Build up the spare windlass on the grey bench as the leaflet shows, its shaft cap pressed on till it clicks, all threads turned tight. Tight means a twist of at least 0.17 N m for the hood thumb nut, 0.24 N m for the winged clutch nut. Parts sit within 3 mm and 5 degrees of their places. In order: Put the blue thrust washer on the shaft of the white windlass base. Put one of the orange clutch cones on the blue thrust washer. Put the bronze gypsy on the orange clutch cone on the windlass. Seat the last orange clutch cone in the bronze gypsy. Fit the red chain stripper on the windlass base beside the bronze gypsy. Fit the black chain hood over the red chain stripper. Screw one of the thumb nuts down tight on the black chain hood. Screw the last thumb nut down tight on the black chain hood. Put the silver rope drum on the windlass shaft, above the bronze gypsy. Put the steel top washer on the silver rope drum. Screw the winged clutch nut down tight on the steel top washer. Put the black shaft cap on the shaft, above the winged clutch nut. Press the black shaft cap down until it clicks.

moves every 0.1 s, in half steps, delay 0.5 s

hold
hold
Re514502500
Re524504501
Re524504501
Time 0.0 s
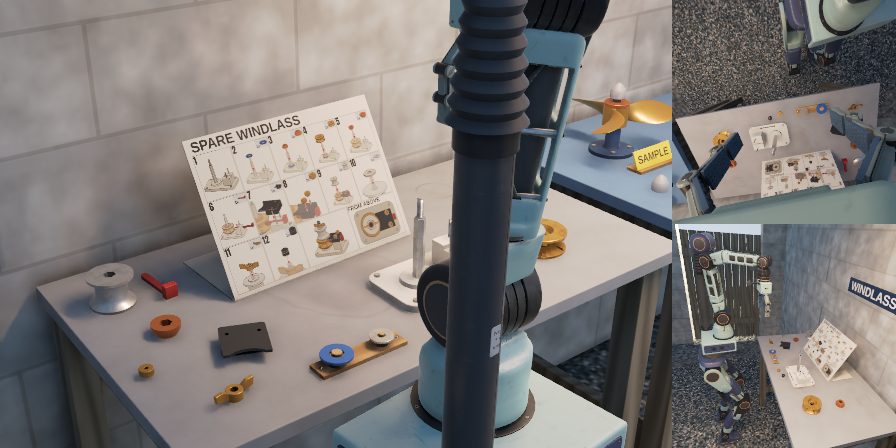C526 R549607555500600500423500436138e549545468

hold
Re513502501
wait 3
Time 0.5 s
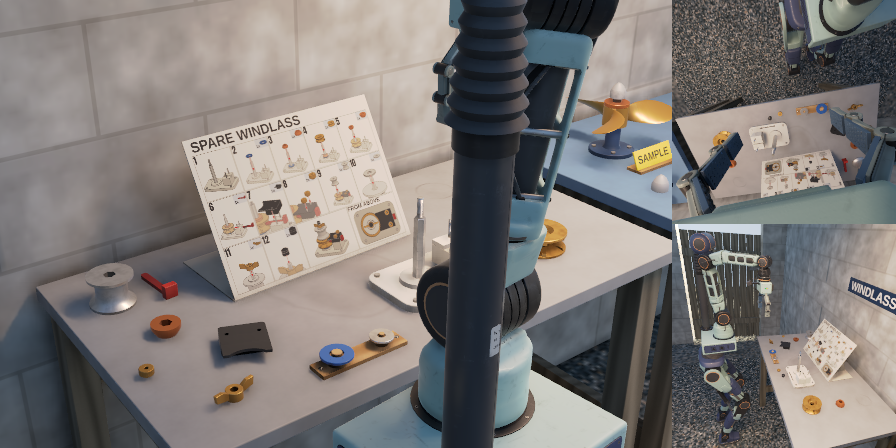C526 R550607555500600500423500436138e551545468

hold
B500498499
B501492496
B501484492
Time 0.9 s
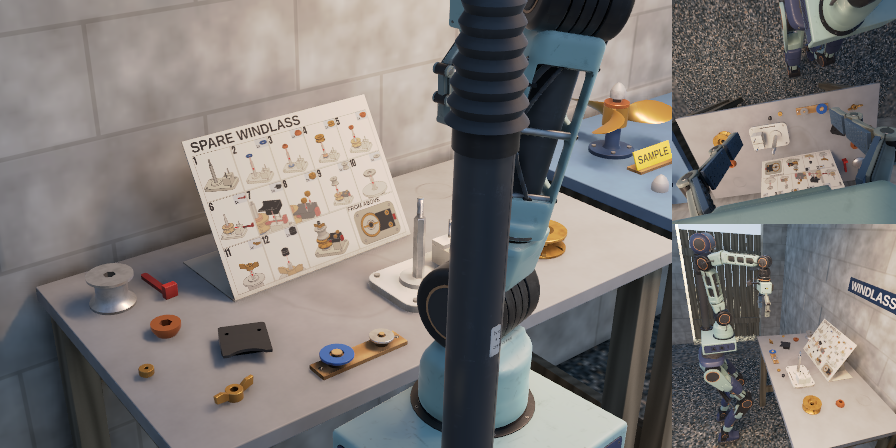C526 R550607555500600500423500436138e554546468

B501477489
B501472487
B502469486
B502468485
B502468484
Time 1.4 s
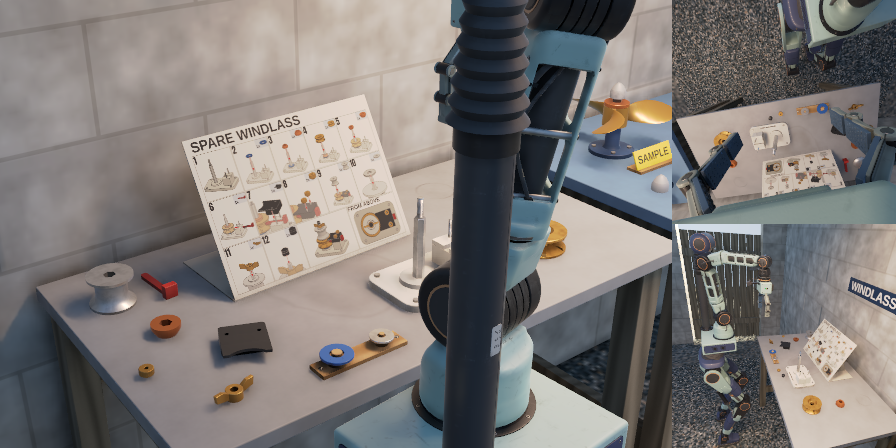C526 R551607556500600500423500436138e555546469

B501470485
B501474487
B501480491
B501486494
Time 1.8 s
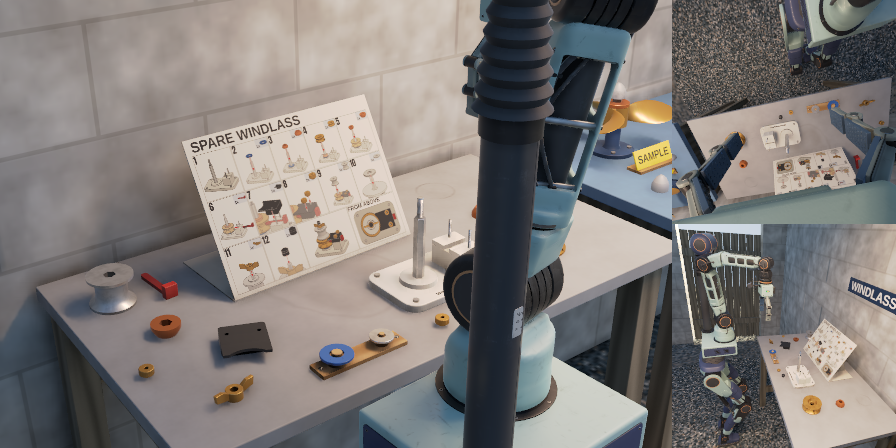C526 R562607563500600500420500439138e564546476

B501493497
hold
hold
hold
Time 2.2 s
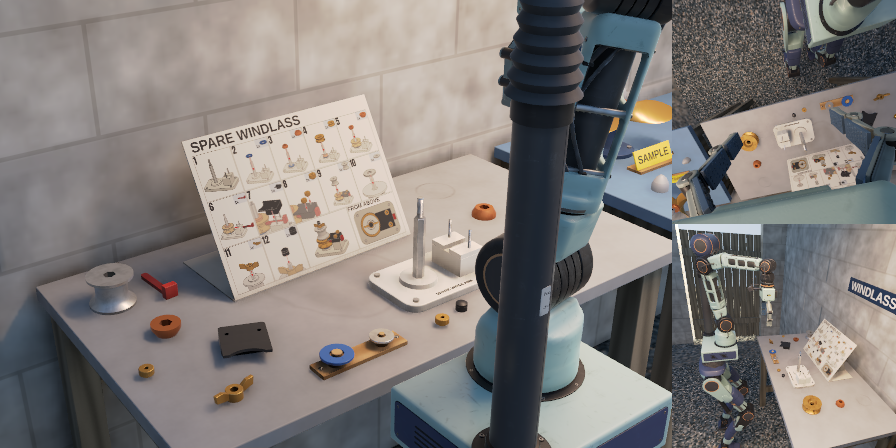C526 R577607571500600499418500443138e574546484

hold
hold
hold
R487514496499502499500
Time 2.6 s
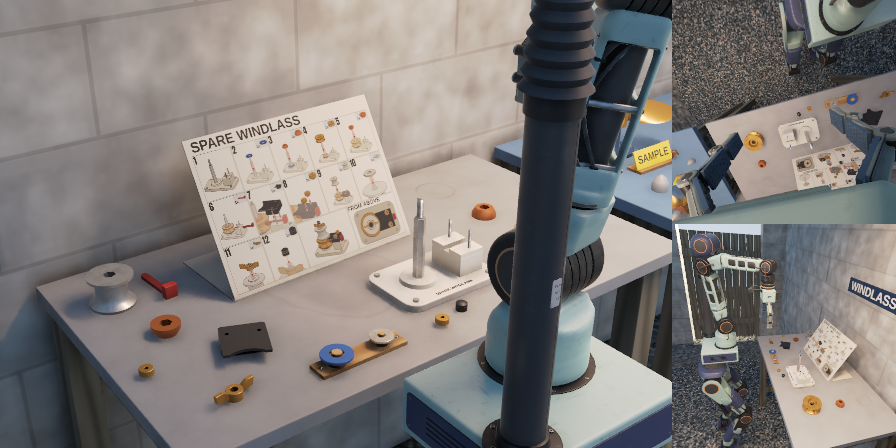C526 R580607574500600499417500444138e576546487

R470530493497506497497
R450550488494510497500
R436564485494514497495
R426574484493514496500
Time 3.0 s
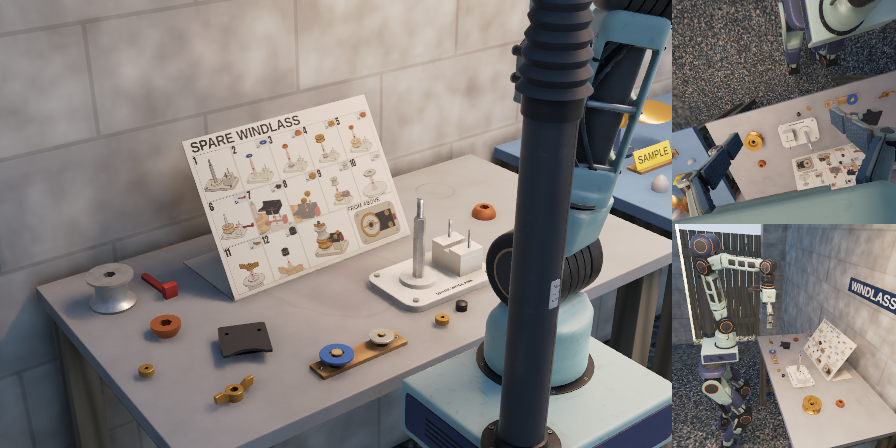C526 R580607573500600500417500444138e576546487

R421578481491514497490
R419580482491516497500
R421582481491518497485
R421582481491518497500
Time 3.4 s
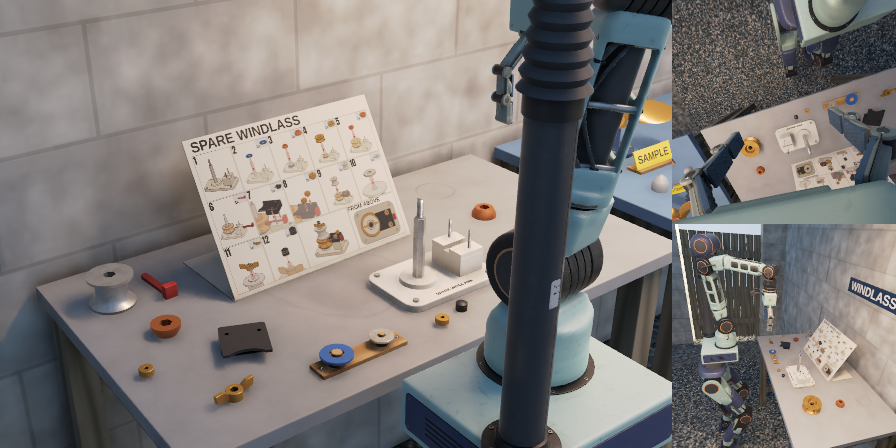C526 R572615572502600496414500449133e576546486

R421580481493516499485
R418580481492516500500
R419580482490516499484
R419582482490516499500
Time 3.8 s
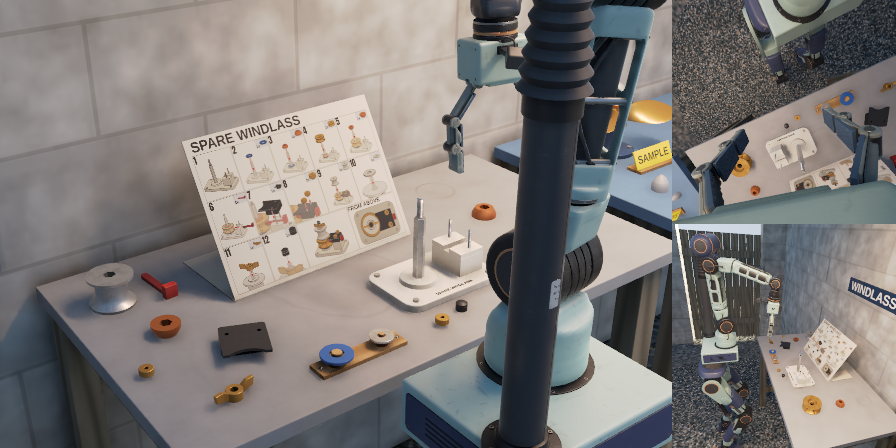C526 R555633568505599490409500459121e571545490

R419580482492518500486
R421578481492518500500
R419580482492516500495
R416582482493516501500
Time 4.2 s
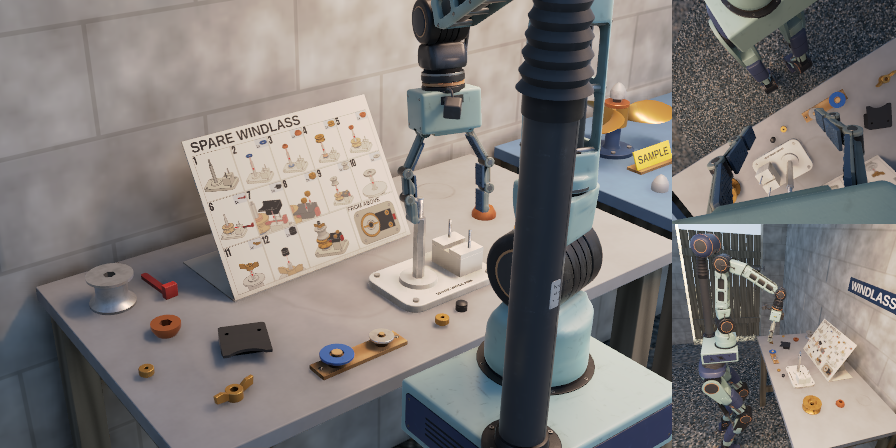C526 R537651564506598482404500472101e561544500

R419578482493514501500
R425576482493514501500
R429570487493514501497e431540536
R446552489494510503500
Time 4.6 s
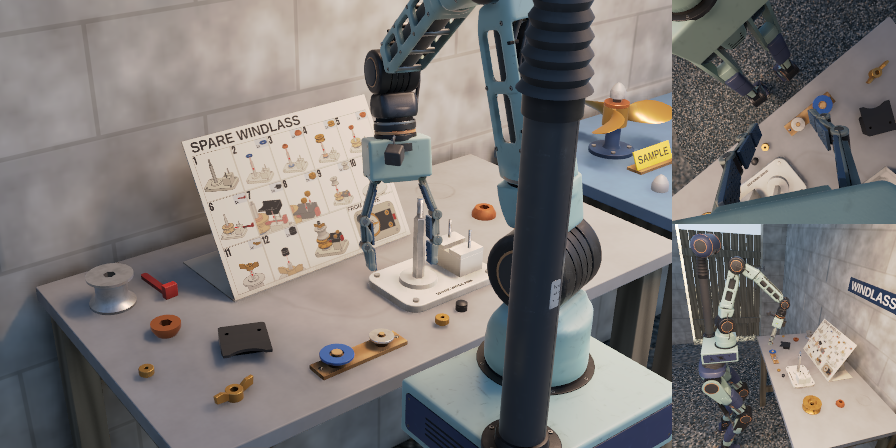C526 R520668560505596474401501484081e545546512

R465532493497508503500
R484514499
hold
hold
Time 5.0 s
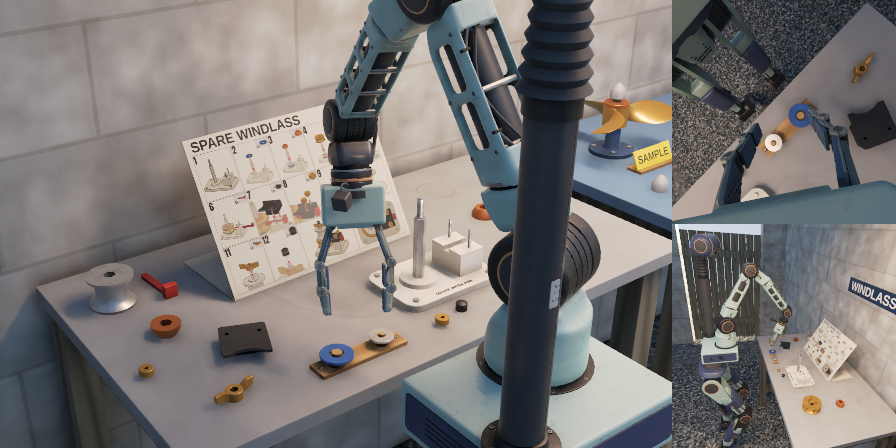C526 R503686556503595468400501495079e529554523

hold
R500514500
R501530499500500500497
R501536499
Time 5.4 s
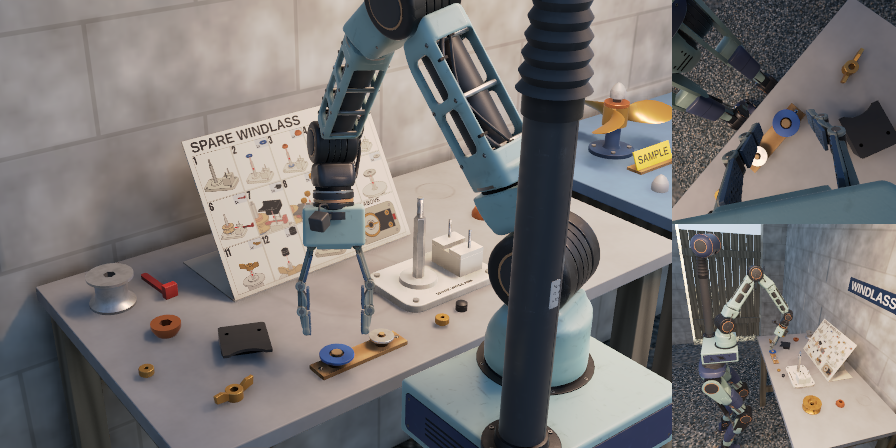C526 R497692555500594466400500500078e520559527

R501534499500500500494
R501530499
R501524499
R500512500
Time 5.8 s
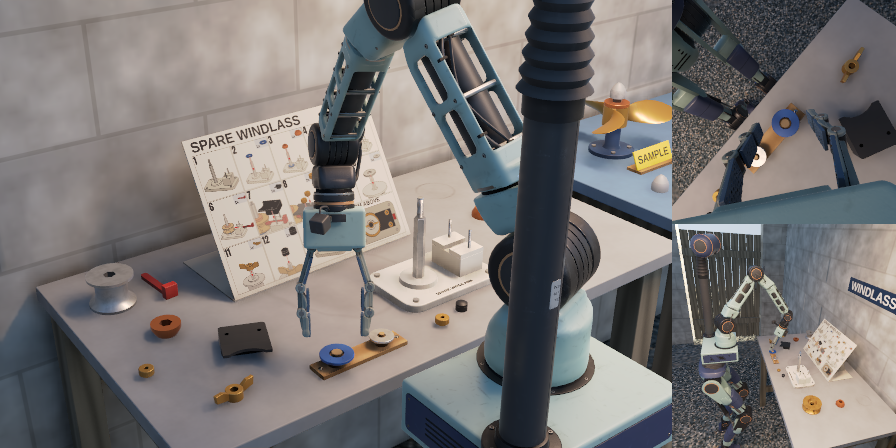C526 R497694555500594466400500500077e520560528

hold
hold
R500500500500500500471
hold
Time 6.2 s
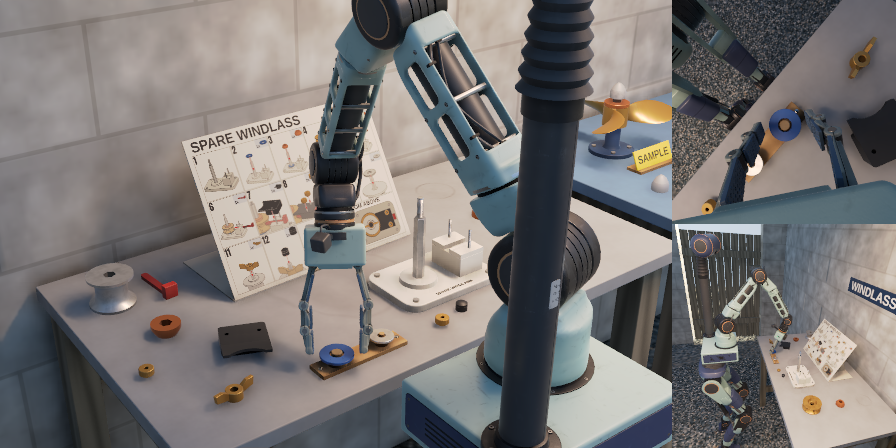C526 R497701555500594465400500500071e517563532

hold
hold
hold
hold
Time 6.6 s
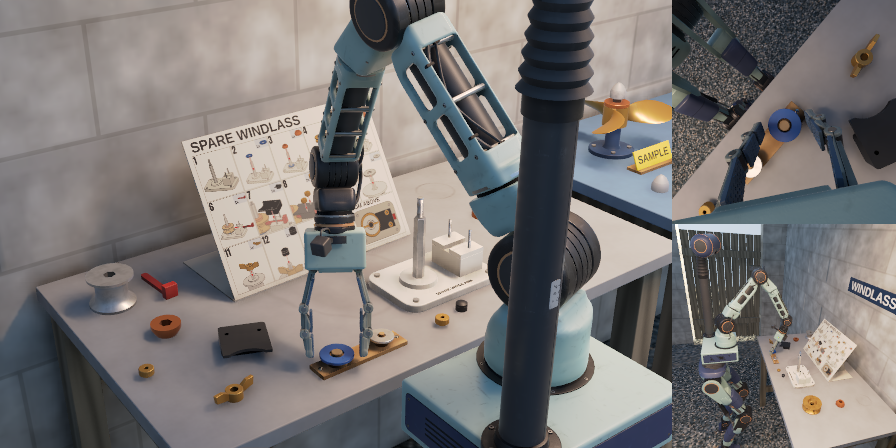C526 R497702555500594466400500500071e516564533

hold
hold
R500480500
R503458506
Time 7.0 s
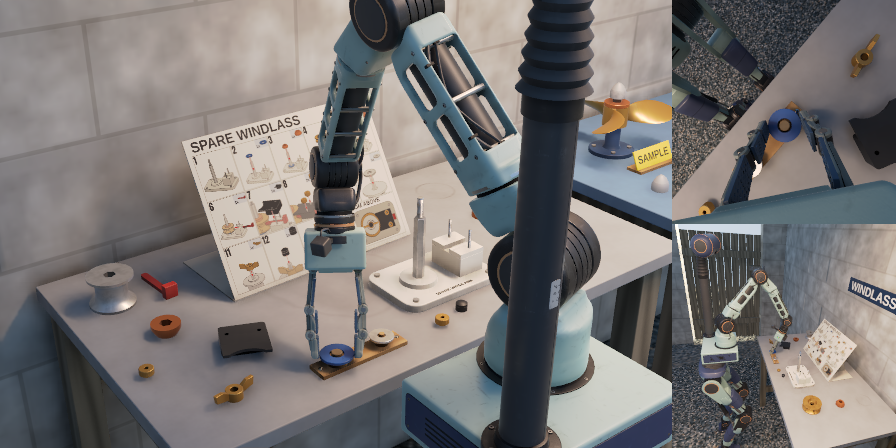C526 R497702555500594466400500500054e516564533

R516436524
R527422544
R533412558
R537410565
R542416569
R545422574
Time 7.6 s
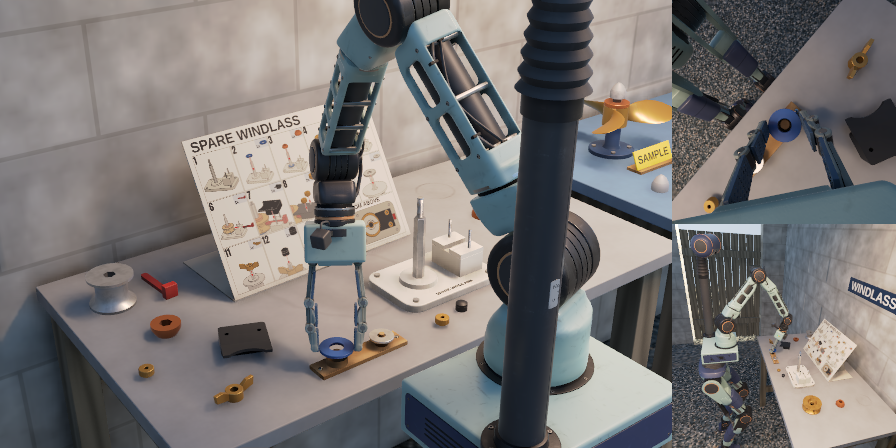C526 R497698555500594466400500500054e518562530

R546428582
R550434586500498500500
R553444589
R555452593
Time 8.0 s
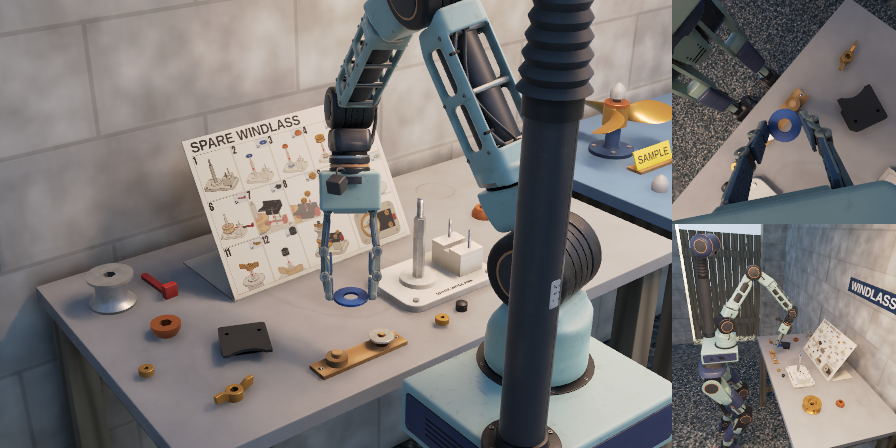C526 R504679566500594466400500500054e527556528

R556458597
R556468597
R555488593e501546568
R548510583
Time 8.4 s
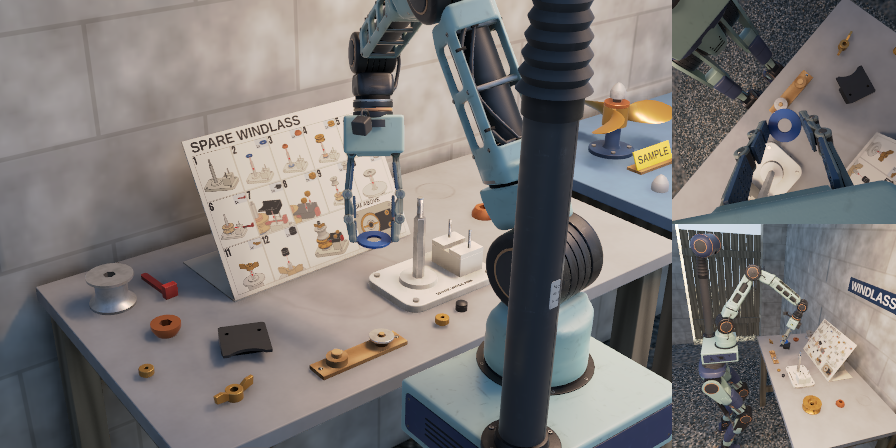C526 R514663584500594466400500500054e532556532

R533526558
R517530528
R504520510
R500508503
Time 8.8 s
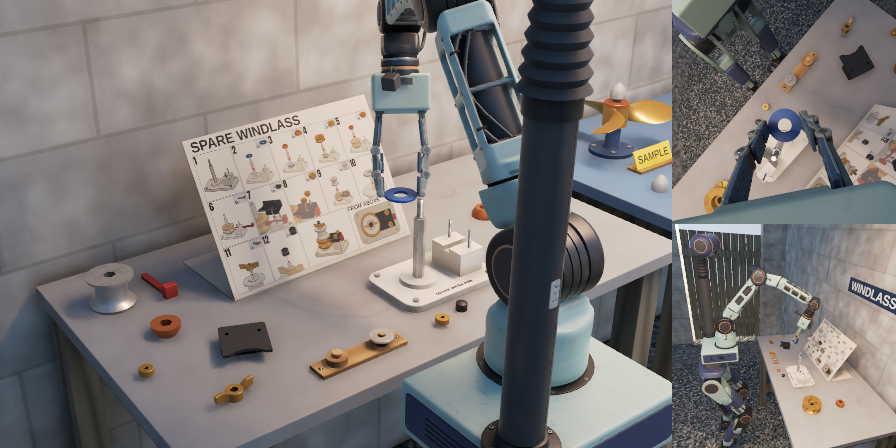C526 R527653604500594465400500500054e534562544

hold
hold
R503504497
R504510496500500497500
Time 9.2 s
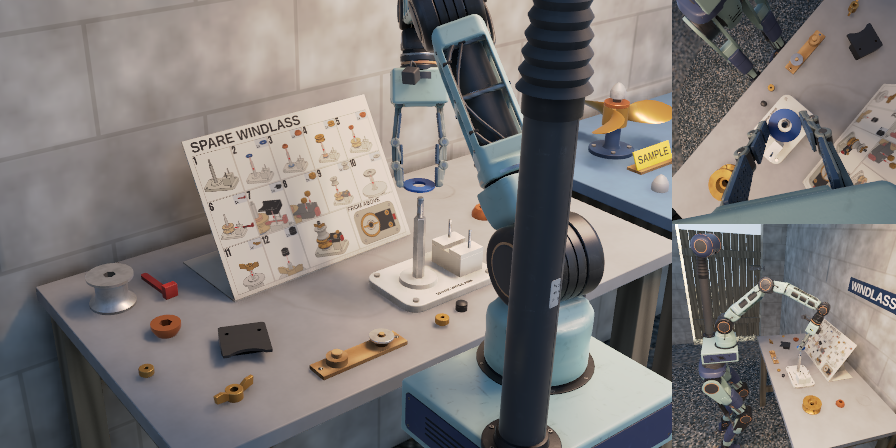C526 R534657616500594465400499500054e534571555

R503522497
R500534500
R500544500
R500550500
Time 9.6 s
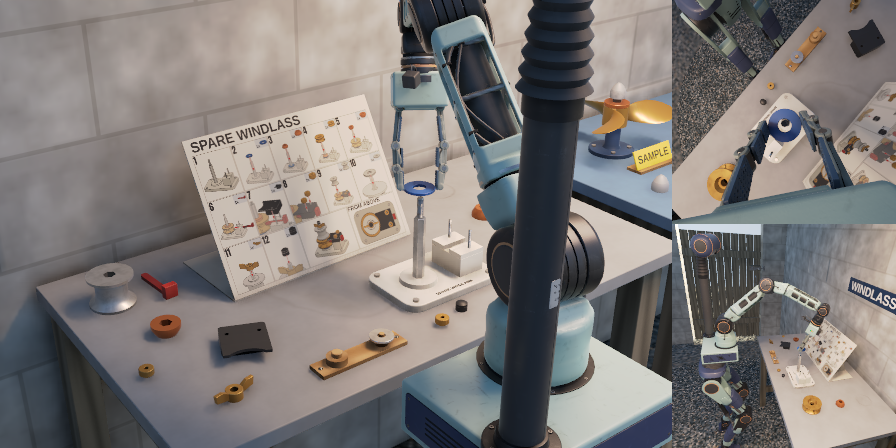C526 R534658616500594466400500499054e534571555

R500554500
R500554500
R500554500
R500554500
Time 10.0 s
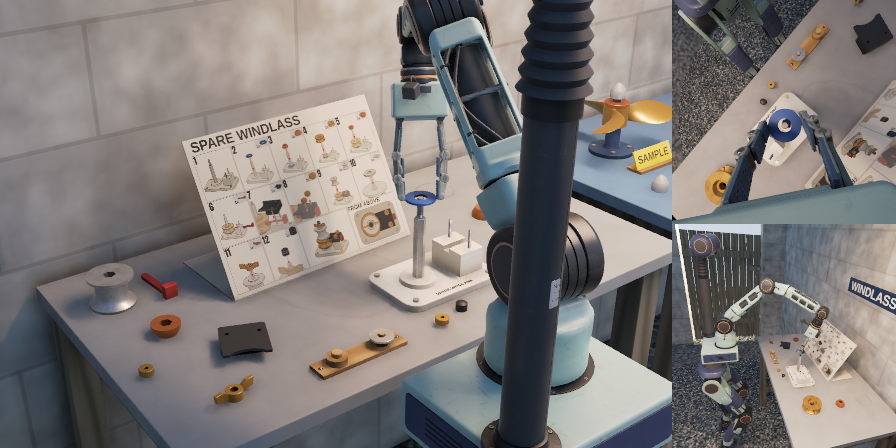C526 R535664616501594465400501499054e533572556

R500556500
R500554500
R500552500
R500554500
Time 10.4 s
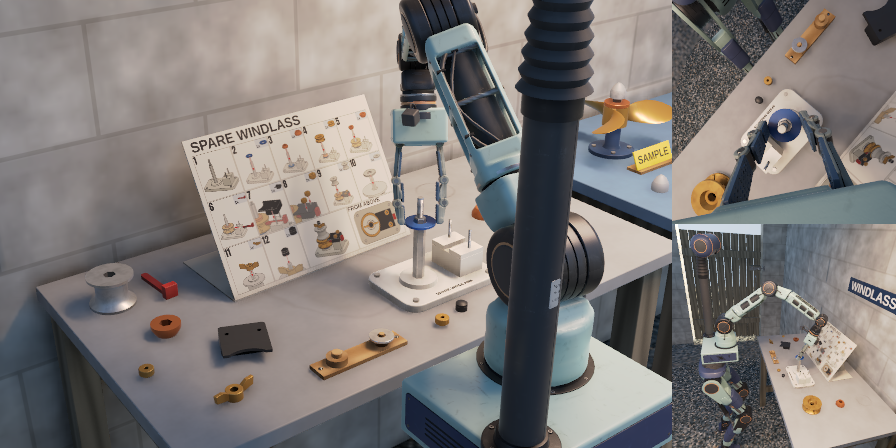C526 R535676616501594465400501499054e532576559

R500552500
R500544500
R500534500
R500522500
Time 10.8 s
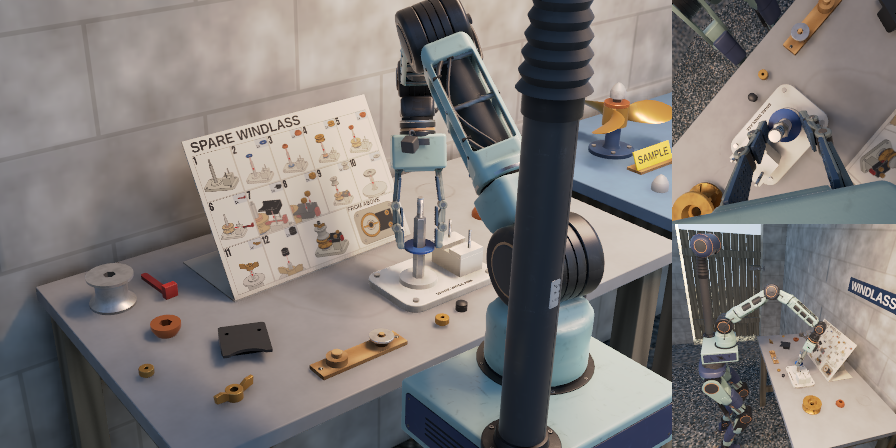C526 R535688616501594465400501499054e531580562

hold
R500502500
hold
R500500500
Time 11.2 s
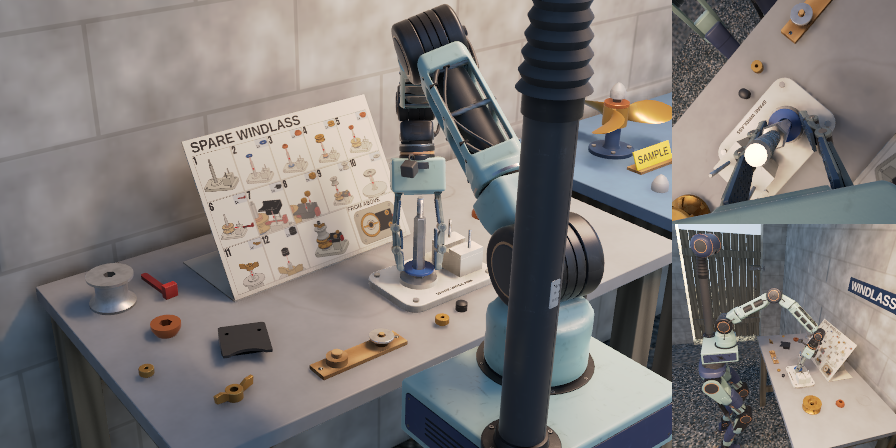C526 R535698616501594465400501499054e530585565

R500500500500500500515
hold
hold
hold
hold
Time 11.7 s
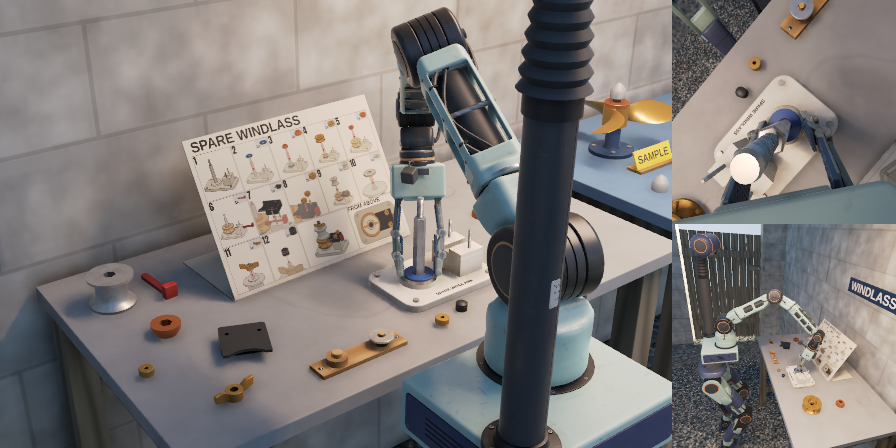C526 R535700616501594466400501499054e530586566

hold
R500484506
R500462514
R505436527506500500500e503480486
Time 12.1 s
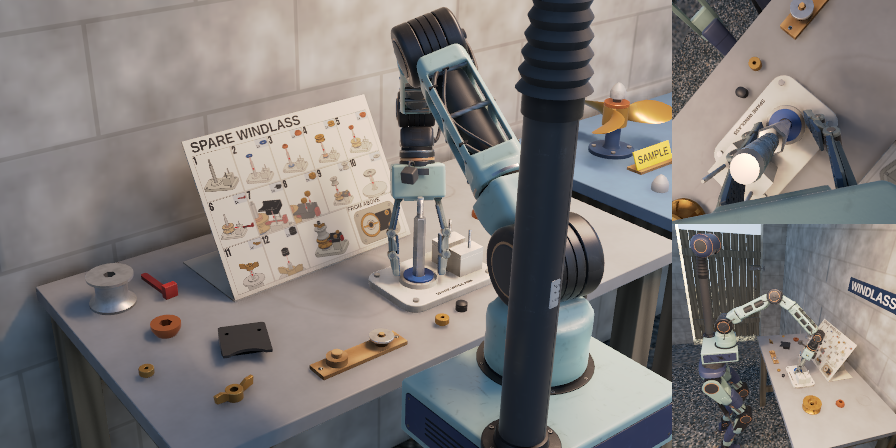C526 R535700616501594466400501499069e530586566

R509420540513500501500
R513412549518500501500
R522416558524500501500
R533440575528500500500
R545472586530500501503
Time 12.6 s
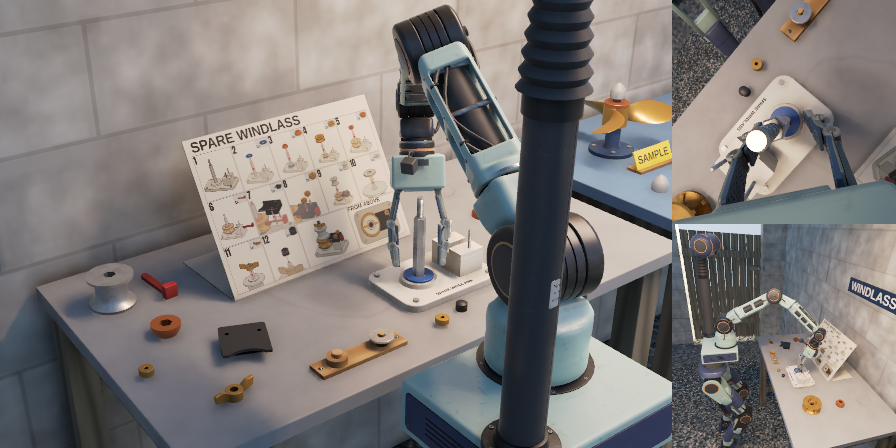C526 R535695618501594466400501499069e531585566

R552504593530500501500
R556524594530502501500
R558536590528500500500
R558542590528500500500
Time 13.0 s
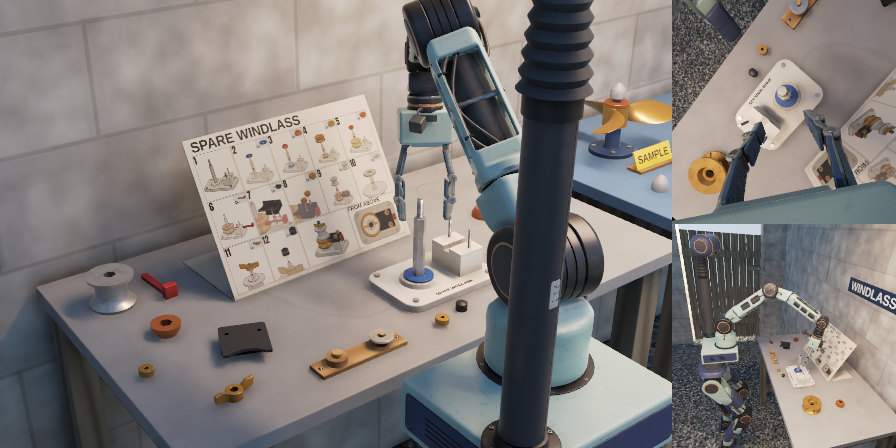C526 R539677630500598482400500499069e534578561

R556542589528500500500
R556544591530500501500
R555542590530500501500
R556542589527500501500
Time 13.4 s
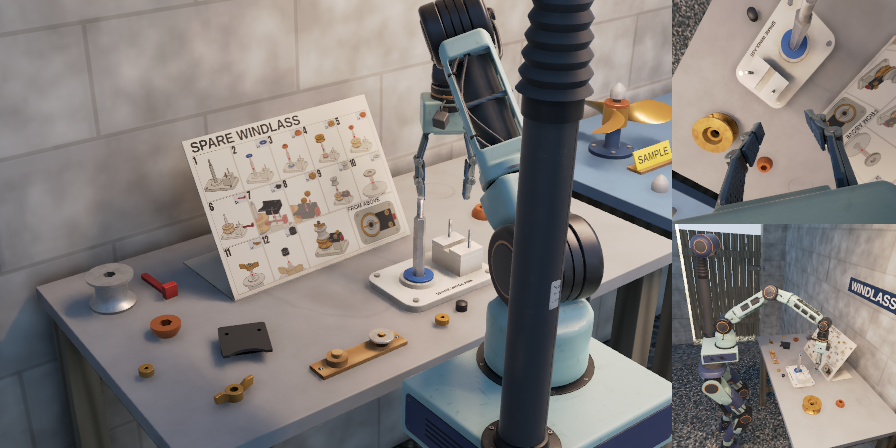C526 R551678650500600503400500500072e539579564

R553540586527500501500
R547536577527500501500
R536528558521500501500
R523518537514500500500
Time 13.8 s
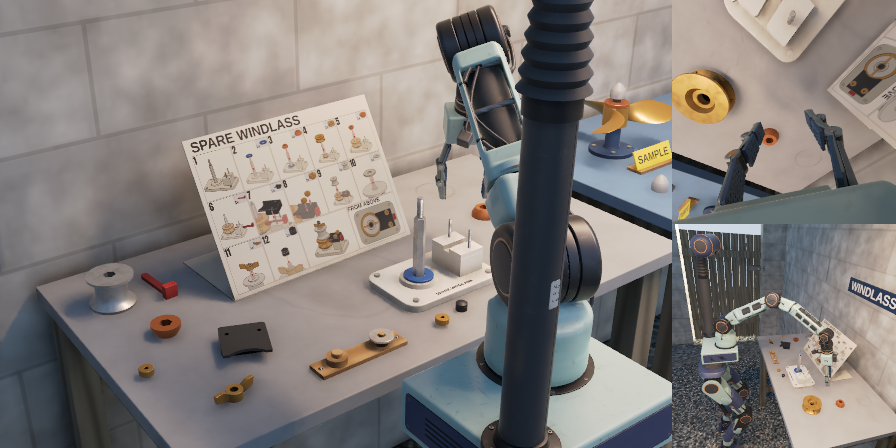C526 R564687669500597523400500500072e546587571

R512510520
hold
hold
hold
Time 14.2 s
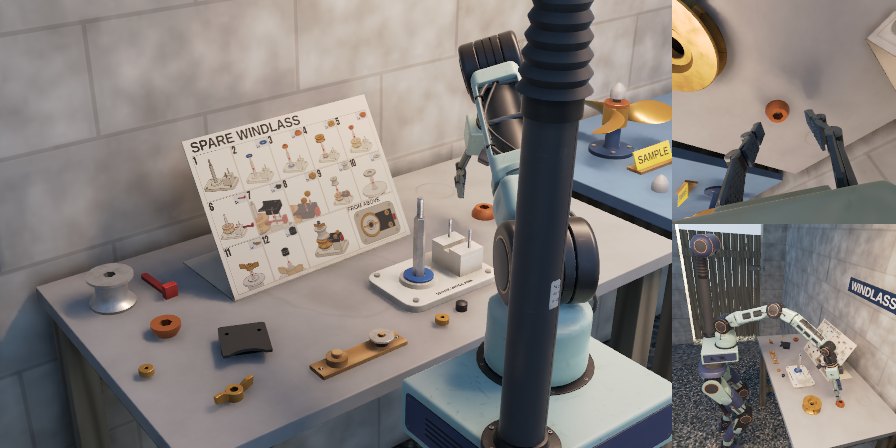C526 R575695686500592540400500500072e555598578

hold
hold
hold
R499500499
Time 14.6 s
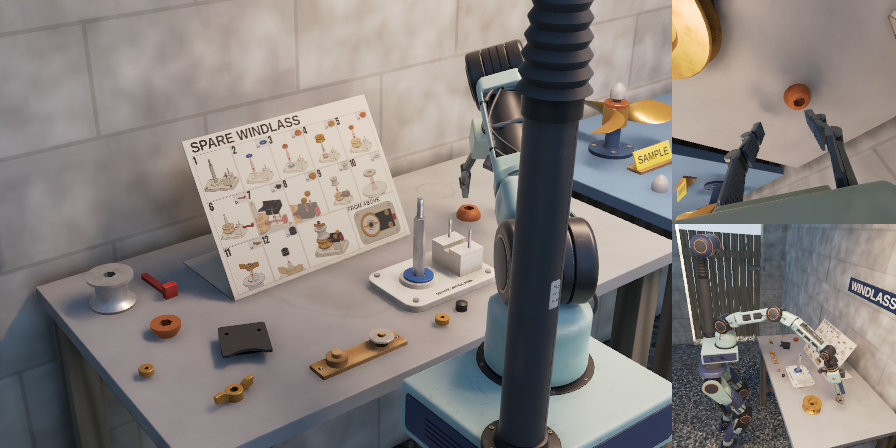C526 R577697690500590544400500500072e558601579

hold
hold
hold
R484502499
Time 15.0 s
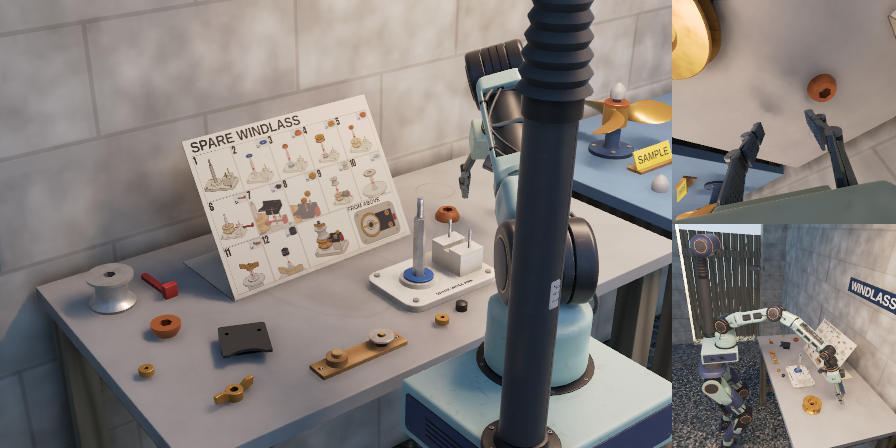C526 R577697690500590544400500500072e558601579

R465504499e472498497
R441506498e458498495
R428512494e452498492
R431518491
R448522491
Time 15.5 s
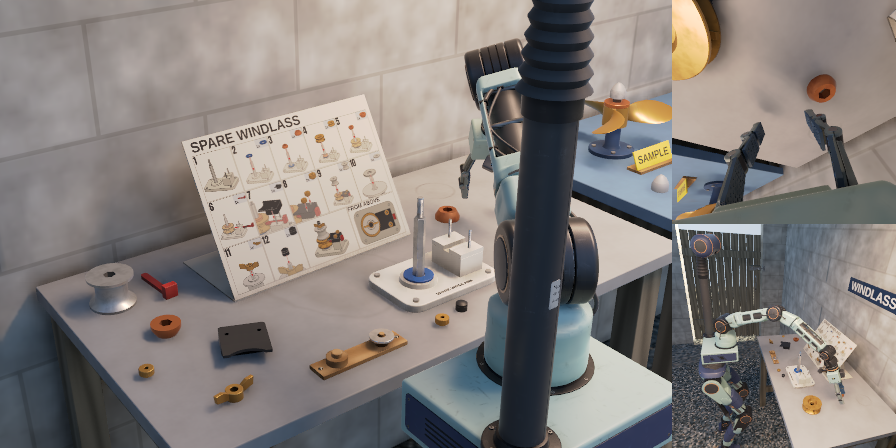C526 R577697690500590544400500500072e558601579

R470528493
R486528497
R494526500501500501500
R497522500
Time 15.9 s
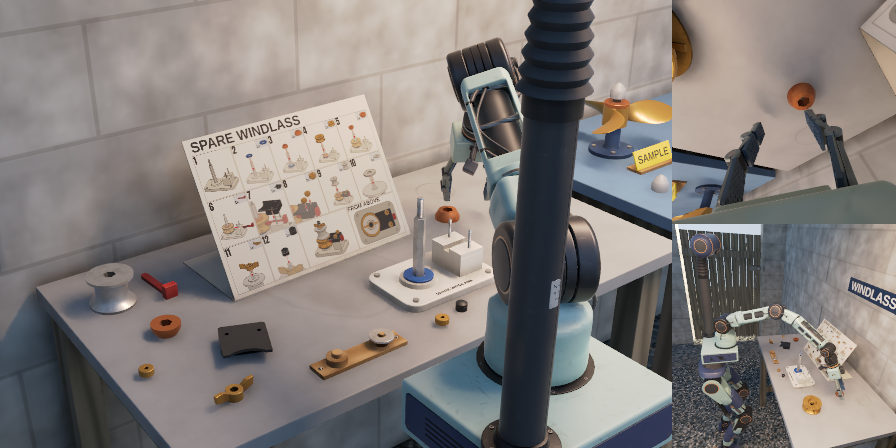C526 R565698689500590544400500500072e550601579

R501512499
hold
hold
R500500500500500500466
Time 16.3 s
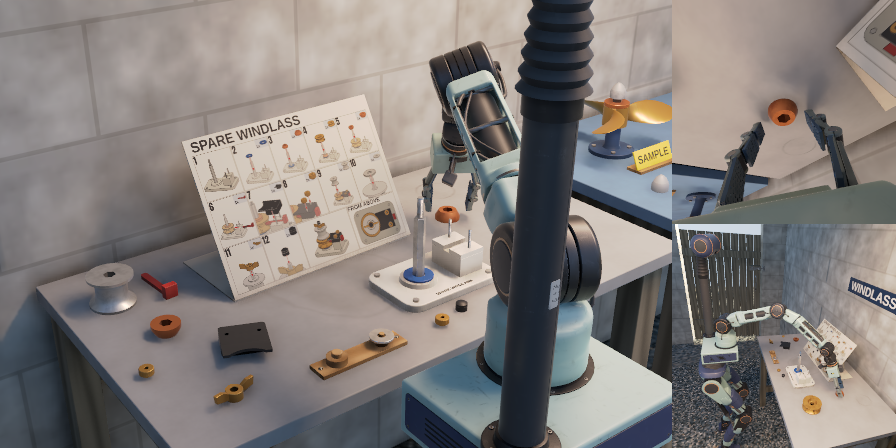C526 R558704688500590544400500500072e545602579

hold
hold
hold
hold
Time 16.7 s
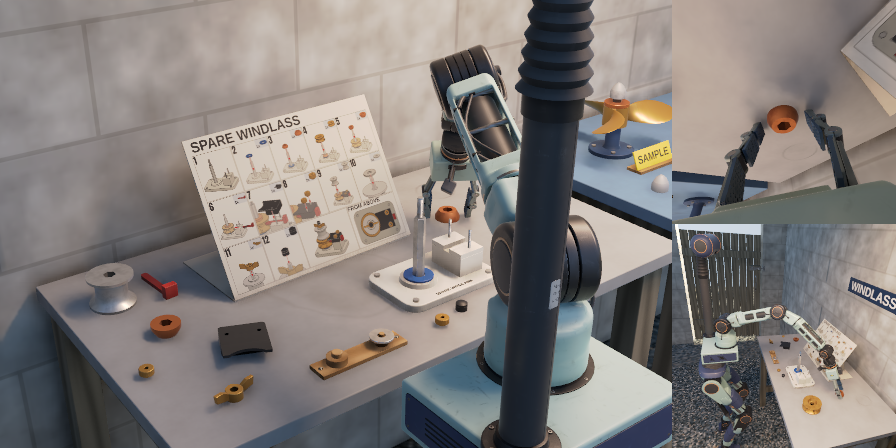C526 R557707688500589545400500500072e545603579

hold
hold
hold
R499482499
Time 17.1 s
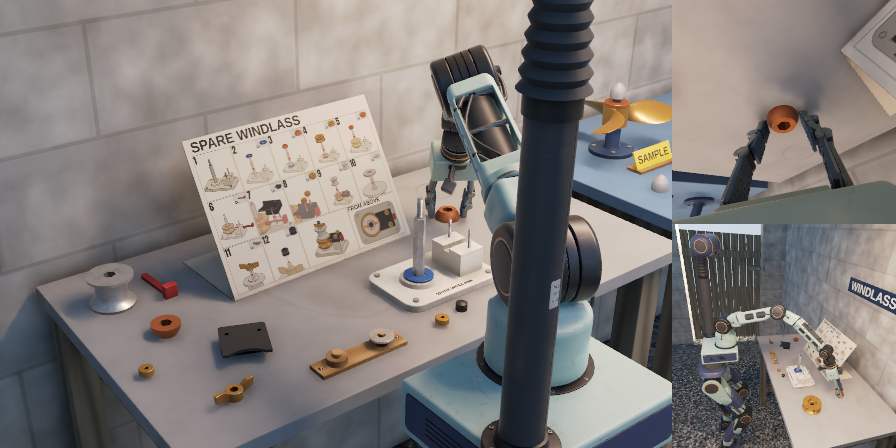C526 R557707688500589545400500500055e545603579

R497460494500502500500
R494430480500506500500
R490414462499508499500
R487404451499510499500
R485402446500512500500
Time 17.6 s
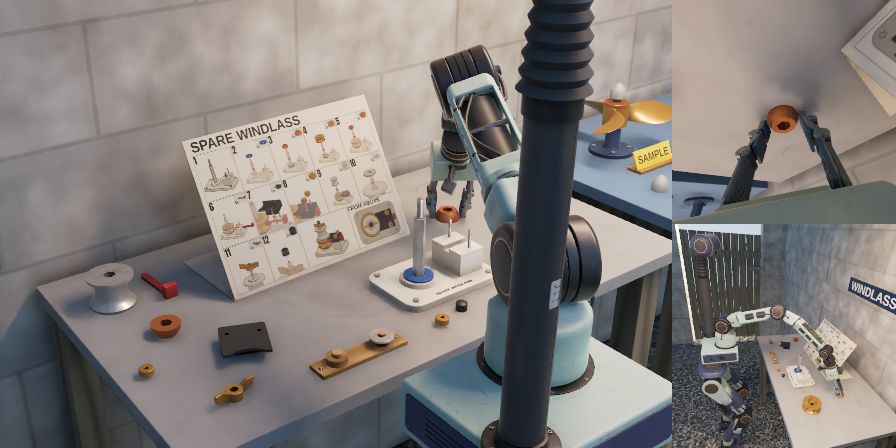C526 R557707688500589545400500500051e545603579

R484402439500512500500
R481408431499512499500
R478418422499512499500
R476426415499512499500
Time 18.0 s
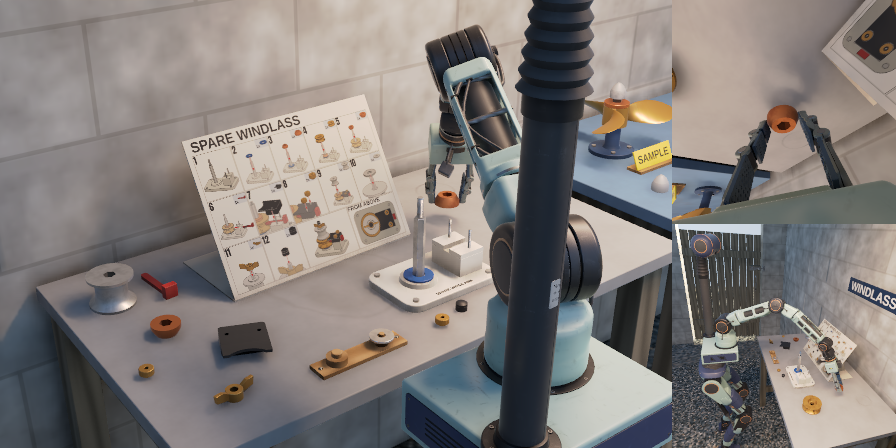C526 R556694683502589545400500503051e542593574

R475434408500512500500
R474444404500512500500e475446408
R472452400497512500500e478452405
R469458397497512500500
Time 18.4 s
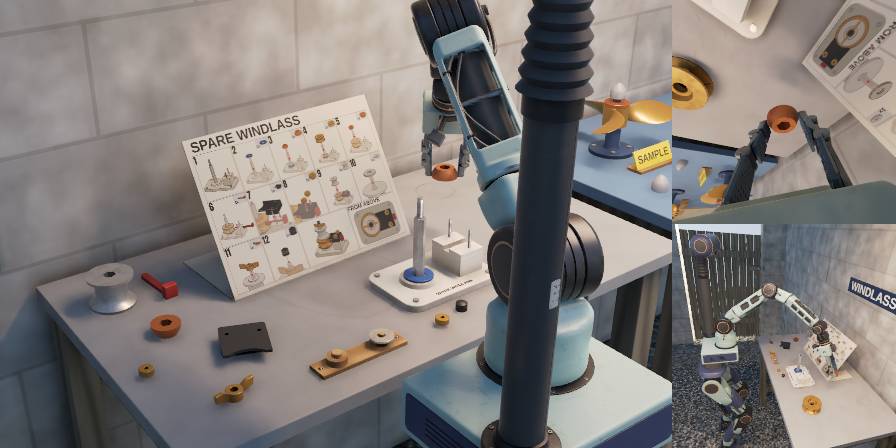C526 R552674670506589545401500512051e535575559

R471466396499514499500
R471476396499516499500
R469498403499524499500
R471518415499532499500
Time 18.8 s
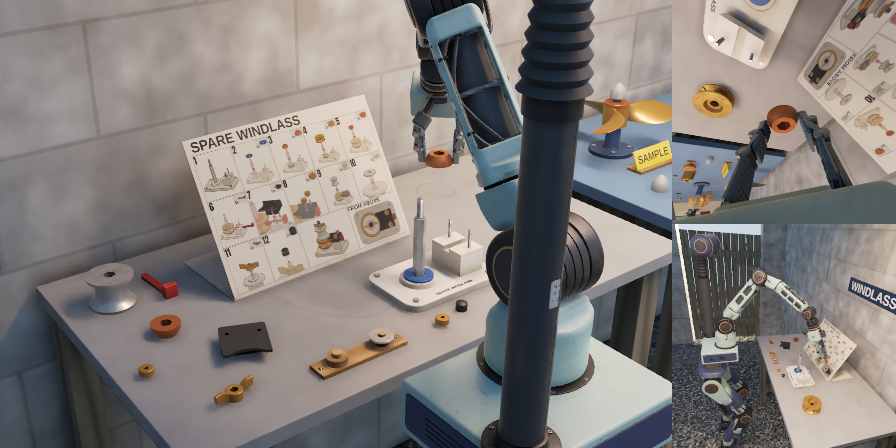C526 R546660651509589545402500521051e530561540

R480528444499526499500
R490528470499516499500
R498516490
hold
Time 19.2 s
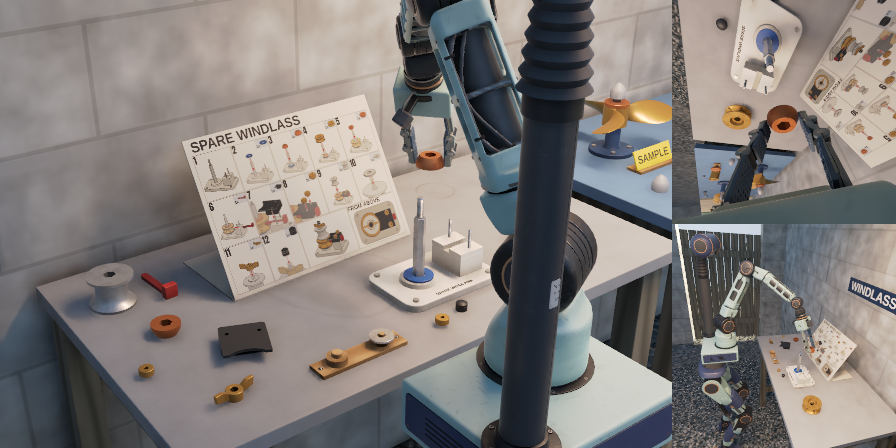C526 R540652628514589543405500530051e529552518

R499498499
hold
hold
R499504499501502501500
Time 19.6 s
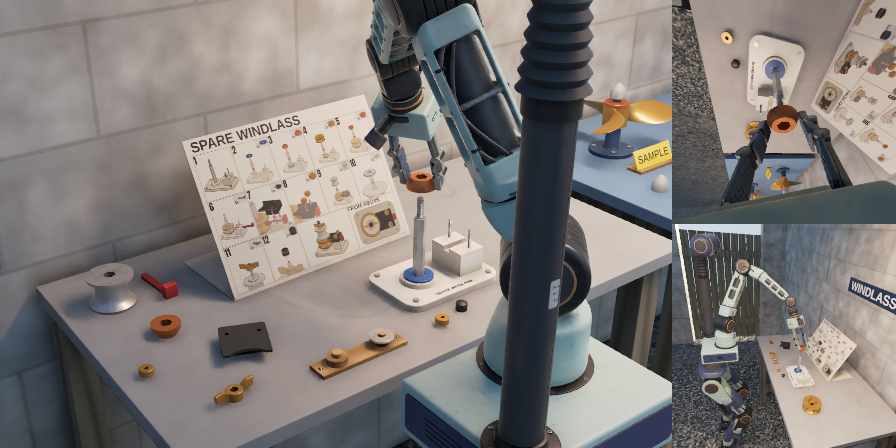C526 R535657616522589540412501547051e521554510

R499510499
R500520497500500503500
R501532499
R500542500
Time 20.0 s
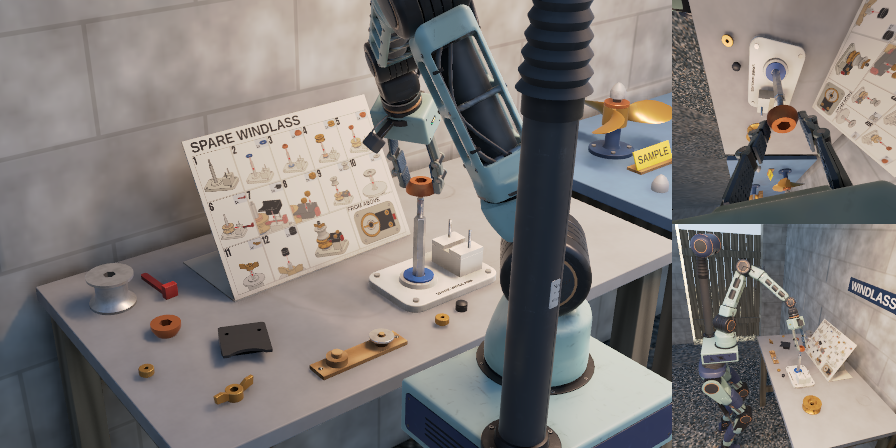C526 R535658615522589539412501547051e521554510

R500546500
R500548500
R500552497
R499552499
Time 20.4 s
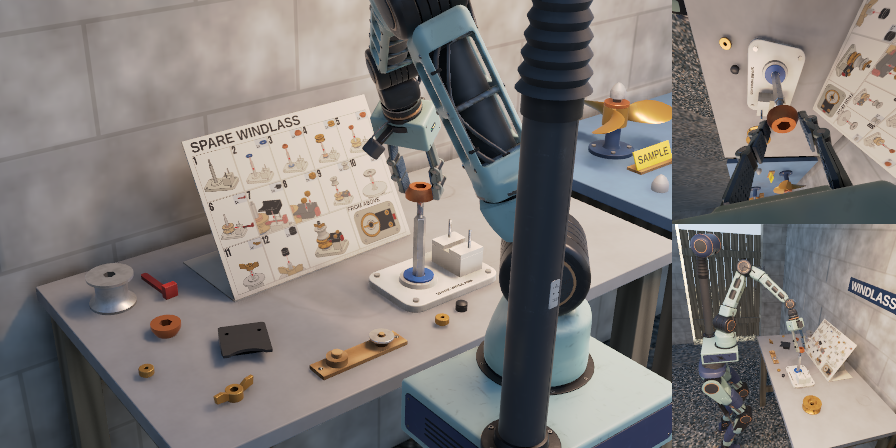C526 R535662615521589540412500548051e520554511

R500554500
R499552499
R499552499
R500552500
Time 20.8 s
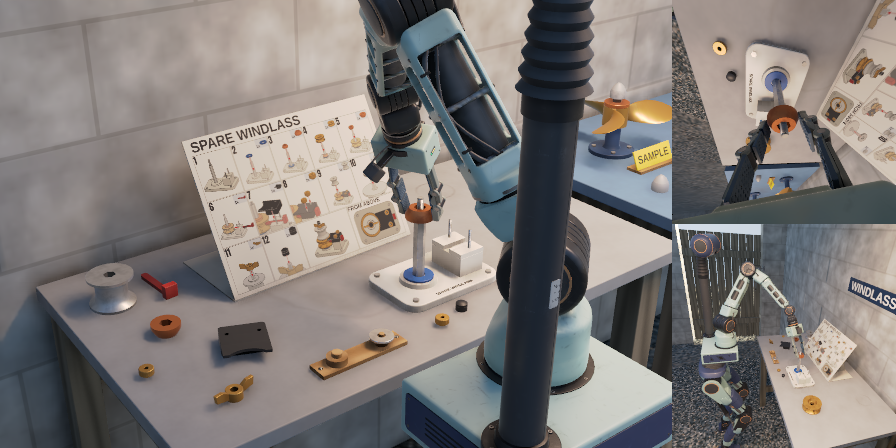C526 R535672615521589539412500548051e517557516

R500550500
R500548500
R500542500
R499530499
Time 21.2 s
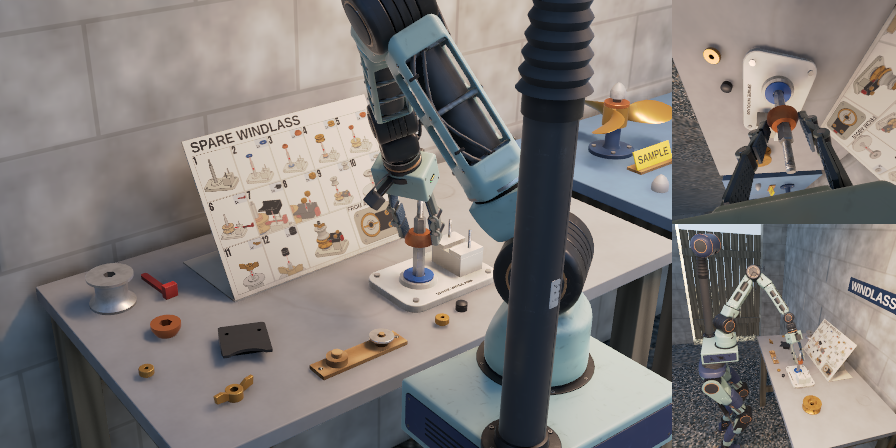C526 R535684615521589540412499548051e513561522

R499520499
hold
hold
hold
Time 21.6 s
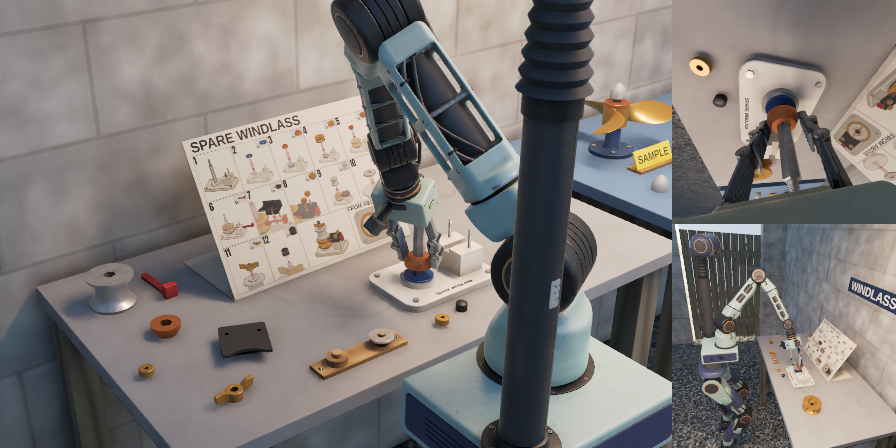C526 R535696615521589540412500548051e510566529

R500502500500500500515
hold
hold
R500500500
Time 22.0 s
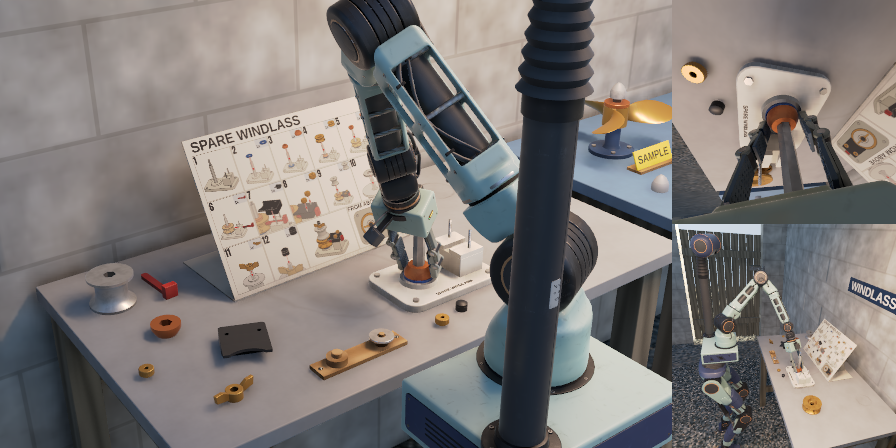C526 R535699615521589540412500548051e509569532

hold
hold
hold
hold
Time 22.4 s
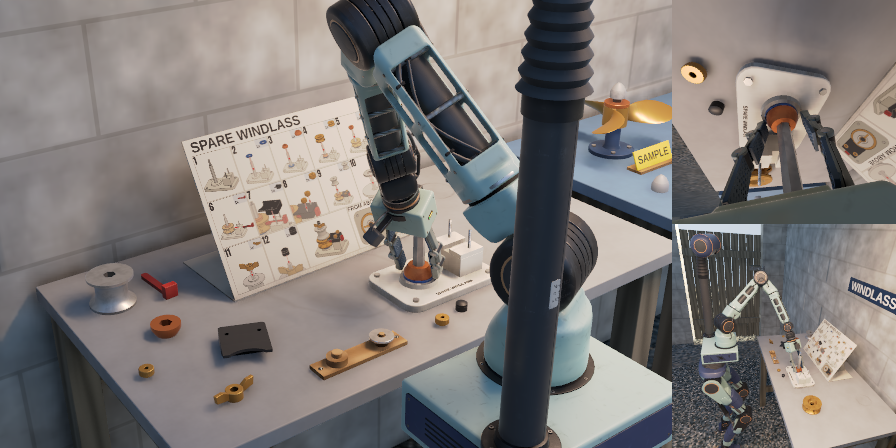C526 R535700615521589540412500548064e509569532

hold
R497484492
R497464489499498501513
R509440503490492504500
R526426525482486507528
R544422546473482510500
R557426559470480510515e592482551
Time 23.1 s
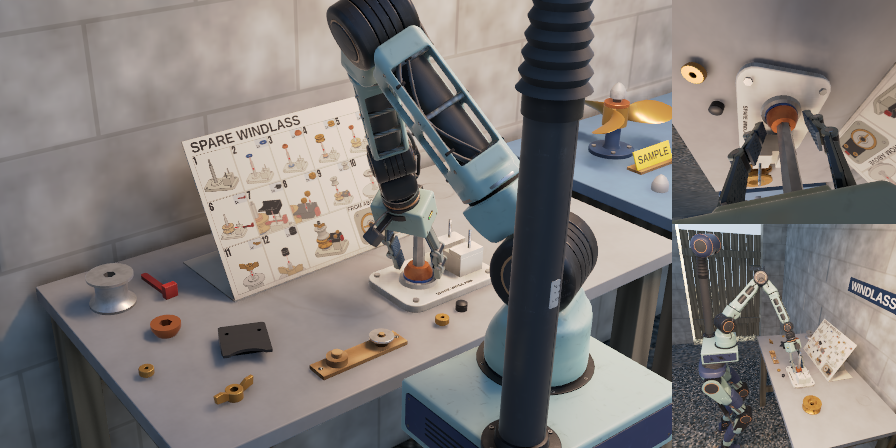C526 R535699615521589539412500548066e509569532

R571448564476482510500e567506560
R581474566485488507500e550520566
R590502563
R597520561499498501503
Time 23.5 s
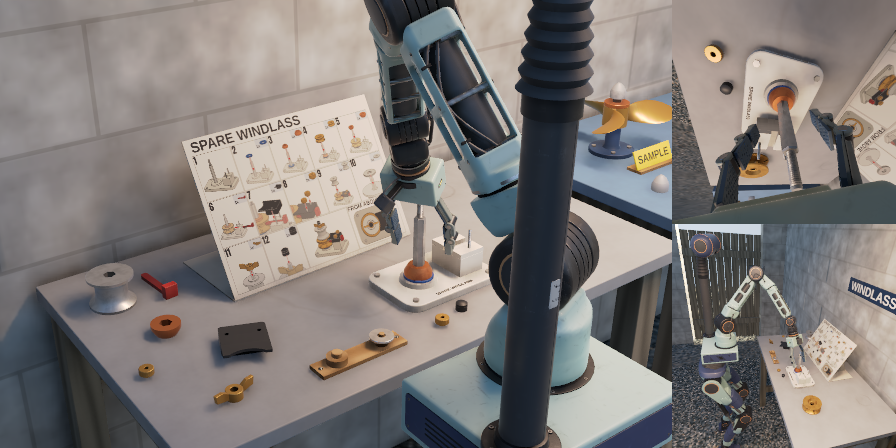C526 R538686617515593532409500541094e519561530

R597532556497498500500
R598536554496496501509
R598538551490492502500
R599540547486488503511
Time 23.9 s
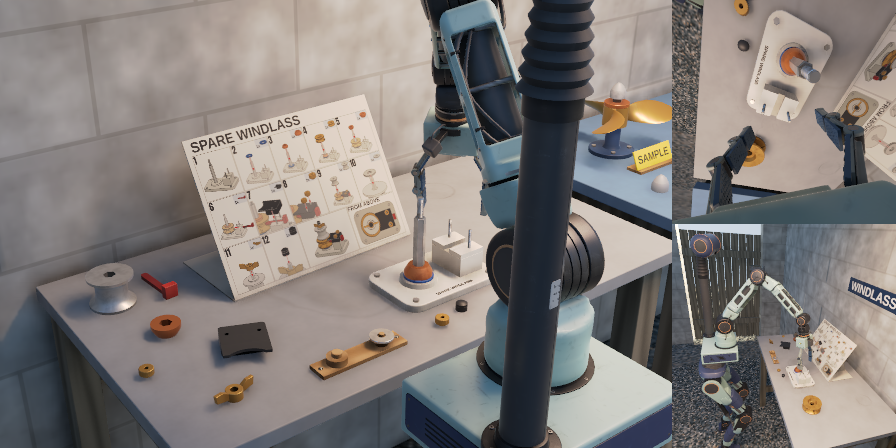C526 R554676631506598518405500531103e535561542

R591542541484488504500
R587538537484488504505
R563528528487490502500
R541518518492494500500
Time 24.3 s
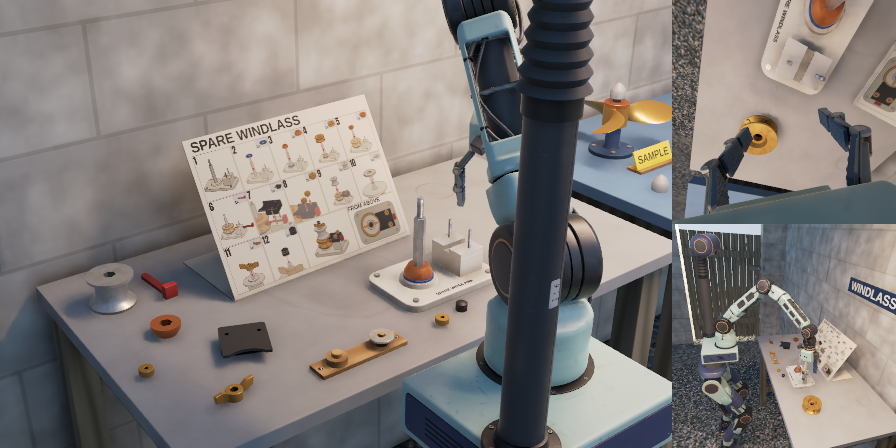C526 R575683642504599514404500528115e545570557

R517508511
hold
hold
hold
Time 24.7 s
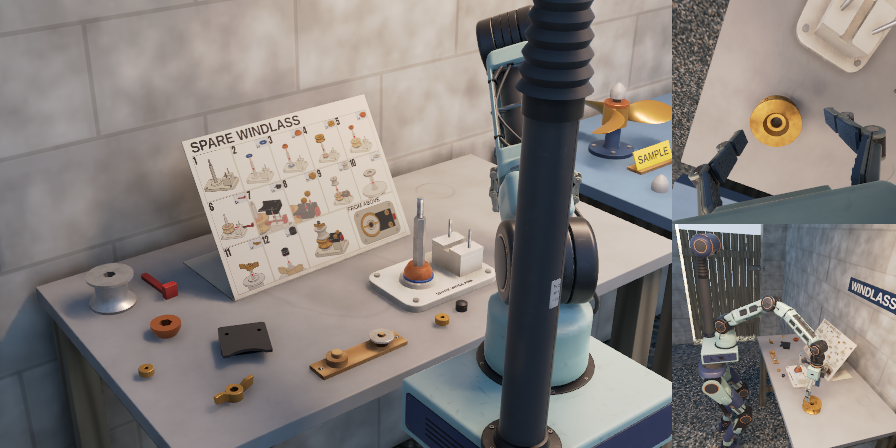C526 R595691651500600501402500519126e561587573

hold
hold
R501498501
hold
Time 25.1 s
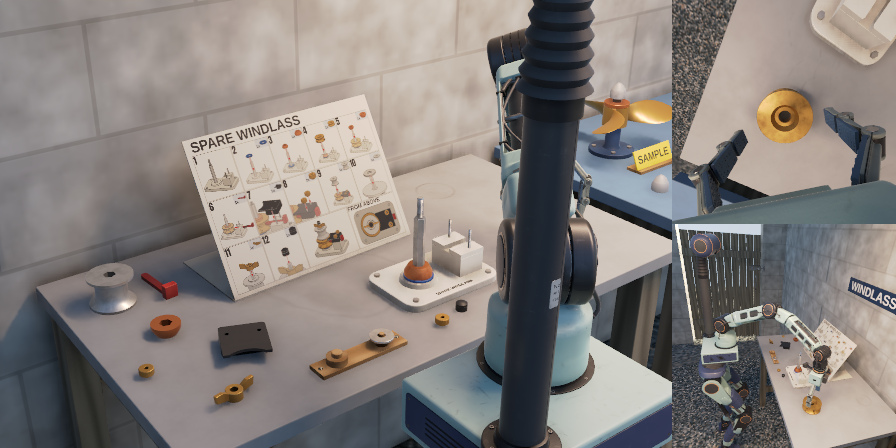C526 R599693652500600499402500517126e566595577

hold
hold
R500516500
R497530500500500500497
R497536500
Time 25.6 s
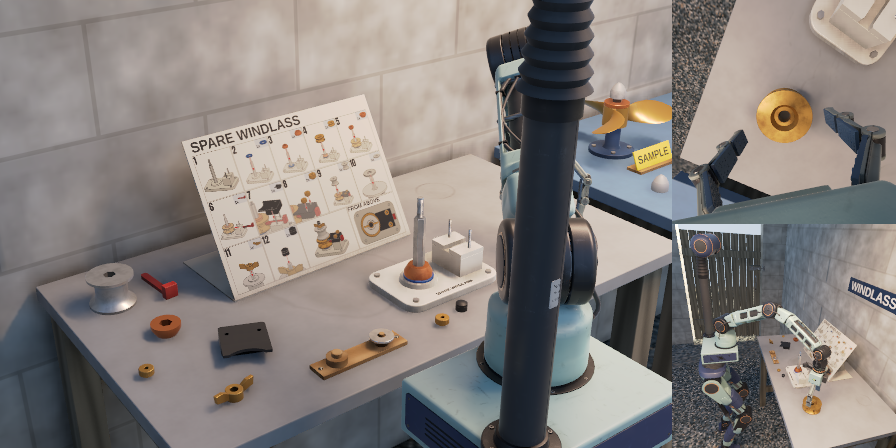C526 R599693652500600499402500518126e566595576

R499534499501500501495
R501530499
R500524500
R499514501
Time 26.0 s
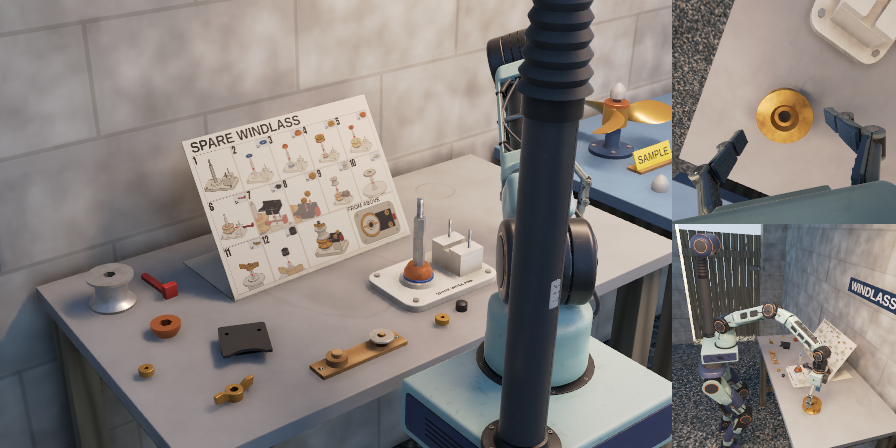C526 R599695652500600499402500518126e566595577

hold
hold
R501498499500500500471
hold
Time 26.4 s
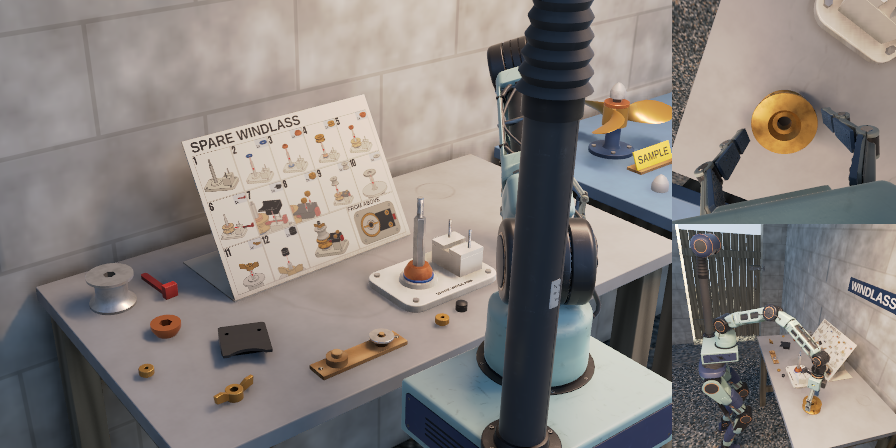C526 R599702652500600500402500518120e566598578

R500500500
hold
hold
hold
hold
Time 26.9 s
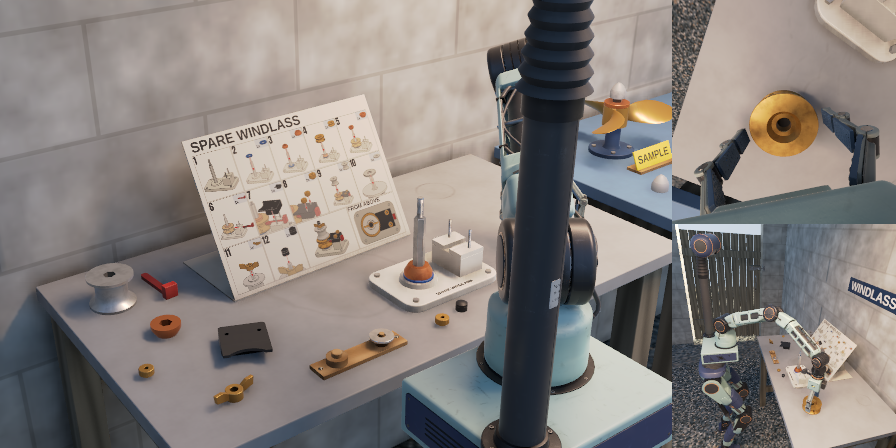C526 R598703653500600500402500518120e566599578

hold
hold
R499484499
R494464497
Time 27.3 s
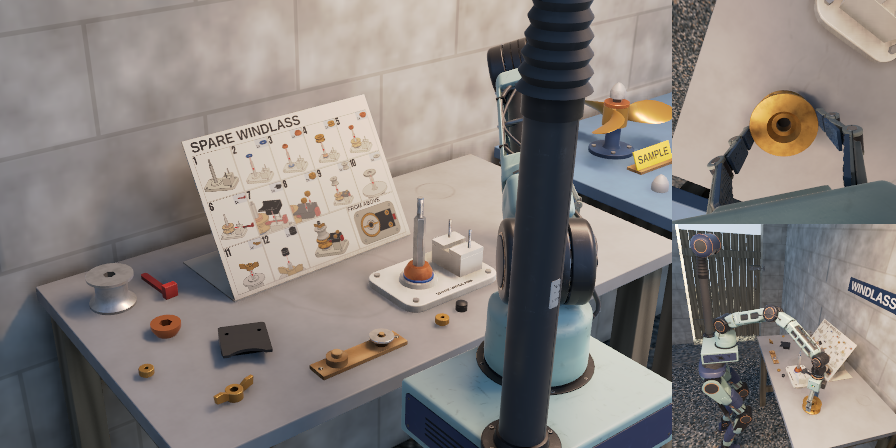C526 R598703652500600500402500518102e566599578

R479432487
R462406479
R449390469501500499500
R446392467
R443396464e458432451
R442402462
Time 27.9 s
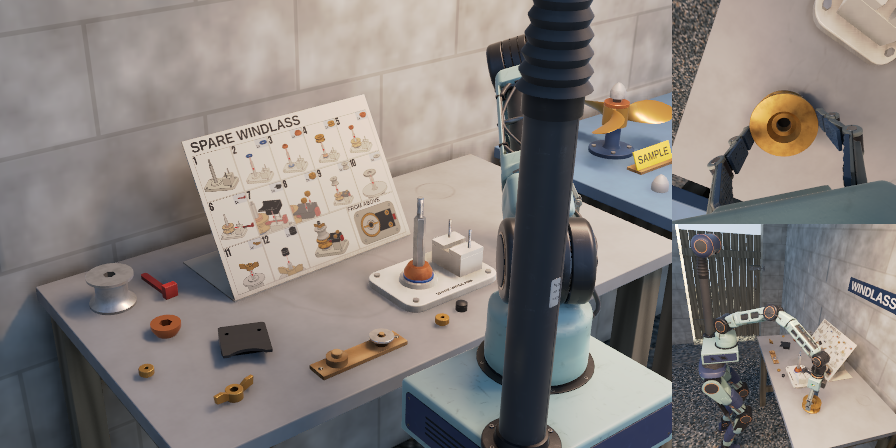C526 R598700652500600499402500518101e566597578

R440406464
R436410460
R429418455
R423424453
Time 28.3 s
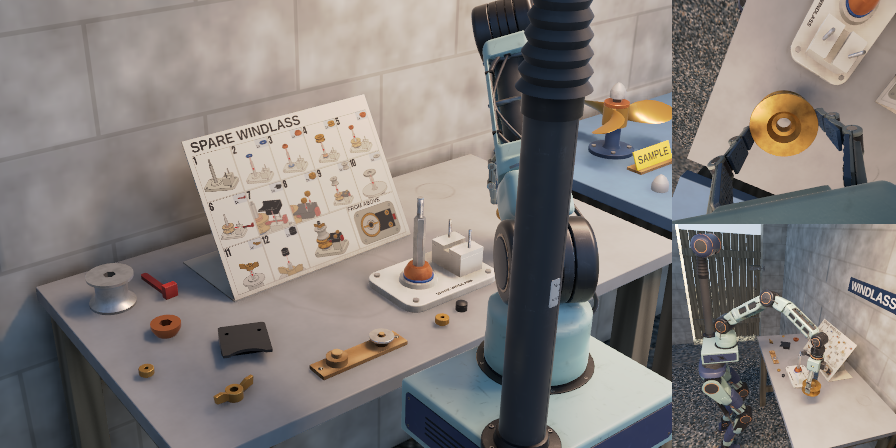C526 R586680645500600500402500518101e558582569

R419438451
R415450447
R409462444
R407472443
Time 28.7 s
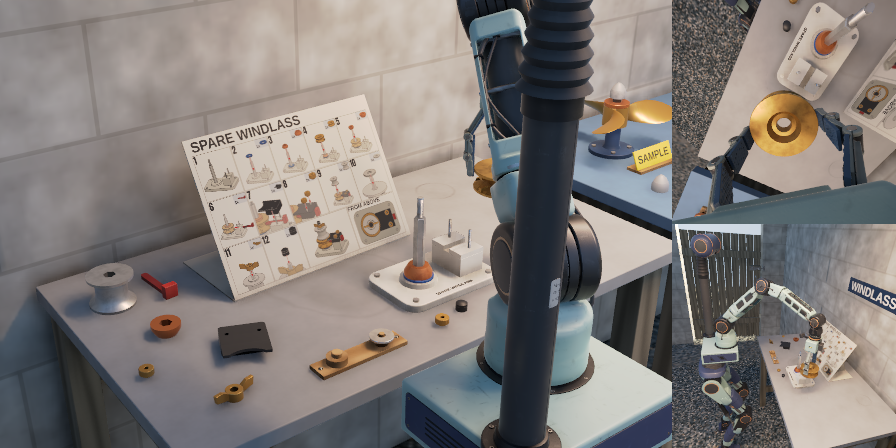C526 R573662637500600500402500518101e550569557

R416488449
R426502456
R452512469
R479516485
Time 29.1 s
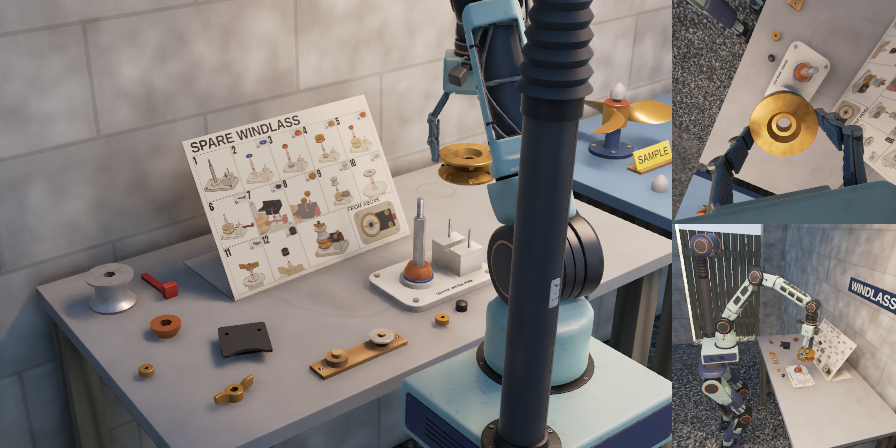C526 R554651627501600500402501518101e544559544

R496508496
hold
hold
hold
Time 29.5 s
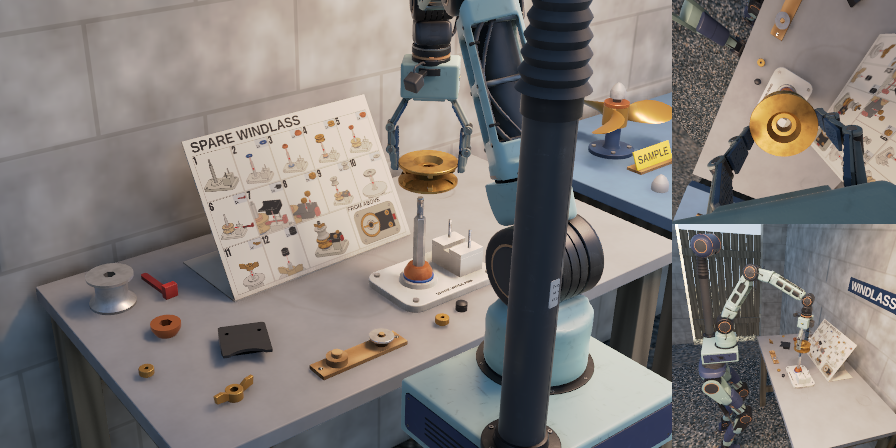C526 R536652617501600500402501518101e540554533

hold
hold
R501490496
hold
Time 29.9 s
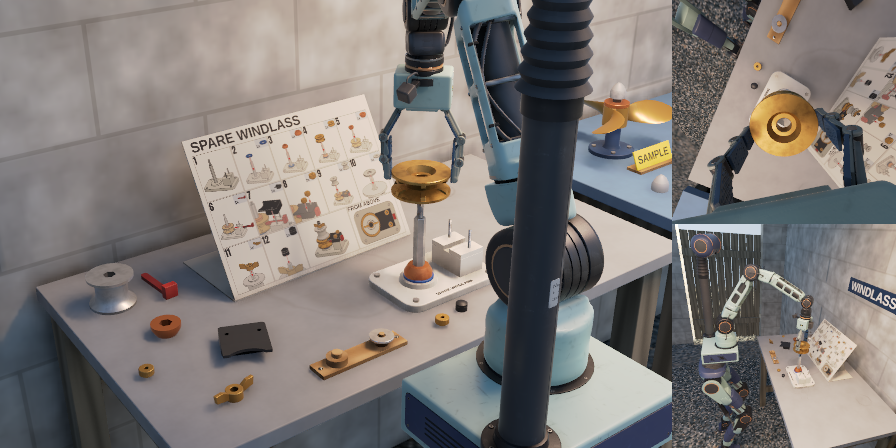C526 R535655616500600500402500518101e539555533

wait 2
R501504499
R501520499
R500534497
R499536499501500501500
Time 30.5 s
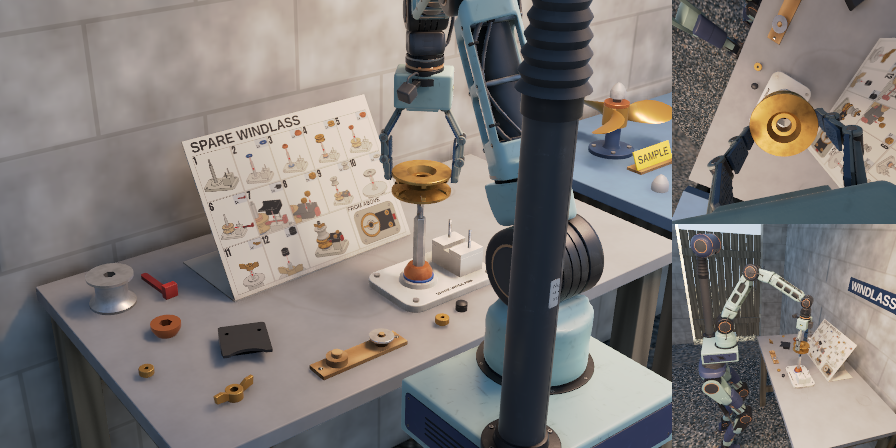C526 R535655615500600500402500518101e540554533

R501540499
R501542499
R501542499
R499542499
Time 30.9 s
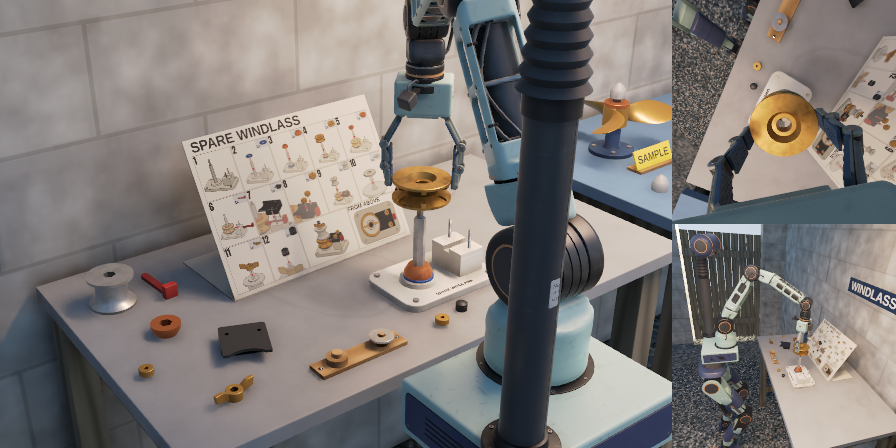C526 R535659615500600500402500517101e539555534

R504542499
R500542497
R500540497
R501540499e485520521
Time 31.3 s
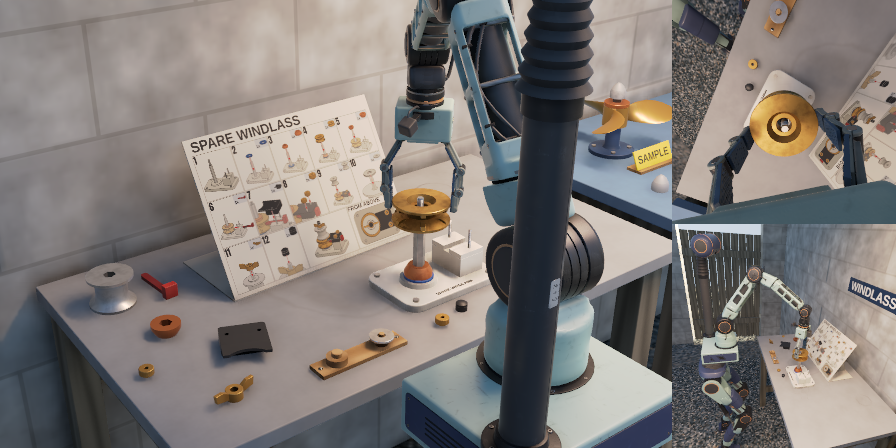C526 R535670615500600500402499517101e538557537

R501536499e485520521
R501530499e492516517
R501520499e497512514
R501510499
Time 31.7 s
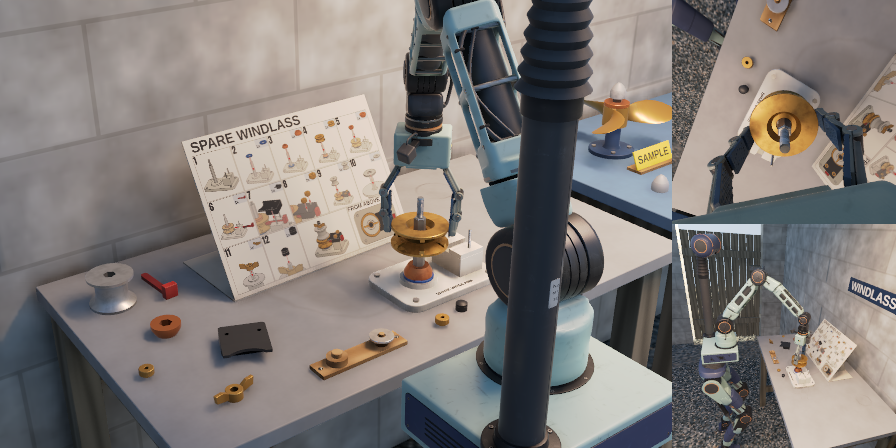C526 R535682615500600500402500517101e536561542

hold
hold
R501490499
hold
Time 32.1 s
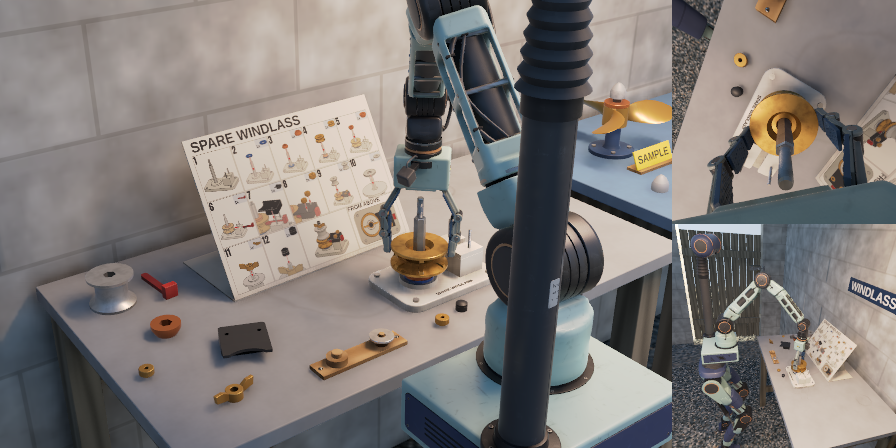C526 R535692615499600500402499517101e533565547

R500498500500500500516
hold
hold
hold
hold
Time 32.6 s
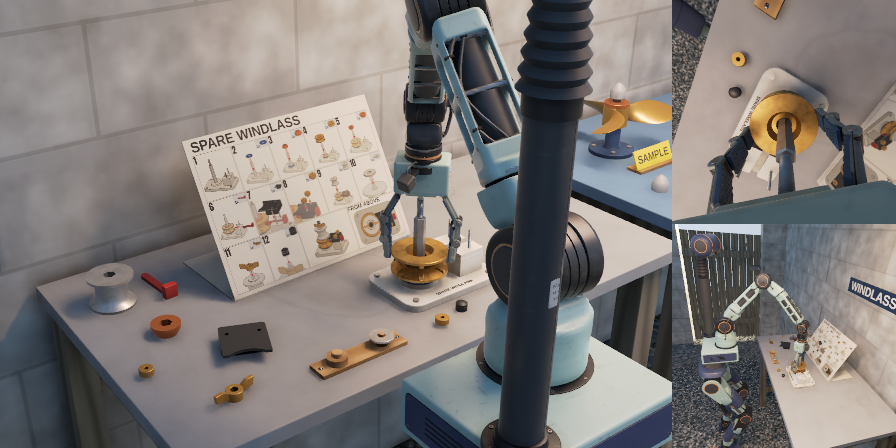C526 R535693615500600500402500517101e533566548

R500502497
hold
hold
hold
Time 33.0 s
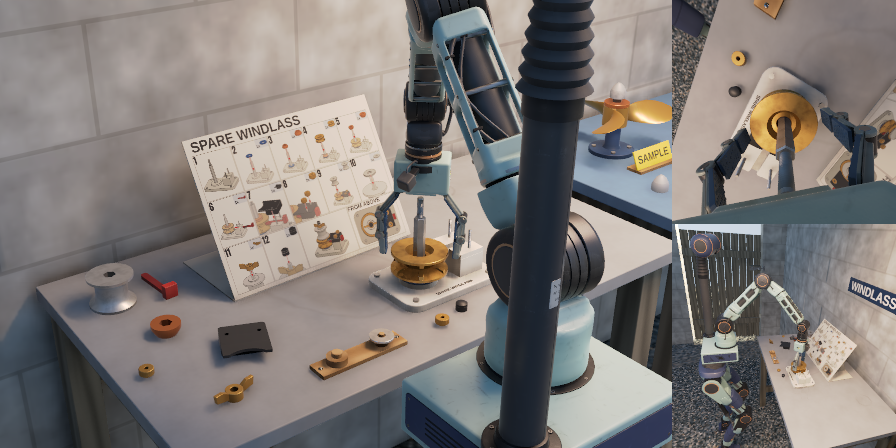C526 R535693616500600500402500517118e533566548

hold
hold
hold
R499502501
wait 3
R501478499
R496458493500498500500
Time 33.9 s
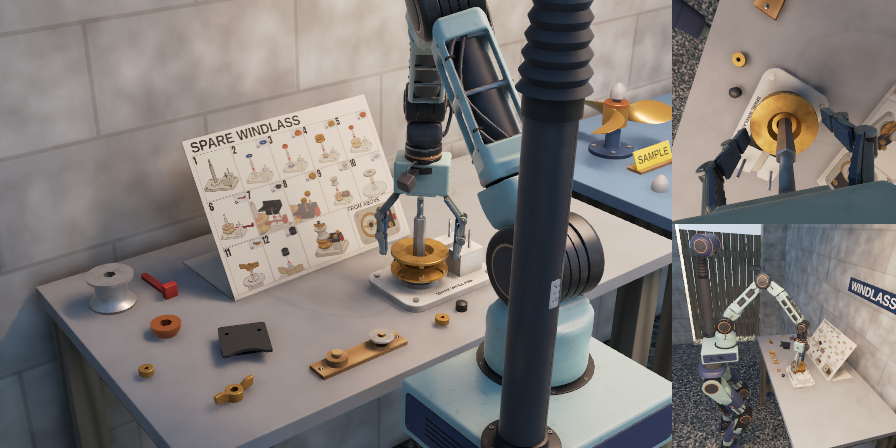C526 R535693615500600500402500517118e533566548

R473442473500492500500
R446442452500488500497
R420456441499486499500
R405476443499486499495
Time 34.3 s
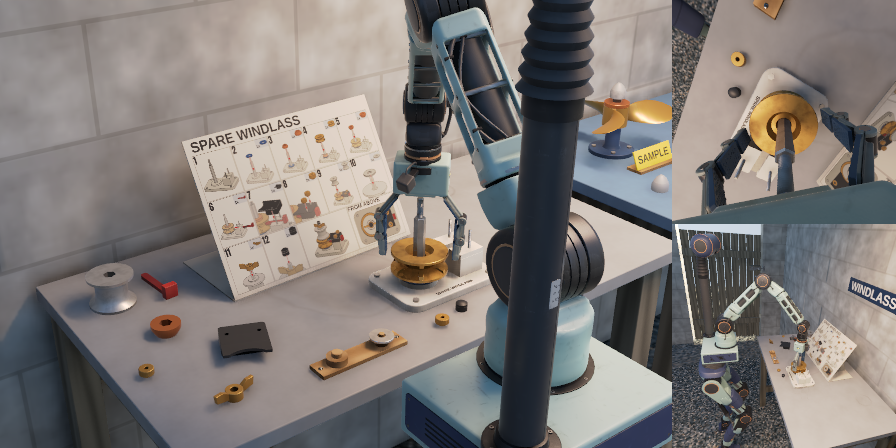C526 R535693615500600500402500517118e533566548

R395494450499488499500
R391506457500492500500
R386512462499494501497
R385516466499494501492
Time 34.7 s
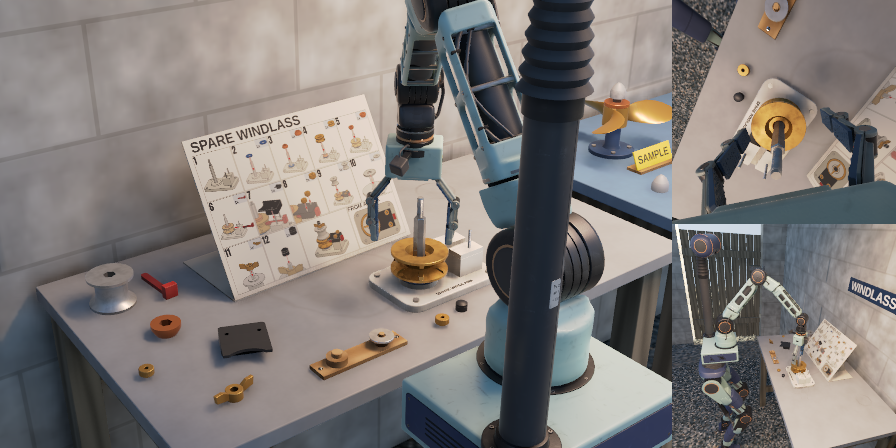C526 R529682610499600501401499512117e533560539

R387518470500492500500
R388518471500488500492
R385520471499482501500
R384520473499480501491
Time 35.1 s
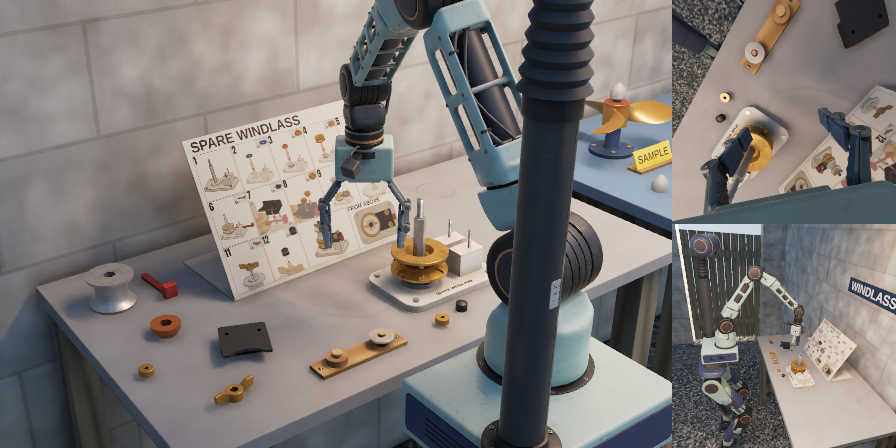C526 R507680599501600501400500504112e527558531

R382522474499480501500
R384522476501480501492
R387522479501482501500
R384520476500482503492
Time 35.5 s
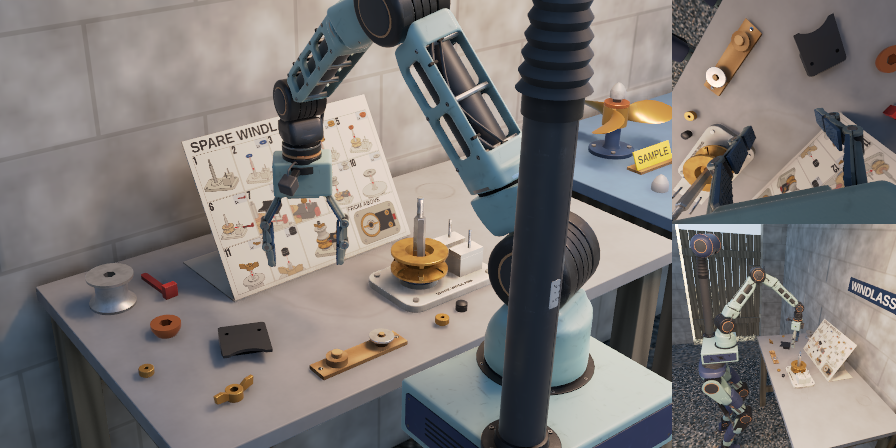C526 R482684593501600500400501497098e516563530

R388520477500482503500
R398520478501484501497
R422514485501488501500
R448510491500492503500
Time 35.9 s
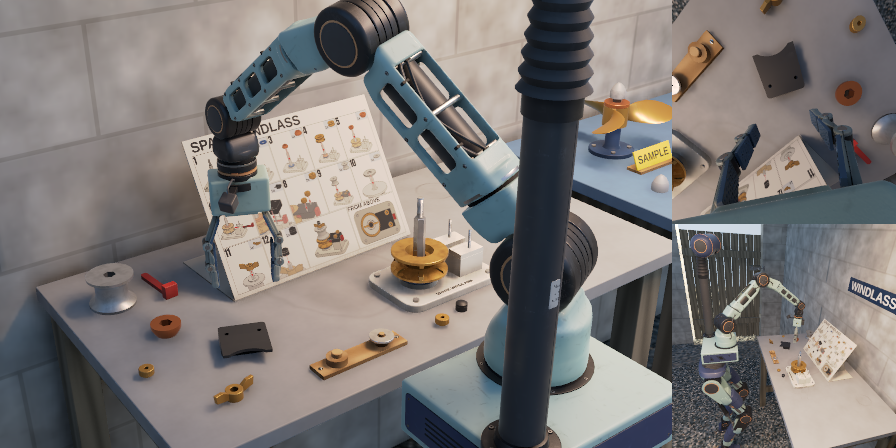C526 R456688588501600500402501482084e504572531

R477504497500496503500
hold
R500500500
hold
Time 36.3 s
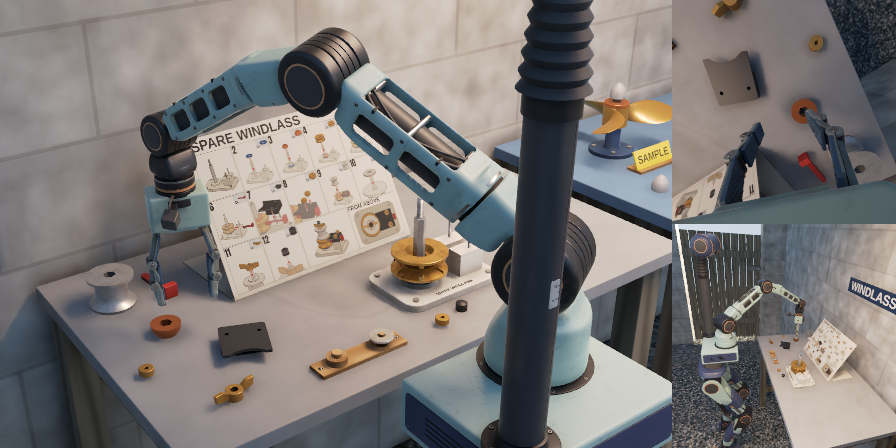C526 R432693583502600500405501470074e492586531

R500502500
R499514501
R499528501500500500497
R499536501
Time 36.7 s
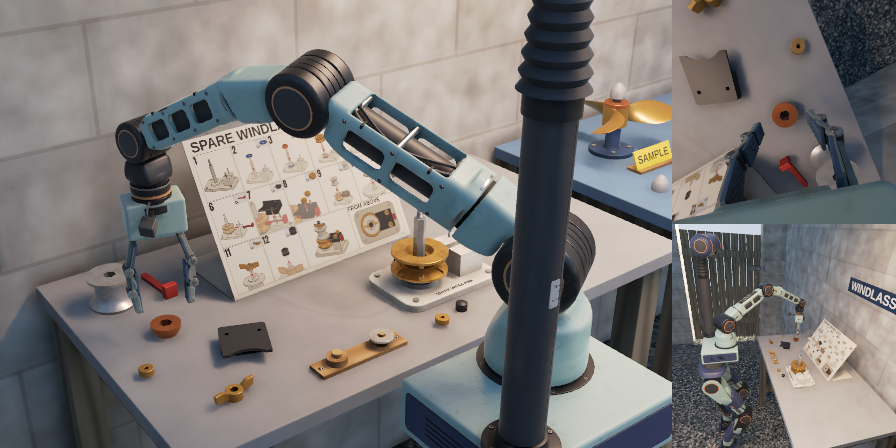C526 R425694582501600500406501466074e489591532

R499534501500500500494
R499528501
R500522500
R500512500
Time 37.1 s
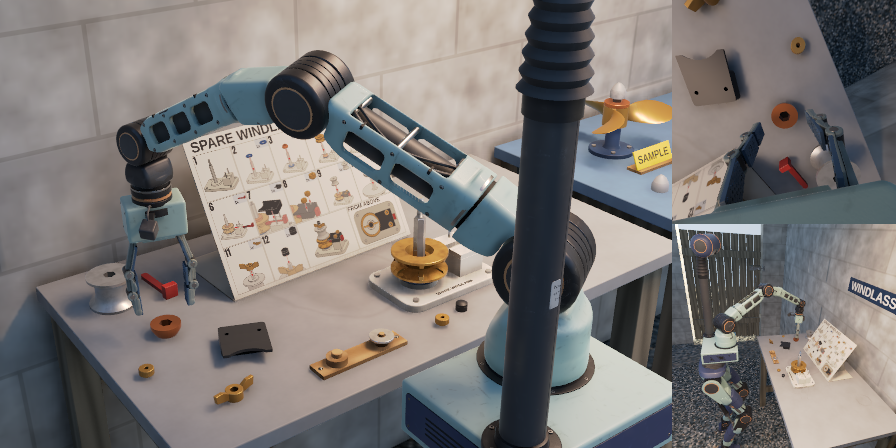C526 R425696582501600500406501466074e489592532

hold
hold
R500500500500500500471
hold
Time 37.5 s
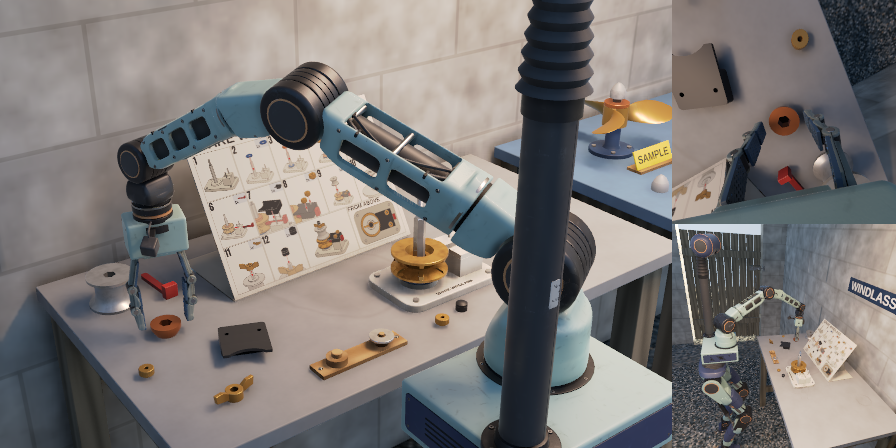C526 R425703582501600500406501466068e487596533

hold
hold
hold
hold
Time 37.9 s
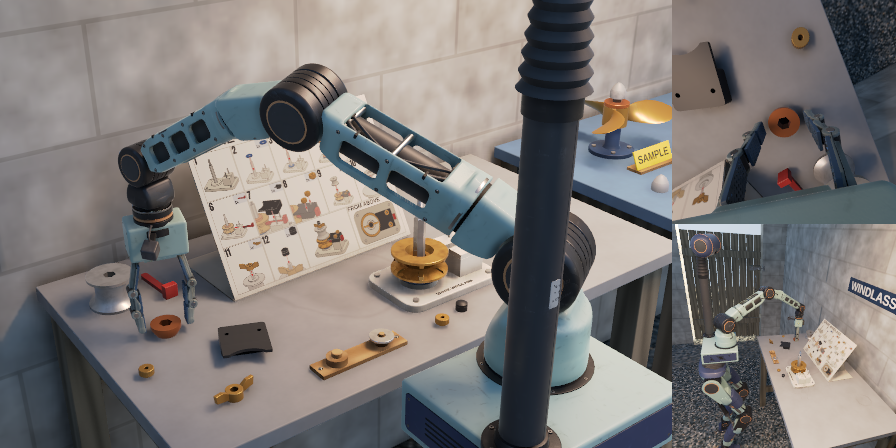C526 R425704582501600500406501466068e487597533

hold
hold
R503480500
R509458503500502500500
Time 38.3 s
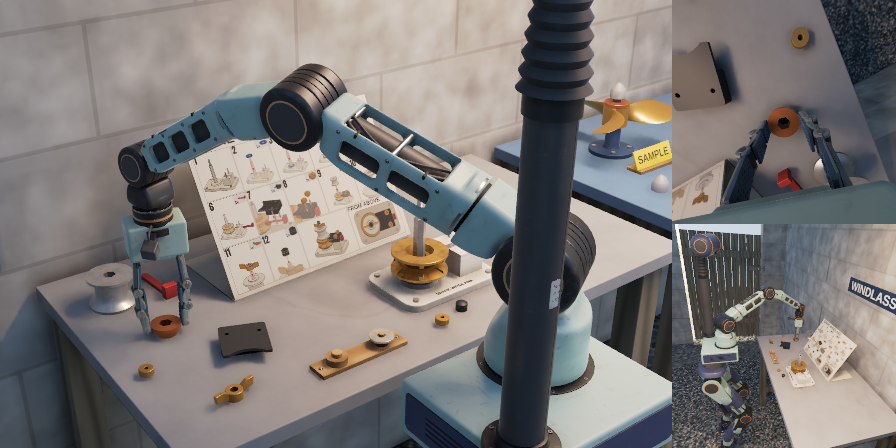C526 R425704582501600500406501466051e487597533

R527432510500506500500
R551416516500510500500e534436488
R572412523500510500500e547426490
R584420526499510499500e554428494
R592430532499508499500e557434497
R597440533499506499500
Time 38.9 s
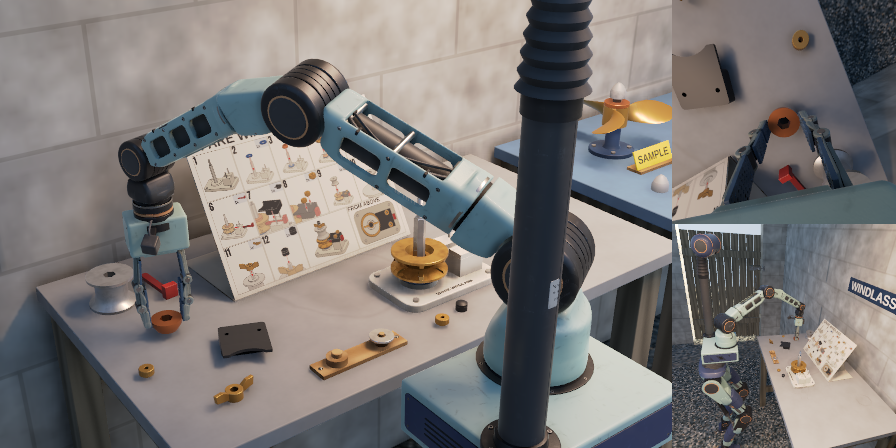C526 R425700582501600500406501466051e488594533

R601444531
R602448533499502499500
R602452533500504500500
R602454533
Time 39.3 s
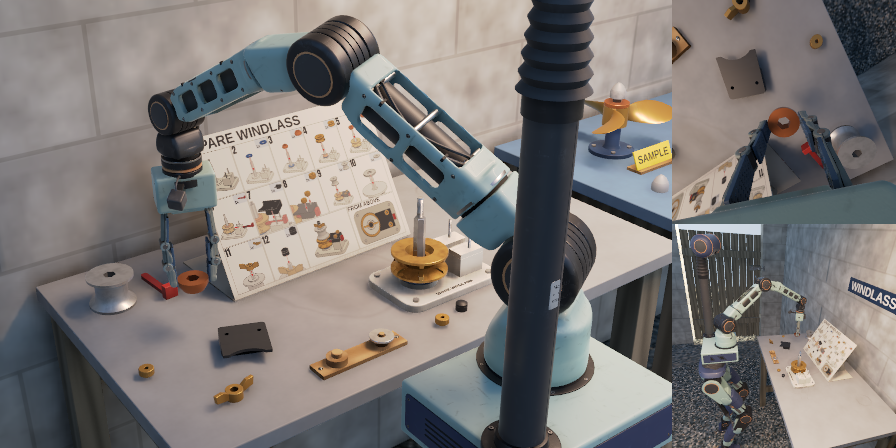C526 R440683587500600500404500473051e498578531

R604454534500502497500
R605454536500502497500
R604458534
R608458533500504500500
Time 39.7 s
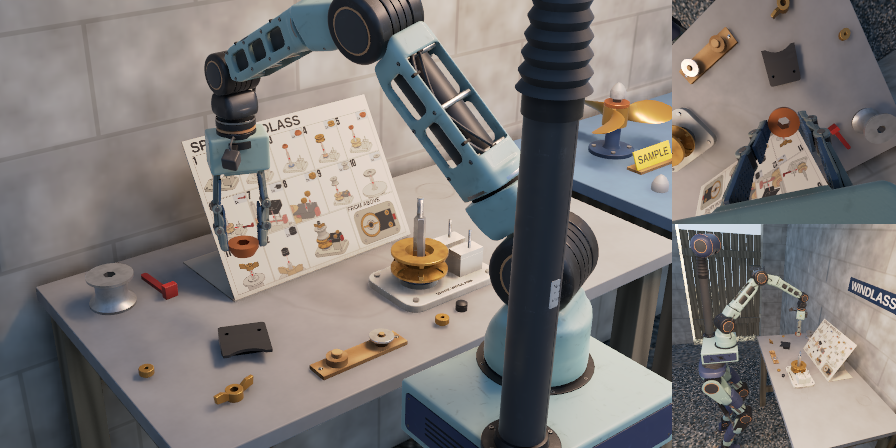C526 R462670593500600499403500476051e511566530

R608462536
R608466536499504499500
R608472536500506497500
R606478534501508499500
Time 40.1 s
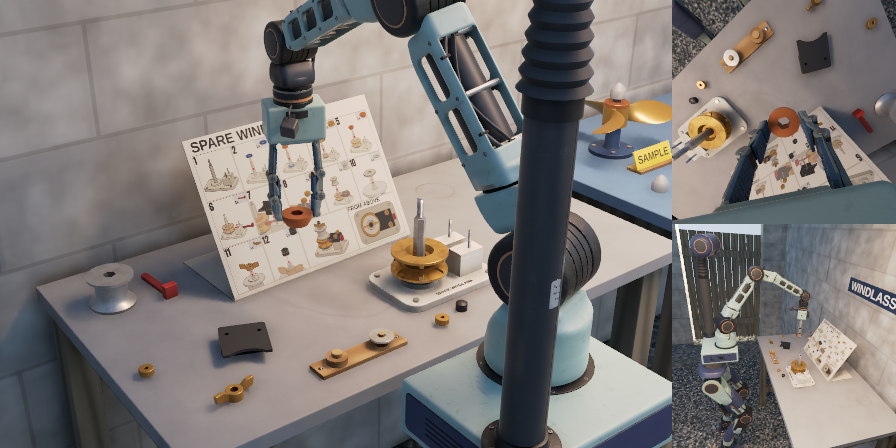C526 R484661600500600499402500478051e524558529

R605498533500510500500
R592516532500512500500
R564526523
R534524511500504497500
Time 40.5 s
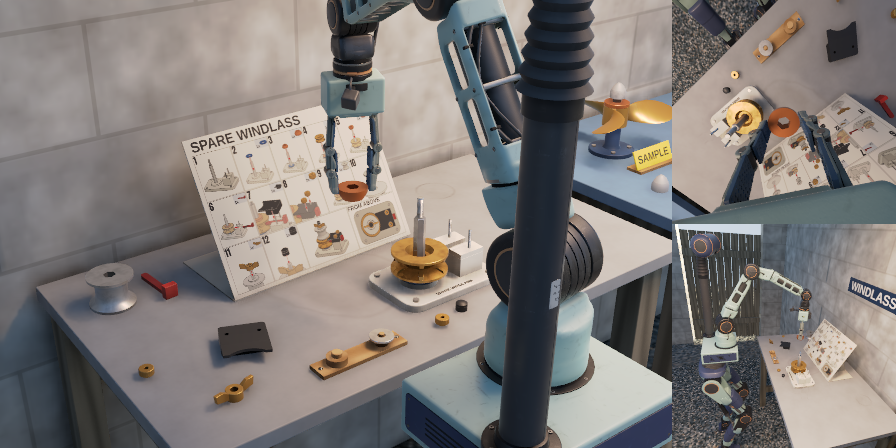C526 R508653607500600499402500481051e534554529

R511514503
R503502500501502499500
hold
hold
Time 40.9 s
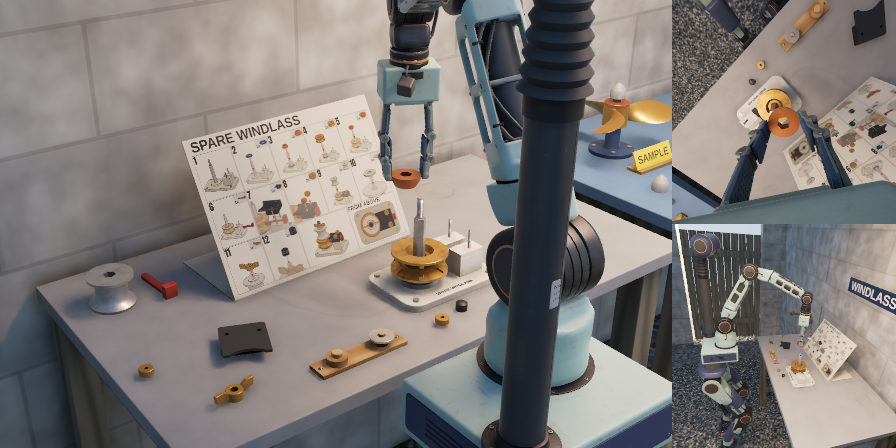C526 R530652614500600499401499488051e540554532

R500514500
R500530500
R500538500
R500542500500500503500
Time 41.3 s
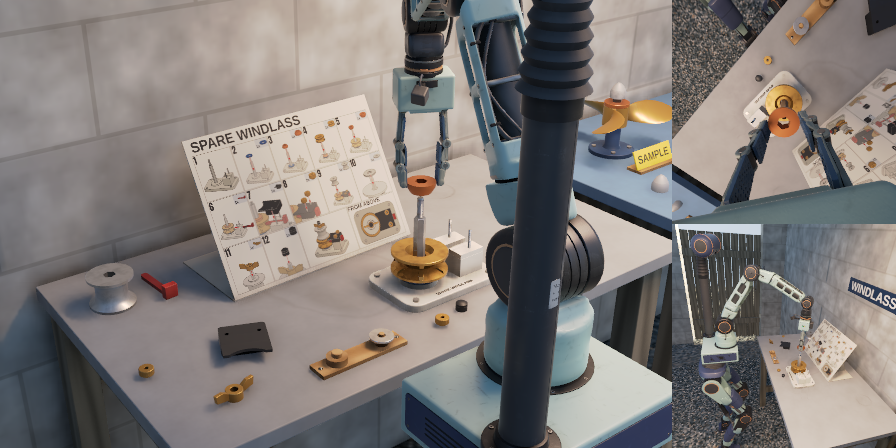C526 R535656616501600499400501490051e540555534

R500546500e487512516
R500548500
R499548499
R500548500
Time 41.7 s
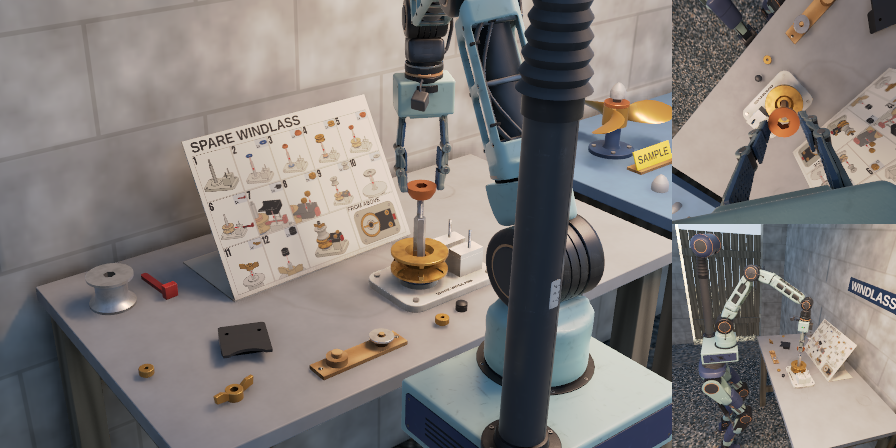C526 R535659616501600499400501490051e540555535

R503548500
R500548500
R500544500
R500538500
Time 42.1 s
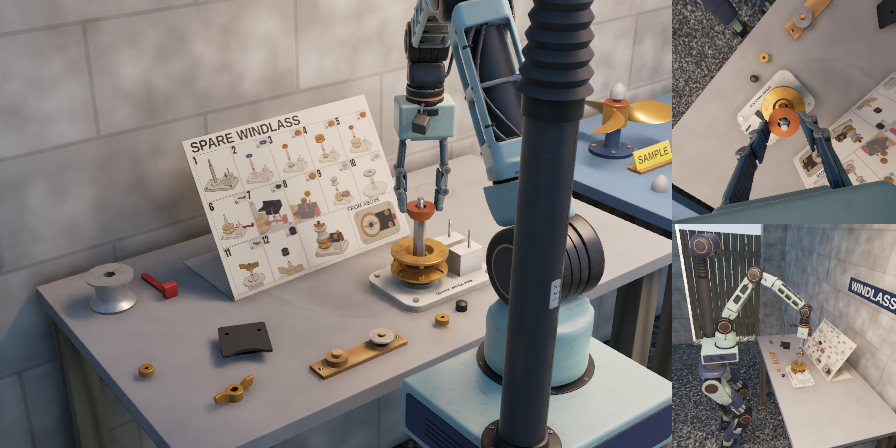C526 R535669616499600499400499490051e538558538

R501528499
R500518500
R500508500
hold
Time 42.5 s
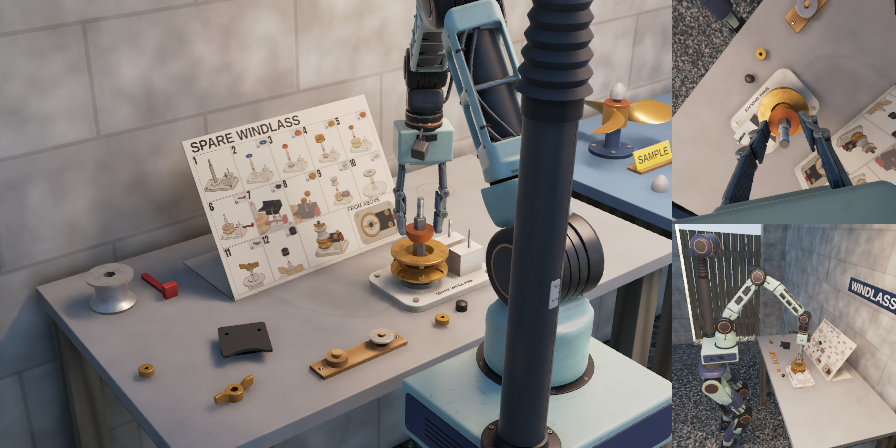C526 R535680616500600499400500490051e536561543

hold
R500500500500500500515
hold
hold
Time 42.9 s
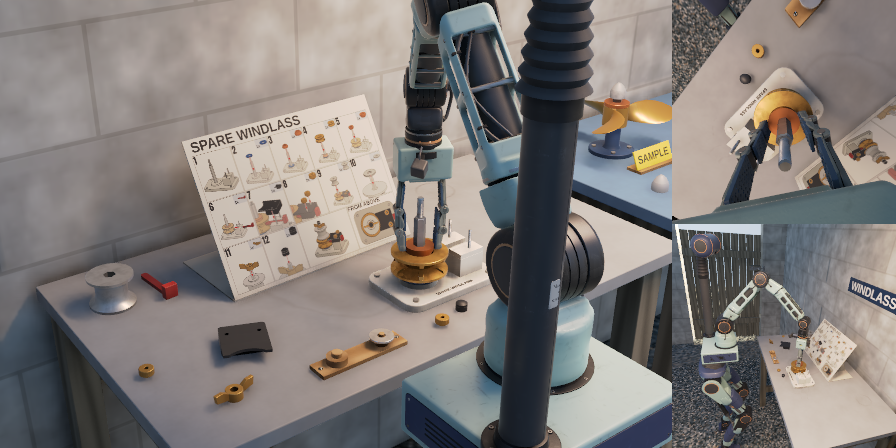C526 R535687616499600500400499490051e535564546

hold
hold
hold
hold
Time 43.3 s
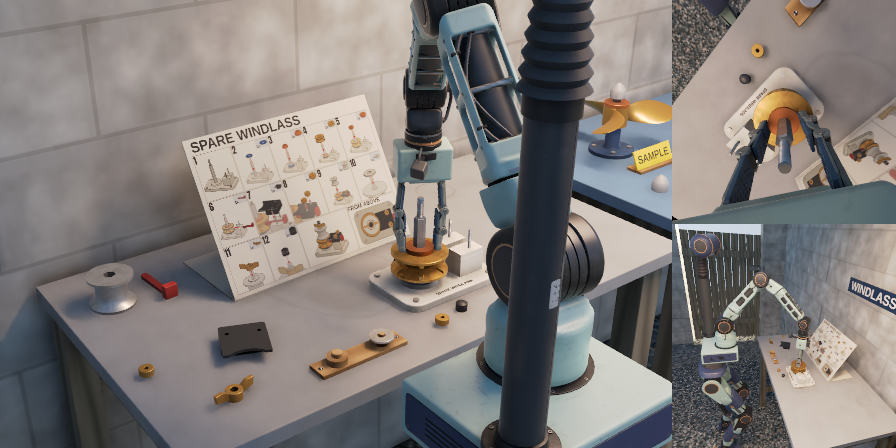C526 R535687616500600499400500490054e535564546

hold
R501480499
R499458493
R487440468
R472432439
R451438424
R430456429499498499497
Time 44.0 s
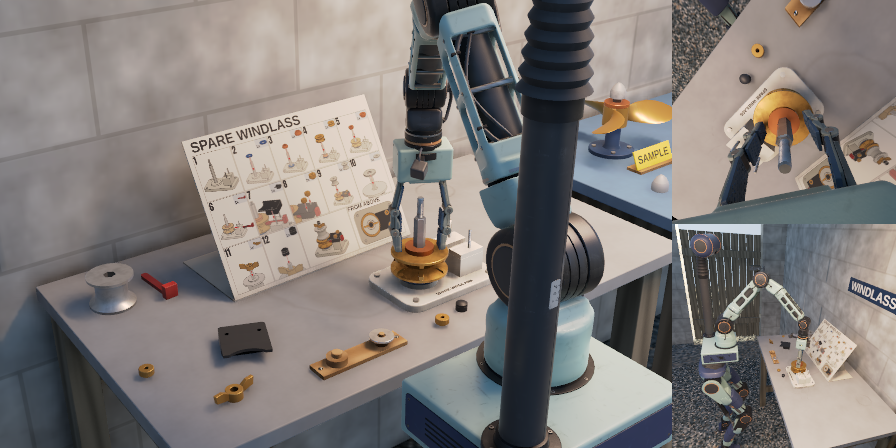C526 R535687616500600499400500490066e535564546

R406478447501494499500
R389494464503488500497
R381504476504484501500
R380510486507482501500
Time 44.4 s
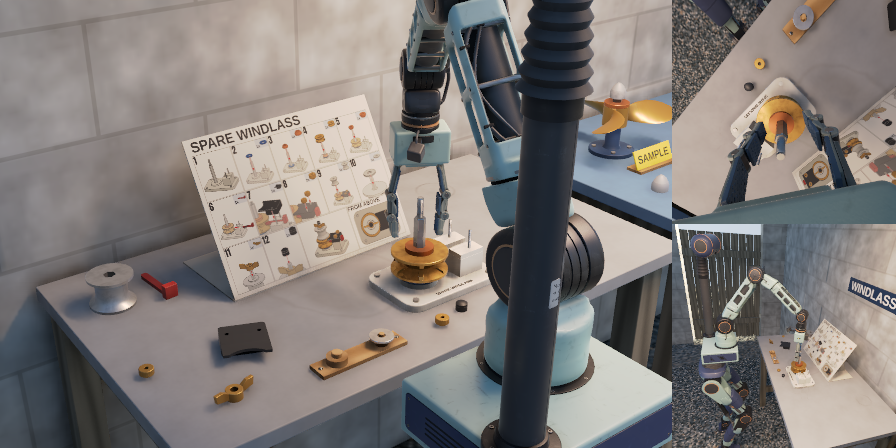C526 R532676609499600500400499490066e537557536

R381516490509480503500
R378518493507482504495
R380518497507482504500
R381520498507482504500
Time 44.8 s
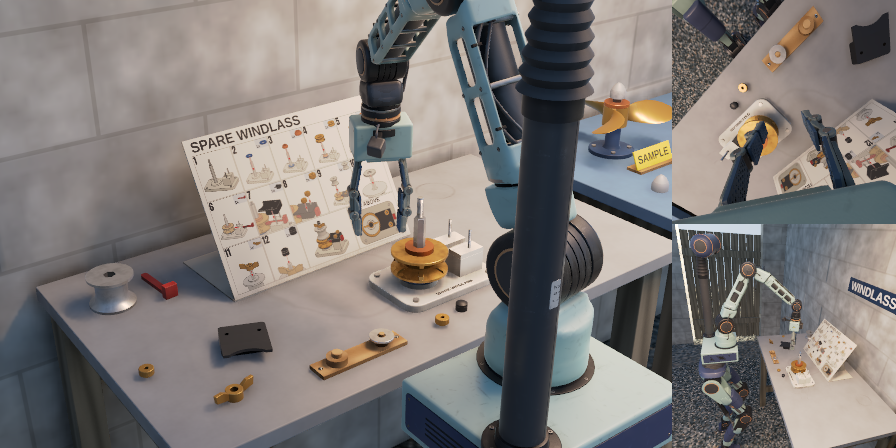C526 R513669597500600502401500486062e535552525

R383522500507482504500
R380524503507482504495
R381526507509480506500
R384528510509480506500
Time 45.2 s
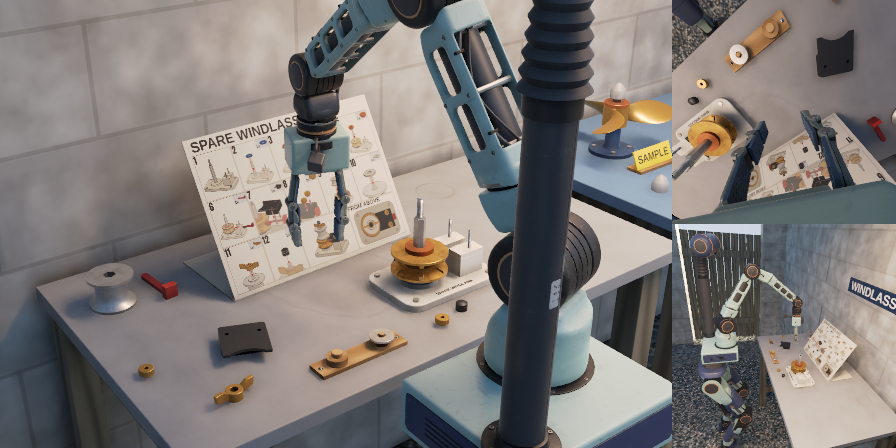C526 R490672595499600507404501474060e525556525

R386534520509480506500
R391540531509480506497
R409548548510480507500
R428552559509478508500
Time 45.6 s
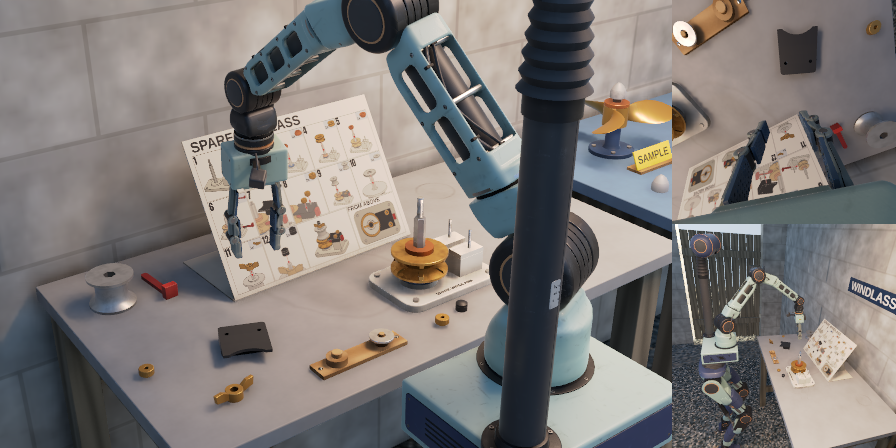C526 R460677596496599512409501459052e512565528

R451542553507482507500
R472528537506488506500
R486512517
R497504509
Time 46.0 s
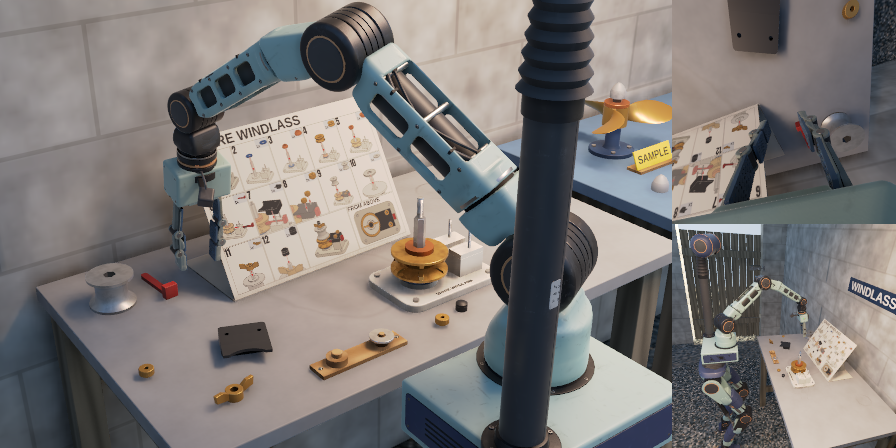C526 R436684600491598516416501446049e499579533

hold
hold
R500514500500500500497
R499528501500500500496
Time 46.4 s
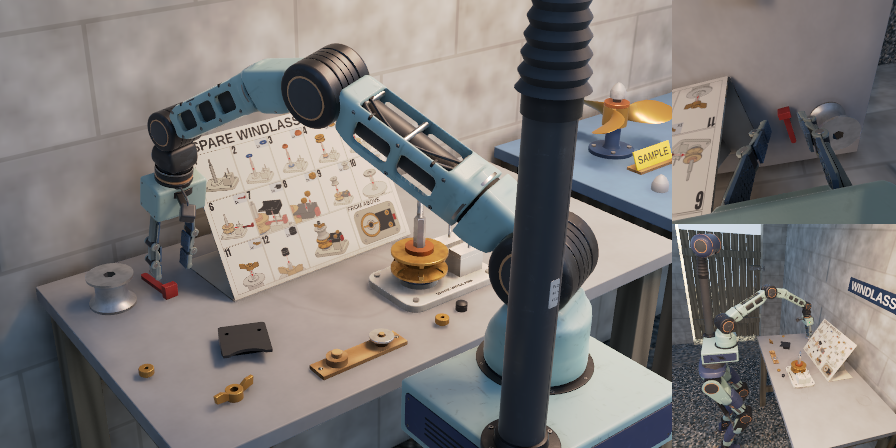C526 R424693610485597519423501436049e494592541

R497536503
R499534501500502503497
R500528500
R500522500500500500500
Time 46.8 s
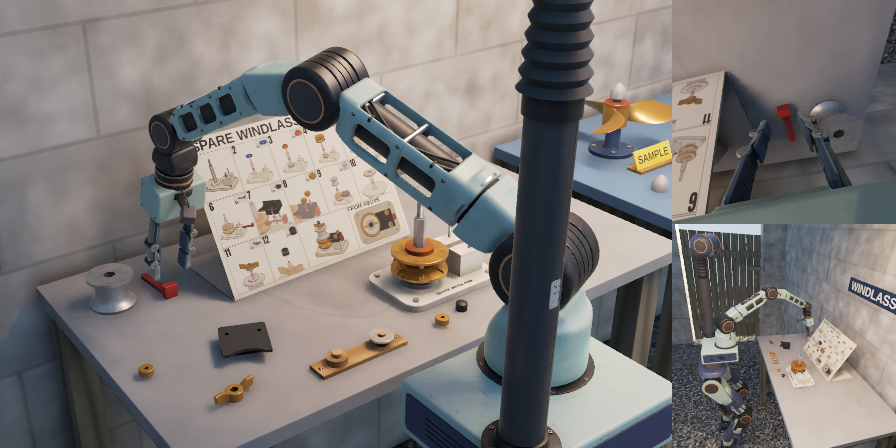C526 R423694611484597520424501435049e494593541

R500514500
hold
hold
R500498500500500500476
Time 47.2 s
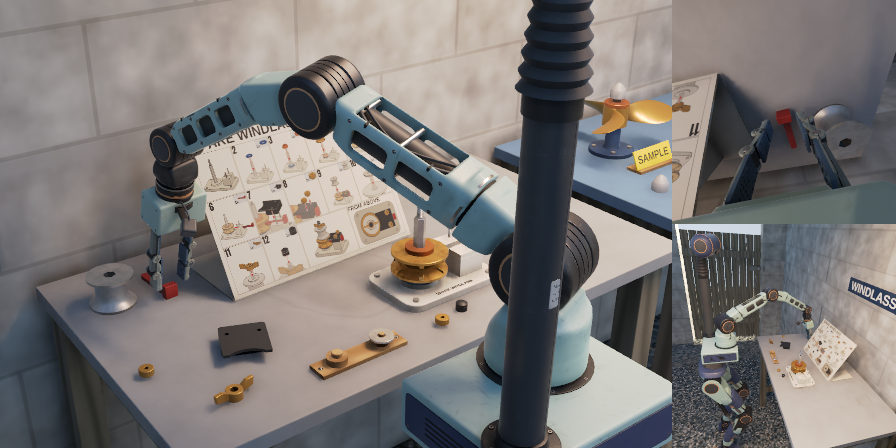C526 R423701611484597520423500436041e493596543

hold
hold
hold
hold
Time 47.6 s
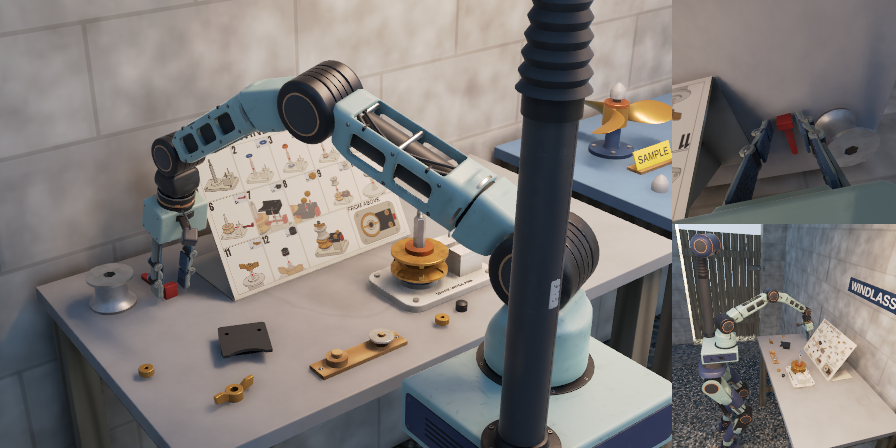C526 R423704611484597520423500436042e492598543

hold
hold
R500500500500500500490
hold
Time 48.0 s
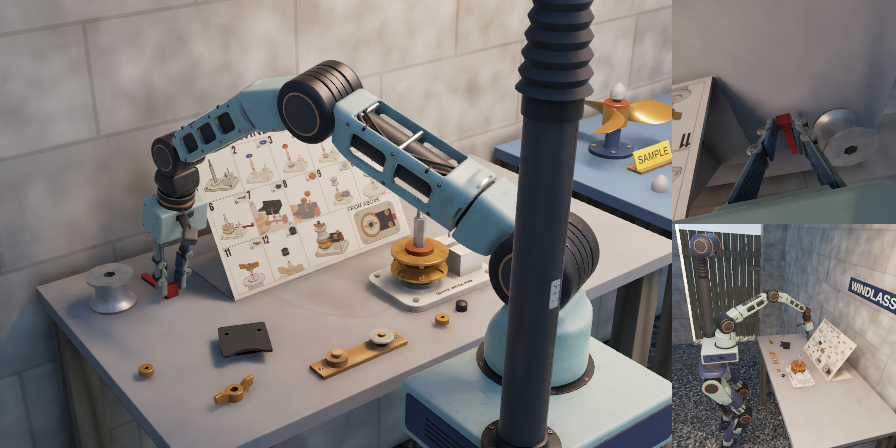C526 R423704611484597520423500436025e492598543

hold
hold
hold
R501480499500498500500
R506456497500492500500
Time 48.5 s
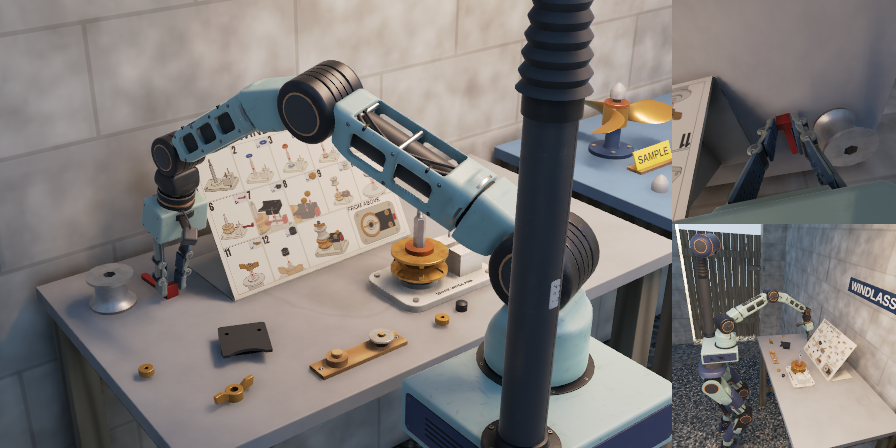C526 R423704611484597520423500436025e492598543

R518424490500468500500e534440497
R532406481500444500500e558420504
R541392478499432501500e574418511
R548392477499428501500
R566404487499426499500
R585422499499430499500
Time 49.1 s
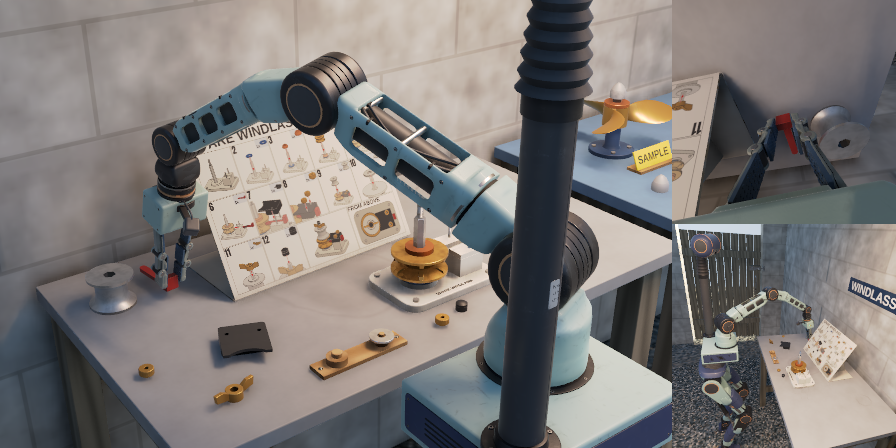C526 R424698610483597519427500431025e493595543

R599442513500446500500
R611456521500462500500
R615470526499476499500
R616482533499484499500
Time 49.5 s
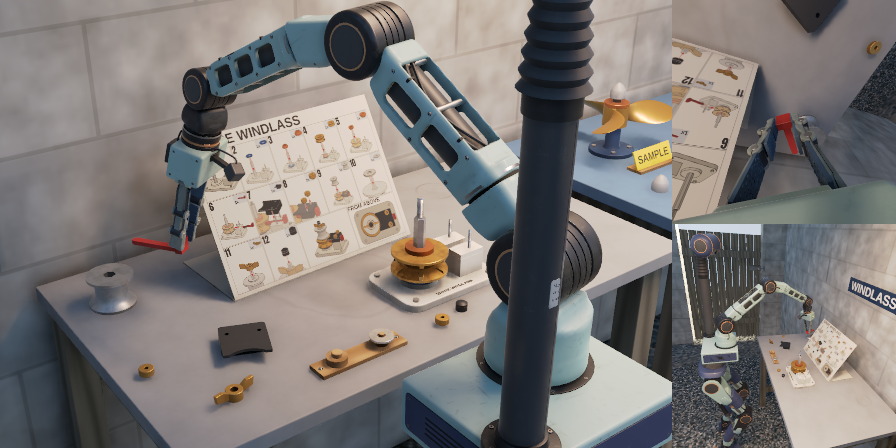C526 R433675605475597508470500405025e508578544

R616490536499488499500
R614496536500490500500
R614500538500492500500
R616502538499492499500
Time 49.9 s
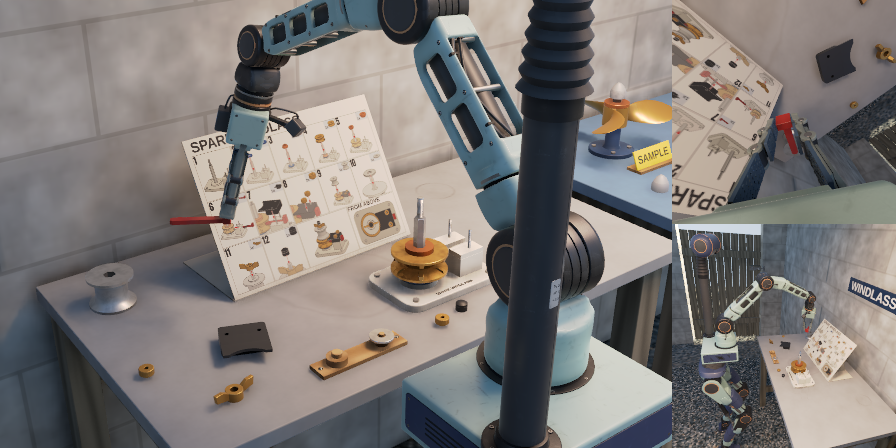C526 R455663608474597498507500400025e526568546

R615502540499492499500
R612502540500492500500
R615504540500492500500
R614504538500492500500
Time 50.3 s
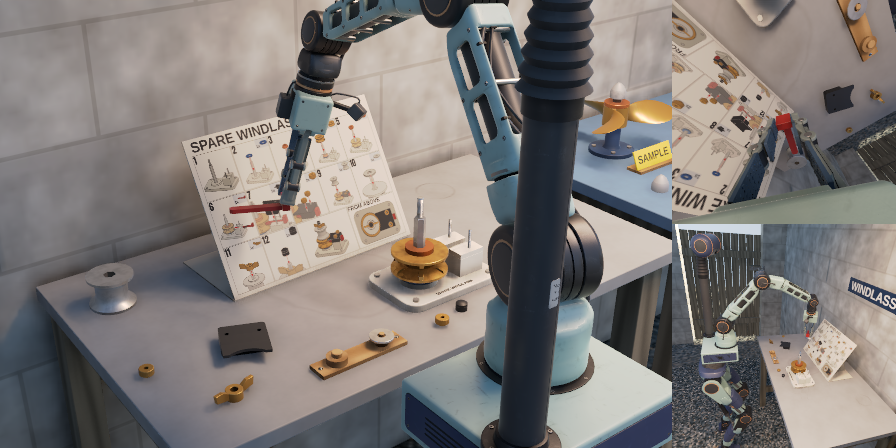C526 R480662615475597496516500401025e539563547

R612504540501492499500
R615504540501492499500
R615504540500492500500
R615506540500492500500
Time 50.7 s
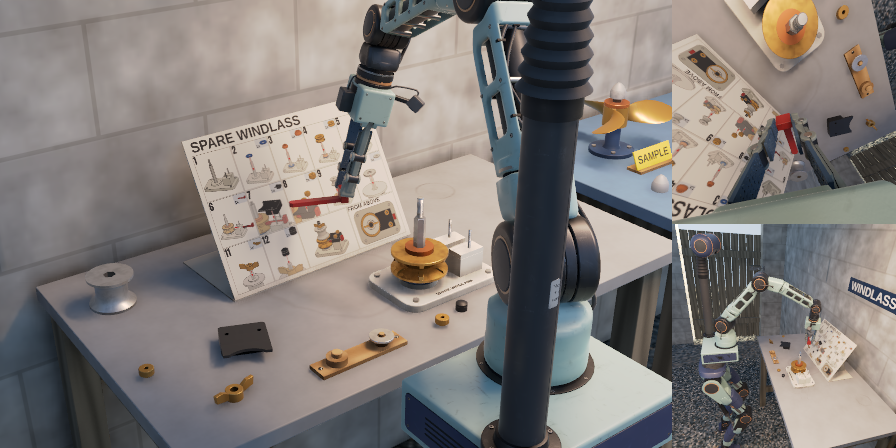C526 R506662623475597494522499402025e550563550

R612510540500490500500
R609512537500488500500
R611518538501488499500
R611524538501488499500
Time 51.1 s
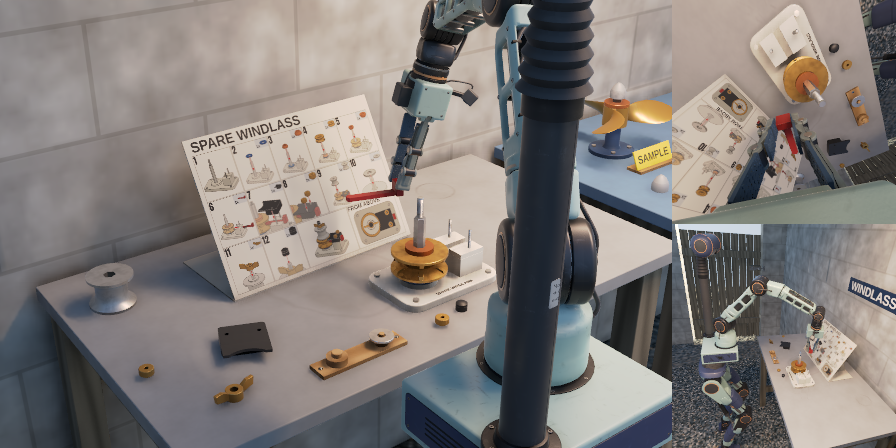C526 R531663632476597492528499404025e559566554

R606538537500486500500
R595554534501482501500
R574576528501478499500
R547588518501478499500
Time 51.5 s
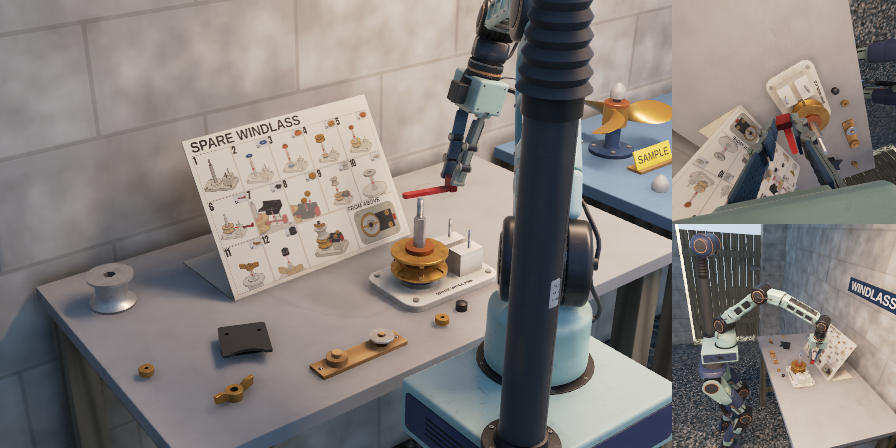C526 R556665640476596489536499407025e569573562

R524574510501484499500
R513550504501490499500
R504520501
R500506500
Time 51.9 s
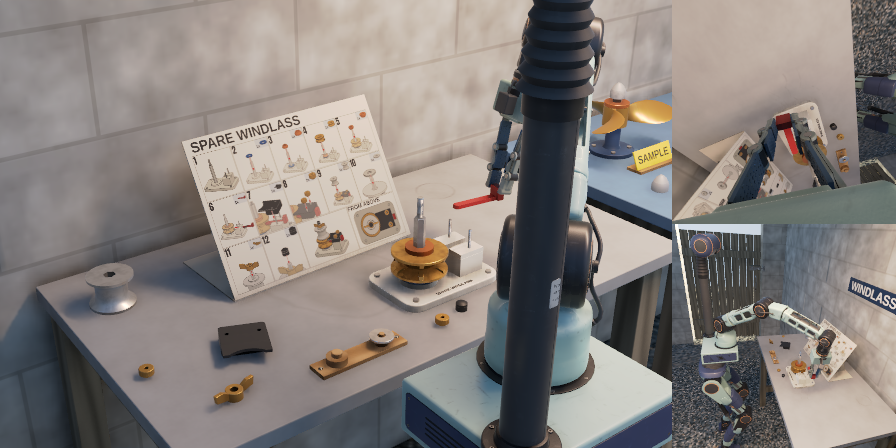C526 R578675647477596487547499412025e579588570

hold
hold
R497498497500502503500
R491498494
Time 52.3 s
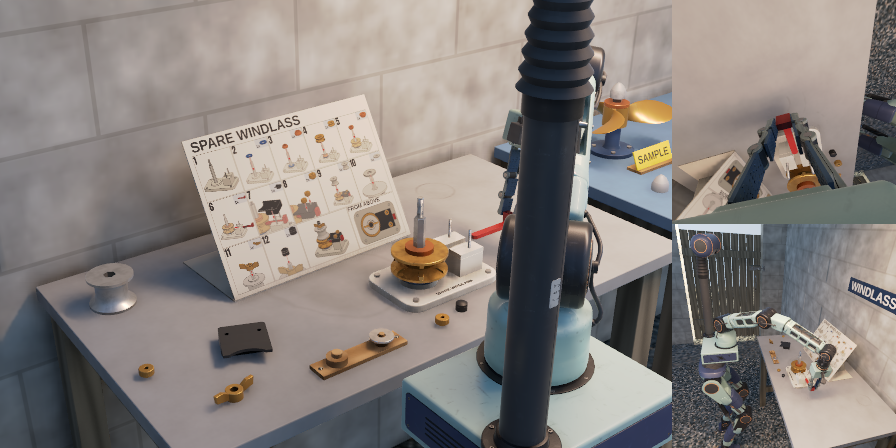C526 R583689649479597485557499418025e582600576

R483498486500502500500
R472500480
R463498472
R457500469
R456500468
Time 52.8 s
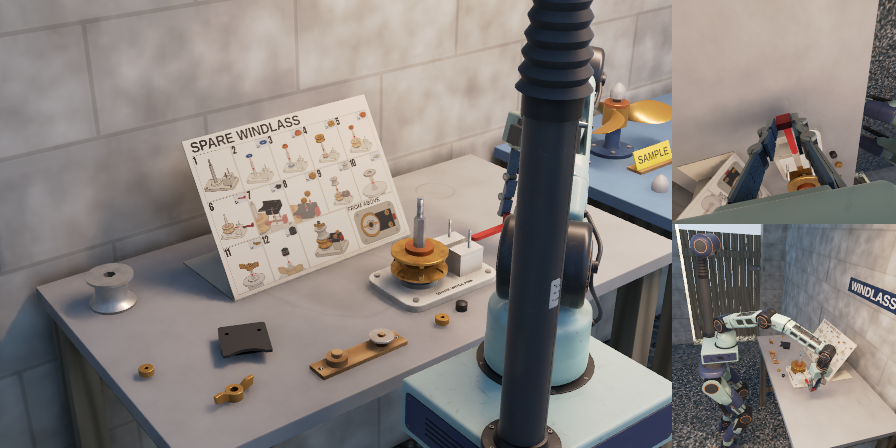C526 R583690649479597485556500417025e583599576

R456500468499500501500e477464483
R456498468e477468483
R460498472
R472500480
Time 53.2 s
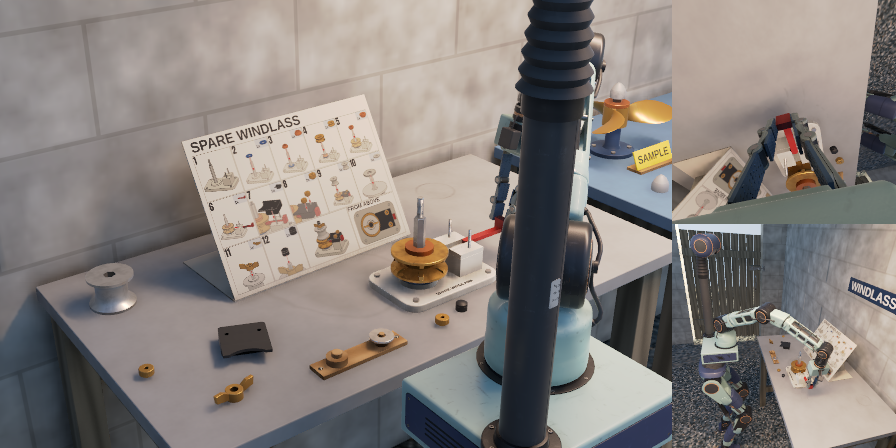C526 R577690645479597485556500417025e581593573

R481500487
R490498493
R497498497
hold
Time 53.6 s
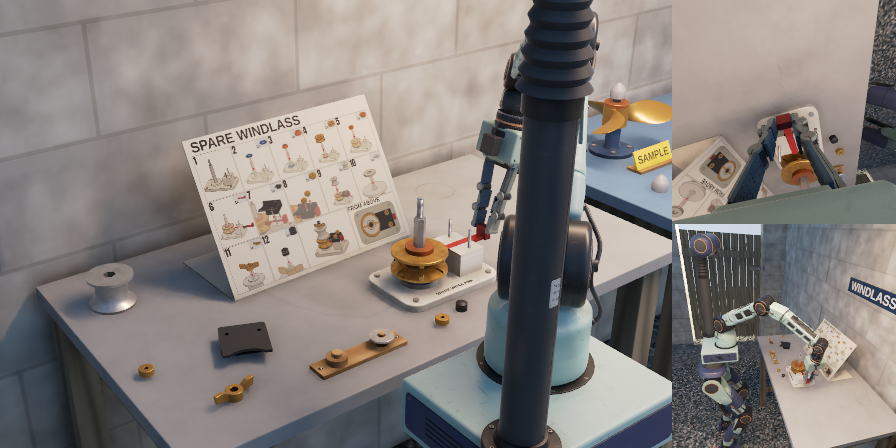C526 R568690638479597485555500417025e576584569

hold
R500500500500500500515
hold
hold
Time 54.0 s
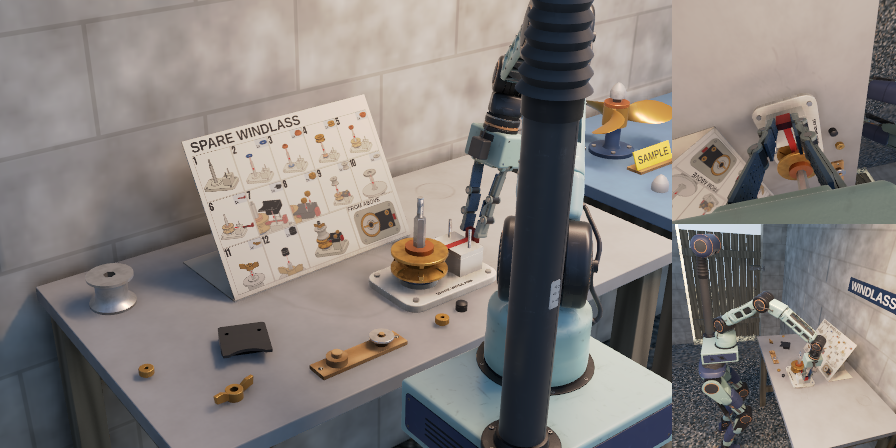C526 R563690635479597485555500417025e575582567

hold
hold
hold
hold
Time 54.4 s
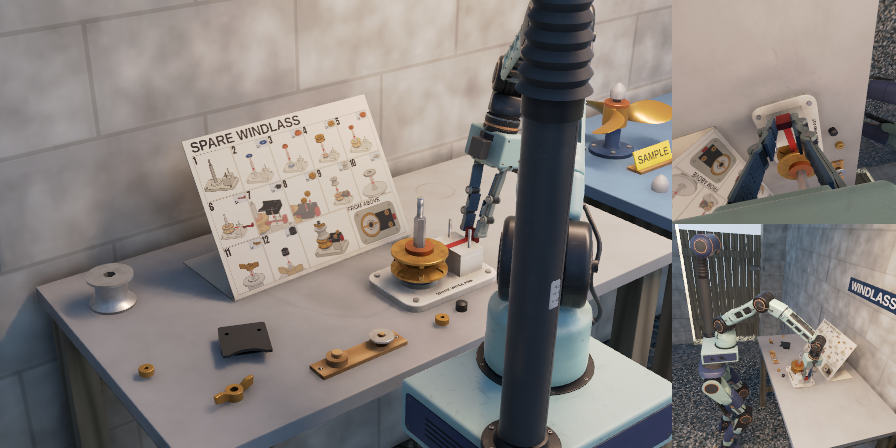C526 R563690635478597485555500417025e575582567

hold
R503482503
R500460506
R476440510
R446430512
R419430511
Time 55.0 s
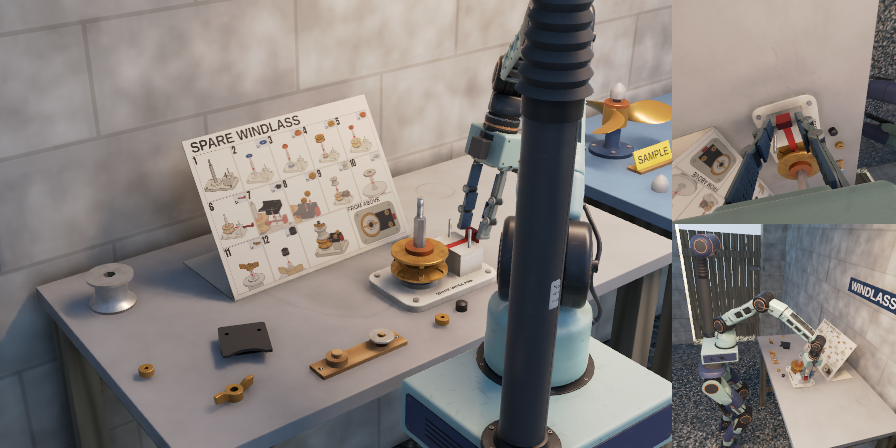C526 R563690635478597485555500417040e575582567

R407440504500502500500
R397462488501512499500
R392482476501522499504
R391500463501532496500
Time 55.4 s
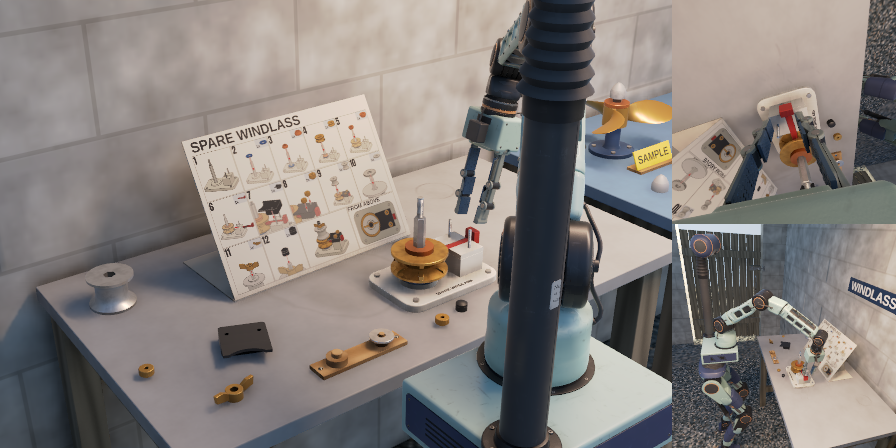C526 R560680636478597485555500417040e574579566

R394512460501538496506
R395520453501540496500
R399524446501538496500
R403526439501536496500
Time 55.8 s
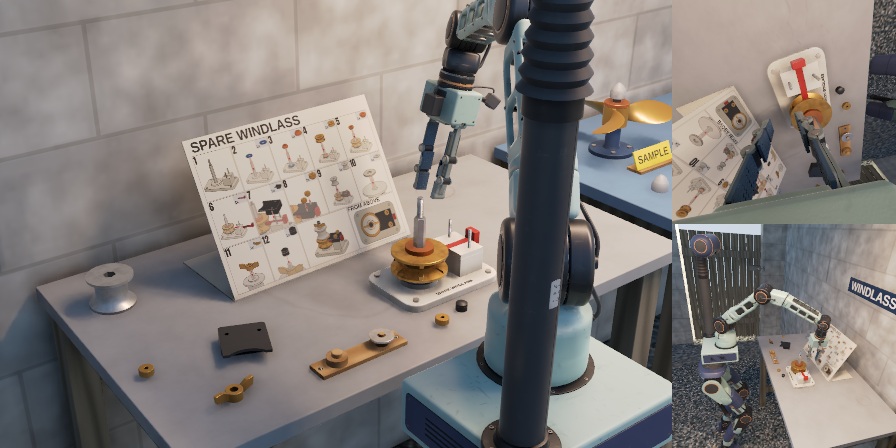C526 R539669636479597487550500413040e564574563

R412528436501536496512
R414530430500550494500
R420530430500564492517
R423532424498570490500
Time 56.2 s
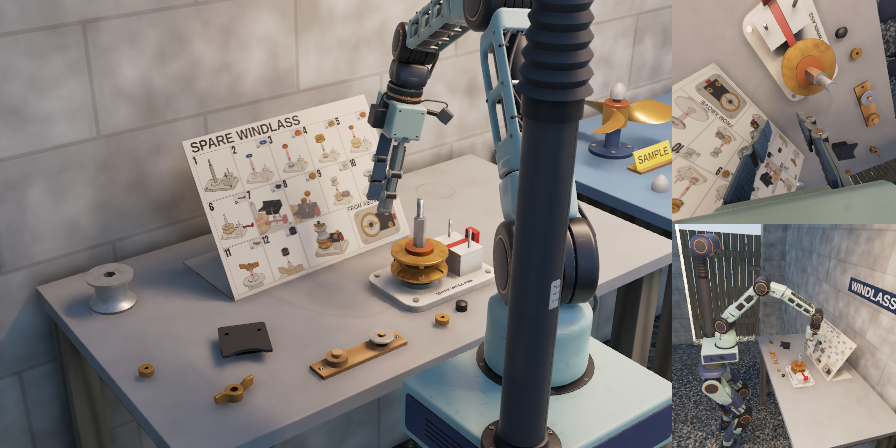C526 R515672627480598494524500403047e553567556

R424534420496574490515
R427536417494574492500
R430536414494572492514
R431536410493572493500
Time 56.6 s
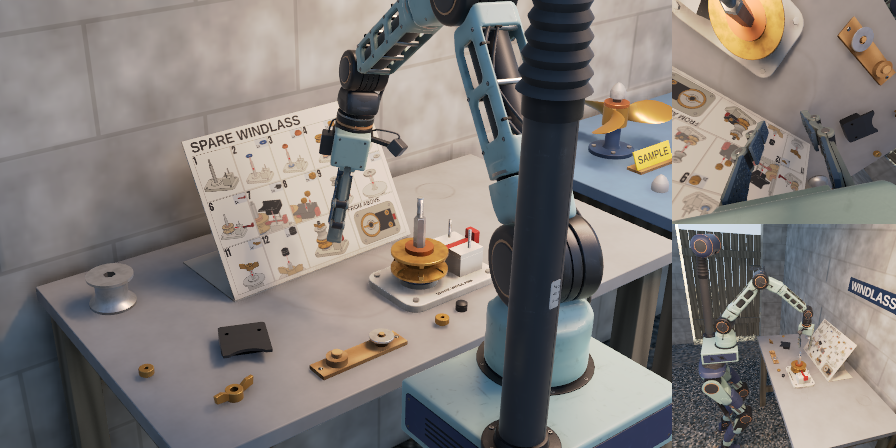C526 R496679613484599502490500400061e542562547

R434536413494570494513
R437534419493566496500e433522457
R440532421491562497507
R454524441493546499500
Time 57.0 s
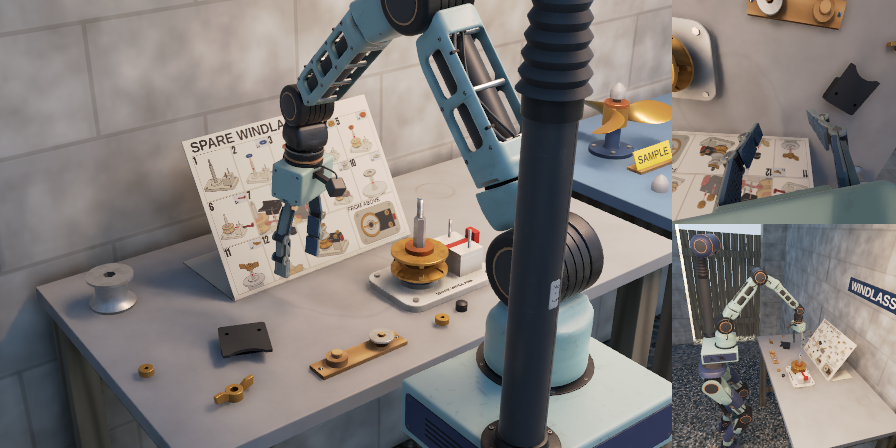C526 R479686595493600506440500420081e526561537

R470514462496530499500
R487506485497514500500
R494502494
hold
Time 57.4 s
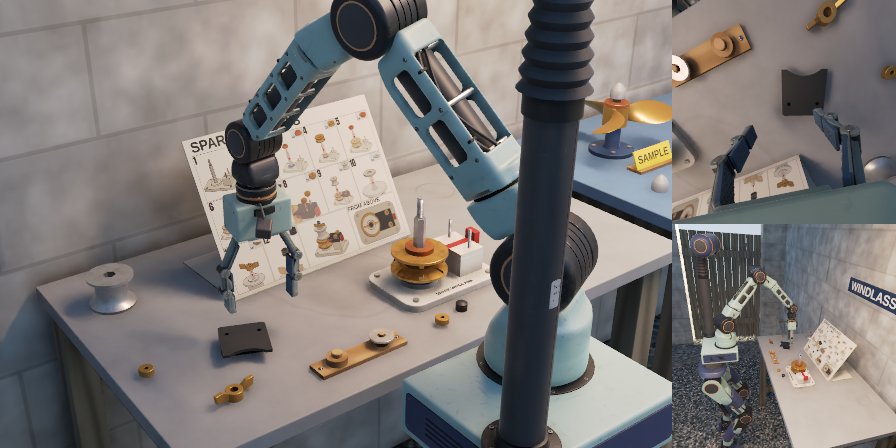C526 R464694577500600503408501461100e510565527

hold
R501514501
R501528501500500500497
R501536501
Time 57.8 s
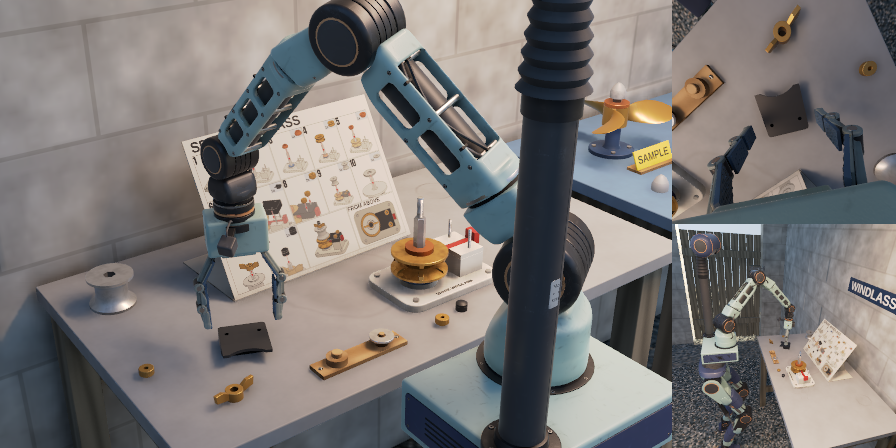C526 R459697570501600500402501479102e504568523

R500532500501500501494
R500528500
R500522500
R500512500
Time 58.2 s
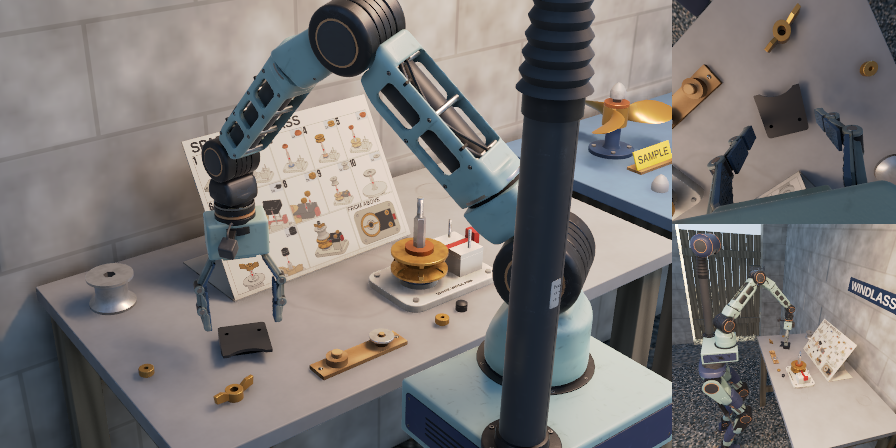C526 R459699570501600500402501479102e504569523

hold
hold
R500500500500500500471
hold
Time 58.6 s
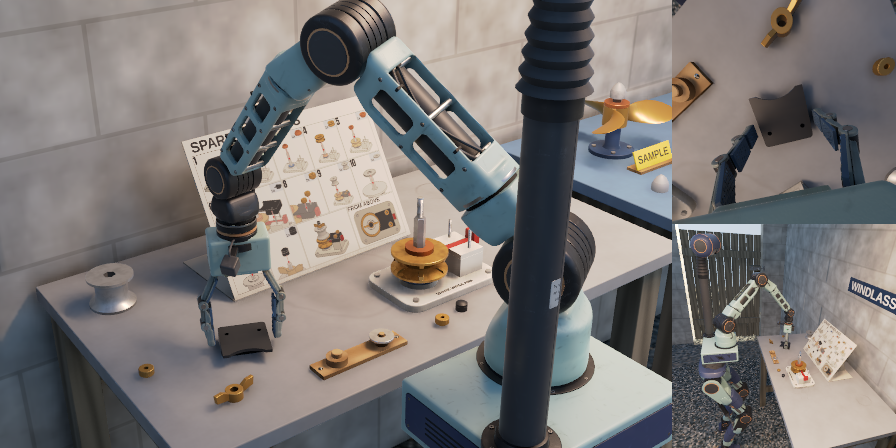C526 R459706570500600500402500479096e501572525

hold
hold
hold
hold
hold
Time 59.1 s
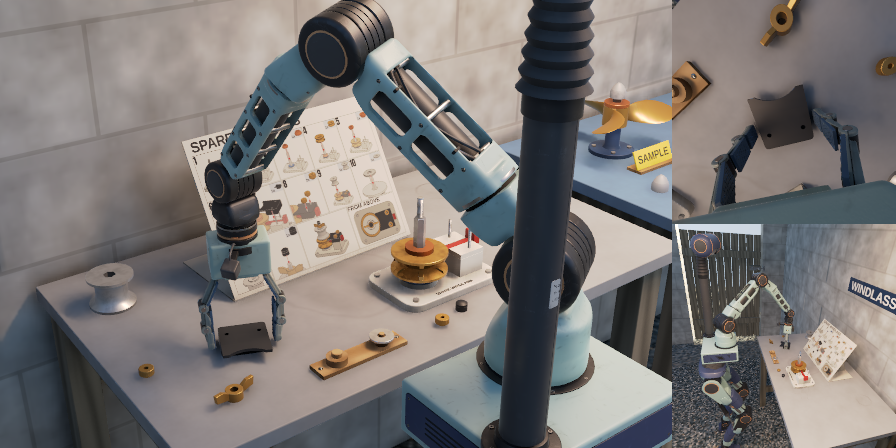C526 R459706570500600500402500479095e500573526

hold
R501484501
R507462507499504499500
R520440528500518500500
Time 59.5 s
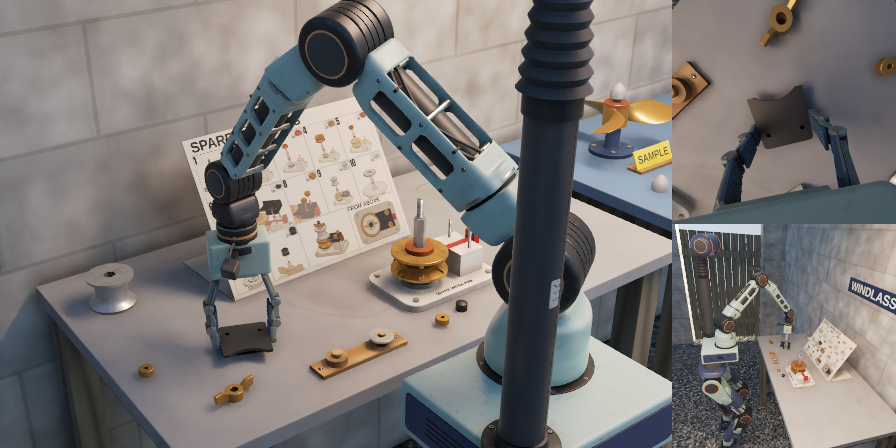C526 R459706570500600500402500479079e500573526

R536426549500530500500
R546422562499536501500
R554422570500538500500
R560434573500534500500
R566446576500530500500
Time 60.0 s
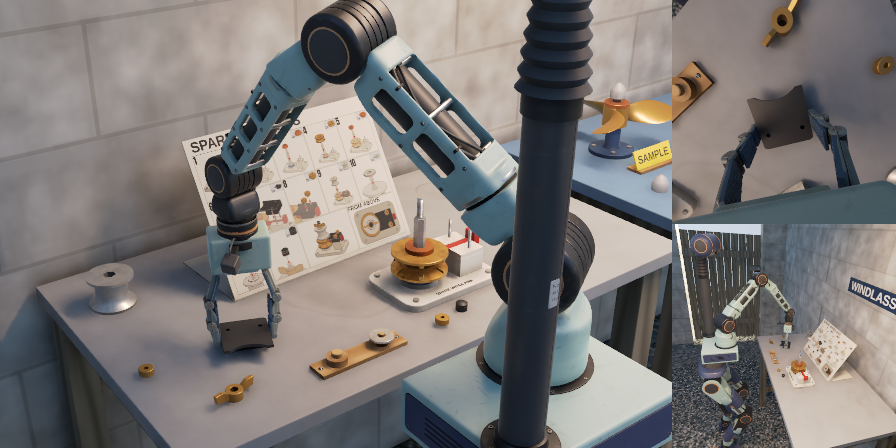C526 R460703571501600500402501480079e502571525

R572454578500526500500
R573460577501520499500
R576466580501518499500
R577470581500516500500
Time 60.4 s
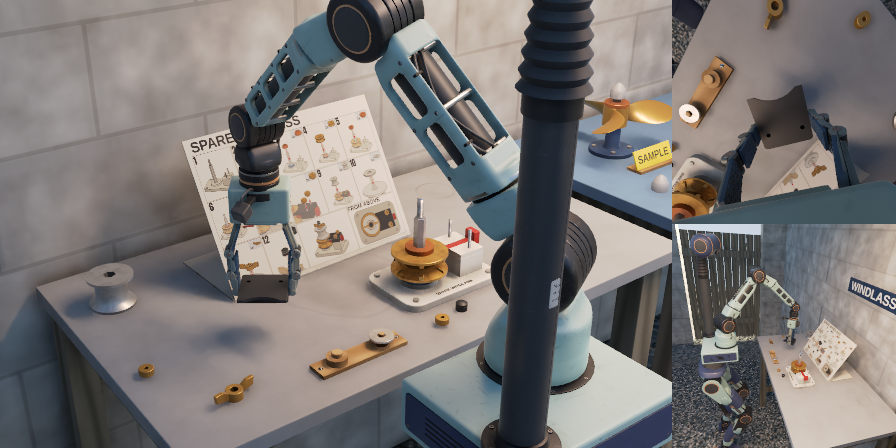C526 R469687583500600500400500506079e510565526

R580474581500516500500
R581476580501516499500
R580478578501514499500
R581480577500514500500
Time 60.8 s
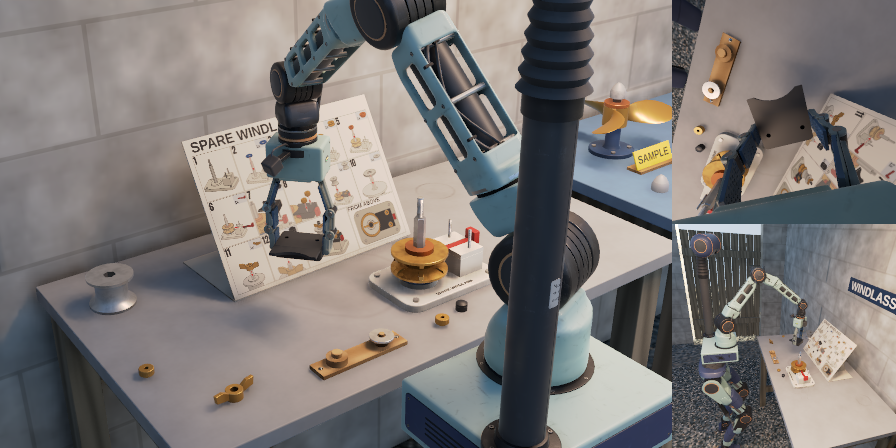C526 R485677600500600499403500525079e517563531

R586484575500516500500
R590486571501520499500e520526545
R595492563503524500500e523524539
R598498548503526500500
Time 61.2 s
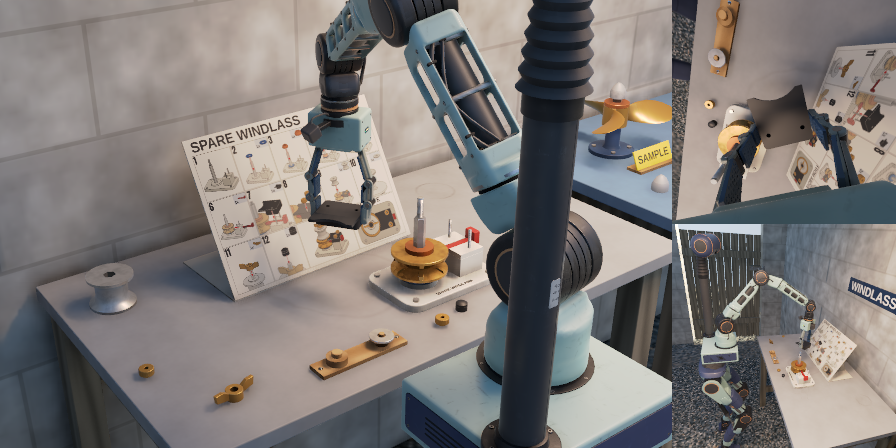C526 R502671617500600499407500537079e522565540

R602512516501534499500
R597528483500540500500
R584538457500542500500
R570540448501538499500
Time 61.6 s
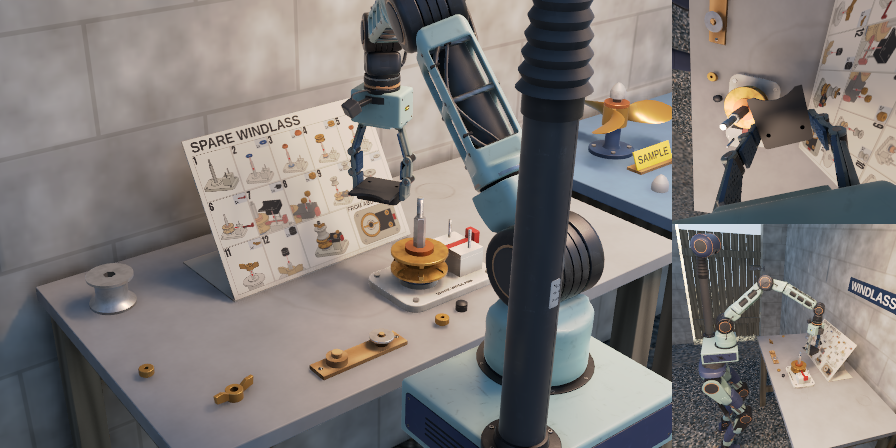C526 R521667633500600498413501549079e527570550

R546536459500526497500
R522526477499514499500
R508516491
hold
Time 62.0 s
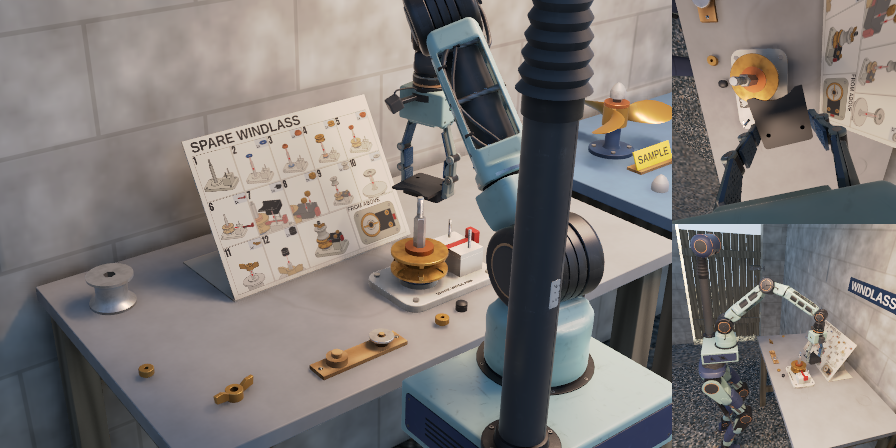C526 R543671637500600499427500569079e534571555

R500498500
hold
hold
R500500500
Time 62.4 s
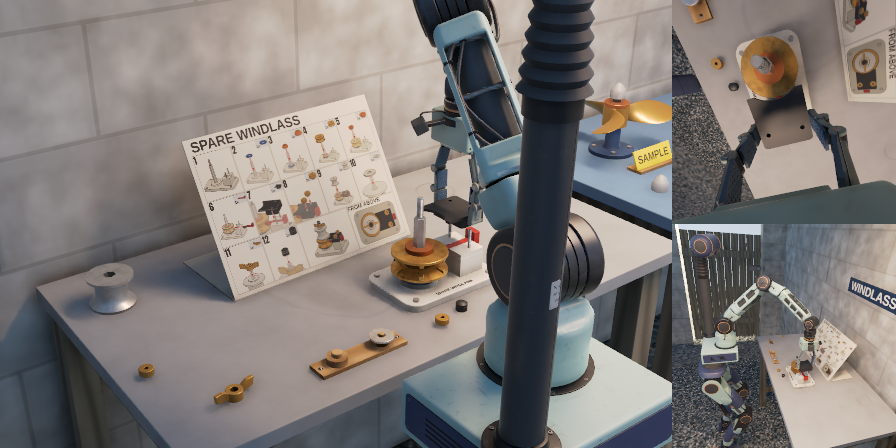C526 R553679628500600500443500582079e535568552

R497502500
R499508499
R500512500
hold
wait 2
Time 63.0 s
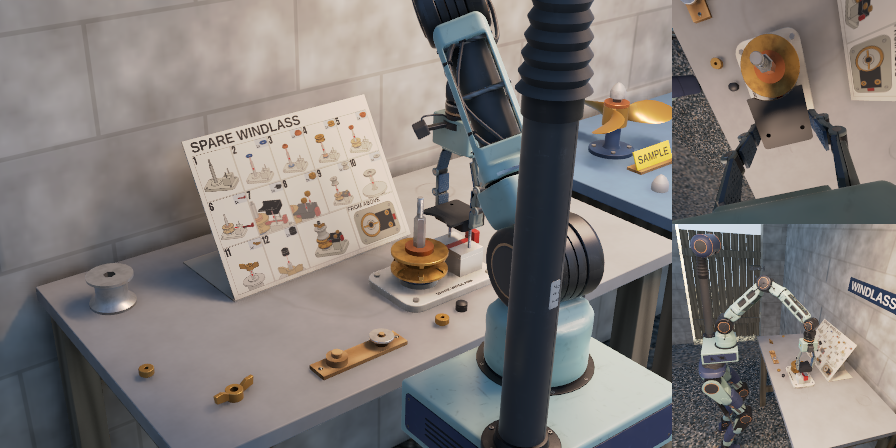C526 R554680628500600499444501583079e535569553

R499508499
R499520499
R500528500
R500530500
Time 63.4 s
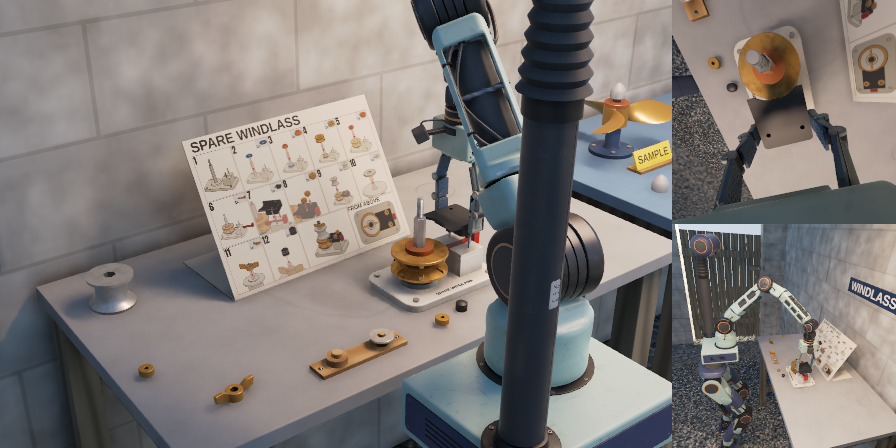C526 R554682628500600499444501583079e535570554

R499526499
R500520500
R500510500
R500502500
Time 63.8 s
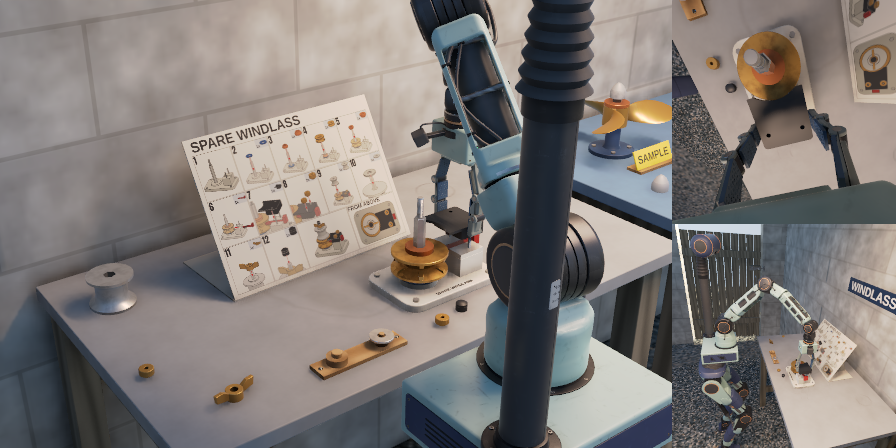C526 R553684628500600499444501583079e535570554

hold
hold
R500498500500498500515
hold
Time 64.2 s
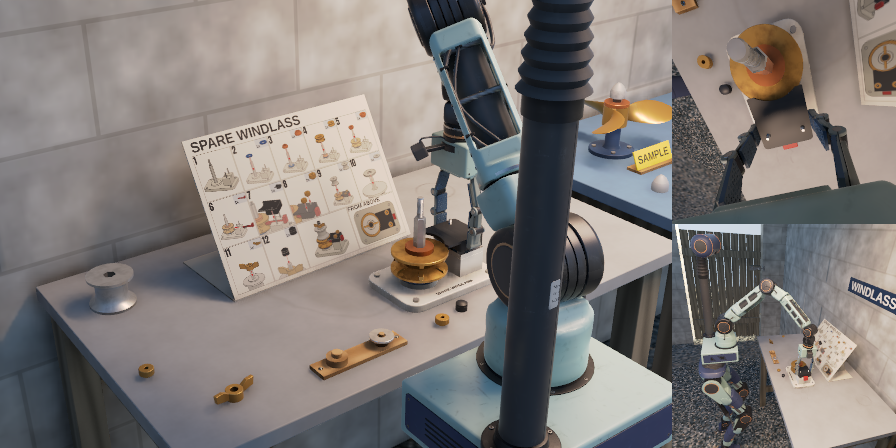C526 R553690628500600499444501583079e534573557

R501500499
hold
hold
R500500500
hold
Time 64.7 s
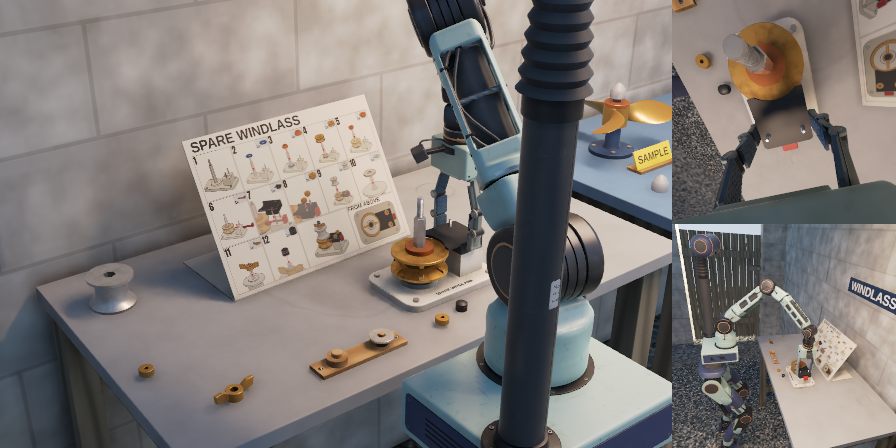C526 R553691628500600499443501582082e535573557

hold
R500480500
R494458497
R470442482
R440438467
R419446451
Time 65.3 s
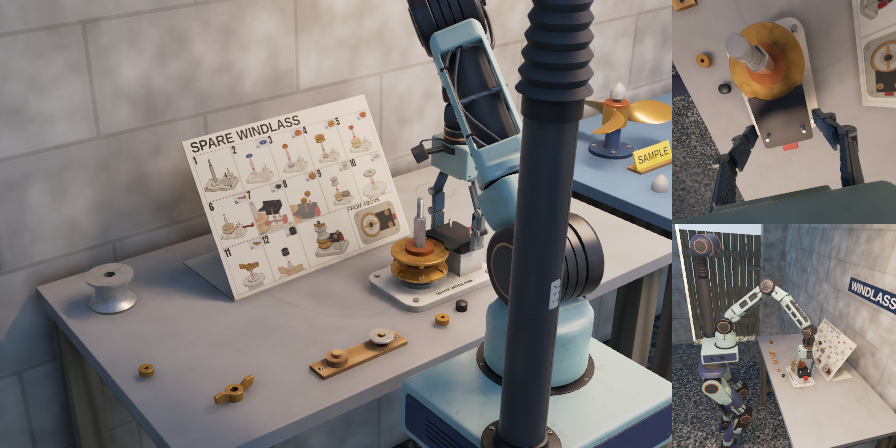C526 R554690628500600499443501582094e535573557

R406460444500498500497
R402482440500488500500
R399496440499474499493
R399506440499462499500
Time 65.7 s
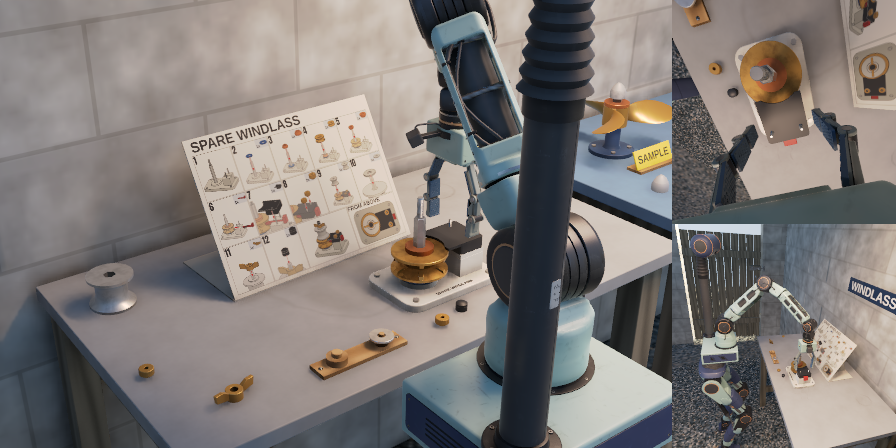C526 R549681626500600500443500582094e534569552

R399512440499454501497
R398516439499452501500
R398518439500454500497e471498472
R398518439500456500500e467502473
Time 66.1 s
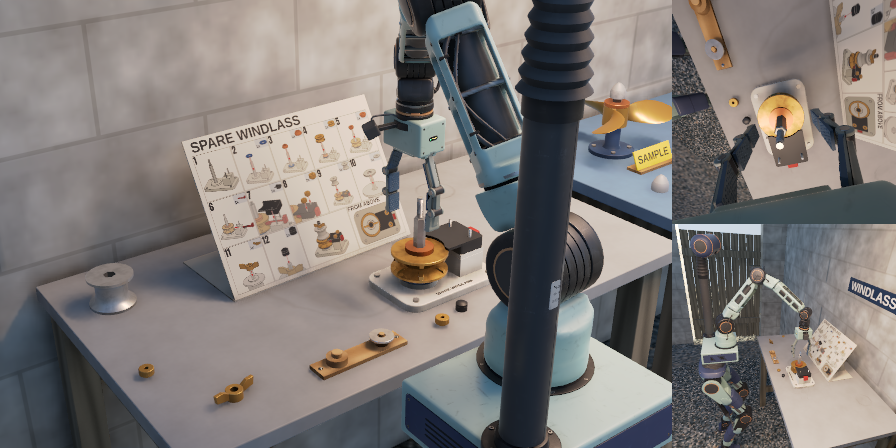C526 R529674614500600500438500578089e529561538

R399520440499458501497
R400520442499458501500
R400522439499456501496
R400522439500454500500
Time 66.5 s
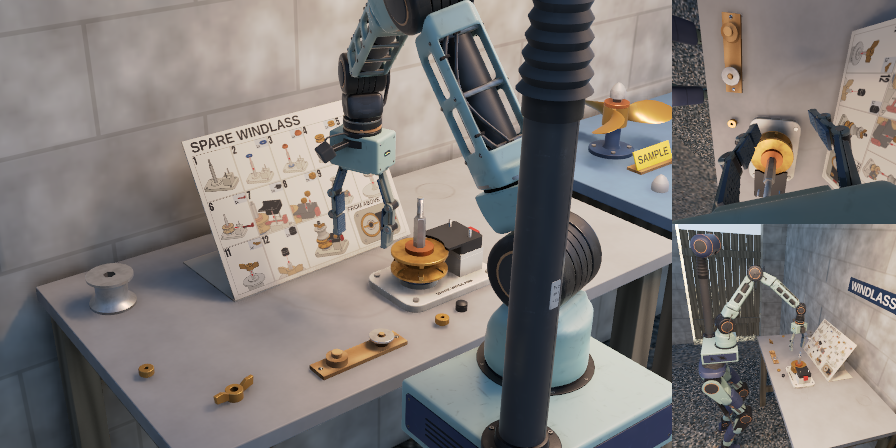C526 R506677601501600500415500553083e525559530

R399522440500450500494
R402522440499444501500
R402522440500438503493
R400524439500432503500
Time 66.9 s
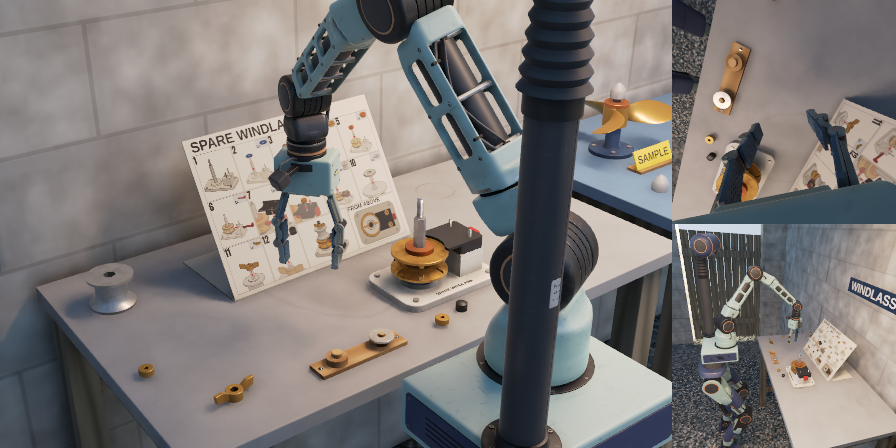C526 R484681588501600500403501523076e518560525

R403524439500430500492
R402524437499426501500
R403524439499426501492
R409524442500428503500
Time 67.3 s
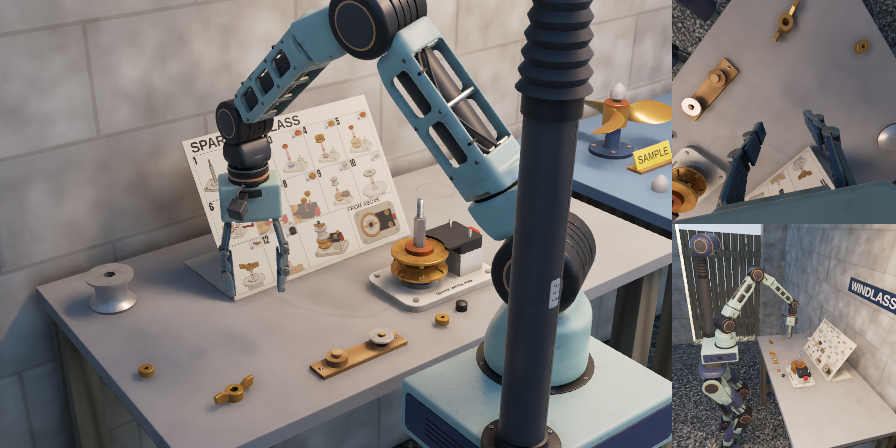C526 R462686575501600500402501482066e510564523

R413524443500432503497
R435518458501450501500
R457510475500468500500
R479504487499484501500
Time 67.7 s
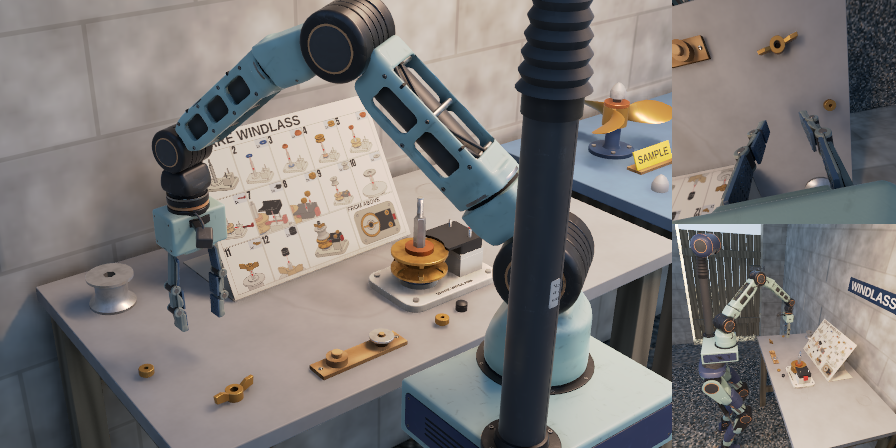C526 R440691562501600500426501433053e501571522

hold
hold
hold
R501516501
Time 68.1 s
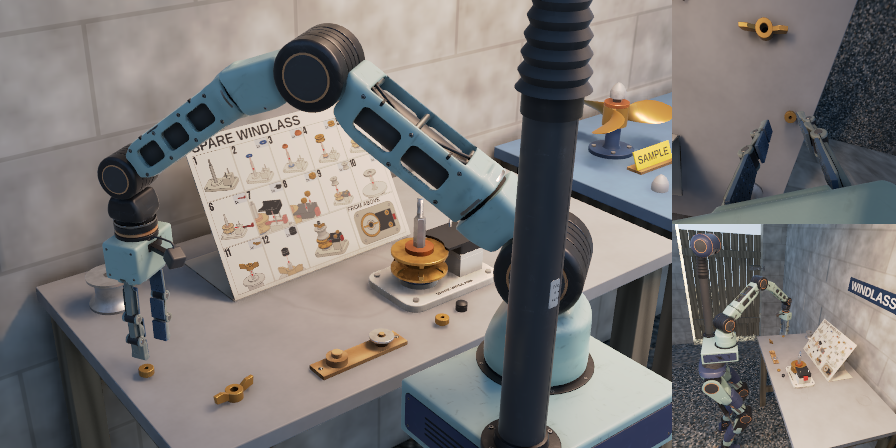C526 R423696552501600501461501408046e492580522

R503530500500500500497
R501536499
R500532500500500500496
R500528500
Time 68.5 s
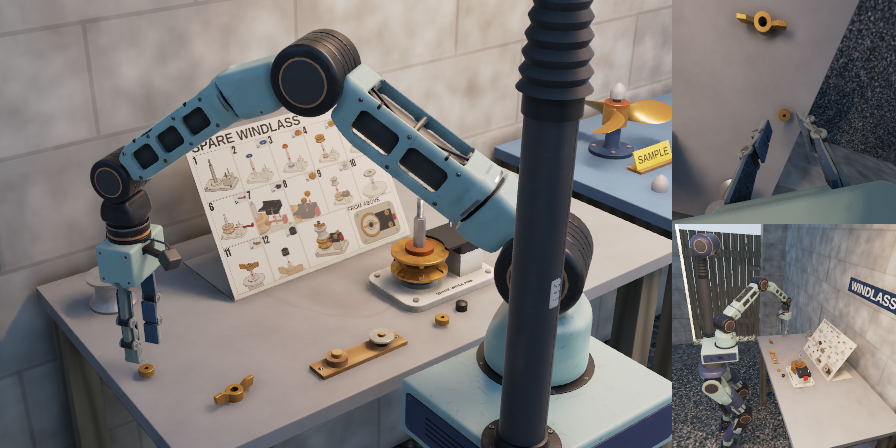C526 R422696551500600500466500406046e491582522

R500524500
R500514500
hold
hold
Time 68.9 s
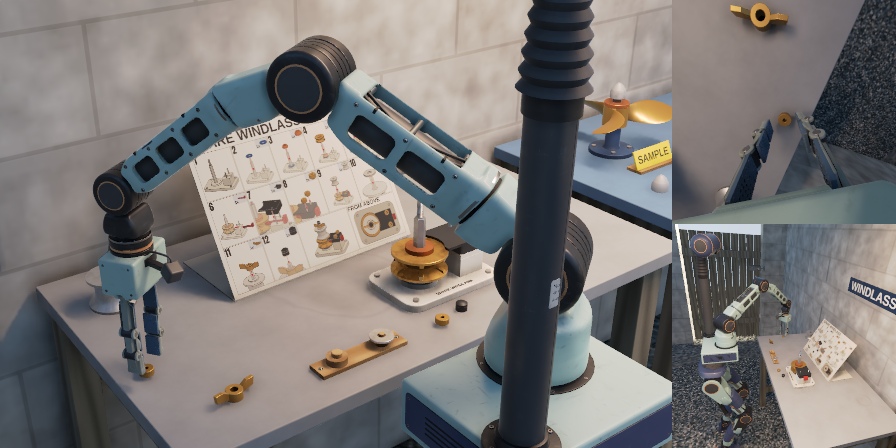C526 R422702551500600500466500406041e490584523

R500500500500500500475
hold
hold
hold
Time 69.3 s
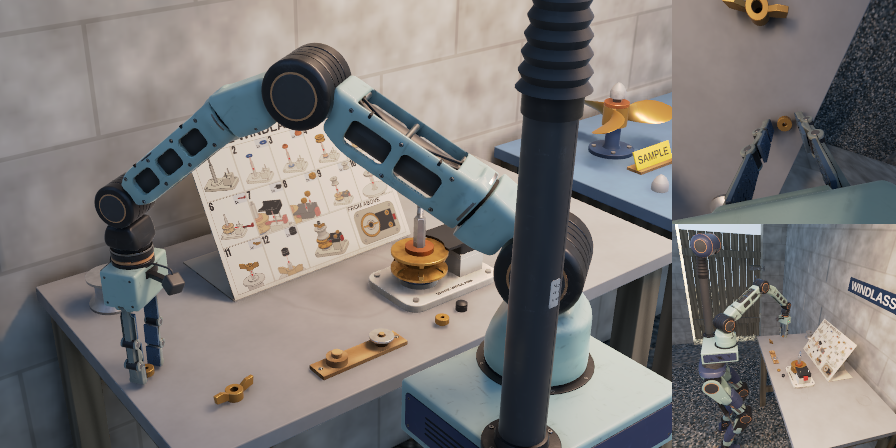C526 R422706551500600500466500406040e488586523

hold
hold
hold
R500498500500500500490
hold
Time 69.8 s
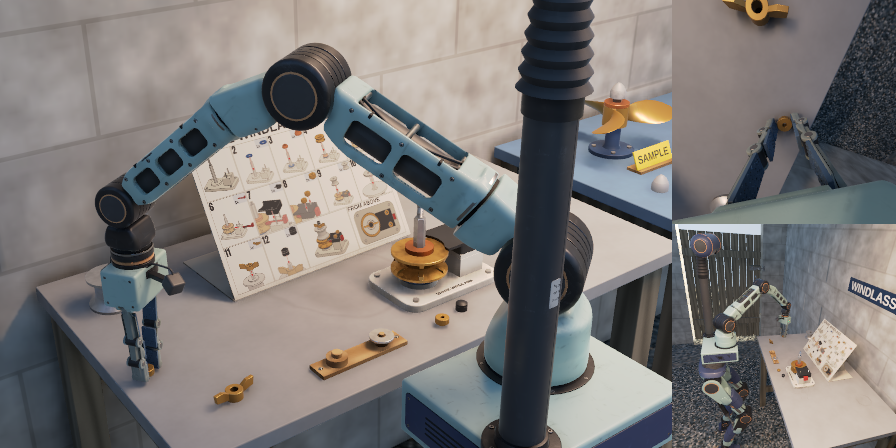C526 R422706551500600500466500406023e488586523

hold
hold
hold
hold
R501482501
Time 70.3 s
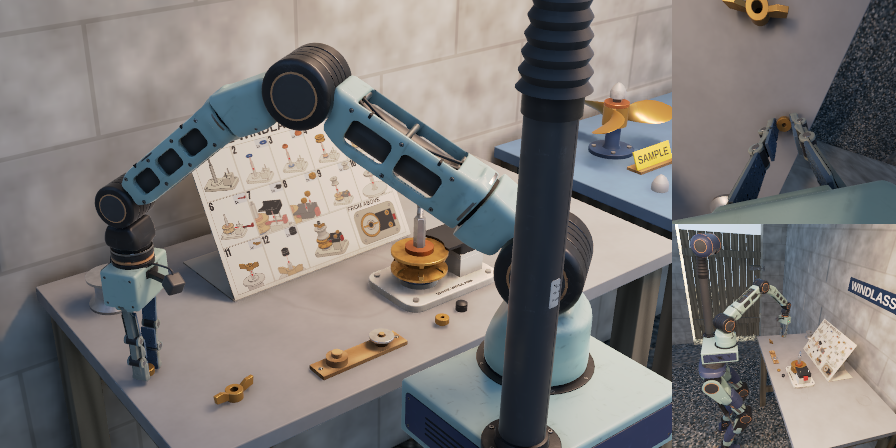C526 R422706551500600500466500406023e488586523

R506462506
R524440521
R544428538
R564434554
R577448564500496500500e554452514
R581462568500476500500
R583466570500454497500
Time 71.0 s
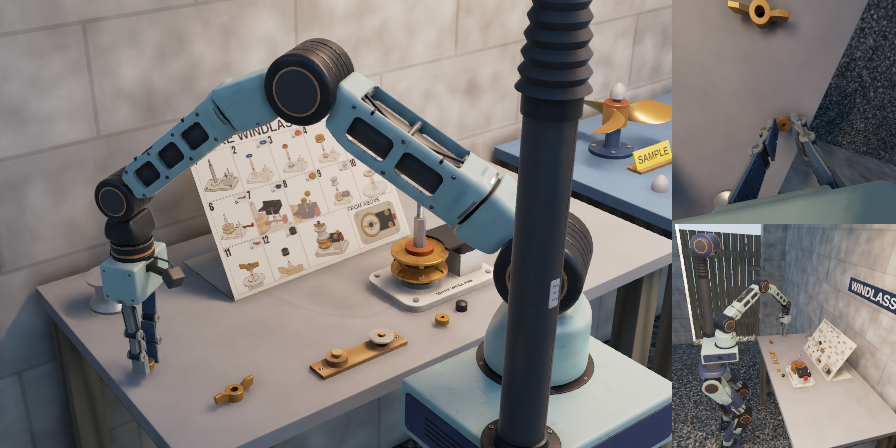C526 R422702552500600500466500406023e490584523

R587470571500442497500
R586474570501440499500
R586476573501440499500
R586478573499446499500
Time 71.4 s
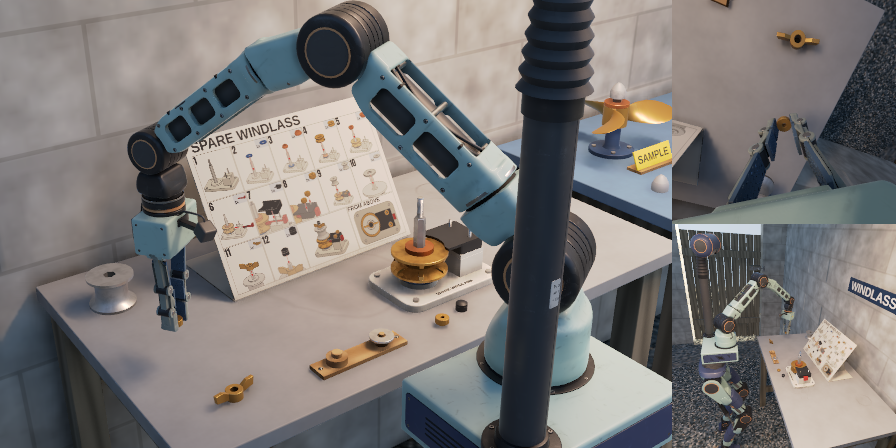C526 R435689562499600500467500406023e501572526

R587478574499448499500
R588476573500450500500
R587478571501452499500
R588478573501450499500
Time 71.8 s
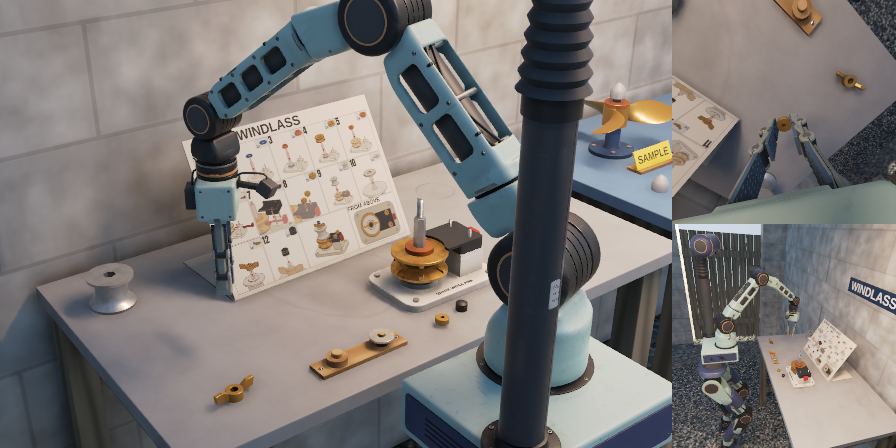C526 R454682577500600500506500400023e514565532

R587480571500448500500
R588482570500446500500
R591484570500444500500
R593486568500442500500
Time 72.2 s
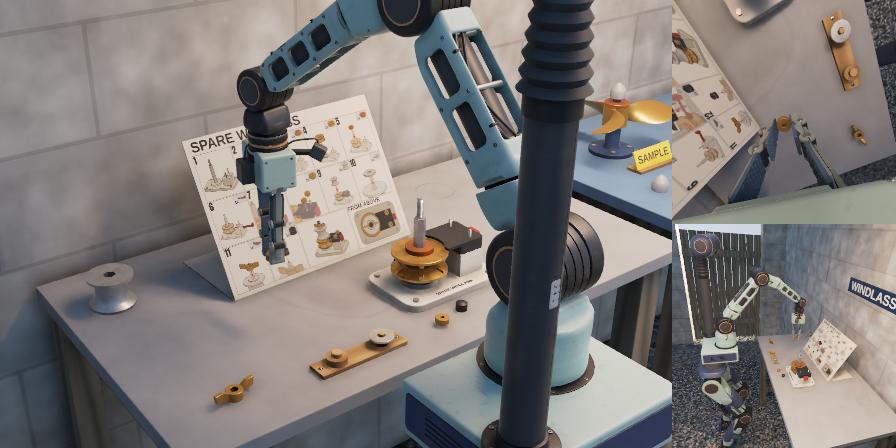C526 R473677593500600499544499410023e526562539

R593490566501446499500
R597492564501452499500
R597496558500470500500
R604504554500486500500
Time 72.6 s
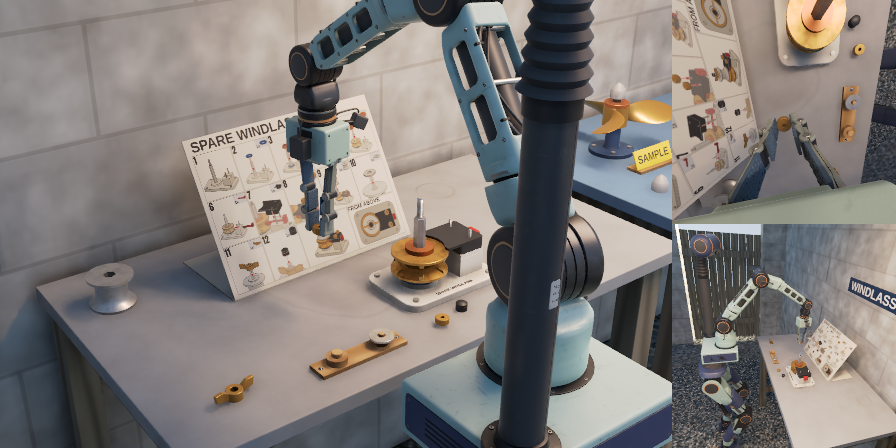C526 R493672608500600500575500434023e538562545

R602514544501494499500
R602522536501494499500
R601528529501492499500
R595530523500492500500
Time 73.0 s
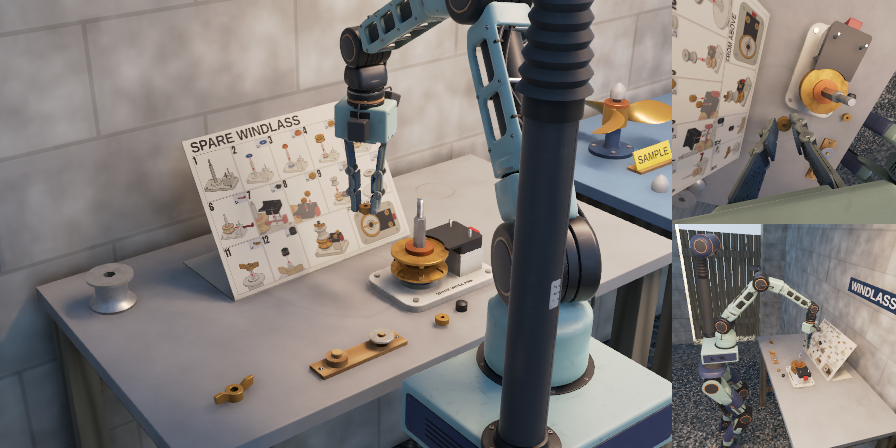C526 R514670622500600499595499468023e548564551

R564528515
R534524508501498499500
R511514503
hold
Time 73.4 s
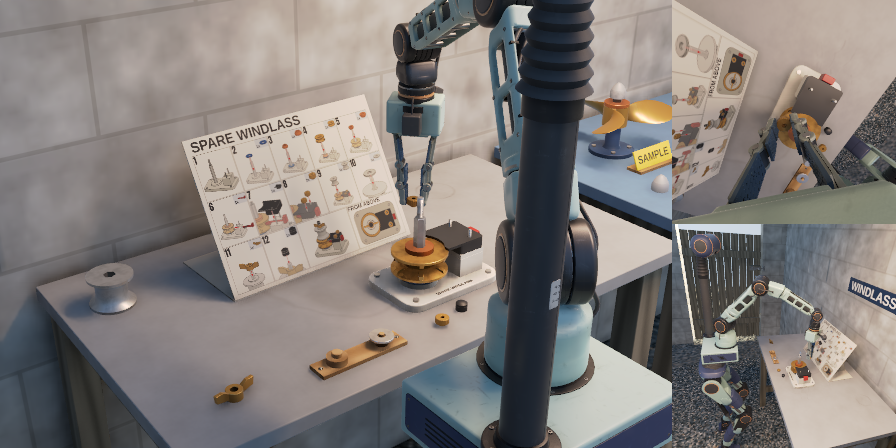C526 R536673632500600499597499476023e558567555

hold
hold
R500502500
R499506501
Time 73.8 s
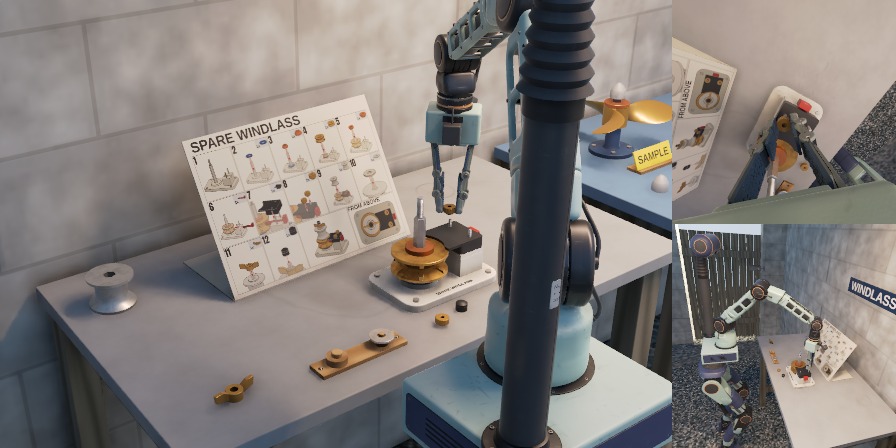C526 R551679635500600499598500480023e565569558

R499510501
R500512500
hold
R500502500
hold
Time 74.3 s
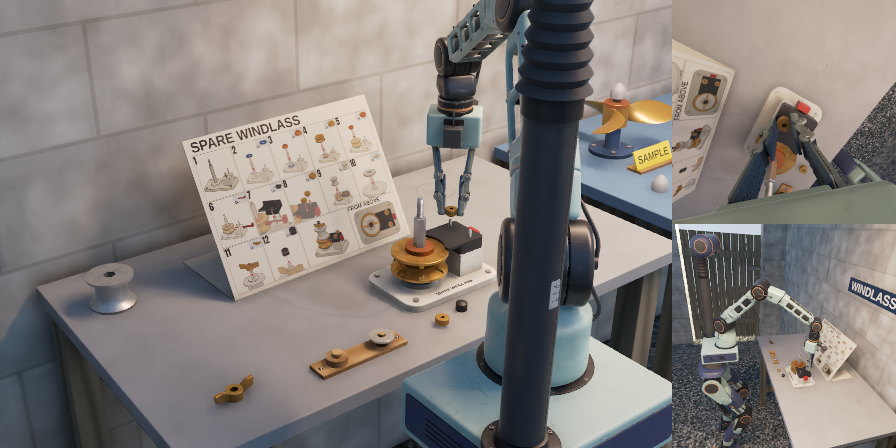C526 R551679635501600500598499480023e564570558

hold
R500508500
R500516500
R500514500
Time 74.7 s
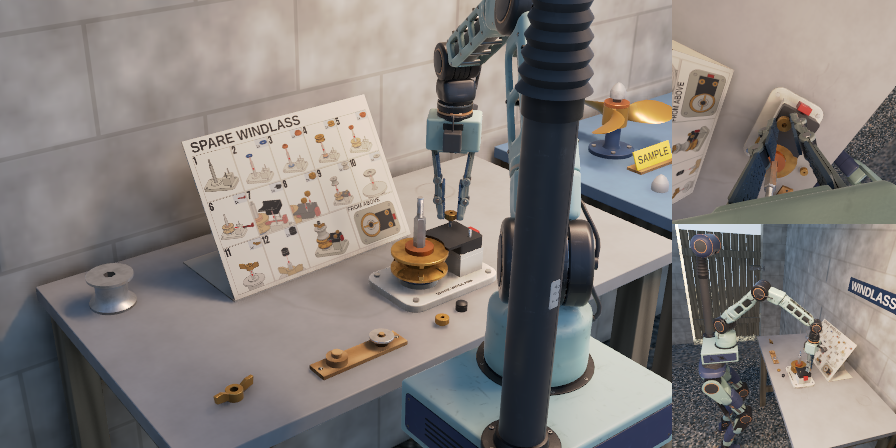C526 R551682635501600500598499480023e565570559

hold
hold
R501500501500528500500e487498499
R501500501500558500500
R500500500500582500500
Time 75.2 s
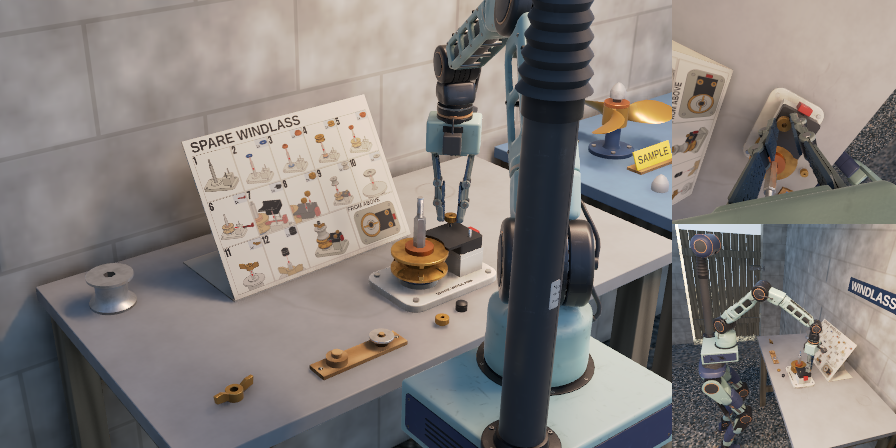C526 R551683635501600500598499480023e564571560

R501500499500600500500
R500500500500608500500
R500500500500610500500
R500500500500608500500
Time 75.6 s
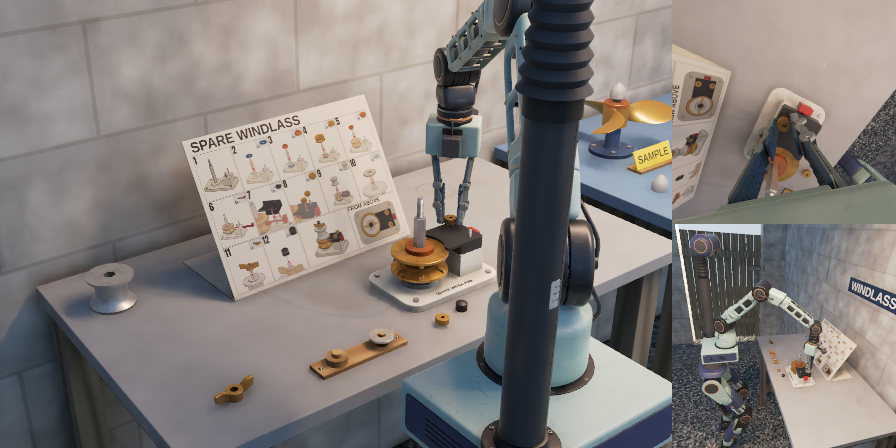C526 R551684635501600500596499472023e563571560

R500500500500608500500
R500500500501608499500
R500500500501610499500
R500500500500610500500e462504499
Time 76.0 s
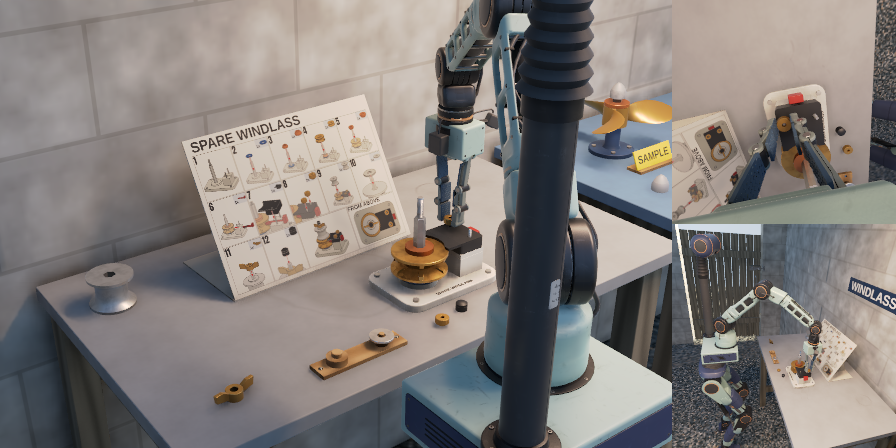C526 R551684635500600499555499416023e558571559

R500500500500608500500
R500500500501606499500
R501500501500608500500
R501500501500610500500
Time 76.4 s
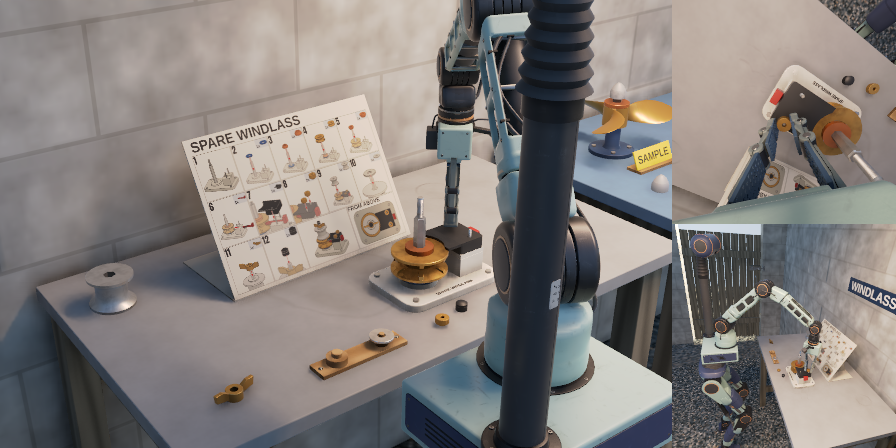C526 R551684635500600499476500403023e552570559

R501500501499608499500
R501500501500610500500
R501500501501610499500
R501500501501608499500
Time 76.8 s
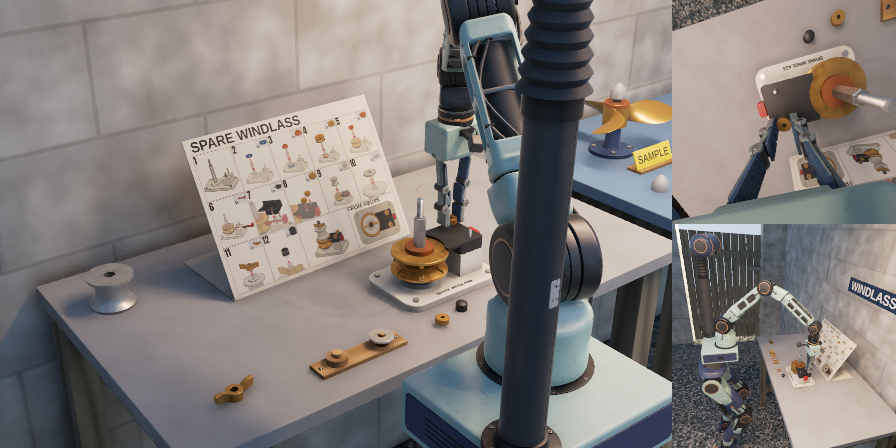C526 R551684635500600500413500451023e544571558

R501500501500608500500
R501500501499608499500e462520502
R503500503499608499500
R501500501501608499500
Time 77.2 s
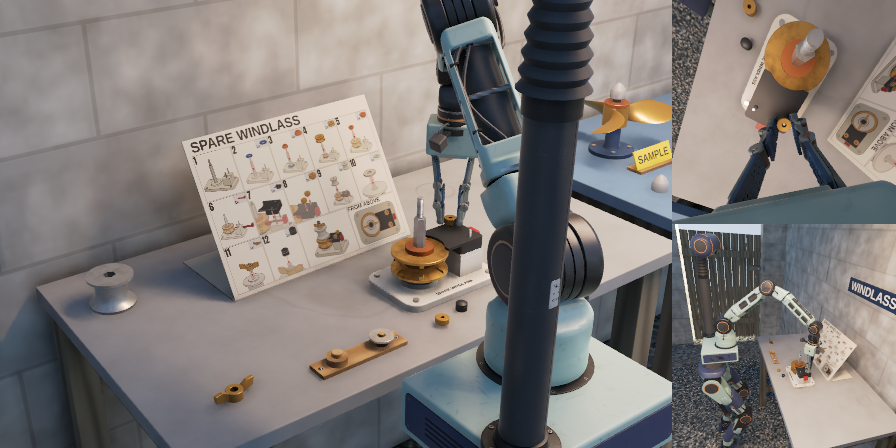C526 R551684635500600499405500531023e538573558

R501500501501610499500
R503500503499610499500
R503500503499610499500
R501500501500608497500
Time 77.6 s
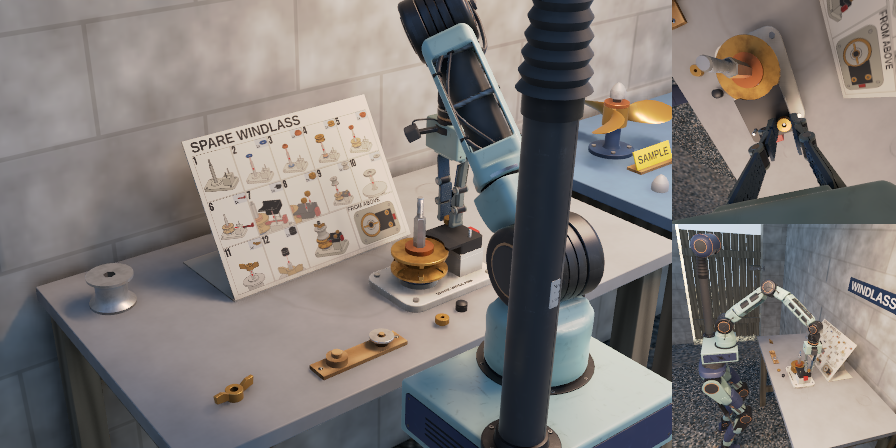C526 R551684635500600499459500591023e531576558

R501500501501606499500e469524500
R503500500501590499500
R503500500500564500511
R501500501500512500500
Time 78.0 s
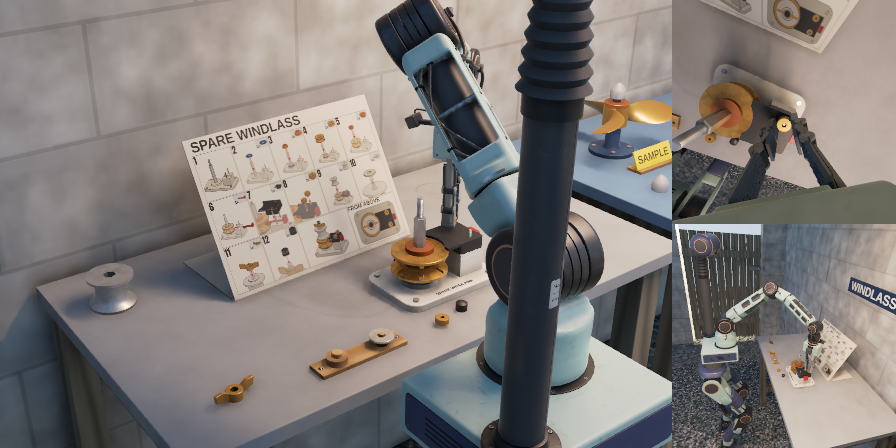C526 R551684635500600499539501592023e524580559

R501500501501458499500
R499500499501420499500
R500500497499400499500
R500500500499392499500e523482500
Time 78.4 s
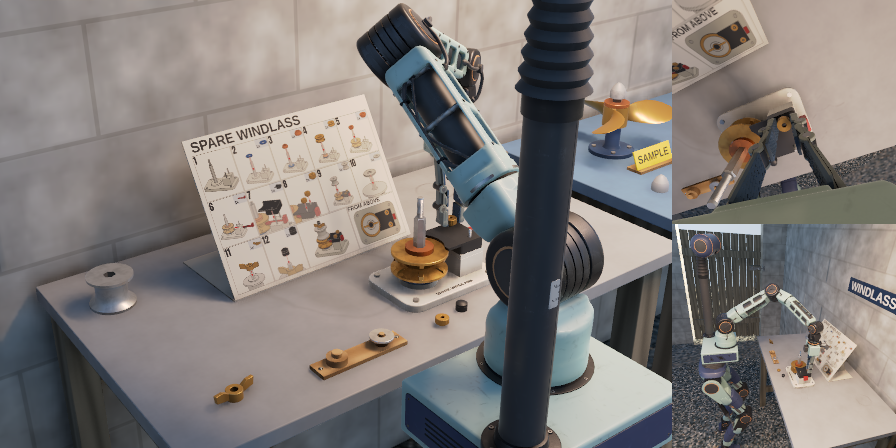C526 R551684635500600500592500540023e519585559

R500500500500390500500
R499502499500390500500
R501500499500392500500
R500500500500392500500
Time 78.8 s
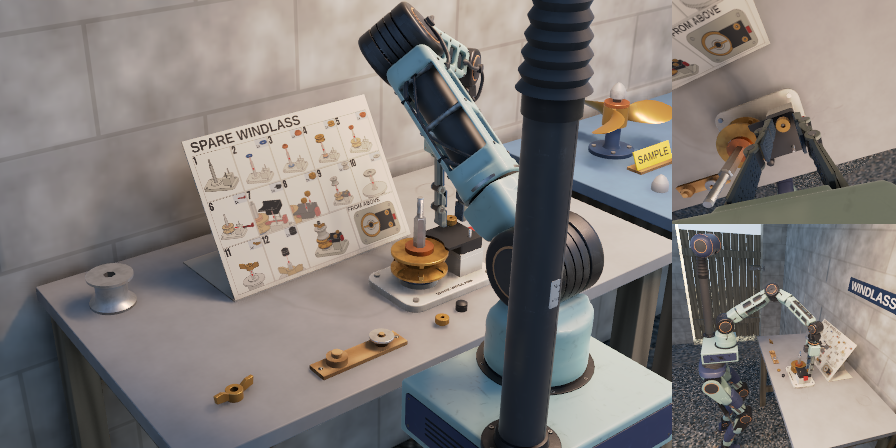C526 R551684635500600500582500557034e520583559

R499500499499392501500
R500500500499390501500
R500500500500390500500e525488500
R500498500500392500500
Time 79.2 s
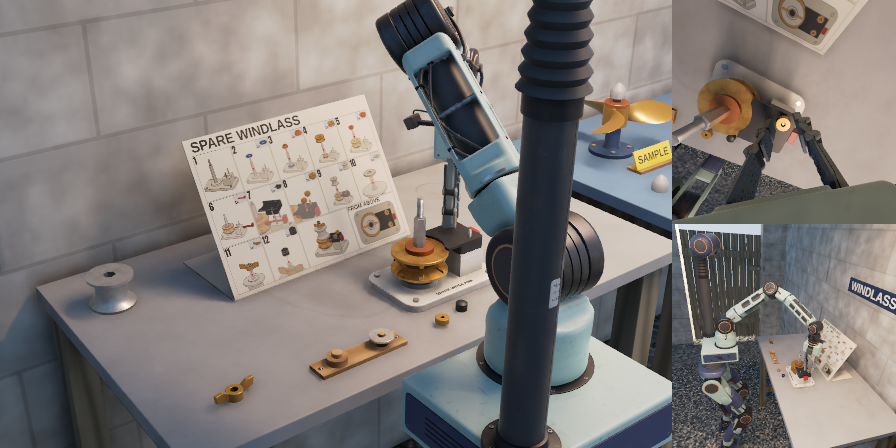C526 R551684635501600500514500599034e526579558

R500500500500392500500
R503500500500390500500
R501500499500392500500
R499500499500390500500
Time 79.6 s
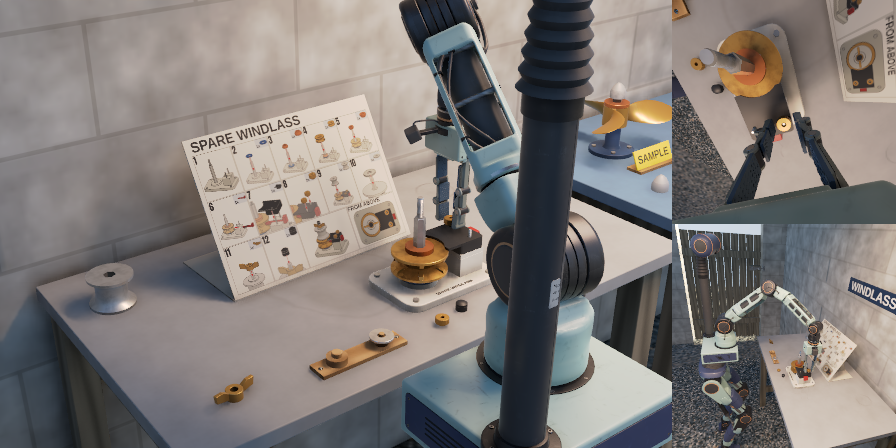C526 R551684635500600499437501577034e533575559

R500500500500392500500
R500498500500392500500
R500500500500392500500
R500500500500392500500
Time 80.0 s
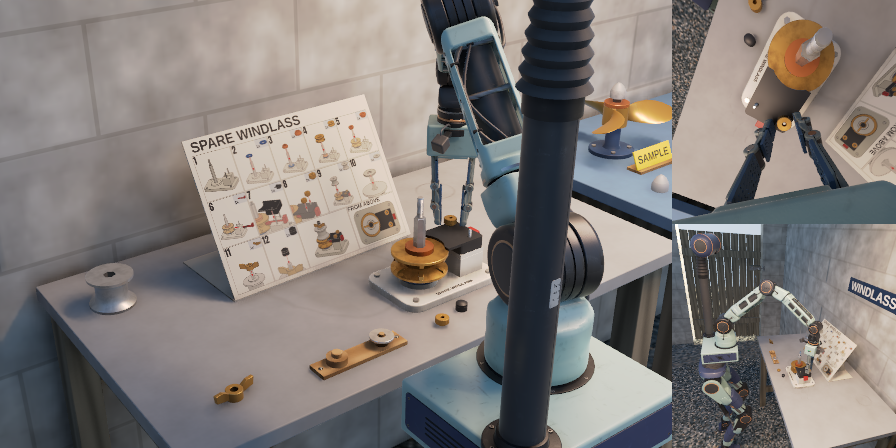C526 R552684635501600500400501506034e540572558

R501500501500392500500
R501500501500392500500e524502504
R499500501500392500500
R499500501500392500500
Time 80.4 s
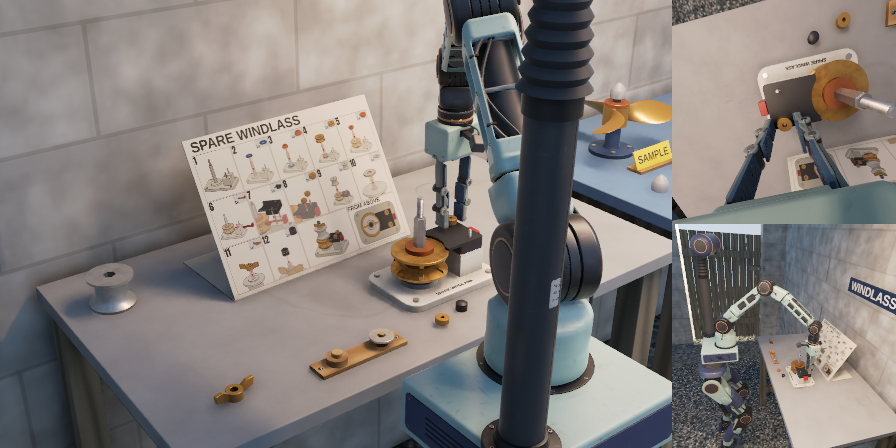C526 R552684635501600500428500431034e547571558

R500500500500392500500
R500500500500390500500
R500500500500394500500
R500500500500410500500
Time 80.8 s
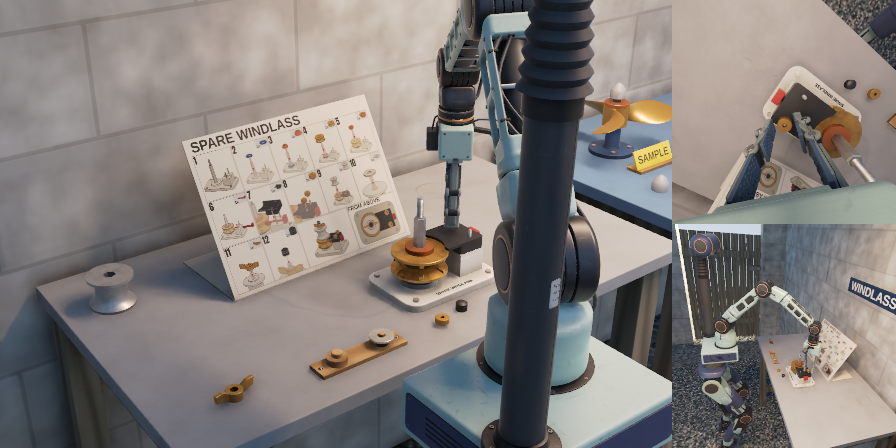C526 R552684635500600500502500400034e553570559

R500500500500430500500
R499500499500460500500
hold
hold
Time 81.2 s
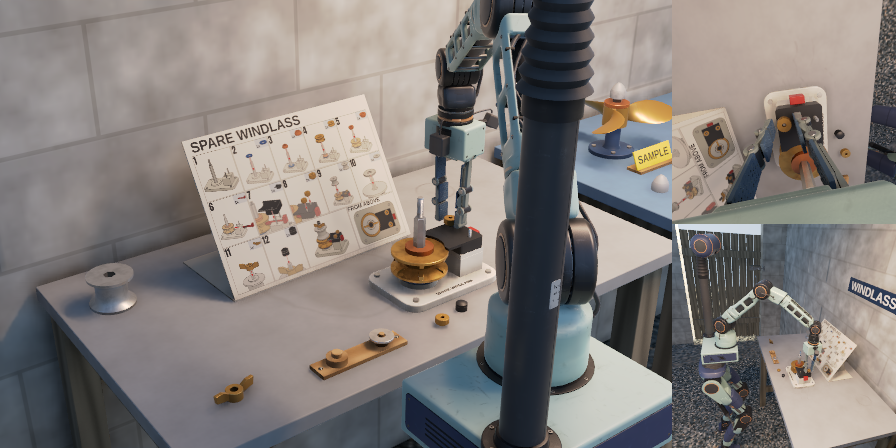C526 R551684635500600500574500433034e560570559

hold
R500500500500528500482
R500500500500558500500
R499500501500584500500
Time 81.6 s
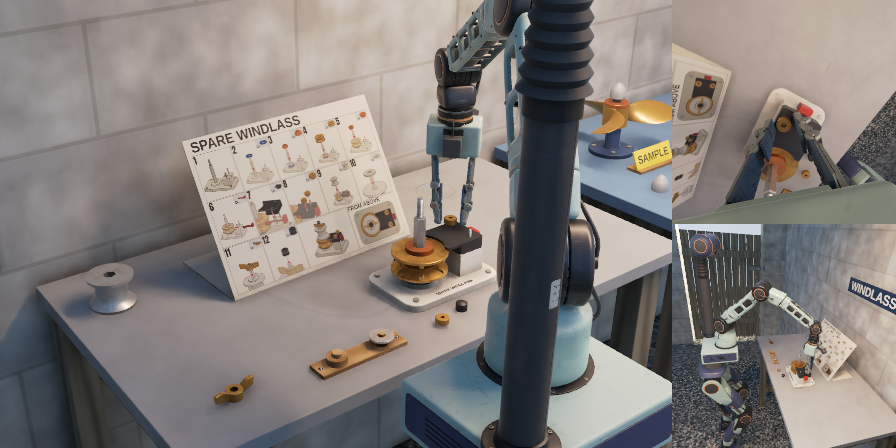C526 R551684635500600500598500480034e564571560

R501500501500600500500
R501500501500606500500
R501500501500608500500
R501500501500608500500
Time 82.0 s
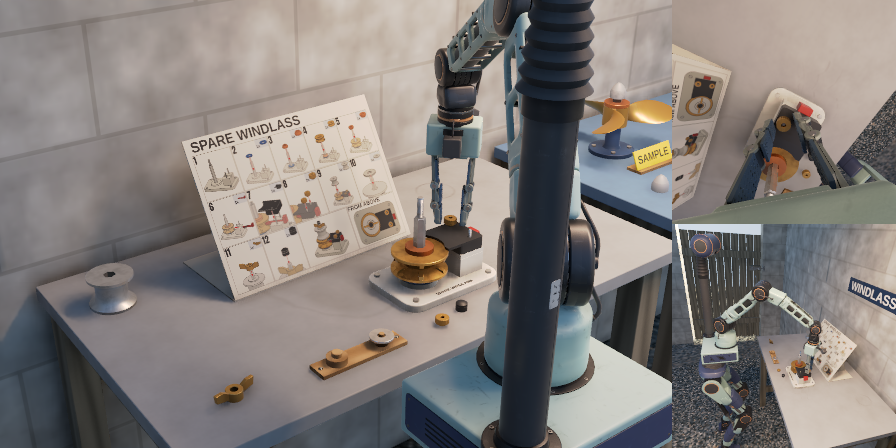C526 R551684635500600500596500472033e564571560

R501500501500610500490e463500498
R500500500500610500500
R500500500500608500500
R500500500499608499500
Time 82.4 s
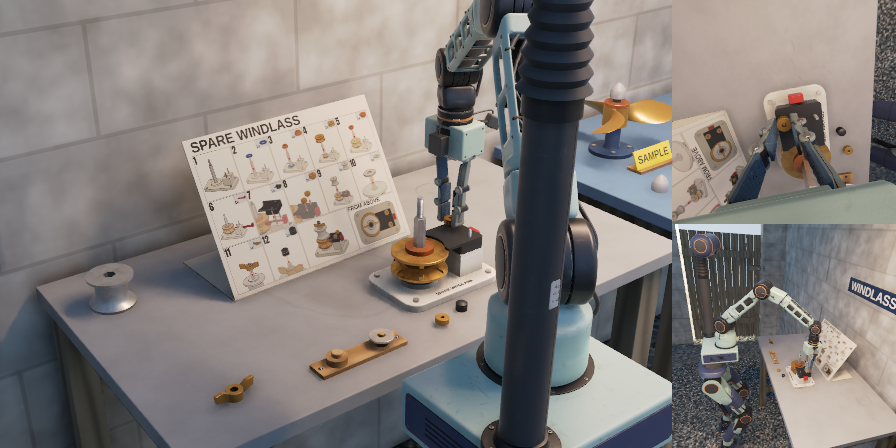C526 R551684635500600500555500416022e558570559

R501500501499610499500
R501500501500608500500
R501500501500608500500
R501500501500610500500
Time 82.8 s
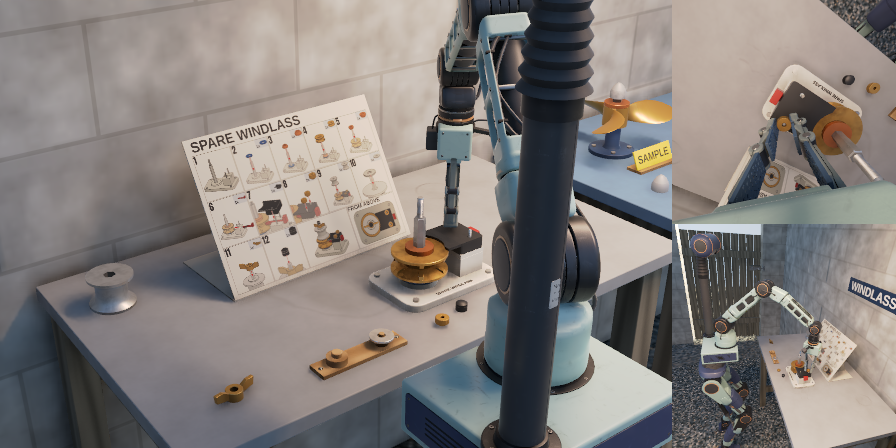C526 R551684635500600500476500403022e551570559

R501500501500610500500
R501500501500608500500
R501500501500608500500e462514499
R501500501500608500500
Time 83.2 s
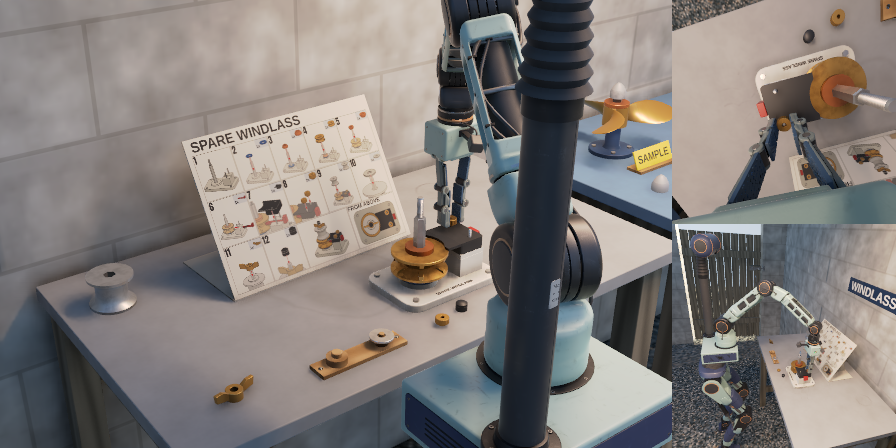C526 R551684635500600500413500451022e545571559

R501500501500610497500
R501500501500610497500
R501500501500610500500
R501500501500610500500
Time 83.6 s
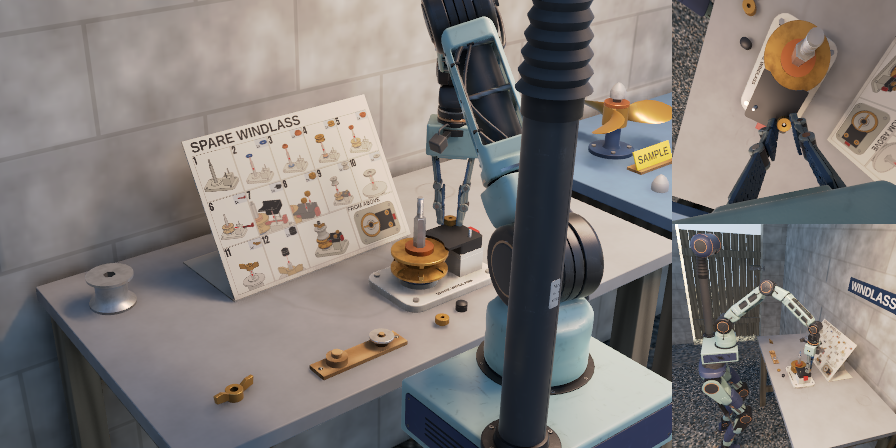C526 R551684635500600499405500532022e538573558

R501500501499608499500
R501500501499610499500
R501500501500608500500
R501500501500610500500e466526500
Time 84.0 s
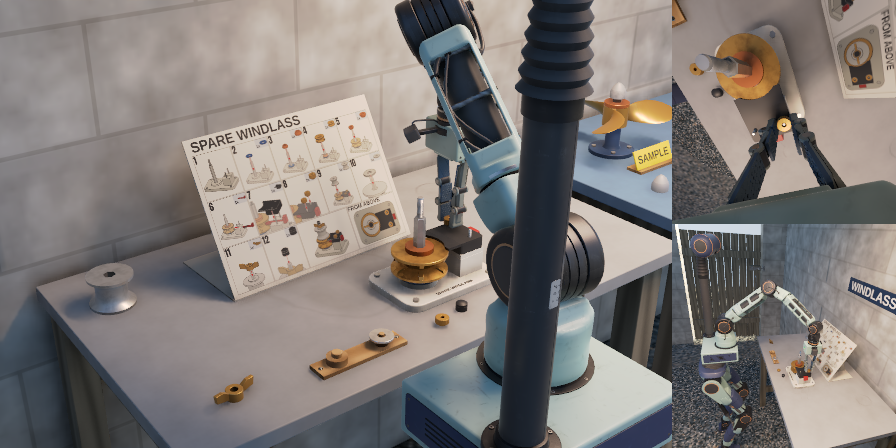C526 R551684635500600500458501591022e530576558

R501500501499606499500
R501500501499590499500
R501500501501566499511
R501500501501512499500
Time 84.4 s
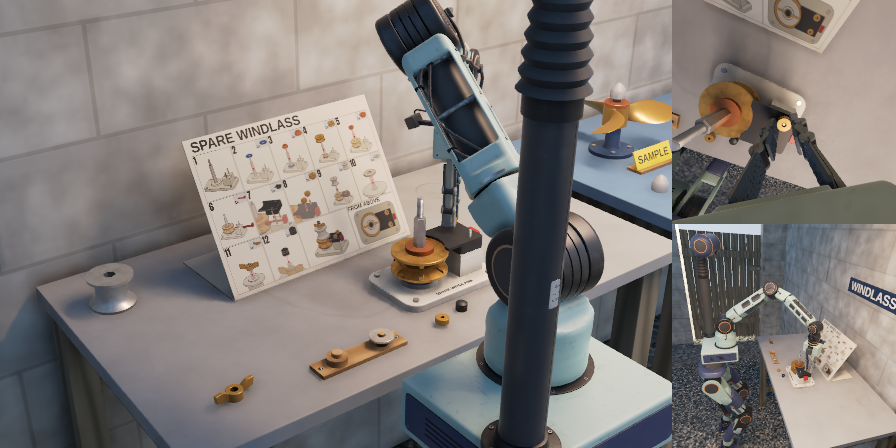C526 R551684635500600499538501592022e524580559

R501500499500458500500
R501502499500420500500
R501502499500400500500
R499500499499392499500
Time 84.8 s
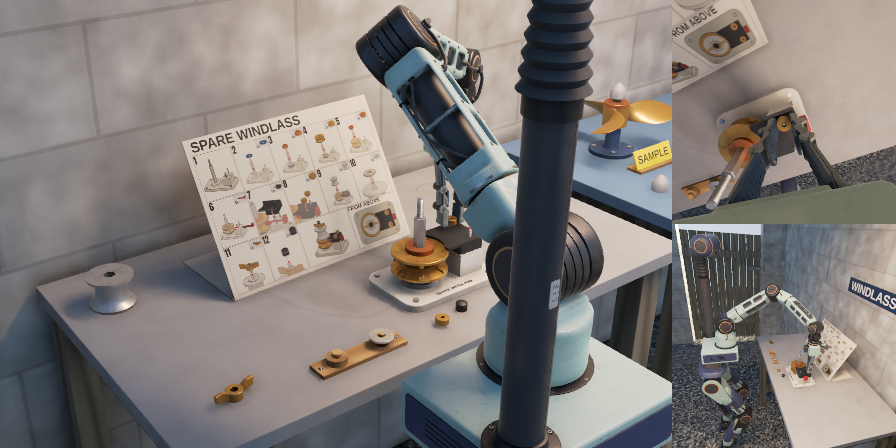C526 R551684635500600499589501546022e518585559

R499500499499390499500
R500500500500392500500e525482500
R500500500500392500500
R500500500500392500500
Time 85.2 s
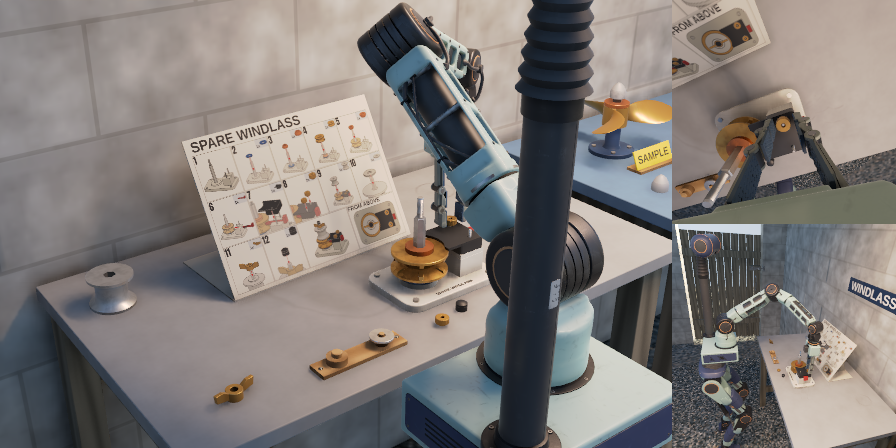C526 R552684635500600500582500558033e520583559

R499500499499392501500
R501500499499390501500
R501500499500390500500
R500498500500392500500
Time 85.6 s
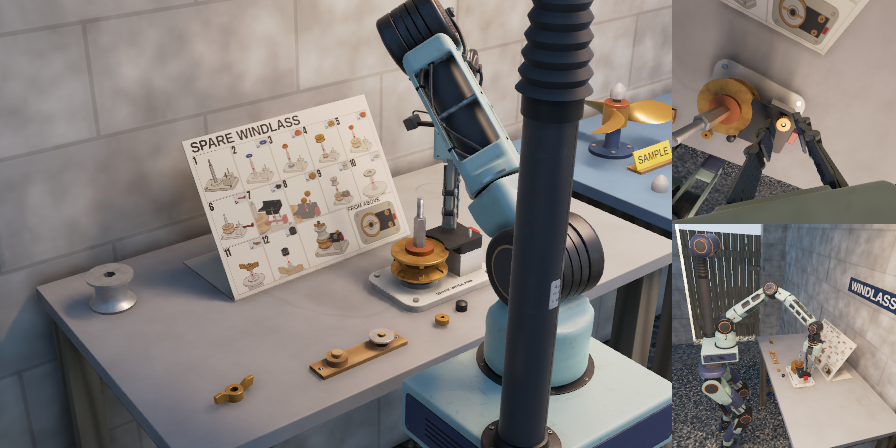C526 R551684635501600500514500599033e526579558

R500498500500392500500
R500500500500392500500e525492500
R501500499500392500500
R500500500500390500500
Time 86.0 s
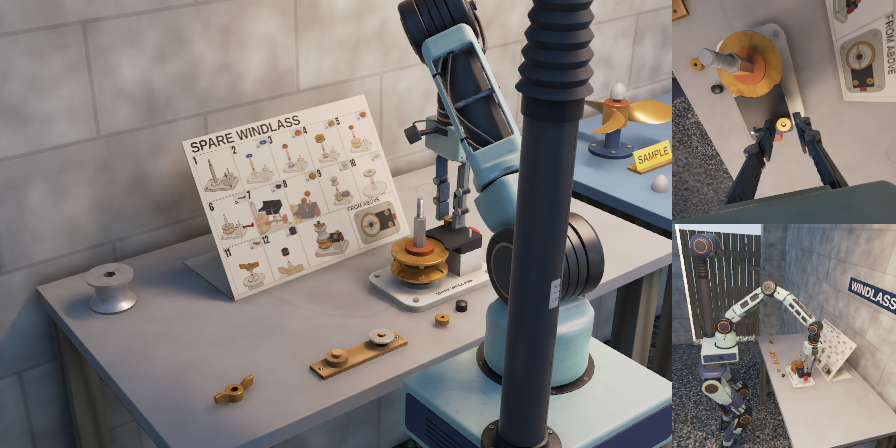C526 R551684635500600499437501577033e533575558

R501500501500392500500
R500500500500392500500
R500500500500392500500
R500500500500390500500
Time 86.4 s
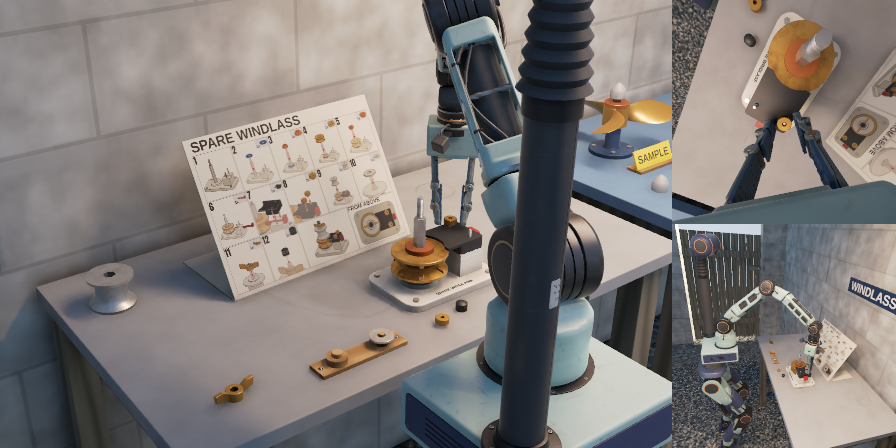C526 R551684635500600500400500506033e540572558

R501500501500390500500
R500500500500390500500
R499500501500392500500
R499500501500392500500
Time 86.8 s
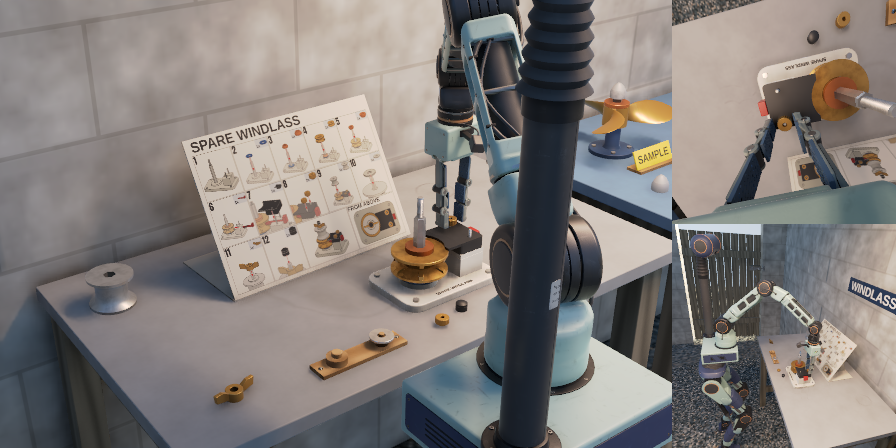C526 R551684635500600500427500431033e546571558

R500500500500392500500e524502504
R500500500500390500500
R500500500500394500500
R500500500500410500500
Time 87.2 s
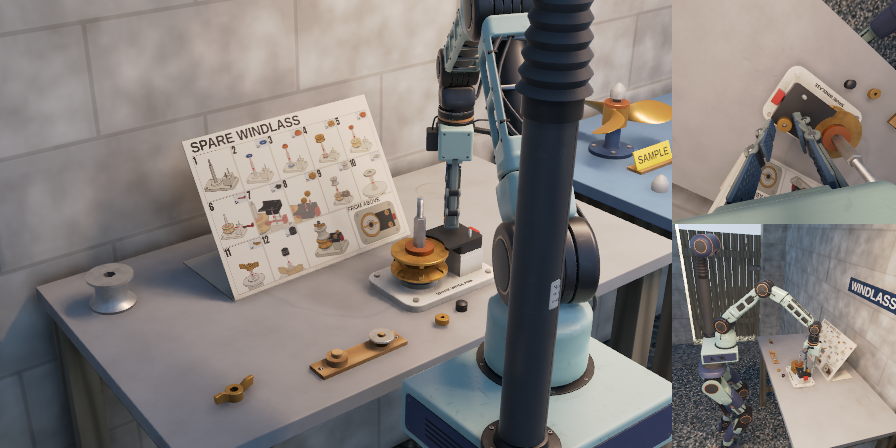C526 R552684635500600500502500400033e554570559

R500500500500430500500
R499500499499460501500
hold
R500502500
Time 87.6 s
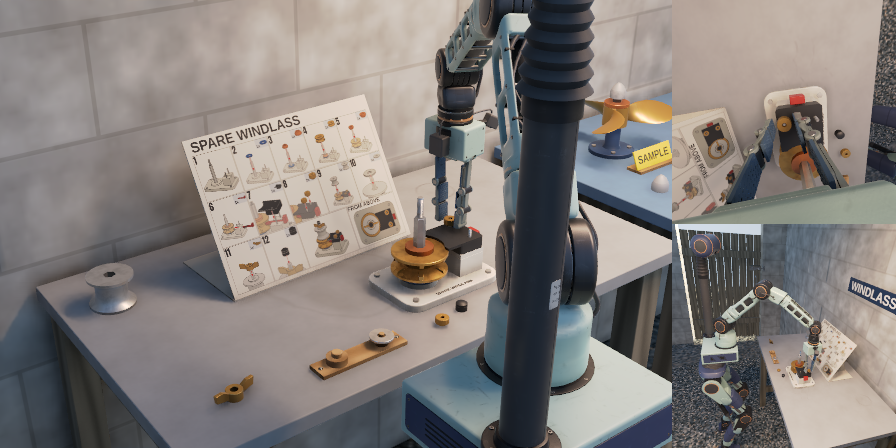C526 R551684635500600500574500433033e559571559

hold
hold
hold
R500500500500528500482
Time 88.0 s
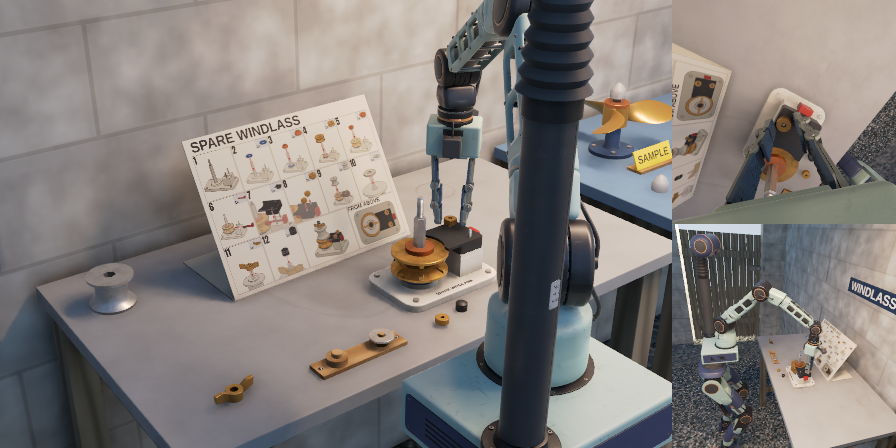C526 R551684635500600500598500480033e564571560

R500500500500558500500
R500500500500582500500
R500500500500600500500
R500500500499606499500
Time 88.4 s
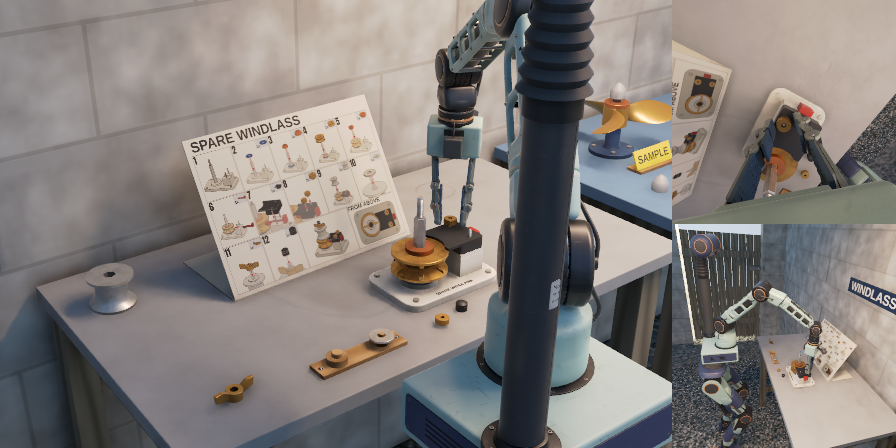C526 R551684635500600499598500480033e564571560

R500500500499610499500
R500500500501608499500
R500500500501610499490
R500500500500610500500e462500496
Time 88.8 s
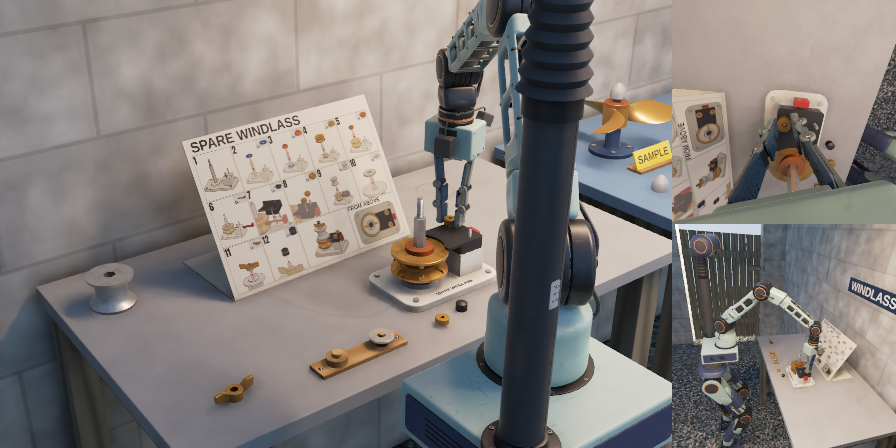C526 R551684635500600500578500437023e561571560

R500500500500608500500
R500500500500610500500
R499500501499608499500
R499500501499610499500
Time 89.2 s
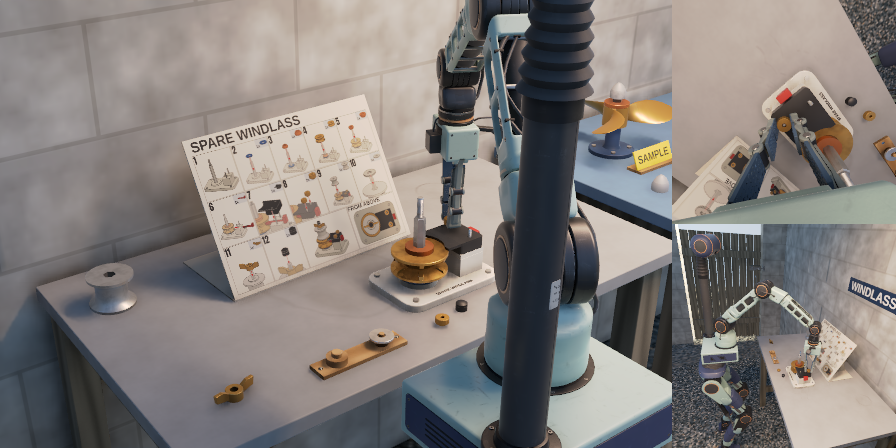C526 R551684635500600500506500400023e555571559

R500500503500608500500
R500500503500610500500
R500498503500608500500
R500498503501608499500
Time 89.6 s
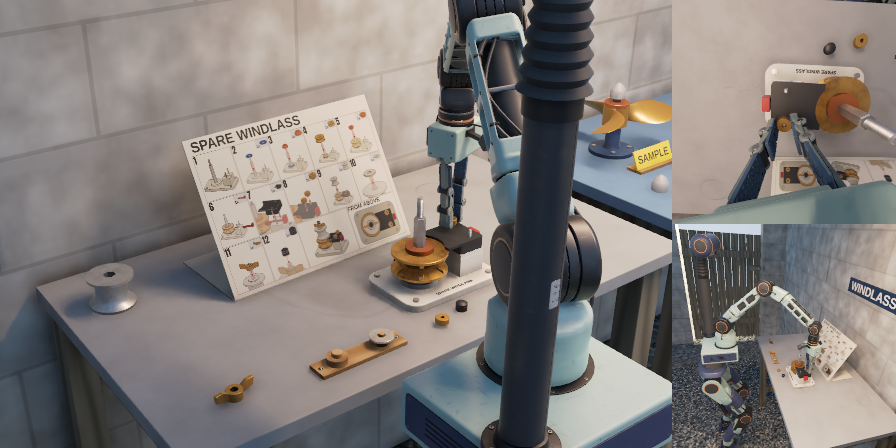C526 R551684635500600500431500428023e548571559

R501498501501608499500
R501498501501610499500
R503498503501608499500e462516499
R503498503501608499500
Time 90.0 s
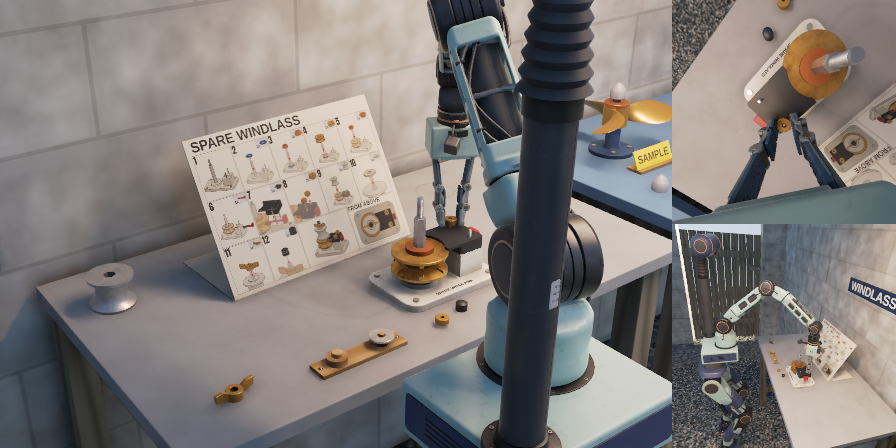C526 R551684635500600499400500501023e541572559

R503498503501608499500
R503498503500608500500
R503498503500610500500
R503498503500610497500
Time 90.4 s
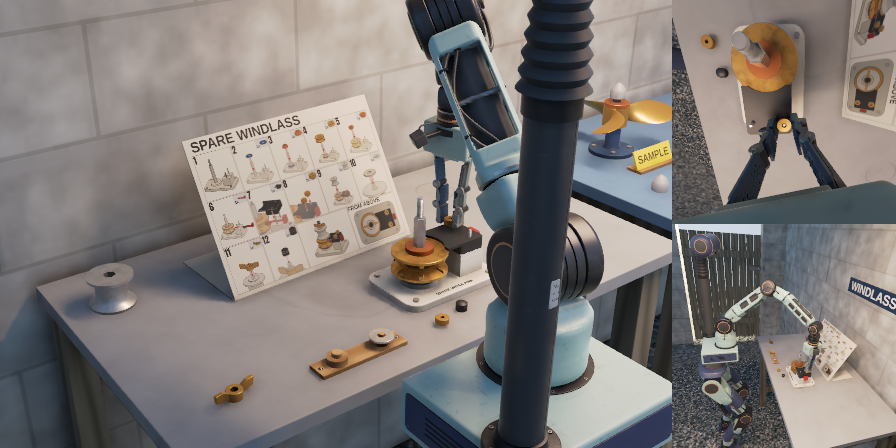C526 R551685635500600499433500574023e535574558

R503498503500610497500
R504498501499610499500
R503498500500606500500e470524502
R503498500500592500500
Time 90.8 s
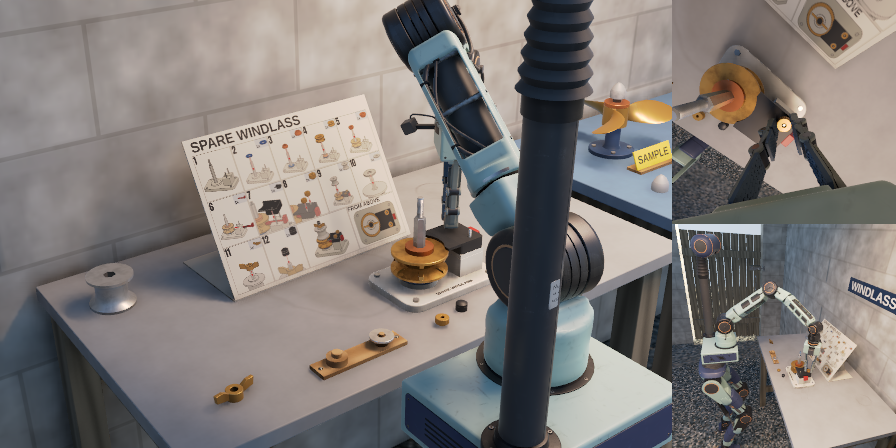C526 R551685635499600499508501600023e527578558

R503498500500564500511
R503498500499510499500
R501500499499458499500
R499502499500420500500
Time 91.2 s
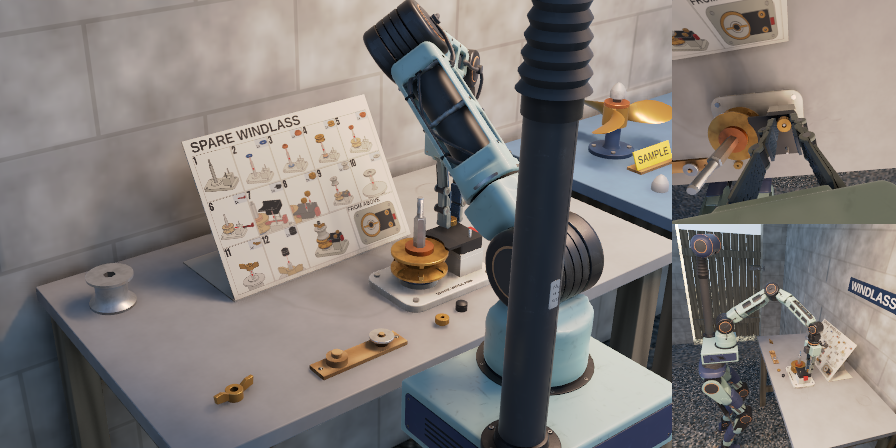C526 R551685635500600499579501561023e521583559

R499502499500400500500
R500500500500392500500
R500500500500392500500e524482498
R499500499500392500500
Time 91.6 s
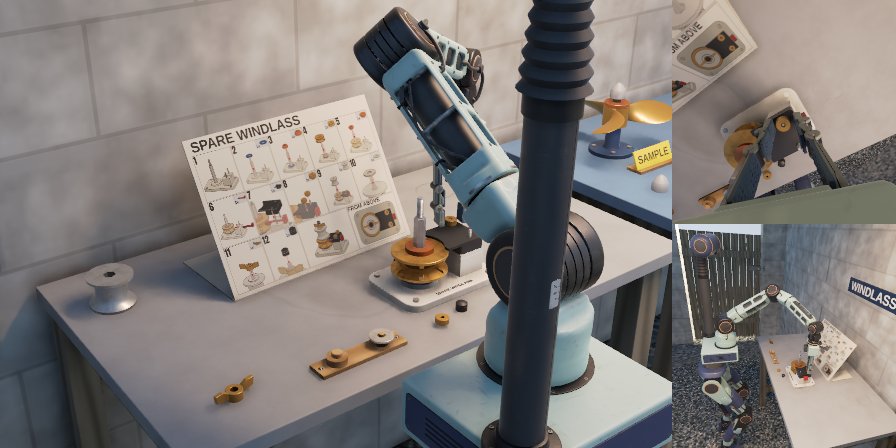C526 R552684635500600499593500537034e518585559

R499500499500390500500
R501500499500392500500
R501500499500390500500
R500500500500390500500
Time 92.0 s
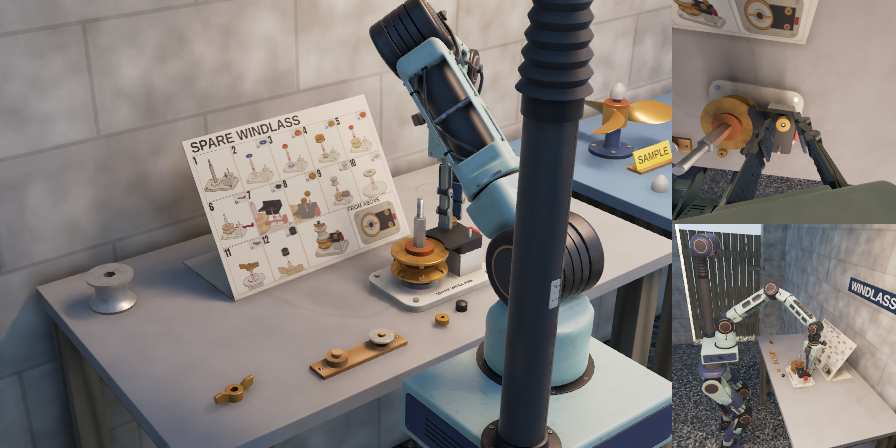C526 R551684635500600499544500590034e523581559

R500500500500392500500
R500500500500392500500
R501500499499392501500
R500498500499392501500e525492503
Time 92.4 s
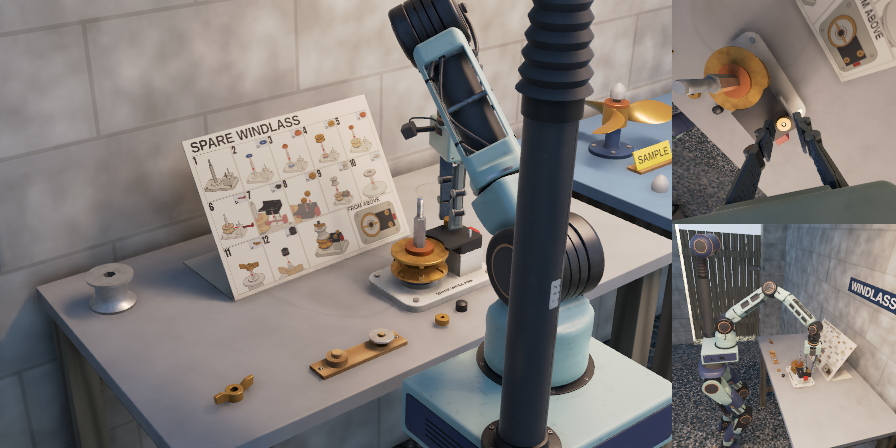C526 R551685635501600500463501593034e529577558

R501498501500390500500
R500500500500392500500
R500502500500392500500
R501500501500392500500
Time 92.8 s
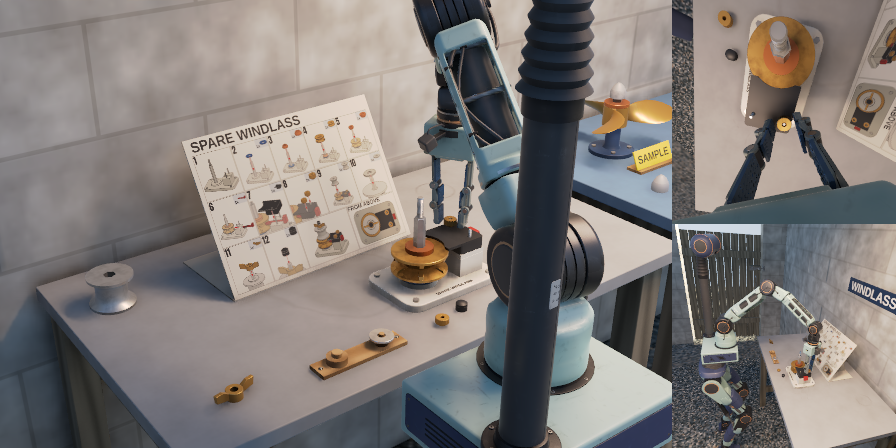C526 R551685635501600500407501536034e536574558

R500500500500392500500
R500500500500392500500
R500500500500392500500
R500500500500392500500
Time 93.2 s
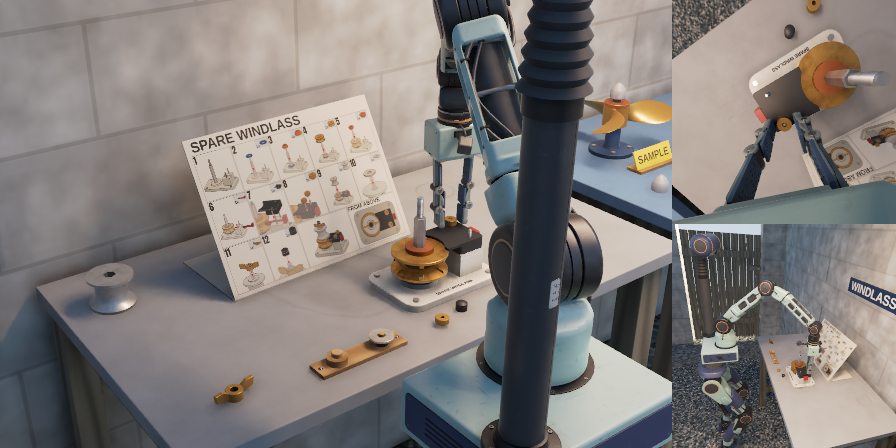C526 R552684635500600499410500456034e543572559

R500500500500392500500
R500500500500392500500
R499500501500390500500
R500500500499392501500
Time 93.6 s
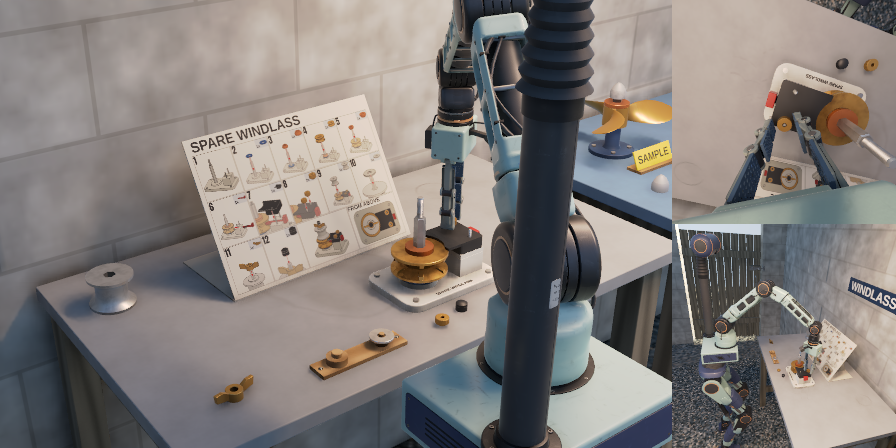C526 R551685635500600499472500404034e550571559

R500500500499396501500
R500500500500410500500
R500500500500430500500e511502500
R500500500500462500500
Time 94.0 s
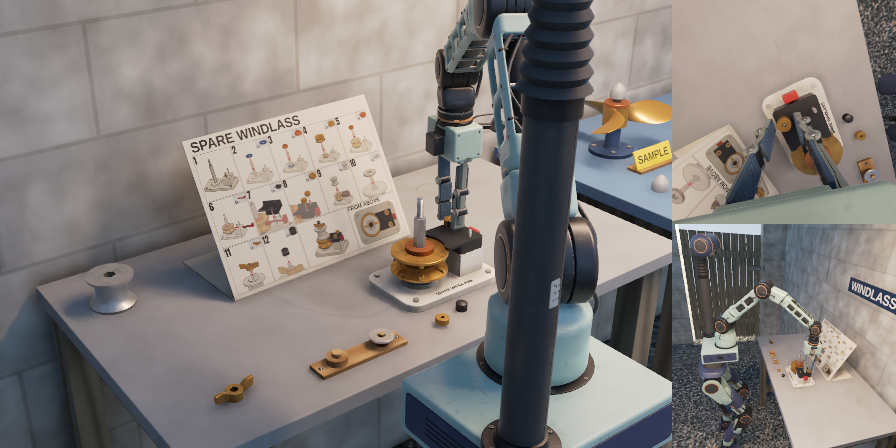C526 R551684635501600500551499414034e557570559

R500500500500486500500
hold
hold
R500500500501528501482
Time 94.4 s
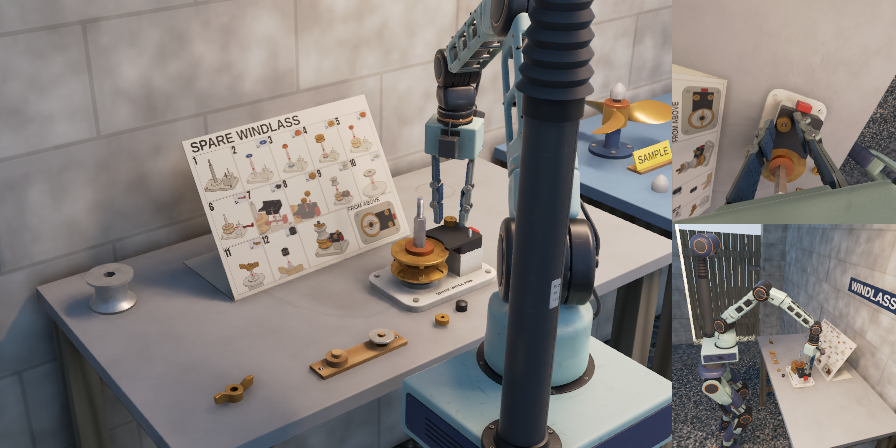C526 R551684635501600499595499469034e563571560

R500500500501560501500
R500500500500584500500
R500500500499600499500
R500500500500606500500
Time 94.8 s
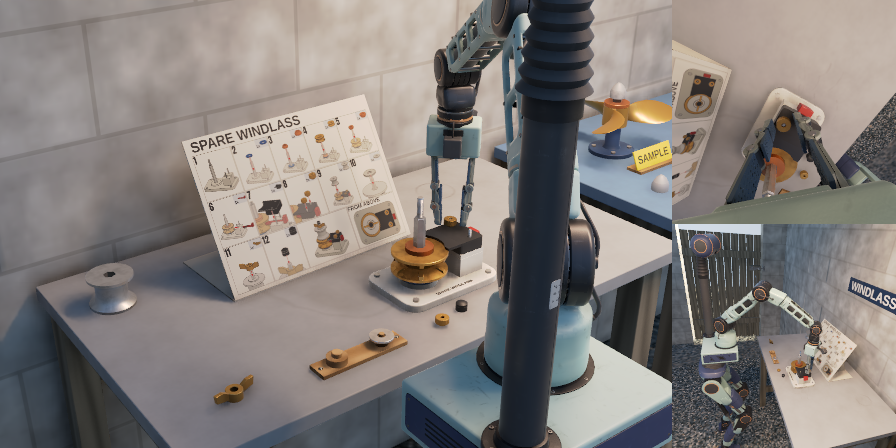C526 R551684635501600499598499481034e563571560

R500500500500608500500
R500500500500610500490
R500500500500610500500
R500500500499608499500
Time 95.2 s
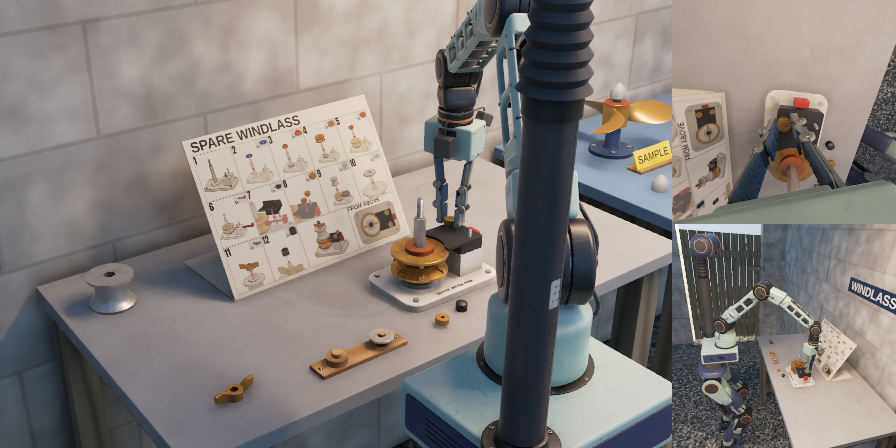C526 R551684635500600500578500437022e561571560

R500500500499608499500
R500500500500608500500
R500500500500610500500
R500500500500610500500e462508499
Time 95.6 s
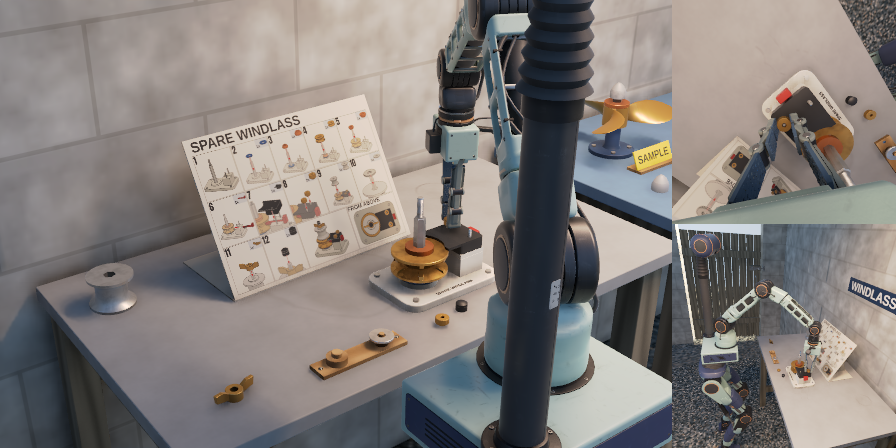C526 R551684635500600500506500400022e554570559

R501500501500608500500
R500500503500608500500
R500500503500610500500
R500500503500608500500
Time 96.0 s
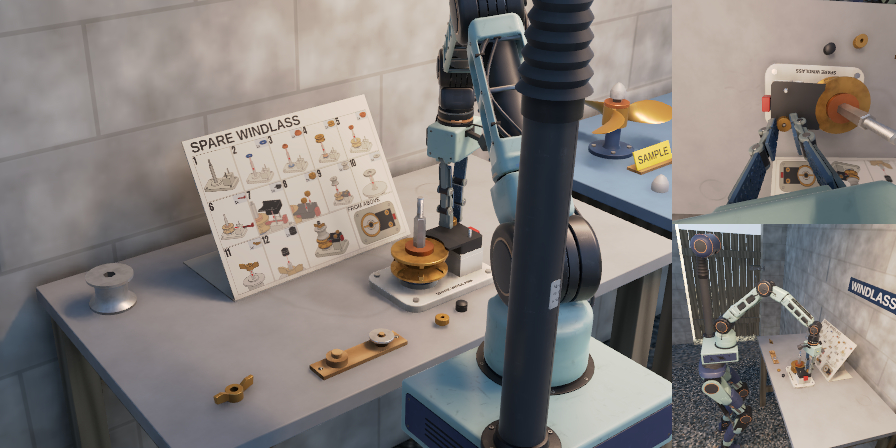C526 R551685635500600500431500428022e548571559

R501500501500608500500
R501500501500608500500
R501500501500610500500
R503500503500608500500
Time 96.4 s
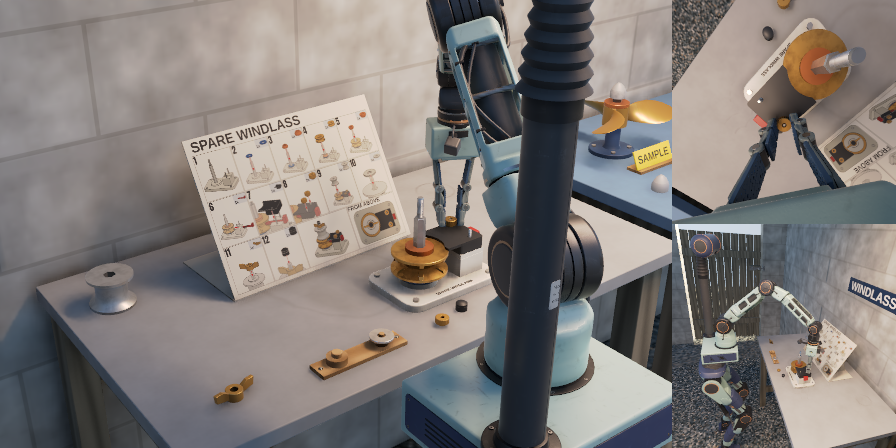C526 R551685635500600500400500501022e541572558

R503500503499608499500e462520502
R503500503500608497500
R501500501500610497500
R503500503501610499500
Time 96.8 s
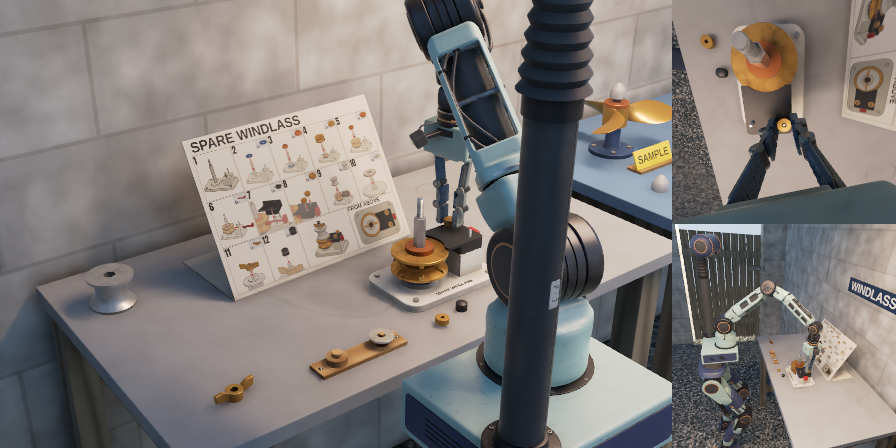C526 R551685635500600500433500574022e534575558

R503500503500608500500
R503500503500610500500
R503500500499606499500
R503500500499592499500e473526502
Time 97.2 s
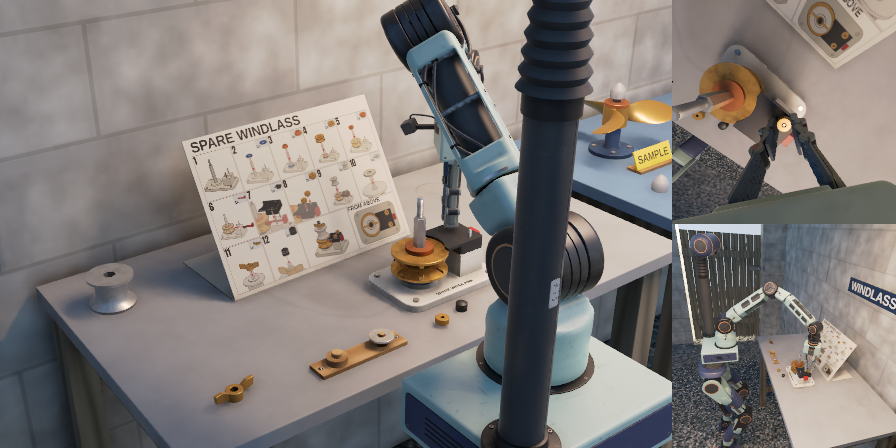C526 R551685635500600499509501600022e527578559

R503500500500564500511
R501500501501512499500
R501500501500460497500
R499502499499420499500
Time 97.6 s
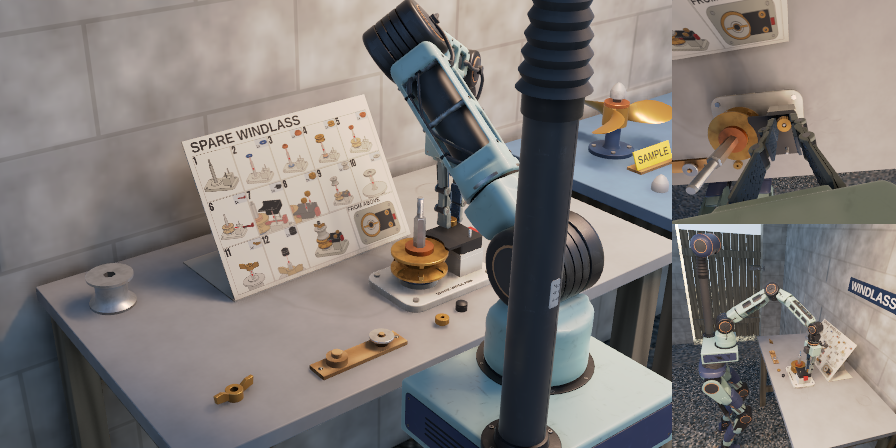C526 R551685635500600500579501561022e521583559

R500500497500400500500
R501500499500392500500
R500500500500392500500
R500500500500392500500
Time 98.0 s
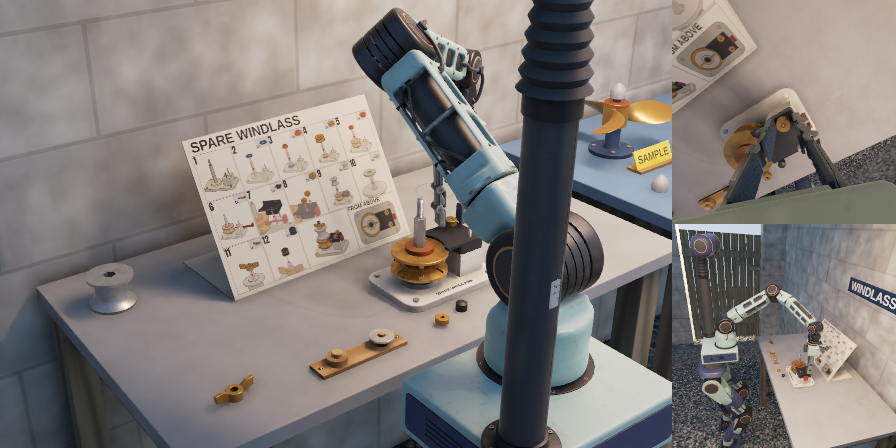C526 R552684635500600500593500536033e518586559

R500498497500394500500e525484500
R499500499500392500500
R499502499500392500500
R500500500500392500500
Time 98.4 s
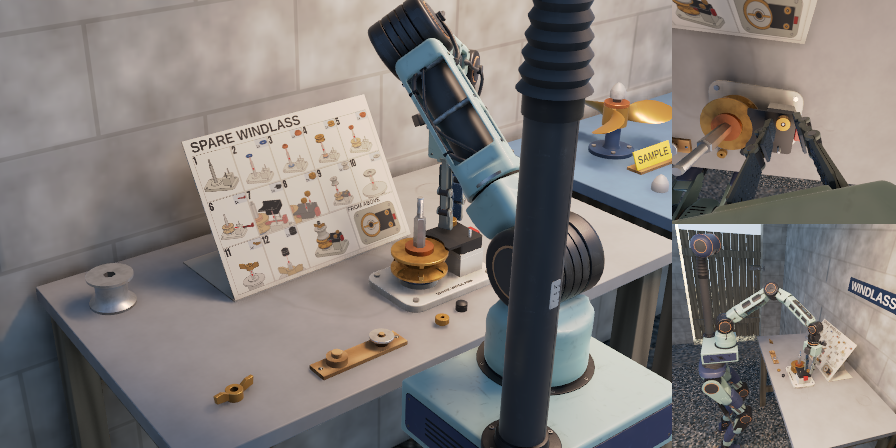C526 R552685635501600500544500590033e523581559

R501498499499392499500
R500498500500394500500
R500500500499392501500
R501500499500392500500
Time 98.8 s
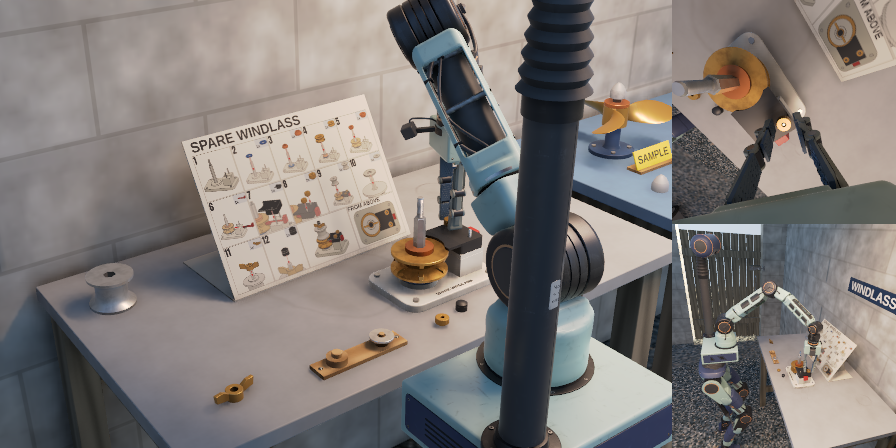C526 R551685635500600500465500594033e529577558

R500500500500394500500
R500500500500392500500
R501500501500396500500e523496503
R500500500500410500500
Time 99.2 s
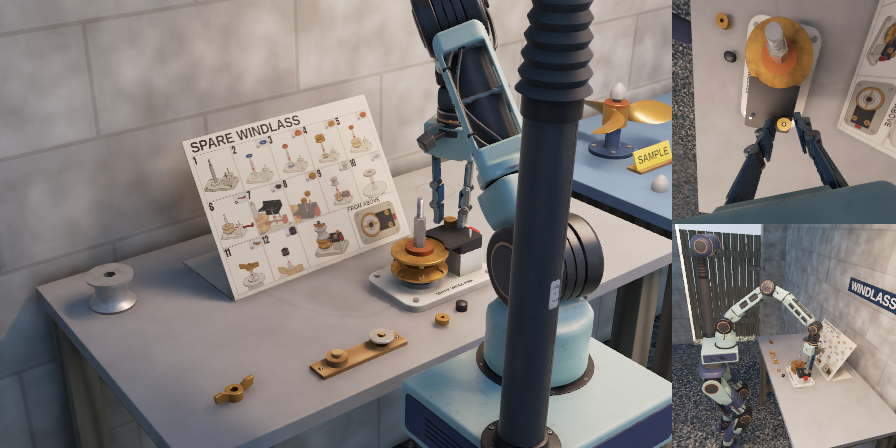C526 R551685635500600500408500538033e536574558

R499500501500432500500
R500500500500462500500
hold
R500500500500498500500
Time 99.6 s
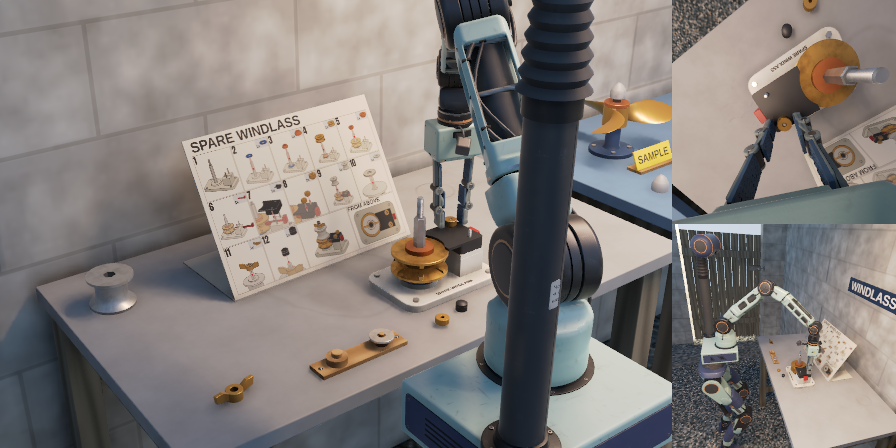C526 R552685635500600500409500459033e543572558

hold
hold
R500500500500530500482
R500500500500560500500
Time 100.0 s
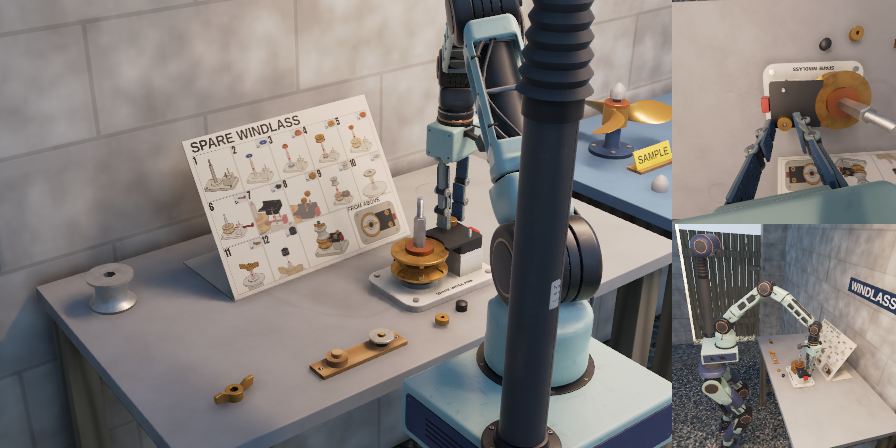C526 R551685635500600500434500425033e546571559

R499500499500584500500
R501500501500604500500
R501500501500610500500
R501500501500612500500
R501500501500612500490
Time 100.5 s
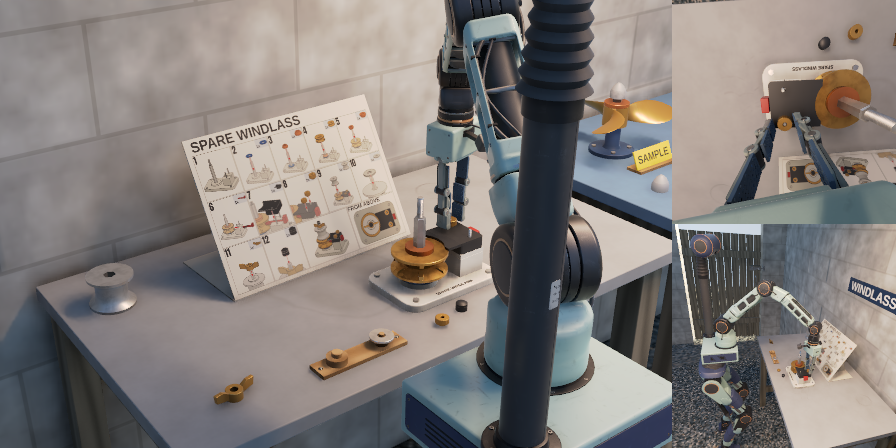C526 R552685635500600500427500431032e546571559

R501500501500608500500
R501500501500574500500
R501500501501540499500
R501500501501526499500
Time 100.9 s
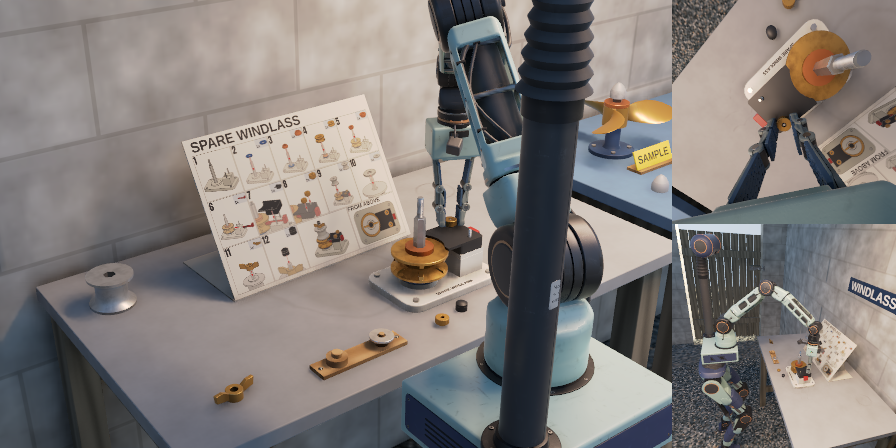C526 R551685635500600500400500497023e540573558

R501500501500522500500
R501500501500522500500
R501500501500524500500e484506502
R501500501500534500500
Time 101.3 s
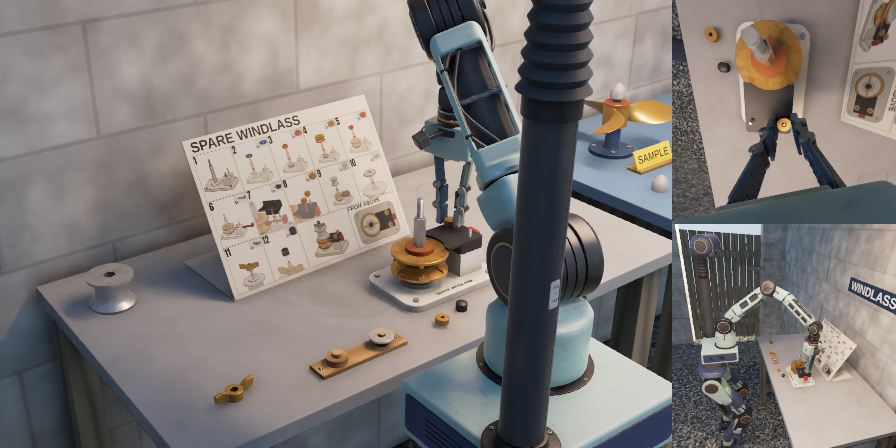C526 R551685635500600499423500564023e535575558

R501500501500544497500
R501500501500548497500
R501500501500548500500
R501500501500550500500
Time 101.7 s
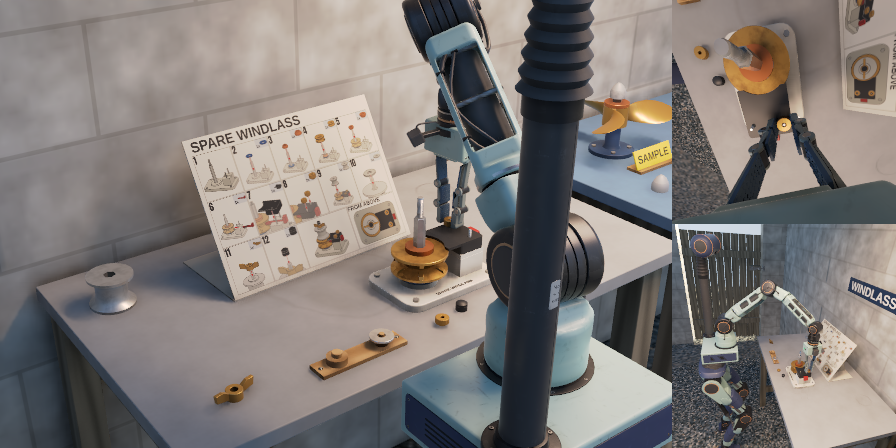C526 R551685635500600500436500577023e533575558

R501500501500550500500
R501500501500550500500
R501500501500550500500
R501500501499550499500
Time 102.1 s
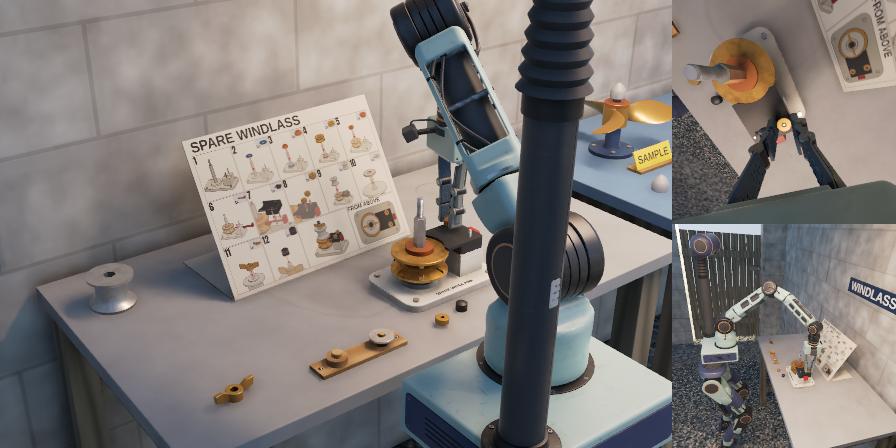C526 R551685635500600500463500593023e529577558

R501500501499552499500
R501500501500550500500
R501500501500548500500
R501500501501550499500
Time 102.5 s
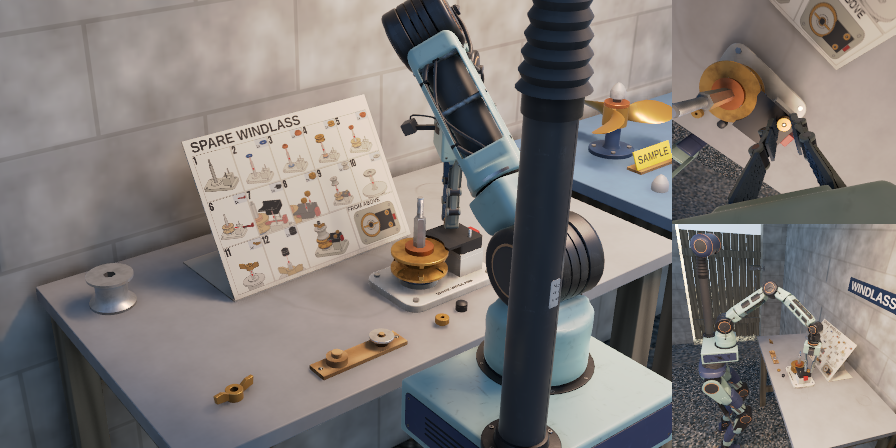C526 R551685635500600500501500600023e527578559

R501500501501550499500
R501500501500550500500
R500500500500496500500
hold
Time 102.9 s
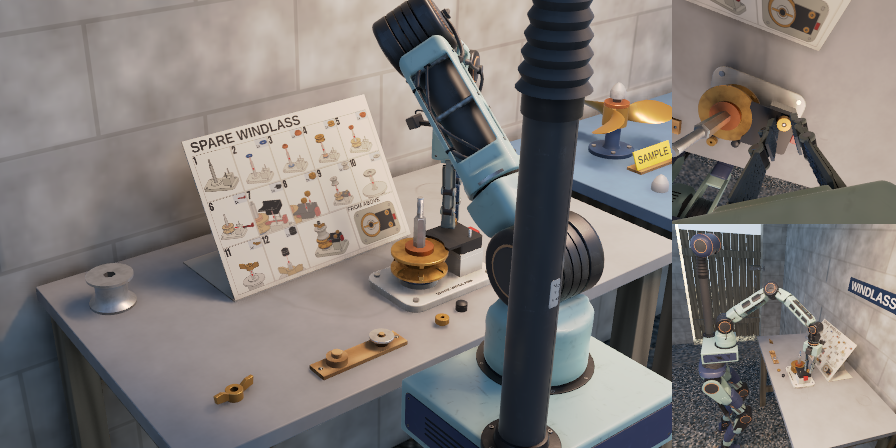C526 R551685635500600499538501592023e524580559

hold
hold
hold
R500500500500518500500
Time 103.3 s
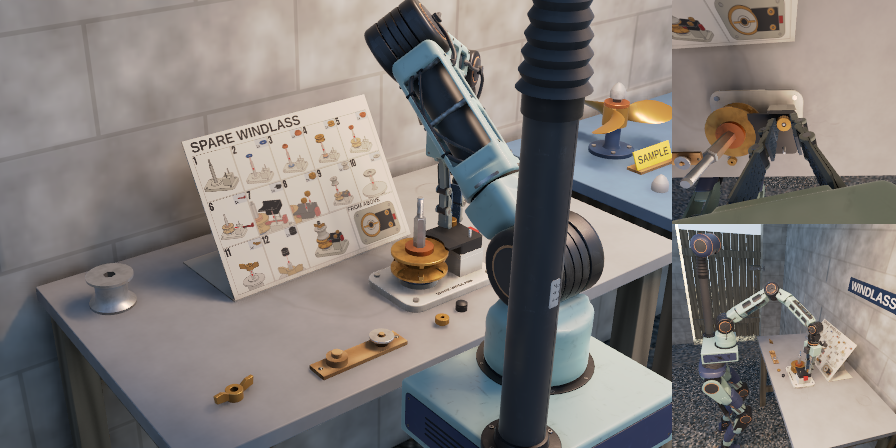C526 R551685635500600499569501572023e521582559

R500500500500536500500
R500500500500540500500
R500500500500532500500
R500500500500518500500
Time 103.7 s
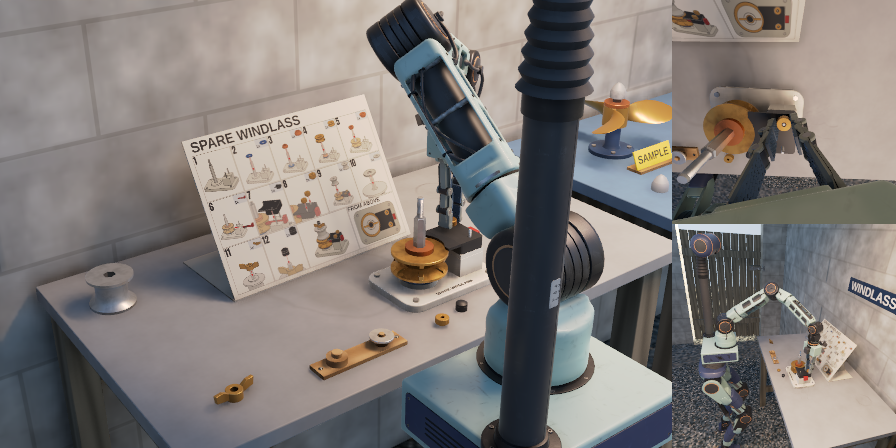C526 R551685635500600499561501579023e522582559

hold
R500500500500502500500
hold
R500500500500504500500
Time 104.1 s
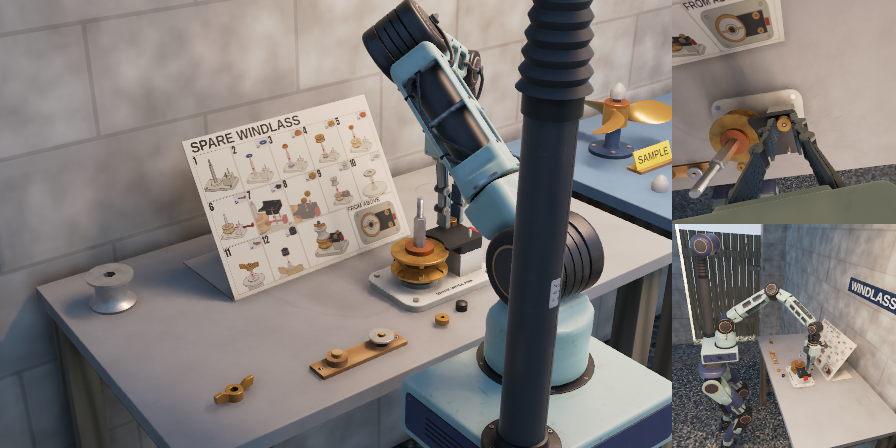C526 R551685635500600499578500563023e521583559

R500500500500522500500
R500500500500544500500
R501500501500556500500
R501500501500556500500
R500500500500552500500
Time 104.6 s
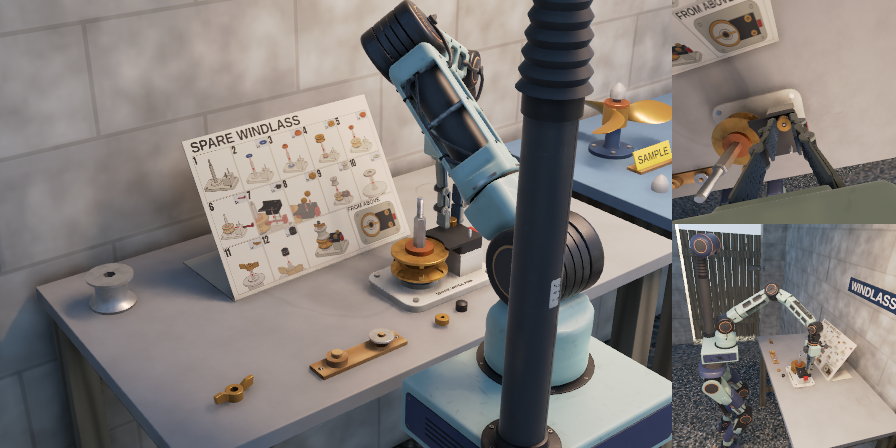C526 R551685635500600500581500559022e520583559

R500500500501540499500e483514500
R500500500500522500500
R500500500500508500500
hold
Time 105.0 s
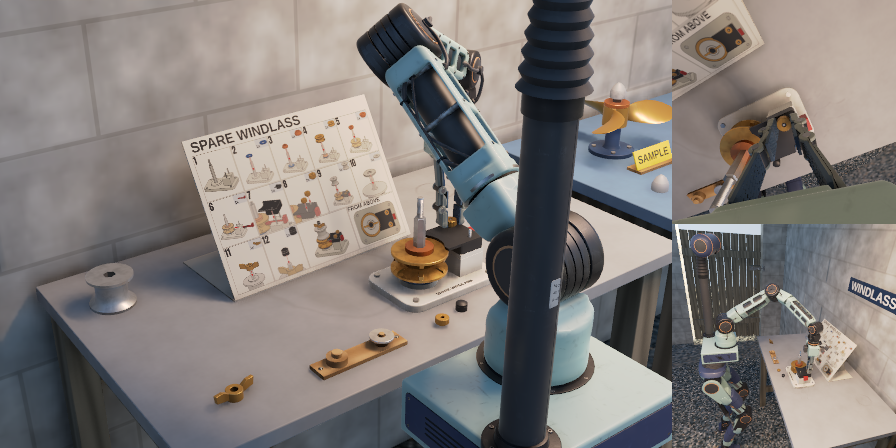C526 R551685635500600500593501536023e519584559

hold
R500500500500500500515
hold
hold
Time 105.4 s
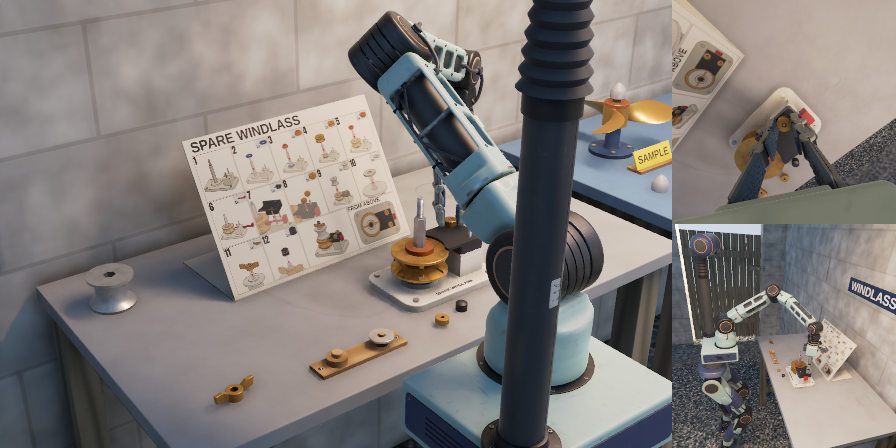C526 R551685635500600500600500508023e516587559

hold
hold
hold
hold
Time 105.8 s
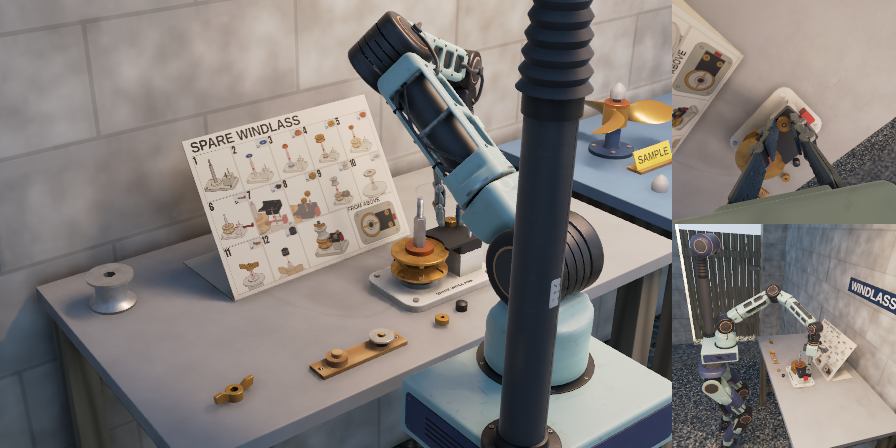C526 R551685635500600500600500507022e516587559

hold
R500480500
R501462499500496500500
R501458493500474500500
R504466487500450500500
R505472480500432500500
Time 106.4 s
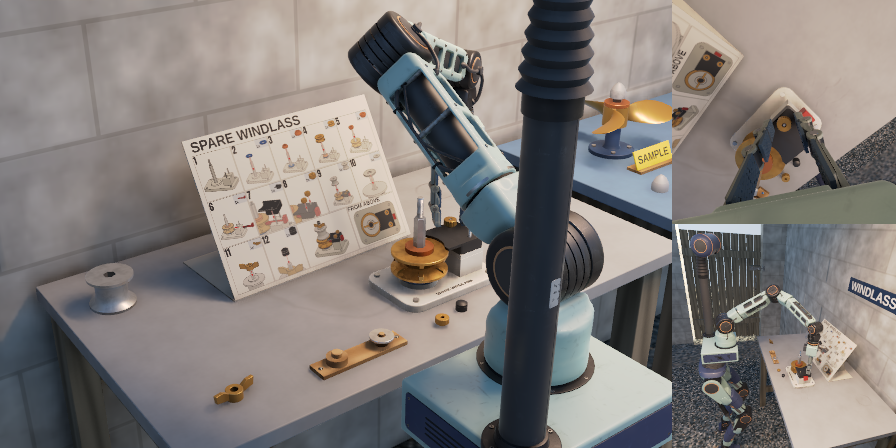C526 R551685635500600500600500507038e516587559

R507478473500424500500
R508482460499420499500
R509480448499418499503
R511478432500418500500
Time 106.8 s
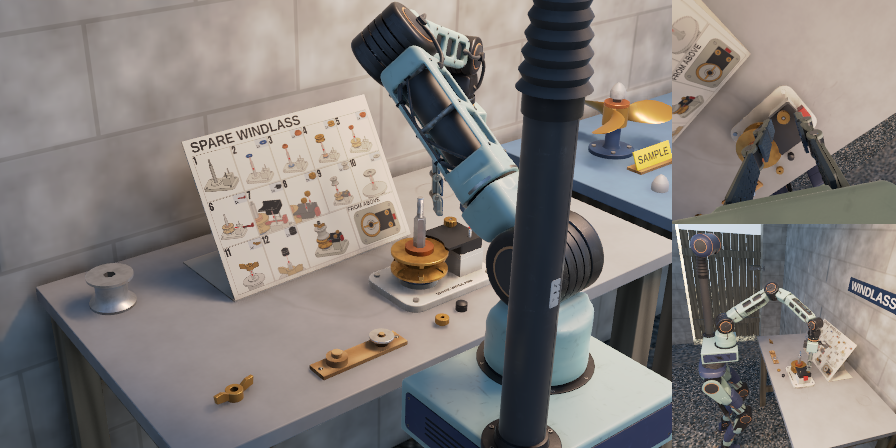C526 R552678634500600500598500520038e517583557

R510480421500418500504
R505494415499420499500
R499508418499420499500
R494520432497420500500
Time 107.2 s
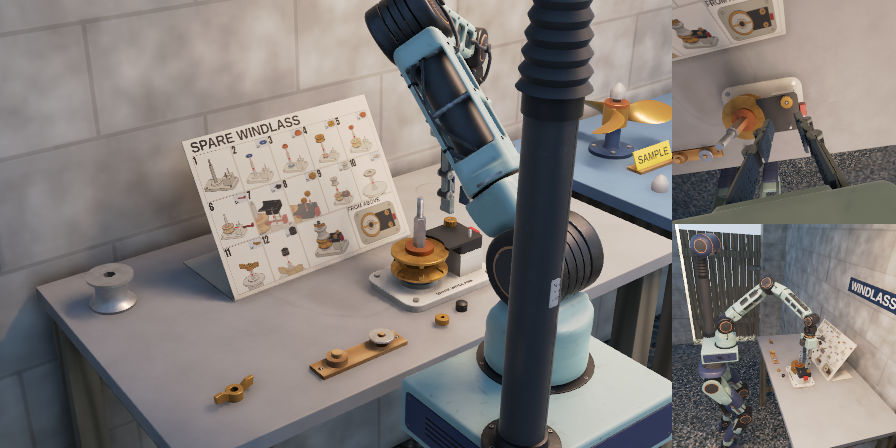C526 R553673627500600500571500570038e521574551

R491524449497420500500
R487532459499418499500e517488483
R484536462500420500503e511492489
R480542463500420500500e513494496
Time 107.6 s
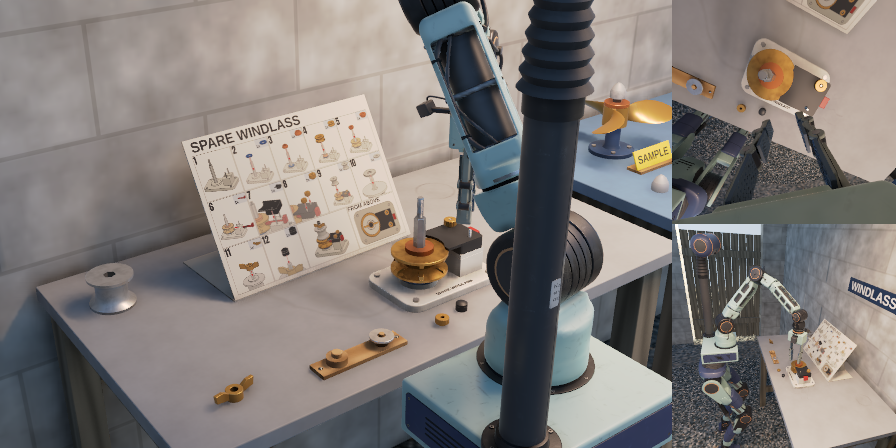C526 R554670609500600500517500599042e528560537

R480546463500420500500
R478548462500420500500
R476550462500420500500
R477550463500422500500
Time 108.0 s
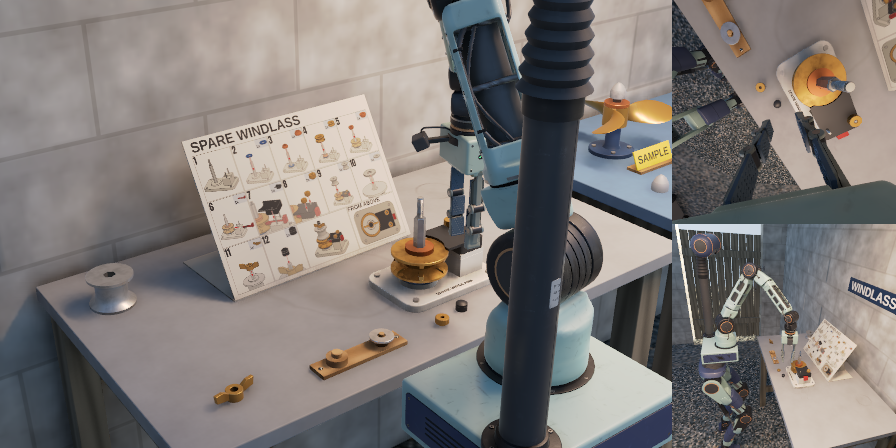C526 R552676598500600500457500590042e535554530

R480544469499430499500
R486534475497446500500
R490522485499466501500
R496510493501484501500
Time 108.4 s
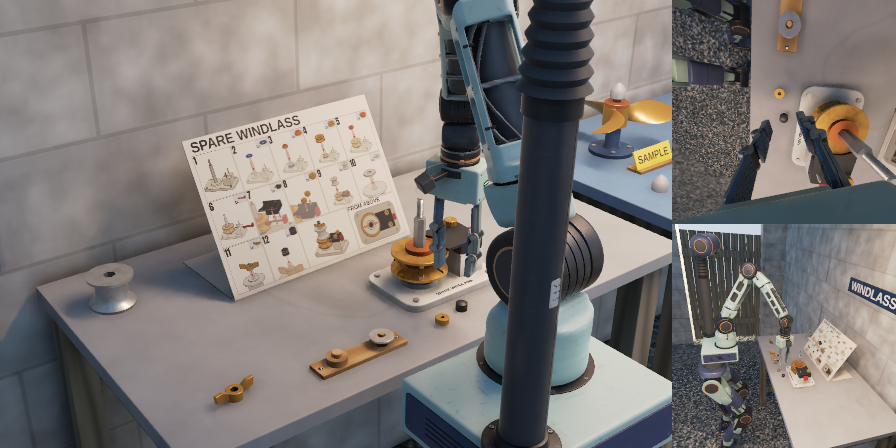C526 R547687590500600500413500549045e537553529

hold
hold
hold
R500514500
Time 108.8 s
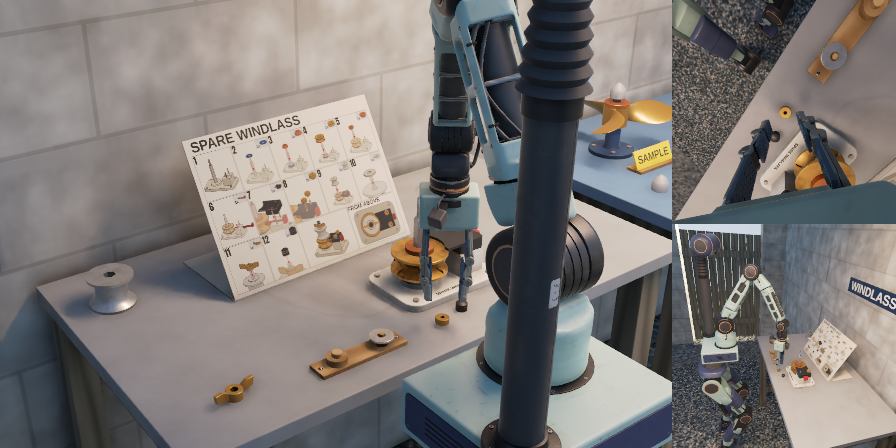C526 R543695584500600499400500505045e538554532

R499530499497500500497
R499536499
R500534500500500500497
R500528500
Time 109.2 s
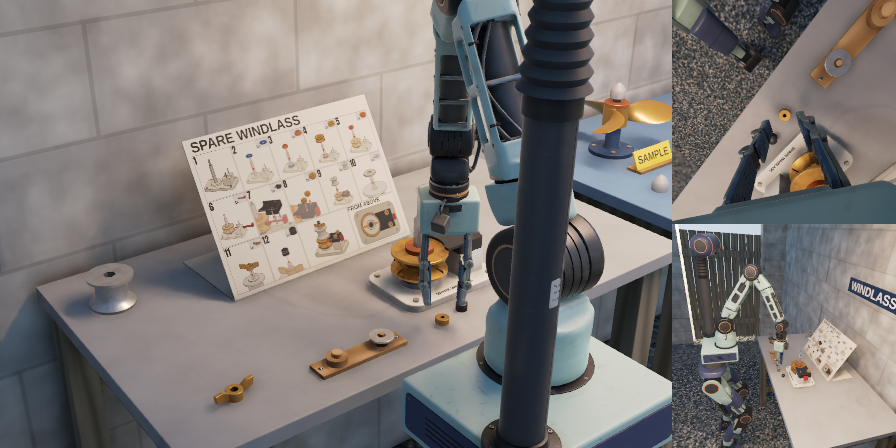C526 R543696584500600500400500500045e539554533

R500522500500500500500
R500512500
hold
hold
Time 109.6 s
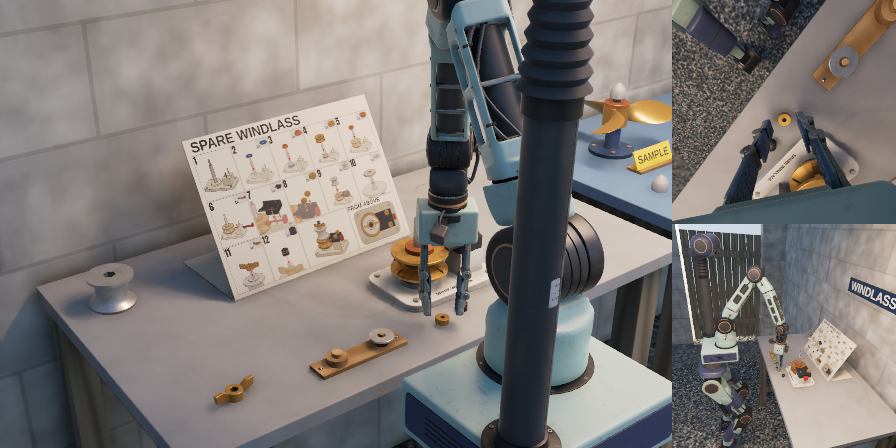C526 R542702583500600499400500500040e537557537

R500500500500500500475
hold
hold
hold
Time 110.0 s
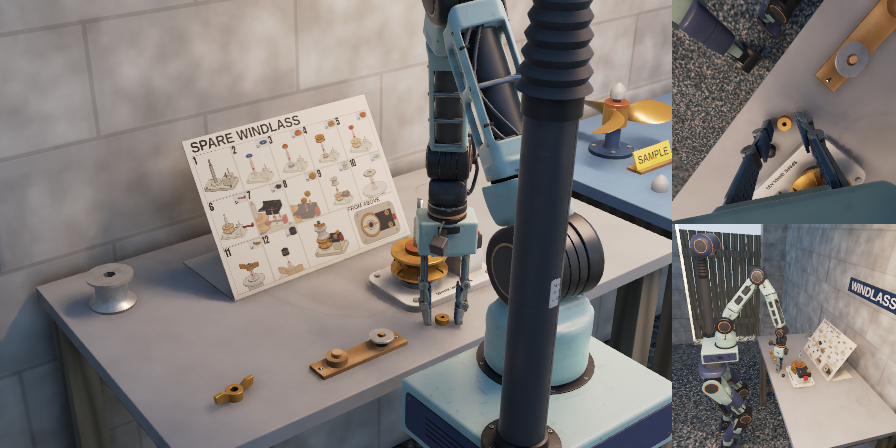C526 R542706583500600499400500500040e537560541

hold
hold
hold
R500500500500500500490
hold
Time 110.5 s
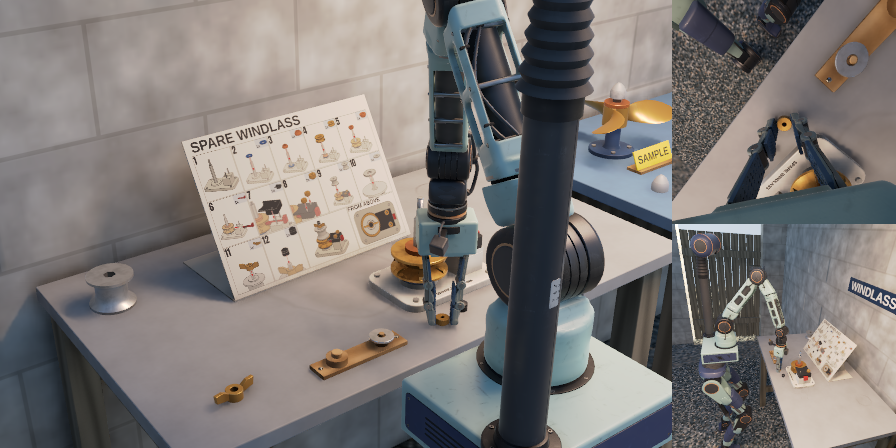C526 R542706583500600499400500500023e537560541

hold
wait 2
R501480501500498500500
R501460504500492500500
R506444511500466500500
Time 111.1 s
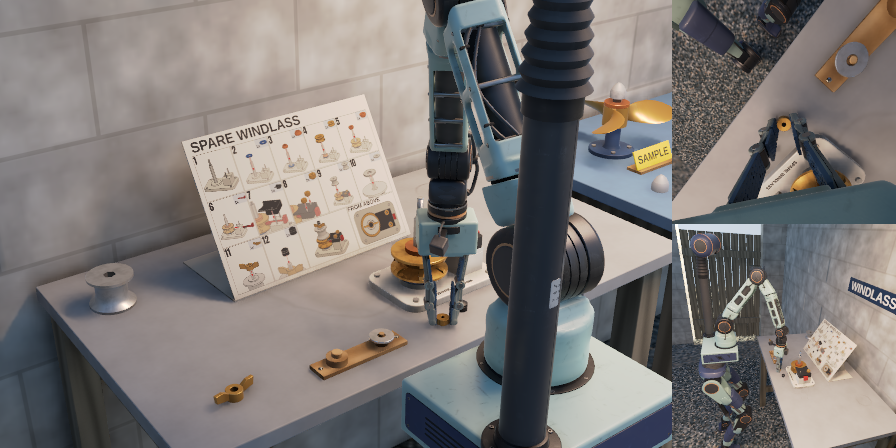C526 R542706583500600499400500500022e537560541

R512438520500438500500
R516434527500424500500
R517434531500420500500
R520438542500418500500
R522448552499418499500
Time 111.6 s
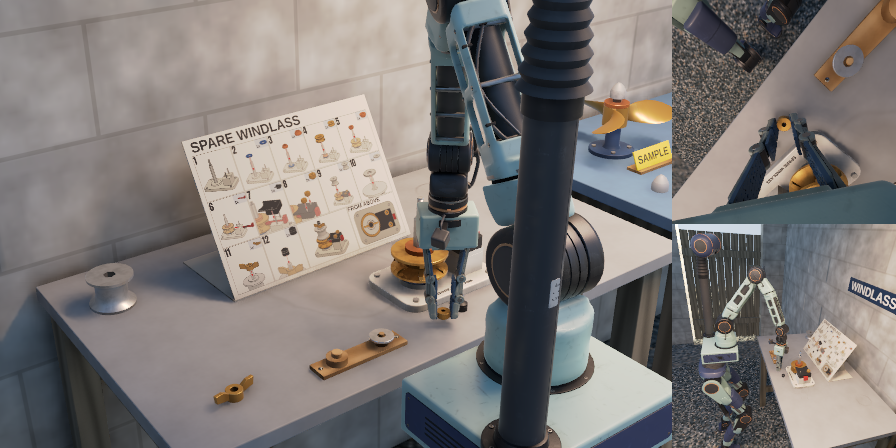C526 R542702584500600499400500497022e538557538

R523460562500420500500
R525468569500418500500
R528476572501418499500
R526482573501418499500
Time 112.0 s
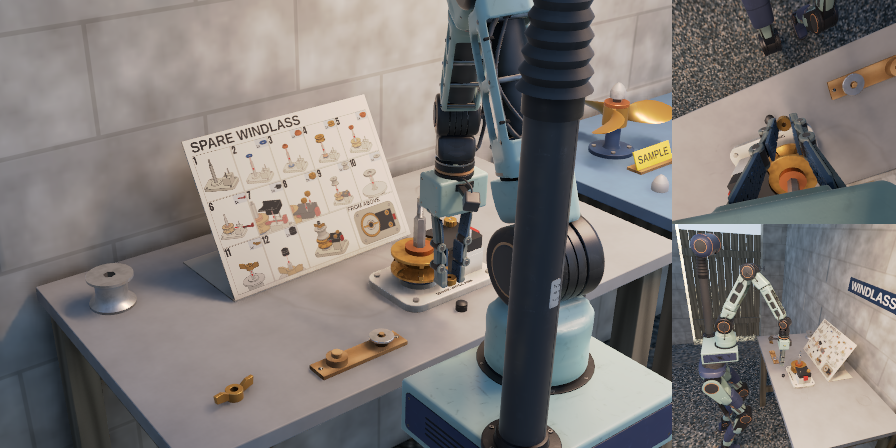C526 R546688589500600499415500447022e545552531

R523486568501418501500e515520539
R519492555501418501500
R515498542503418500500
R512502531503418500500
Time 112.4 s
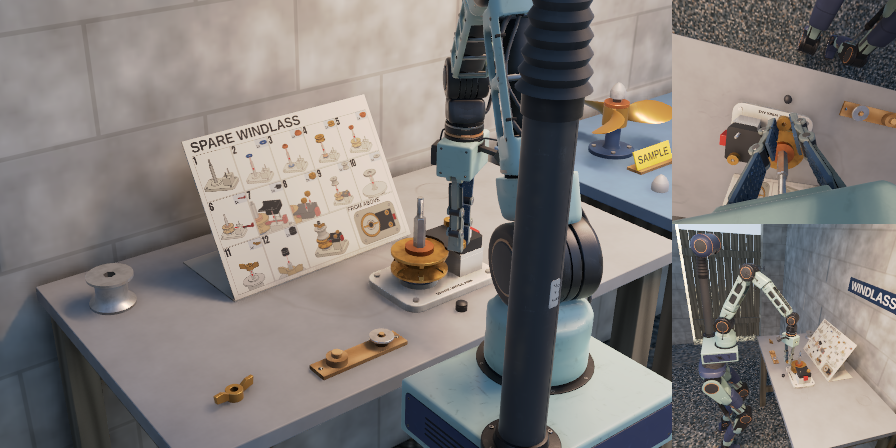C526 R551678602500600499462499407022e551553534

R509504523501418501500
R504508516500420500500
R503508511501422499500
R503510508500428500500
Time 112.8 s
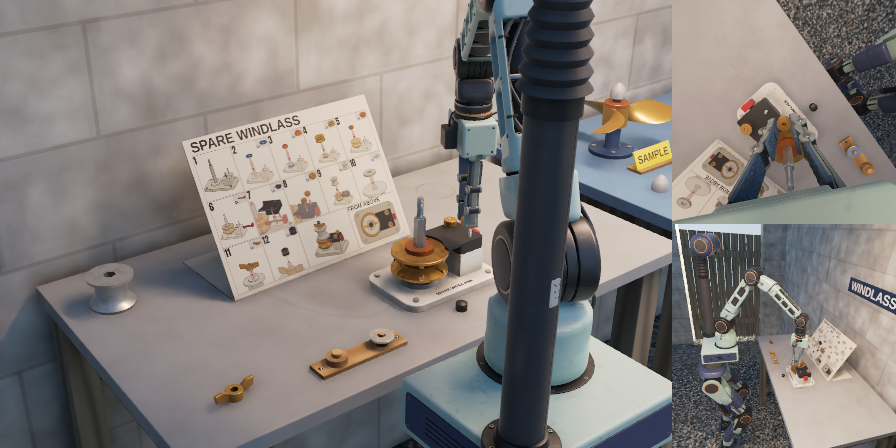C526 R556675616500600499524499403022e554557543

R501514507501452501500
R500516506501474501500
R500510503500488500500
R500504500
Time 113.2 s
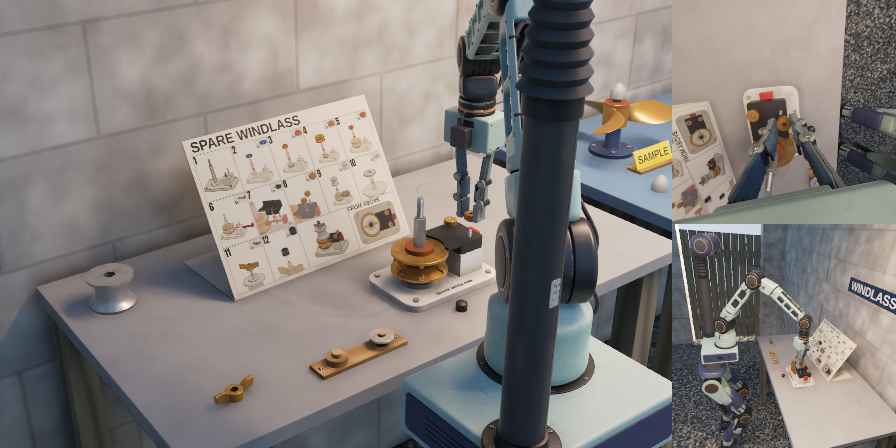C526 R558676622500600500575500434022e559560547

hold
hold
R500502500
R501506501
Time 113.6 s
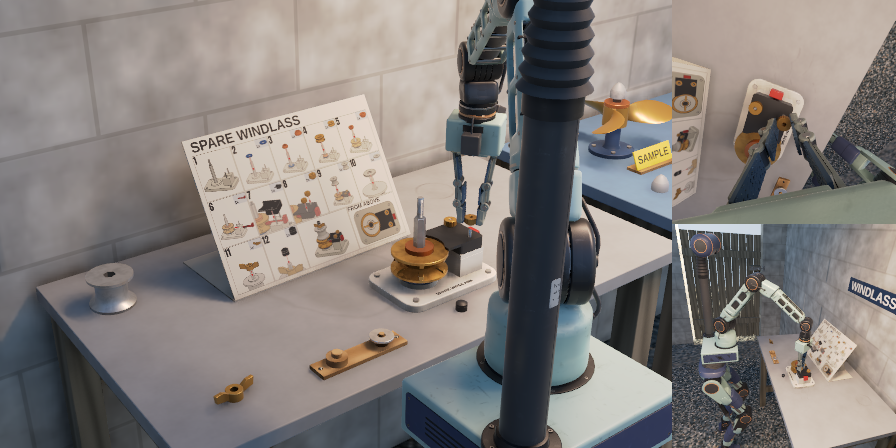C526 R559679624500600500595500468022e562561549

R501512501
R501512501
R500506500
hold
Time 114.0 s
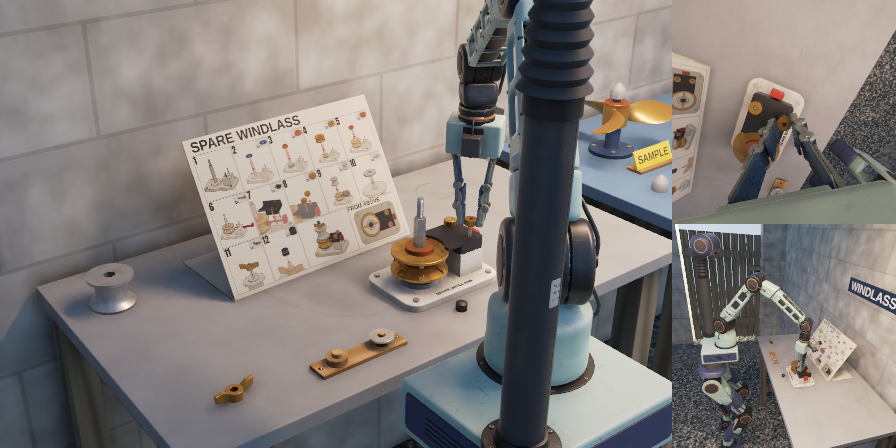C526 R559679624500600500595500469022e562562550

R500500500
hold
R500502500
R500510500
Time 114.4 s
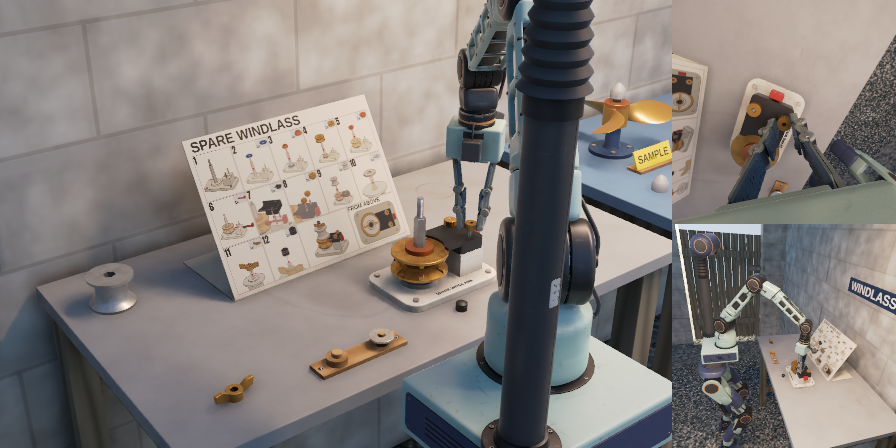C526 R559681624500600500595500469022e563563551

R500516500
R500512500
hold
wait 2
R500500500501528499500
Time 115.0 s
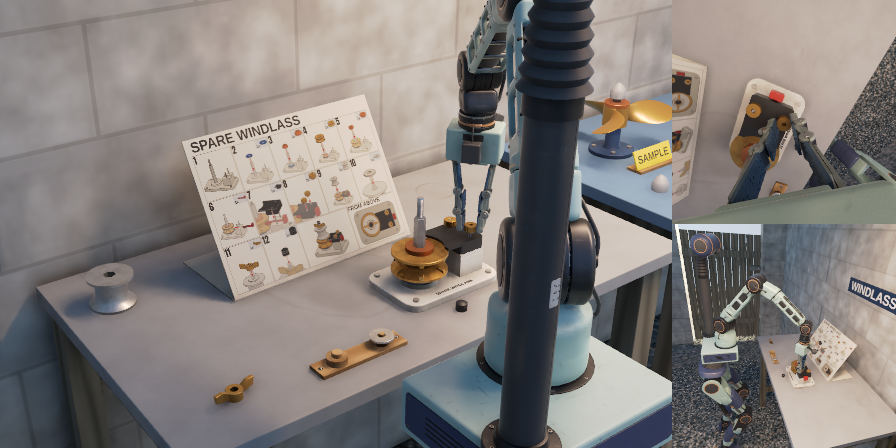C526 R559683624500600500595500469022e563563551

R500500500501558499500
R500500500499582499500
R500500500499600499500
R500500500500608500500
R500500500500608497500e462504502
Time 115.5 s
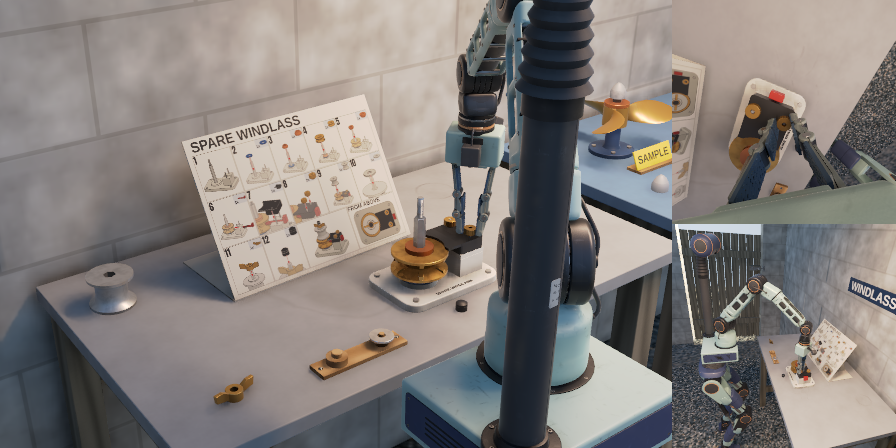C526 R559684624500600500595500469022e563563552

R501500501499608499500
R501500501500608500500
R501500501500608500500
R501500501500610497500
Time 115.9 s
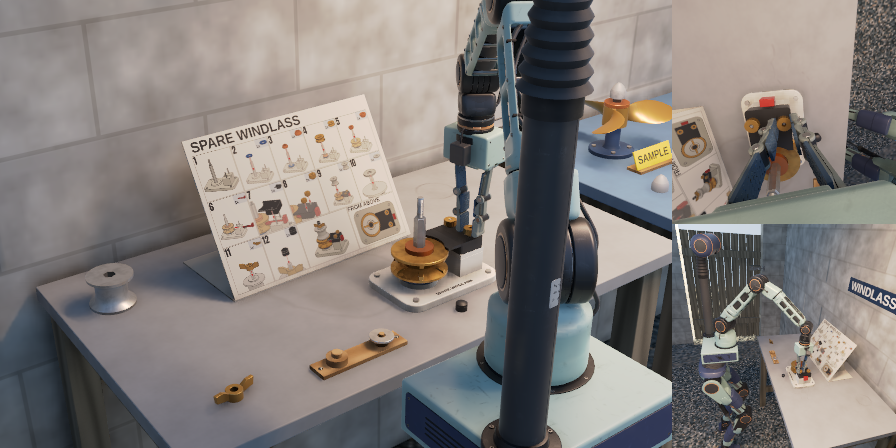C526 R559684624501600500562499422022e558563552

R501500501501610499500e463508500
R501500501500610500500
R501500501500610500500
R501500501501610499500
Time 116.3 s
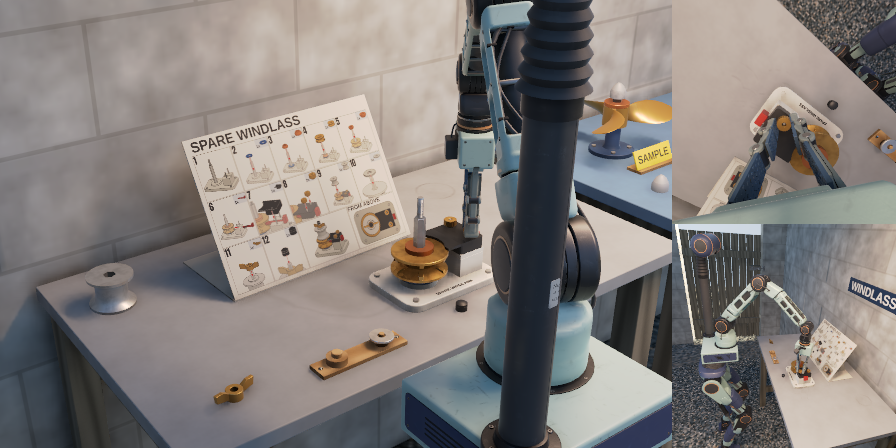C526 R559684624501600499486499401022e551564552

R501500501501608499500
R501500501500608500500
R501500501500608500500e463514503
R501500501501608499500
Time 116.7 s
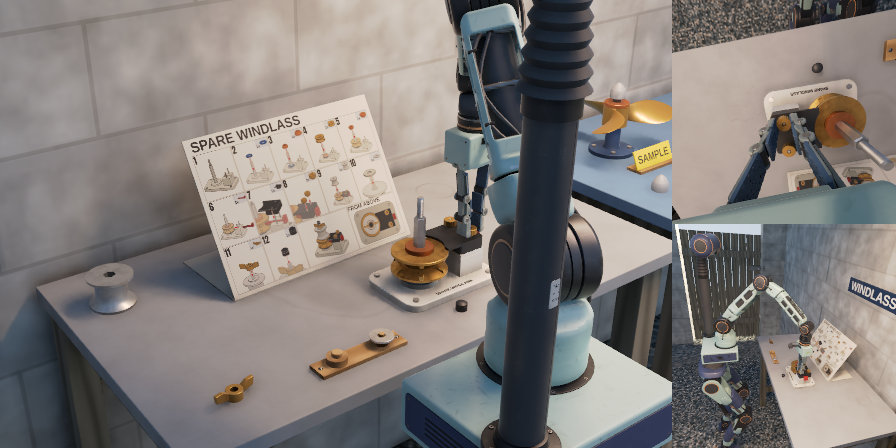C526 R559684624500600499418499443022e544566552

R501500501501608499500
R501500501500610500500
R501500501500610500500
R501500501501608499500
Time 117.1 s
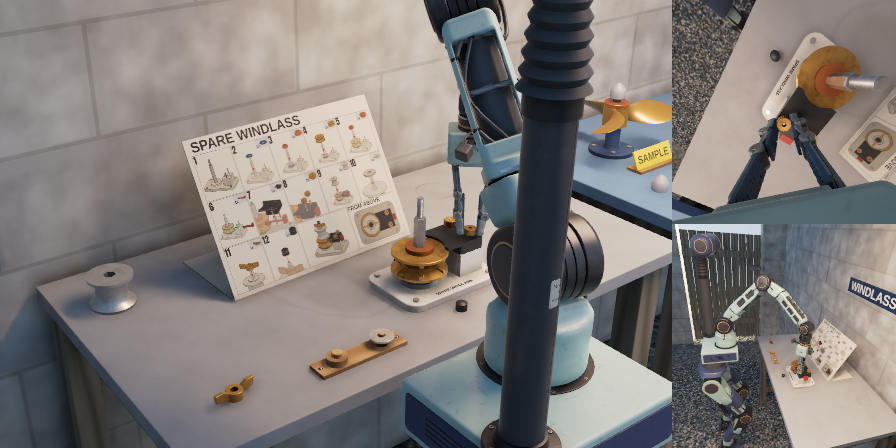C526 R559684624500600499403500523022e538568553

R501500501500610497500e459524502
R501500501499608499500
R501500501501608499500
R501500501501610499500e462528502
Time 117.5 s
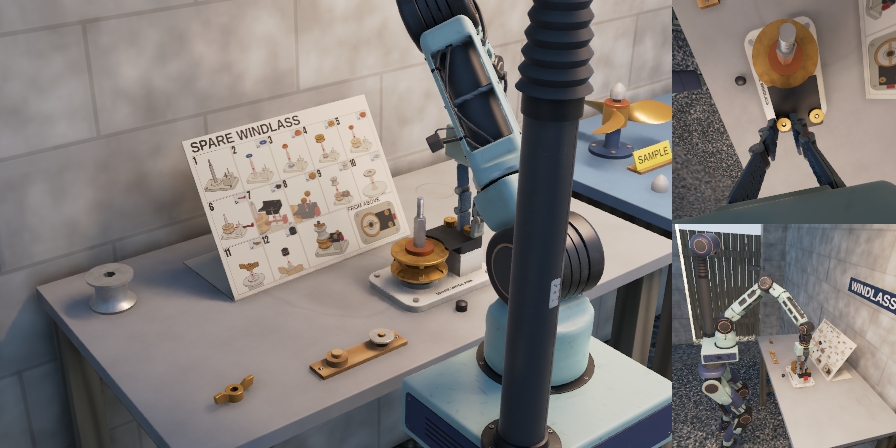C526 R559684624499600499451500587022e530571553

R501500501500608500500
R501500501501606499500
R501500501501592499500
R501500501500568500511e479524502
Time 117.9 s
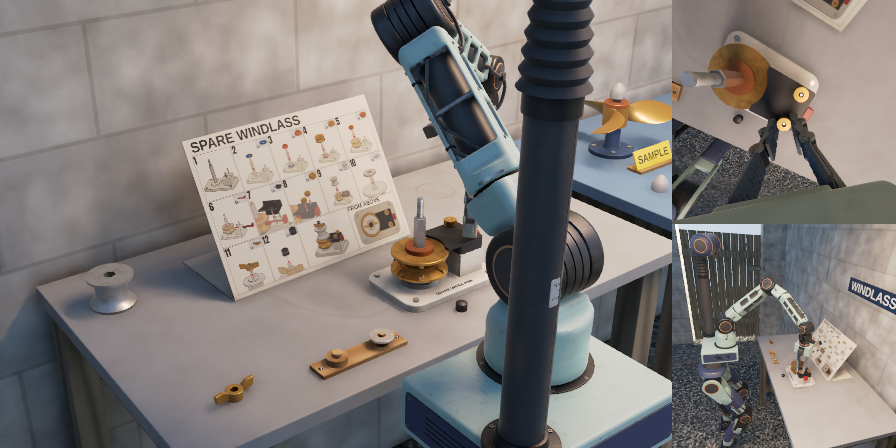C526 R559684624499600500530501596022e523575553

R501500501500512500500
R501500501500458500500
R501500499500420500500
R501502499501400499500
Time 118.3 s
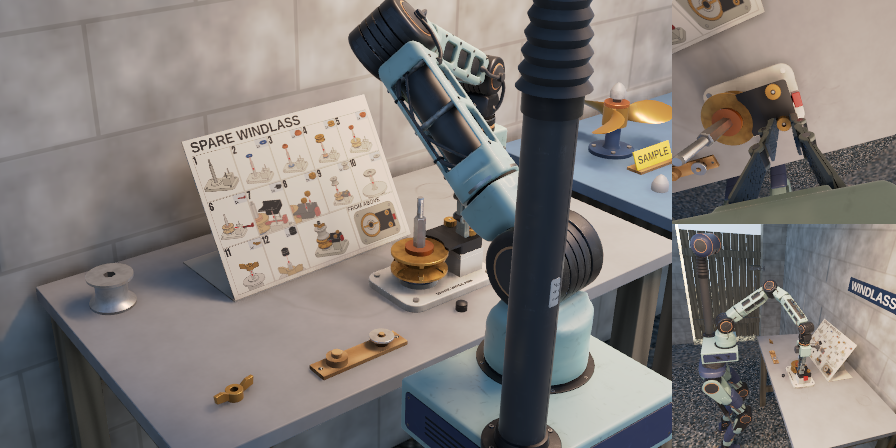C526 R559684624500600500590500545022e515581554

R499500499500392500500
R501500499500392500500e530476498
R500500500500390500500
R499502499500390500500
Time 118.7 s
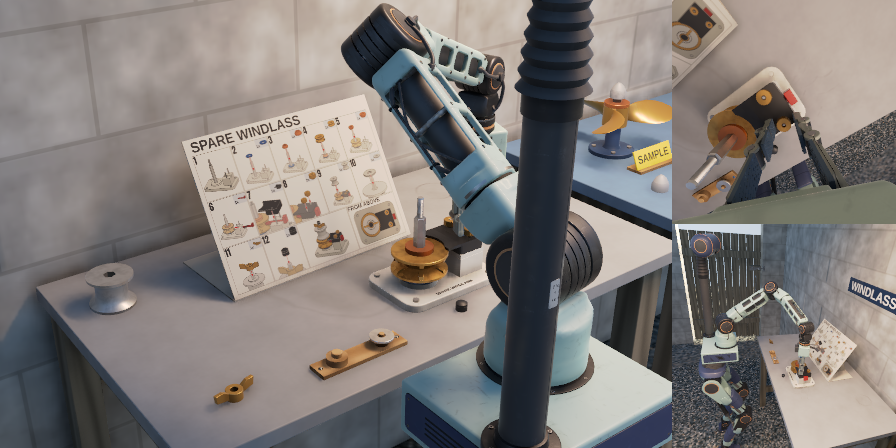C526 R559684624500600500595500532033e515582554

R501500501500390500500
R500500500500392500500
R499500501500390500500
R500498500500392500500
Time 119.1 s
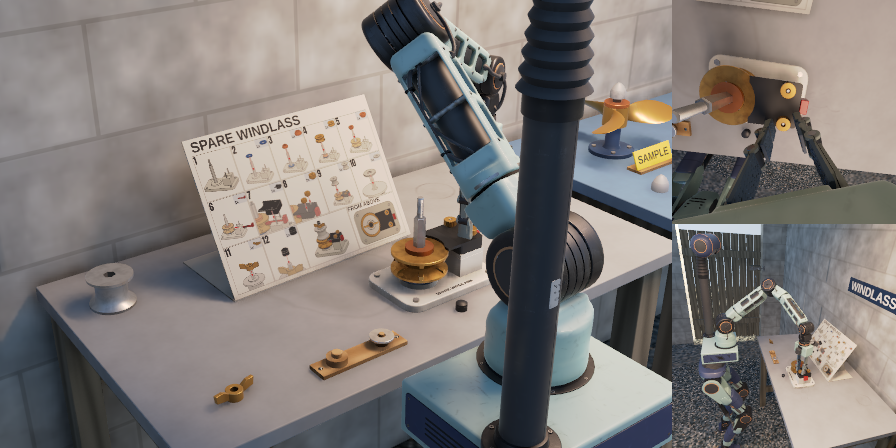C526 R559684624499600500545500590033e521576553

R500498500500392500500e528488500
R500500500500390500500
R500500500500390500500
R500500500500392500500
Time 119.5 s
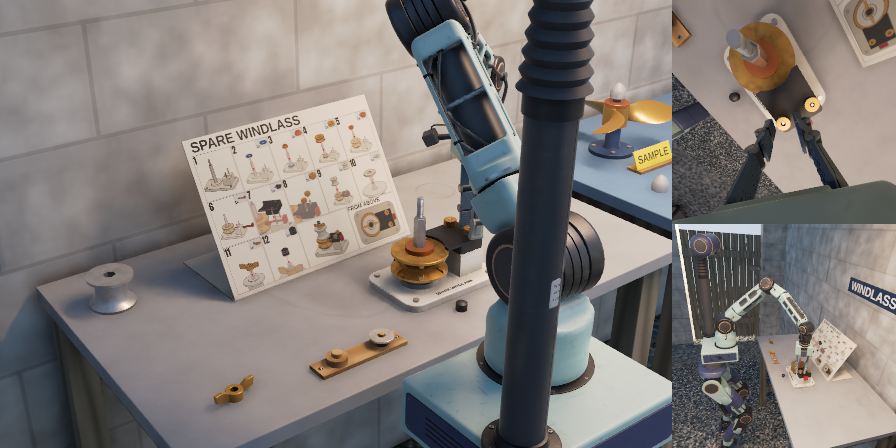C526 R559684624499600500464500593033e529572553

R499500499500392500500
R500500500500390500500
R500500500500392500500
R500500500500392500500
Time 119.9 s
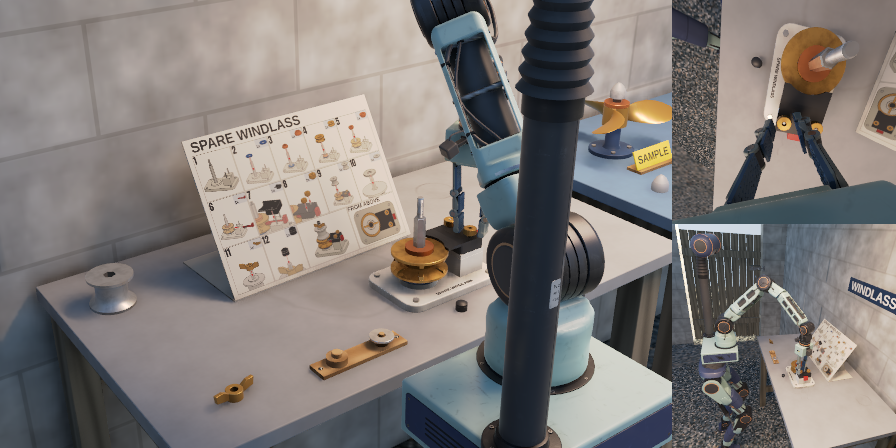C526 R559684624500600499407500537033e536569553

R500500500500392500500
R500500500500392500500e523494500
R500500500500392500500
R499500499500394500500
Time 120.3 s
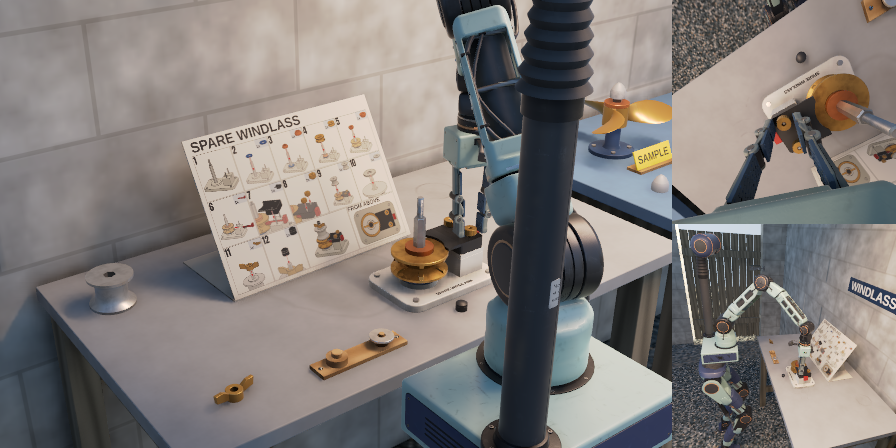C526 R559684624500600499410500457033e543566552

R501500499500390500500
R500500500500390500500
R500500500500392500500
R500500500500394500500
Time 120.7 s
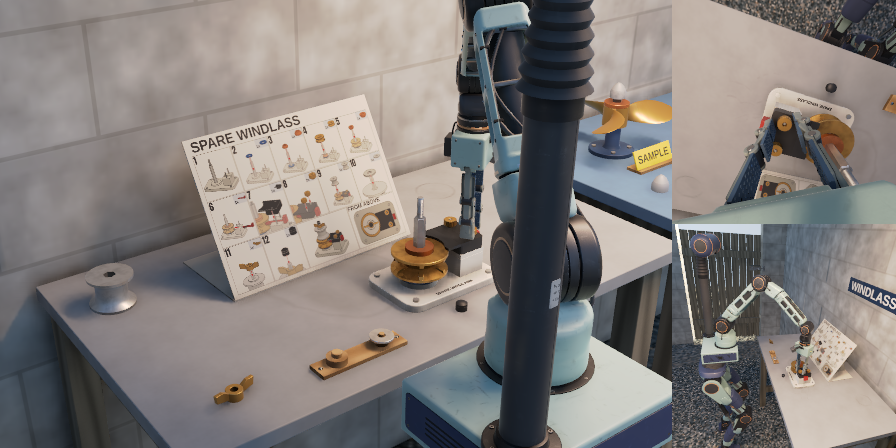C526 R559684624501600499471500404033e550564552

R500500500500410500500
R500500500500430500500
R501500499500462500500
R501500499
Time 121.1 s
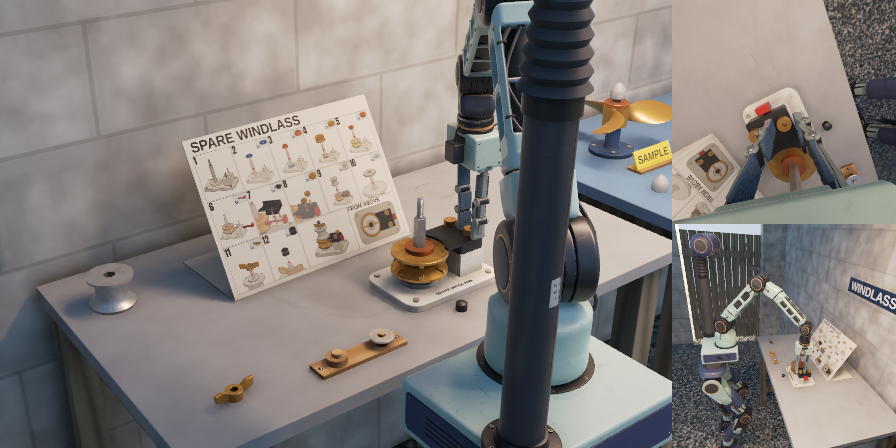C526 R559684624501600500550499413033e556563552

R499500499499498501500
hold
hold
R500500500500528500482
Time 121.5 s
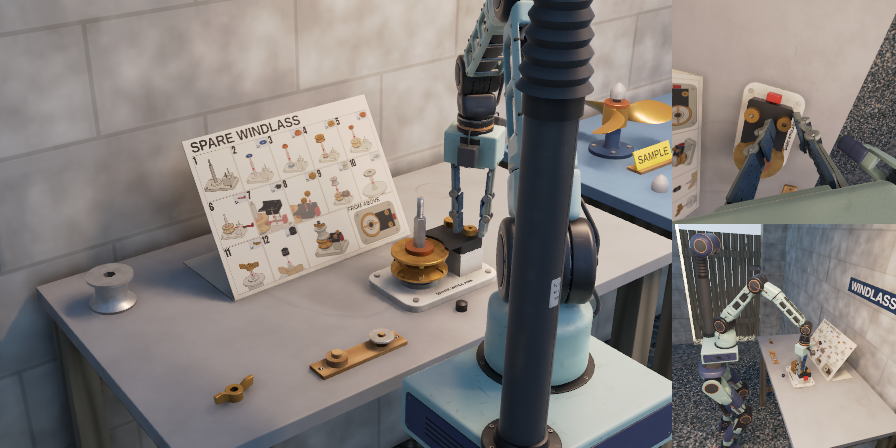C526 R559684624501600500593499464033e562563552

R500500500500558500500e476500499
R499500501501582499500
R501500501501600499500
R501500501500608500500
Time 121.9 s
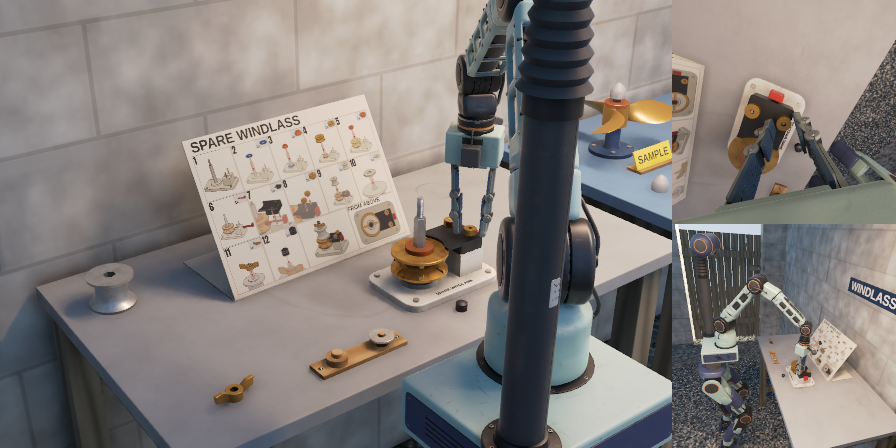C526 R559684624501600500595499470033e563563552

R501500501500610500500
R501500501500610500490
R501500501499610499500
R501500501499608499500
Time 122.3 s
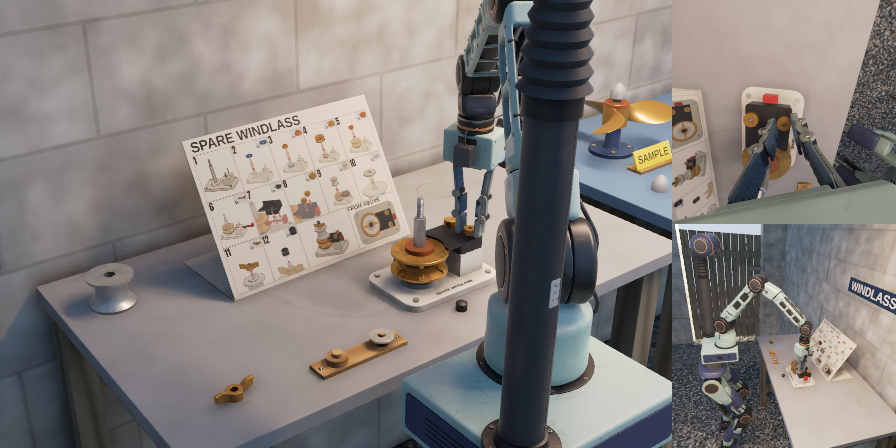C526 R559684624501600500577499436023e559563552

R501498501500608500500
R501498501500610500500e465508502
R501498501500608500500
R501498501499608499500
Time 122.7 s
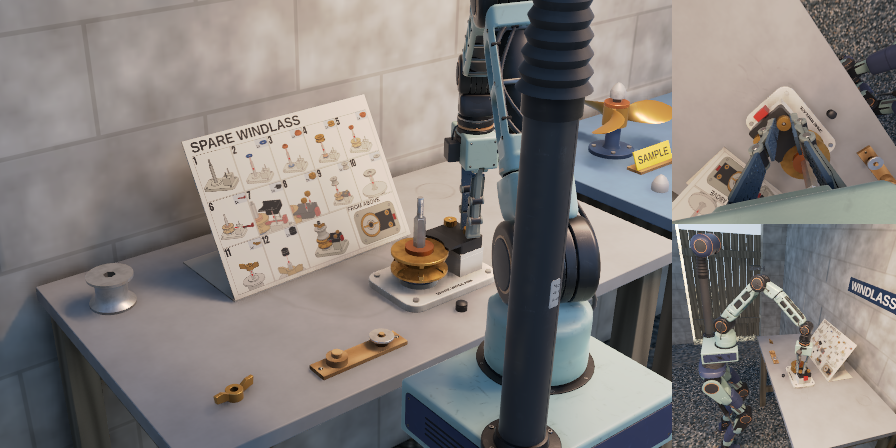C526 R559684624500600500506500400023e553564552

R501498501500610500500
R501498501500610500500
R501498501500608500500
R501498501500608500500
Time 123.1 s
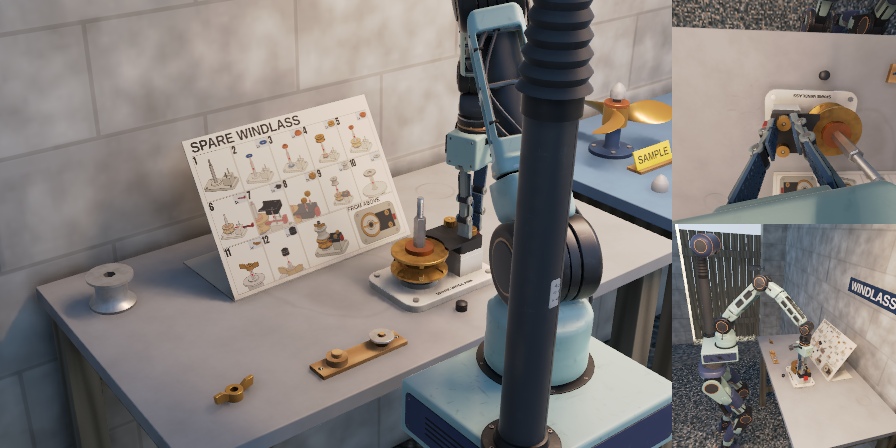C526 R559684624500600499430499428023e546565552

R501498501500610500500e460514500
R500498500500608500500
R500498500501608499500
R500498500501608499500
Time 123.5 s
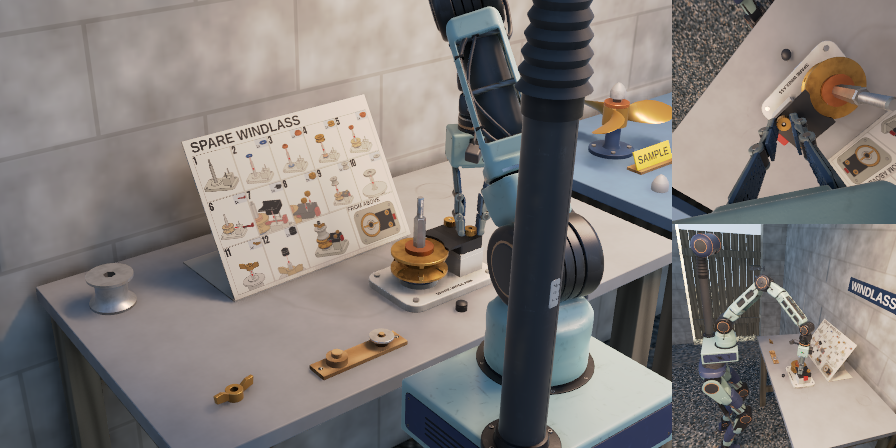C526 R559684624500600499400500503023e539567553

R501498501500610500500
R501498501500608500500
R501498501500610500500e460526500
R500498500499610499500
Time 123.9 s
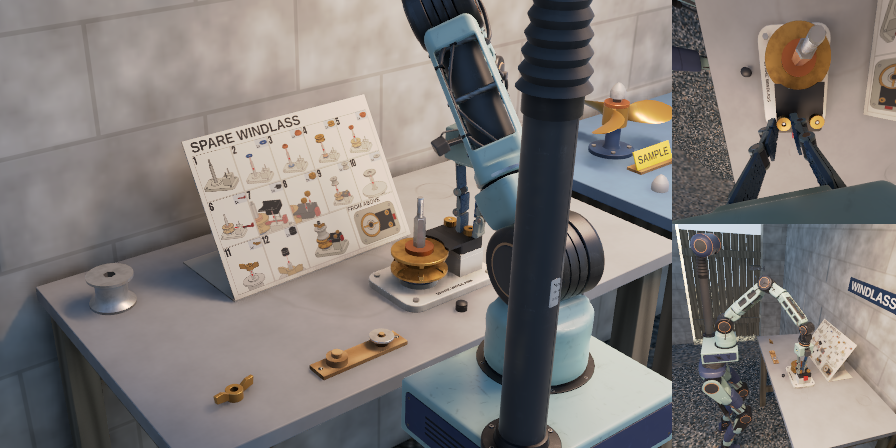C526 R559684624499600499434500575023e532570553

R500498500499610499500
R501498501500608500500
R501498501500606500500
R501498501500592500500
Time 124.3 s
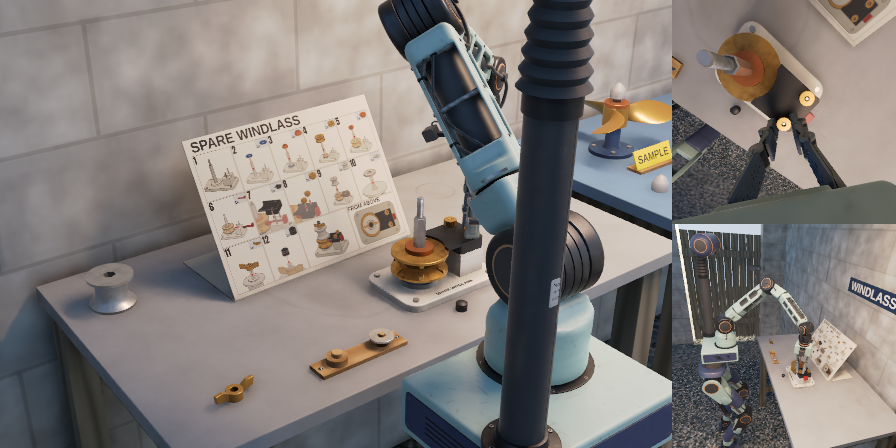C526 R559684624499600500509500600023e525574553

R501498501501566499511e476522502
R501498501501512499500
R500500500499458499500
R501502499499420501500
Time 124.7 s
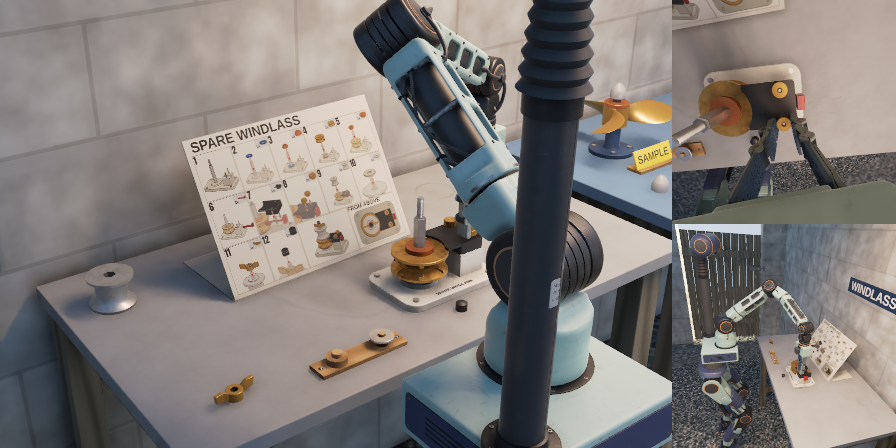C526 R559684624499600500579500561023e517580554

R501502499500400500500
R500500497500392500500
R499500499500390500500e530476498
R500500500500392500500
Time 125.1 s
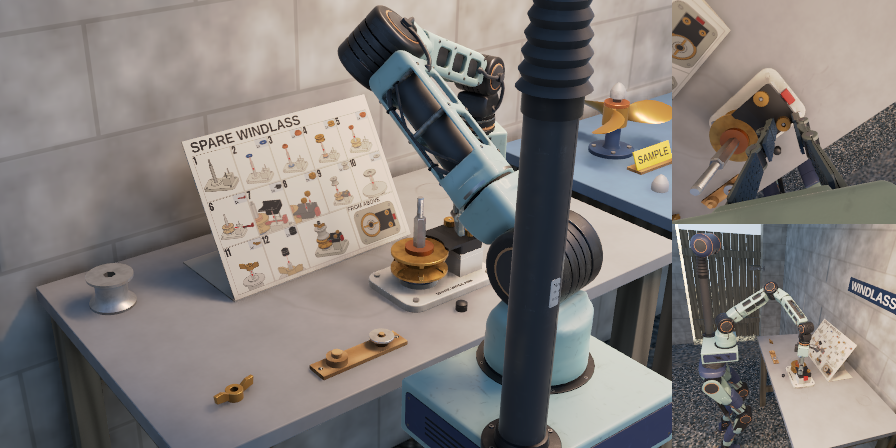C526 R559684624500600501598499521033e513583554

R500500500500390500500
R501500501500392500500
R500500500500390500500
R499500501500392500500
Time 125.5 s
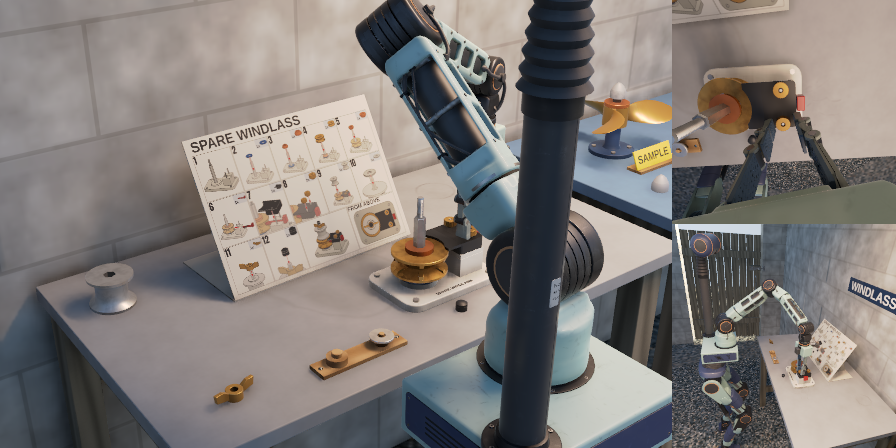C526 R559684624500600500561500579034e520578554

R500498500500392500500
R500500500500390500500e530488498
R500500500500392500500
R500500500500390500500
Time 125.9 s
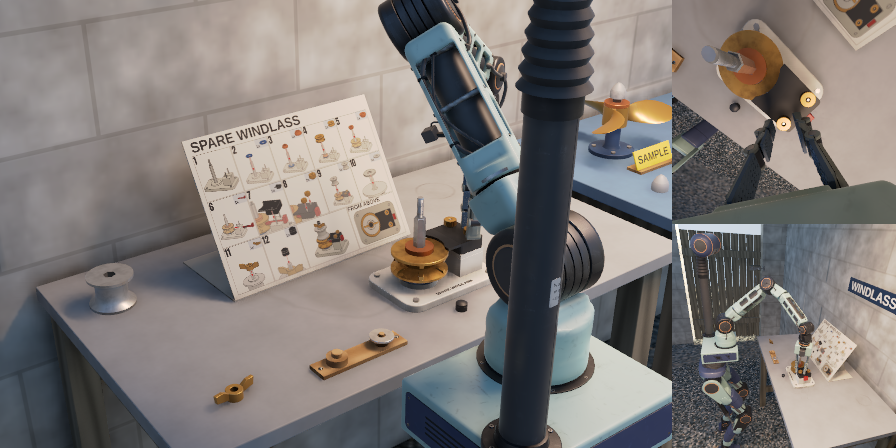C526 R559684624499600500484500599034e527573553

R500498500500392500500
R500500500500394500500
R499500501500392500500
R500500500500392500500
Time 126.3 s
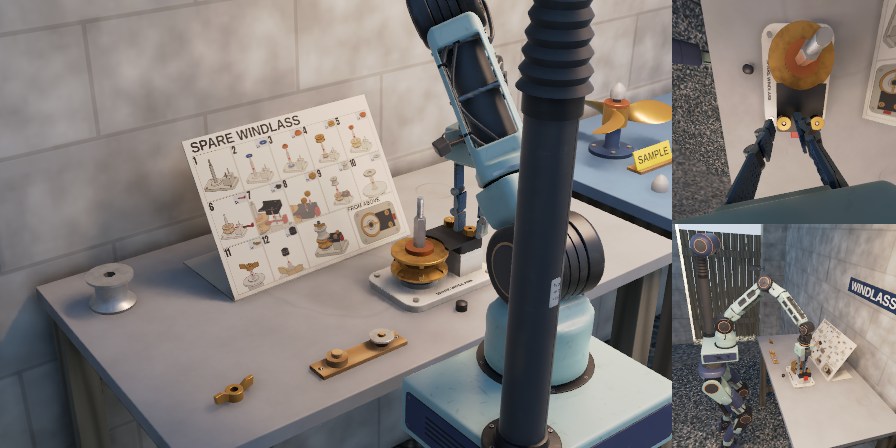C526 R559684624500600499417500556034e534569553

R499500499500390500500e525494500
R500500500500392500500
R500500500500392500500
R501500499500392500500
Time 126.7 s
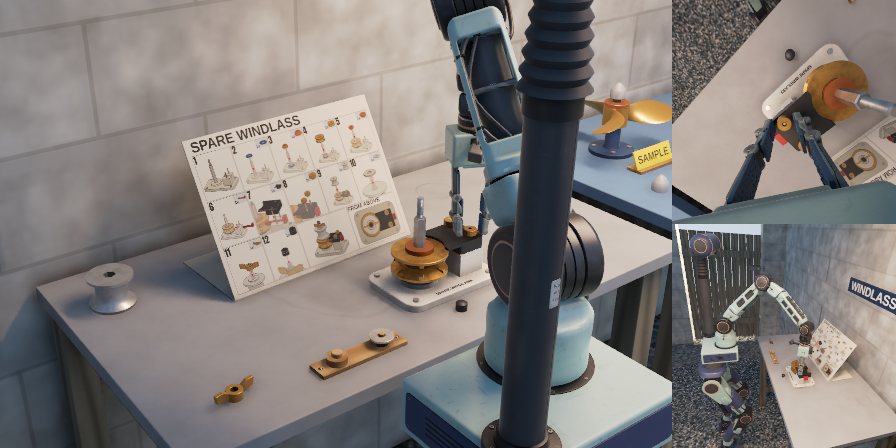C526 R559684624500600499403500476034e541566553

R501500499500392500500
R500500500500390500500
R500500500500390500500
R500500500500392500500
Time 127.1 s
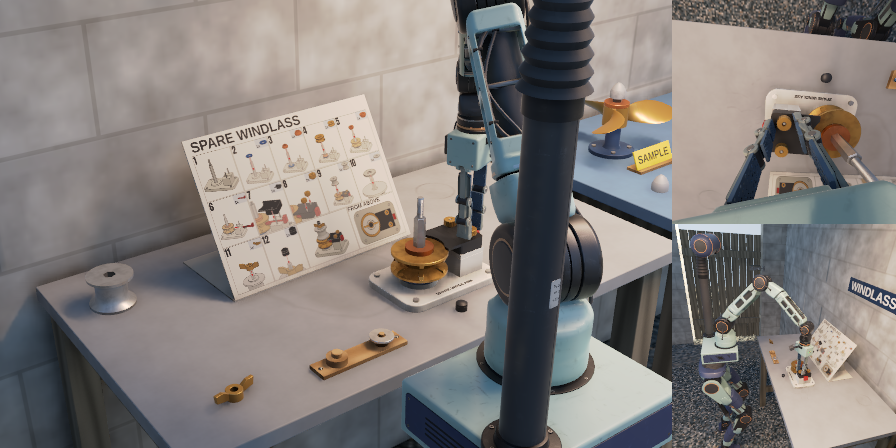C526 R559684624501600499451500413034e548565552

R500500500500396500500e523498500
R500500500500410500500
R499500499500430500500
R501500499500460500500
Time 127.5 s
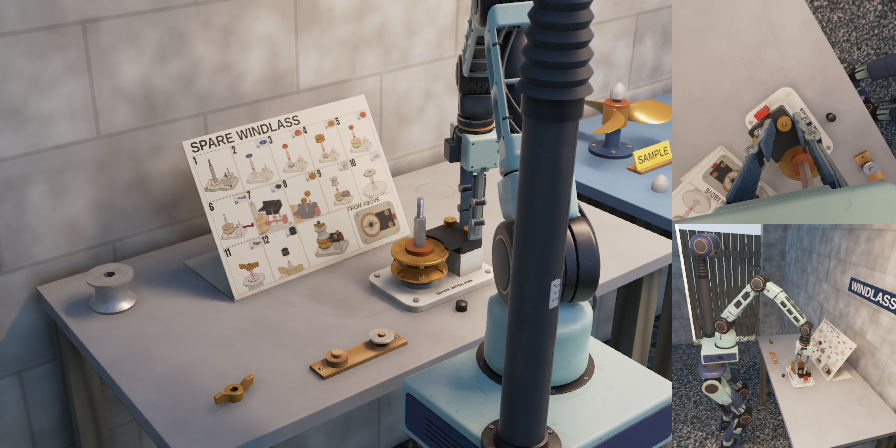C526 R559684624501600500532499405034e555564552

R500500500
hold
hold
R501500499500528500482
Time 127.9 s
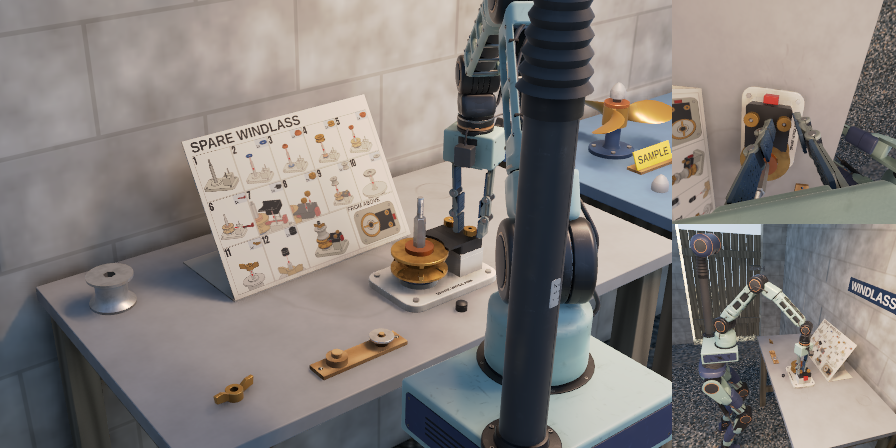C526 R559684624501600500588499453034e560563552

R500500500500558500500
R497500500500584500500
R500500500500600500500
R500500500500608500500
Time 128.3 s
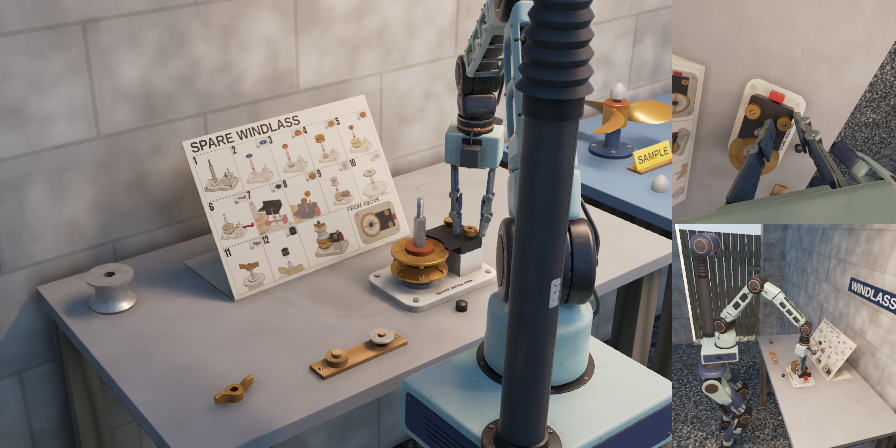C526 R559684624501600500595499469034e562563552

R500500500500610500500
R500500500500610500490
R500500500500608500500
R500500500500608500500e465506502
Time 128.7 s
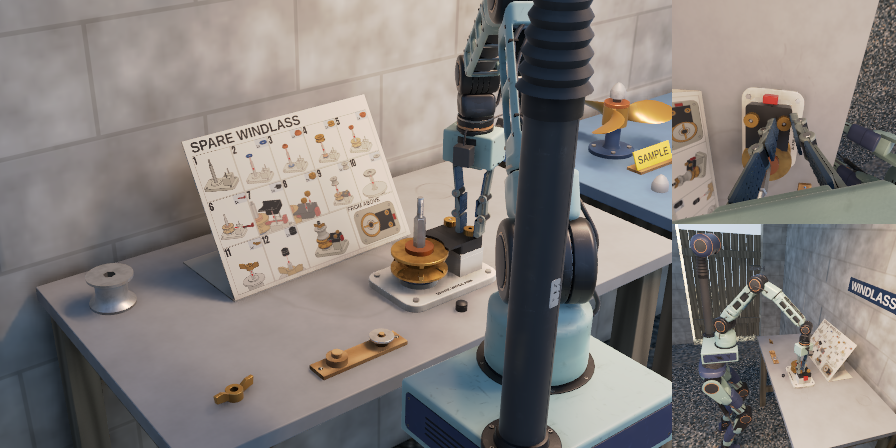C526 R559684624501600500577499436023e559563552

R500500500500608500500
R501500501500610500500
R501500501500608500500
R501500501499608499500
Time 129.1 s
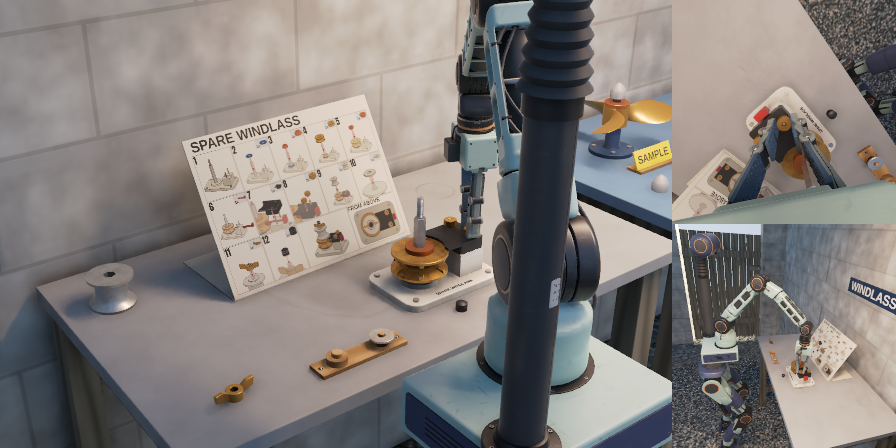C526 R559684624501600499505499400023e553564552

R501500501499610499500
R501500501500608500500e465512502
R501500501500608500500
R501500501500610500500
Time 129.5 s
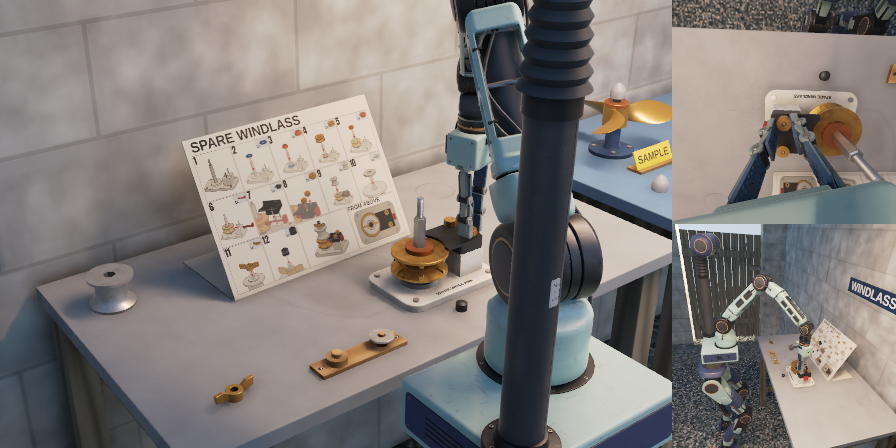C526 R559684624500600499430499428022e546565552

R501500501501610499500
R501500501501608499500
R501500501500608500500
R501500501500608500500e460520500
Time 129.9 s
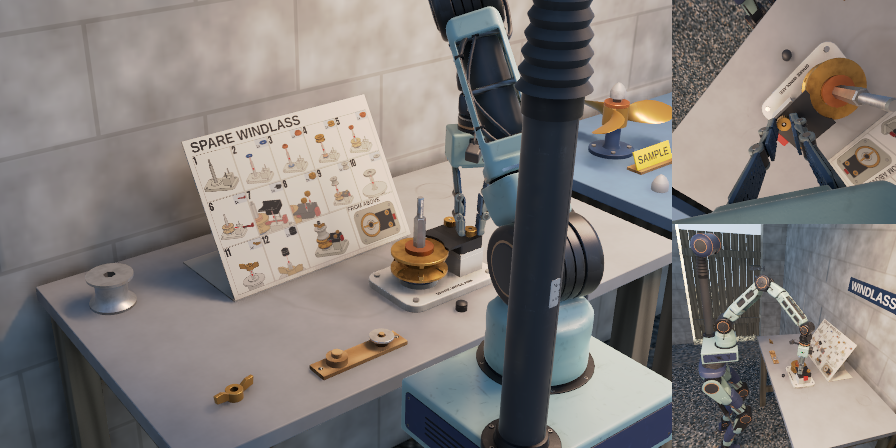C526 R559684624500600499400500502022e539567553

R501500501500608497500
R501500501500610497500
R501500501500610500500
R501500501500610500500
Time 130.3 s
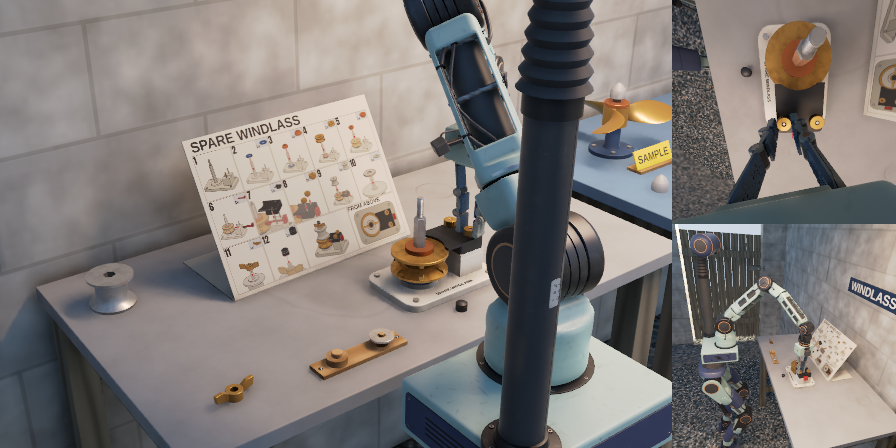C526 R559684624499600499434500575022e532570553

R501500501500610500500
R501500501499610499500e462532502
R501500501499604499500
R501500501500590497500
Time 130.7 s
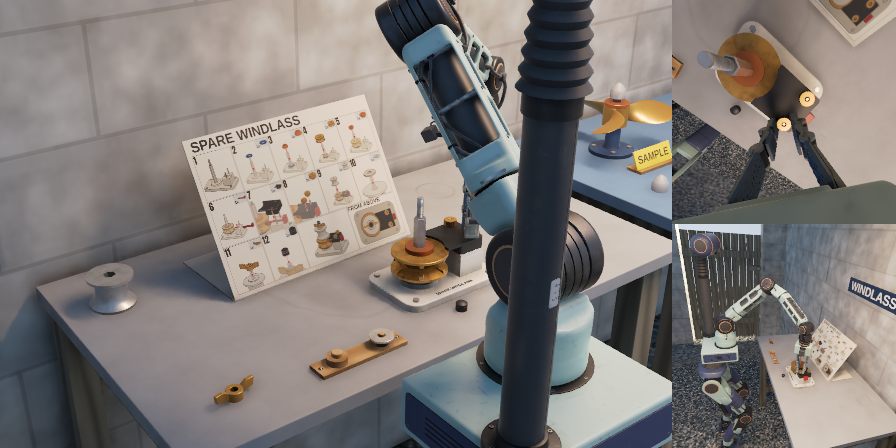C526 R559684624499600500509500600022e524574553

R501500501501566499511
R501500501501514499500
R501500499500458500500e507492499
R500500497500420500500
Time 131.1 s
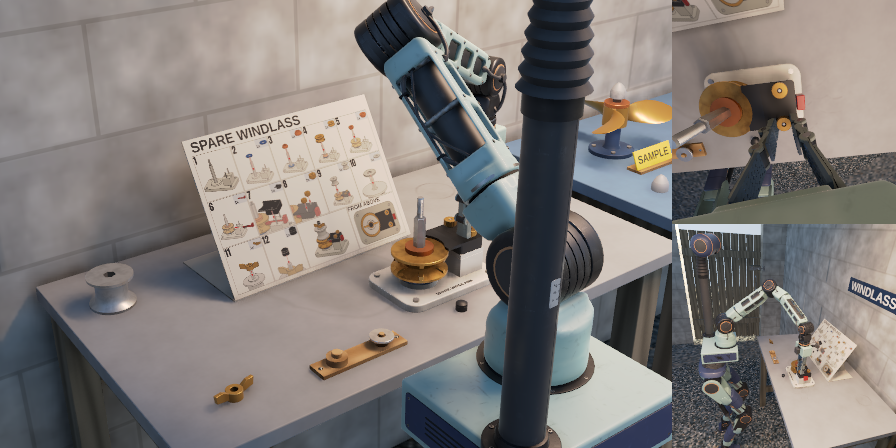C526 R559684624499600500580501560022e517580554

R501502499500400500500
R500500500500390500500
R500500500500390500500
R500500500500392500500
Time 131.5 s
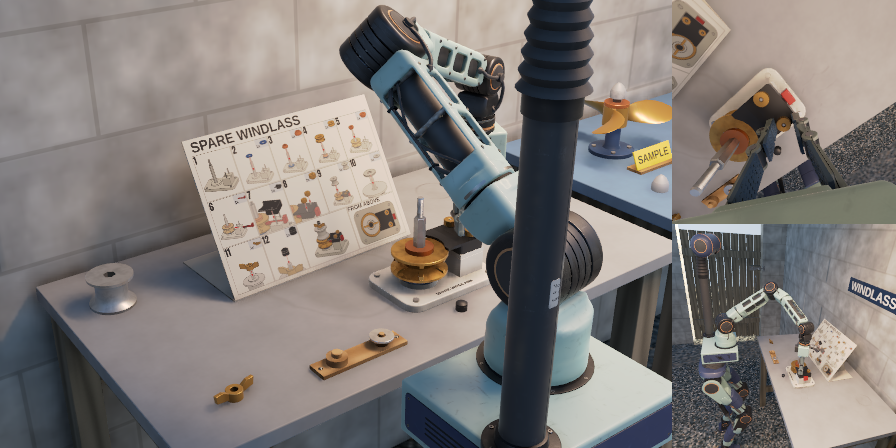C526 R559684624500600501598500521033e513583554

R500500500500392500500
R500500500500392500500e528482500
R500500500500392500500
R500500500500392500500
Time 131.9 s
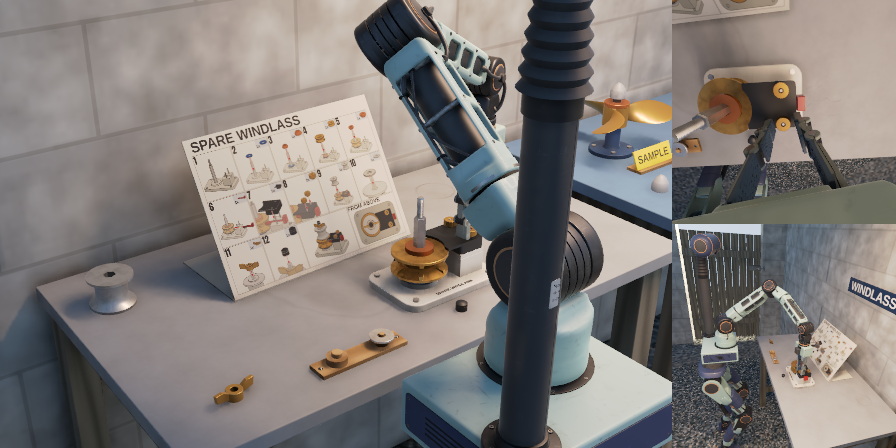C526 R559684624499600500561500579034e519578554

R500498500500392500500
R500500500500392500500
R499500501500392500500
R500500500500392500500
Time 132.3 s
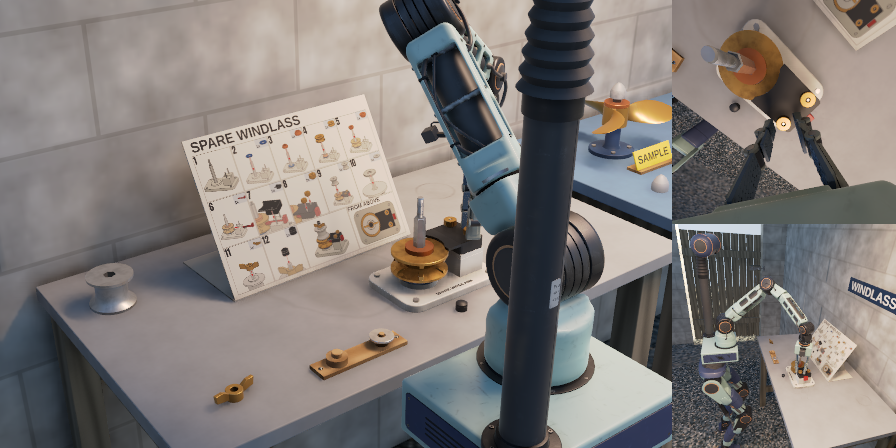C526 R559684624499600500483500599034e527573553

R500498500500390500500e528490500
R500500500500390500500
R500500500500390500500
R501500499500390500500
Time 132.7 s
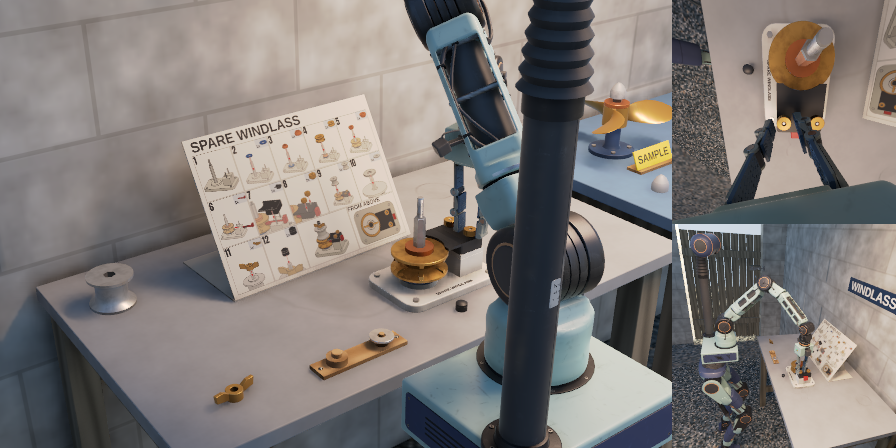C526 R559684624500600499417500555034e534569553

R500500500500392500500
R500500500500392500500
R500500500500392500500
R499500499500392500500
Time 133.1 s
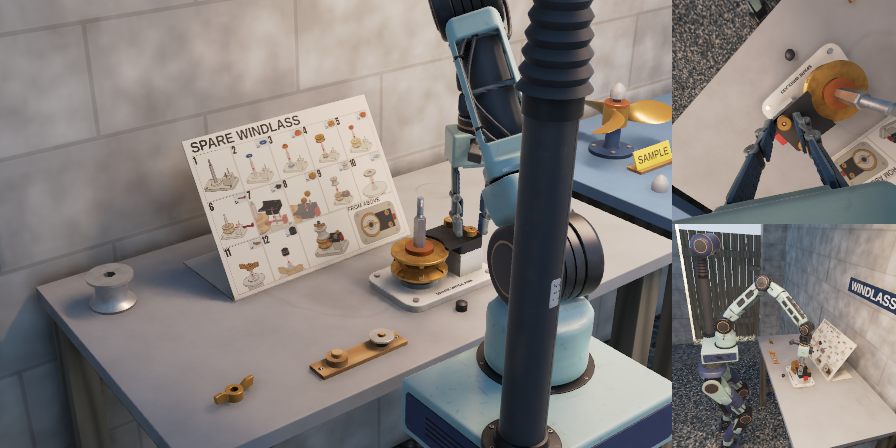C526 R559684624500600499403500477034e541567553

R499500499500390500500e524496498
R500500500500392500500
R500500500500390500500
R501500499500392500500
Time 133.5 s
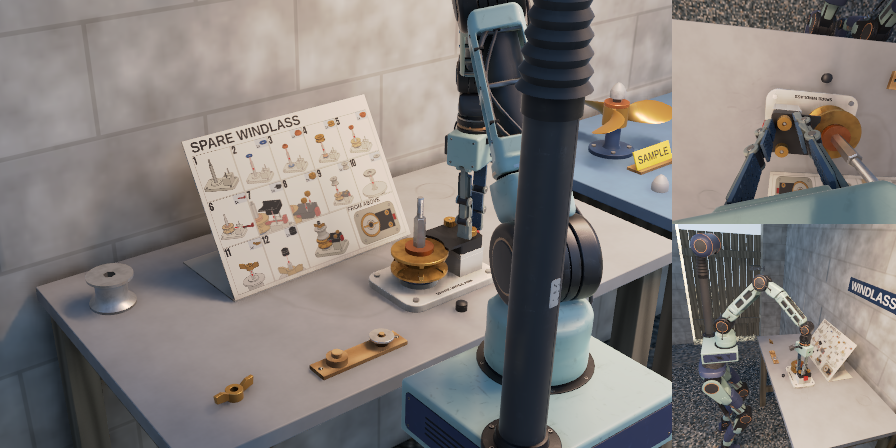C526 R559684624501600499452500412034e548565552

R500500500500396500500
R500500500500410500500
R500500500500430500500
R500500500500460500500
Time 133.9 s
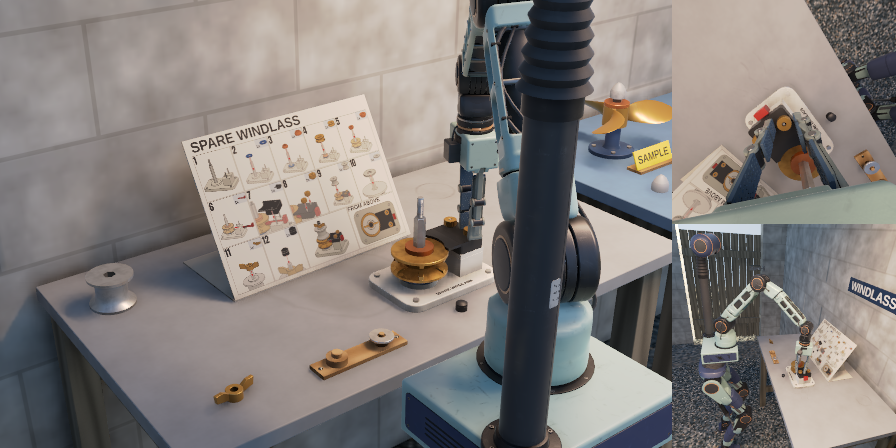C526 R559684624501600500531499405034e554564552

hold
hold
R500500500500528500482
R500500500500558500500
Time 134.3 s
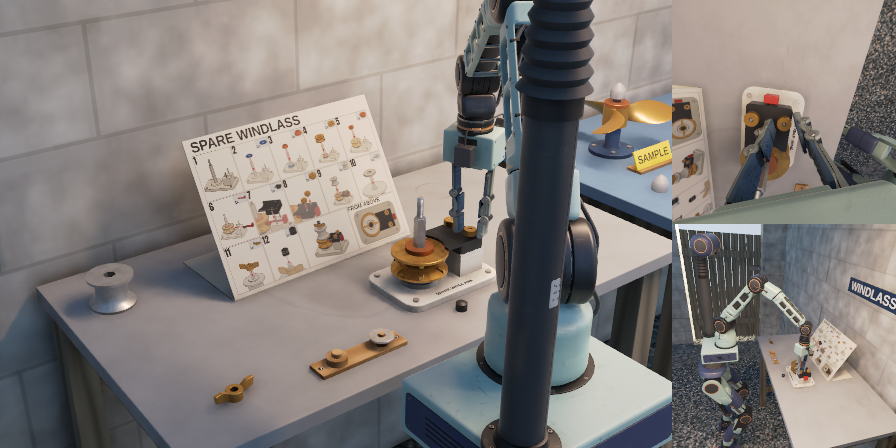C526 R559684624501600500588499453034e561563552

R500500500500584500500
R500500500500600500500e466502500
R500500500500606500500
R500500500500608500500
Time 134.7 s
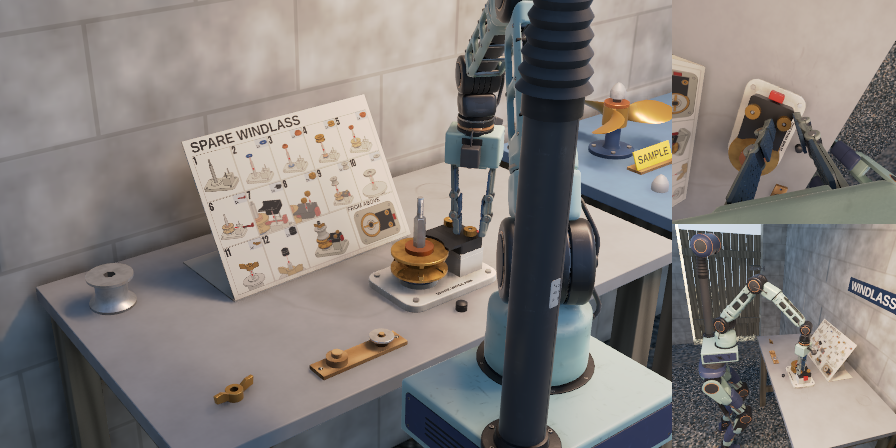C526 R559684624501600501595499469034e562563552

R500500500500608500490
R500500500500608500500
R499500501500608500500
R499500501500608500500
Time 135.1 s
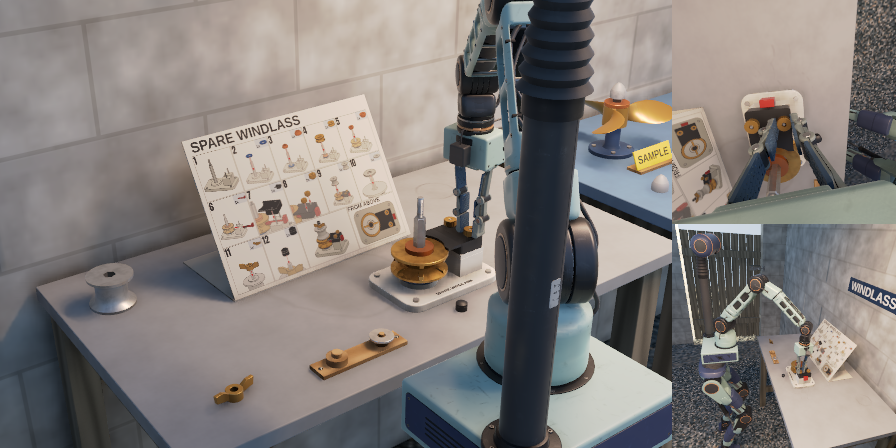C526 R559684624501600500562499422023e557564552

R499500501500610500500e463508503
R500500503500610500500
R500500503500608500500
R500500503500608500500
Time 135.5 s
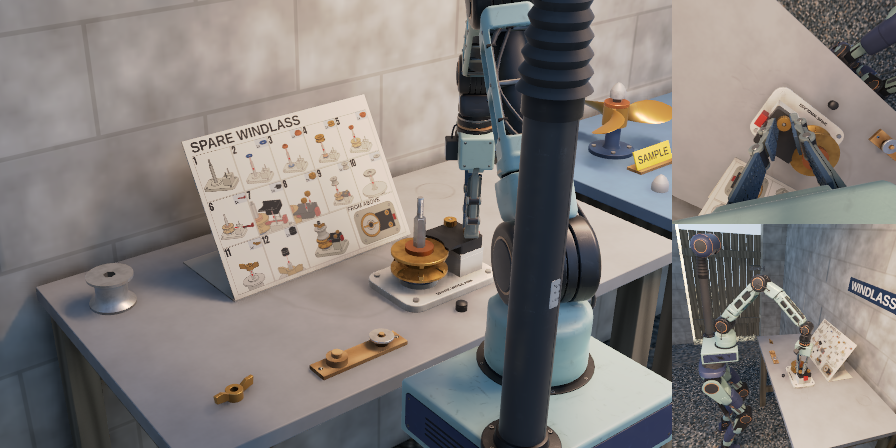C526 R559684624501600499485500401022e551564552

R500500503500610500500
R500500503500610500500
R500500503500608500500e463514500
R501500501501606499500
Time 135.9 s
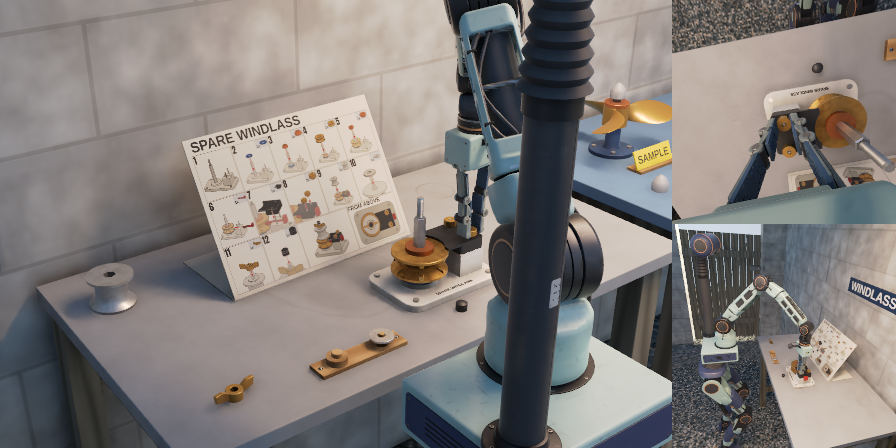C526 R559684624500600499417500444022e544566552

R501500501501610499500
R503500503500612500500
R503500503500608500500
R501500501501606499500
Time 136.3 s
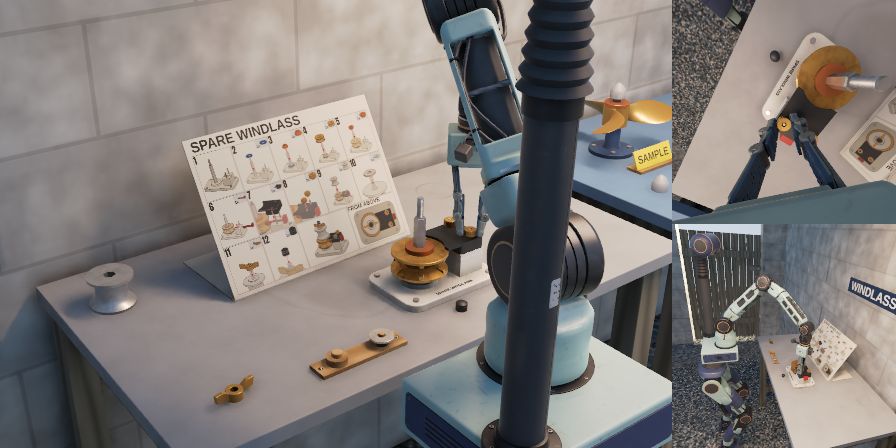C526 R559684623500600498403500523022e537568553

R501500501500610497500e458524500
R503500500499610499500
R503500500500608500500
R503500500500608500500
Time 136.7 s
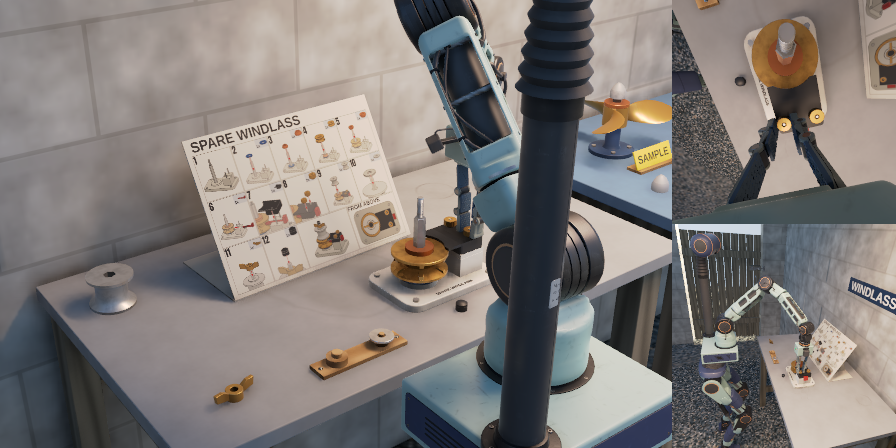C526 R559684624499600499451500587022e530571553

R503500500499608499500e462532502
R503500500499608499500
R501500499499590499500
R501500499500566500511
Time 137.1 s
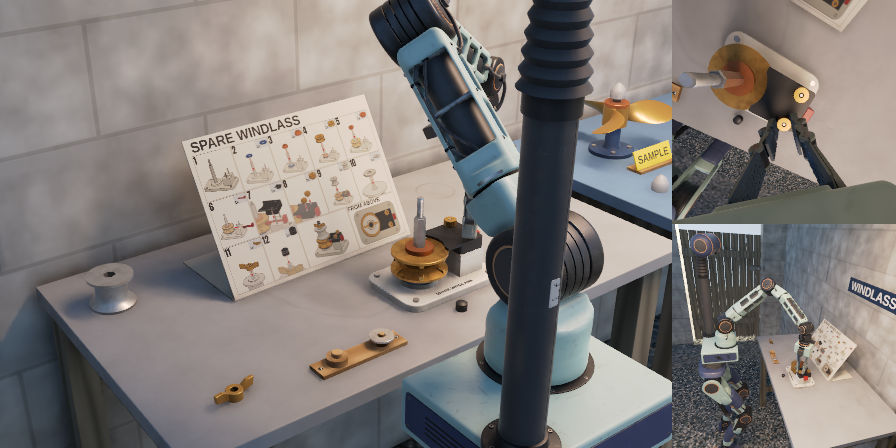C526 R559684624499600500530500595022e522576554

R501500499500512500500
R501500499500458497500
R500500500500420500500e517482497
R500500500500402500500
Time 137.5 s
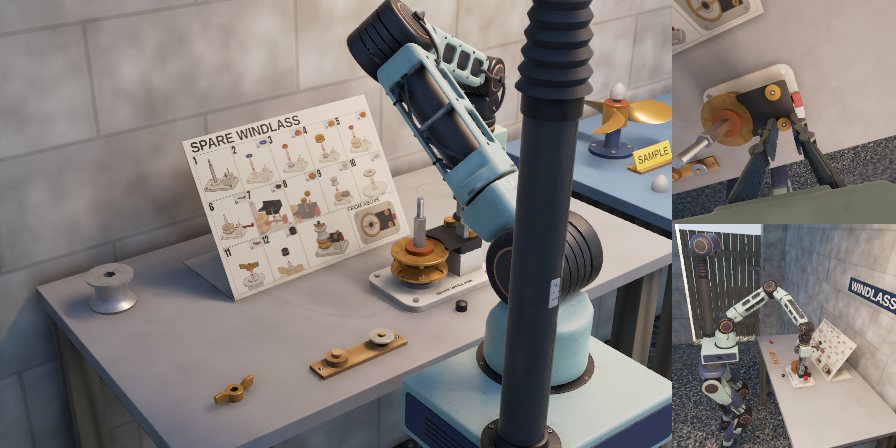C526 R559684624500600500590500544022e515582554

R500500500500394500500
R500500500500392500500
R500500500500392500500
R500500500500392500500
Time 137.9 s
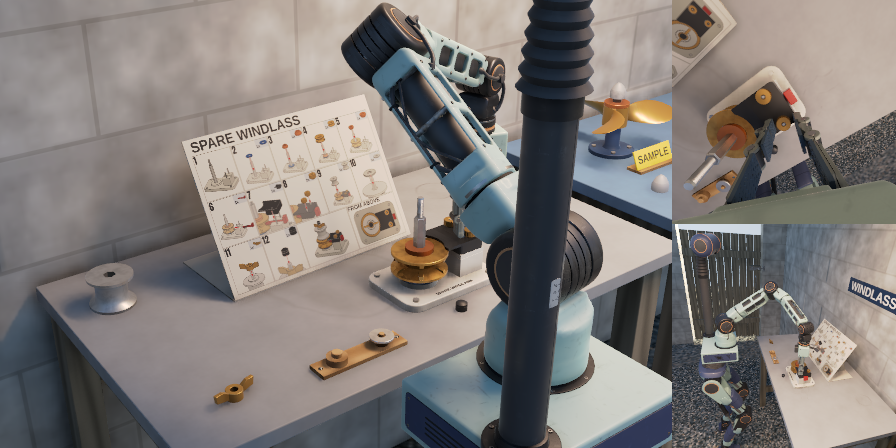C526 R559684624500600501595500532034e514582554

R500500500500392500500
R500500500500392500500e528484500
R500500500500392500500
R499498501500392500500
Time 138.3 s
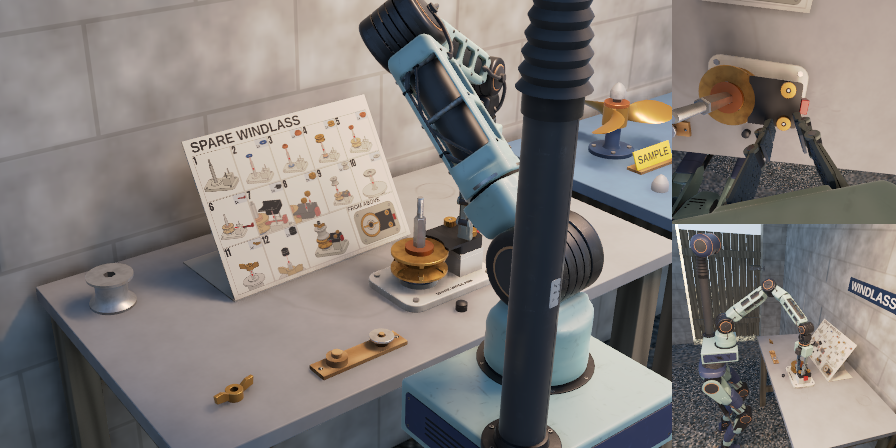C526 R559684624499600500545500589034e521577554

R501498501500394500500
R500500500500392500500
R500500500500390500500
R500500500500392500500
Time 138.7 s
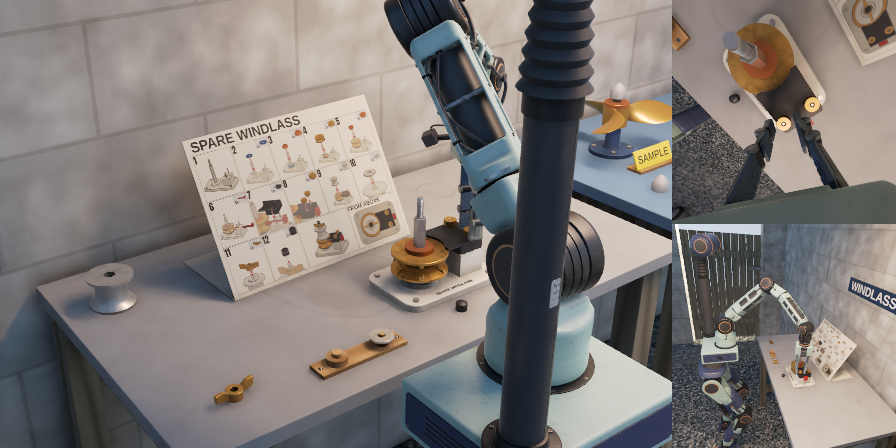C526 R559684624499600500466500594034e528572553

R500500500500392500500
R500500500500396500500e525492500
R500500500500410500500
R499500499500432500500
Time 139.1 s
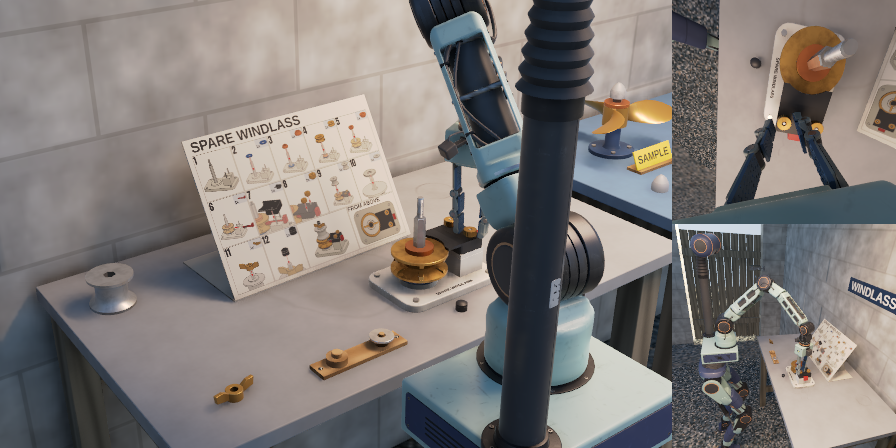C526 R559684624500600499408500539034e536569553

R500500500500462500500
hold
hold
hold
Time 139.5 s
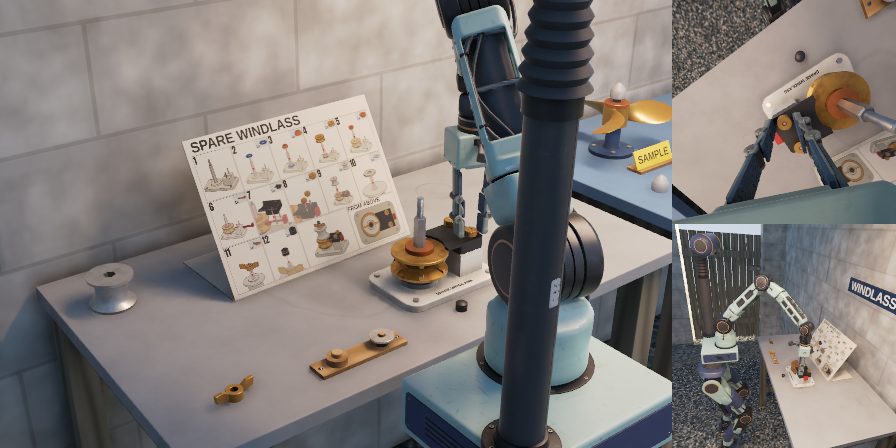C526 R559684624500600499408500460034e542566553

R500500500500528500482
R500500500500560500500
R499500499500586500500
R500500500500604500500
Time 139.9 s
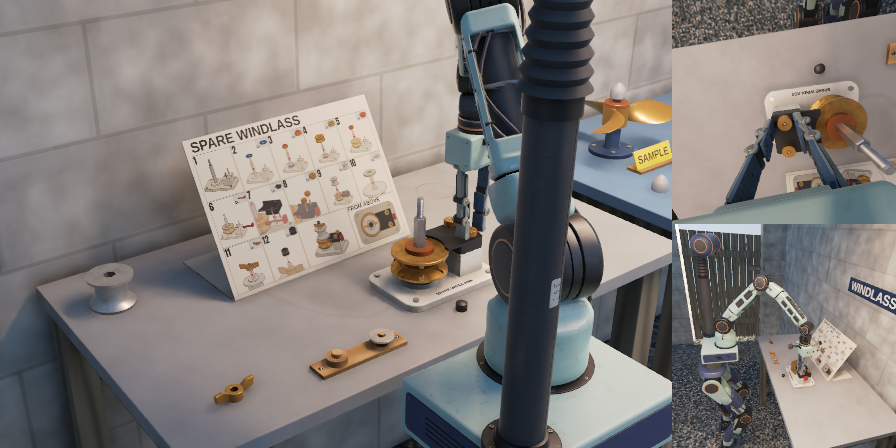C526 R559684624501600499426500433034e545565553

R501500501500610500500
R501500501500610500500e462514502
R501500501500612500500
R501500501500610500490
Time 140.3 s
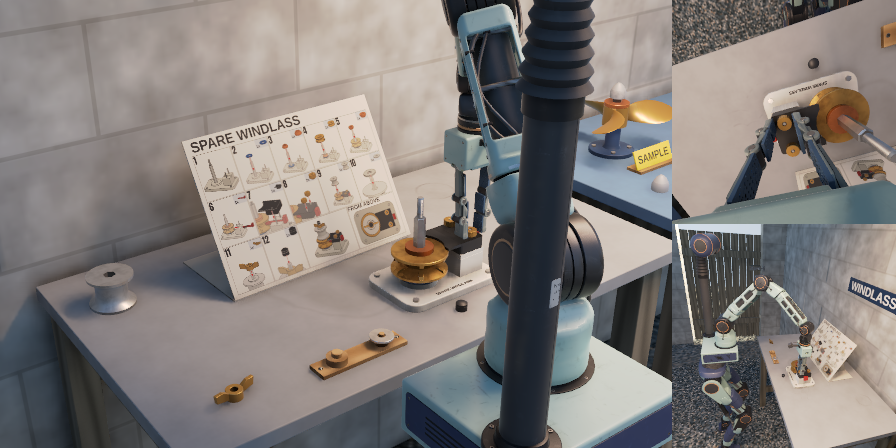C526 R559684624500600499413500450027e543566553

R501500501500592500500
R501498501500576500500
R500498500501562499500
R500498500501552499500
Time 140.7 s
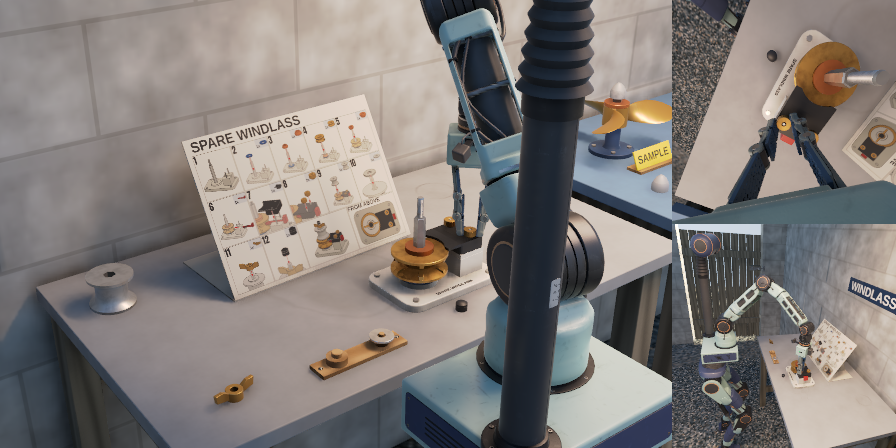C526 R559684624500600499404500528023e536568553

R501498501500548500500
R501498501500548500500e479514502
R501498501500548500500
R501498501500548500500
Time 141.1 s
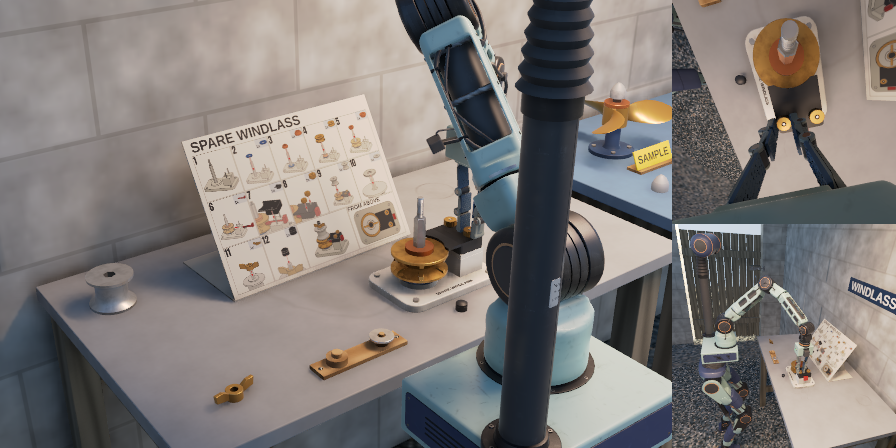C526 R559684624499600499446500584023e531571553

R501498501500548500500
R501498501500548500500
R501498501500548497500
R501498501499548499500
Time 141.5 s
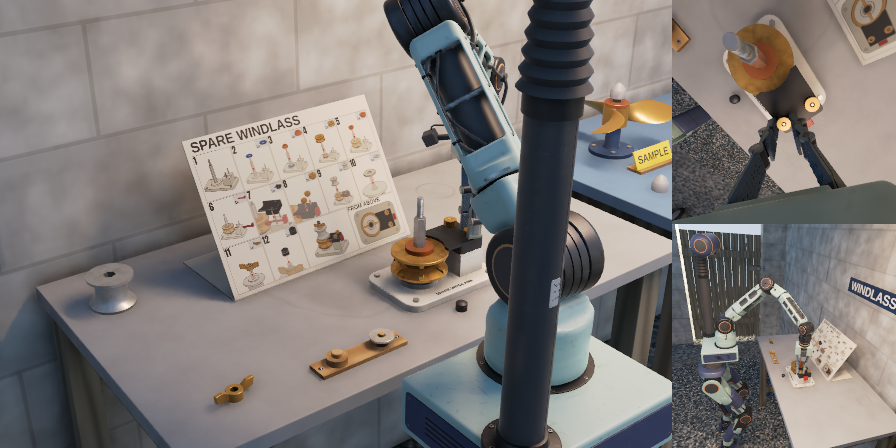C526 R559684624499600500481500598023e527573553

R501498501500546500500
R501498501500546500500
R501498501500548500500
R501498501501548499500
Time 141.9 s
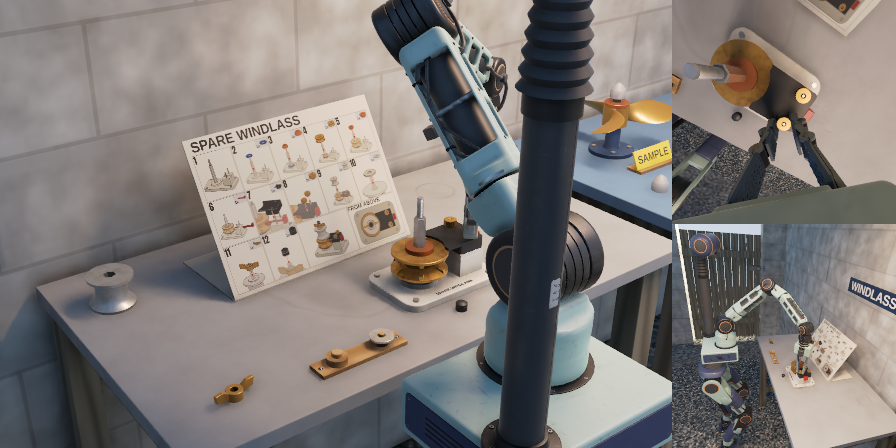C526 R559684624499600500517500598023e523575553

R501498501501548499500
R501498501500546500500e482516502
R501500501500536500500
R500500500500500500500
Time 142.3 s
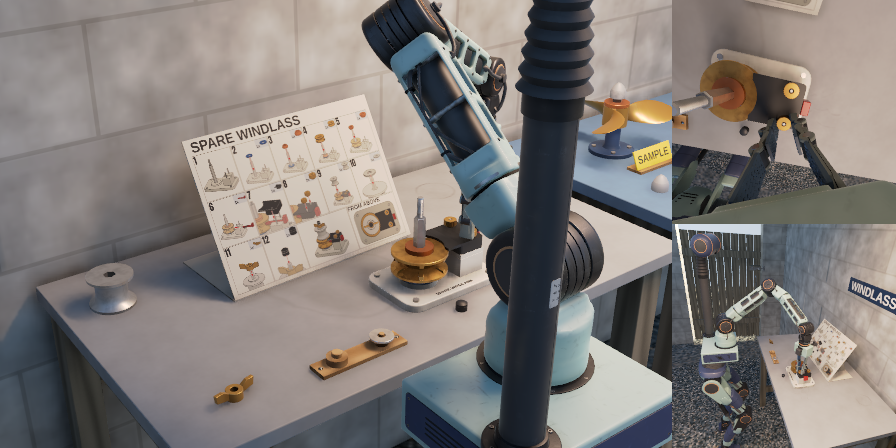C526 R559684624499600500551501586022e520577554

hold
hold
hold
hold
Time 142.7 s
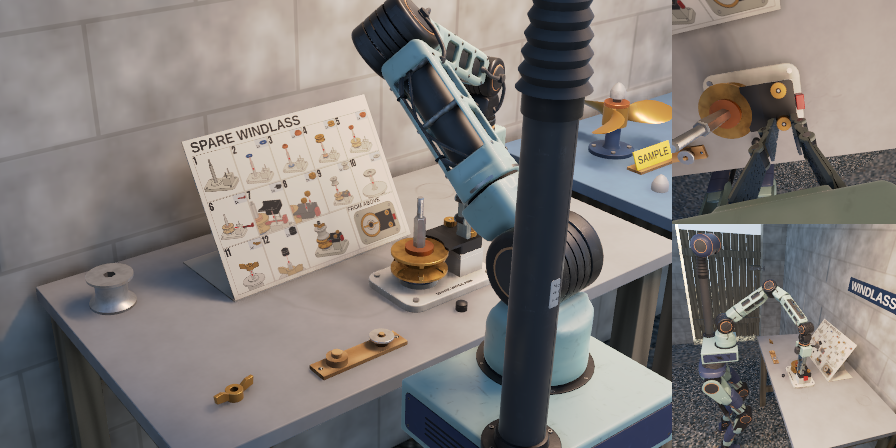C526 R559684624500600500578500562022e517580554

R500500500500502500500
R500500500500516500500
R500500500500532500500
R500500500500536500500
R500500500500530500500
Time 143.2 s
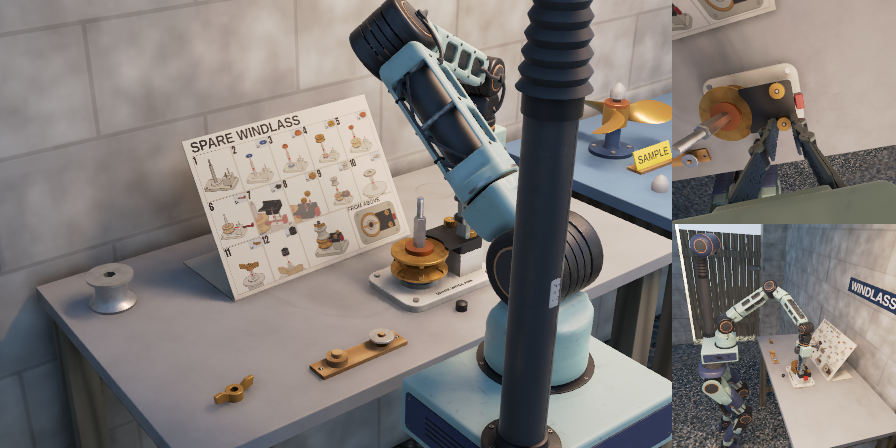C526 R559684624500600500578500562022e517580554

R500500500500518500500
hold
hold
R500500500500502500515
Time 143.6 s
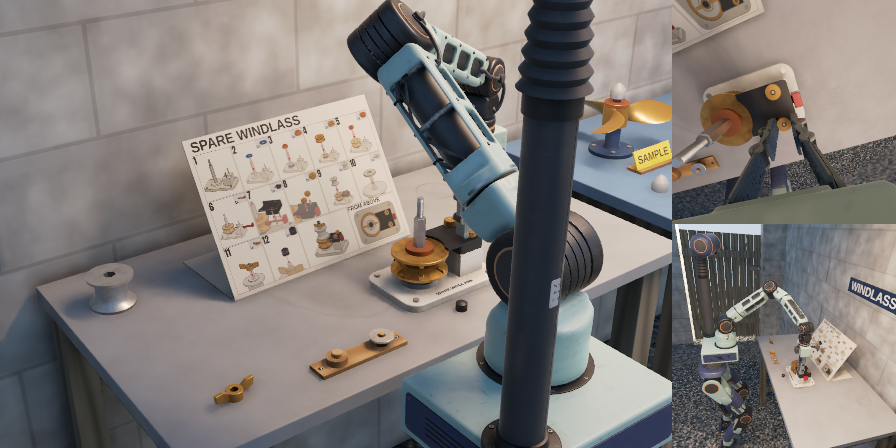C526 R559684624500600500587500550022e516581554

hold
hold
hold
hold
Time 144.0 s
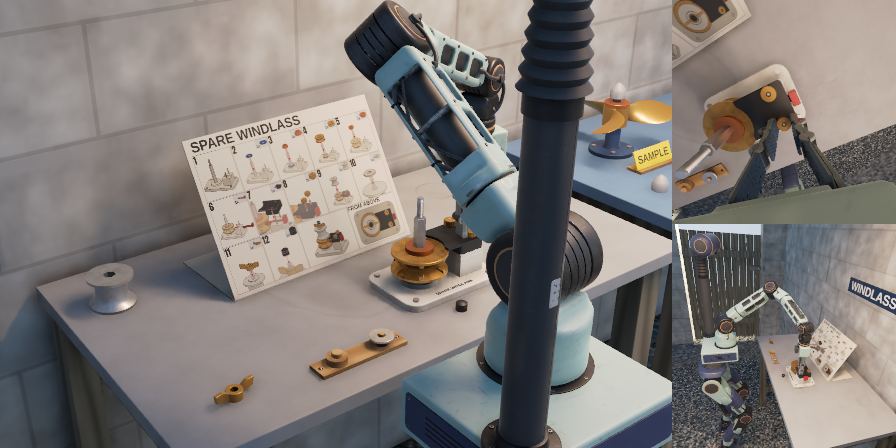C526 R559684624500600500591500541022e515582554

hold
R500482500
R497460497500496500500
R481436485499476499500
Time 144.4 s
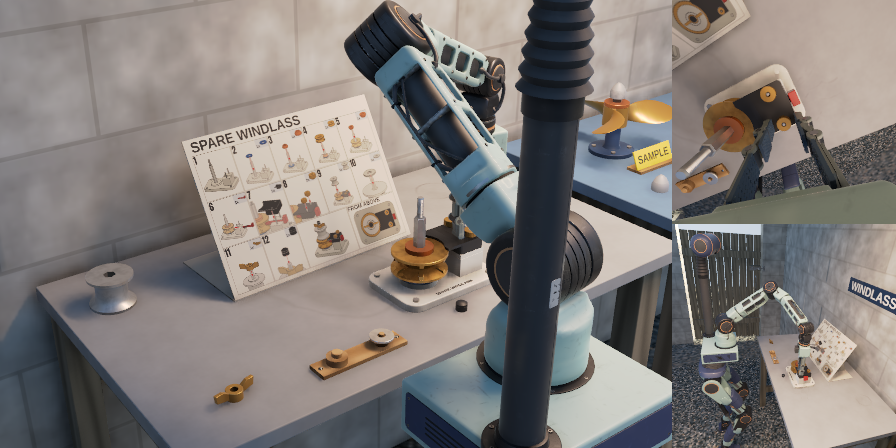C526 R559684624500600500592500540037e515582554

R464422468494454497504
R449414455491436494500
R440418453491428492505
R425428454494426492500e486458422
R410446460494430492506
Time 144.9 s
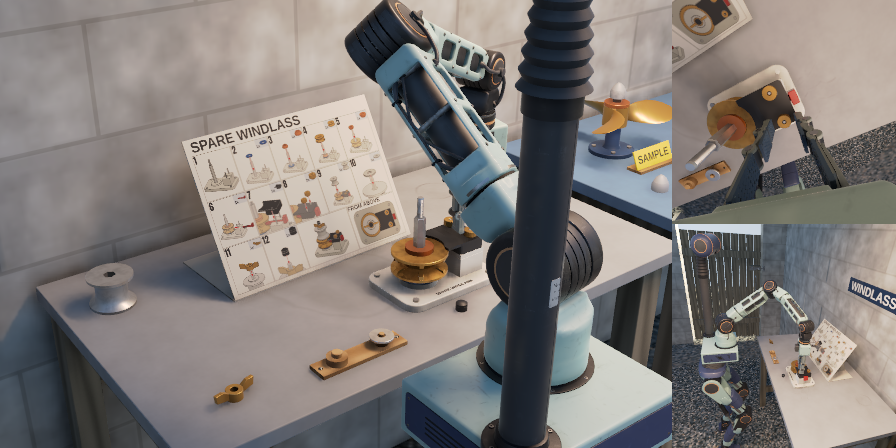C526 R559680624500600500591500541037e515580553

R398464467494432492500
R389478473496430490508
R385492480497432492500
R384500484499436493508
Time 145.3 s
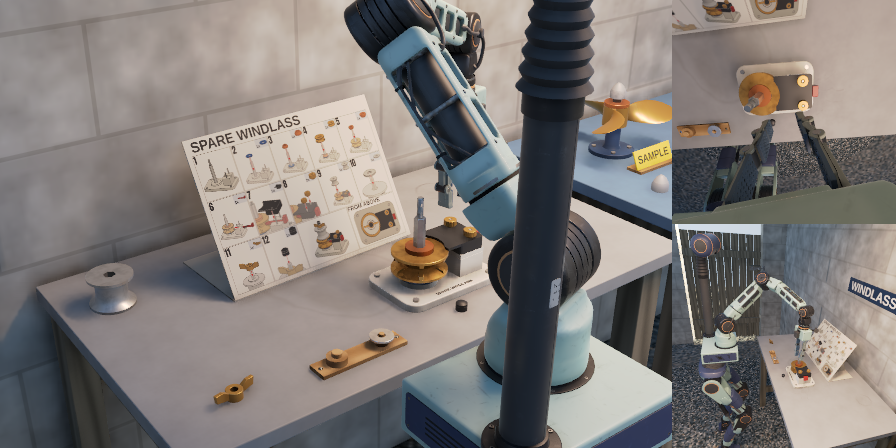C526 R548662615504600497565500576042e514569538

R387508487500442492500
R384512490501444493507
R385516491503446494500
R385518494503448494507
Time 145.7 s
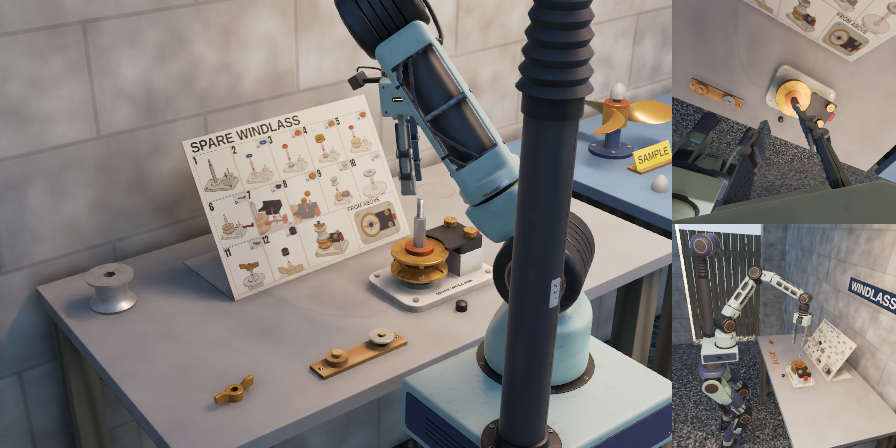C526 R527653608513599498517500599054e511563524

R387520493503448494500
R385524494504446496507e466530489
R387526496506444497500e466530489
R385528497506442497505
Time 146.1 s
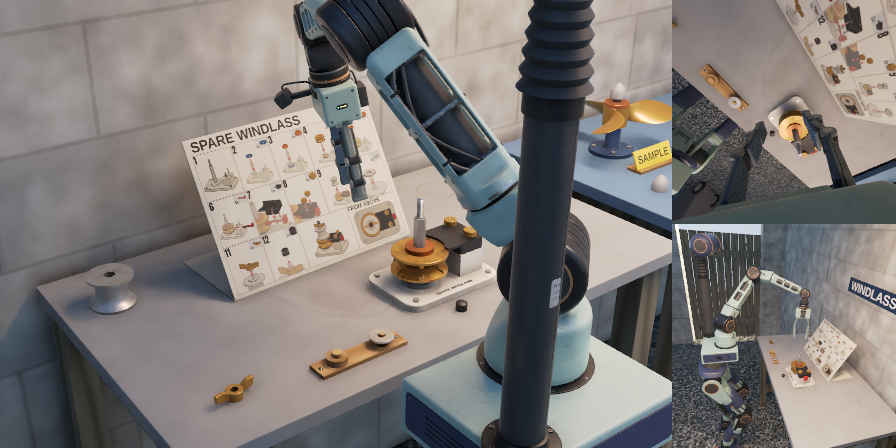C526 R502655606519598505471501596068e505566518

R390530498507438499500
R388532500508432497505
R388534500510428498500
R390538501510426501505
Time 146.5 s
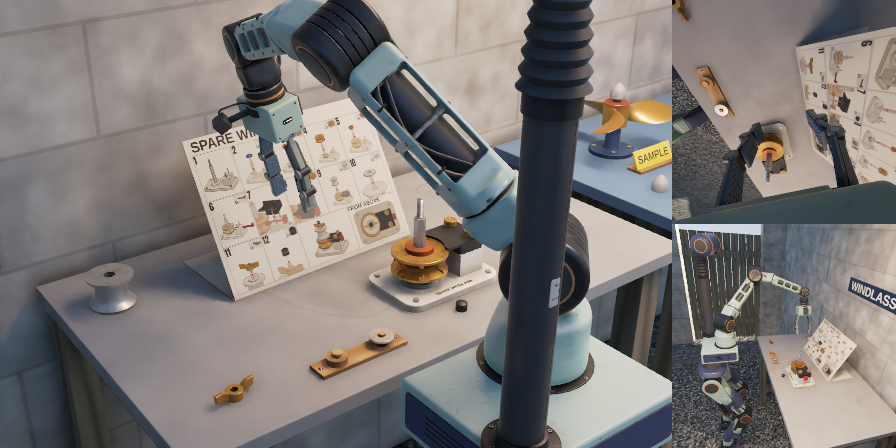C526 R477659605520597515436501576080e498571516

R391542503510424501500
R393544504511426503505
R390546504510424504500
R393544504509424506505
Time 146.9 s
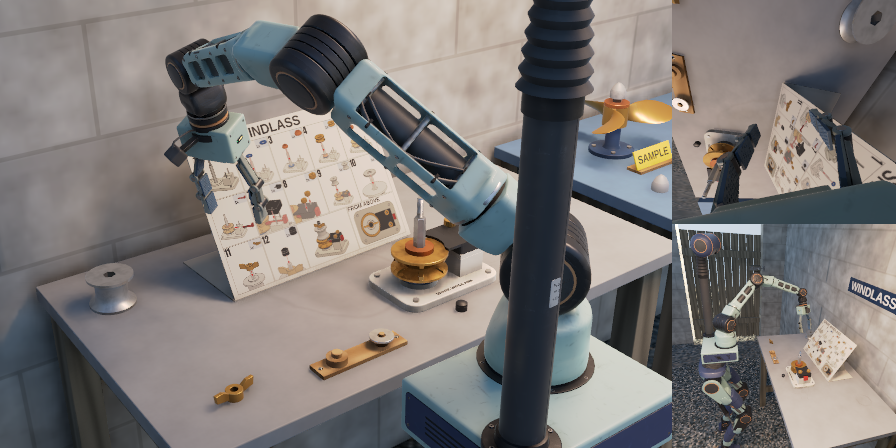C526 R452666605513595527407501538090e491578515

R395542504509428508500
R405538505509434508500
R429528504504450507500
R455518503503468506500
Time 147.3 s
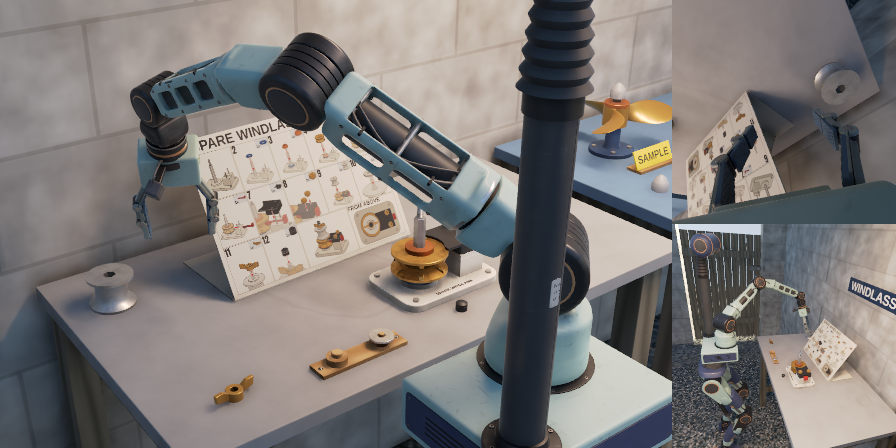C526 R427675605495593536402501482100e488584518

R479508502501484504500
hold
hold
hold
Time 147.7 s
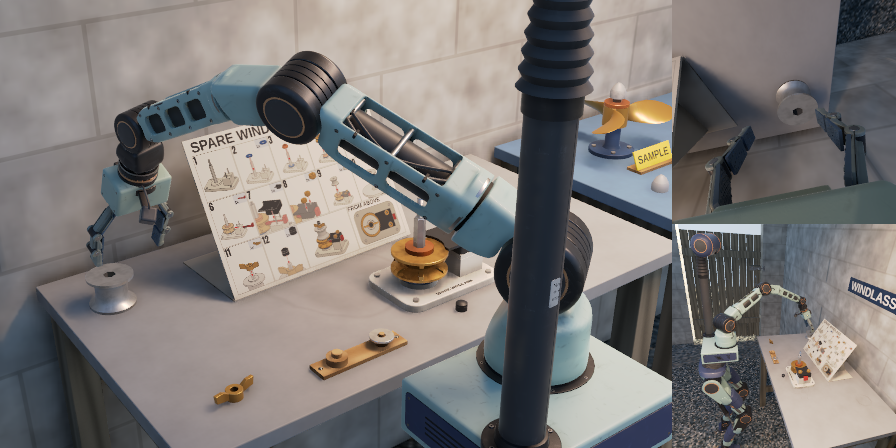C526 R405684606473590533425501434105e486592528

hold
R501502501
hold
hold
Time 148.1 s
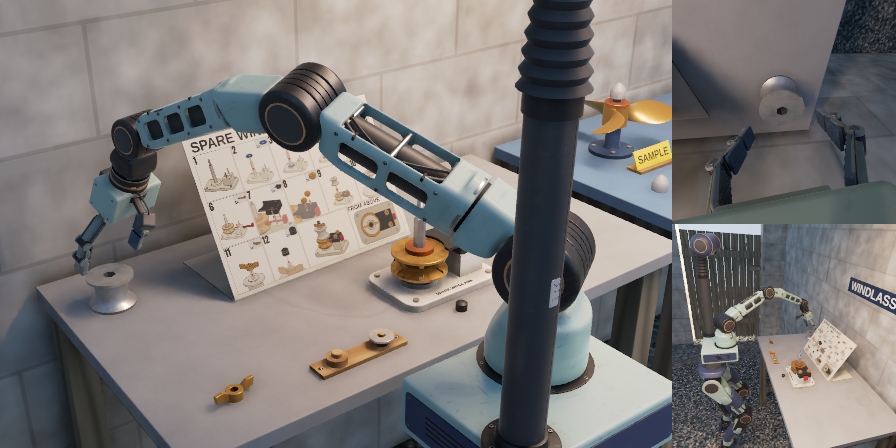C526 R398687606466589529436501423105e487596533

hold
R500516500
R499530499500498500497
R499536499
R499532501500500500496
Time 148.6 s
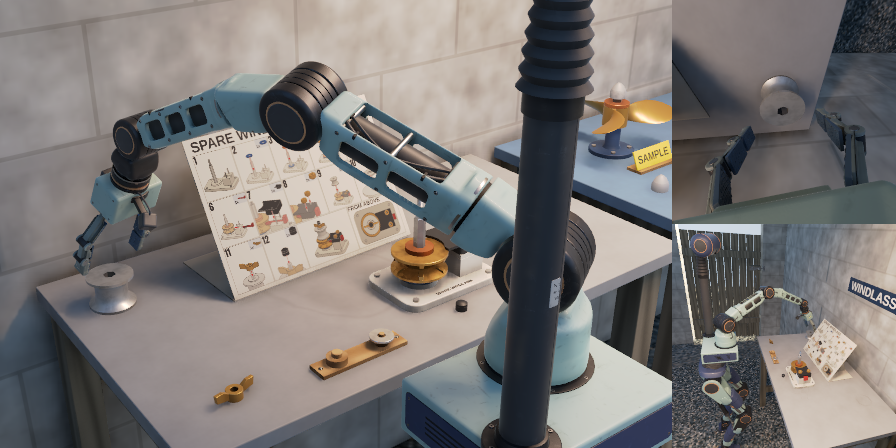C526 R399687606466589529436500424105e487596533

R500528500
R500524500
R500512500
hold
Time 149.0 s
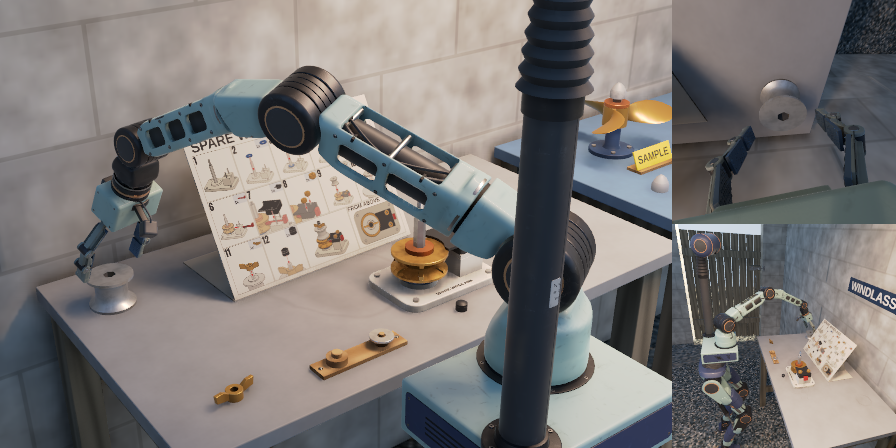C526 R398691606466589529436500423102e486598533

hold
R500500500500500500470
hold
hold
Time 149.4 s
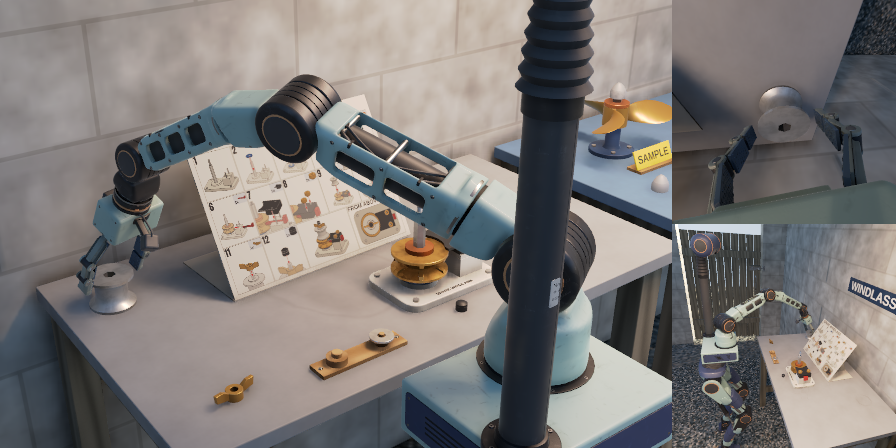C526 R398697606466589529436500423100e485601534

hold
hold
hold
hold
hold
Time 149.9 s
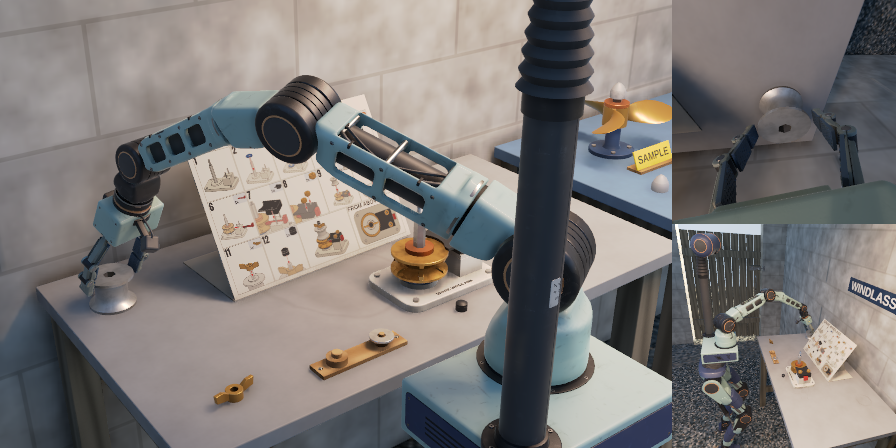C526 R398697606466589529436500423088e485601534

R503480500
R508458500
R528424497
R548394494503498506500e541404476
R569382489503496503500
R578390489
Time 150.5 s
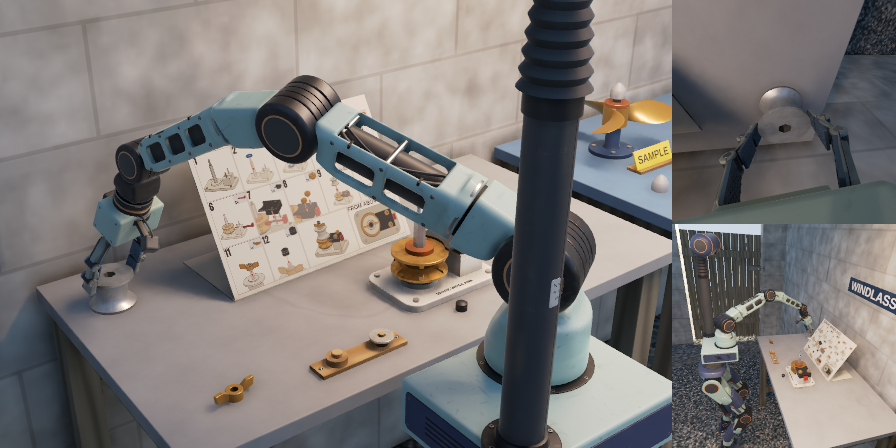C526 R398697606466589529436500423081e485601534

R585404493500498500500
R593420496
R600430503501498501500
R608434505501498501500
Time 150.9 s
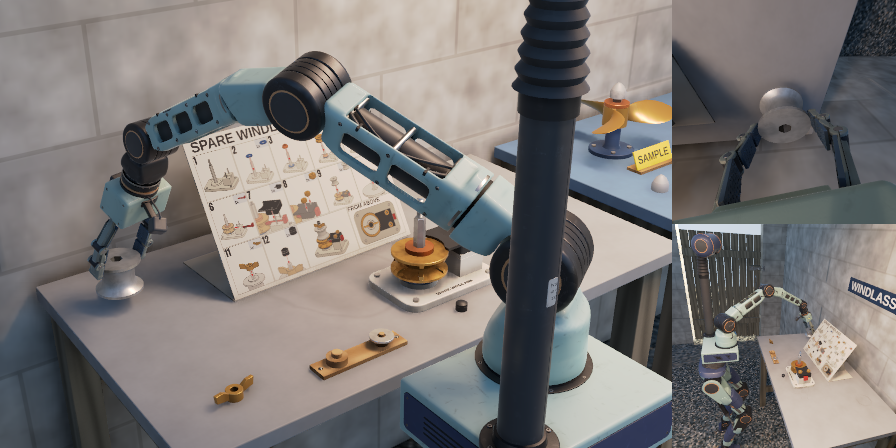C526 R404686605466589528437500423081e490589532

R610440507
R612448509
R610452507
R613454510
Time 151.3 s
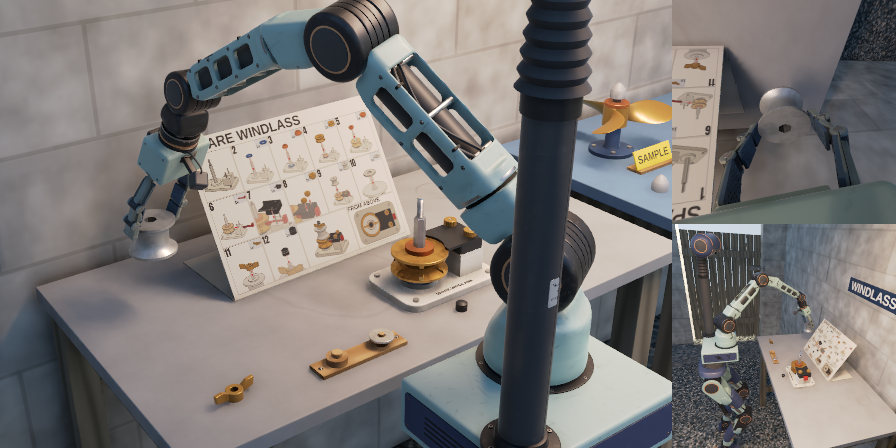C526 R422668604465590528438500422081e504570527

R615456512
R615460512
R615462512
R615464512
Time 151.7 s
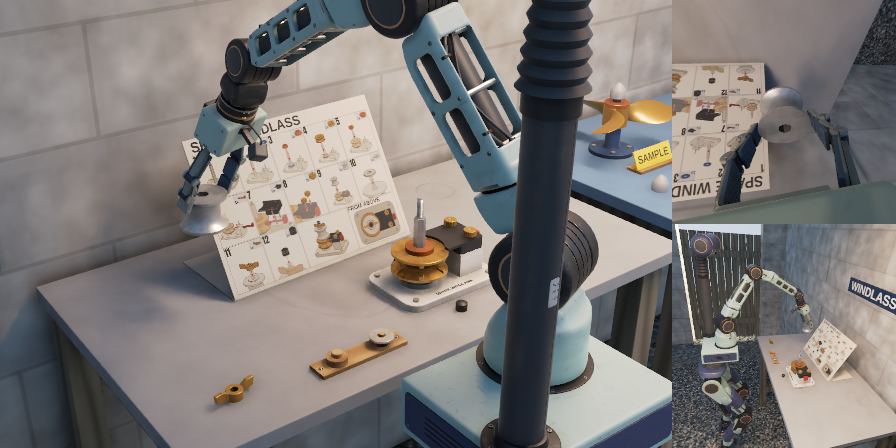C526 R446657605465590527439500421081e522557524

R615466512
R615468514
R618472514
R618480514
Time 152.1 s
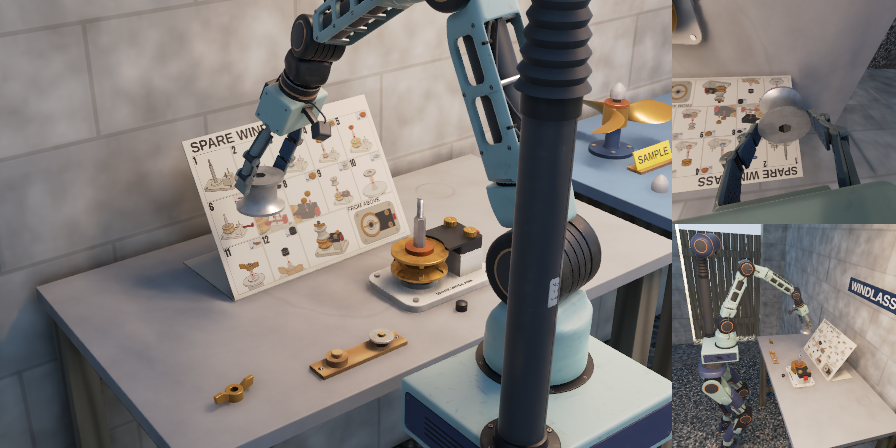C526 R471650607465590527439500421081e537550520

R615488514
R616496516
R612504514
R599510513
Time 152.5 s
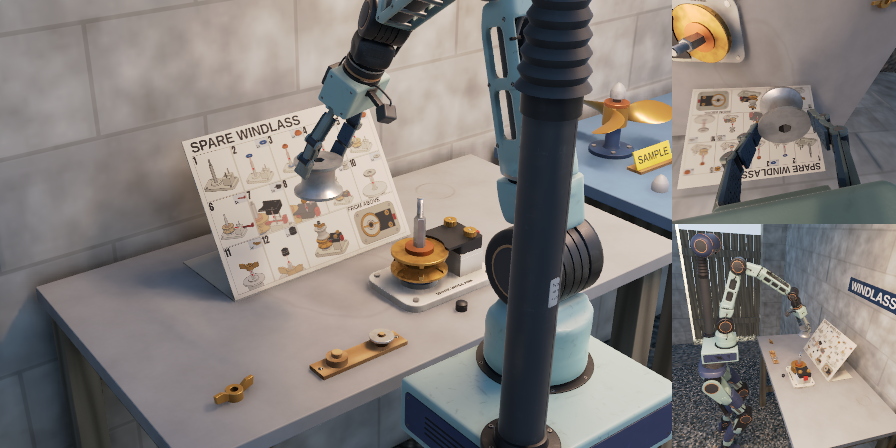C526 R495645609465590527439500421081e548546515

R568514508
R535514504500500500500
R511506500
R504496499
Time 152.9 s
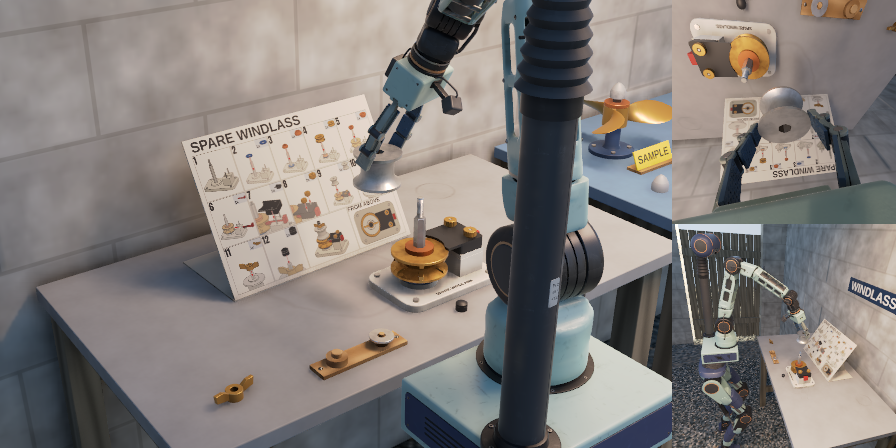C526 R521644612464589527439500421081e554545513

hold
hold
hold
hold
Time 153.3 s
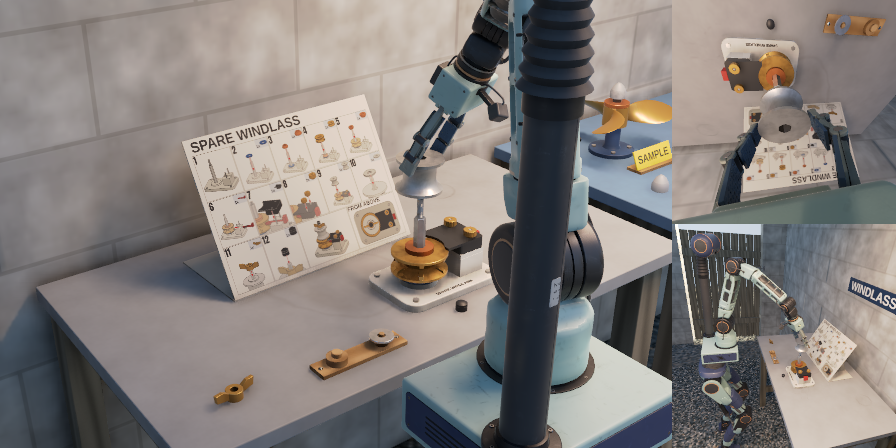C526 R536648614464590527439499421081e556546517

R501488496
R501488496503500503500
hold
hold
hold
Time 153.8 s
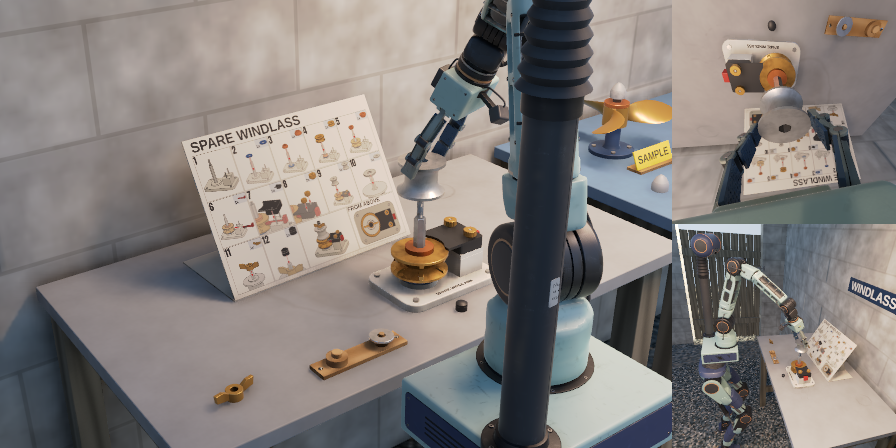C526 R537649614465590527439499421081e556546517

R500506497500498500500
R500522497
R501532499500500500500
R503534497
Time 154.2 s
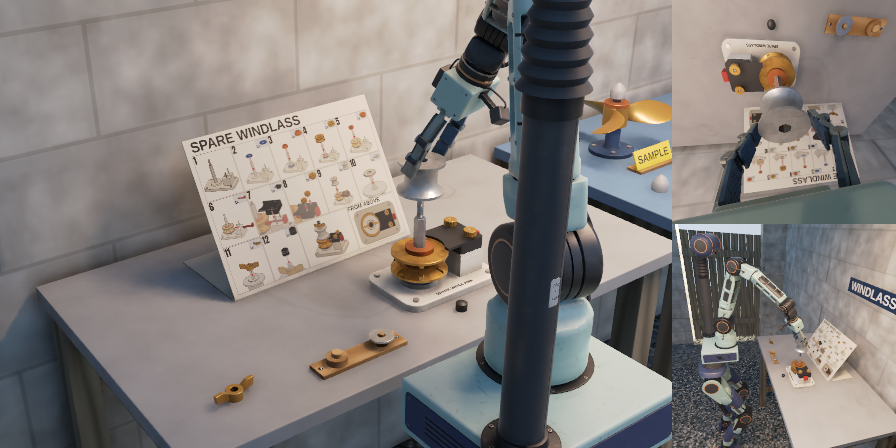C526 R537649614464589527439500421081e556546517

R501538496
R503542497
R503542497
R503544497
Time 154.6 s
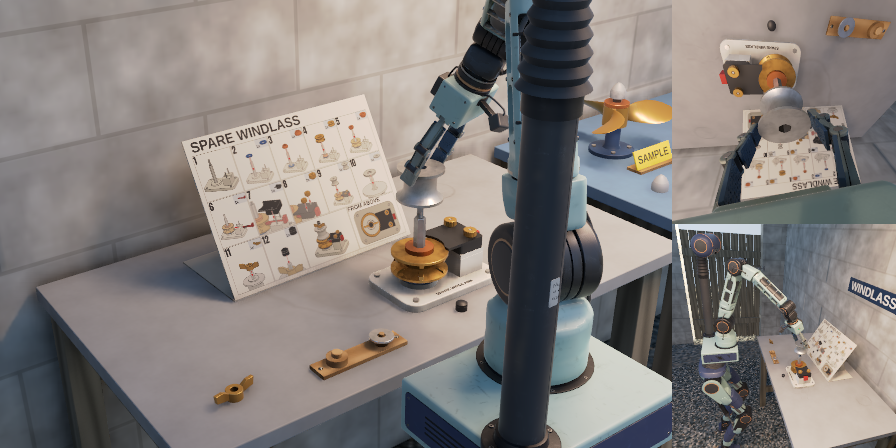C526 R536653614464589527440499420081e555547519

R500538497
R503532497
R503520497e490510518
R501510496e492508511
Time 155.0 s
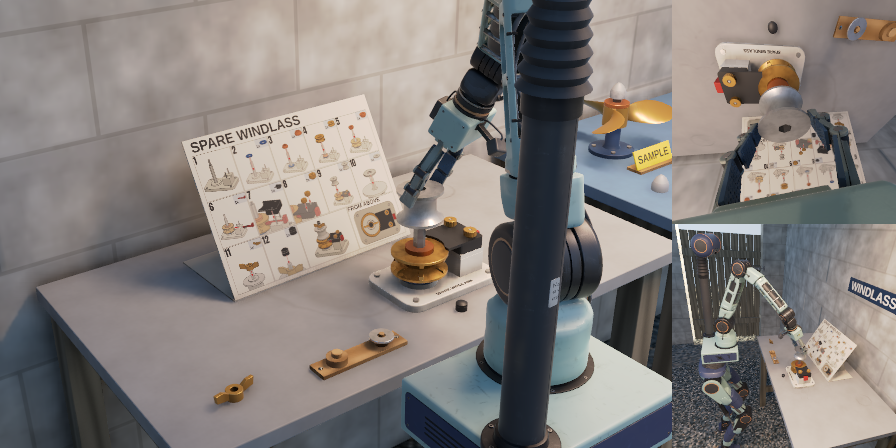C526 R536663614464589527439500420081e554548524

R500500497e499502504
Re501500501
hold
hold
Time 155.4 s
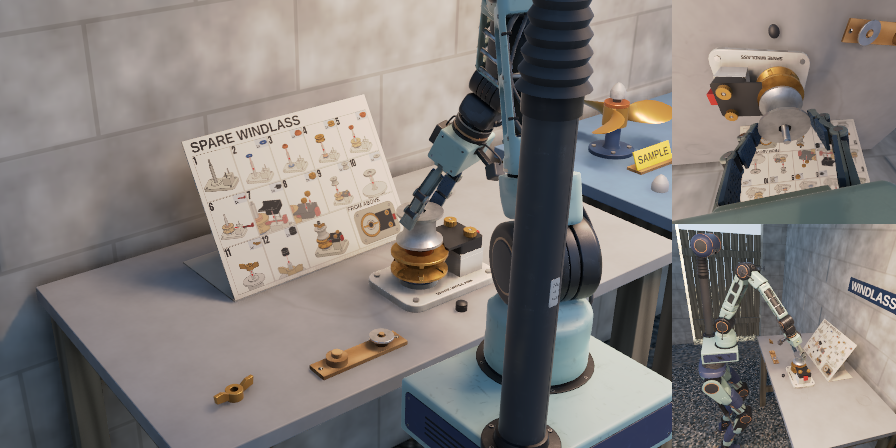C526 R536674614464590527439500420081e553551531

R500500497500500500517
hold
hold
hold
hold
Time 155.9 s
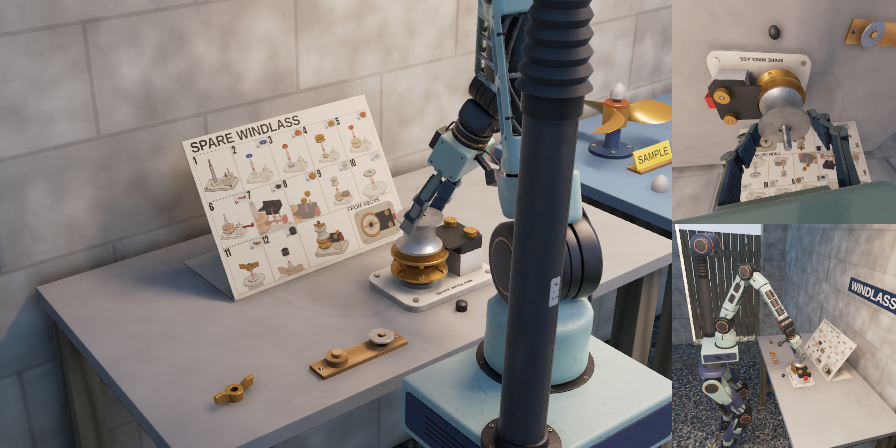C526 R536675614464590527439500420081e552552532

hold
hold
R500500500
hold
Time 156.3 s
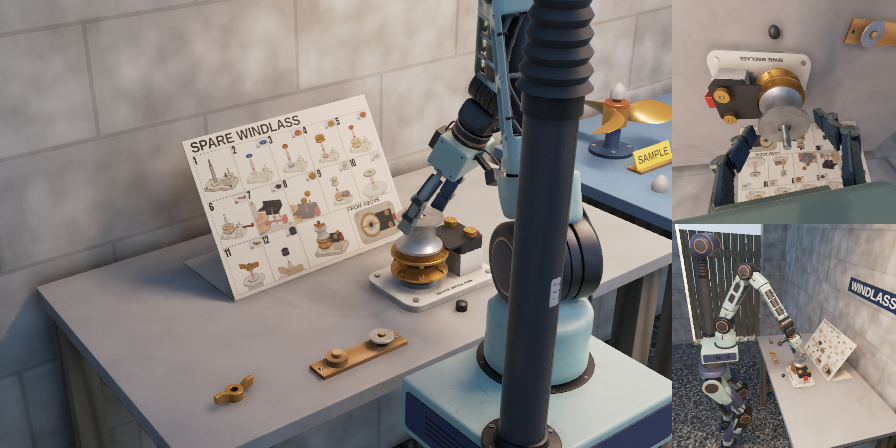C526 R536675614465590527439500420098e552551532

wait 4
R500502503
hold
R500500500
hold
R501496499
R507484496
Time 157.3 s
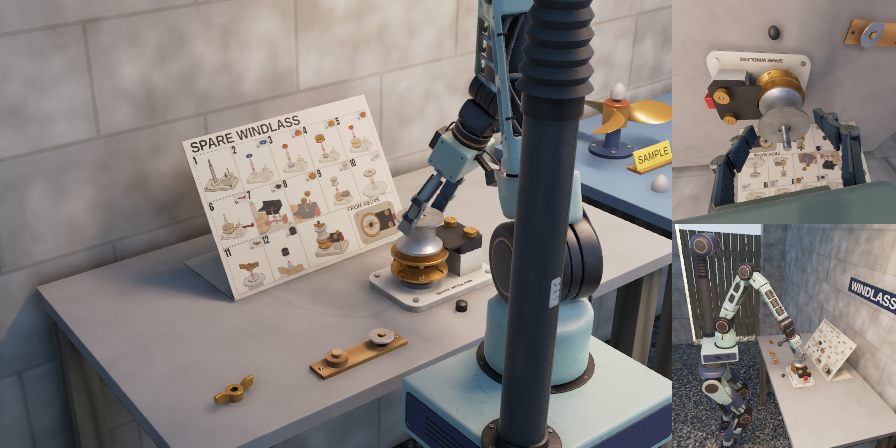C526 R536675614464590527440500420098e552552532

R514468483499502499500
R522462452494508492500
R525468421489514486493
R515496402489514486500
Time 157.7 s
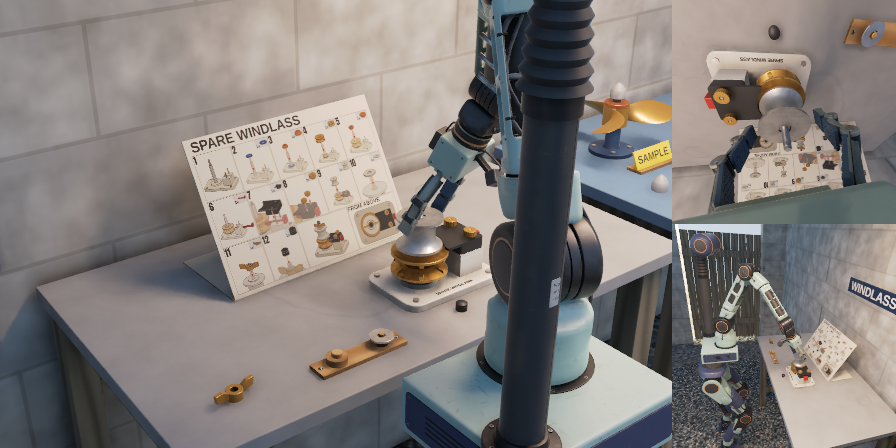C526 R536675614464590527440500420098e552552533

R500524394489514486486
R476544401486516486500
R452554414484518485489
R436560426480520483500
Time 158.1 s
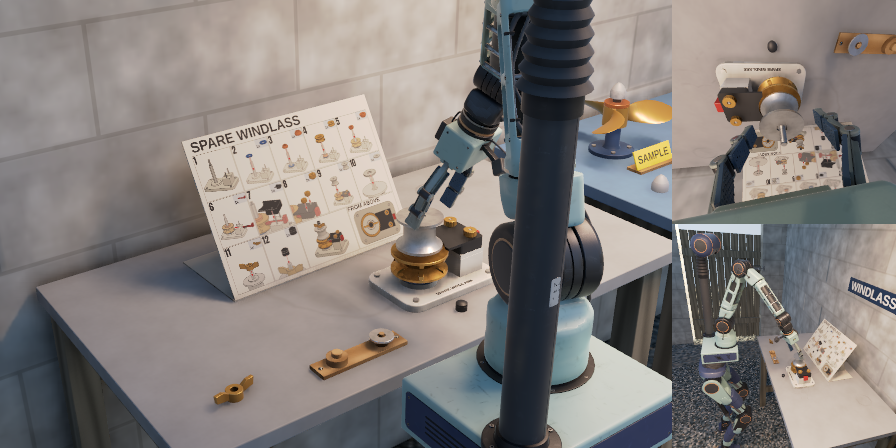C526 R540669607469592525436500423098e553548525

R429562433476524482489
R429558441477524483500
R430556446480522486495
R446542458484516490500
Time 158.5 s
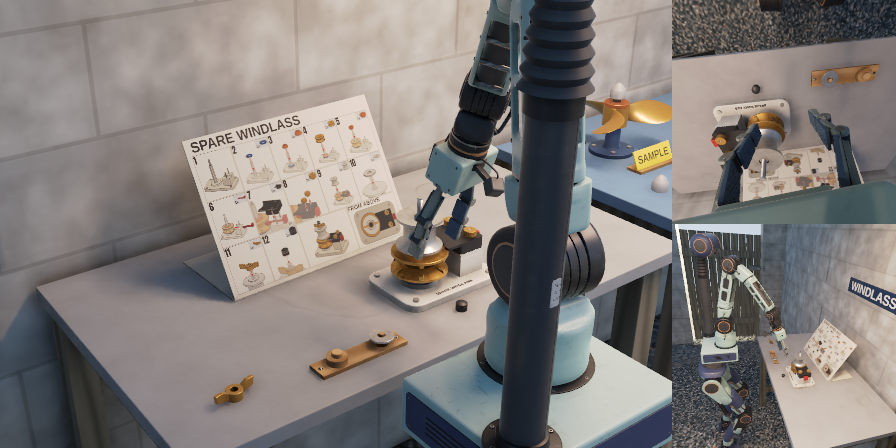C526 R537674585481596520428500431082e555545510

R466526475489510494500
R484512487
R496502496499502501500
hold
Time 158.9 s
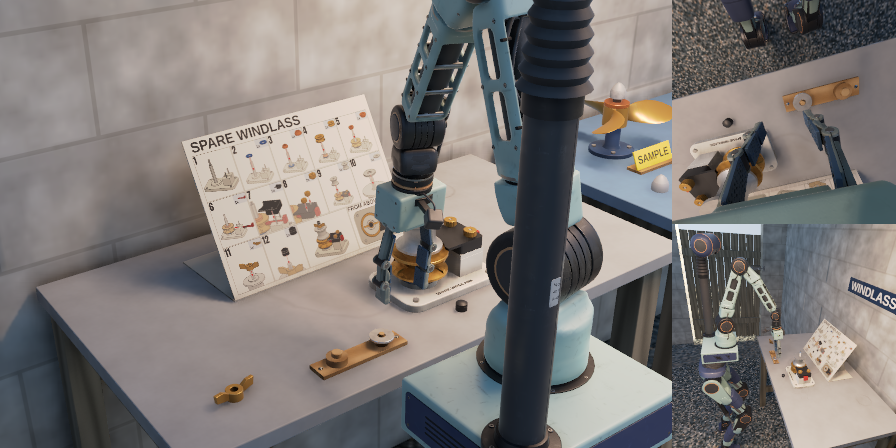C526 R522687572497600506417501444065e544547516

hold
R499514501
R499530501500500500497
R500538503
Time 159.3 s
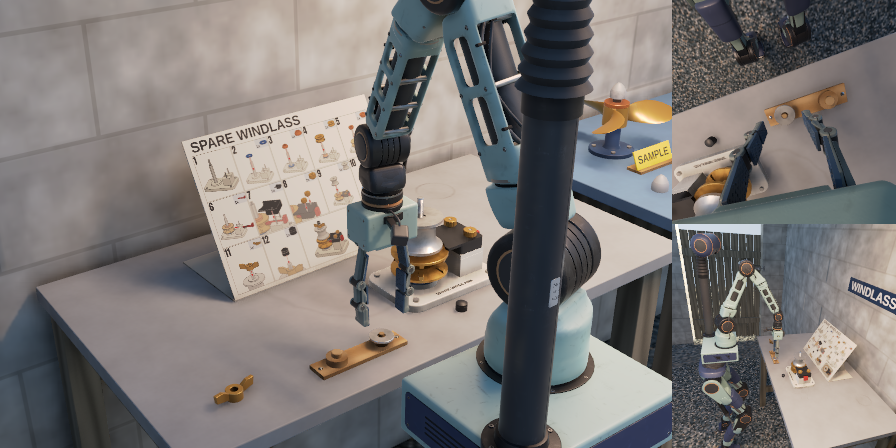C526 R515693567501600500414501449064e534551520

R501534501500502500494
R500528500
R499522499
R500512500
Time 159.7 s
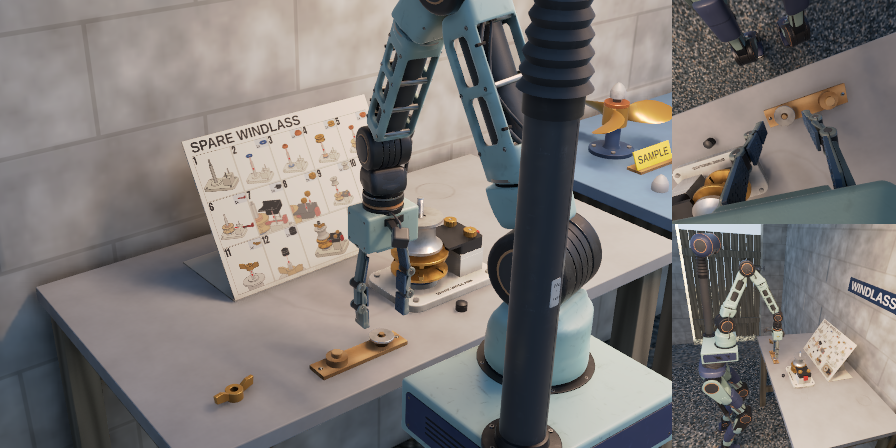C526 R516694567501600500414500449064e534551521

hold
R500500500
R500500500500500500471
hold
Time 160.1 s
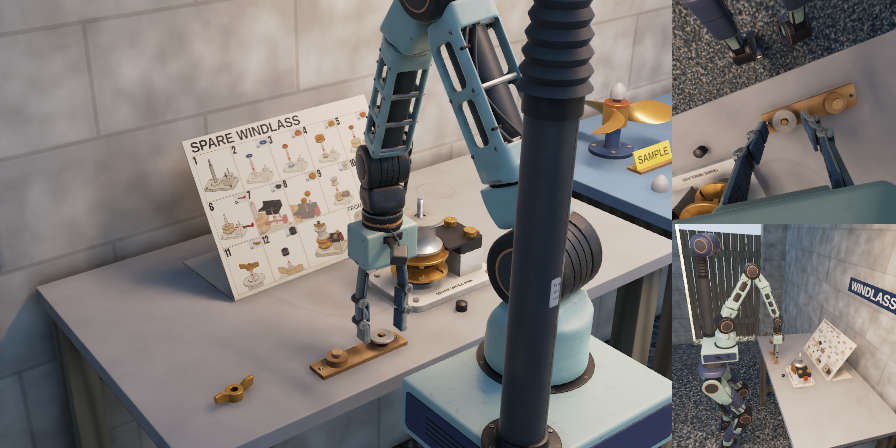C526 R515701567501600499413500450058e529554526

hold
hold
hold
hold
hold
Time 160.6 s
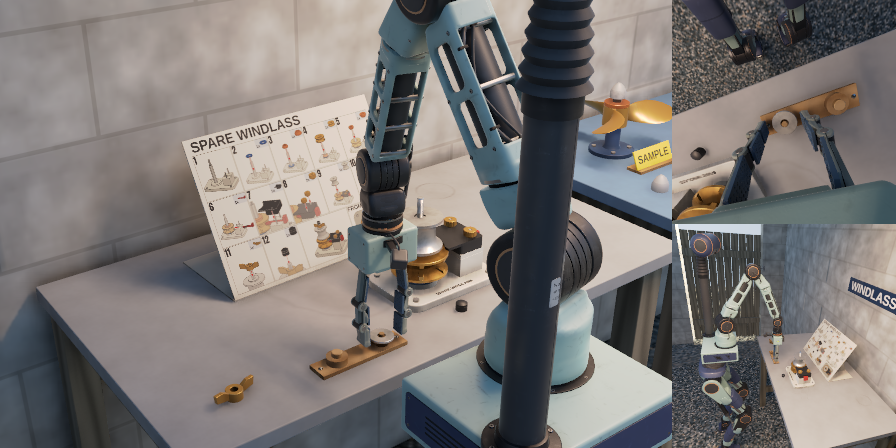C526 R516703567501600500413500450057e529555528

hold
R500482500
R500462503
R504438518
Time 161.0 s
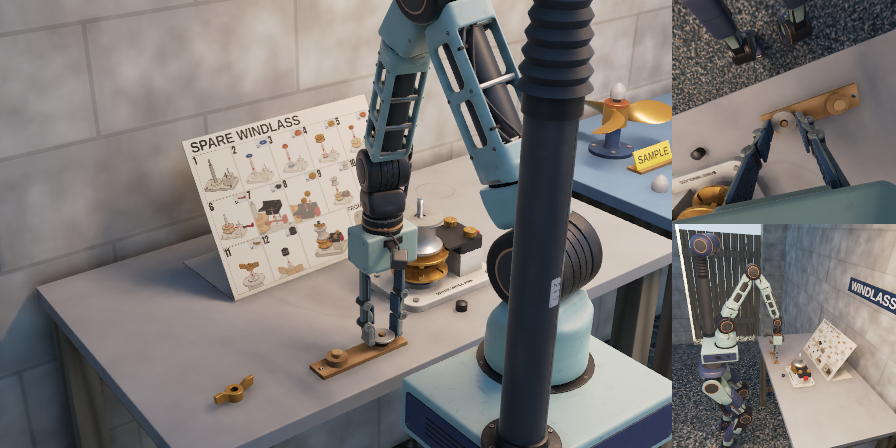C526 R516703567501600500413500450040e529555528

R509420534
R512408548
R515408556
R520412565
R528420575500500500500
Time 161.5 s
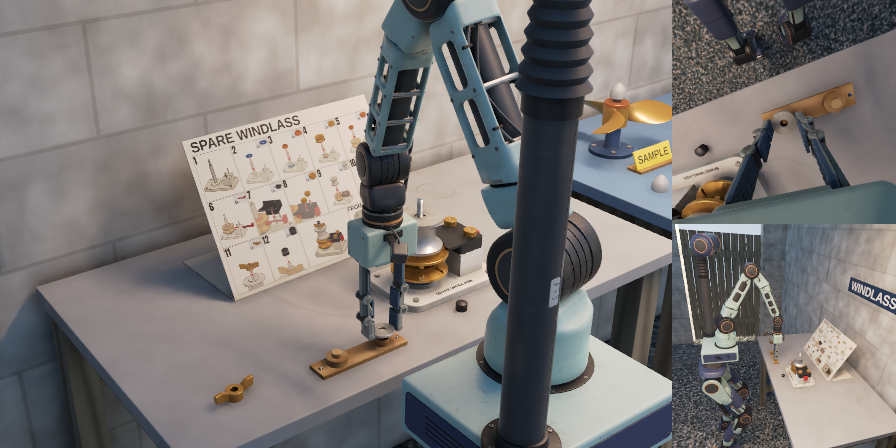C526 R516699567501600500413500450040e531553525

R531430580
R535438584
R539444589
R539450592
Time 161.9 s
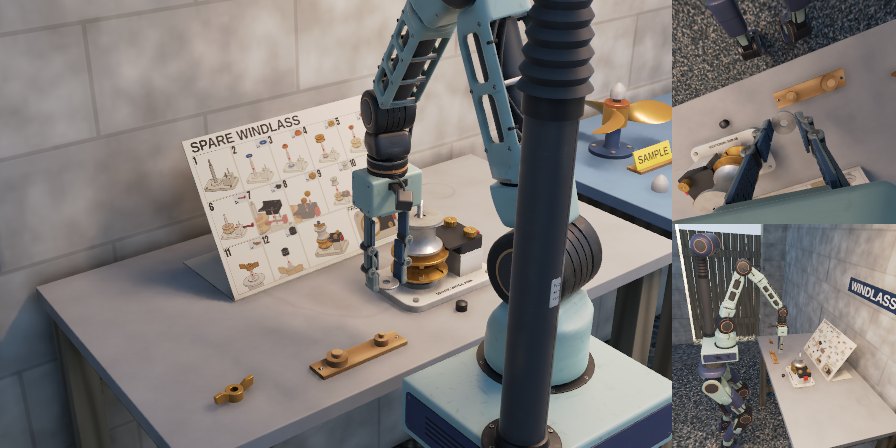C526 R518680577500600500413500450040e539548518

R538470587
R533492577
R523512554
R512522525
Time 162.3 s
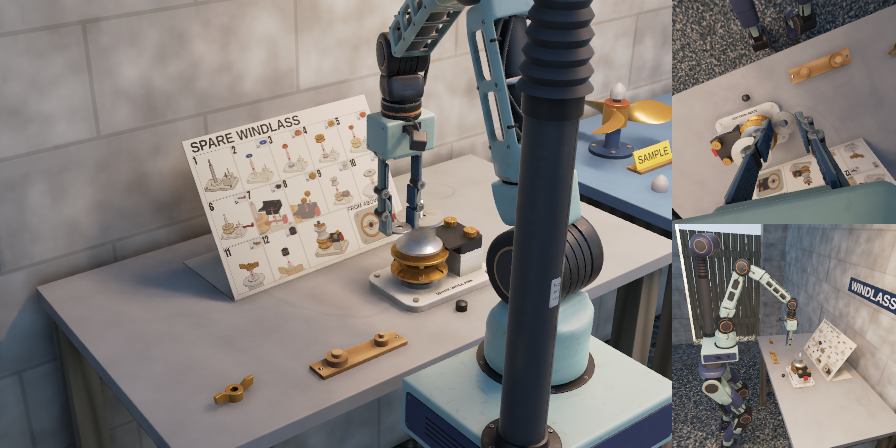C526 R525664593500600499413500450040e542549521

R503518508
hold
hold
hold
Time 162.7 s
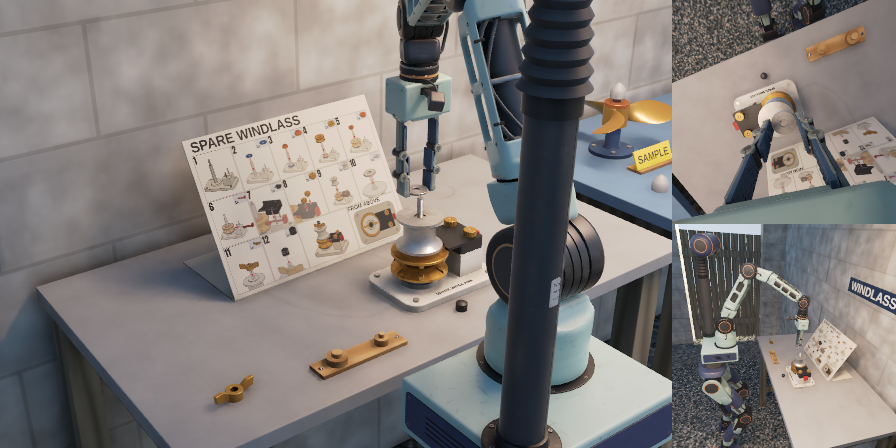C526 R533657612500600499413500450040e540553532

R501502499
R501506499
R500512500
R500514500
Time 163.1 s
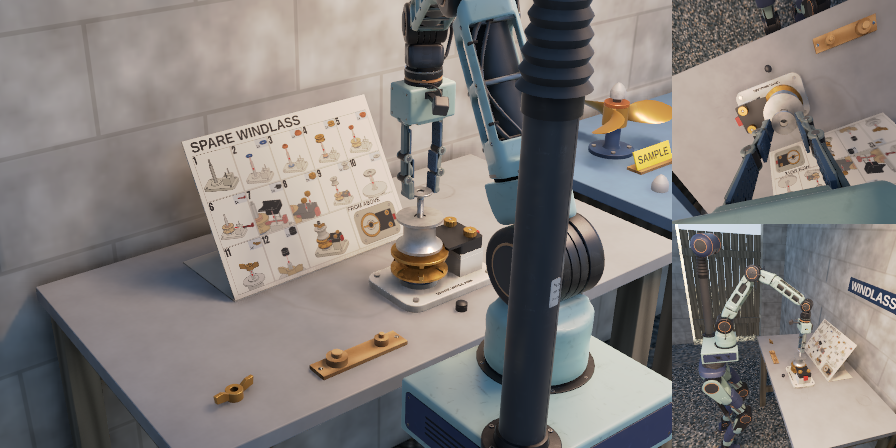C526 R535660616500600499413500450040e539555535

hold
R500502500
hold
hold
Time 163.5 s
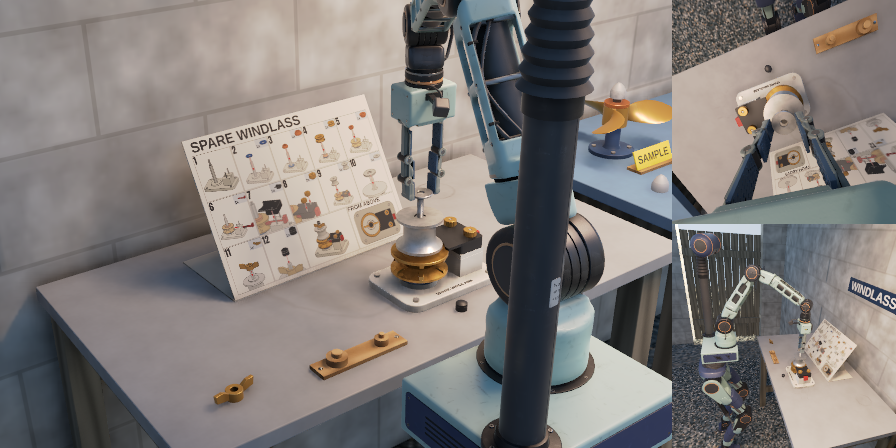C526 R535661615500600500413500450040e539555535

R500516500
R500532500
R500538500
R500532500e487510510
R500518500
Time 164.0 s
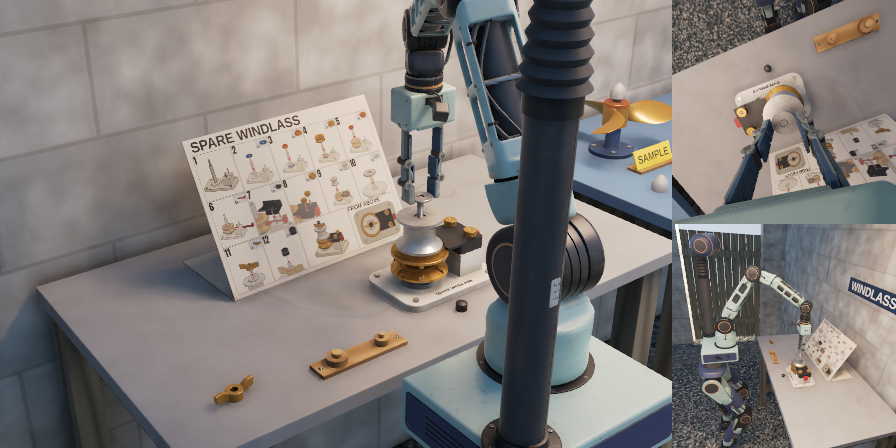C526 R535663615500600500413500450040e539556536

R500506500
hold
hold
R500500500500500500515
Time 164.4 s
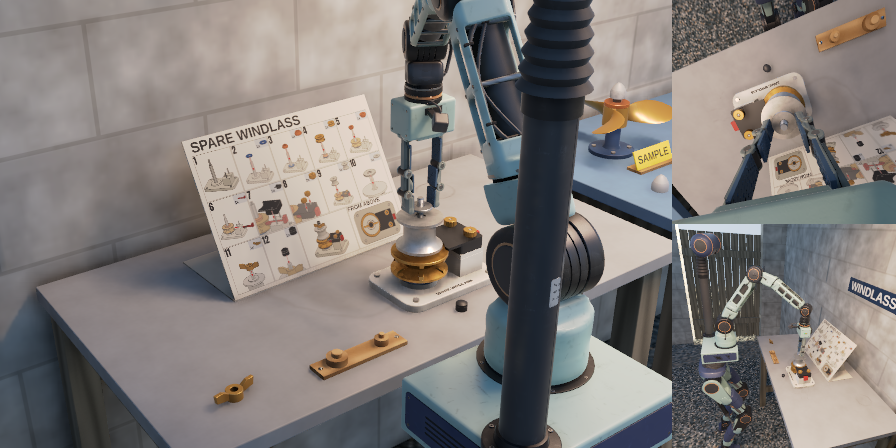C526 R535668615500600499413500450040e538557538

hold
hold
hold
hold
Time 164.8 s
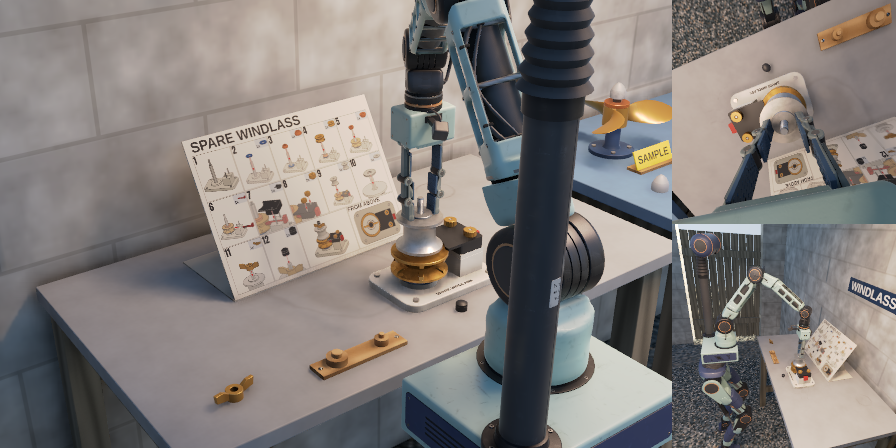C526 R535671615500600500413500450040e537558539

hold
R499482499
R496462496500498500500
R481444476500484500500
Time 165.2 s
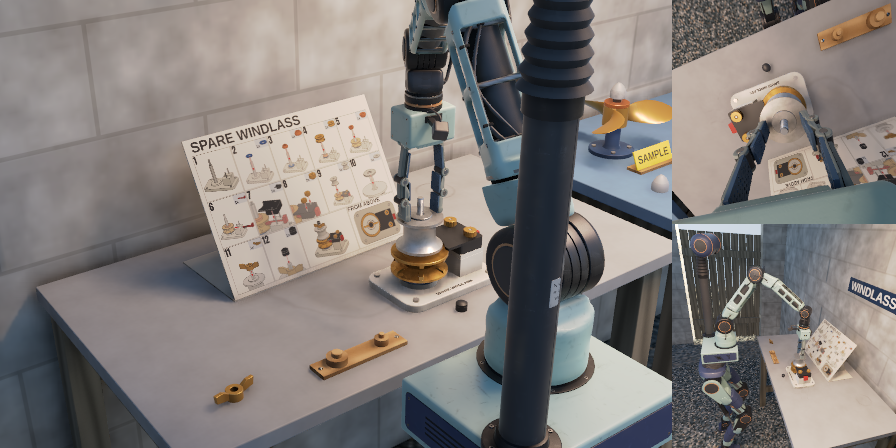C526 R535671615500600500413500450055e537558539

R464436454500470500500
R447444434500462500500
R436458423499458499500
R430486417499462499500
R427510417499468499500
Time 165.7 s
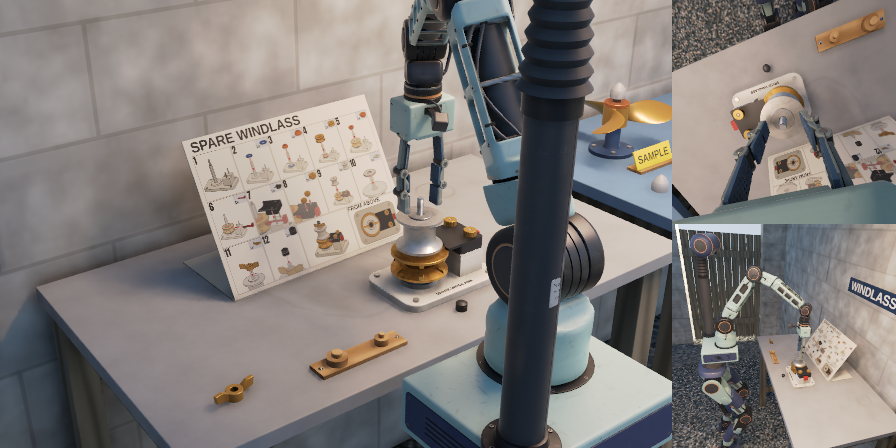C526 R534665615500600500414500449055e538557537

R427528420500474500500
R426538424499478501500
R427546426499482501500
R429552427499482501500
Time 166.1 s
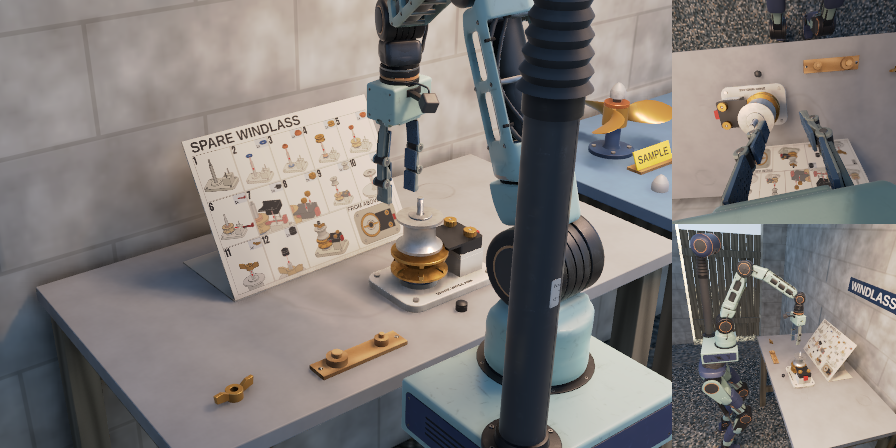C526 R522654600501600500432501426055e541550524

R430554426499482501500
R430554426499482501497
R430552429500478500500
R430552429500472500500
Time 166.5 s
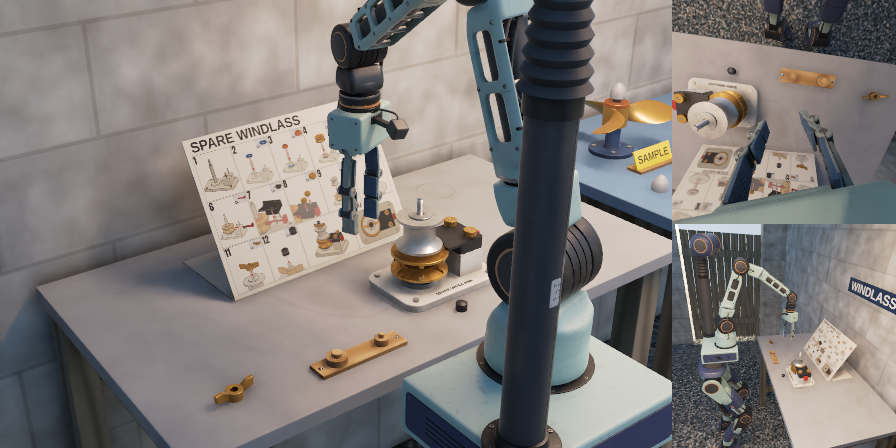C526 R506661583501600500448501415055e542548516

R431552427499458501500
R431552427499444501500
R431552427499434501500
R429552427499430501500
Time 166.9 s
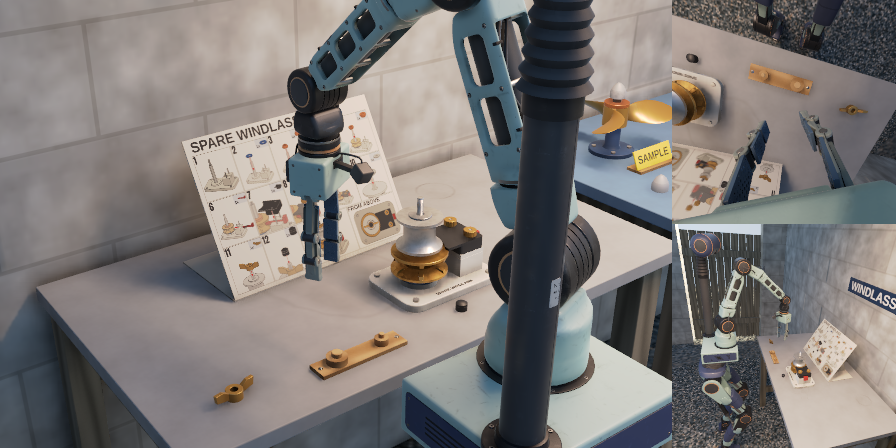C526 R490673567501600500460501408053e536549515

R433548431499432501497e446528498
R439542437499438501500e450528496
R454534452501452501500
R470522471501470501500
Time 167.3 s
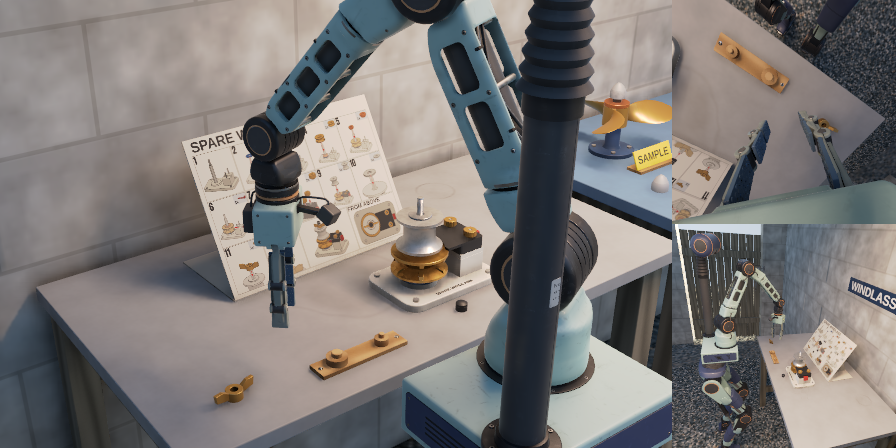C526 R475684552501600500495501400052e527552515

R486508486499486501500
hold
R501500501
hold
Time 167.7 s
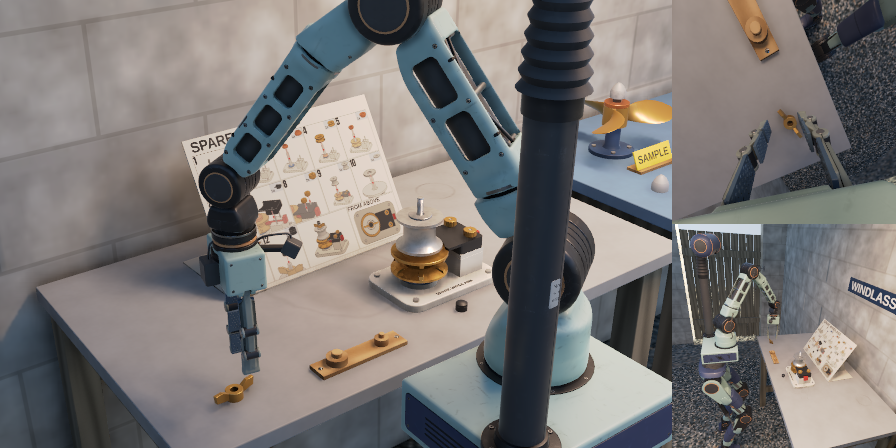C526 R460694538501600500542500409049e515558516

R500502500
R499514501
R499530501500500500497
R499536501
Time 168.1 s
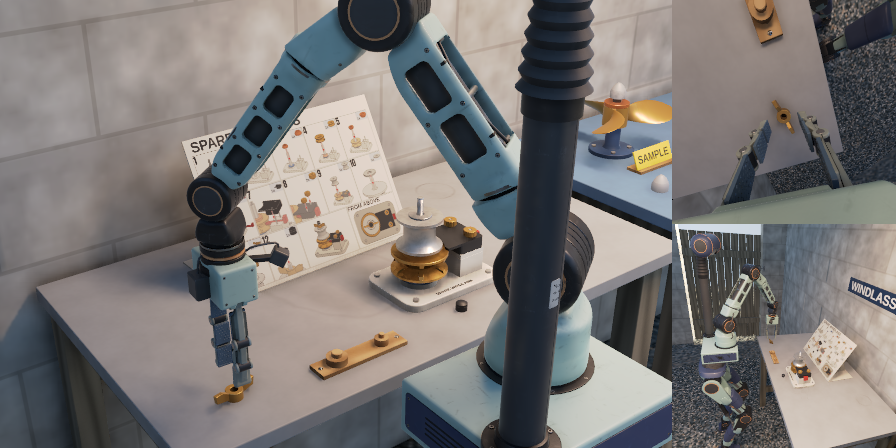C526 R458696535501600500551500414049e512560516

R501534501499498501495
R501528501
R500522500
R499512499
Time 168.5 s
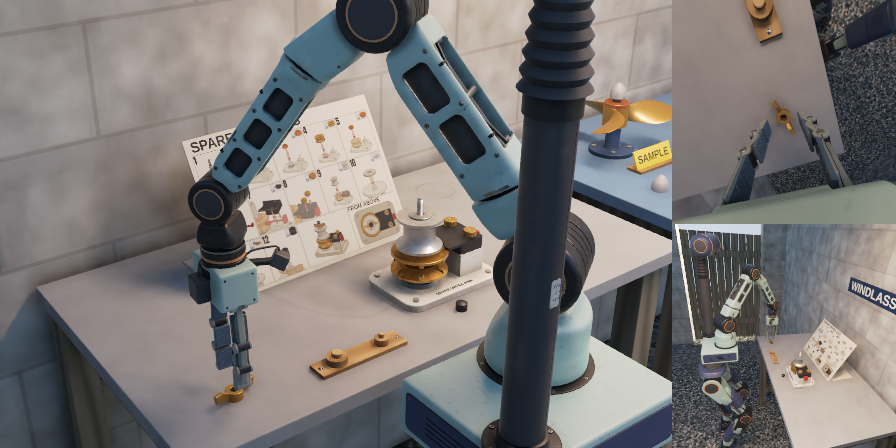C526 R458699535501600500551500414049e511561516

R500504500
hold
R500500500500500500476
hold
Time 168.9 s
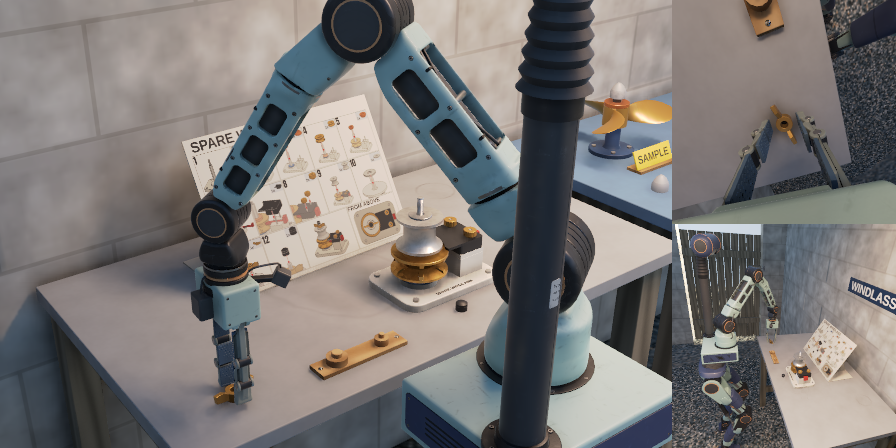C526 R458706536500600499552499414044e507564519

hold
hold
hold
hold
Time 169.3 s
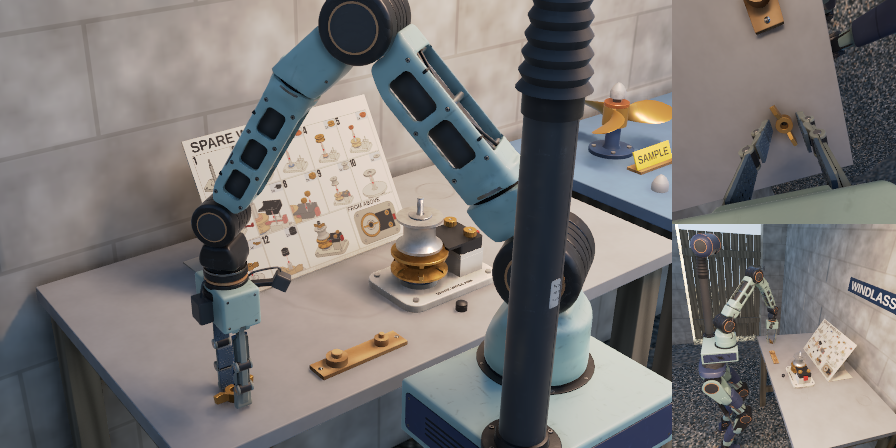C526 R458707535500600500552500414044e506565519

hold
R500500500500500500490
hold
hold
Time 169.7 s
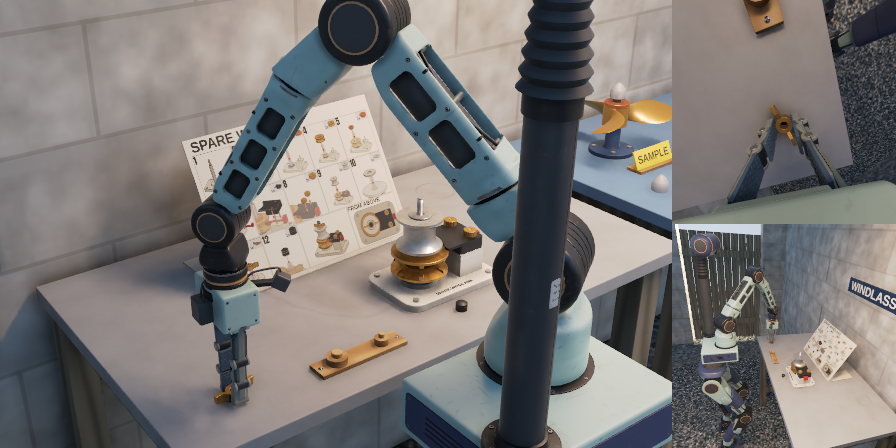C526 R458707535500600500552499414026e506565519

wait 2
R501482501
R507462507
R524442524501502501500
R541430541500504500500
R551426553
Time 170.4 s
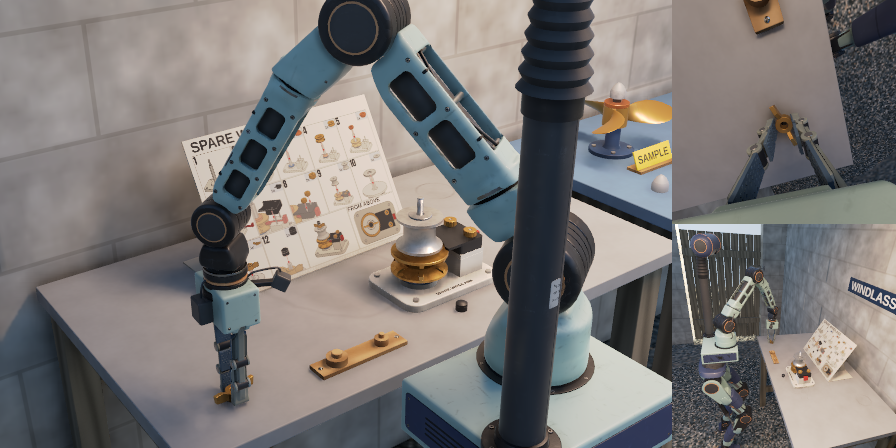C526 R458707535500600500552499414026e506565519

R560428562
R566436567501502499500
R567442571501504499500
R570450574500506497500
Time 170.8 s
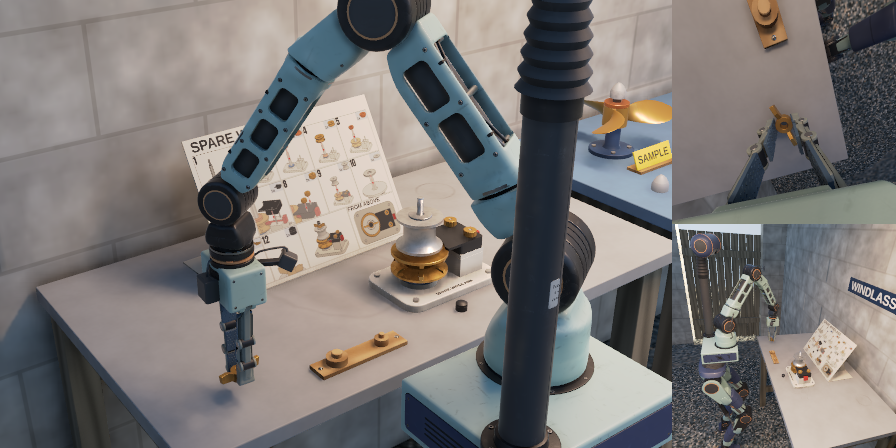C526 R461697539500600500551500414026e512561518

R570456574499506499500
R570456577500506500500
R572458578501508499500
R572460578501508499500
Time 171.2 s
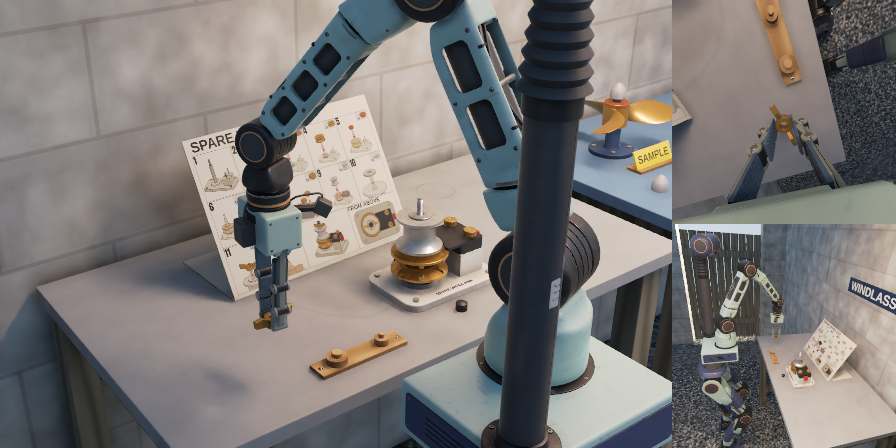C526 R475682552500600500549500413026e527553518

R572462578501506499500
R572462578501506499500
R572464578501506499500
R572466578500506500500
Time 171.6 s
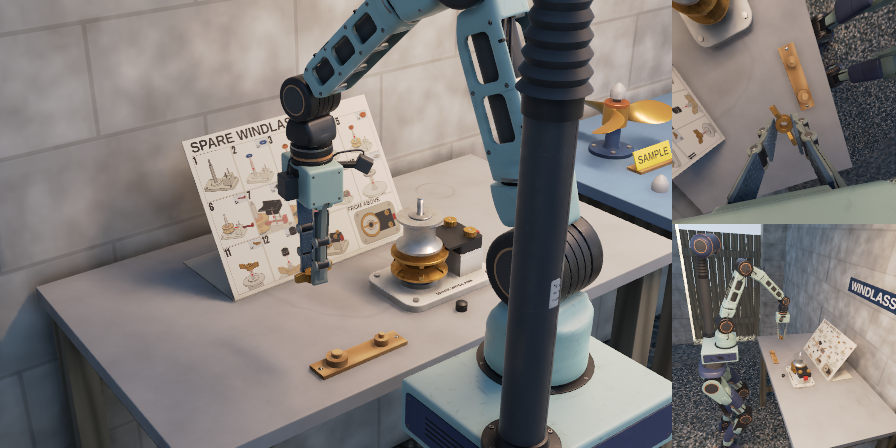C526 R491672569500600499545500411026e538549518

R573466580500508500500
R573468580501508499500
R574474581501508499500
R570486577501508499500
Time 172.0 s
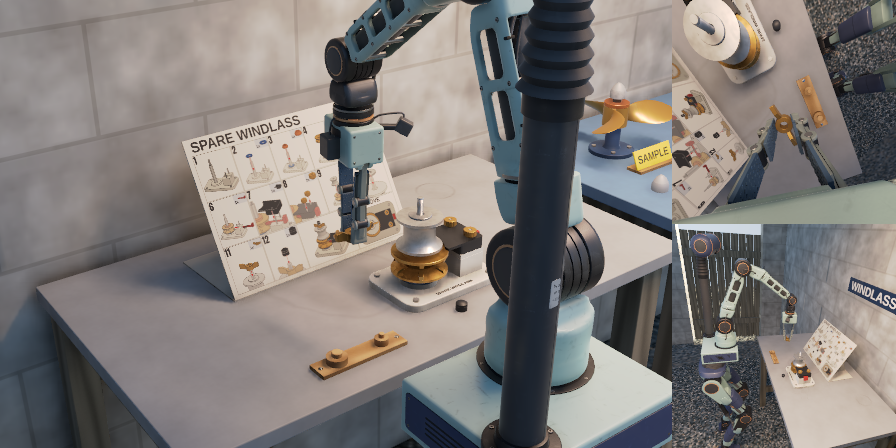C526 R507664585500600500540500409026e544548520

R564500569501508499500e498518542
R541514546501506499500
R521522524501504499500
R509516508503502500500
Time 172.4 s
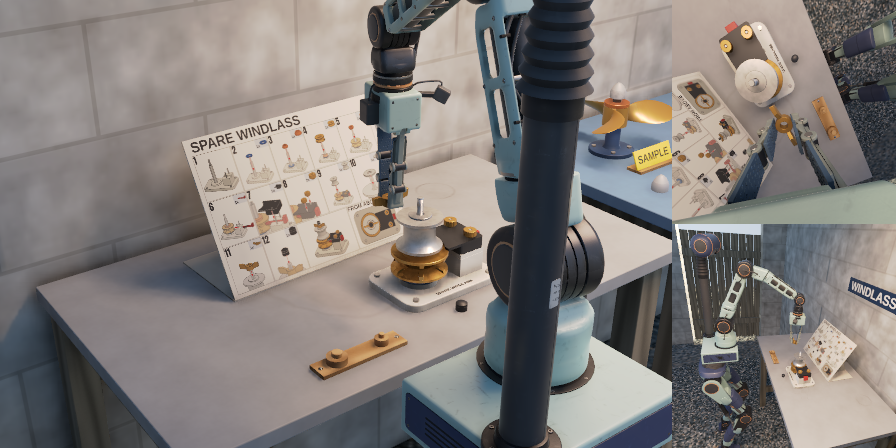C526 R523657603500600499535499406026e546550526

hold
hold
R497498500
hold
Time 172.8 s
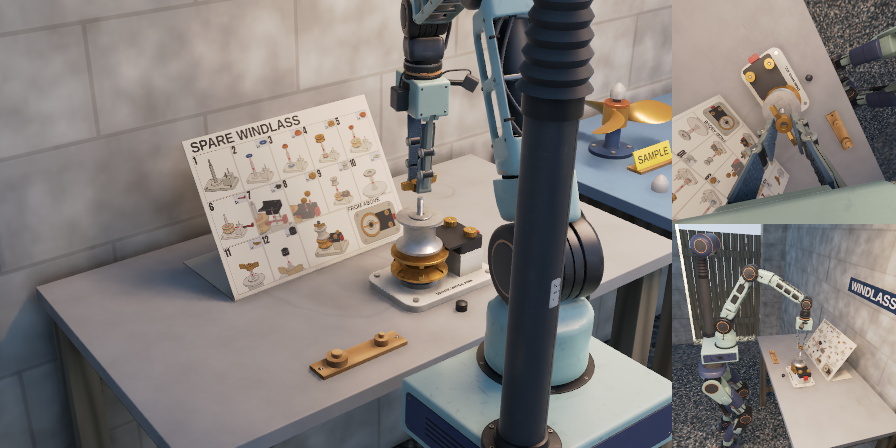C526 R535658615500600499530499405026e547554535

R499504499497500500500
R499508499
R500512500
R500512500
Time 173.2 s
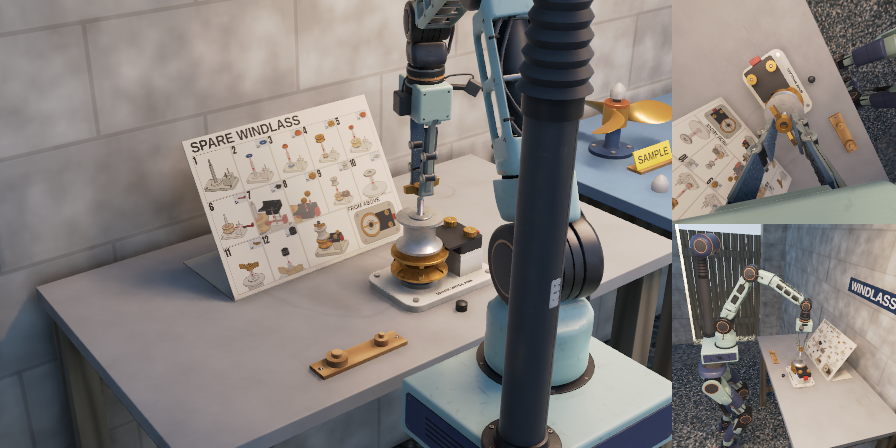C526 R535659616500600500530500405026e547554536

R500508500
hold
hold
R500510500
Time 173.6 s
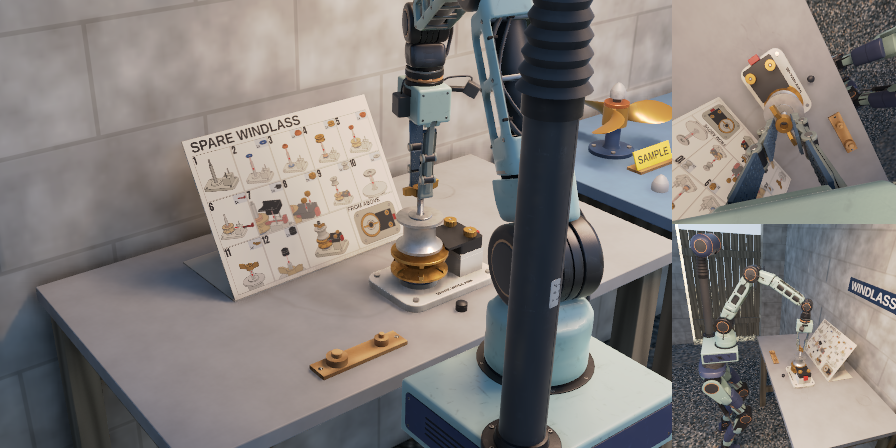C526 R535660616500600499530499405026e546555537

R500522500
R500528500
R501524499
R500512500
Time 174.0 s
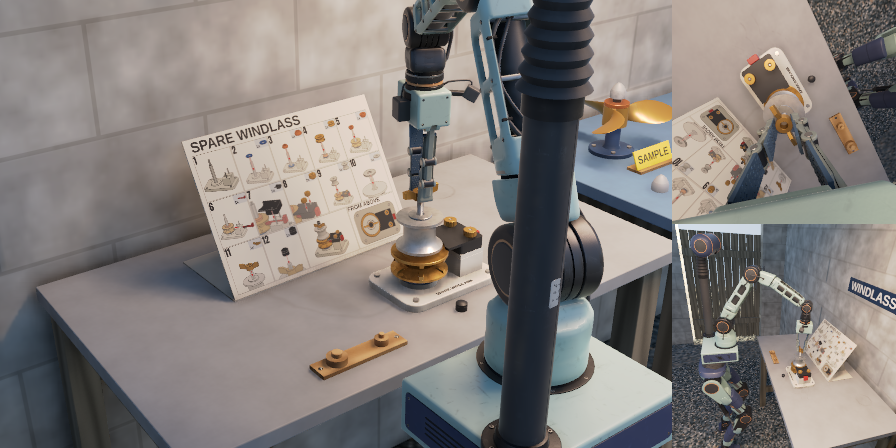C526 R535662616500600499530499405026e546555537

hold
hold
R500502500500530500500
R500502500500560500500
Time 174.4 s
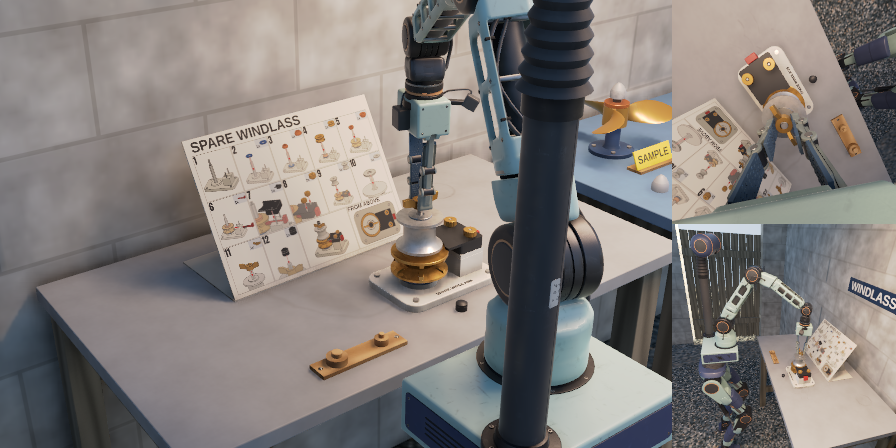C526 R535667616500600499530499405026e546556539

R500502500500586500500
R500502500500604500500
R499502501500612500500
R499502501500614500500
R499502501500614500500
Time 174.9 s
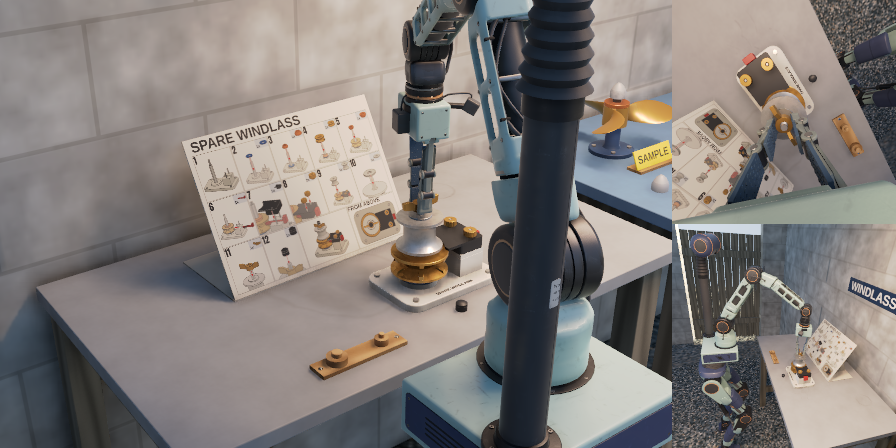C526 R535667615500600499522499402026e545556539

R499502501500612500500e470506496
R499502501500614500500
R499502501500614500500
R500502503500614500500
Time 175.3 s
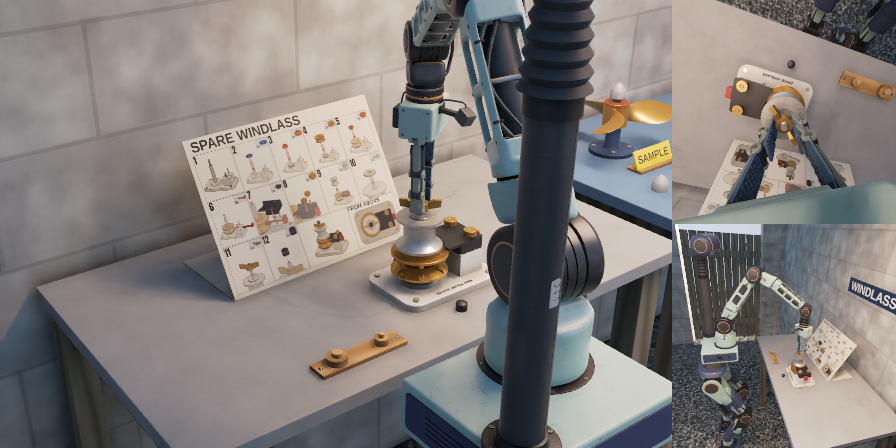C526 R535667615500600499451499413026e542556538

R500502503500614500500
R500502503500614500500
R500502503500614500500e463514495
R500502503500614500500
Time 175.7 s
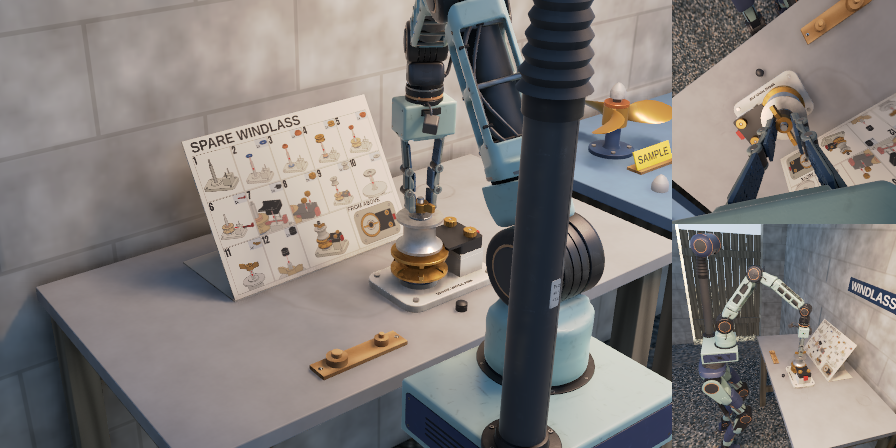C526 R535667615500600500402500480026e536557537

R501502501500614500500
R501502501500614500500
R501502501501614499500
R501502501501612499500e455524498
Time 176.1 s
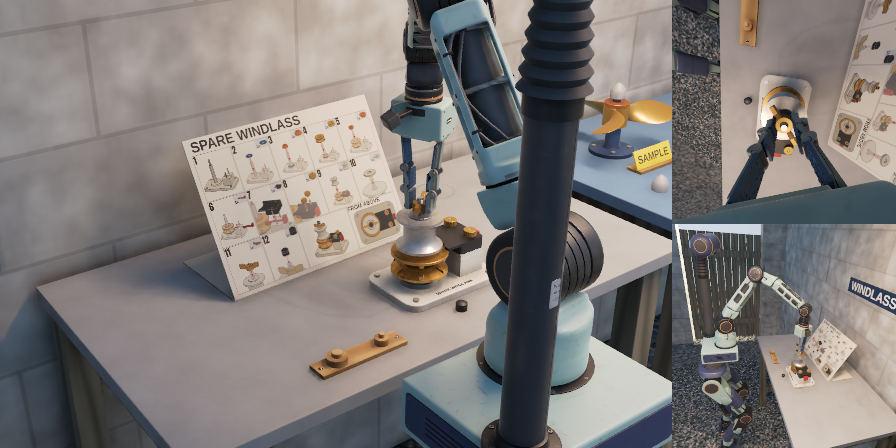C526 R535667615500600500421500561026e530559536

R501502501500614500500
R501502501500614500500
R501502501500614500500
R501502501499612499500
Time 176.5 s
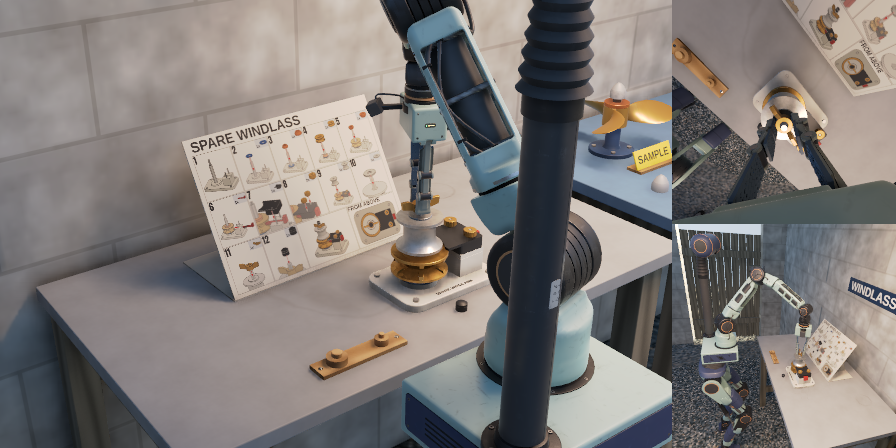C526 R535667615500600500495500600026e522562536

R501502501499610499500
R501502501500596500500
R500502500501568499540e472526503
R500502500500512497540
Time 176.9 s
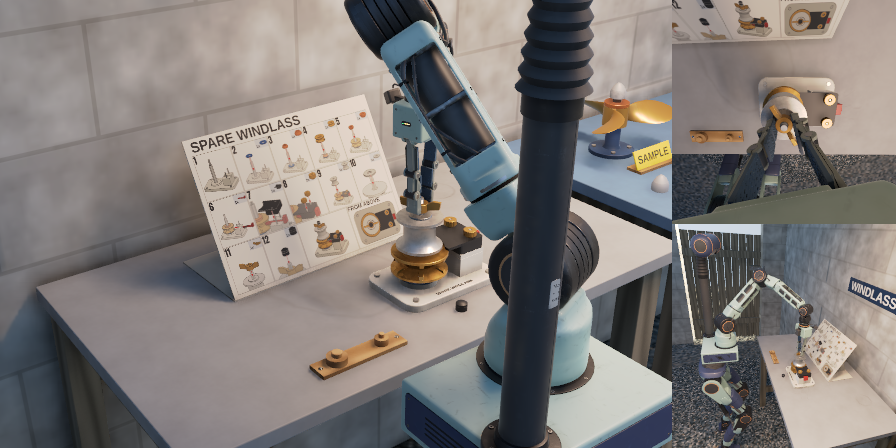C526 R535668615500600500572500569026e513567535

R500502500500458500540
R503500500500418500540
R503500500500394500540
R497500500500386500500
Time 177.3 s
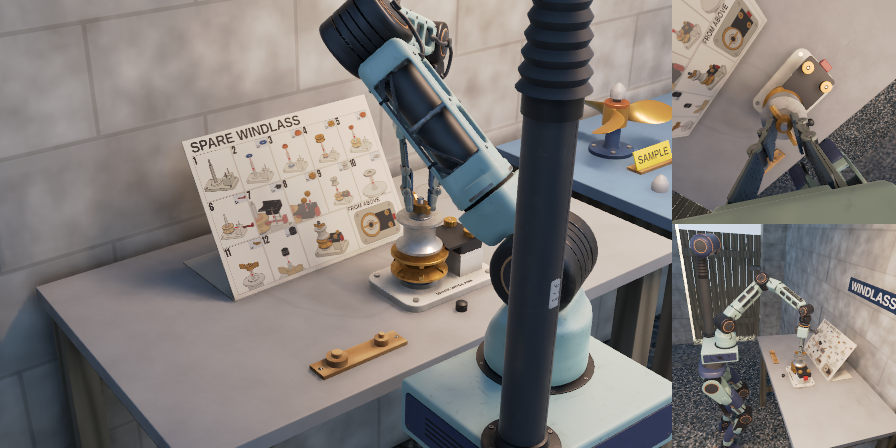C526 R535668616500600499600500497026e506573536

R499500499500388500500
R500500500500388500500
R500500500500388500500
R500498500500388500500e534480500
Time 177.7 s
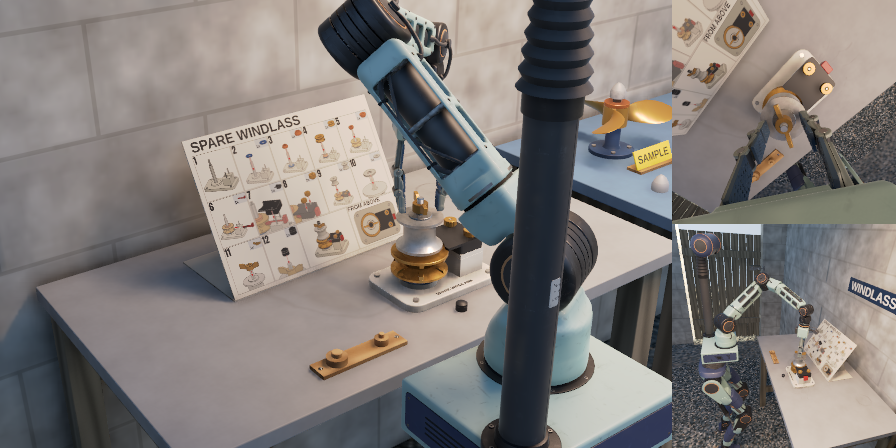C526 R535668616501600499598499517062e507572536

R500498500500386500500
R500500500500388500500
R501500499500386500500
R501500499500388500500
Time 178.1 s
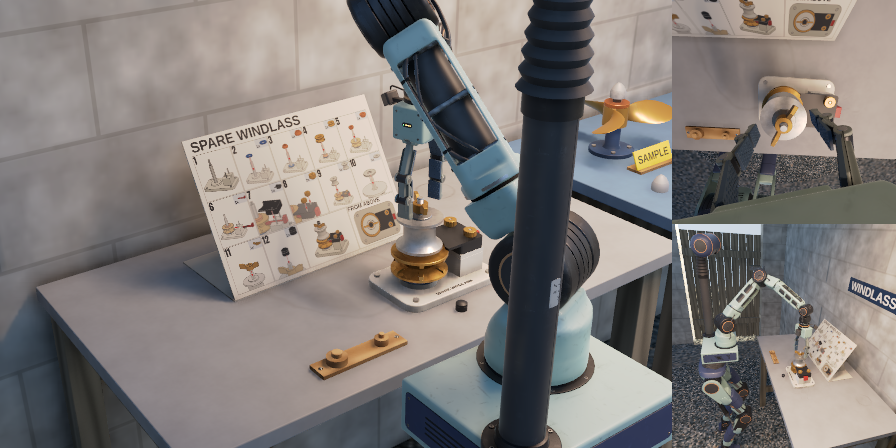C526 R535668616501600500551499586088e516565535

R500500500500388500500
R499500501500388500500
R500500500500388500500
R500500500500386500500
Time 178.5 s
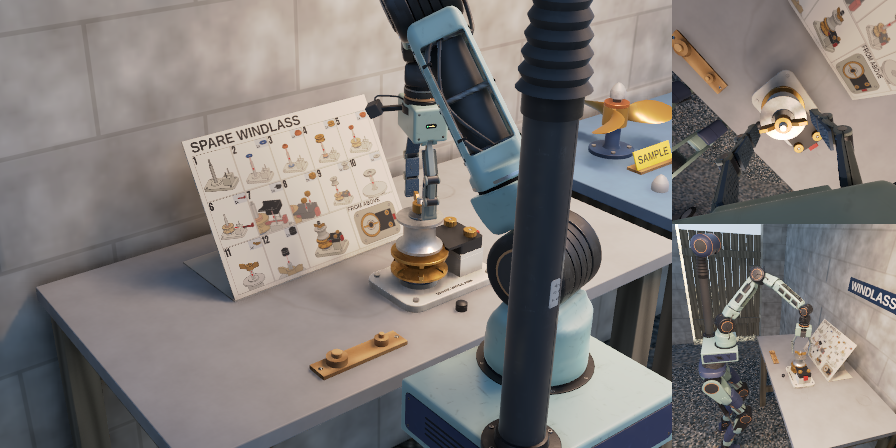C526 R535668616500600501468500595088e524561536

R500500500500388500500e520496505
R500500500500388500500
R499500499500388500500
R501500499500386500500
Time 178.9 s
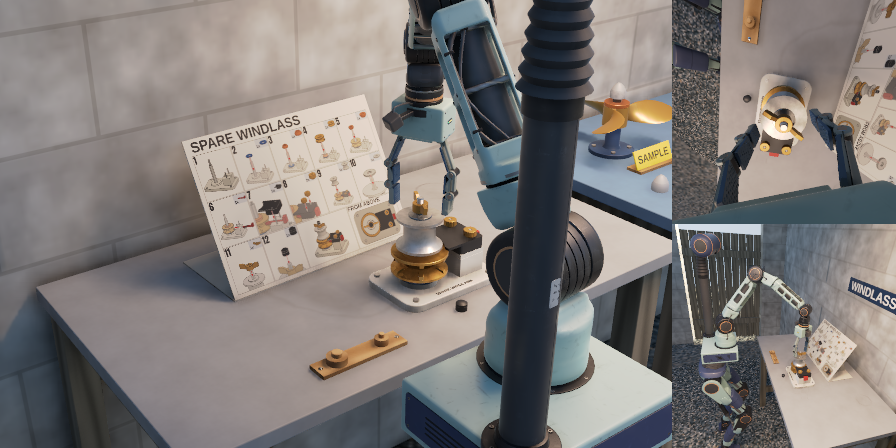C526 R535668616500600501408500539088e532558537

R500500500500386500500
R501500501500388500500
R500500500500386500500
R500500500500388500500
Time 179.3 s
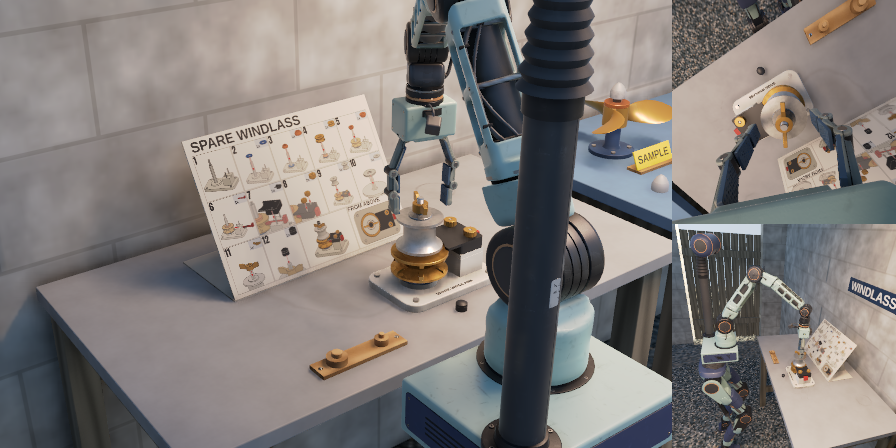C526 R535668616499600500410499456088e537557538

R500500500500388500500
R500500500500388500500
R500500500500388500500
R500500500500390500500
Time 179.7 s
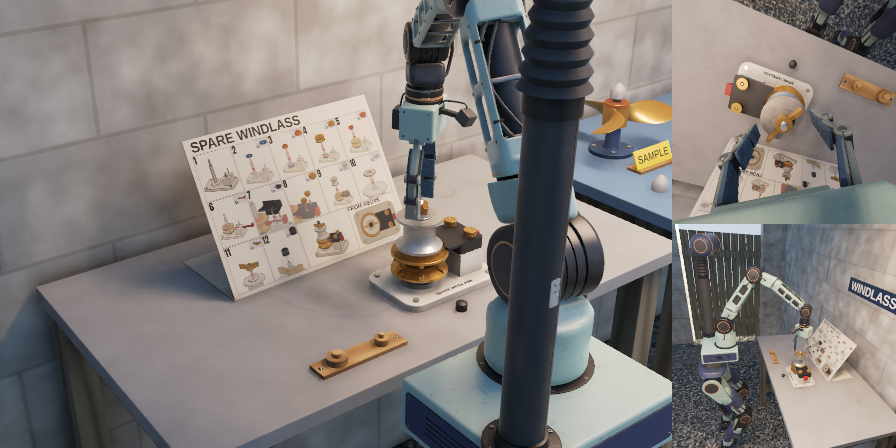C526 R535668616500600499475499403088e543556539

R500500500500392500460e513500501
R500500500500406500460
R500500500500428500460
R500500500501458501460
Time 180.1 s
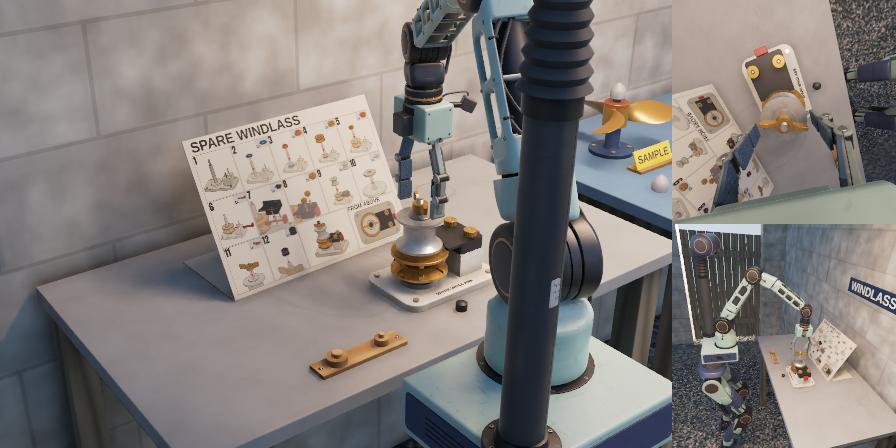C526 R535668615500600499558499418088e548556540

R500500500500486500460
R500500500500500500463
hold
hold
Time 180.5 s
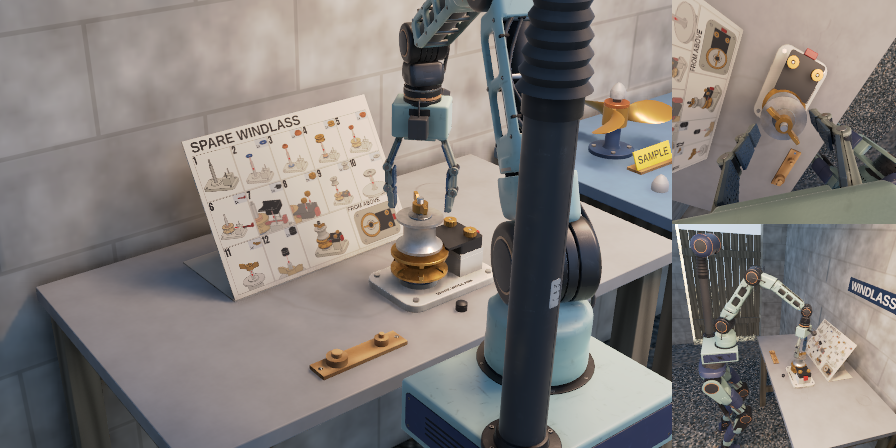C526 R535668616501600499599498483082e551556541

hold
hold
hold
R500500500500528500500
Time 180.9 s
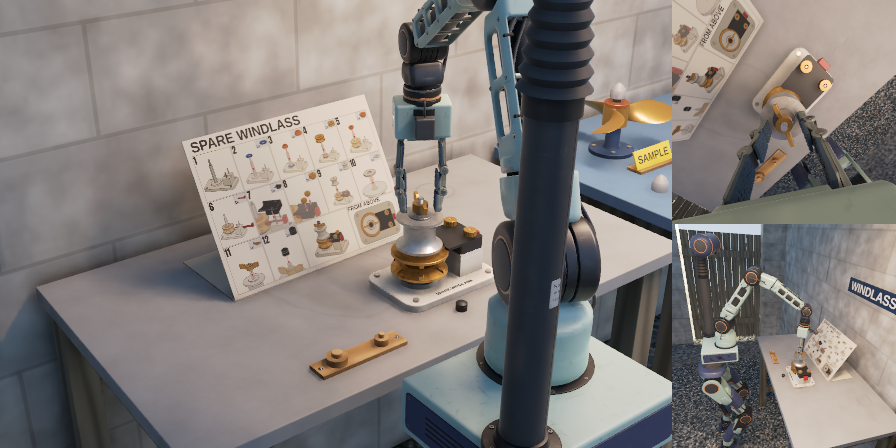C526 R535668616501600499600499502048e552556541

R500500500500560500500
R500500500500586500490
R500500500500602500500
R500500500500610500500
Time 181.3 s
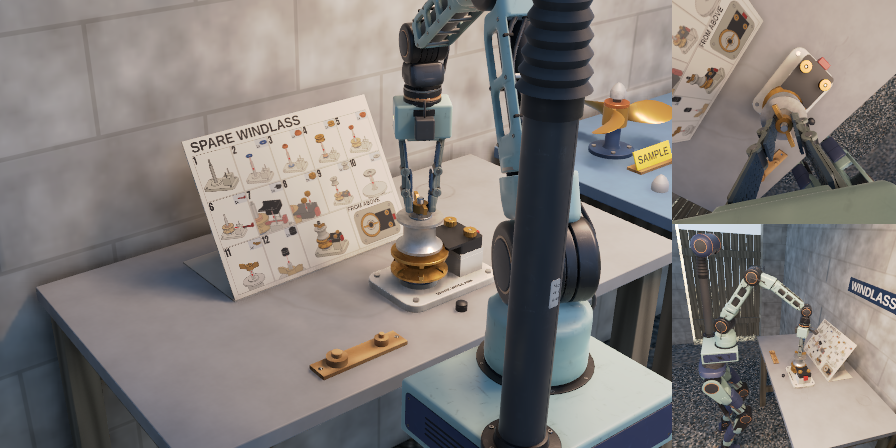C526 R535668616501600499600499501027e552556541

R500500500500614500500
R500500500500614500500
R500500500500612500500
R500500500500612500500e472502495
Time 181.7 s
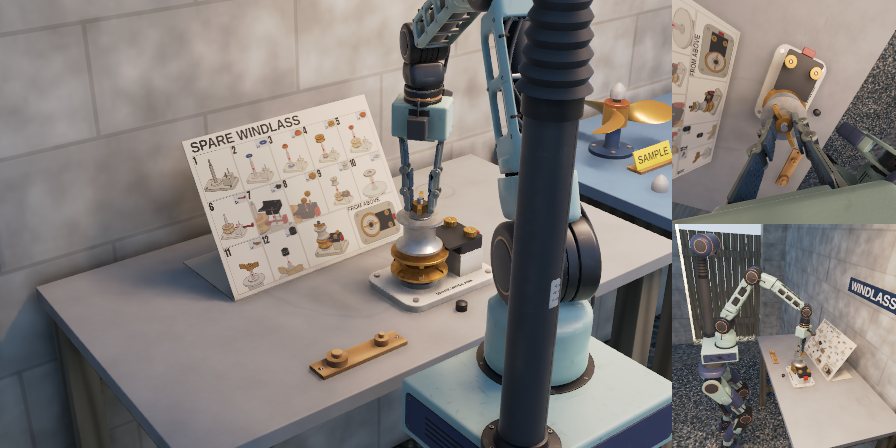C526 R535668616501600499593499462027e550556541

R500500500500614500500
R500500500500614500500
R500500500500614500500
R500500500500612500500
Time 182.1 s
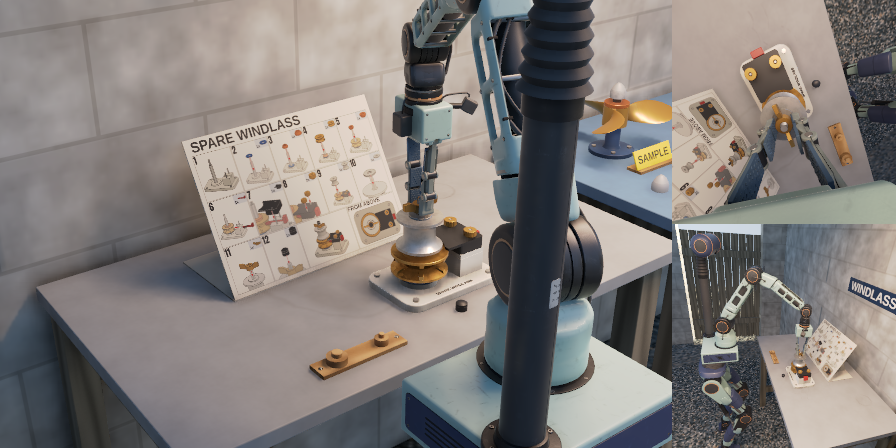C526 R535668615500600499533499406027e546556540

R499500501500612500500
R499500501500614500500
R499500501500614500500
R499500501500614500500
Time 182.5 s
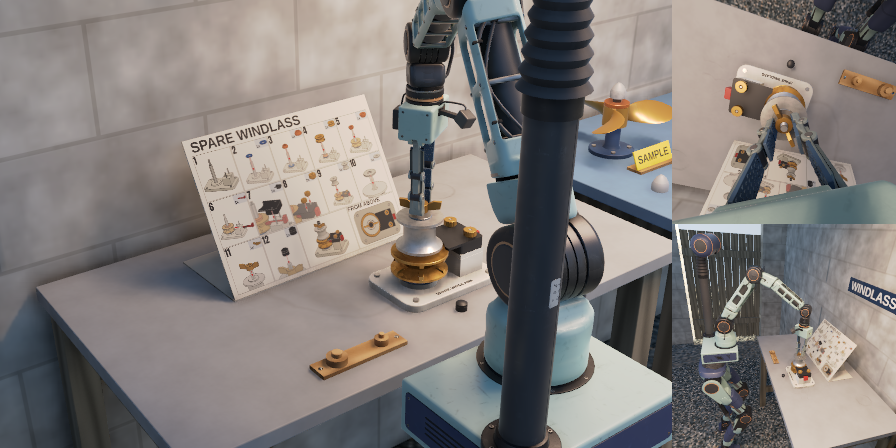C526 R535668615499600499450499413027e541557538

R501500501500612500500e466510495
R501500501500612500500
R500500500500614500500
R500500503500614500500
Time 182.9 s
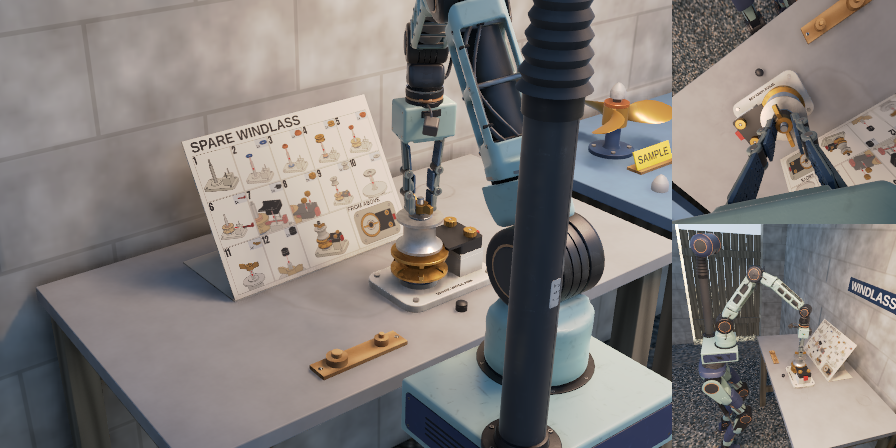C526 R535668615500600500402500480027e536557537

R500500503500614500500
R501500501500614500500
R501500501501614499500e458520495
R501500501501612499500
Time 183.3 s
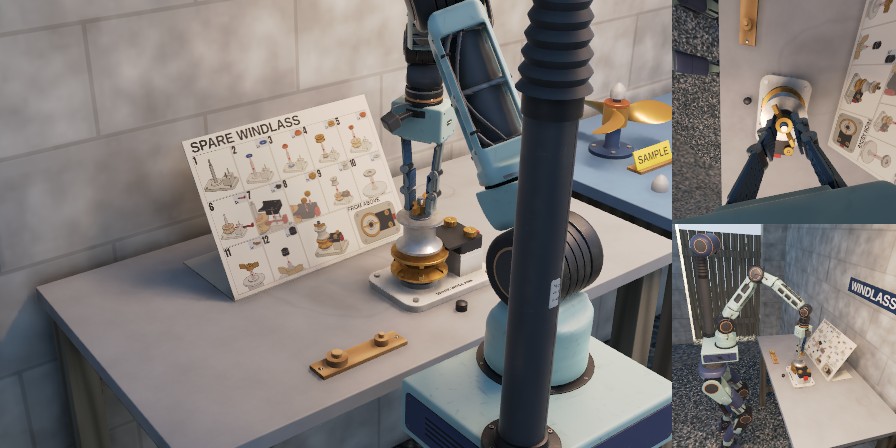C526 R535668615500600500421500561027e529559536

R501500501501614499500
R501500501500614500500
R501500501500612500500
R501500501499614499500
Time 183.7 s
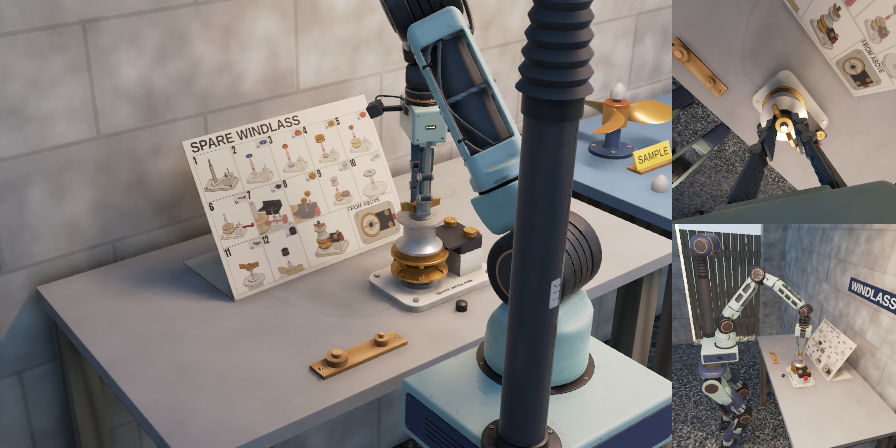C526 R535668615500600500494500600027e522562536

R501500501499610499500e456538502
R501500501500594497500
R500500500501570499540
R500500500501512499540
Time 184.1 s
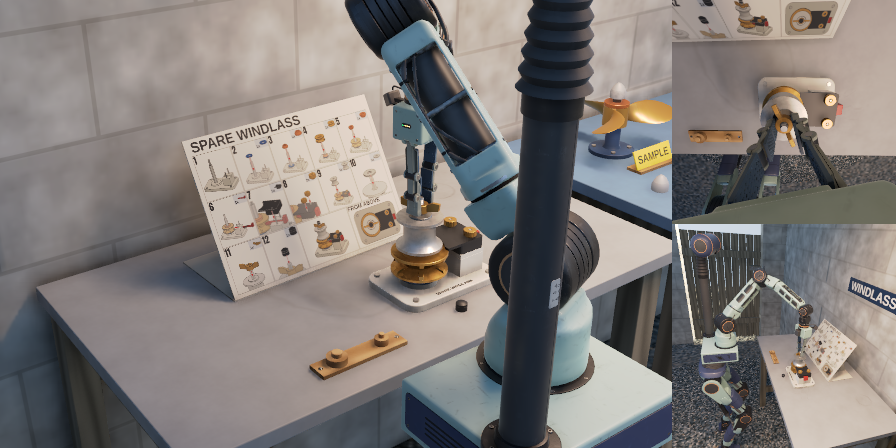C526 R535668615500600500571500570027e514567536

R500500500500456500540
R501500499499416499540
R500500500500396500540
R500500500500386500530
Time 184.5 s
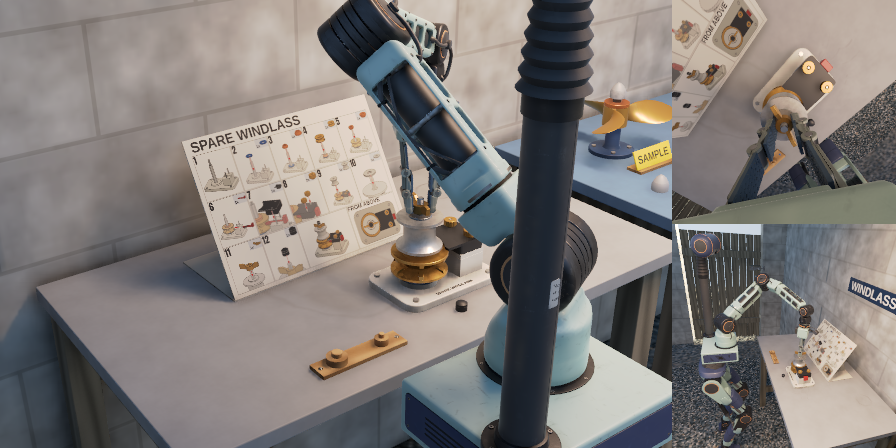C526 R535668616500600499600500497026e505575536

R501500499500386500500
R500500500500386500500
R500500500500388500500e533478498
R500500500500388500500
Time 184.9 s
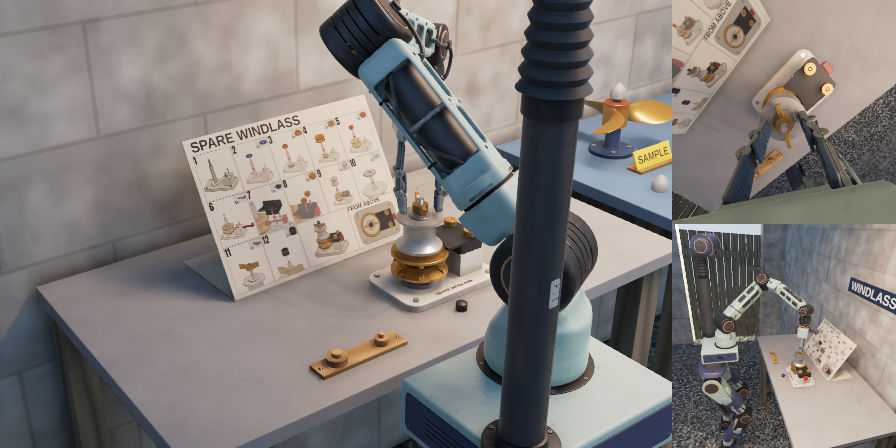C526 R535668616501600499598499518058e508572536

R499500499500388500500
R500498500500388500500
R500500500500386500500
R500500500500386500500
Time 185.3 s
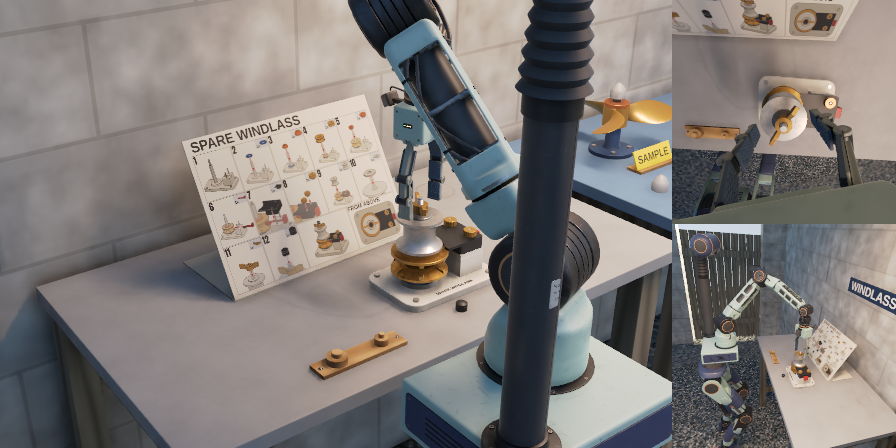C526 R535668616501600500550500587087e517566536

R500500500499386501500
R500500500499386501500
R500500500500386500500
R500500500500388500500e523492503
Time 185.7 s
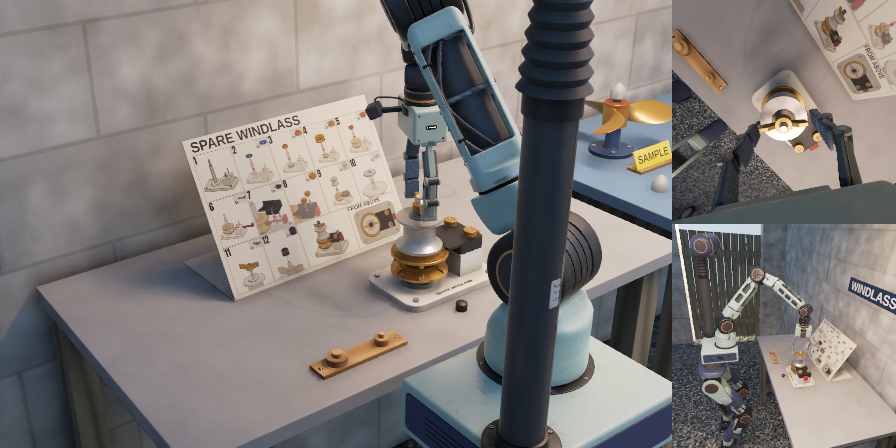C526 R535668615501600500468500595087e524561536

R500498500500388500500
R500500500500388500500
R500500500500390500500
R500500500500388500500
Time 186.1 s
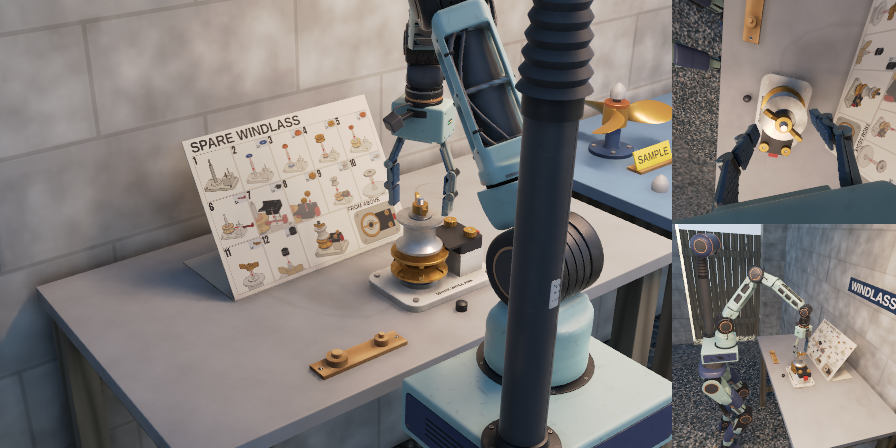C526 R535668616500600500407500537087e532559537

R500500500500386500500
R500500500500386500500
R500500500500388500500
R500500500500386500500e516500504
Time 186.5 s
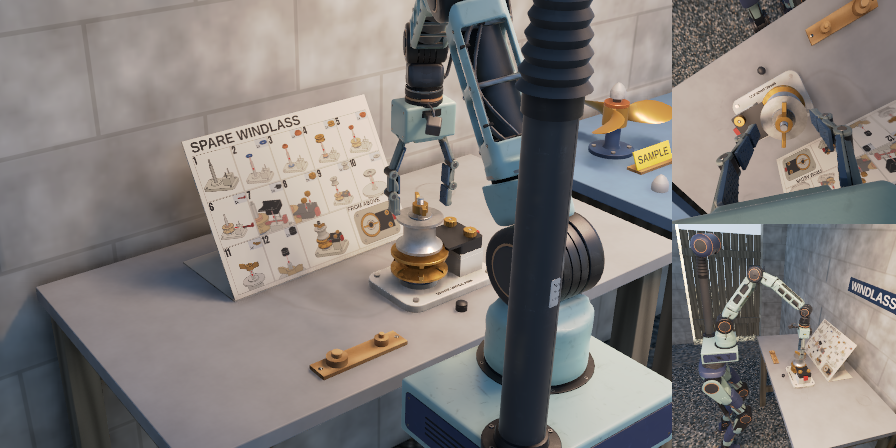C526 R535668616500600500411500454087e538557538

R500500500500386500500
R500500500500390500500
R501500501500386500500
R500500500500388500500
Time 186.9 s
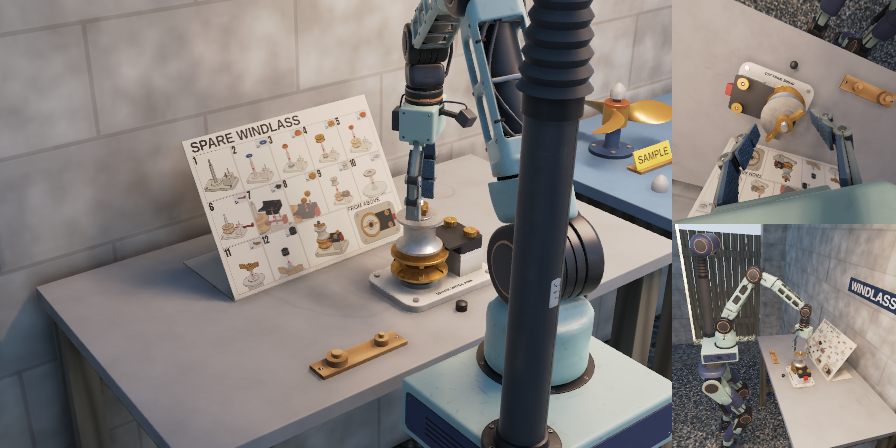C526 R535668616500600499476499403087e543556539

R500500500500390500460
R500500500500406500460
R500500500500426500460
R500500500500458500460
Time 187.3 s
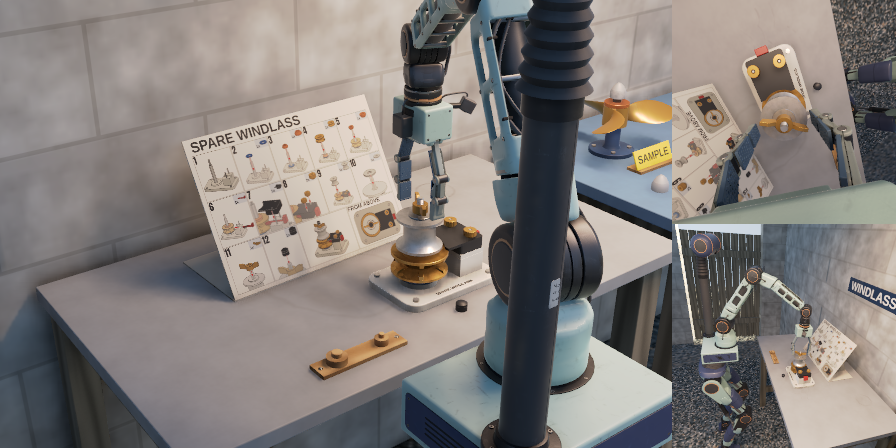C526 R535668616501600499558499419087e547556540

R500500500500488500460
R500500500500500500464
hold
hold
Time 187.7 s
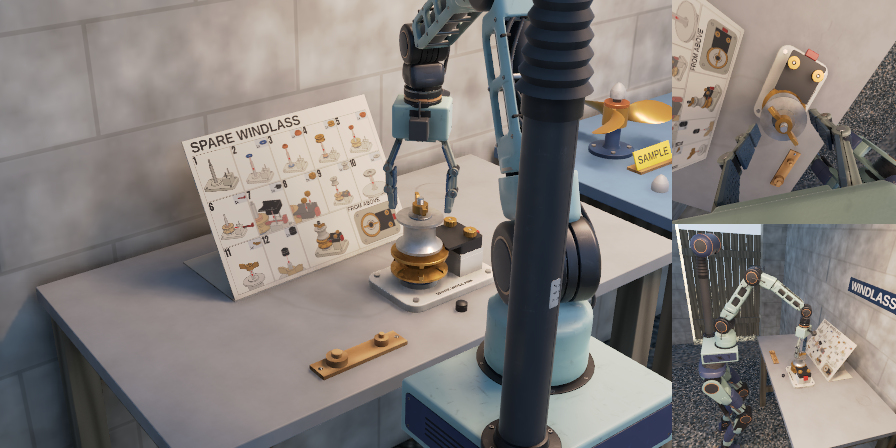C526 R535668616501600499599499484081e552556541

hold
R500500500500528500500
R500500500500560500500
R500500500500586500500
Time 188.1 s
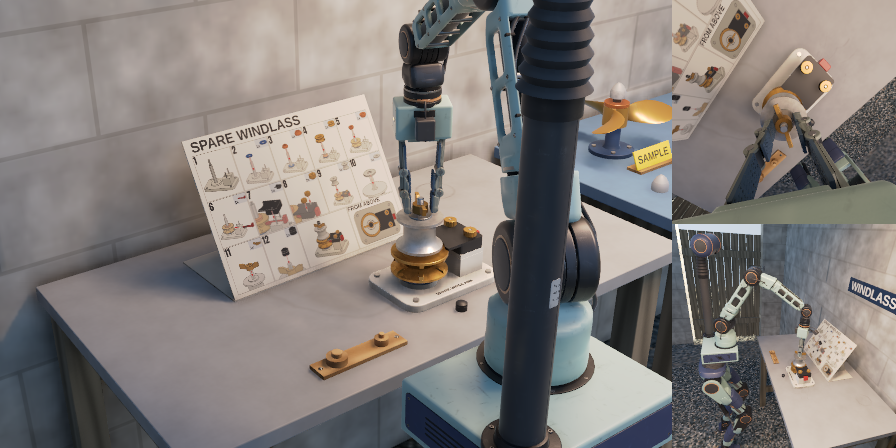C526 R535668616501600500600499503027e553556541

R500500500500604500500
R500500500500612500500e474500495
R500500500500612500500
R500500500500614500500
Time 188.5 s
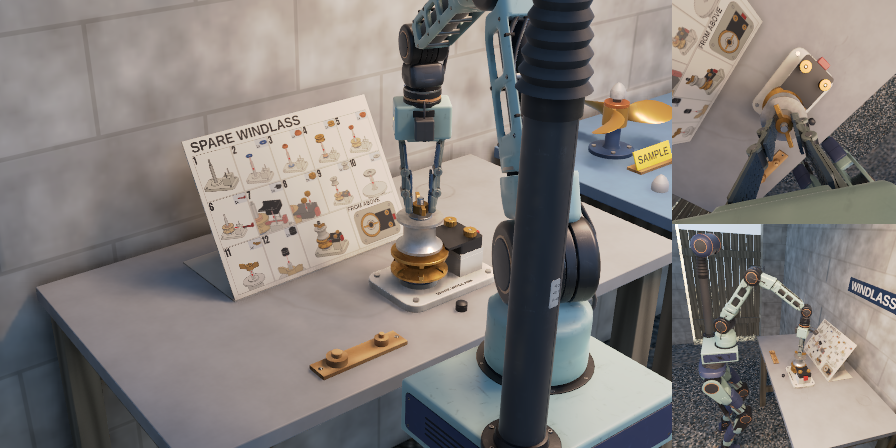C526 R535668616501600499600499495027e552556541

R500500500500614500500
R500500500500614500500
R500500500500612500500
R499500501500614500500
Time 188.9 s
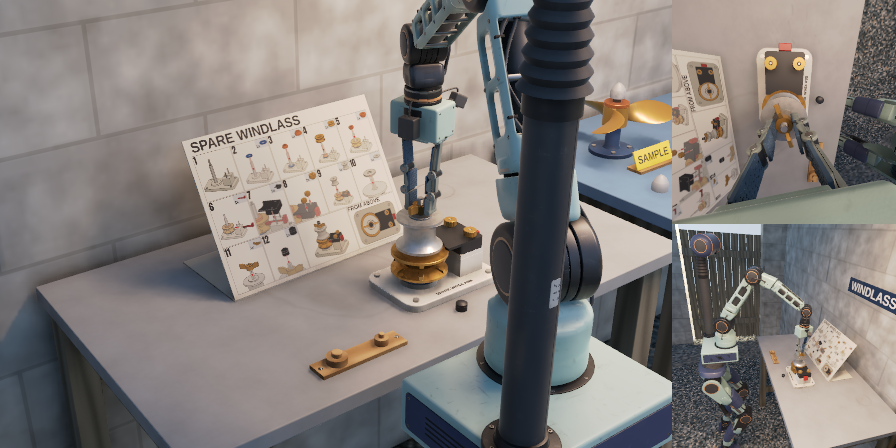C526 R535668616501600499571499429027e548556540

R499500501500614500500
R499500501500614500500e470504493
R499500501500614500500
R499500501500614500500
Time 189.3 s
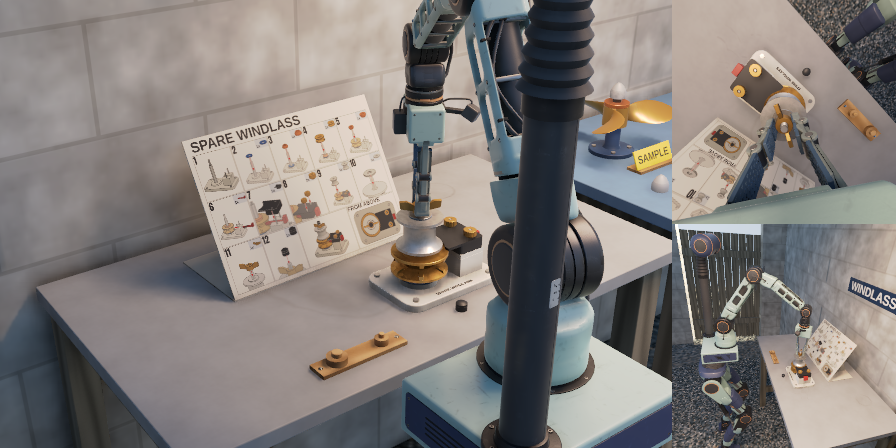C526 R535668615500600499493499400027e544557539

R500500503500614500500
R500500503500612500500
R500500503500612500500
R500500503501612499500
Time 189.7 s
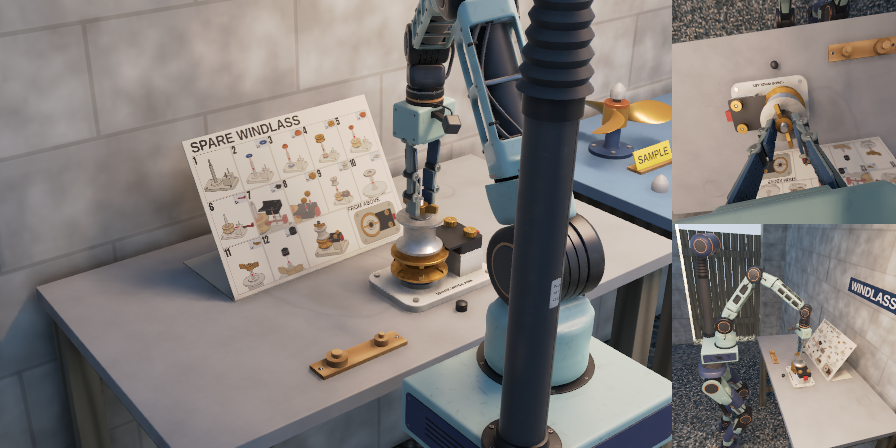C526 R535668615499600499420499440027e539557538

R500500503501612499500e462512493
R500500503501614499500
R501500501500614500500
R501500501500614500500
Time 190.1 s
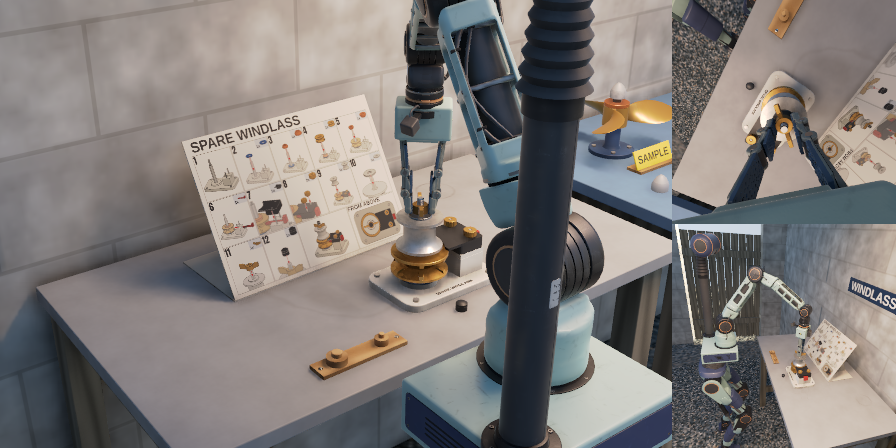C526 R535669615499600500403500522027e533558537

R501500501501612499500
R501500501501614499500
R501500501500612500500e456528499
R501500501500612500500
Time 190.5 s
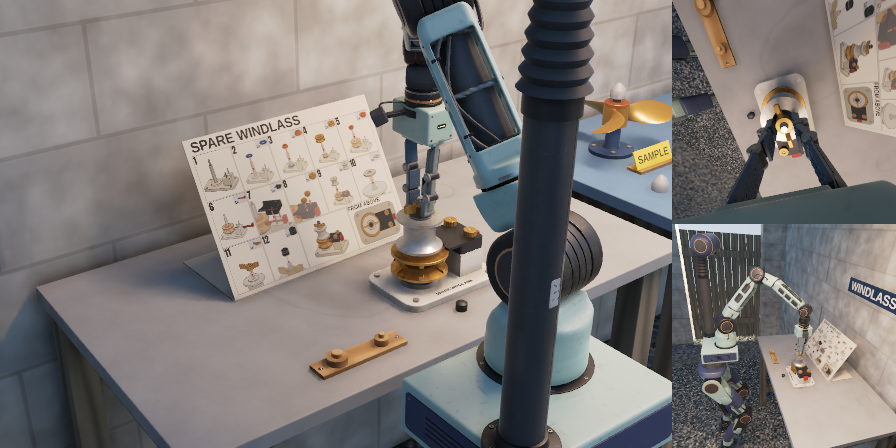C526 R535669615500600500452500588027e525561536

R501500501499614499500
R501500501499614499500
R501500501500610497500
R500500500501594499500
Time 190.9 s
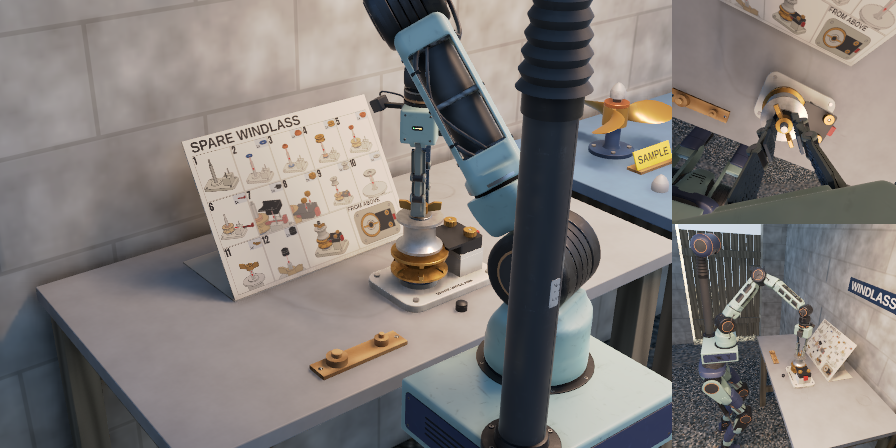C526 R535669615500600500536500593027e518564536

R500500500501568499540
R500500500500512500540
R500500500500456500540
R503500500499416499540e521480498
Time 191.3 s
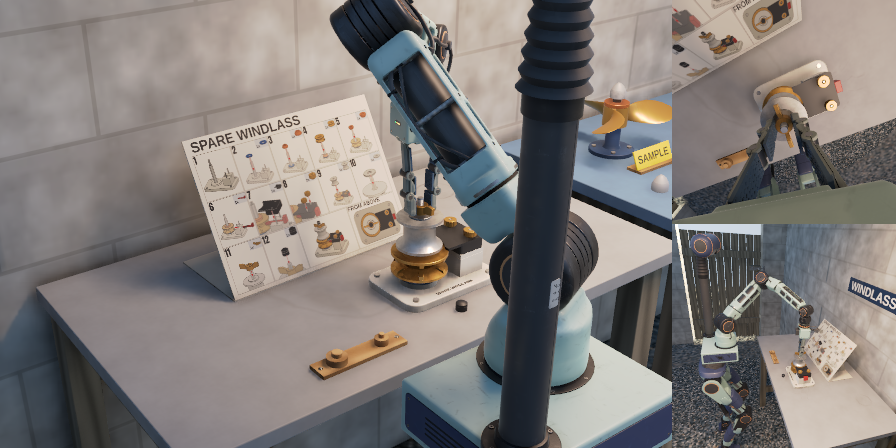C526 R535669616500600499594500534027e509571536

R501500499499394499540
R500500500500388500528
R500500500501386501500
R500500500500386500500
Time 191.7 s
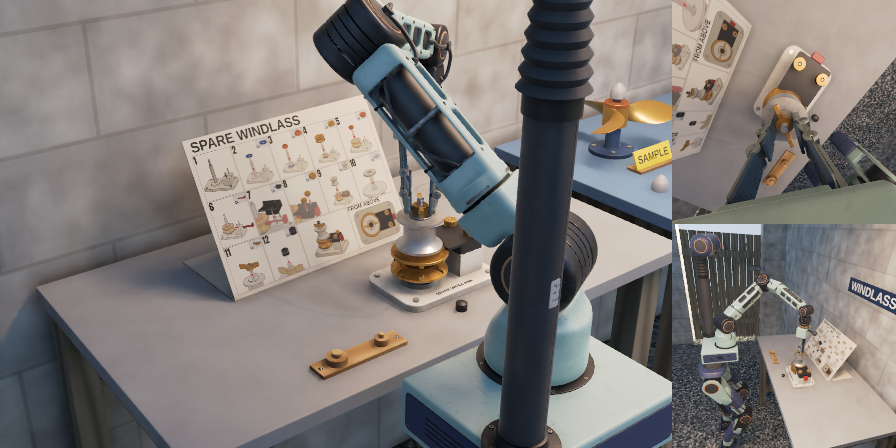C526 R535669616500600499599500489034e505575536

R500500500500386500500
R500500500500388500500
R501498499500386500500e534480500
R499498499500388500500
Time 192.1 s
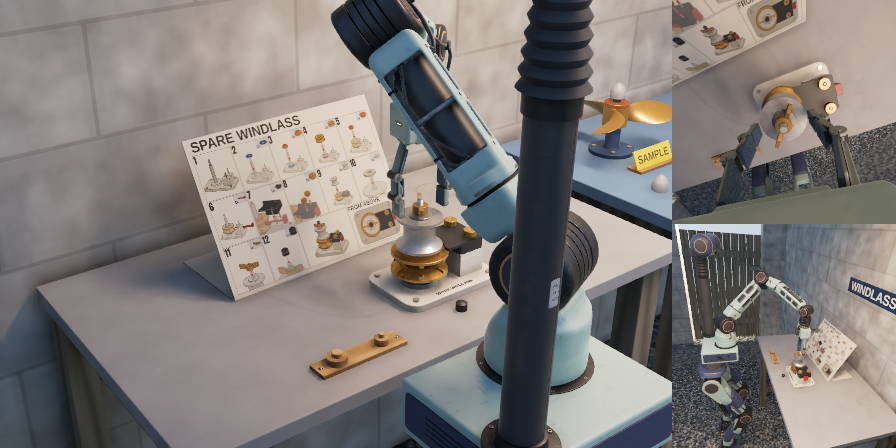C526 R535669616501600499582500558087e512569536

R499500499500388500500
R500500500500386500500
R500500500500388500500
R500500500500388500500
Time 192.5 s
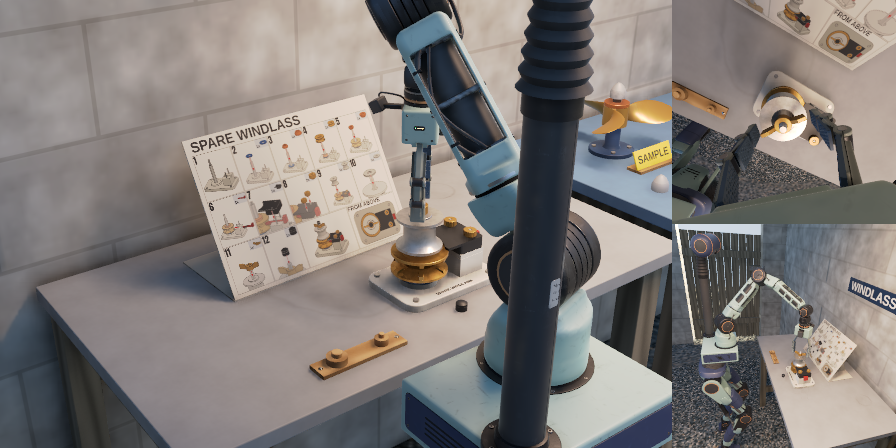C526 R535669616501600500509500600087e521563536

R500500500499388501500
R500500500499386501500
R500500500500386500500
R501500499500388500500e518496504
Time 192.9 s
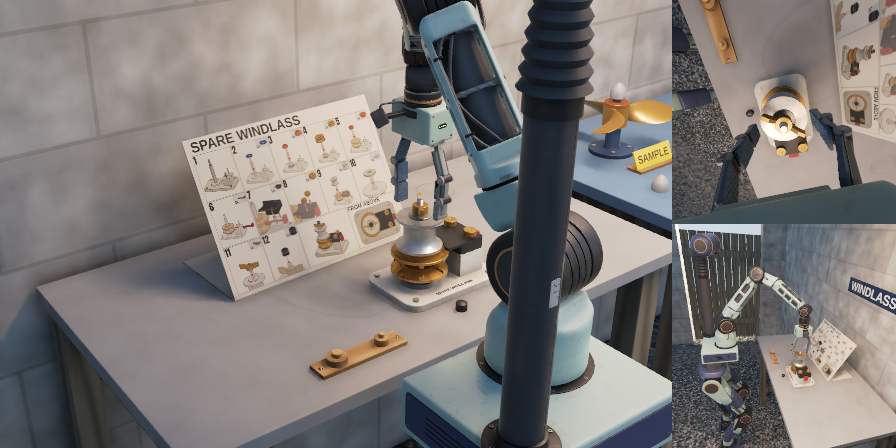C526 R535669615500600500431500572087e528560536

R501500499500388500500
R500500500500388500500
R501500501500388500500
R499500501500386500500
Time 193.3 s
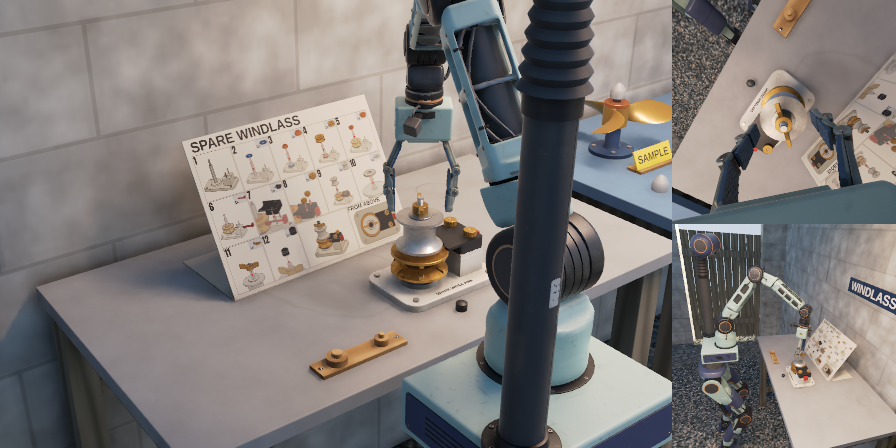C526 R535669616499600500400499494087e535558538

R500500500500386500500
R500500500500388500500
R500500500500386500500
R500500500500388500500
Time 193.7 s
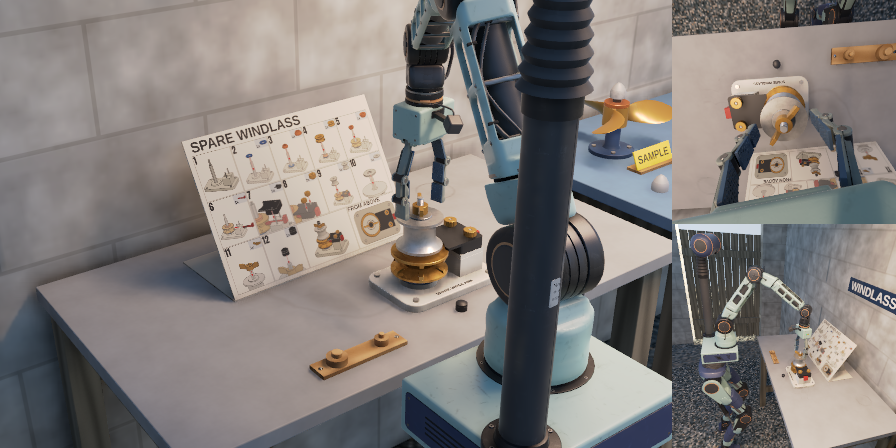C526 R535669615500600499438499421087e540557539

R500500500500386500500
R500500500500386500500
R500500500500392500460e514500503
R500500500500406500460
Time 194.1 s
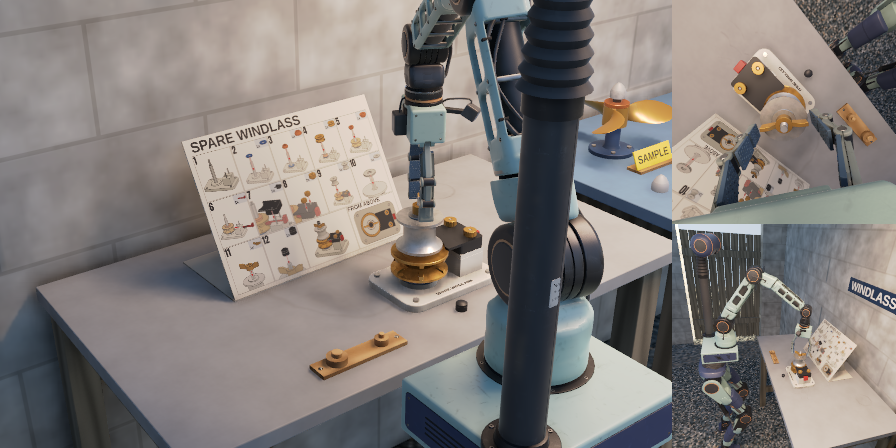C526 R535669615500600499520499402087e545557540

R499500501499428501460
R501500501500460500460
R500500500500486500460
R499500499500500500467
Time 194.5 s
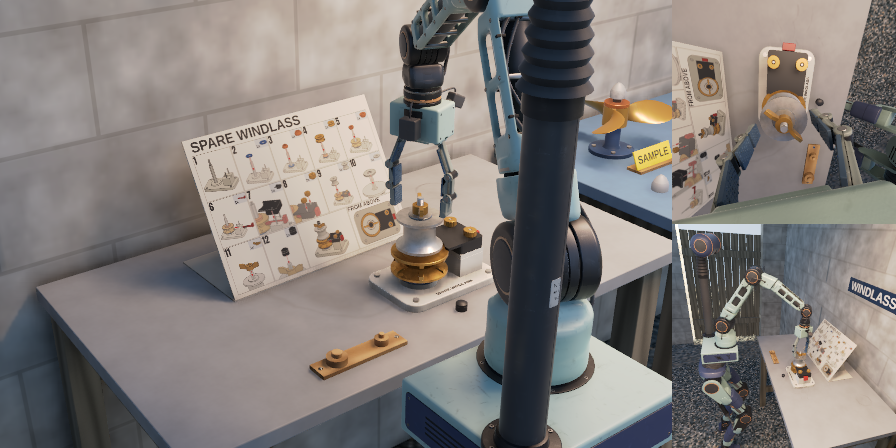C526 R535669616501600499587498451087e550556541

R500500500
hold
hold
R500500500500528500500
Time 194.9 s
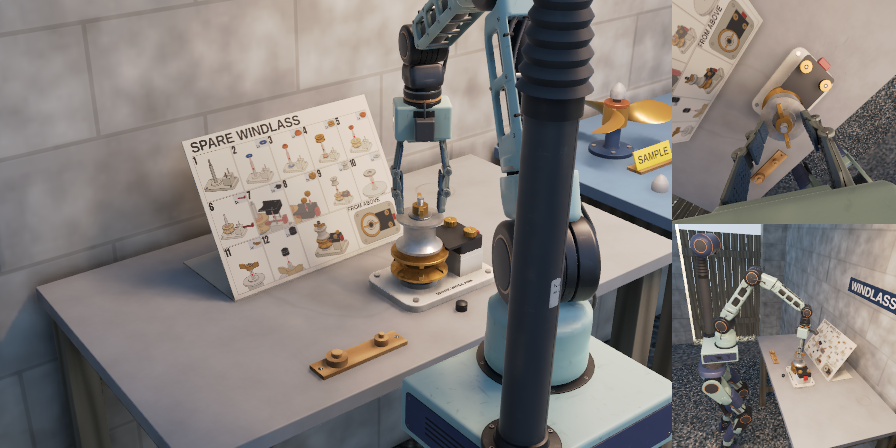C526 R535669616501600499600499503052e552556542

R500500500500558500490
R500500500500584500500
R500500500500602500500
R500500500500610500500
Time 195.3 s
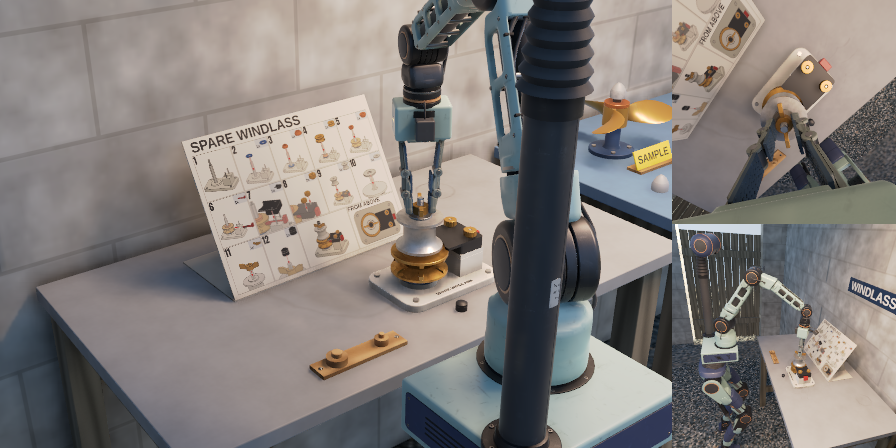C526 R535669616501600499600499503027e552556541

R500500500500612500500
R500500500500612500500
R500500500500610500500
R500500500500610500500e473502493
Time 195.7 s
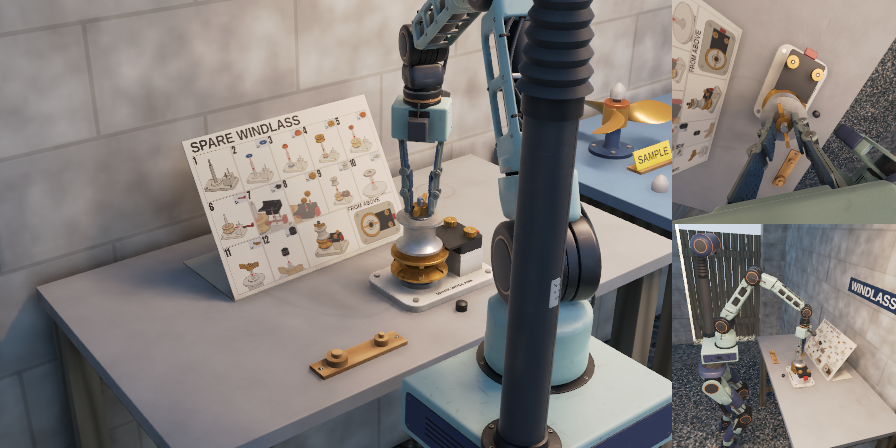C526 R535669616501600499594499466027e551556541

R500500500500612500500
R500500500501610499500
R500500500500610500500
R499500501500610500500
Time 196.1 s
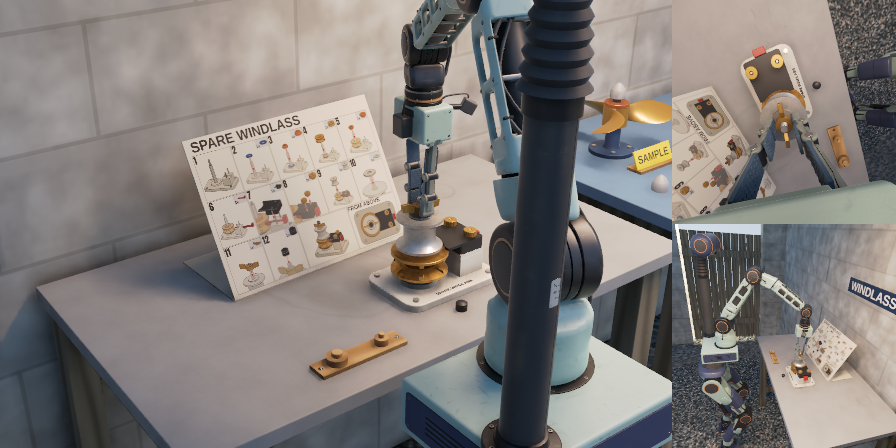C526 R535669616500600498537498407027e547557540

R499500501500612500500
R499500501500614500500
R499500501500612500500
R500500503500612500500
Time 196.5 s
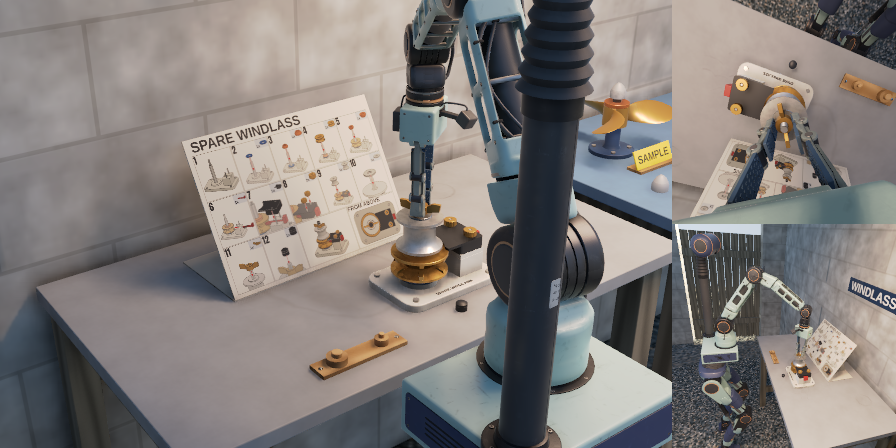C526 R535669615499600499455499411027e541557539

R500500503500610500500e466510495
R500500503500610500500
R500500503500612500500
R500500503500612500500
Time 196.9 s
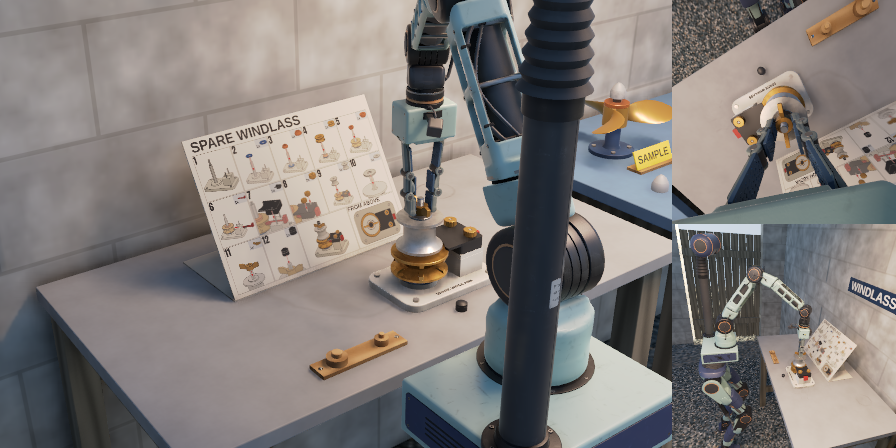C526 R535669615499600500404499473027e537558538

R501500501500610500500
R501500501500610500500
R501500501499612499500e458520498
R501500501499612499500
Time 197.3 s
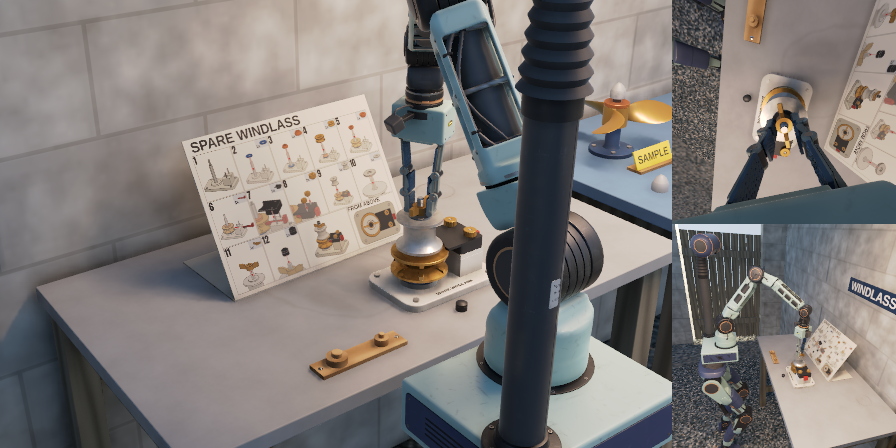C526 R535669615500600500416500554027e530559537

R501500501499612499500
R501500501500612500500
R501500501500612500500
R501500501499612499500e456534502
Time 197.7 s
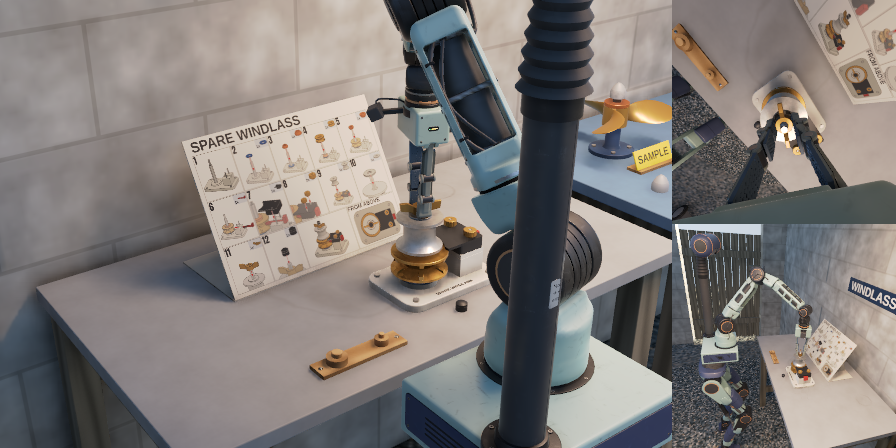C526 R535669615500600500484500599027e523562536

R501500501499610499500
R501500501500594500500
R501500501501572499500
R500500500501554499500
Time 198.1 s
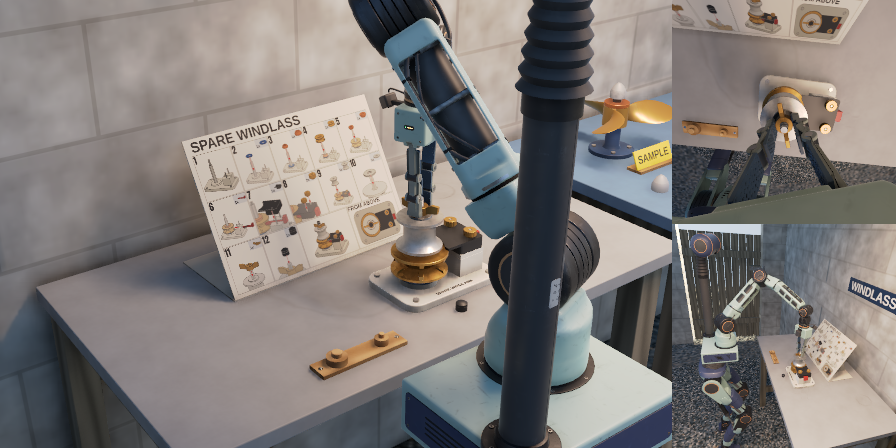C526 R535669615500600500563500578027e515567536

R500500500500534500540
R500500500499494499540
R503502500499450499540
R501502499500418500540
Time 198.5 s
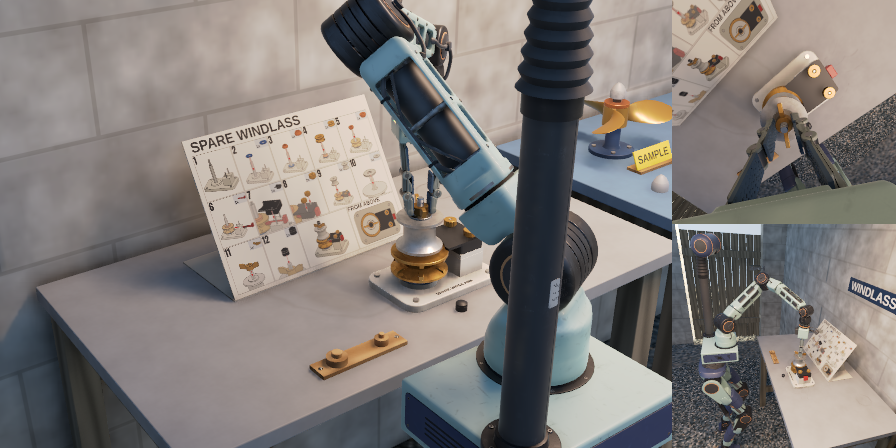C526 R535669616500600499599500510027e507573536

R500500500500398500535e530472495
R500498500500390500500
R500500500500390500500
R500500500500390500500
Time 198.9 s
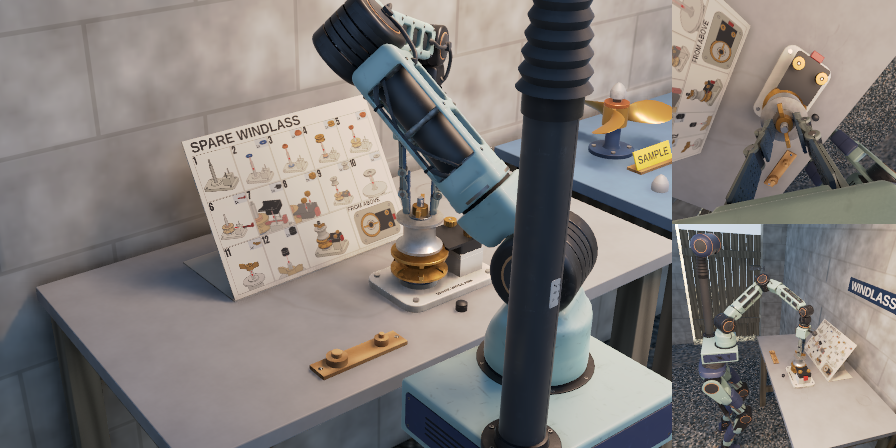C526 R535669616501600499599499488039e505575536

R500500500500390500500
R500500500500392500500
R500500500500390500500e533482501
R500500500500388500500
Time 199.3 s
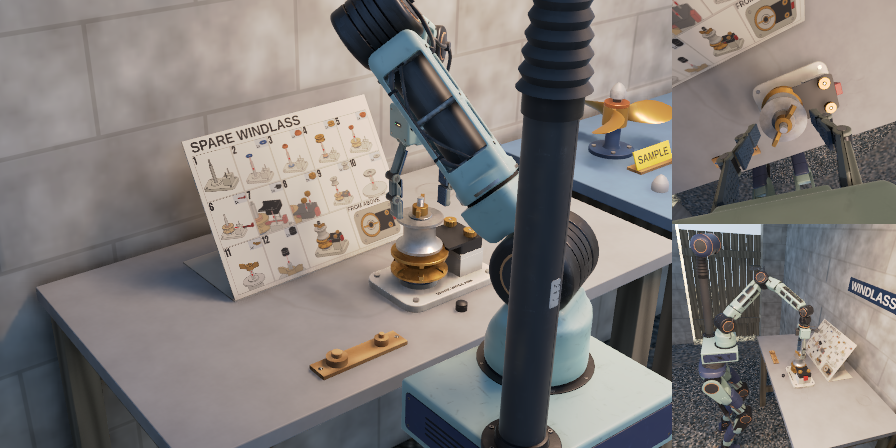C526 R535669616501600499583499557087e511569536

R499500499500392500460
R500498500499410501460
R500498500499428501460
R500500500500460500460
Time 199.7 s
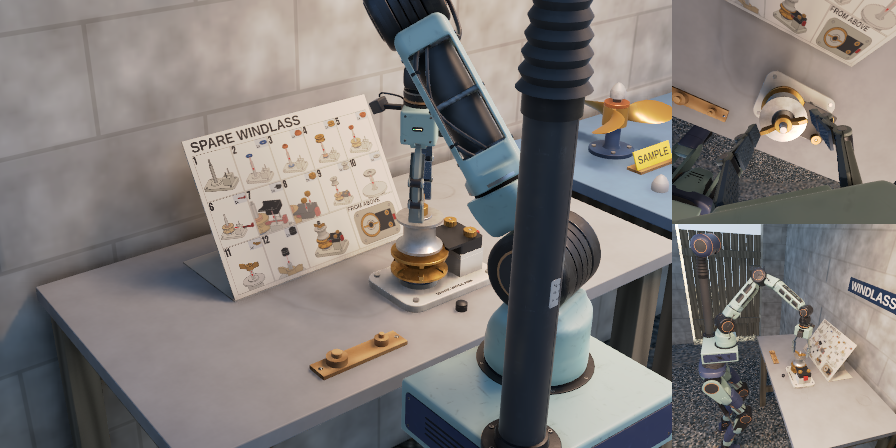C526 R535669616501600500514500599087e520564536

R501500499500488500460
R499500499500500500470
hold
R500500500500504500500
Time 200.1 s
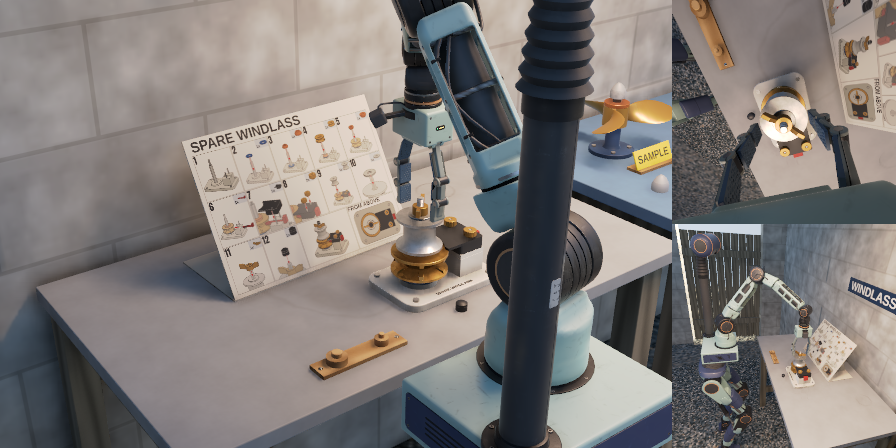C526 R535669616500600500440500580076e527560537

R500500500500522500500
R500500500500540500500
R500500500500548500490
R500500500500550500500
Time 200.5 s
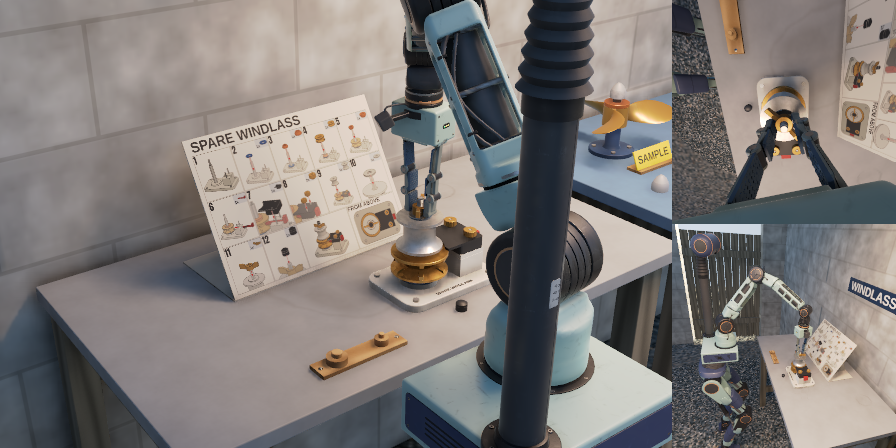C526 R535669615500600500427500568027e529560537

R500500500500550500500
R499500501500550500500e477510497
R499500501500550500500
R499500501500550500500
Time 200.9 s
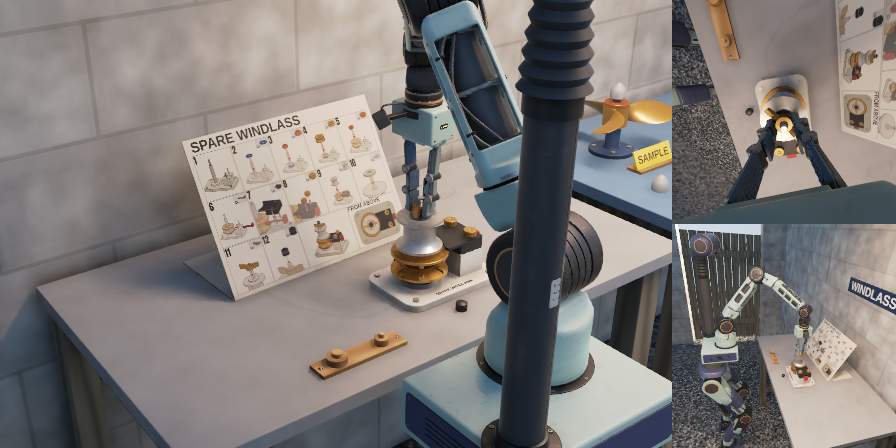C526 R535669615500600500438500579027e528560537

R500500500500538500500
R500500500501526499500
R500500500500494500500
hold
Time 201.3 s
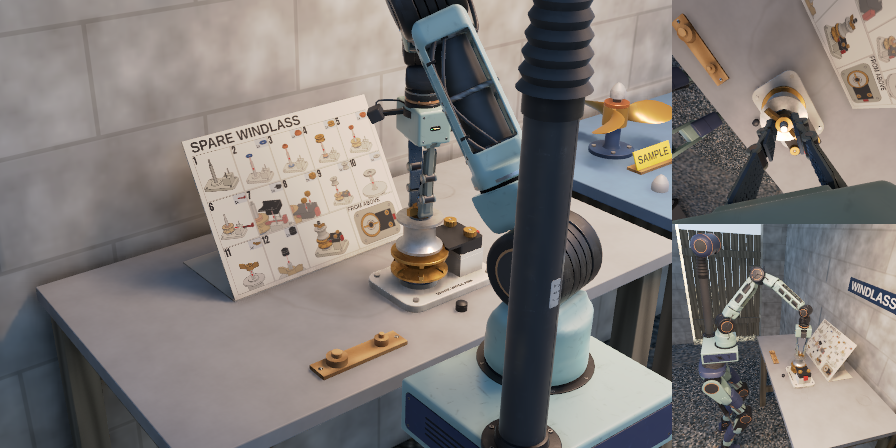C526 R535669615500600500471500596027e524562536

hold
R500500500500498500500
hold
R500500500500502500500
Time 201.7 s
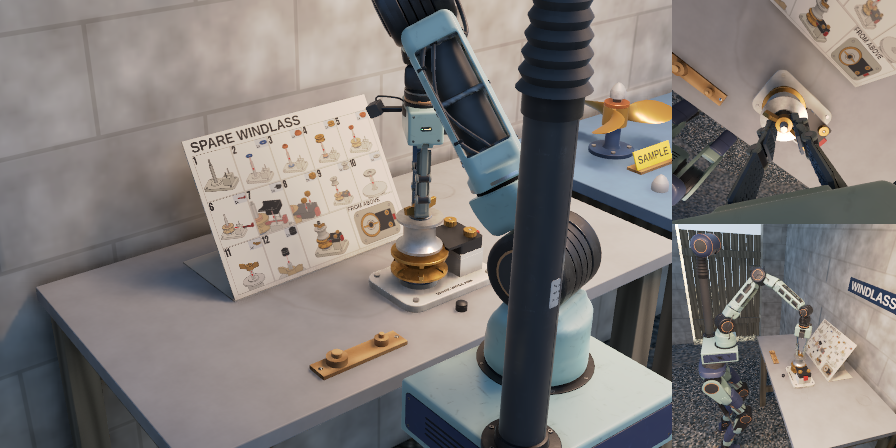C526 R535669615501600500498500600027e521563536

R500500500500514500500
R500500500500524500500
R500500500500518500500
hold
hold
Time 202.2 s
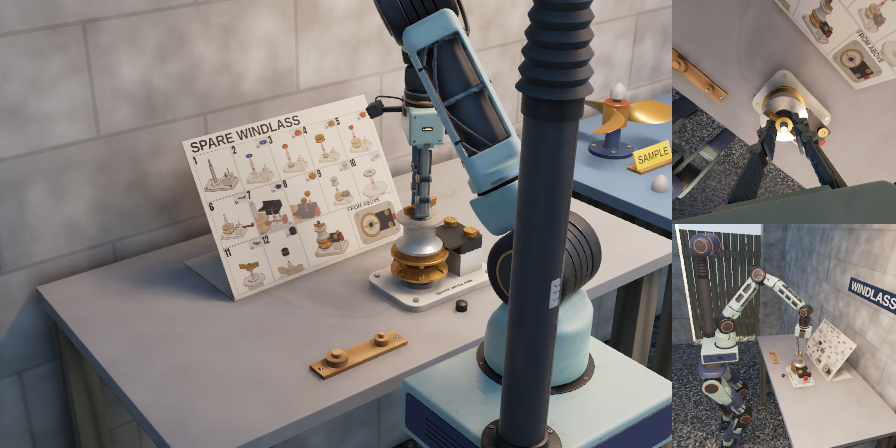C526 R535669615500600500493500600027e522563536

R500500500500504500515
hold
hold
hold
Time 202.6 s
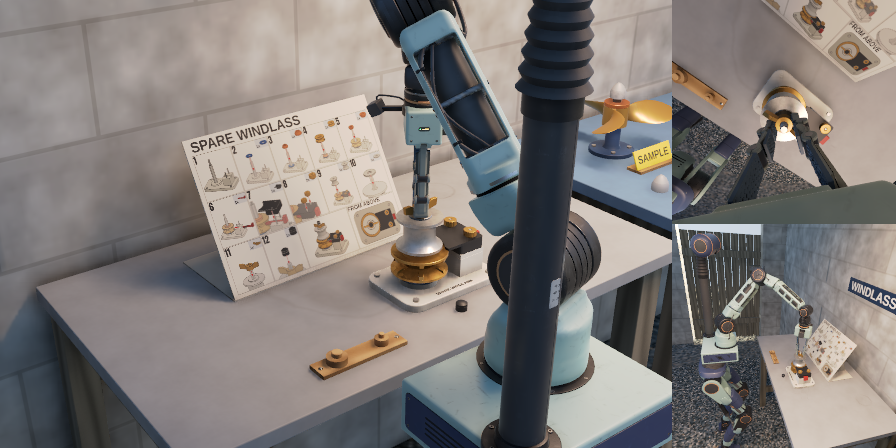C526 R535669615500600500504500600027e521563536

hold
hold
R500482500
R501464499500496500500
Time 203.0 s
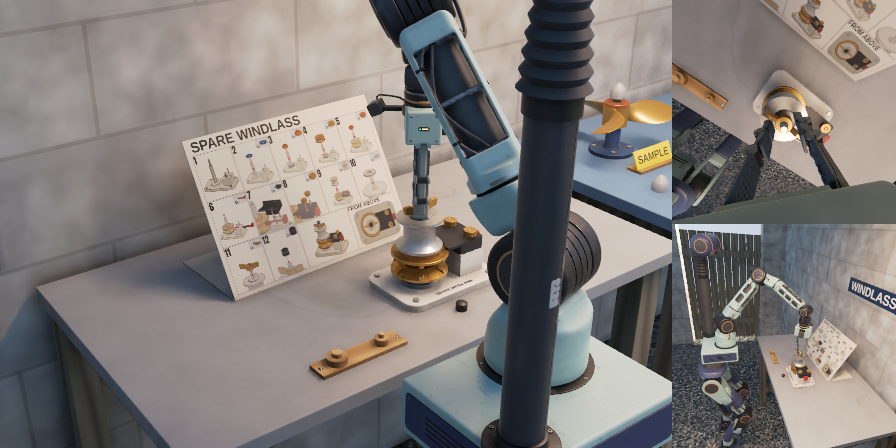C526 R535669615500600500505500600041e521563536

R510456490500478500500
R517458480500456500500
R522466471500438500500
R527476467500426500500
R531488463500422500500
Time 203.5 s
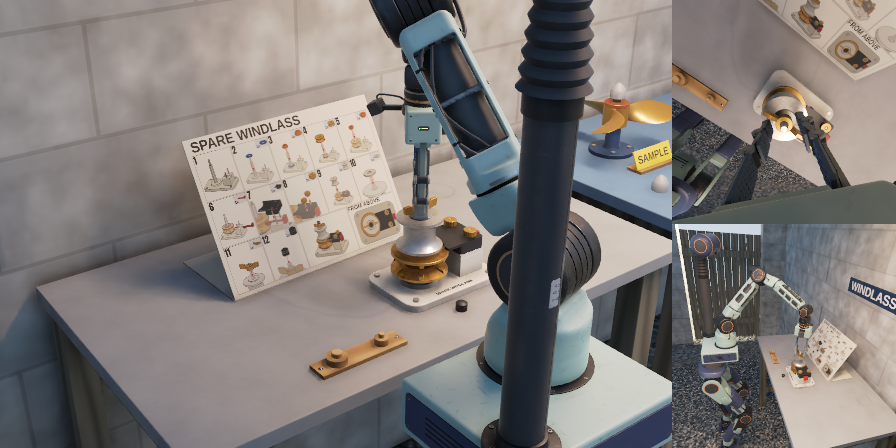C526 R535668615501600500506500600042e521563536

R536500457499422499500
R542522451499424499500
R543544450497424500500
R534560460499424501500
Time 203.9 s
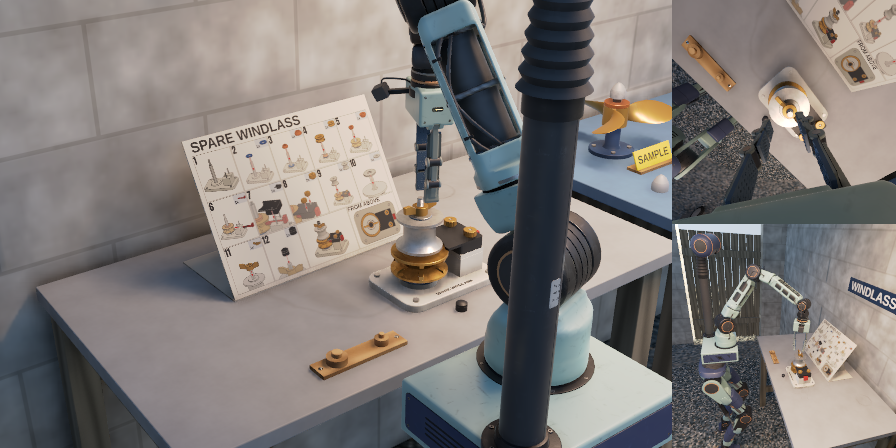C526 R538659611500600500476500597042e528557530

R522568474500422500500
R514568486499422499500
R508566494500424500500
R506570497500422500500
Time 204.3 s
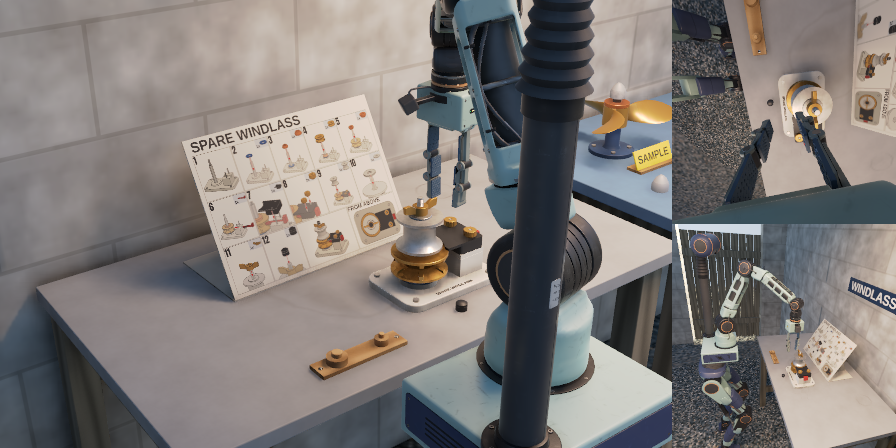C526 R546659602501600500426500567042e539551523

R503574497501422499500
R500570500501428499500
R501566501500434500500e498524545
R501550501500448500500
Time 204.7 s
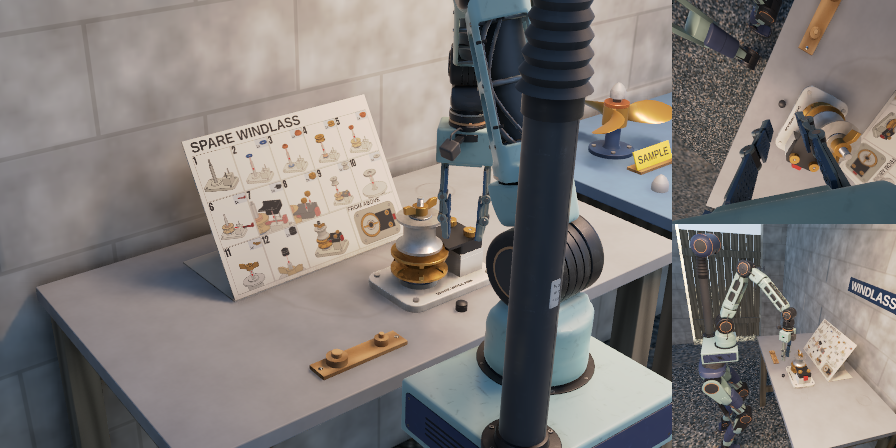C526 R551673595500600499401500515042e542551526

R500530500500466500500
R500512500501484501500
hold
hold
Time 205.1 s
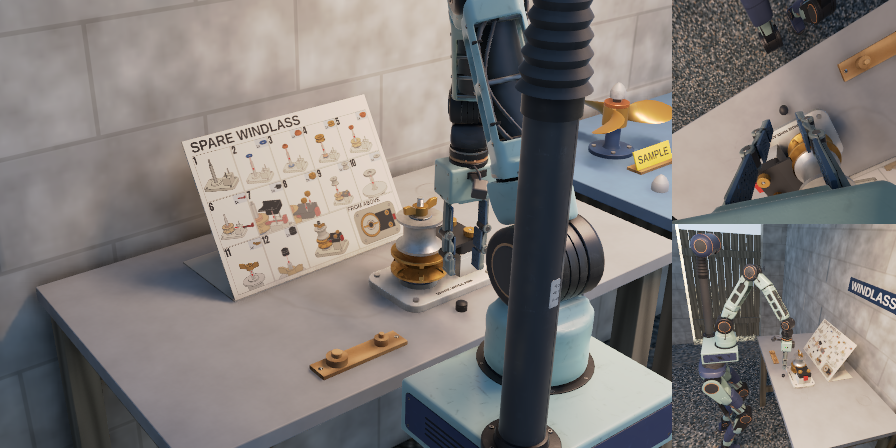C526 R552689595501600500409500459042e542555536

R500514500
R500530500500500500497
R500536500
R500532500500500500497
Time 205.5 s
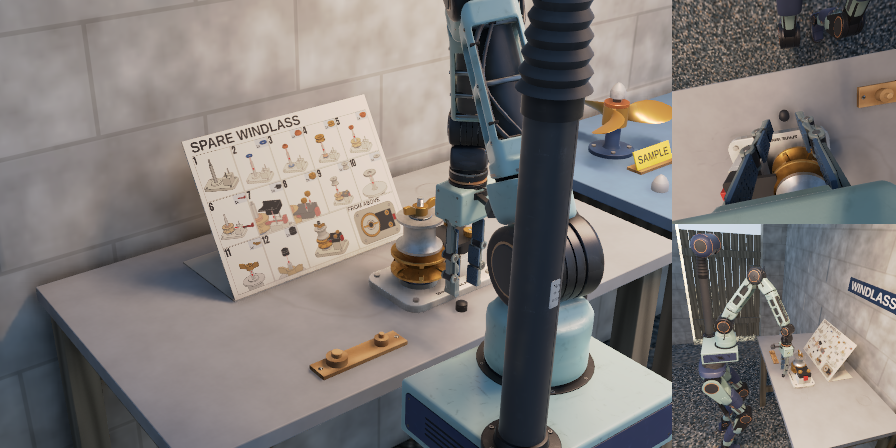C526 R552697595500600499423500436042e542558541

R500528500
R500522500
R500512500
hold
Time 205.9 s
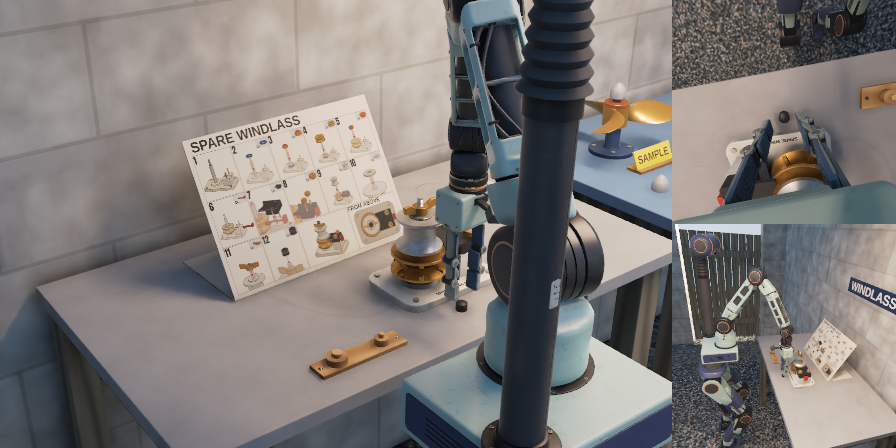C526 R552700595500600500423500436039e542560543

hold
R500500500500500500476
hold
hold
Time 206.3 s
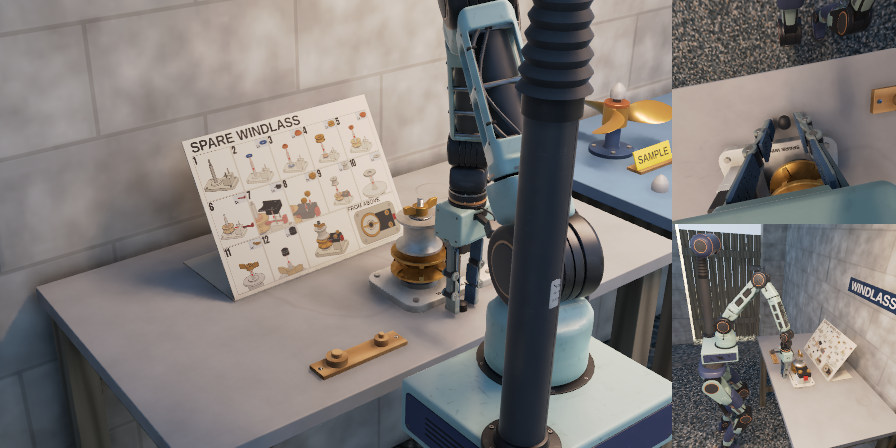C526 R552706595500600500423500436036e542563548

hold
hold
hold
hold
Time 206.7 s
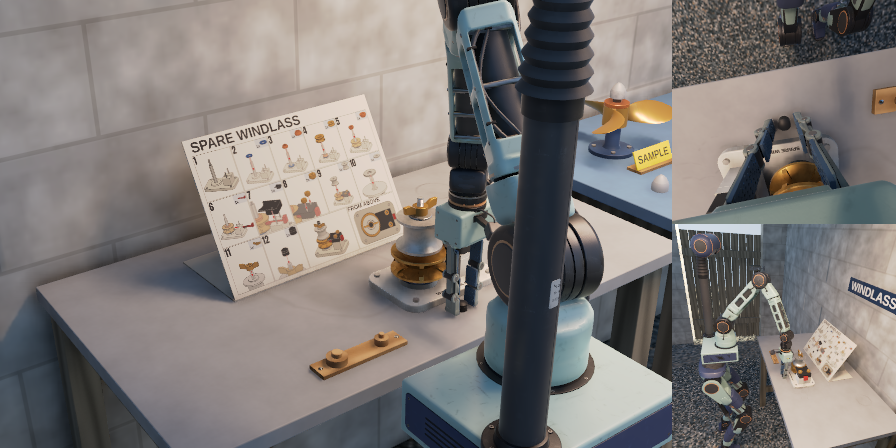C526 R552707595500600500423500436031e542563548

R500500500500500500490
hold
hold
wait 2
R500482500
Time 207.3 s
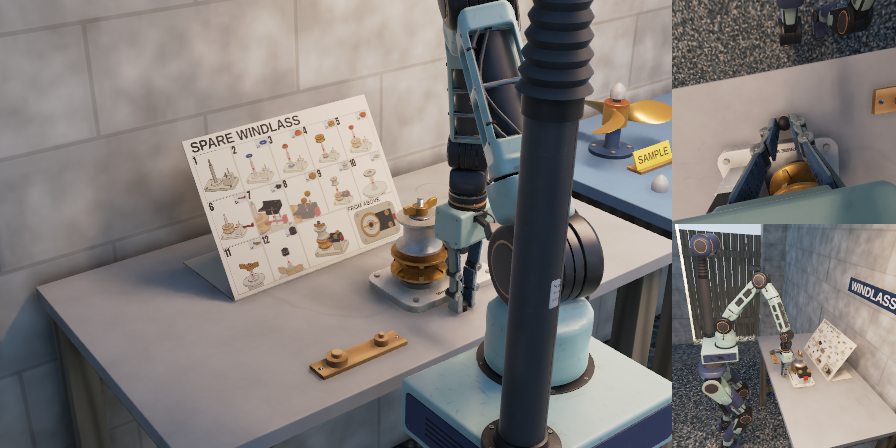C526 R552707595500600500423500436020e542563548

R499458501
R494428506
R492406511
R489394514499500499500
R487386516
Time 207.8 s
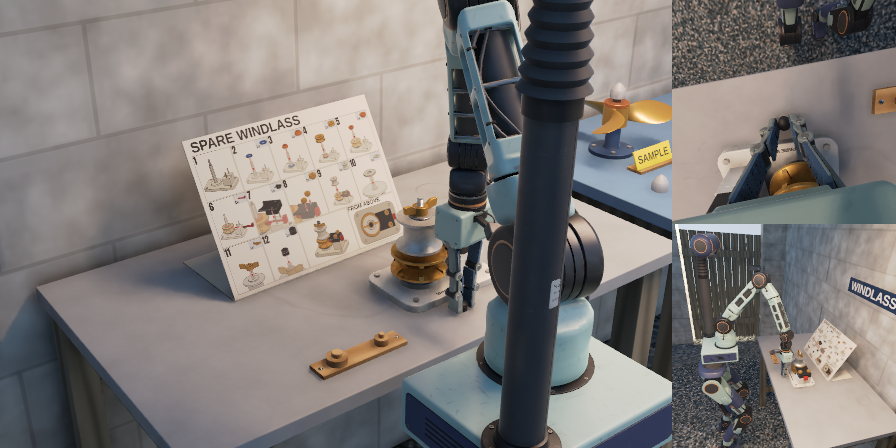C526 R552706595500600500423500436020e542563548

R485386519
R482388524
R471396536
R459410547
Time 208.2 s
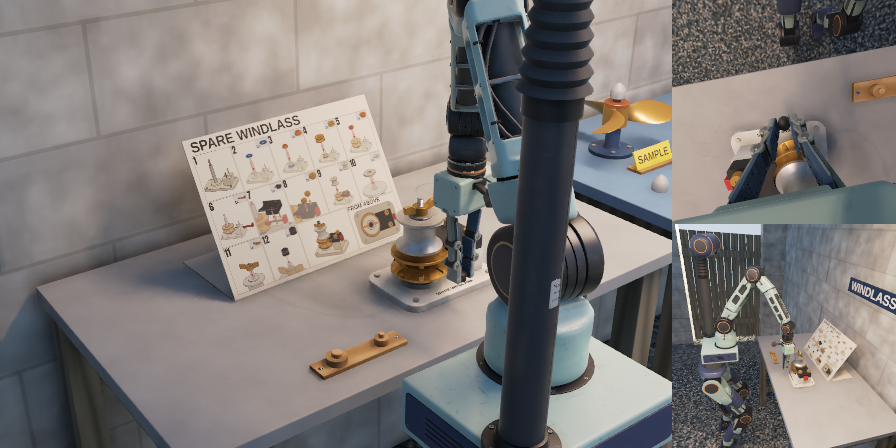C526 R551689597500600500424500436020e543556539

R445446559
R441488563
R457518547
R479530521e476516524
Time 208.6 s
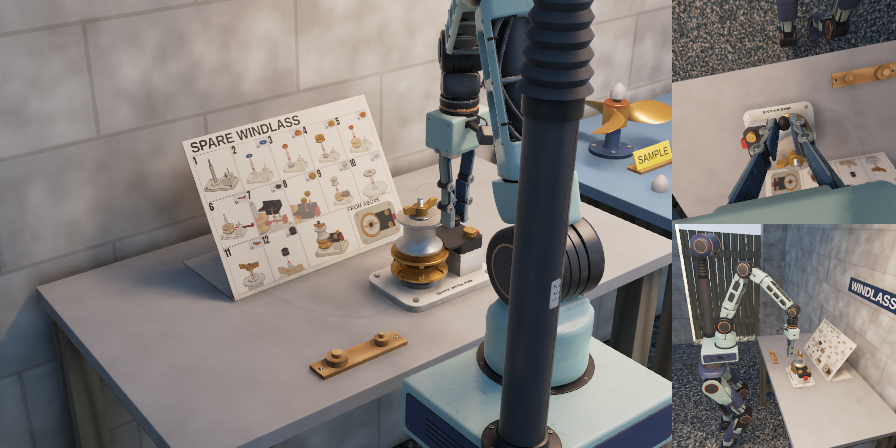C526 R547665602501600500423500436020e546550527

R494520506
hold
R500502500
hold
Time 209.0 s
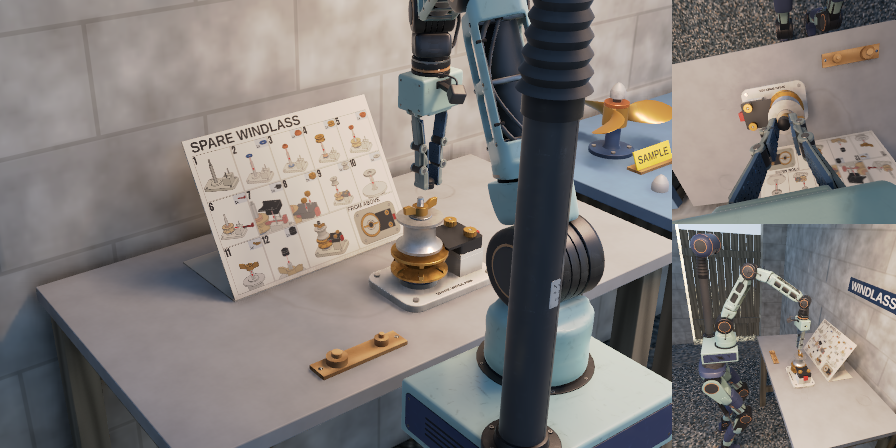C526 R536656614501600499423500436020e542553531

hold
R500504500
R500508500501500501500
R499512501
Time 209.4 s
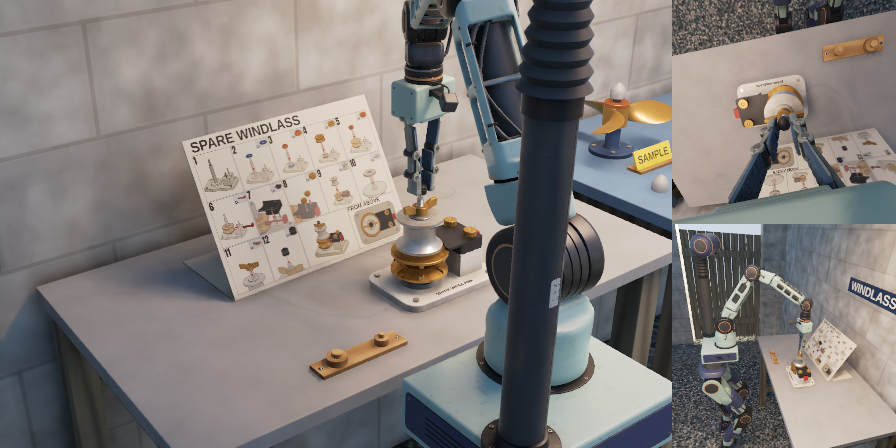C526 R535659615501600499423500436020e539555535

R500514500
R500510500
hold
hold
hold
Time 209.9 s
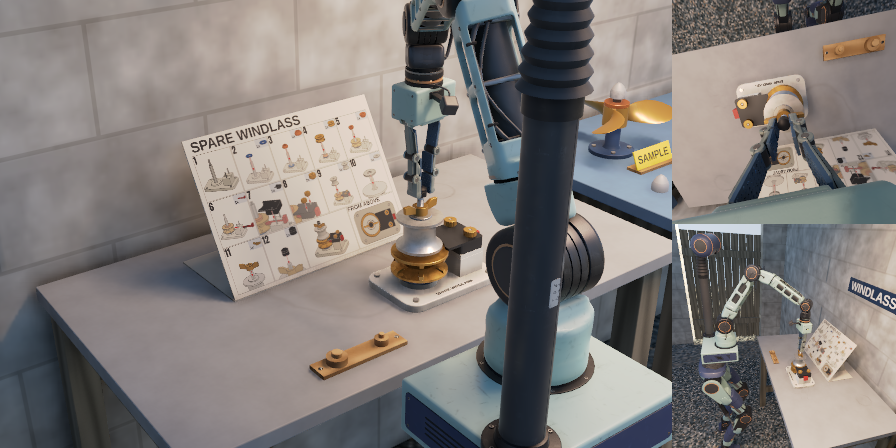C526 R535660615500600500423500436020e539555535

R500506500
R500512500
R500510500
R500504500
hold
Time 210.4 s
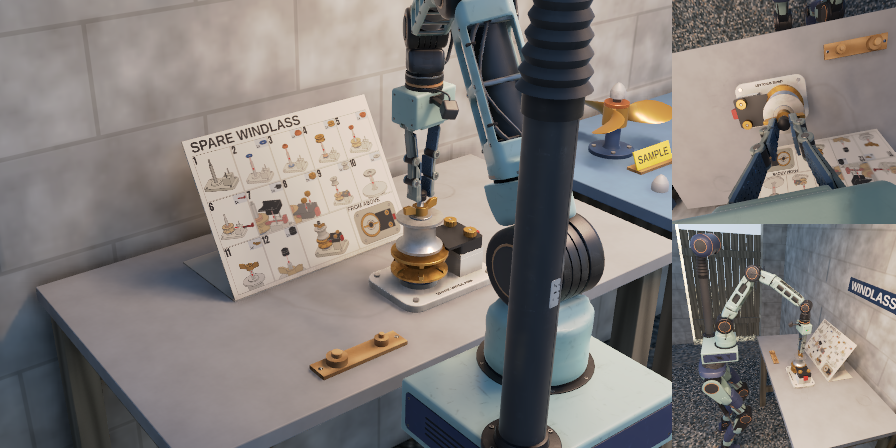C526 R535662615500600500423500436020e539556535

hold
R500500500
hold
hold
hold
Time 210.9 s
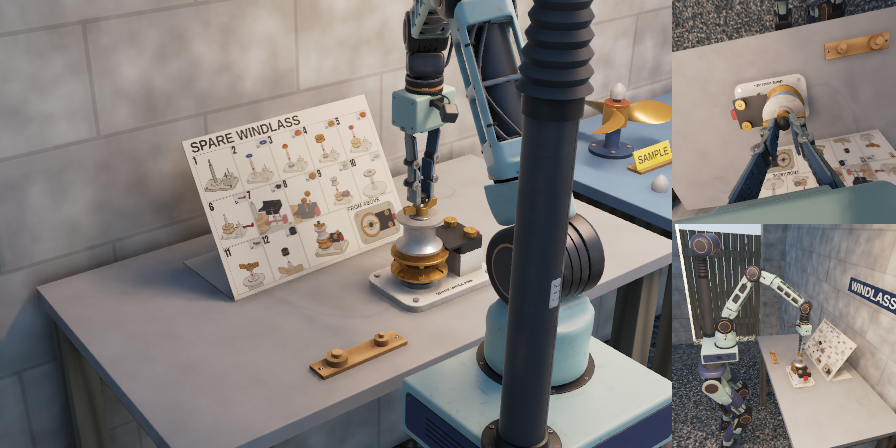C526 R535663615500600500423500436020e538556536

R500500500500500500515
hold
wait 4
R500492500
R500484500
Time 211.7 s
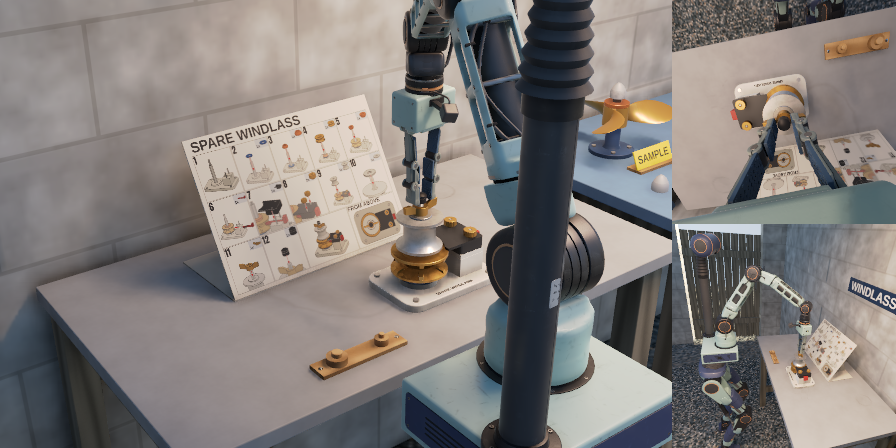C526 R535663615500600500423500436031e538556536

R500480500499500499500
R500482500
R500490500
R500496500
hold
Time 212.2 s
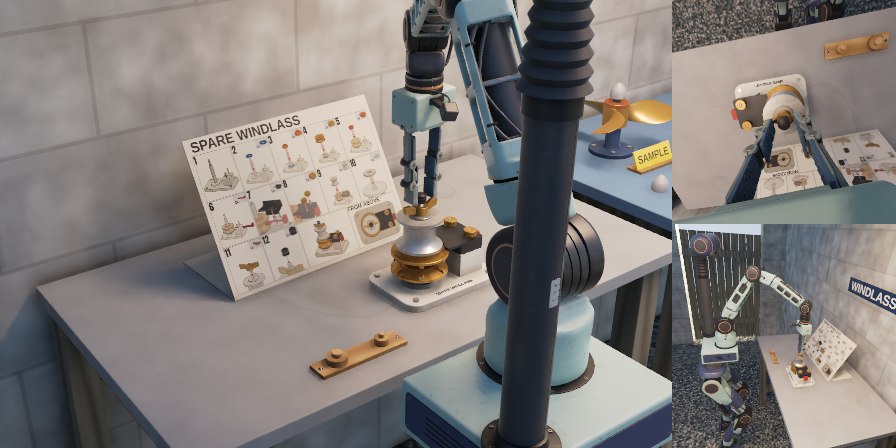C526 R535662615500600500423500436035e539556536

R500500500500500500465
hold
hold
hold
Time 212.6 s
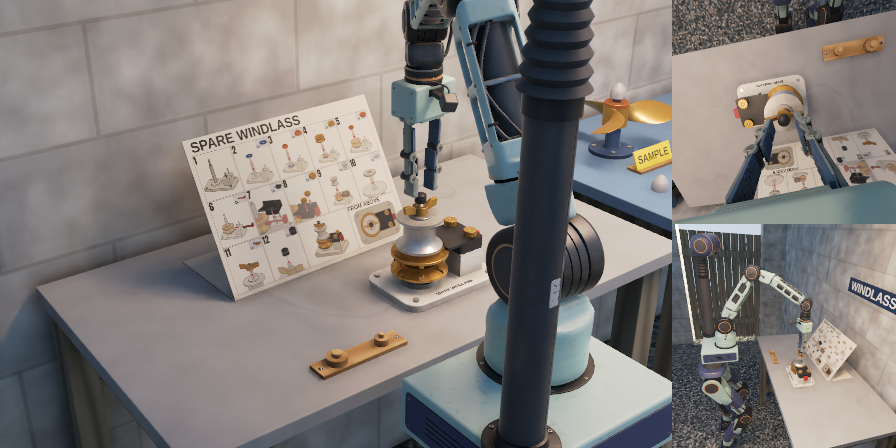C526 R535659615501600499423500436035e539555535

hold
hold
R500504500
R500508500
R500512500
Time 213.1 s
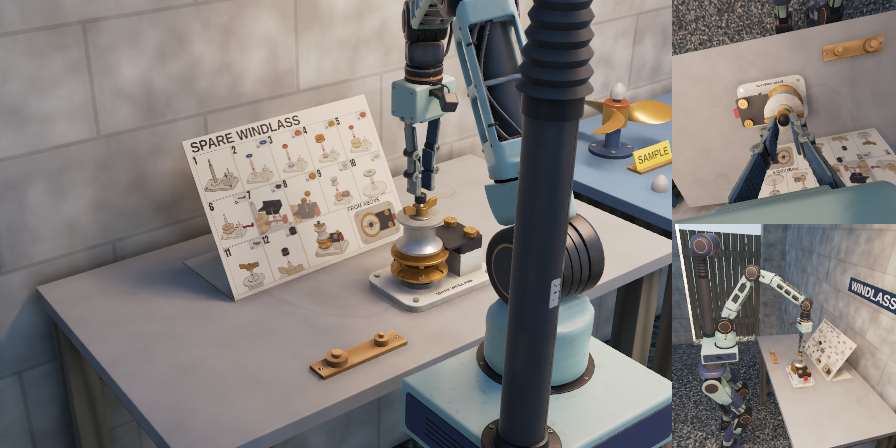C526 R535659615501600499423500436015e539555535

R500514500
R500514500
R500520500
R500526500
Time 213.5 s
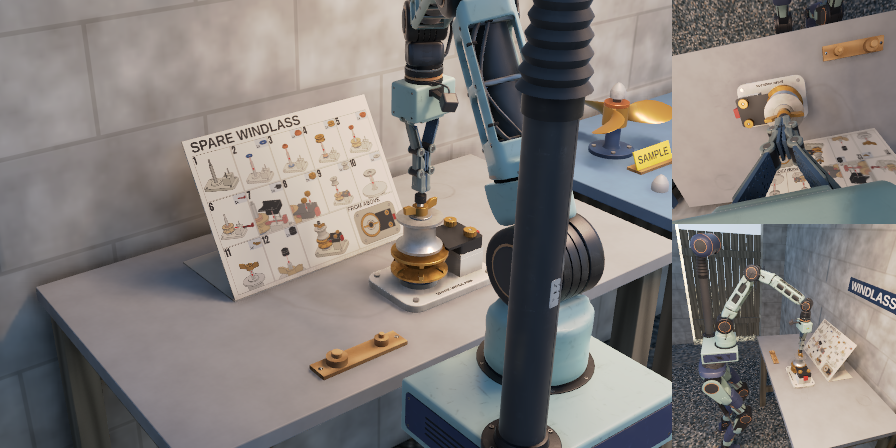C526 R535659615501600499423500436000e539555535

R500532500
R500534500
hold
hold
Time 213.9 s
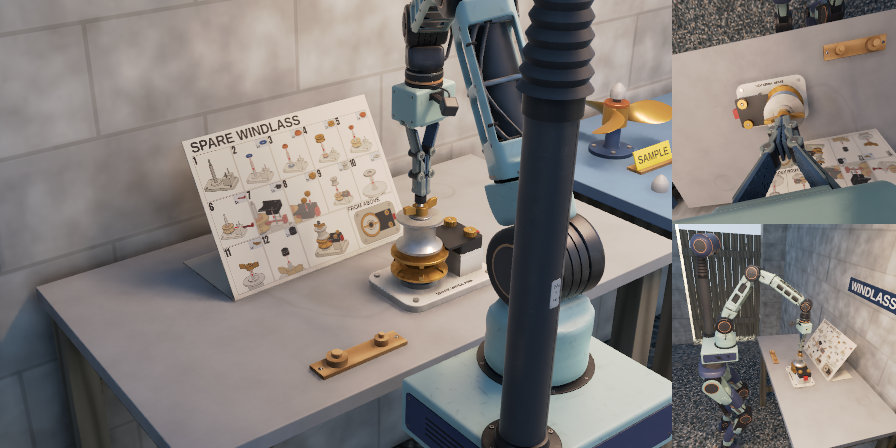C526 R535661615500600500423500436000e539555535

R500520500
R500502500497500500510
R501472493497500500503
R504440484500500500540
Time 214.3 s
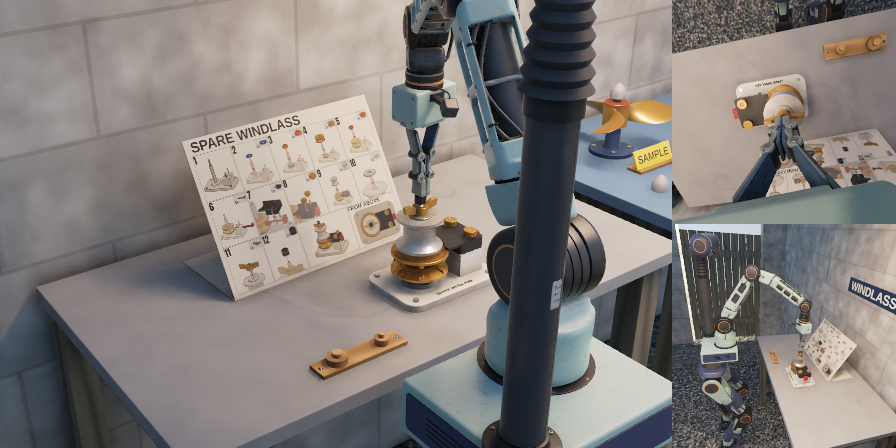C526 R535661615500600501423500436000e539556536

R508424463500500500540
R514428446500500500540
R516438440500500500540
R514448443499500499540
R509462459499500499540
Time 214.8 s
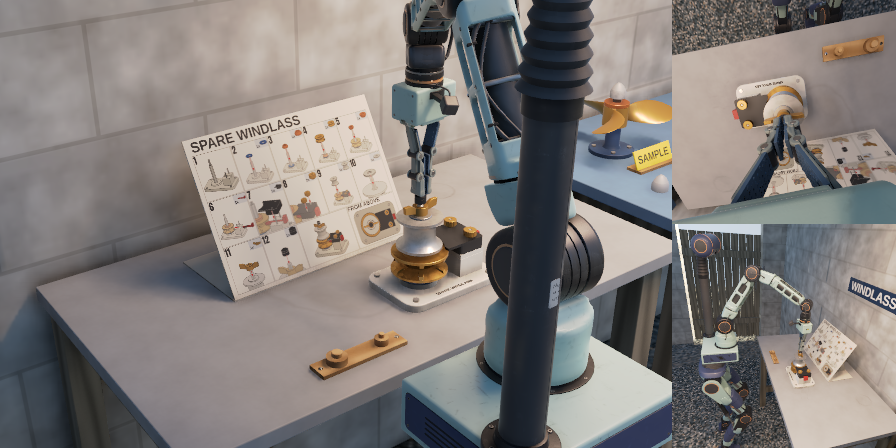C526 R535659615500600499423499436008e539555534

R505478474497500500540
R504490487497500500540
R503496497500500500540
R500500500500500500532
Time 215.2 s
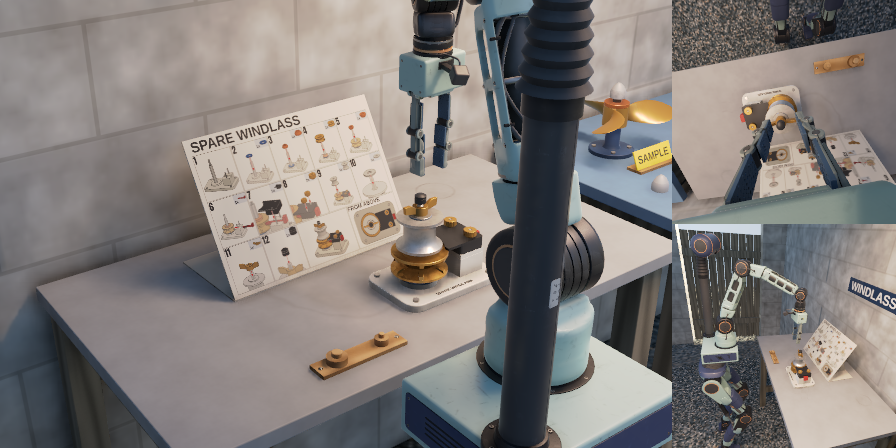C526 R537644605500600500424500436049e546548521

hold
hold
hold
hold
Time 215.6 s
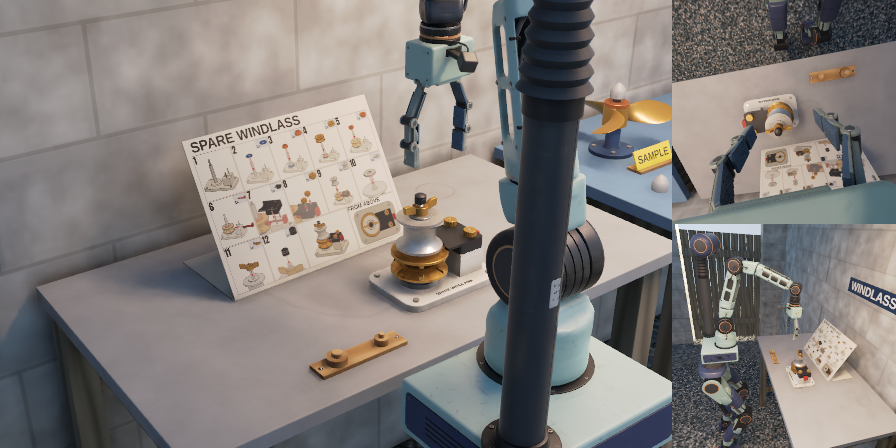C526 R539638598500600499424500436106e550546514

hold
hold
hold
hold
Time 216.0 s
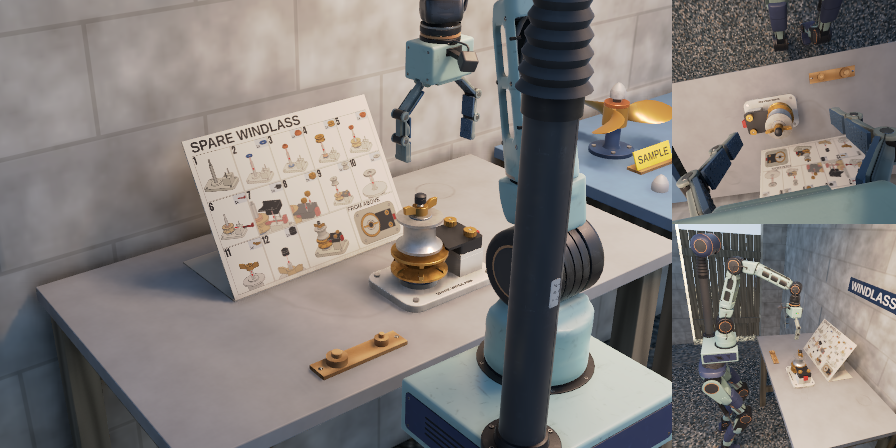C526 R539638598500600499424500436138e550546514

hold
hold
hold
hold
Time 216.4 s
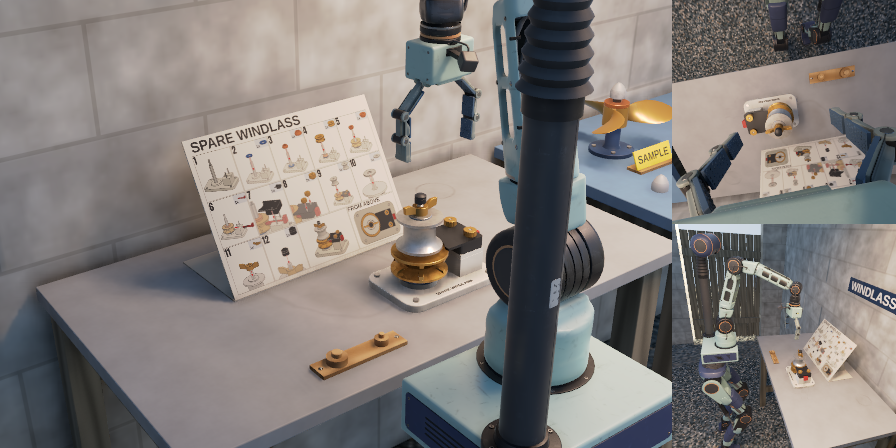C526 R539638598500600499423500436138e550546514

hold
hold
hold
hold
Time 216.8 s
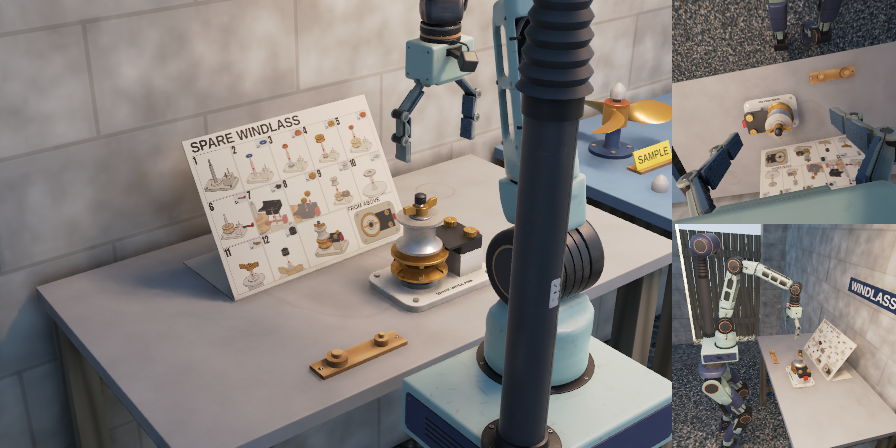C526 R539638598500600499423500436138e550546514

done
